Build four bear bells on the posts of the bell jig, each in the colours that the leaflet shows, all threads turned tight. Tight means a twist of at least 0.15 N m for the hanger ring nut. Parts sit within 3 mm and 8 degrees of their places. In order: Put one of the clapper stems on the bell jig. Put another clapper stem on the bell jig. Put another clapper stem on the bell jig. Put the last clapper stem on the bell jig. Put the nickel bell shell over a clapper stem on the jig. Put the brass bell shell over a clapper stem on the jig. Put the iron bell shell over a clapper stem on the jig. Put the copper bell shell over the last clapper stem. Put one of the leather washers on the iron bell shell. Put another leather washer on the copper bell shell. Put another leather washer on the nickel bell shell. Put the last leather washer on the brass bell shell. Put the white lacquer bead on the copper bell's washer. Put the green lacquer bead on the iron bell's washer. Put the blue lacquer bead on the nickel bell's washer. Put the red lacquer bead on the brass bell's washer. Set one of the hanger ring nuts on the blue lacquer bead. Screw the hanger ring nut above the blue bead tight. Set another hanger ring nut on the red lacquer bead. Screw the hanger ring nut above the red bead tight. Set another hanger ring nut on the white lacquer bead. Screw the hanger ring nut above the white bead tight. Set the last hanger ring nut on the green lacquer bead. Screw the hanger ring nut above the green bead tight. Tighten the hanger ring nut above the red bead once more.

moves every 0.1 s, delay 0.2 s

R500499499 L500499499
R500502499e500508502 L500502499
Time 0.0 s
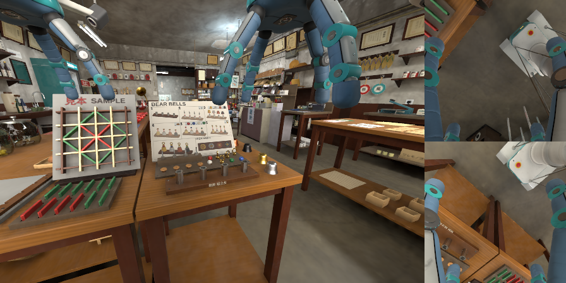C517 R519499297501600500404501470127t500427623i572500623m500572623r428500623e588455313 L447498295500600500596501530126t500573623i573500623m500427623r427500623e388462258 E483516

R500509499e497523505 L500509499e500513502
R501516500e496533506 L501516500e500521503
R500519500e496534505 L501519500e500523503
R500516499e495531505 L500516499e500523502
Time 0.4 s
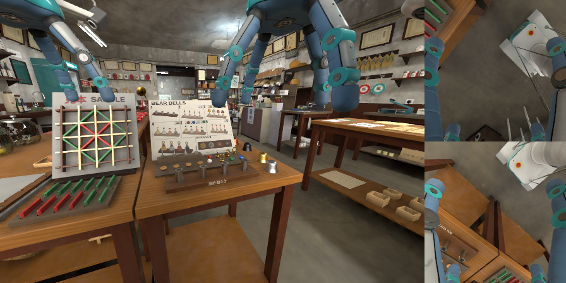C517 R519501297501600500405501470127t500427623i572500623m500572623r428500623e588458314 L447500295500600499596500530126t500573623i573500623m500427623r427500623e388463258 E483516

R500508499e496522503 L500508498e500515502
Re498511502
L500498499
hold
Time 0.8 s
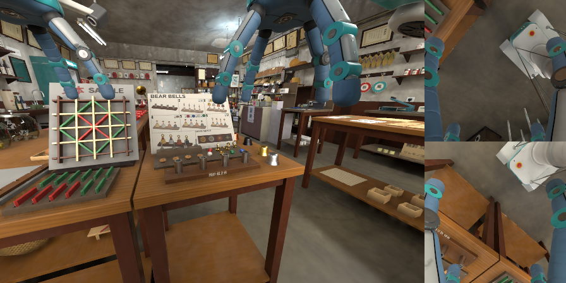C517 R520502294501600500404501471127t500427623i572500623m500572623r428500623e587466313 L448501292500600499596501529126t500573623i573500623m500427623r427500623e388467257 E483517

hold
R501499499
B501500496
B503500485
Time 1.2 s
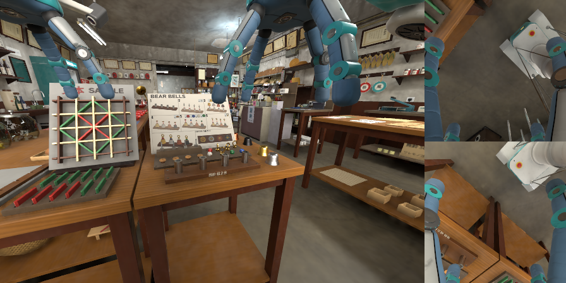C517 R520501294501600500404501471127t500427623i572500623m500572623r428500623e586466313 L448501292500600499596501529126t500573623i573500623m500427623r427500623e388466257 E483516

B507500468
L502499499 B510499453
R501500501 B512497444
L501499501 B515496438
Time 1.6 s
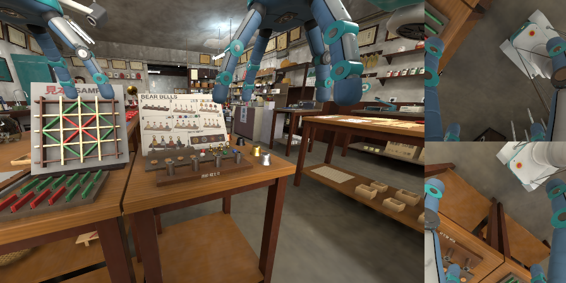C517 R521500296501600500404501472127t500427623i572500623m500572623r428500623e586465316 L449499295500600500596500528126t500573623i573500623m500427623r427500623e388465259 E483516

B516493439
B515491444
B514489454
B512486467
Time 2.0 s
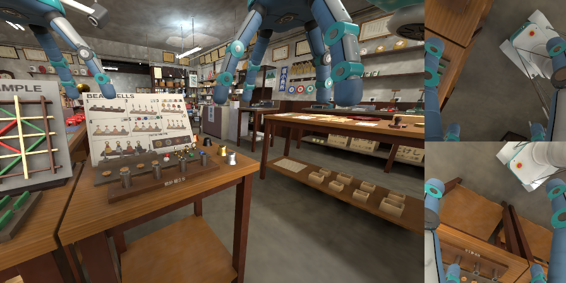C516 R522498297501600500403501474127t500427623i572500623m500572623r428500623e586463315 L450498298500600499597501526126t500573623i573500623m500427623r427500623e388463260 E483516

B510485478
L500499499 B507483490
R499498498 L499498497 B506482500
R500498497 L500498497 B513482510
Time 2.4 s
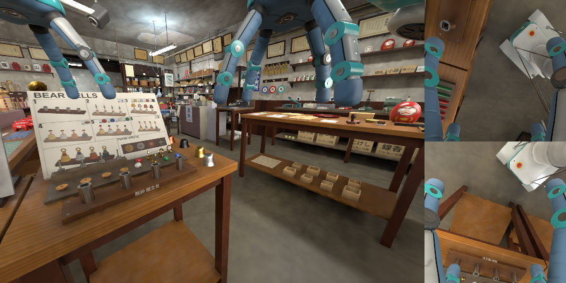C517 R521497297501600500404501471127t500427623i572500623m500572623r428500623e587462315 L449496296500600499596501529126t500573623i573500623m500427623r427500623e389462260 E483516

B525483526
L499501504 B537484553
R497500504 B547486576
L498499498 B555489590
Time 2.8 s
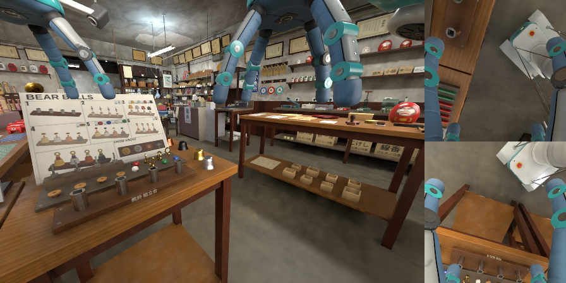C516 R518498299501600500405501470127t500427623i572500623m500572623r428500623e586463317 L446497297499600500595501530126t500573623i573500623m500427623r427500623e387463261 E483516

R499498499 L500498498 B559493594
B561497596
B560500595
R499499499 B555502582
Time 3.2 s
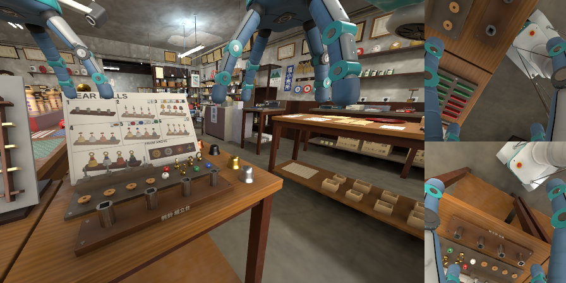C516 R517498300501600500406501467127t500427623i572500623m500572623r428500623e587463317 L445497296499600499594501533126t500573623i573500623m500427623r427500623e389463259 E483516

B546504561
B535506540
L501498498 B521508516
R502498497 L502498498
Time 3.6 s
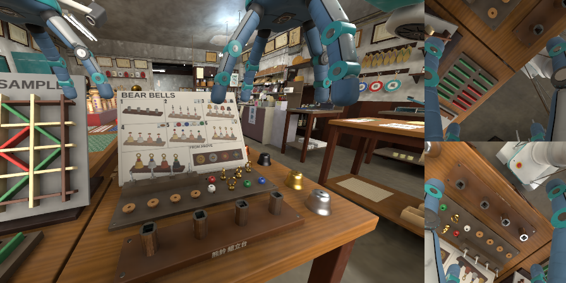C517 R521498296501600499405501469127t500427623i572500623m500572623r428500623e590462313 L450497293500600499595501531126t500573623i573500623m500427623r427500623e392462257 E483516

hold
hold
hold
hold
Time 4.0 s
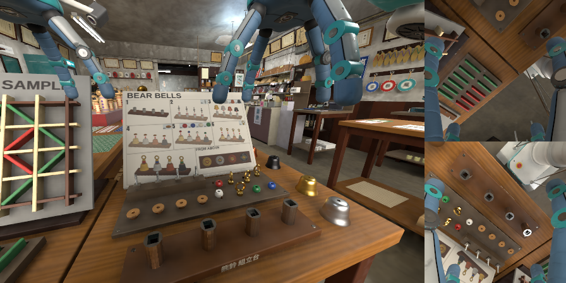C517 R519500297501600500404501471127t500427623i572500623m500572623r428500623e585465316 L448499295499600500596501529126t500573623i573500623m500427623r427500623e387465261 E483516

hold
R501498497
hold
hold
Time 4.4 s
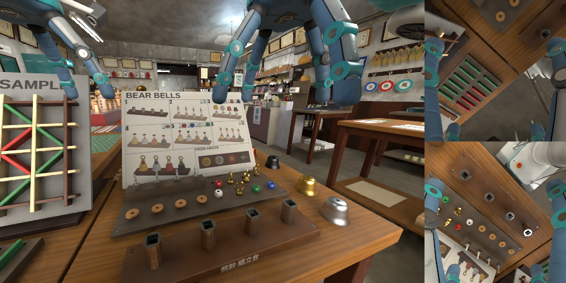C517 R519500297501600500404501471127t500427623i572500623m500572623r428500623e586465316 L447499295500600500596501529126t500573623i573500623m500427623r427500623e387465260 E483516

hold
B500500500 E499507
E495527
E491551
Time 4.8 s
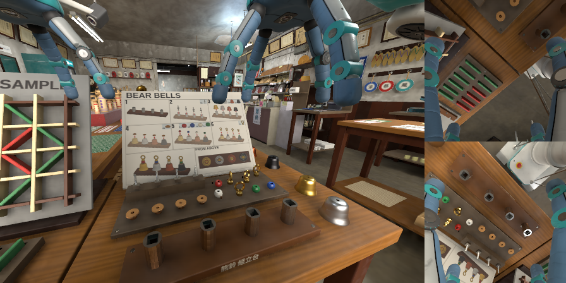C517 R519500297501600500404501471127t500427623i572500623m500572623r428500623e586465316 L447499295500600499596501529126t500573623i573500623m500427623r427500623e388465260 E483517

E489564
E490555
hold
hold
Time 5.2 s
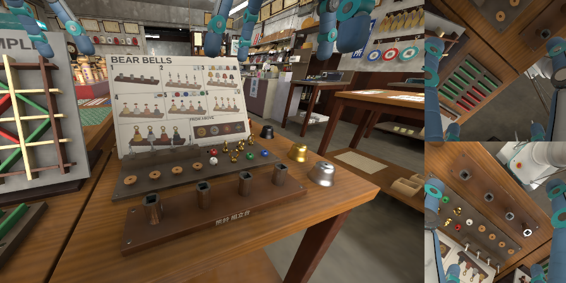C526 R516496298501600500405501469127t500427623i572500623m500572623r428500623e582461318 L444495295500600499595501531126t500573623i573500623m500427623r427500623e385461259 E481528

hold
hold
hold
hold
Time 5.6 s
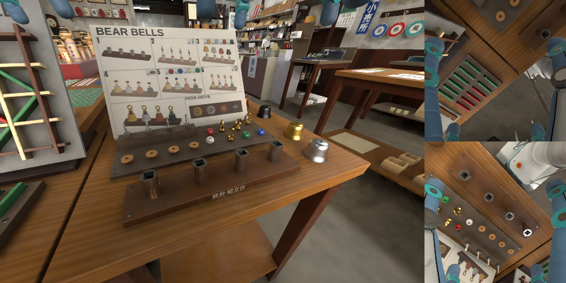C533 R515492298501600500406501467127t500427623i572500623m500572623r428500623e580457320 L443492293500600499594501533126t500573623i573500623m500427623r427500623e385457256 E480533

hold
R495503505t500508500i492500500m500492500r508500500e499497500 L491499492e491494490
R490507511t500512500i488500500m500488500r512500500e498494500 L480500485e480489478
R488508513500501500500t500511500i489500500m500489500r511500500e496499501 L470501478e473484467
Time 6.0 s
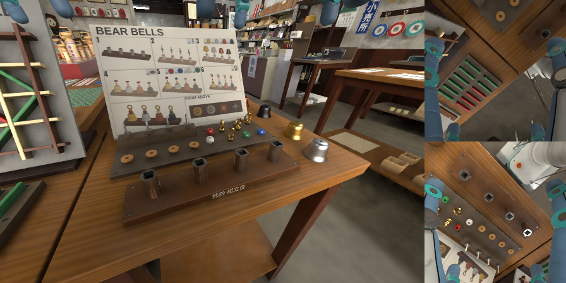C533 R515493298501600500406501467127t500428623i572500623m500572623r428500623e580457320 L443492293500600499594501533126t500573623i573500623m500427623r427500623e385457256 E480533

R488509513t500508499i490500499m500490499r510500499e493505502 L464502474e470488460
R488509513t500506500i490500500m500490500r510500500 L461502471
R488508514501501501500t500505500i489500500m500489500r511500500 L459502470500500500500
R488509514t500506500i488500500m500488500r512500500 L459502470
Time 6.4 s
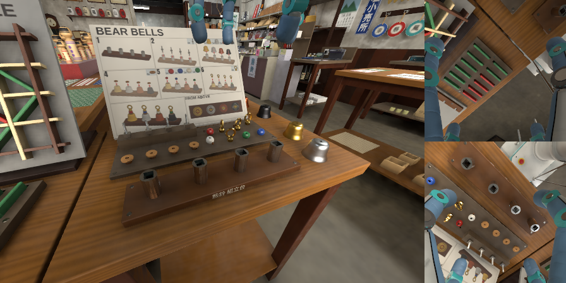C533 R510497304501600499405501468102t500442623i557500623m500557623r443500623e578457320 L429493283500600500594501533126t500573623i573500623m500427623r427500623e374452242 E480533

R489509514500501500500t500507500i489500500m500489500r511500500 L459503469
R488508513t500508500i489500500m500489500r511500500 L459503470500500500500
R488509513t500508500i489500500m500489500r511500500 L459502470
R488509514t500508500i495500500m500495500r505500500 L461502472
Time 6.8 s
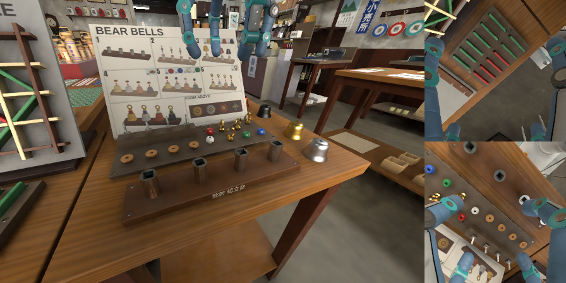C533 R504501311501600499405501469081t500450623i544500623m500544623r456500623e575460321 L410494270500600500594500533126t500573623i573500623m500427623r427500623e363452221 E480533

R488508514501501501500t500509500i495500500m500495500r505500500 L465502475
R488509514t500503500i494500499m500494499r506500499 L474504481
R488509514500501500500t500511497i480500494m500480494r520500494 L483505487
R488509514t500505500i499500500m500499500r501500500 L492503494
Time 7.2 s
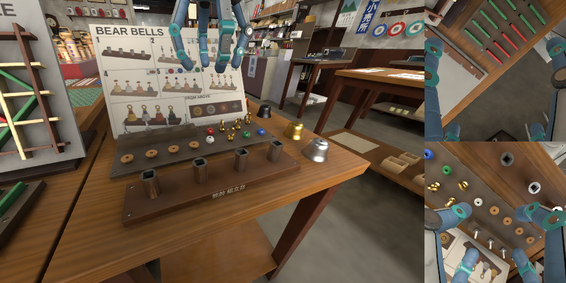C533 R499506318500600500405500470063t500460623i536500623m500536623r464500623e570463322 L394496259500600500594500533126t500573623i573500623m500427623r427500623e359451197 E480533

R488509514t500510498i491500497m500491497r509500497 L498500498
R488509514501501501500t500500501i509500502m500509502r491500502
R489508514
R489508514500501500500
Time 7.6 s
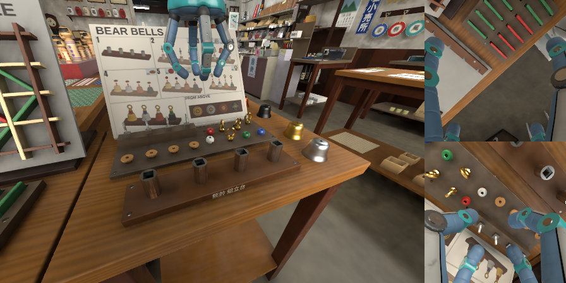C533 R494511324501600500404501471044t500469622i526500621m500526621r474500621e565465322 L391497257500600500594500533126t500573623i573500623m500427623r427500623e360450191 E480533

R488509514
R487509513
R488508513501501501500
R488508514
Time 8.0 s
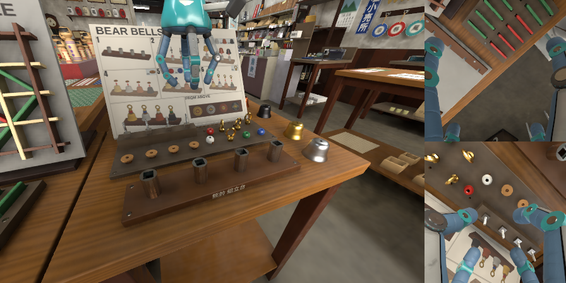C533 R488515331501600499404501472054t500466623i534500623m500534623r466500623e560468322 L391497257500600500594500533126t500573623i573500623m500427623r427500623e360450191 E480533

R489510513
R490510511500501500500
R492510509
R496506505
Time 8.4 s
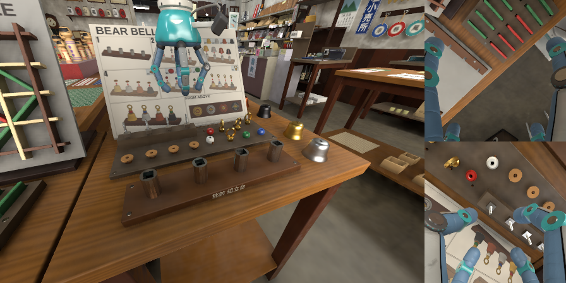C533 R483520337500600500404500473055t500466623i534500623m500534623r466500623e554470321 L391497257500600500594500533126t500573623i573500623m500427623r427500623e360450191 E480533

hold
hold
R500498499
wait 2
R500497499 L500498499
R500497498
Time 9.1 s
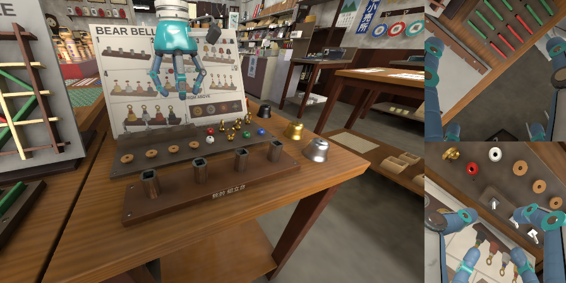C533 R482522339500600500404500473055t500466623i534500623m500534623r466500623e551472321 L391497257500600500594500533126t500573623i573500623m500427623r427500623e360450191 E480533

hold
R501498499 L501498499
hold
hold
R501502499t500508500i492500500m500492500r508500500
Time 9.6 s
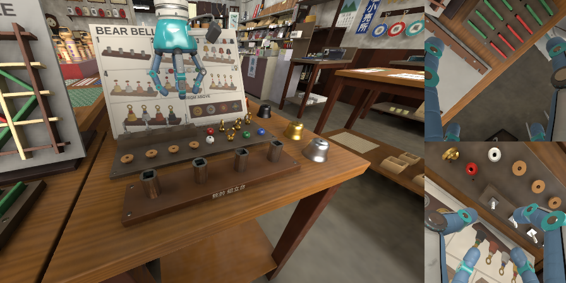C533 R482522339500600500404500473055t500466623i534500623m500534623r466500623e551471321 L391497257500600500594500533126t500573623i573500623m500427623r427500623e360450191 E480533

R502505499t500512500i489500500m500489500r511500500 L500499499
R502506499t500512500i489500500m500489500r511500500
R502506499t500512500i488500500m500488500r512500500
R502506499t500505500i490500500m500490500r510500500
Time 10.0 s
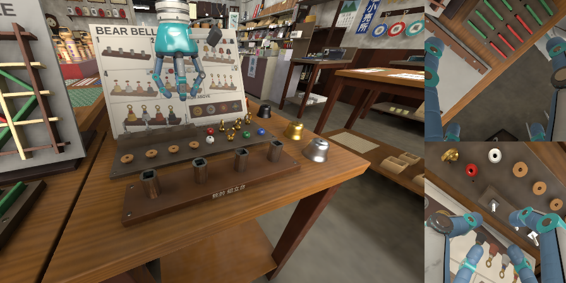C533 R482524339500600500404500473038t500475623i527500623m500527623r473500623e552472321 L391497257500600500594500533126t500573623i573500623m500427623r427500623e360450191 E480533

R502506499t500505500i495500500m500495500r505500500
R502506499t500501500
R502506499t500507497i492500496m500492496r508500496
R502506499t500501500i498500500m500498500r502500500e502501500
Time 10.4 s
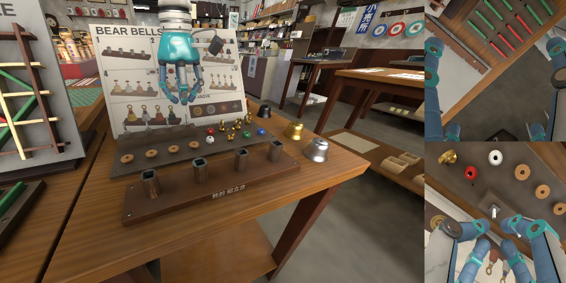C533 R483527338500600500404500473021t500484623i517500623m500517623r483500623e553474321 L391497256500600500594500533126t500573623i573500623m500427623r427500623e360450191 E480533

R502507499t500504498i493500497m500493497r507500497
R502506499t500508496i488500494m500488494r512500494
R502506499t500498501i502500501m500502501r498500501
Rt500500501i500500501m500499500r500500501
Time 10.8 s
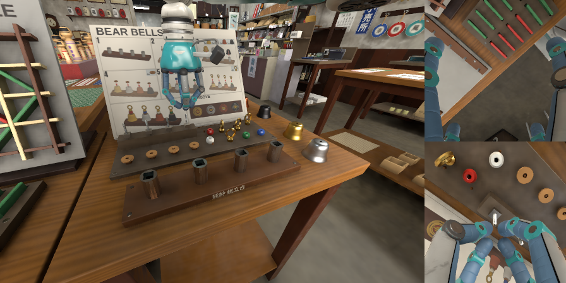C533 R484531338500600500404500473011t500488621i511500621m500511621r489500621e553475321 L391498256500600500594500533126t500573623i573500623m500427623r427500623e360450191 E480533

Rt500495503i506500504m500506504r494500504
Ri504500502r496500502
R500499499m500504502
hold
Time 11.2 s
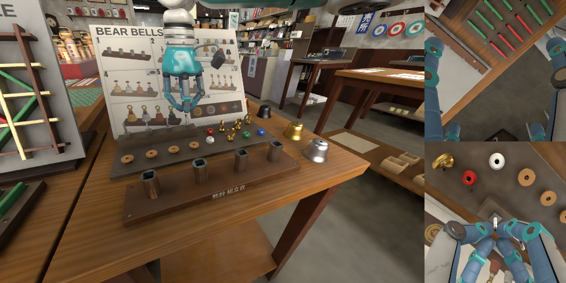C533 R484532338500600500404500473012t500487623i512500622m500512622r488500622e554476321 L391498256500600500594500533126t500573623i573500623m500427623r427500623e360450191 E480533

hold
hold
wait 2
R501503499
R501507499
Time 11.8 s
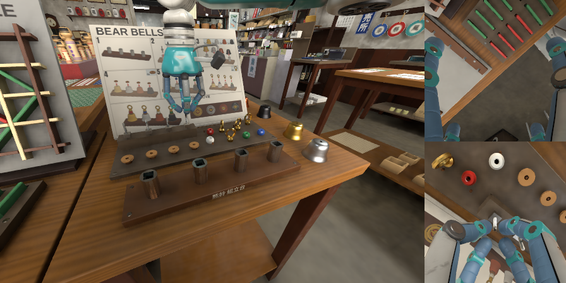C533 R484532338500600500404500473016t500485623i514500623m500515623r486500623e554477321 L391497256500600500594500533126t500573623i573500623m500427623r427500623e360450191 E480533

R501509499
R500509500t500501500i499500500m500499500r501500500
R500507500t500505498i494500497m500494497r506500497
R500504499t500504500i497500500m500497500r503500500
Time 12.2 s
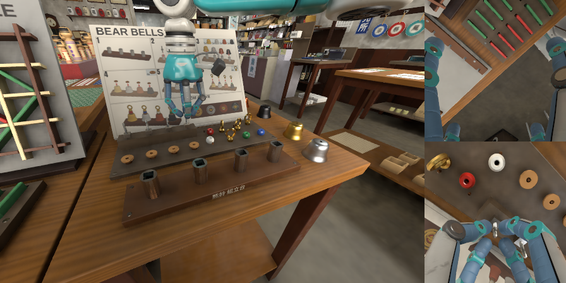C533 R484536338500600500404500473016t500485623i514500623m500515623r486500623e554478320 L391497256500600500594500533126t500573623i573500623m500427623r427500623e360450191 E480533

R500502499t500504501i497500501m500496501r503500501
Rt500503500i498500501r502500501
Rt500505500i496500500m500495500r504500500
R501499499t500505500i495500500m500494500r505500500
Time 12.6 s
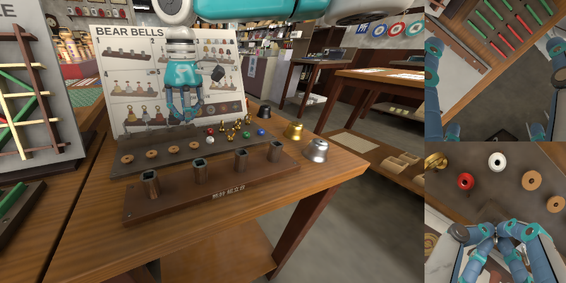C533 R484538338500600500404500473008t500490623i511500623m500511623r489500623e554480320 L391497256500600500594500533126t500573623i573500623m500427623r427500623e360450191 E480533

Rt500505500i495500500m500494499r505500500
Rt500500499i494500500m500499499r500500499
R500499499t500504497i495500497m500493496r504500497
R500498499t500507495i492500494m500488493r510500494
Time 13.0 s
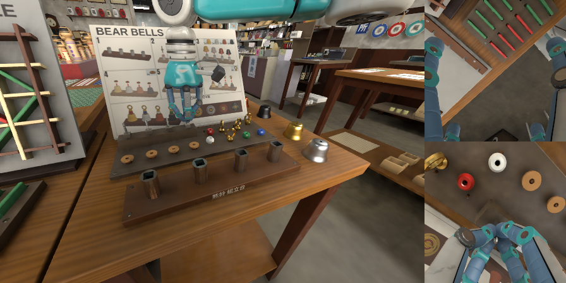C533 R484538338500600500404500473002t500494624i508500624m500508625r492500624e554480320 L391497256500600500594500533126t500573623i573500623m500427623r427500623e360450191 E480533

R500495499t500506498i496500497m500491496r508500497
R500487499t500505498r507500497
R501481499
R505480498
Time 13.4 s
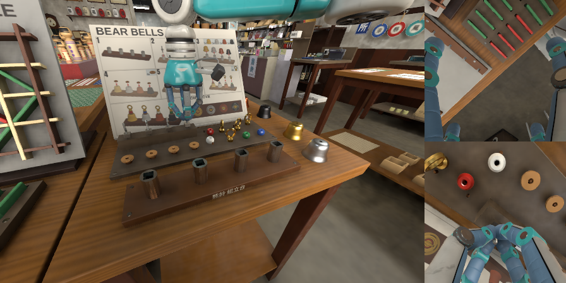C533 R484537338500600500404500473000t500494623i507500623m500508624r492500623e554480320 L391497256500600500594500533126t500573623i573500623m500427623r427500623e360450191 E480533

R510482494
R521486488
R531490483
R538494479e541496501
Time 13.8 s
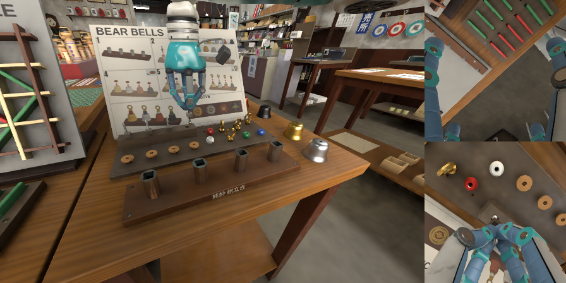C533 R487529336500600500404500473000t500494624i507500623m500508624r492500623e556476321 L391498257500600500594500533126t500573623i573500623m500427623r427500623e360450191 E480533

R542494476e543494499
R543495475i495500497m499490495r508500496
R543495475t500506496i494500496m499489494
R543495476t500507496i493500496m499489494r509500495
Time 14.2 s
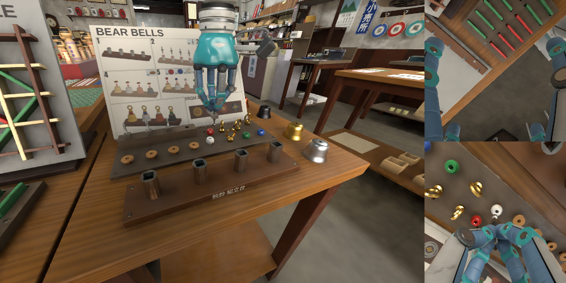C533 R504527327500600500404500473000t500494624i507500623m500508624r492500623e573474321 L391498256500600500594500533126t500573623i573500623m500427623r427500623e360450191 E480533

R543496476i494500497m499489494
R540496477m499489494
R535497480t500505498i495500498m499490495r508500496
R526500485i496500498m499491495r507500496
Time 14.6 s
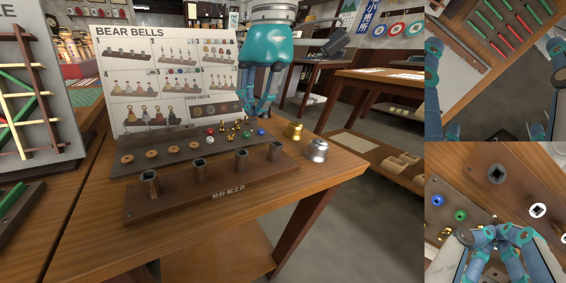C533 R523525316500600500404500474000t500494623i507500623m500508624r493500623e593472317 L391497256500600500594500533126t500573623i573500623m500427623r427500623e360450191 E480533

R518502490m499491495
R509501495i496500498m499491495
Rm499491495
hold
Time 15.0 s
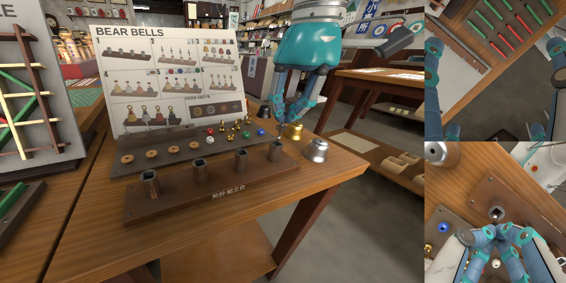C533 R533526310500600500404500474000t500494624i507500623m500508624r493500623e605470312 L391497257500600500594500533126t500573623i573500623m500427623r427500623e360450191 E480533

hold
hold
R499499499500502500500
R498499498500504500500
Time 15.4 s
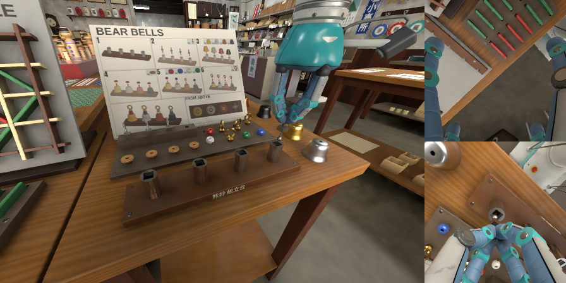C533 R533526310500600500404500473000t500494624i507500623m500508624r493500623e605470312 L391497256500600500594500533126t500573623i573500623m500427623r427500623e360450191 E480533

R499500499
R500502499
R500505499
R500507499i497500498m499491495
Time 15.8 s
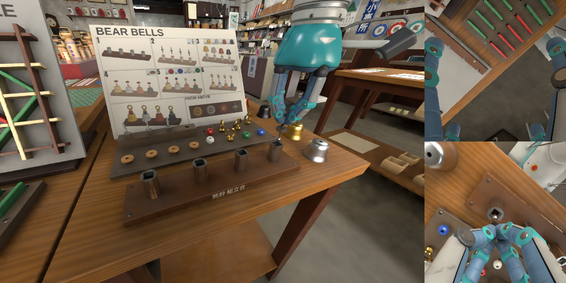C533 R533526310500600500403500477000t500494624i507500623m500508624r493500623e605470312 L391497256500600500594500533126t500573623i573500623m500427623r427500623e360450191 E480533

R500509499m499491495
R500510500m499491495
R500508500m499491495
R500506499m499491496
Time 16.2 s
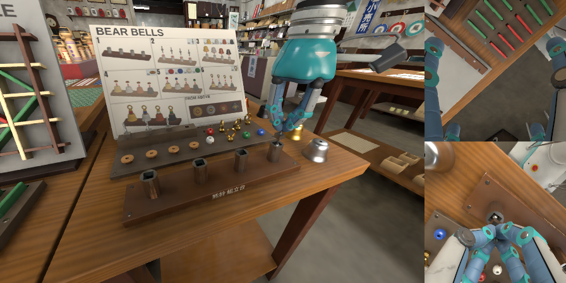C533 R532530310500600500403500477000t500494624i507500623m500508624r493500623e604472312 L391497256500600500594500533126t500573623i573500623m500427623r427500623e360450191 E480533

R500505499m499491496
R500504499m499490495
R500503500m499490495
R500501500m499490495
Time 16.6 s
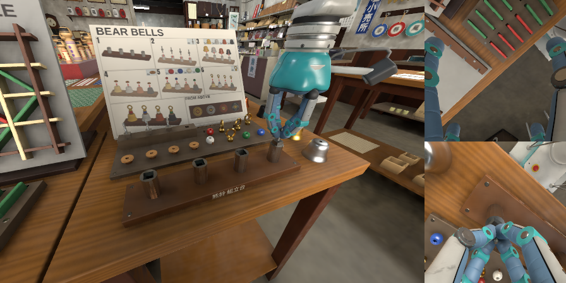C533 R532534310500600500403500477000t500494624i507500623m500508624r493500623e604474312 L391497256500600500594500533126t500573623i573500623m500427623r427500623e360450191 E480533

R501500499m499490495
Rt500506497m499490495
Rm499491495
R500499500m499490495
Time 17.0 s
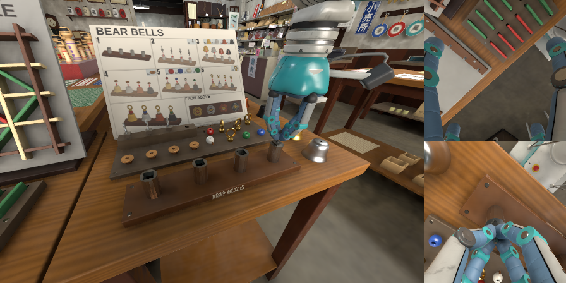C533 R532535310500600500403500477000t500494624i507500623m500508624r493500623e604475312 L391497256500600500594500533126t500573623i573500623m500427623r427500623e360450191 E480533

Rt500504498i497500499m499493496r505500498
R500499499500501500500t500501499i499500500m500497499r502500499
R500499499500503500500t500499500i501500500m500501500r499500500
R500499499500503500500t500498500i502500500m500502500r498500500
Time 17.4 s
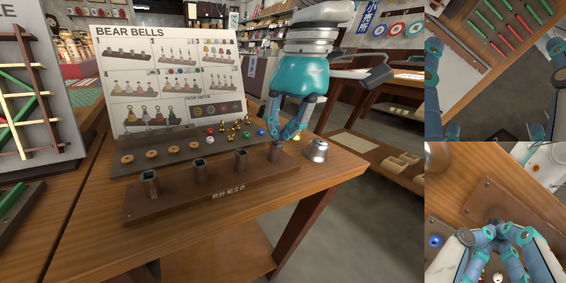C533 R532535310500600500403500477000t500494624i507500623m500508624r492500623e604475312 L391497256500600500594500533126t500573623i573500623m500427623r427500623e360450191 E480533

R500498500500502500500t500497500i504500500m500503500r497500500
R500490500500499500500t500496500i505500500m500504500r496500500
R498482500500496500500t500493500i506500500m500506500r494500500
R489482503500495500500t500495499i504500500m500505499r496500500
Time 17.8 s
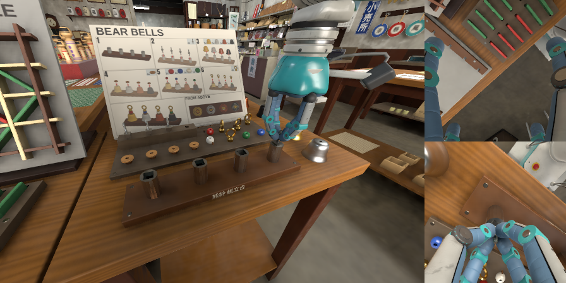C533 R532534310500600499402500480006t500491624i510500623m500510624r490500623e604475312 L391497256500600500594500533126t500573623i573500623m500427623r427500623e360450191 E480533

R478488508500495500500m500503499
R466494513500495500500m500501499e466499515
R459498516500494500500e459504515
R454500517500494500500e455505514
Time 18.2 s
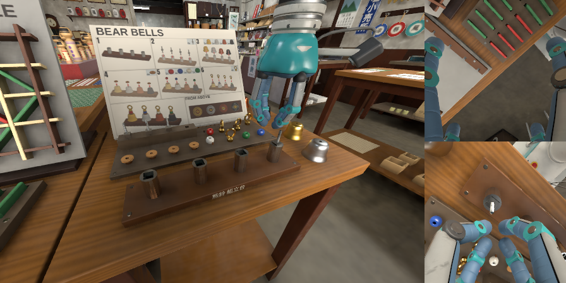C533 R525528313500600499404500473016t500486623i514500623m500515623r486500623e599473315 L391498257500600500594500533126t500573623i573500623m500427623r427500623e360450191 E480533

R453501518501494500500e454505511 Le500498498
R453502518501494500500
R453501518501494501500
R453502517501493501500
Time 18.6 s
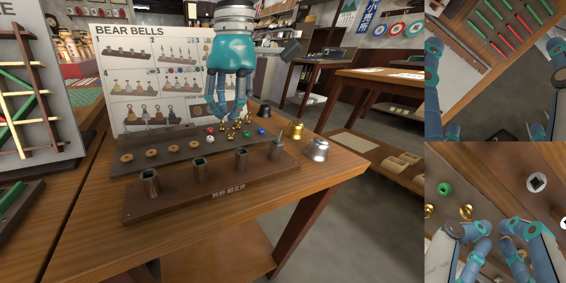C533 R505528321501600499407500464016t500485623i514500623m500515623r485500623e580474321 L391497257500600500594500533126t500573623i573500623m500427623r427500623e360449191 E480533

R453501518501493501500
R456501517501494500500
R461502514501495500500
R470503511500496501500
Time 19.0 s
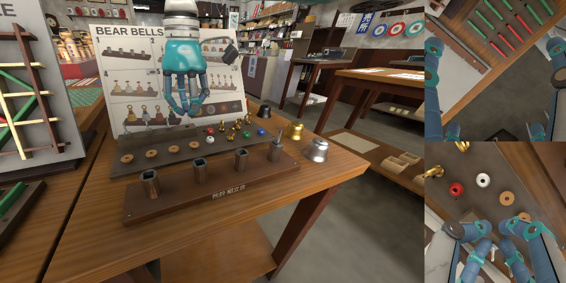C533 R485530329500600500411500455016t500485623i514500623m500515623r485500623e558476321 L391497256500600500594500533126t500573623i573500623m500427623r427500623e360449191 E480533

R481504507500497501500
R491502503
R498500500
hold
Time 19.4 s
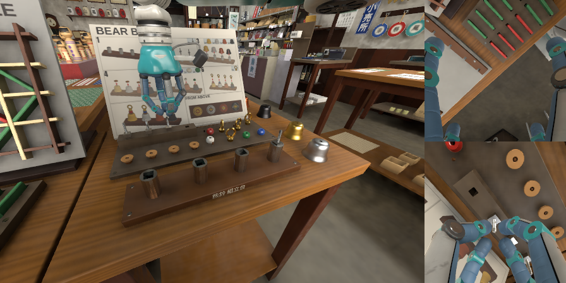C533 R473532334500600499414500450016t500485623i514500623m500515623r485500623e544476318 L391497257500600500594500533126t500573623i573500623m500427623r427500623e360449191 E480533

hold
R501503500
R501507500
R500509500
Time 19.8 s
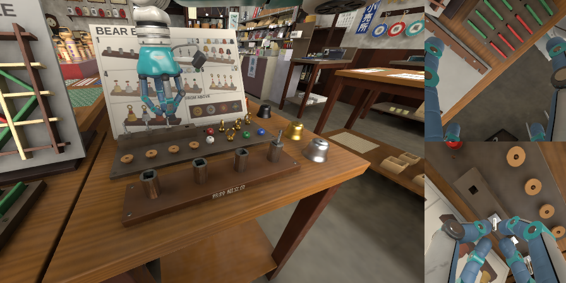C533 R473532334500600500413500450016t500485623i514500623m500515623r485500623e543477318 L391497256500600500594500533126t500573623i573500623m500427623r427500623e360449191 E480533

R500509500i499500500r501500500
R500507499t500503498i494500497m500495497r506500497
R501504499t500503500i496500500m500497500r504500500
R501501499t500504501i496500501m500496501r504500501
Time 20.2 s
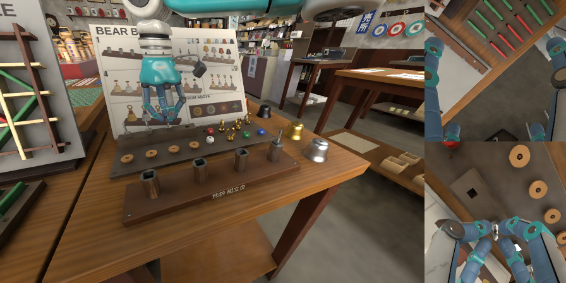C533 R473537334500600500413500450016t500486623i514500623m500515623r486500623e543479318 L391497256500600500594500533126t500573623i573500623m500427623r427500623e360449191 E480533

R500500500i497500501r503500501
Rt500504500i495500500m500496500r505500500
R500499499t500505500i494500500m500494500r506500500
Rt500505500i494500500m500494500r506500500
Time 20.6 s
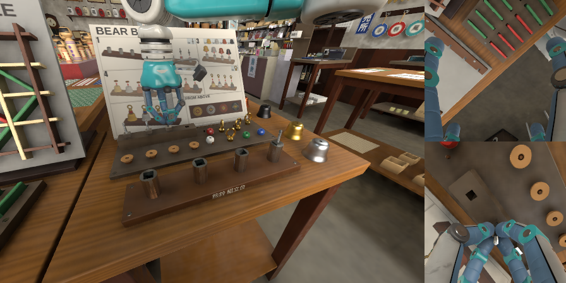C533 R473538334500600500413500450008t500490623i509500623m500511624r491500623e543480318 L391497256500600500594500533126t500573623i573500623m500427623r427500623e360449191 E480533

Rt500506499i499500499m500499499r501500499
Rt500503498i494500496m500495497r507500496
Rt500505496i489500493m500489493r512500493
R501497499
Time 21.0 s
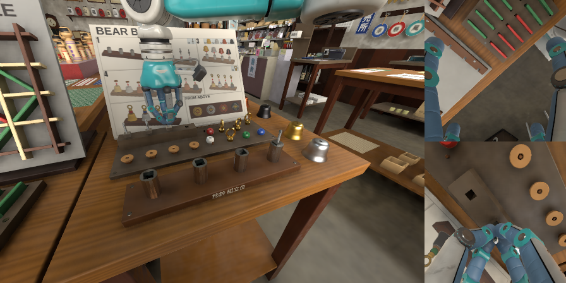C533 R473538334500600500413500450002t500494624i507500624m500509624r492500625e543480318 L391497256500600500594500533126t500573623i573500623m500427623r427500623e360449191 E480533

R501494499m500490495r511500494
R500486499i490500495
R501480499
R506479495
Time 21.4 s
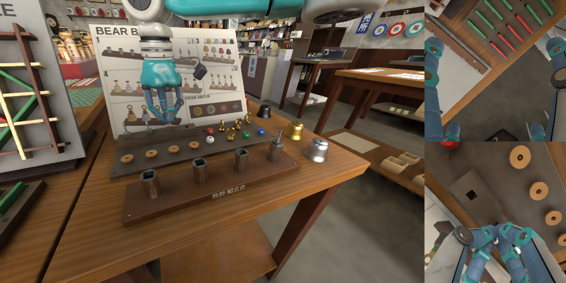C533 R473537334500600500413500450000t500494623i507500624m500508623r493500624e543479318 L391497256500600500594500533126t500573623i573500623m500427623r427500623e360449191 E480533

R512482490e514489505
R523486483
R533491475
R540494471
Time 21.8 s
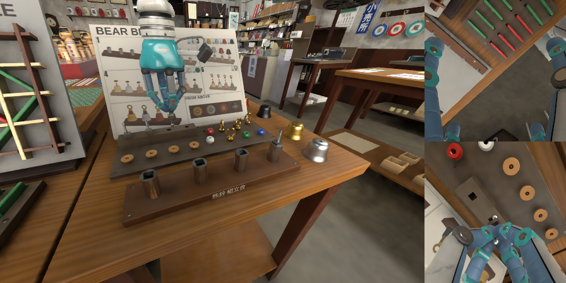C533 R477529331500600500413500450000t500494623i506500624m500508623r493500624e547475319 L391497257500600500594500533126t500573623i573500623m500427623r427500623e360449191 E480533

R542494469
R543494468
R543495467
R540496469
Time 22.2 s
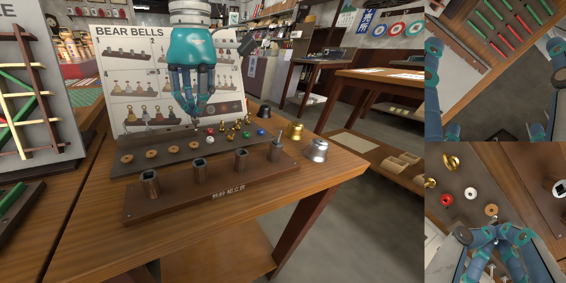C533 R494526318500600500413500450000t500494623i506500624m500508623r493500624e564474322 L391497256500600500594500533126t500573623i573500623m500427623r427500623e360449191 E480533

R536497473
R527499479e524495497
R519501486e516497497
R510501493
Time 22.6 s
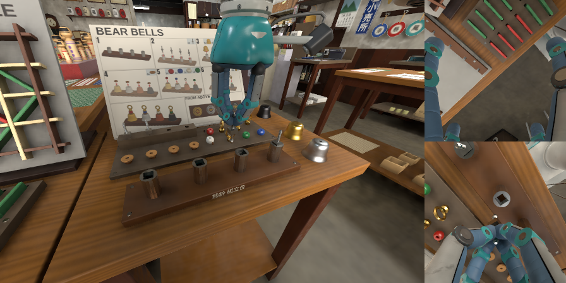C533 R510525306499600500413500450000t500494623i506500624m500508623r493500624e580474321 L391497256500600500594500533126t500573623i573500623m500427623r427500623e360449191 E480533

hold
hold
hold
R499499500500498500500
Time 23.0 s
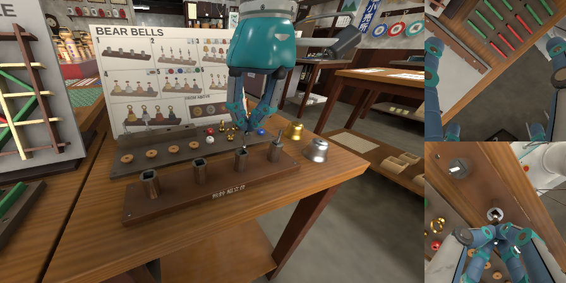C533 R514526303500600500413500450000t500494623i506500624m500508623r493500624e584473320 L391497257500600500594500533126t500573623i573500623m500427623r427500623e360449191 E480533

R498499500500497500500
R499501500
R500503499
R500505499
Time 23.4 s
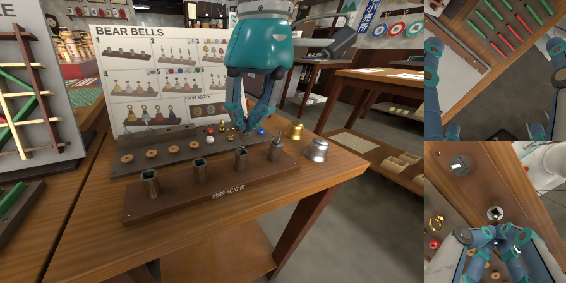C533 R513526303500600500415500448000t500494623i506500624m500508623r493500624e584473320 L391497256500600500594500533126t500573623i573500623m500427623r427500623e360449191 E480533

R500507499
R500508500
R500509500t500504498i490501494r510501494
R500508499
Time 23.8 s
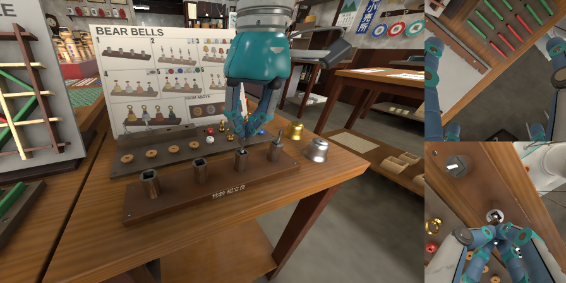C533 R513529303500600500415500448000t500494623i506500624m500508623r493500624e584475320 L391497256500600500594500533126t500573623i573500623m500427623r427500623e360449191 E480533

R500507499i490501494r510501494
R500505500i490501495r510501495
R500504500i490501495r510501495
R501502499i490501495r510501495
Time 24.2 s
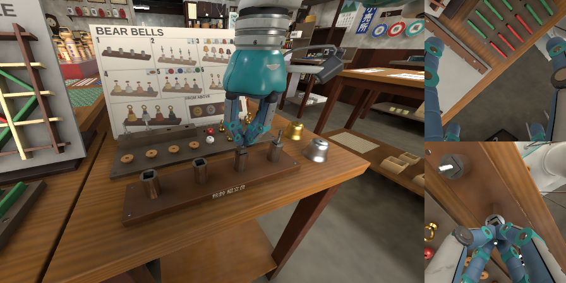C533 R513533303500600500415500448000t500494623i506500623m500507623r493500624e584478320 L391497256500600500594500533126t500573623i573500623m500427623r427500623e360449191 E480533

R501503499i490501495r510501495
Ri490501494r510501494
Ri490501494r510501494
Ri490501494r510501494
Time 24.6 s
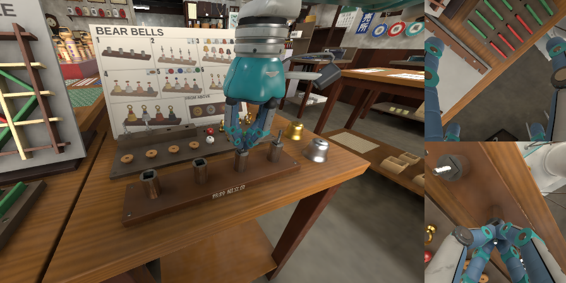C533 R513535303500600500415500448000t500493623i506500624m500507623r493500624e584479319 L391497257500600500594500533126t500573623i573500623m500427623r427500623e360449191 E480533

Ri490501495r510501495
Rt500503498i492501496m500493496r508501496
R500499500500501500500t500501500i497500499m500498499r503500499
R500499500500502500500t500499500i501500500m500501500r499500500
R500499499500503500500t500498500i502500500m500502500r498500500
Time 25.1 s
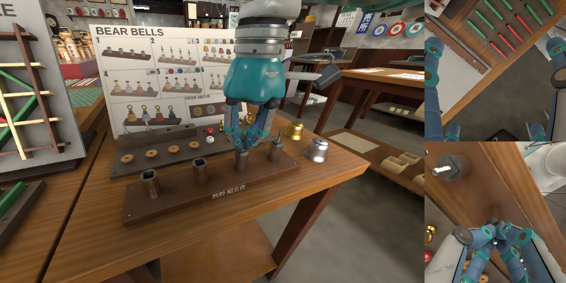C533 R513535303500600500415500448001t500493623i506500624m500507623r493500624e584479319 L391497256500600500594500533126t500573623i573500623m500427623r427500623e360449191 E480533

R500497499t500497500i503500500m500503500r497500500
R500490499500499500500t500496500i504500500m500504500r496500500
R499483500500496500500t500494500i507500499m500505500r494500499
R492483504500495500500i505500499
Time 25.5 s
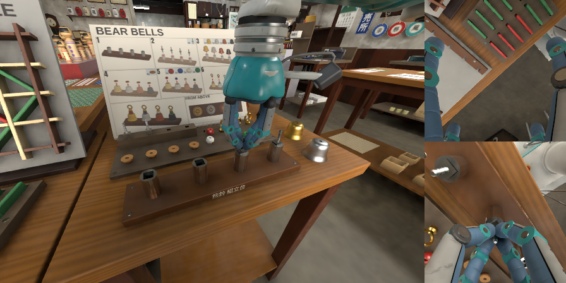C533 R513534303500600500413500450007t500491623i509500624m500510624r490500624e584479320 L391497257500600500594500533126t500573623i573500623m500427623r427500623e360449191 E480533

R483487509500495500500
R472493513501494500500
R464498517501493500500
R460500519500492500500
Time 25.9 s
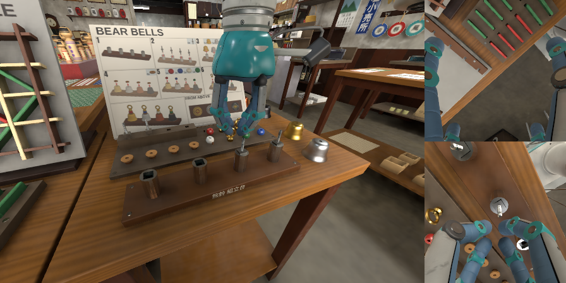C533 R508528306500600500417500444016t500485623i514500623m500514624r485500623e580475321 L391497257500600500594500533126t500573623i573500623m500427623r427500623e360449191 E480533

R459501520500492500500
R458501521501492500500
R457501521501492501500
R457501521501492501500
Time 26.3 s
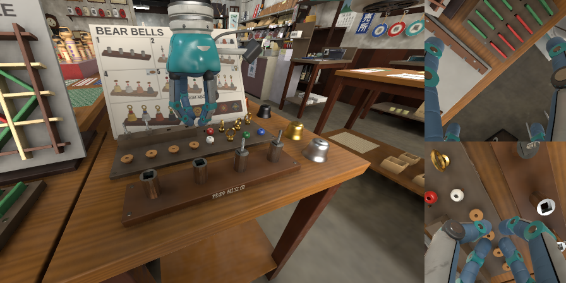C533 R490529315501600499425500434016t500485623i515500623m500514624r485500623e564476322 L391497256500600500594500533126t500573623i573500623m500427623r427500623e360449191 E480533

R459501520501492501500
R462502518501492501500
R466502517501493500500
R474503513500495500500
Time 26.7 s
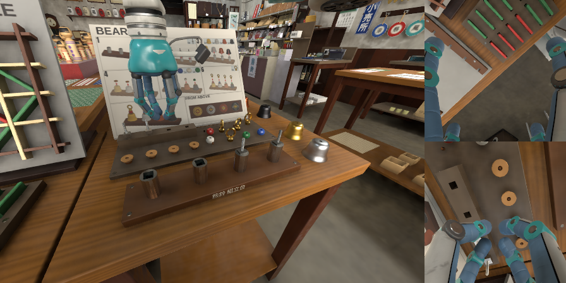C533 R472530325500600500433500425016t500485623i515500623m500514624r485500623e546476319 L391497256500600500594500533126t500573623i573500623m500427623r427500623e360449191 E480533

R483504508500497501500
R493503503
R499500501
R500499500501500500500
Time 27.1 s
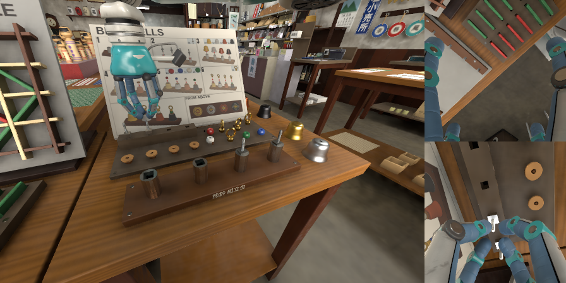C533 R462532330500600499439499421016t500485623i515500623m500514624r485500623e532476314 L391497257500600500594500533126t500573623i573500623m500427623r427500623e360449191 E480533

hold
R500499499
R500502499
R500506500
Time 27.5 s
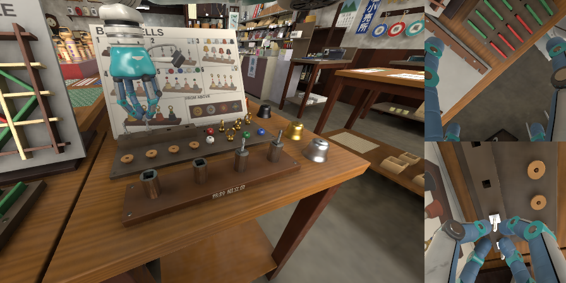C533 R462532330500600500439500421016t500485623i515500623m500514624r485500623e532476314 L391497256500600500594500533126t500573623i573500623m500427623r427500623e360449191 E480533

R500509500
R500509500m500499499
R500507499t500504498i495500498m500493497r506500498
R500504499t500503500i497500500m500496500r503500500
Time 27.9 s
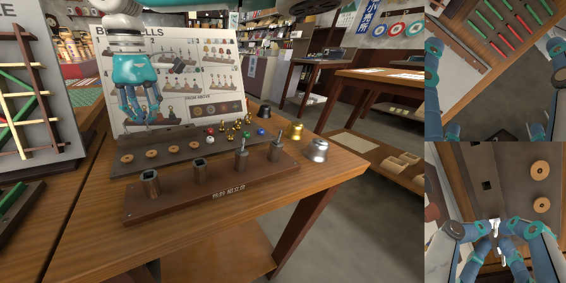C533 R461536330500600500439500421016t500485623i515500623m500514624r485500623e532478313 L391497256500600500594500533126t500573623i573500623m500427623r427500623e360449191 E480533

R500502499t500504500i496500500m500496500r504500500
Rt500503501i497500501m500497501r503500501
Rt500504500i496500500m500496500r504500500
R501499499t500504500i495500500m500495500r505500500
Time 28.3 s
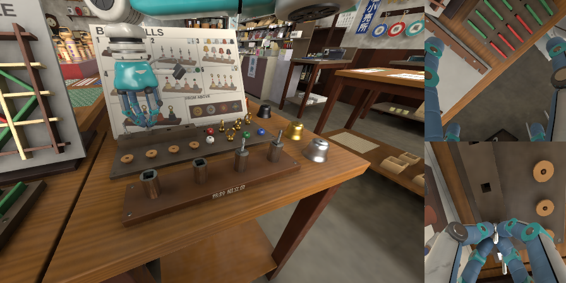C533 R461538330500600500439500421008t500489623i511500623m500510623r488500623e531479313 L391497256500600500594500533126t500573623i573500623m500427623r427500623e360449191 E480533

Rt500505500i495500500m500495500r505500500
Rt500500499i494500500m500499500r505500500
Rt500502498i497500498m500495497r504500498
R500498499t500506496i492500495m500490494r509500494
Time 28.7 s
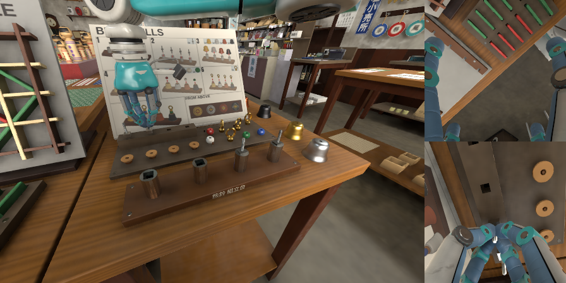C533 R462538330500600500439500421002t500492624i507500624m500507624r492500624e531479313 L391497256500600500594500533126t500573623i573500623m500427623r427500623e360449191 E480533

R500495500t500506497i493500495m500491495r508500494
R500487499t500504498i495500497m500494497r506500496
R501480498
R505479496e506488504
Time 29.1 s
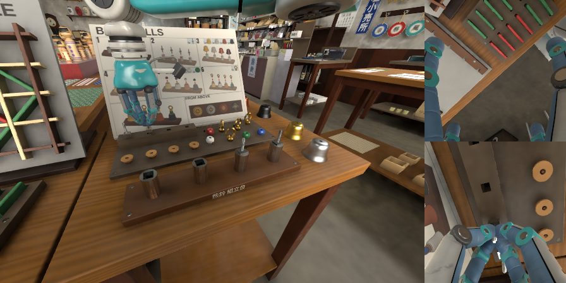C533 R461537330500600500439500421001t500492623i507500623m500506623r493500623e531479313 L391497256500600500594500533126t500573623i573500623m500427623r427500623e360449191 E480533

R509482491e512490506
R518486482e522493510
R527490473
R533493468
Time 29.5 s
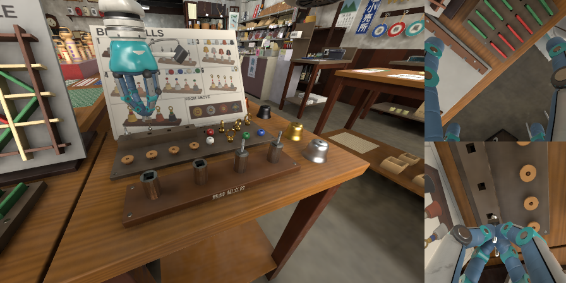C533 R464529327500600500439500421001t500492623i507500623m500506623r493500623e534475315 L391498257500600500594500533126t500573623i573500623m500427623r427500623e360449191 E480533

R536494465t500505498i493500496m500493496r507500496
R536494464m500492496r508500496
R536494464t500506497i492500495m500491495
R534495466
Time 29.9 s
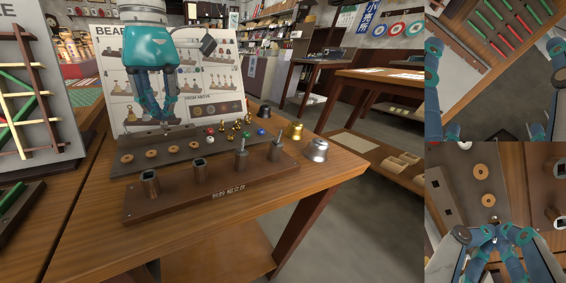C533 R478526313500600501439500421001t500492623i507500623m500506623r493500623e548474320 L391497256500600500594500533126t500573623i573500623m500427623r427500623e360449191 E480533

R531497470i493499496
R523499477r509499495
R515501484
R508501492t500505498i495499497m499493496r508499496
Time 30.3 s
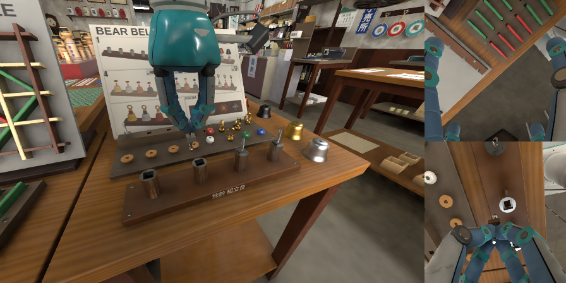C533 R492525299499600501439500421000t500493623i506500623m500506623r492500623e560475322 L391497256500600500594500533126t500573623i573500623m500427623r427500623e360449191 E480533

Rt500504498i496499498m499494497r506499497
R500499499i496499498m499494497r506499497
Ri495499498m499494497r506499497
R500499499500499499500i495499498m499494497r506499497
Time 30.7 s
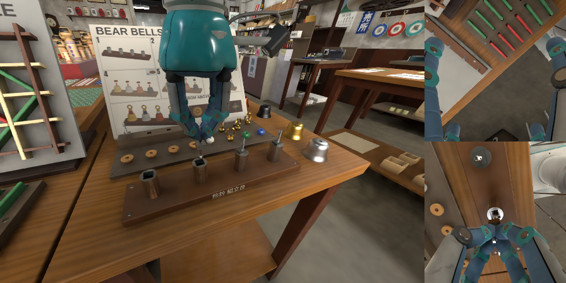C533 R495526296500600500439500421001t500492623i507500623m500506623r493500623e562475322 L391497256500600500594500533126t500573623i573500623m500427623r427500623e360449191 E480533

R499499499500497499500
R497500499501495499500
R498501499501496499500
R500503499
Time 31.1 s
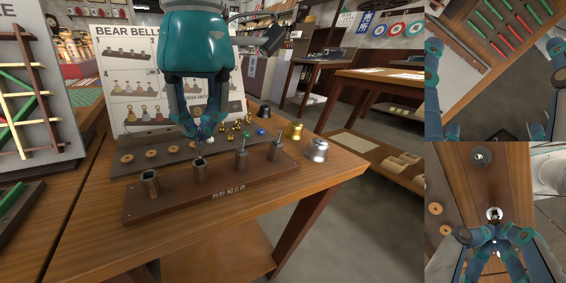C533 R495526296501600500441501419001t500492623i507500623m500506623r493500623e562475322 L391497256500600500594500533126t500573623i573500623m500427623r427500623e360449191 E480533

R500505499
R500507499
R500508500
R500509500
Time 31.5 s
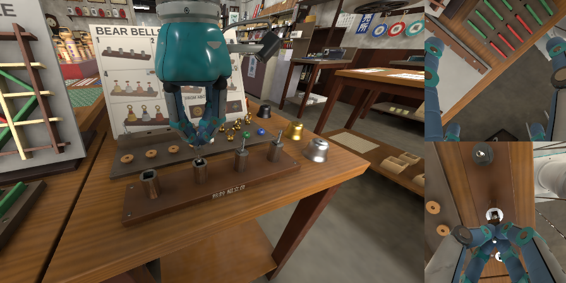C533 R494528296502600501443502418001t500492623i507500623m500506623r493500623e560476322 L391497256500600500594500533126t500573623i573500623m500427623r427500623e360449191 E480533

R500508499
R500507499
R500505499e500500500
R501504500
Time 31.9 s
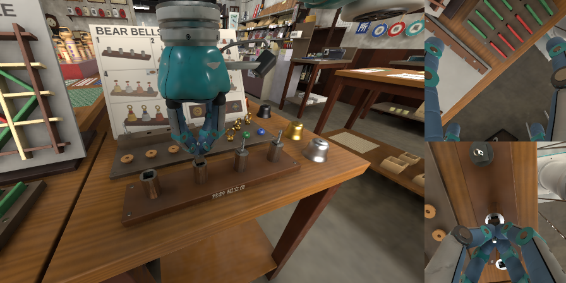C533 R494532296502600501443502418001t500492623i507500623m500506623r493500623e561479321 L391497256500600500594500533126t500573623i573500623m500427623r427500623e360449191 E480533

R501502500
R500502499
hold
hold
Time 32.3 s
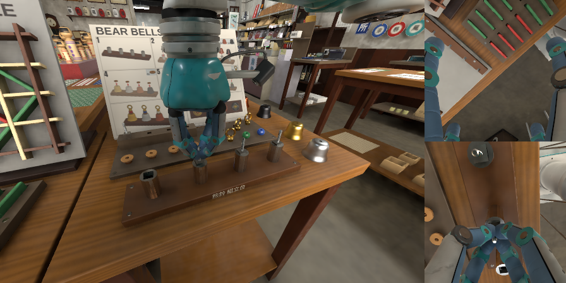C533 R494534296502600501443502418001t500492623i507500623m500507623r493500623e561479321 L391497257500600500594500533126t500573623i573500623m500427623r427500623e360449191 E480533

Ri495499497m499494497r507499497
Ri495499497m499494497r506499497
Rt500504498i497499498m499496498r505499498
R500499500500501500500t500501499i499500499m500499499r502500499
R501499500500502500500t500499500i501500500m500501500r499500500
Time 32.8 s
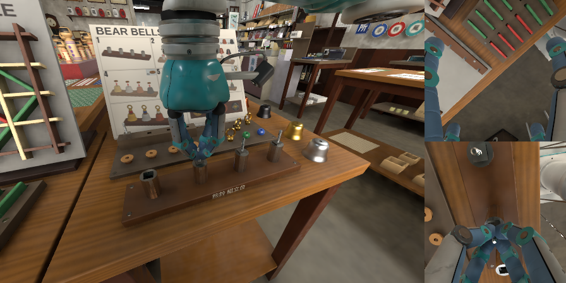C533 R494535296502600501443502418001t500492623i507500623m500506623r493500623e561479321 L391497256500600500594500533126t500573623i573500623m500427623r427500623e360449191 E480533

R501499499500503501500t500498500i502500500m500502500r498500500
R500498499t500497500i503500500m500503500r496500500
R500490500500499500500t500496500i504500500m500504500r496500500
R498481501500495500500t500495500i506500500m500506500r495500500
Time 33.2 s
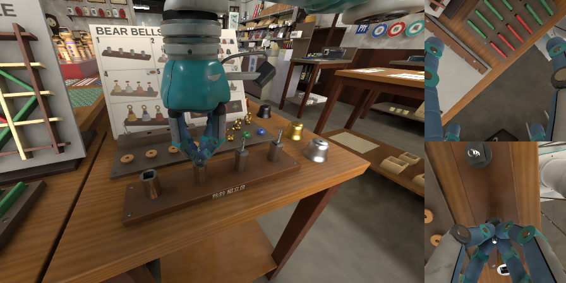C533 R494535296501600501441501420005t500491623i509500623m500508624r491500623e561479321 L391497256500600500594500533126t500573623i573500623m500427623r427500623e360449191 E480533

R490482505500494500500
R481487512500493500500i503500500
R471494519500491500500
R463499524500490500500
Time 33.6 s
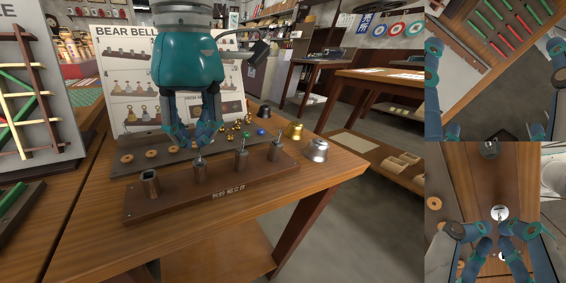C533 R491528298501600501446501416015t500486623i514500623m500514623r486500623e559476322 L391497256500600500594500533126t500573623i573500623m500427623r427500623e360449191 E480533

R459501526500490500500
R457502528500489501500
R457502528501489501500
R458502527501489501500
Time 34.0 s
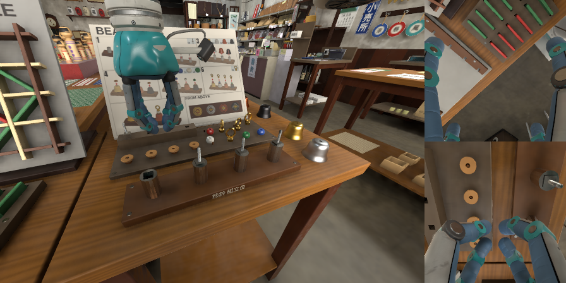C533 R475528309501600500460500408016t500485623i515500623m500515624r486500623e547475320 L391497256500600500594500533126t500573623i573500623m500427623r427500623e360449191 E480533

R460502526501489501500
R464503524500490501500
R473504517501493501500
R482504511501495501500
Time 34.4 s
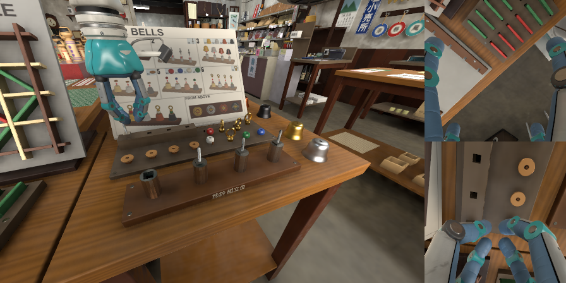C533 R457530322501600500476500403016t500485623i515500623m500515624r486500623e530475313 L391497256500600500594500533126t500573623i573500623m500427623r427500623e360449191 E480533

R491503506
hold
hold
hold
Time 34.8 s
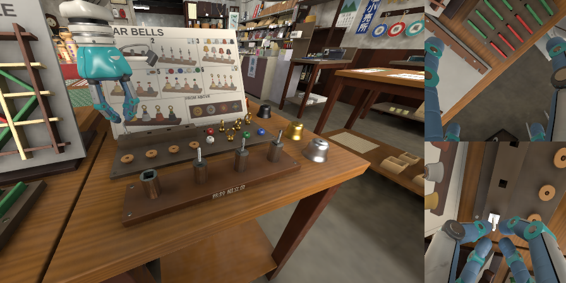C533 R450532326500600500482500402016t500485623i515500623m500515624r486500623e520475307 L391497256500600500594500533126t500573623i573500623m500427623r427500623e360449191 E480533

R500502500
R500506500
R500509499
R500509499t500501499i499500499m500498499r502500499
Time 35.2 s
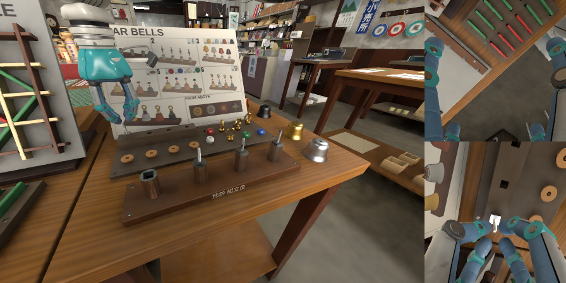C533 R450533326500600500482500402016t500485623i515500623m500515624r486500623e520475307 L391497257500600500594500533126t500573623i573500623m500427623r427500623e360449191 E480533

R500507500t500504498i494500497m500493497r507500497
R500504500t500503500i497500500m500496500r504500500
R500502499t500503501i497500501m500496501r504500501
Rt500503501m500497501r503500501
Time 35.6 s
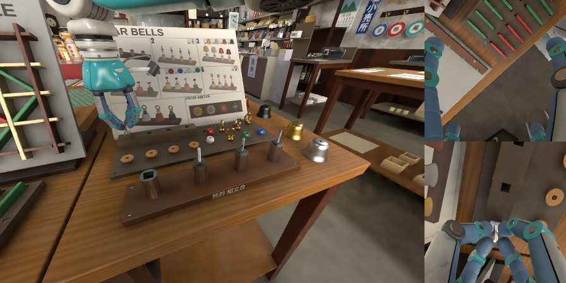C533 R450537327500600500482500402010t500488622i512500622m500511622r489500622e519478306 L391497256500600500594500533126t500573623i573500623m500427623r427500623e360449191 E480533

Rt500504500i496500500m500495500r505500500
R501499500t500505500i495500500m500494500r506500500
Rt500505500m500494500
Rt500501499i499500499m500497498r503500498
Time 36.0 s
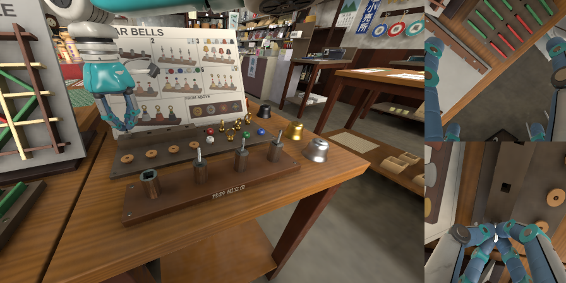C533 R450538326500600500482500402004t500491623i509500623m500508624r492500624e519478306 L391497256500600500594500533126t500573623i573500623m500427623r427500623e360449191 E480533

Rt500504497i493500496m500492494r508500495
R501498499t500506496i491500495m500490493r510500494
R500495499m500491495r508500495
R500487499m500492496
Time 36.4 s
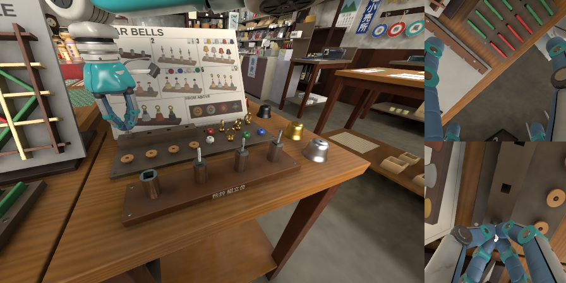C533 R450538327500600500482500402000t500492623i509500623m500506623r494500623e519478306 L391497257500600500594500533126t500573623i573500623m500427623r427500623e360449191 E480533

R501481499
R503479496r507500496
R506481490e510489508
R513486481e518492513
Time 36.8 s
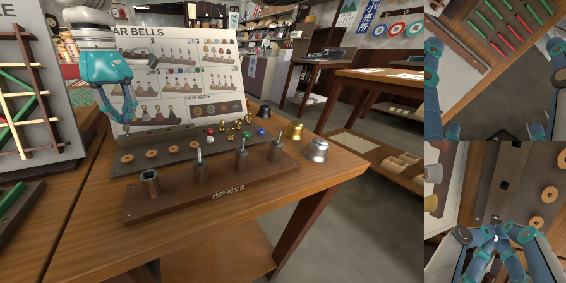C533 R451532326500600500482500402000t500492623i508500623m500506623r495500623e520476307 L391497256500600500594500533126t500573623i573500623m500427623r427500623e360449191 E480533

R521490472
R526492465
R528494462
R529494460
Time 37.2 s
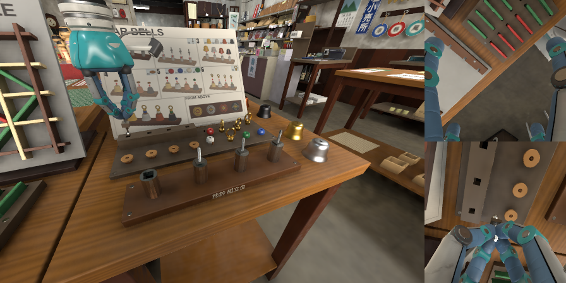C533 R457527317500600500482500402000t500492623i508500623m500506623r495500623e528473312 L391497257500600500594500533126t500573623i573500623m500427623r427500623e360449191 E480533

R529494460
R527495463e515498506
R523497467
R518499475
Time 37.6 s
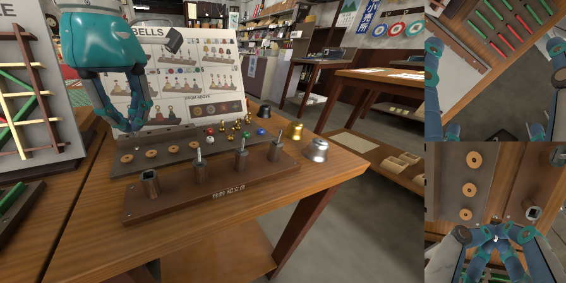C533 R469525300499600501482500402000t500492623i508500623m500506623r495500623e538474317 L391497256500600500594500533126t500573623i573500623m500427623r427500623e360449191 E480533

R512501483
R506501491
Ri491499495m501493496r506499497
hold
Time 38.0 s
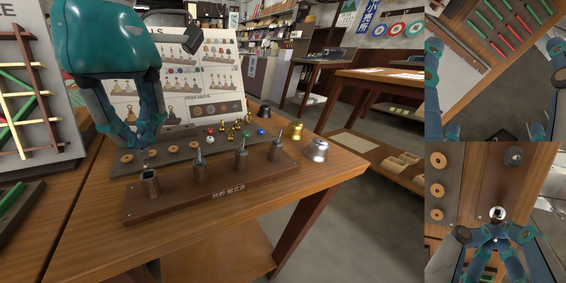C533 R476525290499600500482500402000t500492623i508500623m500506623r495500623e542473318 L391497256500600500594500533126t500573623i573500623m500427623r427500623e360449191 E480533

hold
R498500498501500496500
R497501497502499493500i491499495m501493496r507499496
R497501498502499495500
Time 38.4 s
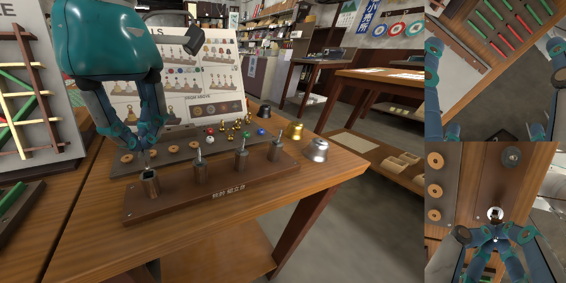C533 R476525290500600500481500402000t500492623i508500623m500506623r494500623e542474318 L391497256500600500594500533126t500573623i573500623m500427623r427500623e360449191 E480533

R499502499
R501505500
R500507500
R500509499t500506496i491499495m501493496r507499496
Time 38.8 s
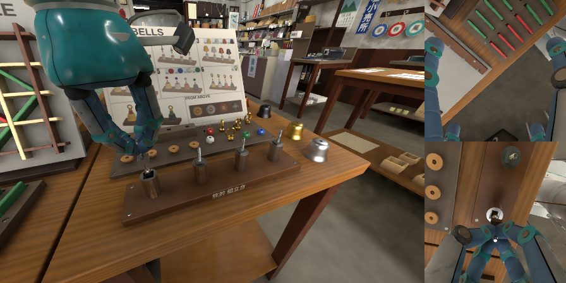C533 R475527289507600502482503402000t500492623i508500623m500506623r494500623e538473317 L391497257500600500594500533126t500573623i573500623m500427623r427500623e360449191 E480533

R500509499i491499495m501493496r506499496
R500508499i491499495m501493496r506499496
R500507500i491499495m501493496r506499497
R500505500
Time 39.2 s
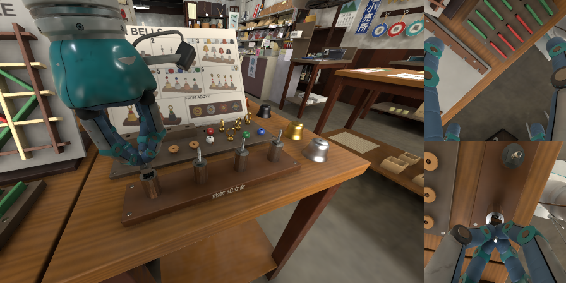C533 R475531289506600502482503402000t500492622i508500623m500506623r494500623e538475317 L391497256500600500594500533126t500573623i573500623m500427623r427500623e360449191 E480533

R500504499
R500503499t500505498i493499496m501494497r505499498
R501501499t500504498i494499497m501495498r504499498
R501500499i494499496m501496498r504499498
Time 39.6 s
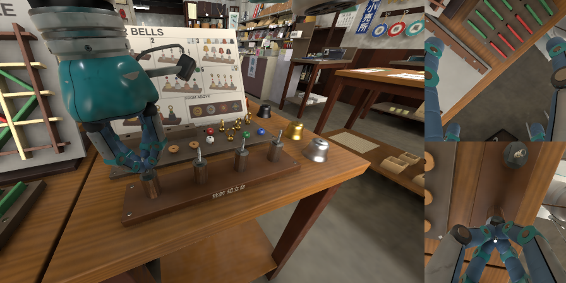C533 R475534289507600502482503402000t500492622i508500623m500506623r494500623e538477316 L391497256500600500594500533126t500573623i573500623m500427623r427500623e360449191 E480533

Ri493499497m501495498r504499498
Ri493499497m501495498r504499498
Ri493499497m501495498r504499498
Rt500504498i495499497m501496498r503499498
R500499499500501500500t500501499i498500499m500499499r501500499
R500499499500503500500t500499500i501500500m500501500r499500500
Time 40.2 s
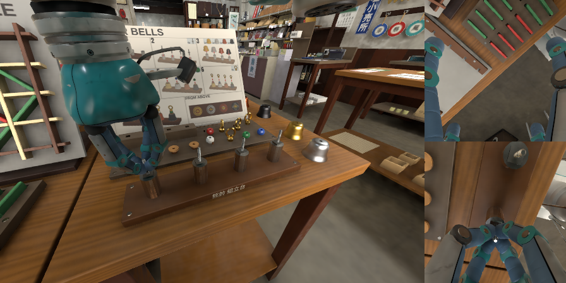C533 R475534289506600502482503402001t500492623i508500623m500506624r494500623e538478316 L391497256500600500594500533126t500573623i573500623m500427623r427500623e360449191 E480533

R500499500500503500500t500498500i502500500m500502500r498500500
R500498500500502500500t500499500i501500500m500501500r499500500
R501489499500499500500t500499500i501500500m500502500r498500500
R502479500500497501500t500494500i506500500m500508500r492500500
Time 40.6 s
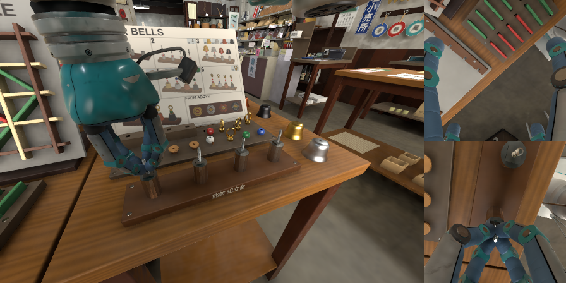C533 R475534289507600502479503402004t500491623i510500623m500508624r493500623e538478316 L391497256500600500594500533126t500573623i573500623m500427623r427500623e360449191 E480533

R509478502500497501500t500485500i515500500m500516500r484500500
R518483505t500478500i522500500m500523500r477500500
R528490509t500482500i519500500m500520500r480500500
R537495513
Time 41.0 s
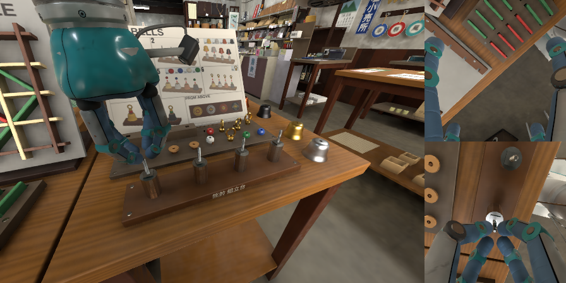C533 R477528290506600502482503402018t500484623i515500623m500514624r486500623e540474317 L391497256500600500594500533126t500573623i573500623m500427623r427500623e360449191 E480533

R544498515500499501500
R547499515
R549500516
R548500516499499501500
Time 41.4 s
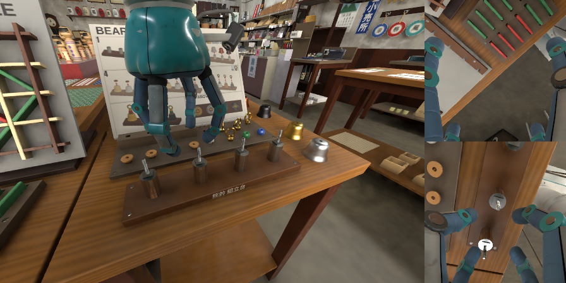C533 R492526295505600502483503402054t500466623i533500623m500533624r467500623e556473321 L391497256500600500594500533126t500573623i573500623m500427623r427500623e360449191 E480533

R548500516
R549500515
R548500515500500500500e556491484
R548500516500499501500e555489478
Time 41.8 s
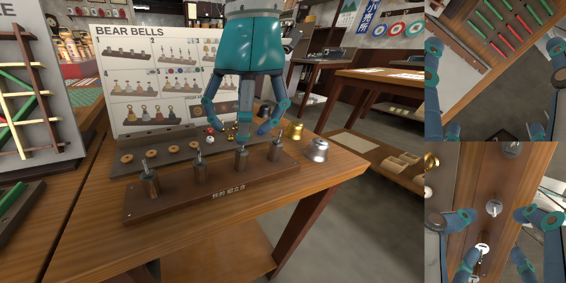C533 R514526302503600501484502401055t500466623i534500623m500534624r466500623e582473320 L391497257500600500594500533126t500573623i573500623m500427623r427500623e360449191 E480533

R548500516e553487474 Le500501499
R548501516
R545500515500500501500
R541499514
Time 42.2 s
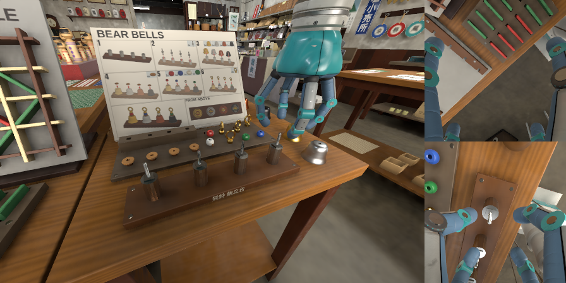C533 R535528309502600501485501401055t500466623i534500623m500534624r466500623e606469311 L391499257500600500594500533126t500573623i573500623m500427623r427500623e360450191 E480533

R536503511
R529507510500499500500
R521514508
R514520505
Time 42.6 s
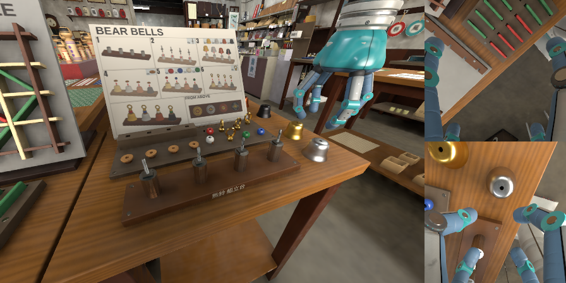C533 R554527315501600501485501401055t500466623i534500623m500534624r466500623e622462298 L391497256500600500594500533126t500573623i573500623m500427623r427500623e360449191 E480533

R508521503500500501500
R504518501
R501510500
R500502499
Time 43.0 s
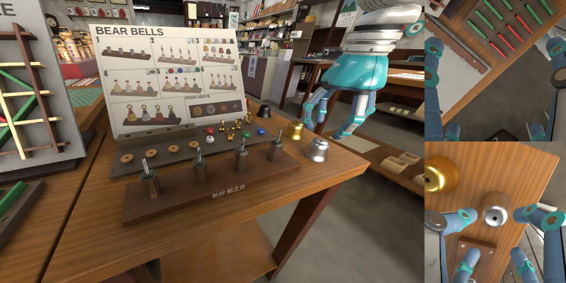C533 R561536318500600500486500401055t500466623i534500623m500534624r466500623e626463294 L391497256500600500594500533126t500573623i573500623m500427623r427500623e360449191 E480533

R500499499
hold
R501500500
R501504500
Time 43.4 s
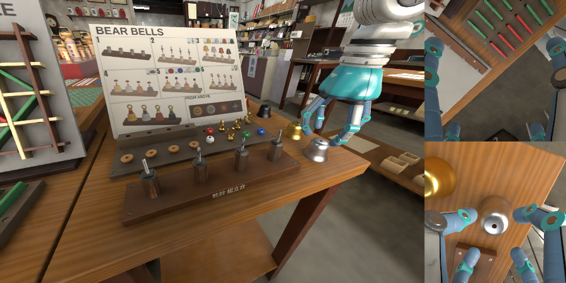C533 R561538318500600500486500401055t500466623i534500623m500534624r466500623e626464294 L391497256500600500594500533126t500573623i573500623m500427623r427500623e360449191 E480533

R501508500t500504500i496500500m500495499r504500500
R501512501t500505500i495500500r505500500
R500513500m500495500r505500500
R499510500t500503499i495500499m500495499r505500499
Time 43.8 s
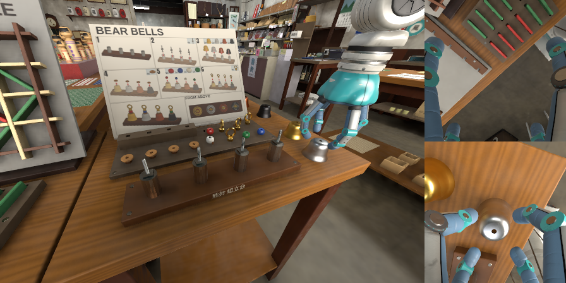C533 R561541318500600500486500401051t500468623i532500623m500532623r467500623e626465294 L391497256500600500594500533126t500573623i573500623m500427623r427500623e360449191 E480533

R500506500500500500500t500503500i497500500m500498500r503500500
R501503499t500504500i496500500m500496500r504500500
R500501499i496500501m500496501r504500501
R500500499t500504500i496500500r504500500
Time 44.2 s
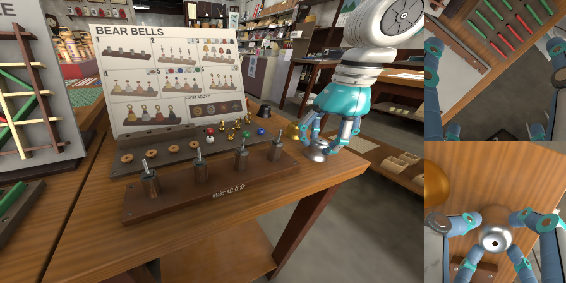C533 R561546318500600500486500401042t500472623i527500623m500528623r472500623e626468295 L391497256500600500594500533126t500573623i573500623m500427623r427500623e360449191 E480533

Rt500504500i495500500m500495500r499500500
Rt500502501i495500500m500500499
Rt500501500i497500499m500496499r504500499
Rt500505498i493500497m500490497r510500497
Rt500507497i491500496m500488496r512500496
R500498500r510500497
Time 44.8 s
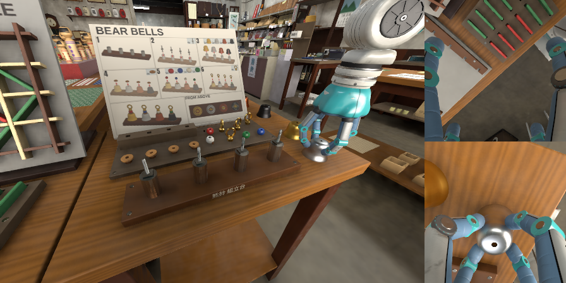C533 R561546318500600500486500401036t500476624i523500623m500525623r474500623e626469295 L391497256500600500594500533126t500573623i573500623m500427623r427500623e360449191 E480533

R500497500
R500495500
R500486499500502500500
R499476499500503500500
R496467498500505500500
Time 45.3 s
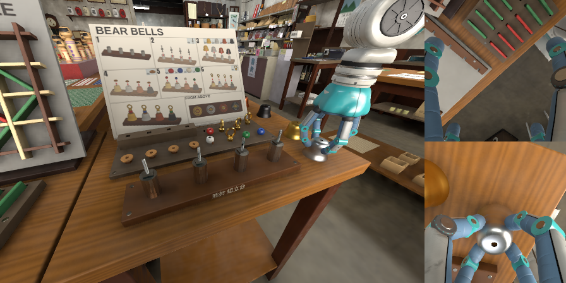C533 R561546318500600500486500401034t500477623i523500623m500524623r475500623e626468295 L391497256500600500594500533126t500573623i573500623m500427623r427500623e360449191 E480533

R493463497500506500500t500507497i490500496m500488496r511500496
R489467496500505500500t500508496i489500495m500487495r512500495
R485474494500505500500t500509496i488500495m500486494r514500495e491491508
R480481492500505500500
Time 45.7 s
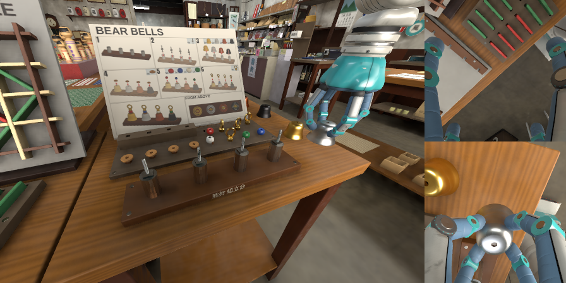C533 R559533317500600500479500402034t500477623i522500623m500524623r475500623e626463294 L391497256500600500594500533126t500573623i573500623m500427623r427500623e360449191 E480533

R475486491499505500500
R466489488499506500500r513500495
R457490486500507500500
R453490484500508500500
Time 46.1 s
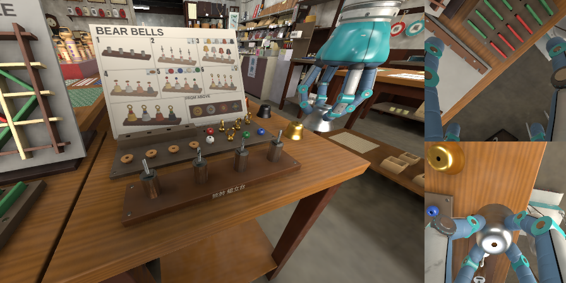C533 R551524314500600500472500404034t500477623i522500623m500524623r476500623e621461299 L391497256500600500594500533126t500573623i573500623m500427623r427500623e360449191 E480533

R451490483500508500500
R451490483500508500500
R451490483500509500500
R452489483499509501500
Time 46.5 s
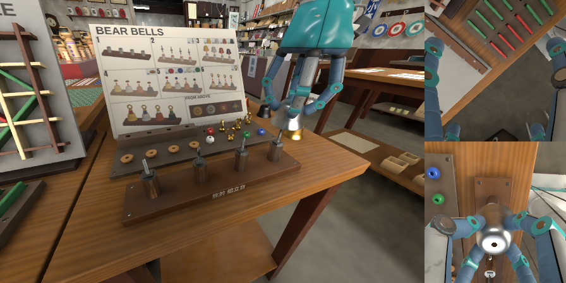C533 R530521308500600500461500408034t500477623i522500623m500524623r476500623e602466313 L391497256500600500594500533126t500573623i573500623m500427623r427500623e360449191 E480533

R452489483499508501500
R456491484500508500500
R460494486500507500500
R469500489500505500500
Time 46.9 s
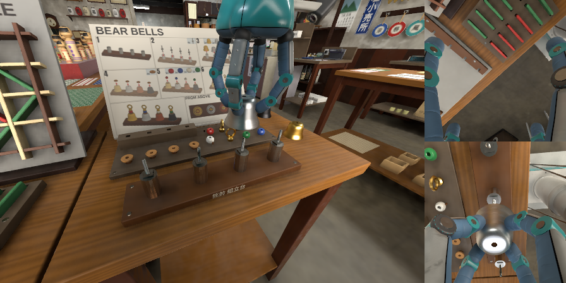C533 R508517301500600500449500414034t500477623i522500623m500524623r476500623e578467321 L391497256500600500594500533126t500573623i573500623m500427623r427500623e360449191 E480533

R477507492500505501500
R486513495500504501500
R493515497500503500500
R498509498
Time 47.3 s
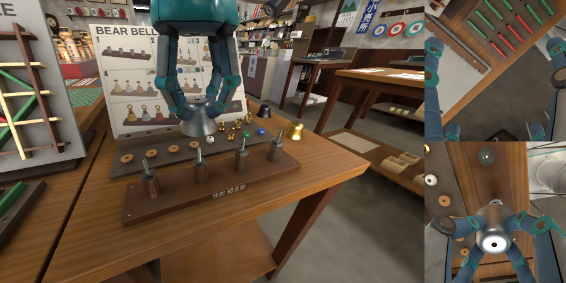C533 R494517297500600500441500419034t500477623i522500623m500524623r476500623e561467322 L391497256500600500594500533126t500573623i573500623m500427623r427500623e360449191 E480533

R500502499
hold
hold
R504503500501500501500
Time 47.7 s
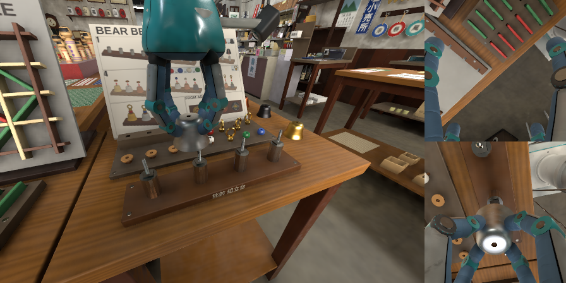C533 R492522296500600500439500421034t500477623i522500623m500524623r476500623e559470322 L391497256500600500594500533126t500573623i573500623m500427623r427500623e360449191 E480533

R507509500
R507514500
R505517500m501486494e505508500
R502518500m501486494e504509500
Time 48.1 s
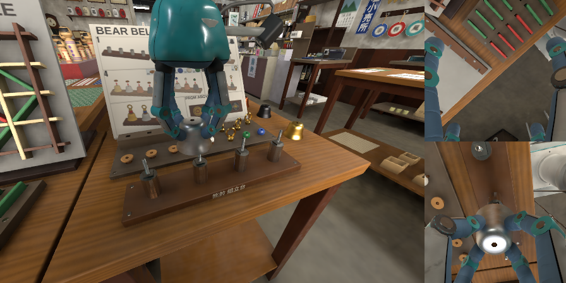C533 R493524296499600501439500421034t500477623i522500623m500524623r476500623e561472322 L391497256500600500594500533126t500573623i573500623m500427623r427500623e360449191 E480533

R500515499m501486494e502509500
R500512499m501487494e499508499
R500510499m501487494e499508499
R500510499m501487495e501505500
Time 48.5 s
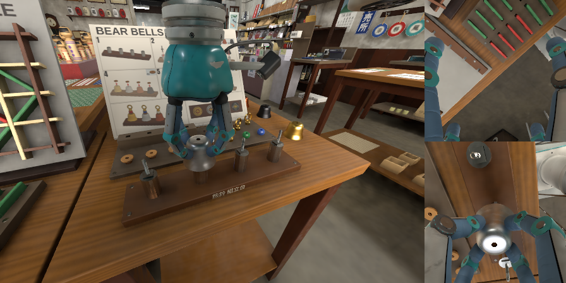C533 R495532296499600501439500421034t500477623i522500623m500524623r476500623e562476322 L391497257500600500594500533126t500573623i573500623m500427623r427500623e360449191 E480533

R501510499m501487495e500507499
R500508500m501487495e500507499
R500507500m502487495e502505500
R500505500m502487495r514499494
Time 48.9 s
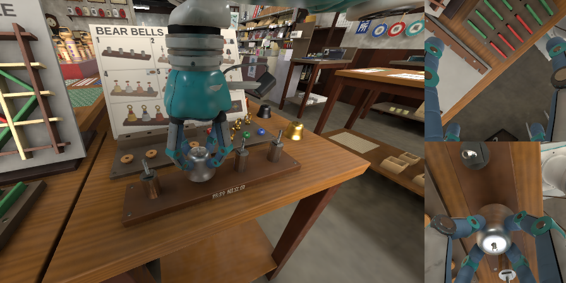C533 R495538296499600501439500421034t500477623i522500623m500524623r476500623e562479321 L391497256500600500594500533126t500573623i573500623m500427623r427500623e360449191 E480533

R500503499m502487495
Rm502487495
Rm502487495
Rm502487495
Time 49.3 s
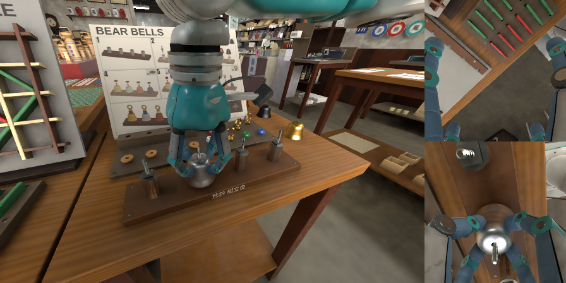C533 R494541296499600501439500421034t500477623i522500623m500524623r476500623e562480321 L391497256500600500594500533126t500573623i573500623m500427623r427500623e360449191 E480533

Rm502487495
R501499500t500507497i491500496m501490496r510500496
R501499500500502500500t500502499i497500499m500496499r504500499
R500499499500503500500t500499500i501500500m500501500r499500500
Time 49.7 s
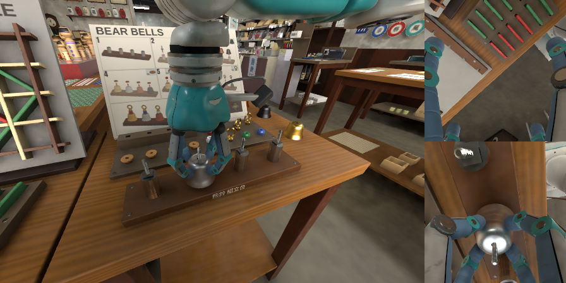C533 R494541296499600501439500421034t500477623i522500623m500524623r476500623e562481321 L391497256500600500594500533126t500573623i573500623m500427623r427500623e360449191 E480533

R500498499500503500500t500498500i502500500m500502500r498500500
R500497499t500497500i503500500m500503500r497500500
R501487499500499500500t500496500i504500500m500504500r496500500
R501475500500496500500t500496500i505500500
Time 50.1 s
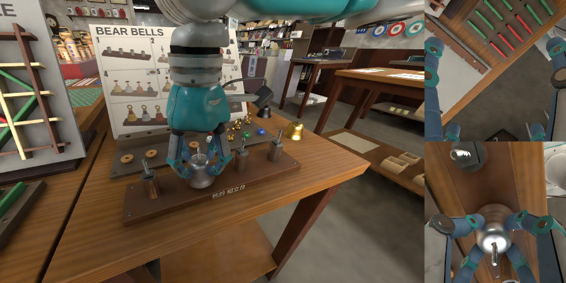C533 R494541296499600501436500423038t500475623i524500623m500526623r474500623e562481321 L391497256500600500594500533126t500573623i573500623m500427623r427500623e360449191 E480533

R502468501500495500500t500493500i508500500m500507500r494500500
R504468502500495500500r495500500
R510474506500495500500
R517483511500495500500
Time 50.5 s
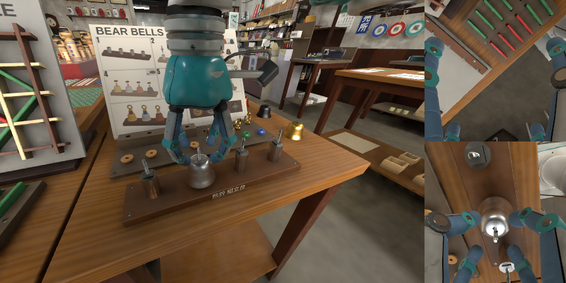C533 R495532297499600500440500420047t500470623i529500623m500530623r470500623e563475322 L391497256500600500594500533126t500573623i573500623m500427623r427500623e360449191 E480533

R526492517500493500500i501500500
R533499522500491500500
R539502527501489500500
R542503529501488500500
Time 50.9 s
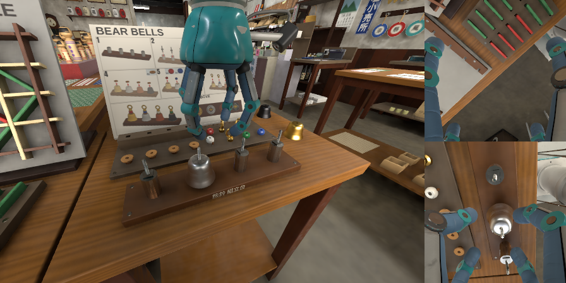C533 R502524302499600500447500415055t500466623i534500623m500534623r466500623e572471322 L391497256500600500594500533126t500573623i573500623m500427623r427500623e360449191 E480533

R543504530500488500500
R544504530500488499500
R543504530501489499500e539492483
R542504530501488500500e537491481
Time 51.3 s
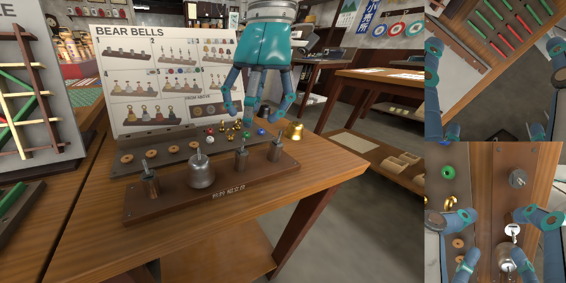C533 R520526314499600500463500407055t500466623i534500623m500534623r466500623e593470317 L391497256500600500594500533126t500573623i573500623m500427623r427500623e360449191 E480533

R543504529500488500500
R543504529500488500500
R540504528501489500500
R536505526501490499500
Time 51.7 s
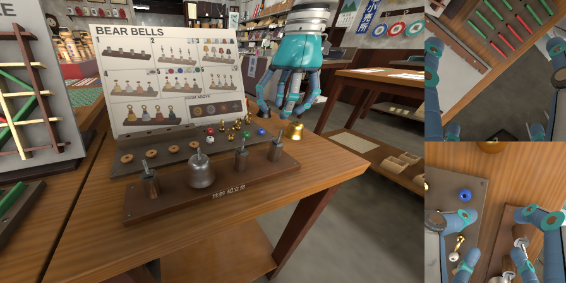C533 R540528327500600500480500402055t500466623i534500623m500534623r466500623e609466309 L391497256500600500594500533126t500573623i573500623m500427623r427500623e360449191 E480533

R529509520500491499500
R522514514500492500500
R513517509501494500500
R506517504501496500500
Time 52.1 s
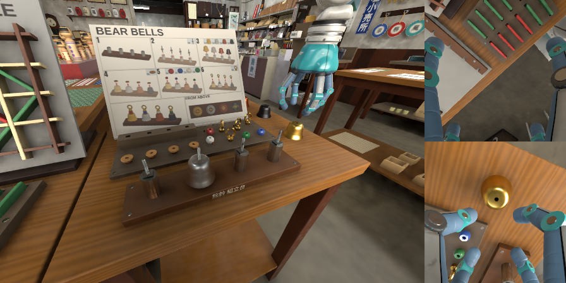C533 R556532338500600500495500400055t500466623i534500623m500534623r466500623e617466303 L391497256500600500594500533126t500573623i573500623m500427623r427500623e360449191 E480533

R502510501500497500500
R501503500500499500500
hold
R500499499
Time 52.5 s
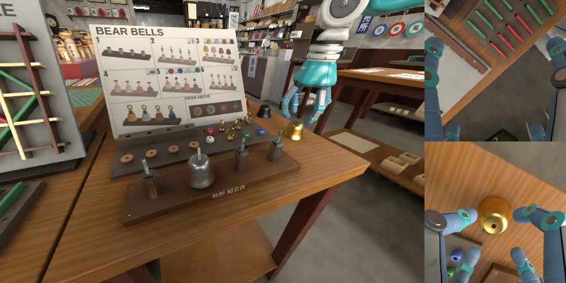C533 R560539341500600500502500400055t500466623i534500623m500534623r466500623e618468302 L391497257500600500594500533126t500573623i573500623m500427623r427500623e360449191 E480533

hold
R500504499
R500509500t500504500i496500500m500495500r505500500
R499512500i495500500
R500513500t500504500
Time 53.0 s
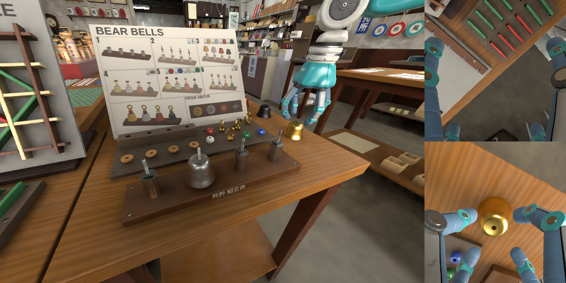C533 R560540341500600500502500400055t500466623i534500623m500534623r466500623e618469302 L391497256500600500594500533126t500573623i573500623m500427623r427500623e360449191 E480533

R500510499t500503500i495500499m500495499r505500499
R500506499i497500500m500496500r503500500
R500503500t500504500i496500500m500495500r505500500
R500501500t500504500i496500500m500495500r504500500
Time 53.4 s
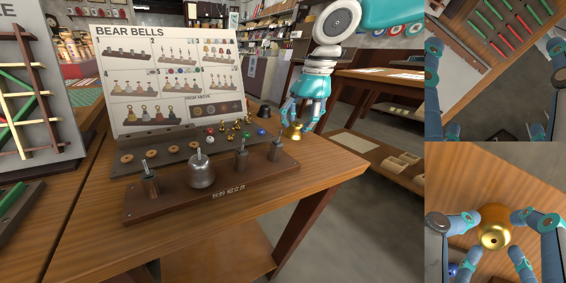C533 R560545341500600500502500400045t500471623i529500623m500529623r471500623e618472303 L391497256500600500594500533126t500573623i573500623m500427623r427500623e360449191 E480533

Rt500504500i496500500m500495500r505500500
Rt500504500i496500500m500500499r500500499
Rt500499501i496500501r499500500
Rt500501500i498500500m500496499r504500499
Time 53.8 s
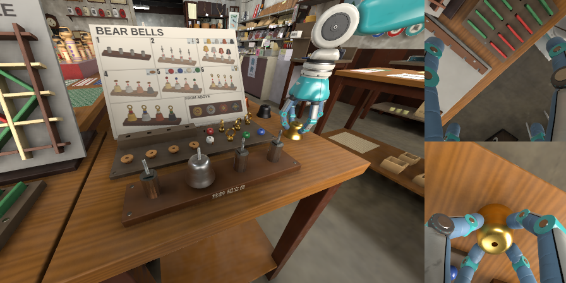C533 R559547341500600500502500400037t500475623i524500623m500525624r475500623e617472303 L391497256500600500594500533126t500573623i573500623m500427623r427500623e360449191 E480533

Rt500505498i494500497m500490497r510500497
Rt500507497i492500496m500488497r512500496
Rt500507497i492500496
R500497499
R500494499
R500487499
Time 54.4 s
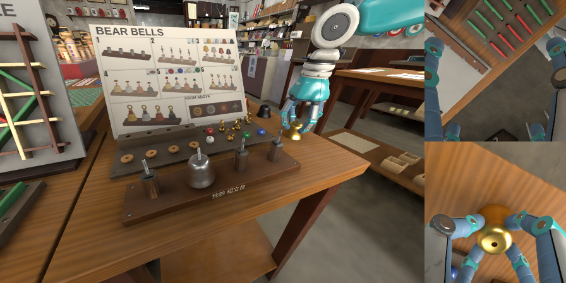C533 R560547341500600500502500400035t500476623i523500623m500524623r476500623e617472303 L391497256500600500594500533126t500573623i573500623m500427623r427500623e360449191 E480533

R498479498500501500500
R492474495500502500500e499487501
R486474491
R480479486500501500500i491500497m499488496r512500496
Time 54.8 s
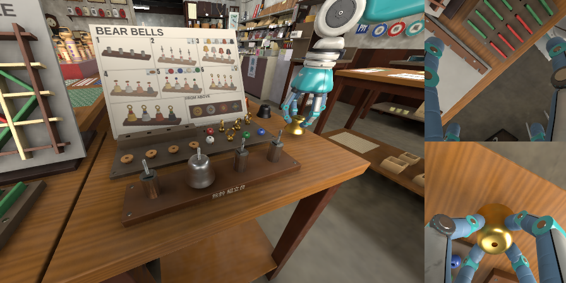C533 R559540340500600500501500400035t500476623i523500622m500524623r476500623e618470303 L391497256500600500594500533126t500573623i573500623m500427623r427500623e360449191 E480533

R474484483500502500500t500508497i489500496m499487495r513500495
R467487478500502500500t500509496i488500495m499486494r514500494
R461487475500502500500m499486494
R459487473500503500500m499486494
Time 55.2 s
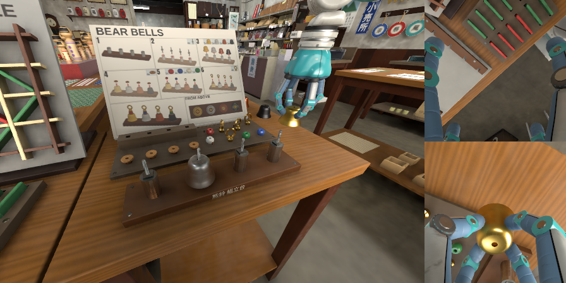C533 R548532334500600500498500400035t500476623i522500623m500524623r476500623e615467305 L391497257500600500594500533126t500573623i573500623m500427623r427500623e360449191 E480533

R458486472499503500500m499486495r514500495
R458487472499503500500e466499518
R458487472
R458487473500502500500
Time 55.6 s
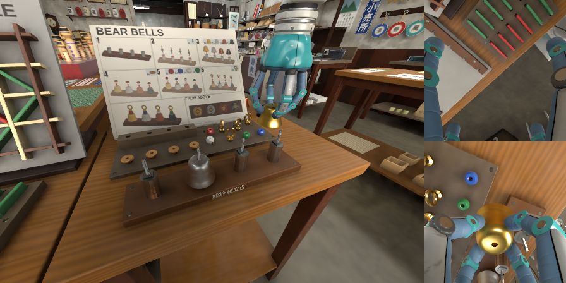C533 R530527323500600500494500400034t500476622i522500622m500524623r476500623e603469313 L391497257500600500594500533126t500573623i573500623m500427623r427500623e360449191 E480533

R458487473500503500500
R458487472500503500500
R458487472499503500500
R458487473
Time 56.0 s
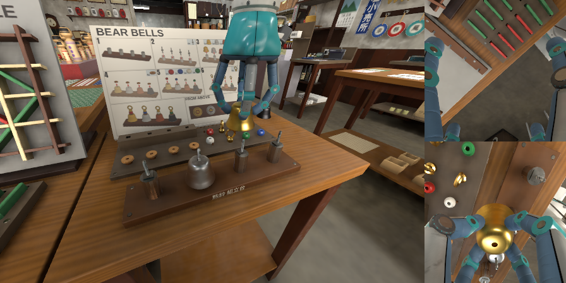C533 R511523311500600500491500400034t500476622i522500622m500524623r476500623e585469320 L391498257500600500594500533126t500573623i573500623m500427623r427500623e360449191 E480533

R459486473500502501500
R459487473500503501500t500508497m499486494
R460488474500503500500
R465491477500502500500
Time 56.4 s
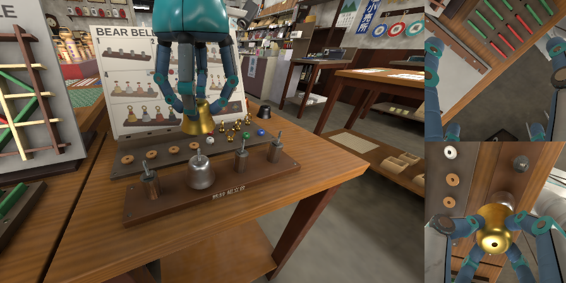C533 R492517300500600500487500401034t500476622i522500622m500524623r476500623e563467322 L391498256500600500594500533126t500573623i573500623m500427623r427500623e360449191 E480533

R472495481500502500500
R479503485m499486494
R484511489500501501500m499486494
R490516493500501501500m499486494e488506496
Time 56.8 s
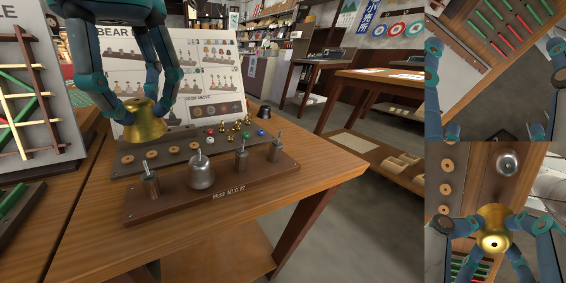C533 R477515291500600500483500401034t500476623i522500622m500523623r476500623e545465319 L391498256500600500594500533126t500573623i573500623m500427623r427500623e360449191 E480533

R496516496500501500500m499486494
R499509499m499486494r514500494
Rm498486494
R500499499m498486494
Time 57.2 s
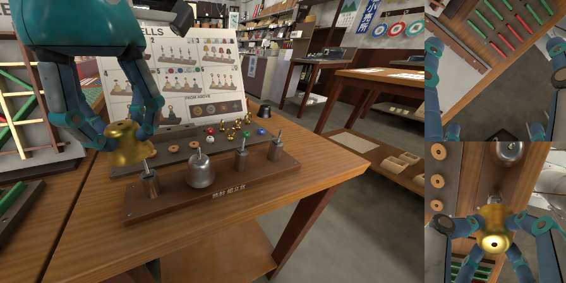C533 R473521288500600500482500402034t500476623i522500622m500523623r476500623e539467317 L391497256500600500594500533126t500573623i573500623m500427623r427500623e360449191 E480533

Rm498486494
R501500500m498486494
R504504502500500501500m498486494
R507509503500500502500m498486494
R507514503m498486494
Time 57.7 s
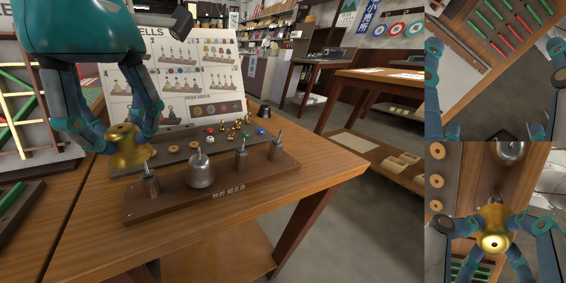C533 R473522288500600500482500402034t500476623i522500622m500523623r476500623e539468317 L391497256500600500594500533126t500573623i573500623m500427623r427500623e360449191 E480533

R504517502m498486494
R501518500m498486494
R501516500m498486494
R500512500m498486494
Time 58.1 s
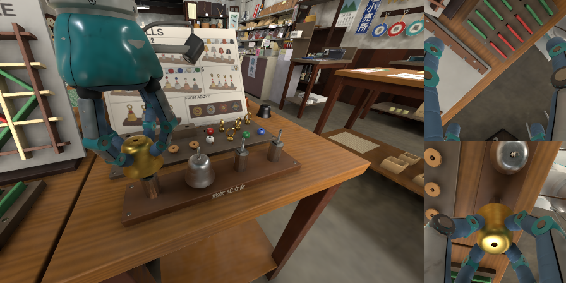C533 R475528290498600500482499402034t500476623i522500622m500523623r476500623e542472318 L391497256500600500594500533126t500573623i573500623m500427623r427500623e360449191 E480533

R500510499m498486494
R500509499m498486494
R500510499m498486494
R500509499m498486494
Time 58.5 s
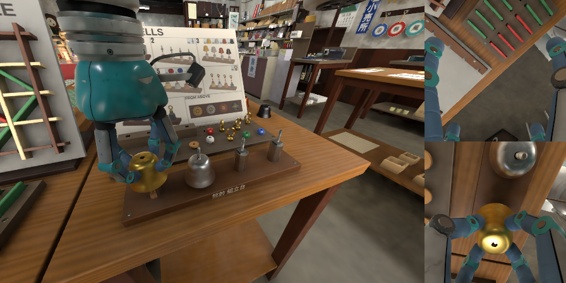C533 R476535290498600500482500402034t500476623i522500622m500523623r476500623e542476318 L391497256500600500594500533126t500573623i573500623m500427623r427500623e360449191 E480533

R500507499m498486494
R500505499m498486494
R501503499m498486494
Rm498486494
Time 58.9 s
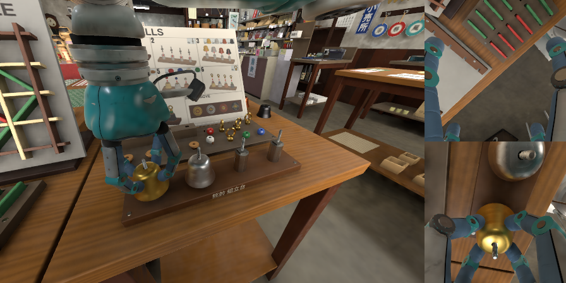C533 R476540290498600500482500402034t500476623i522500622m500523623r476500623e542479318 L391497256500600500594500533126t500573623i573500623m500427623r427500623e360449191 E480533

Rm498486494
Rm498486494
Rm498486494
R500499500499501500500t500506498i491500497m498490496r511500496
R500499500499502500500t500502499i497500499m499496499r504500499
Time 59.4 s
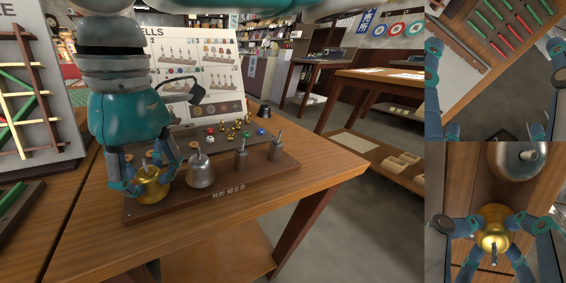C533 R476541290498600500482500402034t500476623i522500622m500523623r476500623e542479318 L391497256500600500594500533126t500573623i573500623m500427623r427500623e360449191 E480533

R500499500500502500500t500499500i501500500m500501500r499500500
R500499499500502500500t500498500i502500500m500502500r498500500
R500497499500502500500t500497500i503500500m500503500r497500500
R501488499500500500500t500496500i504500500m500504500r496500500
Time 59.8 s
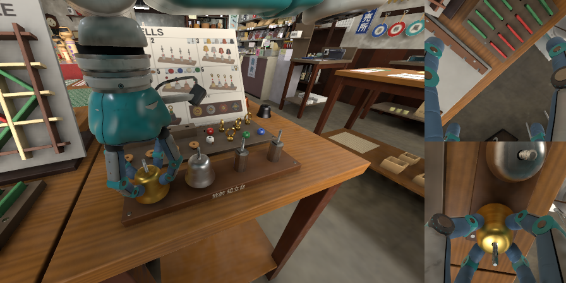C533 R476541290498600499480499402037t500475623i524500623m500525623r475500623e543480318 L391497256500600500594500533126t500573623i573500623m500427623r427500623e360449191 E480533

R501478500501497500500i504500500m500504500r496500500
R501472500501498500500t500494500i508500500m500507500r493500500
R502471501500501500500
R508477508500504500500
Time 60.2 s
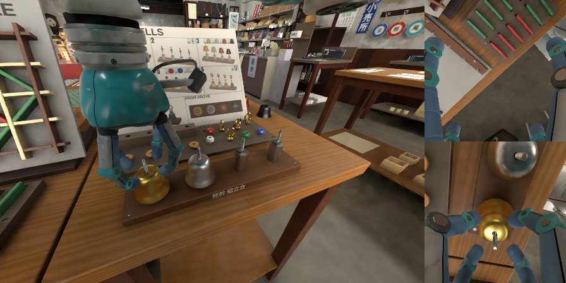C533 R476535290498600500481499402046t500470623i528500623m500529623r471500623e543477318 L391497256500600500594500533126t500573623i573500623m500427623r427500623e360449191 E480533

R514484515500507500500
R521493522500509499500
R525499527500510499500
R527502529500510500500
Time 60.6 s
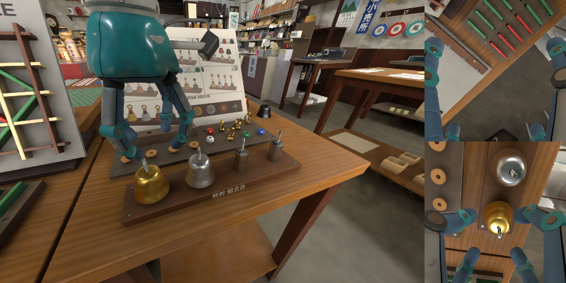C533 R480526295498600500473499404055t500466623i534500623m500534623r466500623e547471320 L391497257500600500594500533126t500573623i573500623m500427623r427500623e360449191 E480533

R527502529500511500500
R527503529500511500500
R526503529500511500500e530498500
R526503529500510499500e528498499
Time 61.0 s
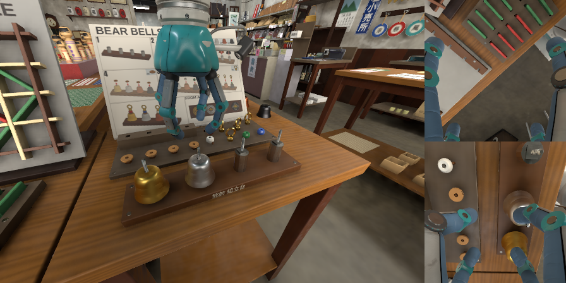C533 R492527308499600500458499409055t500466623i534500623m500534623r466500623e562472322 L391497256500600500594500533126t500573623i573500623m500427623r427500623e360449191 E480533

R527503530500510499500e528499498
R527503529500511500500e529500497
R527502529500511500500e527499496
R527502530500511499500e523498496
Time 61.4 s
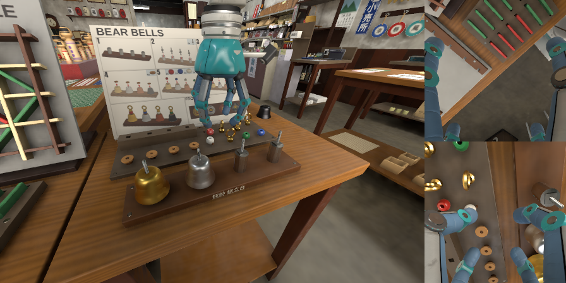C533 R504530321499600500444499417055t500466623i534500623m500534623r466500623e575472322 L391498257500600500594500533126t500573623i573500623m500427623r427500623e360449191 E480533

R527502530501510499500
R527503529501509500500
R527503529500507500500
R527503529
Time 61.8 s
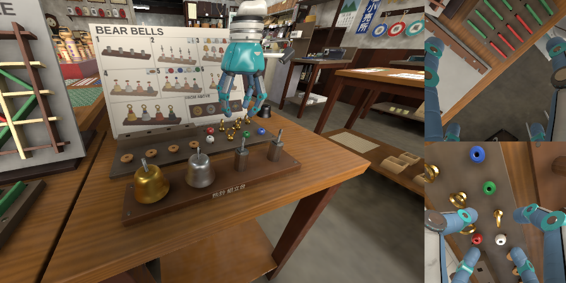C533 R517531334500600500431500427055t500466623i534500623m500534623r466500623e586470320 L391497257500600500594500533126t500573623i573500623m500427623r427500623e360449191 E480533

R526502530501501500500
R527503530
R527503530
R527502530
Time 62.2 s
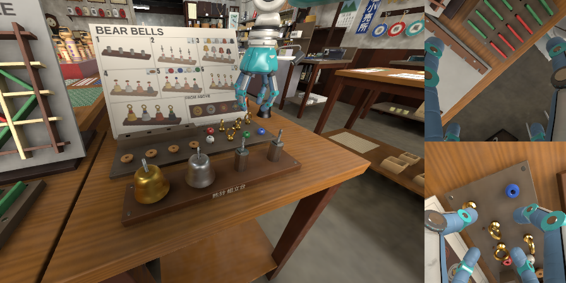C533 R529533347500600500428500431055t500466623i534500623m500534623r466500623e593471317 L391497256500600500594500533126t500573623i573500623m500427623r427500623e360449191 E480533

R525502530
R524503532
R522503533
R519503532e490501504
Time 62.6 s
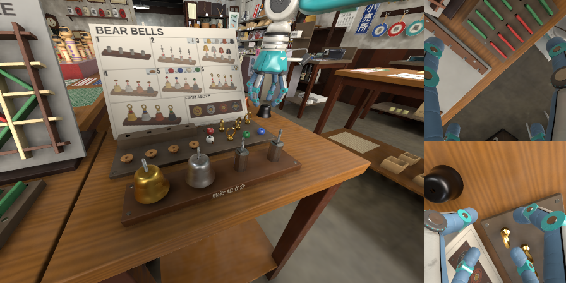C533 R540534361500600500428500431055t500466623i534500623m500534623r466500623e596472316 L391497256500600500594500533126t500573623i573500623m500427623r427500623e360449191 E480533

R516504530
R512506523
R507507514
R504504507
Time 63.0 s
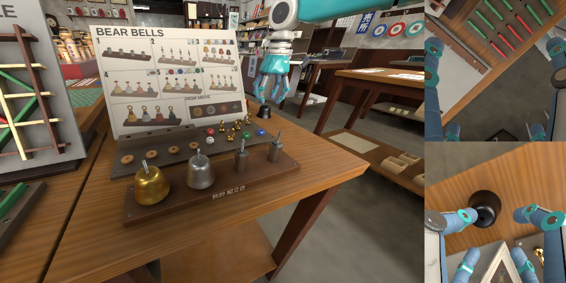C533 R549537374500600500428500431055t500466623i534500623m500534623r466500623e593473317 L391498256500600500594500533126t500573623i573500623m500427623r427500623e360449191 E480533

hold
hold
hold
R499503499
R499509499t500503500i496500500m500495499r505500499
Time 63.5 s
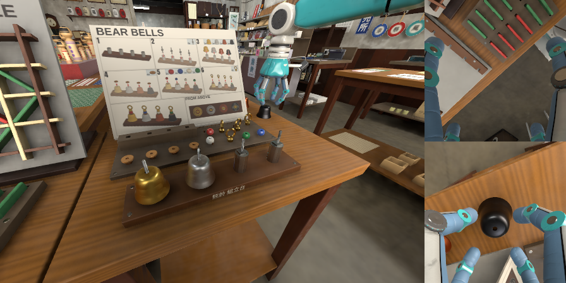C533 R550539377500600500428500431055t500466623i534500623m500534623r466500623e590475318 L391498256500600500594500533126t500573623i573500623m500427623r427500623e360449191 E480533

R499513499t500504500
R500513500t500504500i496500500m500496500r505500500
R500510500i496500499m500496499r504500499
R500506499t500506499i491500498m500491498r509500498
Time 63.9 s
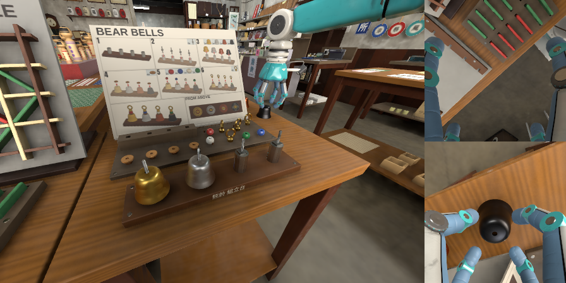C533 R550543377500600500428500431049t500469623i531500623m500531623r469500623e590477318 L391498257500600500594500533126t500573623i573500623m500427623r427500623e360449191 E480533

R500503499t500504500i496500500m500496500r504500500
Rt500504501i497500501m500497501r503500501
Rt500503501i498500501m500503501r497500501
Rt500498500i497500500
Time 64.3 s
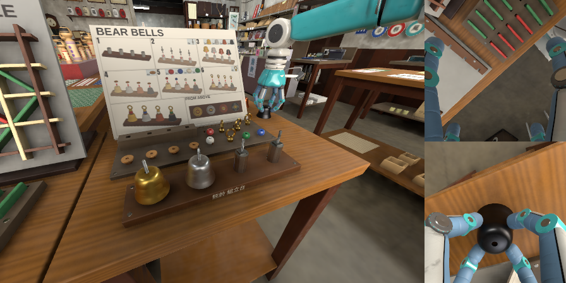C533 R549547377500600500428500431038t500474622i525500622m500525622r475500622e589479318 L391498256500600500594500533126t500573623i573500623m500427623r427500623e360449191 E480533

Ri496500500
Rt500504499i498500499m500496499r503500499
Rt500509498i493500497m500491497r509500497
Rt500511497i490500496m500487496r513500496
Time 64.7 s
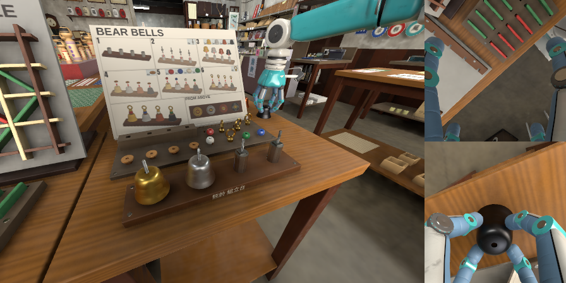C533 R550547377500600500428500431041t500473623i523500623m500527623r473500623e589479318 L391498256500600500594500533126t500573623i573500623m500427623r427500623e360449191 E480533

Rt500507498i492500497m500491497r510500497
hold
Rr510500497
R500497499m500491497
R500495498t500507497
R499490495500502500500i492500497r511500496
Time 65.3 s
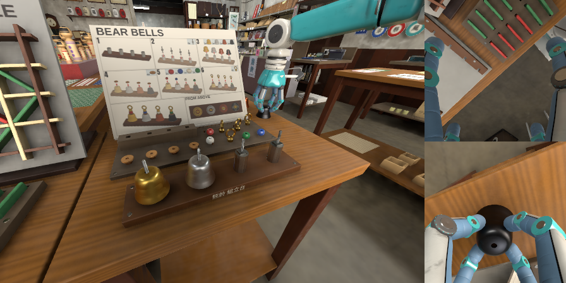C533 R550547377500600500428500431035t500477623i521500622m500524622r475500623e589479318 L391498256500600500594500533126t500573623i573500623m500427623r427500623e360449191 E480533

R497485488500504500500
R493481476500505500500m500490497
R491481464500507500500t500508497i491500496m500489496r513500495
R489482456500509500500t500509497i490500496m500488496e522486492
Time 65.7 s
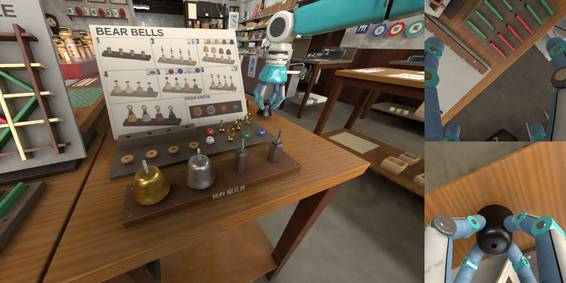C532 R548541373500600500426500433035t500477623i521500622m500524622r475500623e592475318 L392496254500600500594500534126t500573623i573500623m500427623r427500623e362447188 E480533

R488483453499510500500e519486492
R487482452499510501500t500509496e514488494
R486482453499510501500e512489494
R487483452499510500500
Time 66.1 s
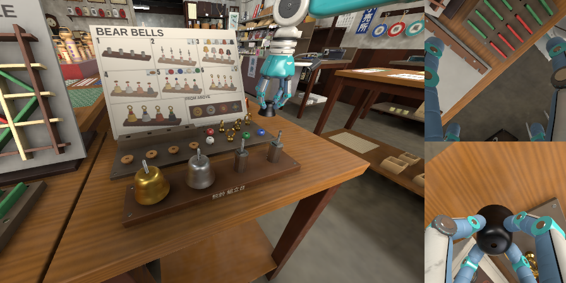C533 R543535354500600500417501445034t500477623i521500622m500524622r475500623e601472314 L391498257500600500594500533126t500573623i573500623m500427623r427500623e360449191 E480533

R487482452499510500500
R487483452499510500500
R487483453499510500500
R488484456499509500500
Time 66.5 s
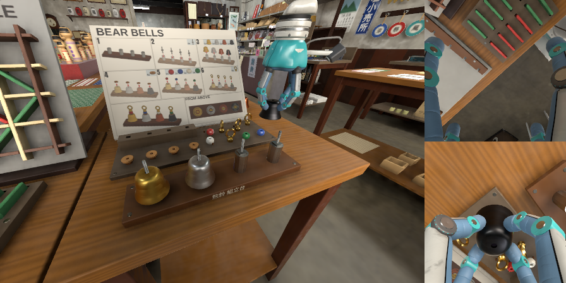C533 R537528334500600500409500458034t500477623i521500622m500524623r475500623e605467312 L391498257500600500594500533126t500573623i573500623m500427623r427500623e360449191 E480533

R489486460499508500500
R491491469500507500500
R494496479500505500500
R497498488
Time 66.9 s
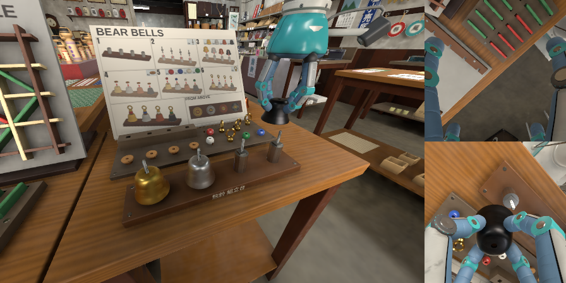C533 R531522316500600500405500470034t500477623i521500622m500524623r475500623e603465312 L391498256500600500594500533126t500573623i573500623m500427623r427500623e360449191 E480533

hold
hold
R500499500
hold
hold
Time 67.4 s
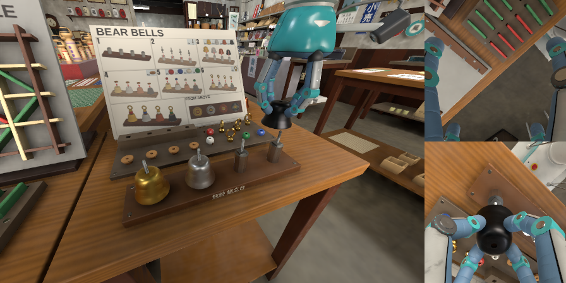C533 R530522312500600500404500473034t500477623i521500622m500524623r475500623e602465313 L391498257500600500594500533126t500573623i573500623m500427623r427500623e360449191 E480533

R504504497
R507510495
R507515495
R505517496
R502517498i491501497r514501495
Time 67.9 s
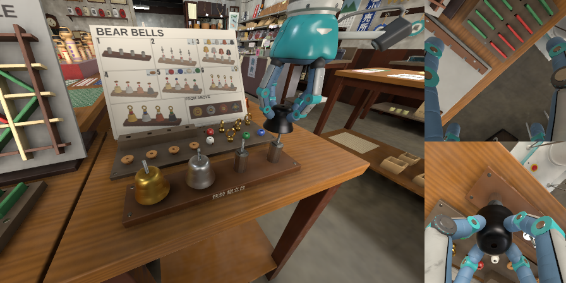C533 R531525311500600500404500473034t500477623i521500622m500524623r475500623e603466313 L391498256500600500594500533126t500573623i573500623m500427623r427500623e360449191 E480533

R500516499e499506501
R500513499
R500509500501500501500
R500509499
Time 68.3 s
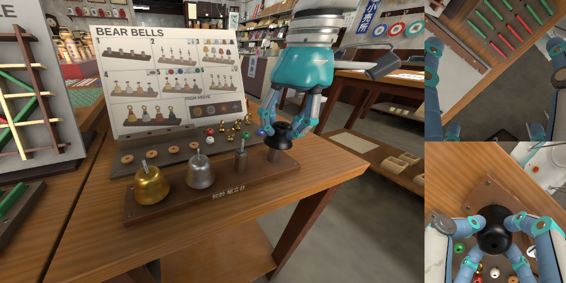C533 R532533310500600500404500473034t500477623i521500622m500524623r475500623e604469312 L391498256500600500594500533126t500573623i573500623m500427623r427500623e360449191 E480533

R500510499
R500509500
R500507500
R501505499
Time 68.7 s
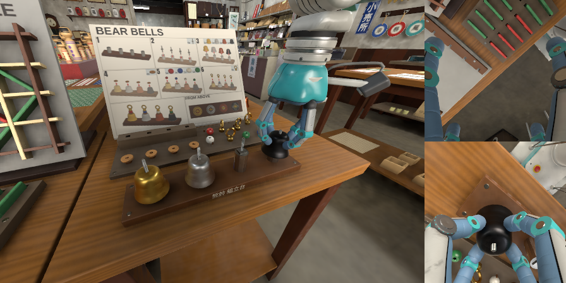C533 R532538310500600501404500473034t500477623i521500622m500524623r475500623e603472313 L391497256500600500594500533126t500573623i573500623m500427623r427500623e360449191 E480533

R501503499
hold
hold
hold
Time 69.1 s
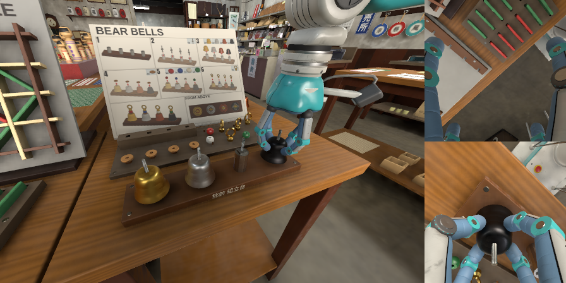C533 R532541310500600501404500473034t500477623i521500622m500524623r475500623e603473312 L391497256500600500594500533126t500573623i573500623m500427623r427500623e360449191 E480533

R500499499500501500500t500504499i495500499m500494498r507500498
R500499500500502500500t500500499i499500500m500499500r501500500
R500499500500503500500t500499500i501500500m500502500r499500500
R500497499500503500500t500498500i503500500m500503500r497500500
R500489499500499500500t500497500i504500500m500504500r496500500
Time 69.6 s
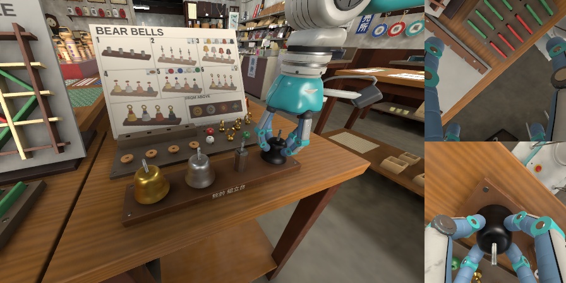C533 R532541310500600501403500475036t500476623i522500623m500525623r474500623e603474313 L391497256500600500594500533126t500573623i573500623m500427623r427500623e360449191 E480533

R501478500500496500500t500495500i506500500m500504500r496500500
R501471500i506500500r498500500
R501469502
R502473508
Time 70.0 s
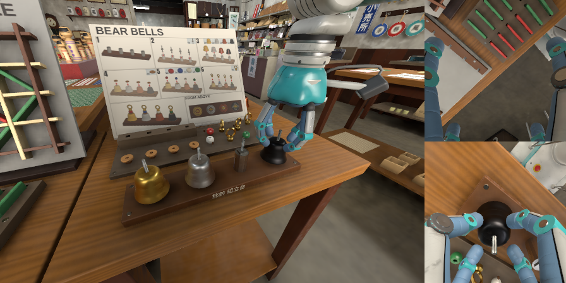C533 R532536310500600501403500474043t500473623i526500623m500529623r470500623e604471312 L391497256500600500594500533126t500573623i573500623m500427623r427500623e360449191 E480533

R503480515t500499500
R504490524
R505497532
R506501537
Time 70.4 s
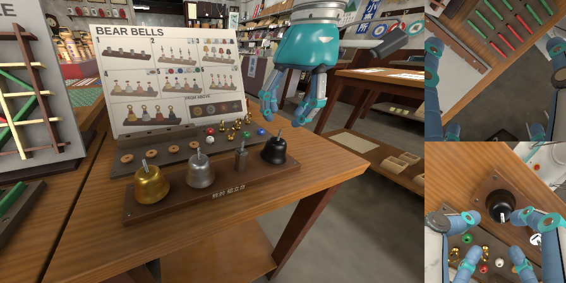C533 R533525314499600501404500474047t500470623i530500623m500530623r470500623e605465311 L391497256500600500594500533126t500573623i573500623m500427623r427500623e360449191 E480533

R507503539
R507504540
R507503540
R507503539
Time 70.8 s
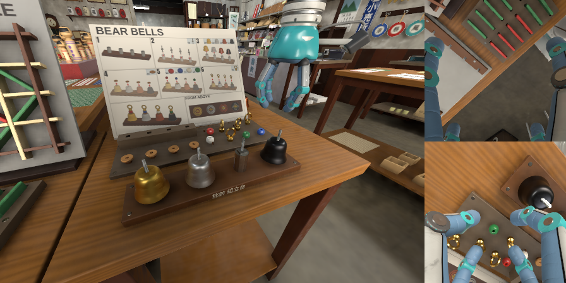C533 R536525329499600500404500474048t500470623i530500623m500530623r470500623e606465311 L391497256500600500594500533126t500573623i573500623m500427623r427500623e360449191 E480533

R507504539501499500500t500496500i505500500m500505500r495500500e491501505
R507504539503495500500t500494500i507500500m500506500r494500500
R507502539505490501500
R507503539506486502500m500503500r497500500
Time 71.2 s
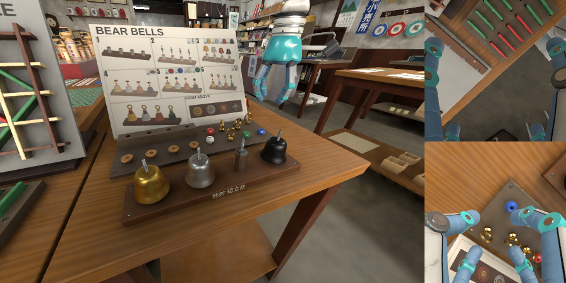C533 R539528347500600500404500473050t500469623i531500623m500531623r469500623e603467313 L391497256500600500594500533126t500573623i573500623m500427623r427500623e360449191 E480533

R507503539508484501500
R507504538508483501500
R507503539508483501500
R507503539508483500500
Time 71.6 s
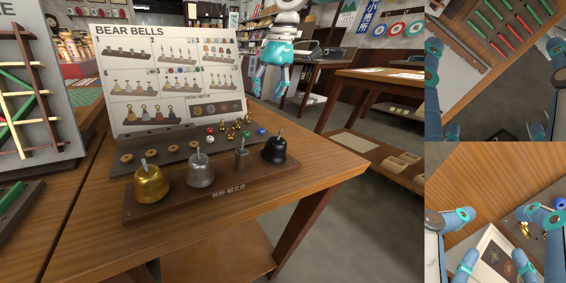C533 R543529365497600508411501455059t500464623i537500623m500536623r464500623e599469315 L391497257500600500594500533126t500573623i573500623m500427623r427500623e360449191 E480533

R507503539508483499500
R504503538508484499500
R501503537509484499500
R496503533508485499500
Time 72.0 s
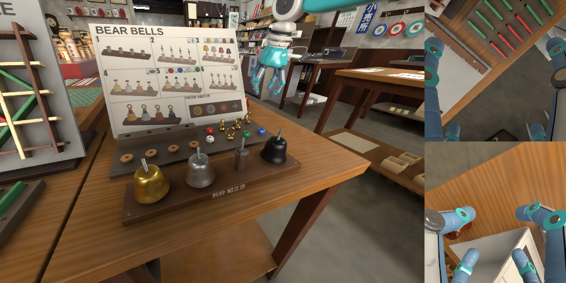C533 R546532382494598517426507434060t500464623i537500623m500536623r464500623e594472317 L391497256500600500594500533126t500573623i573500623m500427623r427500623e360449191 E480533

R491503527507487499500
R483503521507488498500
R478503516507489498500
R480505511506490499500
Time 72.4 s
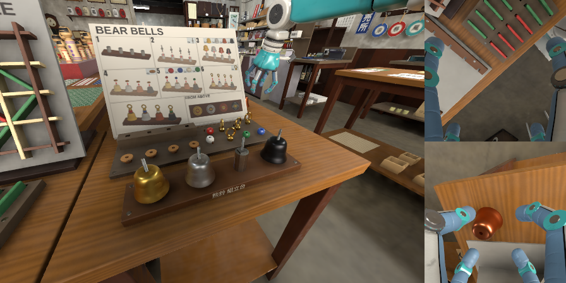C533 R544534397490596526442515420060t500464623i537500623m500536623r464500623e583476320 L391497256500600500594500533126t500573623i573500623m500427623r427500623e360449191 E480533

R487507507504492499500
R494505503502496499500
hold
R500499499501500500500
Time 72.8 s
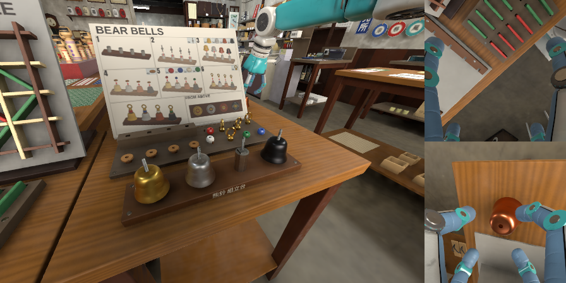C533 R537537403488594531456523413060t500464623i537500623m500536623r464500623e573478321 L391497256500600500594500533126t500573623i573500623m500427623r427500623e360449191 E480533

hold
hold
R501502498
R500507497e501501499
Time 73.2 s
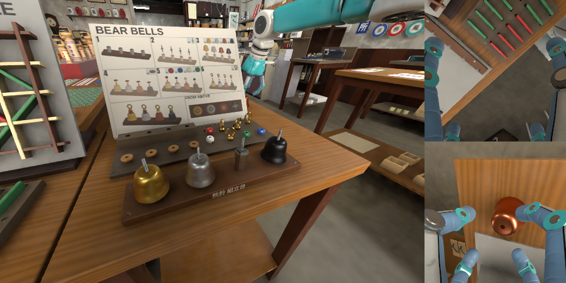C533 R536537404488594532457524413060t500464623i537500623m500536623r464500623e573479321 L391497256500600500594500533126t500573623i573500623m500427623r427500623e360449191 E480533

R500511497
R500512499t500504500i496500500m500496500r504500500
R500513499t500505500i495500500m500495500r505500500
R500511499r505500500
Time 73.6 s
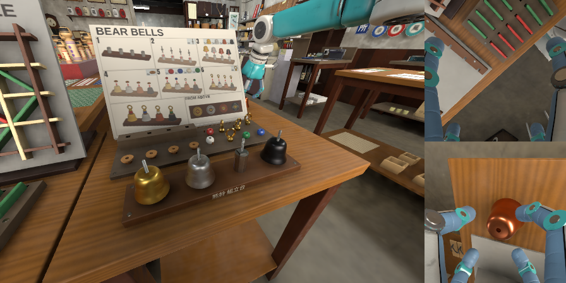C533 R536541403488594532457524413060t500464623i537500623m500536623r464500623e573480321 L391497257500600500594500533126t500573623i573500623m500427623r427500623e360449191 E480533

R501509499
R500505500t500505499i492500498m500492498r508500498
R500502500t500504500i496500500m500495500r505500500
R500500499t500504500i496500500r504500500
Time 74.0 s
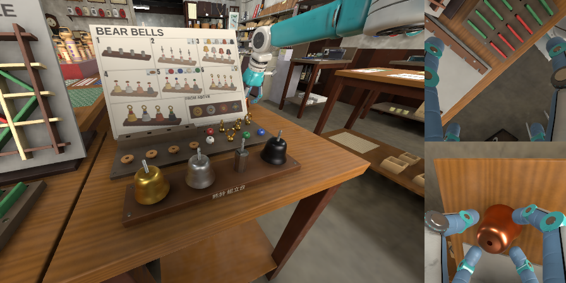C533 R536547403488594532457524413050t500468623i532500623m500532623r469500623e571483321 L391497256500600500594500533126t500573623i573500623m500427623r427500623e360449191 E480533

Rt500503501i497500501m500497501r498500501
Rt500504500m500496500
Rt500504500i496500500m500495500r498500500
Rt500501500i495500500m500501500
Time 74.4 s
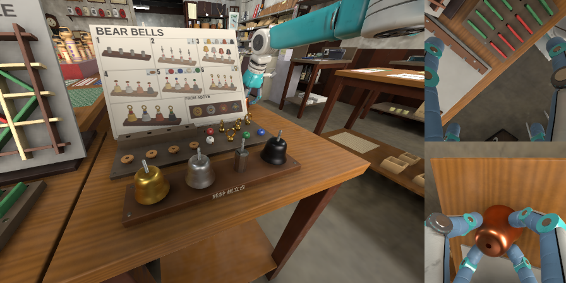C533 R536548403488594532457524413040t500474623i527500623m500526623r472500623e571484321 L391497256500600500594500533126t500573623i573500623m500427623r427500623e360449191 E480533

Rt500502499i497500499m500497499r504500499
Rt500506497i493500497m500491496r510500497
Rt500507497i492500497m500489496r511500497
R500497499i492500497r509500497
R500495499t500506498
R502490496
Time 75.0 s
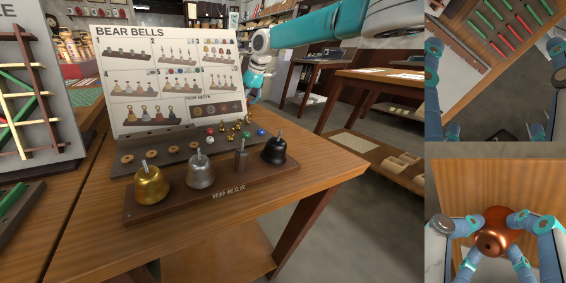C533 R536548403488594532457524413037t500476623i525500623m500526623r473500623e571484321 L391497256500600500594500533126t500573623i573500623m500427623r427500623e360449191 E480533

R505485490
R511484480
R515486470
R518488465t500507498i491500497m500489496r510500497e548486489
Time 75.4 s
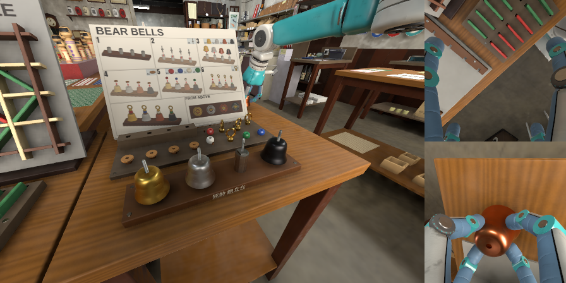C533 R536543400488594532458524413035t500476623i524500622m500524623r473500623e577480320 L392496254500600500594500534126t500573623i573500623m500427623r427500623e362447188 E480533

R517489463t500508497i489500496m500488495r511500496e543486487
R513490462t500509497m500487495r512500496e537487486
R509490463
R504490463
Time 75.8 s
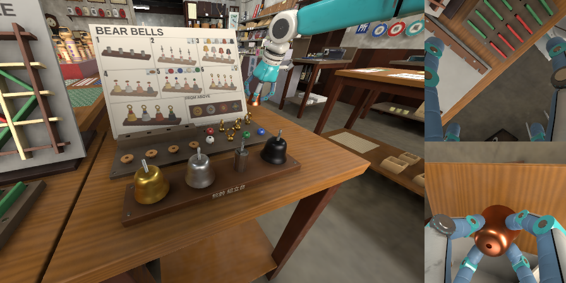C533 R544540387489594533457525413035t500476623i524500622m500524623r474500623e596476316 L391497256500600500594500533126t500573623i573500623m500427623r427500623e360449191 E480533

R498490463
R493491463499500500500
R488491463
R484490463498503500500
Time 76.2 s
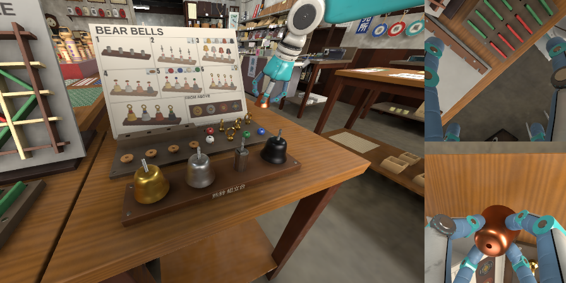C533 R545535371488594533457525413035t500476623i523500622m500524622r474500623e608471310 L391497256500600500594500533126t500573623i573500623m500427623r427500623e360449191 E480533

R482490464498506500500
R481490465497509500500
R481490464496511500500
R481490464497511500500
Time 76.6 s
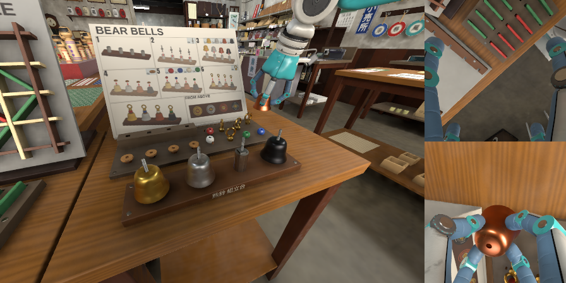C533 R538532355490594532452523415035t500476623i523500622m500524622r474500623e609469309 L391497256500600500594500533126t500573623i573500623m500427623r427500623e360449191 E480533

R482491464497511500500
R482491464497511500500
R481491464497511500500e480498510
R481490464497511500500e476496510
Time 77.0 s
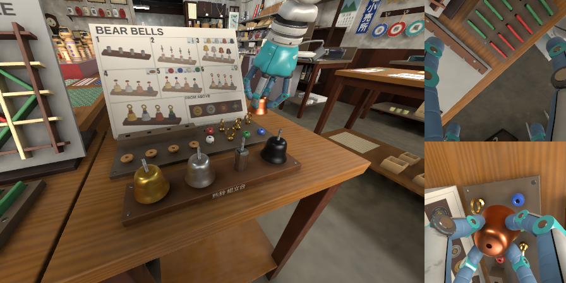C533 R530528339495596529439520423035t500476623i523500622m500524622r474500623e604469313 L391497256500600500594500533126t500573623i573500623m500427623r427500623e360449191 E480533

R482490464497512500500 Le500501500
R482491464497512499500
R482492465497511499500
R482490467498511500500
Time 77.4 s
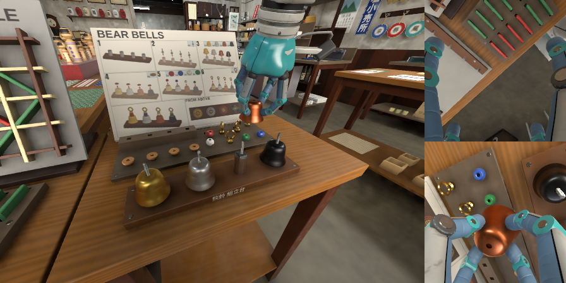C533 R521526324499597526426517435035t500476623i523500622m500524622r474500623e593470317 L391499256500600500594500533126t500573623i573500623m500427623r427500623e360450191 E480533

R484493468499510500500
R487497475499508499500
R491501483499506499500
R496501491499503500500
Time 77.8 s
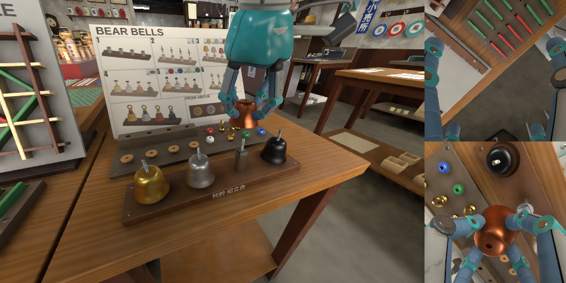C533 R513522309504597523417516447035t500476623i523500622m500524622r474500623e579469321 L391497256500600500594500533126t500573623i573500623m500427623r427500623e360449191 E480533

hold
hold
hold
R503503497503500499500
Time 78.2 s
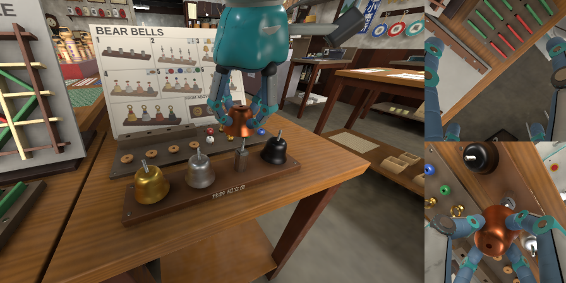C533 R511522304506597522414516452035t500476623i523500622m500524622r474500623e574470322 L391497256500600500594500533126t500573623i573500623m500427623r427500623e360449191 E480533

R506509494506500498500
R506515494505500499500
R504518496
R502518498
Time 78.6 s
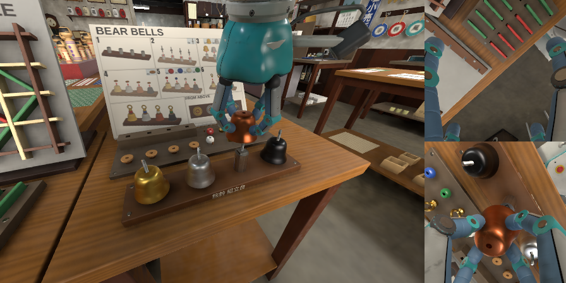C533 R512526303507596527414520452035t500476623i523500622m500524622r474500623e573471322 L391497256500600500594500533126t500573623i573500623m500427623r427500623e360449191 E480533

R501516499
R500512499
R500510499
R500509499
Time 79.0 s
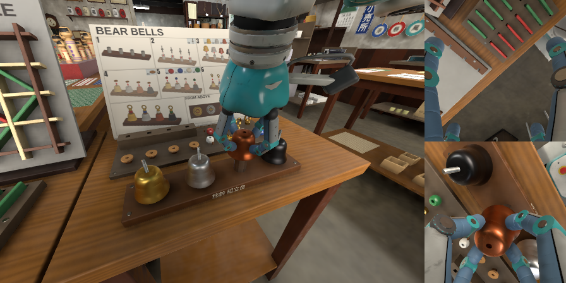C533 R513534303507596528414520453035t500476623i523500622m500524622r474500623e573477321 L391497256500600500594500533126t500573623i573500623m500427623r427500623e360449191 E480533

R500509499e500503500
R500509500
R500507500
R500505499
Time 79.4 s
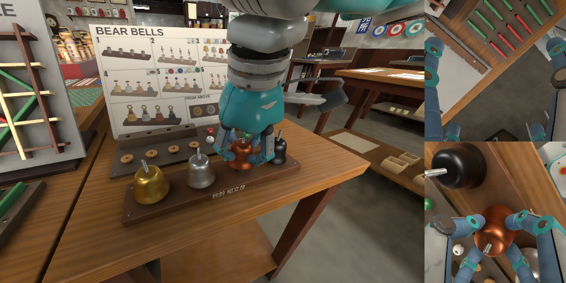C533 R513539303507596528414520453035t500476623i523500622m500524622r474500623e573479321 L391497256500600500594500533126t500573623i573500623m500427623r427500623e360449191 E480533

R500503499
R500501499
hold
hold
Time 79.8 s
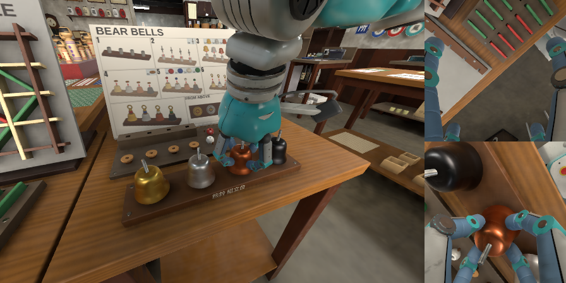C533 R513541303507596528414520453035t500476623i523500622m500524622r474500623e572481321 L391497256500600500594500533126t500573623i573500623m500427623r427500623e360449191 E480533

R501499500500501500500t500507497i492500497m501491497r509500497
R501499500500502500500t500502499i497500499m500497499r503500499
R500498500500503501500t500499500i501500500m500501500r499500500
R500497499t500498500i502500500m500502500r498500500
R501488499500499500500t500497500i503500500m500503500r497500500
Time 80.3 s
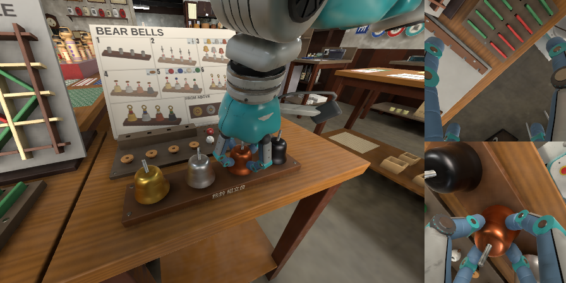C533 R513541303508596528414520454036t500476623i524500622m500524623r473500623e573481321 L391497256500600500594500533126t500573623i573500623m500427623r427500623e360449191 E480533

R501476499500497499500t500501500i499500500m500499500r501500500
R500467500499496499500t500506498i493500498m500493498r507500498
R499463501498495499500t500509497i488500496m500487496r513500496
R496467503496495499500t500501501i499500501m500499501r503500501
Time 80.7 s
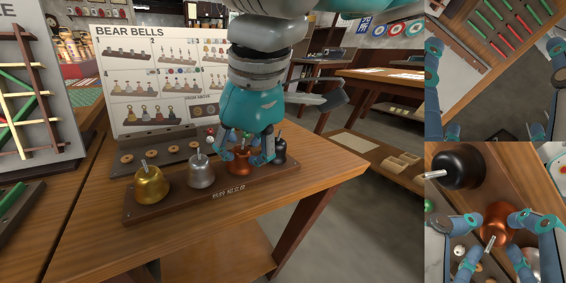C533 R513536303507596527414520453040t500473623i526500623m500527623r471500623e573478321 L391497256500600500594500533126t500573623i573500623m500427623r427500623e360449191 E480533

R493476506495494499500t500498501i502500501m500501501r498500501
R488488510496494500500t500502500i497500500m500497500r502500500
R483499514496494500500t500499501i503500501m500502501r499500501
R477510519494492500500m500503501
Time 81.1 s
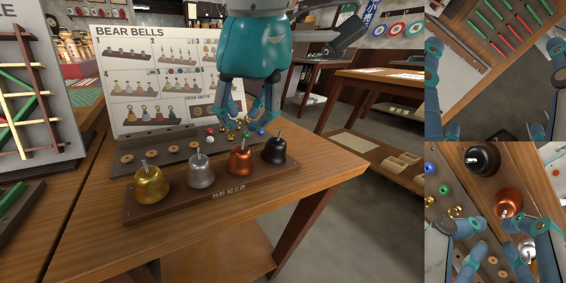C533 R511523304507597523418518446030t500478622i521500622m500521622r478500622e574469322 L391497256500600500594500533126t500573623i573500623m500427623r427500623e360449191 E480533

R473518522493490500500
R471522525492488501500
R471523525492488501500
R475524521493489502500
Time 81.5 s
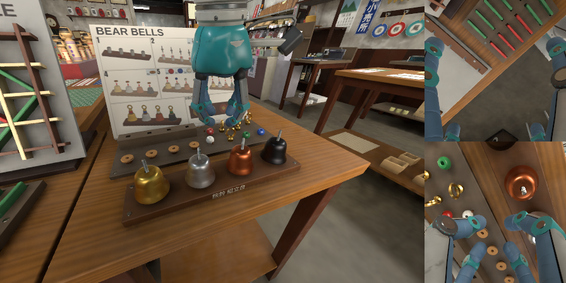C533 R502527312505599514425513435032t500477623i523500623m500522623r477500623e569472322 L391497257500600500594500533126t500573623i573500623m500427623r427500623e360449191 E480533

R482524515494490502500
R490522508496493501500
R495518503497495501500
R498510501
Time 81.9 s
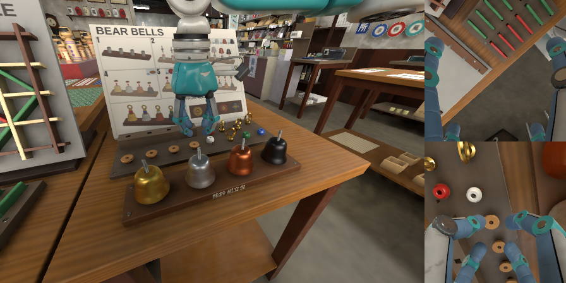C533 R491538321501600503437503422033t500477623i523500623m500523623r477500623e562480321 L391497256500600500594500533126t500573623i573500623m500427623r427500623e360449191 E480533

R500502500500499501500
hold
hold
hold
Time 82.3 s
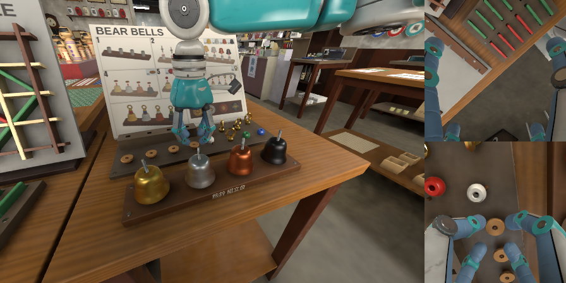C533 R490544322500600500441500419033t500477623i523500623m500523623r477500623e561483321 L391497256500600500594500533126t500573623i573500623m500427623r427500623e360449191 E480533

hold
R500504500
R500509500t500503500i497500500m500497500r503500500
R500509500t500502499i498500499m500498499r502500499
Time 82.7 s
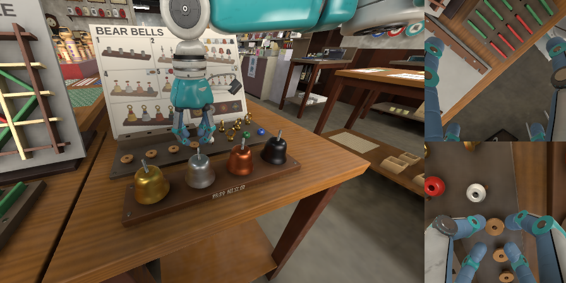C533 R490544322500600500441500419033t500477623i523500623m500523623r477500623e561483321 L391497256500600500594500533126t500573623i573500623m500427623r427500623e360449191 E480533

R500506500t500504500i498500500m500497500r503500500
R500503499t500505500i496500500m500496500r504500500
R501501499
Rt500505500i496500500m500496500r504500500
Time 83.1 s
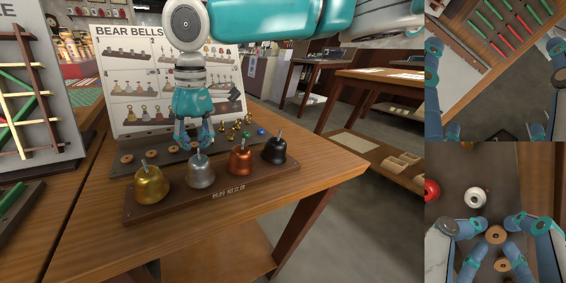C533 R490548323500600500441500419027t500481623i521500623m500520623r479500623e561485320 L391497256500600500594500533126t500573623i573500623m500427623r427500623e360449191 E480533

Rt500505500i496500500m500496500r505500500
R500499499t500500499i496500500m500501500
Rt500499499i496500500m500501500r499500500
Rt500504498i498500499m500496498r503500498
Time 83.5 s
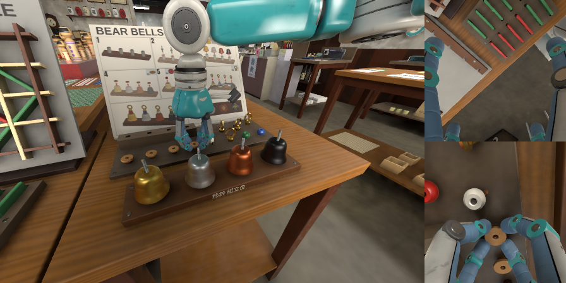C533 R490548323500600500441500419020t500485624i517500623m500518624r483500624e561485320 L391497256500600500594500533126t500573623i573500623m500427623r427500623e360449191 E480533

R500498500t500505499r504500498
R500495500m500496499
R502489499500502500500i498500499
R506483497500505500500t500503499r503500499
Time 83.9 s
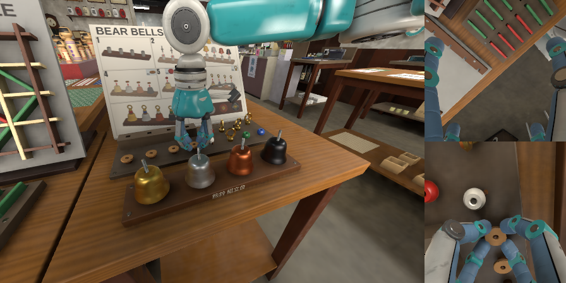C533 R490548323500600500441500419020t500485623i516500623m500518623r483500623e561485320 L391497256500600500594500533126t500573623i573500623m500427623r427500623e360449191 E480533

R516479495500509500500
R527478492500512500500
R535480490500515500500e534486501
R539481488500517500500
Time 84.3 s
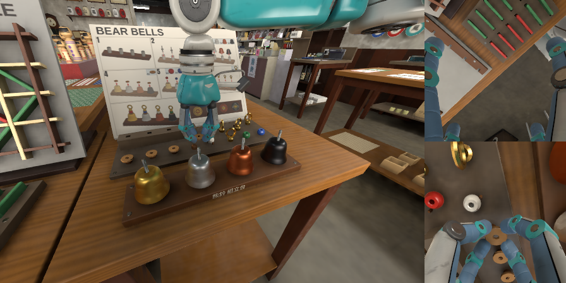C533 R495541321500600500433500425020t500485624i516500623m500518623r483500623e565482321 L391497256500600500594500533126t500573623i573500623m500427623r427500623e360449191 E480533

R541481488499517500500
R541482488499516499500
R541482488500517499500
R540483488500517500500
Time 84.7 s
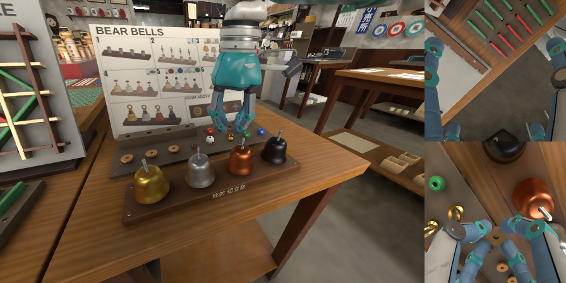C533 R512533316500600500417500444020t500485624i516500623m500518623r483500623e582477320 L391497256500600500594500533126t500573623i573500623m500427623r427500623e360449191 E480533

R536487490499514500500
R530492491499512500500
R520501493499509500500
R512507496500506499500
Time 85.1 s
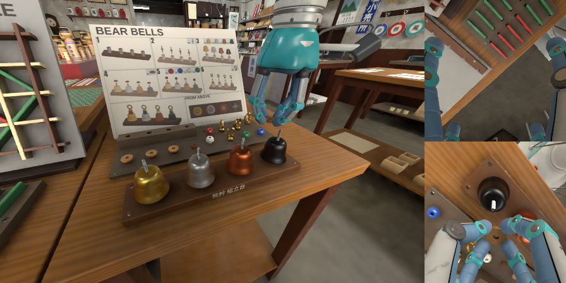C533 R528527312500600500406500465020t500485624i516500623m500518623r483500623e599471315 L391497256500600500594500533126t500573623i573500623m500427623r427500623e360449191 E480533

R505506498500504499500
hold
R500499500
hold
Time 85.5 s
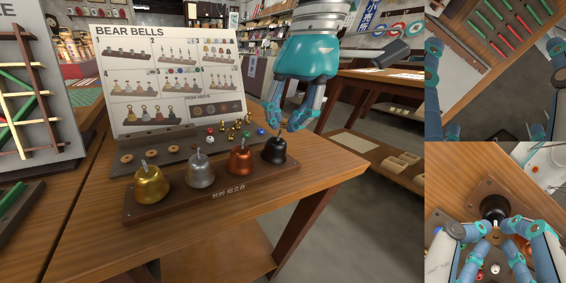C533 R533529310500600500404500474020t500486624i516500623m500518623r483500623e605471312 L391497256500600500594500533126t500573623i573500623m500427623r427500623e360449191 E480533

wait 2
R500500500
R499502501
R499504500
R500505499
R501506499
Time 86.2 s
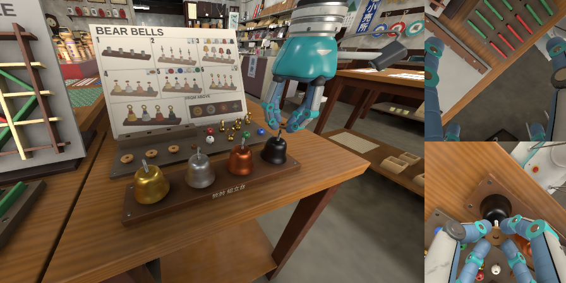C533 R533529310500600500404500474020t500486624i516500623m500518623r483500623e604471312 L391497256500600500594500533126t500573623i573500623m500427623r427500623e360449191 E480533

R500507499
R500508500
R500507500
R500505499
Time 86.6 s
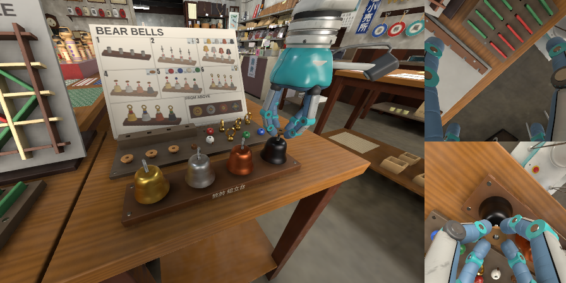C533 R532533310500600500404500474020t500486624i516500623m500518623r483500623e604473312 L391497256500600500594500533126t500573623i573500623m500427623r427500623e360449191 E480533

R501503499
hold
hold
R500499500
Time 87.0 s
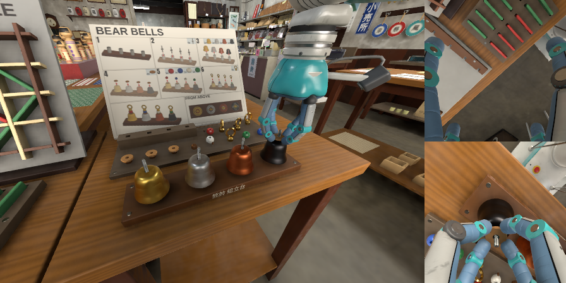C533 R533536310500600500404500474020t500486624i516500623m500518623r483500623e604475312 L391497256500600500594500533126t500573623i573500623m500427623r427500623e360449191 E480533

hold
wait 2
R500499499500501500500t500502499i499500499m501498499r501500499
R500499499500502500500t500499500i499500500m500499500r500500501
R500499499500503500500t500498500i502500500m500502500r498500500
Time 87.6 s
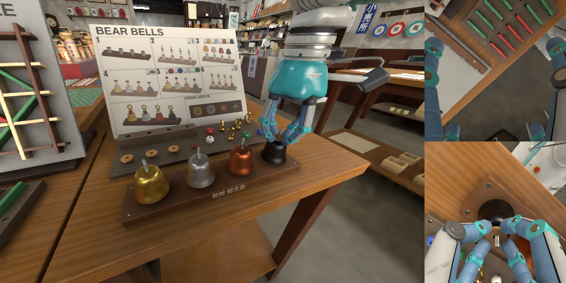C533 R533536310500600500404500474020t500486624i516500623m500518624r483500623e604475312 L391497256500600500594500533126t500573623i573500623m500427623r427500623e360449191 E480533

R500497499t500499500i501500500m500501500r499500500
R500487499500499500500t500499500i502500500m500502500r498500500
R500477500500495500500t500494500i506500500m500505500r495500500
R497474500500493500500t500493500m500504500
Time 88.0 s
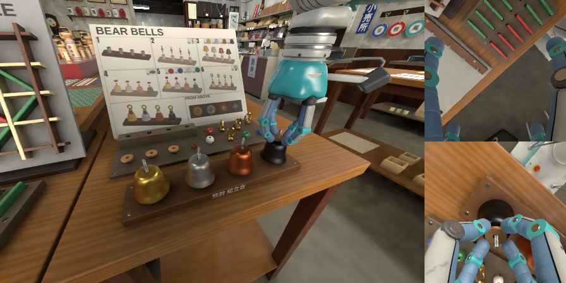C533 R532536310500600500403500477023t500484624i517500623m500519624r482500623e604475312 L391497256500600500594500533126t500573623i573500623m500427623r427500623e360449191 E480533

R493476500500493500500
R486483502500492500500
R479491503500492500500r499500500
R472500503500491500500
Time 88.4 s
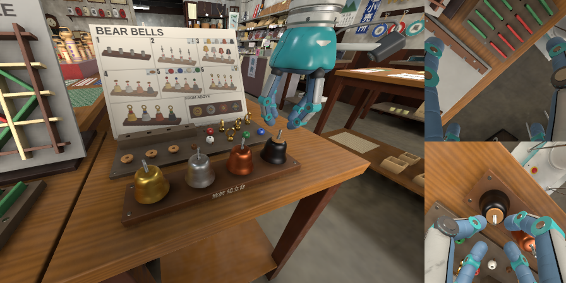C533 R531526310500600500405500468033t500478624i522500623m500523624r478500623e603470313 L391497256500600500594500533126t500573623i573500623m500427623r427500623e360449191 E480533

R465507504501489500500
R459511505501488500500
R455513506500486500500
R454513506500485501500
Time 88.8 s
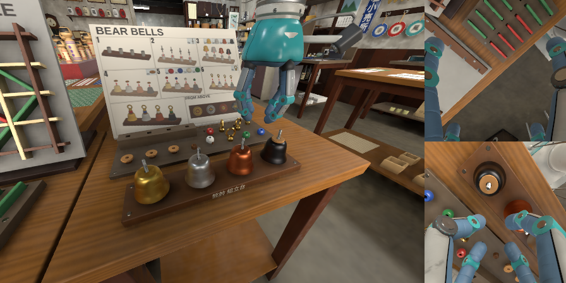C533 R519525312500600500411500455034t500477624i523500623m500524624r477500623e590472318 L391497256500600500594500533126t500573623i573500623m500427623r427500623e360449191 E480533

R454513506500486501500e456506504
R454513506501486501500e454505501
R455513505501486500500
R461515504501487500500
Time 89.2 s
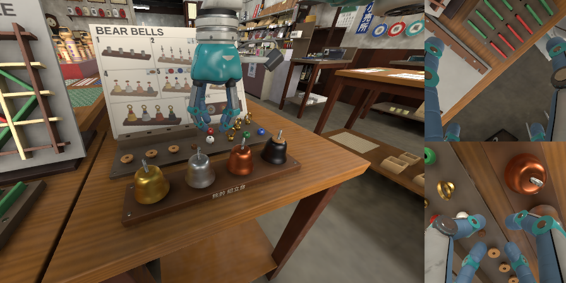C533 R499532316500600499423500437034t500477624i523500623m500524624r477500623e570477322 L391497256500600500594500533126t500573623i573500623m500427623r427500623e360449191 E480533

R469516504501489501500
R481516502500492501500
R490515501500494501500
R496509500
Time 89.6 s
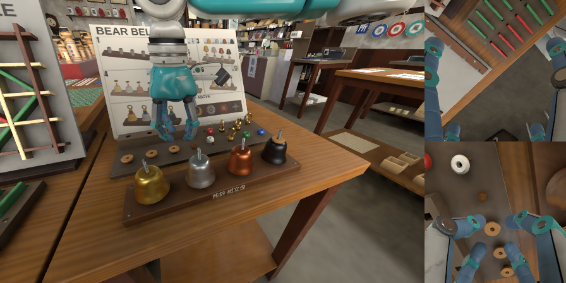C533 R481539318501600500437500423034t500477624i523500623m500524624r477500623e553480320 L391497256500600500594500533126t500573623i573500623m500427623r427500623e360449191 E480533

hold
hold
hold
hold
hold
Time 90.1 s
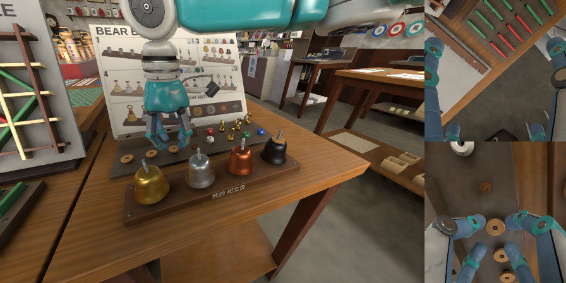C533 R478544319500600500441500419034t500477624i523500623m500524624r477500623e550483319 L391497256500600500594500533126t500573623i573500623m500427623r427500623e360449191 E480533

R500504499
R500509499t500503500i496500501m500496500r503500500
R500509500t500503499i498500500m500496499r503500499
R500506500t500504500i497500500m500496500r503500500
R501503499t500506500i494500500m500494500r505500500
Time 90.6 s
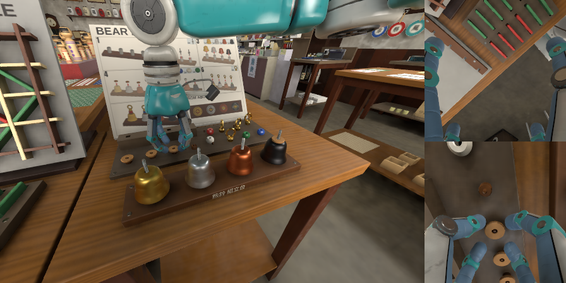C533 R478546318500600500441500419032t500478624i523500623m500523624r477500623e550484319 L391497257500600500594500533126t500573623i573500623m500427623r427500623e360449191 E480533

R501501499
Rt500506500i494500500m500494500r505500500
R500499499t500501500i494500500m500499500r503500500
Rt500502499i498500499m500496498r502500499
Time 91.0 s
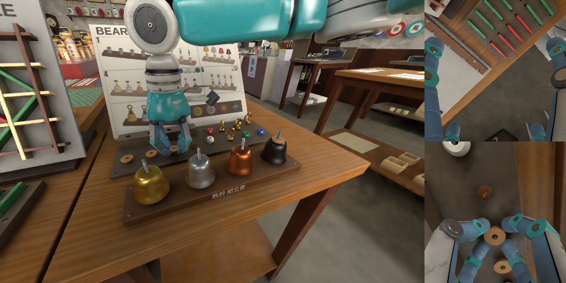C533 R479548319500600500441500419021t500483624i518500624m500518624r482500623e550486319 L391497256500600500594500533126t500573623i573500623m500427623r427500623e360449191 E480533

Rt500503498i497500498m500495497r504500498
Rm500495498
R500498499
R501495499r503500499
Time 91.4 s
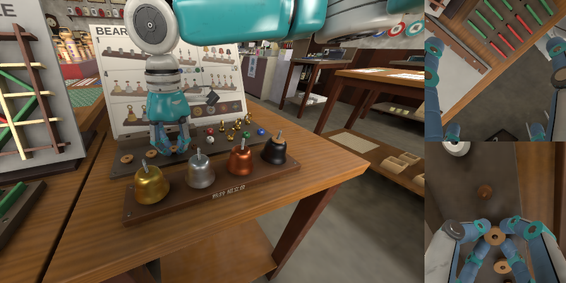C533 R478548319500600500441500419020t500484624i516500624m500517624r483500624e550486319 L391497257500600500594500533126t500573623i573500623m500427623r427500623e360449191 E480533

R503488499500501500500
R507481497500503500500
R517477492500507500500
R529476488500510500500
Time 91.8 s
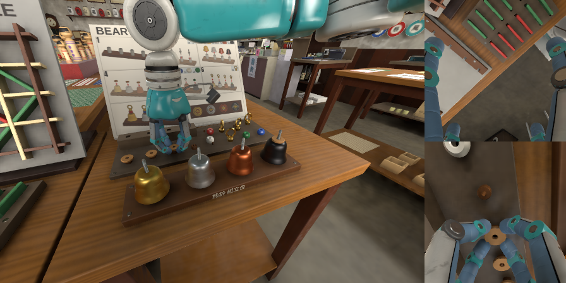C533 R479546318500600500440500420020t500484624i516500623m500517624r483500623e551484319 L391497256500600500594500533126t500573623i573500623m500427623r427500623e360449191 E480533

R537476485500512500500
R541476482500513499500
R542477481499513499500
R541479482499512500500
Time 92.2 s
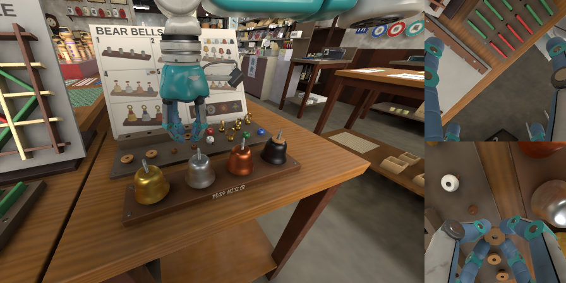C533 R490536314500600500430500429020t500484624i516500623m500517624r483500624e562480321 L391497257500600500594500533126t500573623i573500623m500427623r427500623e360449191 E480533

R537483484500511500500e535487498
R531489486500510499500
R521498491499507499500
R512506495499505500500
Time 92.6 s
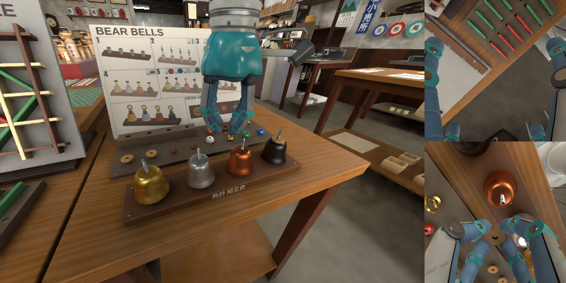C533 R507528306499600501418500443020t500484624i516500623m500517624r483500624e578475321 L391497256500600500594500533126t500573623i573500623m500427623r427500623e360449191 E480533

R505506498
hold
R500499499
hold
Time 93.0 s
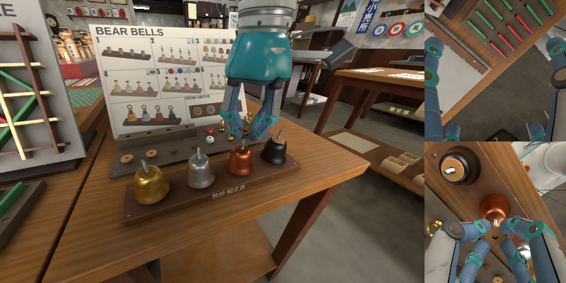C533 R514529303500600500413500450020t500484624i516500623m500517624r483500624e584475320 L391497257500600500594500533126t500573623i573500623m500427623r427500623e360449191 E480533

hold
R499501500
R499503500
R499504499
R500505499
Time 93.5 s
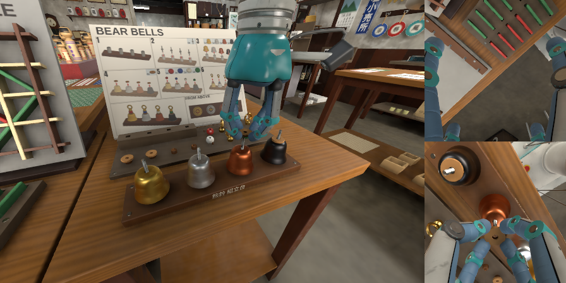C533 R514529303500600500413500450020t500484624i516500623m500517624r483500624e584475320 L391497256500600500594500533126t500573623i573500623m500427623r427500623e360449191 E480533

R500506499
R500507500
R500507500
R501507499
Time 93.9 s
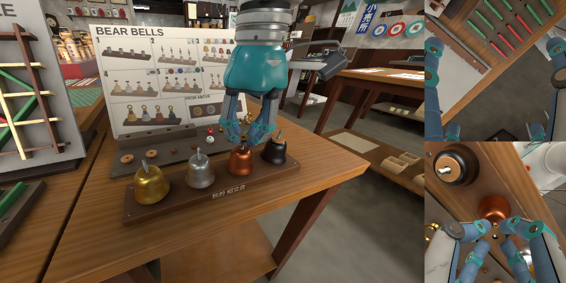C533 R513532303500600500413500450020t500484624i516500623m500517624r483500624e584477320 L391497256500600500594500533126t500573623i573500623m500427623r427500623e360449191 E480533

R501505499
R500503500
R500501500
hold
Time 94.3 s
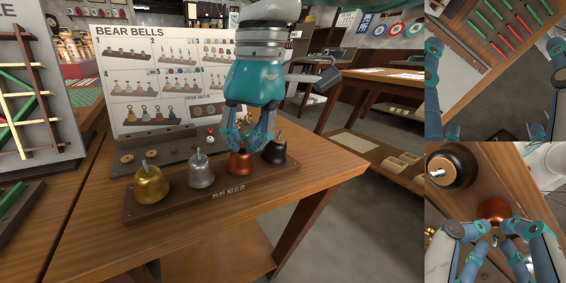C533 R513535303500600500413500450020t500484624i516500623m500517624r483500624e584479319 L391497256500600500594500533126t500573623i573500623m500427623r427500623e360449191 E480533

hold
R500499499500501500500t500502499i498500499m500497499
R500499499500502500500t500501500i499500500m500499500r501500500
R500499499500503500500t500499500i501500500m500501500r499500500
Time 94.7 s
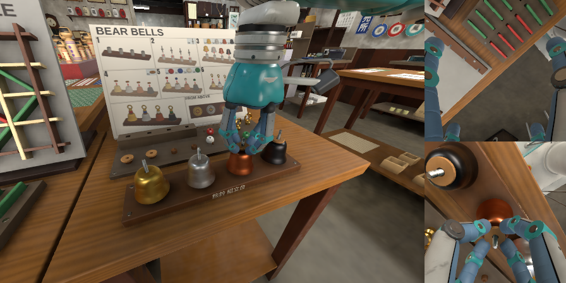C533 R513536303500600500413500450020t500484624i516500623m500517624r483500624e584479319 L391497256500600500594500533126t500573623i573500623m500427623r427500623e360449191 E480533

R500497500
R501487500500499500500t500498500i502500500m500502500r498500500
R500477500501496500500t500497500i503500500m500503500r497500500
R496475500501493500500t500493500i507500500m500506500r494500500
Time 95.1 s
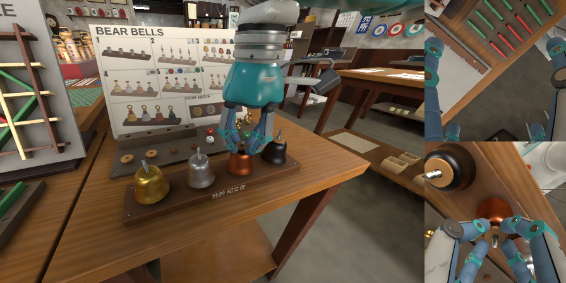C533 R513535303500600500412500453022t500483624i517500624m500518624r482500624e583479319 L391497256500600500594500533126t500573623i573500623m500427623r427500623e360449191 E480533

R491477501500492500500t500495499m500505499r496500499
R483485503500492500500m500503499
R476495505500492500500i501500500r499500500
R467504507500490500500
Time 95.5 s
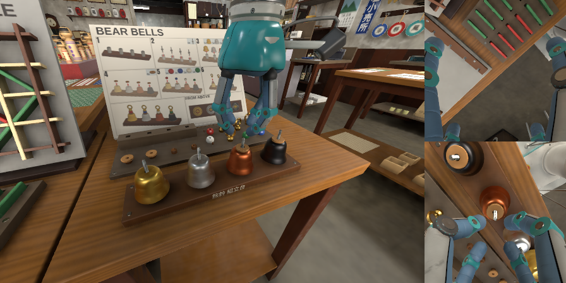C533 R510526304500600500417500444033t500477623i523500624m500523624r477500623e582474320 L391497257500600500594500533126t500573623i573500623m500427623r427500623e360449191 E480533

R460511509500487500500
R456514509500486500500
R454514509501485500500
R454514510501485501500
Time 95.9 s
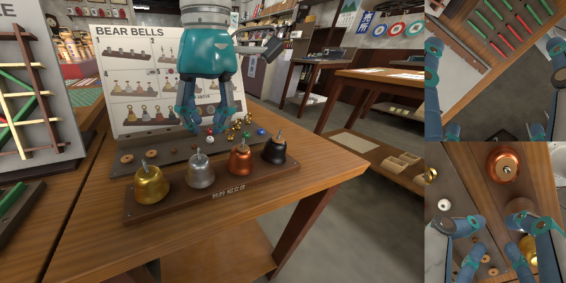C533 R495529308500600500428500430034t500477623i523500624m500524623r476500623e568475322 L391497256500600500594500533126t500573623i573500623m500427623r427500623e360449191 E480533

R455515510500486501500
R461516509501487500500
R469517506501489500500
R480517504500491501500
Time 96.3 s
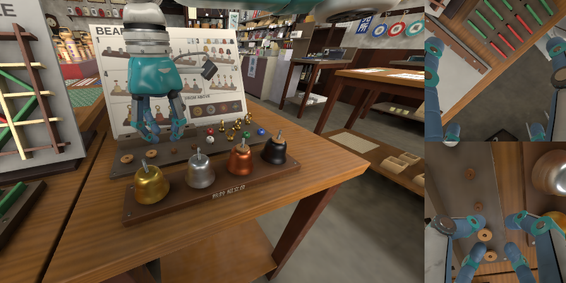C533 R475536313500600499445500416034t500477623i523500624m500524623r476500623e549479319 L391497257500600500594500533126t500573623i573500623m500427623r427500623e360449191 E480533

R490515502500494501500
R496509501501497501500
hold
R501499499
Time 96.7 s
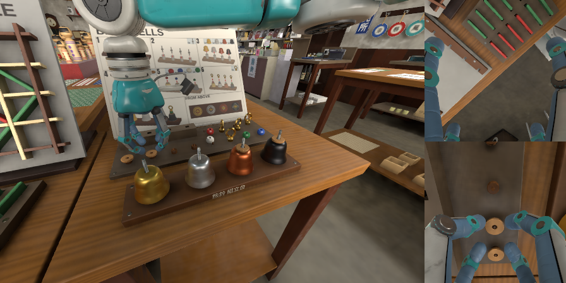C533 R467543314500600500456500410034t500477623i523500624m500524623r476500623e539483316 L391497257500600500594500533126t500573623i573500623m500427623r427500623e360449191 E480533

hold
hold
R500504499
R500509499t500503501i497500500m500496500r504500500
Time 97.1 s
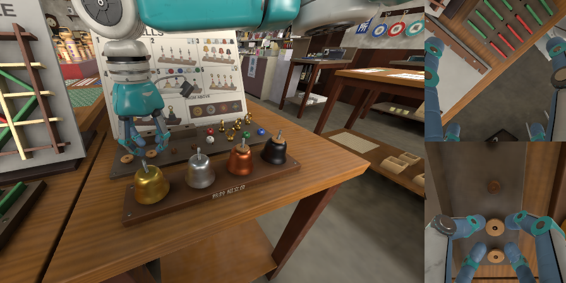C533 R467544314500600500456500410034t500477623i523500624m500524623r476500623e539483316 L391497257500600500594500533126t500573623i573500623m500427623r427500623e360449191 E480533

R500509499t500501500i496500499m500497499r503500499
R500506500t500503500i496500500m500497500r504500500
R500503499t500506500i494500500m500495500r505500500
R501501499t500505500
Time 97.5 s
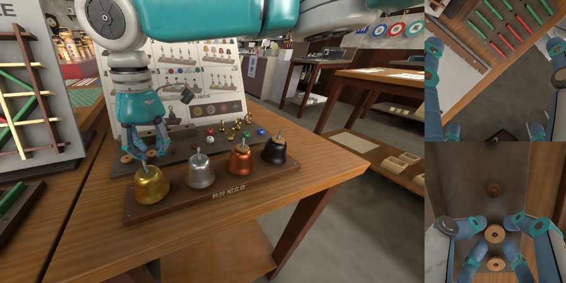C533 R467548314500600500456500410030t500478623i521500623m500521623r479500623e539485315 L391497256500600500594500533126t500573623i573500623m500427623r427500623e360449191 E480533

Rt500505500i494500500m500495500r505500500
Ri499500500m500499500r501500500
Rt500502499i496500498m500497498r504500498
hold
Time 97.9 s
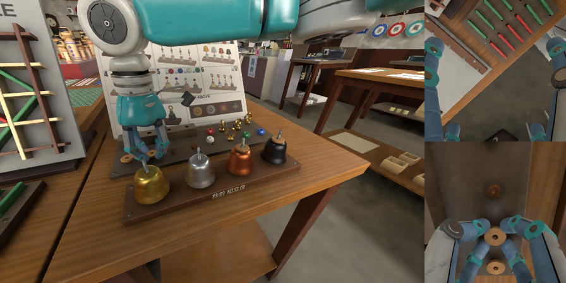C533 R467548314500600500456500410022t500483624i516500624m500518624r482500624e539486315 L391497256500600500594500533126t500573623i573500623m500427623r427500623e360449191 E480533

hold
R500497499i497500499m500497499
R500495499r503500499
R502488498500501500500
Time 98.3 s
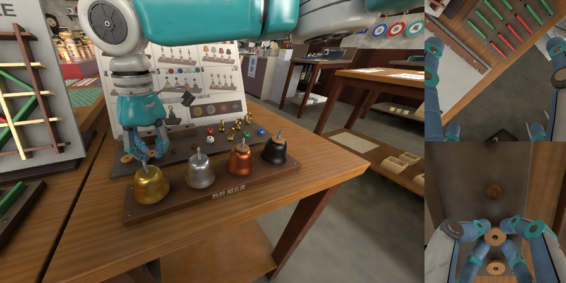C533 R467548314500600500456500410021t500484623i516500623m500518623r482500623e539486315 L391497256500600500594500533126t500573623i573500623m500427623r427500623e360449191 E480533

R505481497500502500500
R513476492500503500500e512486507
R522474486500504500500e520485509
R530474481500506500500
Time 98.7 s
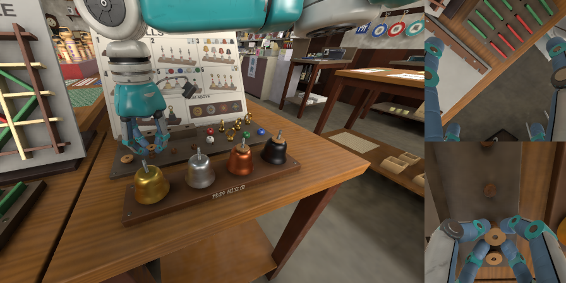C533 R469543313500600500454500411021t500484623i516500624m500518623r482500623e540484316 L391497256500600500594500533126t500573623i573500623m500427623r427500623e360449191 E480533

R535474477500507500500
R536475477499507499500
R534477478499506499500
R529483481500505500500
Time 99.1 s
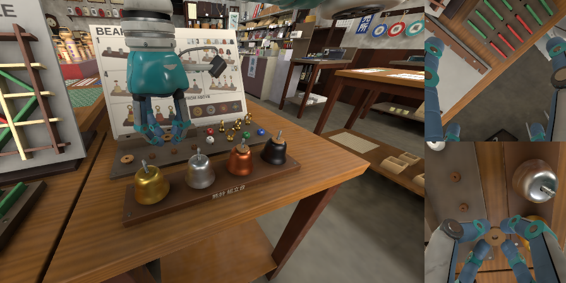C533 R482532305499600501446500416021t500484623i516500624m500518623r482500623e551478320 L391498256500600500594500533126t500573623i573500623m500427623r427500623e360449191 E480533

R523492485500504500500
R515502490499503499500
R508509494499502499500
R503507497
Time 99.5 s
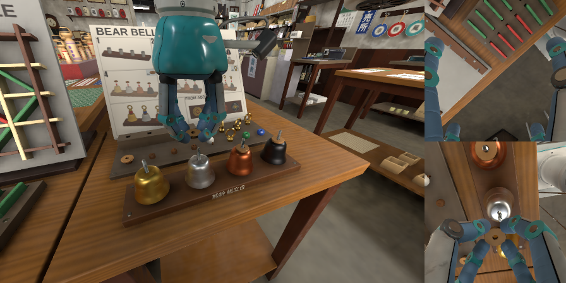C533 R494526297499600501440500420021t500484623i516500624m500518623r482500623e561475322 L391497256500600500594500533126t500573623i573500623m500427623r427500623e360449191 E480533

R501501499
hold
hold
R499501500
R499504500
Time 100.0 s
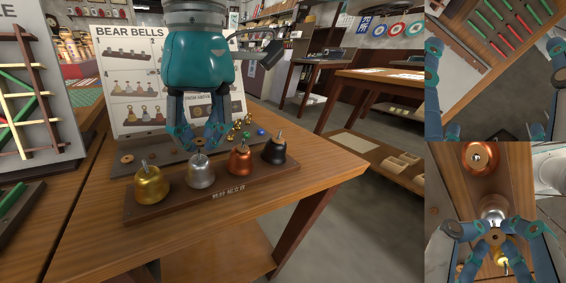C533 R495529296500600500439500421021t500484623i516500624m500518623r482500623e562477322 L391497256500600500594500533126t500573623i573500623m500427623r427500623e360449191 E480533

R499505500
R500505499
R500506499
R500507500
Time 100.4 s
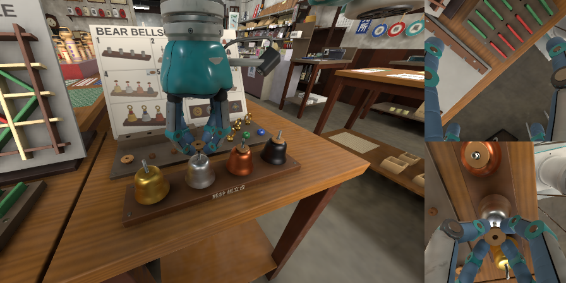C533 R495531297500600500439500421021t500484623i516500624m500518623r482500623e562478321 L391497256500600500594500533126t500573623i573500623m500427623r427500623e360449191 E480533

R500507500
R500507499
R500505499
R500503499
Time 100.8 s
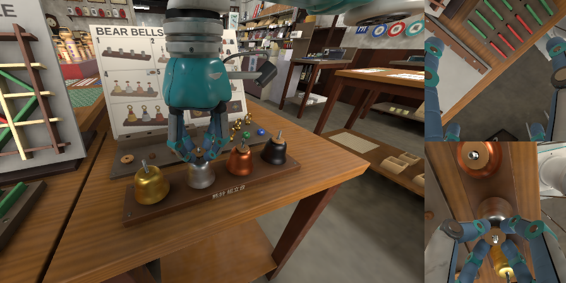C533 R495535297500600500439500421021t500484623i516500624m500518623r482500623e562480321 L391497256500600500594500533126t500573623i573500623m500427623r427500623e360449191 E480533

hold
hold
hold
R501499500500502500500t500500499i498500499m500499499r502500499
R501499500500503500500t500499500i499500500m500499500r501500500
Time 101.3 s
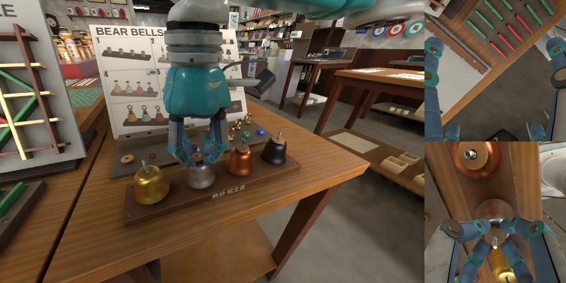C533 R494536296500600500439500421021t500484623i516500624m500518623r482500623e562481321 L391497256500600500594500533126t500573623i573500623m500427623r427500623e360449191 E480533

R500499499500503500500t500499500i502500500m500502500r498500500
R500497499i501500500m500501500r499500500
R500487499500499500500t500498500i503500500m500503500r498500500
R500478500500496500500t500496500i504500500m500504500r496500500
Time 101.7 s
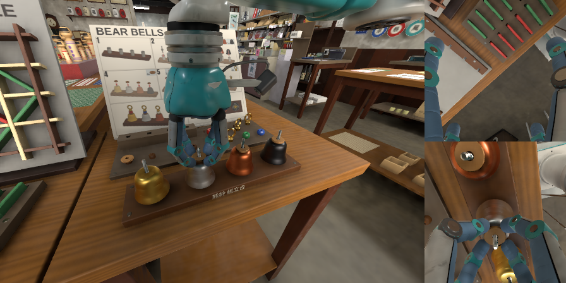C533 R495536296500600500436500423024t500483623i517500624m500519623r481500624e562481321 L391497256500600500594500533126t500573623i573500623m500427623r427500623e360449191 E480533

R495477501501493500500t500495500i506500500
R489481503501492500500
R480491506500491500500
R472500509500490500500i501500499
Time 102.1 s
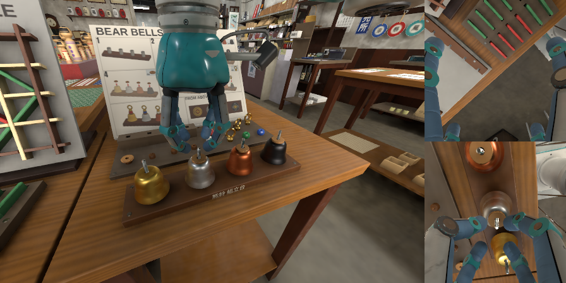C533 R493528297500600501442501418031t500478623i522500624m500523623r478500624e561477321 L391497256500600500594500533126t500573623i573500623m500427623r427500623e360449191 E480533

R463508512500487500500
R457513514500485501500
R455516515500484501500
R455517515501484501500
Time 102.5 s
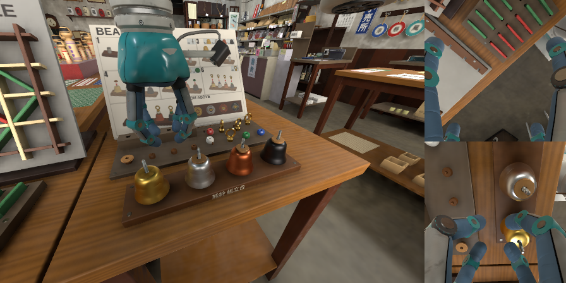C533 R479530302500600500458500409033t500477623i523500623m500523623r477500624e551476320 L391497256500600500594500533126t500573623i573500623m500427623r427500623e360449191 E480533

R459518513501485501500
R466518511501487500500
R478518508501490500500
R489516504501493501500
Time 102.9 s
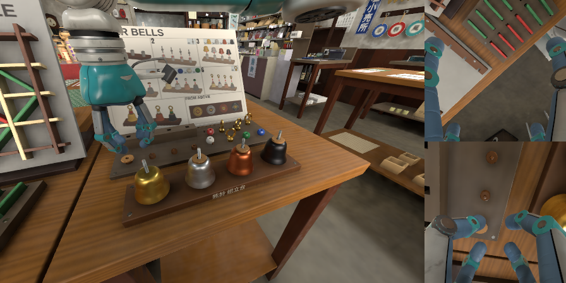C533 R461538309500600499480500402033t500477623i523500623m500523623r477500624e534480314 L391498256500600500594500533126t500573623i573500623m500427623r427500623e360449191 E480533

R496510501500496501500
hold
hold
hold
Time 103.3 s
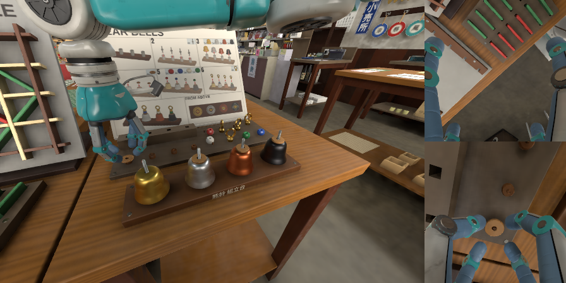C533 R456544310500600500489500401033t500477623i523500623m500523623r477500624e528483310 L391497256500600500594500533126t500573623i573500623m500427623r427500623e360449191 E480533

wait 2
R500504500
R500508500t500503500i497500500m500496500r503500499
R500509499t500502499i498500499m500497499r504500498
R500507499r504500499
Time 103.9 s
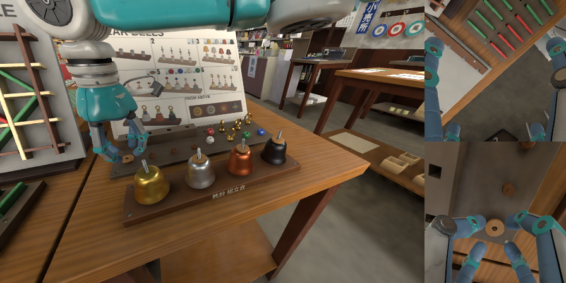C533 R456545311500600500489500401033t500477623i523500623m500523623r477500624e528483310 L391497256500600500594500533126t500573623i573500623m500427623r427500623e360449191 E480533

Rt500504500i496500500m500495500r504500500
R500501500t500503501i497500501m500497501r503500501
Rt500503501m500496501r503500501
Rt500504500i496500500m500495500r504500500
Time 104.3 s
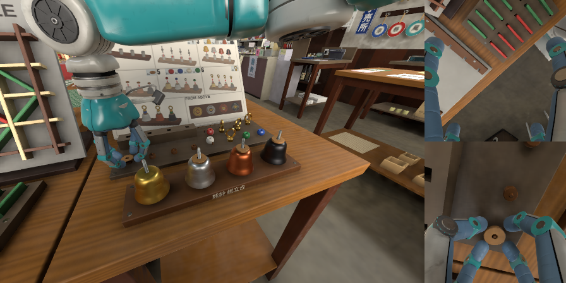C533 R456548310500600500489500401027t500480622i521500622m500520623r481500622e527485310 L391497256500600500594500533126t500573623i573500623m500427623r427500623e360449191 E480533

Rt500505500i495500500m500494500r505500500
Rt500503500i495500500m500499499r501500500
Rt500502499i499500499m500496498r502500499
R501497499t500503498i498500498m500495497r504500497
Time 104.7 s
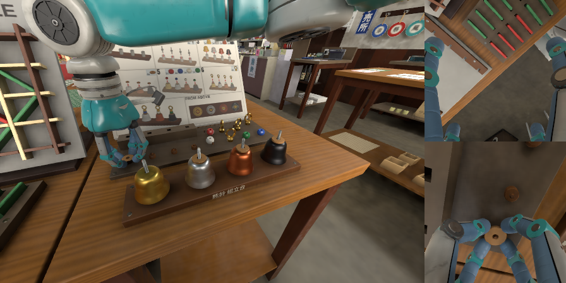C533 R456549311500600500489500401020t500484624i517500623m500517624r483500624e527485310 L391497256500600500594500533126t500573623i573500623m500427623r427500623e360449191 E480533

R501495499r505500498
R501488498i498500499m500495498
R504481496r504500499e504487505
R510476491500501500500
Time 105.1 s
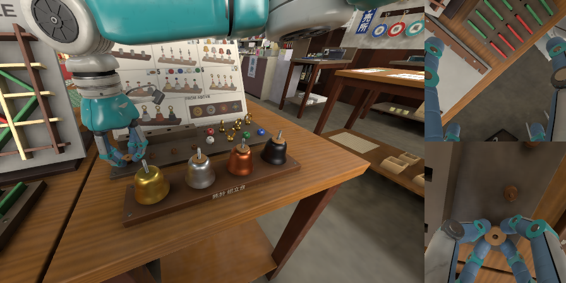C533 R456548310500600500489500401019t500484623i517500623m500516624r484500623e527485310 L391498256500600500594500533126t500573623i573500623m500427623r427500623e360449191 E480533

R516473484500502500500
R522472477500503500500
R526472473
R527474473500502500500
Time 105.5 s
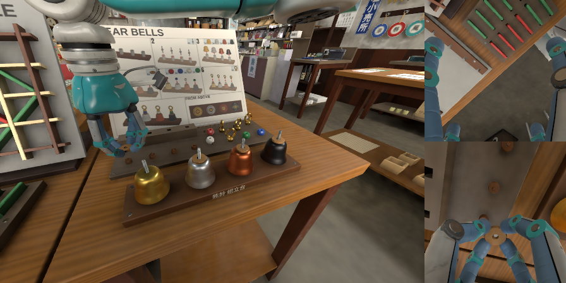C533 R460538307500600500487500401019t500484623i517500623m500516624r484500624e531479313 L391498257500600500594500533126t500573623i573500623m500427623r427500623e360449191 E480533

R525477475500502500500
R522485478500502499500
R517494483
R510504489499501499500
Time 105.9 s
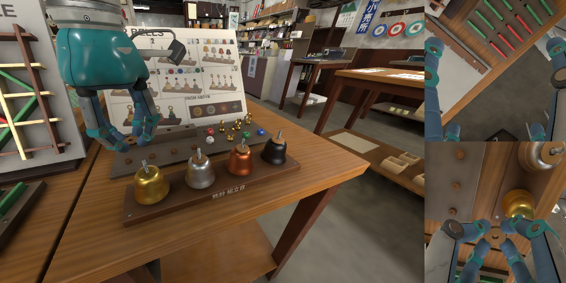C533 R471528295499600501484500401019t500484623i517500623m500516624r484500624e539475317 L391497257500600500594500533126t500573623i573500623m500427623r427500623e360449191 E480533

R505510494499501500500
R502508497
hold
hold
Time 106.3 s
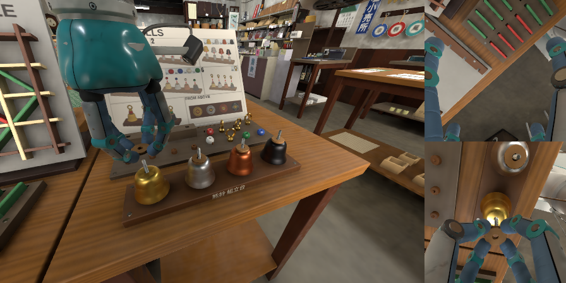C533 R476529290500600500482500402019t500484623i517500623m500516624r484500624e542476318 L391498257500600500594500533126t500573623i573500623m500427623r427500623e360449191 E480533

hold
R500500499
R499502499
R499504499
R500505499
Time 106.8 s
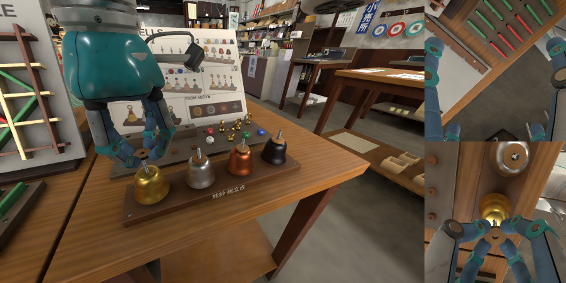C533 R476530290500600500482500402019t500484623i517500623m500516624r484500624e542477318 L391497256500600500594500533126t500573623i573500623m500427623r427500623e360449191 E480533

R501507499
R501507500
R500507500
R500507499
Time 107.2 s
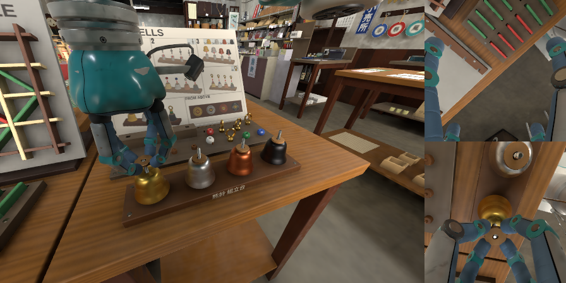C533 R476533290500600500482500402019t500484623i517500623m500516624r484500624e542478318 L391497256500600500594500533126t500573623i573500623m500427623r427500623e360449191 E480533

R500505499
R500503500
hold
hold
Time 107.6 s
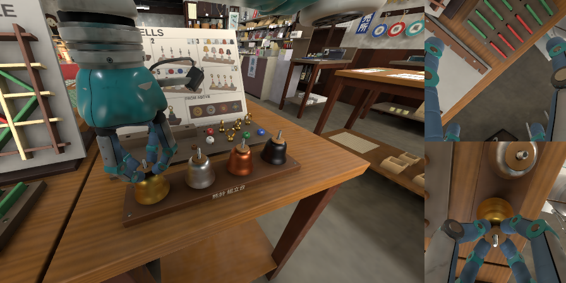C533 R476536290500600500482500402019t500484623i517500623m500516624r484500624e542480317 L391497256500600500594500533126t500573623i573500623m500427623r427500623e360449191 E480533

hold
R500499499500501500500t500501499i499500499m500498499r502500499
R500499499500503500500t500501500i499500500m500499500r501500500
R501499499500503500500t500499500i502500500m500502500r498500500
R501497499500502500500t500497500i503500500m500503500r497500500
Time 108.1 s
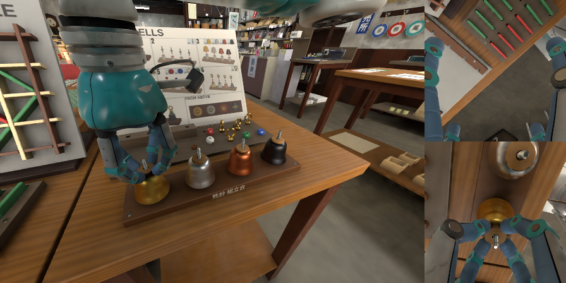C533 R475536290500600500481500402020t500484623i517500623m500517624r484500624e542481317 L391497256500600500594500533126t500573623i573500623m500427623r427500623e360449191 E480533

R501488499500499500500t500496500i504500500m500504500r496500500
R501480500500497500500t500495500m500504500r495500500
R502478503t500497500
R504481507500499500500r498500499
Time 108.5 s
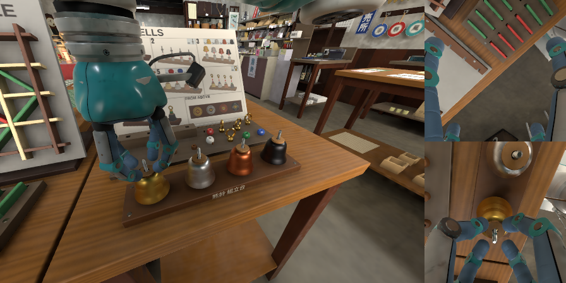C533 R476533290500600500480500402027t500480624i520500623m500520624r480500624e542480318 L391497256500600500594500533126t500573623i573500623m500427623r427500623e360449191 E480533

R509489514
R513497520500501500500
R516505527
R519511533501501500500
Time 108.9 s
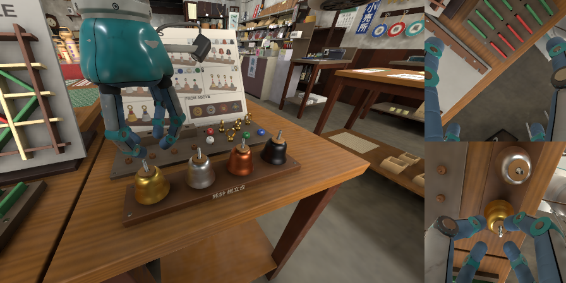C533 R479527294500600500481500402031t500478623i521500623m500522624r478500623e545475319 L391498256500600500594500533126t500573623i573500623m500427623r427500623e360449191 E480533

R522514536501502500500
R522514537m500500499
R522515538500501500500
R522515537500502500500e525502501
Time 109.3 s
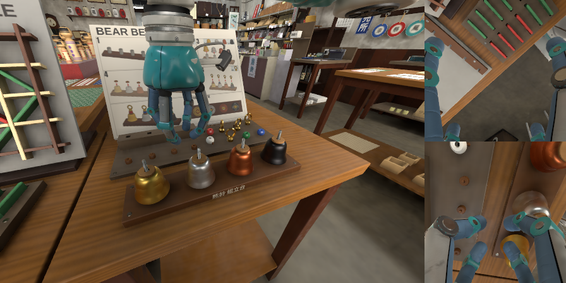C533 R487533309500600500479500402031t500478623i521500623m500522624r478500623e557477321 L391498256500600500594500533126t500573623i573500623m500427623r427500623e360449191 E480533

R520514534
R517513528
R512513519
R506512510501501500500
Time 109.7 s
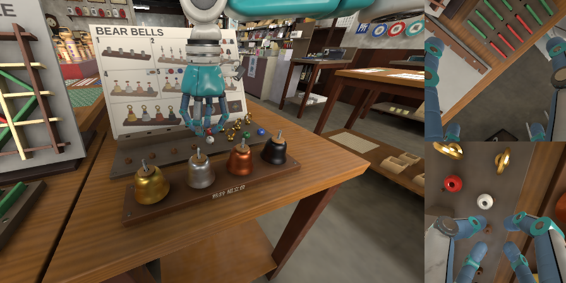C533 R497540325500600500477500403031t500478623i521500623m500522623r478500623e568479321 L391497256500600500594500533126t500573623i573500623m500427623r427500623e360449191 E480533

R502507504
hold
R500498499500500500500
hold
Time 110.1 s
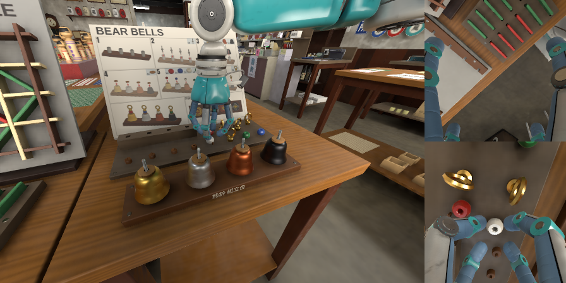C533 R499544329500600500476500403031t500478623i521500623m500522623r478500623e570481321 L391497256500600500594500533126t500573623i573500623m500427623r427500623e360449191 E480533

R500499499
R500504499
R500509499t500504499i497500500m500497500r503500500
R500510499t500503499i497500499m500497499r503500499
R500508499t500503499i497500499r503500499
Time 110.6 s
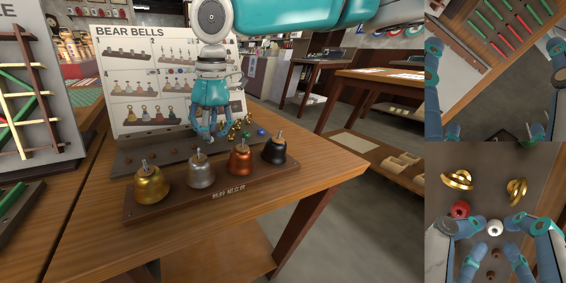C533 R499546329500600500476500403031t500478623i521500623m500522623r478500623e570482321 L391497256500600500594500533126t500573623i573500623m500427623r427500623e360449191 E480533

R501504500t500504500i496500500m500496500r504500500
Ri497500501m500497501r503500501
Rt500504501i497500501m500497501r503500501
R500499499t500504500i496500500m500496500r504500500
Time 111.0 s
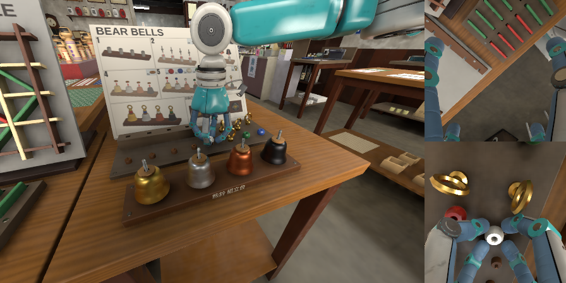C533 R499549329500600500476500403022t500483623i517500623m500518622r482500622e570484321 L391497256500600500594500533126t500573623i573500623m500427623r427500623e360449191 E480533

Rt500501500i495500500m500495500r503500500
Rt500499500i495500500m500495500r500500499
Rt500502499i499500499m500499499r502500499
R500498499t500505498i497500498m500497498r505500498
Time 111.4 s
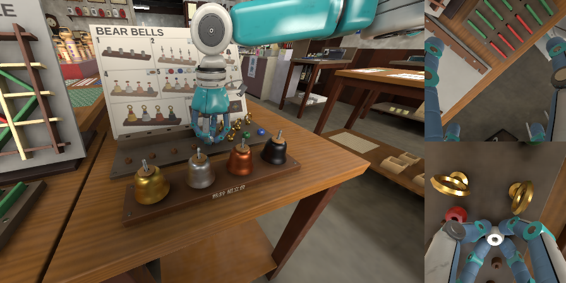C533 R499549329500600500476500403017t500485624i514500624m500515624r483500624e570484321 L391497256500600500594500533126t500573623i573500623m500427623r427500623e360449191 E480533

R500495500
R501487499500501500500t500504499
R502479498500504500500t500503499
R504476492500510500500
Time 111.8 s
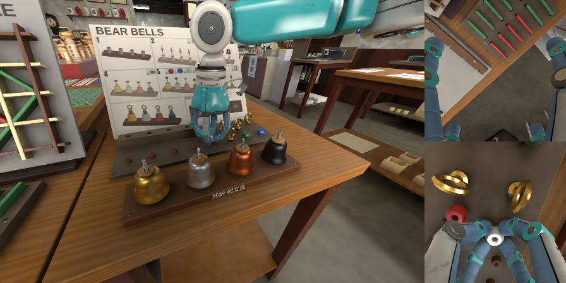C533 R499548329500600500476500403016t500486623i513500623m500515623r484500623e570484321 L391497256500600500594500533126t500573623i573500623m500427623r427500623e360449191 E480533

R508476486500515500500
R511478481500518500500
R512482478499518500500
R513483477499518500500
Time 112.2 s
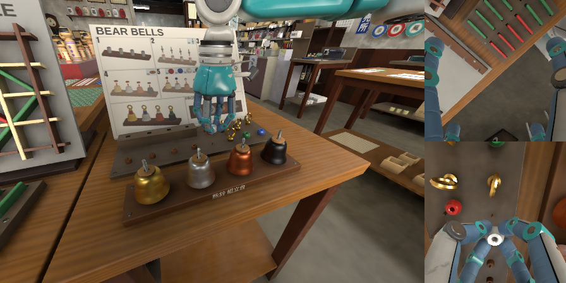C533 R502538325500600501459500409016t500486624i513500623m500515623r484500623e573479321 L391497256500600500594500533126t500573623i573500623m500427623r427500623e360449191 E480533

R514484477500518500500
R513484477500518500500
R513485477499519499500
R513486477499518499500
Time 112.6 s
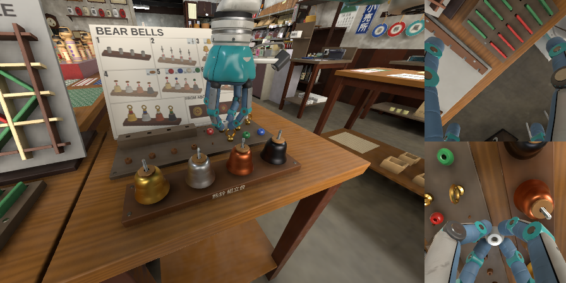C533 R507531315500600501436500423016t500486624i513500623m500515623r484500623e578476321 L391497256500600500594500533126t500573623i573500623m500427623r427500623e360449191 E480533

R513489477500517500500
R511498482500515500500e508496499
R507505489499511500500
R503505494499506500500
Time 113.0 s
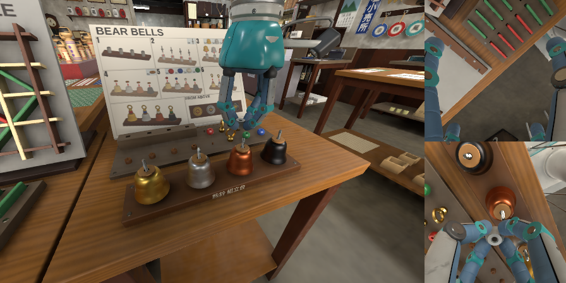C533 R513526305500600501418500443016t500486624i513500623m500515623r484500623e582474320 L391497256500600500594500533126t500573623i573500623m500427623r427500623e360449191 E480533

hold
hold
hold
R499500499
R499502499
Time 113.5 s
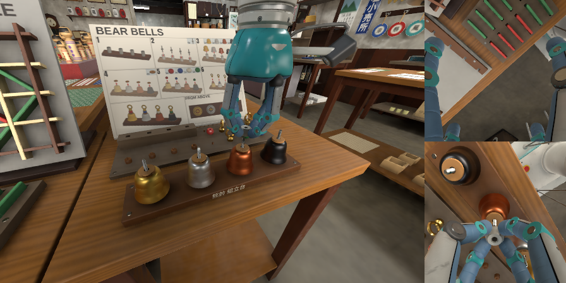C533 R514528303500600500413500450016t500486624i513500623m500515623r484500623e584474320 L391497256500600500594500533126t500573623i573500623m500427623r427500623e360449191 E480533

R499504499
R500505500
R500507500
R500507499
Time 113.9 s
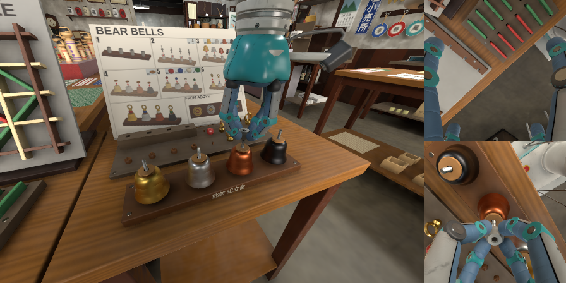C533 R513530303500600500413500450016t500486624i513500623m500515623r484500623e583475320 L391497256500600500594500533126t500573623i573500623m500427623r427500623e360449191 E480533

R500506499
R501505499
R501504500
R500502500
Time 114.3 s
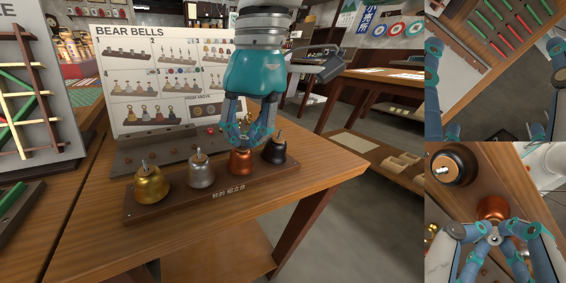C533 R513533303500600500414500450016t500486624i513500623m500515623r484500623e583477320 L391497256500600500594500533126t500573623i573500623m500427623r427500623e360449191 E480533

hold
R500499499m499496498r503500499
hold
hold
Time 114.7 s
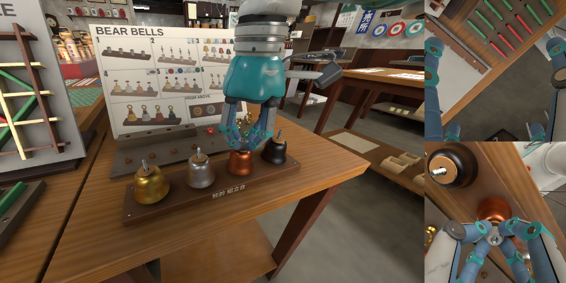C533 R513534303500600500414500450016t500486624i513500623m500515623r484500623e583478320 L391497256500600500594500533126t500573623i573500623m500427623r427500623e360449191 E480533

R500499499500502500500t500502499i499500499m500498499r502500499
R500499499500503500500t500501500i500500501m500500501r501500500
R500499500500503500500t500498500i502500500m500502500r499500500
R500497500t500499500i501500500m500501500
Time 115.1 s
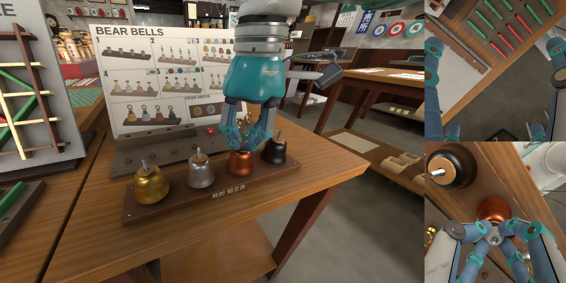C533 R513534303500600500413500451017t500486624i514500623m500515623r484500623e583478320 L391497256500600500594500533126t500573623i573500623m500427623r427500623e360449191 E480533

R501489499500498500500t500498500i502500500m500502500r498500500
R501481500500494500500t500497500i503500500m500503500r497500500
R502480505501492500500t500494500i506500500m500505500r495500500
R504484511501492500500
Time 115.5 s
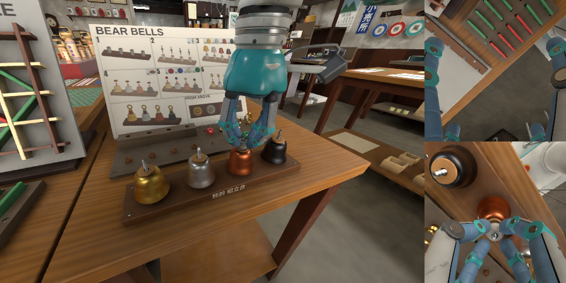C533 R513531303500600500413500451020t500484624i516500623m500517624r482500623e583477320 L391497256500600500594500533126t500573623i573500623m500427623r427500623e360449191 E480533

R506493519500491500500i504500500r498500500
R508503525500490500500
R510511531500488500500
R511515535500485500500
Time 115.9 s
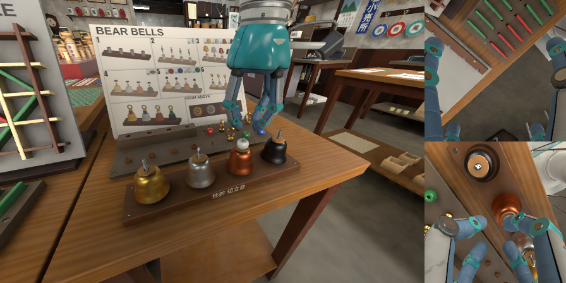C533 R515527310500600500420500439030t500478624i521500623m500521623r478500623e586473319 L391497257500600500594500533126t500573623i573500623m500427623r427500623e360449191 E480533

R512517538501484500500
R512517537501484500500
R510518532501486500500
R508518525501488500500
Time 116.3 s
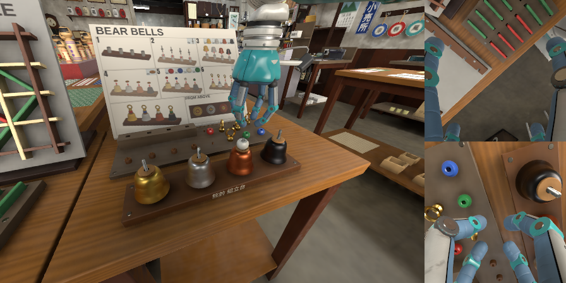C533 R521534325500600500436500423030t500478624i521500623m500522624r478500623e591475318 L391497256500600500594500533126t500573623i573500623m500427623r427500623e360449191 E480533

R505517514500492500500
R502514505500496500500
R500507501
hold
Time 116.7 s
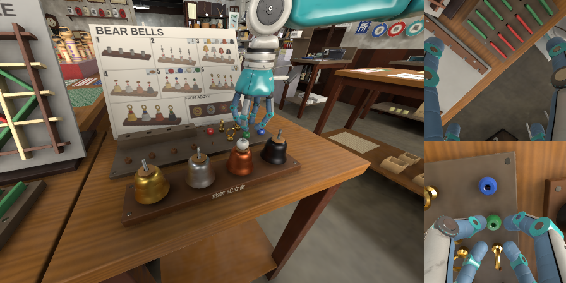C533 R524542335501600499448500414030t500478624i521500623m500522624r478500623e593478317 L391497256500600500594500533126t500573623i573500623m500427623r427500623e360449191 E480533

R500499499
hold
R500500499
R500504499
R500509499t500504500i497500500m500497500r503500500
R501510500t500504498i496500498m500495498r504500498
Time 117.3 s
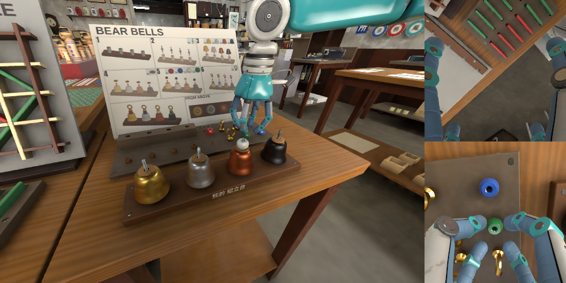C533 R524544335500600500449500414030t500478624i521500623m500522624r478500623e592480317 L391497256500600500594500533126t500573623i573500623m500427623r427500623e360449191 E480533

R501507500t500504500i496500500m500496500r504500500
R500504499t500505500i495500500m500495500r505500500
hold
Rt500505500i495500500m500495500r505500500
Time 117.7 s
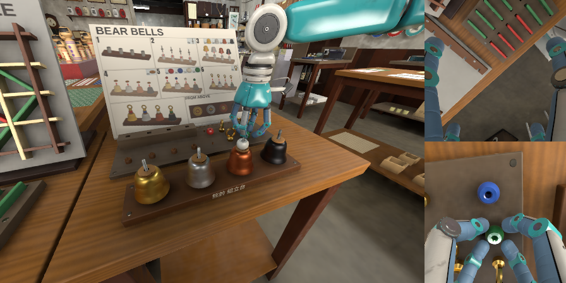C533 R524548335501600500449500414023t500482623i518500623m500518623r482500623e592482317 L391497256500600500594500533126t500573623i573500623m500427623r427500623e360449191 E480533

Rt500501500i495500500m500494500r500500499
Ri495500500m500500499
Rt500504498i497500498m500495497r505500498
R500499500
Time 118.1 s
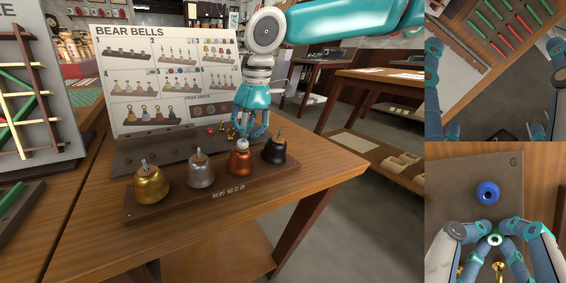C533 R524549335500600500449500414017t500485624i514500624m500515624r484500624e592482317 L391497256500600500594500533126t500573623i573500623m500427623r427500623e360449191 E480533

R500498500m500496498
R500495499r504500499
R500487499
R501480498500503500500
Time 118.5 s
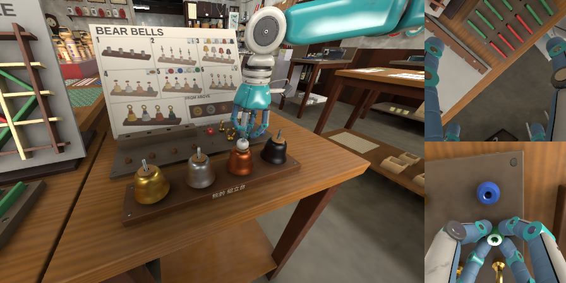C533 R524549335500600500449500414016t500486624i514500623m500515623r485500623e592482317 L391497256500600500594500533126t500573623i573500623m500427623r427500623e360449191 E480533

R503476493500509500500
R505476488500514500500
R507478483500517500500e511487497
R508481479500518500500e510486497
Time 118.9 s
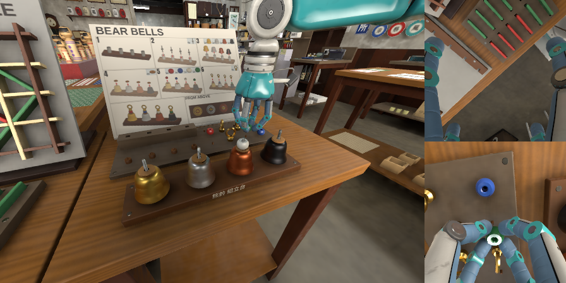C533 R524542333500600500443500418016t500486624i514500623m500515623r484500623e593479317 L391497256500600500594500533126t500573623i573500623m500427623r427500623e360449191 E480533

R508482478500518500500e512491496
R508484477499517500500e510493496
R509484477499517500500
R509484477499518500500
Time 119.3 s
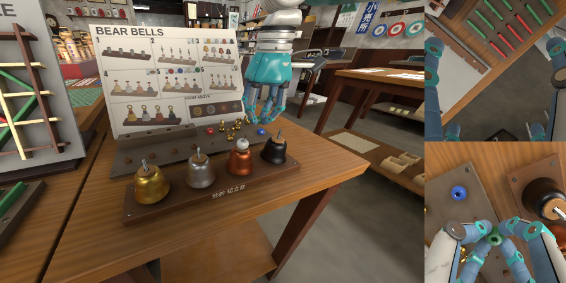C533 R527533325500600501424500436016t500486624i514500623m500515623r484500623e598474315 L391497256500600500594500533126t500573623i573500623m500427623r427500623e360449191 E480533

R508486476500517500500
R508490477500516500500
R507498483499514500500
R504505489499511500500
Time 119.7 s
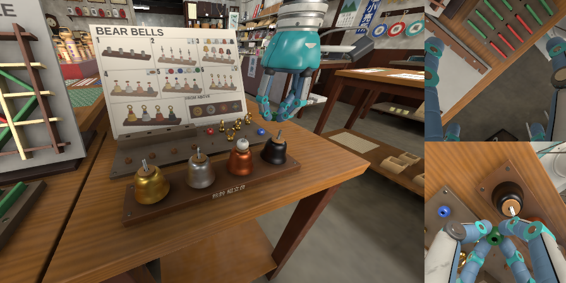C533 R530527315500600501409500458016t500486624i514500623m500515623r484500623e602470313 L391497257500600500594500533126t500573623i573500623m500427623r427500623e360449191 E480533

R502505494
R500502498500502500500
hold
hold
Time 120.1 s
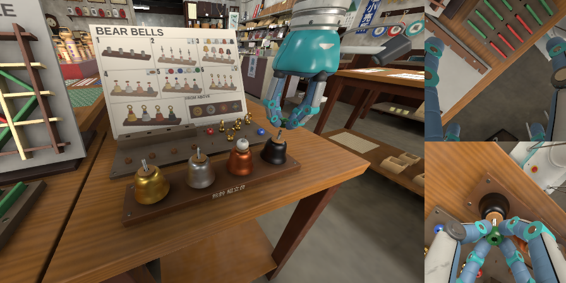C533 R532528310500600500404500473016t500486624i514500623m500515623r484500623e604470312 L391497257500600500594500533126t500573623i573500623m500427623r427500623e360449191 E480533

R500501500501499500500
R500503500502499500500
R500504500502500500500
R500505499
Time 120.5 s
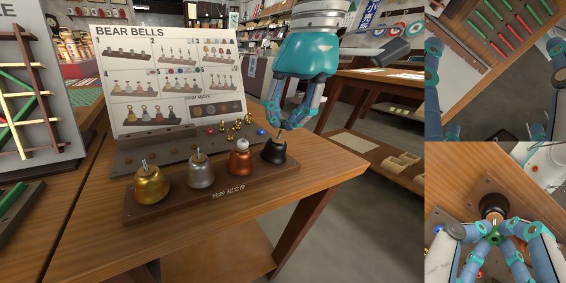C533 R532528310500600501404500473016t500486624i514500623m500515623r484500623e604471312 L391497256500600500594500533126t500573623i573500623m500427623r427500623e360449191 E480533

R500506499
R500507499
R500507500
R500505500
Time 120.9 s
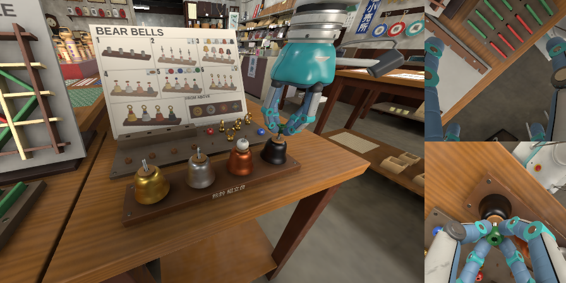C533 R532531310500600502404501473016t500486624i514500623m500515623r484500623e604472312 L391497256500600500594500533126t500573623i573500623m500427623r427500623e360449191 E480533

R500503499
R501502499
hold
R500499500
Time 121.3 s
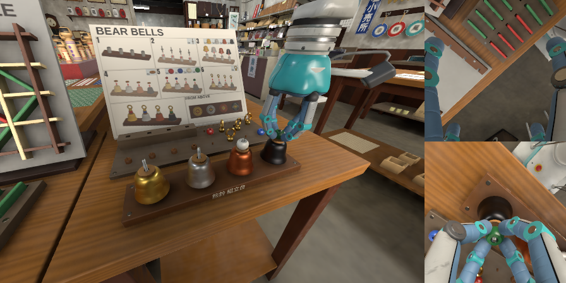C533 R532534310500600502404501473016t500486624i514500623m500515623r484500623e604474312 L391497256500600500594500533126t500573623i573500623m500427623r427500623e360449191 E480533

hold
hold
R500499499500501500500i498500499m499497499
R500499499500502500500t500501500i499500500m500499500r501500500
R501499499500503500500t500499500i501500500m500501500r499500500
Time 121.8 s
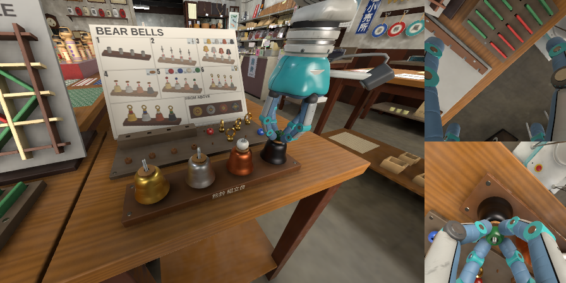C533 R532534310500600502404501473016t500486624i514500623m500515623r484500623e604474312 L391497256500600500594500533126t500573623i573500623m500427623r427500623e360449191 E480533

R501497500
R501488500500499500500t500498500i502500500m500502500r498500500
R500478501500496500500t500497500i503500500m500503500r497500500
R500477506500495500500t500493500i506500500m500506500r494500500
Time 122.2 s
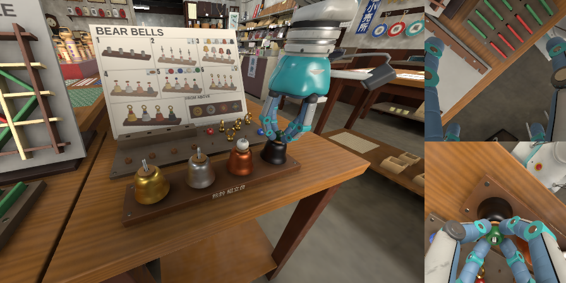C533 R532534310500600502403501476018t500485624i515500623m500516624r483500624e604474312 L391497256500600500594500533126t500573623i573500623m500427623r427500623e360449191 E480533

R501483512500497500500t500495500m500504500r496500500
R502495520499498500500t500497499i504500500
R503507528499497500500
R503517535500496500500
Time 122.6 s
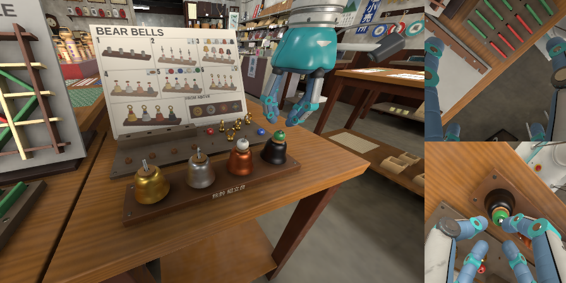C533 R532526313500600502404501471029t500479624i519500623m500520623r479500624e604470312 L391497257500600500594500533126t500573623i573500623m500427623r427500623e360449191 E480533

R503522540500495500500
R503525539500495500500
R503525534500496500500
R502522523500497500500
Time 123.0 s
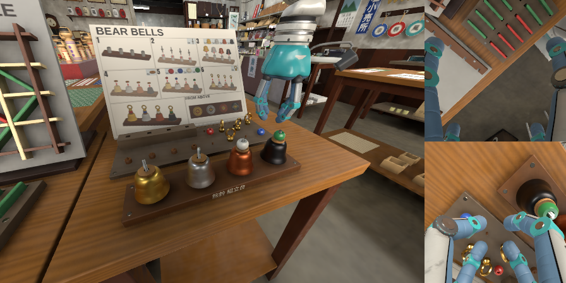C533 R534533328500600501406500466030t500478623i521500623m500521624r478500624e604473312 L391497256500600500594500533126t500573623i573500623m500427623r427500623e360449191 E480533

R501518511500498500500
R500510504
hold
hold
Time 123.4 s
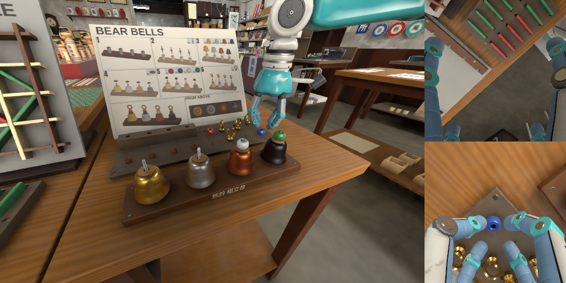C533 R535543338500600500408500461030t500478623i521500623m500521624r478500624e601478313 L391497256500600500594500533126t500573623i573500623m500427623r427500623e360449191 E480533

hold
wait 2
R501498500
hold
R500498500
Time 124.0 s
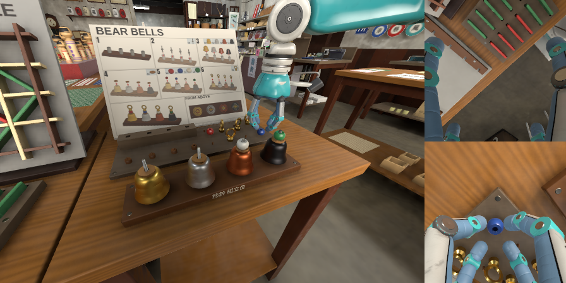C533 R535544339500600500408500461030t500478623i521500623m500521624r478500624e601479313 L391497256500600500594500533126t500573623i573500623m500427623r427500623e360449191 E480533

hold
R500498499
R500499499
R500504499e498499501
R500510498t500504500i497500500m500497499r503500499
R500510499t500502499i497500499m500495498r505500498
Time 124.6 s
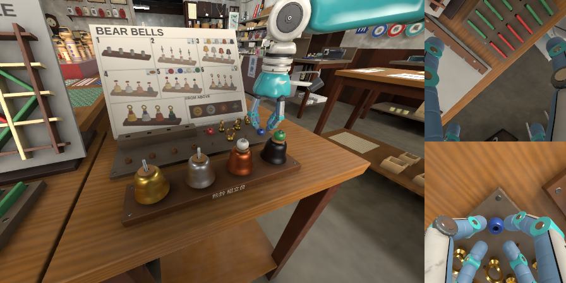C533 R535544339500600500408500461030t500478623i521500623m500521624r478500624e601479313 L391497256500600500594500533126t500573623i573500623m500427623r427500623e360449191 E480533

R500508499t500502500i497500500m500496500r504500500
R500504499t500504500i496500500m500496500r504500500
Rt500503501m500497501r504500501
Rt500504500i495500500m500495500r505500500
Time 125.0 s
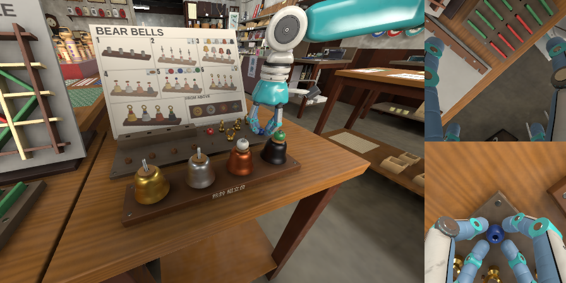C533 R535548339500600500408500461024t500481622i519500623m500518622r482500623e601480313 L391497257500600500594500533126t500573623i573500623m500427623r427500623e360449191 E480533

Rt500504500i495500500m500495500r501500500
Rt500501500i495500500m500500499
Rt500502498i497500498m500495497r506500497
Rt500502498
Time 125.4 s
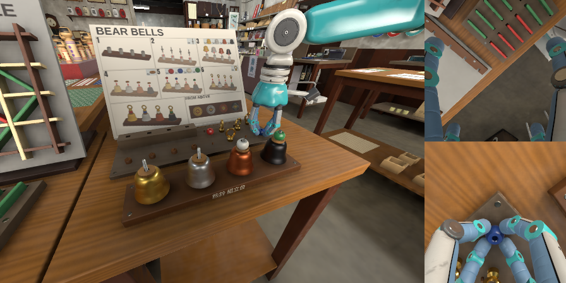C533 R535549339500600500408500461018t500484623i515500623m500515624r484500624e601480313 L391497256500600500594500533126t500573623i573500623m500427623r427500623e360449191 E480533

R500498500m500496499
R500495499500499500500t500502500
R499488498500498500500
R497481496500497500500r504500499
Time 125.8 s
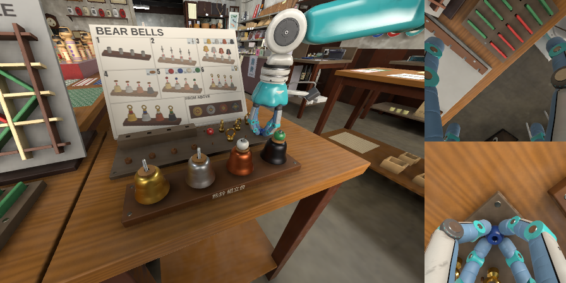C533 R535549339500600500408500461017t500485622i515500623m500514623r485500623e601480313 L391497256500600500594500533126t500573623i573500623m500427623r427500623e360449191 E480533

R491478489501495500500
R484478480500493500500
R476480472500491500500
R471482467500490500500
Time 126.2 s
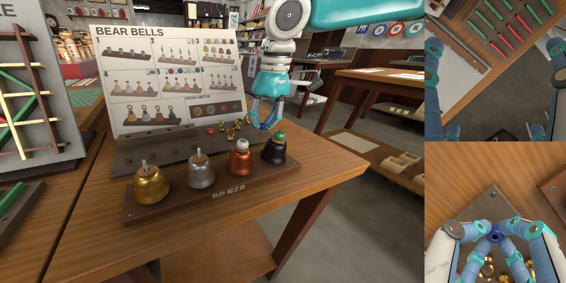C533 R533542336500600500410500456016t500485623i515500623m500514623r486500623e600477314 L391497256500600500594500533126t500573623i573500623m500427623r427500623e360449191 E480533

R468482465500489500500
R467482464500489500500
R467483463500489500500
R468483463500488500500
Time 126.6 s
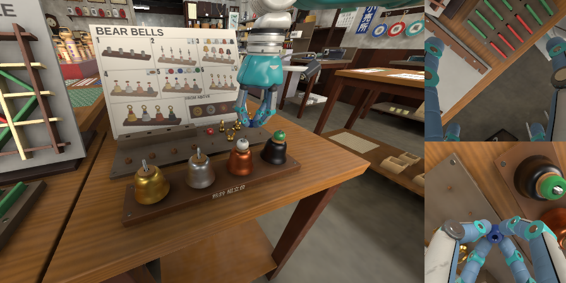C533 R520534323500600500418500443016t500485623i515500623m500514623r486500623e592476317 L391497256500600500594500533126t500573623i573500623m500427623r427500623e360449191 E480533

R468482463499489500500
R469484465499490500500
R473489470500491500500
R479496476500492500500e472496501
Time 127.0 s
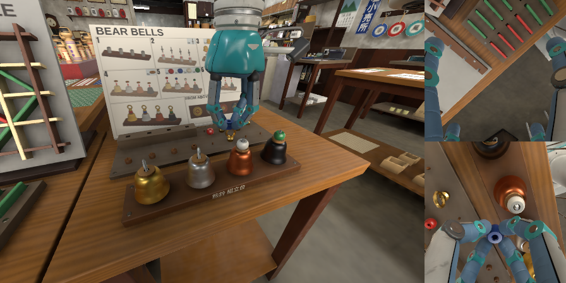C533 R505527307500600500429500430016t500485623i515500623m500514623r486500623e576475321 L391497256500600500594500533126t500573623i573500623m500427623r427500623e360449191 E480533

R487505484500494500500
R493510492500496500500
R497508496
hold
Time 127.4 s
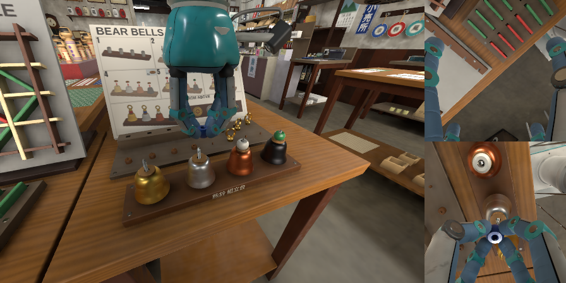C533 R496525297500600500438500422016t500485623i515500623m500514623r486500623e563474322 L391497256500600500594500533126t500573623i573500623m500427623r427500623e360449191 E480533

hold
hold
R499499500
R498499501
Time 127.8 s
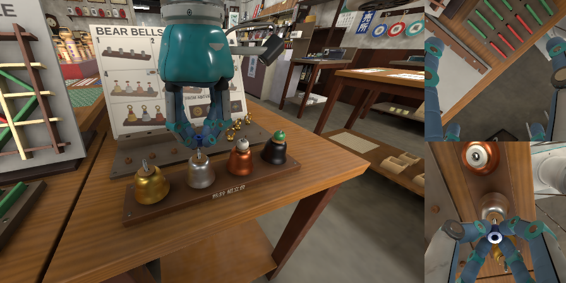C533 R495528296500600500439500421016t500485623i515500623m500514623r486500623e562475322 L391497256500600500594500533126t500573623i573500623m500427623r427500623e360449191 E480533

R499500500
R500501499
R500503499
R500505500
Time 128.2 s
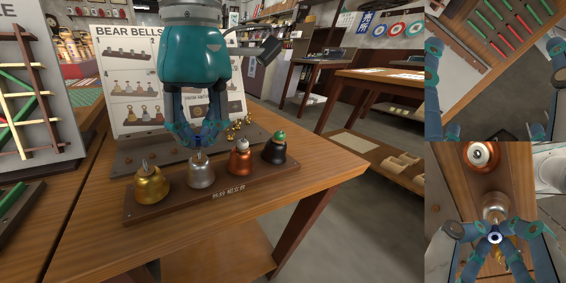C533 R494528296500600500439500421016t500485623i515500623m500514623r486500623e561475322 L391497256500600500594500533126t500573623i573500623m500427623r427500623e360449191 E480533

R501507500
R501507499
R500506499
R500505499
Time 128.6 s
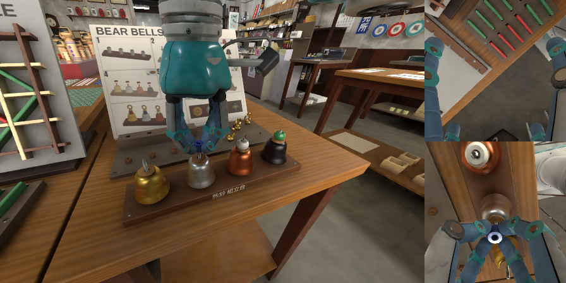C533 R494531297500600500439500421016t500485623i515500623m500514623r486500623e562477322 L391497256500600500594500533126t500573623i573500623m500427623r427500623e360449191 E480533

R500504500
R500502500
R500500499
hold
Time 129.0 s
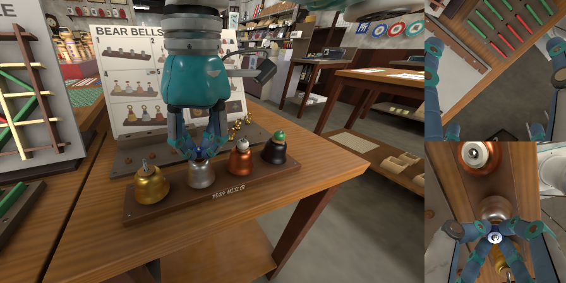C533 R494534297500600500439500421016t500485623i515500623m500514623r486500623e562479321 L391497256500600500594500533126t500573623i573500623m500427623r427500623e360449191 E480533

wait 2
R500499499500501500500t500501499i499500500m500498499r501500499
R500499500500502500500t500501500i499500500m500499500r501500500
R501499500500503500500t500498500i502500500m500502500r498500500
R501497500t500499500i501500500m500501500r499500500
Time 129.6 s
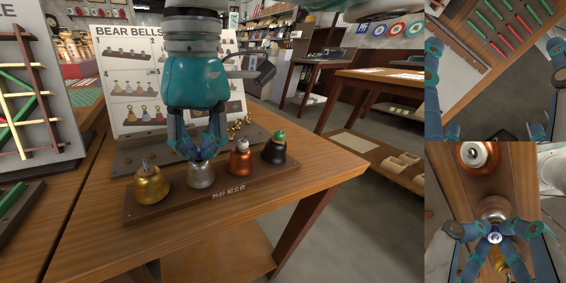C533 R494534296500600500438500421016t500485623i515500623m500514623r486500623e561479321 L391497256500600500594500533126t500573623i573500623m500427623r427500623e360449191 E480533

R500488500500499500500t500498500i502500500m500502500r498500500
R500480503500497500500t500495500i506500500m500506500r494500500
R502482511t500495500i505500500m500506500
R503489521500501500500
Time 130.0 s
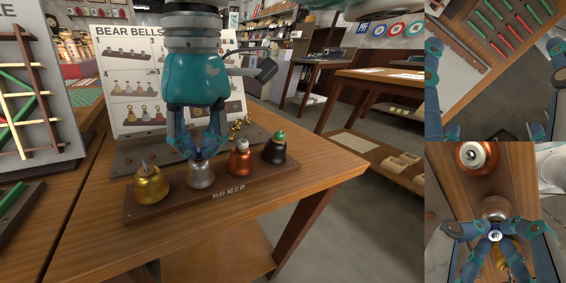C533 R494532297500600500437500422019t500483623i516500623m500516624r484500624e562478321 L391497257500600500594500533126t500573623i573500623m500427623r427500623e360449191 E480533

R504500532500503500500
R504508541500503500500i501500500
R505512546501503500500
R505513549501503501500
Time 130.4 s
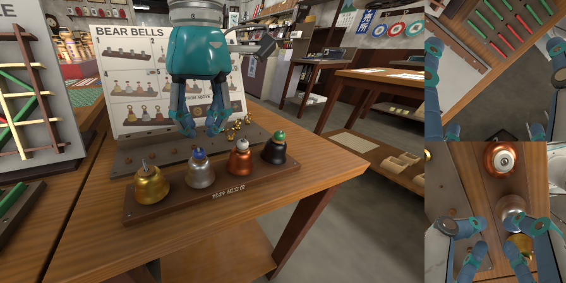C533 R495528306500600500437500423030t500479623i521500623m500521624r479500624e565475322 L391497256500600500594500533126t500573623i573500623m500427623r427500623e360449191 E480533

R505514549500503501500
R505514546500504500500
R505514538501503500500
R503514527501502500500
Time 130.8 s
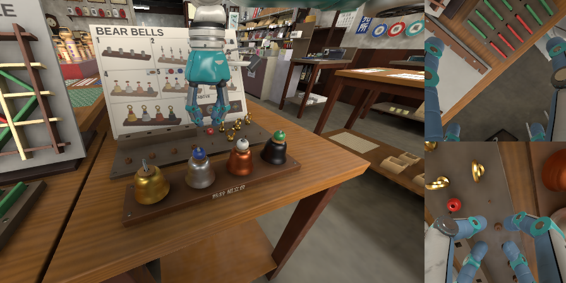C533 R498534327500600499433499426030t500478623i521500623m500522624r478500624e570478322 L391497256500600500594500533126t500573623i573500623m500427623r427500623e360449191 E480533

R501515515
R501515504
R501508500
R500501499
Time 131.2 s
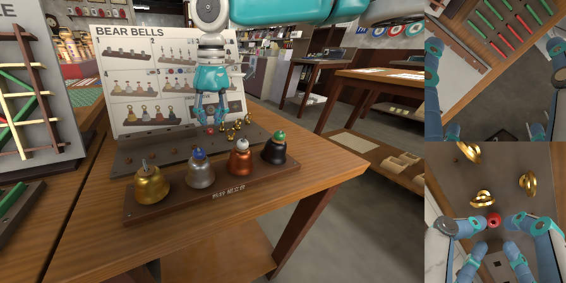C533 R499541340500600500431500428030t500478623i521500623m500522624r478500624e568481321 L391497256500600500594500533126t500573623i573500623m500427623r427500623e360449191 E480533

hold
hold
R500504500
R500510500t500503500i497500500m500497499r503500499
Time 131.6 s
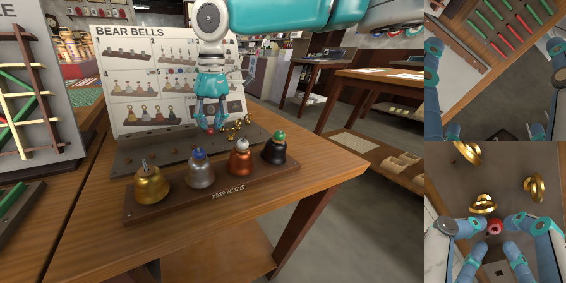C533 R500544340500600500431500428030t500478623i521500623m500522624r478500624e568482321 L391497256500600500594500533126t500573623i573500623m500427623r427500623e360449191 E480533

R500510499t500503499i497500499m500495498r505500498
R500507499t500503500i498500500m500496500r504500500
R500504499t500505500i496500500m500496500r504500500
Rm500496501r504500501
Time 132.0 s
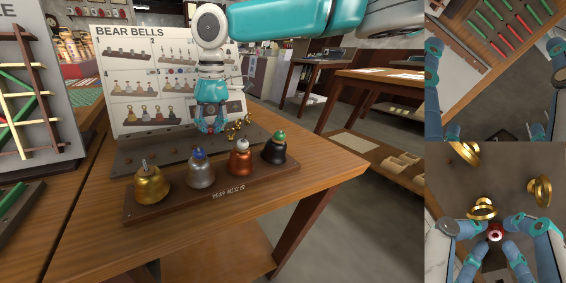C533 R499548340500600500431500428026t500481623i520500623m500519623r481500623e568484321 L391497257500600500594500533126t500573623i573500623m500427623r427500623e360449191 E480533

Rt500505500i496500500m500495500r504500500
Rt500505500i496500500m500495500r504500500
Rt500499500i496500500m500499499r501500500
Rt500502499i498500499m500496498r503500499
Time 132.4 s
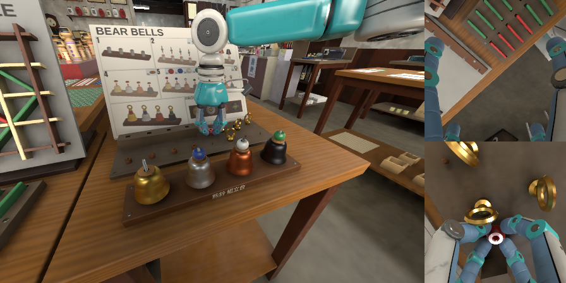C533 R499549340500600500431500428017t500485623i516500623m500515624r485500623e568485320 L391497256500600500594500533126t500573623i573500623m500427623r427500623e360449191 E480533

Rt500503498i497500498m500495497r504500498
R501498500i498500498m500495498
R501495500
R500487500
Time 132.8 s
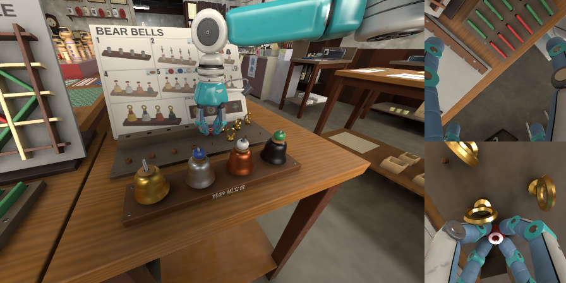C533 R499549340500600500431500428016t500486623i515500623m500515623r486500623e568485320 L391497256500600500594500533126t500573623i573500623m500427623r427500623e360449191 E480533

R500480499
R499477496500499500500e501486502
R497478491500496500500
R492481481500493500500
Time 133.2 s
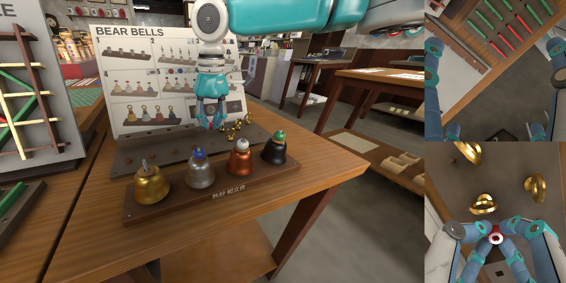C533 R499543340500600500431500428016t500486623i515500623m500515623r486500623e568483321 L391497256500600500594500533126t500573623i573500623m500427623r427500623e360449191 E480533

R487485470500490500500
R483487461500488500500
R481488456500486500500
R481488454500485500500
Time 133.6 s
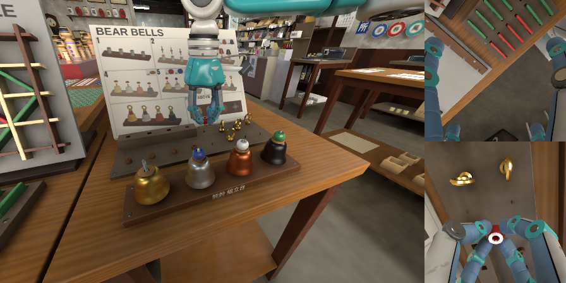C533 R495536330500600500440500420016t500486623i515500623m500515623r486500623e567478321 L391498256500600500594500533126t500573623i573500623m500427623r427500623e360449191 E480533

R480488455500486500500
R480488454500486500500
R481488455500486500500
R482490458499487500500
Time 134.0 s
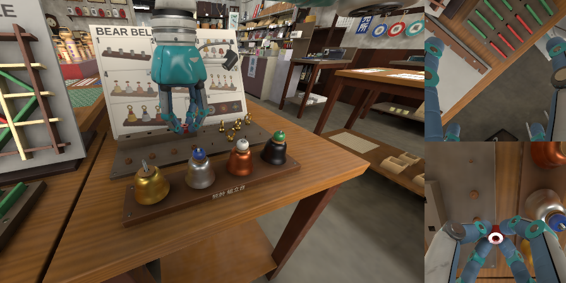C533 R485531311500600500459500409016t500486623i515500623m500515623r486500623e558477321 L391498256500600500594500533126t500573623i573500623m500427623r427500623e360449191 E480533

R484492463499488500500
R488496471500491500500
R492499480500494500500
R496500490500497500500
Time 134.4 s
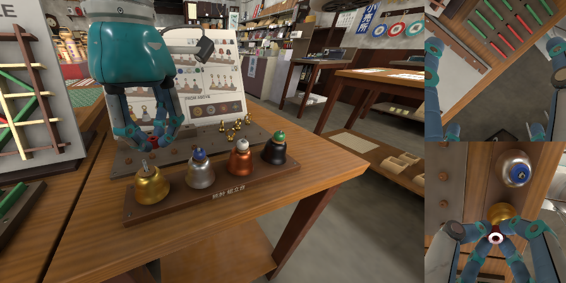C533 R477528293500600500477500403016t500486623i515500623m500515623r486500623e546476319 L391498256500600500594500533126t500573623i573500623m500427623r427500623e360449191 E480533

R499500497500499500500
hold
hold
R499499500
R498500500
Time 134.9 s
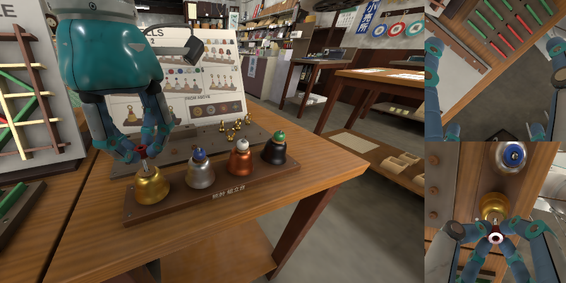C533 R476528290500600500481500402016t500486623i515500623m500515623r486500623e542476318 L391498257500600500594500533126t500573623i573500623m500427623r427500623e360449191 E480533

R499501500
R500502500
R501504500
R501505499
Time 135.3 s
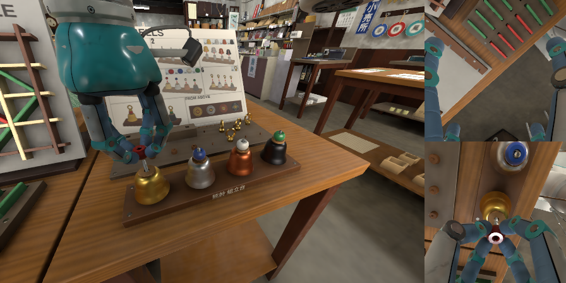C533 R475529290500600500481500402016t500486623i515500623m500515623r486500623e542476318 L391498256500600500594500533126t500573623i573500623m500427623r427500623e360449191 E480533

R500506499
R500507499
R500507499
R500505499
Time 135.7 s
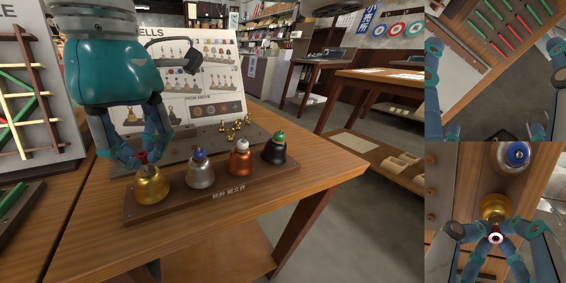C533 R475531290500600500481500402016t500486623i515500623m500515623r486500623e542478318 L391498256500600500594500533126t500573623i573500623m500427623r427500623e360449191 E480533

R500503500
R500502500
hold
hold
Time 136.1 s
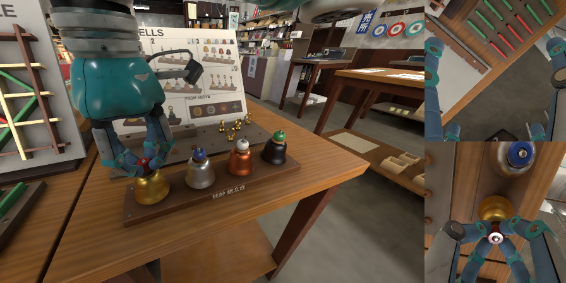C533 R475534290500600500481500402016t500486623i515500623m500515623r486500623e542479317 L391498256500600500594500533126t500573623i573500623m500427623r427500623e360449191 E480533

hold
R501499499500501500500t500501499i499500500m500498499r502500499e500496501
R501499499500502500500t500501500i499500500m500499500r501500500e501497501
R501498499500503500500t500499500i502500500m500502500r498500500
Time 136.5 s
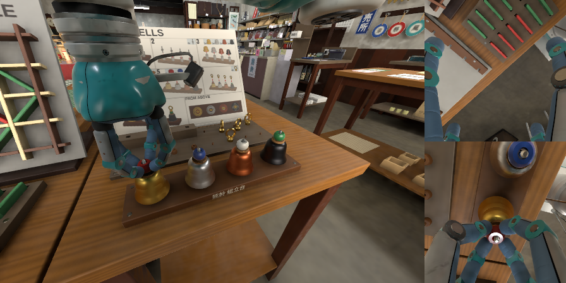C533 R475535290500600500481500402016t500486623i515500623m500515623r486500623e542480317 L391498256500600500594500533126t500573623i573500623m500427623r427500623e360449191 E480533

R500497499500503500500i501500500m500501500r499500500
R501489500t500498500i502500500m500502500r498500500
R502480501t500497500i503500500m500503500r497500500
R505480505501506500500t500492500i508500500m500508500r491500500
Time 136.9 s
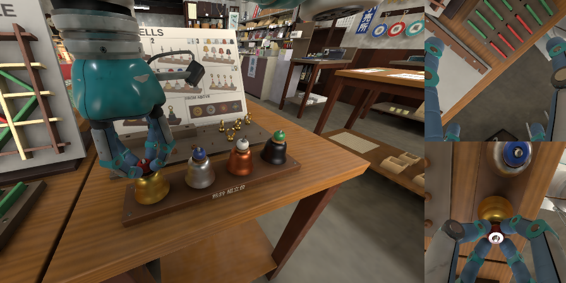C533 R475534290500600500477500403019t500484623i517500623m500516624r485500623e542479318 L391497257500600500594500533126t500573623i573500623m500427623r427500623e360449191 E480533

R510484511500512500500i506500500
R517492519500517500500t500495500
R523499525500521500500
R527504530500525500500
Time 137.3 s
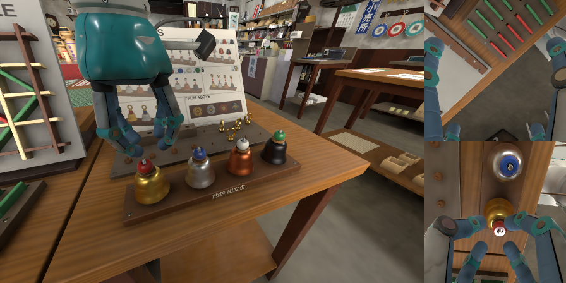C533 R479526294500600500465500406032t500477623i523500623m500523623r478500623e545475319 L391497256500600500594500533126t500573623i573500623m500427623r427500623e360449191 E480533

R530507534500528500500
R532508535500529500500
R532508535500529500500
R532508536500530500500
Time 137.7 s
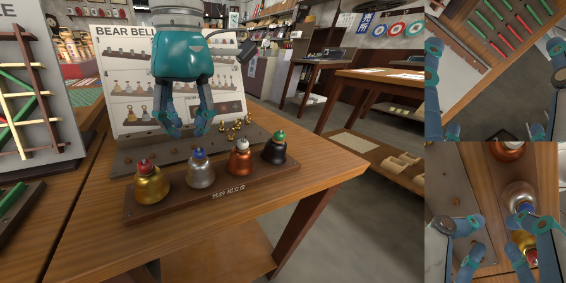C533 R491529307500600500432500427035t500476623i524500623m500524624r476500623e560476321 L391497257500600500594500533126t500573623i573500623m500427623r427500623e360449191 E480533

R531508535500529500500
R529508532500527500500
R525509528500524500500
R518511520500519500500
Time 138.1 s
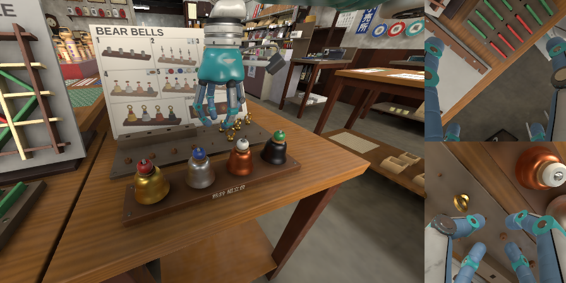C533 R505533323500600500407500464035t500476623i524500623m500524624r476500623e576478321 L391497256500600500594500533126t500573623i573500623m500427623r427500623e360449191 E480533

R510511511500513500500
R504507504500506500500
R502501501500502500500
hold
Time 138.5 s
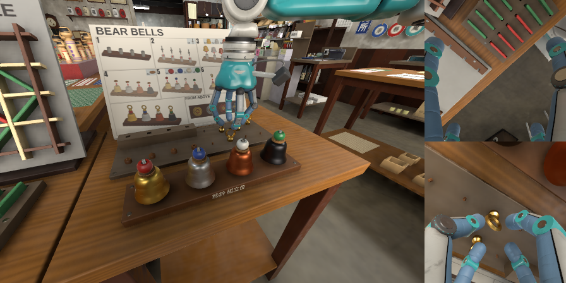C533 R512538331500600500401500488035t500476623i524500623m500524624r476500623e583480319 L391497256500600500594500533126t500573623i573500623m500427623r427500623e360449191 E480533

hold
R499504499
R499509499
R500513499e498503500
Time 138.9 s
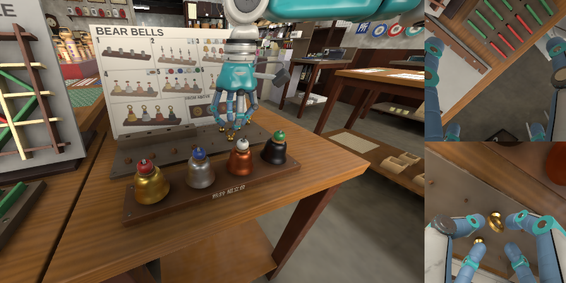C533 R513538331500600500401500489035t500476623i524500623m500524624r476500623e584480319 L391497256500600500594500533126t500573623i573500623m500427623r427500623e360449191 E480533

R500515499t500505500i496500501m500495500r505500500e498504500
R500514499t500506500m500494500e499508499
R500513499t500506500i495500500m500494500r506500500
R501508500t500506500i494500500m500494500r506500500
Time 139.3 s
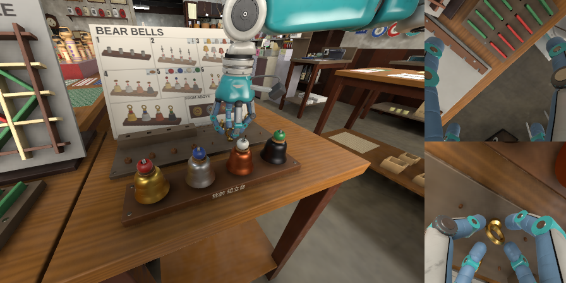C533 R512545331500600500401500489031t500479623i522500624m500522624r478500623e583482319 L391497256500600500594500533126t500573623i573500623m500427623r427500623e360449191 E480533

R501504499t500506500i494500500m500494500r506500500
R500501499t500506500i494500500m500493500r506500500
R500500499t500506499i493500499m500493499r506500499
R500500500t500501499i493500499m500498499r506500499
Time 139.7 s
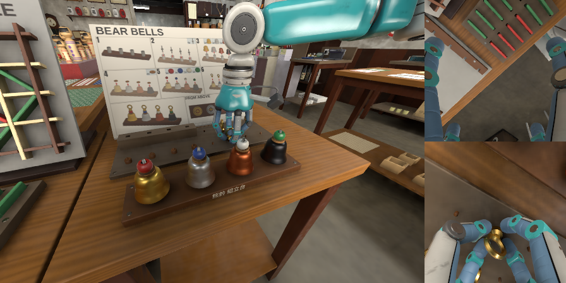C533 R512549330500600500401500489017t500486624i516500624m500516624r484500624e583485319 L391497256500600500594500533126t500573623i573500623m500427623r427500623e360449191 E480533

R500501499i494500499r501500499
R500501499t500504498i496500497m500492496r505500497
Rt500506498i495500497m500491497r507500497
Rm500492497
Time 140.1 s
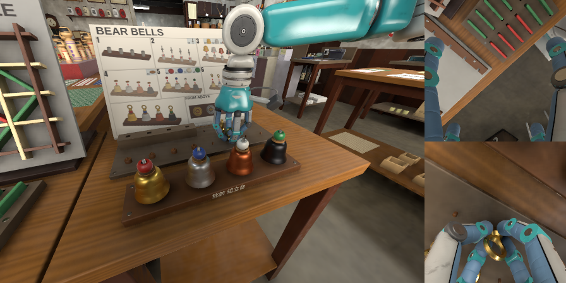C533 R512549331500600500401500489014t500487623i512500624m500514624r486500624e583485319 L391497256500600500594500533126t500573623i573500623m500427623r427500623e360449191 E480533

hold
Rr507500497
R500498500
R500496499500499500500
R500489498500493500500
R499482496500485500500
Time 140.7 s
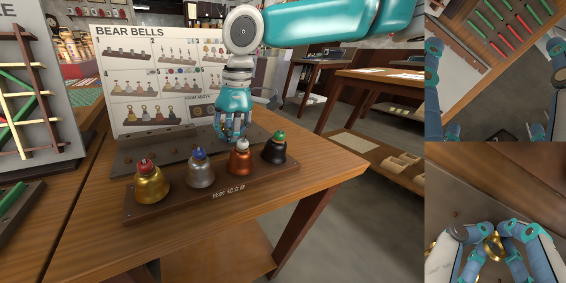C533 R512549331500600500401500489012t500488623i512500623m500513624r486500624e583485319 L391497256500600500594500533126t500573623i573500623m500427623r427500623e360449191 E480533

R496479489501470500500
R492480483501456500500
R490482478501450500500
R489484476500449500500
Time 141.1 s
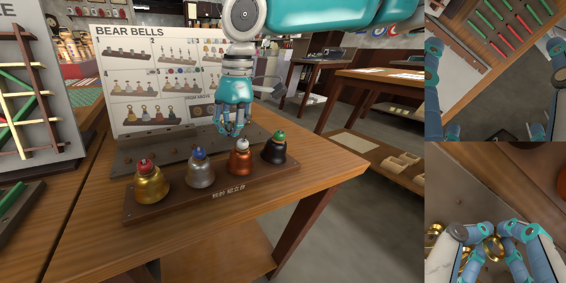C533 R511543328500600500407500464012t500488623i512500623m500513624r486500624e582481319 L391497256500600500594500533126t500573623i573500623m500427623r427500623e360449191 E480533

R489486475500449499500
R488486475501449500500e486489503
R488486475501449500500
R489486475500448500500
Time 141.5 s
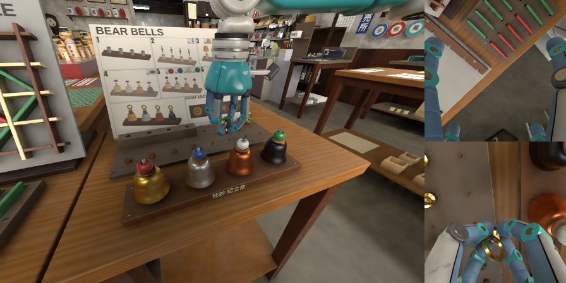C533 R506536319500600500458500409012t500488623i512500623m500513624r486500624e578478321 L391497256500600500594500533126t500573623i573500623m500427623r427500623e360449191 E480533

R489487475500449500500
R489486476500449500500
R488487475500448500500
R488489476500450501500
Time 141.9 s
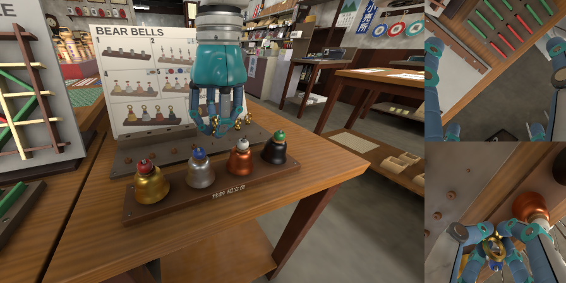C533 R501531308500600500535500406012t500488623i512500623m500513624r486500624e571474322 L391497257500600500594500533126t500573623i573500623m500427623r427500623e360449191 E480533

R491496481501458501500
R494502486501468500500
R497503492500481500500
hold
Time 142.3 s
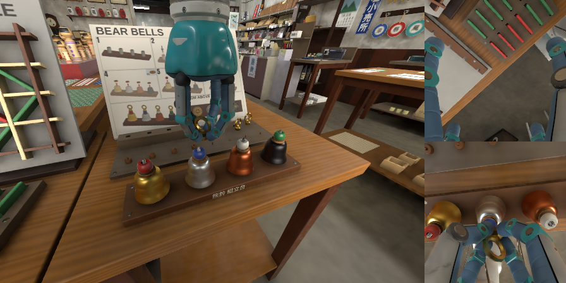C533 R496527298500600500588500453012t500488623i512500623m500513624r486500624e564472322 L391497256500600500594500533126t500573623i573500623m500427623r427500623e360449191 E480533

hold
Rm499493497
hold
R499499500500502500500m499493497
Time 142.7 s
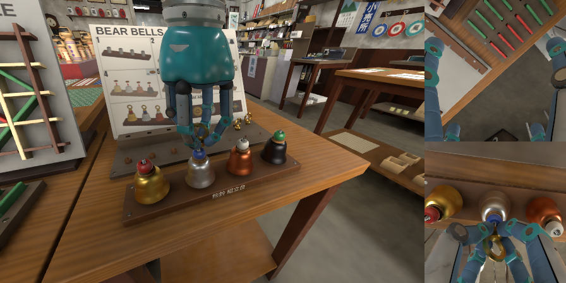C533 R495528296500600500595500469012t500488623i512500623m500513624r486500624e562473322 L391497256500600500594500533126t500573623i573500623m500427623r427500623e360449191 E480533

R498499500500504500500m499493497
R499500500500503500500m499493497r507500496
R500501500i496500498m499493497
R500503499m499492497
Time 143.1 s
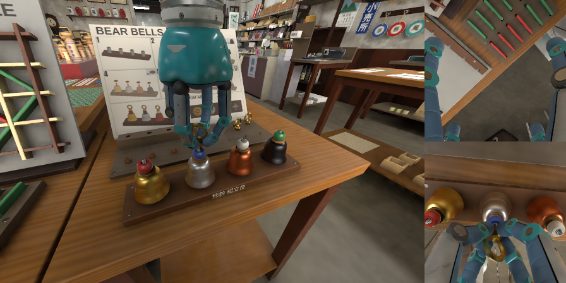C533 R494528297500600500594500465012t500488623i512500623m500514624r487500624e562473322 L391497256500600500594500533126t500573623i573500623m500427623r427500623e360449191 E480533

R500503499m499492497r507500497
R500502499m499492497
R500501499m499492496
hold
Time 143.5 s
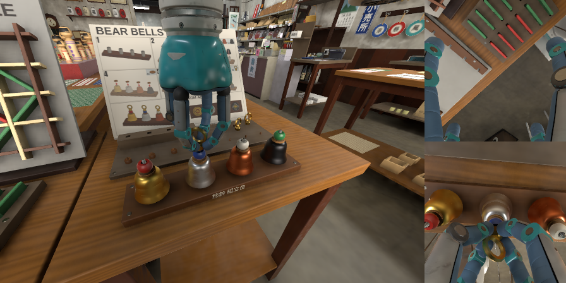C533 R494530297500600500594500465012t500488623i512500623m500514625r488500622e562474322 L391497256500600500594500533126t500573623i573500623m500427623r427500623e360449191 E480533

hold
R500500500500523500500
R501500500500545500500
R501500500500553500500i495500498m499492497r505500499e501501500
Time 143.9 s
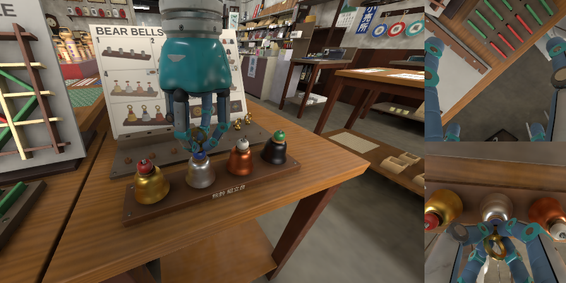C533 R494530297500600500592500461012t500488624i512500623m500513624r488500622e562474322 L391497256500600500594500533126t500573623i573500623m500427623r427500623e360449191 E480533

R500500500500554500500
R500500500499554499500
R500500499499553500500
R500500500500554500500
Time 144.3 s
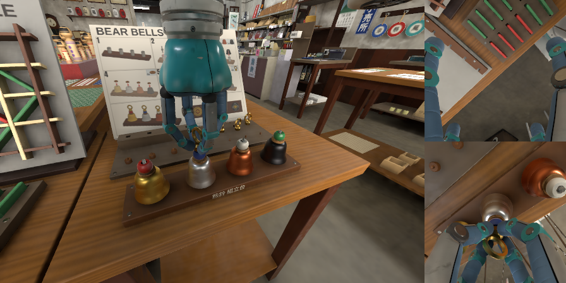C533 R494530297500600500537500407012t500488624i512500623m500513624r488500623e562475322 L391497256500600500594500533126t500573623i573500623m500427623r427500623e360449191 E480533

R501500500500554499500
R501500500499554499500
R500500500499554500500
R500500500500554500500
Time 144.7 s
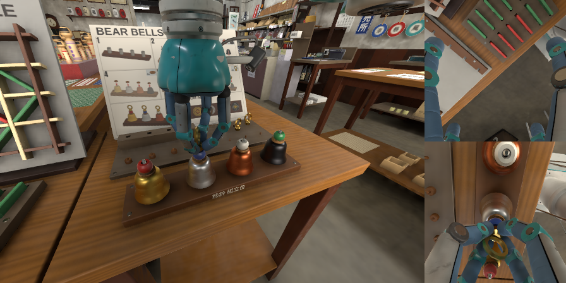C533 R494530297500600500459500409012t500488624i512500623m500513624r488500623e562477322 L391497256500600500594500533126t500573623i573500623m500427623r427500623e360449191 E480533

R500500500500554500500
R500500500499553500500
R501500499499554500500i494499497r504499498
R501500500499554499500
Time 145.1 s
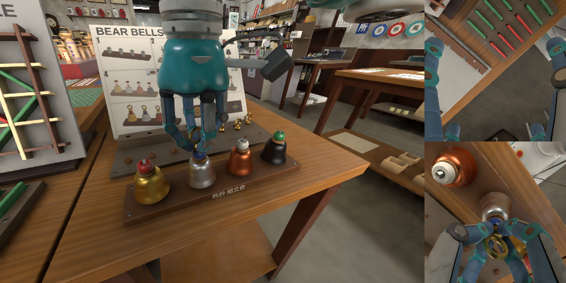C533 R494530297500600500406500467012t500488624i513500623m500513624r488500623e562479321 L391497256500600500594500533126t500573623i573500623m500427623r427500623e360449191 E480533

R500500500499554499500
R500500500500554500500e501503500
R500500500500554500500
R500500500499554500500
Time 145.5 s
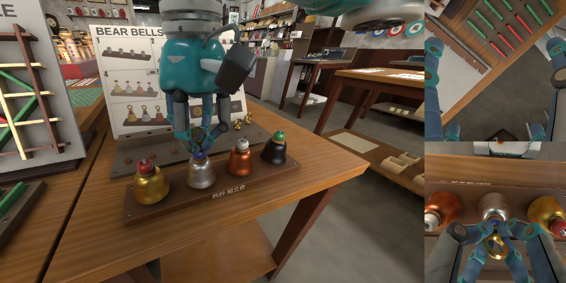C533 R494530297500600500411500546012t500488624i512500623m500513624r488500623e562482321 L391497256500600500594500533126t500573623i573500623m500427623r427500623e360449191 E480533

R500500500499553500500
R500500500499554500500
R500500500500554500500i494499498r503499499
R500500500500554500500
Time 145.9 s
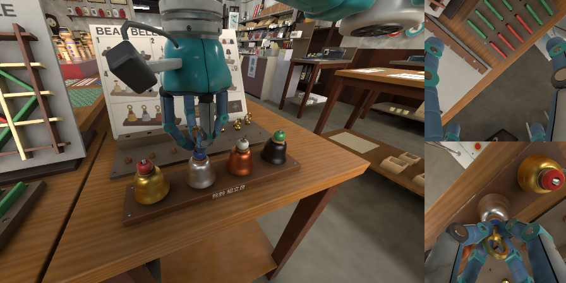C533 R494530297500600500471500596012t500488624i512500623m500513624r488500623e562483321 L391497256500600500594500533126t500573623i573500623m500427623r427500623e360449191 E480533

R500500500499554500500
R501500500499554500500i495499497r504499498
R501500500500550500500
R500500500500532500500i495499497r504499498
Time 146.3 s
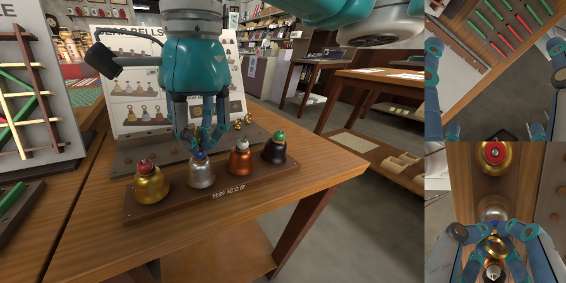C533 R494530297500600500550500587012t500488624i512500623m500513624r487500623e562487320 L391497257500600500594500533126t500573623i573500623m500427623r427500623e360449191 E480533

Ri495499498r504499499
Ri496499498r504499499
Ri496499498r504499498
Rt500504498i497499499m500495498r503499499
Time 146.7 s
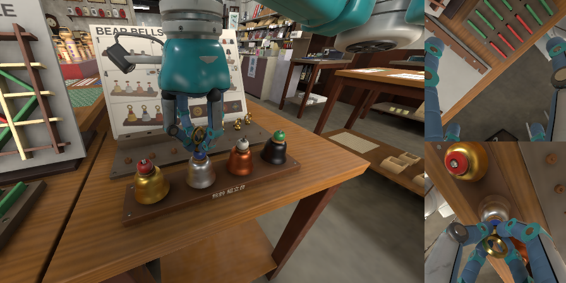C533 R494530297500600500578500562012t500488624i511500623m500513624r487500623e561489320 L391497256500600500594500533126t500573623i573500623m500427623r427500623e360449191 E480533

R501500500500499500500t500501499i499500499m500498499r501500499
R501500500500493500500t500499500i501500500m500501500r499500500
R501500500500474500500t500498500i502500500m500502500r498500500
R500500500501456500500t500497500i503500500m500503500r497500500
R500499500501448500500t500496500i504500500m500504500r496500500
R500499499501446500500i503500500
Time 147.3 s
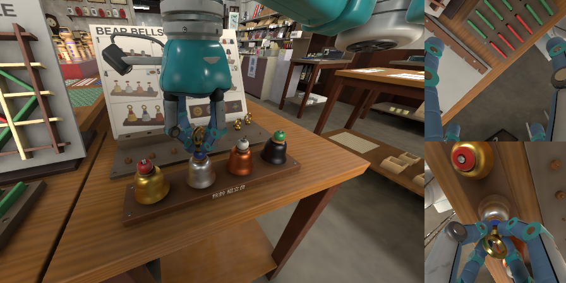C533 R494531297500600500566500575015t500486624i513500623m500514625r486500623e562488320 L391497256500600500594500533126t500573623i573500623m500427623r427500623e360449191 E480533

R500499499501446500500m500503499r499500500
R500498499500445500500t500500499m500501499e501490502
R501499499500446500500
R501499500501446500500
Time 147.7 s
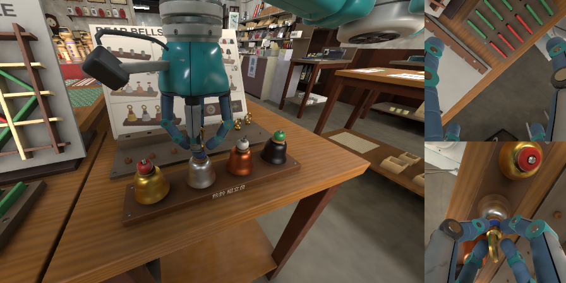C533 R494531297500600500491500600022t500482624i516500623m500518624r482500623e562485320 L391497256500600500594500533126t500573623i573500623m500427623r427500623e360449191 E480533

R500499500501445500500m500499500
R500499499500445500500
R500499499500446500500
R500499499501446501500
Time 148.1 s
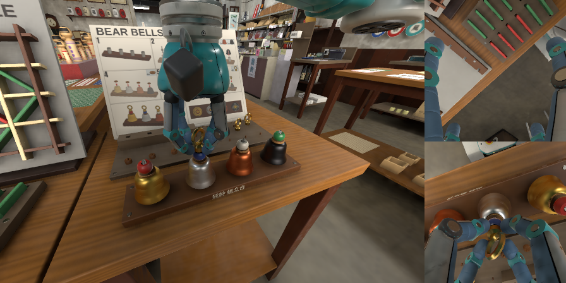C533 R494531297500600500421500561022t500483623i517500623m500518623r483500623e562482321 L391498256500600500594500533126t500573623i573500623m500427623r427500623e360449191 E480533

R500499499501446501500
R501499499501446500500
R501499499501445500500
R500498499501445500500
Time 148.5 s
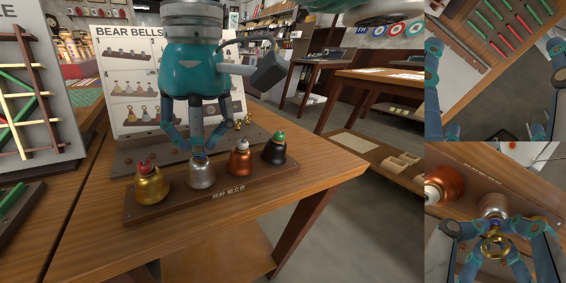C533 R494531297500600500401500483021t500483623i517500623m500517624r483500623e562480321 L391498256500600500594500533126t500573623i573500623m500427623r427500623e360449191 E480533

R500498500501445500500
R500499500501446500500
R501499499500446500500
R500499499500446500500
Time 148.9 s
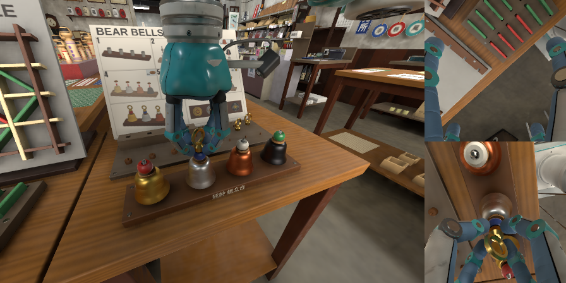C533 R494531297500600500446500416021t500483623i517500623m500517623r483500623e562478321 L391498256500600500594500533126t500573623i573500623m500427623r427500623e360449191 E480533

R500499500501446500500
R500499499501446500500
R501499499501446500500
R501499499501445500500
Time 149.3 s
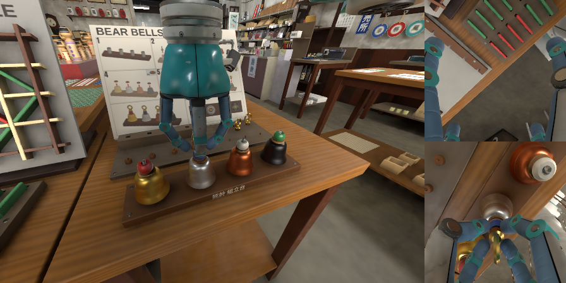C533 R494531297500600500525500403021t500483623i517500623m500517623r483500623e562476322 L391498256500600500594500533126t500573623i573500623m500427623r427500623e360449191 E480533

R500499499500445501500
R500499499500446501500t500504500i496500500m500495499r504500500e499494500
R500499500501446500500t500505500m500494499r505500500
R500498500501449500500t500505500i495500500m500495500r505500500
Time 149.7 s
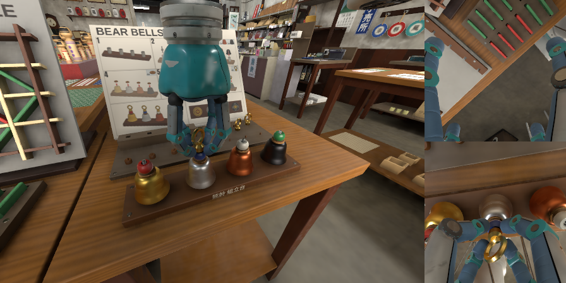C533 R494531297500600500589500454021t500483623i517500623m500517623r483500623e562475322 L391498256500600500594500533126t500573623i573500623m500427623r427500623e360449191 E480533

R500498499500469500500t500505500i495500500m500495500r505500500
R501499499500489500500t500501500i499500500m500499500r501500500
Rt500504498i495500497m500493496r506500497
Rt500507495i490500494m500488493r512500493
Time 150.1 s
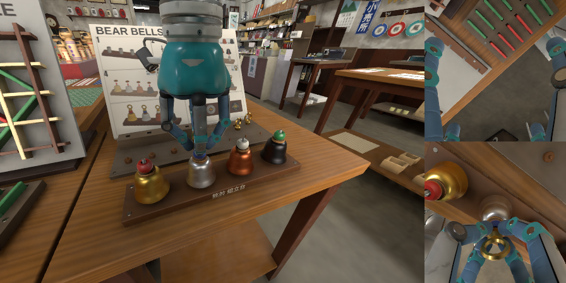C533 R494531297500600500598500519014t500487624i513500624m500514624r486500624e561472322 L391497256500600500594500533126t500573623i573500623m500427623r427500623e360449191 E480533

Rt500509495i487500493m500485492r514500492
Rt500509495
R500498500500513500500m500487493
R500498500500535500500
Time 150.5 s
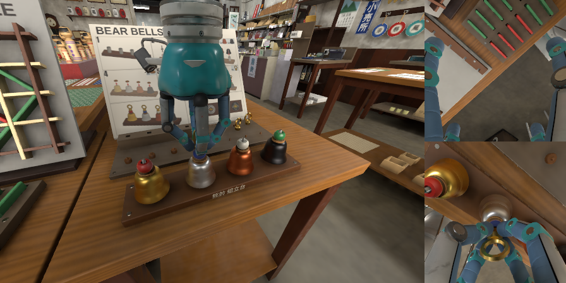C533 R494531297500600500598500521011t500488623i512500623m500512623r487500623e562472322 L391497256500600500594500533126t500573623i573500623m500427623r427500623e360449191 E480533

R500498499500549500500
R500498499500554500500
R500498499499554500500
R500498499499555500500
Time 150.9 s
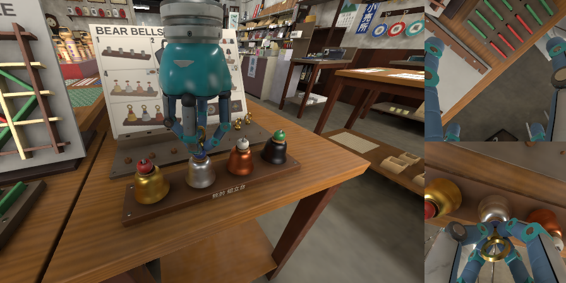C533 R494531297500600500597500476011t500488623i512500623m500512623r488500623e562473322 L391497256500600500594500533126t500573623i573500623m500427623r427500623e360449191 E480533

R500498500500555500500
R500498500500554500500
R500499499500554500500
R500499499500555500500
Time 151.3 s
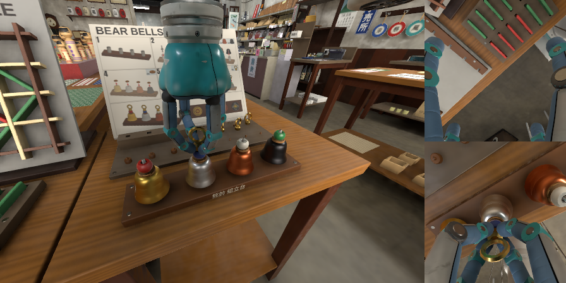C533 R494531297500600500548500412011t500488623i512500623m500512623r488500623e562475322 L391497256500600500594500533126t500573623i573500623m500427623r427500623e360449191 E480533

R500498500499555500500
R500498500499555500500
R500498500499555500500e498501499
R500498500500555500500
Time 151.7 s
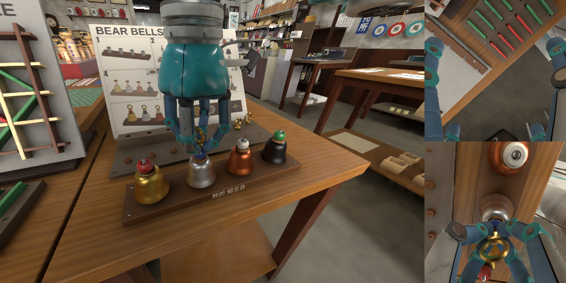C533 R494531297500600500468500405011t500488623i512500623m500512623r488500623e562477322 L391497256500600500594500533126t500573623i573500623m500427623r427500623e360449191 E480533

R500498500500555500500
R500498499499555500500
R500499500499555500500
R500499500499554500500
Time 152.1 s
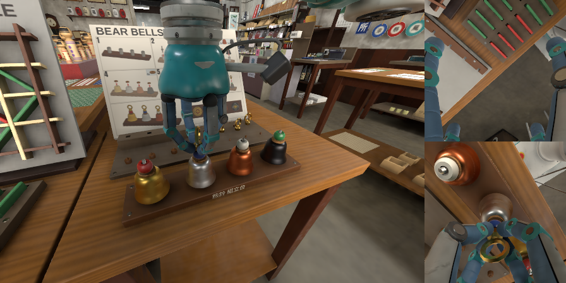C533 R494531297500600500408500460011t500488623i512500623m500512623r488500623e562479321 L391497256500600500594500533126t500573623i573500623m500427623r427500623e360449191 E480533

R500498499500555500500
R500498500500555499500
R500498500499554500500
R500498500499555500500
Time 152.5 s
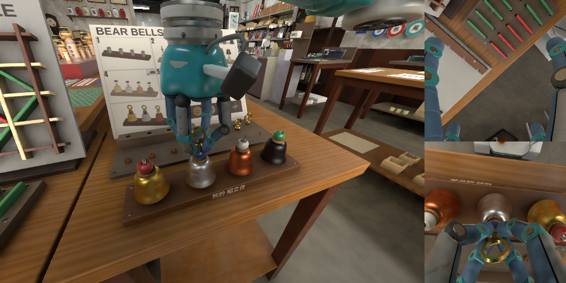C533 R494532297500600500409500541011t500488623i512500623m500512623r488500623e562482321 L391497257500600500594500533126t500573623i573500623m500427623r427500623e360449191 E480533

R501499500500555500500
R500498500500554500500
R500498499499555500500
R500499499499555500500
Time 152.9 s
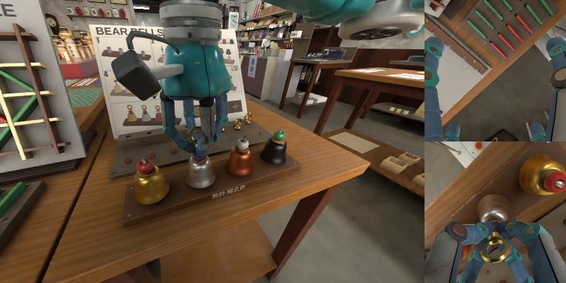C533 R494532297500600500469500595011t500488623i512500623m500512623r488500623e562485320 L391497256500600500594500533126t500573623i573500623m500427623r427500623e360449191 E480533

R500498500500554500500
R500498500500554500500e500504499
R500498499500543500500
R500498499500521500500
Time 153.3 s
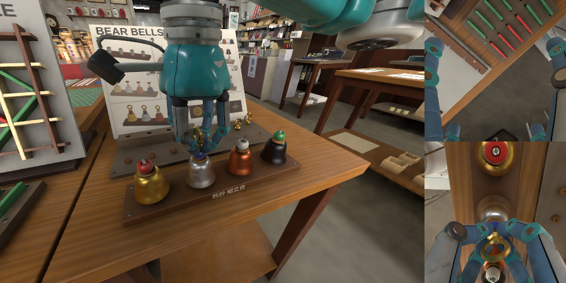C533 R494532297500600500549500587011t500488623i512500623m500512623r488500623e562488320 L391497256500600500594500533126t500573623i573500623m500427623r427500623e360449191 E480533

hold
hold
R500498500500498500500t500506497i491500496m500490495r509500496
R500498500500493500500t500502499i497500499m500497499r503500499
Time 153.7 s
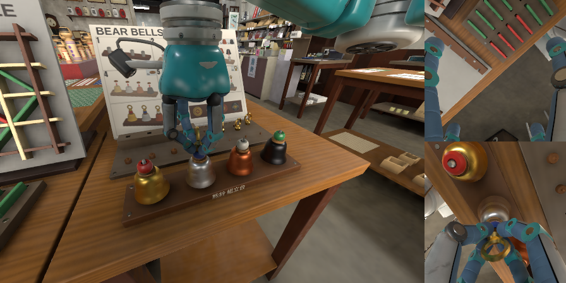C533 R494532297500600500579500562011t500488623i512500623m500512623r488500623e561489319 L391497256500600500594500533126t500573623i573500623m500427623r427500623e360449191 E480533

R501499500500474500500t500499500i501500500m500501500r499500500
R501499499501455500500t500498500i502500500m500502500r498500500
R500498499501448500500t500497499i503500499m500503499r497500499
R500499499500446500500
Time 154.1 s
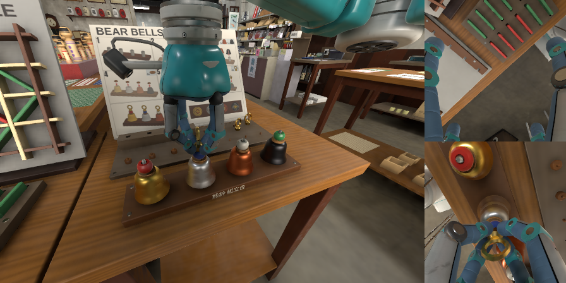C533 R494532297500600500566500575013t500487623i513500623m500513623r486500623e562488320 L391497256500600500594500533126t500573623i573500623m500427623r427500623e360449191 E480533

R500499500500446500500t500499500i502500500m500502500
R501499499501445501500
R501499499501445501500
R500499499501446500500i501500500
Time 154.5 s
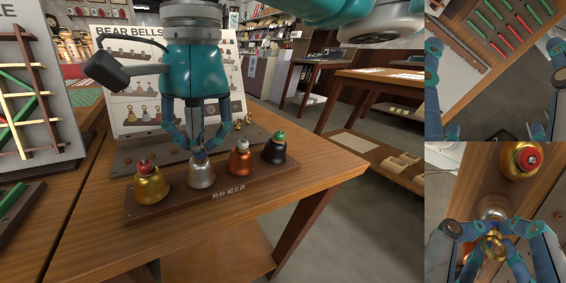C533 R494532297500600500491500600019t500484622i515500622m500516623r484500622e562485320 L391497257500600500594500533126t500573623i573500623m500427623r427500623e360449191 E480533

R500498499500446500500t500499500m500501500
R500498499500445500500i501500500r499500501
R501499500501445500500
R500499500501446500500
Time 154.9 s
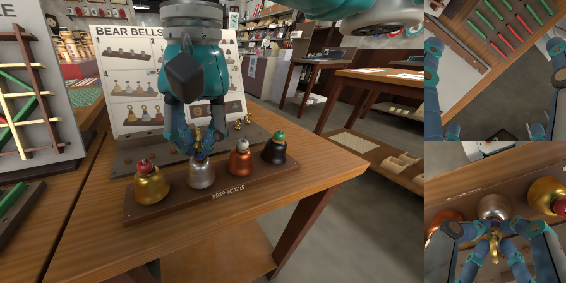C533 R494531297500600500421500561019t500484623i516500623m500516623r484500622e562483321 L391497256500600500594500533126t500573623i573500623m500427623r427500623e360449191 E480533

R500498499501446500500
R500499499501446500500
R501499499501445500500
R500498499500446500500
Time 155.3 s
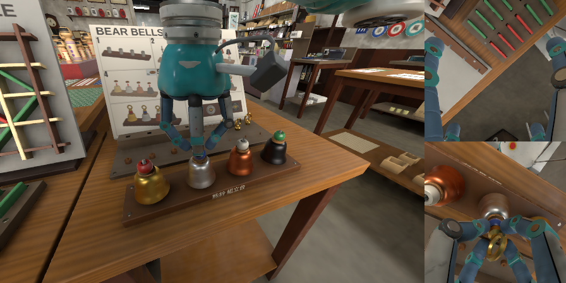C533 R494531297500600500402500483021t500483623i517500623m500517623r482500623e562480321 L391497256500600500594500533126t500573623i573500623m500427623r427500623e360449191 E480533

R500498499500446500500e500492501
R500499500501446500500
R501499500501445501500
R501499499501445501500
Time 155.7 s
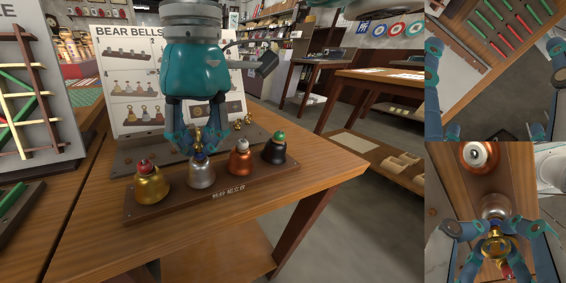C533 R494531297500600500446500416021t500483623i517500623m500517623r482500623e562477321 L391497256500600500594500533126t500573623i573500623m500427623r427500623e360449191 E480533

R500499499501446500500
R500498499501446500500
R500498499500446500500
R501499499500446500500
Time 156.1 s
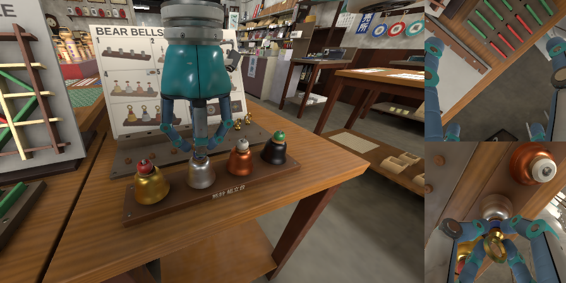C533 R494532297500600500526500403021t500483623i517500623m500517623r482500623e562476322 L391497256500600500594500533126t500573623i573500623m500427623r427500623e360449191 E480533

R500499499501445500500
R500498500501445501500t500504500i497500500m500496500r505500500
R500498500501446500500i496500500
R501499499501450500500t500504500i496500500m500495500r506500499
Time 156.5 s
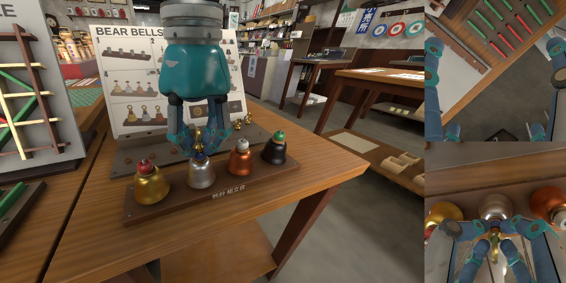C533 R494531297500600500589500454021t500483623i517500623m500517623r482500623e562474322 L391497256500600500594500533126t500573623i573500623m500427623r427500623e360449191 E480533

R500499499500468500500t500504500i496500500m500495500r506500499
Rt500500499i499500500m500499500r501500500
Rt500503498i495500497m500494497r506500497
R500499500500500500500t500507496i490500494m500489493r511500493
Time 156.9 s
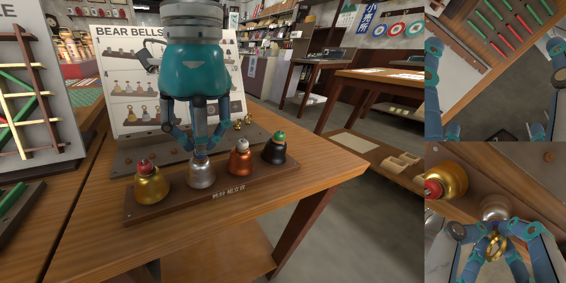C533 R494531297500600500598500520014t500487623i514500623m500514624r487500624e562473322 L391497256500600500594500533126t500573623i573500623m500427623r427500623e360449191 E480533

Rt500509496i487500493m500486492r514500492
Rm500487493
R500498499500504500500
R501498499500523500500
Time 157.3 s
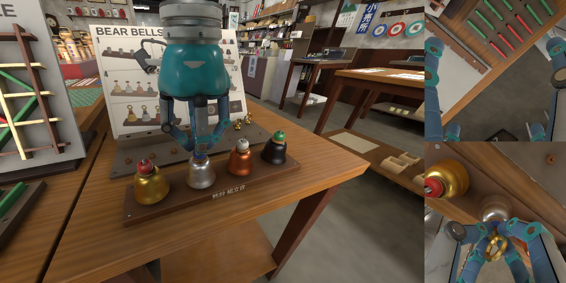C533 R494531297500600500598500521012t500488622i512500622m500513623r488500623e561473322 L391497256500600500594500533126t500573623i573500623m500427623r427500623e360449191 E480533

R501499499500544500500t500506497i490500496m500489495r511500495
R500499500500553500500t500505497i492500496m500491495r509500495e500501500
R500498499500554500500m500492496r508500496
R500498499500554500500
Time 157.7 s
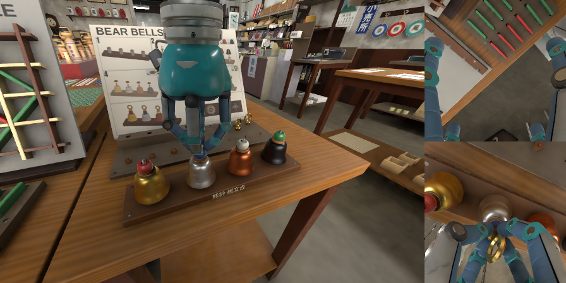C533 R494532297500600500599500487011t500488623i512500622m500512623r488500623e562474322 L391497256500600500594500533126t500573623i573500623m500427623r427500623e360449191 E480533

R500498499499554500500
R500498500499555500500
R500498500500555500500
R500498499500555500500
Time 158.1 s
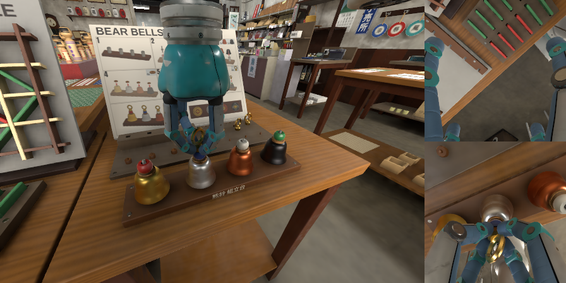C533 R494531297500600500558500418012t500488622i512500622m500512623r488500623e562475322 L391497256500600500594500533126t500573623i573500623m500427623r427500623e360449191 E480533

R500498499499554500500
R500498500499555500500
R500498500500555500500
R500498499500555500500e500501500
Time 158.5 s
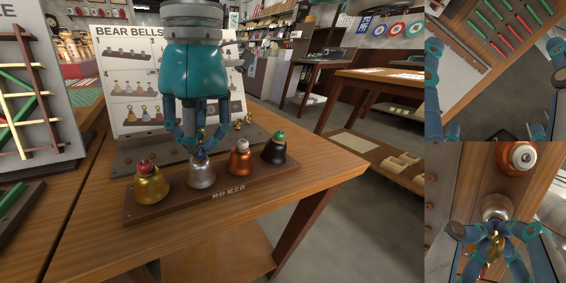C533 R494532297500600500478500402012t500488622i512500622m500512623r488500623e562477321 L391497257500600500594500533126t500573623i573500623m500427623r427500623e360449191 E480533

R500499499499554500500
R500498500499555500500
R500498500499555500500
R500499500499555500500
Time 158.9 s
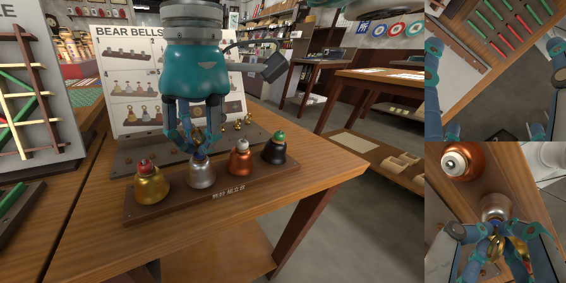C533 R494532297500600500413500450011t500488622i512500622m500512623r488500623e562479321 L391497256500600500594500533126t500573623i573500623m500427623r427500623e360449191 E480533

R500498499499555500500
R500498499500555499500
R500499500500554499500
R500498500499555500500
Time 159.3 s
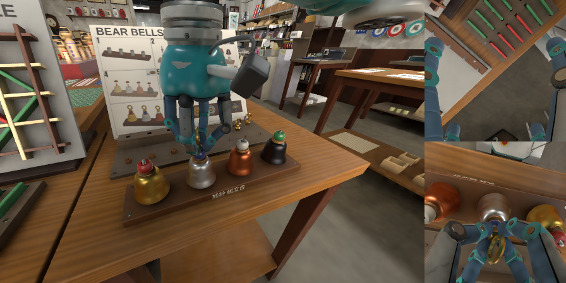C533 R494532297500600500405500531012t500488622i512500622m500512623r488500623e562481321 L391498256500600500594500533126t500573623i573500623m500427623r427500623e360449191 E480533

R501498500499555500500
R501499500500555500500
R500499500500555500500
R500498499500555500500
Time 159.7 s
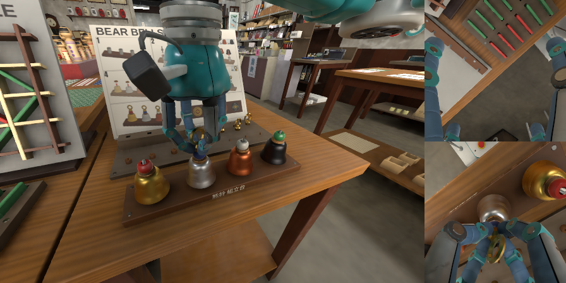C533 R494532297500600499459501591012t500488622i512500622m500512623r488500623e562484320 L391497257500600500594500533126t500573623i573500623m500427623r427500623e360449191 E480533

R500498499500554500500e499505499
R500499500499555500500
R500498500499551500500
R500498500500531500500
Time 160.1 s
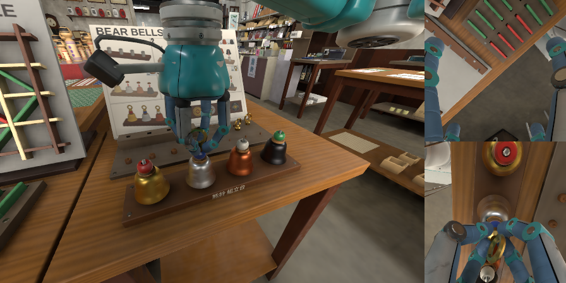C533 R494532297500600500540500592012t500488622i512500622m500512623r488500623e562487320 L391498256500600500594500533126t500573623i573500623m500427623r427500623e360449191 E480533

R500498499500511500500
hold
hold
R500499500501498500500t500504498i494499497m500494497r506499497
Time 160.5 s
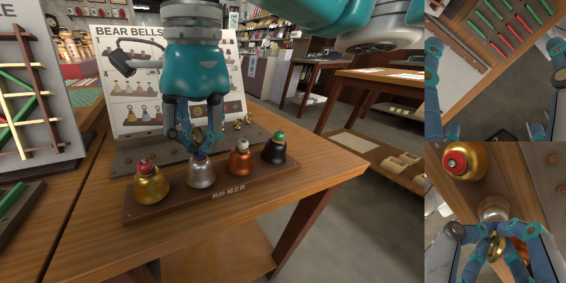C533 R494532297500600500578500562012t500488622i512500622m500512623r488500623e562489319 L391497256500600500594500533126t500573623i573500623m500427623r427500623e360449191 E480533

R500499500501493500500t500501499i498500499m500498499r502500499
R500498499500474500500t500499500i501500500m500501500r499500500
R501498500500456500500t500498500i502500500m500502500r498500500
R501499500501448500500t500497500i503500500m500503500r497500500
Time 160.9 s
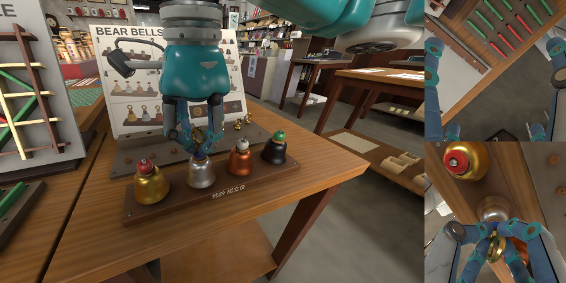C533 R494532297500600500575500566012t500487622i513500622m500513623r487500623e561489319 L391497256500600500594500533126t500573623i573500623m500427623r427500623e360449191 E480533

R500499499501446500500
R500499499500446500500
R500499499500446500500
R501499499500445500500m500501500r499500500
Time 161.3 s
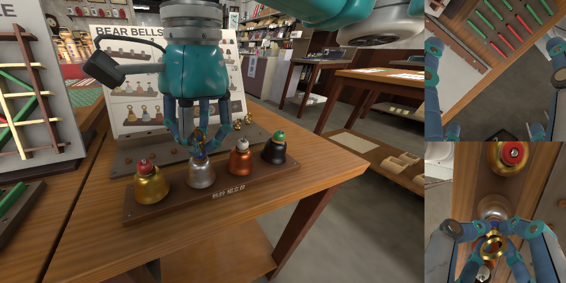C533 R494532297500600500512500599018t500484623i515500623m500516623r484500623e562486320 L391497256500600500594500533126t500573623i573500623m500427623r427500623e360449191 E480533

R501499499501445500500e501490502
R500498500501445501500t500499500i501500500r499500500
R500498500500446500500m500501500
R500499499500446500500
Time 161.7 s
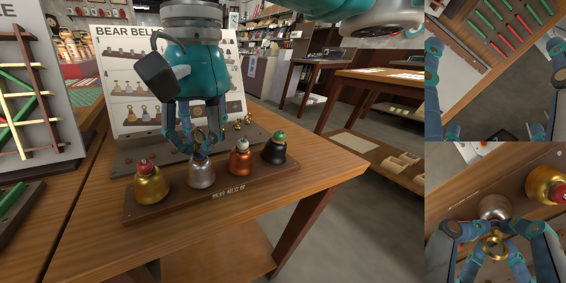C533 R494532297500600500435500576020t500484622i516500623m500517623r483500623e562483321 L391497256500600500594500533126t500573623i573500623m500427623r427500623e360449191 E480533

R500499499501445500500i501500500
R501499499501445500500
R500499499500446500500
R500499499500446500500
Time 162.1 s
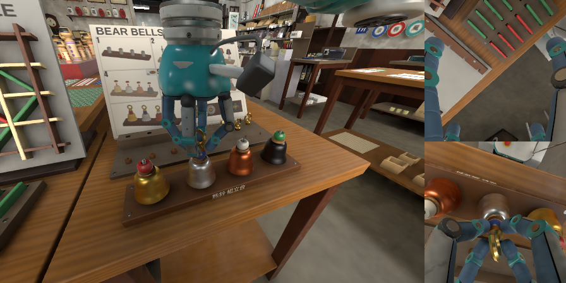C533 R494532297500600500400500503022t500483622i517500623m500517623r483500623e562480321 L391497256500600500594500533126t500573623i573500623m500427623r427500623e360449191 E480533

R500498499501446501500
R501498499501445501500
R501499500501446500500
R500499500501446500500
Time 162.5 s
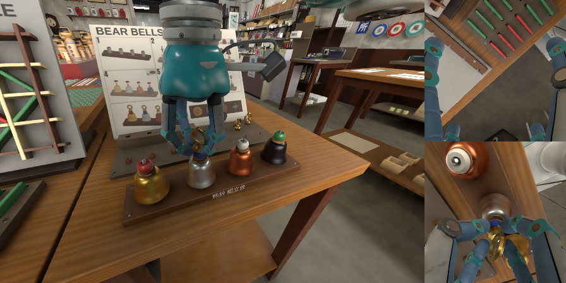C533 R494532297500600500430500428022t500483622i517500623m500518623r483500623e562478321 L391497256500600500594500533126t500573623i573500623m500427623r427500623e360449191 E480533

R500499499501446500500
R500499499501445500500
R500498499500446500500
R501498500500446500500
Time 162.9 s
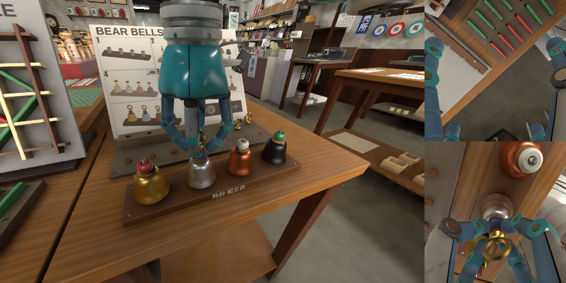C533 R494532297500600500505500400022t500483622i517500623m500518623r483500623e562476322 L391497256500600500594500533126t500573623i573500623m500427623r427500623e360449191 E480533

R501499500501446501500e500493500
R500499499501446501500
R500499499501446500500t500503500i497500500m500496500r504500500
R500499499500446500500i496500500m500495500r505500500
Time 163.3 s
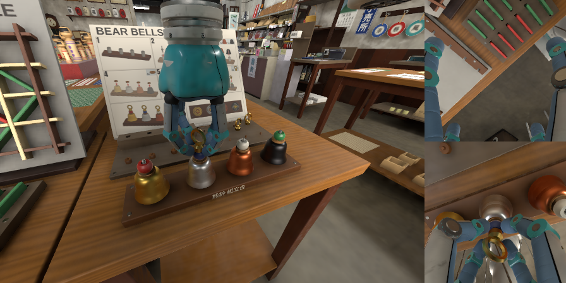C533 R494532297500600500577500437022t500483622i517500623m500518623r483500623e562474322 L391497257500600500594500533126t500573623i573500623m500427623r427500623e360449191 E480533

R500498499500449500500t500504501r505500500
R500498500501469500500t500504501i496500500m500495500r505500500
R500499500500489500500t500504500i496500500m500499500r501500500
R501499499t500500499i495500500
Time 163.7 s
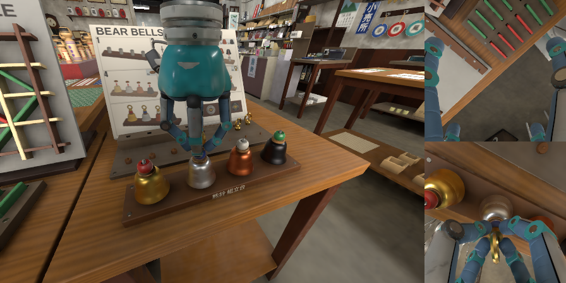C533 R494532297500600500599500511015t500486623i515500623m500514623r486500623e562472322 L391497257500600500594500533126t500573623i573500623m500427623r427500623e360449191 E480533

Rt500504498i496500498m500493497r507500497
Rt500507497i492500495m500488494r513500494
R500499500500504500500t500507497
R500499500500523500500
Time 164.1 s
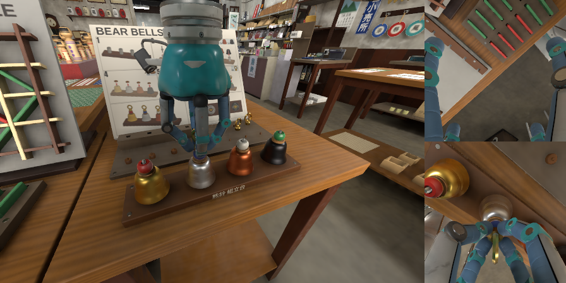C533 R494531297500600499598500521014t500487623i512500624m500514624r486500624e562472322 L391497257500600500594500533126t500573623i573500623m500427623r427500623e360449191 E480533

R500499499500544500500i492500496
R500499499500553500500
R500498499500554500500r510500495
R500498499500554500500
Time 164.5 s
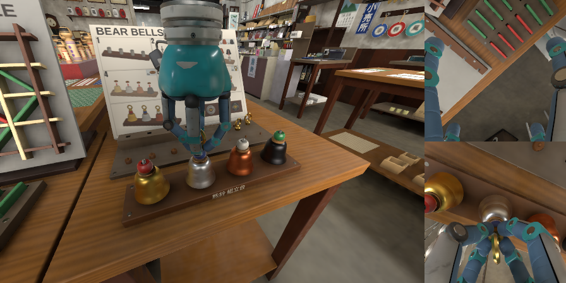C533 R494532297500600500599500487012t500488623i513500623m500513623r488500624e562473322 L391497257500600500594500533126t500573623i573500623m500427623r427500623e360449191 E480533

R500499500499555500500
R500499500499555500500
R500498499500555500500
R500498499500555500500e499501500
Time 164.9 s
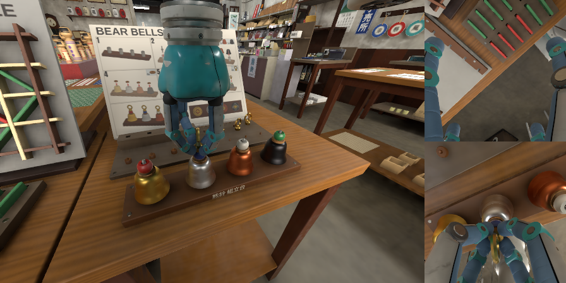C533 R494532297500600500557500418012t500488623i513500623m500513623r488500624e562475322 L391497256500600500594500533126t500573623i573500623m500427623r427500623e360449191 E480533

R500499499499554500500
R501498500499554500500
R500498500499555500500
R500499499499555499500
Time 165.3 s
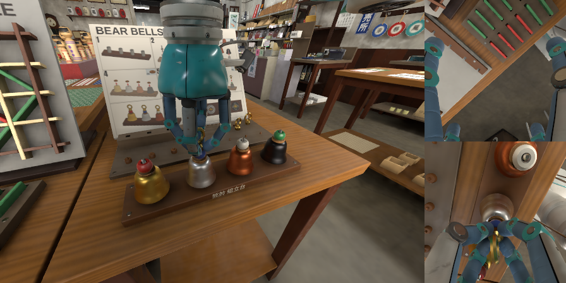C533 R494531297500600500478500403012t500488623i513500623m500513623r488500624e562476322 L391497256500600500594500533126t500573623i573500623m500427623r427500623e360449191 E480533

R500499499499555500500
R500498500500555500500
R500498500500555500500
R500499499499555500500
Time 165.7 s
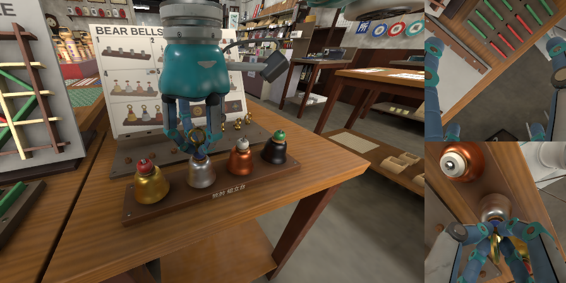C533 R494531297500600500413500451012t500488623i513500623m500513623r488500624e562479321 L391497256500600500594500533126t500573623i573500623m500427623r427500623e360449191 E480533

R500498499499555500500
R500498500499554500500
R500499500500554500500
R500499500500555500500
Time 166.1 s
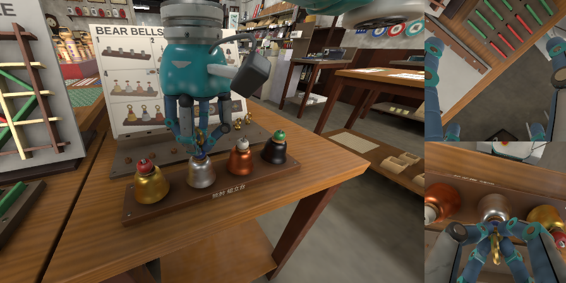C533 R494531297500600500405500532012t500488623i513500623m500513623r488500624e562481321 L391497257500600500594500533126t500573623i573500623m500427623r427500623e360449191 E480533

R500498500499555500500e500503499
R500498500499555500500
R500499500500555500500
R500499500500555500500
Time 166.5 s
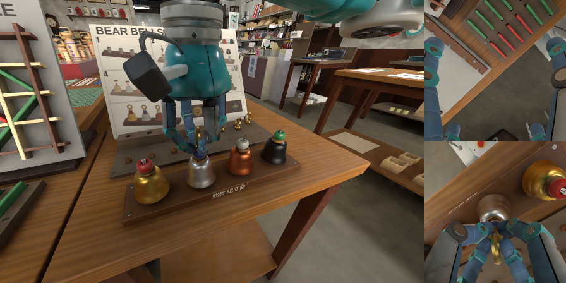C533 R494532297500600500459500591012t500488623i513500623m500513623r488500624e562484321 L391497257500600500594500533126t500573623i573500623m500427623r427500623e360449191 E480533

R500498500499554500500
R500498500499554500500
R500498500500551500500
R500498499500532500500
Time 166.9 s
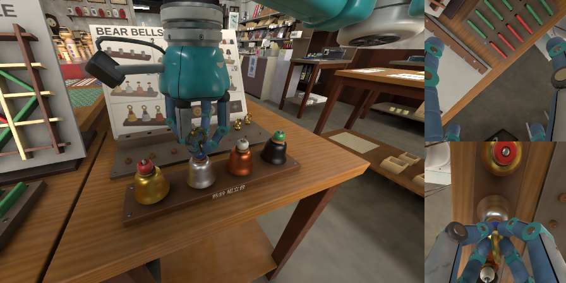C533 R494532297500600500540500592012t500488623i513500623m500513623r488500624e562487320 L391497256500600500594500533126t500573623i573500623m500427623r427500623e360449191 E480533

R500498499500511500500
R500499500500502500500
hold
hold
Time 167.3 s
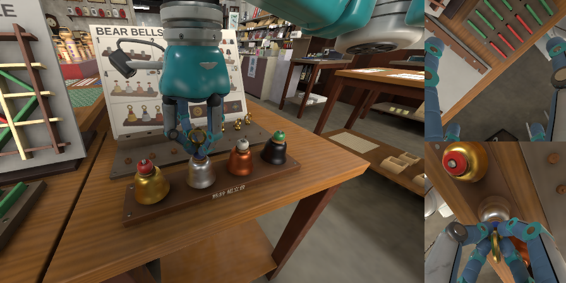C533 R494532297500600500579500562012t500488623i513500623m500513623r488500624e562489319 L391497257500600500594500533126t500573623i573500623m500427623r427500623e360449191 E480533

R501498500500498500500t500505498i493500497m500492497r509500496
R501498500500493500500t500502499i498500499m500497499r503500499
R500498499501474500500t500499500i501500500m500501500r499500500
R500499499501455500500t500498500i502500500m500502500r498500500
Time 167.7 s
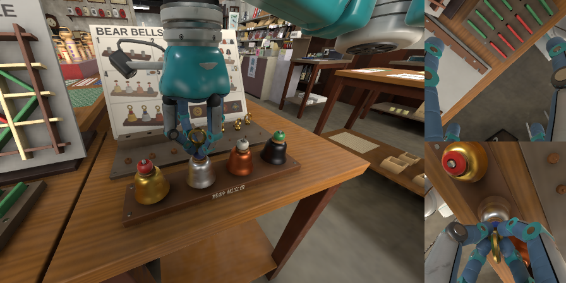C533 R494532297500600499578500562012t500488623i513500623m500513623r488500624e562489319 L391497257500600500594500533126t500573623i573500623m500427623r427500623e360449191 E480533

R500499499501447500500t500497499i503500499m500503499r497500499
R500499500500446500500t500497500i503500500m500503500
R500499499500446500500i502500500m500502500r498500500
R500499499501446500500
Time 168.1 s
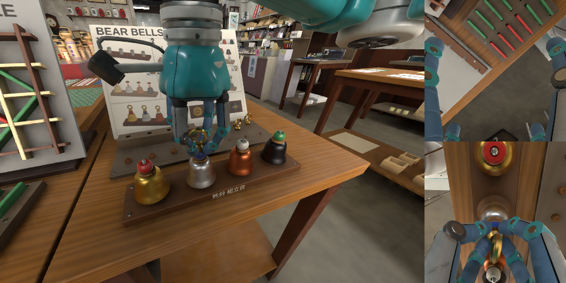C533 R494532297500600500531500595016t500485623i515500623m500515623r485500624e562487320 L391497257500600500594500533126t500573623i573500623m500427623r427500623e360449191 E480533

R501499499501446500500t500499500m500501500r498500500
R501498499500445500500
R500498499500446500500e501490502
R500499500501446500500
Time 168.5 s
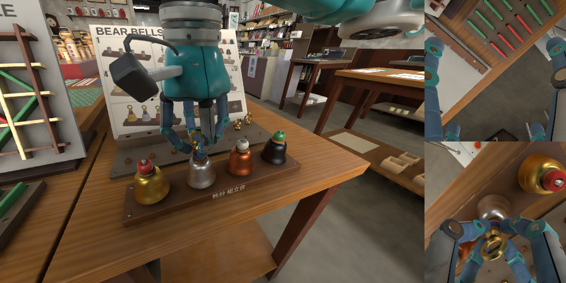C533 R494532297500600500452500588020t500483623i516500623m500517623r483500624e562484321 L391497256500600500594500533126t500573623i573500623m500427623r427500623e360449191 E480533

R500499500501446500500
R501499499500445500500
R501499499500445500500i501500501r501500500
R500499499500446501500
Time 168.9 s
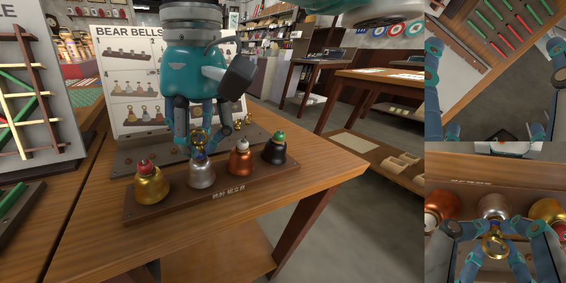C533 R494532297500600500403500524021t500483623i516500623m500517623r482500623e562480321 L391498257500600500594500533126t500573623i573500623m500427623r427500623e360449191 E480533

R500498499501446501500
R500498499501446500500
R500499499501445500500
R500499500501446500500
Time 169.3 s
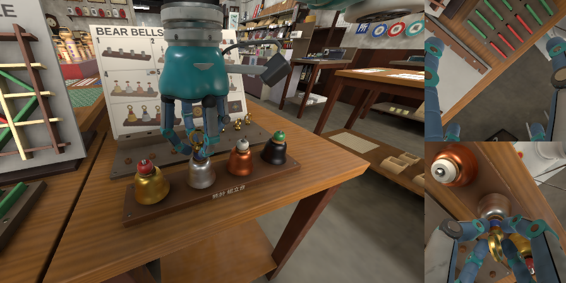C533 R494532297500600500417500445021t500483623i517500624m500517623r483500623e562479321 L391498256500600500594500533126t500573623i573500623m500427623r427500623e360449191 E480533

R501499500501446500500
R501499499501446500500
R500498499500446500500
R500498500500446500500
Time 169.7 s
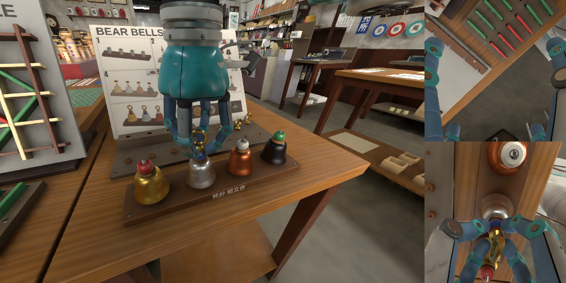C533 R494532297500600500484500401021t500483623i518500624m500517623r483500623e562477322 L391498256500600500594500533126t500573623i573500623m500427623r427500623e360449191 E480533

R500499500501446501500
R500499499501445501500
R501499499501445500500
R501499499501446500500t500505500i495500500m500495500r505500500
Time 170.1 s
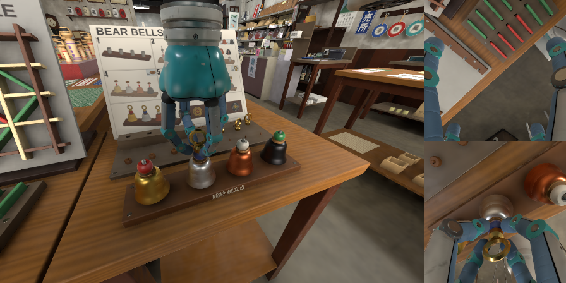C533 R494532297500600500562500422021t500483623i518500624m500517623r483500623e562475322 L391498257500600500594500533126t500573623i573500623m500427623r427500623e360449191 E480533

R500498499500446500500i494500500
R500498499500449500500t500506500i494500500m500494500r506500500e498494500
R500499499501469500500t500506499i493500499m500494499r506500499
R500499500500489500500t500502499i496500498m500496498r504500498
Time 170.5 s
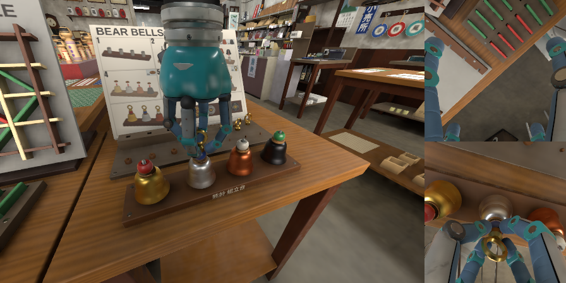C533 R494532297500600500600500493015t500486623i514500624m500515624r486500624e562474322 L391498256500600500594500533126t500573623i573500623m500427623r427500623e360449191 E480533

Rt500505497i491500495m500490495r510500495
Rt500508495i487500492m500485491r514500492
R501499499500504500500t500509495i487500492m500484491r516500491
R501498499500523500500t500505497i491500495m500489494r511500494
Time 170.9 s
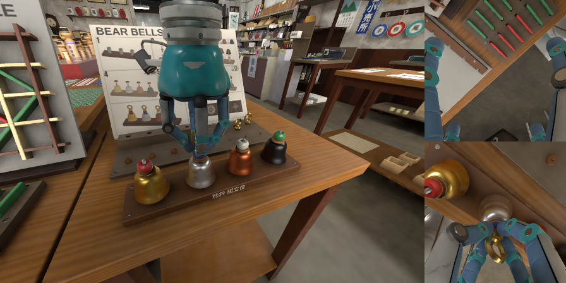C533 R494532297500600499598500521013t500488623i512500624m500514624r487500624e561472322 L391497257500600500594500533126t500573623i573500623m500427623r427500623e360449191 E480533

R500498500500544500500i492500496
R500498500500553500500
R500498499500555500500m500488494
R500498499500555500500
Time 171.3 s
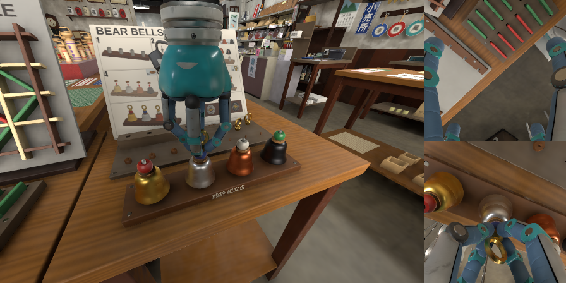C533 R494532297500600500599500487012t500489623i511500623m500514624r487500624e562473322 L391497256500600500594500533126t500573623i573500623m500427623r427500623e360449191 E480533

R500498499500555500500
R500498499499555500500
R500498499499554500500
R500499499500554500500
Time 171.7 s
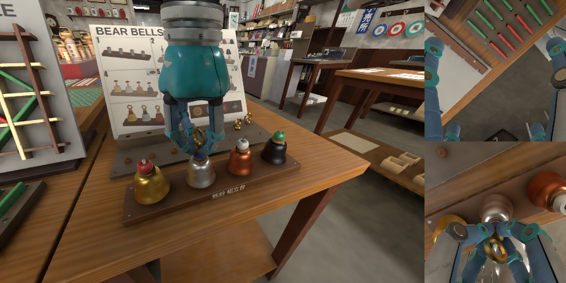C533 R494532297500600500557500418012t500489623i511500623m500514624r487500623e562475322 L391497256500600500594500533126t500573623i573500623m500427623r427500623e360449191 E480533

R500499499500555500500
R500498500499555500500e501502500
R500498500499554500500
R500498500500555500500i491501495m499487493r512501494
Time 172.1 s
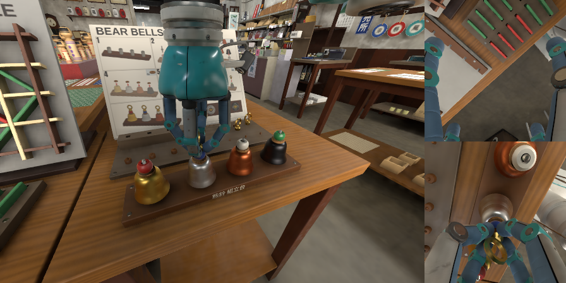C533 R494532297500600500477500403012t500489623i512500623m500514624r487500623e562477322 L391497256500600500594500533126t500573623i573500623m500427623r427500623e360449191 E480533

R500499499500555500500i491501496m499487494r511501495
R500499499499555500500i491501496m499487494r511501495
R500498500499555500500i491502496m499488494r511502495
R500498500499555499500i491502496m499488494r511502494
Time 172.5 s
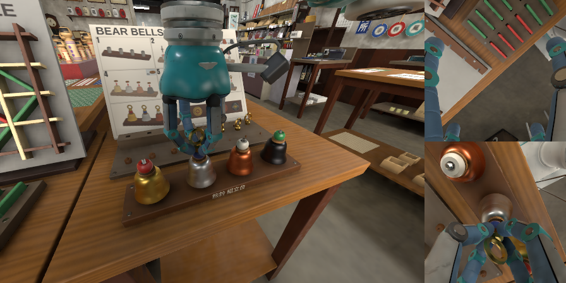C533 R494532297500600500413500451012t500489623i512500623m500514623r487500623e562478321 L391497256500600500594500533126t500573623i573500623m500427623r427500623e360449191 E480533

R500498500499554500500i491501495m499489494r510501494
R500498500500555500500i490501495m499489494r510501494
R500498500500555500500i490501495m499489495r510501495
R500498499499555500500i490501495m499490494r510501495
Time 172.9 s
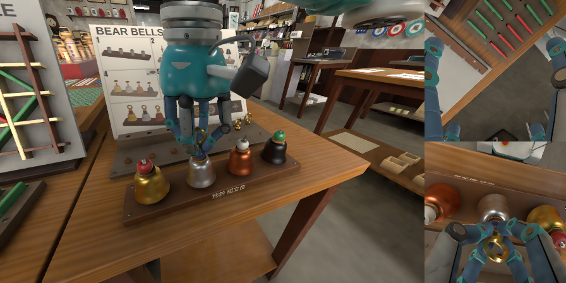C533 R494532297500600500405500531011t500488623i512500624m500512623r488500623e562481321 L391497256500600500594500533126t500573623i573500623m500427623r427500623e360449191 E480533

R500498499499555500500i490501495r510501495e499503499
R500498500500555500500i490501495m499490495r510501495
R500498500500555500500
R500498500499555500500
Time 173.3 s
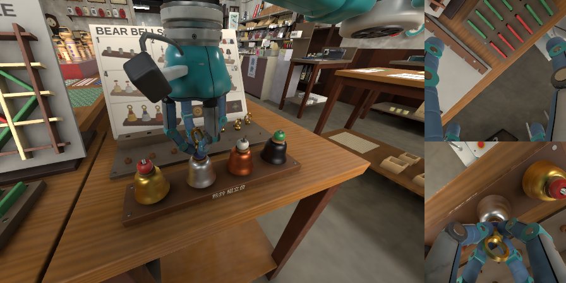C533 R494532297500600499459501591011t500488623i512500623m500512623r488500623e562484321 L391497257500600500594500533126t500573623i573500623m500427623r427500623e360449191 E480533

R500498500499555500500
R500498500500555500500
R500498499500551500500t500508496i489501494m499491495r511501494
R500498499500532500500t500509496i488501494m499490495r512501494
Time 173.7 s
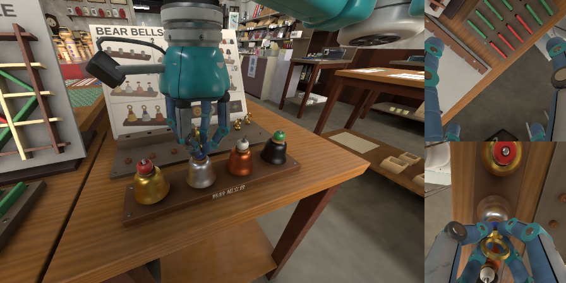C533 R494532297500600499540501592011t500487623i512500623m500511623r488500623e562487320 L391497257500600500594500533126t500573623i573500623m500427623r427500623e360449191 E480533

Rt500510495i486501493m499489494r513501493
R500498499500502500500i486501493m499489494r513501493
Rm499489494
Rt500508496i490500495m499492496r510500495
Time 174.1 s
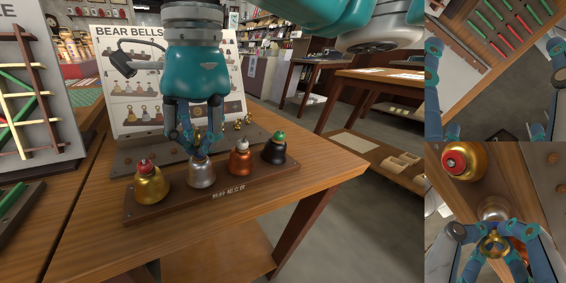C533 R494532297500600500579500562012t500487624i512500623m500511623r488500623e562489319 L391497256500600500594500533126t500573623i573500623m500427623r427500623e360449191 E480533

R500499500500498500500t500503499i496500499m500497499r503500499
R500499500500493500500t500499500i501500500m500501500r499500500
R500498499500477500500t500498500i502500500m500502500r498500500
R500498499501460500500t500497499i503500499m500503499r497500499
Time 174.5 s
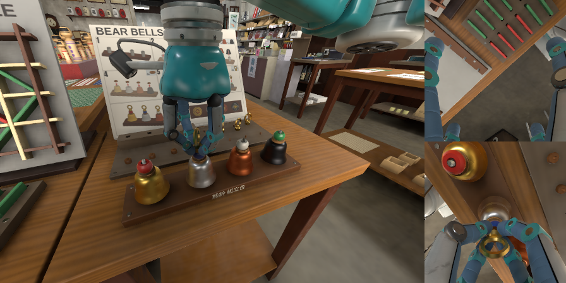C533 R494532297500600500578500563012t500486624i512500624m500511623r488500623e562489319 L391497256500600500594500533126t500573623i573500623m500427623r427500623e360449191 E480533

R500498499501452500500t500497499i503500499m500503499r497500499
R501499499501450500500t500498500i503500500m500503500
R500498500500451500500i503500500
R500498499500451500500
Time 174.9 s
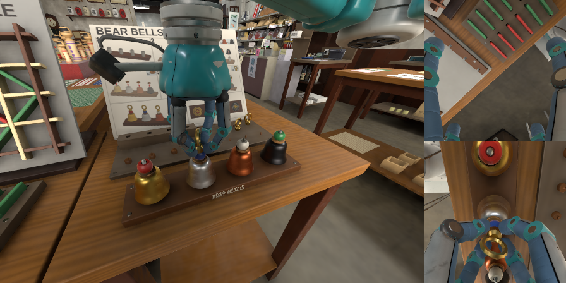C533 R494532297500600500536500593018t500483623i515500623m500514622r484500623e562487320 L391497256500600500594500533126t500573623i573500623m500427623r427500623e360449191 E480533

R500498499501450500500t500501500i501500500m500501501
R501498499501450500500t500506500i495500500m500498501r503500501
R501498500500450500500m500496501r504500501e502491502
R500499500500454500500t500506499i495500500m500495500r505500500
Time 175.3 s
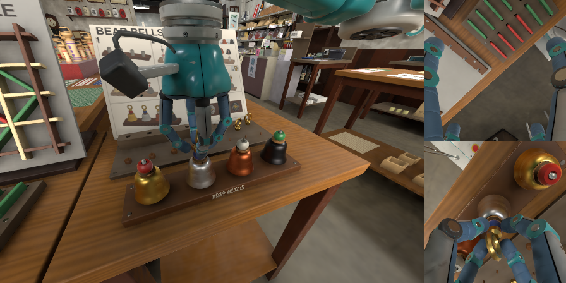C533 R494531297500600500463500593021t500482624i518500623m500516623r483500623e562484320 L391497256500600500594500533126t500573623i573500623m500427623r427500623e360449191 E480533

R500499499501472500500t500507500i494500500m500494500r506500500
R500498499500490500500t500501499i499500499m500499499r506500499
Rt500509495i488500493m500488493r512500493
Rt500516489i478500485m500477485r522500485
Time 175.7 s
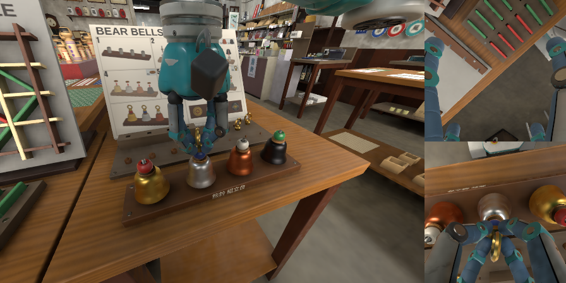C533 R494531297500600500416500554013t500487624i513500624m500513624r487500624e562481321 L391497256500600500594500533126t500573623i573500623m500427623r427500623e360449191 E480533

Rt500522485i470500478m500470478r528500478
Rt500519487m500474481r526500480
Rt500515490
hold
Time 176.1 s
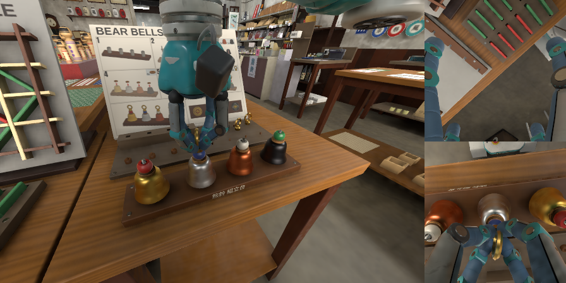C533 R494531297500600500415501552005t500493621i511500622m500510622r491500622e562481321 L391497256500600500594500533126t500573623i573500623m500427623r427500623e360449191 E480533

R500500499500511500500t500514491m500473480
R500500500500530500500
R500500500500543500500
R500500500500548500500
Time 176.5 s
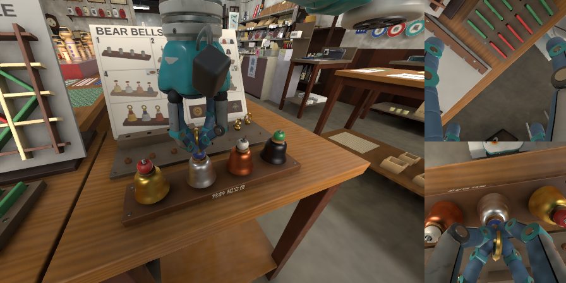C533 R494531297500600500419500558004t500493621i511500622m500510622r491500622e562481321 L391497256500600500594500533126t500573623i573500623m500427623r427500623e360449191 E480533

R500500500499549500500
R500500500499549500500i473501479m501474481r525501481
R500500500500549500500
R500500500500549500500
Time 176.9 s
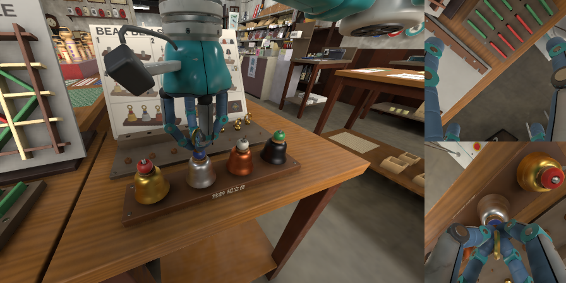C533 R494531297500600500473500596005t500492621i510500622m500510622r491500622e562484321 L391497256500600500594500533126t500573623i573500623m500427623r427500623e360449191 E480533

R500500500499549500500
R500500500499550500500
R500500500500539500500
R500500500500520500500i474501480m501474481r525501481
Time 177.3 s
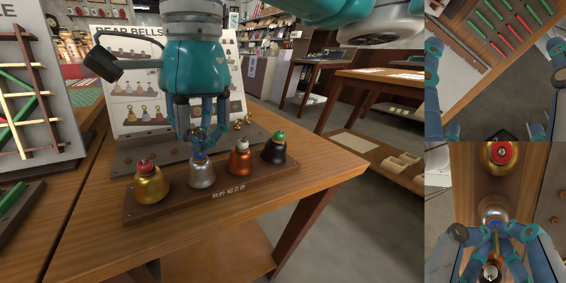C533 R494531297500600499543500590005t500492621i510500622m500510622r491500622e562487320 L391497257500600500594500533126t500573623i573500623m500427623r427500623e360449191 E480533

hold
hold
R500500501501503500500t500513492i479501486m501479486r520501486
R500500501501504500500t500505498i493500496m500492496r507500496
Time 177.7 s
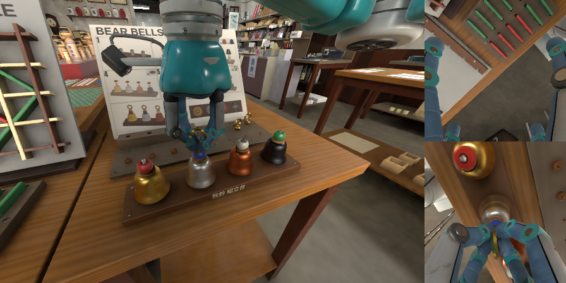C533 R494531296500600499571501570006t500491622i510500622m500510622r491500622e562488320 L391497256500600500594500533126t500573623i573500623m500427623r427500623e360449191 E480533

R500500501500505500500t500499500i501500500m500501500r499500500
R500500500500505500500t500498500i503500500m500502500r498500500
R500500500500504500500t500498499i504500500m500503499r497500500
R500499500500503500500t500497499i505500500m500503499r496500500
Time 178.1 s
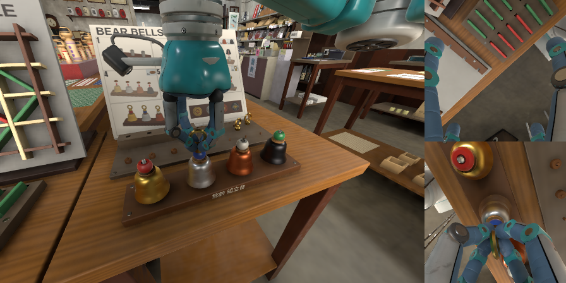C533 R494531297500600499573500568009t500489623i509500621m500512623r490500622e561488320 L391497257500600500594500533126t500573623i573500623m500427623r427500623e360449191 E480533

R501489500501499500500t500488500i514500501m500511500r486500501
R501478500501493500500t500493500i506500501m500506500r491500501e499481504
R501473501500483500500t500490500i508500501m500507500r491500501e501467506
R501474503500473500500t500496501i504500501m500504501e502469505
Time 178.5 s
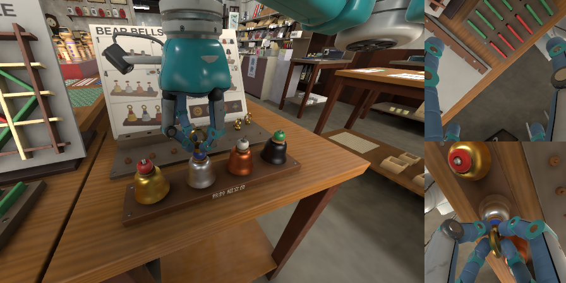C533 R494529297500600500575500566021t500483623i516500622m500517622r485500622e561487320 L391497257500600500594500533126t500573623i573500623m500427623r427500623e360449191 E480533

R503481511500465500500t500498501
R506490518501459500500
R507499523501454500500t500501500
R507506524500451500500
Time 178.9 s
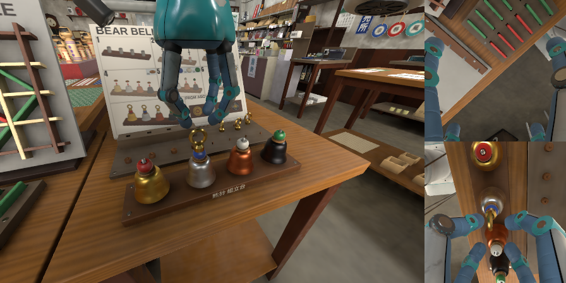C533 R495519299500600500545500589036t500475623i523500623m500524623r476500623e562476322 L391497256500600500594500533126t500573623i573500623m500427623r427500623e360449191 E480533

R507509524500450500500
R507510524501450500500
R507510524501449500500
R507509524501449500500
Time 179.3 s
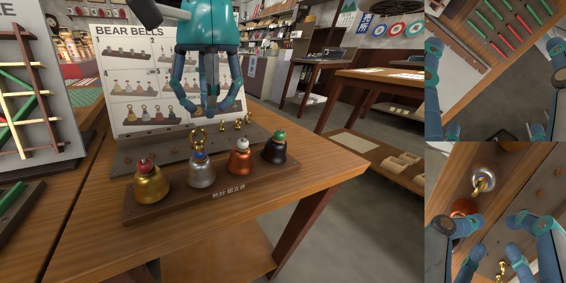C533 R498521310500600499475501597035t500476623i524500623m500524623r476500623e568476322 L391497257500600500594500533126t500573623i573500623m500427623r427500623e360449191 E480533

R507509524501449501500
R506509524501449501500e508499499
R507509524501449500500e508499499
R507509524501449500500e504498500
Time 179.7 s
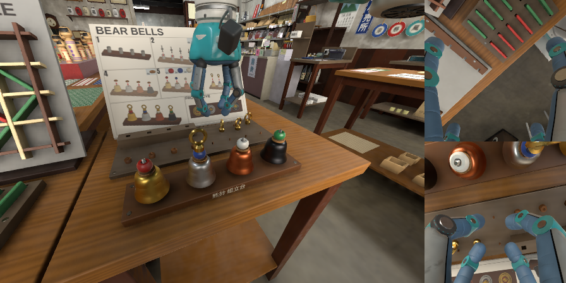C533 R501526321500600500414500552035t500476623i524500623m500524623r476500623e573478321 L391497256500600500594500533126t500573623i573500623m500427623r427500623e360449191 E480533

R507510523501449500500
R506509524501449500500
R507510524501449500500
R506511522501451501500
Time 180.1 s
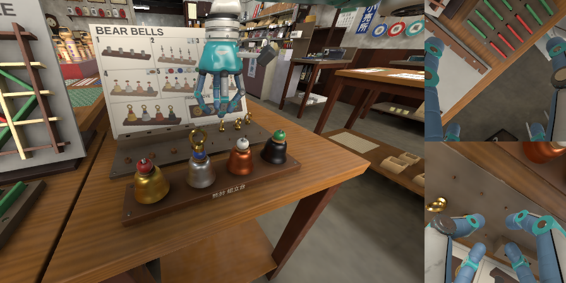C533 R504531331500600499403500477035t500476623i524500623m500524623r476500623e576477321 L391497257500600500594500533126t500573623i573500623m500427623r427500623e360449191 E480533

R505512518501456501500
R504511512501464500500
R502506506501479500500
hold
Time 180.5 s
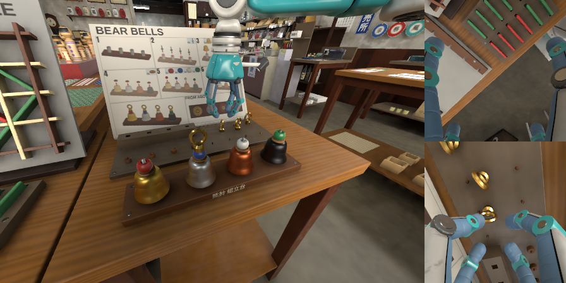C533 R507536341500600499442499418035t500476623i524500623m500524623r476500623e576479321 L391497257500600500594500533126t500573623i573500623m500427623r427500623e360449191 E480533

R500499499501499500500
hold
R501499499
R501503500
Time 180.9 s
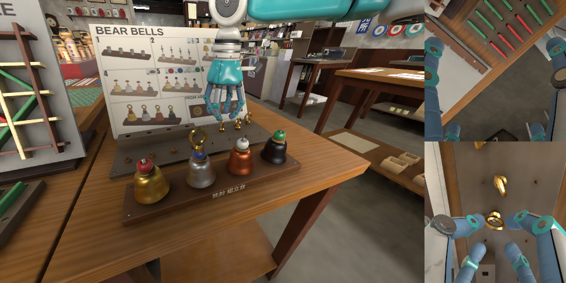C533 R508538343500600500459500409035t500476623i524500623m500524623r476500623e576480321 L391497256500600500594500533126t500573623i573500623m500427623r427500623e360449191 E480533

R501508500
R500512500
R500515500t500505500i496500500m500495500r503500500
R500515499t500506500m500494500r504500500
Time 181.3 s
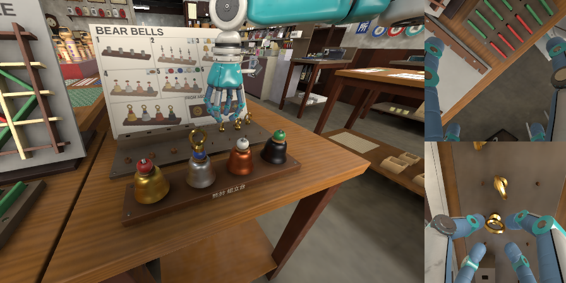C533 R508540343500600500459500409035t500476623i524500623m500524623r476500623e576481321 L391497256500600500594500533126t500573623i573500623m500427623r427500623e360449191 E480533

R500512499t500506500i495500500m500494500r504500500
R500508499t500506500i495500500m500494500r504500500
R500504500t500506500i495500500m500494500r504500500
Rt500506500i495500500m500494500r504500500
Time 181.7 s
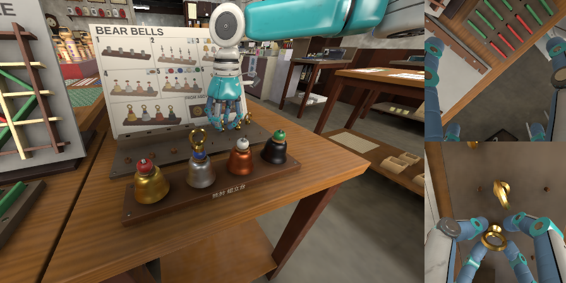C533 R508547343500600500459500409025t500481623i520500623m500519624r479500623e576484320 L391497256500600500594500533126t500573623i573500623m500427623r427500623e360449191 E480533

R501500499t500506499i495500500m500494499r504500500
R501501499t500506500i495500500m500493499r505500500
Rt500500499i495500500m500499499r505500500
R500501499i495500500r505500500
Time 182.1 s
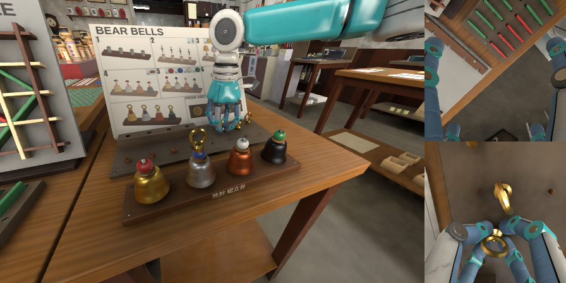C533 R508548343500600500459500409013t500488624i515500623m500514624r483500623e575485320 L391497256500600500594500533126t500573623i573500623m500427623r427500623e360449191 E480533

Rt500504498i498500499m500495498r501500499
Rt500507498i495500497m500491497r504500497
Ri494500496
Rr505500498
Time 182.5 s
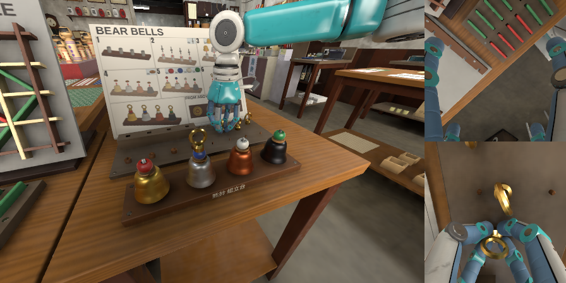C533 R508549343500600500459500409013t500488623i512500624m500514624r486500624e575485320 L391497256500600500594500533126t500573623i573500623m500427623r427500623e360449191 E480533

R500499499
R500496499i496500498
R501488499500499500500
R500479498500498500500
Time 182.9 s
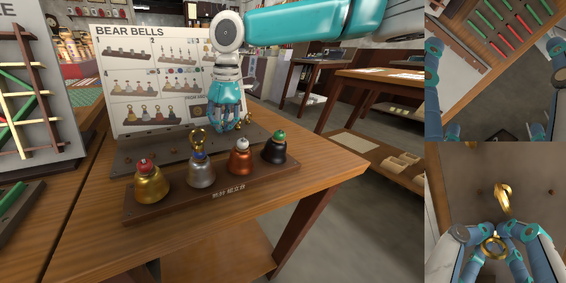C533 R508549343500600500459500409011t500489624i511500623m500514624r486500623e575485320 L391497256500600500594500533126t500573623i573500623m500427623r427500623e360449191 E480533

R497474493500493500500i499500500m500492496
R492473486500487500500
R487477476500483500500
R482481467500480500500
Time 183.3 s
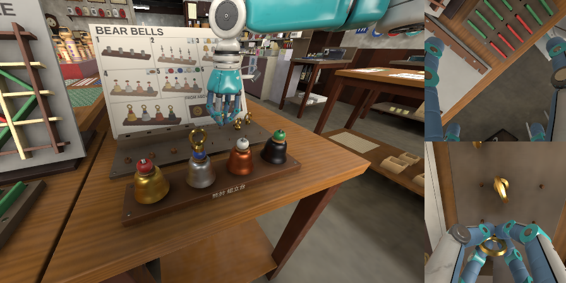C533 R507541342500600500463500407010t500490624i509500622m500513624r487500622e576482320 L391497256500600500594500533126t500573623i573500623m500427623r427500623e360449191 E480533

R478483460500477500500
R475483456500475500500
R474484455500474500500
R475484455500474500500
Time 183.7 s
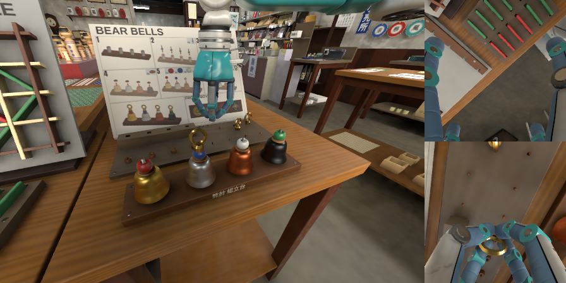C533 R499533329500600500493500400010t500490624i509500622m500513624r487500622e571478321 L391497256500600500594500533126t500573623i573500623m500427623r427500623e360449191 E480533

R475483455500475500500
R475484456500475500500
R477486459500477500500i500501500m499491496
R480489463500480500500
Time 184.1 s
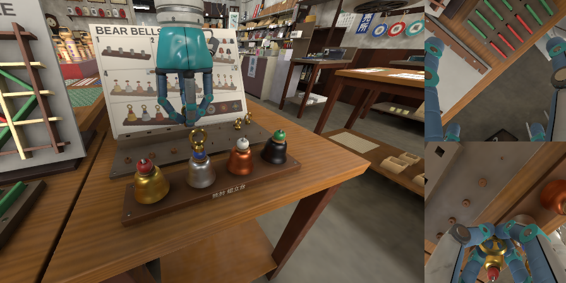C533 R488526309500600500532500405010t500490624i509500622m500513624r487500622e559475321 L391497256500600500594500533126t500573623i573500623m500427623r427500623e360449191 E480533

R483496470500483500500
R488505478500486500500
R493512487500489500500
R496515493500491500500
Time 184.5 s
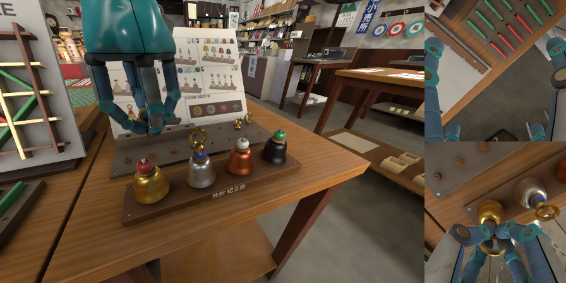C533 R478522294500600500560500420010t500490624i509500622m500513624r487500622e545474319 L391497256500600500594500533126t500573623i573500623m500427623r427500623e360449191 E480533

R499510497500494501500
hold
hold
hold
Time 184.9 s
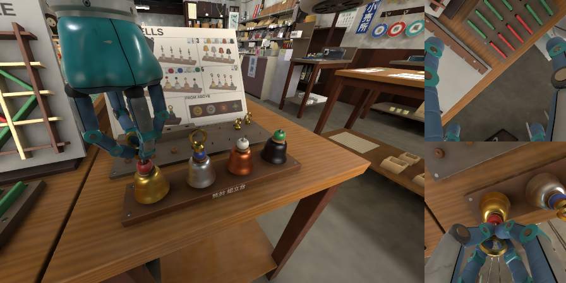C533 R476528290500600500571500429010t500490624i509500622m500513624r488500622e542477318 L391497256500600500594500533126t500573623i573500623m500427623r427500623e360449191 E480533

R499497500500505500500
R499497501500510500500
R499498500
R500501499500502500500
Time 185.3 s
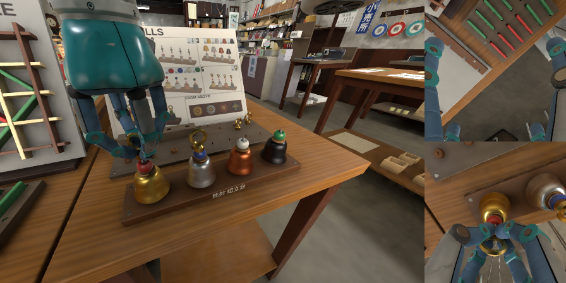C533 R476528290499600500569500427010t500490624i509500622m500513624r488500622e542477318 L391497256500600500594500533126t500573623i573500623m500427623r427500623e360449191 E480533

R500502499
R500503500
R500502500
R501502499
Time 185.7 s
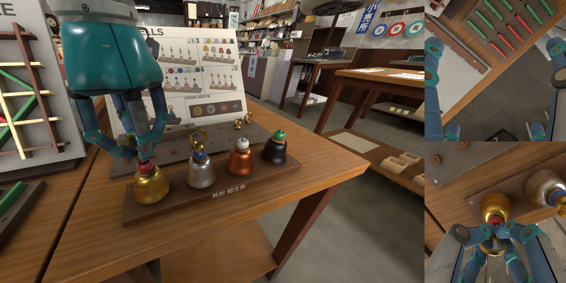C533 R475528290500600500564500423010t500490624i509500622m500513624r488500622e542477318 L391497256500600500594500533126t500573623i573500623m500427623r427500623e360449191 E480533

hold
hold
hold
R500499500499522499500
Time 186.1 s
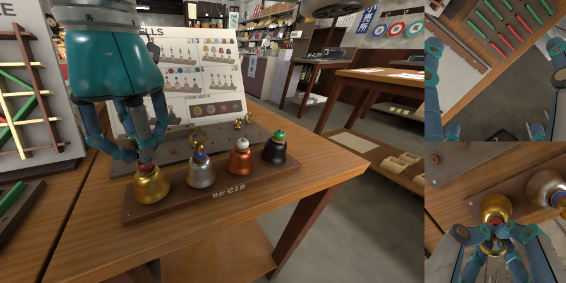C533 R476529290499600500564501423009t500490623i509500622m500513624r488500622e542478318 L391497256500600500594500533126t500573623i573500623m500427623r427500623e360449191 E480533

R500499500499544499500
R500500499500551500500
R500500499500551500500
R500500500499551500500
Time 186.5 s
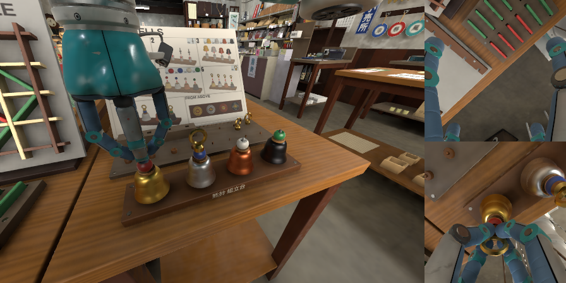C533 R476529290500600500536500407009t500490623i510500622m500512624r488500622e542479318 L391497256500600500594500533126t500573623i573500623m500427623r427500623e360449191 E480533

R500500500499551500500
R500500500500552500500
R500500500500552499500
R500500500499551500500
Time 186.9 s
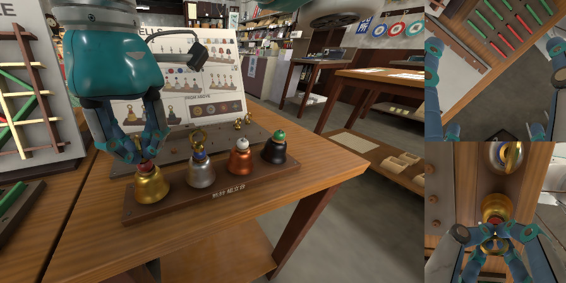C533 R476529290500600500460500408009t500490623i510500622m500512624r488500622e542481317 L391497256500600500594500533126t500573623i573500623m500427623r427500623e360449191 E480533

R500500500499551500500e500504499
R500500500500552500500
R500500500500552500500
R500500501499551500500
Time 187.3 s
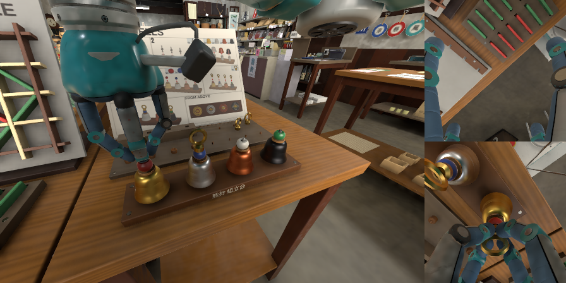C533 R476529290500600500407500463008t500490623i510500623m500512624r488500622e542483317 L391497257500600500594500533126t500573623i573500623m500427623r427500623e360449191 E480533

R500500501499551500500e500500500
R500500500500552500500e499493501
R500500500500552499500
R500500501499552500500
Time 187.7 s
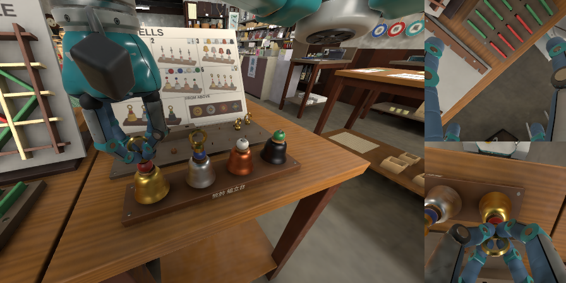C533 R475530290500600500408500539008t500490623i511500623m500511624r488500622e542485317 L391497256500600500594500533126t500573623i573500623m500427623r427500623e360449191 E480533

R500500501499552500500
R501500501500551500500e502499501
R501500500500552500500e501492502
R500500500500552500500
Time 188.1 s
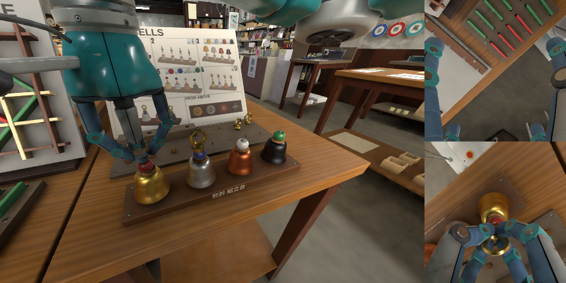C533 R475530290500600499462501593008t500490623i511500623m500511624r488500622e542486316 L391497257500600500594500533126t500573623i573500623m500427623r427500623e360449191 E480533

R500500501500551500500
R501500501499552500500
R501500501499548500500
R501500500500529499500i497500498r501500499
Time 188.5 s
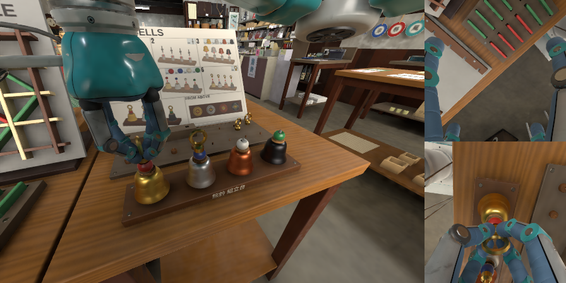C533 R475530290500600500539500592008t500490623i511500623m500511624r488500622e542486316 L391497256500600500594500533126t500573623i573500623m500427623r427500623e360449191 E480533

R500500500501511499500
hold
hold
R501500500500497500500t500503498i498500499m500495497
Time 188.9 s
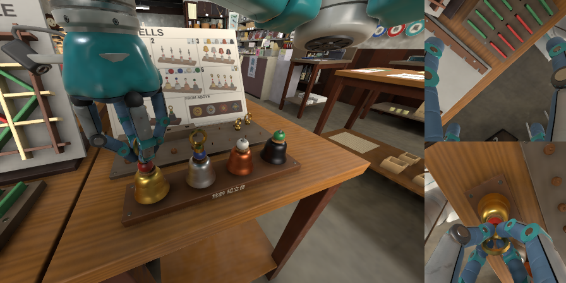C533 R475530290500600500576500565008t500490623i511500623m500511624r488500622e542488316 L391497256500600500594500533126t500573623i573500623m500427623r427500623e360449191 E480533

R501500500500492500500t500501500i499500500m500498499r501500500
R501500500500474500500t500499500i501500500m500501500r499500500
R500500500501455500500t500498500i502500500m500502500r497500500
R500500500501446500500t500497500i504500500m500503500r496500500e501489503
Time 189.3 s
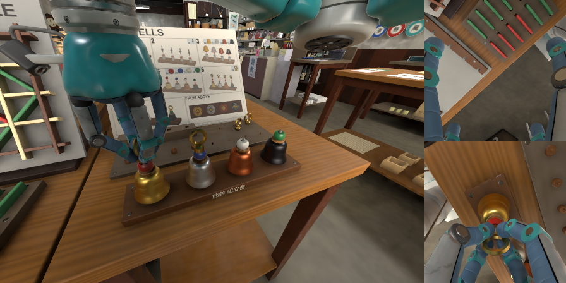C533 R475530290500600500573500568008t500490623i511500623m500511623r488500622e542488316 L391497256500600500594500533126t500573623i573500623m500427623r427500623e360449191 E480533

R501500500501444500500t500496500i505500500m500504500r495500500
R501500500501445500500t500494499m500505499r494500500
R501500500500445500500t500495499m500503499r495500501
R500499500500445500500i502500501r499500501
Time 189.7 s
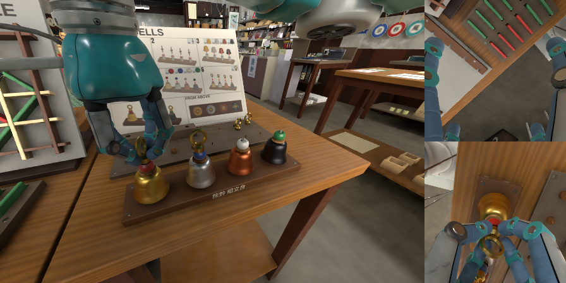C533 R475530290500600500508500600016t500485624i514500622m500515624r484500622e542484317 L391497256500600500594500533126t500573623i573500623m500427623r427500623e360449191 E480533

R500498499500445501500t500501500r502500501
R500499499501446501500
R501499499501446500500
R500499499501445500500
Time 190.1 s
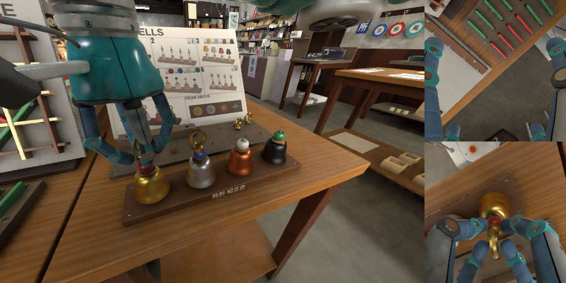C533 R475530290500600500431500573023t500481623i517500623m500518623r481500623e542481317 L391497256500600500594500533126t500573623i573500623m500427623r427500623e360449191 E480533

R500499499500445500500
R500499499500445500500
R500499500501446500500e500492501
R501499500501446501500
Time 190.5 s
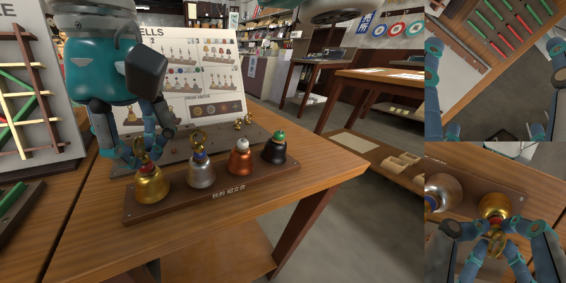C533 R475530290500600500400500498022t500483623i517500623m500518623r483500623e542479318 L391497256500600500594500533126t500573623i573500623m500427623r427500623e360449191 E480533

R501499499501446501500
R500500499501445500500
R500499499501445500500
R500499499500446500500
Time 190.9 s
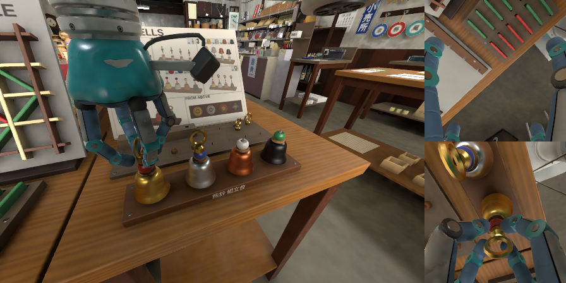C533 R476531290500600500433500425022t500483623i517500623m500518623r483500623e542477318 L391497257500600500594500533126t500573623i573500623m500427623r427500623e360449191 E480533

R501499499500446500500
R500499499501446500500
R500499499501445500500
R500499499501445501500
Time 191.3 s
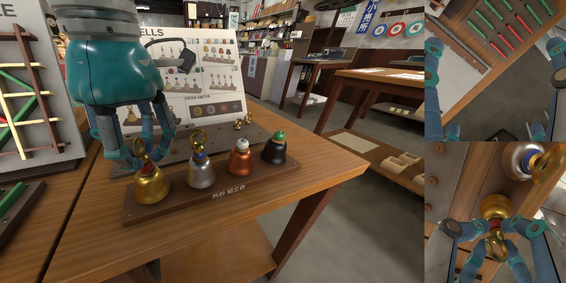C533 R476531290500600500510500401022t500483623i517500623m500518623r483500623e542476318 L391497256500600500594500533126t500573623i573500623m500427623r427500623e360449191 E480533

R500499500500446501500
R501499500500445500500e499494500
R500499499501445500500t500504500i495500500m500497500r504500500
R500499499501446501500t500505500m500496500r505500500
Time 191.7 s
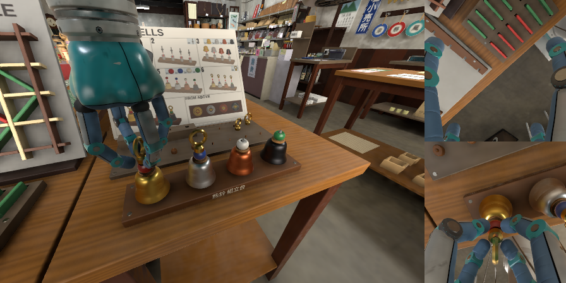C533 R475531290500600500580500440022t500483623i517500623m500518623r483500623e542474318 L391497257500600500594500533126t500573623i573500623m500427623r427500623e360449191 E480533

R501500499500450501500t500505500i494500500m500496500r505500500
R501499500500468500500t500505500i494500500m500495500r501500500
Rt500500499i494500500m500501500
Rt500503498i495500497m500496498r506500497
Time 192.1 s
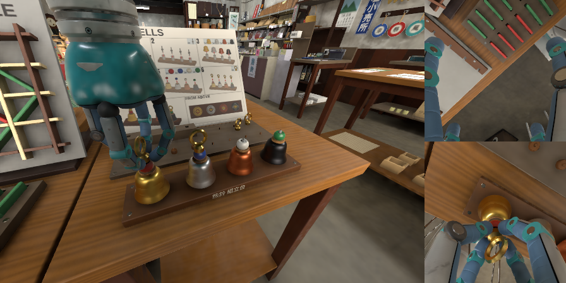C533 R475531290500600500599500517015t500487623i513500624m500515623r486500624e542473318 L391497257500600500594500533126t500573623i573500623m500427623r427500623e360449191 E480533

Rt500506496i491500494m500491495r512500494
R500499499500504500500r513500494
R500499499500523500500
R500498500500544500500r511500495
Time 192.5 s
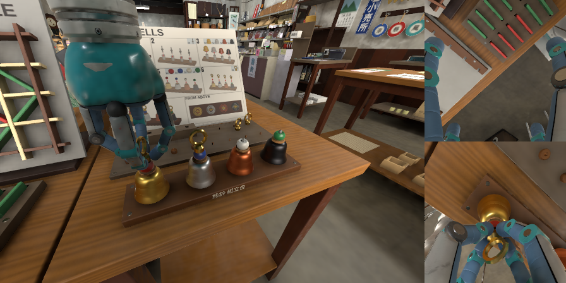C533 R476531290500600500597500526012t500488623i511500623m500514623r486500623e542473318 L391497256500600500594500533126t500573623i573500623m500427623r427500623e360449191 E480533

R501498500500553500500
R500498499500554500500
R500498499500555500500
R500498499499555500500e500500500
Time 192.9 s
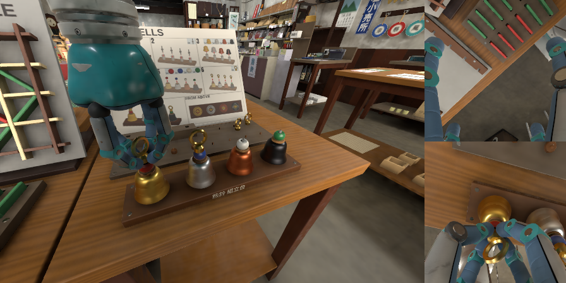C533 R475531290500600500596500472012t500489622i511500623m500513622r487500623e542474318 L391497257500600500594500533126t500573623i573500623m500427623r427500623e360449191 E480533

R500498500499555500500
R500498500500555499500
R500499499500554499500
R500499499499555500500
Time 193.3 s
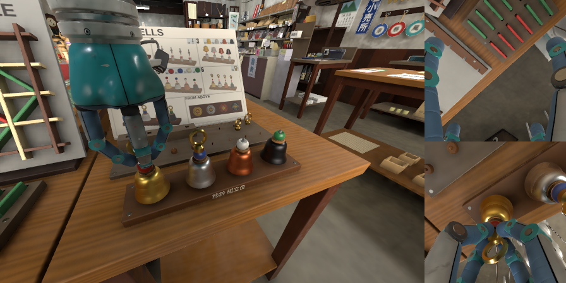C533 R475531290500600500543500410012t500489622i511500623m500513622r487500623e542474318 L391497256500600500594500533126t500573623i573500623m500427623r427500623e360449191 E480533

R500498500499555500500
R500498500500555500500t500505498m499492496
R500499500500555500500m499492496
R500499500499555500500t500506498i490500495m499491496r512500494
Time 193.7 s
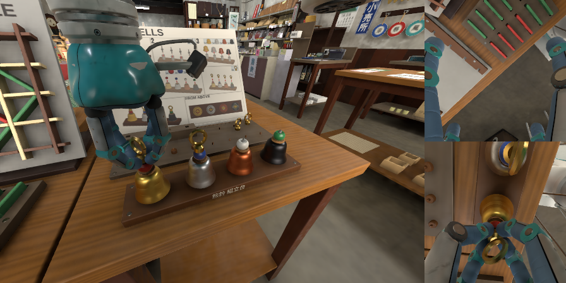C533 R475531290500600500463500407011t500489622i511500623m500513622r487500623e542477318 L391497257500600500594500533126t500573623i573500623m500427623r427500623e360449191 E480533

R500498500499555500500t500507497i488500494m499490495r513500493
R500498500500555499500t500508496i487500492m499488494r514500492
R500499500500555499500m499488494
R500499500500555500500m499488494e501503500
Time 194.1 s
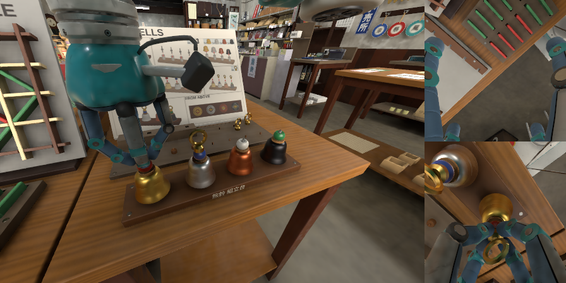C533 R475531290500600500406500465011t500489623i511500623m500513622r487500623e542479318 L391497257500600500594500533126t500573623i573500623m500427623r427500623e360449191 E480533

R500498501500555500500i487500493m499488494r513500493
R500498501500555500500m499488494
R500498501499555500500m499489494
R500498501499555500500m499489494
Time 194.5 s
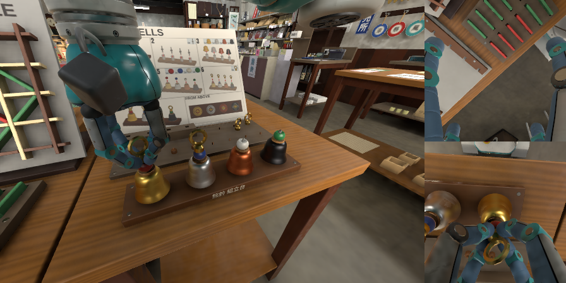C533 R475532290501600500411500546011t500489623i511500623m500513622r488500623e542481317 L391497256500600500594500533126t500573623i573500623m500427623r427500623e360449191 E480533

R500498501500555500500m499489494
R500498501500556500500m499489494
R501498501500555500500m499489494
R501498501500554500500m499489494
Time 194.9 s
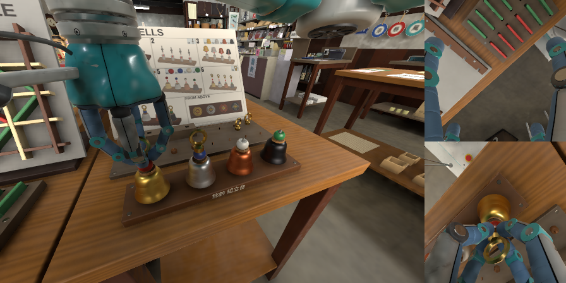C533 R475532290500600499474501597011t500489623i511500623m500513622r488500623e542484317 L391497256500600500594500533126t500573623i573500623m500427623r427500623e360449191 E480533

R500498501500555500500m499489494
R500498500500552500500m499489494e499506498
R500498500500532500500m499489494
Rm499489494
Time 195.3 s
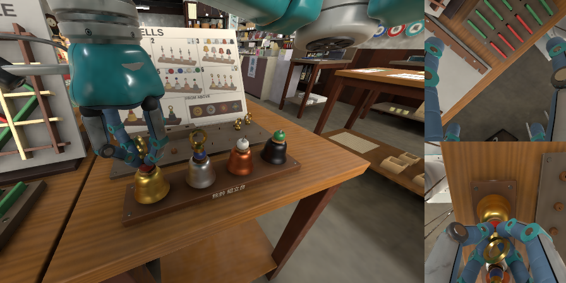C533 R475532290500600500555500584011t500489623i511500623m500513622r488500623e542489316 L391497256500600500594500533126t500573623i573500623m500427623r427500623e360449191 E480533

Rm499489494
Ri488499493m498489494
Rt500506497i491500495m499492496r510500495
R501498500500498500500t500502499i497500499m500497499r504500499
R501498500500493500500t500499500i501500500m500501500r499500500
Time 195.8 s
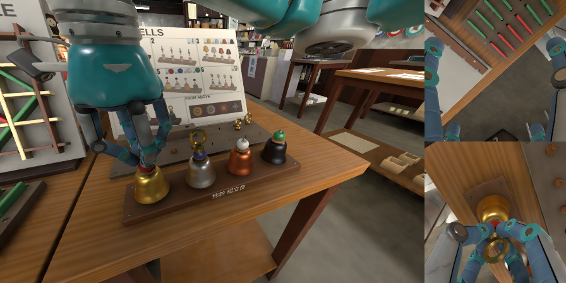C533 R475532290500600500576500565011t500489623i511500623m500513622r487500623e542489315 L391497256500600500594500533126t500573623i573500623m500427623r427500623e360449191 E480533

R500499500501475500500t500498500i502500500m500502500r498500500
R500499500501456500500t500497500i503500500m500503500r497500500
R501499499501447500500i503500500m500503500
R501499499501445500500t500498500m500501500r499500499
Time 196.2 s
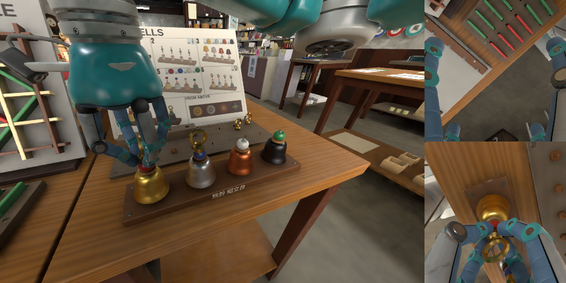C533 R475531290500600500563500578014t500487623i512500623m500514623r485500624e542488316 L391497256500600500594500533126t500573623i573500623m500427623r427500623e360449191 E480533

R500499499500446500500m500499500
R500499499500446500500
R500498500501446500500
R500498500501446500500e500490502
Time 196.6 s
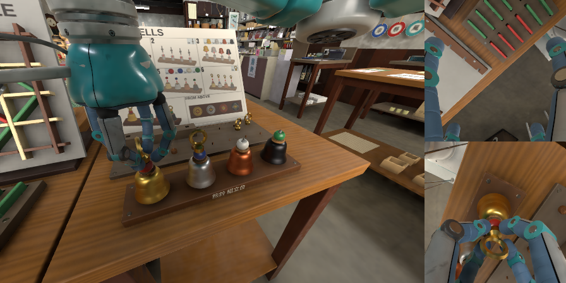C533 R475532290500600500487500599019t500484623i515500623m500516623r484500623e542485316 L391497256500600500594500533126t500573623i573500623m500427623r427500623e360449191 E480533

R500499499500446500500
R501499499500445500500
R501499499500445501500
R500499499501446501500
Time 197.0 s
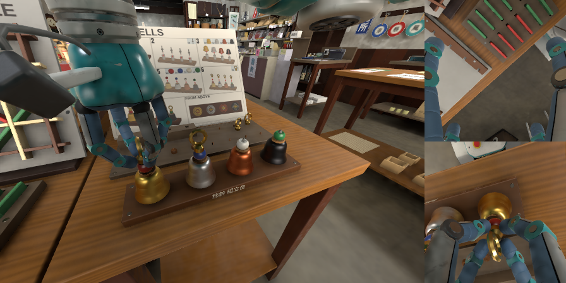C533 R475531290500600500418500558018t500484623i515500623m500515623r483500623e542481317 L391497256500600500594500533126t500573623i573500623m500427623r427500623e360449191 E480533

R500498499501446500500
R500498499501445500500
R501499500501445500500
R501499500501446500500
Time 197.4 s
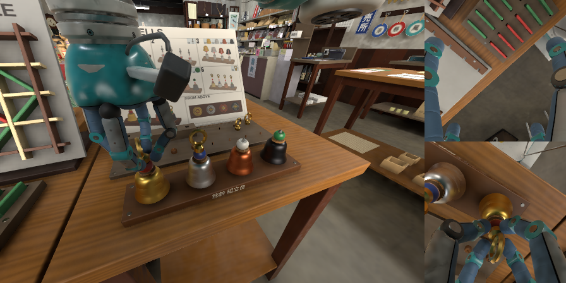C533 R475531290500600500402500479018t500484623i516500623m500515623r483500623e542479318 L391497256500600500594500533126t500573623i573500623m500427623r427500623e360449191 E480533

R500498499500446500500
R500498499500446500500e500492501
R500499500501446500500
R501499499501445501500
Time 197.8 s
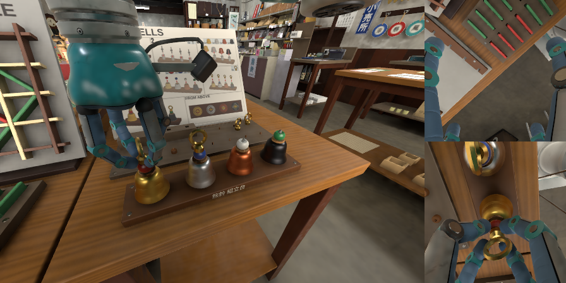C533 R475531290500600500450500413018t500484623i516500623m500515623r483500623e542477318 L391497256500600500594500533126t500573623i573500623m500427623r427500623e360449191 E480533

R500499499500446501500
R500498500501446500500
R500498499501446500500
R500499499501445500500
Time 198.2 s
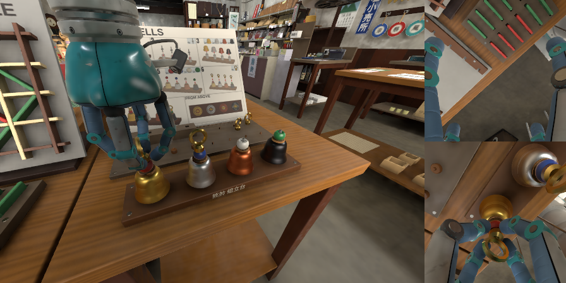C533 R475531290500600500529500404018t500484623i516500623m500515623r483500623e542475318 L391497256500600500594500533126t500573623i573500623m500427623r427500623e360449191 E480533

R501499499500445500500
R501499499500446501500t500504500i496500500m500497500r503500500
R500499500501446501500t500505500i495500500m500496500r504500500
R500499500501449500500t500505500i495500500m500496500e499494500
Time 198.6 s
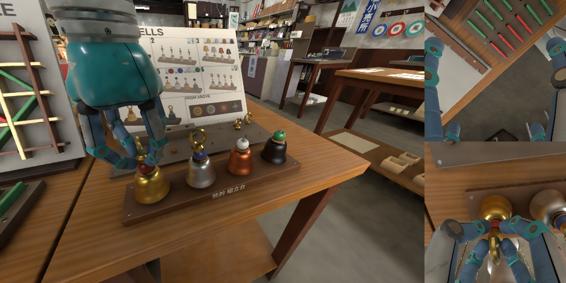C533 R475531290500600500591500457018t500484623i516500623m500515623r483500623e542474318 L391497257500600500594500533126t500573623i573500623m500427623r427500623e360449191 E480533

R500498499500468500500t500500499i494500500m500501500r499500500
Rt500501499i498500499m500499499r501500499
Rt500505498i494500497m500493497r506500498
R501499500500500500500t500509497i491500495m500489495r512500495
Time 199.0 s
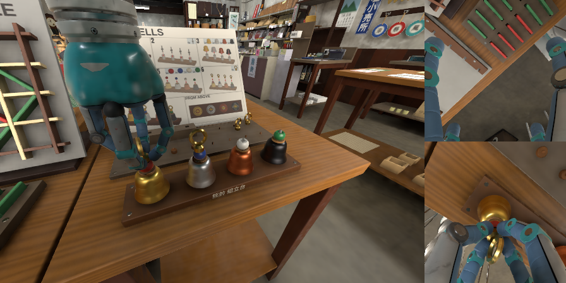C533 R475531290500600500597500524014t500487624i512500624m500514624r485500623e542472318 L391497256500600500594500533126t500573623i573500623m500427623r427500623e360449191 E480533

Ri491500495r511500495
R500498499
R500498499500504500500
R500498499500523500500
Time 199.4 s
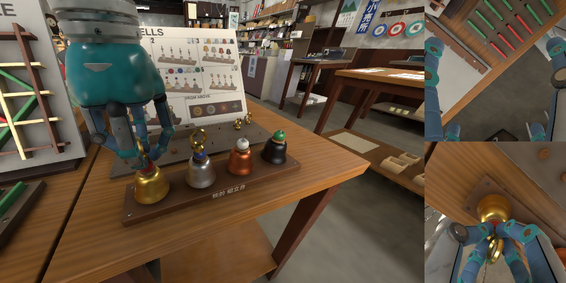C533 R476531290500600500597500525011t500489624i510500623m500513623r486500623e542472318 L391497256500600500594500533126t500573623i573500623m500427623r427500623e360449191 E480533

R500498500500544500500
R500498499500553500500
R500498499500554500500
R500498499499554500500
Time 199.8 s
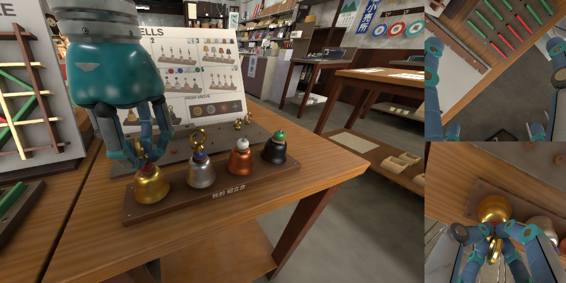C533 R475531290500600500600500490011t500489624i510500623m500513623r486500623e542473318 L391497256500600500594500533126t500573623i573500623m500427623r427500623e360449191 E480533

R500498499499555500500
R500499500500555499500
R500499499500555499500
R500498499500555500500
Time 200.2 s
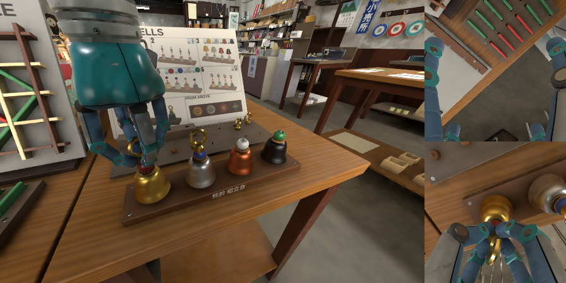C533 R475531290500600500561500421011t500489624i510500623m500513623r486500623e542475318 L391497257500600500594500533126t500573623i573500623m500427623r427500623e360449191 E480533

R500498500499554500500t500508496i490500495m499489495r511500495e501501500
R500498500499555500500t500509495i489500494m499488494r512500494
R500499500500555500500t500509494i488500493m499487493r514500493
R500499500500555500500m499487493
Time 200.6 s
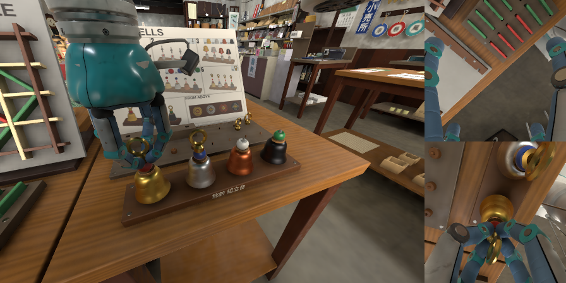C533 R476531290500600500482500402011t500489624i510500623m500513623r486500623e542476318 L391497257500600500594500533126t500573623i573500623m500427623r427500623e360449191 E480533

R500498501500555500500m499487493
R500498501500555500500m499487493
R500498501500555500500m498487493
R500498501499554500500m498487493r513500493
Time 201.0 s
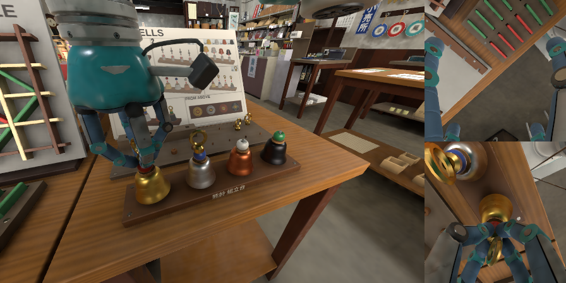C533 R475532290500600500415500447010t500489623i510500623m500512623r487500623e542478318 L391498256500600500594500533126t500573623i573500623m500427623r427500623e360449191 E480533

R500498501499555500500t500509496m498487493
R501498501500555499500m498487493e500502500
R501498501500555499500m498487493
R500498501500555500500m498487493
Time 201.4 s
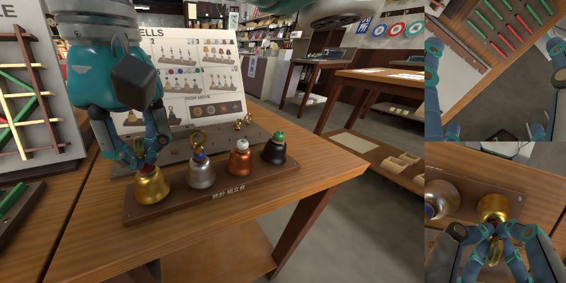C533 R475532290500600499404500527010t500489623i510500623m500512623r487500623e542481317 L391498257500600500594500533126t500573623i573500623m500427623r427500623e360449191 E480533

R500498501500555500500m498487493
R501498501500554500500m498488494
R501498501500554500500m498488494
R500498500499555500500m498487494
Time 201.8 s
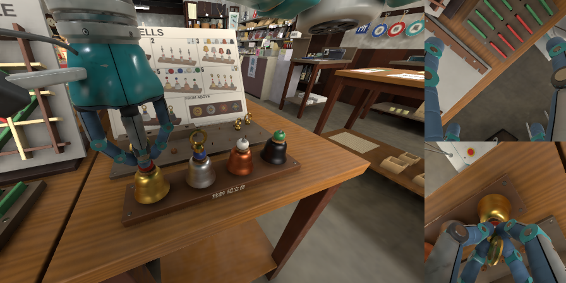C533 R475531290500600500455500589010t500489623i510500623m500512623r487500623e542483317 L391497256500600500594500533126t500573623i573500623m500427623r427500623e360449191 E480533

R500499500499555500500m498487493
R501498500500554500500m498487493
R501498500500551500500m498487493e500505499
R500498500500532500500m498487493
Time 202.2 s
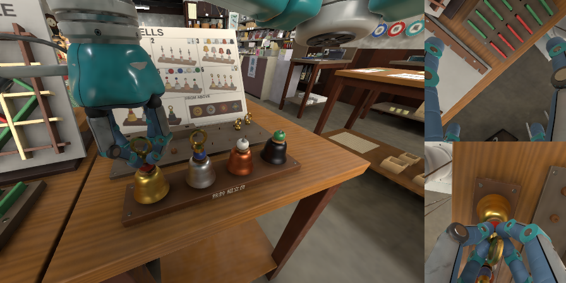C533 R475532290500600499536501593010t500489623i510500623m500512623r487500623e542487316 L391497256500600500594500533126t500573623i573500623m500427623r427500623e360449191 E480533

R500498499500511500500m498487493
Rm498487493
Rm498487493
Rt500507496i491500495m499490495r510500495
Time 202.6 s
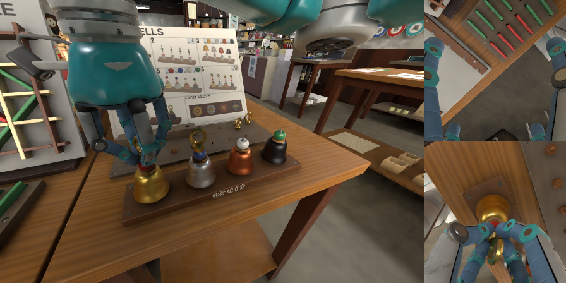C533 R475531290500600500576500565010t500489623i510500623m500512623r487500623e542488316 L391497256500600500594500533126t500573623i573500623m500427623r427500623e360449191 E480533

R501498500500498500500t500502499i497500499m499497499r503500499
R500498500500493500500t500499500i501500500m500501500r499500500
R500499499500475500500t500498500i502500500m500502500r498500500
R500499499501456500500t500497500i503500500m500503500r497500500
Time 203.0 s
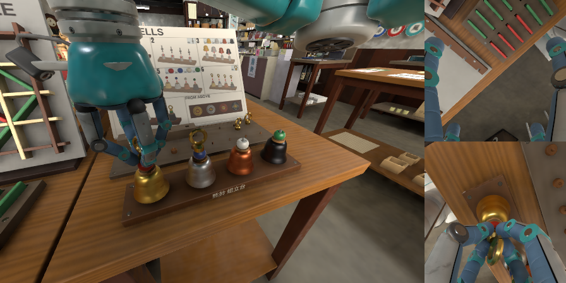C533 R475531290500600500575500566011t500488623i510500623m500513623r486500623e542488316 L391497256500600500594500533126t500573623i573500623m500427623r427500623e360449191 E480533

R501499500501447500500t500497500i504500500m500503500r497500500
R501499499501446500500t500497500
R501499499500446500500r500500499
R500498500500445500500r501500500
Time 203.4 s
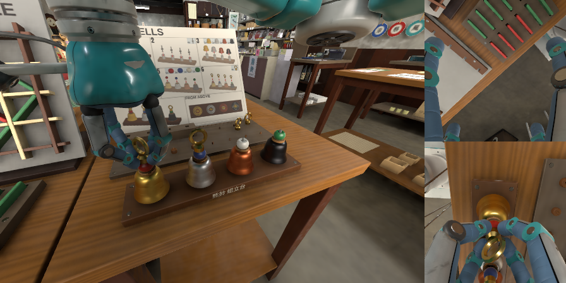C533 R475531290500600500527500596018t500485624i514500623m500516623r483500623e542486316 L391497256500600500594500533126t500573623i573500623m500427623r427500623e360449191 E480533

R500498500501445500500i501500500r501500500
R500499499501446501500e501490502
R500499499500446501500i501500500
R501499499500446500500
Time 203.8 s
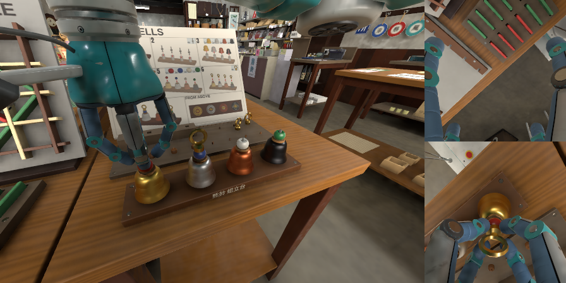C533 R475531290500600500448500585021t500483624i516500623m500517624r483500623e542483317 L391497256500600500594500533126t500573623i573500623m500427623r427500623e360449191 E480533

R501499499501446500500
R500498499501446500500
R500498499501445500500
R500499500501446500500
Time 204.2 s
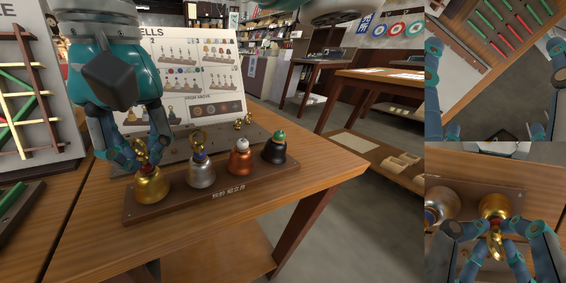C533 R476531290500600500402500519021t500483624i517500623m500517624r483500623e542480318 L391497256500600500594500533126t500573623i573500623m500427623r427500623e360449191 E480533

R501499500500446500500
R501499499500446500500
R500499499501445501500
R500498499501446501500
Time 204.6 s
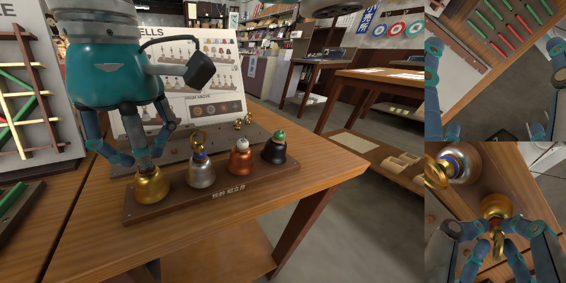C533 R476531290500600500419500441021t500483624i517500623m500517624r483500623e542478318 L391497256500600500594500533126t500573623i573500623m500427623r427500623e360449191 E480533

R500498500501446500500
R500499499501446500500e498492500
R500499499500446500500
R501499499500445500500
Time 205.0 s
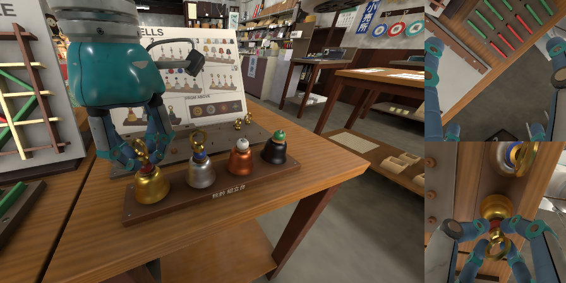C533 R475531290500600500489500401021t500483624i517500623m500517624r483500623e542476318 L391497256500600500594500533126t500573623i573500623m500427623r427500623e360449191 E480533

R501499499501445501500
R500499499501445501500
R500498500501446500500
R500498500500446500500t500505500i495500500m500495500r504500500
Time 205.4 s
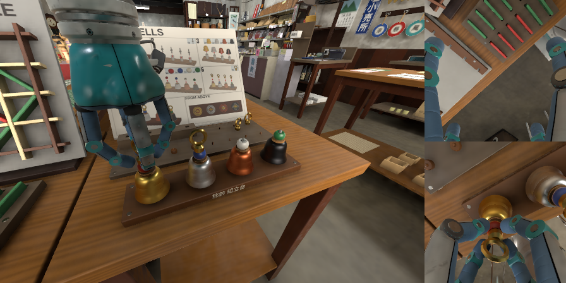C533 R476531290500600500566500425021t500483624i517500623m500517624r483500623e542474318 L391497257500600500594500533126t500573623i573500623m500427623r427500623e360449191 E480533

R500499499500446500500t500506500m500494500r505500500
R501499499501449500500t500506500i494500500m500494500r505500500
R501499499501469500500t500506499i494500499m500493499r501500499
R500499500500489500500t500503499i497500499m500496498r503500499
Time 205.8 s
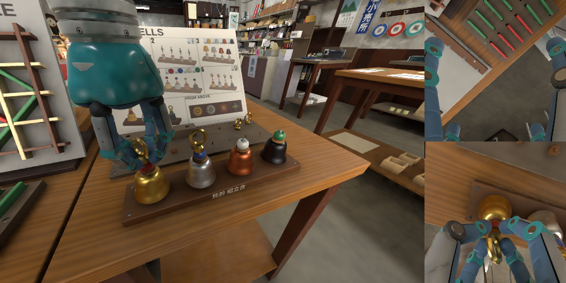C533 R475531290500600500600500498015t500487624i514500624m500514624r485500623e542473318 L391497257500600500594500533126t500573623i573500623m500427623r427500623e360449191 E480533

Rt500506496i493500496m500491495r509500496
Rt500508495i491500494m500487493r513500494
R500499499500504501500i491500495r512500494
R500498499500524500500i492500496m500488494
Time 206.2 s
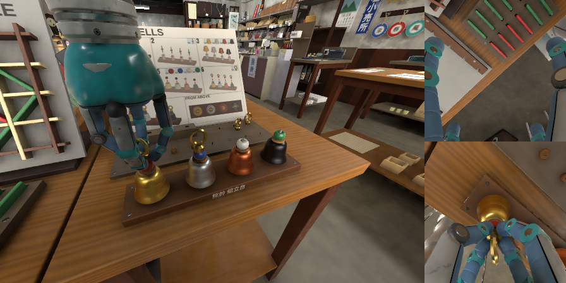C533 R475531290500600500597500526012t500488624i511500624m500513624r486500624e541473318 L391497257500600500594500533126t500573623i573500623m500427623r427500623e360449191 E480533

R501498499500544500500e500499500
R500498499500553500500
R500498500499554500500
R500498500499554500500i491500495m499487493
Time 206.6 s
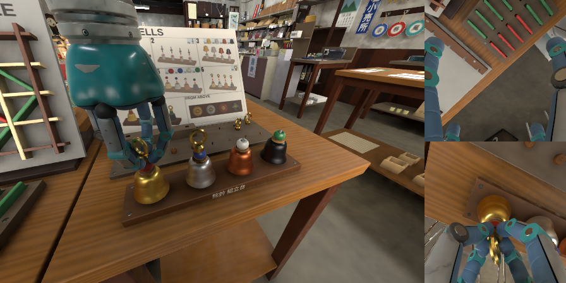C533 R475532290500600500600500491011t500489623i511500623m500513624r487500623e542473318 L391497256500600500594500533126t500573623i573500623m500427623r427500623e360449191 E480533

R500498500500555500500t500508496m499487493
R500498499500556500500i490500495m499487493
R500498499500555500500m499486493r512500494
R500498500499555500500t500509495i489500494m499486492r513500493
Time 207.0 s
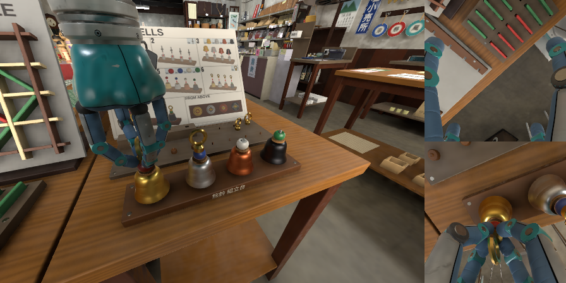C533 R476532290500600500561500421011t500489623i511500623m500512624r487500623e542474318 L391497256500600500594500533126t500573623i573500623m500427623r427500623e360449191 E480533

R500498500499555500500m499485492
R500498500500555499500t500510495i488500494m499485492r514500493e500501500
R500498500500554499500m499485492
R500498500500554500500m499485492
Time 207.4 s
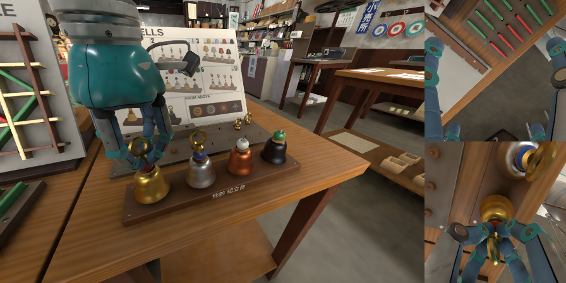C533 R476532290500600500481500402010t500489623i511500623m500512624r487500623e542477318 L391497256500600500594500533126t500573623i573500623m500427623r427500623e360449191 E480533

R500498500500555500500
R500498500499555500500
R500498501499555500500
R500498501500555500500
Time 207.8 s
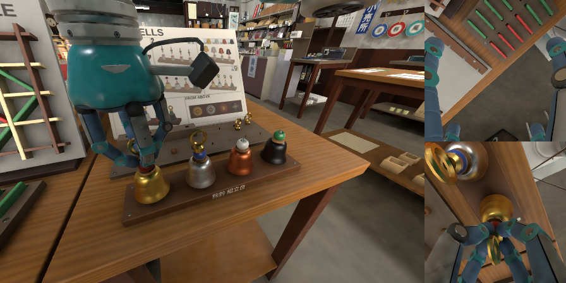C533 R476532290500600500415500447010t500489623i511500623m500512624r487500623e542478318 L391497257500600500594500533126t500573623i573500623m500427623r427500623e360449191 E480533

R500498500500555500500e501503500
R500498500500555500500
R500498501499555500500
R500498501499555500500
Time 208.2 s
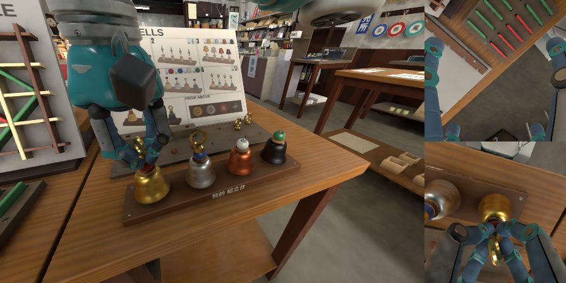C533 R475532290500600500404500527010t500489623i511500623m500512624r488500623e542480317 L391497256500600500594500533126t500573623i573500623m500427623r427500623e360449191 E480533

R500498501500555499500
R500498500500555499500
R501499500500555500500
R501498501500555500500e501505499
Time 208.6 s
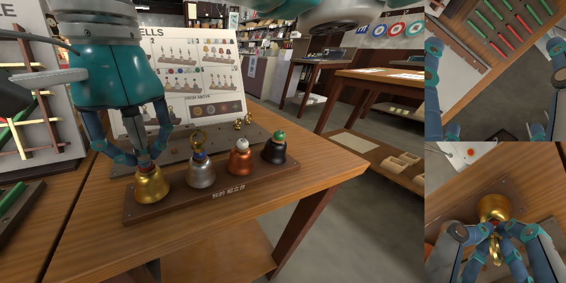C533 R475532290500600500455500589010t500489623i511500623m500512624r488500623e542483317 L391497256500600500594500533126t500573623i573500623m500427623r427500623e360449191 E480533

R501498501500555500500
R500499500500555500500
R500498500499551500500
R500498500500531500500
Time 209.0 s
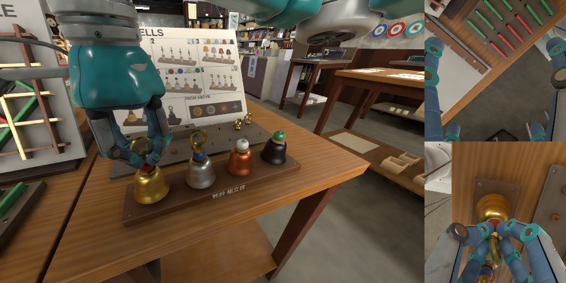C533 R475532290500600500537500593010t500489623i511500623m500512624r487500623e542486316 L391497256500600500594500533126t500573623i573500623m500427623r427500623e360449191 E480533

R500499499500511500500
hold
R500498500m499485492
Rm499485492
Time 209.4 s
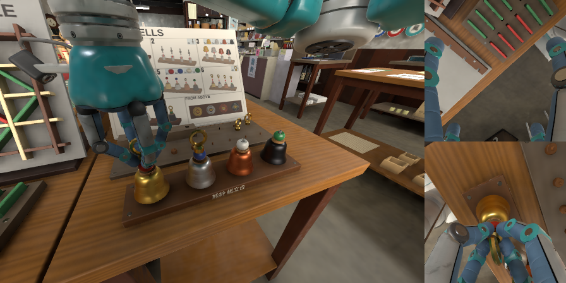C533 R475532290500600500576500565010t500489623i511500623m500512624r487500623e542489316 L391497256500600500594500533126t500573623i573500623m500427623r427500623e360449191 E480533

Rm499485492
Rm499485492
R500498500501499500500t500505497i494500497m499492496r507500496
R500498500501497500500t500501500i499500500m500499500r501500500
R501499499500484500500t500499500i502500500m500501500r499500500
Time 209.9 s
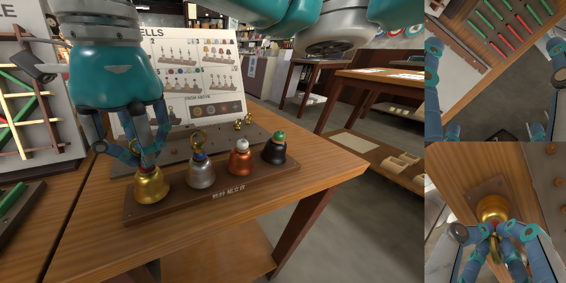C533 R475532290500600499576500565010t500489623i511500623m500512624r487500623e542489316 L391497256500600500594500533126t500573623i573500623m500427623r427500623e360449191 E480533

R501499499500464500500t500497500i503500500m500503500r498500500
R500499500501451500500t500496499i504500499m500503499r497500499
R500499499501447500500t500496499i504500499m500504499r496500499
R500498499500446500500t500497499i503500500
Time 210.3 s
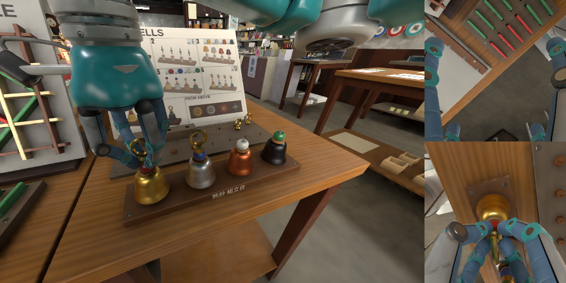C533 R476532290500600500555500583015t500486624i513500623m500514624r485500624e542488316 L391498257500600500594500533126t500573623i573500623m500427623r427500623e360449191 E480533

R501498499500445500500m500501500r499500500e501489503
R501499500501445501500r501500500
R500499499501446501500
R500499499500446500500t500501500
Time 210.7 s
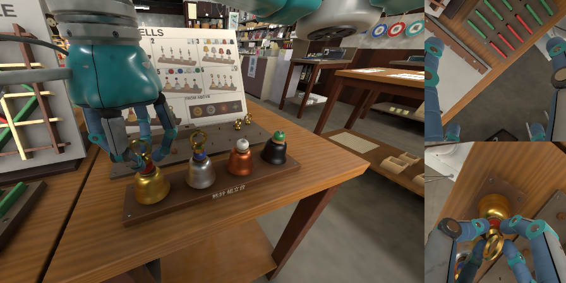C533 R476532290500600500477500597022t500482623i516500623m500517623r482500623e542484317 L391498256500600500594500533126t500573623i573500623m500427623r427500623e360449191 E480533

R500499499500445500500
R500499499501445500500
R501498499501446500500
R501498499501446500500
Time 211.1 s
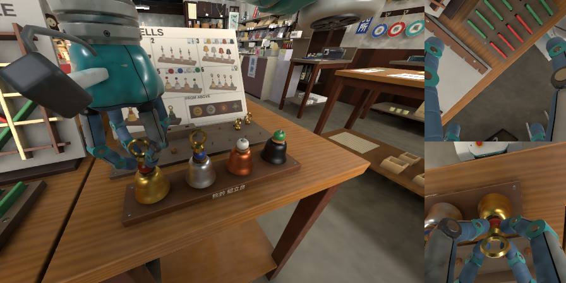C533 R475532290500600500413500549021t500483623i517500623m500517623r483500623e542481317 L391497257500600500594500533126t500573623i573500623m500427623r427500623e360449191 E480533

R500499500501446500500
R500499500500446500500
R500499499500446500500
R500499499501446500500e500492501
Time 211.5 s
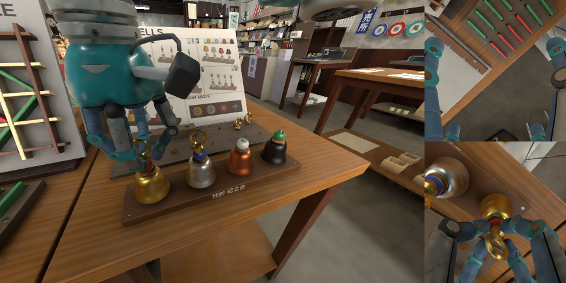C533 R475532290500600500405500469021t500483623i517500623m500517623r483500623e542479318 L391497256500600500594500533126t500573623i573500623m500427623r427500623e360449191 E480533

R500498499501446501500
R501498499500445501500
R501499499500446500500
R500499500501445500500
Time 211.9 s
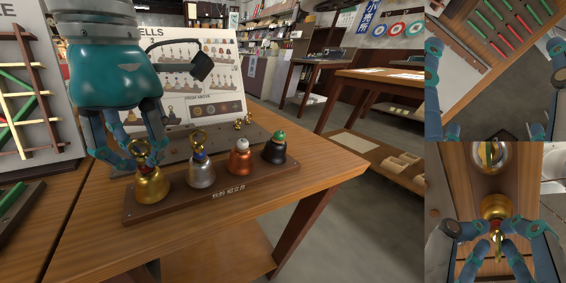C533 R475531290500600500459500409021t500483623i517500623m500517623r483500623e542476318 L391497256500600500594500533126t500573623i573500623m500427623r427500623e360449191 E480533

R500499499501445500500
R500499499501446501500
R500498499501446501500
R501498500501446500500
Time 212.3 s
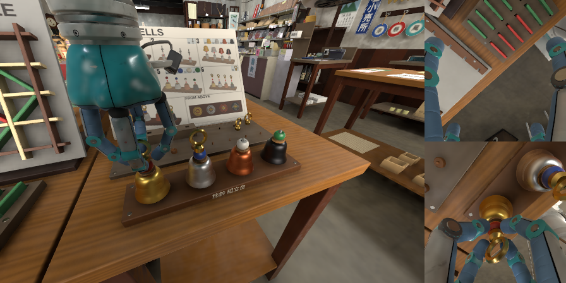C533 R476532290500600500539500408021t500483623i517500623m500517623r483500623e542475318 L391497256500600500594500533126t500573623i573500623m500427623r427500623e360449191 E480533

R501499500500446500500
R500499499500446500500t500504500i495500500m500495500r504500500e499494500
R500499499501445500500
R500498499501458501500t500504500i495500500m500494500r504500500
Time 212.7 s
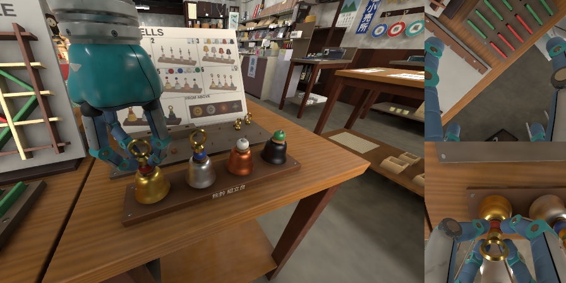C533 R476531290500600500594500466021t500483623i517500623m500517623r483500623e542474318 L391497256500600500594500533126t500573623i573500623m500427623r427500623e360449191 E480533

R500499499500480500500t500504501i495500500m500494500r505500500
R501499500t500499500i499500499m500497499r501500499
Rt500503498i494500497m500493496r507500497
Rt500507495i490500494m500488493r512500493
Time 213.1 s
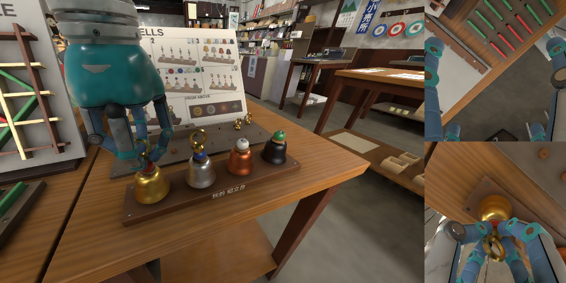C533 R475531290500600500597500525013t500487623i512500624m500513624r485500624e541472318 L391497257500600500594500533126t500573623i573500623m500427623r427500623e360449191 E480533

Rt500509495i487500493m500486492r514500492
R500498499500504501500i488500494m500487493
R500498499500523500500i489500494r514500493
R500498500500544500500m500488493
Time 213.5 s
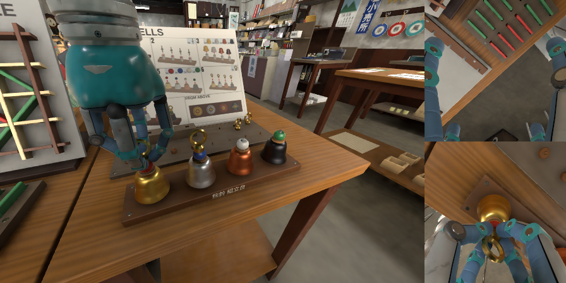C533 R476532290500600500597500524011t500487622i511500622m500511623r486500623e542472318 L391497256500600500594500533126t500573623i573500623m500427623r427500623e360449191 E480533

R500498500500553500500
R500498499499554500500
R500498499499554500500
R500498500500555500500
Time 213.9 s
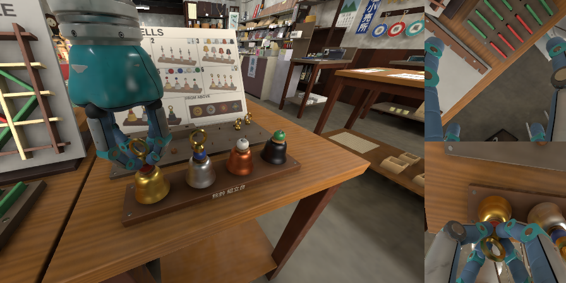C533 R476532290500600500592500461011t500488622i510500622m500512623r486500623e542473318 L391497256500600500594500533126t500573623i573500623m500427623r427500623e360449191 E480533

R500498500500555500500
R499498500500555500500e500501500
R499498500500554500500
R500498500499555500500
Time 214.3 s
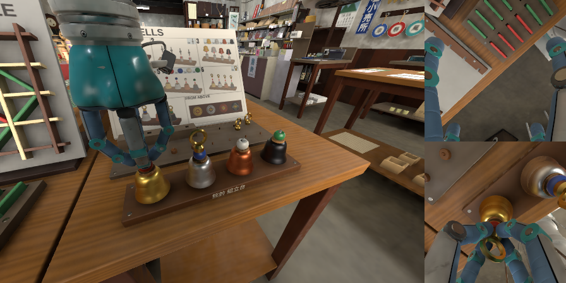C533 R476532290500600500533500406011t500488622i510500622m500512623r487500623e542475318 L391497256500600500594500533126t500573623i573500623m500427623r427500623e360449191 E480533

R500498500499555500500
R500498500500555499500
R500498500500555499500
R500498501500555500500
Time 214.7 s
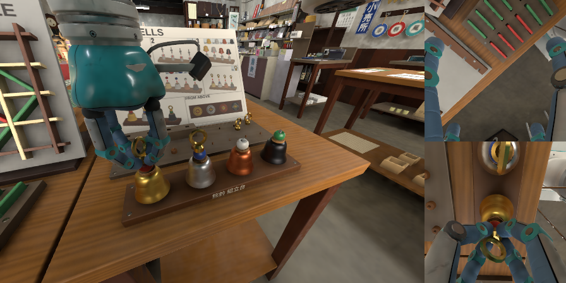C533 R476532290500600500453500412011t500488622i511500623m500512623r487500623e542476318 L391497257500600500594500533126t500573623i573500623m500427623r427500623e360449191 E480533

R500498501500555500500i489499494m499488494r512499494
R500498500499555500500e501502500
R500498500499555500500
R501498501500554500500i489499494m499488494r512499494
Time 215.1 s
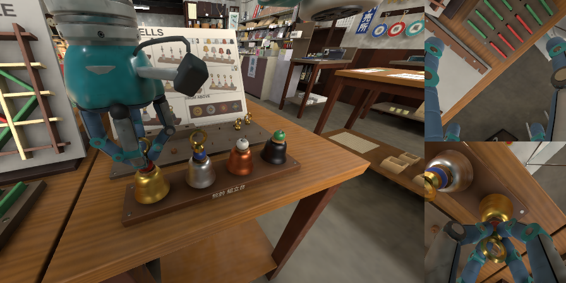C533 R475532290500600500403500476011t500488622i511500623m500512623r487500623e542479318 L391497256500600500594500533126t500573623i573500623m500427623r427500623e360449191 E480533

R501498501500554500500i489499494m499488494r512499494
R500498500499555500500i488499494m499488494r512499494
R500498500499555500500t500508496i488499494m499488494r512499494
R500498500500554499500i488499494m499488494r512499494
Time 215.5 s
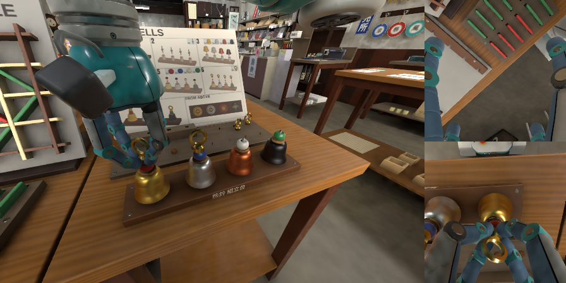C533 R475532290500600500417500555011t500488622i511500623m500512623r487500623e542481317 L391497257500600500594500533126t500573623i573500623m500427623r427500623e360449191 E480533

R500498500500554499500i488498494m499488494r512498494
R501498500500555500500i489498494m499488494r512498494
R501498500500555500500i489498494m499488494r512498494e500505499
R500498500499555500500i489498494m499489494r512498494
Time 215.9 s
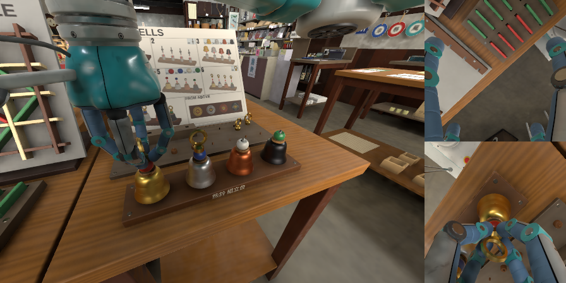C533 R475532290501600500484500599011t500488622i511500623m500511623r487500623e542484317 L391497256500600500594500533126t500573623i573500623m500427623r427500623e360449191 E480533

R500498500499555500500i489498494m499489494r512498494
R500498499500551500500i489498494m499489494r512498493
R500498499500532500500i489498494m499490494r512498493
Ri489498494m499489494r512498493
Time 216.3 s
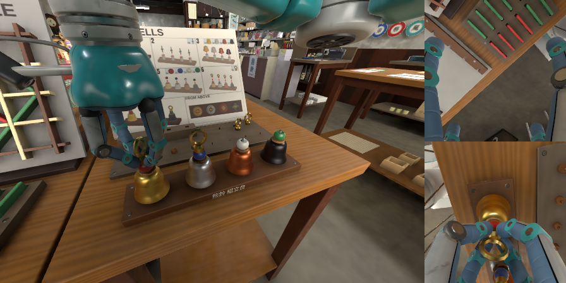C533 R476532290500600499562500578011t500487623i511500623m500511623r487500623e542487316 L391497256500600500594500533126t500573623i573500623m500427623r427500623e360449191 E480533

Rt500509495i490498495m499489494r513498493
Ri490498495m499490495r514498493
Ri491497495m499490495r514497493
Ri491497495m499490495r514497493
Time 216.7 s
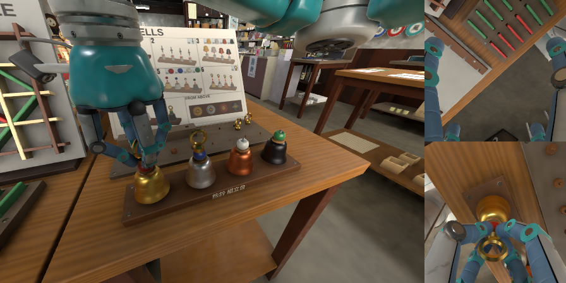C533 R475532290500600500576500566011t500487623i510500622m500511623r486500623e542488316 L391497256500600500594500533126t500573623i573500623m500427623r427500623e360449191 E480533

R500498499500499500500t500505498i495499498m499495498r507499497
R500498499500498500500t500501500i500500501m500500499r501500500
R501498499501487500500t500498500i502500500m500501500r499500500
R501498499501468500500t500497500i503500500m500503500r498500500
R500498500500456500500t500498499r498500499
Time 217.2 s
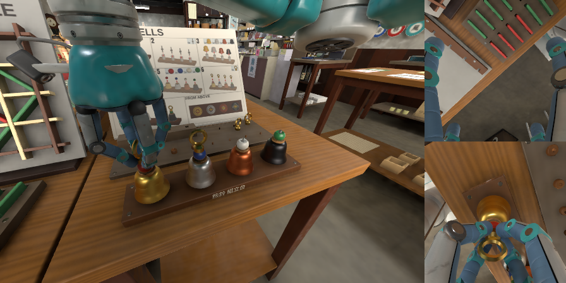C533 R475532290500600499574500567012t500486623i511500623m500511623r485500624e542488316 L391497256500600500594500533126t500573623i573500623m500427623r427500623e360449191 E480533

R500498500500453500500
R501498499501452500500
R501498499501452501500e500490502
R500498500500452500500
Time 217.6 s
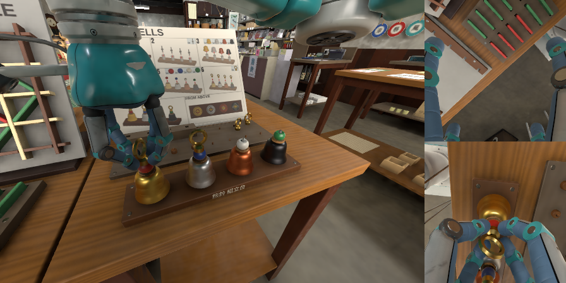C533 R475531290500600500525500597018t500483623i513500623m500514623r483500623e542486316 L391497256500600500594500533126t500573623i573500623m500427623r427500623e360449191 E480533

R500498500500452500500
R500499499500452500500t500504500i496500500m500495500r504500500
R501498499501451500500
R501498499501463500500t500499500i501500500m500495500r504500500
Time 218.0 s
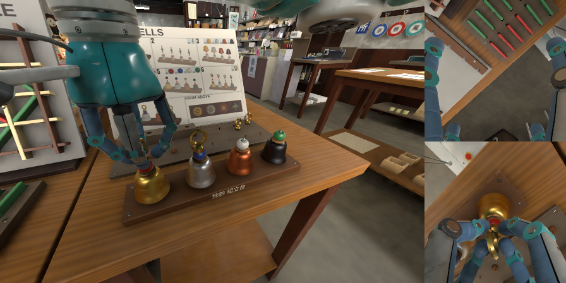C533 R475531290500600500454500589018t500483623i514500623m500514623r483500623e542482317 L391497256500600500594500533126t500573623i573500623m500427623r427500623e360449191 E480533

R500499500500482500500m500498499r505500500
Rt500498500i501500499m500499499r505500500
Rr505500500
Ri498500499m500498499r501500499
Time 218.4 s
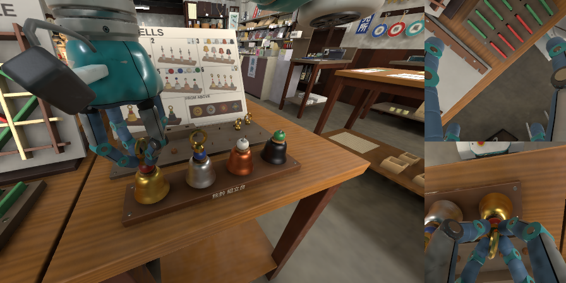C533 R475531290500600500415500553014t500483623i514500623m500511624r487500623e542481317 L391497257500600500594500533126t500573623i573500623m500427623r427500623e360449191 E480533

Rt500508496i487500494m500487493r511500493
Rt500515492i477500487m500478486r521500486
Rt500519488i471500479m500473479r527500479
R501499499t500516491i473500481m500477483
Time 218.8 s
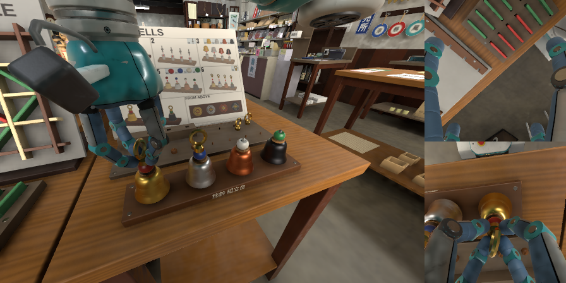C533 R475531290500600500415500553011t500484622i514500623m500509622r490500623e542481317 L391497256500600500594500533126t500573623i573500623m500427623r427500623e360449191 E480533

R501499499500501500500t500514492r526500480
R501499499500514500500i473500480m500477482
R501499500500533500500
R501499500500543500500r526500479
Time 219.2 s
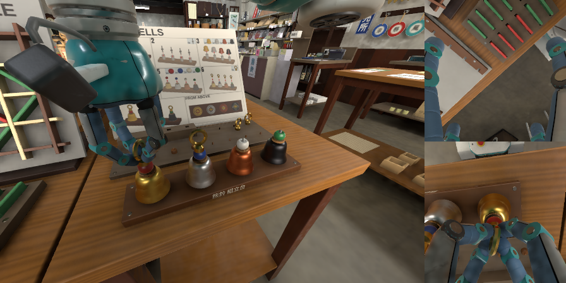C533 R475531290500600499415500553004t500489620i512500622m500505621r492500622e542481317 L391497256500600500594500533126t500573623i573500623m500427623r427500623e360449191 E480533

R501500499500546499500
R501500499500546499500
R500499499500547499500e499503499
R500499499500547500500
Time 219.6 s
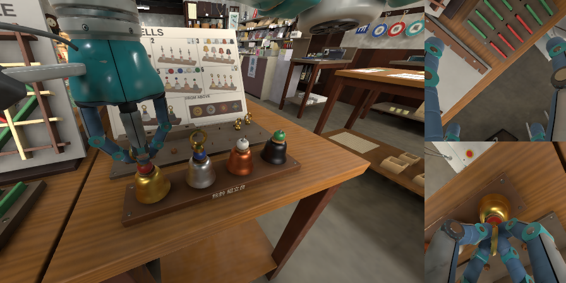C533 R475531290500600499458501591004t500488620i511500622m500506621r492500622e542483317 L391497256500600500594500533126t500573623i573500623m500427623r427500623e360449191 E480533

R499500499500547500500
R498500499500547500500m500478483r524500480
R497500499500546500500
R497500500500533500500
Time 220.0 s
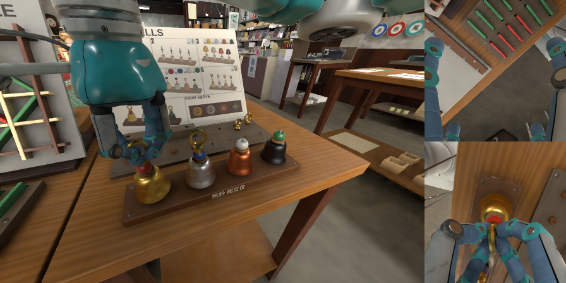C533 R476531290500600499527501596005t500487621i511500622m500505621r493500621e542485317 L391497256500600500594500533126t500573623i573500623m500427623r427500623e360449191 E480533

R497499501500515500500t500514492m500476481r523500482
Rm500475480r521500483
hold
Rt500511494i474501482m500477483r519501486
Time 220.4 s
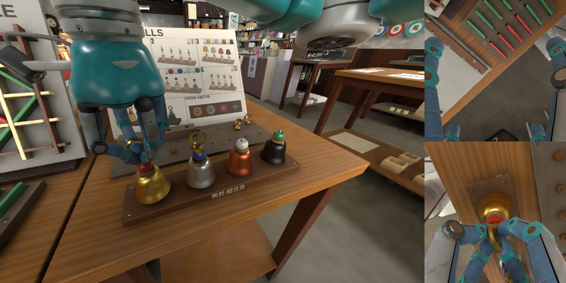C533 R476531290500600499567501574005t500489620i513500622m500506622r495500620e542488316 L391497256500600500594500533126t500573623i573500623m500427623r427500623e360449191 E480533

R497500501501502500500t500505497i487500493m500489493r509500494
R497500501501503500500t500499500i501500500m500500499r499500500
R497500501500503500500t500498500i502500500m500501500r498500500
R497500501500503500500t500497500i503500500m500502499r497500500
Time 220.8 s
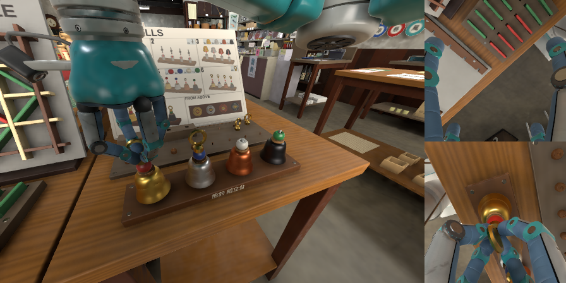C533 R476531290500600500568500573006t500489620i513500622m500507622r495500620e542488316 L391497256500600500594500533126t500573623i573500623m500427623r427500623e360449191 E480533

R497500501500503500500t500495500i503500500m500503499r496500500
R497499501500503500500t500487502i509500501m500513500r486500502
R497491501500500500500t500484503i511500501m500514501r486500503
R499479500500495500500t500491502i505500500m500508501r491500502
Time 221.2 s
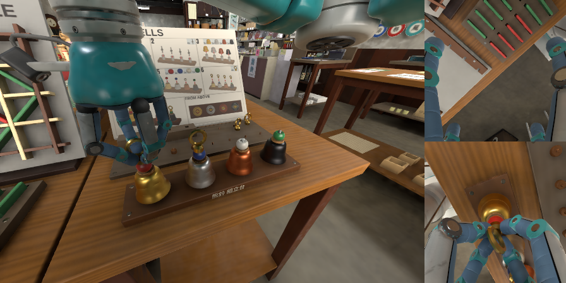C533 R476531290500600500571500570014t500484620i517500622m500511622r491500620e542488316 L391497256500600500594500533126t500573623i573500623m500427623r427500623e360449191 E480533

R502473500501493500500t500498501i502500500m500506501r493500501e500477505
R504473502501495500500t500503500r496500501e502469506
R507480508500496500500t500503500e509477506
R512488515500496500500
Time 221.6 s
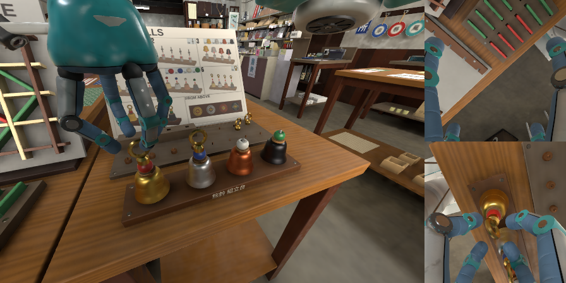C533 R476523291500600500567500574036t500473623i524500623m500522623r478500622e541482317 L391497256500600500594500533126t500573623i573500623m500427623r427500623e360449191 E480533

R518497523500495500500r499500500
R523505529500493500500
R527510534500492500500
R529511537500492500500
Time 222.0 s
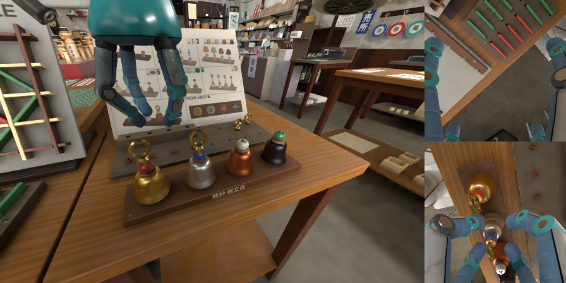C533 R482519299500600500562500579035t500476623i524500623m500524623r476500623e548476320 L391498256500600500594500533126t500573623i573500623m500427623r427500623e360449191 E480533

R530512538500492500500
R530512538500492500500
R530512537501491500500
R529511537501491500500
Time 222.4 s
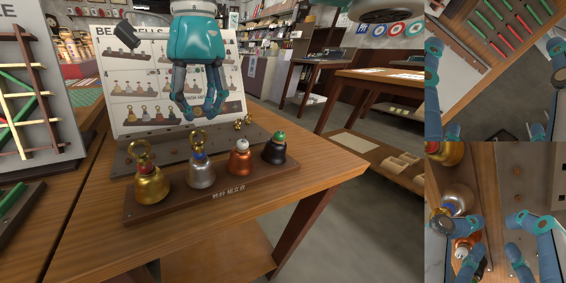C533 R495525315500600499551500586035t500476623i524500623m500524623r476500623e565479321 L391498256500600500594500533126t500573623i573500623m500427623r427500623e360449191 E480533

R529511538501492500500
R530512538500492500500
R529512536500492500500
R526512532501492500500
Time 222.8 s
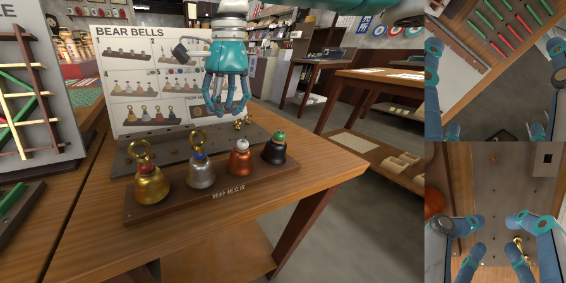C533 R509531332500600500540500592035t500476623i524500623m500524623r476500623e578480320 L391497256500600500594500533126t500573623i573500623m500427623r427500623e360449191 E480533

R519512525501494500500
R512512515500496500500
R506508507500497500500
R502502502e501498500
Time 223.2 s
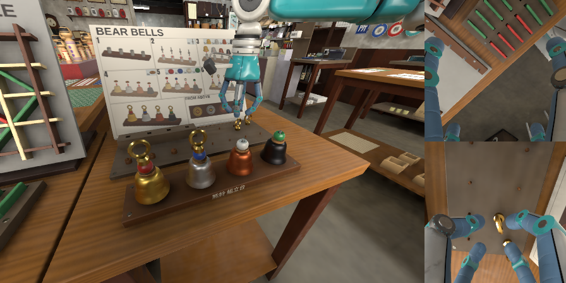C533 R519537344500600500530500595035t500476623i524500623m500524623r476500623e586482319 L391497256500600500594500533126t500573623i573500623m500427623r427500623e360449191 E480533

hold
hold
hold
hold
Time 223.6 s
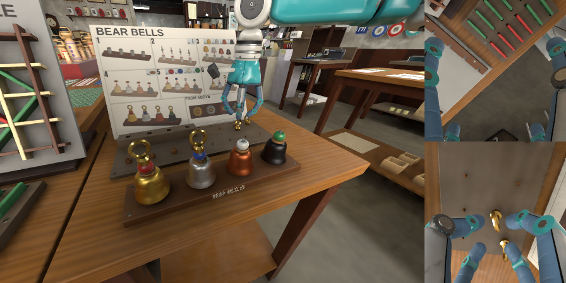C533 R520538346500600500528500596035t500476623i524500623m500524623r476500623e586482318 L391498257500600500594500533126t500573623i573500623m500427623r427500623e360449191 E480533

R499504499
R498509499
R499513500
R500515500t500503500i497500500m500496500r504500500
R500515499t500504500i496500500m500495500
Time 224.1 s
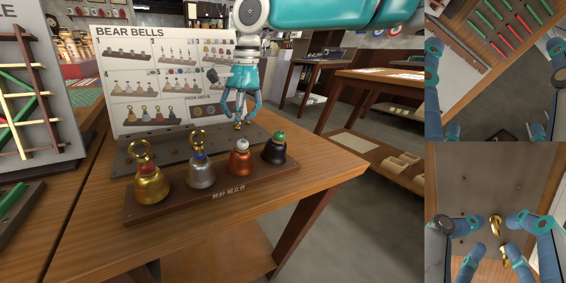C533 R519542345500600499528500596035t500476623i524500623m500524623r476500623e586483318 L391498257500600500594500533126t500573623i573500623m500427623r427500623e360449191 E480533

R500513499t500504500i496500500m500495500r504500500
R500508499t500504500i496500500m500495500r504500500
R500504500t500504500i496500500m500495500r504500500
Rt500504500i496500500m500495500r505500500
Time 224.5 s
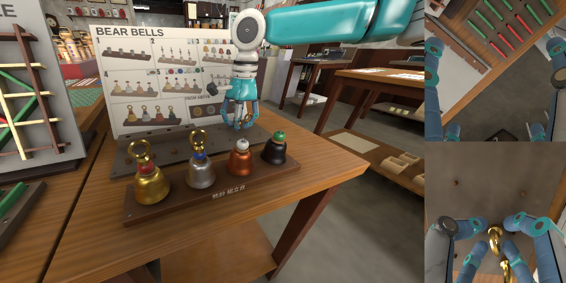C533 R519548345500600499528501596027t500480623i521500623m500520623r480500623e585487318 L391498256500600500594500533126t500573623i573500623m500427623r427500623e360449191 E480533

R501500499t500504500i495500500m500495500r505500500
R501501499t500504500i495500500m500494500r505500500
Rt500504501i495500500m500494500r505500500
R500500499t500501501i495500500m500498500r505500500
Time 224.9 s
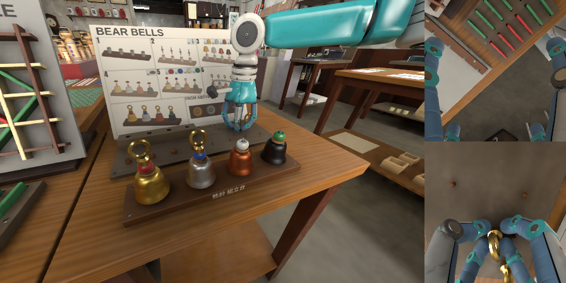C533 R519549345500600500528500596016t500485623i516500623m500514624r485500623e585487318 L391498256500600500594500533126t500573623i573500623m500427623r427500623e360449191 E480533

R500501499t500499500i495500500m500500499r500500499
Rt500505498i495500498m500493497r506500497
Rt500506497i495500497m500492497
Ri496500497m500493497r507500497
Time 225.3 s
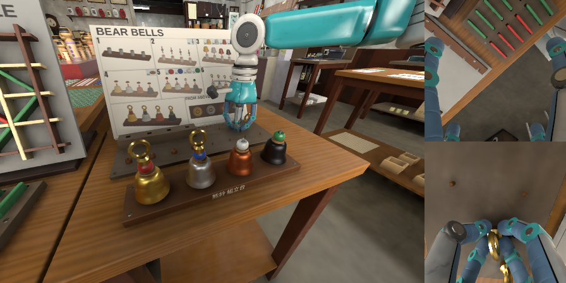C533 R519549346500600500528500596015t500485624i513500624m500513624r486500624e585487318 L391498257500600500594500533126t500573623i573500623m500427623r427500623e360449191 E480533

R501499499t500504498
R501496499
R500489499500498500500
R500482497501493500500
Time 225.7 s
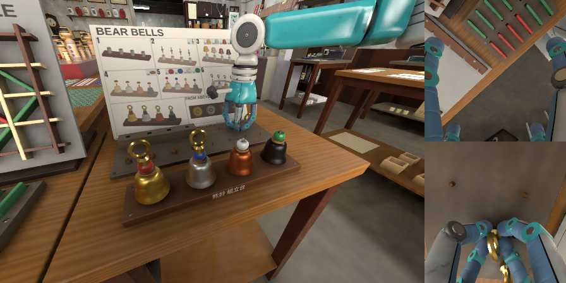C533 R519549346500600500528500596012t500486624i512500623m500512624r487500623e585488318 L391498257500600500594500533126t500573623i573500623m500427623r427500623e360449191 E480533

R499478487501479500500
R498478477500465500500
R497480469500455500500e506487501
R496481463500450500500e504487501
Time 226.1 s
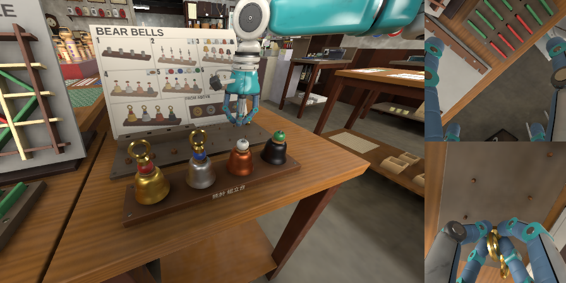C533 R519542342500600500506500600012t500486624i512500623m500512624r487500623e586484318 L391497256500600500594500533126t500573623i573500623m500427623r427500623e360449191 E480533

R496482461500449500500e501489501
R496483461501449500500
R496484461501449500500
R496484462500449499500
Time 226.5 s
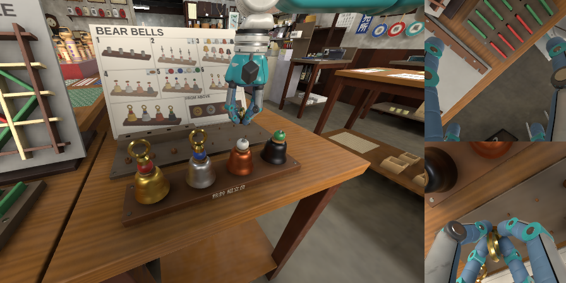C533 R517534326500600500435500576012t500486624i512500623m500512624r487500623e588479318 L391497256500600500594500533126t500573623i573500623m500427623r427500623e360449191 E480533

R496485462500451499500
R496487465500455500500
R497494473500463500500
R498501481500474500500
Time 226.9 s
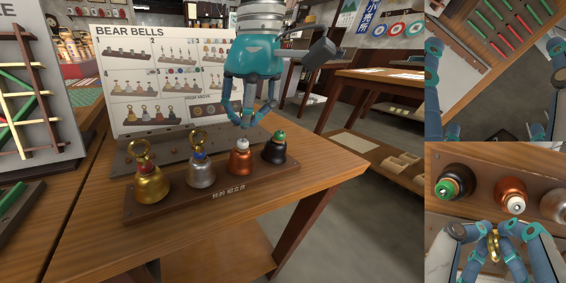C533 R515528310500600500401500511012t500486624i512500623m500512624r487500623e586476319 L391497256500600500594500533126t500573623i573500623m500427623r427500623e360449191 E480533

R499502490500486500500i496499498m499494497r506499497
Ri496499498m499495497r506499497
hold
hold
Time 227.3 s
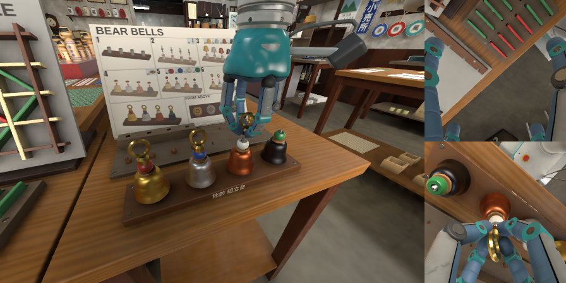C533 R514528303500600500403500478012t500486624i513500623m500512623r487500623e584476320 L391497256500600500594500533126t500573623i573500623m500427623r427500623e360449191 E480533

R499501499499501500500
R499504499500502500500t500505497i496499498m499495498
R499504499
R500503500
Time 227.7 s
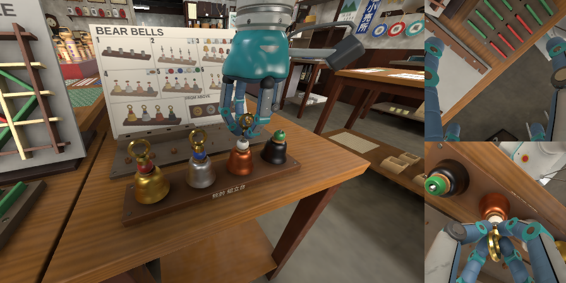C533 R513529303500600500402500479013t500486623i513500623m500512623r487500623e583476320 L391497256500600500594500533126t500573623i573500623m500427623r427500623e360449191 E480533

R501503500
R501502500
hold
R500499499
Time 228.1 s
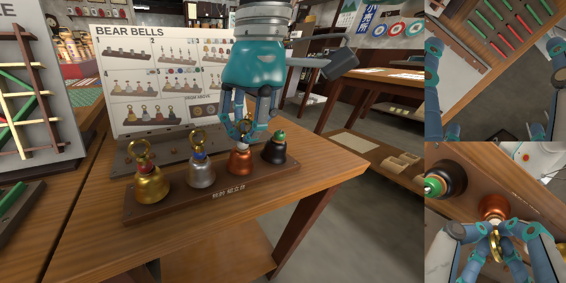C533 R513531303500600500402500479012t500487623i513500623m500512623r487500623e583477320 L391497256500600500594500533126t500573623i573500623m500427623r427500623e360449191 E480533

Rt500504499m499494498
hold
R500499499500501500500
R501499500500508500500
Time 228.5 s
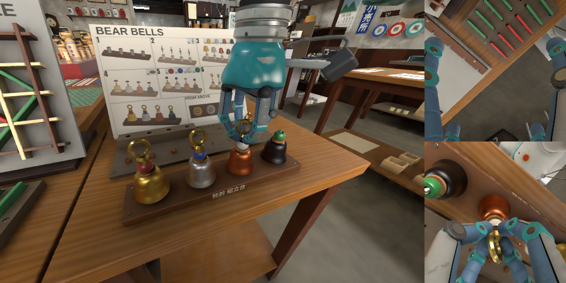C533 R513531303500600500402500480012t500487623i513500623m500512624r487500623e583478320 L391497256500600500594500533126t500573623i573500623m500427623r427500623e360449191 E480533

R502499500500517500500
R501499500499531500500
R501499499499543500500
R501499499500548500500
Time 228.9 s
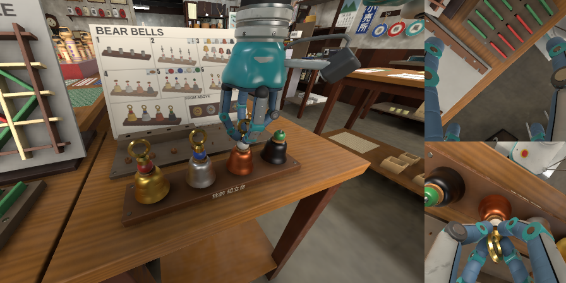C533 R513531303500600500400500499012t500487623i513500623m500512624r487500623e583478320 L391497256500600500594500533126t500573623i573500623m500427623r427500623e360449191 E480533

R500499499500550500500e500501500
R500499499499550500500t500504498m499494497
R500499499499550500500
R500499499499550500500
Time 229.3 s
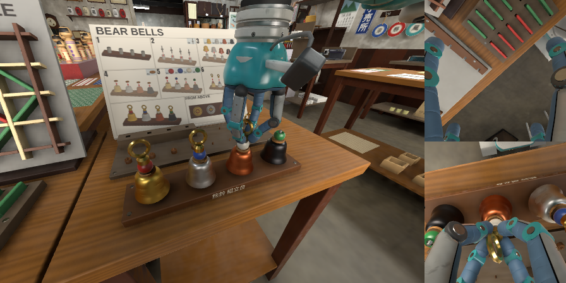C533 R513531303500600500425500566012t500487623i513500623m500512624r487500623e583479319 L391497256500600500594500533126t500573623i573500623m500427623r427500623e360449191 E480533

R501499500500550500500
R501499500500550500500
R500499499499550500500
R500499499499550500500
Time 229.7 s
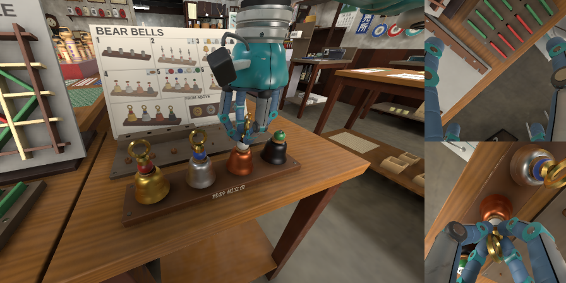C533 R514531303500600500491500600012t500487623i513500623m500512624r487500623e584481319 L391497256500600500594500533126t500573623i573500623m500427623r427500623e360449191 E480533

R500499499500550500500
R501499499500550500500
R501499499499547500500
R500499499499529500500
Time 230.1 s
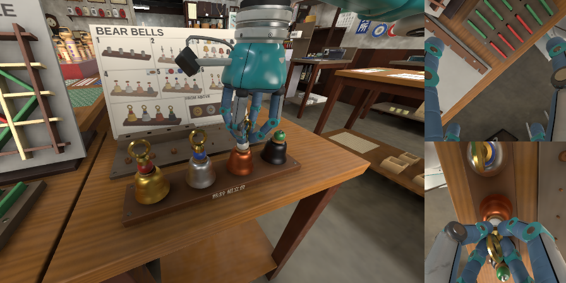C533 R513531303500600500562500579012t500487623i513500623m500512624r487500623e583483319 L391497256500600500594500533126t500573623i573500623m500427623r427500623e360449191 E480533

R500499500500510500500
hold
hold
hold
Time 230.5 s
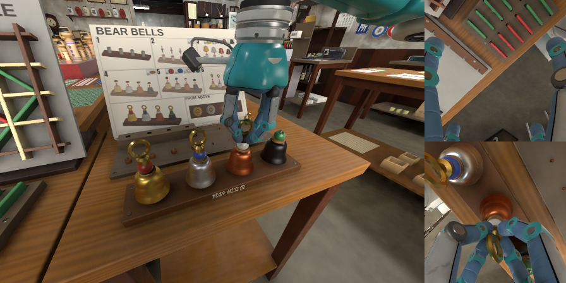C533 R513531303500600500586500552012t500487623i513500623m500512624r487500623e583485319 L391497256500600500594500533126t500573623i573500623m500427623r427500623e360449191 E480533

hold
R501499499500498500500t500502499i498500499m500497499r502500499
R501499499500493500500t500499500i499500500m500499500r501500500
R500499499501474500500t500499500i501500500m500502500r498500500
R500499499501455500500t500497500i503500500m500503500r497500500
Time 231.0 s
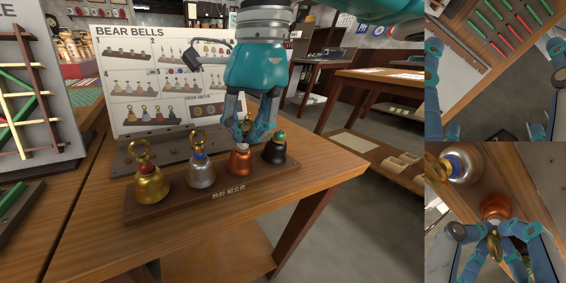C533 R513531303500600500584500554012t500487623i513500623m500512624r487500623e583485319 L391497256500600500594500533126t500573623i573500623m500427623r427500623e360449191 E480533

R500499499501447500500t500497500i504500500m500504500r496500500e502491502
R500498499500446500500r498500500
R500498500500445500500i501500500m500503500
R500499500501445500500r499500500
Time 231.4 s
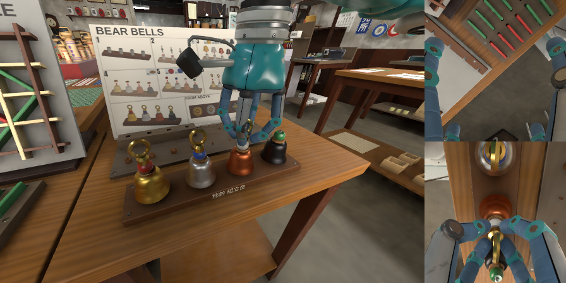C533 R513531303500600500533500594019t500484623i516500623m500515624r484500623e583483319 L391497256500600500594500533126t500573623i573500623m500427623r427500623e360449191 E480533

R501499499501446500500m500501499
R500498499500446500500
R500499499500446500500
R500499500501446500500
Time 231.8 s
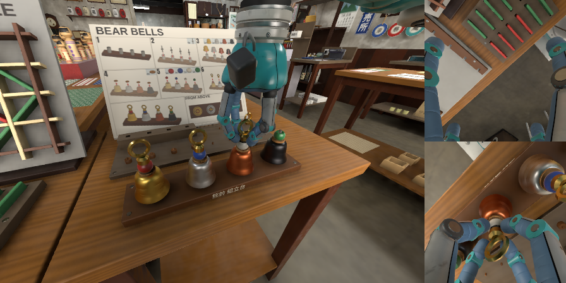C533 R513531303500600500453500588021t500483623i517500623m500517623r483500623e583480319 L391497256500600500594500533126t500573623i573500623m500427623r427500623e360449191 E480533

R500499500501446500500
R500498499501446500500
R501499499501446500500
R501499499500445500500
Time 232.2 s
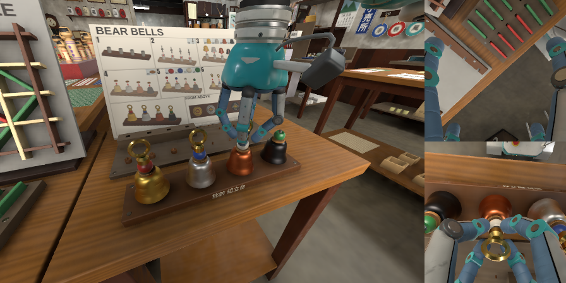C533 R513531303500600500403500525021t500483623i517500623m500517623r483500623e583479320 L391497256500600500594500533126t500573623i573500623m500427623r427500623e360449191 E480533

R500499499500445500500
R500498500501446500500e501492501
R500498500501446500500
R500499499500445500500
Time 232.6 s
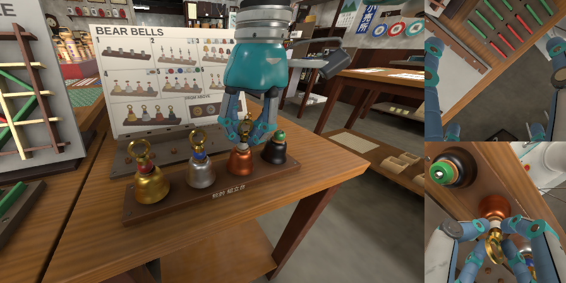C533 R513531303500600500416500445021t500483623i517500623m500517623r483500623e583477320 L391497256500600500594500533126t500573623i573500623m500427623r427500623e360449191 E480533

R500499499500446500500
R500499499501445501500
R500499499501445501500
R501499499501446500500
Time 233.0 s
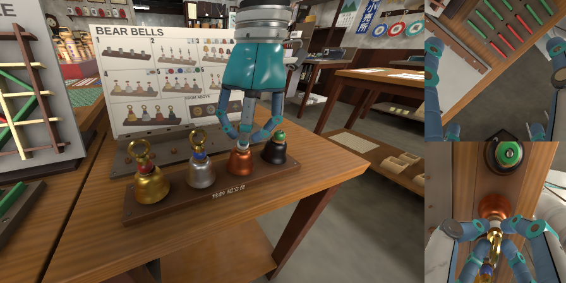C533 R513531303500600500483500401021t500483623i517500623m500517623r483500623e583475320 L391497257500600500594500533126t500573623i573500623m500427623r427500623e360449191 E480533

R501498499501446500500
R500498499501446500500
R500499500501445500500
R500499500500445500500t500505500i496500500m500496500r504500500
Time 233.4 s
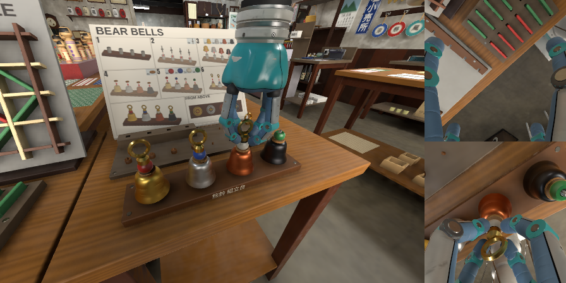C533 R513531303500600500562500421021t500483623i517500623m500517623r483500623e583474320 L391497256500600500594500533126t500573623i573500623m500427623r427500623e360449191 E480533

R501499500500445500500t500506500i495500500r505500500
R501499499501450500500t500506500i495500500m500495500r505500500e499495500
R500498499501469500500t500501499i495500500m500495500r505500500
Rt500501499i499500500m500499500r501500500
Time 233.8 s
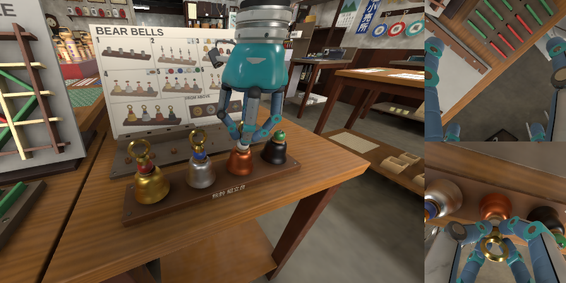C533 R514531303500600500600500492014t500487624i514500623m500514623r486500623e583473320 L391497257500600500594500533126t500573623i573500623m500427623r427500623e360449191 E480533

Rt500506497i494500496m500494497r506500497
Rt500510496i488500493m500490494r510500494
R501499499500504500500t500511495i486500492m500487492r514500492
R501499499500523500500
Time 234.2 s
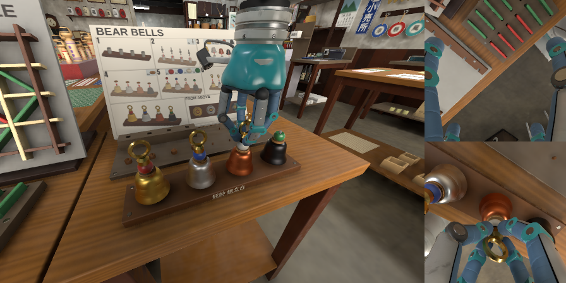C533 R513531303500600500599500510012t500488623i513500623m500513623r488500623e583472320 L391498257500600500594500533126t500573623i573500623m500427623r427500623e360449191 E480533

R501498499500543500500r512500493
R500498499499552500500m500488494
R500498499499555500500
R500498499500555500500
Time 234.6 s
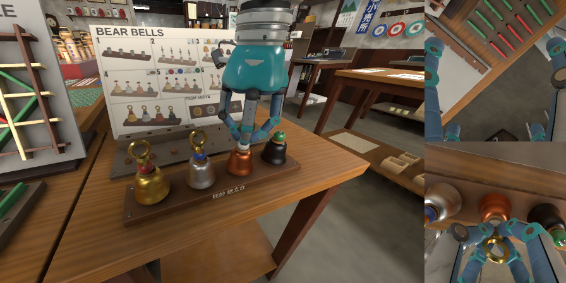C533 R513532303500600500594500467010t500489623i512500623m500512622r488500623e583473320 L391498257500600500594500533126t500573623i573500623m500427623r427500623e360449191 E480533

R500498499500555500500
R501498499499555500500
R501498499499555500500e500500500
R500498499499555500500
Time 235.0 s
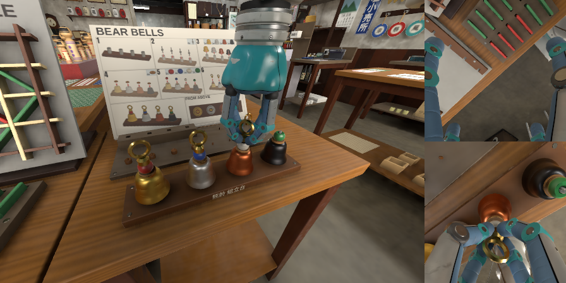C533 R513532303500600500539500408010t500489623i512500623m500512623r488500623e583474320 L391498256500600500594500533126t500573623i573500623m500427623r427500623e360449191 E480533

R500498499499554500500
R500498499499554500500
R500498499500555500500
R500498499500555500500
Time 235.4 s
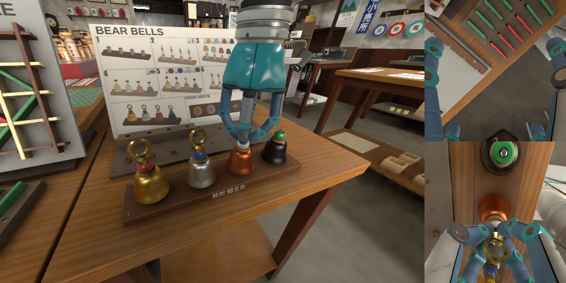C533 R513531303500600500458500409010t500489623i512500623m500512623r488500623e584475320 L391497256500600500594500533126t500573623i573500623m500427623r427500623e360449191 E480533

R500498499499555500500
R500498499499555500500
R500498499499555500500
R500498499499555500500
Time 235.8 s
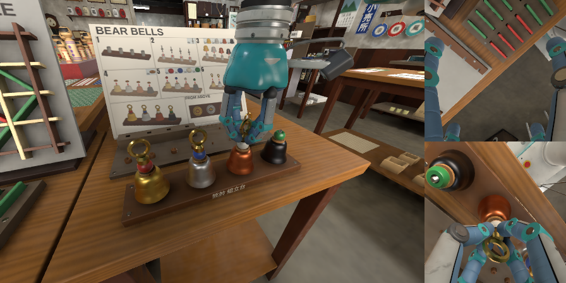C533 R513531303500600500404500471010t500489623i512500623m500512623r488500623e584477320 L391497256500600500594500533126t500573623i573500623m500427623r427500623e360449191 E480533

R500499500499555500500
R500499500500555500500
R501498499500555500500
R501498499499555500500
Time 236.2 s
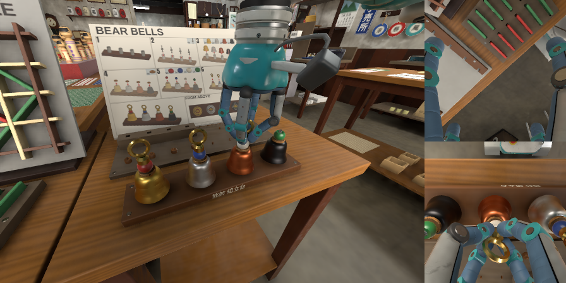C533 R513531303500600500414500551010t500489623i512500623m500512623r488500622e583479319 L391497256500600500594500533126t500573623i573500623m500427623r427500623e360449191 E480533

R500498500499554500500e501501500
R500498500499555500500
R500498499500555500500
R501499499500555500500
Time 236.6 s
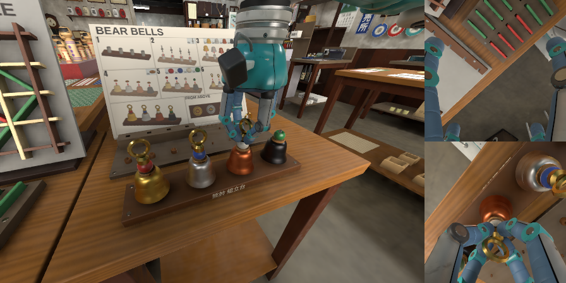C533 R513531303500600500480500598010t500489623i512500623m500512623r488500622e583481319 L391497256500600500594500533126t500573623i573500623m500427623r427500623e360449191 E480533

R501499499499555500500
R500498499499555500500
R500498500500551500500
R501498500500531500500
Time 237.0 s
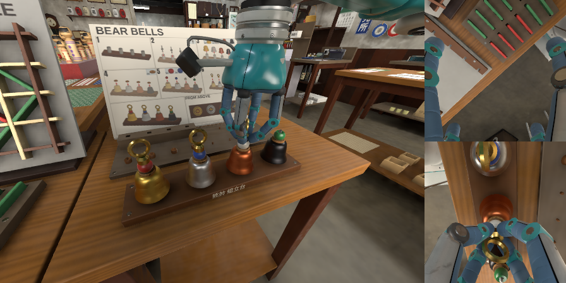C533 R513531303500600499559500581010t500489623i512500623m500512623r488500622e584483319 L391497256500600500594500533126t500573623i573500623m500427623r427500623e360449191 E480533

R501498499500511500500
hold
hold
R500498499500498500500t500507496i490500495m501490495r509500496
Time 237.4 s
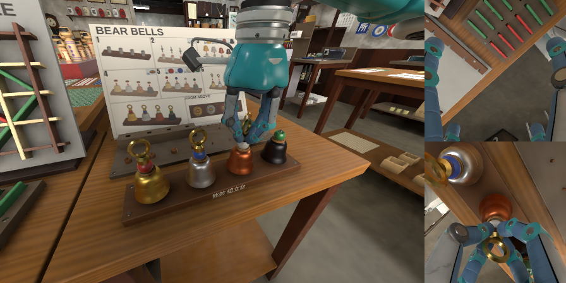C533 R513531303500600500585500552010t500489623i512500623m500512623r488500622e584484319 L391497257500600500594500533126t500573623i573500623m500427623r427500623e360449191 E480533

R500498499500492500500t500502499i497500499m500497499r503500499
R501498500501474500500t500499500i501500500m500501500r499500500
R501499500501456500500t500498500i502500500m500502500r498500500
R500499499501448500500t500497499i503500499m500503499r497500499
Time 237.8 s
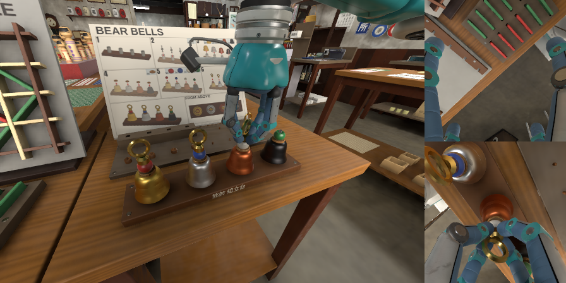C533 R513531303500600500579500561012t500488624i513500623m500513623r488500623e583484319 L391497256500600500594500533126t500573623i573500623m500427623r427500623e360449191 E480533

R500499499500446500500t500497499i503500499m500503499r497500499
R500498499500445500500t500498500m500503500
R500498500501445500500t500498500i501500500m500501500
R501499499501446500500i501500501m500500501r499500501e500492501
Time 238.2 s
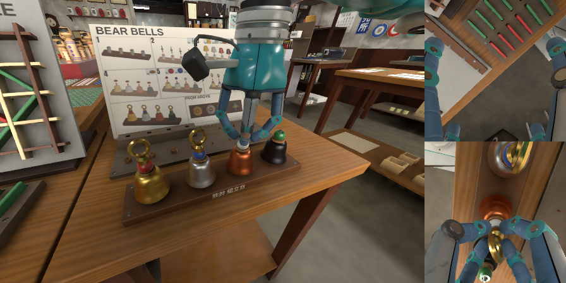C533 R513531303500600500513500599019t500485623i516500622m500516622r485500622e584482319 L391497256500600500594500533126t500573623i573500623m500427623r427500623e360449191 E480533

R501499499501446500500t500499500
R500499499501445500500
R500499499500445500500
R500498500500445500500
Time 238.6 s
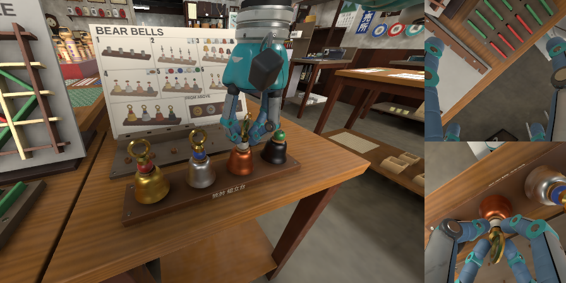C533 R514531303500600500436500576021t500483623i517500623m500517623r483500623e584480319 L391497256500600500594500533126t500573623i573500623m500427623r427500623e360449191 E480533

R500498500501446500500
R500499499501446500500
R501499499501445500500m500501500
R501499500501445500500
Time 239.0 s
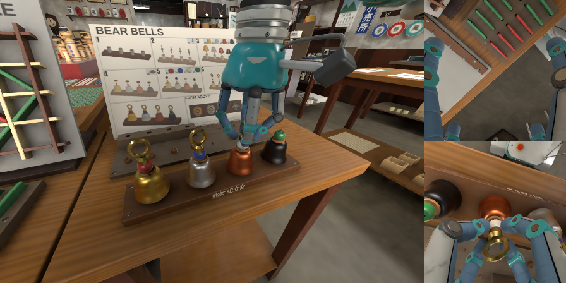C533 R513531303500600500400500504021t500483623i517500623m500517623r483500623e583478320 L391497256500600500594500533126t500573623i573500623m500427623r427500623e360449191 E480533

R500498500501446500500
R500498499500446500500
R500499499500446500500e499495500
R500499499501445500500
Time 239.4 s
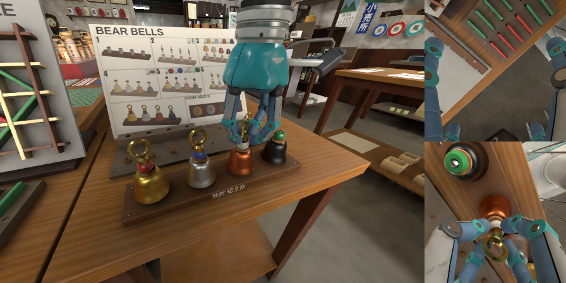C533 R513531303500600500430500429021t500483623i517500623m500517623r483500623e583477320 L391497256500600500594500533126t500573623i573500623m500427623r427500623e360449191 E480533

R500499499501445500500
R500499499501446500500
R500499500500446501500
R501499499500446500500
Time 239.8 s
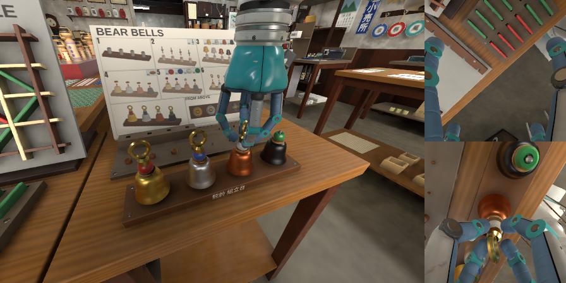C533 R513532303500600500505500400021t500483623i517500623m500518623r483500623e583475320 L391498257500600500594500533126t500573623i573500623m500427623r427500623e360449191 E480533

R501498499501445500500
R500498499501445500500
R500499500501446500500t500504500i495500500m500495500r504500500
R500499500500446501500t500505500r505500500
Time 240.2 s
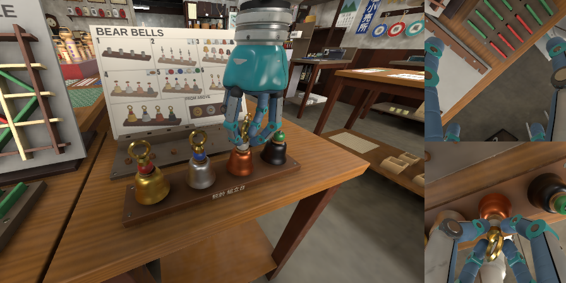C533 R513531303500600500577500437021t500483623i517500623m500518623r483500623e583474320 L391498256500600500594500533126t500573623i573500623m500427623r427500623e360449191 E480533

R500498499500449501500t500505500i494500500m500494500r505500500e500494500
R501498499501468500500t500505500i494500500m500494500r506500500
Rt500501499i497500499m500497499r502500499
Rt500505497i492500496m500493496r507500496
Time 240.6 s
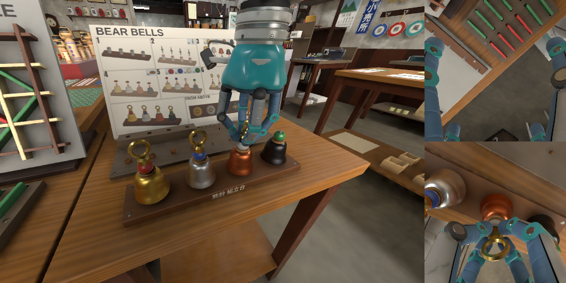C533 R513531303500600500600500507014t500487624i513500624m500513624r487500624e583472320 L391498256500600500594500533126t500573623i573500623m500427623r427500623e360449191 E480533

R500499499500500500500t500509495i487500492m500488493r512500493
R500499499500504500500t500510494i486500491m500487492r514500492
R500499499500523500500
R500498499499544500500t500509495i487500493
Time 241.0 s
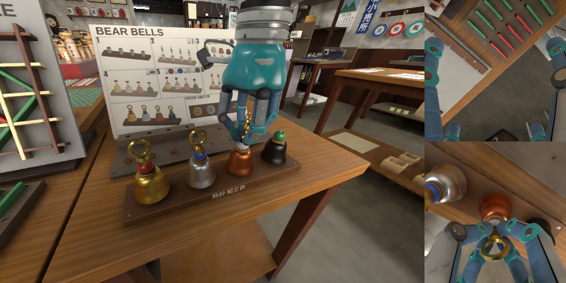C533 R513531303500600500599500510011t500488623i512500623m500512623r488500623e583471320 L391497257500600500594500533126t500573623i573500623m500427623r427500623e360449191 E480533

R500498500499553500500
R500498500500555500500
R500498499500555500500
R501498499499554500500t500507497i489500495m500490495r511500495
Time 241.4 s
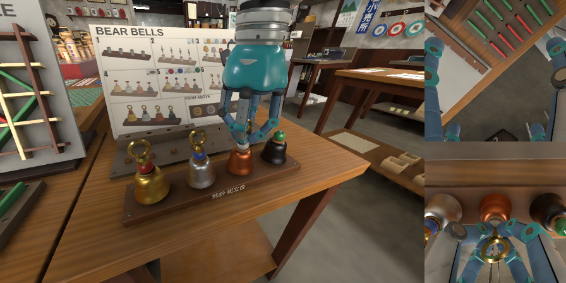C533 R513532303500600500585500448011t500488623i512500623m500512623r488500623e583473320 L391497256500600500594500533126t500573623i573500623m500427623r427500623e360449191 E480533

R501498499499555500500t500506497i491500495m500492496r508500496
R500498499500555500500
R500498499500555500500i491499495r509499495
R500498499499555500500i491499495r509499495
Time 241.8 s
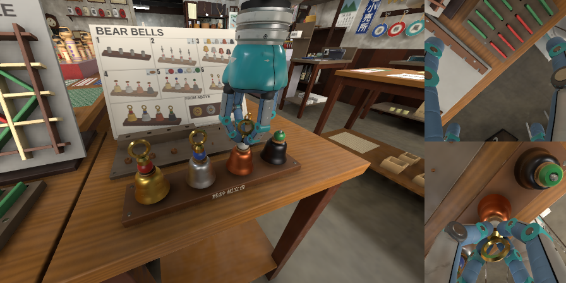C533 R513531303500600500519500402011t500488623i512500623m500512623r488500623e584474320 L391497256500600500594500533126t500573623i573500623m500427623r427500623e360449191 E480533

R500498499499555500500
R500498499499555500500e499500500
R501498499499555500500
R501498499499555499500
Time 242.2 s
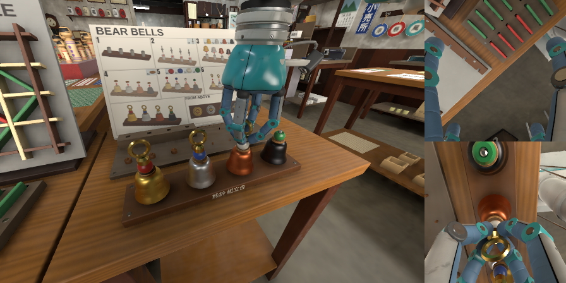C533 R513531303500600500440500420011t500488623i512500623m500512623r488500623e584476320 L391497256500600500594500533126t500573623i573500623m500427623r427500623e360449191 E480533

R500498499499554499500
R500499499500555500500
R500498500500555500500
R501498500499555500500
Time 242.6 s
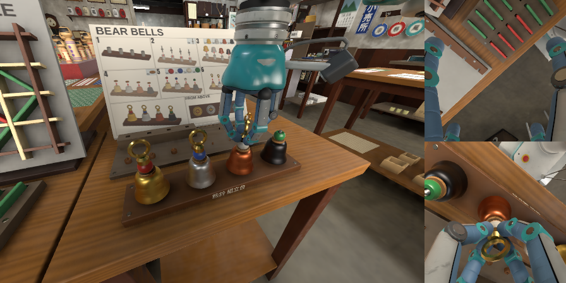C533 R513531303500600500400500490011t500488623i512500623m500512623r488500623e583477320 L391497256500600500594500533126t500573623i573500623m500427623r427500623e360449191 E480533

R501499499499555500500
R500499499500555500500i491499496r509499496
R500498499500555500500
R500498499499555500500
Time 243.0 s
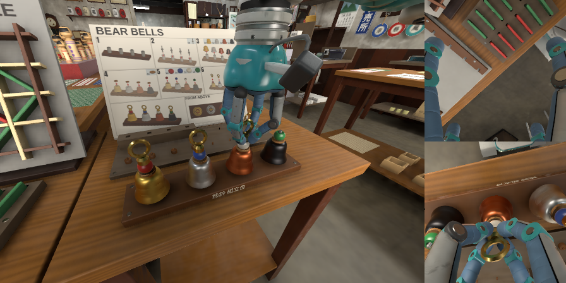C533 R514532303500600500426500567011t500488623i512500623m500512623r488500623e584479319 L391497256500600500594500533126t500573623i573500623m500427623r427500623e360449191 E480533

R501498499499554500500i490499495r509499496
R501498499499555500500i490499495r509499496
R500498499500555500500i490499495r509499496
R500499500500554500500i491499495r509499496e501501500
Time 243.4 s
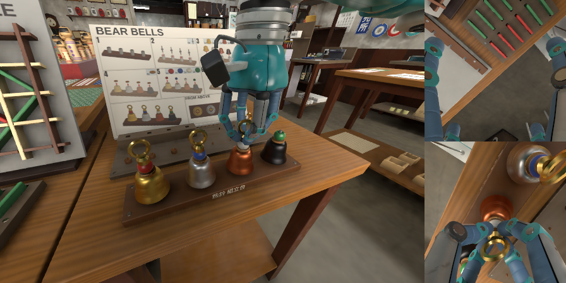C533 R514531303500600500500500600011t500488623i512500623m500512623r488500623e583482319 L391497256500600500594500533126t500573623i573500623m500427623r427500623e360449191 E480533

R500499500499555500500i491499495r509499495
R500498499499551500500i491499496r509499496
R500498499500532500500i491499496r509499496
Ri491499496r509499496
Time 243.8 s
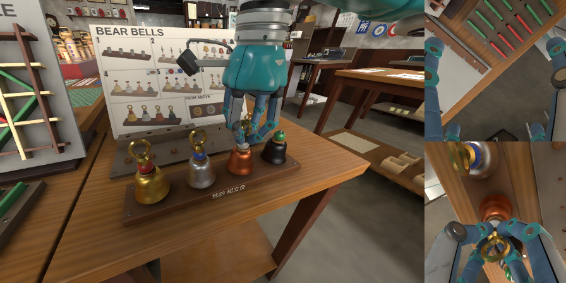C533 R513532303500600499574500568011t500488623i512500623m500512623r488500623e584483319 L391497256500600500594500533126t500573623i573500623m500427623r427500623e360449191 E480533

Ri491499495r509498495
Ri491498495r509498495
Rt500505498i493499497m500494497r507499497
R501498499500498500500t500502499i498500499m500498499r502500499
R501498499500493500500t500499500i501500500m500501500r499500500
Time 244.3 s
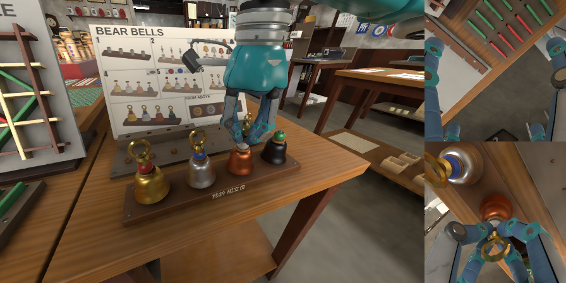C533 R513532303500600500585500553011t500488623i512500623m500512623r488500623e583484319 L391497256500600500594500533126t500573623i573500623m500427623r427500623e360449191 E480533

R500498500500475500500t500498500i502500500m500502500r498500500
R500499500501456500500t500497500i503500500m500503500r497500500
R500499499501447500500t500497500r497500500
R501499499501445500500
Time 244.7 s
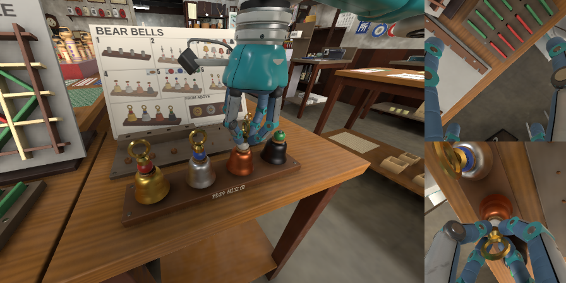C533 R513531303500600500568500574015t500486623i514500623m500514623r486500623e583484319 L391497256500600500594500533126t500573623i573500623m500427623r427500623e360449191 E480533

R501499499500446500500i502500500m500502500r498500500
R500498499500446500500
R500498499501445500500
R500499500501446500500
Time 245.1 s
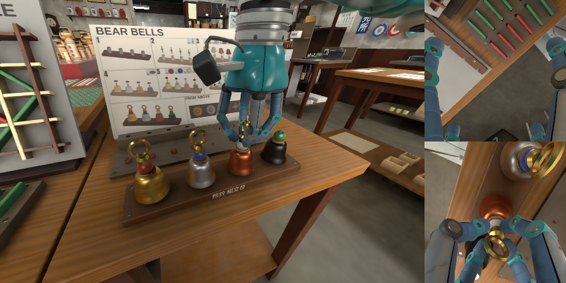C533 R514532303500600500492500600020t500483623i517500623m500516623r483500623e584482319 L391497256500600500594500533126t500573623i573500623m500427623r427500623e360449191 E480533

R500499500500445500500
R500499499500445500500
R500499499501446500500
R500498499501446500500e499493501
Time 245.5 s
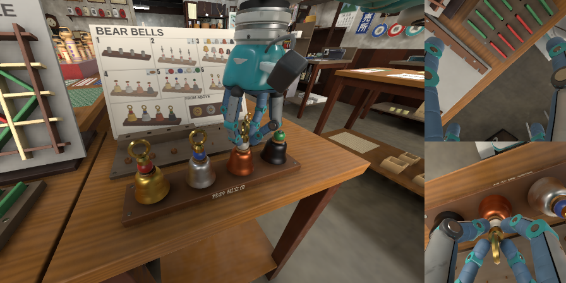C533 R513531303500600500421501561021t500483623i517500623m500517623r483500623e583480319 L391497257500600500594500533126t500573623i573500623m500427623r427500623e360449191 E480533

R501498499501446500500
R501499500501445500500
R500499500500446500500
R500499499500446500500
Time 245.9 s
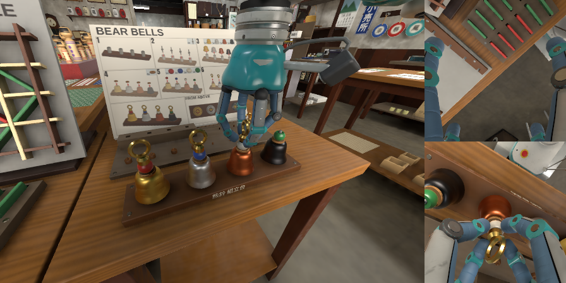C533 R514531303500600500401500483021t500483623i517500623m500517623r483500623e583478320 L391497256500600500594500533126t500573623i573500623m500427623r427500623e360449191 E480533

R500499499501445500500
R501499499501445500500
R501498499500446500500
R500498499500446500500
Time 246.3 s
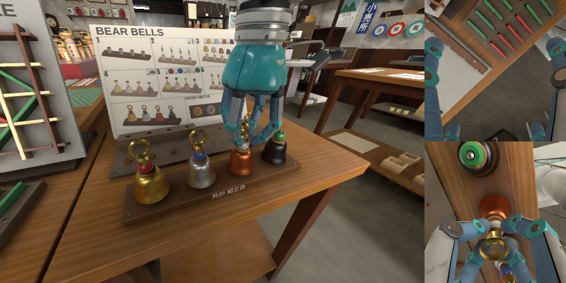C533 R513532303500600500446500416021t500483623i517500623m500517623r483500623e583476320 L391497256500600500594500533126t500573623i573500623m500427623r427500623e360449191 E480533

R500499500501446501500e500494500
R500499500501445501500
R500499499501445500500
R500498499501446500500
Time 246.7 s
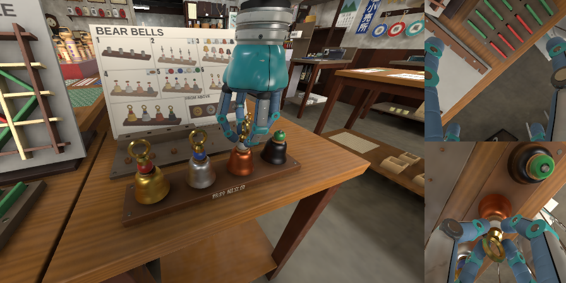C533 R513531303500600500525500403021t500483623i517500623m500517623r483500623e583474320 L391497256500600500594500533126t500573623i573500623m500427623r427500623e360449191 E480533

R500498499501446500500
R501499499500446500500t500504500i495500500m500496500r505500500
R501499500500445500500t500505500m500495500
R500499500501450500500t500505500i494500500m500495500r506500500
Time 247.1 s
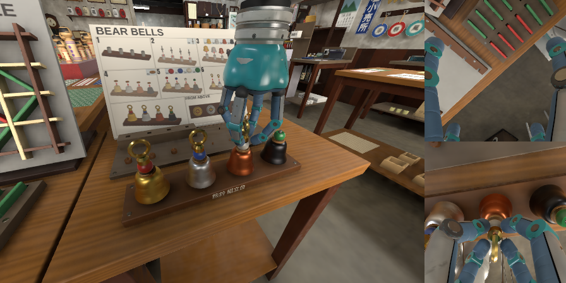C533 R513531303500600500588500453021t500483623i517500623m500517623r483500623e583473320 L391497256500600500594500533126t500573623i573500623m500427623r427500623e360449191 E480533

R500499499501468500500t500500499i494500500m500494500r506500500
Rt500502499i497500499m500498499r503500499
Rt500506497i492500495m500493496r507500495
Rt500510496i487500492m500489493r512500493
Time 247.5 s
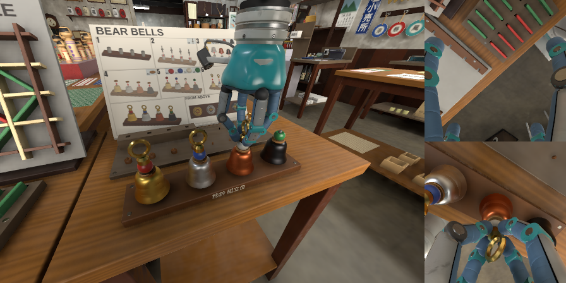C533 R513531303500600500599500510014t500486623i513500625m500513624r487500625e583472320 L391497256500600500594500533126t500573623i573500623m500427623r427500623e360449191 E480533

Rt500510495i485500491m500487493r514500492
Ri486500492
R501498500500512500500
R500498500499534500500i487500493
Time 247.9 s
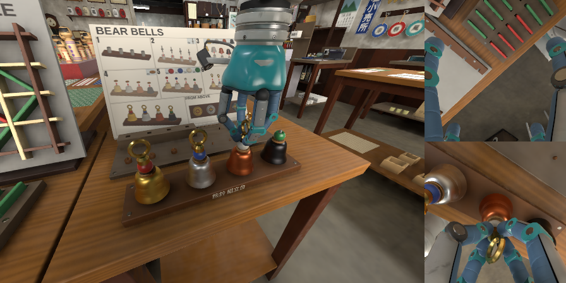C533 R513532303500600500599500510011t500488623i512500623m500512623r488500623e583472320 L391497256500600500594500533126t500573623i573500623m500427623r427500623e360449191 E480533

R500498499499550500500
R500498499500554500500
R500498499500554500500e500499500
R500498499500555500500
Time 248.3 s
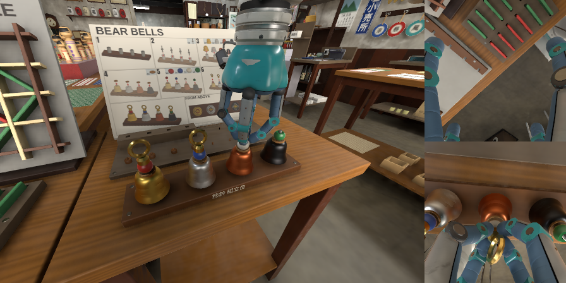C533 R513532303500600500590500457011t500488623i512500623m500512623r488500623e583473320 L391497257500600500594500533126t500573623i573500623m500427623r427500623e360449191 E480533

R501498499499555500500
R501498499499555500500
R500498499499555500500
R500498499500555500500
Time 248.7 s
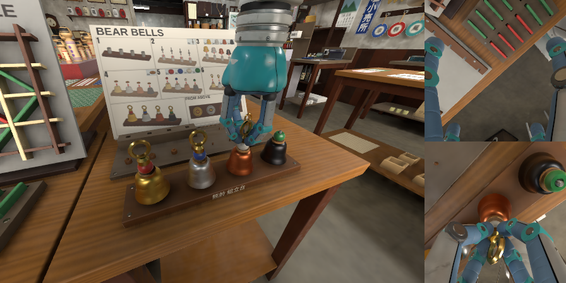C533 R513532303500600500529500404011t500488623i512500623m500512623r488500623e584474320 L391498257500600500594500533126t500573623i573500623m500427623r427500623e360449191 E480533

R500498499500555499500
R500498499499555500500
R500498499499555500500
R501499500499555500500
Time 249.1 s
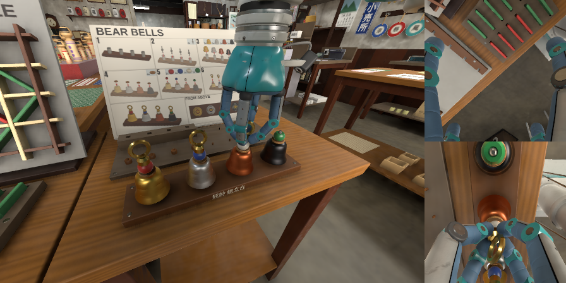C533 R513532303500600500449500414011t500488623i512500623m500512623r488500623e583476320 L391498256500600500594500533126t500573623i573500623m500427623r427500623e360449191 E480533

R501499500499554500500
R501498499500555500500
R500498499500555500500e498502500
R500498499499555500500
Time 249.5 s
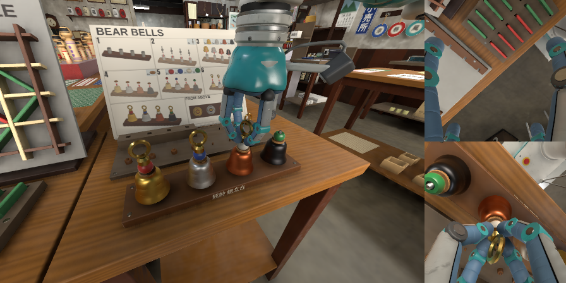C533 R514532303500600500402500480011t500488623i512500623m500512623r488500623e584478320 L391498257500600500594500533126t500573623i573500623m500427623r427500623e360449191 E480533

R500498499499555500500
R500499499499555500500
R500498499499554500500
R500498499499555500500
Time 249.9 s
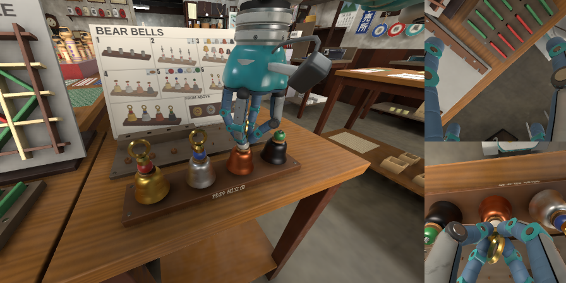C533 R513532303500600500420500559011t500488623i512500623m500512623r488500623e583479319 L391497256500600500594500533126t500573623i573500623m500427623r427500623e360449191 E480533

R501499500500555500500
R501498500500555500500e502501500
R500498499499555500500
R500498499499555500500
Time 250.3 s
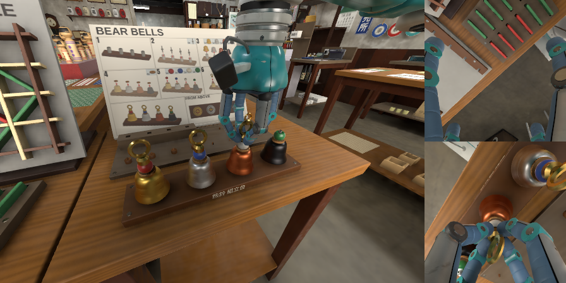C533 R514532303500600500490500599011t500488623i512500623m500512623r488500623e584482319 L391497256500600500594500533126t500573623i573500623m500427623r427500623e360449191 E480533

R500498499499554500500
R500498499500555500500
R500498499500542500500
R500498499500520500500
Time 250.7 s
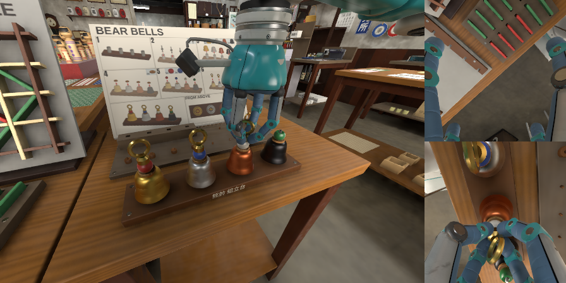C533 R513532303500600499567500575011t500488623i512500623m500512623r488500623e583483319 L391497256500600500594500533126t500573623i573500623m500427623r427500623e360449191 E480533

hold
Ri487499493r513499493
R501498500500500500500i487499493r513499493
R501498500500499500500t500504498i493499497m500494497r507499497
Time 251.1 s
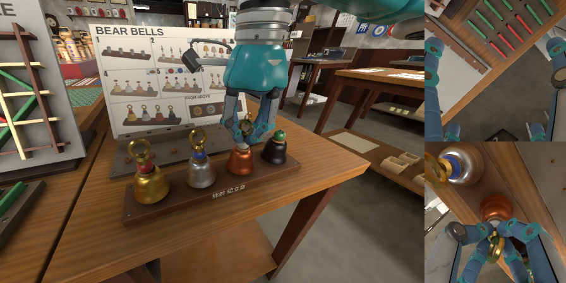C533 R513532303500600500585500553011t500488623i512500623m500512623r488500623e583484319 L391497256500600500594500533126t500573623i573500623m500427623r427500623e360449191 E480533

R500498499500497500500t500501500i499500500m500499500r501500500
R500499499500485500500t500499500i501500500m500501500r499500500
R500499499501464500500t500497500i503500500m500503500r497500500
R501498500501450500500t500497499i503500499m500503499r497500499
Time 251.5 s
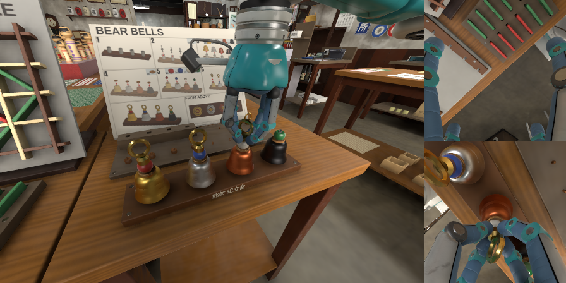C533 R513531303500600500582500557013t500487623i513500624m500513623r487500624e583484319 L391497256500600500594500533126t500573623i573500623m500427623r427500623e360449191 E480533

R501499499501447500500
R500499499500446500500
R500499499500445500500t500499500i501500500m500501500r498500500
R500499500501445500500
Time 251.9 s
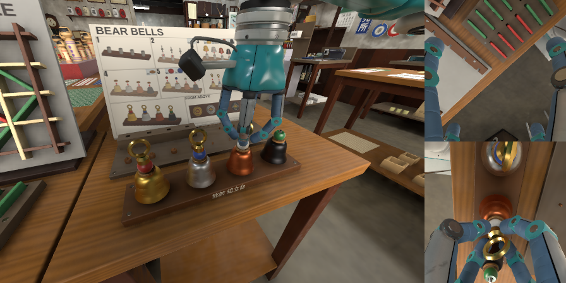C533 R513532303500600500523500597018t500484623i516500623m500516622r485500623e583483319 L391497256500600500594500533126t500573623i573500623m500427623r427500623e360449191 E480533

R500498499501446500500i501500500m500501500
R500498499500446500500e501492501
R501499499500446500500
R501499500501445500500
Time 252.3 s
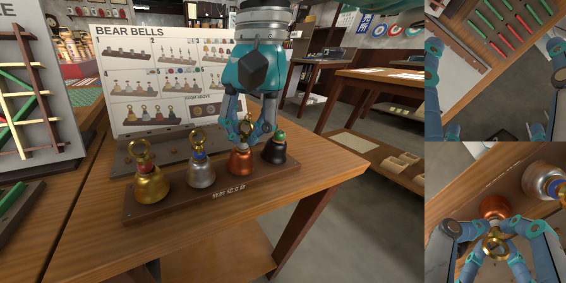C533 R513531303500600500444500583020t500483623i517500623m500516622r483500623e583481319 L391497256500600500594500533126t500573623i573500623m500427623r427500623e360449191 E480533

R500499500501445500500
R500499499501445500500
R500499499501446500500
R500498499500446500500
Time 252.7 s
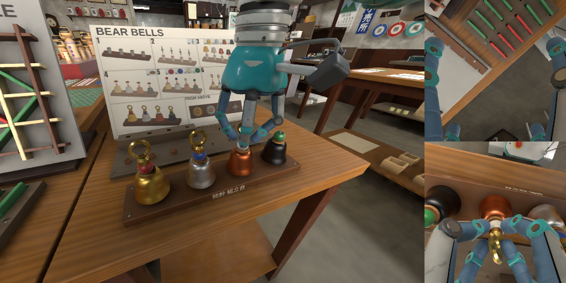C533 R513532303500600500401500514020t500483623i517500623m500517622r483500623e583478320 L391498256500600500594500533126t500573623i573500623m500427623r427500623e360449191 E480533

R500498500500446500500
R500499500501446500500
R501499499501446500500
R501499499501445500500
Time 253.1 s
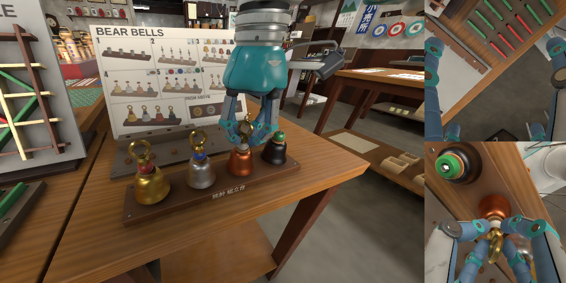C533 R513532303500600500423500437020t500483623i517500623m500517622r483500623e583477320 L391498256500600500594500533126t500573623i573500623m500427623r427500623e360449191 E480533

R500499499501445500500
R500498499500446500500
R500498499500445500500
R500499500501445501500e500494500
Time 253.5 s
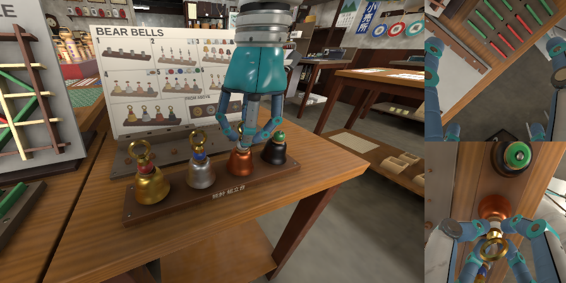C533 R513532303500600500494500400020t500483623i517500623m500517622r483500623e583476320 L391498257500600500594500533126t500573623i573500623m500427623r427500623e360449191 E480533

R500499499501446501500
R501499499501446500500
R501499499501446500500
R500498500500445500500t500504500i496500500m500496500r504500500
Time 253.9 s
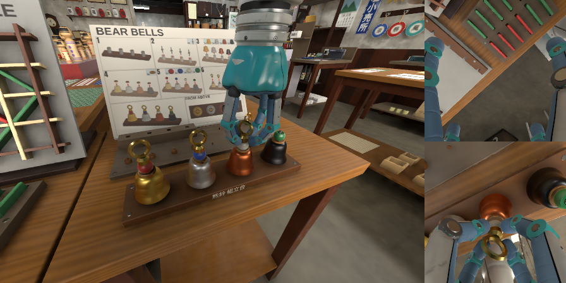C533 R513532303500600500570500428020t500483623i517500623m500517622r483500623e583473320 L391497256500600500594500533126t500573623i573500623m500427623r427500623e360449191 E480533

R500498500500445500500
R500499499501458500500t500504500i495500500r504500500
R501499499501481500500t500499500i495500500m500496500r505500500
R501499499500495500500i499500500m500501500r505500500
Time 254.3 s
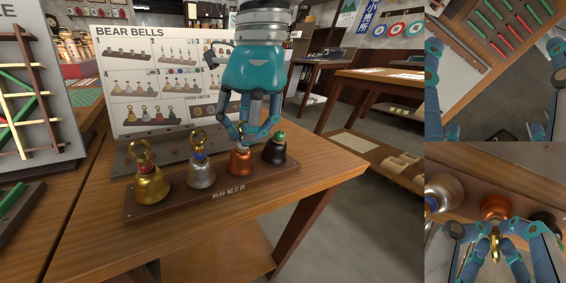C533 R513532303500600500600500501015t500486623i514500623m500514623r486500623e583472320 L391497257500600500594500533126t500573623i573500623m500427623r427500623e360449191 E480533

Rt500503499i496500498m500497499r503500498
Rt500507497i490500495m500492496r508500495
Rt500510495i485500492m500487493r512500492
R500499500500513500500t500509496
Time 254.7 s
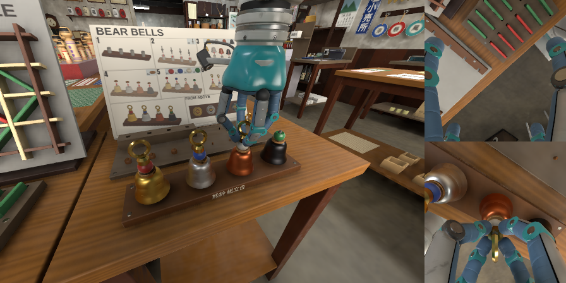C533 R513532303500600500599500511014t500486623i514500624m500513623r488500623e583472320 L391497256500600500594500533126t500573623i573500623m500427623r427500623e360449191 E480533

R500499500500535500500t500506498i490500495m500493497r507500496
R500498499500550500500m500494497
R501498499499554500500t500506497
R501498499499554500500m500493496e501499500
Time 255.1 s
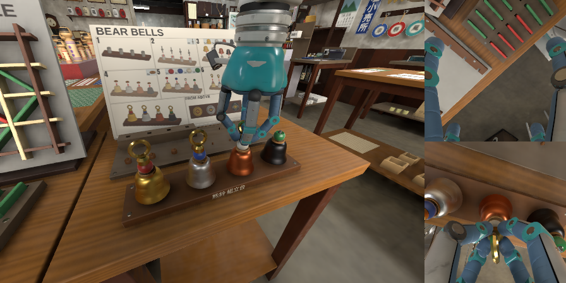C533 R513532303500600500597500476012t500487623i513500623m500512622r488500622e583473320 L391497256500600500594500533126t500573623i573500623m500427623r427500623e360449191 E480533

R500498499500555500500
R500498499500555500500
R500499499499555500500
R500499499499555500500
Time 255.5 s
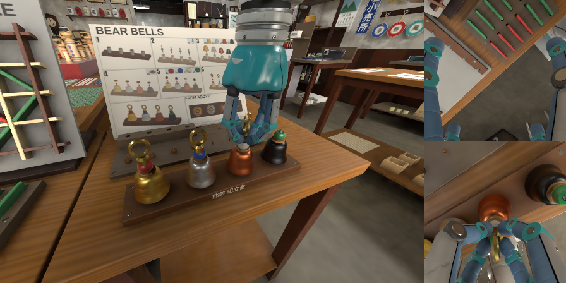C533 R513532303500600500548500412012t500487623i513500623m500512622r488500622e583473320 L391497256500600500594500533126t500573623i573500623m500427623r427500623e360449191 E480533

R500498499499555500500
R501498499499555500500
R501498499499555499500
R500498499499555499500
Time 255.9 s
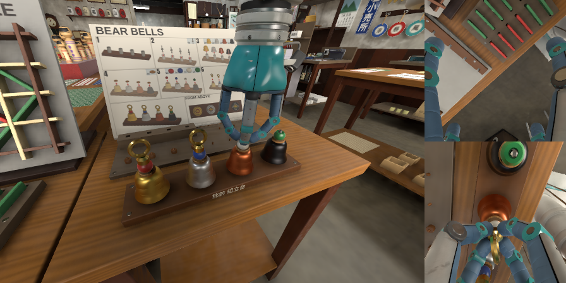C533 R513532303500600500467500406012t500487623i513500623m500512622r488500622e584475320 L391497257500600500594500533126t500573623i573500623m500427623r427500623e360449191 E480533

R500499499500554500500
R500499499500555500500
R500498499499555500500
R500498500499555500500
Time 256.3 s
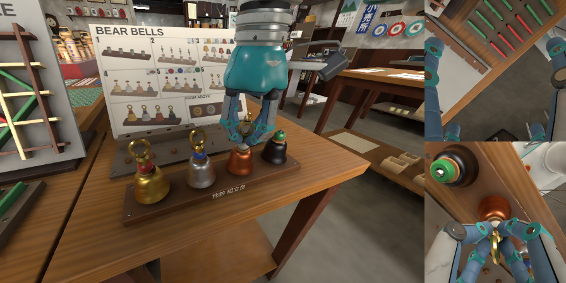C533 R513532303500600500408500461012t500488623i512500623m500512622r488500622e583477320 L391497256500600500594500533126t500573623i573500623m500427623r427500623e360449191 E480533

R501498500500555500500
R501498499500555500500i492501496m499492496r507501497
R500499499499555500500i492501496m499492496r507501497
R500499499499554500500i492501496m499492496r507501497e500501500
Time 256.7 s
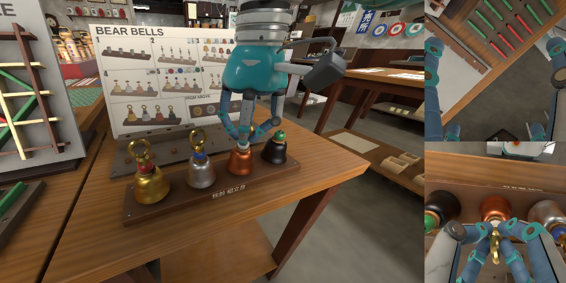C533 R514532303500600500409500542012t500488623i513500623m500512622r488500622e583479319 L391497256500600500594500533126t500573623i573500623m500427623r427500623e360449191 E480533

R500498499499554500500i492501496m498492497r507501497
R500498499500555500500i492501496m498492496r507501497
R500498500500555500500i492501496m498492496r507501497
R501498499499555500500i492501496m498492496r507501497
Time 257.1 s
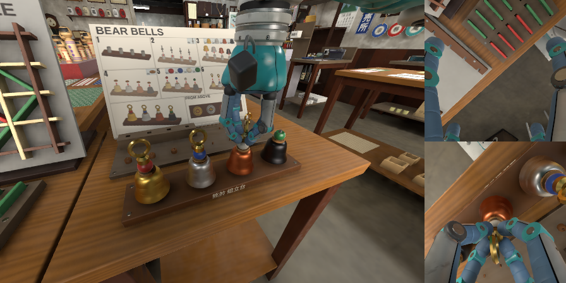C533 R513532303500600500470500595012t500488623i513500623m500512622r488500623e584480319 L391497256500600500594500533126t500573623i573500623m500427623r427500623e360449191 E480533

R501499499499555500500t500506497i492501496m498492496r507501497
R500499499500555500500i492501496m498492496r507501497
R500498499500555500500i492501496m498492496r507501497
R500498500500543500500i492501496m498492496r507501497
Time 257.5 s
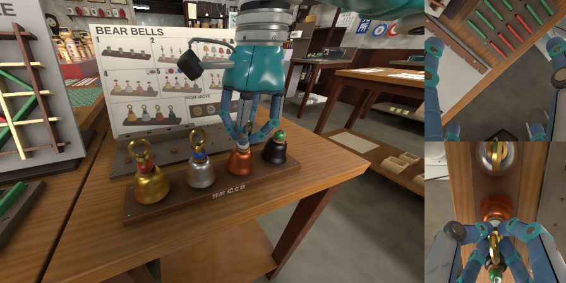C533 R513532303500600500551500586012t500488623i513500623m500512622r488500623e584483319 L391497256500600500594500533126t500573623i573500623m500427623r427500623e360449191 E480533

R500498500500520500500i492501496m498492496r507501497
Ri492501496m498492496r508501496
Ri493501496m498492495r508501496
R501498499500500500500i493501496m498492495r508501496
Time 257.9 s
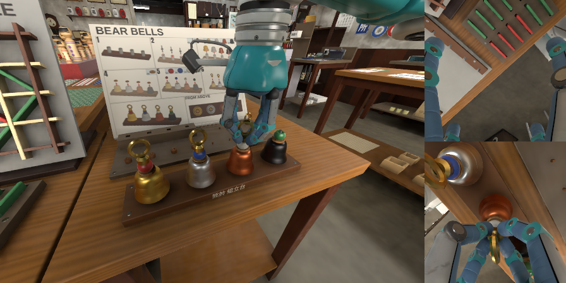C533 R513532303500600500585500552012t500488623i513500623m500512622r488500623e583485319 L391497256500600500594500533126t500573623i573500623m500427623r427500623e360449191 E480533

R501498499500499500500t500503498i496501498m499496498r504501498
R500498499500497500500t500501500i499500500m500500501r500500501
R500498499500486500500t500499500i501500500m500501500r498500500
R500499500501466500500t500497500i502500500m500502500r497500500
R501499500501453500500i503500500m500503500
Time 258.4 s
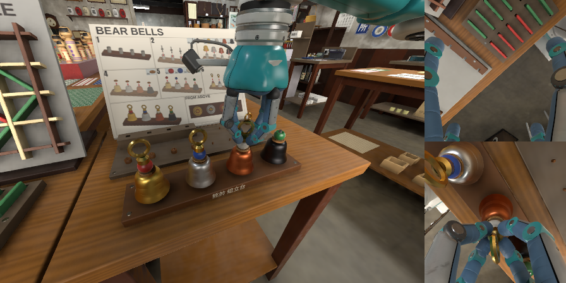C533 R513532303500600500584500554013t500487623i513500623m500513622r487500623e583485319 L391497256500600500594500533126t500573623i573500623m500427623r427500623e360449191 E480533

R501498499500450500500t500498500m500502500r498500500
R500498499500450500500t500499500m500501500r498500500
R500499499501449500500t500499500i501500500m500501500r498500500
R500499499501449500500
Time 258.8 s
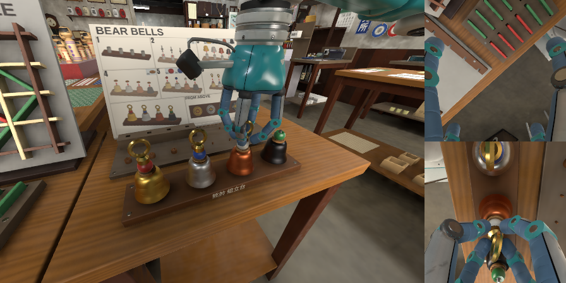C533 R514531303500600500537500593019t500484623i516500623m500516623r485500623e583483319 L391497256500600500594500533126t500573623i573500623m500427623r427500623e360449191 E480533

R500498500500449500500t500499500m500501501e501492501
R500498500500450500500
R501498499501450500500m500501500
R500498499501449500500
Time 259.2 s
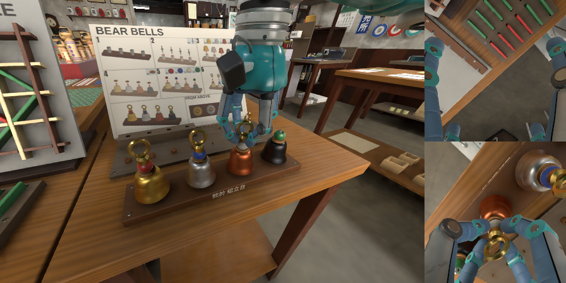C533 R513531303500600500462500592020t500483623i517500623m500517623r483500623e583480319 L391497256500600500594500533126t500573623i573500623m500427623r427500623e360449191 E480533

R500498499500449500500
R500499499500449500500
R501499500501450500500
R501498500501450500500
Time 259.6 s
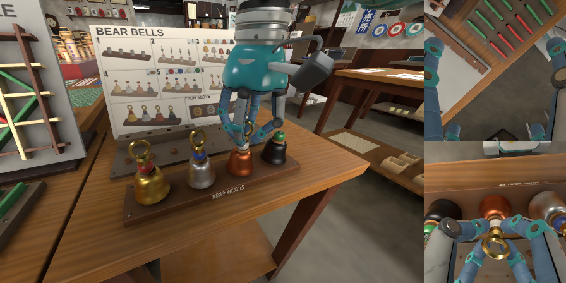C533 R513531303500600500408500539022t500483623i517500623m500517623r483500623e583479320 L391498256500600500594500533126t500573623i573500623m500427623r427500623e360449191 E480533

R500498499501449500500
R500499499500449500500t500504500i495500500m500496500r505500500
R500498499500449500500
R500498500501461500500t500504500i494500500m500496500r505500500
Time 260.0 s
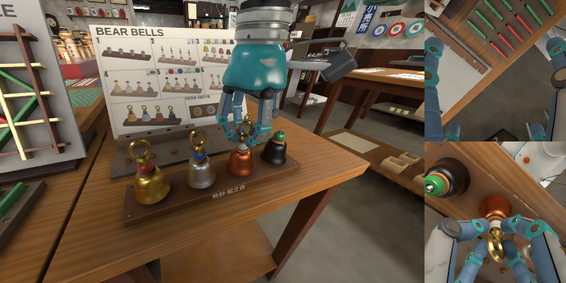C533 R513531303500600500406500465022t500483623i517500623m500517623r483500623e583477320 L391498256500600500594500533126t500573623i573500623m500427623r427500623e360449191 E480533

R500499499501481500500t500504500i494500499m500496500r506500499
Rt500504500i499500499m500496500r501500499
Rt500501499i497500498m500499499r503500498
Rt500508495i485500492m500488493r514500492
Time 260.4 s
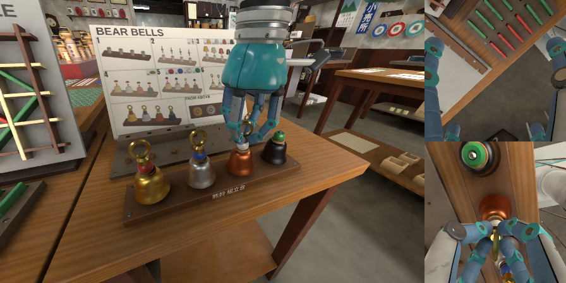C533 R513531303500600501439501421014t500487623i513500624m500514623r487500624e583476320 L391497256500600500594500533126t500573623i573500623m500427623r427500623e360449191 E480533

R501499499499513500500t500515490i475500484m500477485r525500485
R501499499499535500500t500519487i470500478m500472480r530500479
R500500500499550500500t500515491i476500484m500479486r525500483e500501500
R500500500500555500500i475500482m500478484r525500482
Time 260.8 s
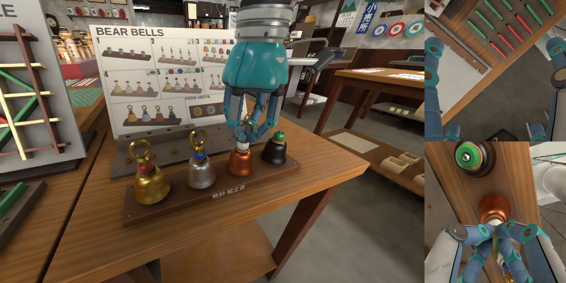C533 R513531303500600500428500431006t500491621i509500622m500510621r489500622e583476320 L391498256500600500594500533126t500573623i573500623m500427623r427500623e360449191 E480533

R501500500500555500500t500515490i474500481m500477483r526500481
R501500500499555500500t500516489m500476482r527500480
R501500500499556500500
R501500500499556499500
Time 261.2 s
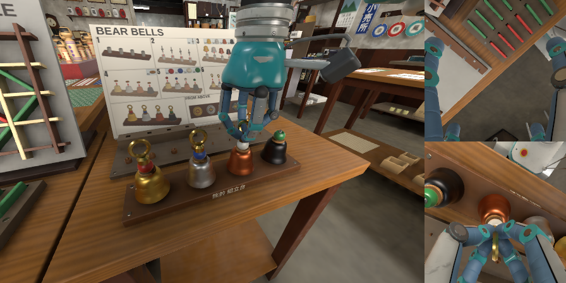C533 R513531303500600500400500504006t500491621i509500622m500510621r490500622e583477320 L391497256500600500594500533126t500573623i573500623m500427623r427500623e360449191 E480533

R501500499499556499500
R501500499500556500500
R501500499500556500500
R501500499499556500500
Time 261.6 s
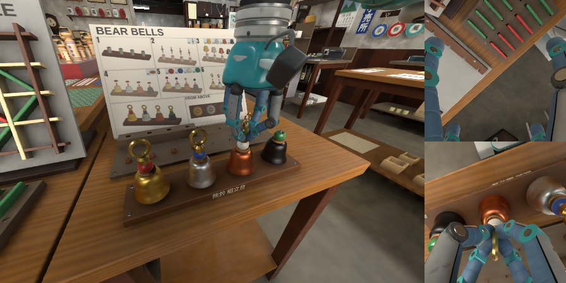C533 R513531303500600500436500577006t500491621i509500622m500510621r490500622e583479320 L391497257500600500594500533126t500573623i573500623m500427623r427500623e360449191 E480533

R501500499498557500500
R501500499499556500500
R501500499499556499500
R501500499499556500500e500504499
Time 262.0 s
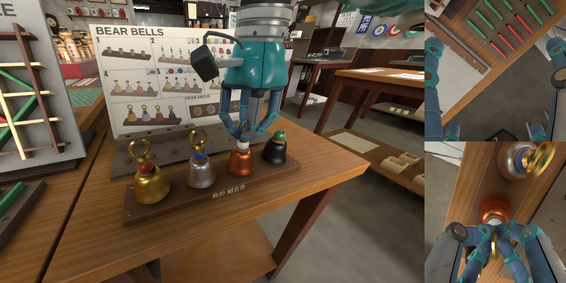C533 R513531303500600500515500599006t500491621i509500622m500510621r490500622e584482319 L391497256500600500594500533126t500573623i573500623m500427623r427500623e360449191 E480533

R501500499499544500500
R501500499499522500500
hold
R502500499500503500500
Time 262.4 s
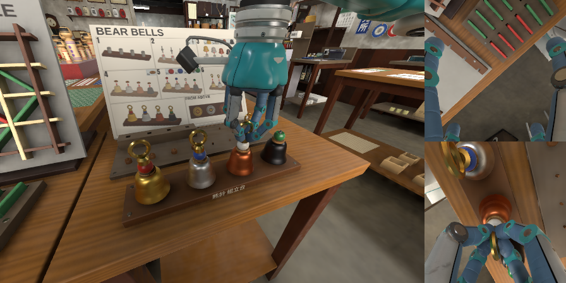C533 R513531303500600500573500568007t500490622i509500622m500510621r490500622e583483319 L391497256500600500594500533126t500573623i573500623m500427623r427500623e360449191 E480533

hold
hold
R501500499500502500500t500509495i486500492m500486492r514500492
R501500499500504500500t500499500i499500500m500499500r501500500
R501500499500504500500t500498500i502500500m500501500r499500500
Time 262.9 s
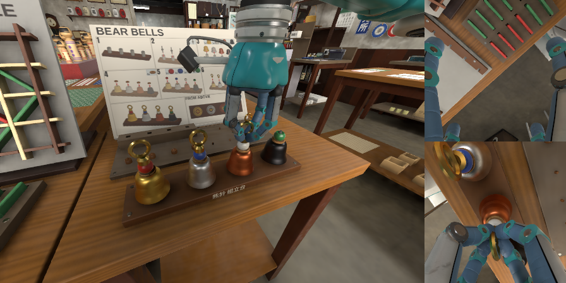C533 R513531303500600500575500566007t500490622i509500622m500510621r490500622e583483319 L391498256500600500594500533126t500573623i573500623m500427623r427500623e360449191 E480533

R502501499499504500500t500498499i503500500m500502499r497500500
R502501499499504500500t500498499i504500500m500502499r496500500
R501498500t500492500i510500501m500507499r490500501
R501487500500498500500t500487501i515500501m500512500r487500501
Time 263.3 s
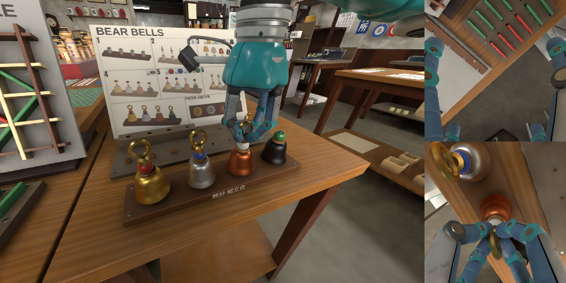C533 R513531303500600500578500563014t500487622i511500622m500514623r489500622e583484319 L391497256500600500594500533126t500573623i573500623m500427623r427500623e360449191 E480533

R501476500501495500500t500494501i510500501m500506501r494500501
R501472502501495500500t500496501i506500501m500504501r495500501
R502474506500495500500
R505485516500496500500
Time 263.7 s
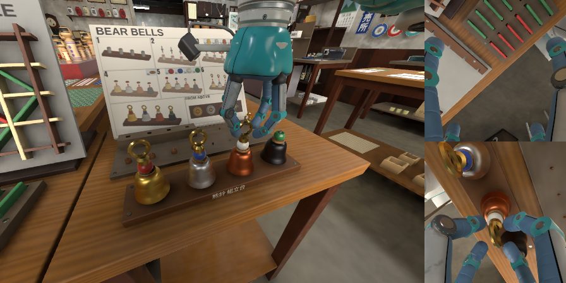C533 R514526303500600500577500564033t500477623i523500623m500523622r478500623e583481319 L391497256500600500594500533126t500573623i573500623m500427623r427500623e360449191 E480533

R508496526500496500500
R510506536500494500500
R512513543500492500500m500501500
R513517547501492500500
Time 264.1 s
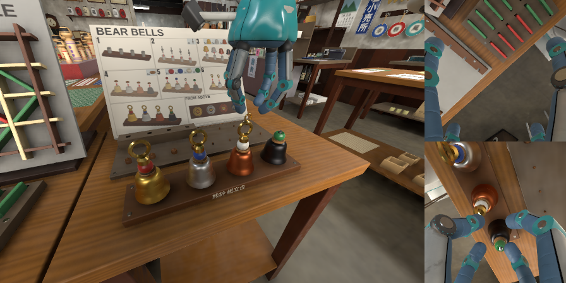C533 R516520310500600500572500569034t500476623i524500623m500523623r476500623e587476319 L391497257500600500594500533126t500573623i573500623m500427623r427500623e360449191 E480533

R514518548501492500500
R514517547501492500500
R514517547501492500500
R513516545501492500500
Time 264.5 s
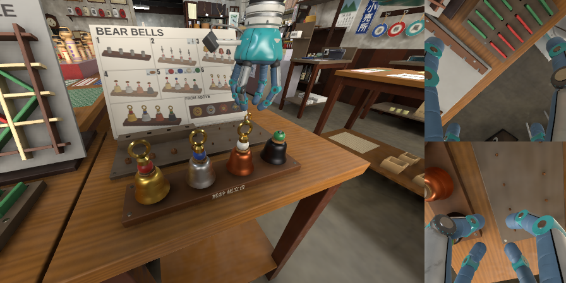C533 R522527330500600499563501577035t500476623i524500623m500524623r476500623e592479317 L391497256500600500594500533126t500573623i573500623m500427623r427500623e360449191 E480533

R511516540501493500500
R508515529501494500500
R505513517500496500500
R503506507
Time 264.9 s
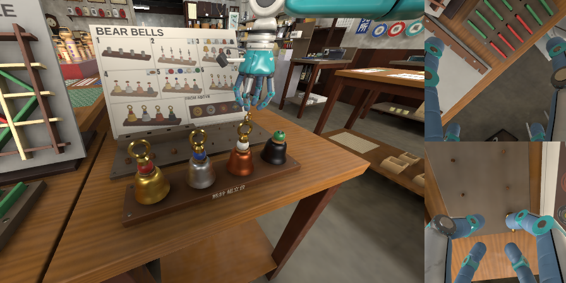C533 R528535350500600500554500584035t500476623i524500623m500524623r476500623e591481317 L391497256500600500594500533126t500573623i573500623m500427623r427500623e360449191 E480533

R501500501501499500500
hold
hold
R499503499
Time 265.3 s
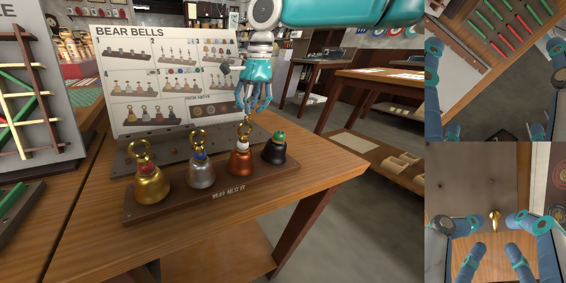C533 R529539355500600500551500586035t500476623i524500623m500524623r476500623e590483317 L391497256500600500594500533126t500573623i573500623m500427623r427500623e360449191 E480533

R498509499
R499513499e498504500
R500515500t500504500i495500500m500496500r504500500
R500514500t500505500i494500500r505500500
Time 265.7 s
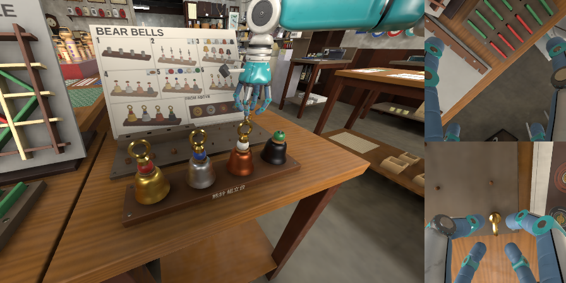C533 R529541355500600500550500586035t500476623i524500623m500524623r476500623e590484317 L391497256500600500594500533126t500573623i573500623m500427623r427500623e360449191 E480533

R500513499t500505500i494500500m500496500r505500500
R500508499t500505500i494500500m500496500r506500500
R500504499t500505500i494500500m500496500r506500500
Rt500505500i494500500m500495500r506500500
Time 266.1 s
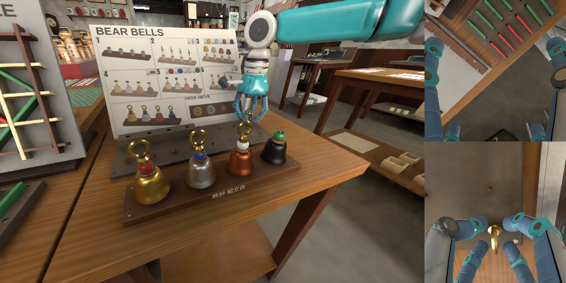C533 R529548355500600500550500586027t500480623i520500624m500521623r480500623e589486317 L391497256500600500594500533126t500573623i573500623m500427623r427500623e360449191 E480533

R500500500t500505500i494500500m500495500r506500500
R500501500t500505500i494500499m500495500r506500499
Rt500505500i498500499m500495500r501500499
R501501499t500500499m500495500
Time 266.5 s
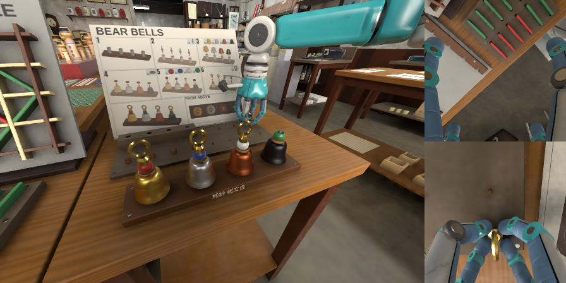C533 R529549355500600500550500586017t500486623i513500624m500516623r486500624e589487317 L391497256500600500594500533126t500573623i573500623m500427623r427500623e360449191 E480533

Rt500504498i493500497m500496498r507500497
Ri492500497m500495497r509500497
Rt500505498r508500497
hold
R501499499
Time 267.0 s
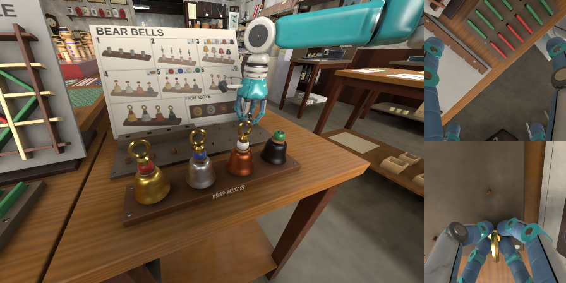C533 R529549355500600500550500586012t500488624i512500624m500513623r487500624e589487317 L391497256500600500594500533126t500573623i573500623m500427623r427500623e360449191 E480533

R501497499500499500500
R501491497500493500500
R501484494500484500500
R501480484500470500500
R502480475501458500500
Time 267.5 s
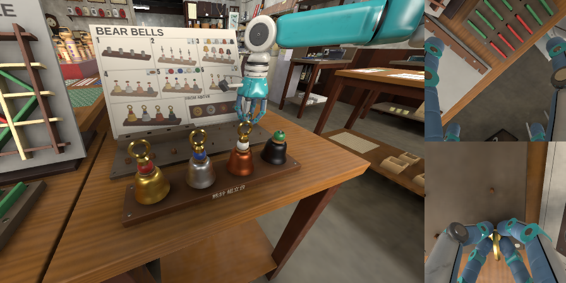C533 R529548354500600500546500589010t500489623i511500624m500513623r489500623e590487316 L391497257500600500594500533126t500573623i573500623m500427623r427500623e360449191 E480533

R503482470501453500500
R504484468500452500500e516487496
R504485468500452499500e512487497
R504485468500451499500e510489497
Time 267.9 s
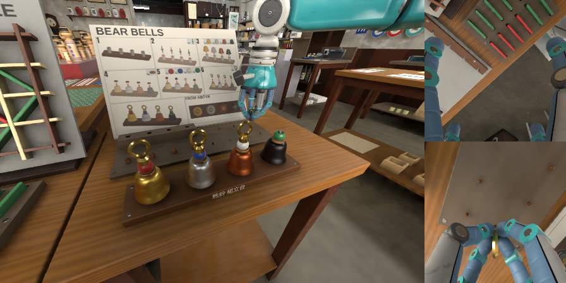C533 R529540345500600500491499600009t500490623i511500623m500512623r489500623e595482315 L391497256500600500594500533126t500573623i573500623m500427623r427500623e360449191 E480533

R503485467500451500500e511490496
R504485468500452500500
R504485468500451500500
R503485468500452500500
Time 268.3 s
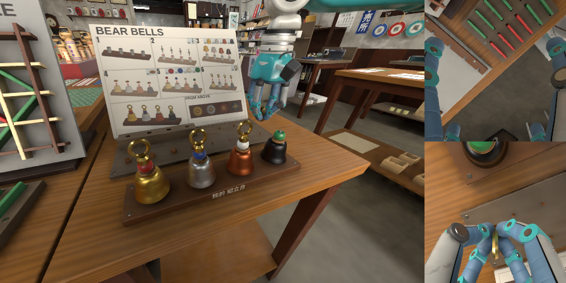C533 R531534331500600500426500567009t500490623i511500623m500512623r489500623e601477314 L391497257500600500594500533126t500573623i573500623m500427623r427500623e360449191 E480533

R503486468501453500500
R503489470501455500500
R503497476500463499500
R502503485500474499500
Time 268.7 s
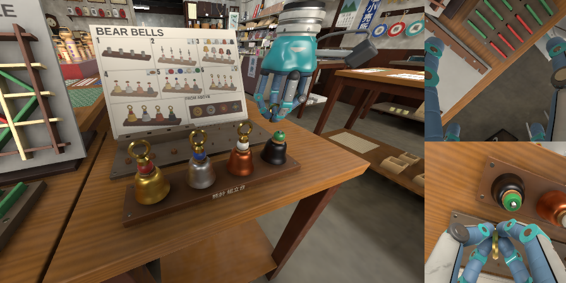C533 R532528317500600501400500500009t500490623i511500623m500512623r489500623e604474312 L391498256500600500594500533126t500573623i573500623m500427623r427500623e360449191 E480533

R501503493499486500500
R500500497
hold
hold
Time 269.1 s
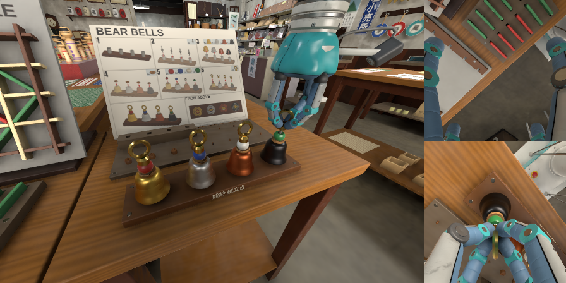C533 R532528310500600500408500460009t500490623i511500623m500512623r489500623e604474312 L391498257500600500594500533126t500573623i573500623m500427623r427500623e360449191 E480533

R500497501501496500500
R500496501501492500500
R500498500500494500500
R501501500
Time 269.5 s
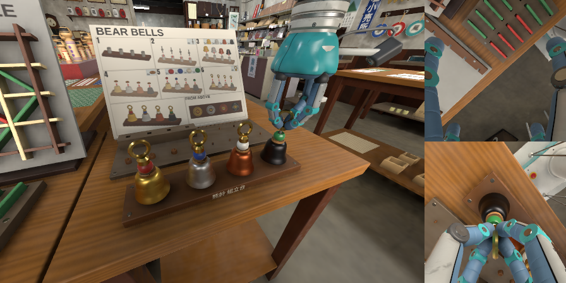C533 R532528310500600500410500457009t500490623i511500623m500512623r489500623e604474312 L391498257500600500594500533126t500573623i573500623m500427623r427500623e360449191 E480533

R501503500
R500503499
R500502499
R500502499
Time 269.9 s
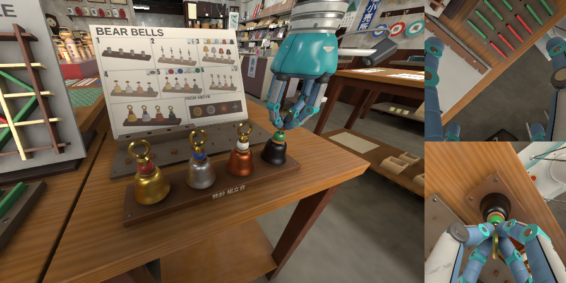C533 R532529310500600500412500453009t500490623i511500623m500512623r489500623e604474312 L391497256500600500594500533126t500573623i573500623m500427623r427500623e360449191 E480533

hold
hold
R500499500500523500500
R500499500500546500500
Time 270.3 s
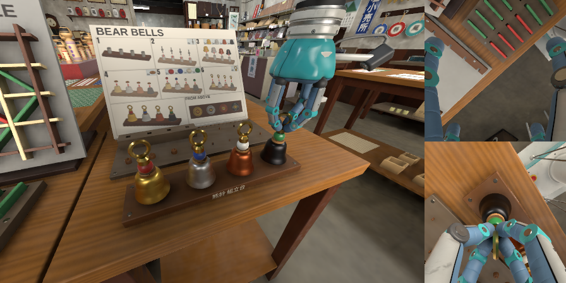C533 R532530310500600500412500453009t500490623i511500623m500512622r490500623e604474312 L391497256500600500594500533126t500573623i573500623m500427623r427500623e360449191 E480533

R500500499499553500500e501501500
R500500499499554500500i494500497m501496498r504500499
R501499500500554500500
R501500500500554500500
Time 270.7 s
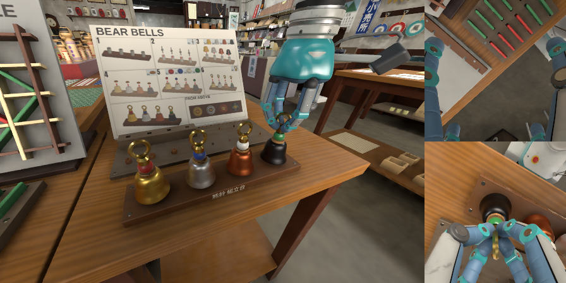C533 R532530310500600500400500505009t500490623i511500623m500512622r490500623e604475312 L391498256500600500594500533126t500573623i573500623m500427623r427500623e360449191 E480533

R500500500499554500500
R500500500499555500500
R500500500499554501500
R500500500500554501500e501501499
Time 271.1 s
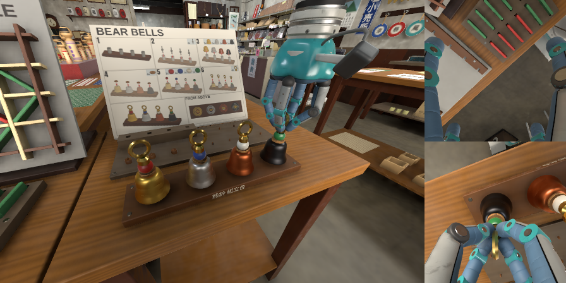C533 R532530310501600500436500577009t500490623i510500623m500512622r490500623e604476312 L391497256500600500594500533126t500573623i573500623m500427623r427500623e360449191 E480533

R501500500500555500500
R501500500499555500500
R500500500499554500500
R500500500499554500500
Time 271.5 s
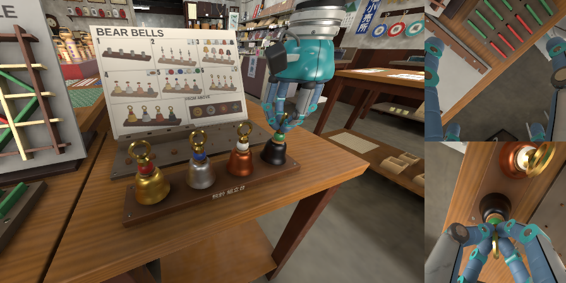C533 R532530310500600500513500599009t500490623i510500623m500512622r490500623e604477312 L391498256500600500594500533126t500573623i573500623m500427623r427500623e360449191 E480533

R501500500500554500500
R501500500500551500500e501500500
R501500500500532500500
R501500500500511500500
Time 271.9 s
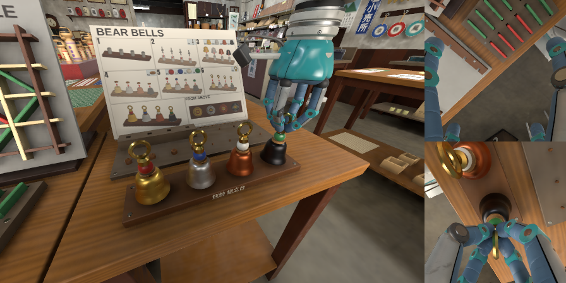C533 R532530310500600500581500558009t500490623i510500623m500512622r490500623e604479312 L391498256500600500594500533126t500573623i573500623m500427623r427500623e360449191 E480533

hold
hold
R501500499500498500500t500502499i496500498m501497499r503500499
R501500499500492500500t500501500i498500500m500499500r501500500
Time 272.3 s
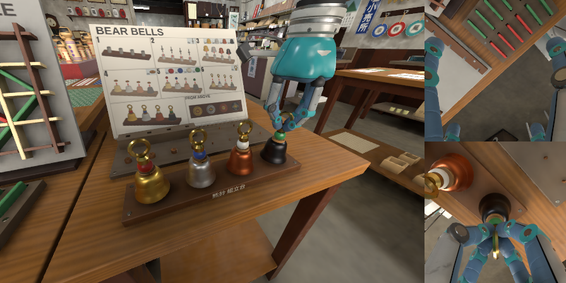C533 R532529310500600500595500533009t500490623i510500623m500512622r490500623e604477312 L391497256500600500594500533126t500573623i573500623m500427623r427500623e360449191 E480533

R501500500500474500500t500499500i501500500m500501500r499500500
R501500500501455500500t500498500i502500500m500502500r498500500
R501501500501446500500t500496500i503500500m500504500r497500500
R500501500501444499500t500495500i504500500m500505500r496500500
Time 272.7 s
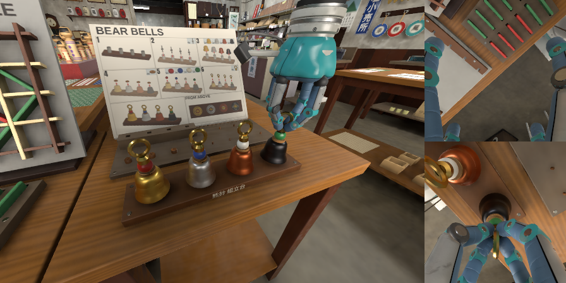C533 R532529310500600500583500556011t500489623i512500624m500513623r489500623e605477312 L391497256500600500594500533126t500573623i573500623m500427623r427500623e360449191 E480533

R500500500501445500500t500495500i505500499r495500499
R500499499501445500500m500501500
R501499499501445500500i502500500r498500500
R500499499500446500500
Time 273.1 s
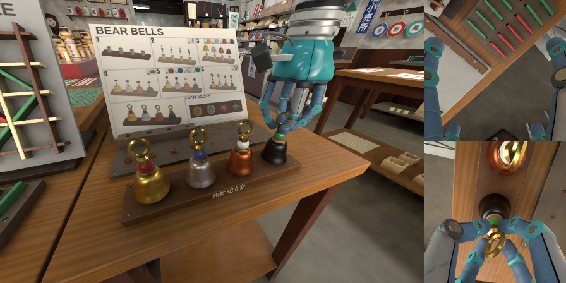C533 R532530310500600500513500599021t500483623i516500623m500517623r484500623e604477312 L391497256500600500594500533126t500573623i573500623m500427623r427500623e360449191 E480533

R500499499500446500500e500495500
R500499500501445500500
R500499500501445500500m500500501
R500499499501445500500
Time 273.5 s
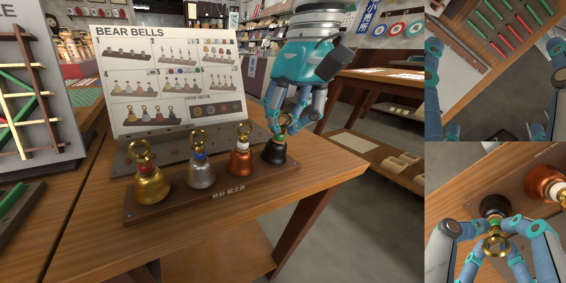C533 R532530310500600500436500577021t500483623i518500623m500517623r482500623e605476312 L391497257500600500594500533126t500573623i573500623m500427623r427500623e360449191 E480533

R500499499501445500500
R500499499501446500500
R500499499501446500500
R500499500501445500500
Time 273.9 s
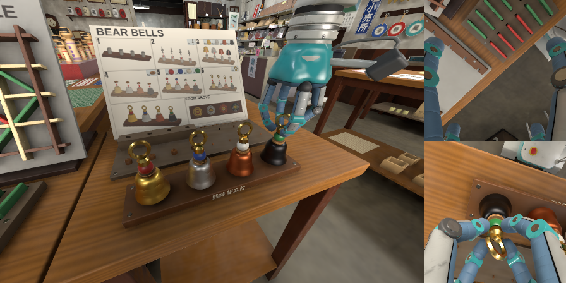C533 R532531310500600500400500504021t500483623i517500623m500517624r482500623e604475312 L391498256500600500594500533126t500573623i573500623m500427623r427500623e360449191 E480533

R500499500501445500500
R501499499501446500500
R501499499501446500500
R500499499501445500500e498494501
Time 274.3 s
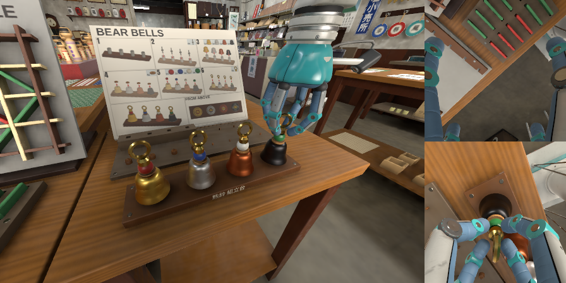C533 R532531310500600500430500429021t500483623i517500623m500517624r482500623e604475312 L391498256500600500594500533126t500573623i573500623m500427623r427500623e360449191 E480533

R500500500501445499500
R500499500501445500500
R500499499500445500500
R501499499501445500500
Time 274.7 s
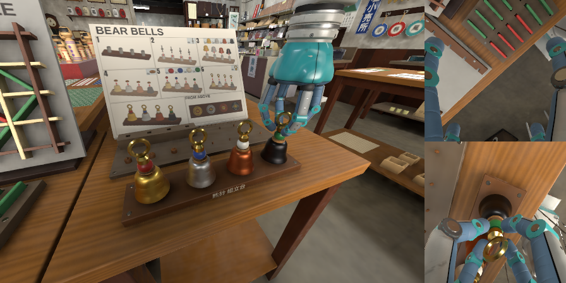C533 R532531310500600500505500400021t500483623i517500623m500517624r482500623e604472312 L391497256500600500594500533126t500573623i573500623m500427623r427500623e360449191 E480533

R500499499501445500500
R500499499501446500500t500504500i495500500m500495500r504500500
R500500500501446500500t500505500m500494500r505500500
R501500500500449500500t500505500i494500500m500494500r505500500
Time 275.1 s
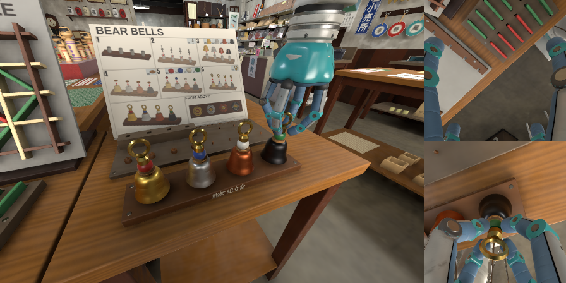C533 R532531310500600500578500437021t500483623i517500623m500517624r483500623e604472312 L391497256500600500594500533126t500573623i573500623m500427623r427500623e360449191 E480533

R501499500500469500500t500505500i494500499m500493499r506500499
R500499499500489500500t500500499m500499499r501500500
R500499499t500504498i494500497m500493496r507500497
Rt500508495i490500494m500488493r512500493
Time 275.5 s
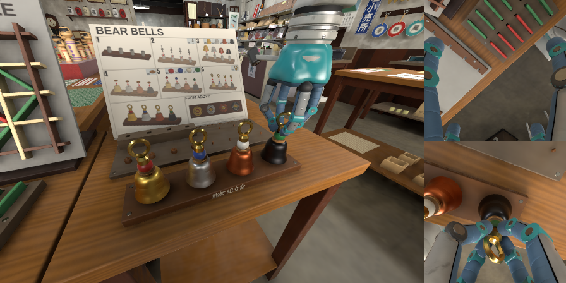C533 R532531310500600500600500490013t500487624i512500624m500513625r486500624e604472312 L391497256500600500594500533126t500573623i573500623m500427623r427500623e360449191 E480533

R501499499500504500500t500508496i491500495r511500494
R500498499500523500500m500490495
R500498499500544500500
R500498500500553500500m500489495r511500495e500499500
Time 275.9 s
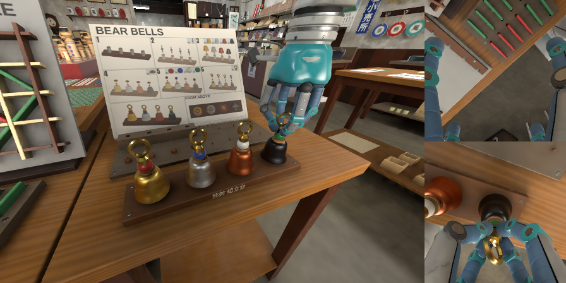C533 R532531310500600500599500484011t500487623i511500623m500512623r487500623e604472312 L391497256500600500594500533126t500573623i573500623m500427623r427500623e360449191 E480533

R500498500500554500500
R500498500500555500500i491500495r511500494
R500499499499555500500i490500495r512500494
R500499499499556501500m499488494
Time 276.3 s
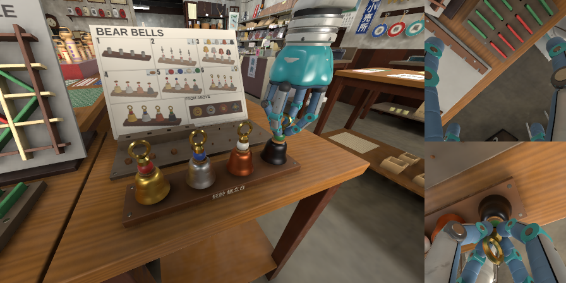C533 R532532310500600500558500419011t500487623i511500623m500512624r487500623e604472312 L391498256500600500594500533126t500573623i573500623m500427623r427500623e360449191 E480533

R500498500500556500500m499488494
R500498500500555500500t500508496r513500493
R500499500499555500500m499488493
R500499500499555500500i489499494m499487493
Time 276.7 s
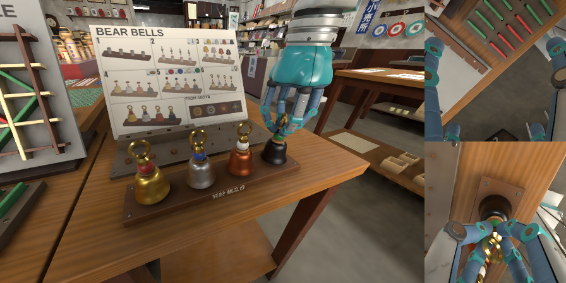C533 R532532310500600500478500402011t500487623i511500623m500511624r487500623e604474312 L391498256500600500594500533126t500573623i573500623m500427623r427500623e360449191 E480533

R500498500500555500500m499487493e501500500
R500498500500555500500
R501498500499555500500t500509495i488499493m499486492r514499492
R501499499499555500500i488499493m499486492r514499492
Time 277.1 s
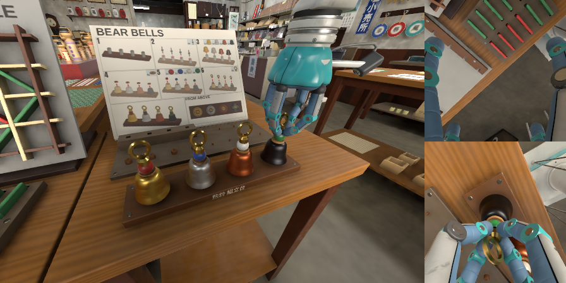C533 R532532310500600500413500451011t500487623i511500623m500511623r487500623e604475312 L391498257500600500594500533126t500573623i573500623m500427623r427500623e360449191 E480533

R500499499499555500500i488499494m499486493
R500498499499555500500i489499494m499486493r514499493
R501498500500555500500e501500500
R501498500500555500500i488499494m499486493r514499493
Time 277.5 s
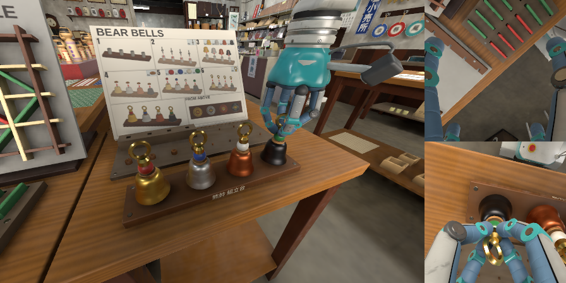C533 R532532310500600500405500532011t500487623i511500623m500511623r487500623e604477312 L391498256500600500594500533126t500573623i573500623m500427623r427500623e360449191 E480533

R501498499499555500500i488499494m499486493r514499493
R501499499499555500500i488499494m499486492r514499492
R501499499499556500500i488499493m499486492r514499492
R500498499499555500500i488499493m499486492r514499492
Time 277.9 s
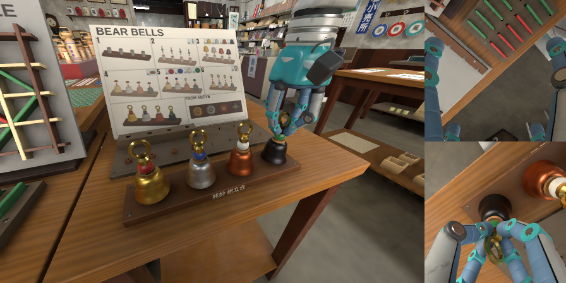C533 R532532310500600500460500592011t500488622i511500623m500512624r487500623e604477312 L391497257500600500594500533126t500573623i573500623m500427623r427500623e360449191 E480533

R500498499499555500500i488499494m499486493r514499493
R501498500500555500500i488499494m499486493r514499493e500500500
R501498499500555500500i488499494m499486493r514499493
R500498499499555500500i488499493m499486492r514499492
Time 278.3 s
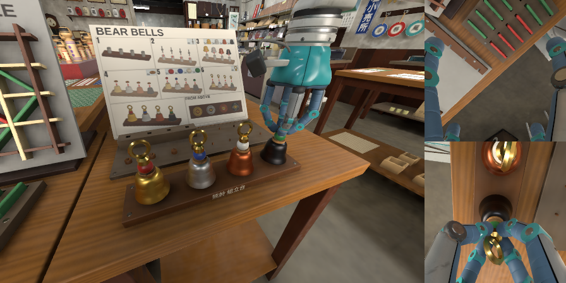C533 R532532310500600500541500591011t500487623i511500623m500511624r487500623e604479311 L391498256500600500594500533126t500573623i573500623m500427623r427500623e360449191 E480533

R500499499499551500500i488499493m499486492r514499492
R500499499500532500500i488499493m499486492r514499492
R500498499i488499494m498486493r514499493
Ri488499494m498486493r514499493
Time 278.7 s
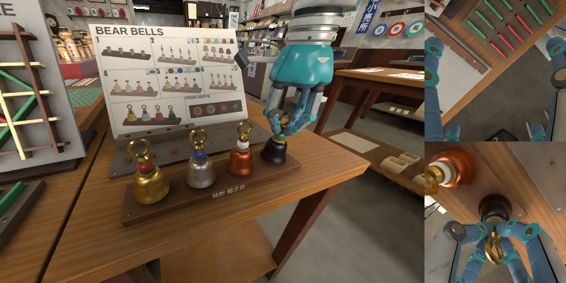C533 R532531310500600500593500537011t500487623i511500623m500511624r487500623e604480311 L391497256500600500594500533126t500573623i573500623m500427623r427500623e360449191 E480533

Ri488499494m498486493r514499493
Rt500507497i491499496m499489495r511499495
R500498500500498500500t500502499i497500498m500496498r504500498
R500498500500493500500t500499500i501500500m500501500r499500500
R500499499500475500500t500498500i502500500m500502500r498500500
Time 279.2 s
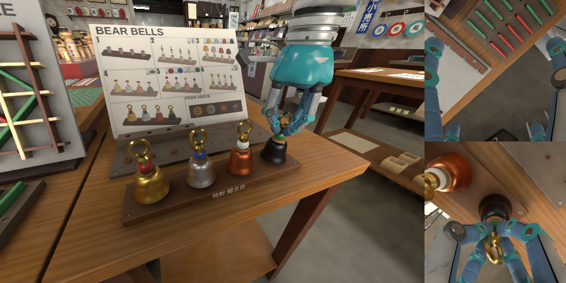C533 R532531310500600500594500533011t500487623i511500623m500511624r487500623e604480311 L391497256500600500594500533126t500573623i573500623m500427623r427500623e360449191 E480533

R500499499501456500500t500497500i503500500m500503500r497500500
R501499499501447500500
R501498499500445500500r498500500
R500498499500446500500i502500500m500504500
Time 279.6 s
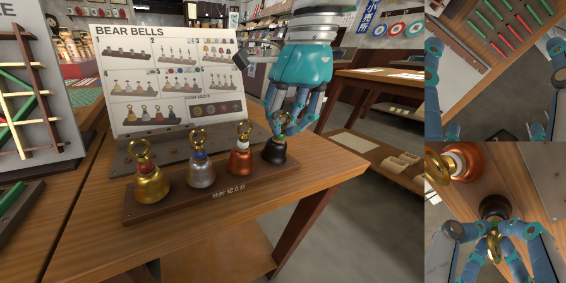C533 R532531310500600500576500565016t500485623i514500623m500513624r485500624e604479312 L391497256500600500594500533126t500573623i573500623m500427623r427500623e360449191 E480533

R500499500501446500500e500493501
R500499500501445500500m500502499
R501499499501445500500i501500500
R500498499500446500500
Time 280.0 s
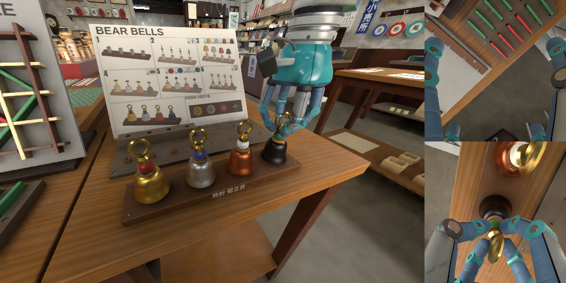C533 R532531310500600500503500600021t500483623i516500623m500517624r483500624e604477312 L391497256500600500594500533126t500573623i573500623m500427623r427500623e360449191 E480533

R500498499500446500500
R500499500501446500500
R501499500501445500500
R501499499501445500500
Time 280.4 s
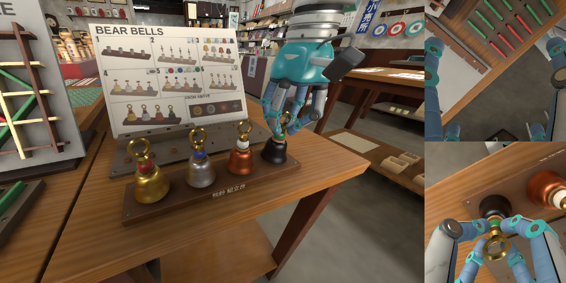C533 R532531310500600500428500570021t500483623i517500623m500517623r483500624e604476312 L391497257500600500594500533126t500573623i573500623m500427623r427500623e360449191 E480533

R500499499501446500500
R500499499501445500500
R500498499501445500500e500494500
R500498500501445500500
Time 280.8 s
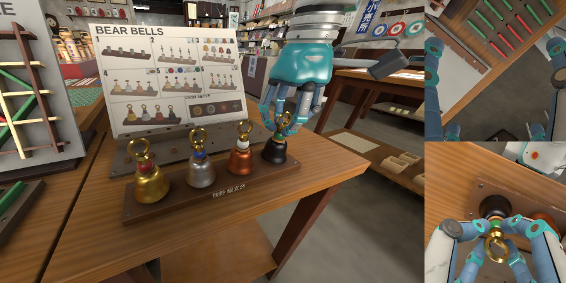C533 R532531310500600500400500494021t500483623i517500623m500518623r483500624e604475312 L391497256500600500594500533126t500573623i573500623m500427623r427500623e360449191 E480533

R500499500501446500500
R500499499501446500500
R500498499501445500500
R501499499501446499500
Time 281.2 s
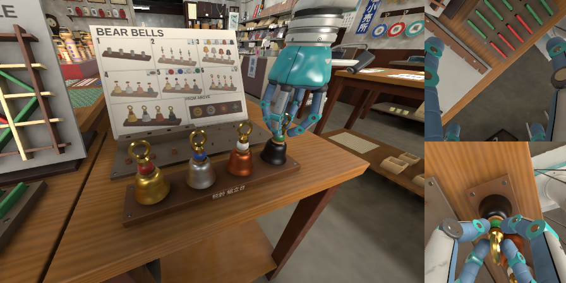C533 R532532310500600500437500422021t500483623i517500623m500518623r483500624e604474312 L391498257500600500594500533126t500573623i573500623m500427623r427500623e360449191 E480533

R501499500501446500500
R500498500500445500500
R500498499500445500500
R500499499501446500500
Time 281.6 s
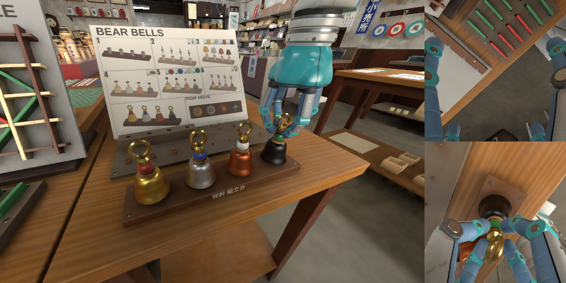C533 R532532310500600500515500401021t500483623i517500623m500518623r483500624e604474312 L391498256500600500594500533126t500573623i573500623m500427623r427500623e360449191 E480533

R500499500501446500500t500504500i496500500m500496500r505500500
R500499500501446500500t500505500i495500500m500495500r506500500
R500499499501449500500t500505500i495500500m500495500r506500500e499495501
R501498499501468500500t500505500i494500500m500494500r507500499
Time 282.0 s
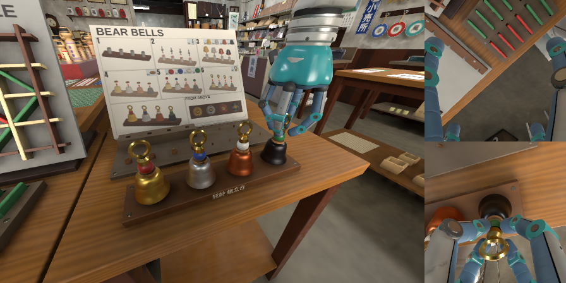C533 R532532310500600500583500445020t500484623i516500623m500517623r484500624e604473312 L391498256500600500594500533126t500573623i573500623m500427623r427500623e360449191 E480533

R501498499500489500500t500501499i498500499m500498499r504500498
Rt500504497i493500496m500493496r508500495
Rt500508495i488500493m500488493r513500492
Rt500509495i486500492m500487493r515500492
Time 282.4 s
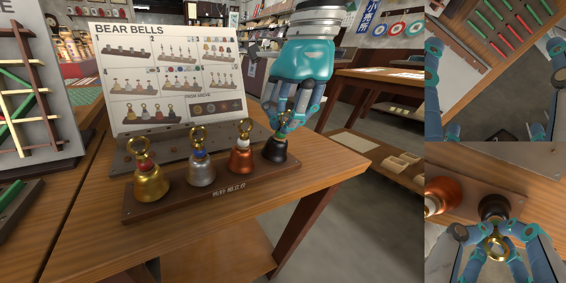C533 R533530311500600500600500491013t500488624i513500624m500513624r488500625e604470313 L391496257500600500594500533126t500573623i573500623m500427623r427500623e361448191 E480533

R500498500500504500500
R500498500500523500500
R500498499500544500500
R500498499499553500500
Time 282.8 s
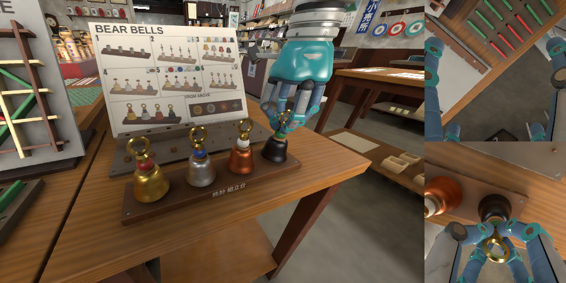C533 R532530311500600500599500488011t500489623i512500623m500512623r489500623e604470313 L391496257500600500594500533126t500573623i573500623m500427623r427500623e361448191 E480533

R501498500499554500500
R501498500500555500500t500507497i489500495m500490495r512500494
R500498499500555500500
R500498499500555500500i489500494
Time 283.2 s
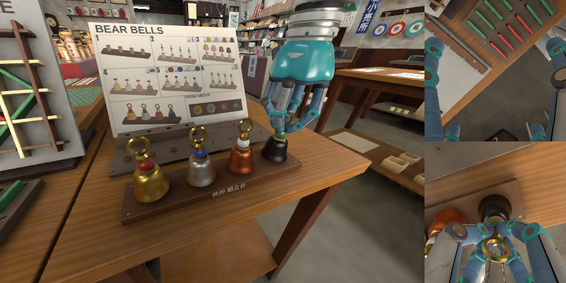C533 R532530311500600499566500425011t500489623i512500623m500512623r489500623e604471313 L391496257500600500594500533126t500573623i573500623m500427623r427500623e361448191 E480533

R501499499499556500500
R501499499499556500500e499498500
R500498500499555500500t500506497i491500495m500492496r510500495
R500498500500554500500
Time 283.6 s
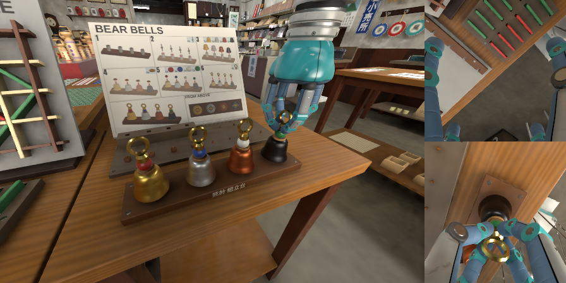C533 R532530311500600500489500401011t500489623i512500623m500512623r489500623e604472313 L391496257500600500594500533126t500573623i573500623m500427623r427500623e361448191 E480533

R500498499500555500500
R500498499499555500500
R500499499499555500500
R500499500499555500500
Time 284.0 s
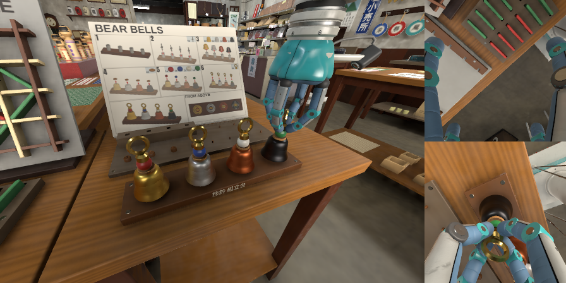C533 R532530311500600500419500442011t500489623i512500623m500512623r488500624e604472313 L391496257500600500594500533126t500573623i573500623m500427623r427500623e361448191 E480533

R501498500499555500500
R501498499500555500500
R500498499500555500500
R500498499499555500500
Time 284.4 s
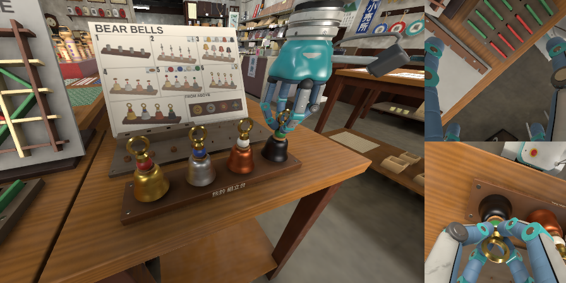C533 R532530311500600500402500522011t500489623i512500623m500512623r489500624e604473313 L391496257500600500594500533126t500573623i573500623m500427623r427500623e361448191 E480533

R500499500499555500500
R500499500500555500500
R500498499500555500500e501499500
R500498499499555500500
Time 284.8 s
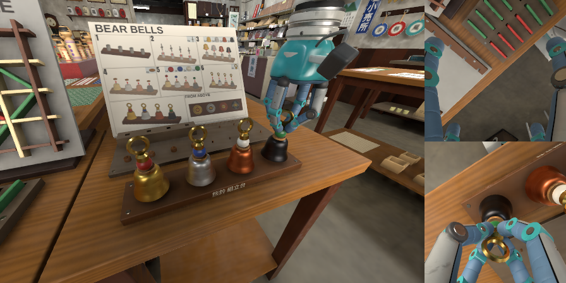C533 R532530311500600500450501587011t500489623i512500623m500512623r489500624e604475313 L391496257500600500594500533126t500573623i573500623m500427623r427500623e361448191 E480533

R500498500499555500500
R501498500500554500500
R501499499500554500500
R500499499500555500500
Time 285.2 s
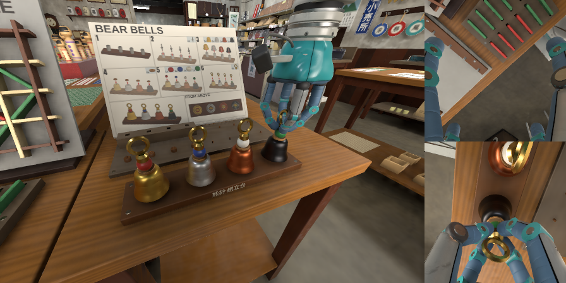C533 R532530311500600499531501595011t500489623i512500623m500512623r488500624e604475313 L391496257500600500594500533126t500573623i573500623m500427623r427500623e361448191 E480533

R500498500500551500500
R500498500500532500500
hold
hold
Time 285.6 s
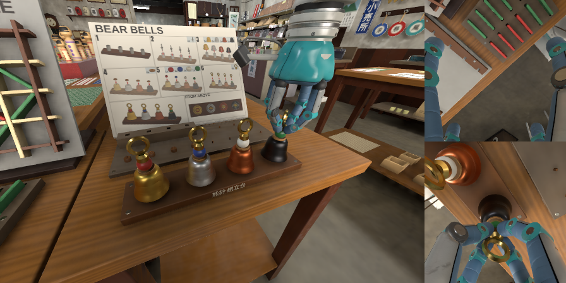C533 R532530311500600500590500543011t500489623i512500623m500512623r488500624e604477313 L391496257500600500594500533126t500573623i573500623m500427623r427500623e361448191 E480533

hold
R501498499500498500500t500503499i495499498m500496498r505499498
R501498499500493500500t500499500i499500500m500499500r501500500
R501498500500474500500t500499500i501500500m500501500r499500500
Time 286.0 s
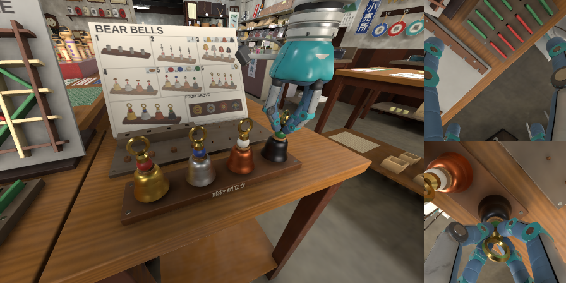C533 R532530311500600500594500534011t500489623i512500623m500512623r488500624e604477313 L391496257500600500594500533126t500573623i573500623m500427623r427500623e361448191 E480533

R500499500501455500500t500497500i503500500m500503500r497500500
R500499499501447501500t500497499i504500499m500504499r496500499e499494500
R500499499500446500500
R500498499501446500500i502500500m500502500
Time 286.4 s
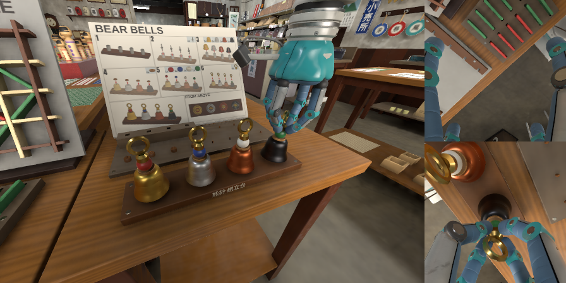C533 R532530311500600500575500567015t500486624i514500623m500514623r486500624e604477313 L391496257500600500594500533126t500573623i573500623m500427623r427500623e361448191 E480533

R500499499501446500500t500499500r498500500
R501499500501446500500
R501499500500445500500
R500499499500445500500
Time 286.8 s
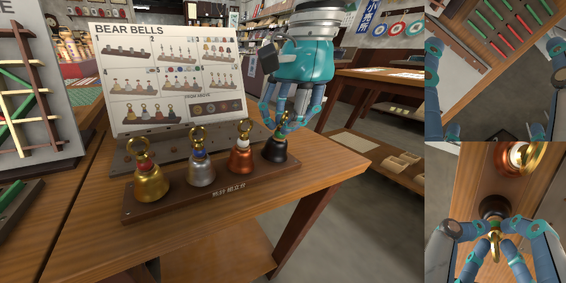C533 R532530311500600500502500600020t500484623i517500623m500517623r483500623e604475313 L391496257500600500594500533126t500573623i573500623m500427623r427500623e361448191 E480533

R500499499501446500500
R500498499501446500500
R500498500501446500500
R500499500501446500500e498494501
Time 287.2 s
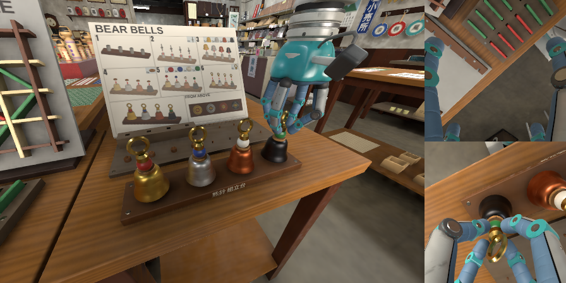C533 R533530311500600500427500569021t500483623i517500623m500517623r482500623e605475313 L391496257500600500594500533126t500573623i573500623m500427623r427500623e361448191 E480533

R500499499501446500500
R500498499501445500500
R500498499501445500500
R501499499500446500500
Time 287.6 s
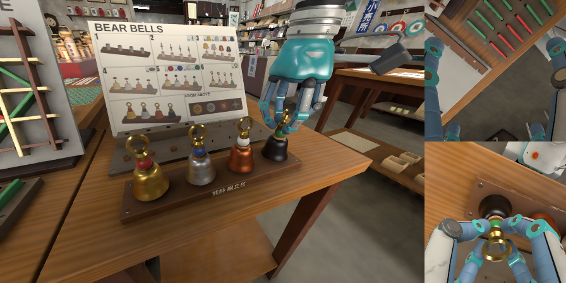C533 R532529311500600500400500493021t500483623i517500623m500517623r482500623e604472313 L391495257500600500594500533126t500573623i573500623m500427623r427500623e361448191 E480533

R501499499500445500500
R500499500501445500500
R500499500501446500500
R500499499501446500500
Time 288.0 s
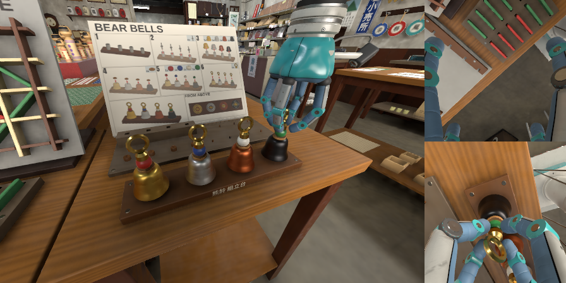C533 R533529311500600500438500421021t500483623i517500623m500517623r482500623e605472313 L391495257500600500594500533126t500573623i573500623m500427623r427500623e361448191 E480533

R500499499501445500500e501496500
R500499499501445500500
R500499500501446500500
R500499499501446500500
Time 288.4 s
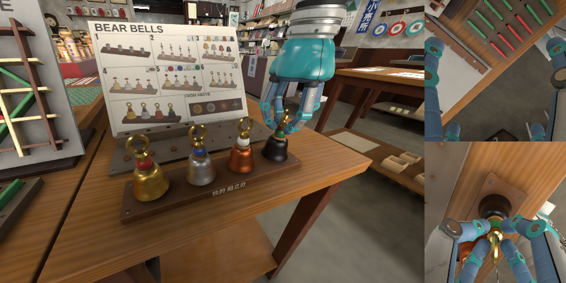C533 R532529311500600500516500401021t500483623i517500623m500517623r482500623e604471313 L391495257500600500594500533126t500573623i573500623m500427623r427500623e361448191 E480533

R501498499501445500500t500503500i496500500m500496500r505500499
R501498499501445500500t500504501i495500500m500495500r506500500
R500499500500449500500t500504500i495500500m500495500
R500499500500468500500t500505500i495500500m500495500r505500500
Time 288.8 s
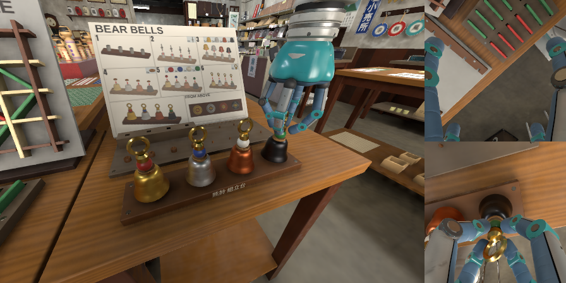C533 R532530311500600500584500445020t500484623i517500623m500517623r483500623e604471313 L391496257500600500594500533126t500573623i573500623m500427623r427500623e361448191 E480533

Rt500501499i499500499m500498499r502500499
Rt500504498i494500497m500494497r507500496
Rt500507496i489500494m500489494r512500493
R500499499500504500500t500510495i486500493m500486493r515500492
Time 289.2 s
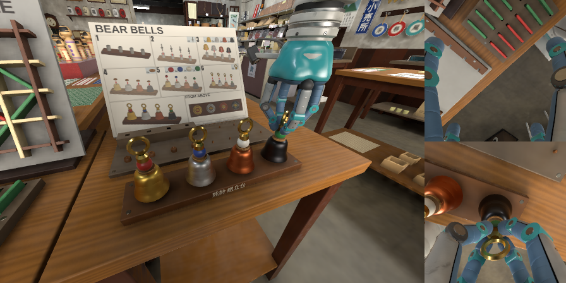C533 R532530311500600500600500491013t500487624i513500624m500513624r487500624e604471313 L391496257500600500594500533126t500573623i573500623m500427623r427500623e361448191 E480533

R500498499500523500500i487500493m500487493r514500493
R500498499500544500500t500507496i489500494m500489494r511500494e501499500
R500498500500553500500t500506497i491500495m500491495r510500495
R500498500499554500500r509500495
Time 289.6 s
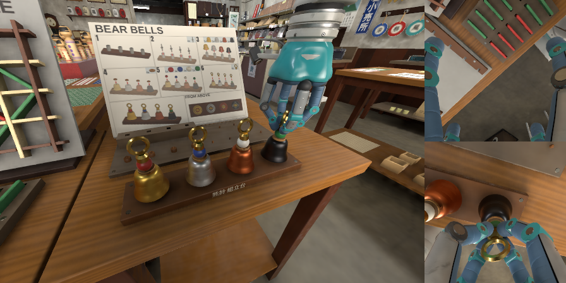C533 R532530311500600500597500476011t500488623i512500623m500512623r488500623e604471313 L391496257500600500594500533126t500573623i573500623m500427623r427500623e361448191 E480533

R501498500499554500500
R501498499500555500500m500492496
R500498499500555500500
R500498499499555500500e501500500
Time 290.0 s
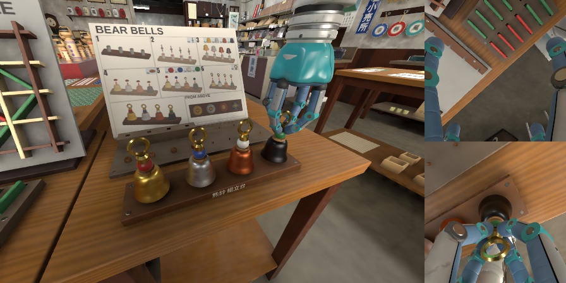C533 R532531311500600500549500413011t500488623i512500623m500512623r488500623e604472313 L391496257500600500594500533126t500573623i573500623m500427623r427500623e361448191 E480533

R500498500499555500500
R500498500500555500500
R500499499500555500500
R500499499499555500500
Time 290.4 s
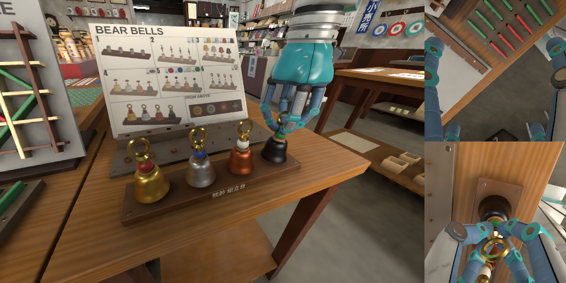C533 R532531310500600500468500405011t500488623i512500623m500512623r488500623e604473312 L391497256500600500594500533126t500573623i573500623m500427623r427500623e360449191 E480533

R501498500499555500500
R501498500499555500500e500499500
R500499499500555500500
R500498499500556500500
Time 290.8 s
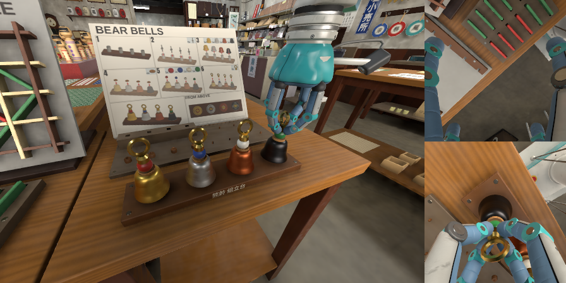C533 R532531310500600500408500460011t500488623i512500623m500512623r488500623e604474312 L391497256500600500594500533126t500573623i573500623m500427623r427500623e360449191 E480533

R500498500499555500500
R500499500499555500500
R500499499499555500500
R501498499500555500500
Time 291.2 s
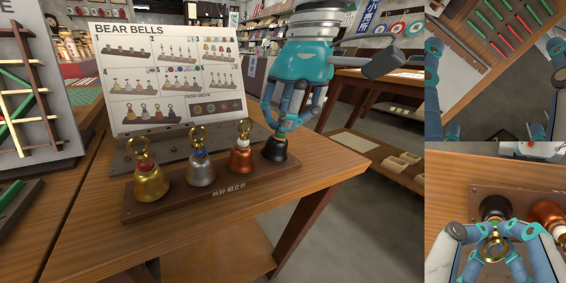C533 R532530311500600500409500541011t500488623i512500623m500512623r488500623e604474313 L391496257500600500594500533126t500573623i573500623m500427623r427500623e361448191 E480533

R501498500500555500500
R500498499499555500500e500500500
R500498499499554500500
R500499500500555500500
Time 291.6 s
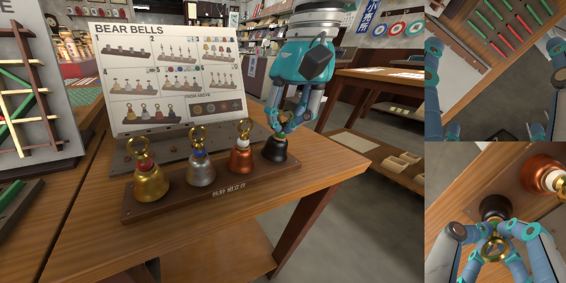C533 R532530311500600500470500595011t500488623i512500623m500512623r488500623e604475313 L391496257500600500594500533126t500573623i573500623m500427623r427500623e361448191 E480533

R501499500500555500500
R501498499500555500500
R500498499500555500500
R500498499499551501500
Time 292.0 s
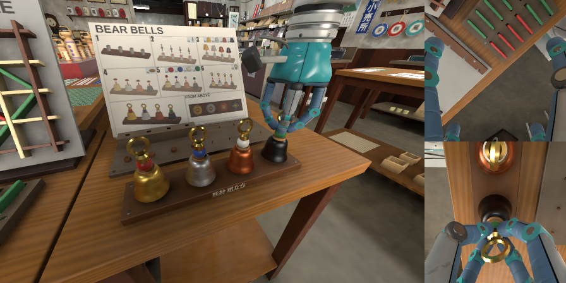C533 R532530311500600500550500587011t500488623i512500623m500512623r488500623e604476313 L391496257500600500594500533126t500573623i573500623m500427623r427500623e361448191 E480533

R501498499500532501500
R501498500500511500500
Ri492500496m499491495r509500496
hold
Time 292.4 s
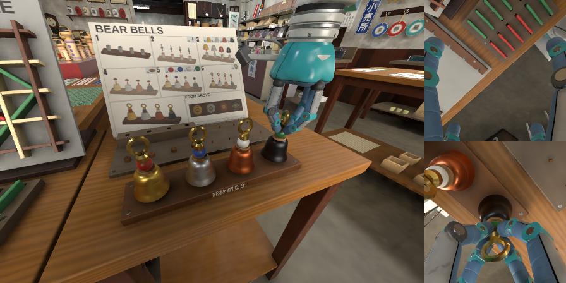C533 R533530311500600500594500535011t500488623i512500623m500512623r488500623e605478312 L391496257500600500594500533126t500573623i573500623m500427623r427500623e361448191 E480533

Rt500504498i494500497m499493497r507500497
R500498499500498500500t500502499i498500499m500498499r502500499
R500499499500493500500t500499500i501500500m500501500r499500500
R500499499501475500500t500498500i502500500m500502500r498500500
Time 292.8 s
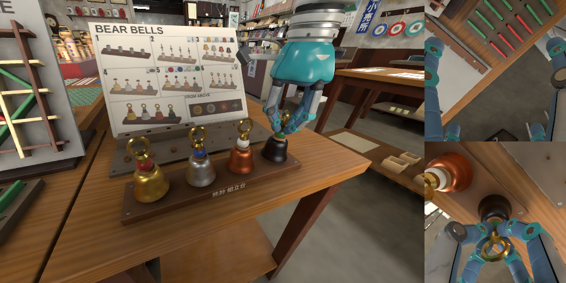C533 R532530311500600500594500534011t500488623i512500623m500512623r488500623e605478312 L391496257500600500594500533126t500573623i573500623m500427623r427500623e361448191 E480533

R500498499501456500500t500497500i503500500m500503500r497500500e500494501
R500498499501447500500
R500499500501446500500
R501499500501445500500t500499500i501500500
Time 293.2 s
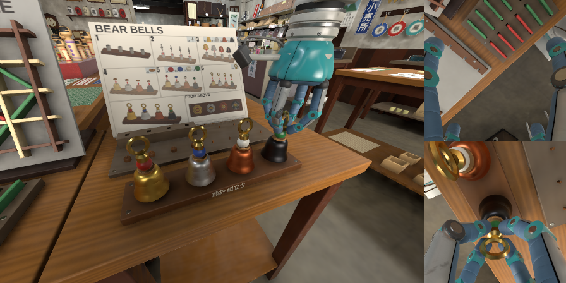C533 R532530311500600500568500573017t500485623i515500623m500515623r485500623e604476313 L391496257500600500594500533126t500573623i573500623m500427623r427500623e361448191 E480533

R501499499500446500500t500499500i501500500m500501500r499500500
R500499499500445500500i501500500m500501500
R500499500501445500500
R500499499501446500500
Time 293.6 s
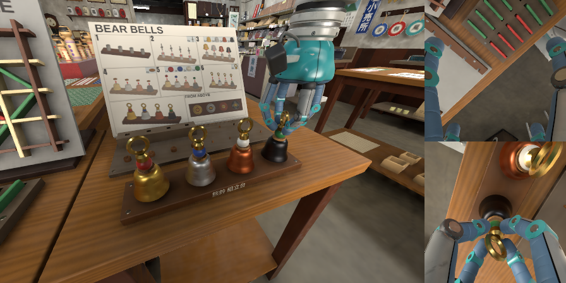C533 R532530311500600499492500600020t500483623i516500623m500516623r484500623e605475313 L391496257500600500594500533126t500573623i573500623m500427623r427500623e361448191 E480533

R500499499501446500500
R500498499501445500500e498493501
R500498500501445500500
R500498500501446500500
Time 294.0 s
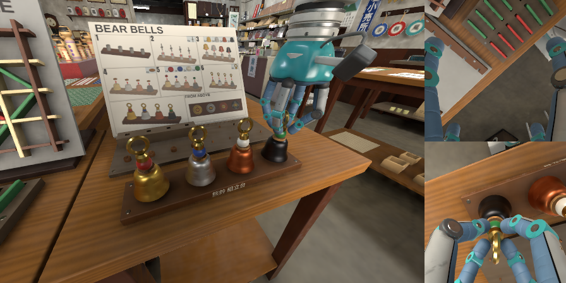C533 R532530311500600500421500561021t500483623i517500623m500517623r483500623e604475313 L391496257500600500594500533126t500573623i573500623m500427623r427500623e361448191 E480533

R501499499501446500500
R501499499501445500500
R500499500501446500500
R500499500501446500500
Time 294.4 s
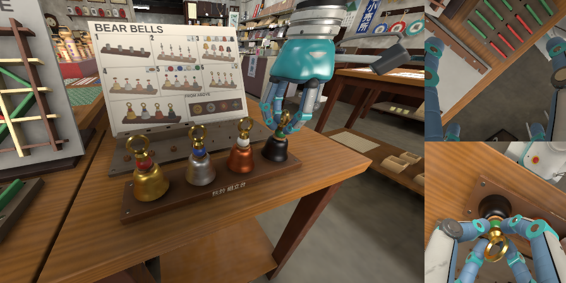C533 R532530311500600500401500483021t500483623i517500623m500517623r483500623e604472313 L391495257500600500594500533126t500573623i573500623m500427623r427500623e361448191 E480533

R500499499501445500500
R500498499501445500500
R500498499501445500500
R500499499501446499500e499494501
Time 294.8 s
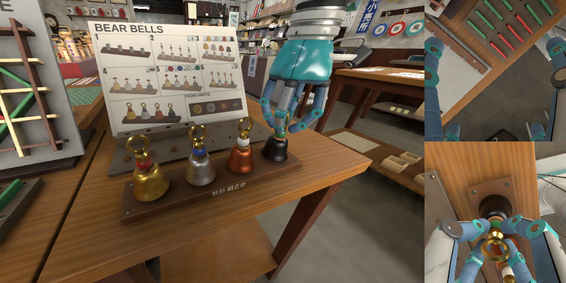C533 R532530311500600500446500416021t500483623i517500623m500517623r483500623e605472313 L391495257500600500594500533126t500573623i573500623m500427623r427500623e361448191 E480533

R501499499501446500500
R500499500501446500500
R501499500501446500500
R500498500500445500500
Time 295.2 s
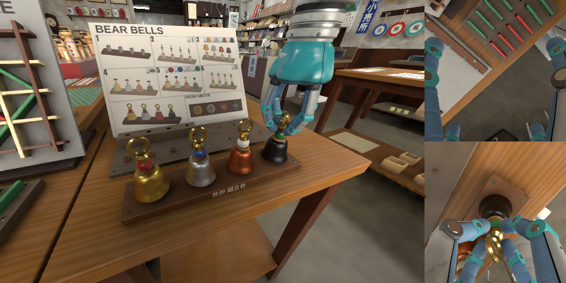C533 R533530311500600500526500403021t500483623i517500623m500517623r483500623e604471313 L391496257500600500594500533126t500573623i573500623m500427623r427500623e361448191 E480533

R500499499500445500500t500504500i496500500m500496500r505500500
R500499499501445500500t500505500m500495500
R500499499501449500500t500505500i495500500m500495500r506500500
R500499499501469500500t500505500i495500500m500495500r506500500
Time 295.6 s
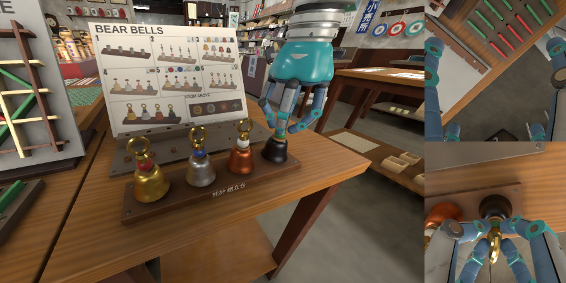C533 R532530311500600500589500454017t500485623i515500623m500515623r485500624e604471313 L391496257500600500594500533126t500573623i573500623m500427623r427500623e361448191 E480533

R501499499500489500500t500501499i498500499m500497499r503500499
R501499500500498500500t500505497i493500496m500492496r508500495
Rt500508495i488500493m500488493r513500492
Rt500510495i487500493m500486492r514500492
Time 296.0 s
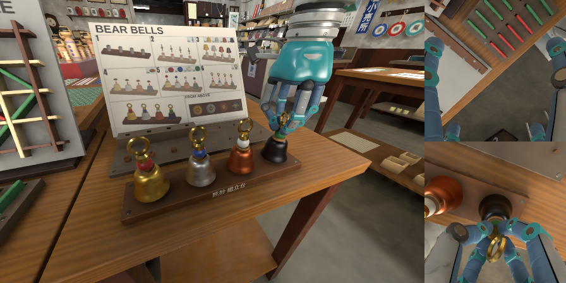C533 R532530311500600500600500491013t500487624i513500624m500513624r487500624e604471313 L391496257500600500594500533126t500573623i573500623m500427623r427500623e361448191 E480533

hold
R500498499500513500500
R500498499500535500500
R500498499500549500500
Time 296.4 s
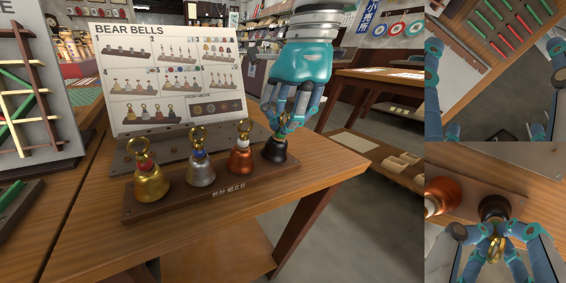C533 R532530311500600500599500488011t500488623i512500623m500512623r488500623e604471313 L391496257500600500594500533126t500573623i573500623m500427623r427500623e361448191 E480533

R501498500499554500500e499498500
R501498500499555500500
R500498499500555500500
R500498499500555500500
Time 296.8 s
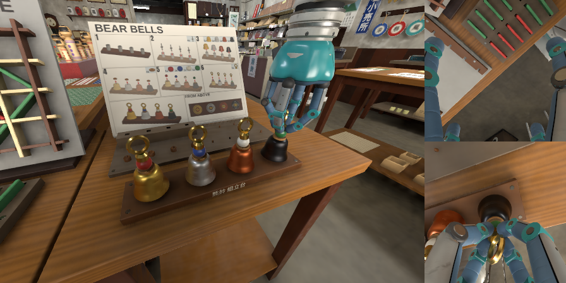C533 R532530311500600500566500424010t500488623i512500623m500512623r488500623e604470313 L391496257500600500594500533126t500573623i573500623m500427623r427500623e361448191 E480533

R500498499499555500500
R500498500499555500500
R500498500500555500500
R500498499500555500500
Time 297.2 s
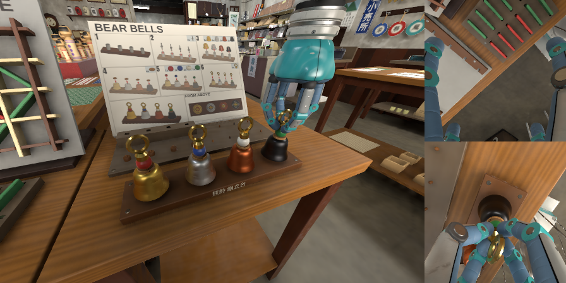C533 R532530311500600500488500401010t500488623i512500623m500512623r488500623e604471313 L391495257500600500594500533126t500573623i573500623m500427623r427500623e361448191 E480533

R501499499499555500500
R501499499499555500500
R500498500499555500500
R500498500500555500500
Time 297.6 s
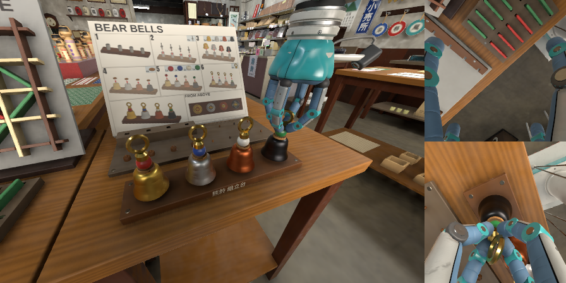C533 R533530311500600500418500442010t500488623i512500623m500512623r488500623e604472313 L391495257500600500594500533126t500573623i573500623m500427623r427500623e361448191 E480533

R500498499500555500500
R500498499499555500500
R501499500499555500500e501500499
R501499500500555500500
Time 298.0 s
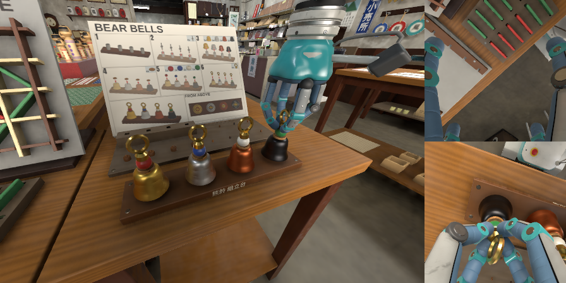C533 R532530311500600500402500522010t500488623i512500623m500512623r488500623e604473313 L391495257500600500594500533126t500573623i573500623m500427623r427500623e361448191 E480533

R500498499500555500500
R500498499499555500500
R500499500499555500500
R500499499500555500500
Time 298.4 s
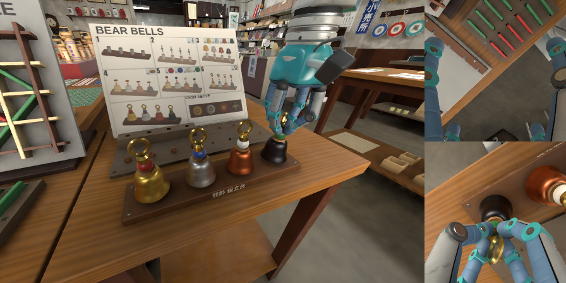C533 R532531310500600500451500587010t500488623i512500623m500512623r488500623e604476312 L391497257500600500594500533126t500573623i573500623m500427623r427500623e360449191 E480533

R500498499500555500500e502500500
R501498500500555501500
R501498500500555500500
R500498499499556500500
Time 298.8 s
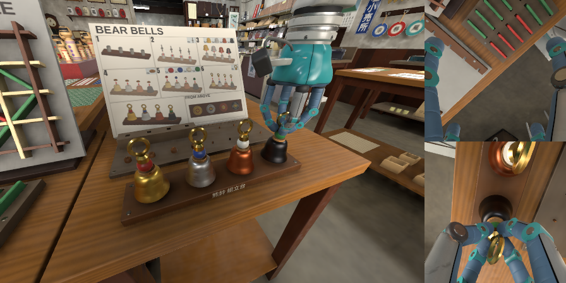C533 R532531311500600500531500595010t500488623i512500623m500512623r488500623e604476313 L391496257500600500594500533126t500573623i573500623m500427623r427500623e361448191 E480533

R500498499499555500500
R501498500500543500500
R501498500500520500500
R500498499500505500500
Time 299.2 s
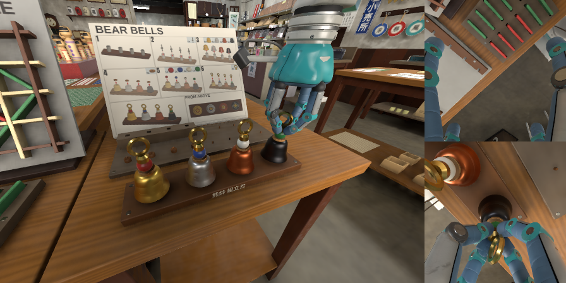C533 R532531311500600500590500543010t500488623i512500623m500512623r488500623e604478313 L391496257500600500594500533126t500573623i573500623m500427623r427500623e361448191 E480533

hold
hold
R501498500500498500500t500505498i494500497m500494497r507500497
R501498500500493500500t500499500i499500500m500499500r501500500
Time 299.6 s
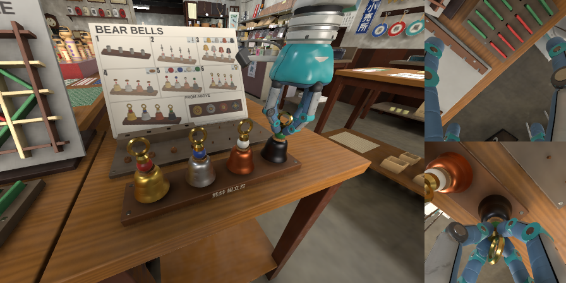C533 R532531311500600500594500533010t500488623i512500623m500512623r488500623e604478313 L391496257500600500594500533126t500573623i573500623m500427623r427500623e361448191 E480533

R500498499501476500500t500499500i502500500m500502500r499500500
R500498499501459500500t500498500i503500500m500503500r497500500e500495501
R500498499501451500500t500497499i503500499m500503499r497500499
R500498500500450500500r497500499
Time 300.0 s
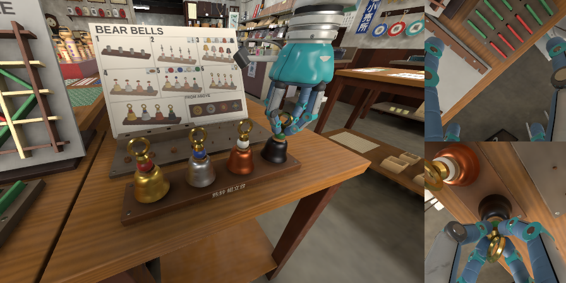C533 R532531311500600500582500557014t500486624i514500623m500514624r487500624e604478313 L391496257500600500594500533126t500573623i573500623m500427623r427500623e361448191 E480533

R500499500500449500500i501500500m500502500
R500499499501450500500t500499500i501500500
R500498499501449500500
R501498499500449500500
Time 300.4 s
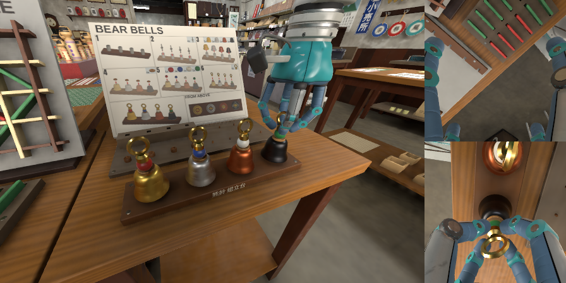C533 R532530311500600500521500598019t500484623i516500622m500516623r484500623e604476313 L391496257500600500594500533126t500573623i573500623m500427623r427500623e361448191 E480533

R501499499500450500500
R500499500501450500500e501496500
R500498500501450500500
R500498499501449500500t500503500i497500500m500496500r504500500
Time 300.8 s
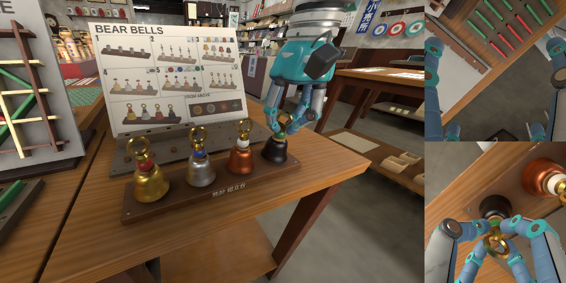C533 R532530311500600500447500585020t500483623i516500622m500516623r483500623e604475313 L391496257500600500594500533126t500573623i573500623m500427623r427500623e361448191 E480533

R500499499500450500500t500504500
R500498500500453500500t500504500i497500500m500495500r505500500
R500498500501471500500t500504500i496500500m500497500r505500500
R500498499501490500500t500499500m500500499r505500500
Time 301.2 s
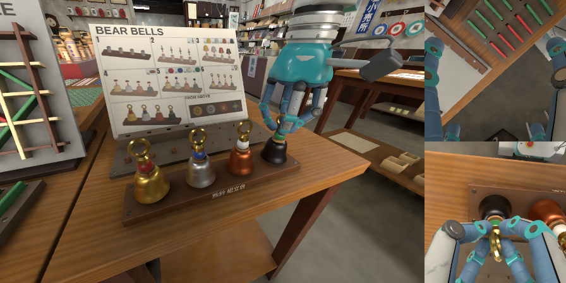C533 R532531310500600500403500525015t500486623i515500623m500514623r486500623e604475312 L391497256500600500594500533126t500573623i573500623m500427623r427500623e360449191 E480533

R501499499t500501499i499500499m500497498r502500499
Rt500509495i488500493m500485492r512500492
Rt500516491i478500486m500476485r523500484
Rt500516491i477500485m500475484r524500484
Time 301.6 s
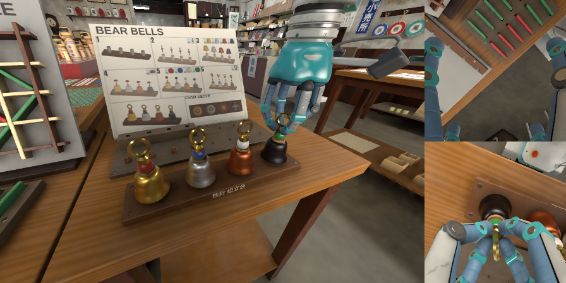C533 R532531310500600500400500507013t500487623i514500623m500513623r488500624e604474312 L391497257500600500594500533126t500573623i573500623m500427623r427500623e360449191 E480533

Rt500512493i483500489m500480487r518500489
Ri482500489m500479487r519500488
R500500499500511500500t500513492i481500488m500478486r520500487
R500500499499531500500t500514491i480500487m500477484r521500486
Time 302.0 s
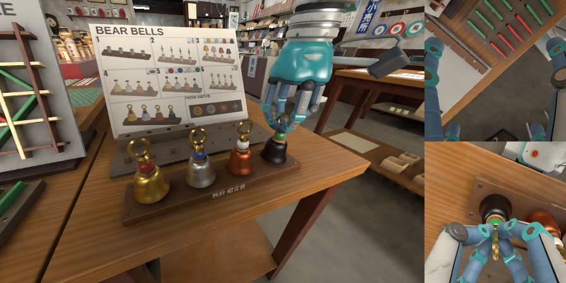C533 R532530310500600500400500508007t500491621i511500621m500510622r491500621e604474312 L391497257500600500594500533126t500573623i573500623m500427623r427500623e360449191 E480533

R500500499499545500500i479500486m500476483r522500485
R501500499499549500500t500515490i478500485m500475482r523500484
R501500499499549500500t500516490i477500484m500474481e501500500
R500500499499549500500t500516489i476500483m500473480r524500483
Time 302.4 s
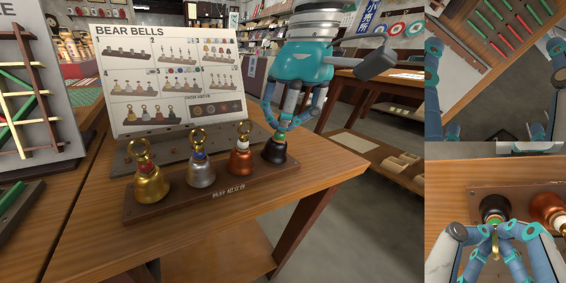C533 R532530310500600500415500553007t500491621i511500621m500510622r491500621e604475312 L391497256500600500594500533126t500573623i573500623m500427623r427500623e360449191 E480533

R500500500500549500500
R500500500500549500500
R500500500500549500500
R500500500499549500500
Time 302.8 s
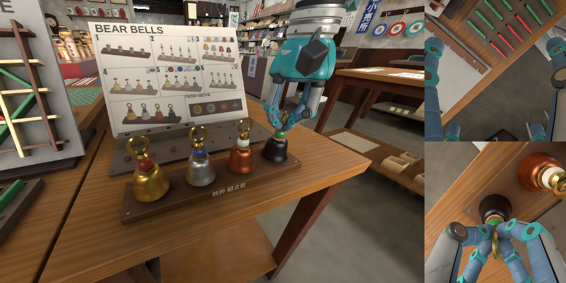C533 R532529311500600500473500596006t500491621i510500621m500510622r491500621e604474313 L391496257500600500594500533126t500573623i573500623m500427623r427500623e361448191 E480533

R500500500499550501500
R500500500500550501500
R500500500500550500500
R500500500499550500500t500518489i476500484m500472479r523500484
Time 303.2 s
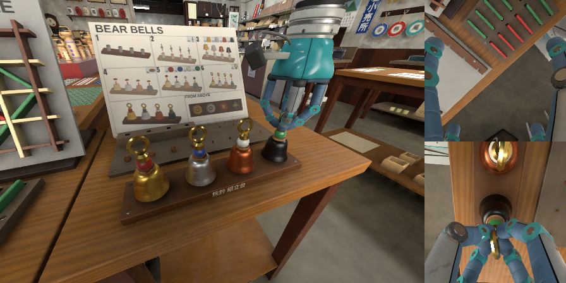C533 R532529311500600500545500589007t500490621i510500621m500510622r491500621e604476313 L391496257500600500594500533126t500573623i573500623m500427623r427500623e361448191 E480533

R500500500500539500500e500499500
R500500501500519500500m500471477r521500485
R500500501500506500500
hold
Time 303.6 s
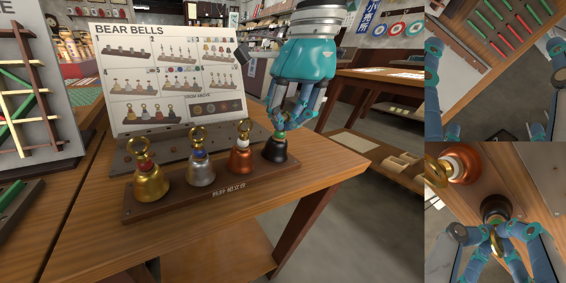C533 R532530311500600500588500548008t500491622i511500622m500511623r493500621e605476313 L391496257500600500594500533126t500573623i573500623m500427623r427500623e361448191 E480533

Rt500517488i475501482m500470476r520501486
R501500501500502499500t500509495i486500493m500483490r511500494
R501500501500503499500t500500501i499500500m500499500r501500500
R500500501500504500500t500498500i501500500m500501500r498500500
R500500501500504500500t500497500i502500500m500502499r496500500
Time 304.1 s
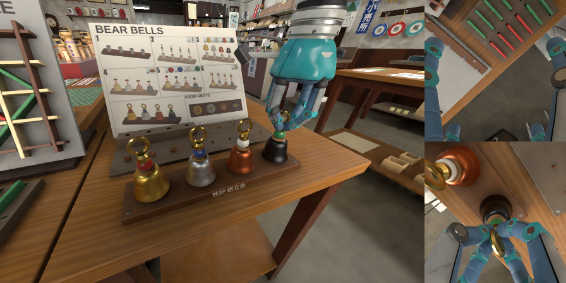C533 R532530311500600500588500547008t500491622i512500622m500512623r493500621e605476313 L391496257500600500594500533126t500573623i573500623m500427623r427500623e361448191 E480533

R500501502500504500500t500496499i503500500m500503499r495500500
R500500501500503499500t500492500i509500501m500508499r489500502
R501494500500500500500t500488500i514500501m500511500r483500503
R501484499500496500500t500489500i509500501m500508500r484500502
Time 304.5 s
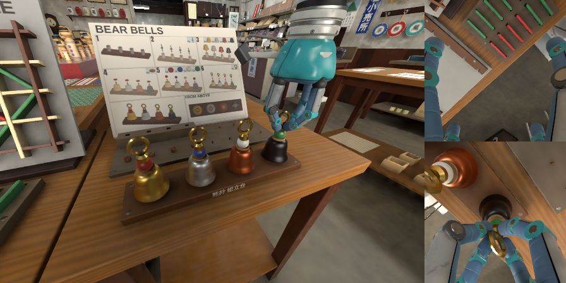C533 R532530311500600500591500542016t500486623i514500622m500515623r490500620e605476313 L391496257500600500594500533126t500573623i573500623m500427623r427500623e361448191 E480533

R501476499500494500500t500495500i504500500r492500501
R501471500r498500500
R506468502500498500500t500501501
R513467504500497500500
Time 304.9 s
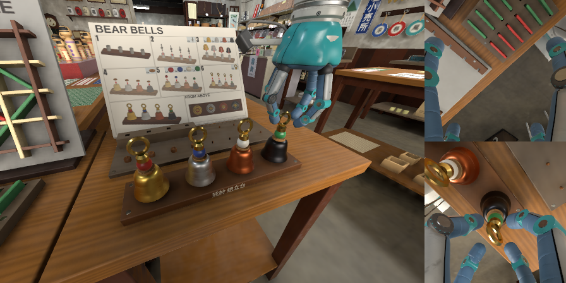C533 R533524311500600500589500545037t500474622i525500623m500524623r475500623e605473313 L391496257500600500594500533126t500573623i573500623m500427623r427500623e361448191 E480533

R518468506500497500500
R520469507500497500500
R519475506500497499500
R515483505500498499500
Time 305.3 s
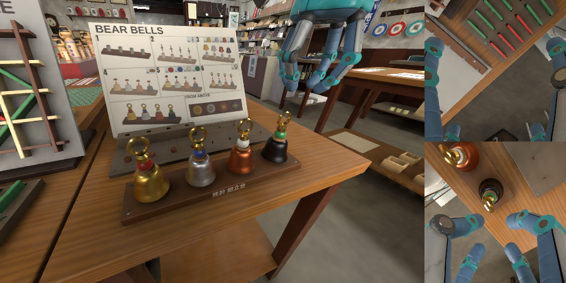C533 R537510313499600500587501549036t500475623i525500623m500524623r475500623e609465310 L391496257500600500594500533126t500573623i573500623m500427623r427500623e361448191 E480533

R510490504500499500500
hold
hold
R500499499
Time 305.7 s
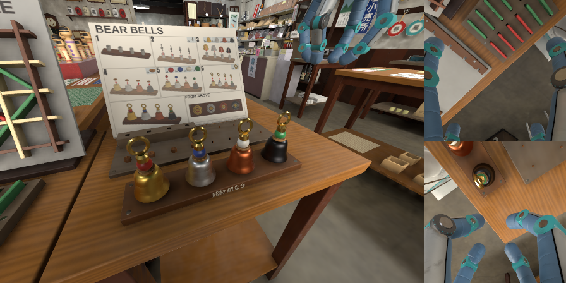C533 R544502315500600500586500552036t500475623i525500623m500525623r475500623e615460306 L391496257500600500594500533126t500573623i573500623m500427623r427500623e361448191 E480533

hold
R495500497500497500500
R484502493500493500500
R473504489500488500500
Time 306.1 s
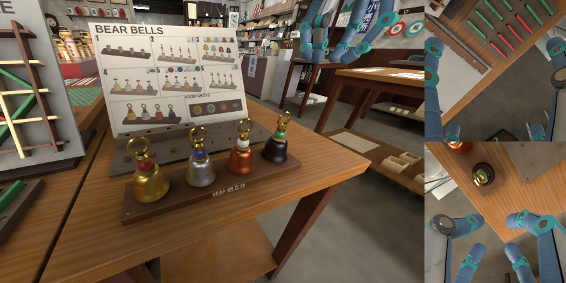C533 R544502315500600500585500552036t500475623i525500623m500525623r475500623e615460305 L391496257500600500594500533126t500573623i573500623m500427623r427500623e361448191 E480533

R464505486500484500500
R460506485501483500500
R459506484501482500500
R458506483500482500500
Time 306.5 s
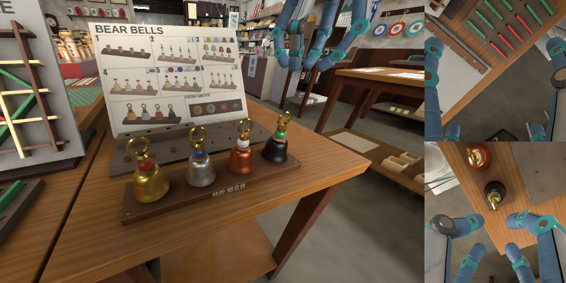C533 R531505310500600499573500568036t500475623i525500623m500525623r475500623e604463313 L391496257500600500594500533126t500573623i573500623m500427623r427500623e361448191 E480533

R458506483500482500500
R459506484500482500500
R459506484500482501500
R459506483500482501500
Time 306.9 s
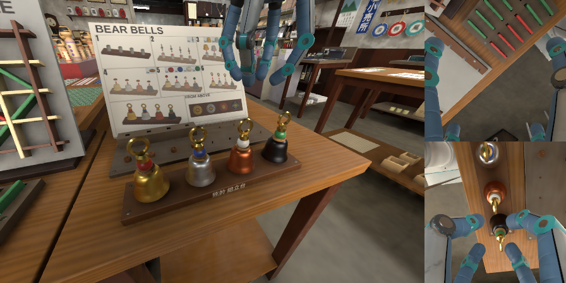C533 R512508304501600500552500586036t500475623i525500623m500525623r475500623e583467321 L391496257500600500594500533126t500573623i573500623m500427623r427500623e361448191 E480533

R459507483500482501500
R458506484500482500500
R458506484500482500500
R462506485501483501500
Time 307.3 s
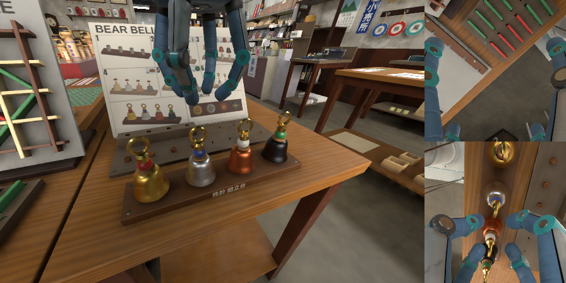C533 R493512297500600499526500597036t500475623i525500623m500525623r475500623e562470323 L391496257500600500594500533126t500573623i573500623m500427623r427500623e361448191 E480533

R468507486500486501500
R478509490500490501500
R490513495500494501500
R497511499
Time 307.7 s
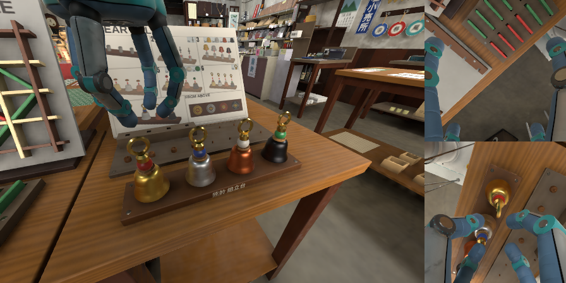C533 R478515291501600500503500600036t500475623i525500623m500525623r475500623e544471320 L391496257500600500594500533126t500573623i573500623m500427623r427500623e361448191 E480533

R500505500500500500500
hold
hold
hold
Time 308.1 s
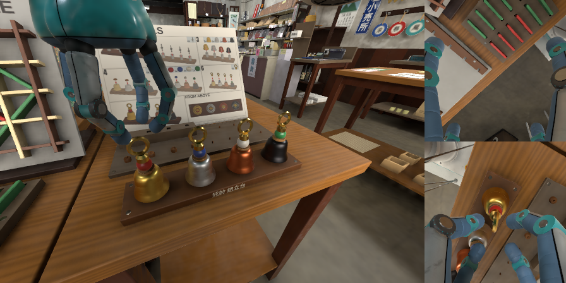C533 R476519290500600500499500600036t500475623i525500623m500525623r475500623e541474319 L391496257500600500594500533126t500573623i573500623m500427623r427500623e361448191 E480533

R500503499
R499508498
R499512498
R499514499
R500514499
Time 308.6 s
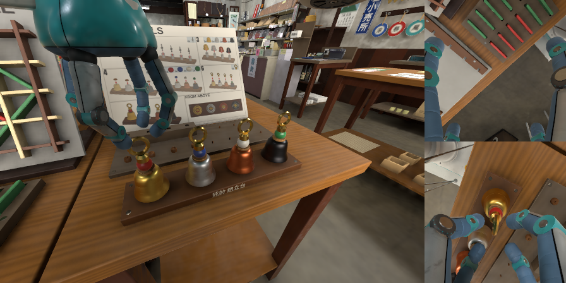C533 R476521290500600500499500600036t500475623i525500623m500525623r475500623e541475319 L391496257500600500594500533126t500573623i573500623m500427623r427500623e361448191 E480533

R500512499t500505500i497500501m500496500r503500501
R501510499i496500501m500495500r504500501
R500507500t500506500i495500500m500495500r505500500
R500503499t500502500m500498500
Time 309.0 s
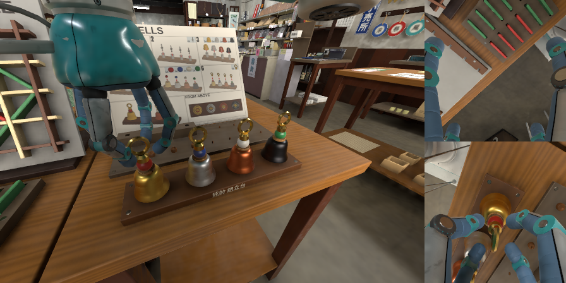C533 R475528290500600500499500600034t500476623i524500623m500524623r475500623e541479318 L391496257500600500594500533126t500573623i573500623m500427623r427500623e361448191 E480533

Rt500506498i491500497m500492497r509500497
Rt500501500i497500500m500498500r503500500
Rt500504498i495500498m500494498r505500498
Rt500502501i499500501m500499501r501500501
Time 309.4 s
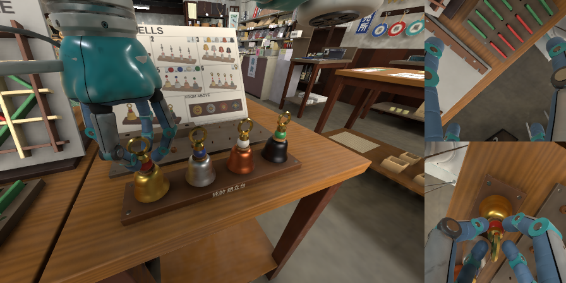C533 R476530290500600500499500600023t500482623i518500623m500519623r481500623e542480318 L391496257500600500594500533126t500573623i573500623m500427623r427500623e361448191 E480533

Rt500503501i497500501m500497501r503500501
Rt500503501m500498501
Rt500505500i496500500m500496500r504500500
Rt500505500i495500500m500500499r505500500
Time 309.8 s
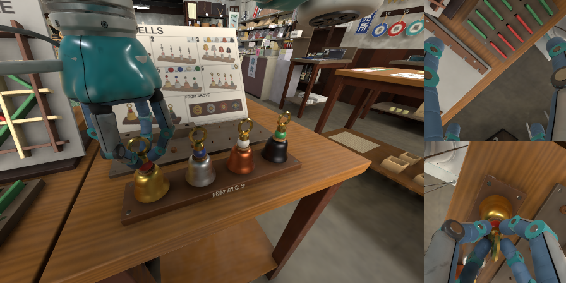C533 R476530290500600500499500600016t500486623i515500623m500515623r485500623e542480318 L391496257500600500594500533126t500573623i573500623m500427623r427500623e361448191 E480533

Rt500500499i495500500r501500500
Rt500507496i491500495m500489495r510500495
Rt500515491i480500487m500478488r521500487
Rt500518489i475500482m500474484r527500482
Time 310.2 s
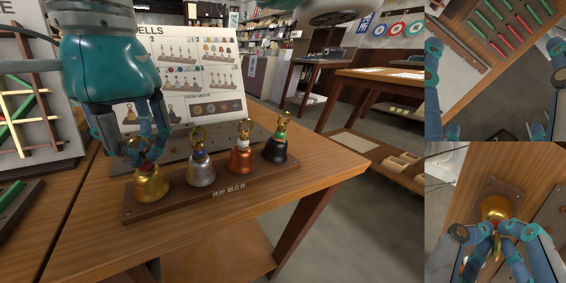C533 R476530290500600500499500600014t500488624i512500624m500515623r486500624e542480318 L391496257500600500594500533126t500573623i573500623m500427623r427500623e361448191 E480533

Rt500515491i478500485m500479488r524500484
Rt500515491i478500484m500479487
Rt500515490i477500483m500478486r524500484
Rt500516489i476500481m500477484r525500482
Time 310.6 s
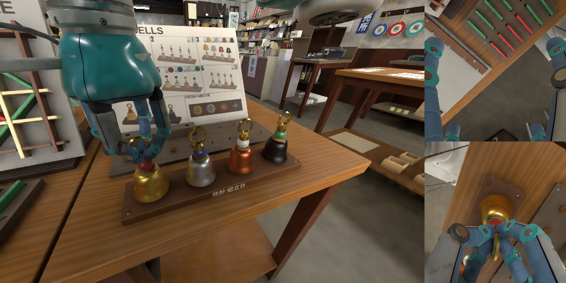C533 R475530290500600500499500600006t500491622i510500622m500510622r489500622e541480318 L391496257500600500594500533126t500573623i573500623m500427623r427500623e361448191 E480533

Rt500517489i475500481m500476484
R500500499500503500500t500517488i474500480m500475482r527500480
R500500499500520500500
R500500499499538500500
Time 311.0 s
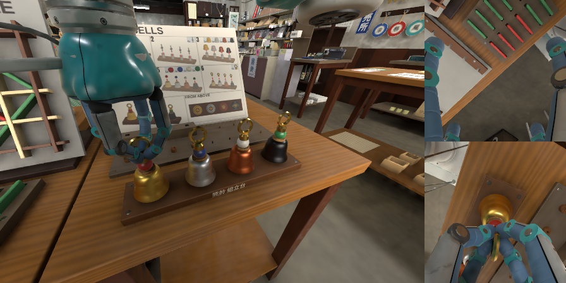C533 R476530290500600500499500600006t500492622i509500622m500510622r489500622e541480318 L391496257500600500594500533126t500573623i573500623m500427623r427500623e361448191 E480533

R500500499499547500500
R500501499500546500500e501504500
R500501499500529501500t500518488r525500482
hold
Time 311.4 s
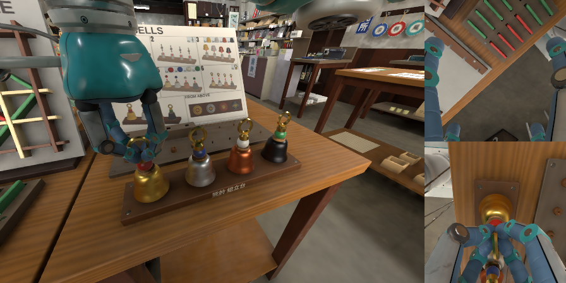C533 R476530290501600500545500589006t500491622i509500622m500510622r490500622e541481318 L391496257500600500594500533126t500573623i573500623m500427623r427500623e361448191 E480533

R500500500500503500500
hold
Rt500514491i480500486m500480487r519500487
R500500500500503500500t500505497i493500496m500493496r507500496
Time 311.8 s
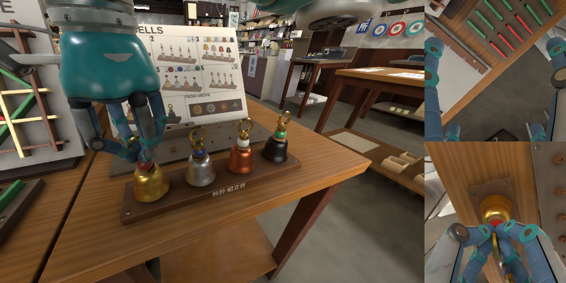C533 R476529290500600500565500576007t500491622i509500622m500511622r490500622e542481318 L391496257500600500594500533126t500573623i573500623m500427623r427500623e361448191 E480533

R500500500499504500500t500499500i501500500m500501500r499500500
R500500500500504500500t500498500i502500500m500502500r498500500
R501501500500504500500t500498499i504500500m500502499r497500500
R501501499500503500500t500497499i505500500m500503499r496500500
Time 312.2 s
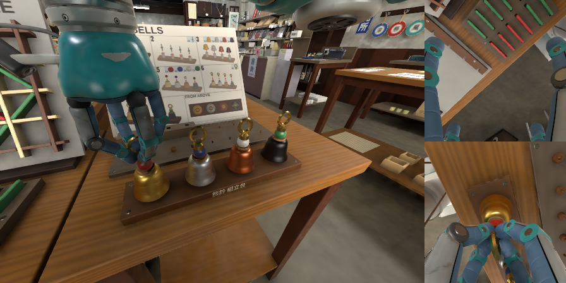C533 R475529290500600500567500574011t500489623i509500622m500512622r490500621e541481318 L391496257500600500594500533126t500573623i573500623m500427623r427500623e361448191 E480533

R500498500500502500500t500488499i515500501m500512500r486500501
R500490500500498500500t500487500i516500501m500513501r484500501
R501480499500495500500t500492500i510500501m500508501r490500501
R502473499500495500500t500498501i503500501m500502501r497500501
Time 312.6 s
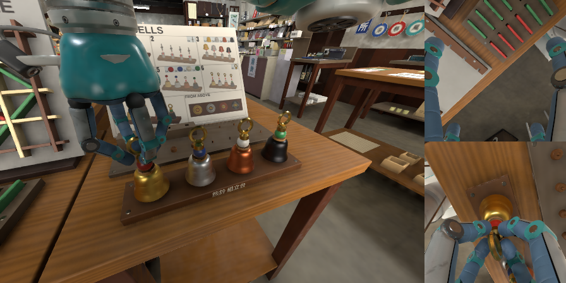C533 R476530290500600500570500571021t500483622i516500622m500517622r484500622e541482318 L391496257500600500594500533126t500573623i573500623m500427623r427500623e361448191 E480533

R503469500500496500500
R509467503500493500500e507477504
R516467506500490500500e515469506
R520469506500489500500e519472506
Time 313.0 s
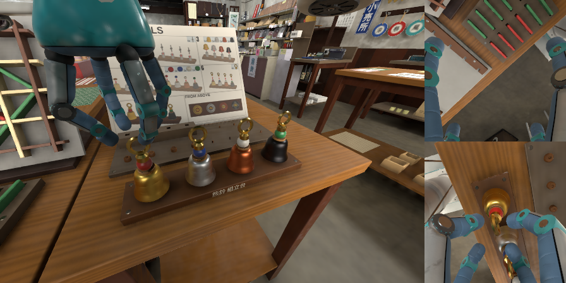C533 R476519290500600500565500576037t500475623i525500623m500525623r475500623e541476318 L391496257500600500594500533126t500573623i573500623m500427623r427500623e361448191 E480533

R521472506500490500500e522475505
R517479506500492500500e519476503
R512486504500494500500e514483501
R507493502
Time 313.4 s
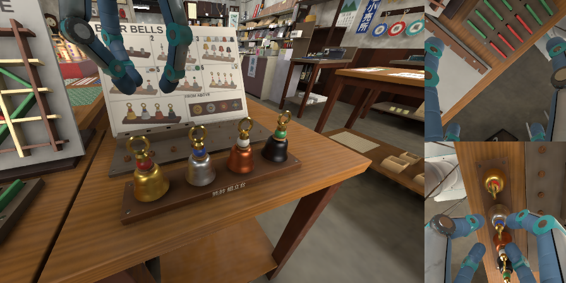C533 R484505293500600500553500585036t500475623i525500623m500525623r475500623e549463321 L391496257500600500594500533126t500573623i573500623m500427623r427500623e361448191 E480533

hold
hold
hold
hold
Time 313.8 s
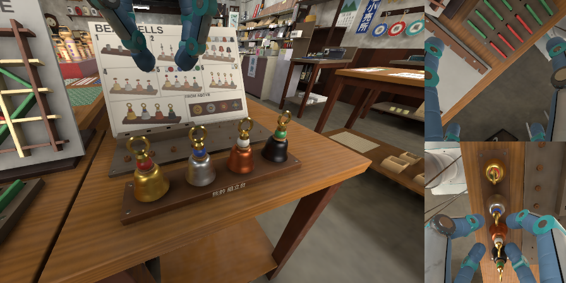C533 R487502294500600499548501588036t500475623i525500623m500525623r475500623e553459321 L391496257500600500594500533126t500573623i573500623m500427623r427500623e361448191 E480533

R500499499
hold
hold
hold
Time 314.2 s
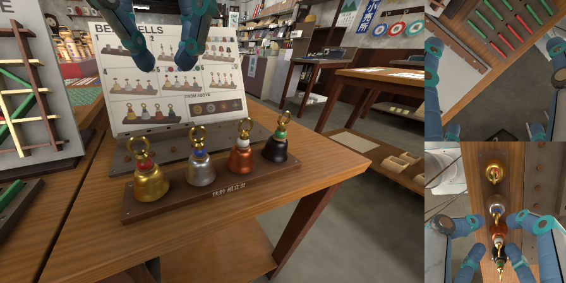C533 R487502294500600499548501588036t500475623i525500623m500525623r475500623e553459321 L391496257500600500594500533126t500573623i573500623m500427623r427500623e361448191 E480533

hold
hold
hold
hold
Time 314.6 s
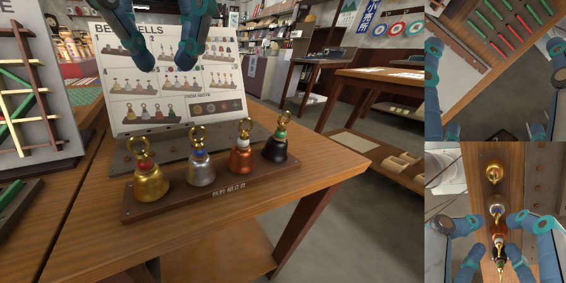C533 R487502294500600499548501588036t500475623i525500623m500525623r475500623e553459321 L391496257500600500594500533126t500573623i573500623m500427623r427500623e361448191 E480533

done
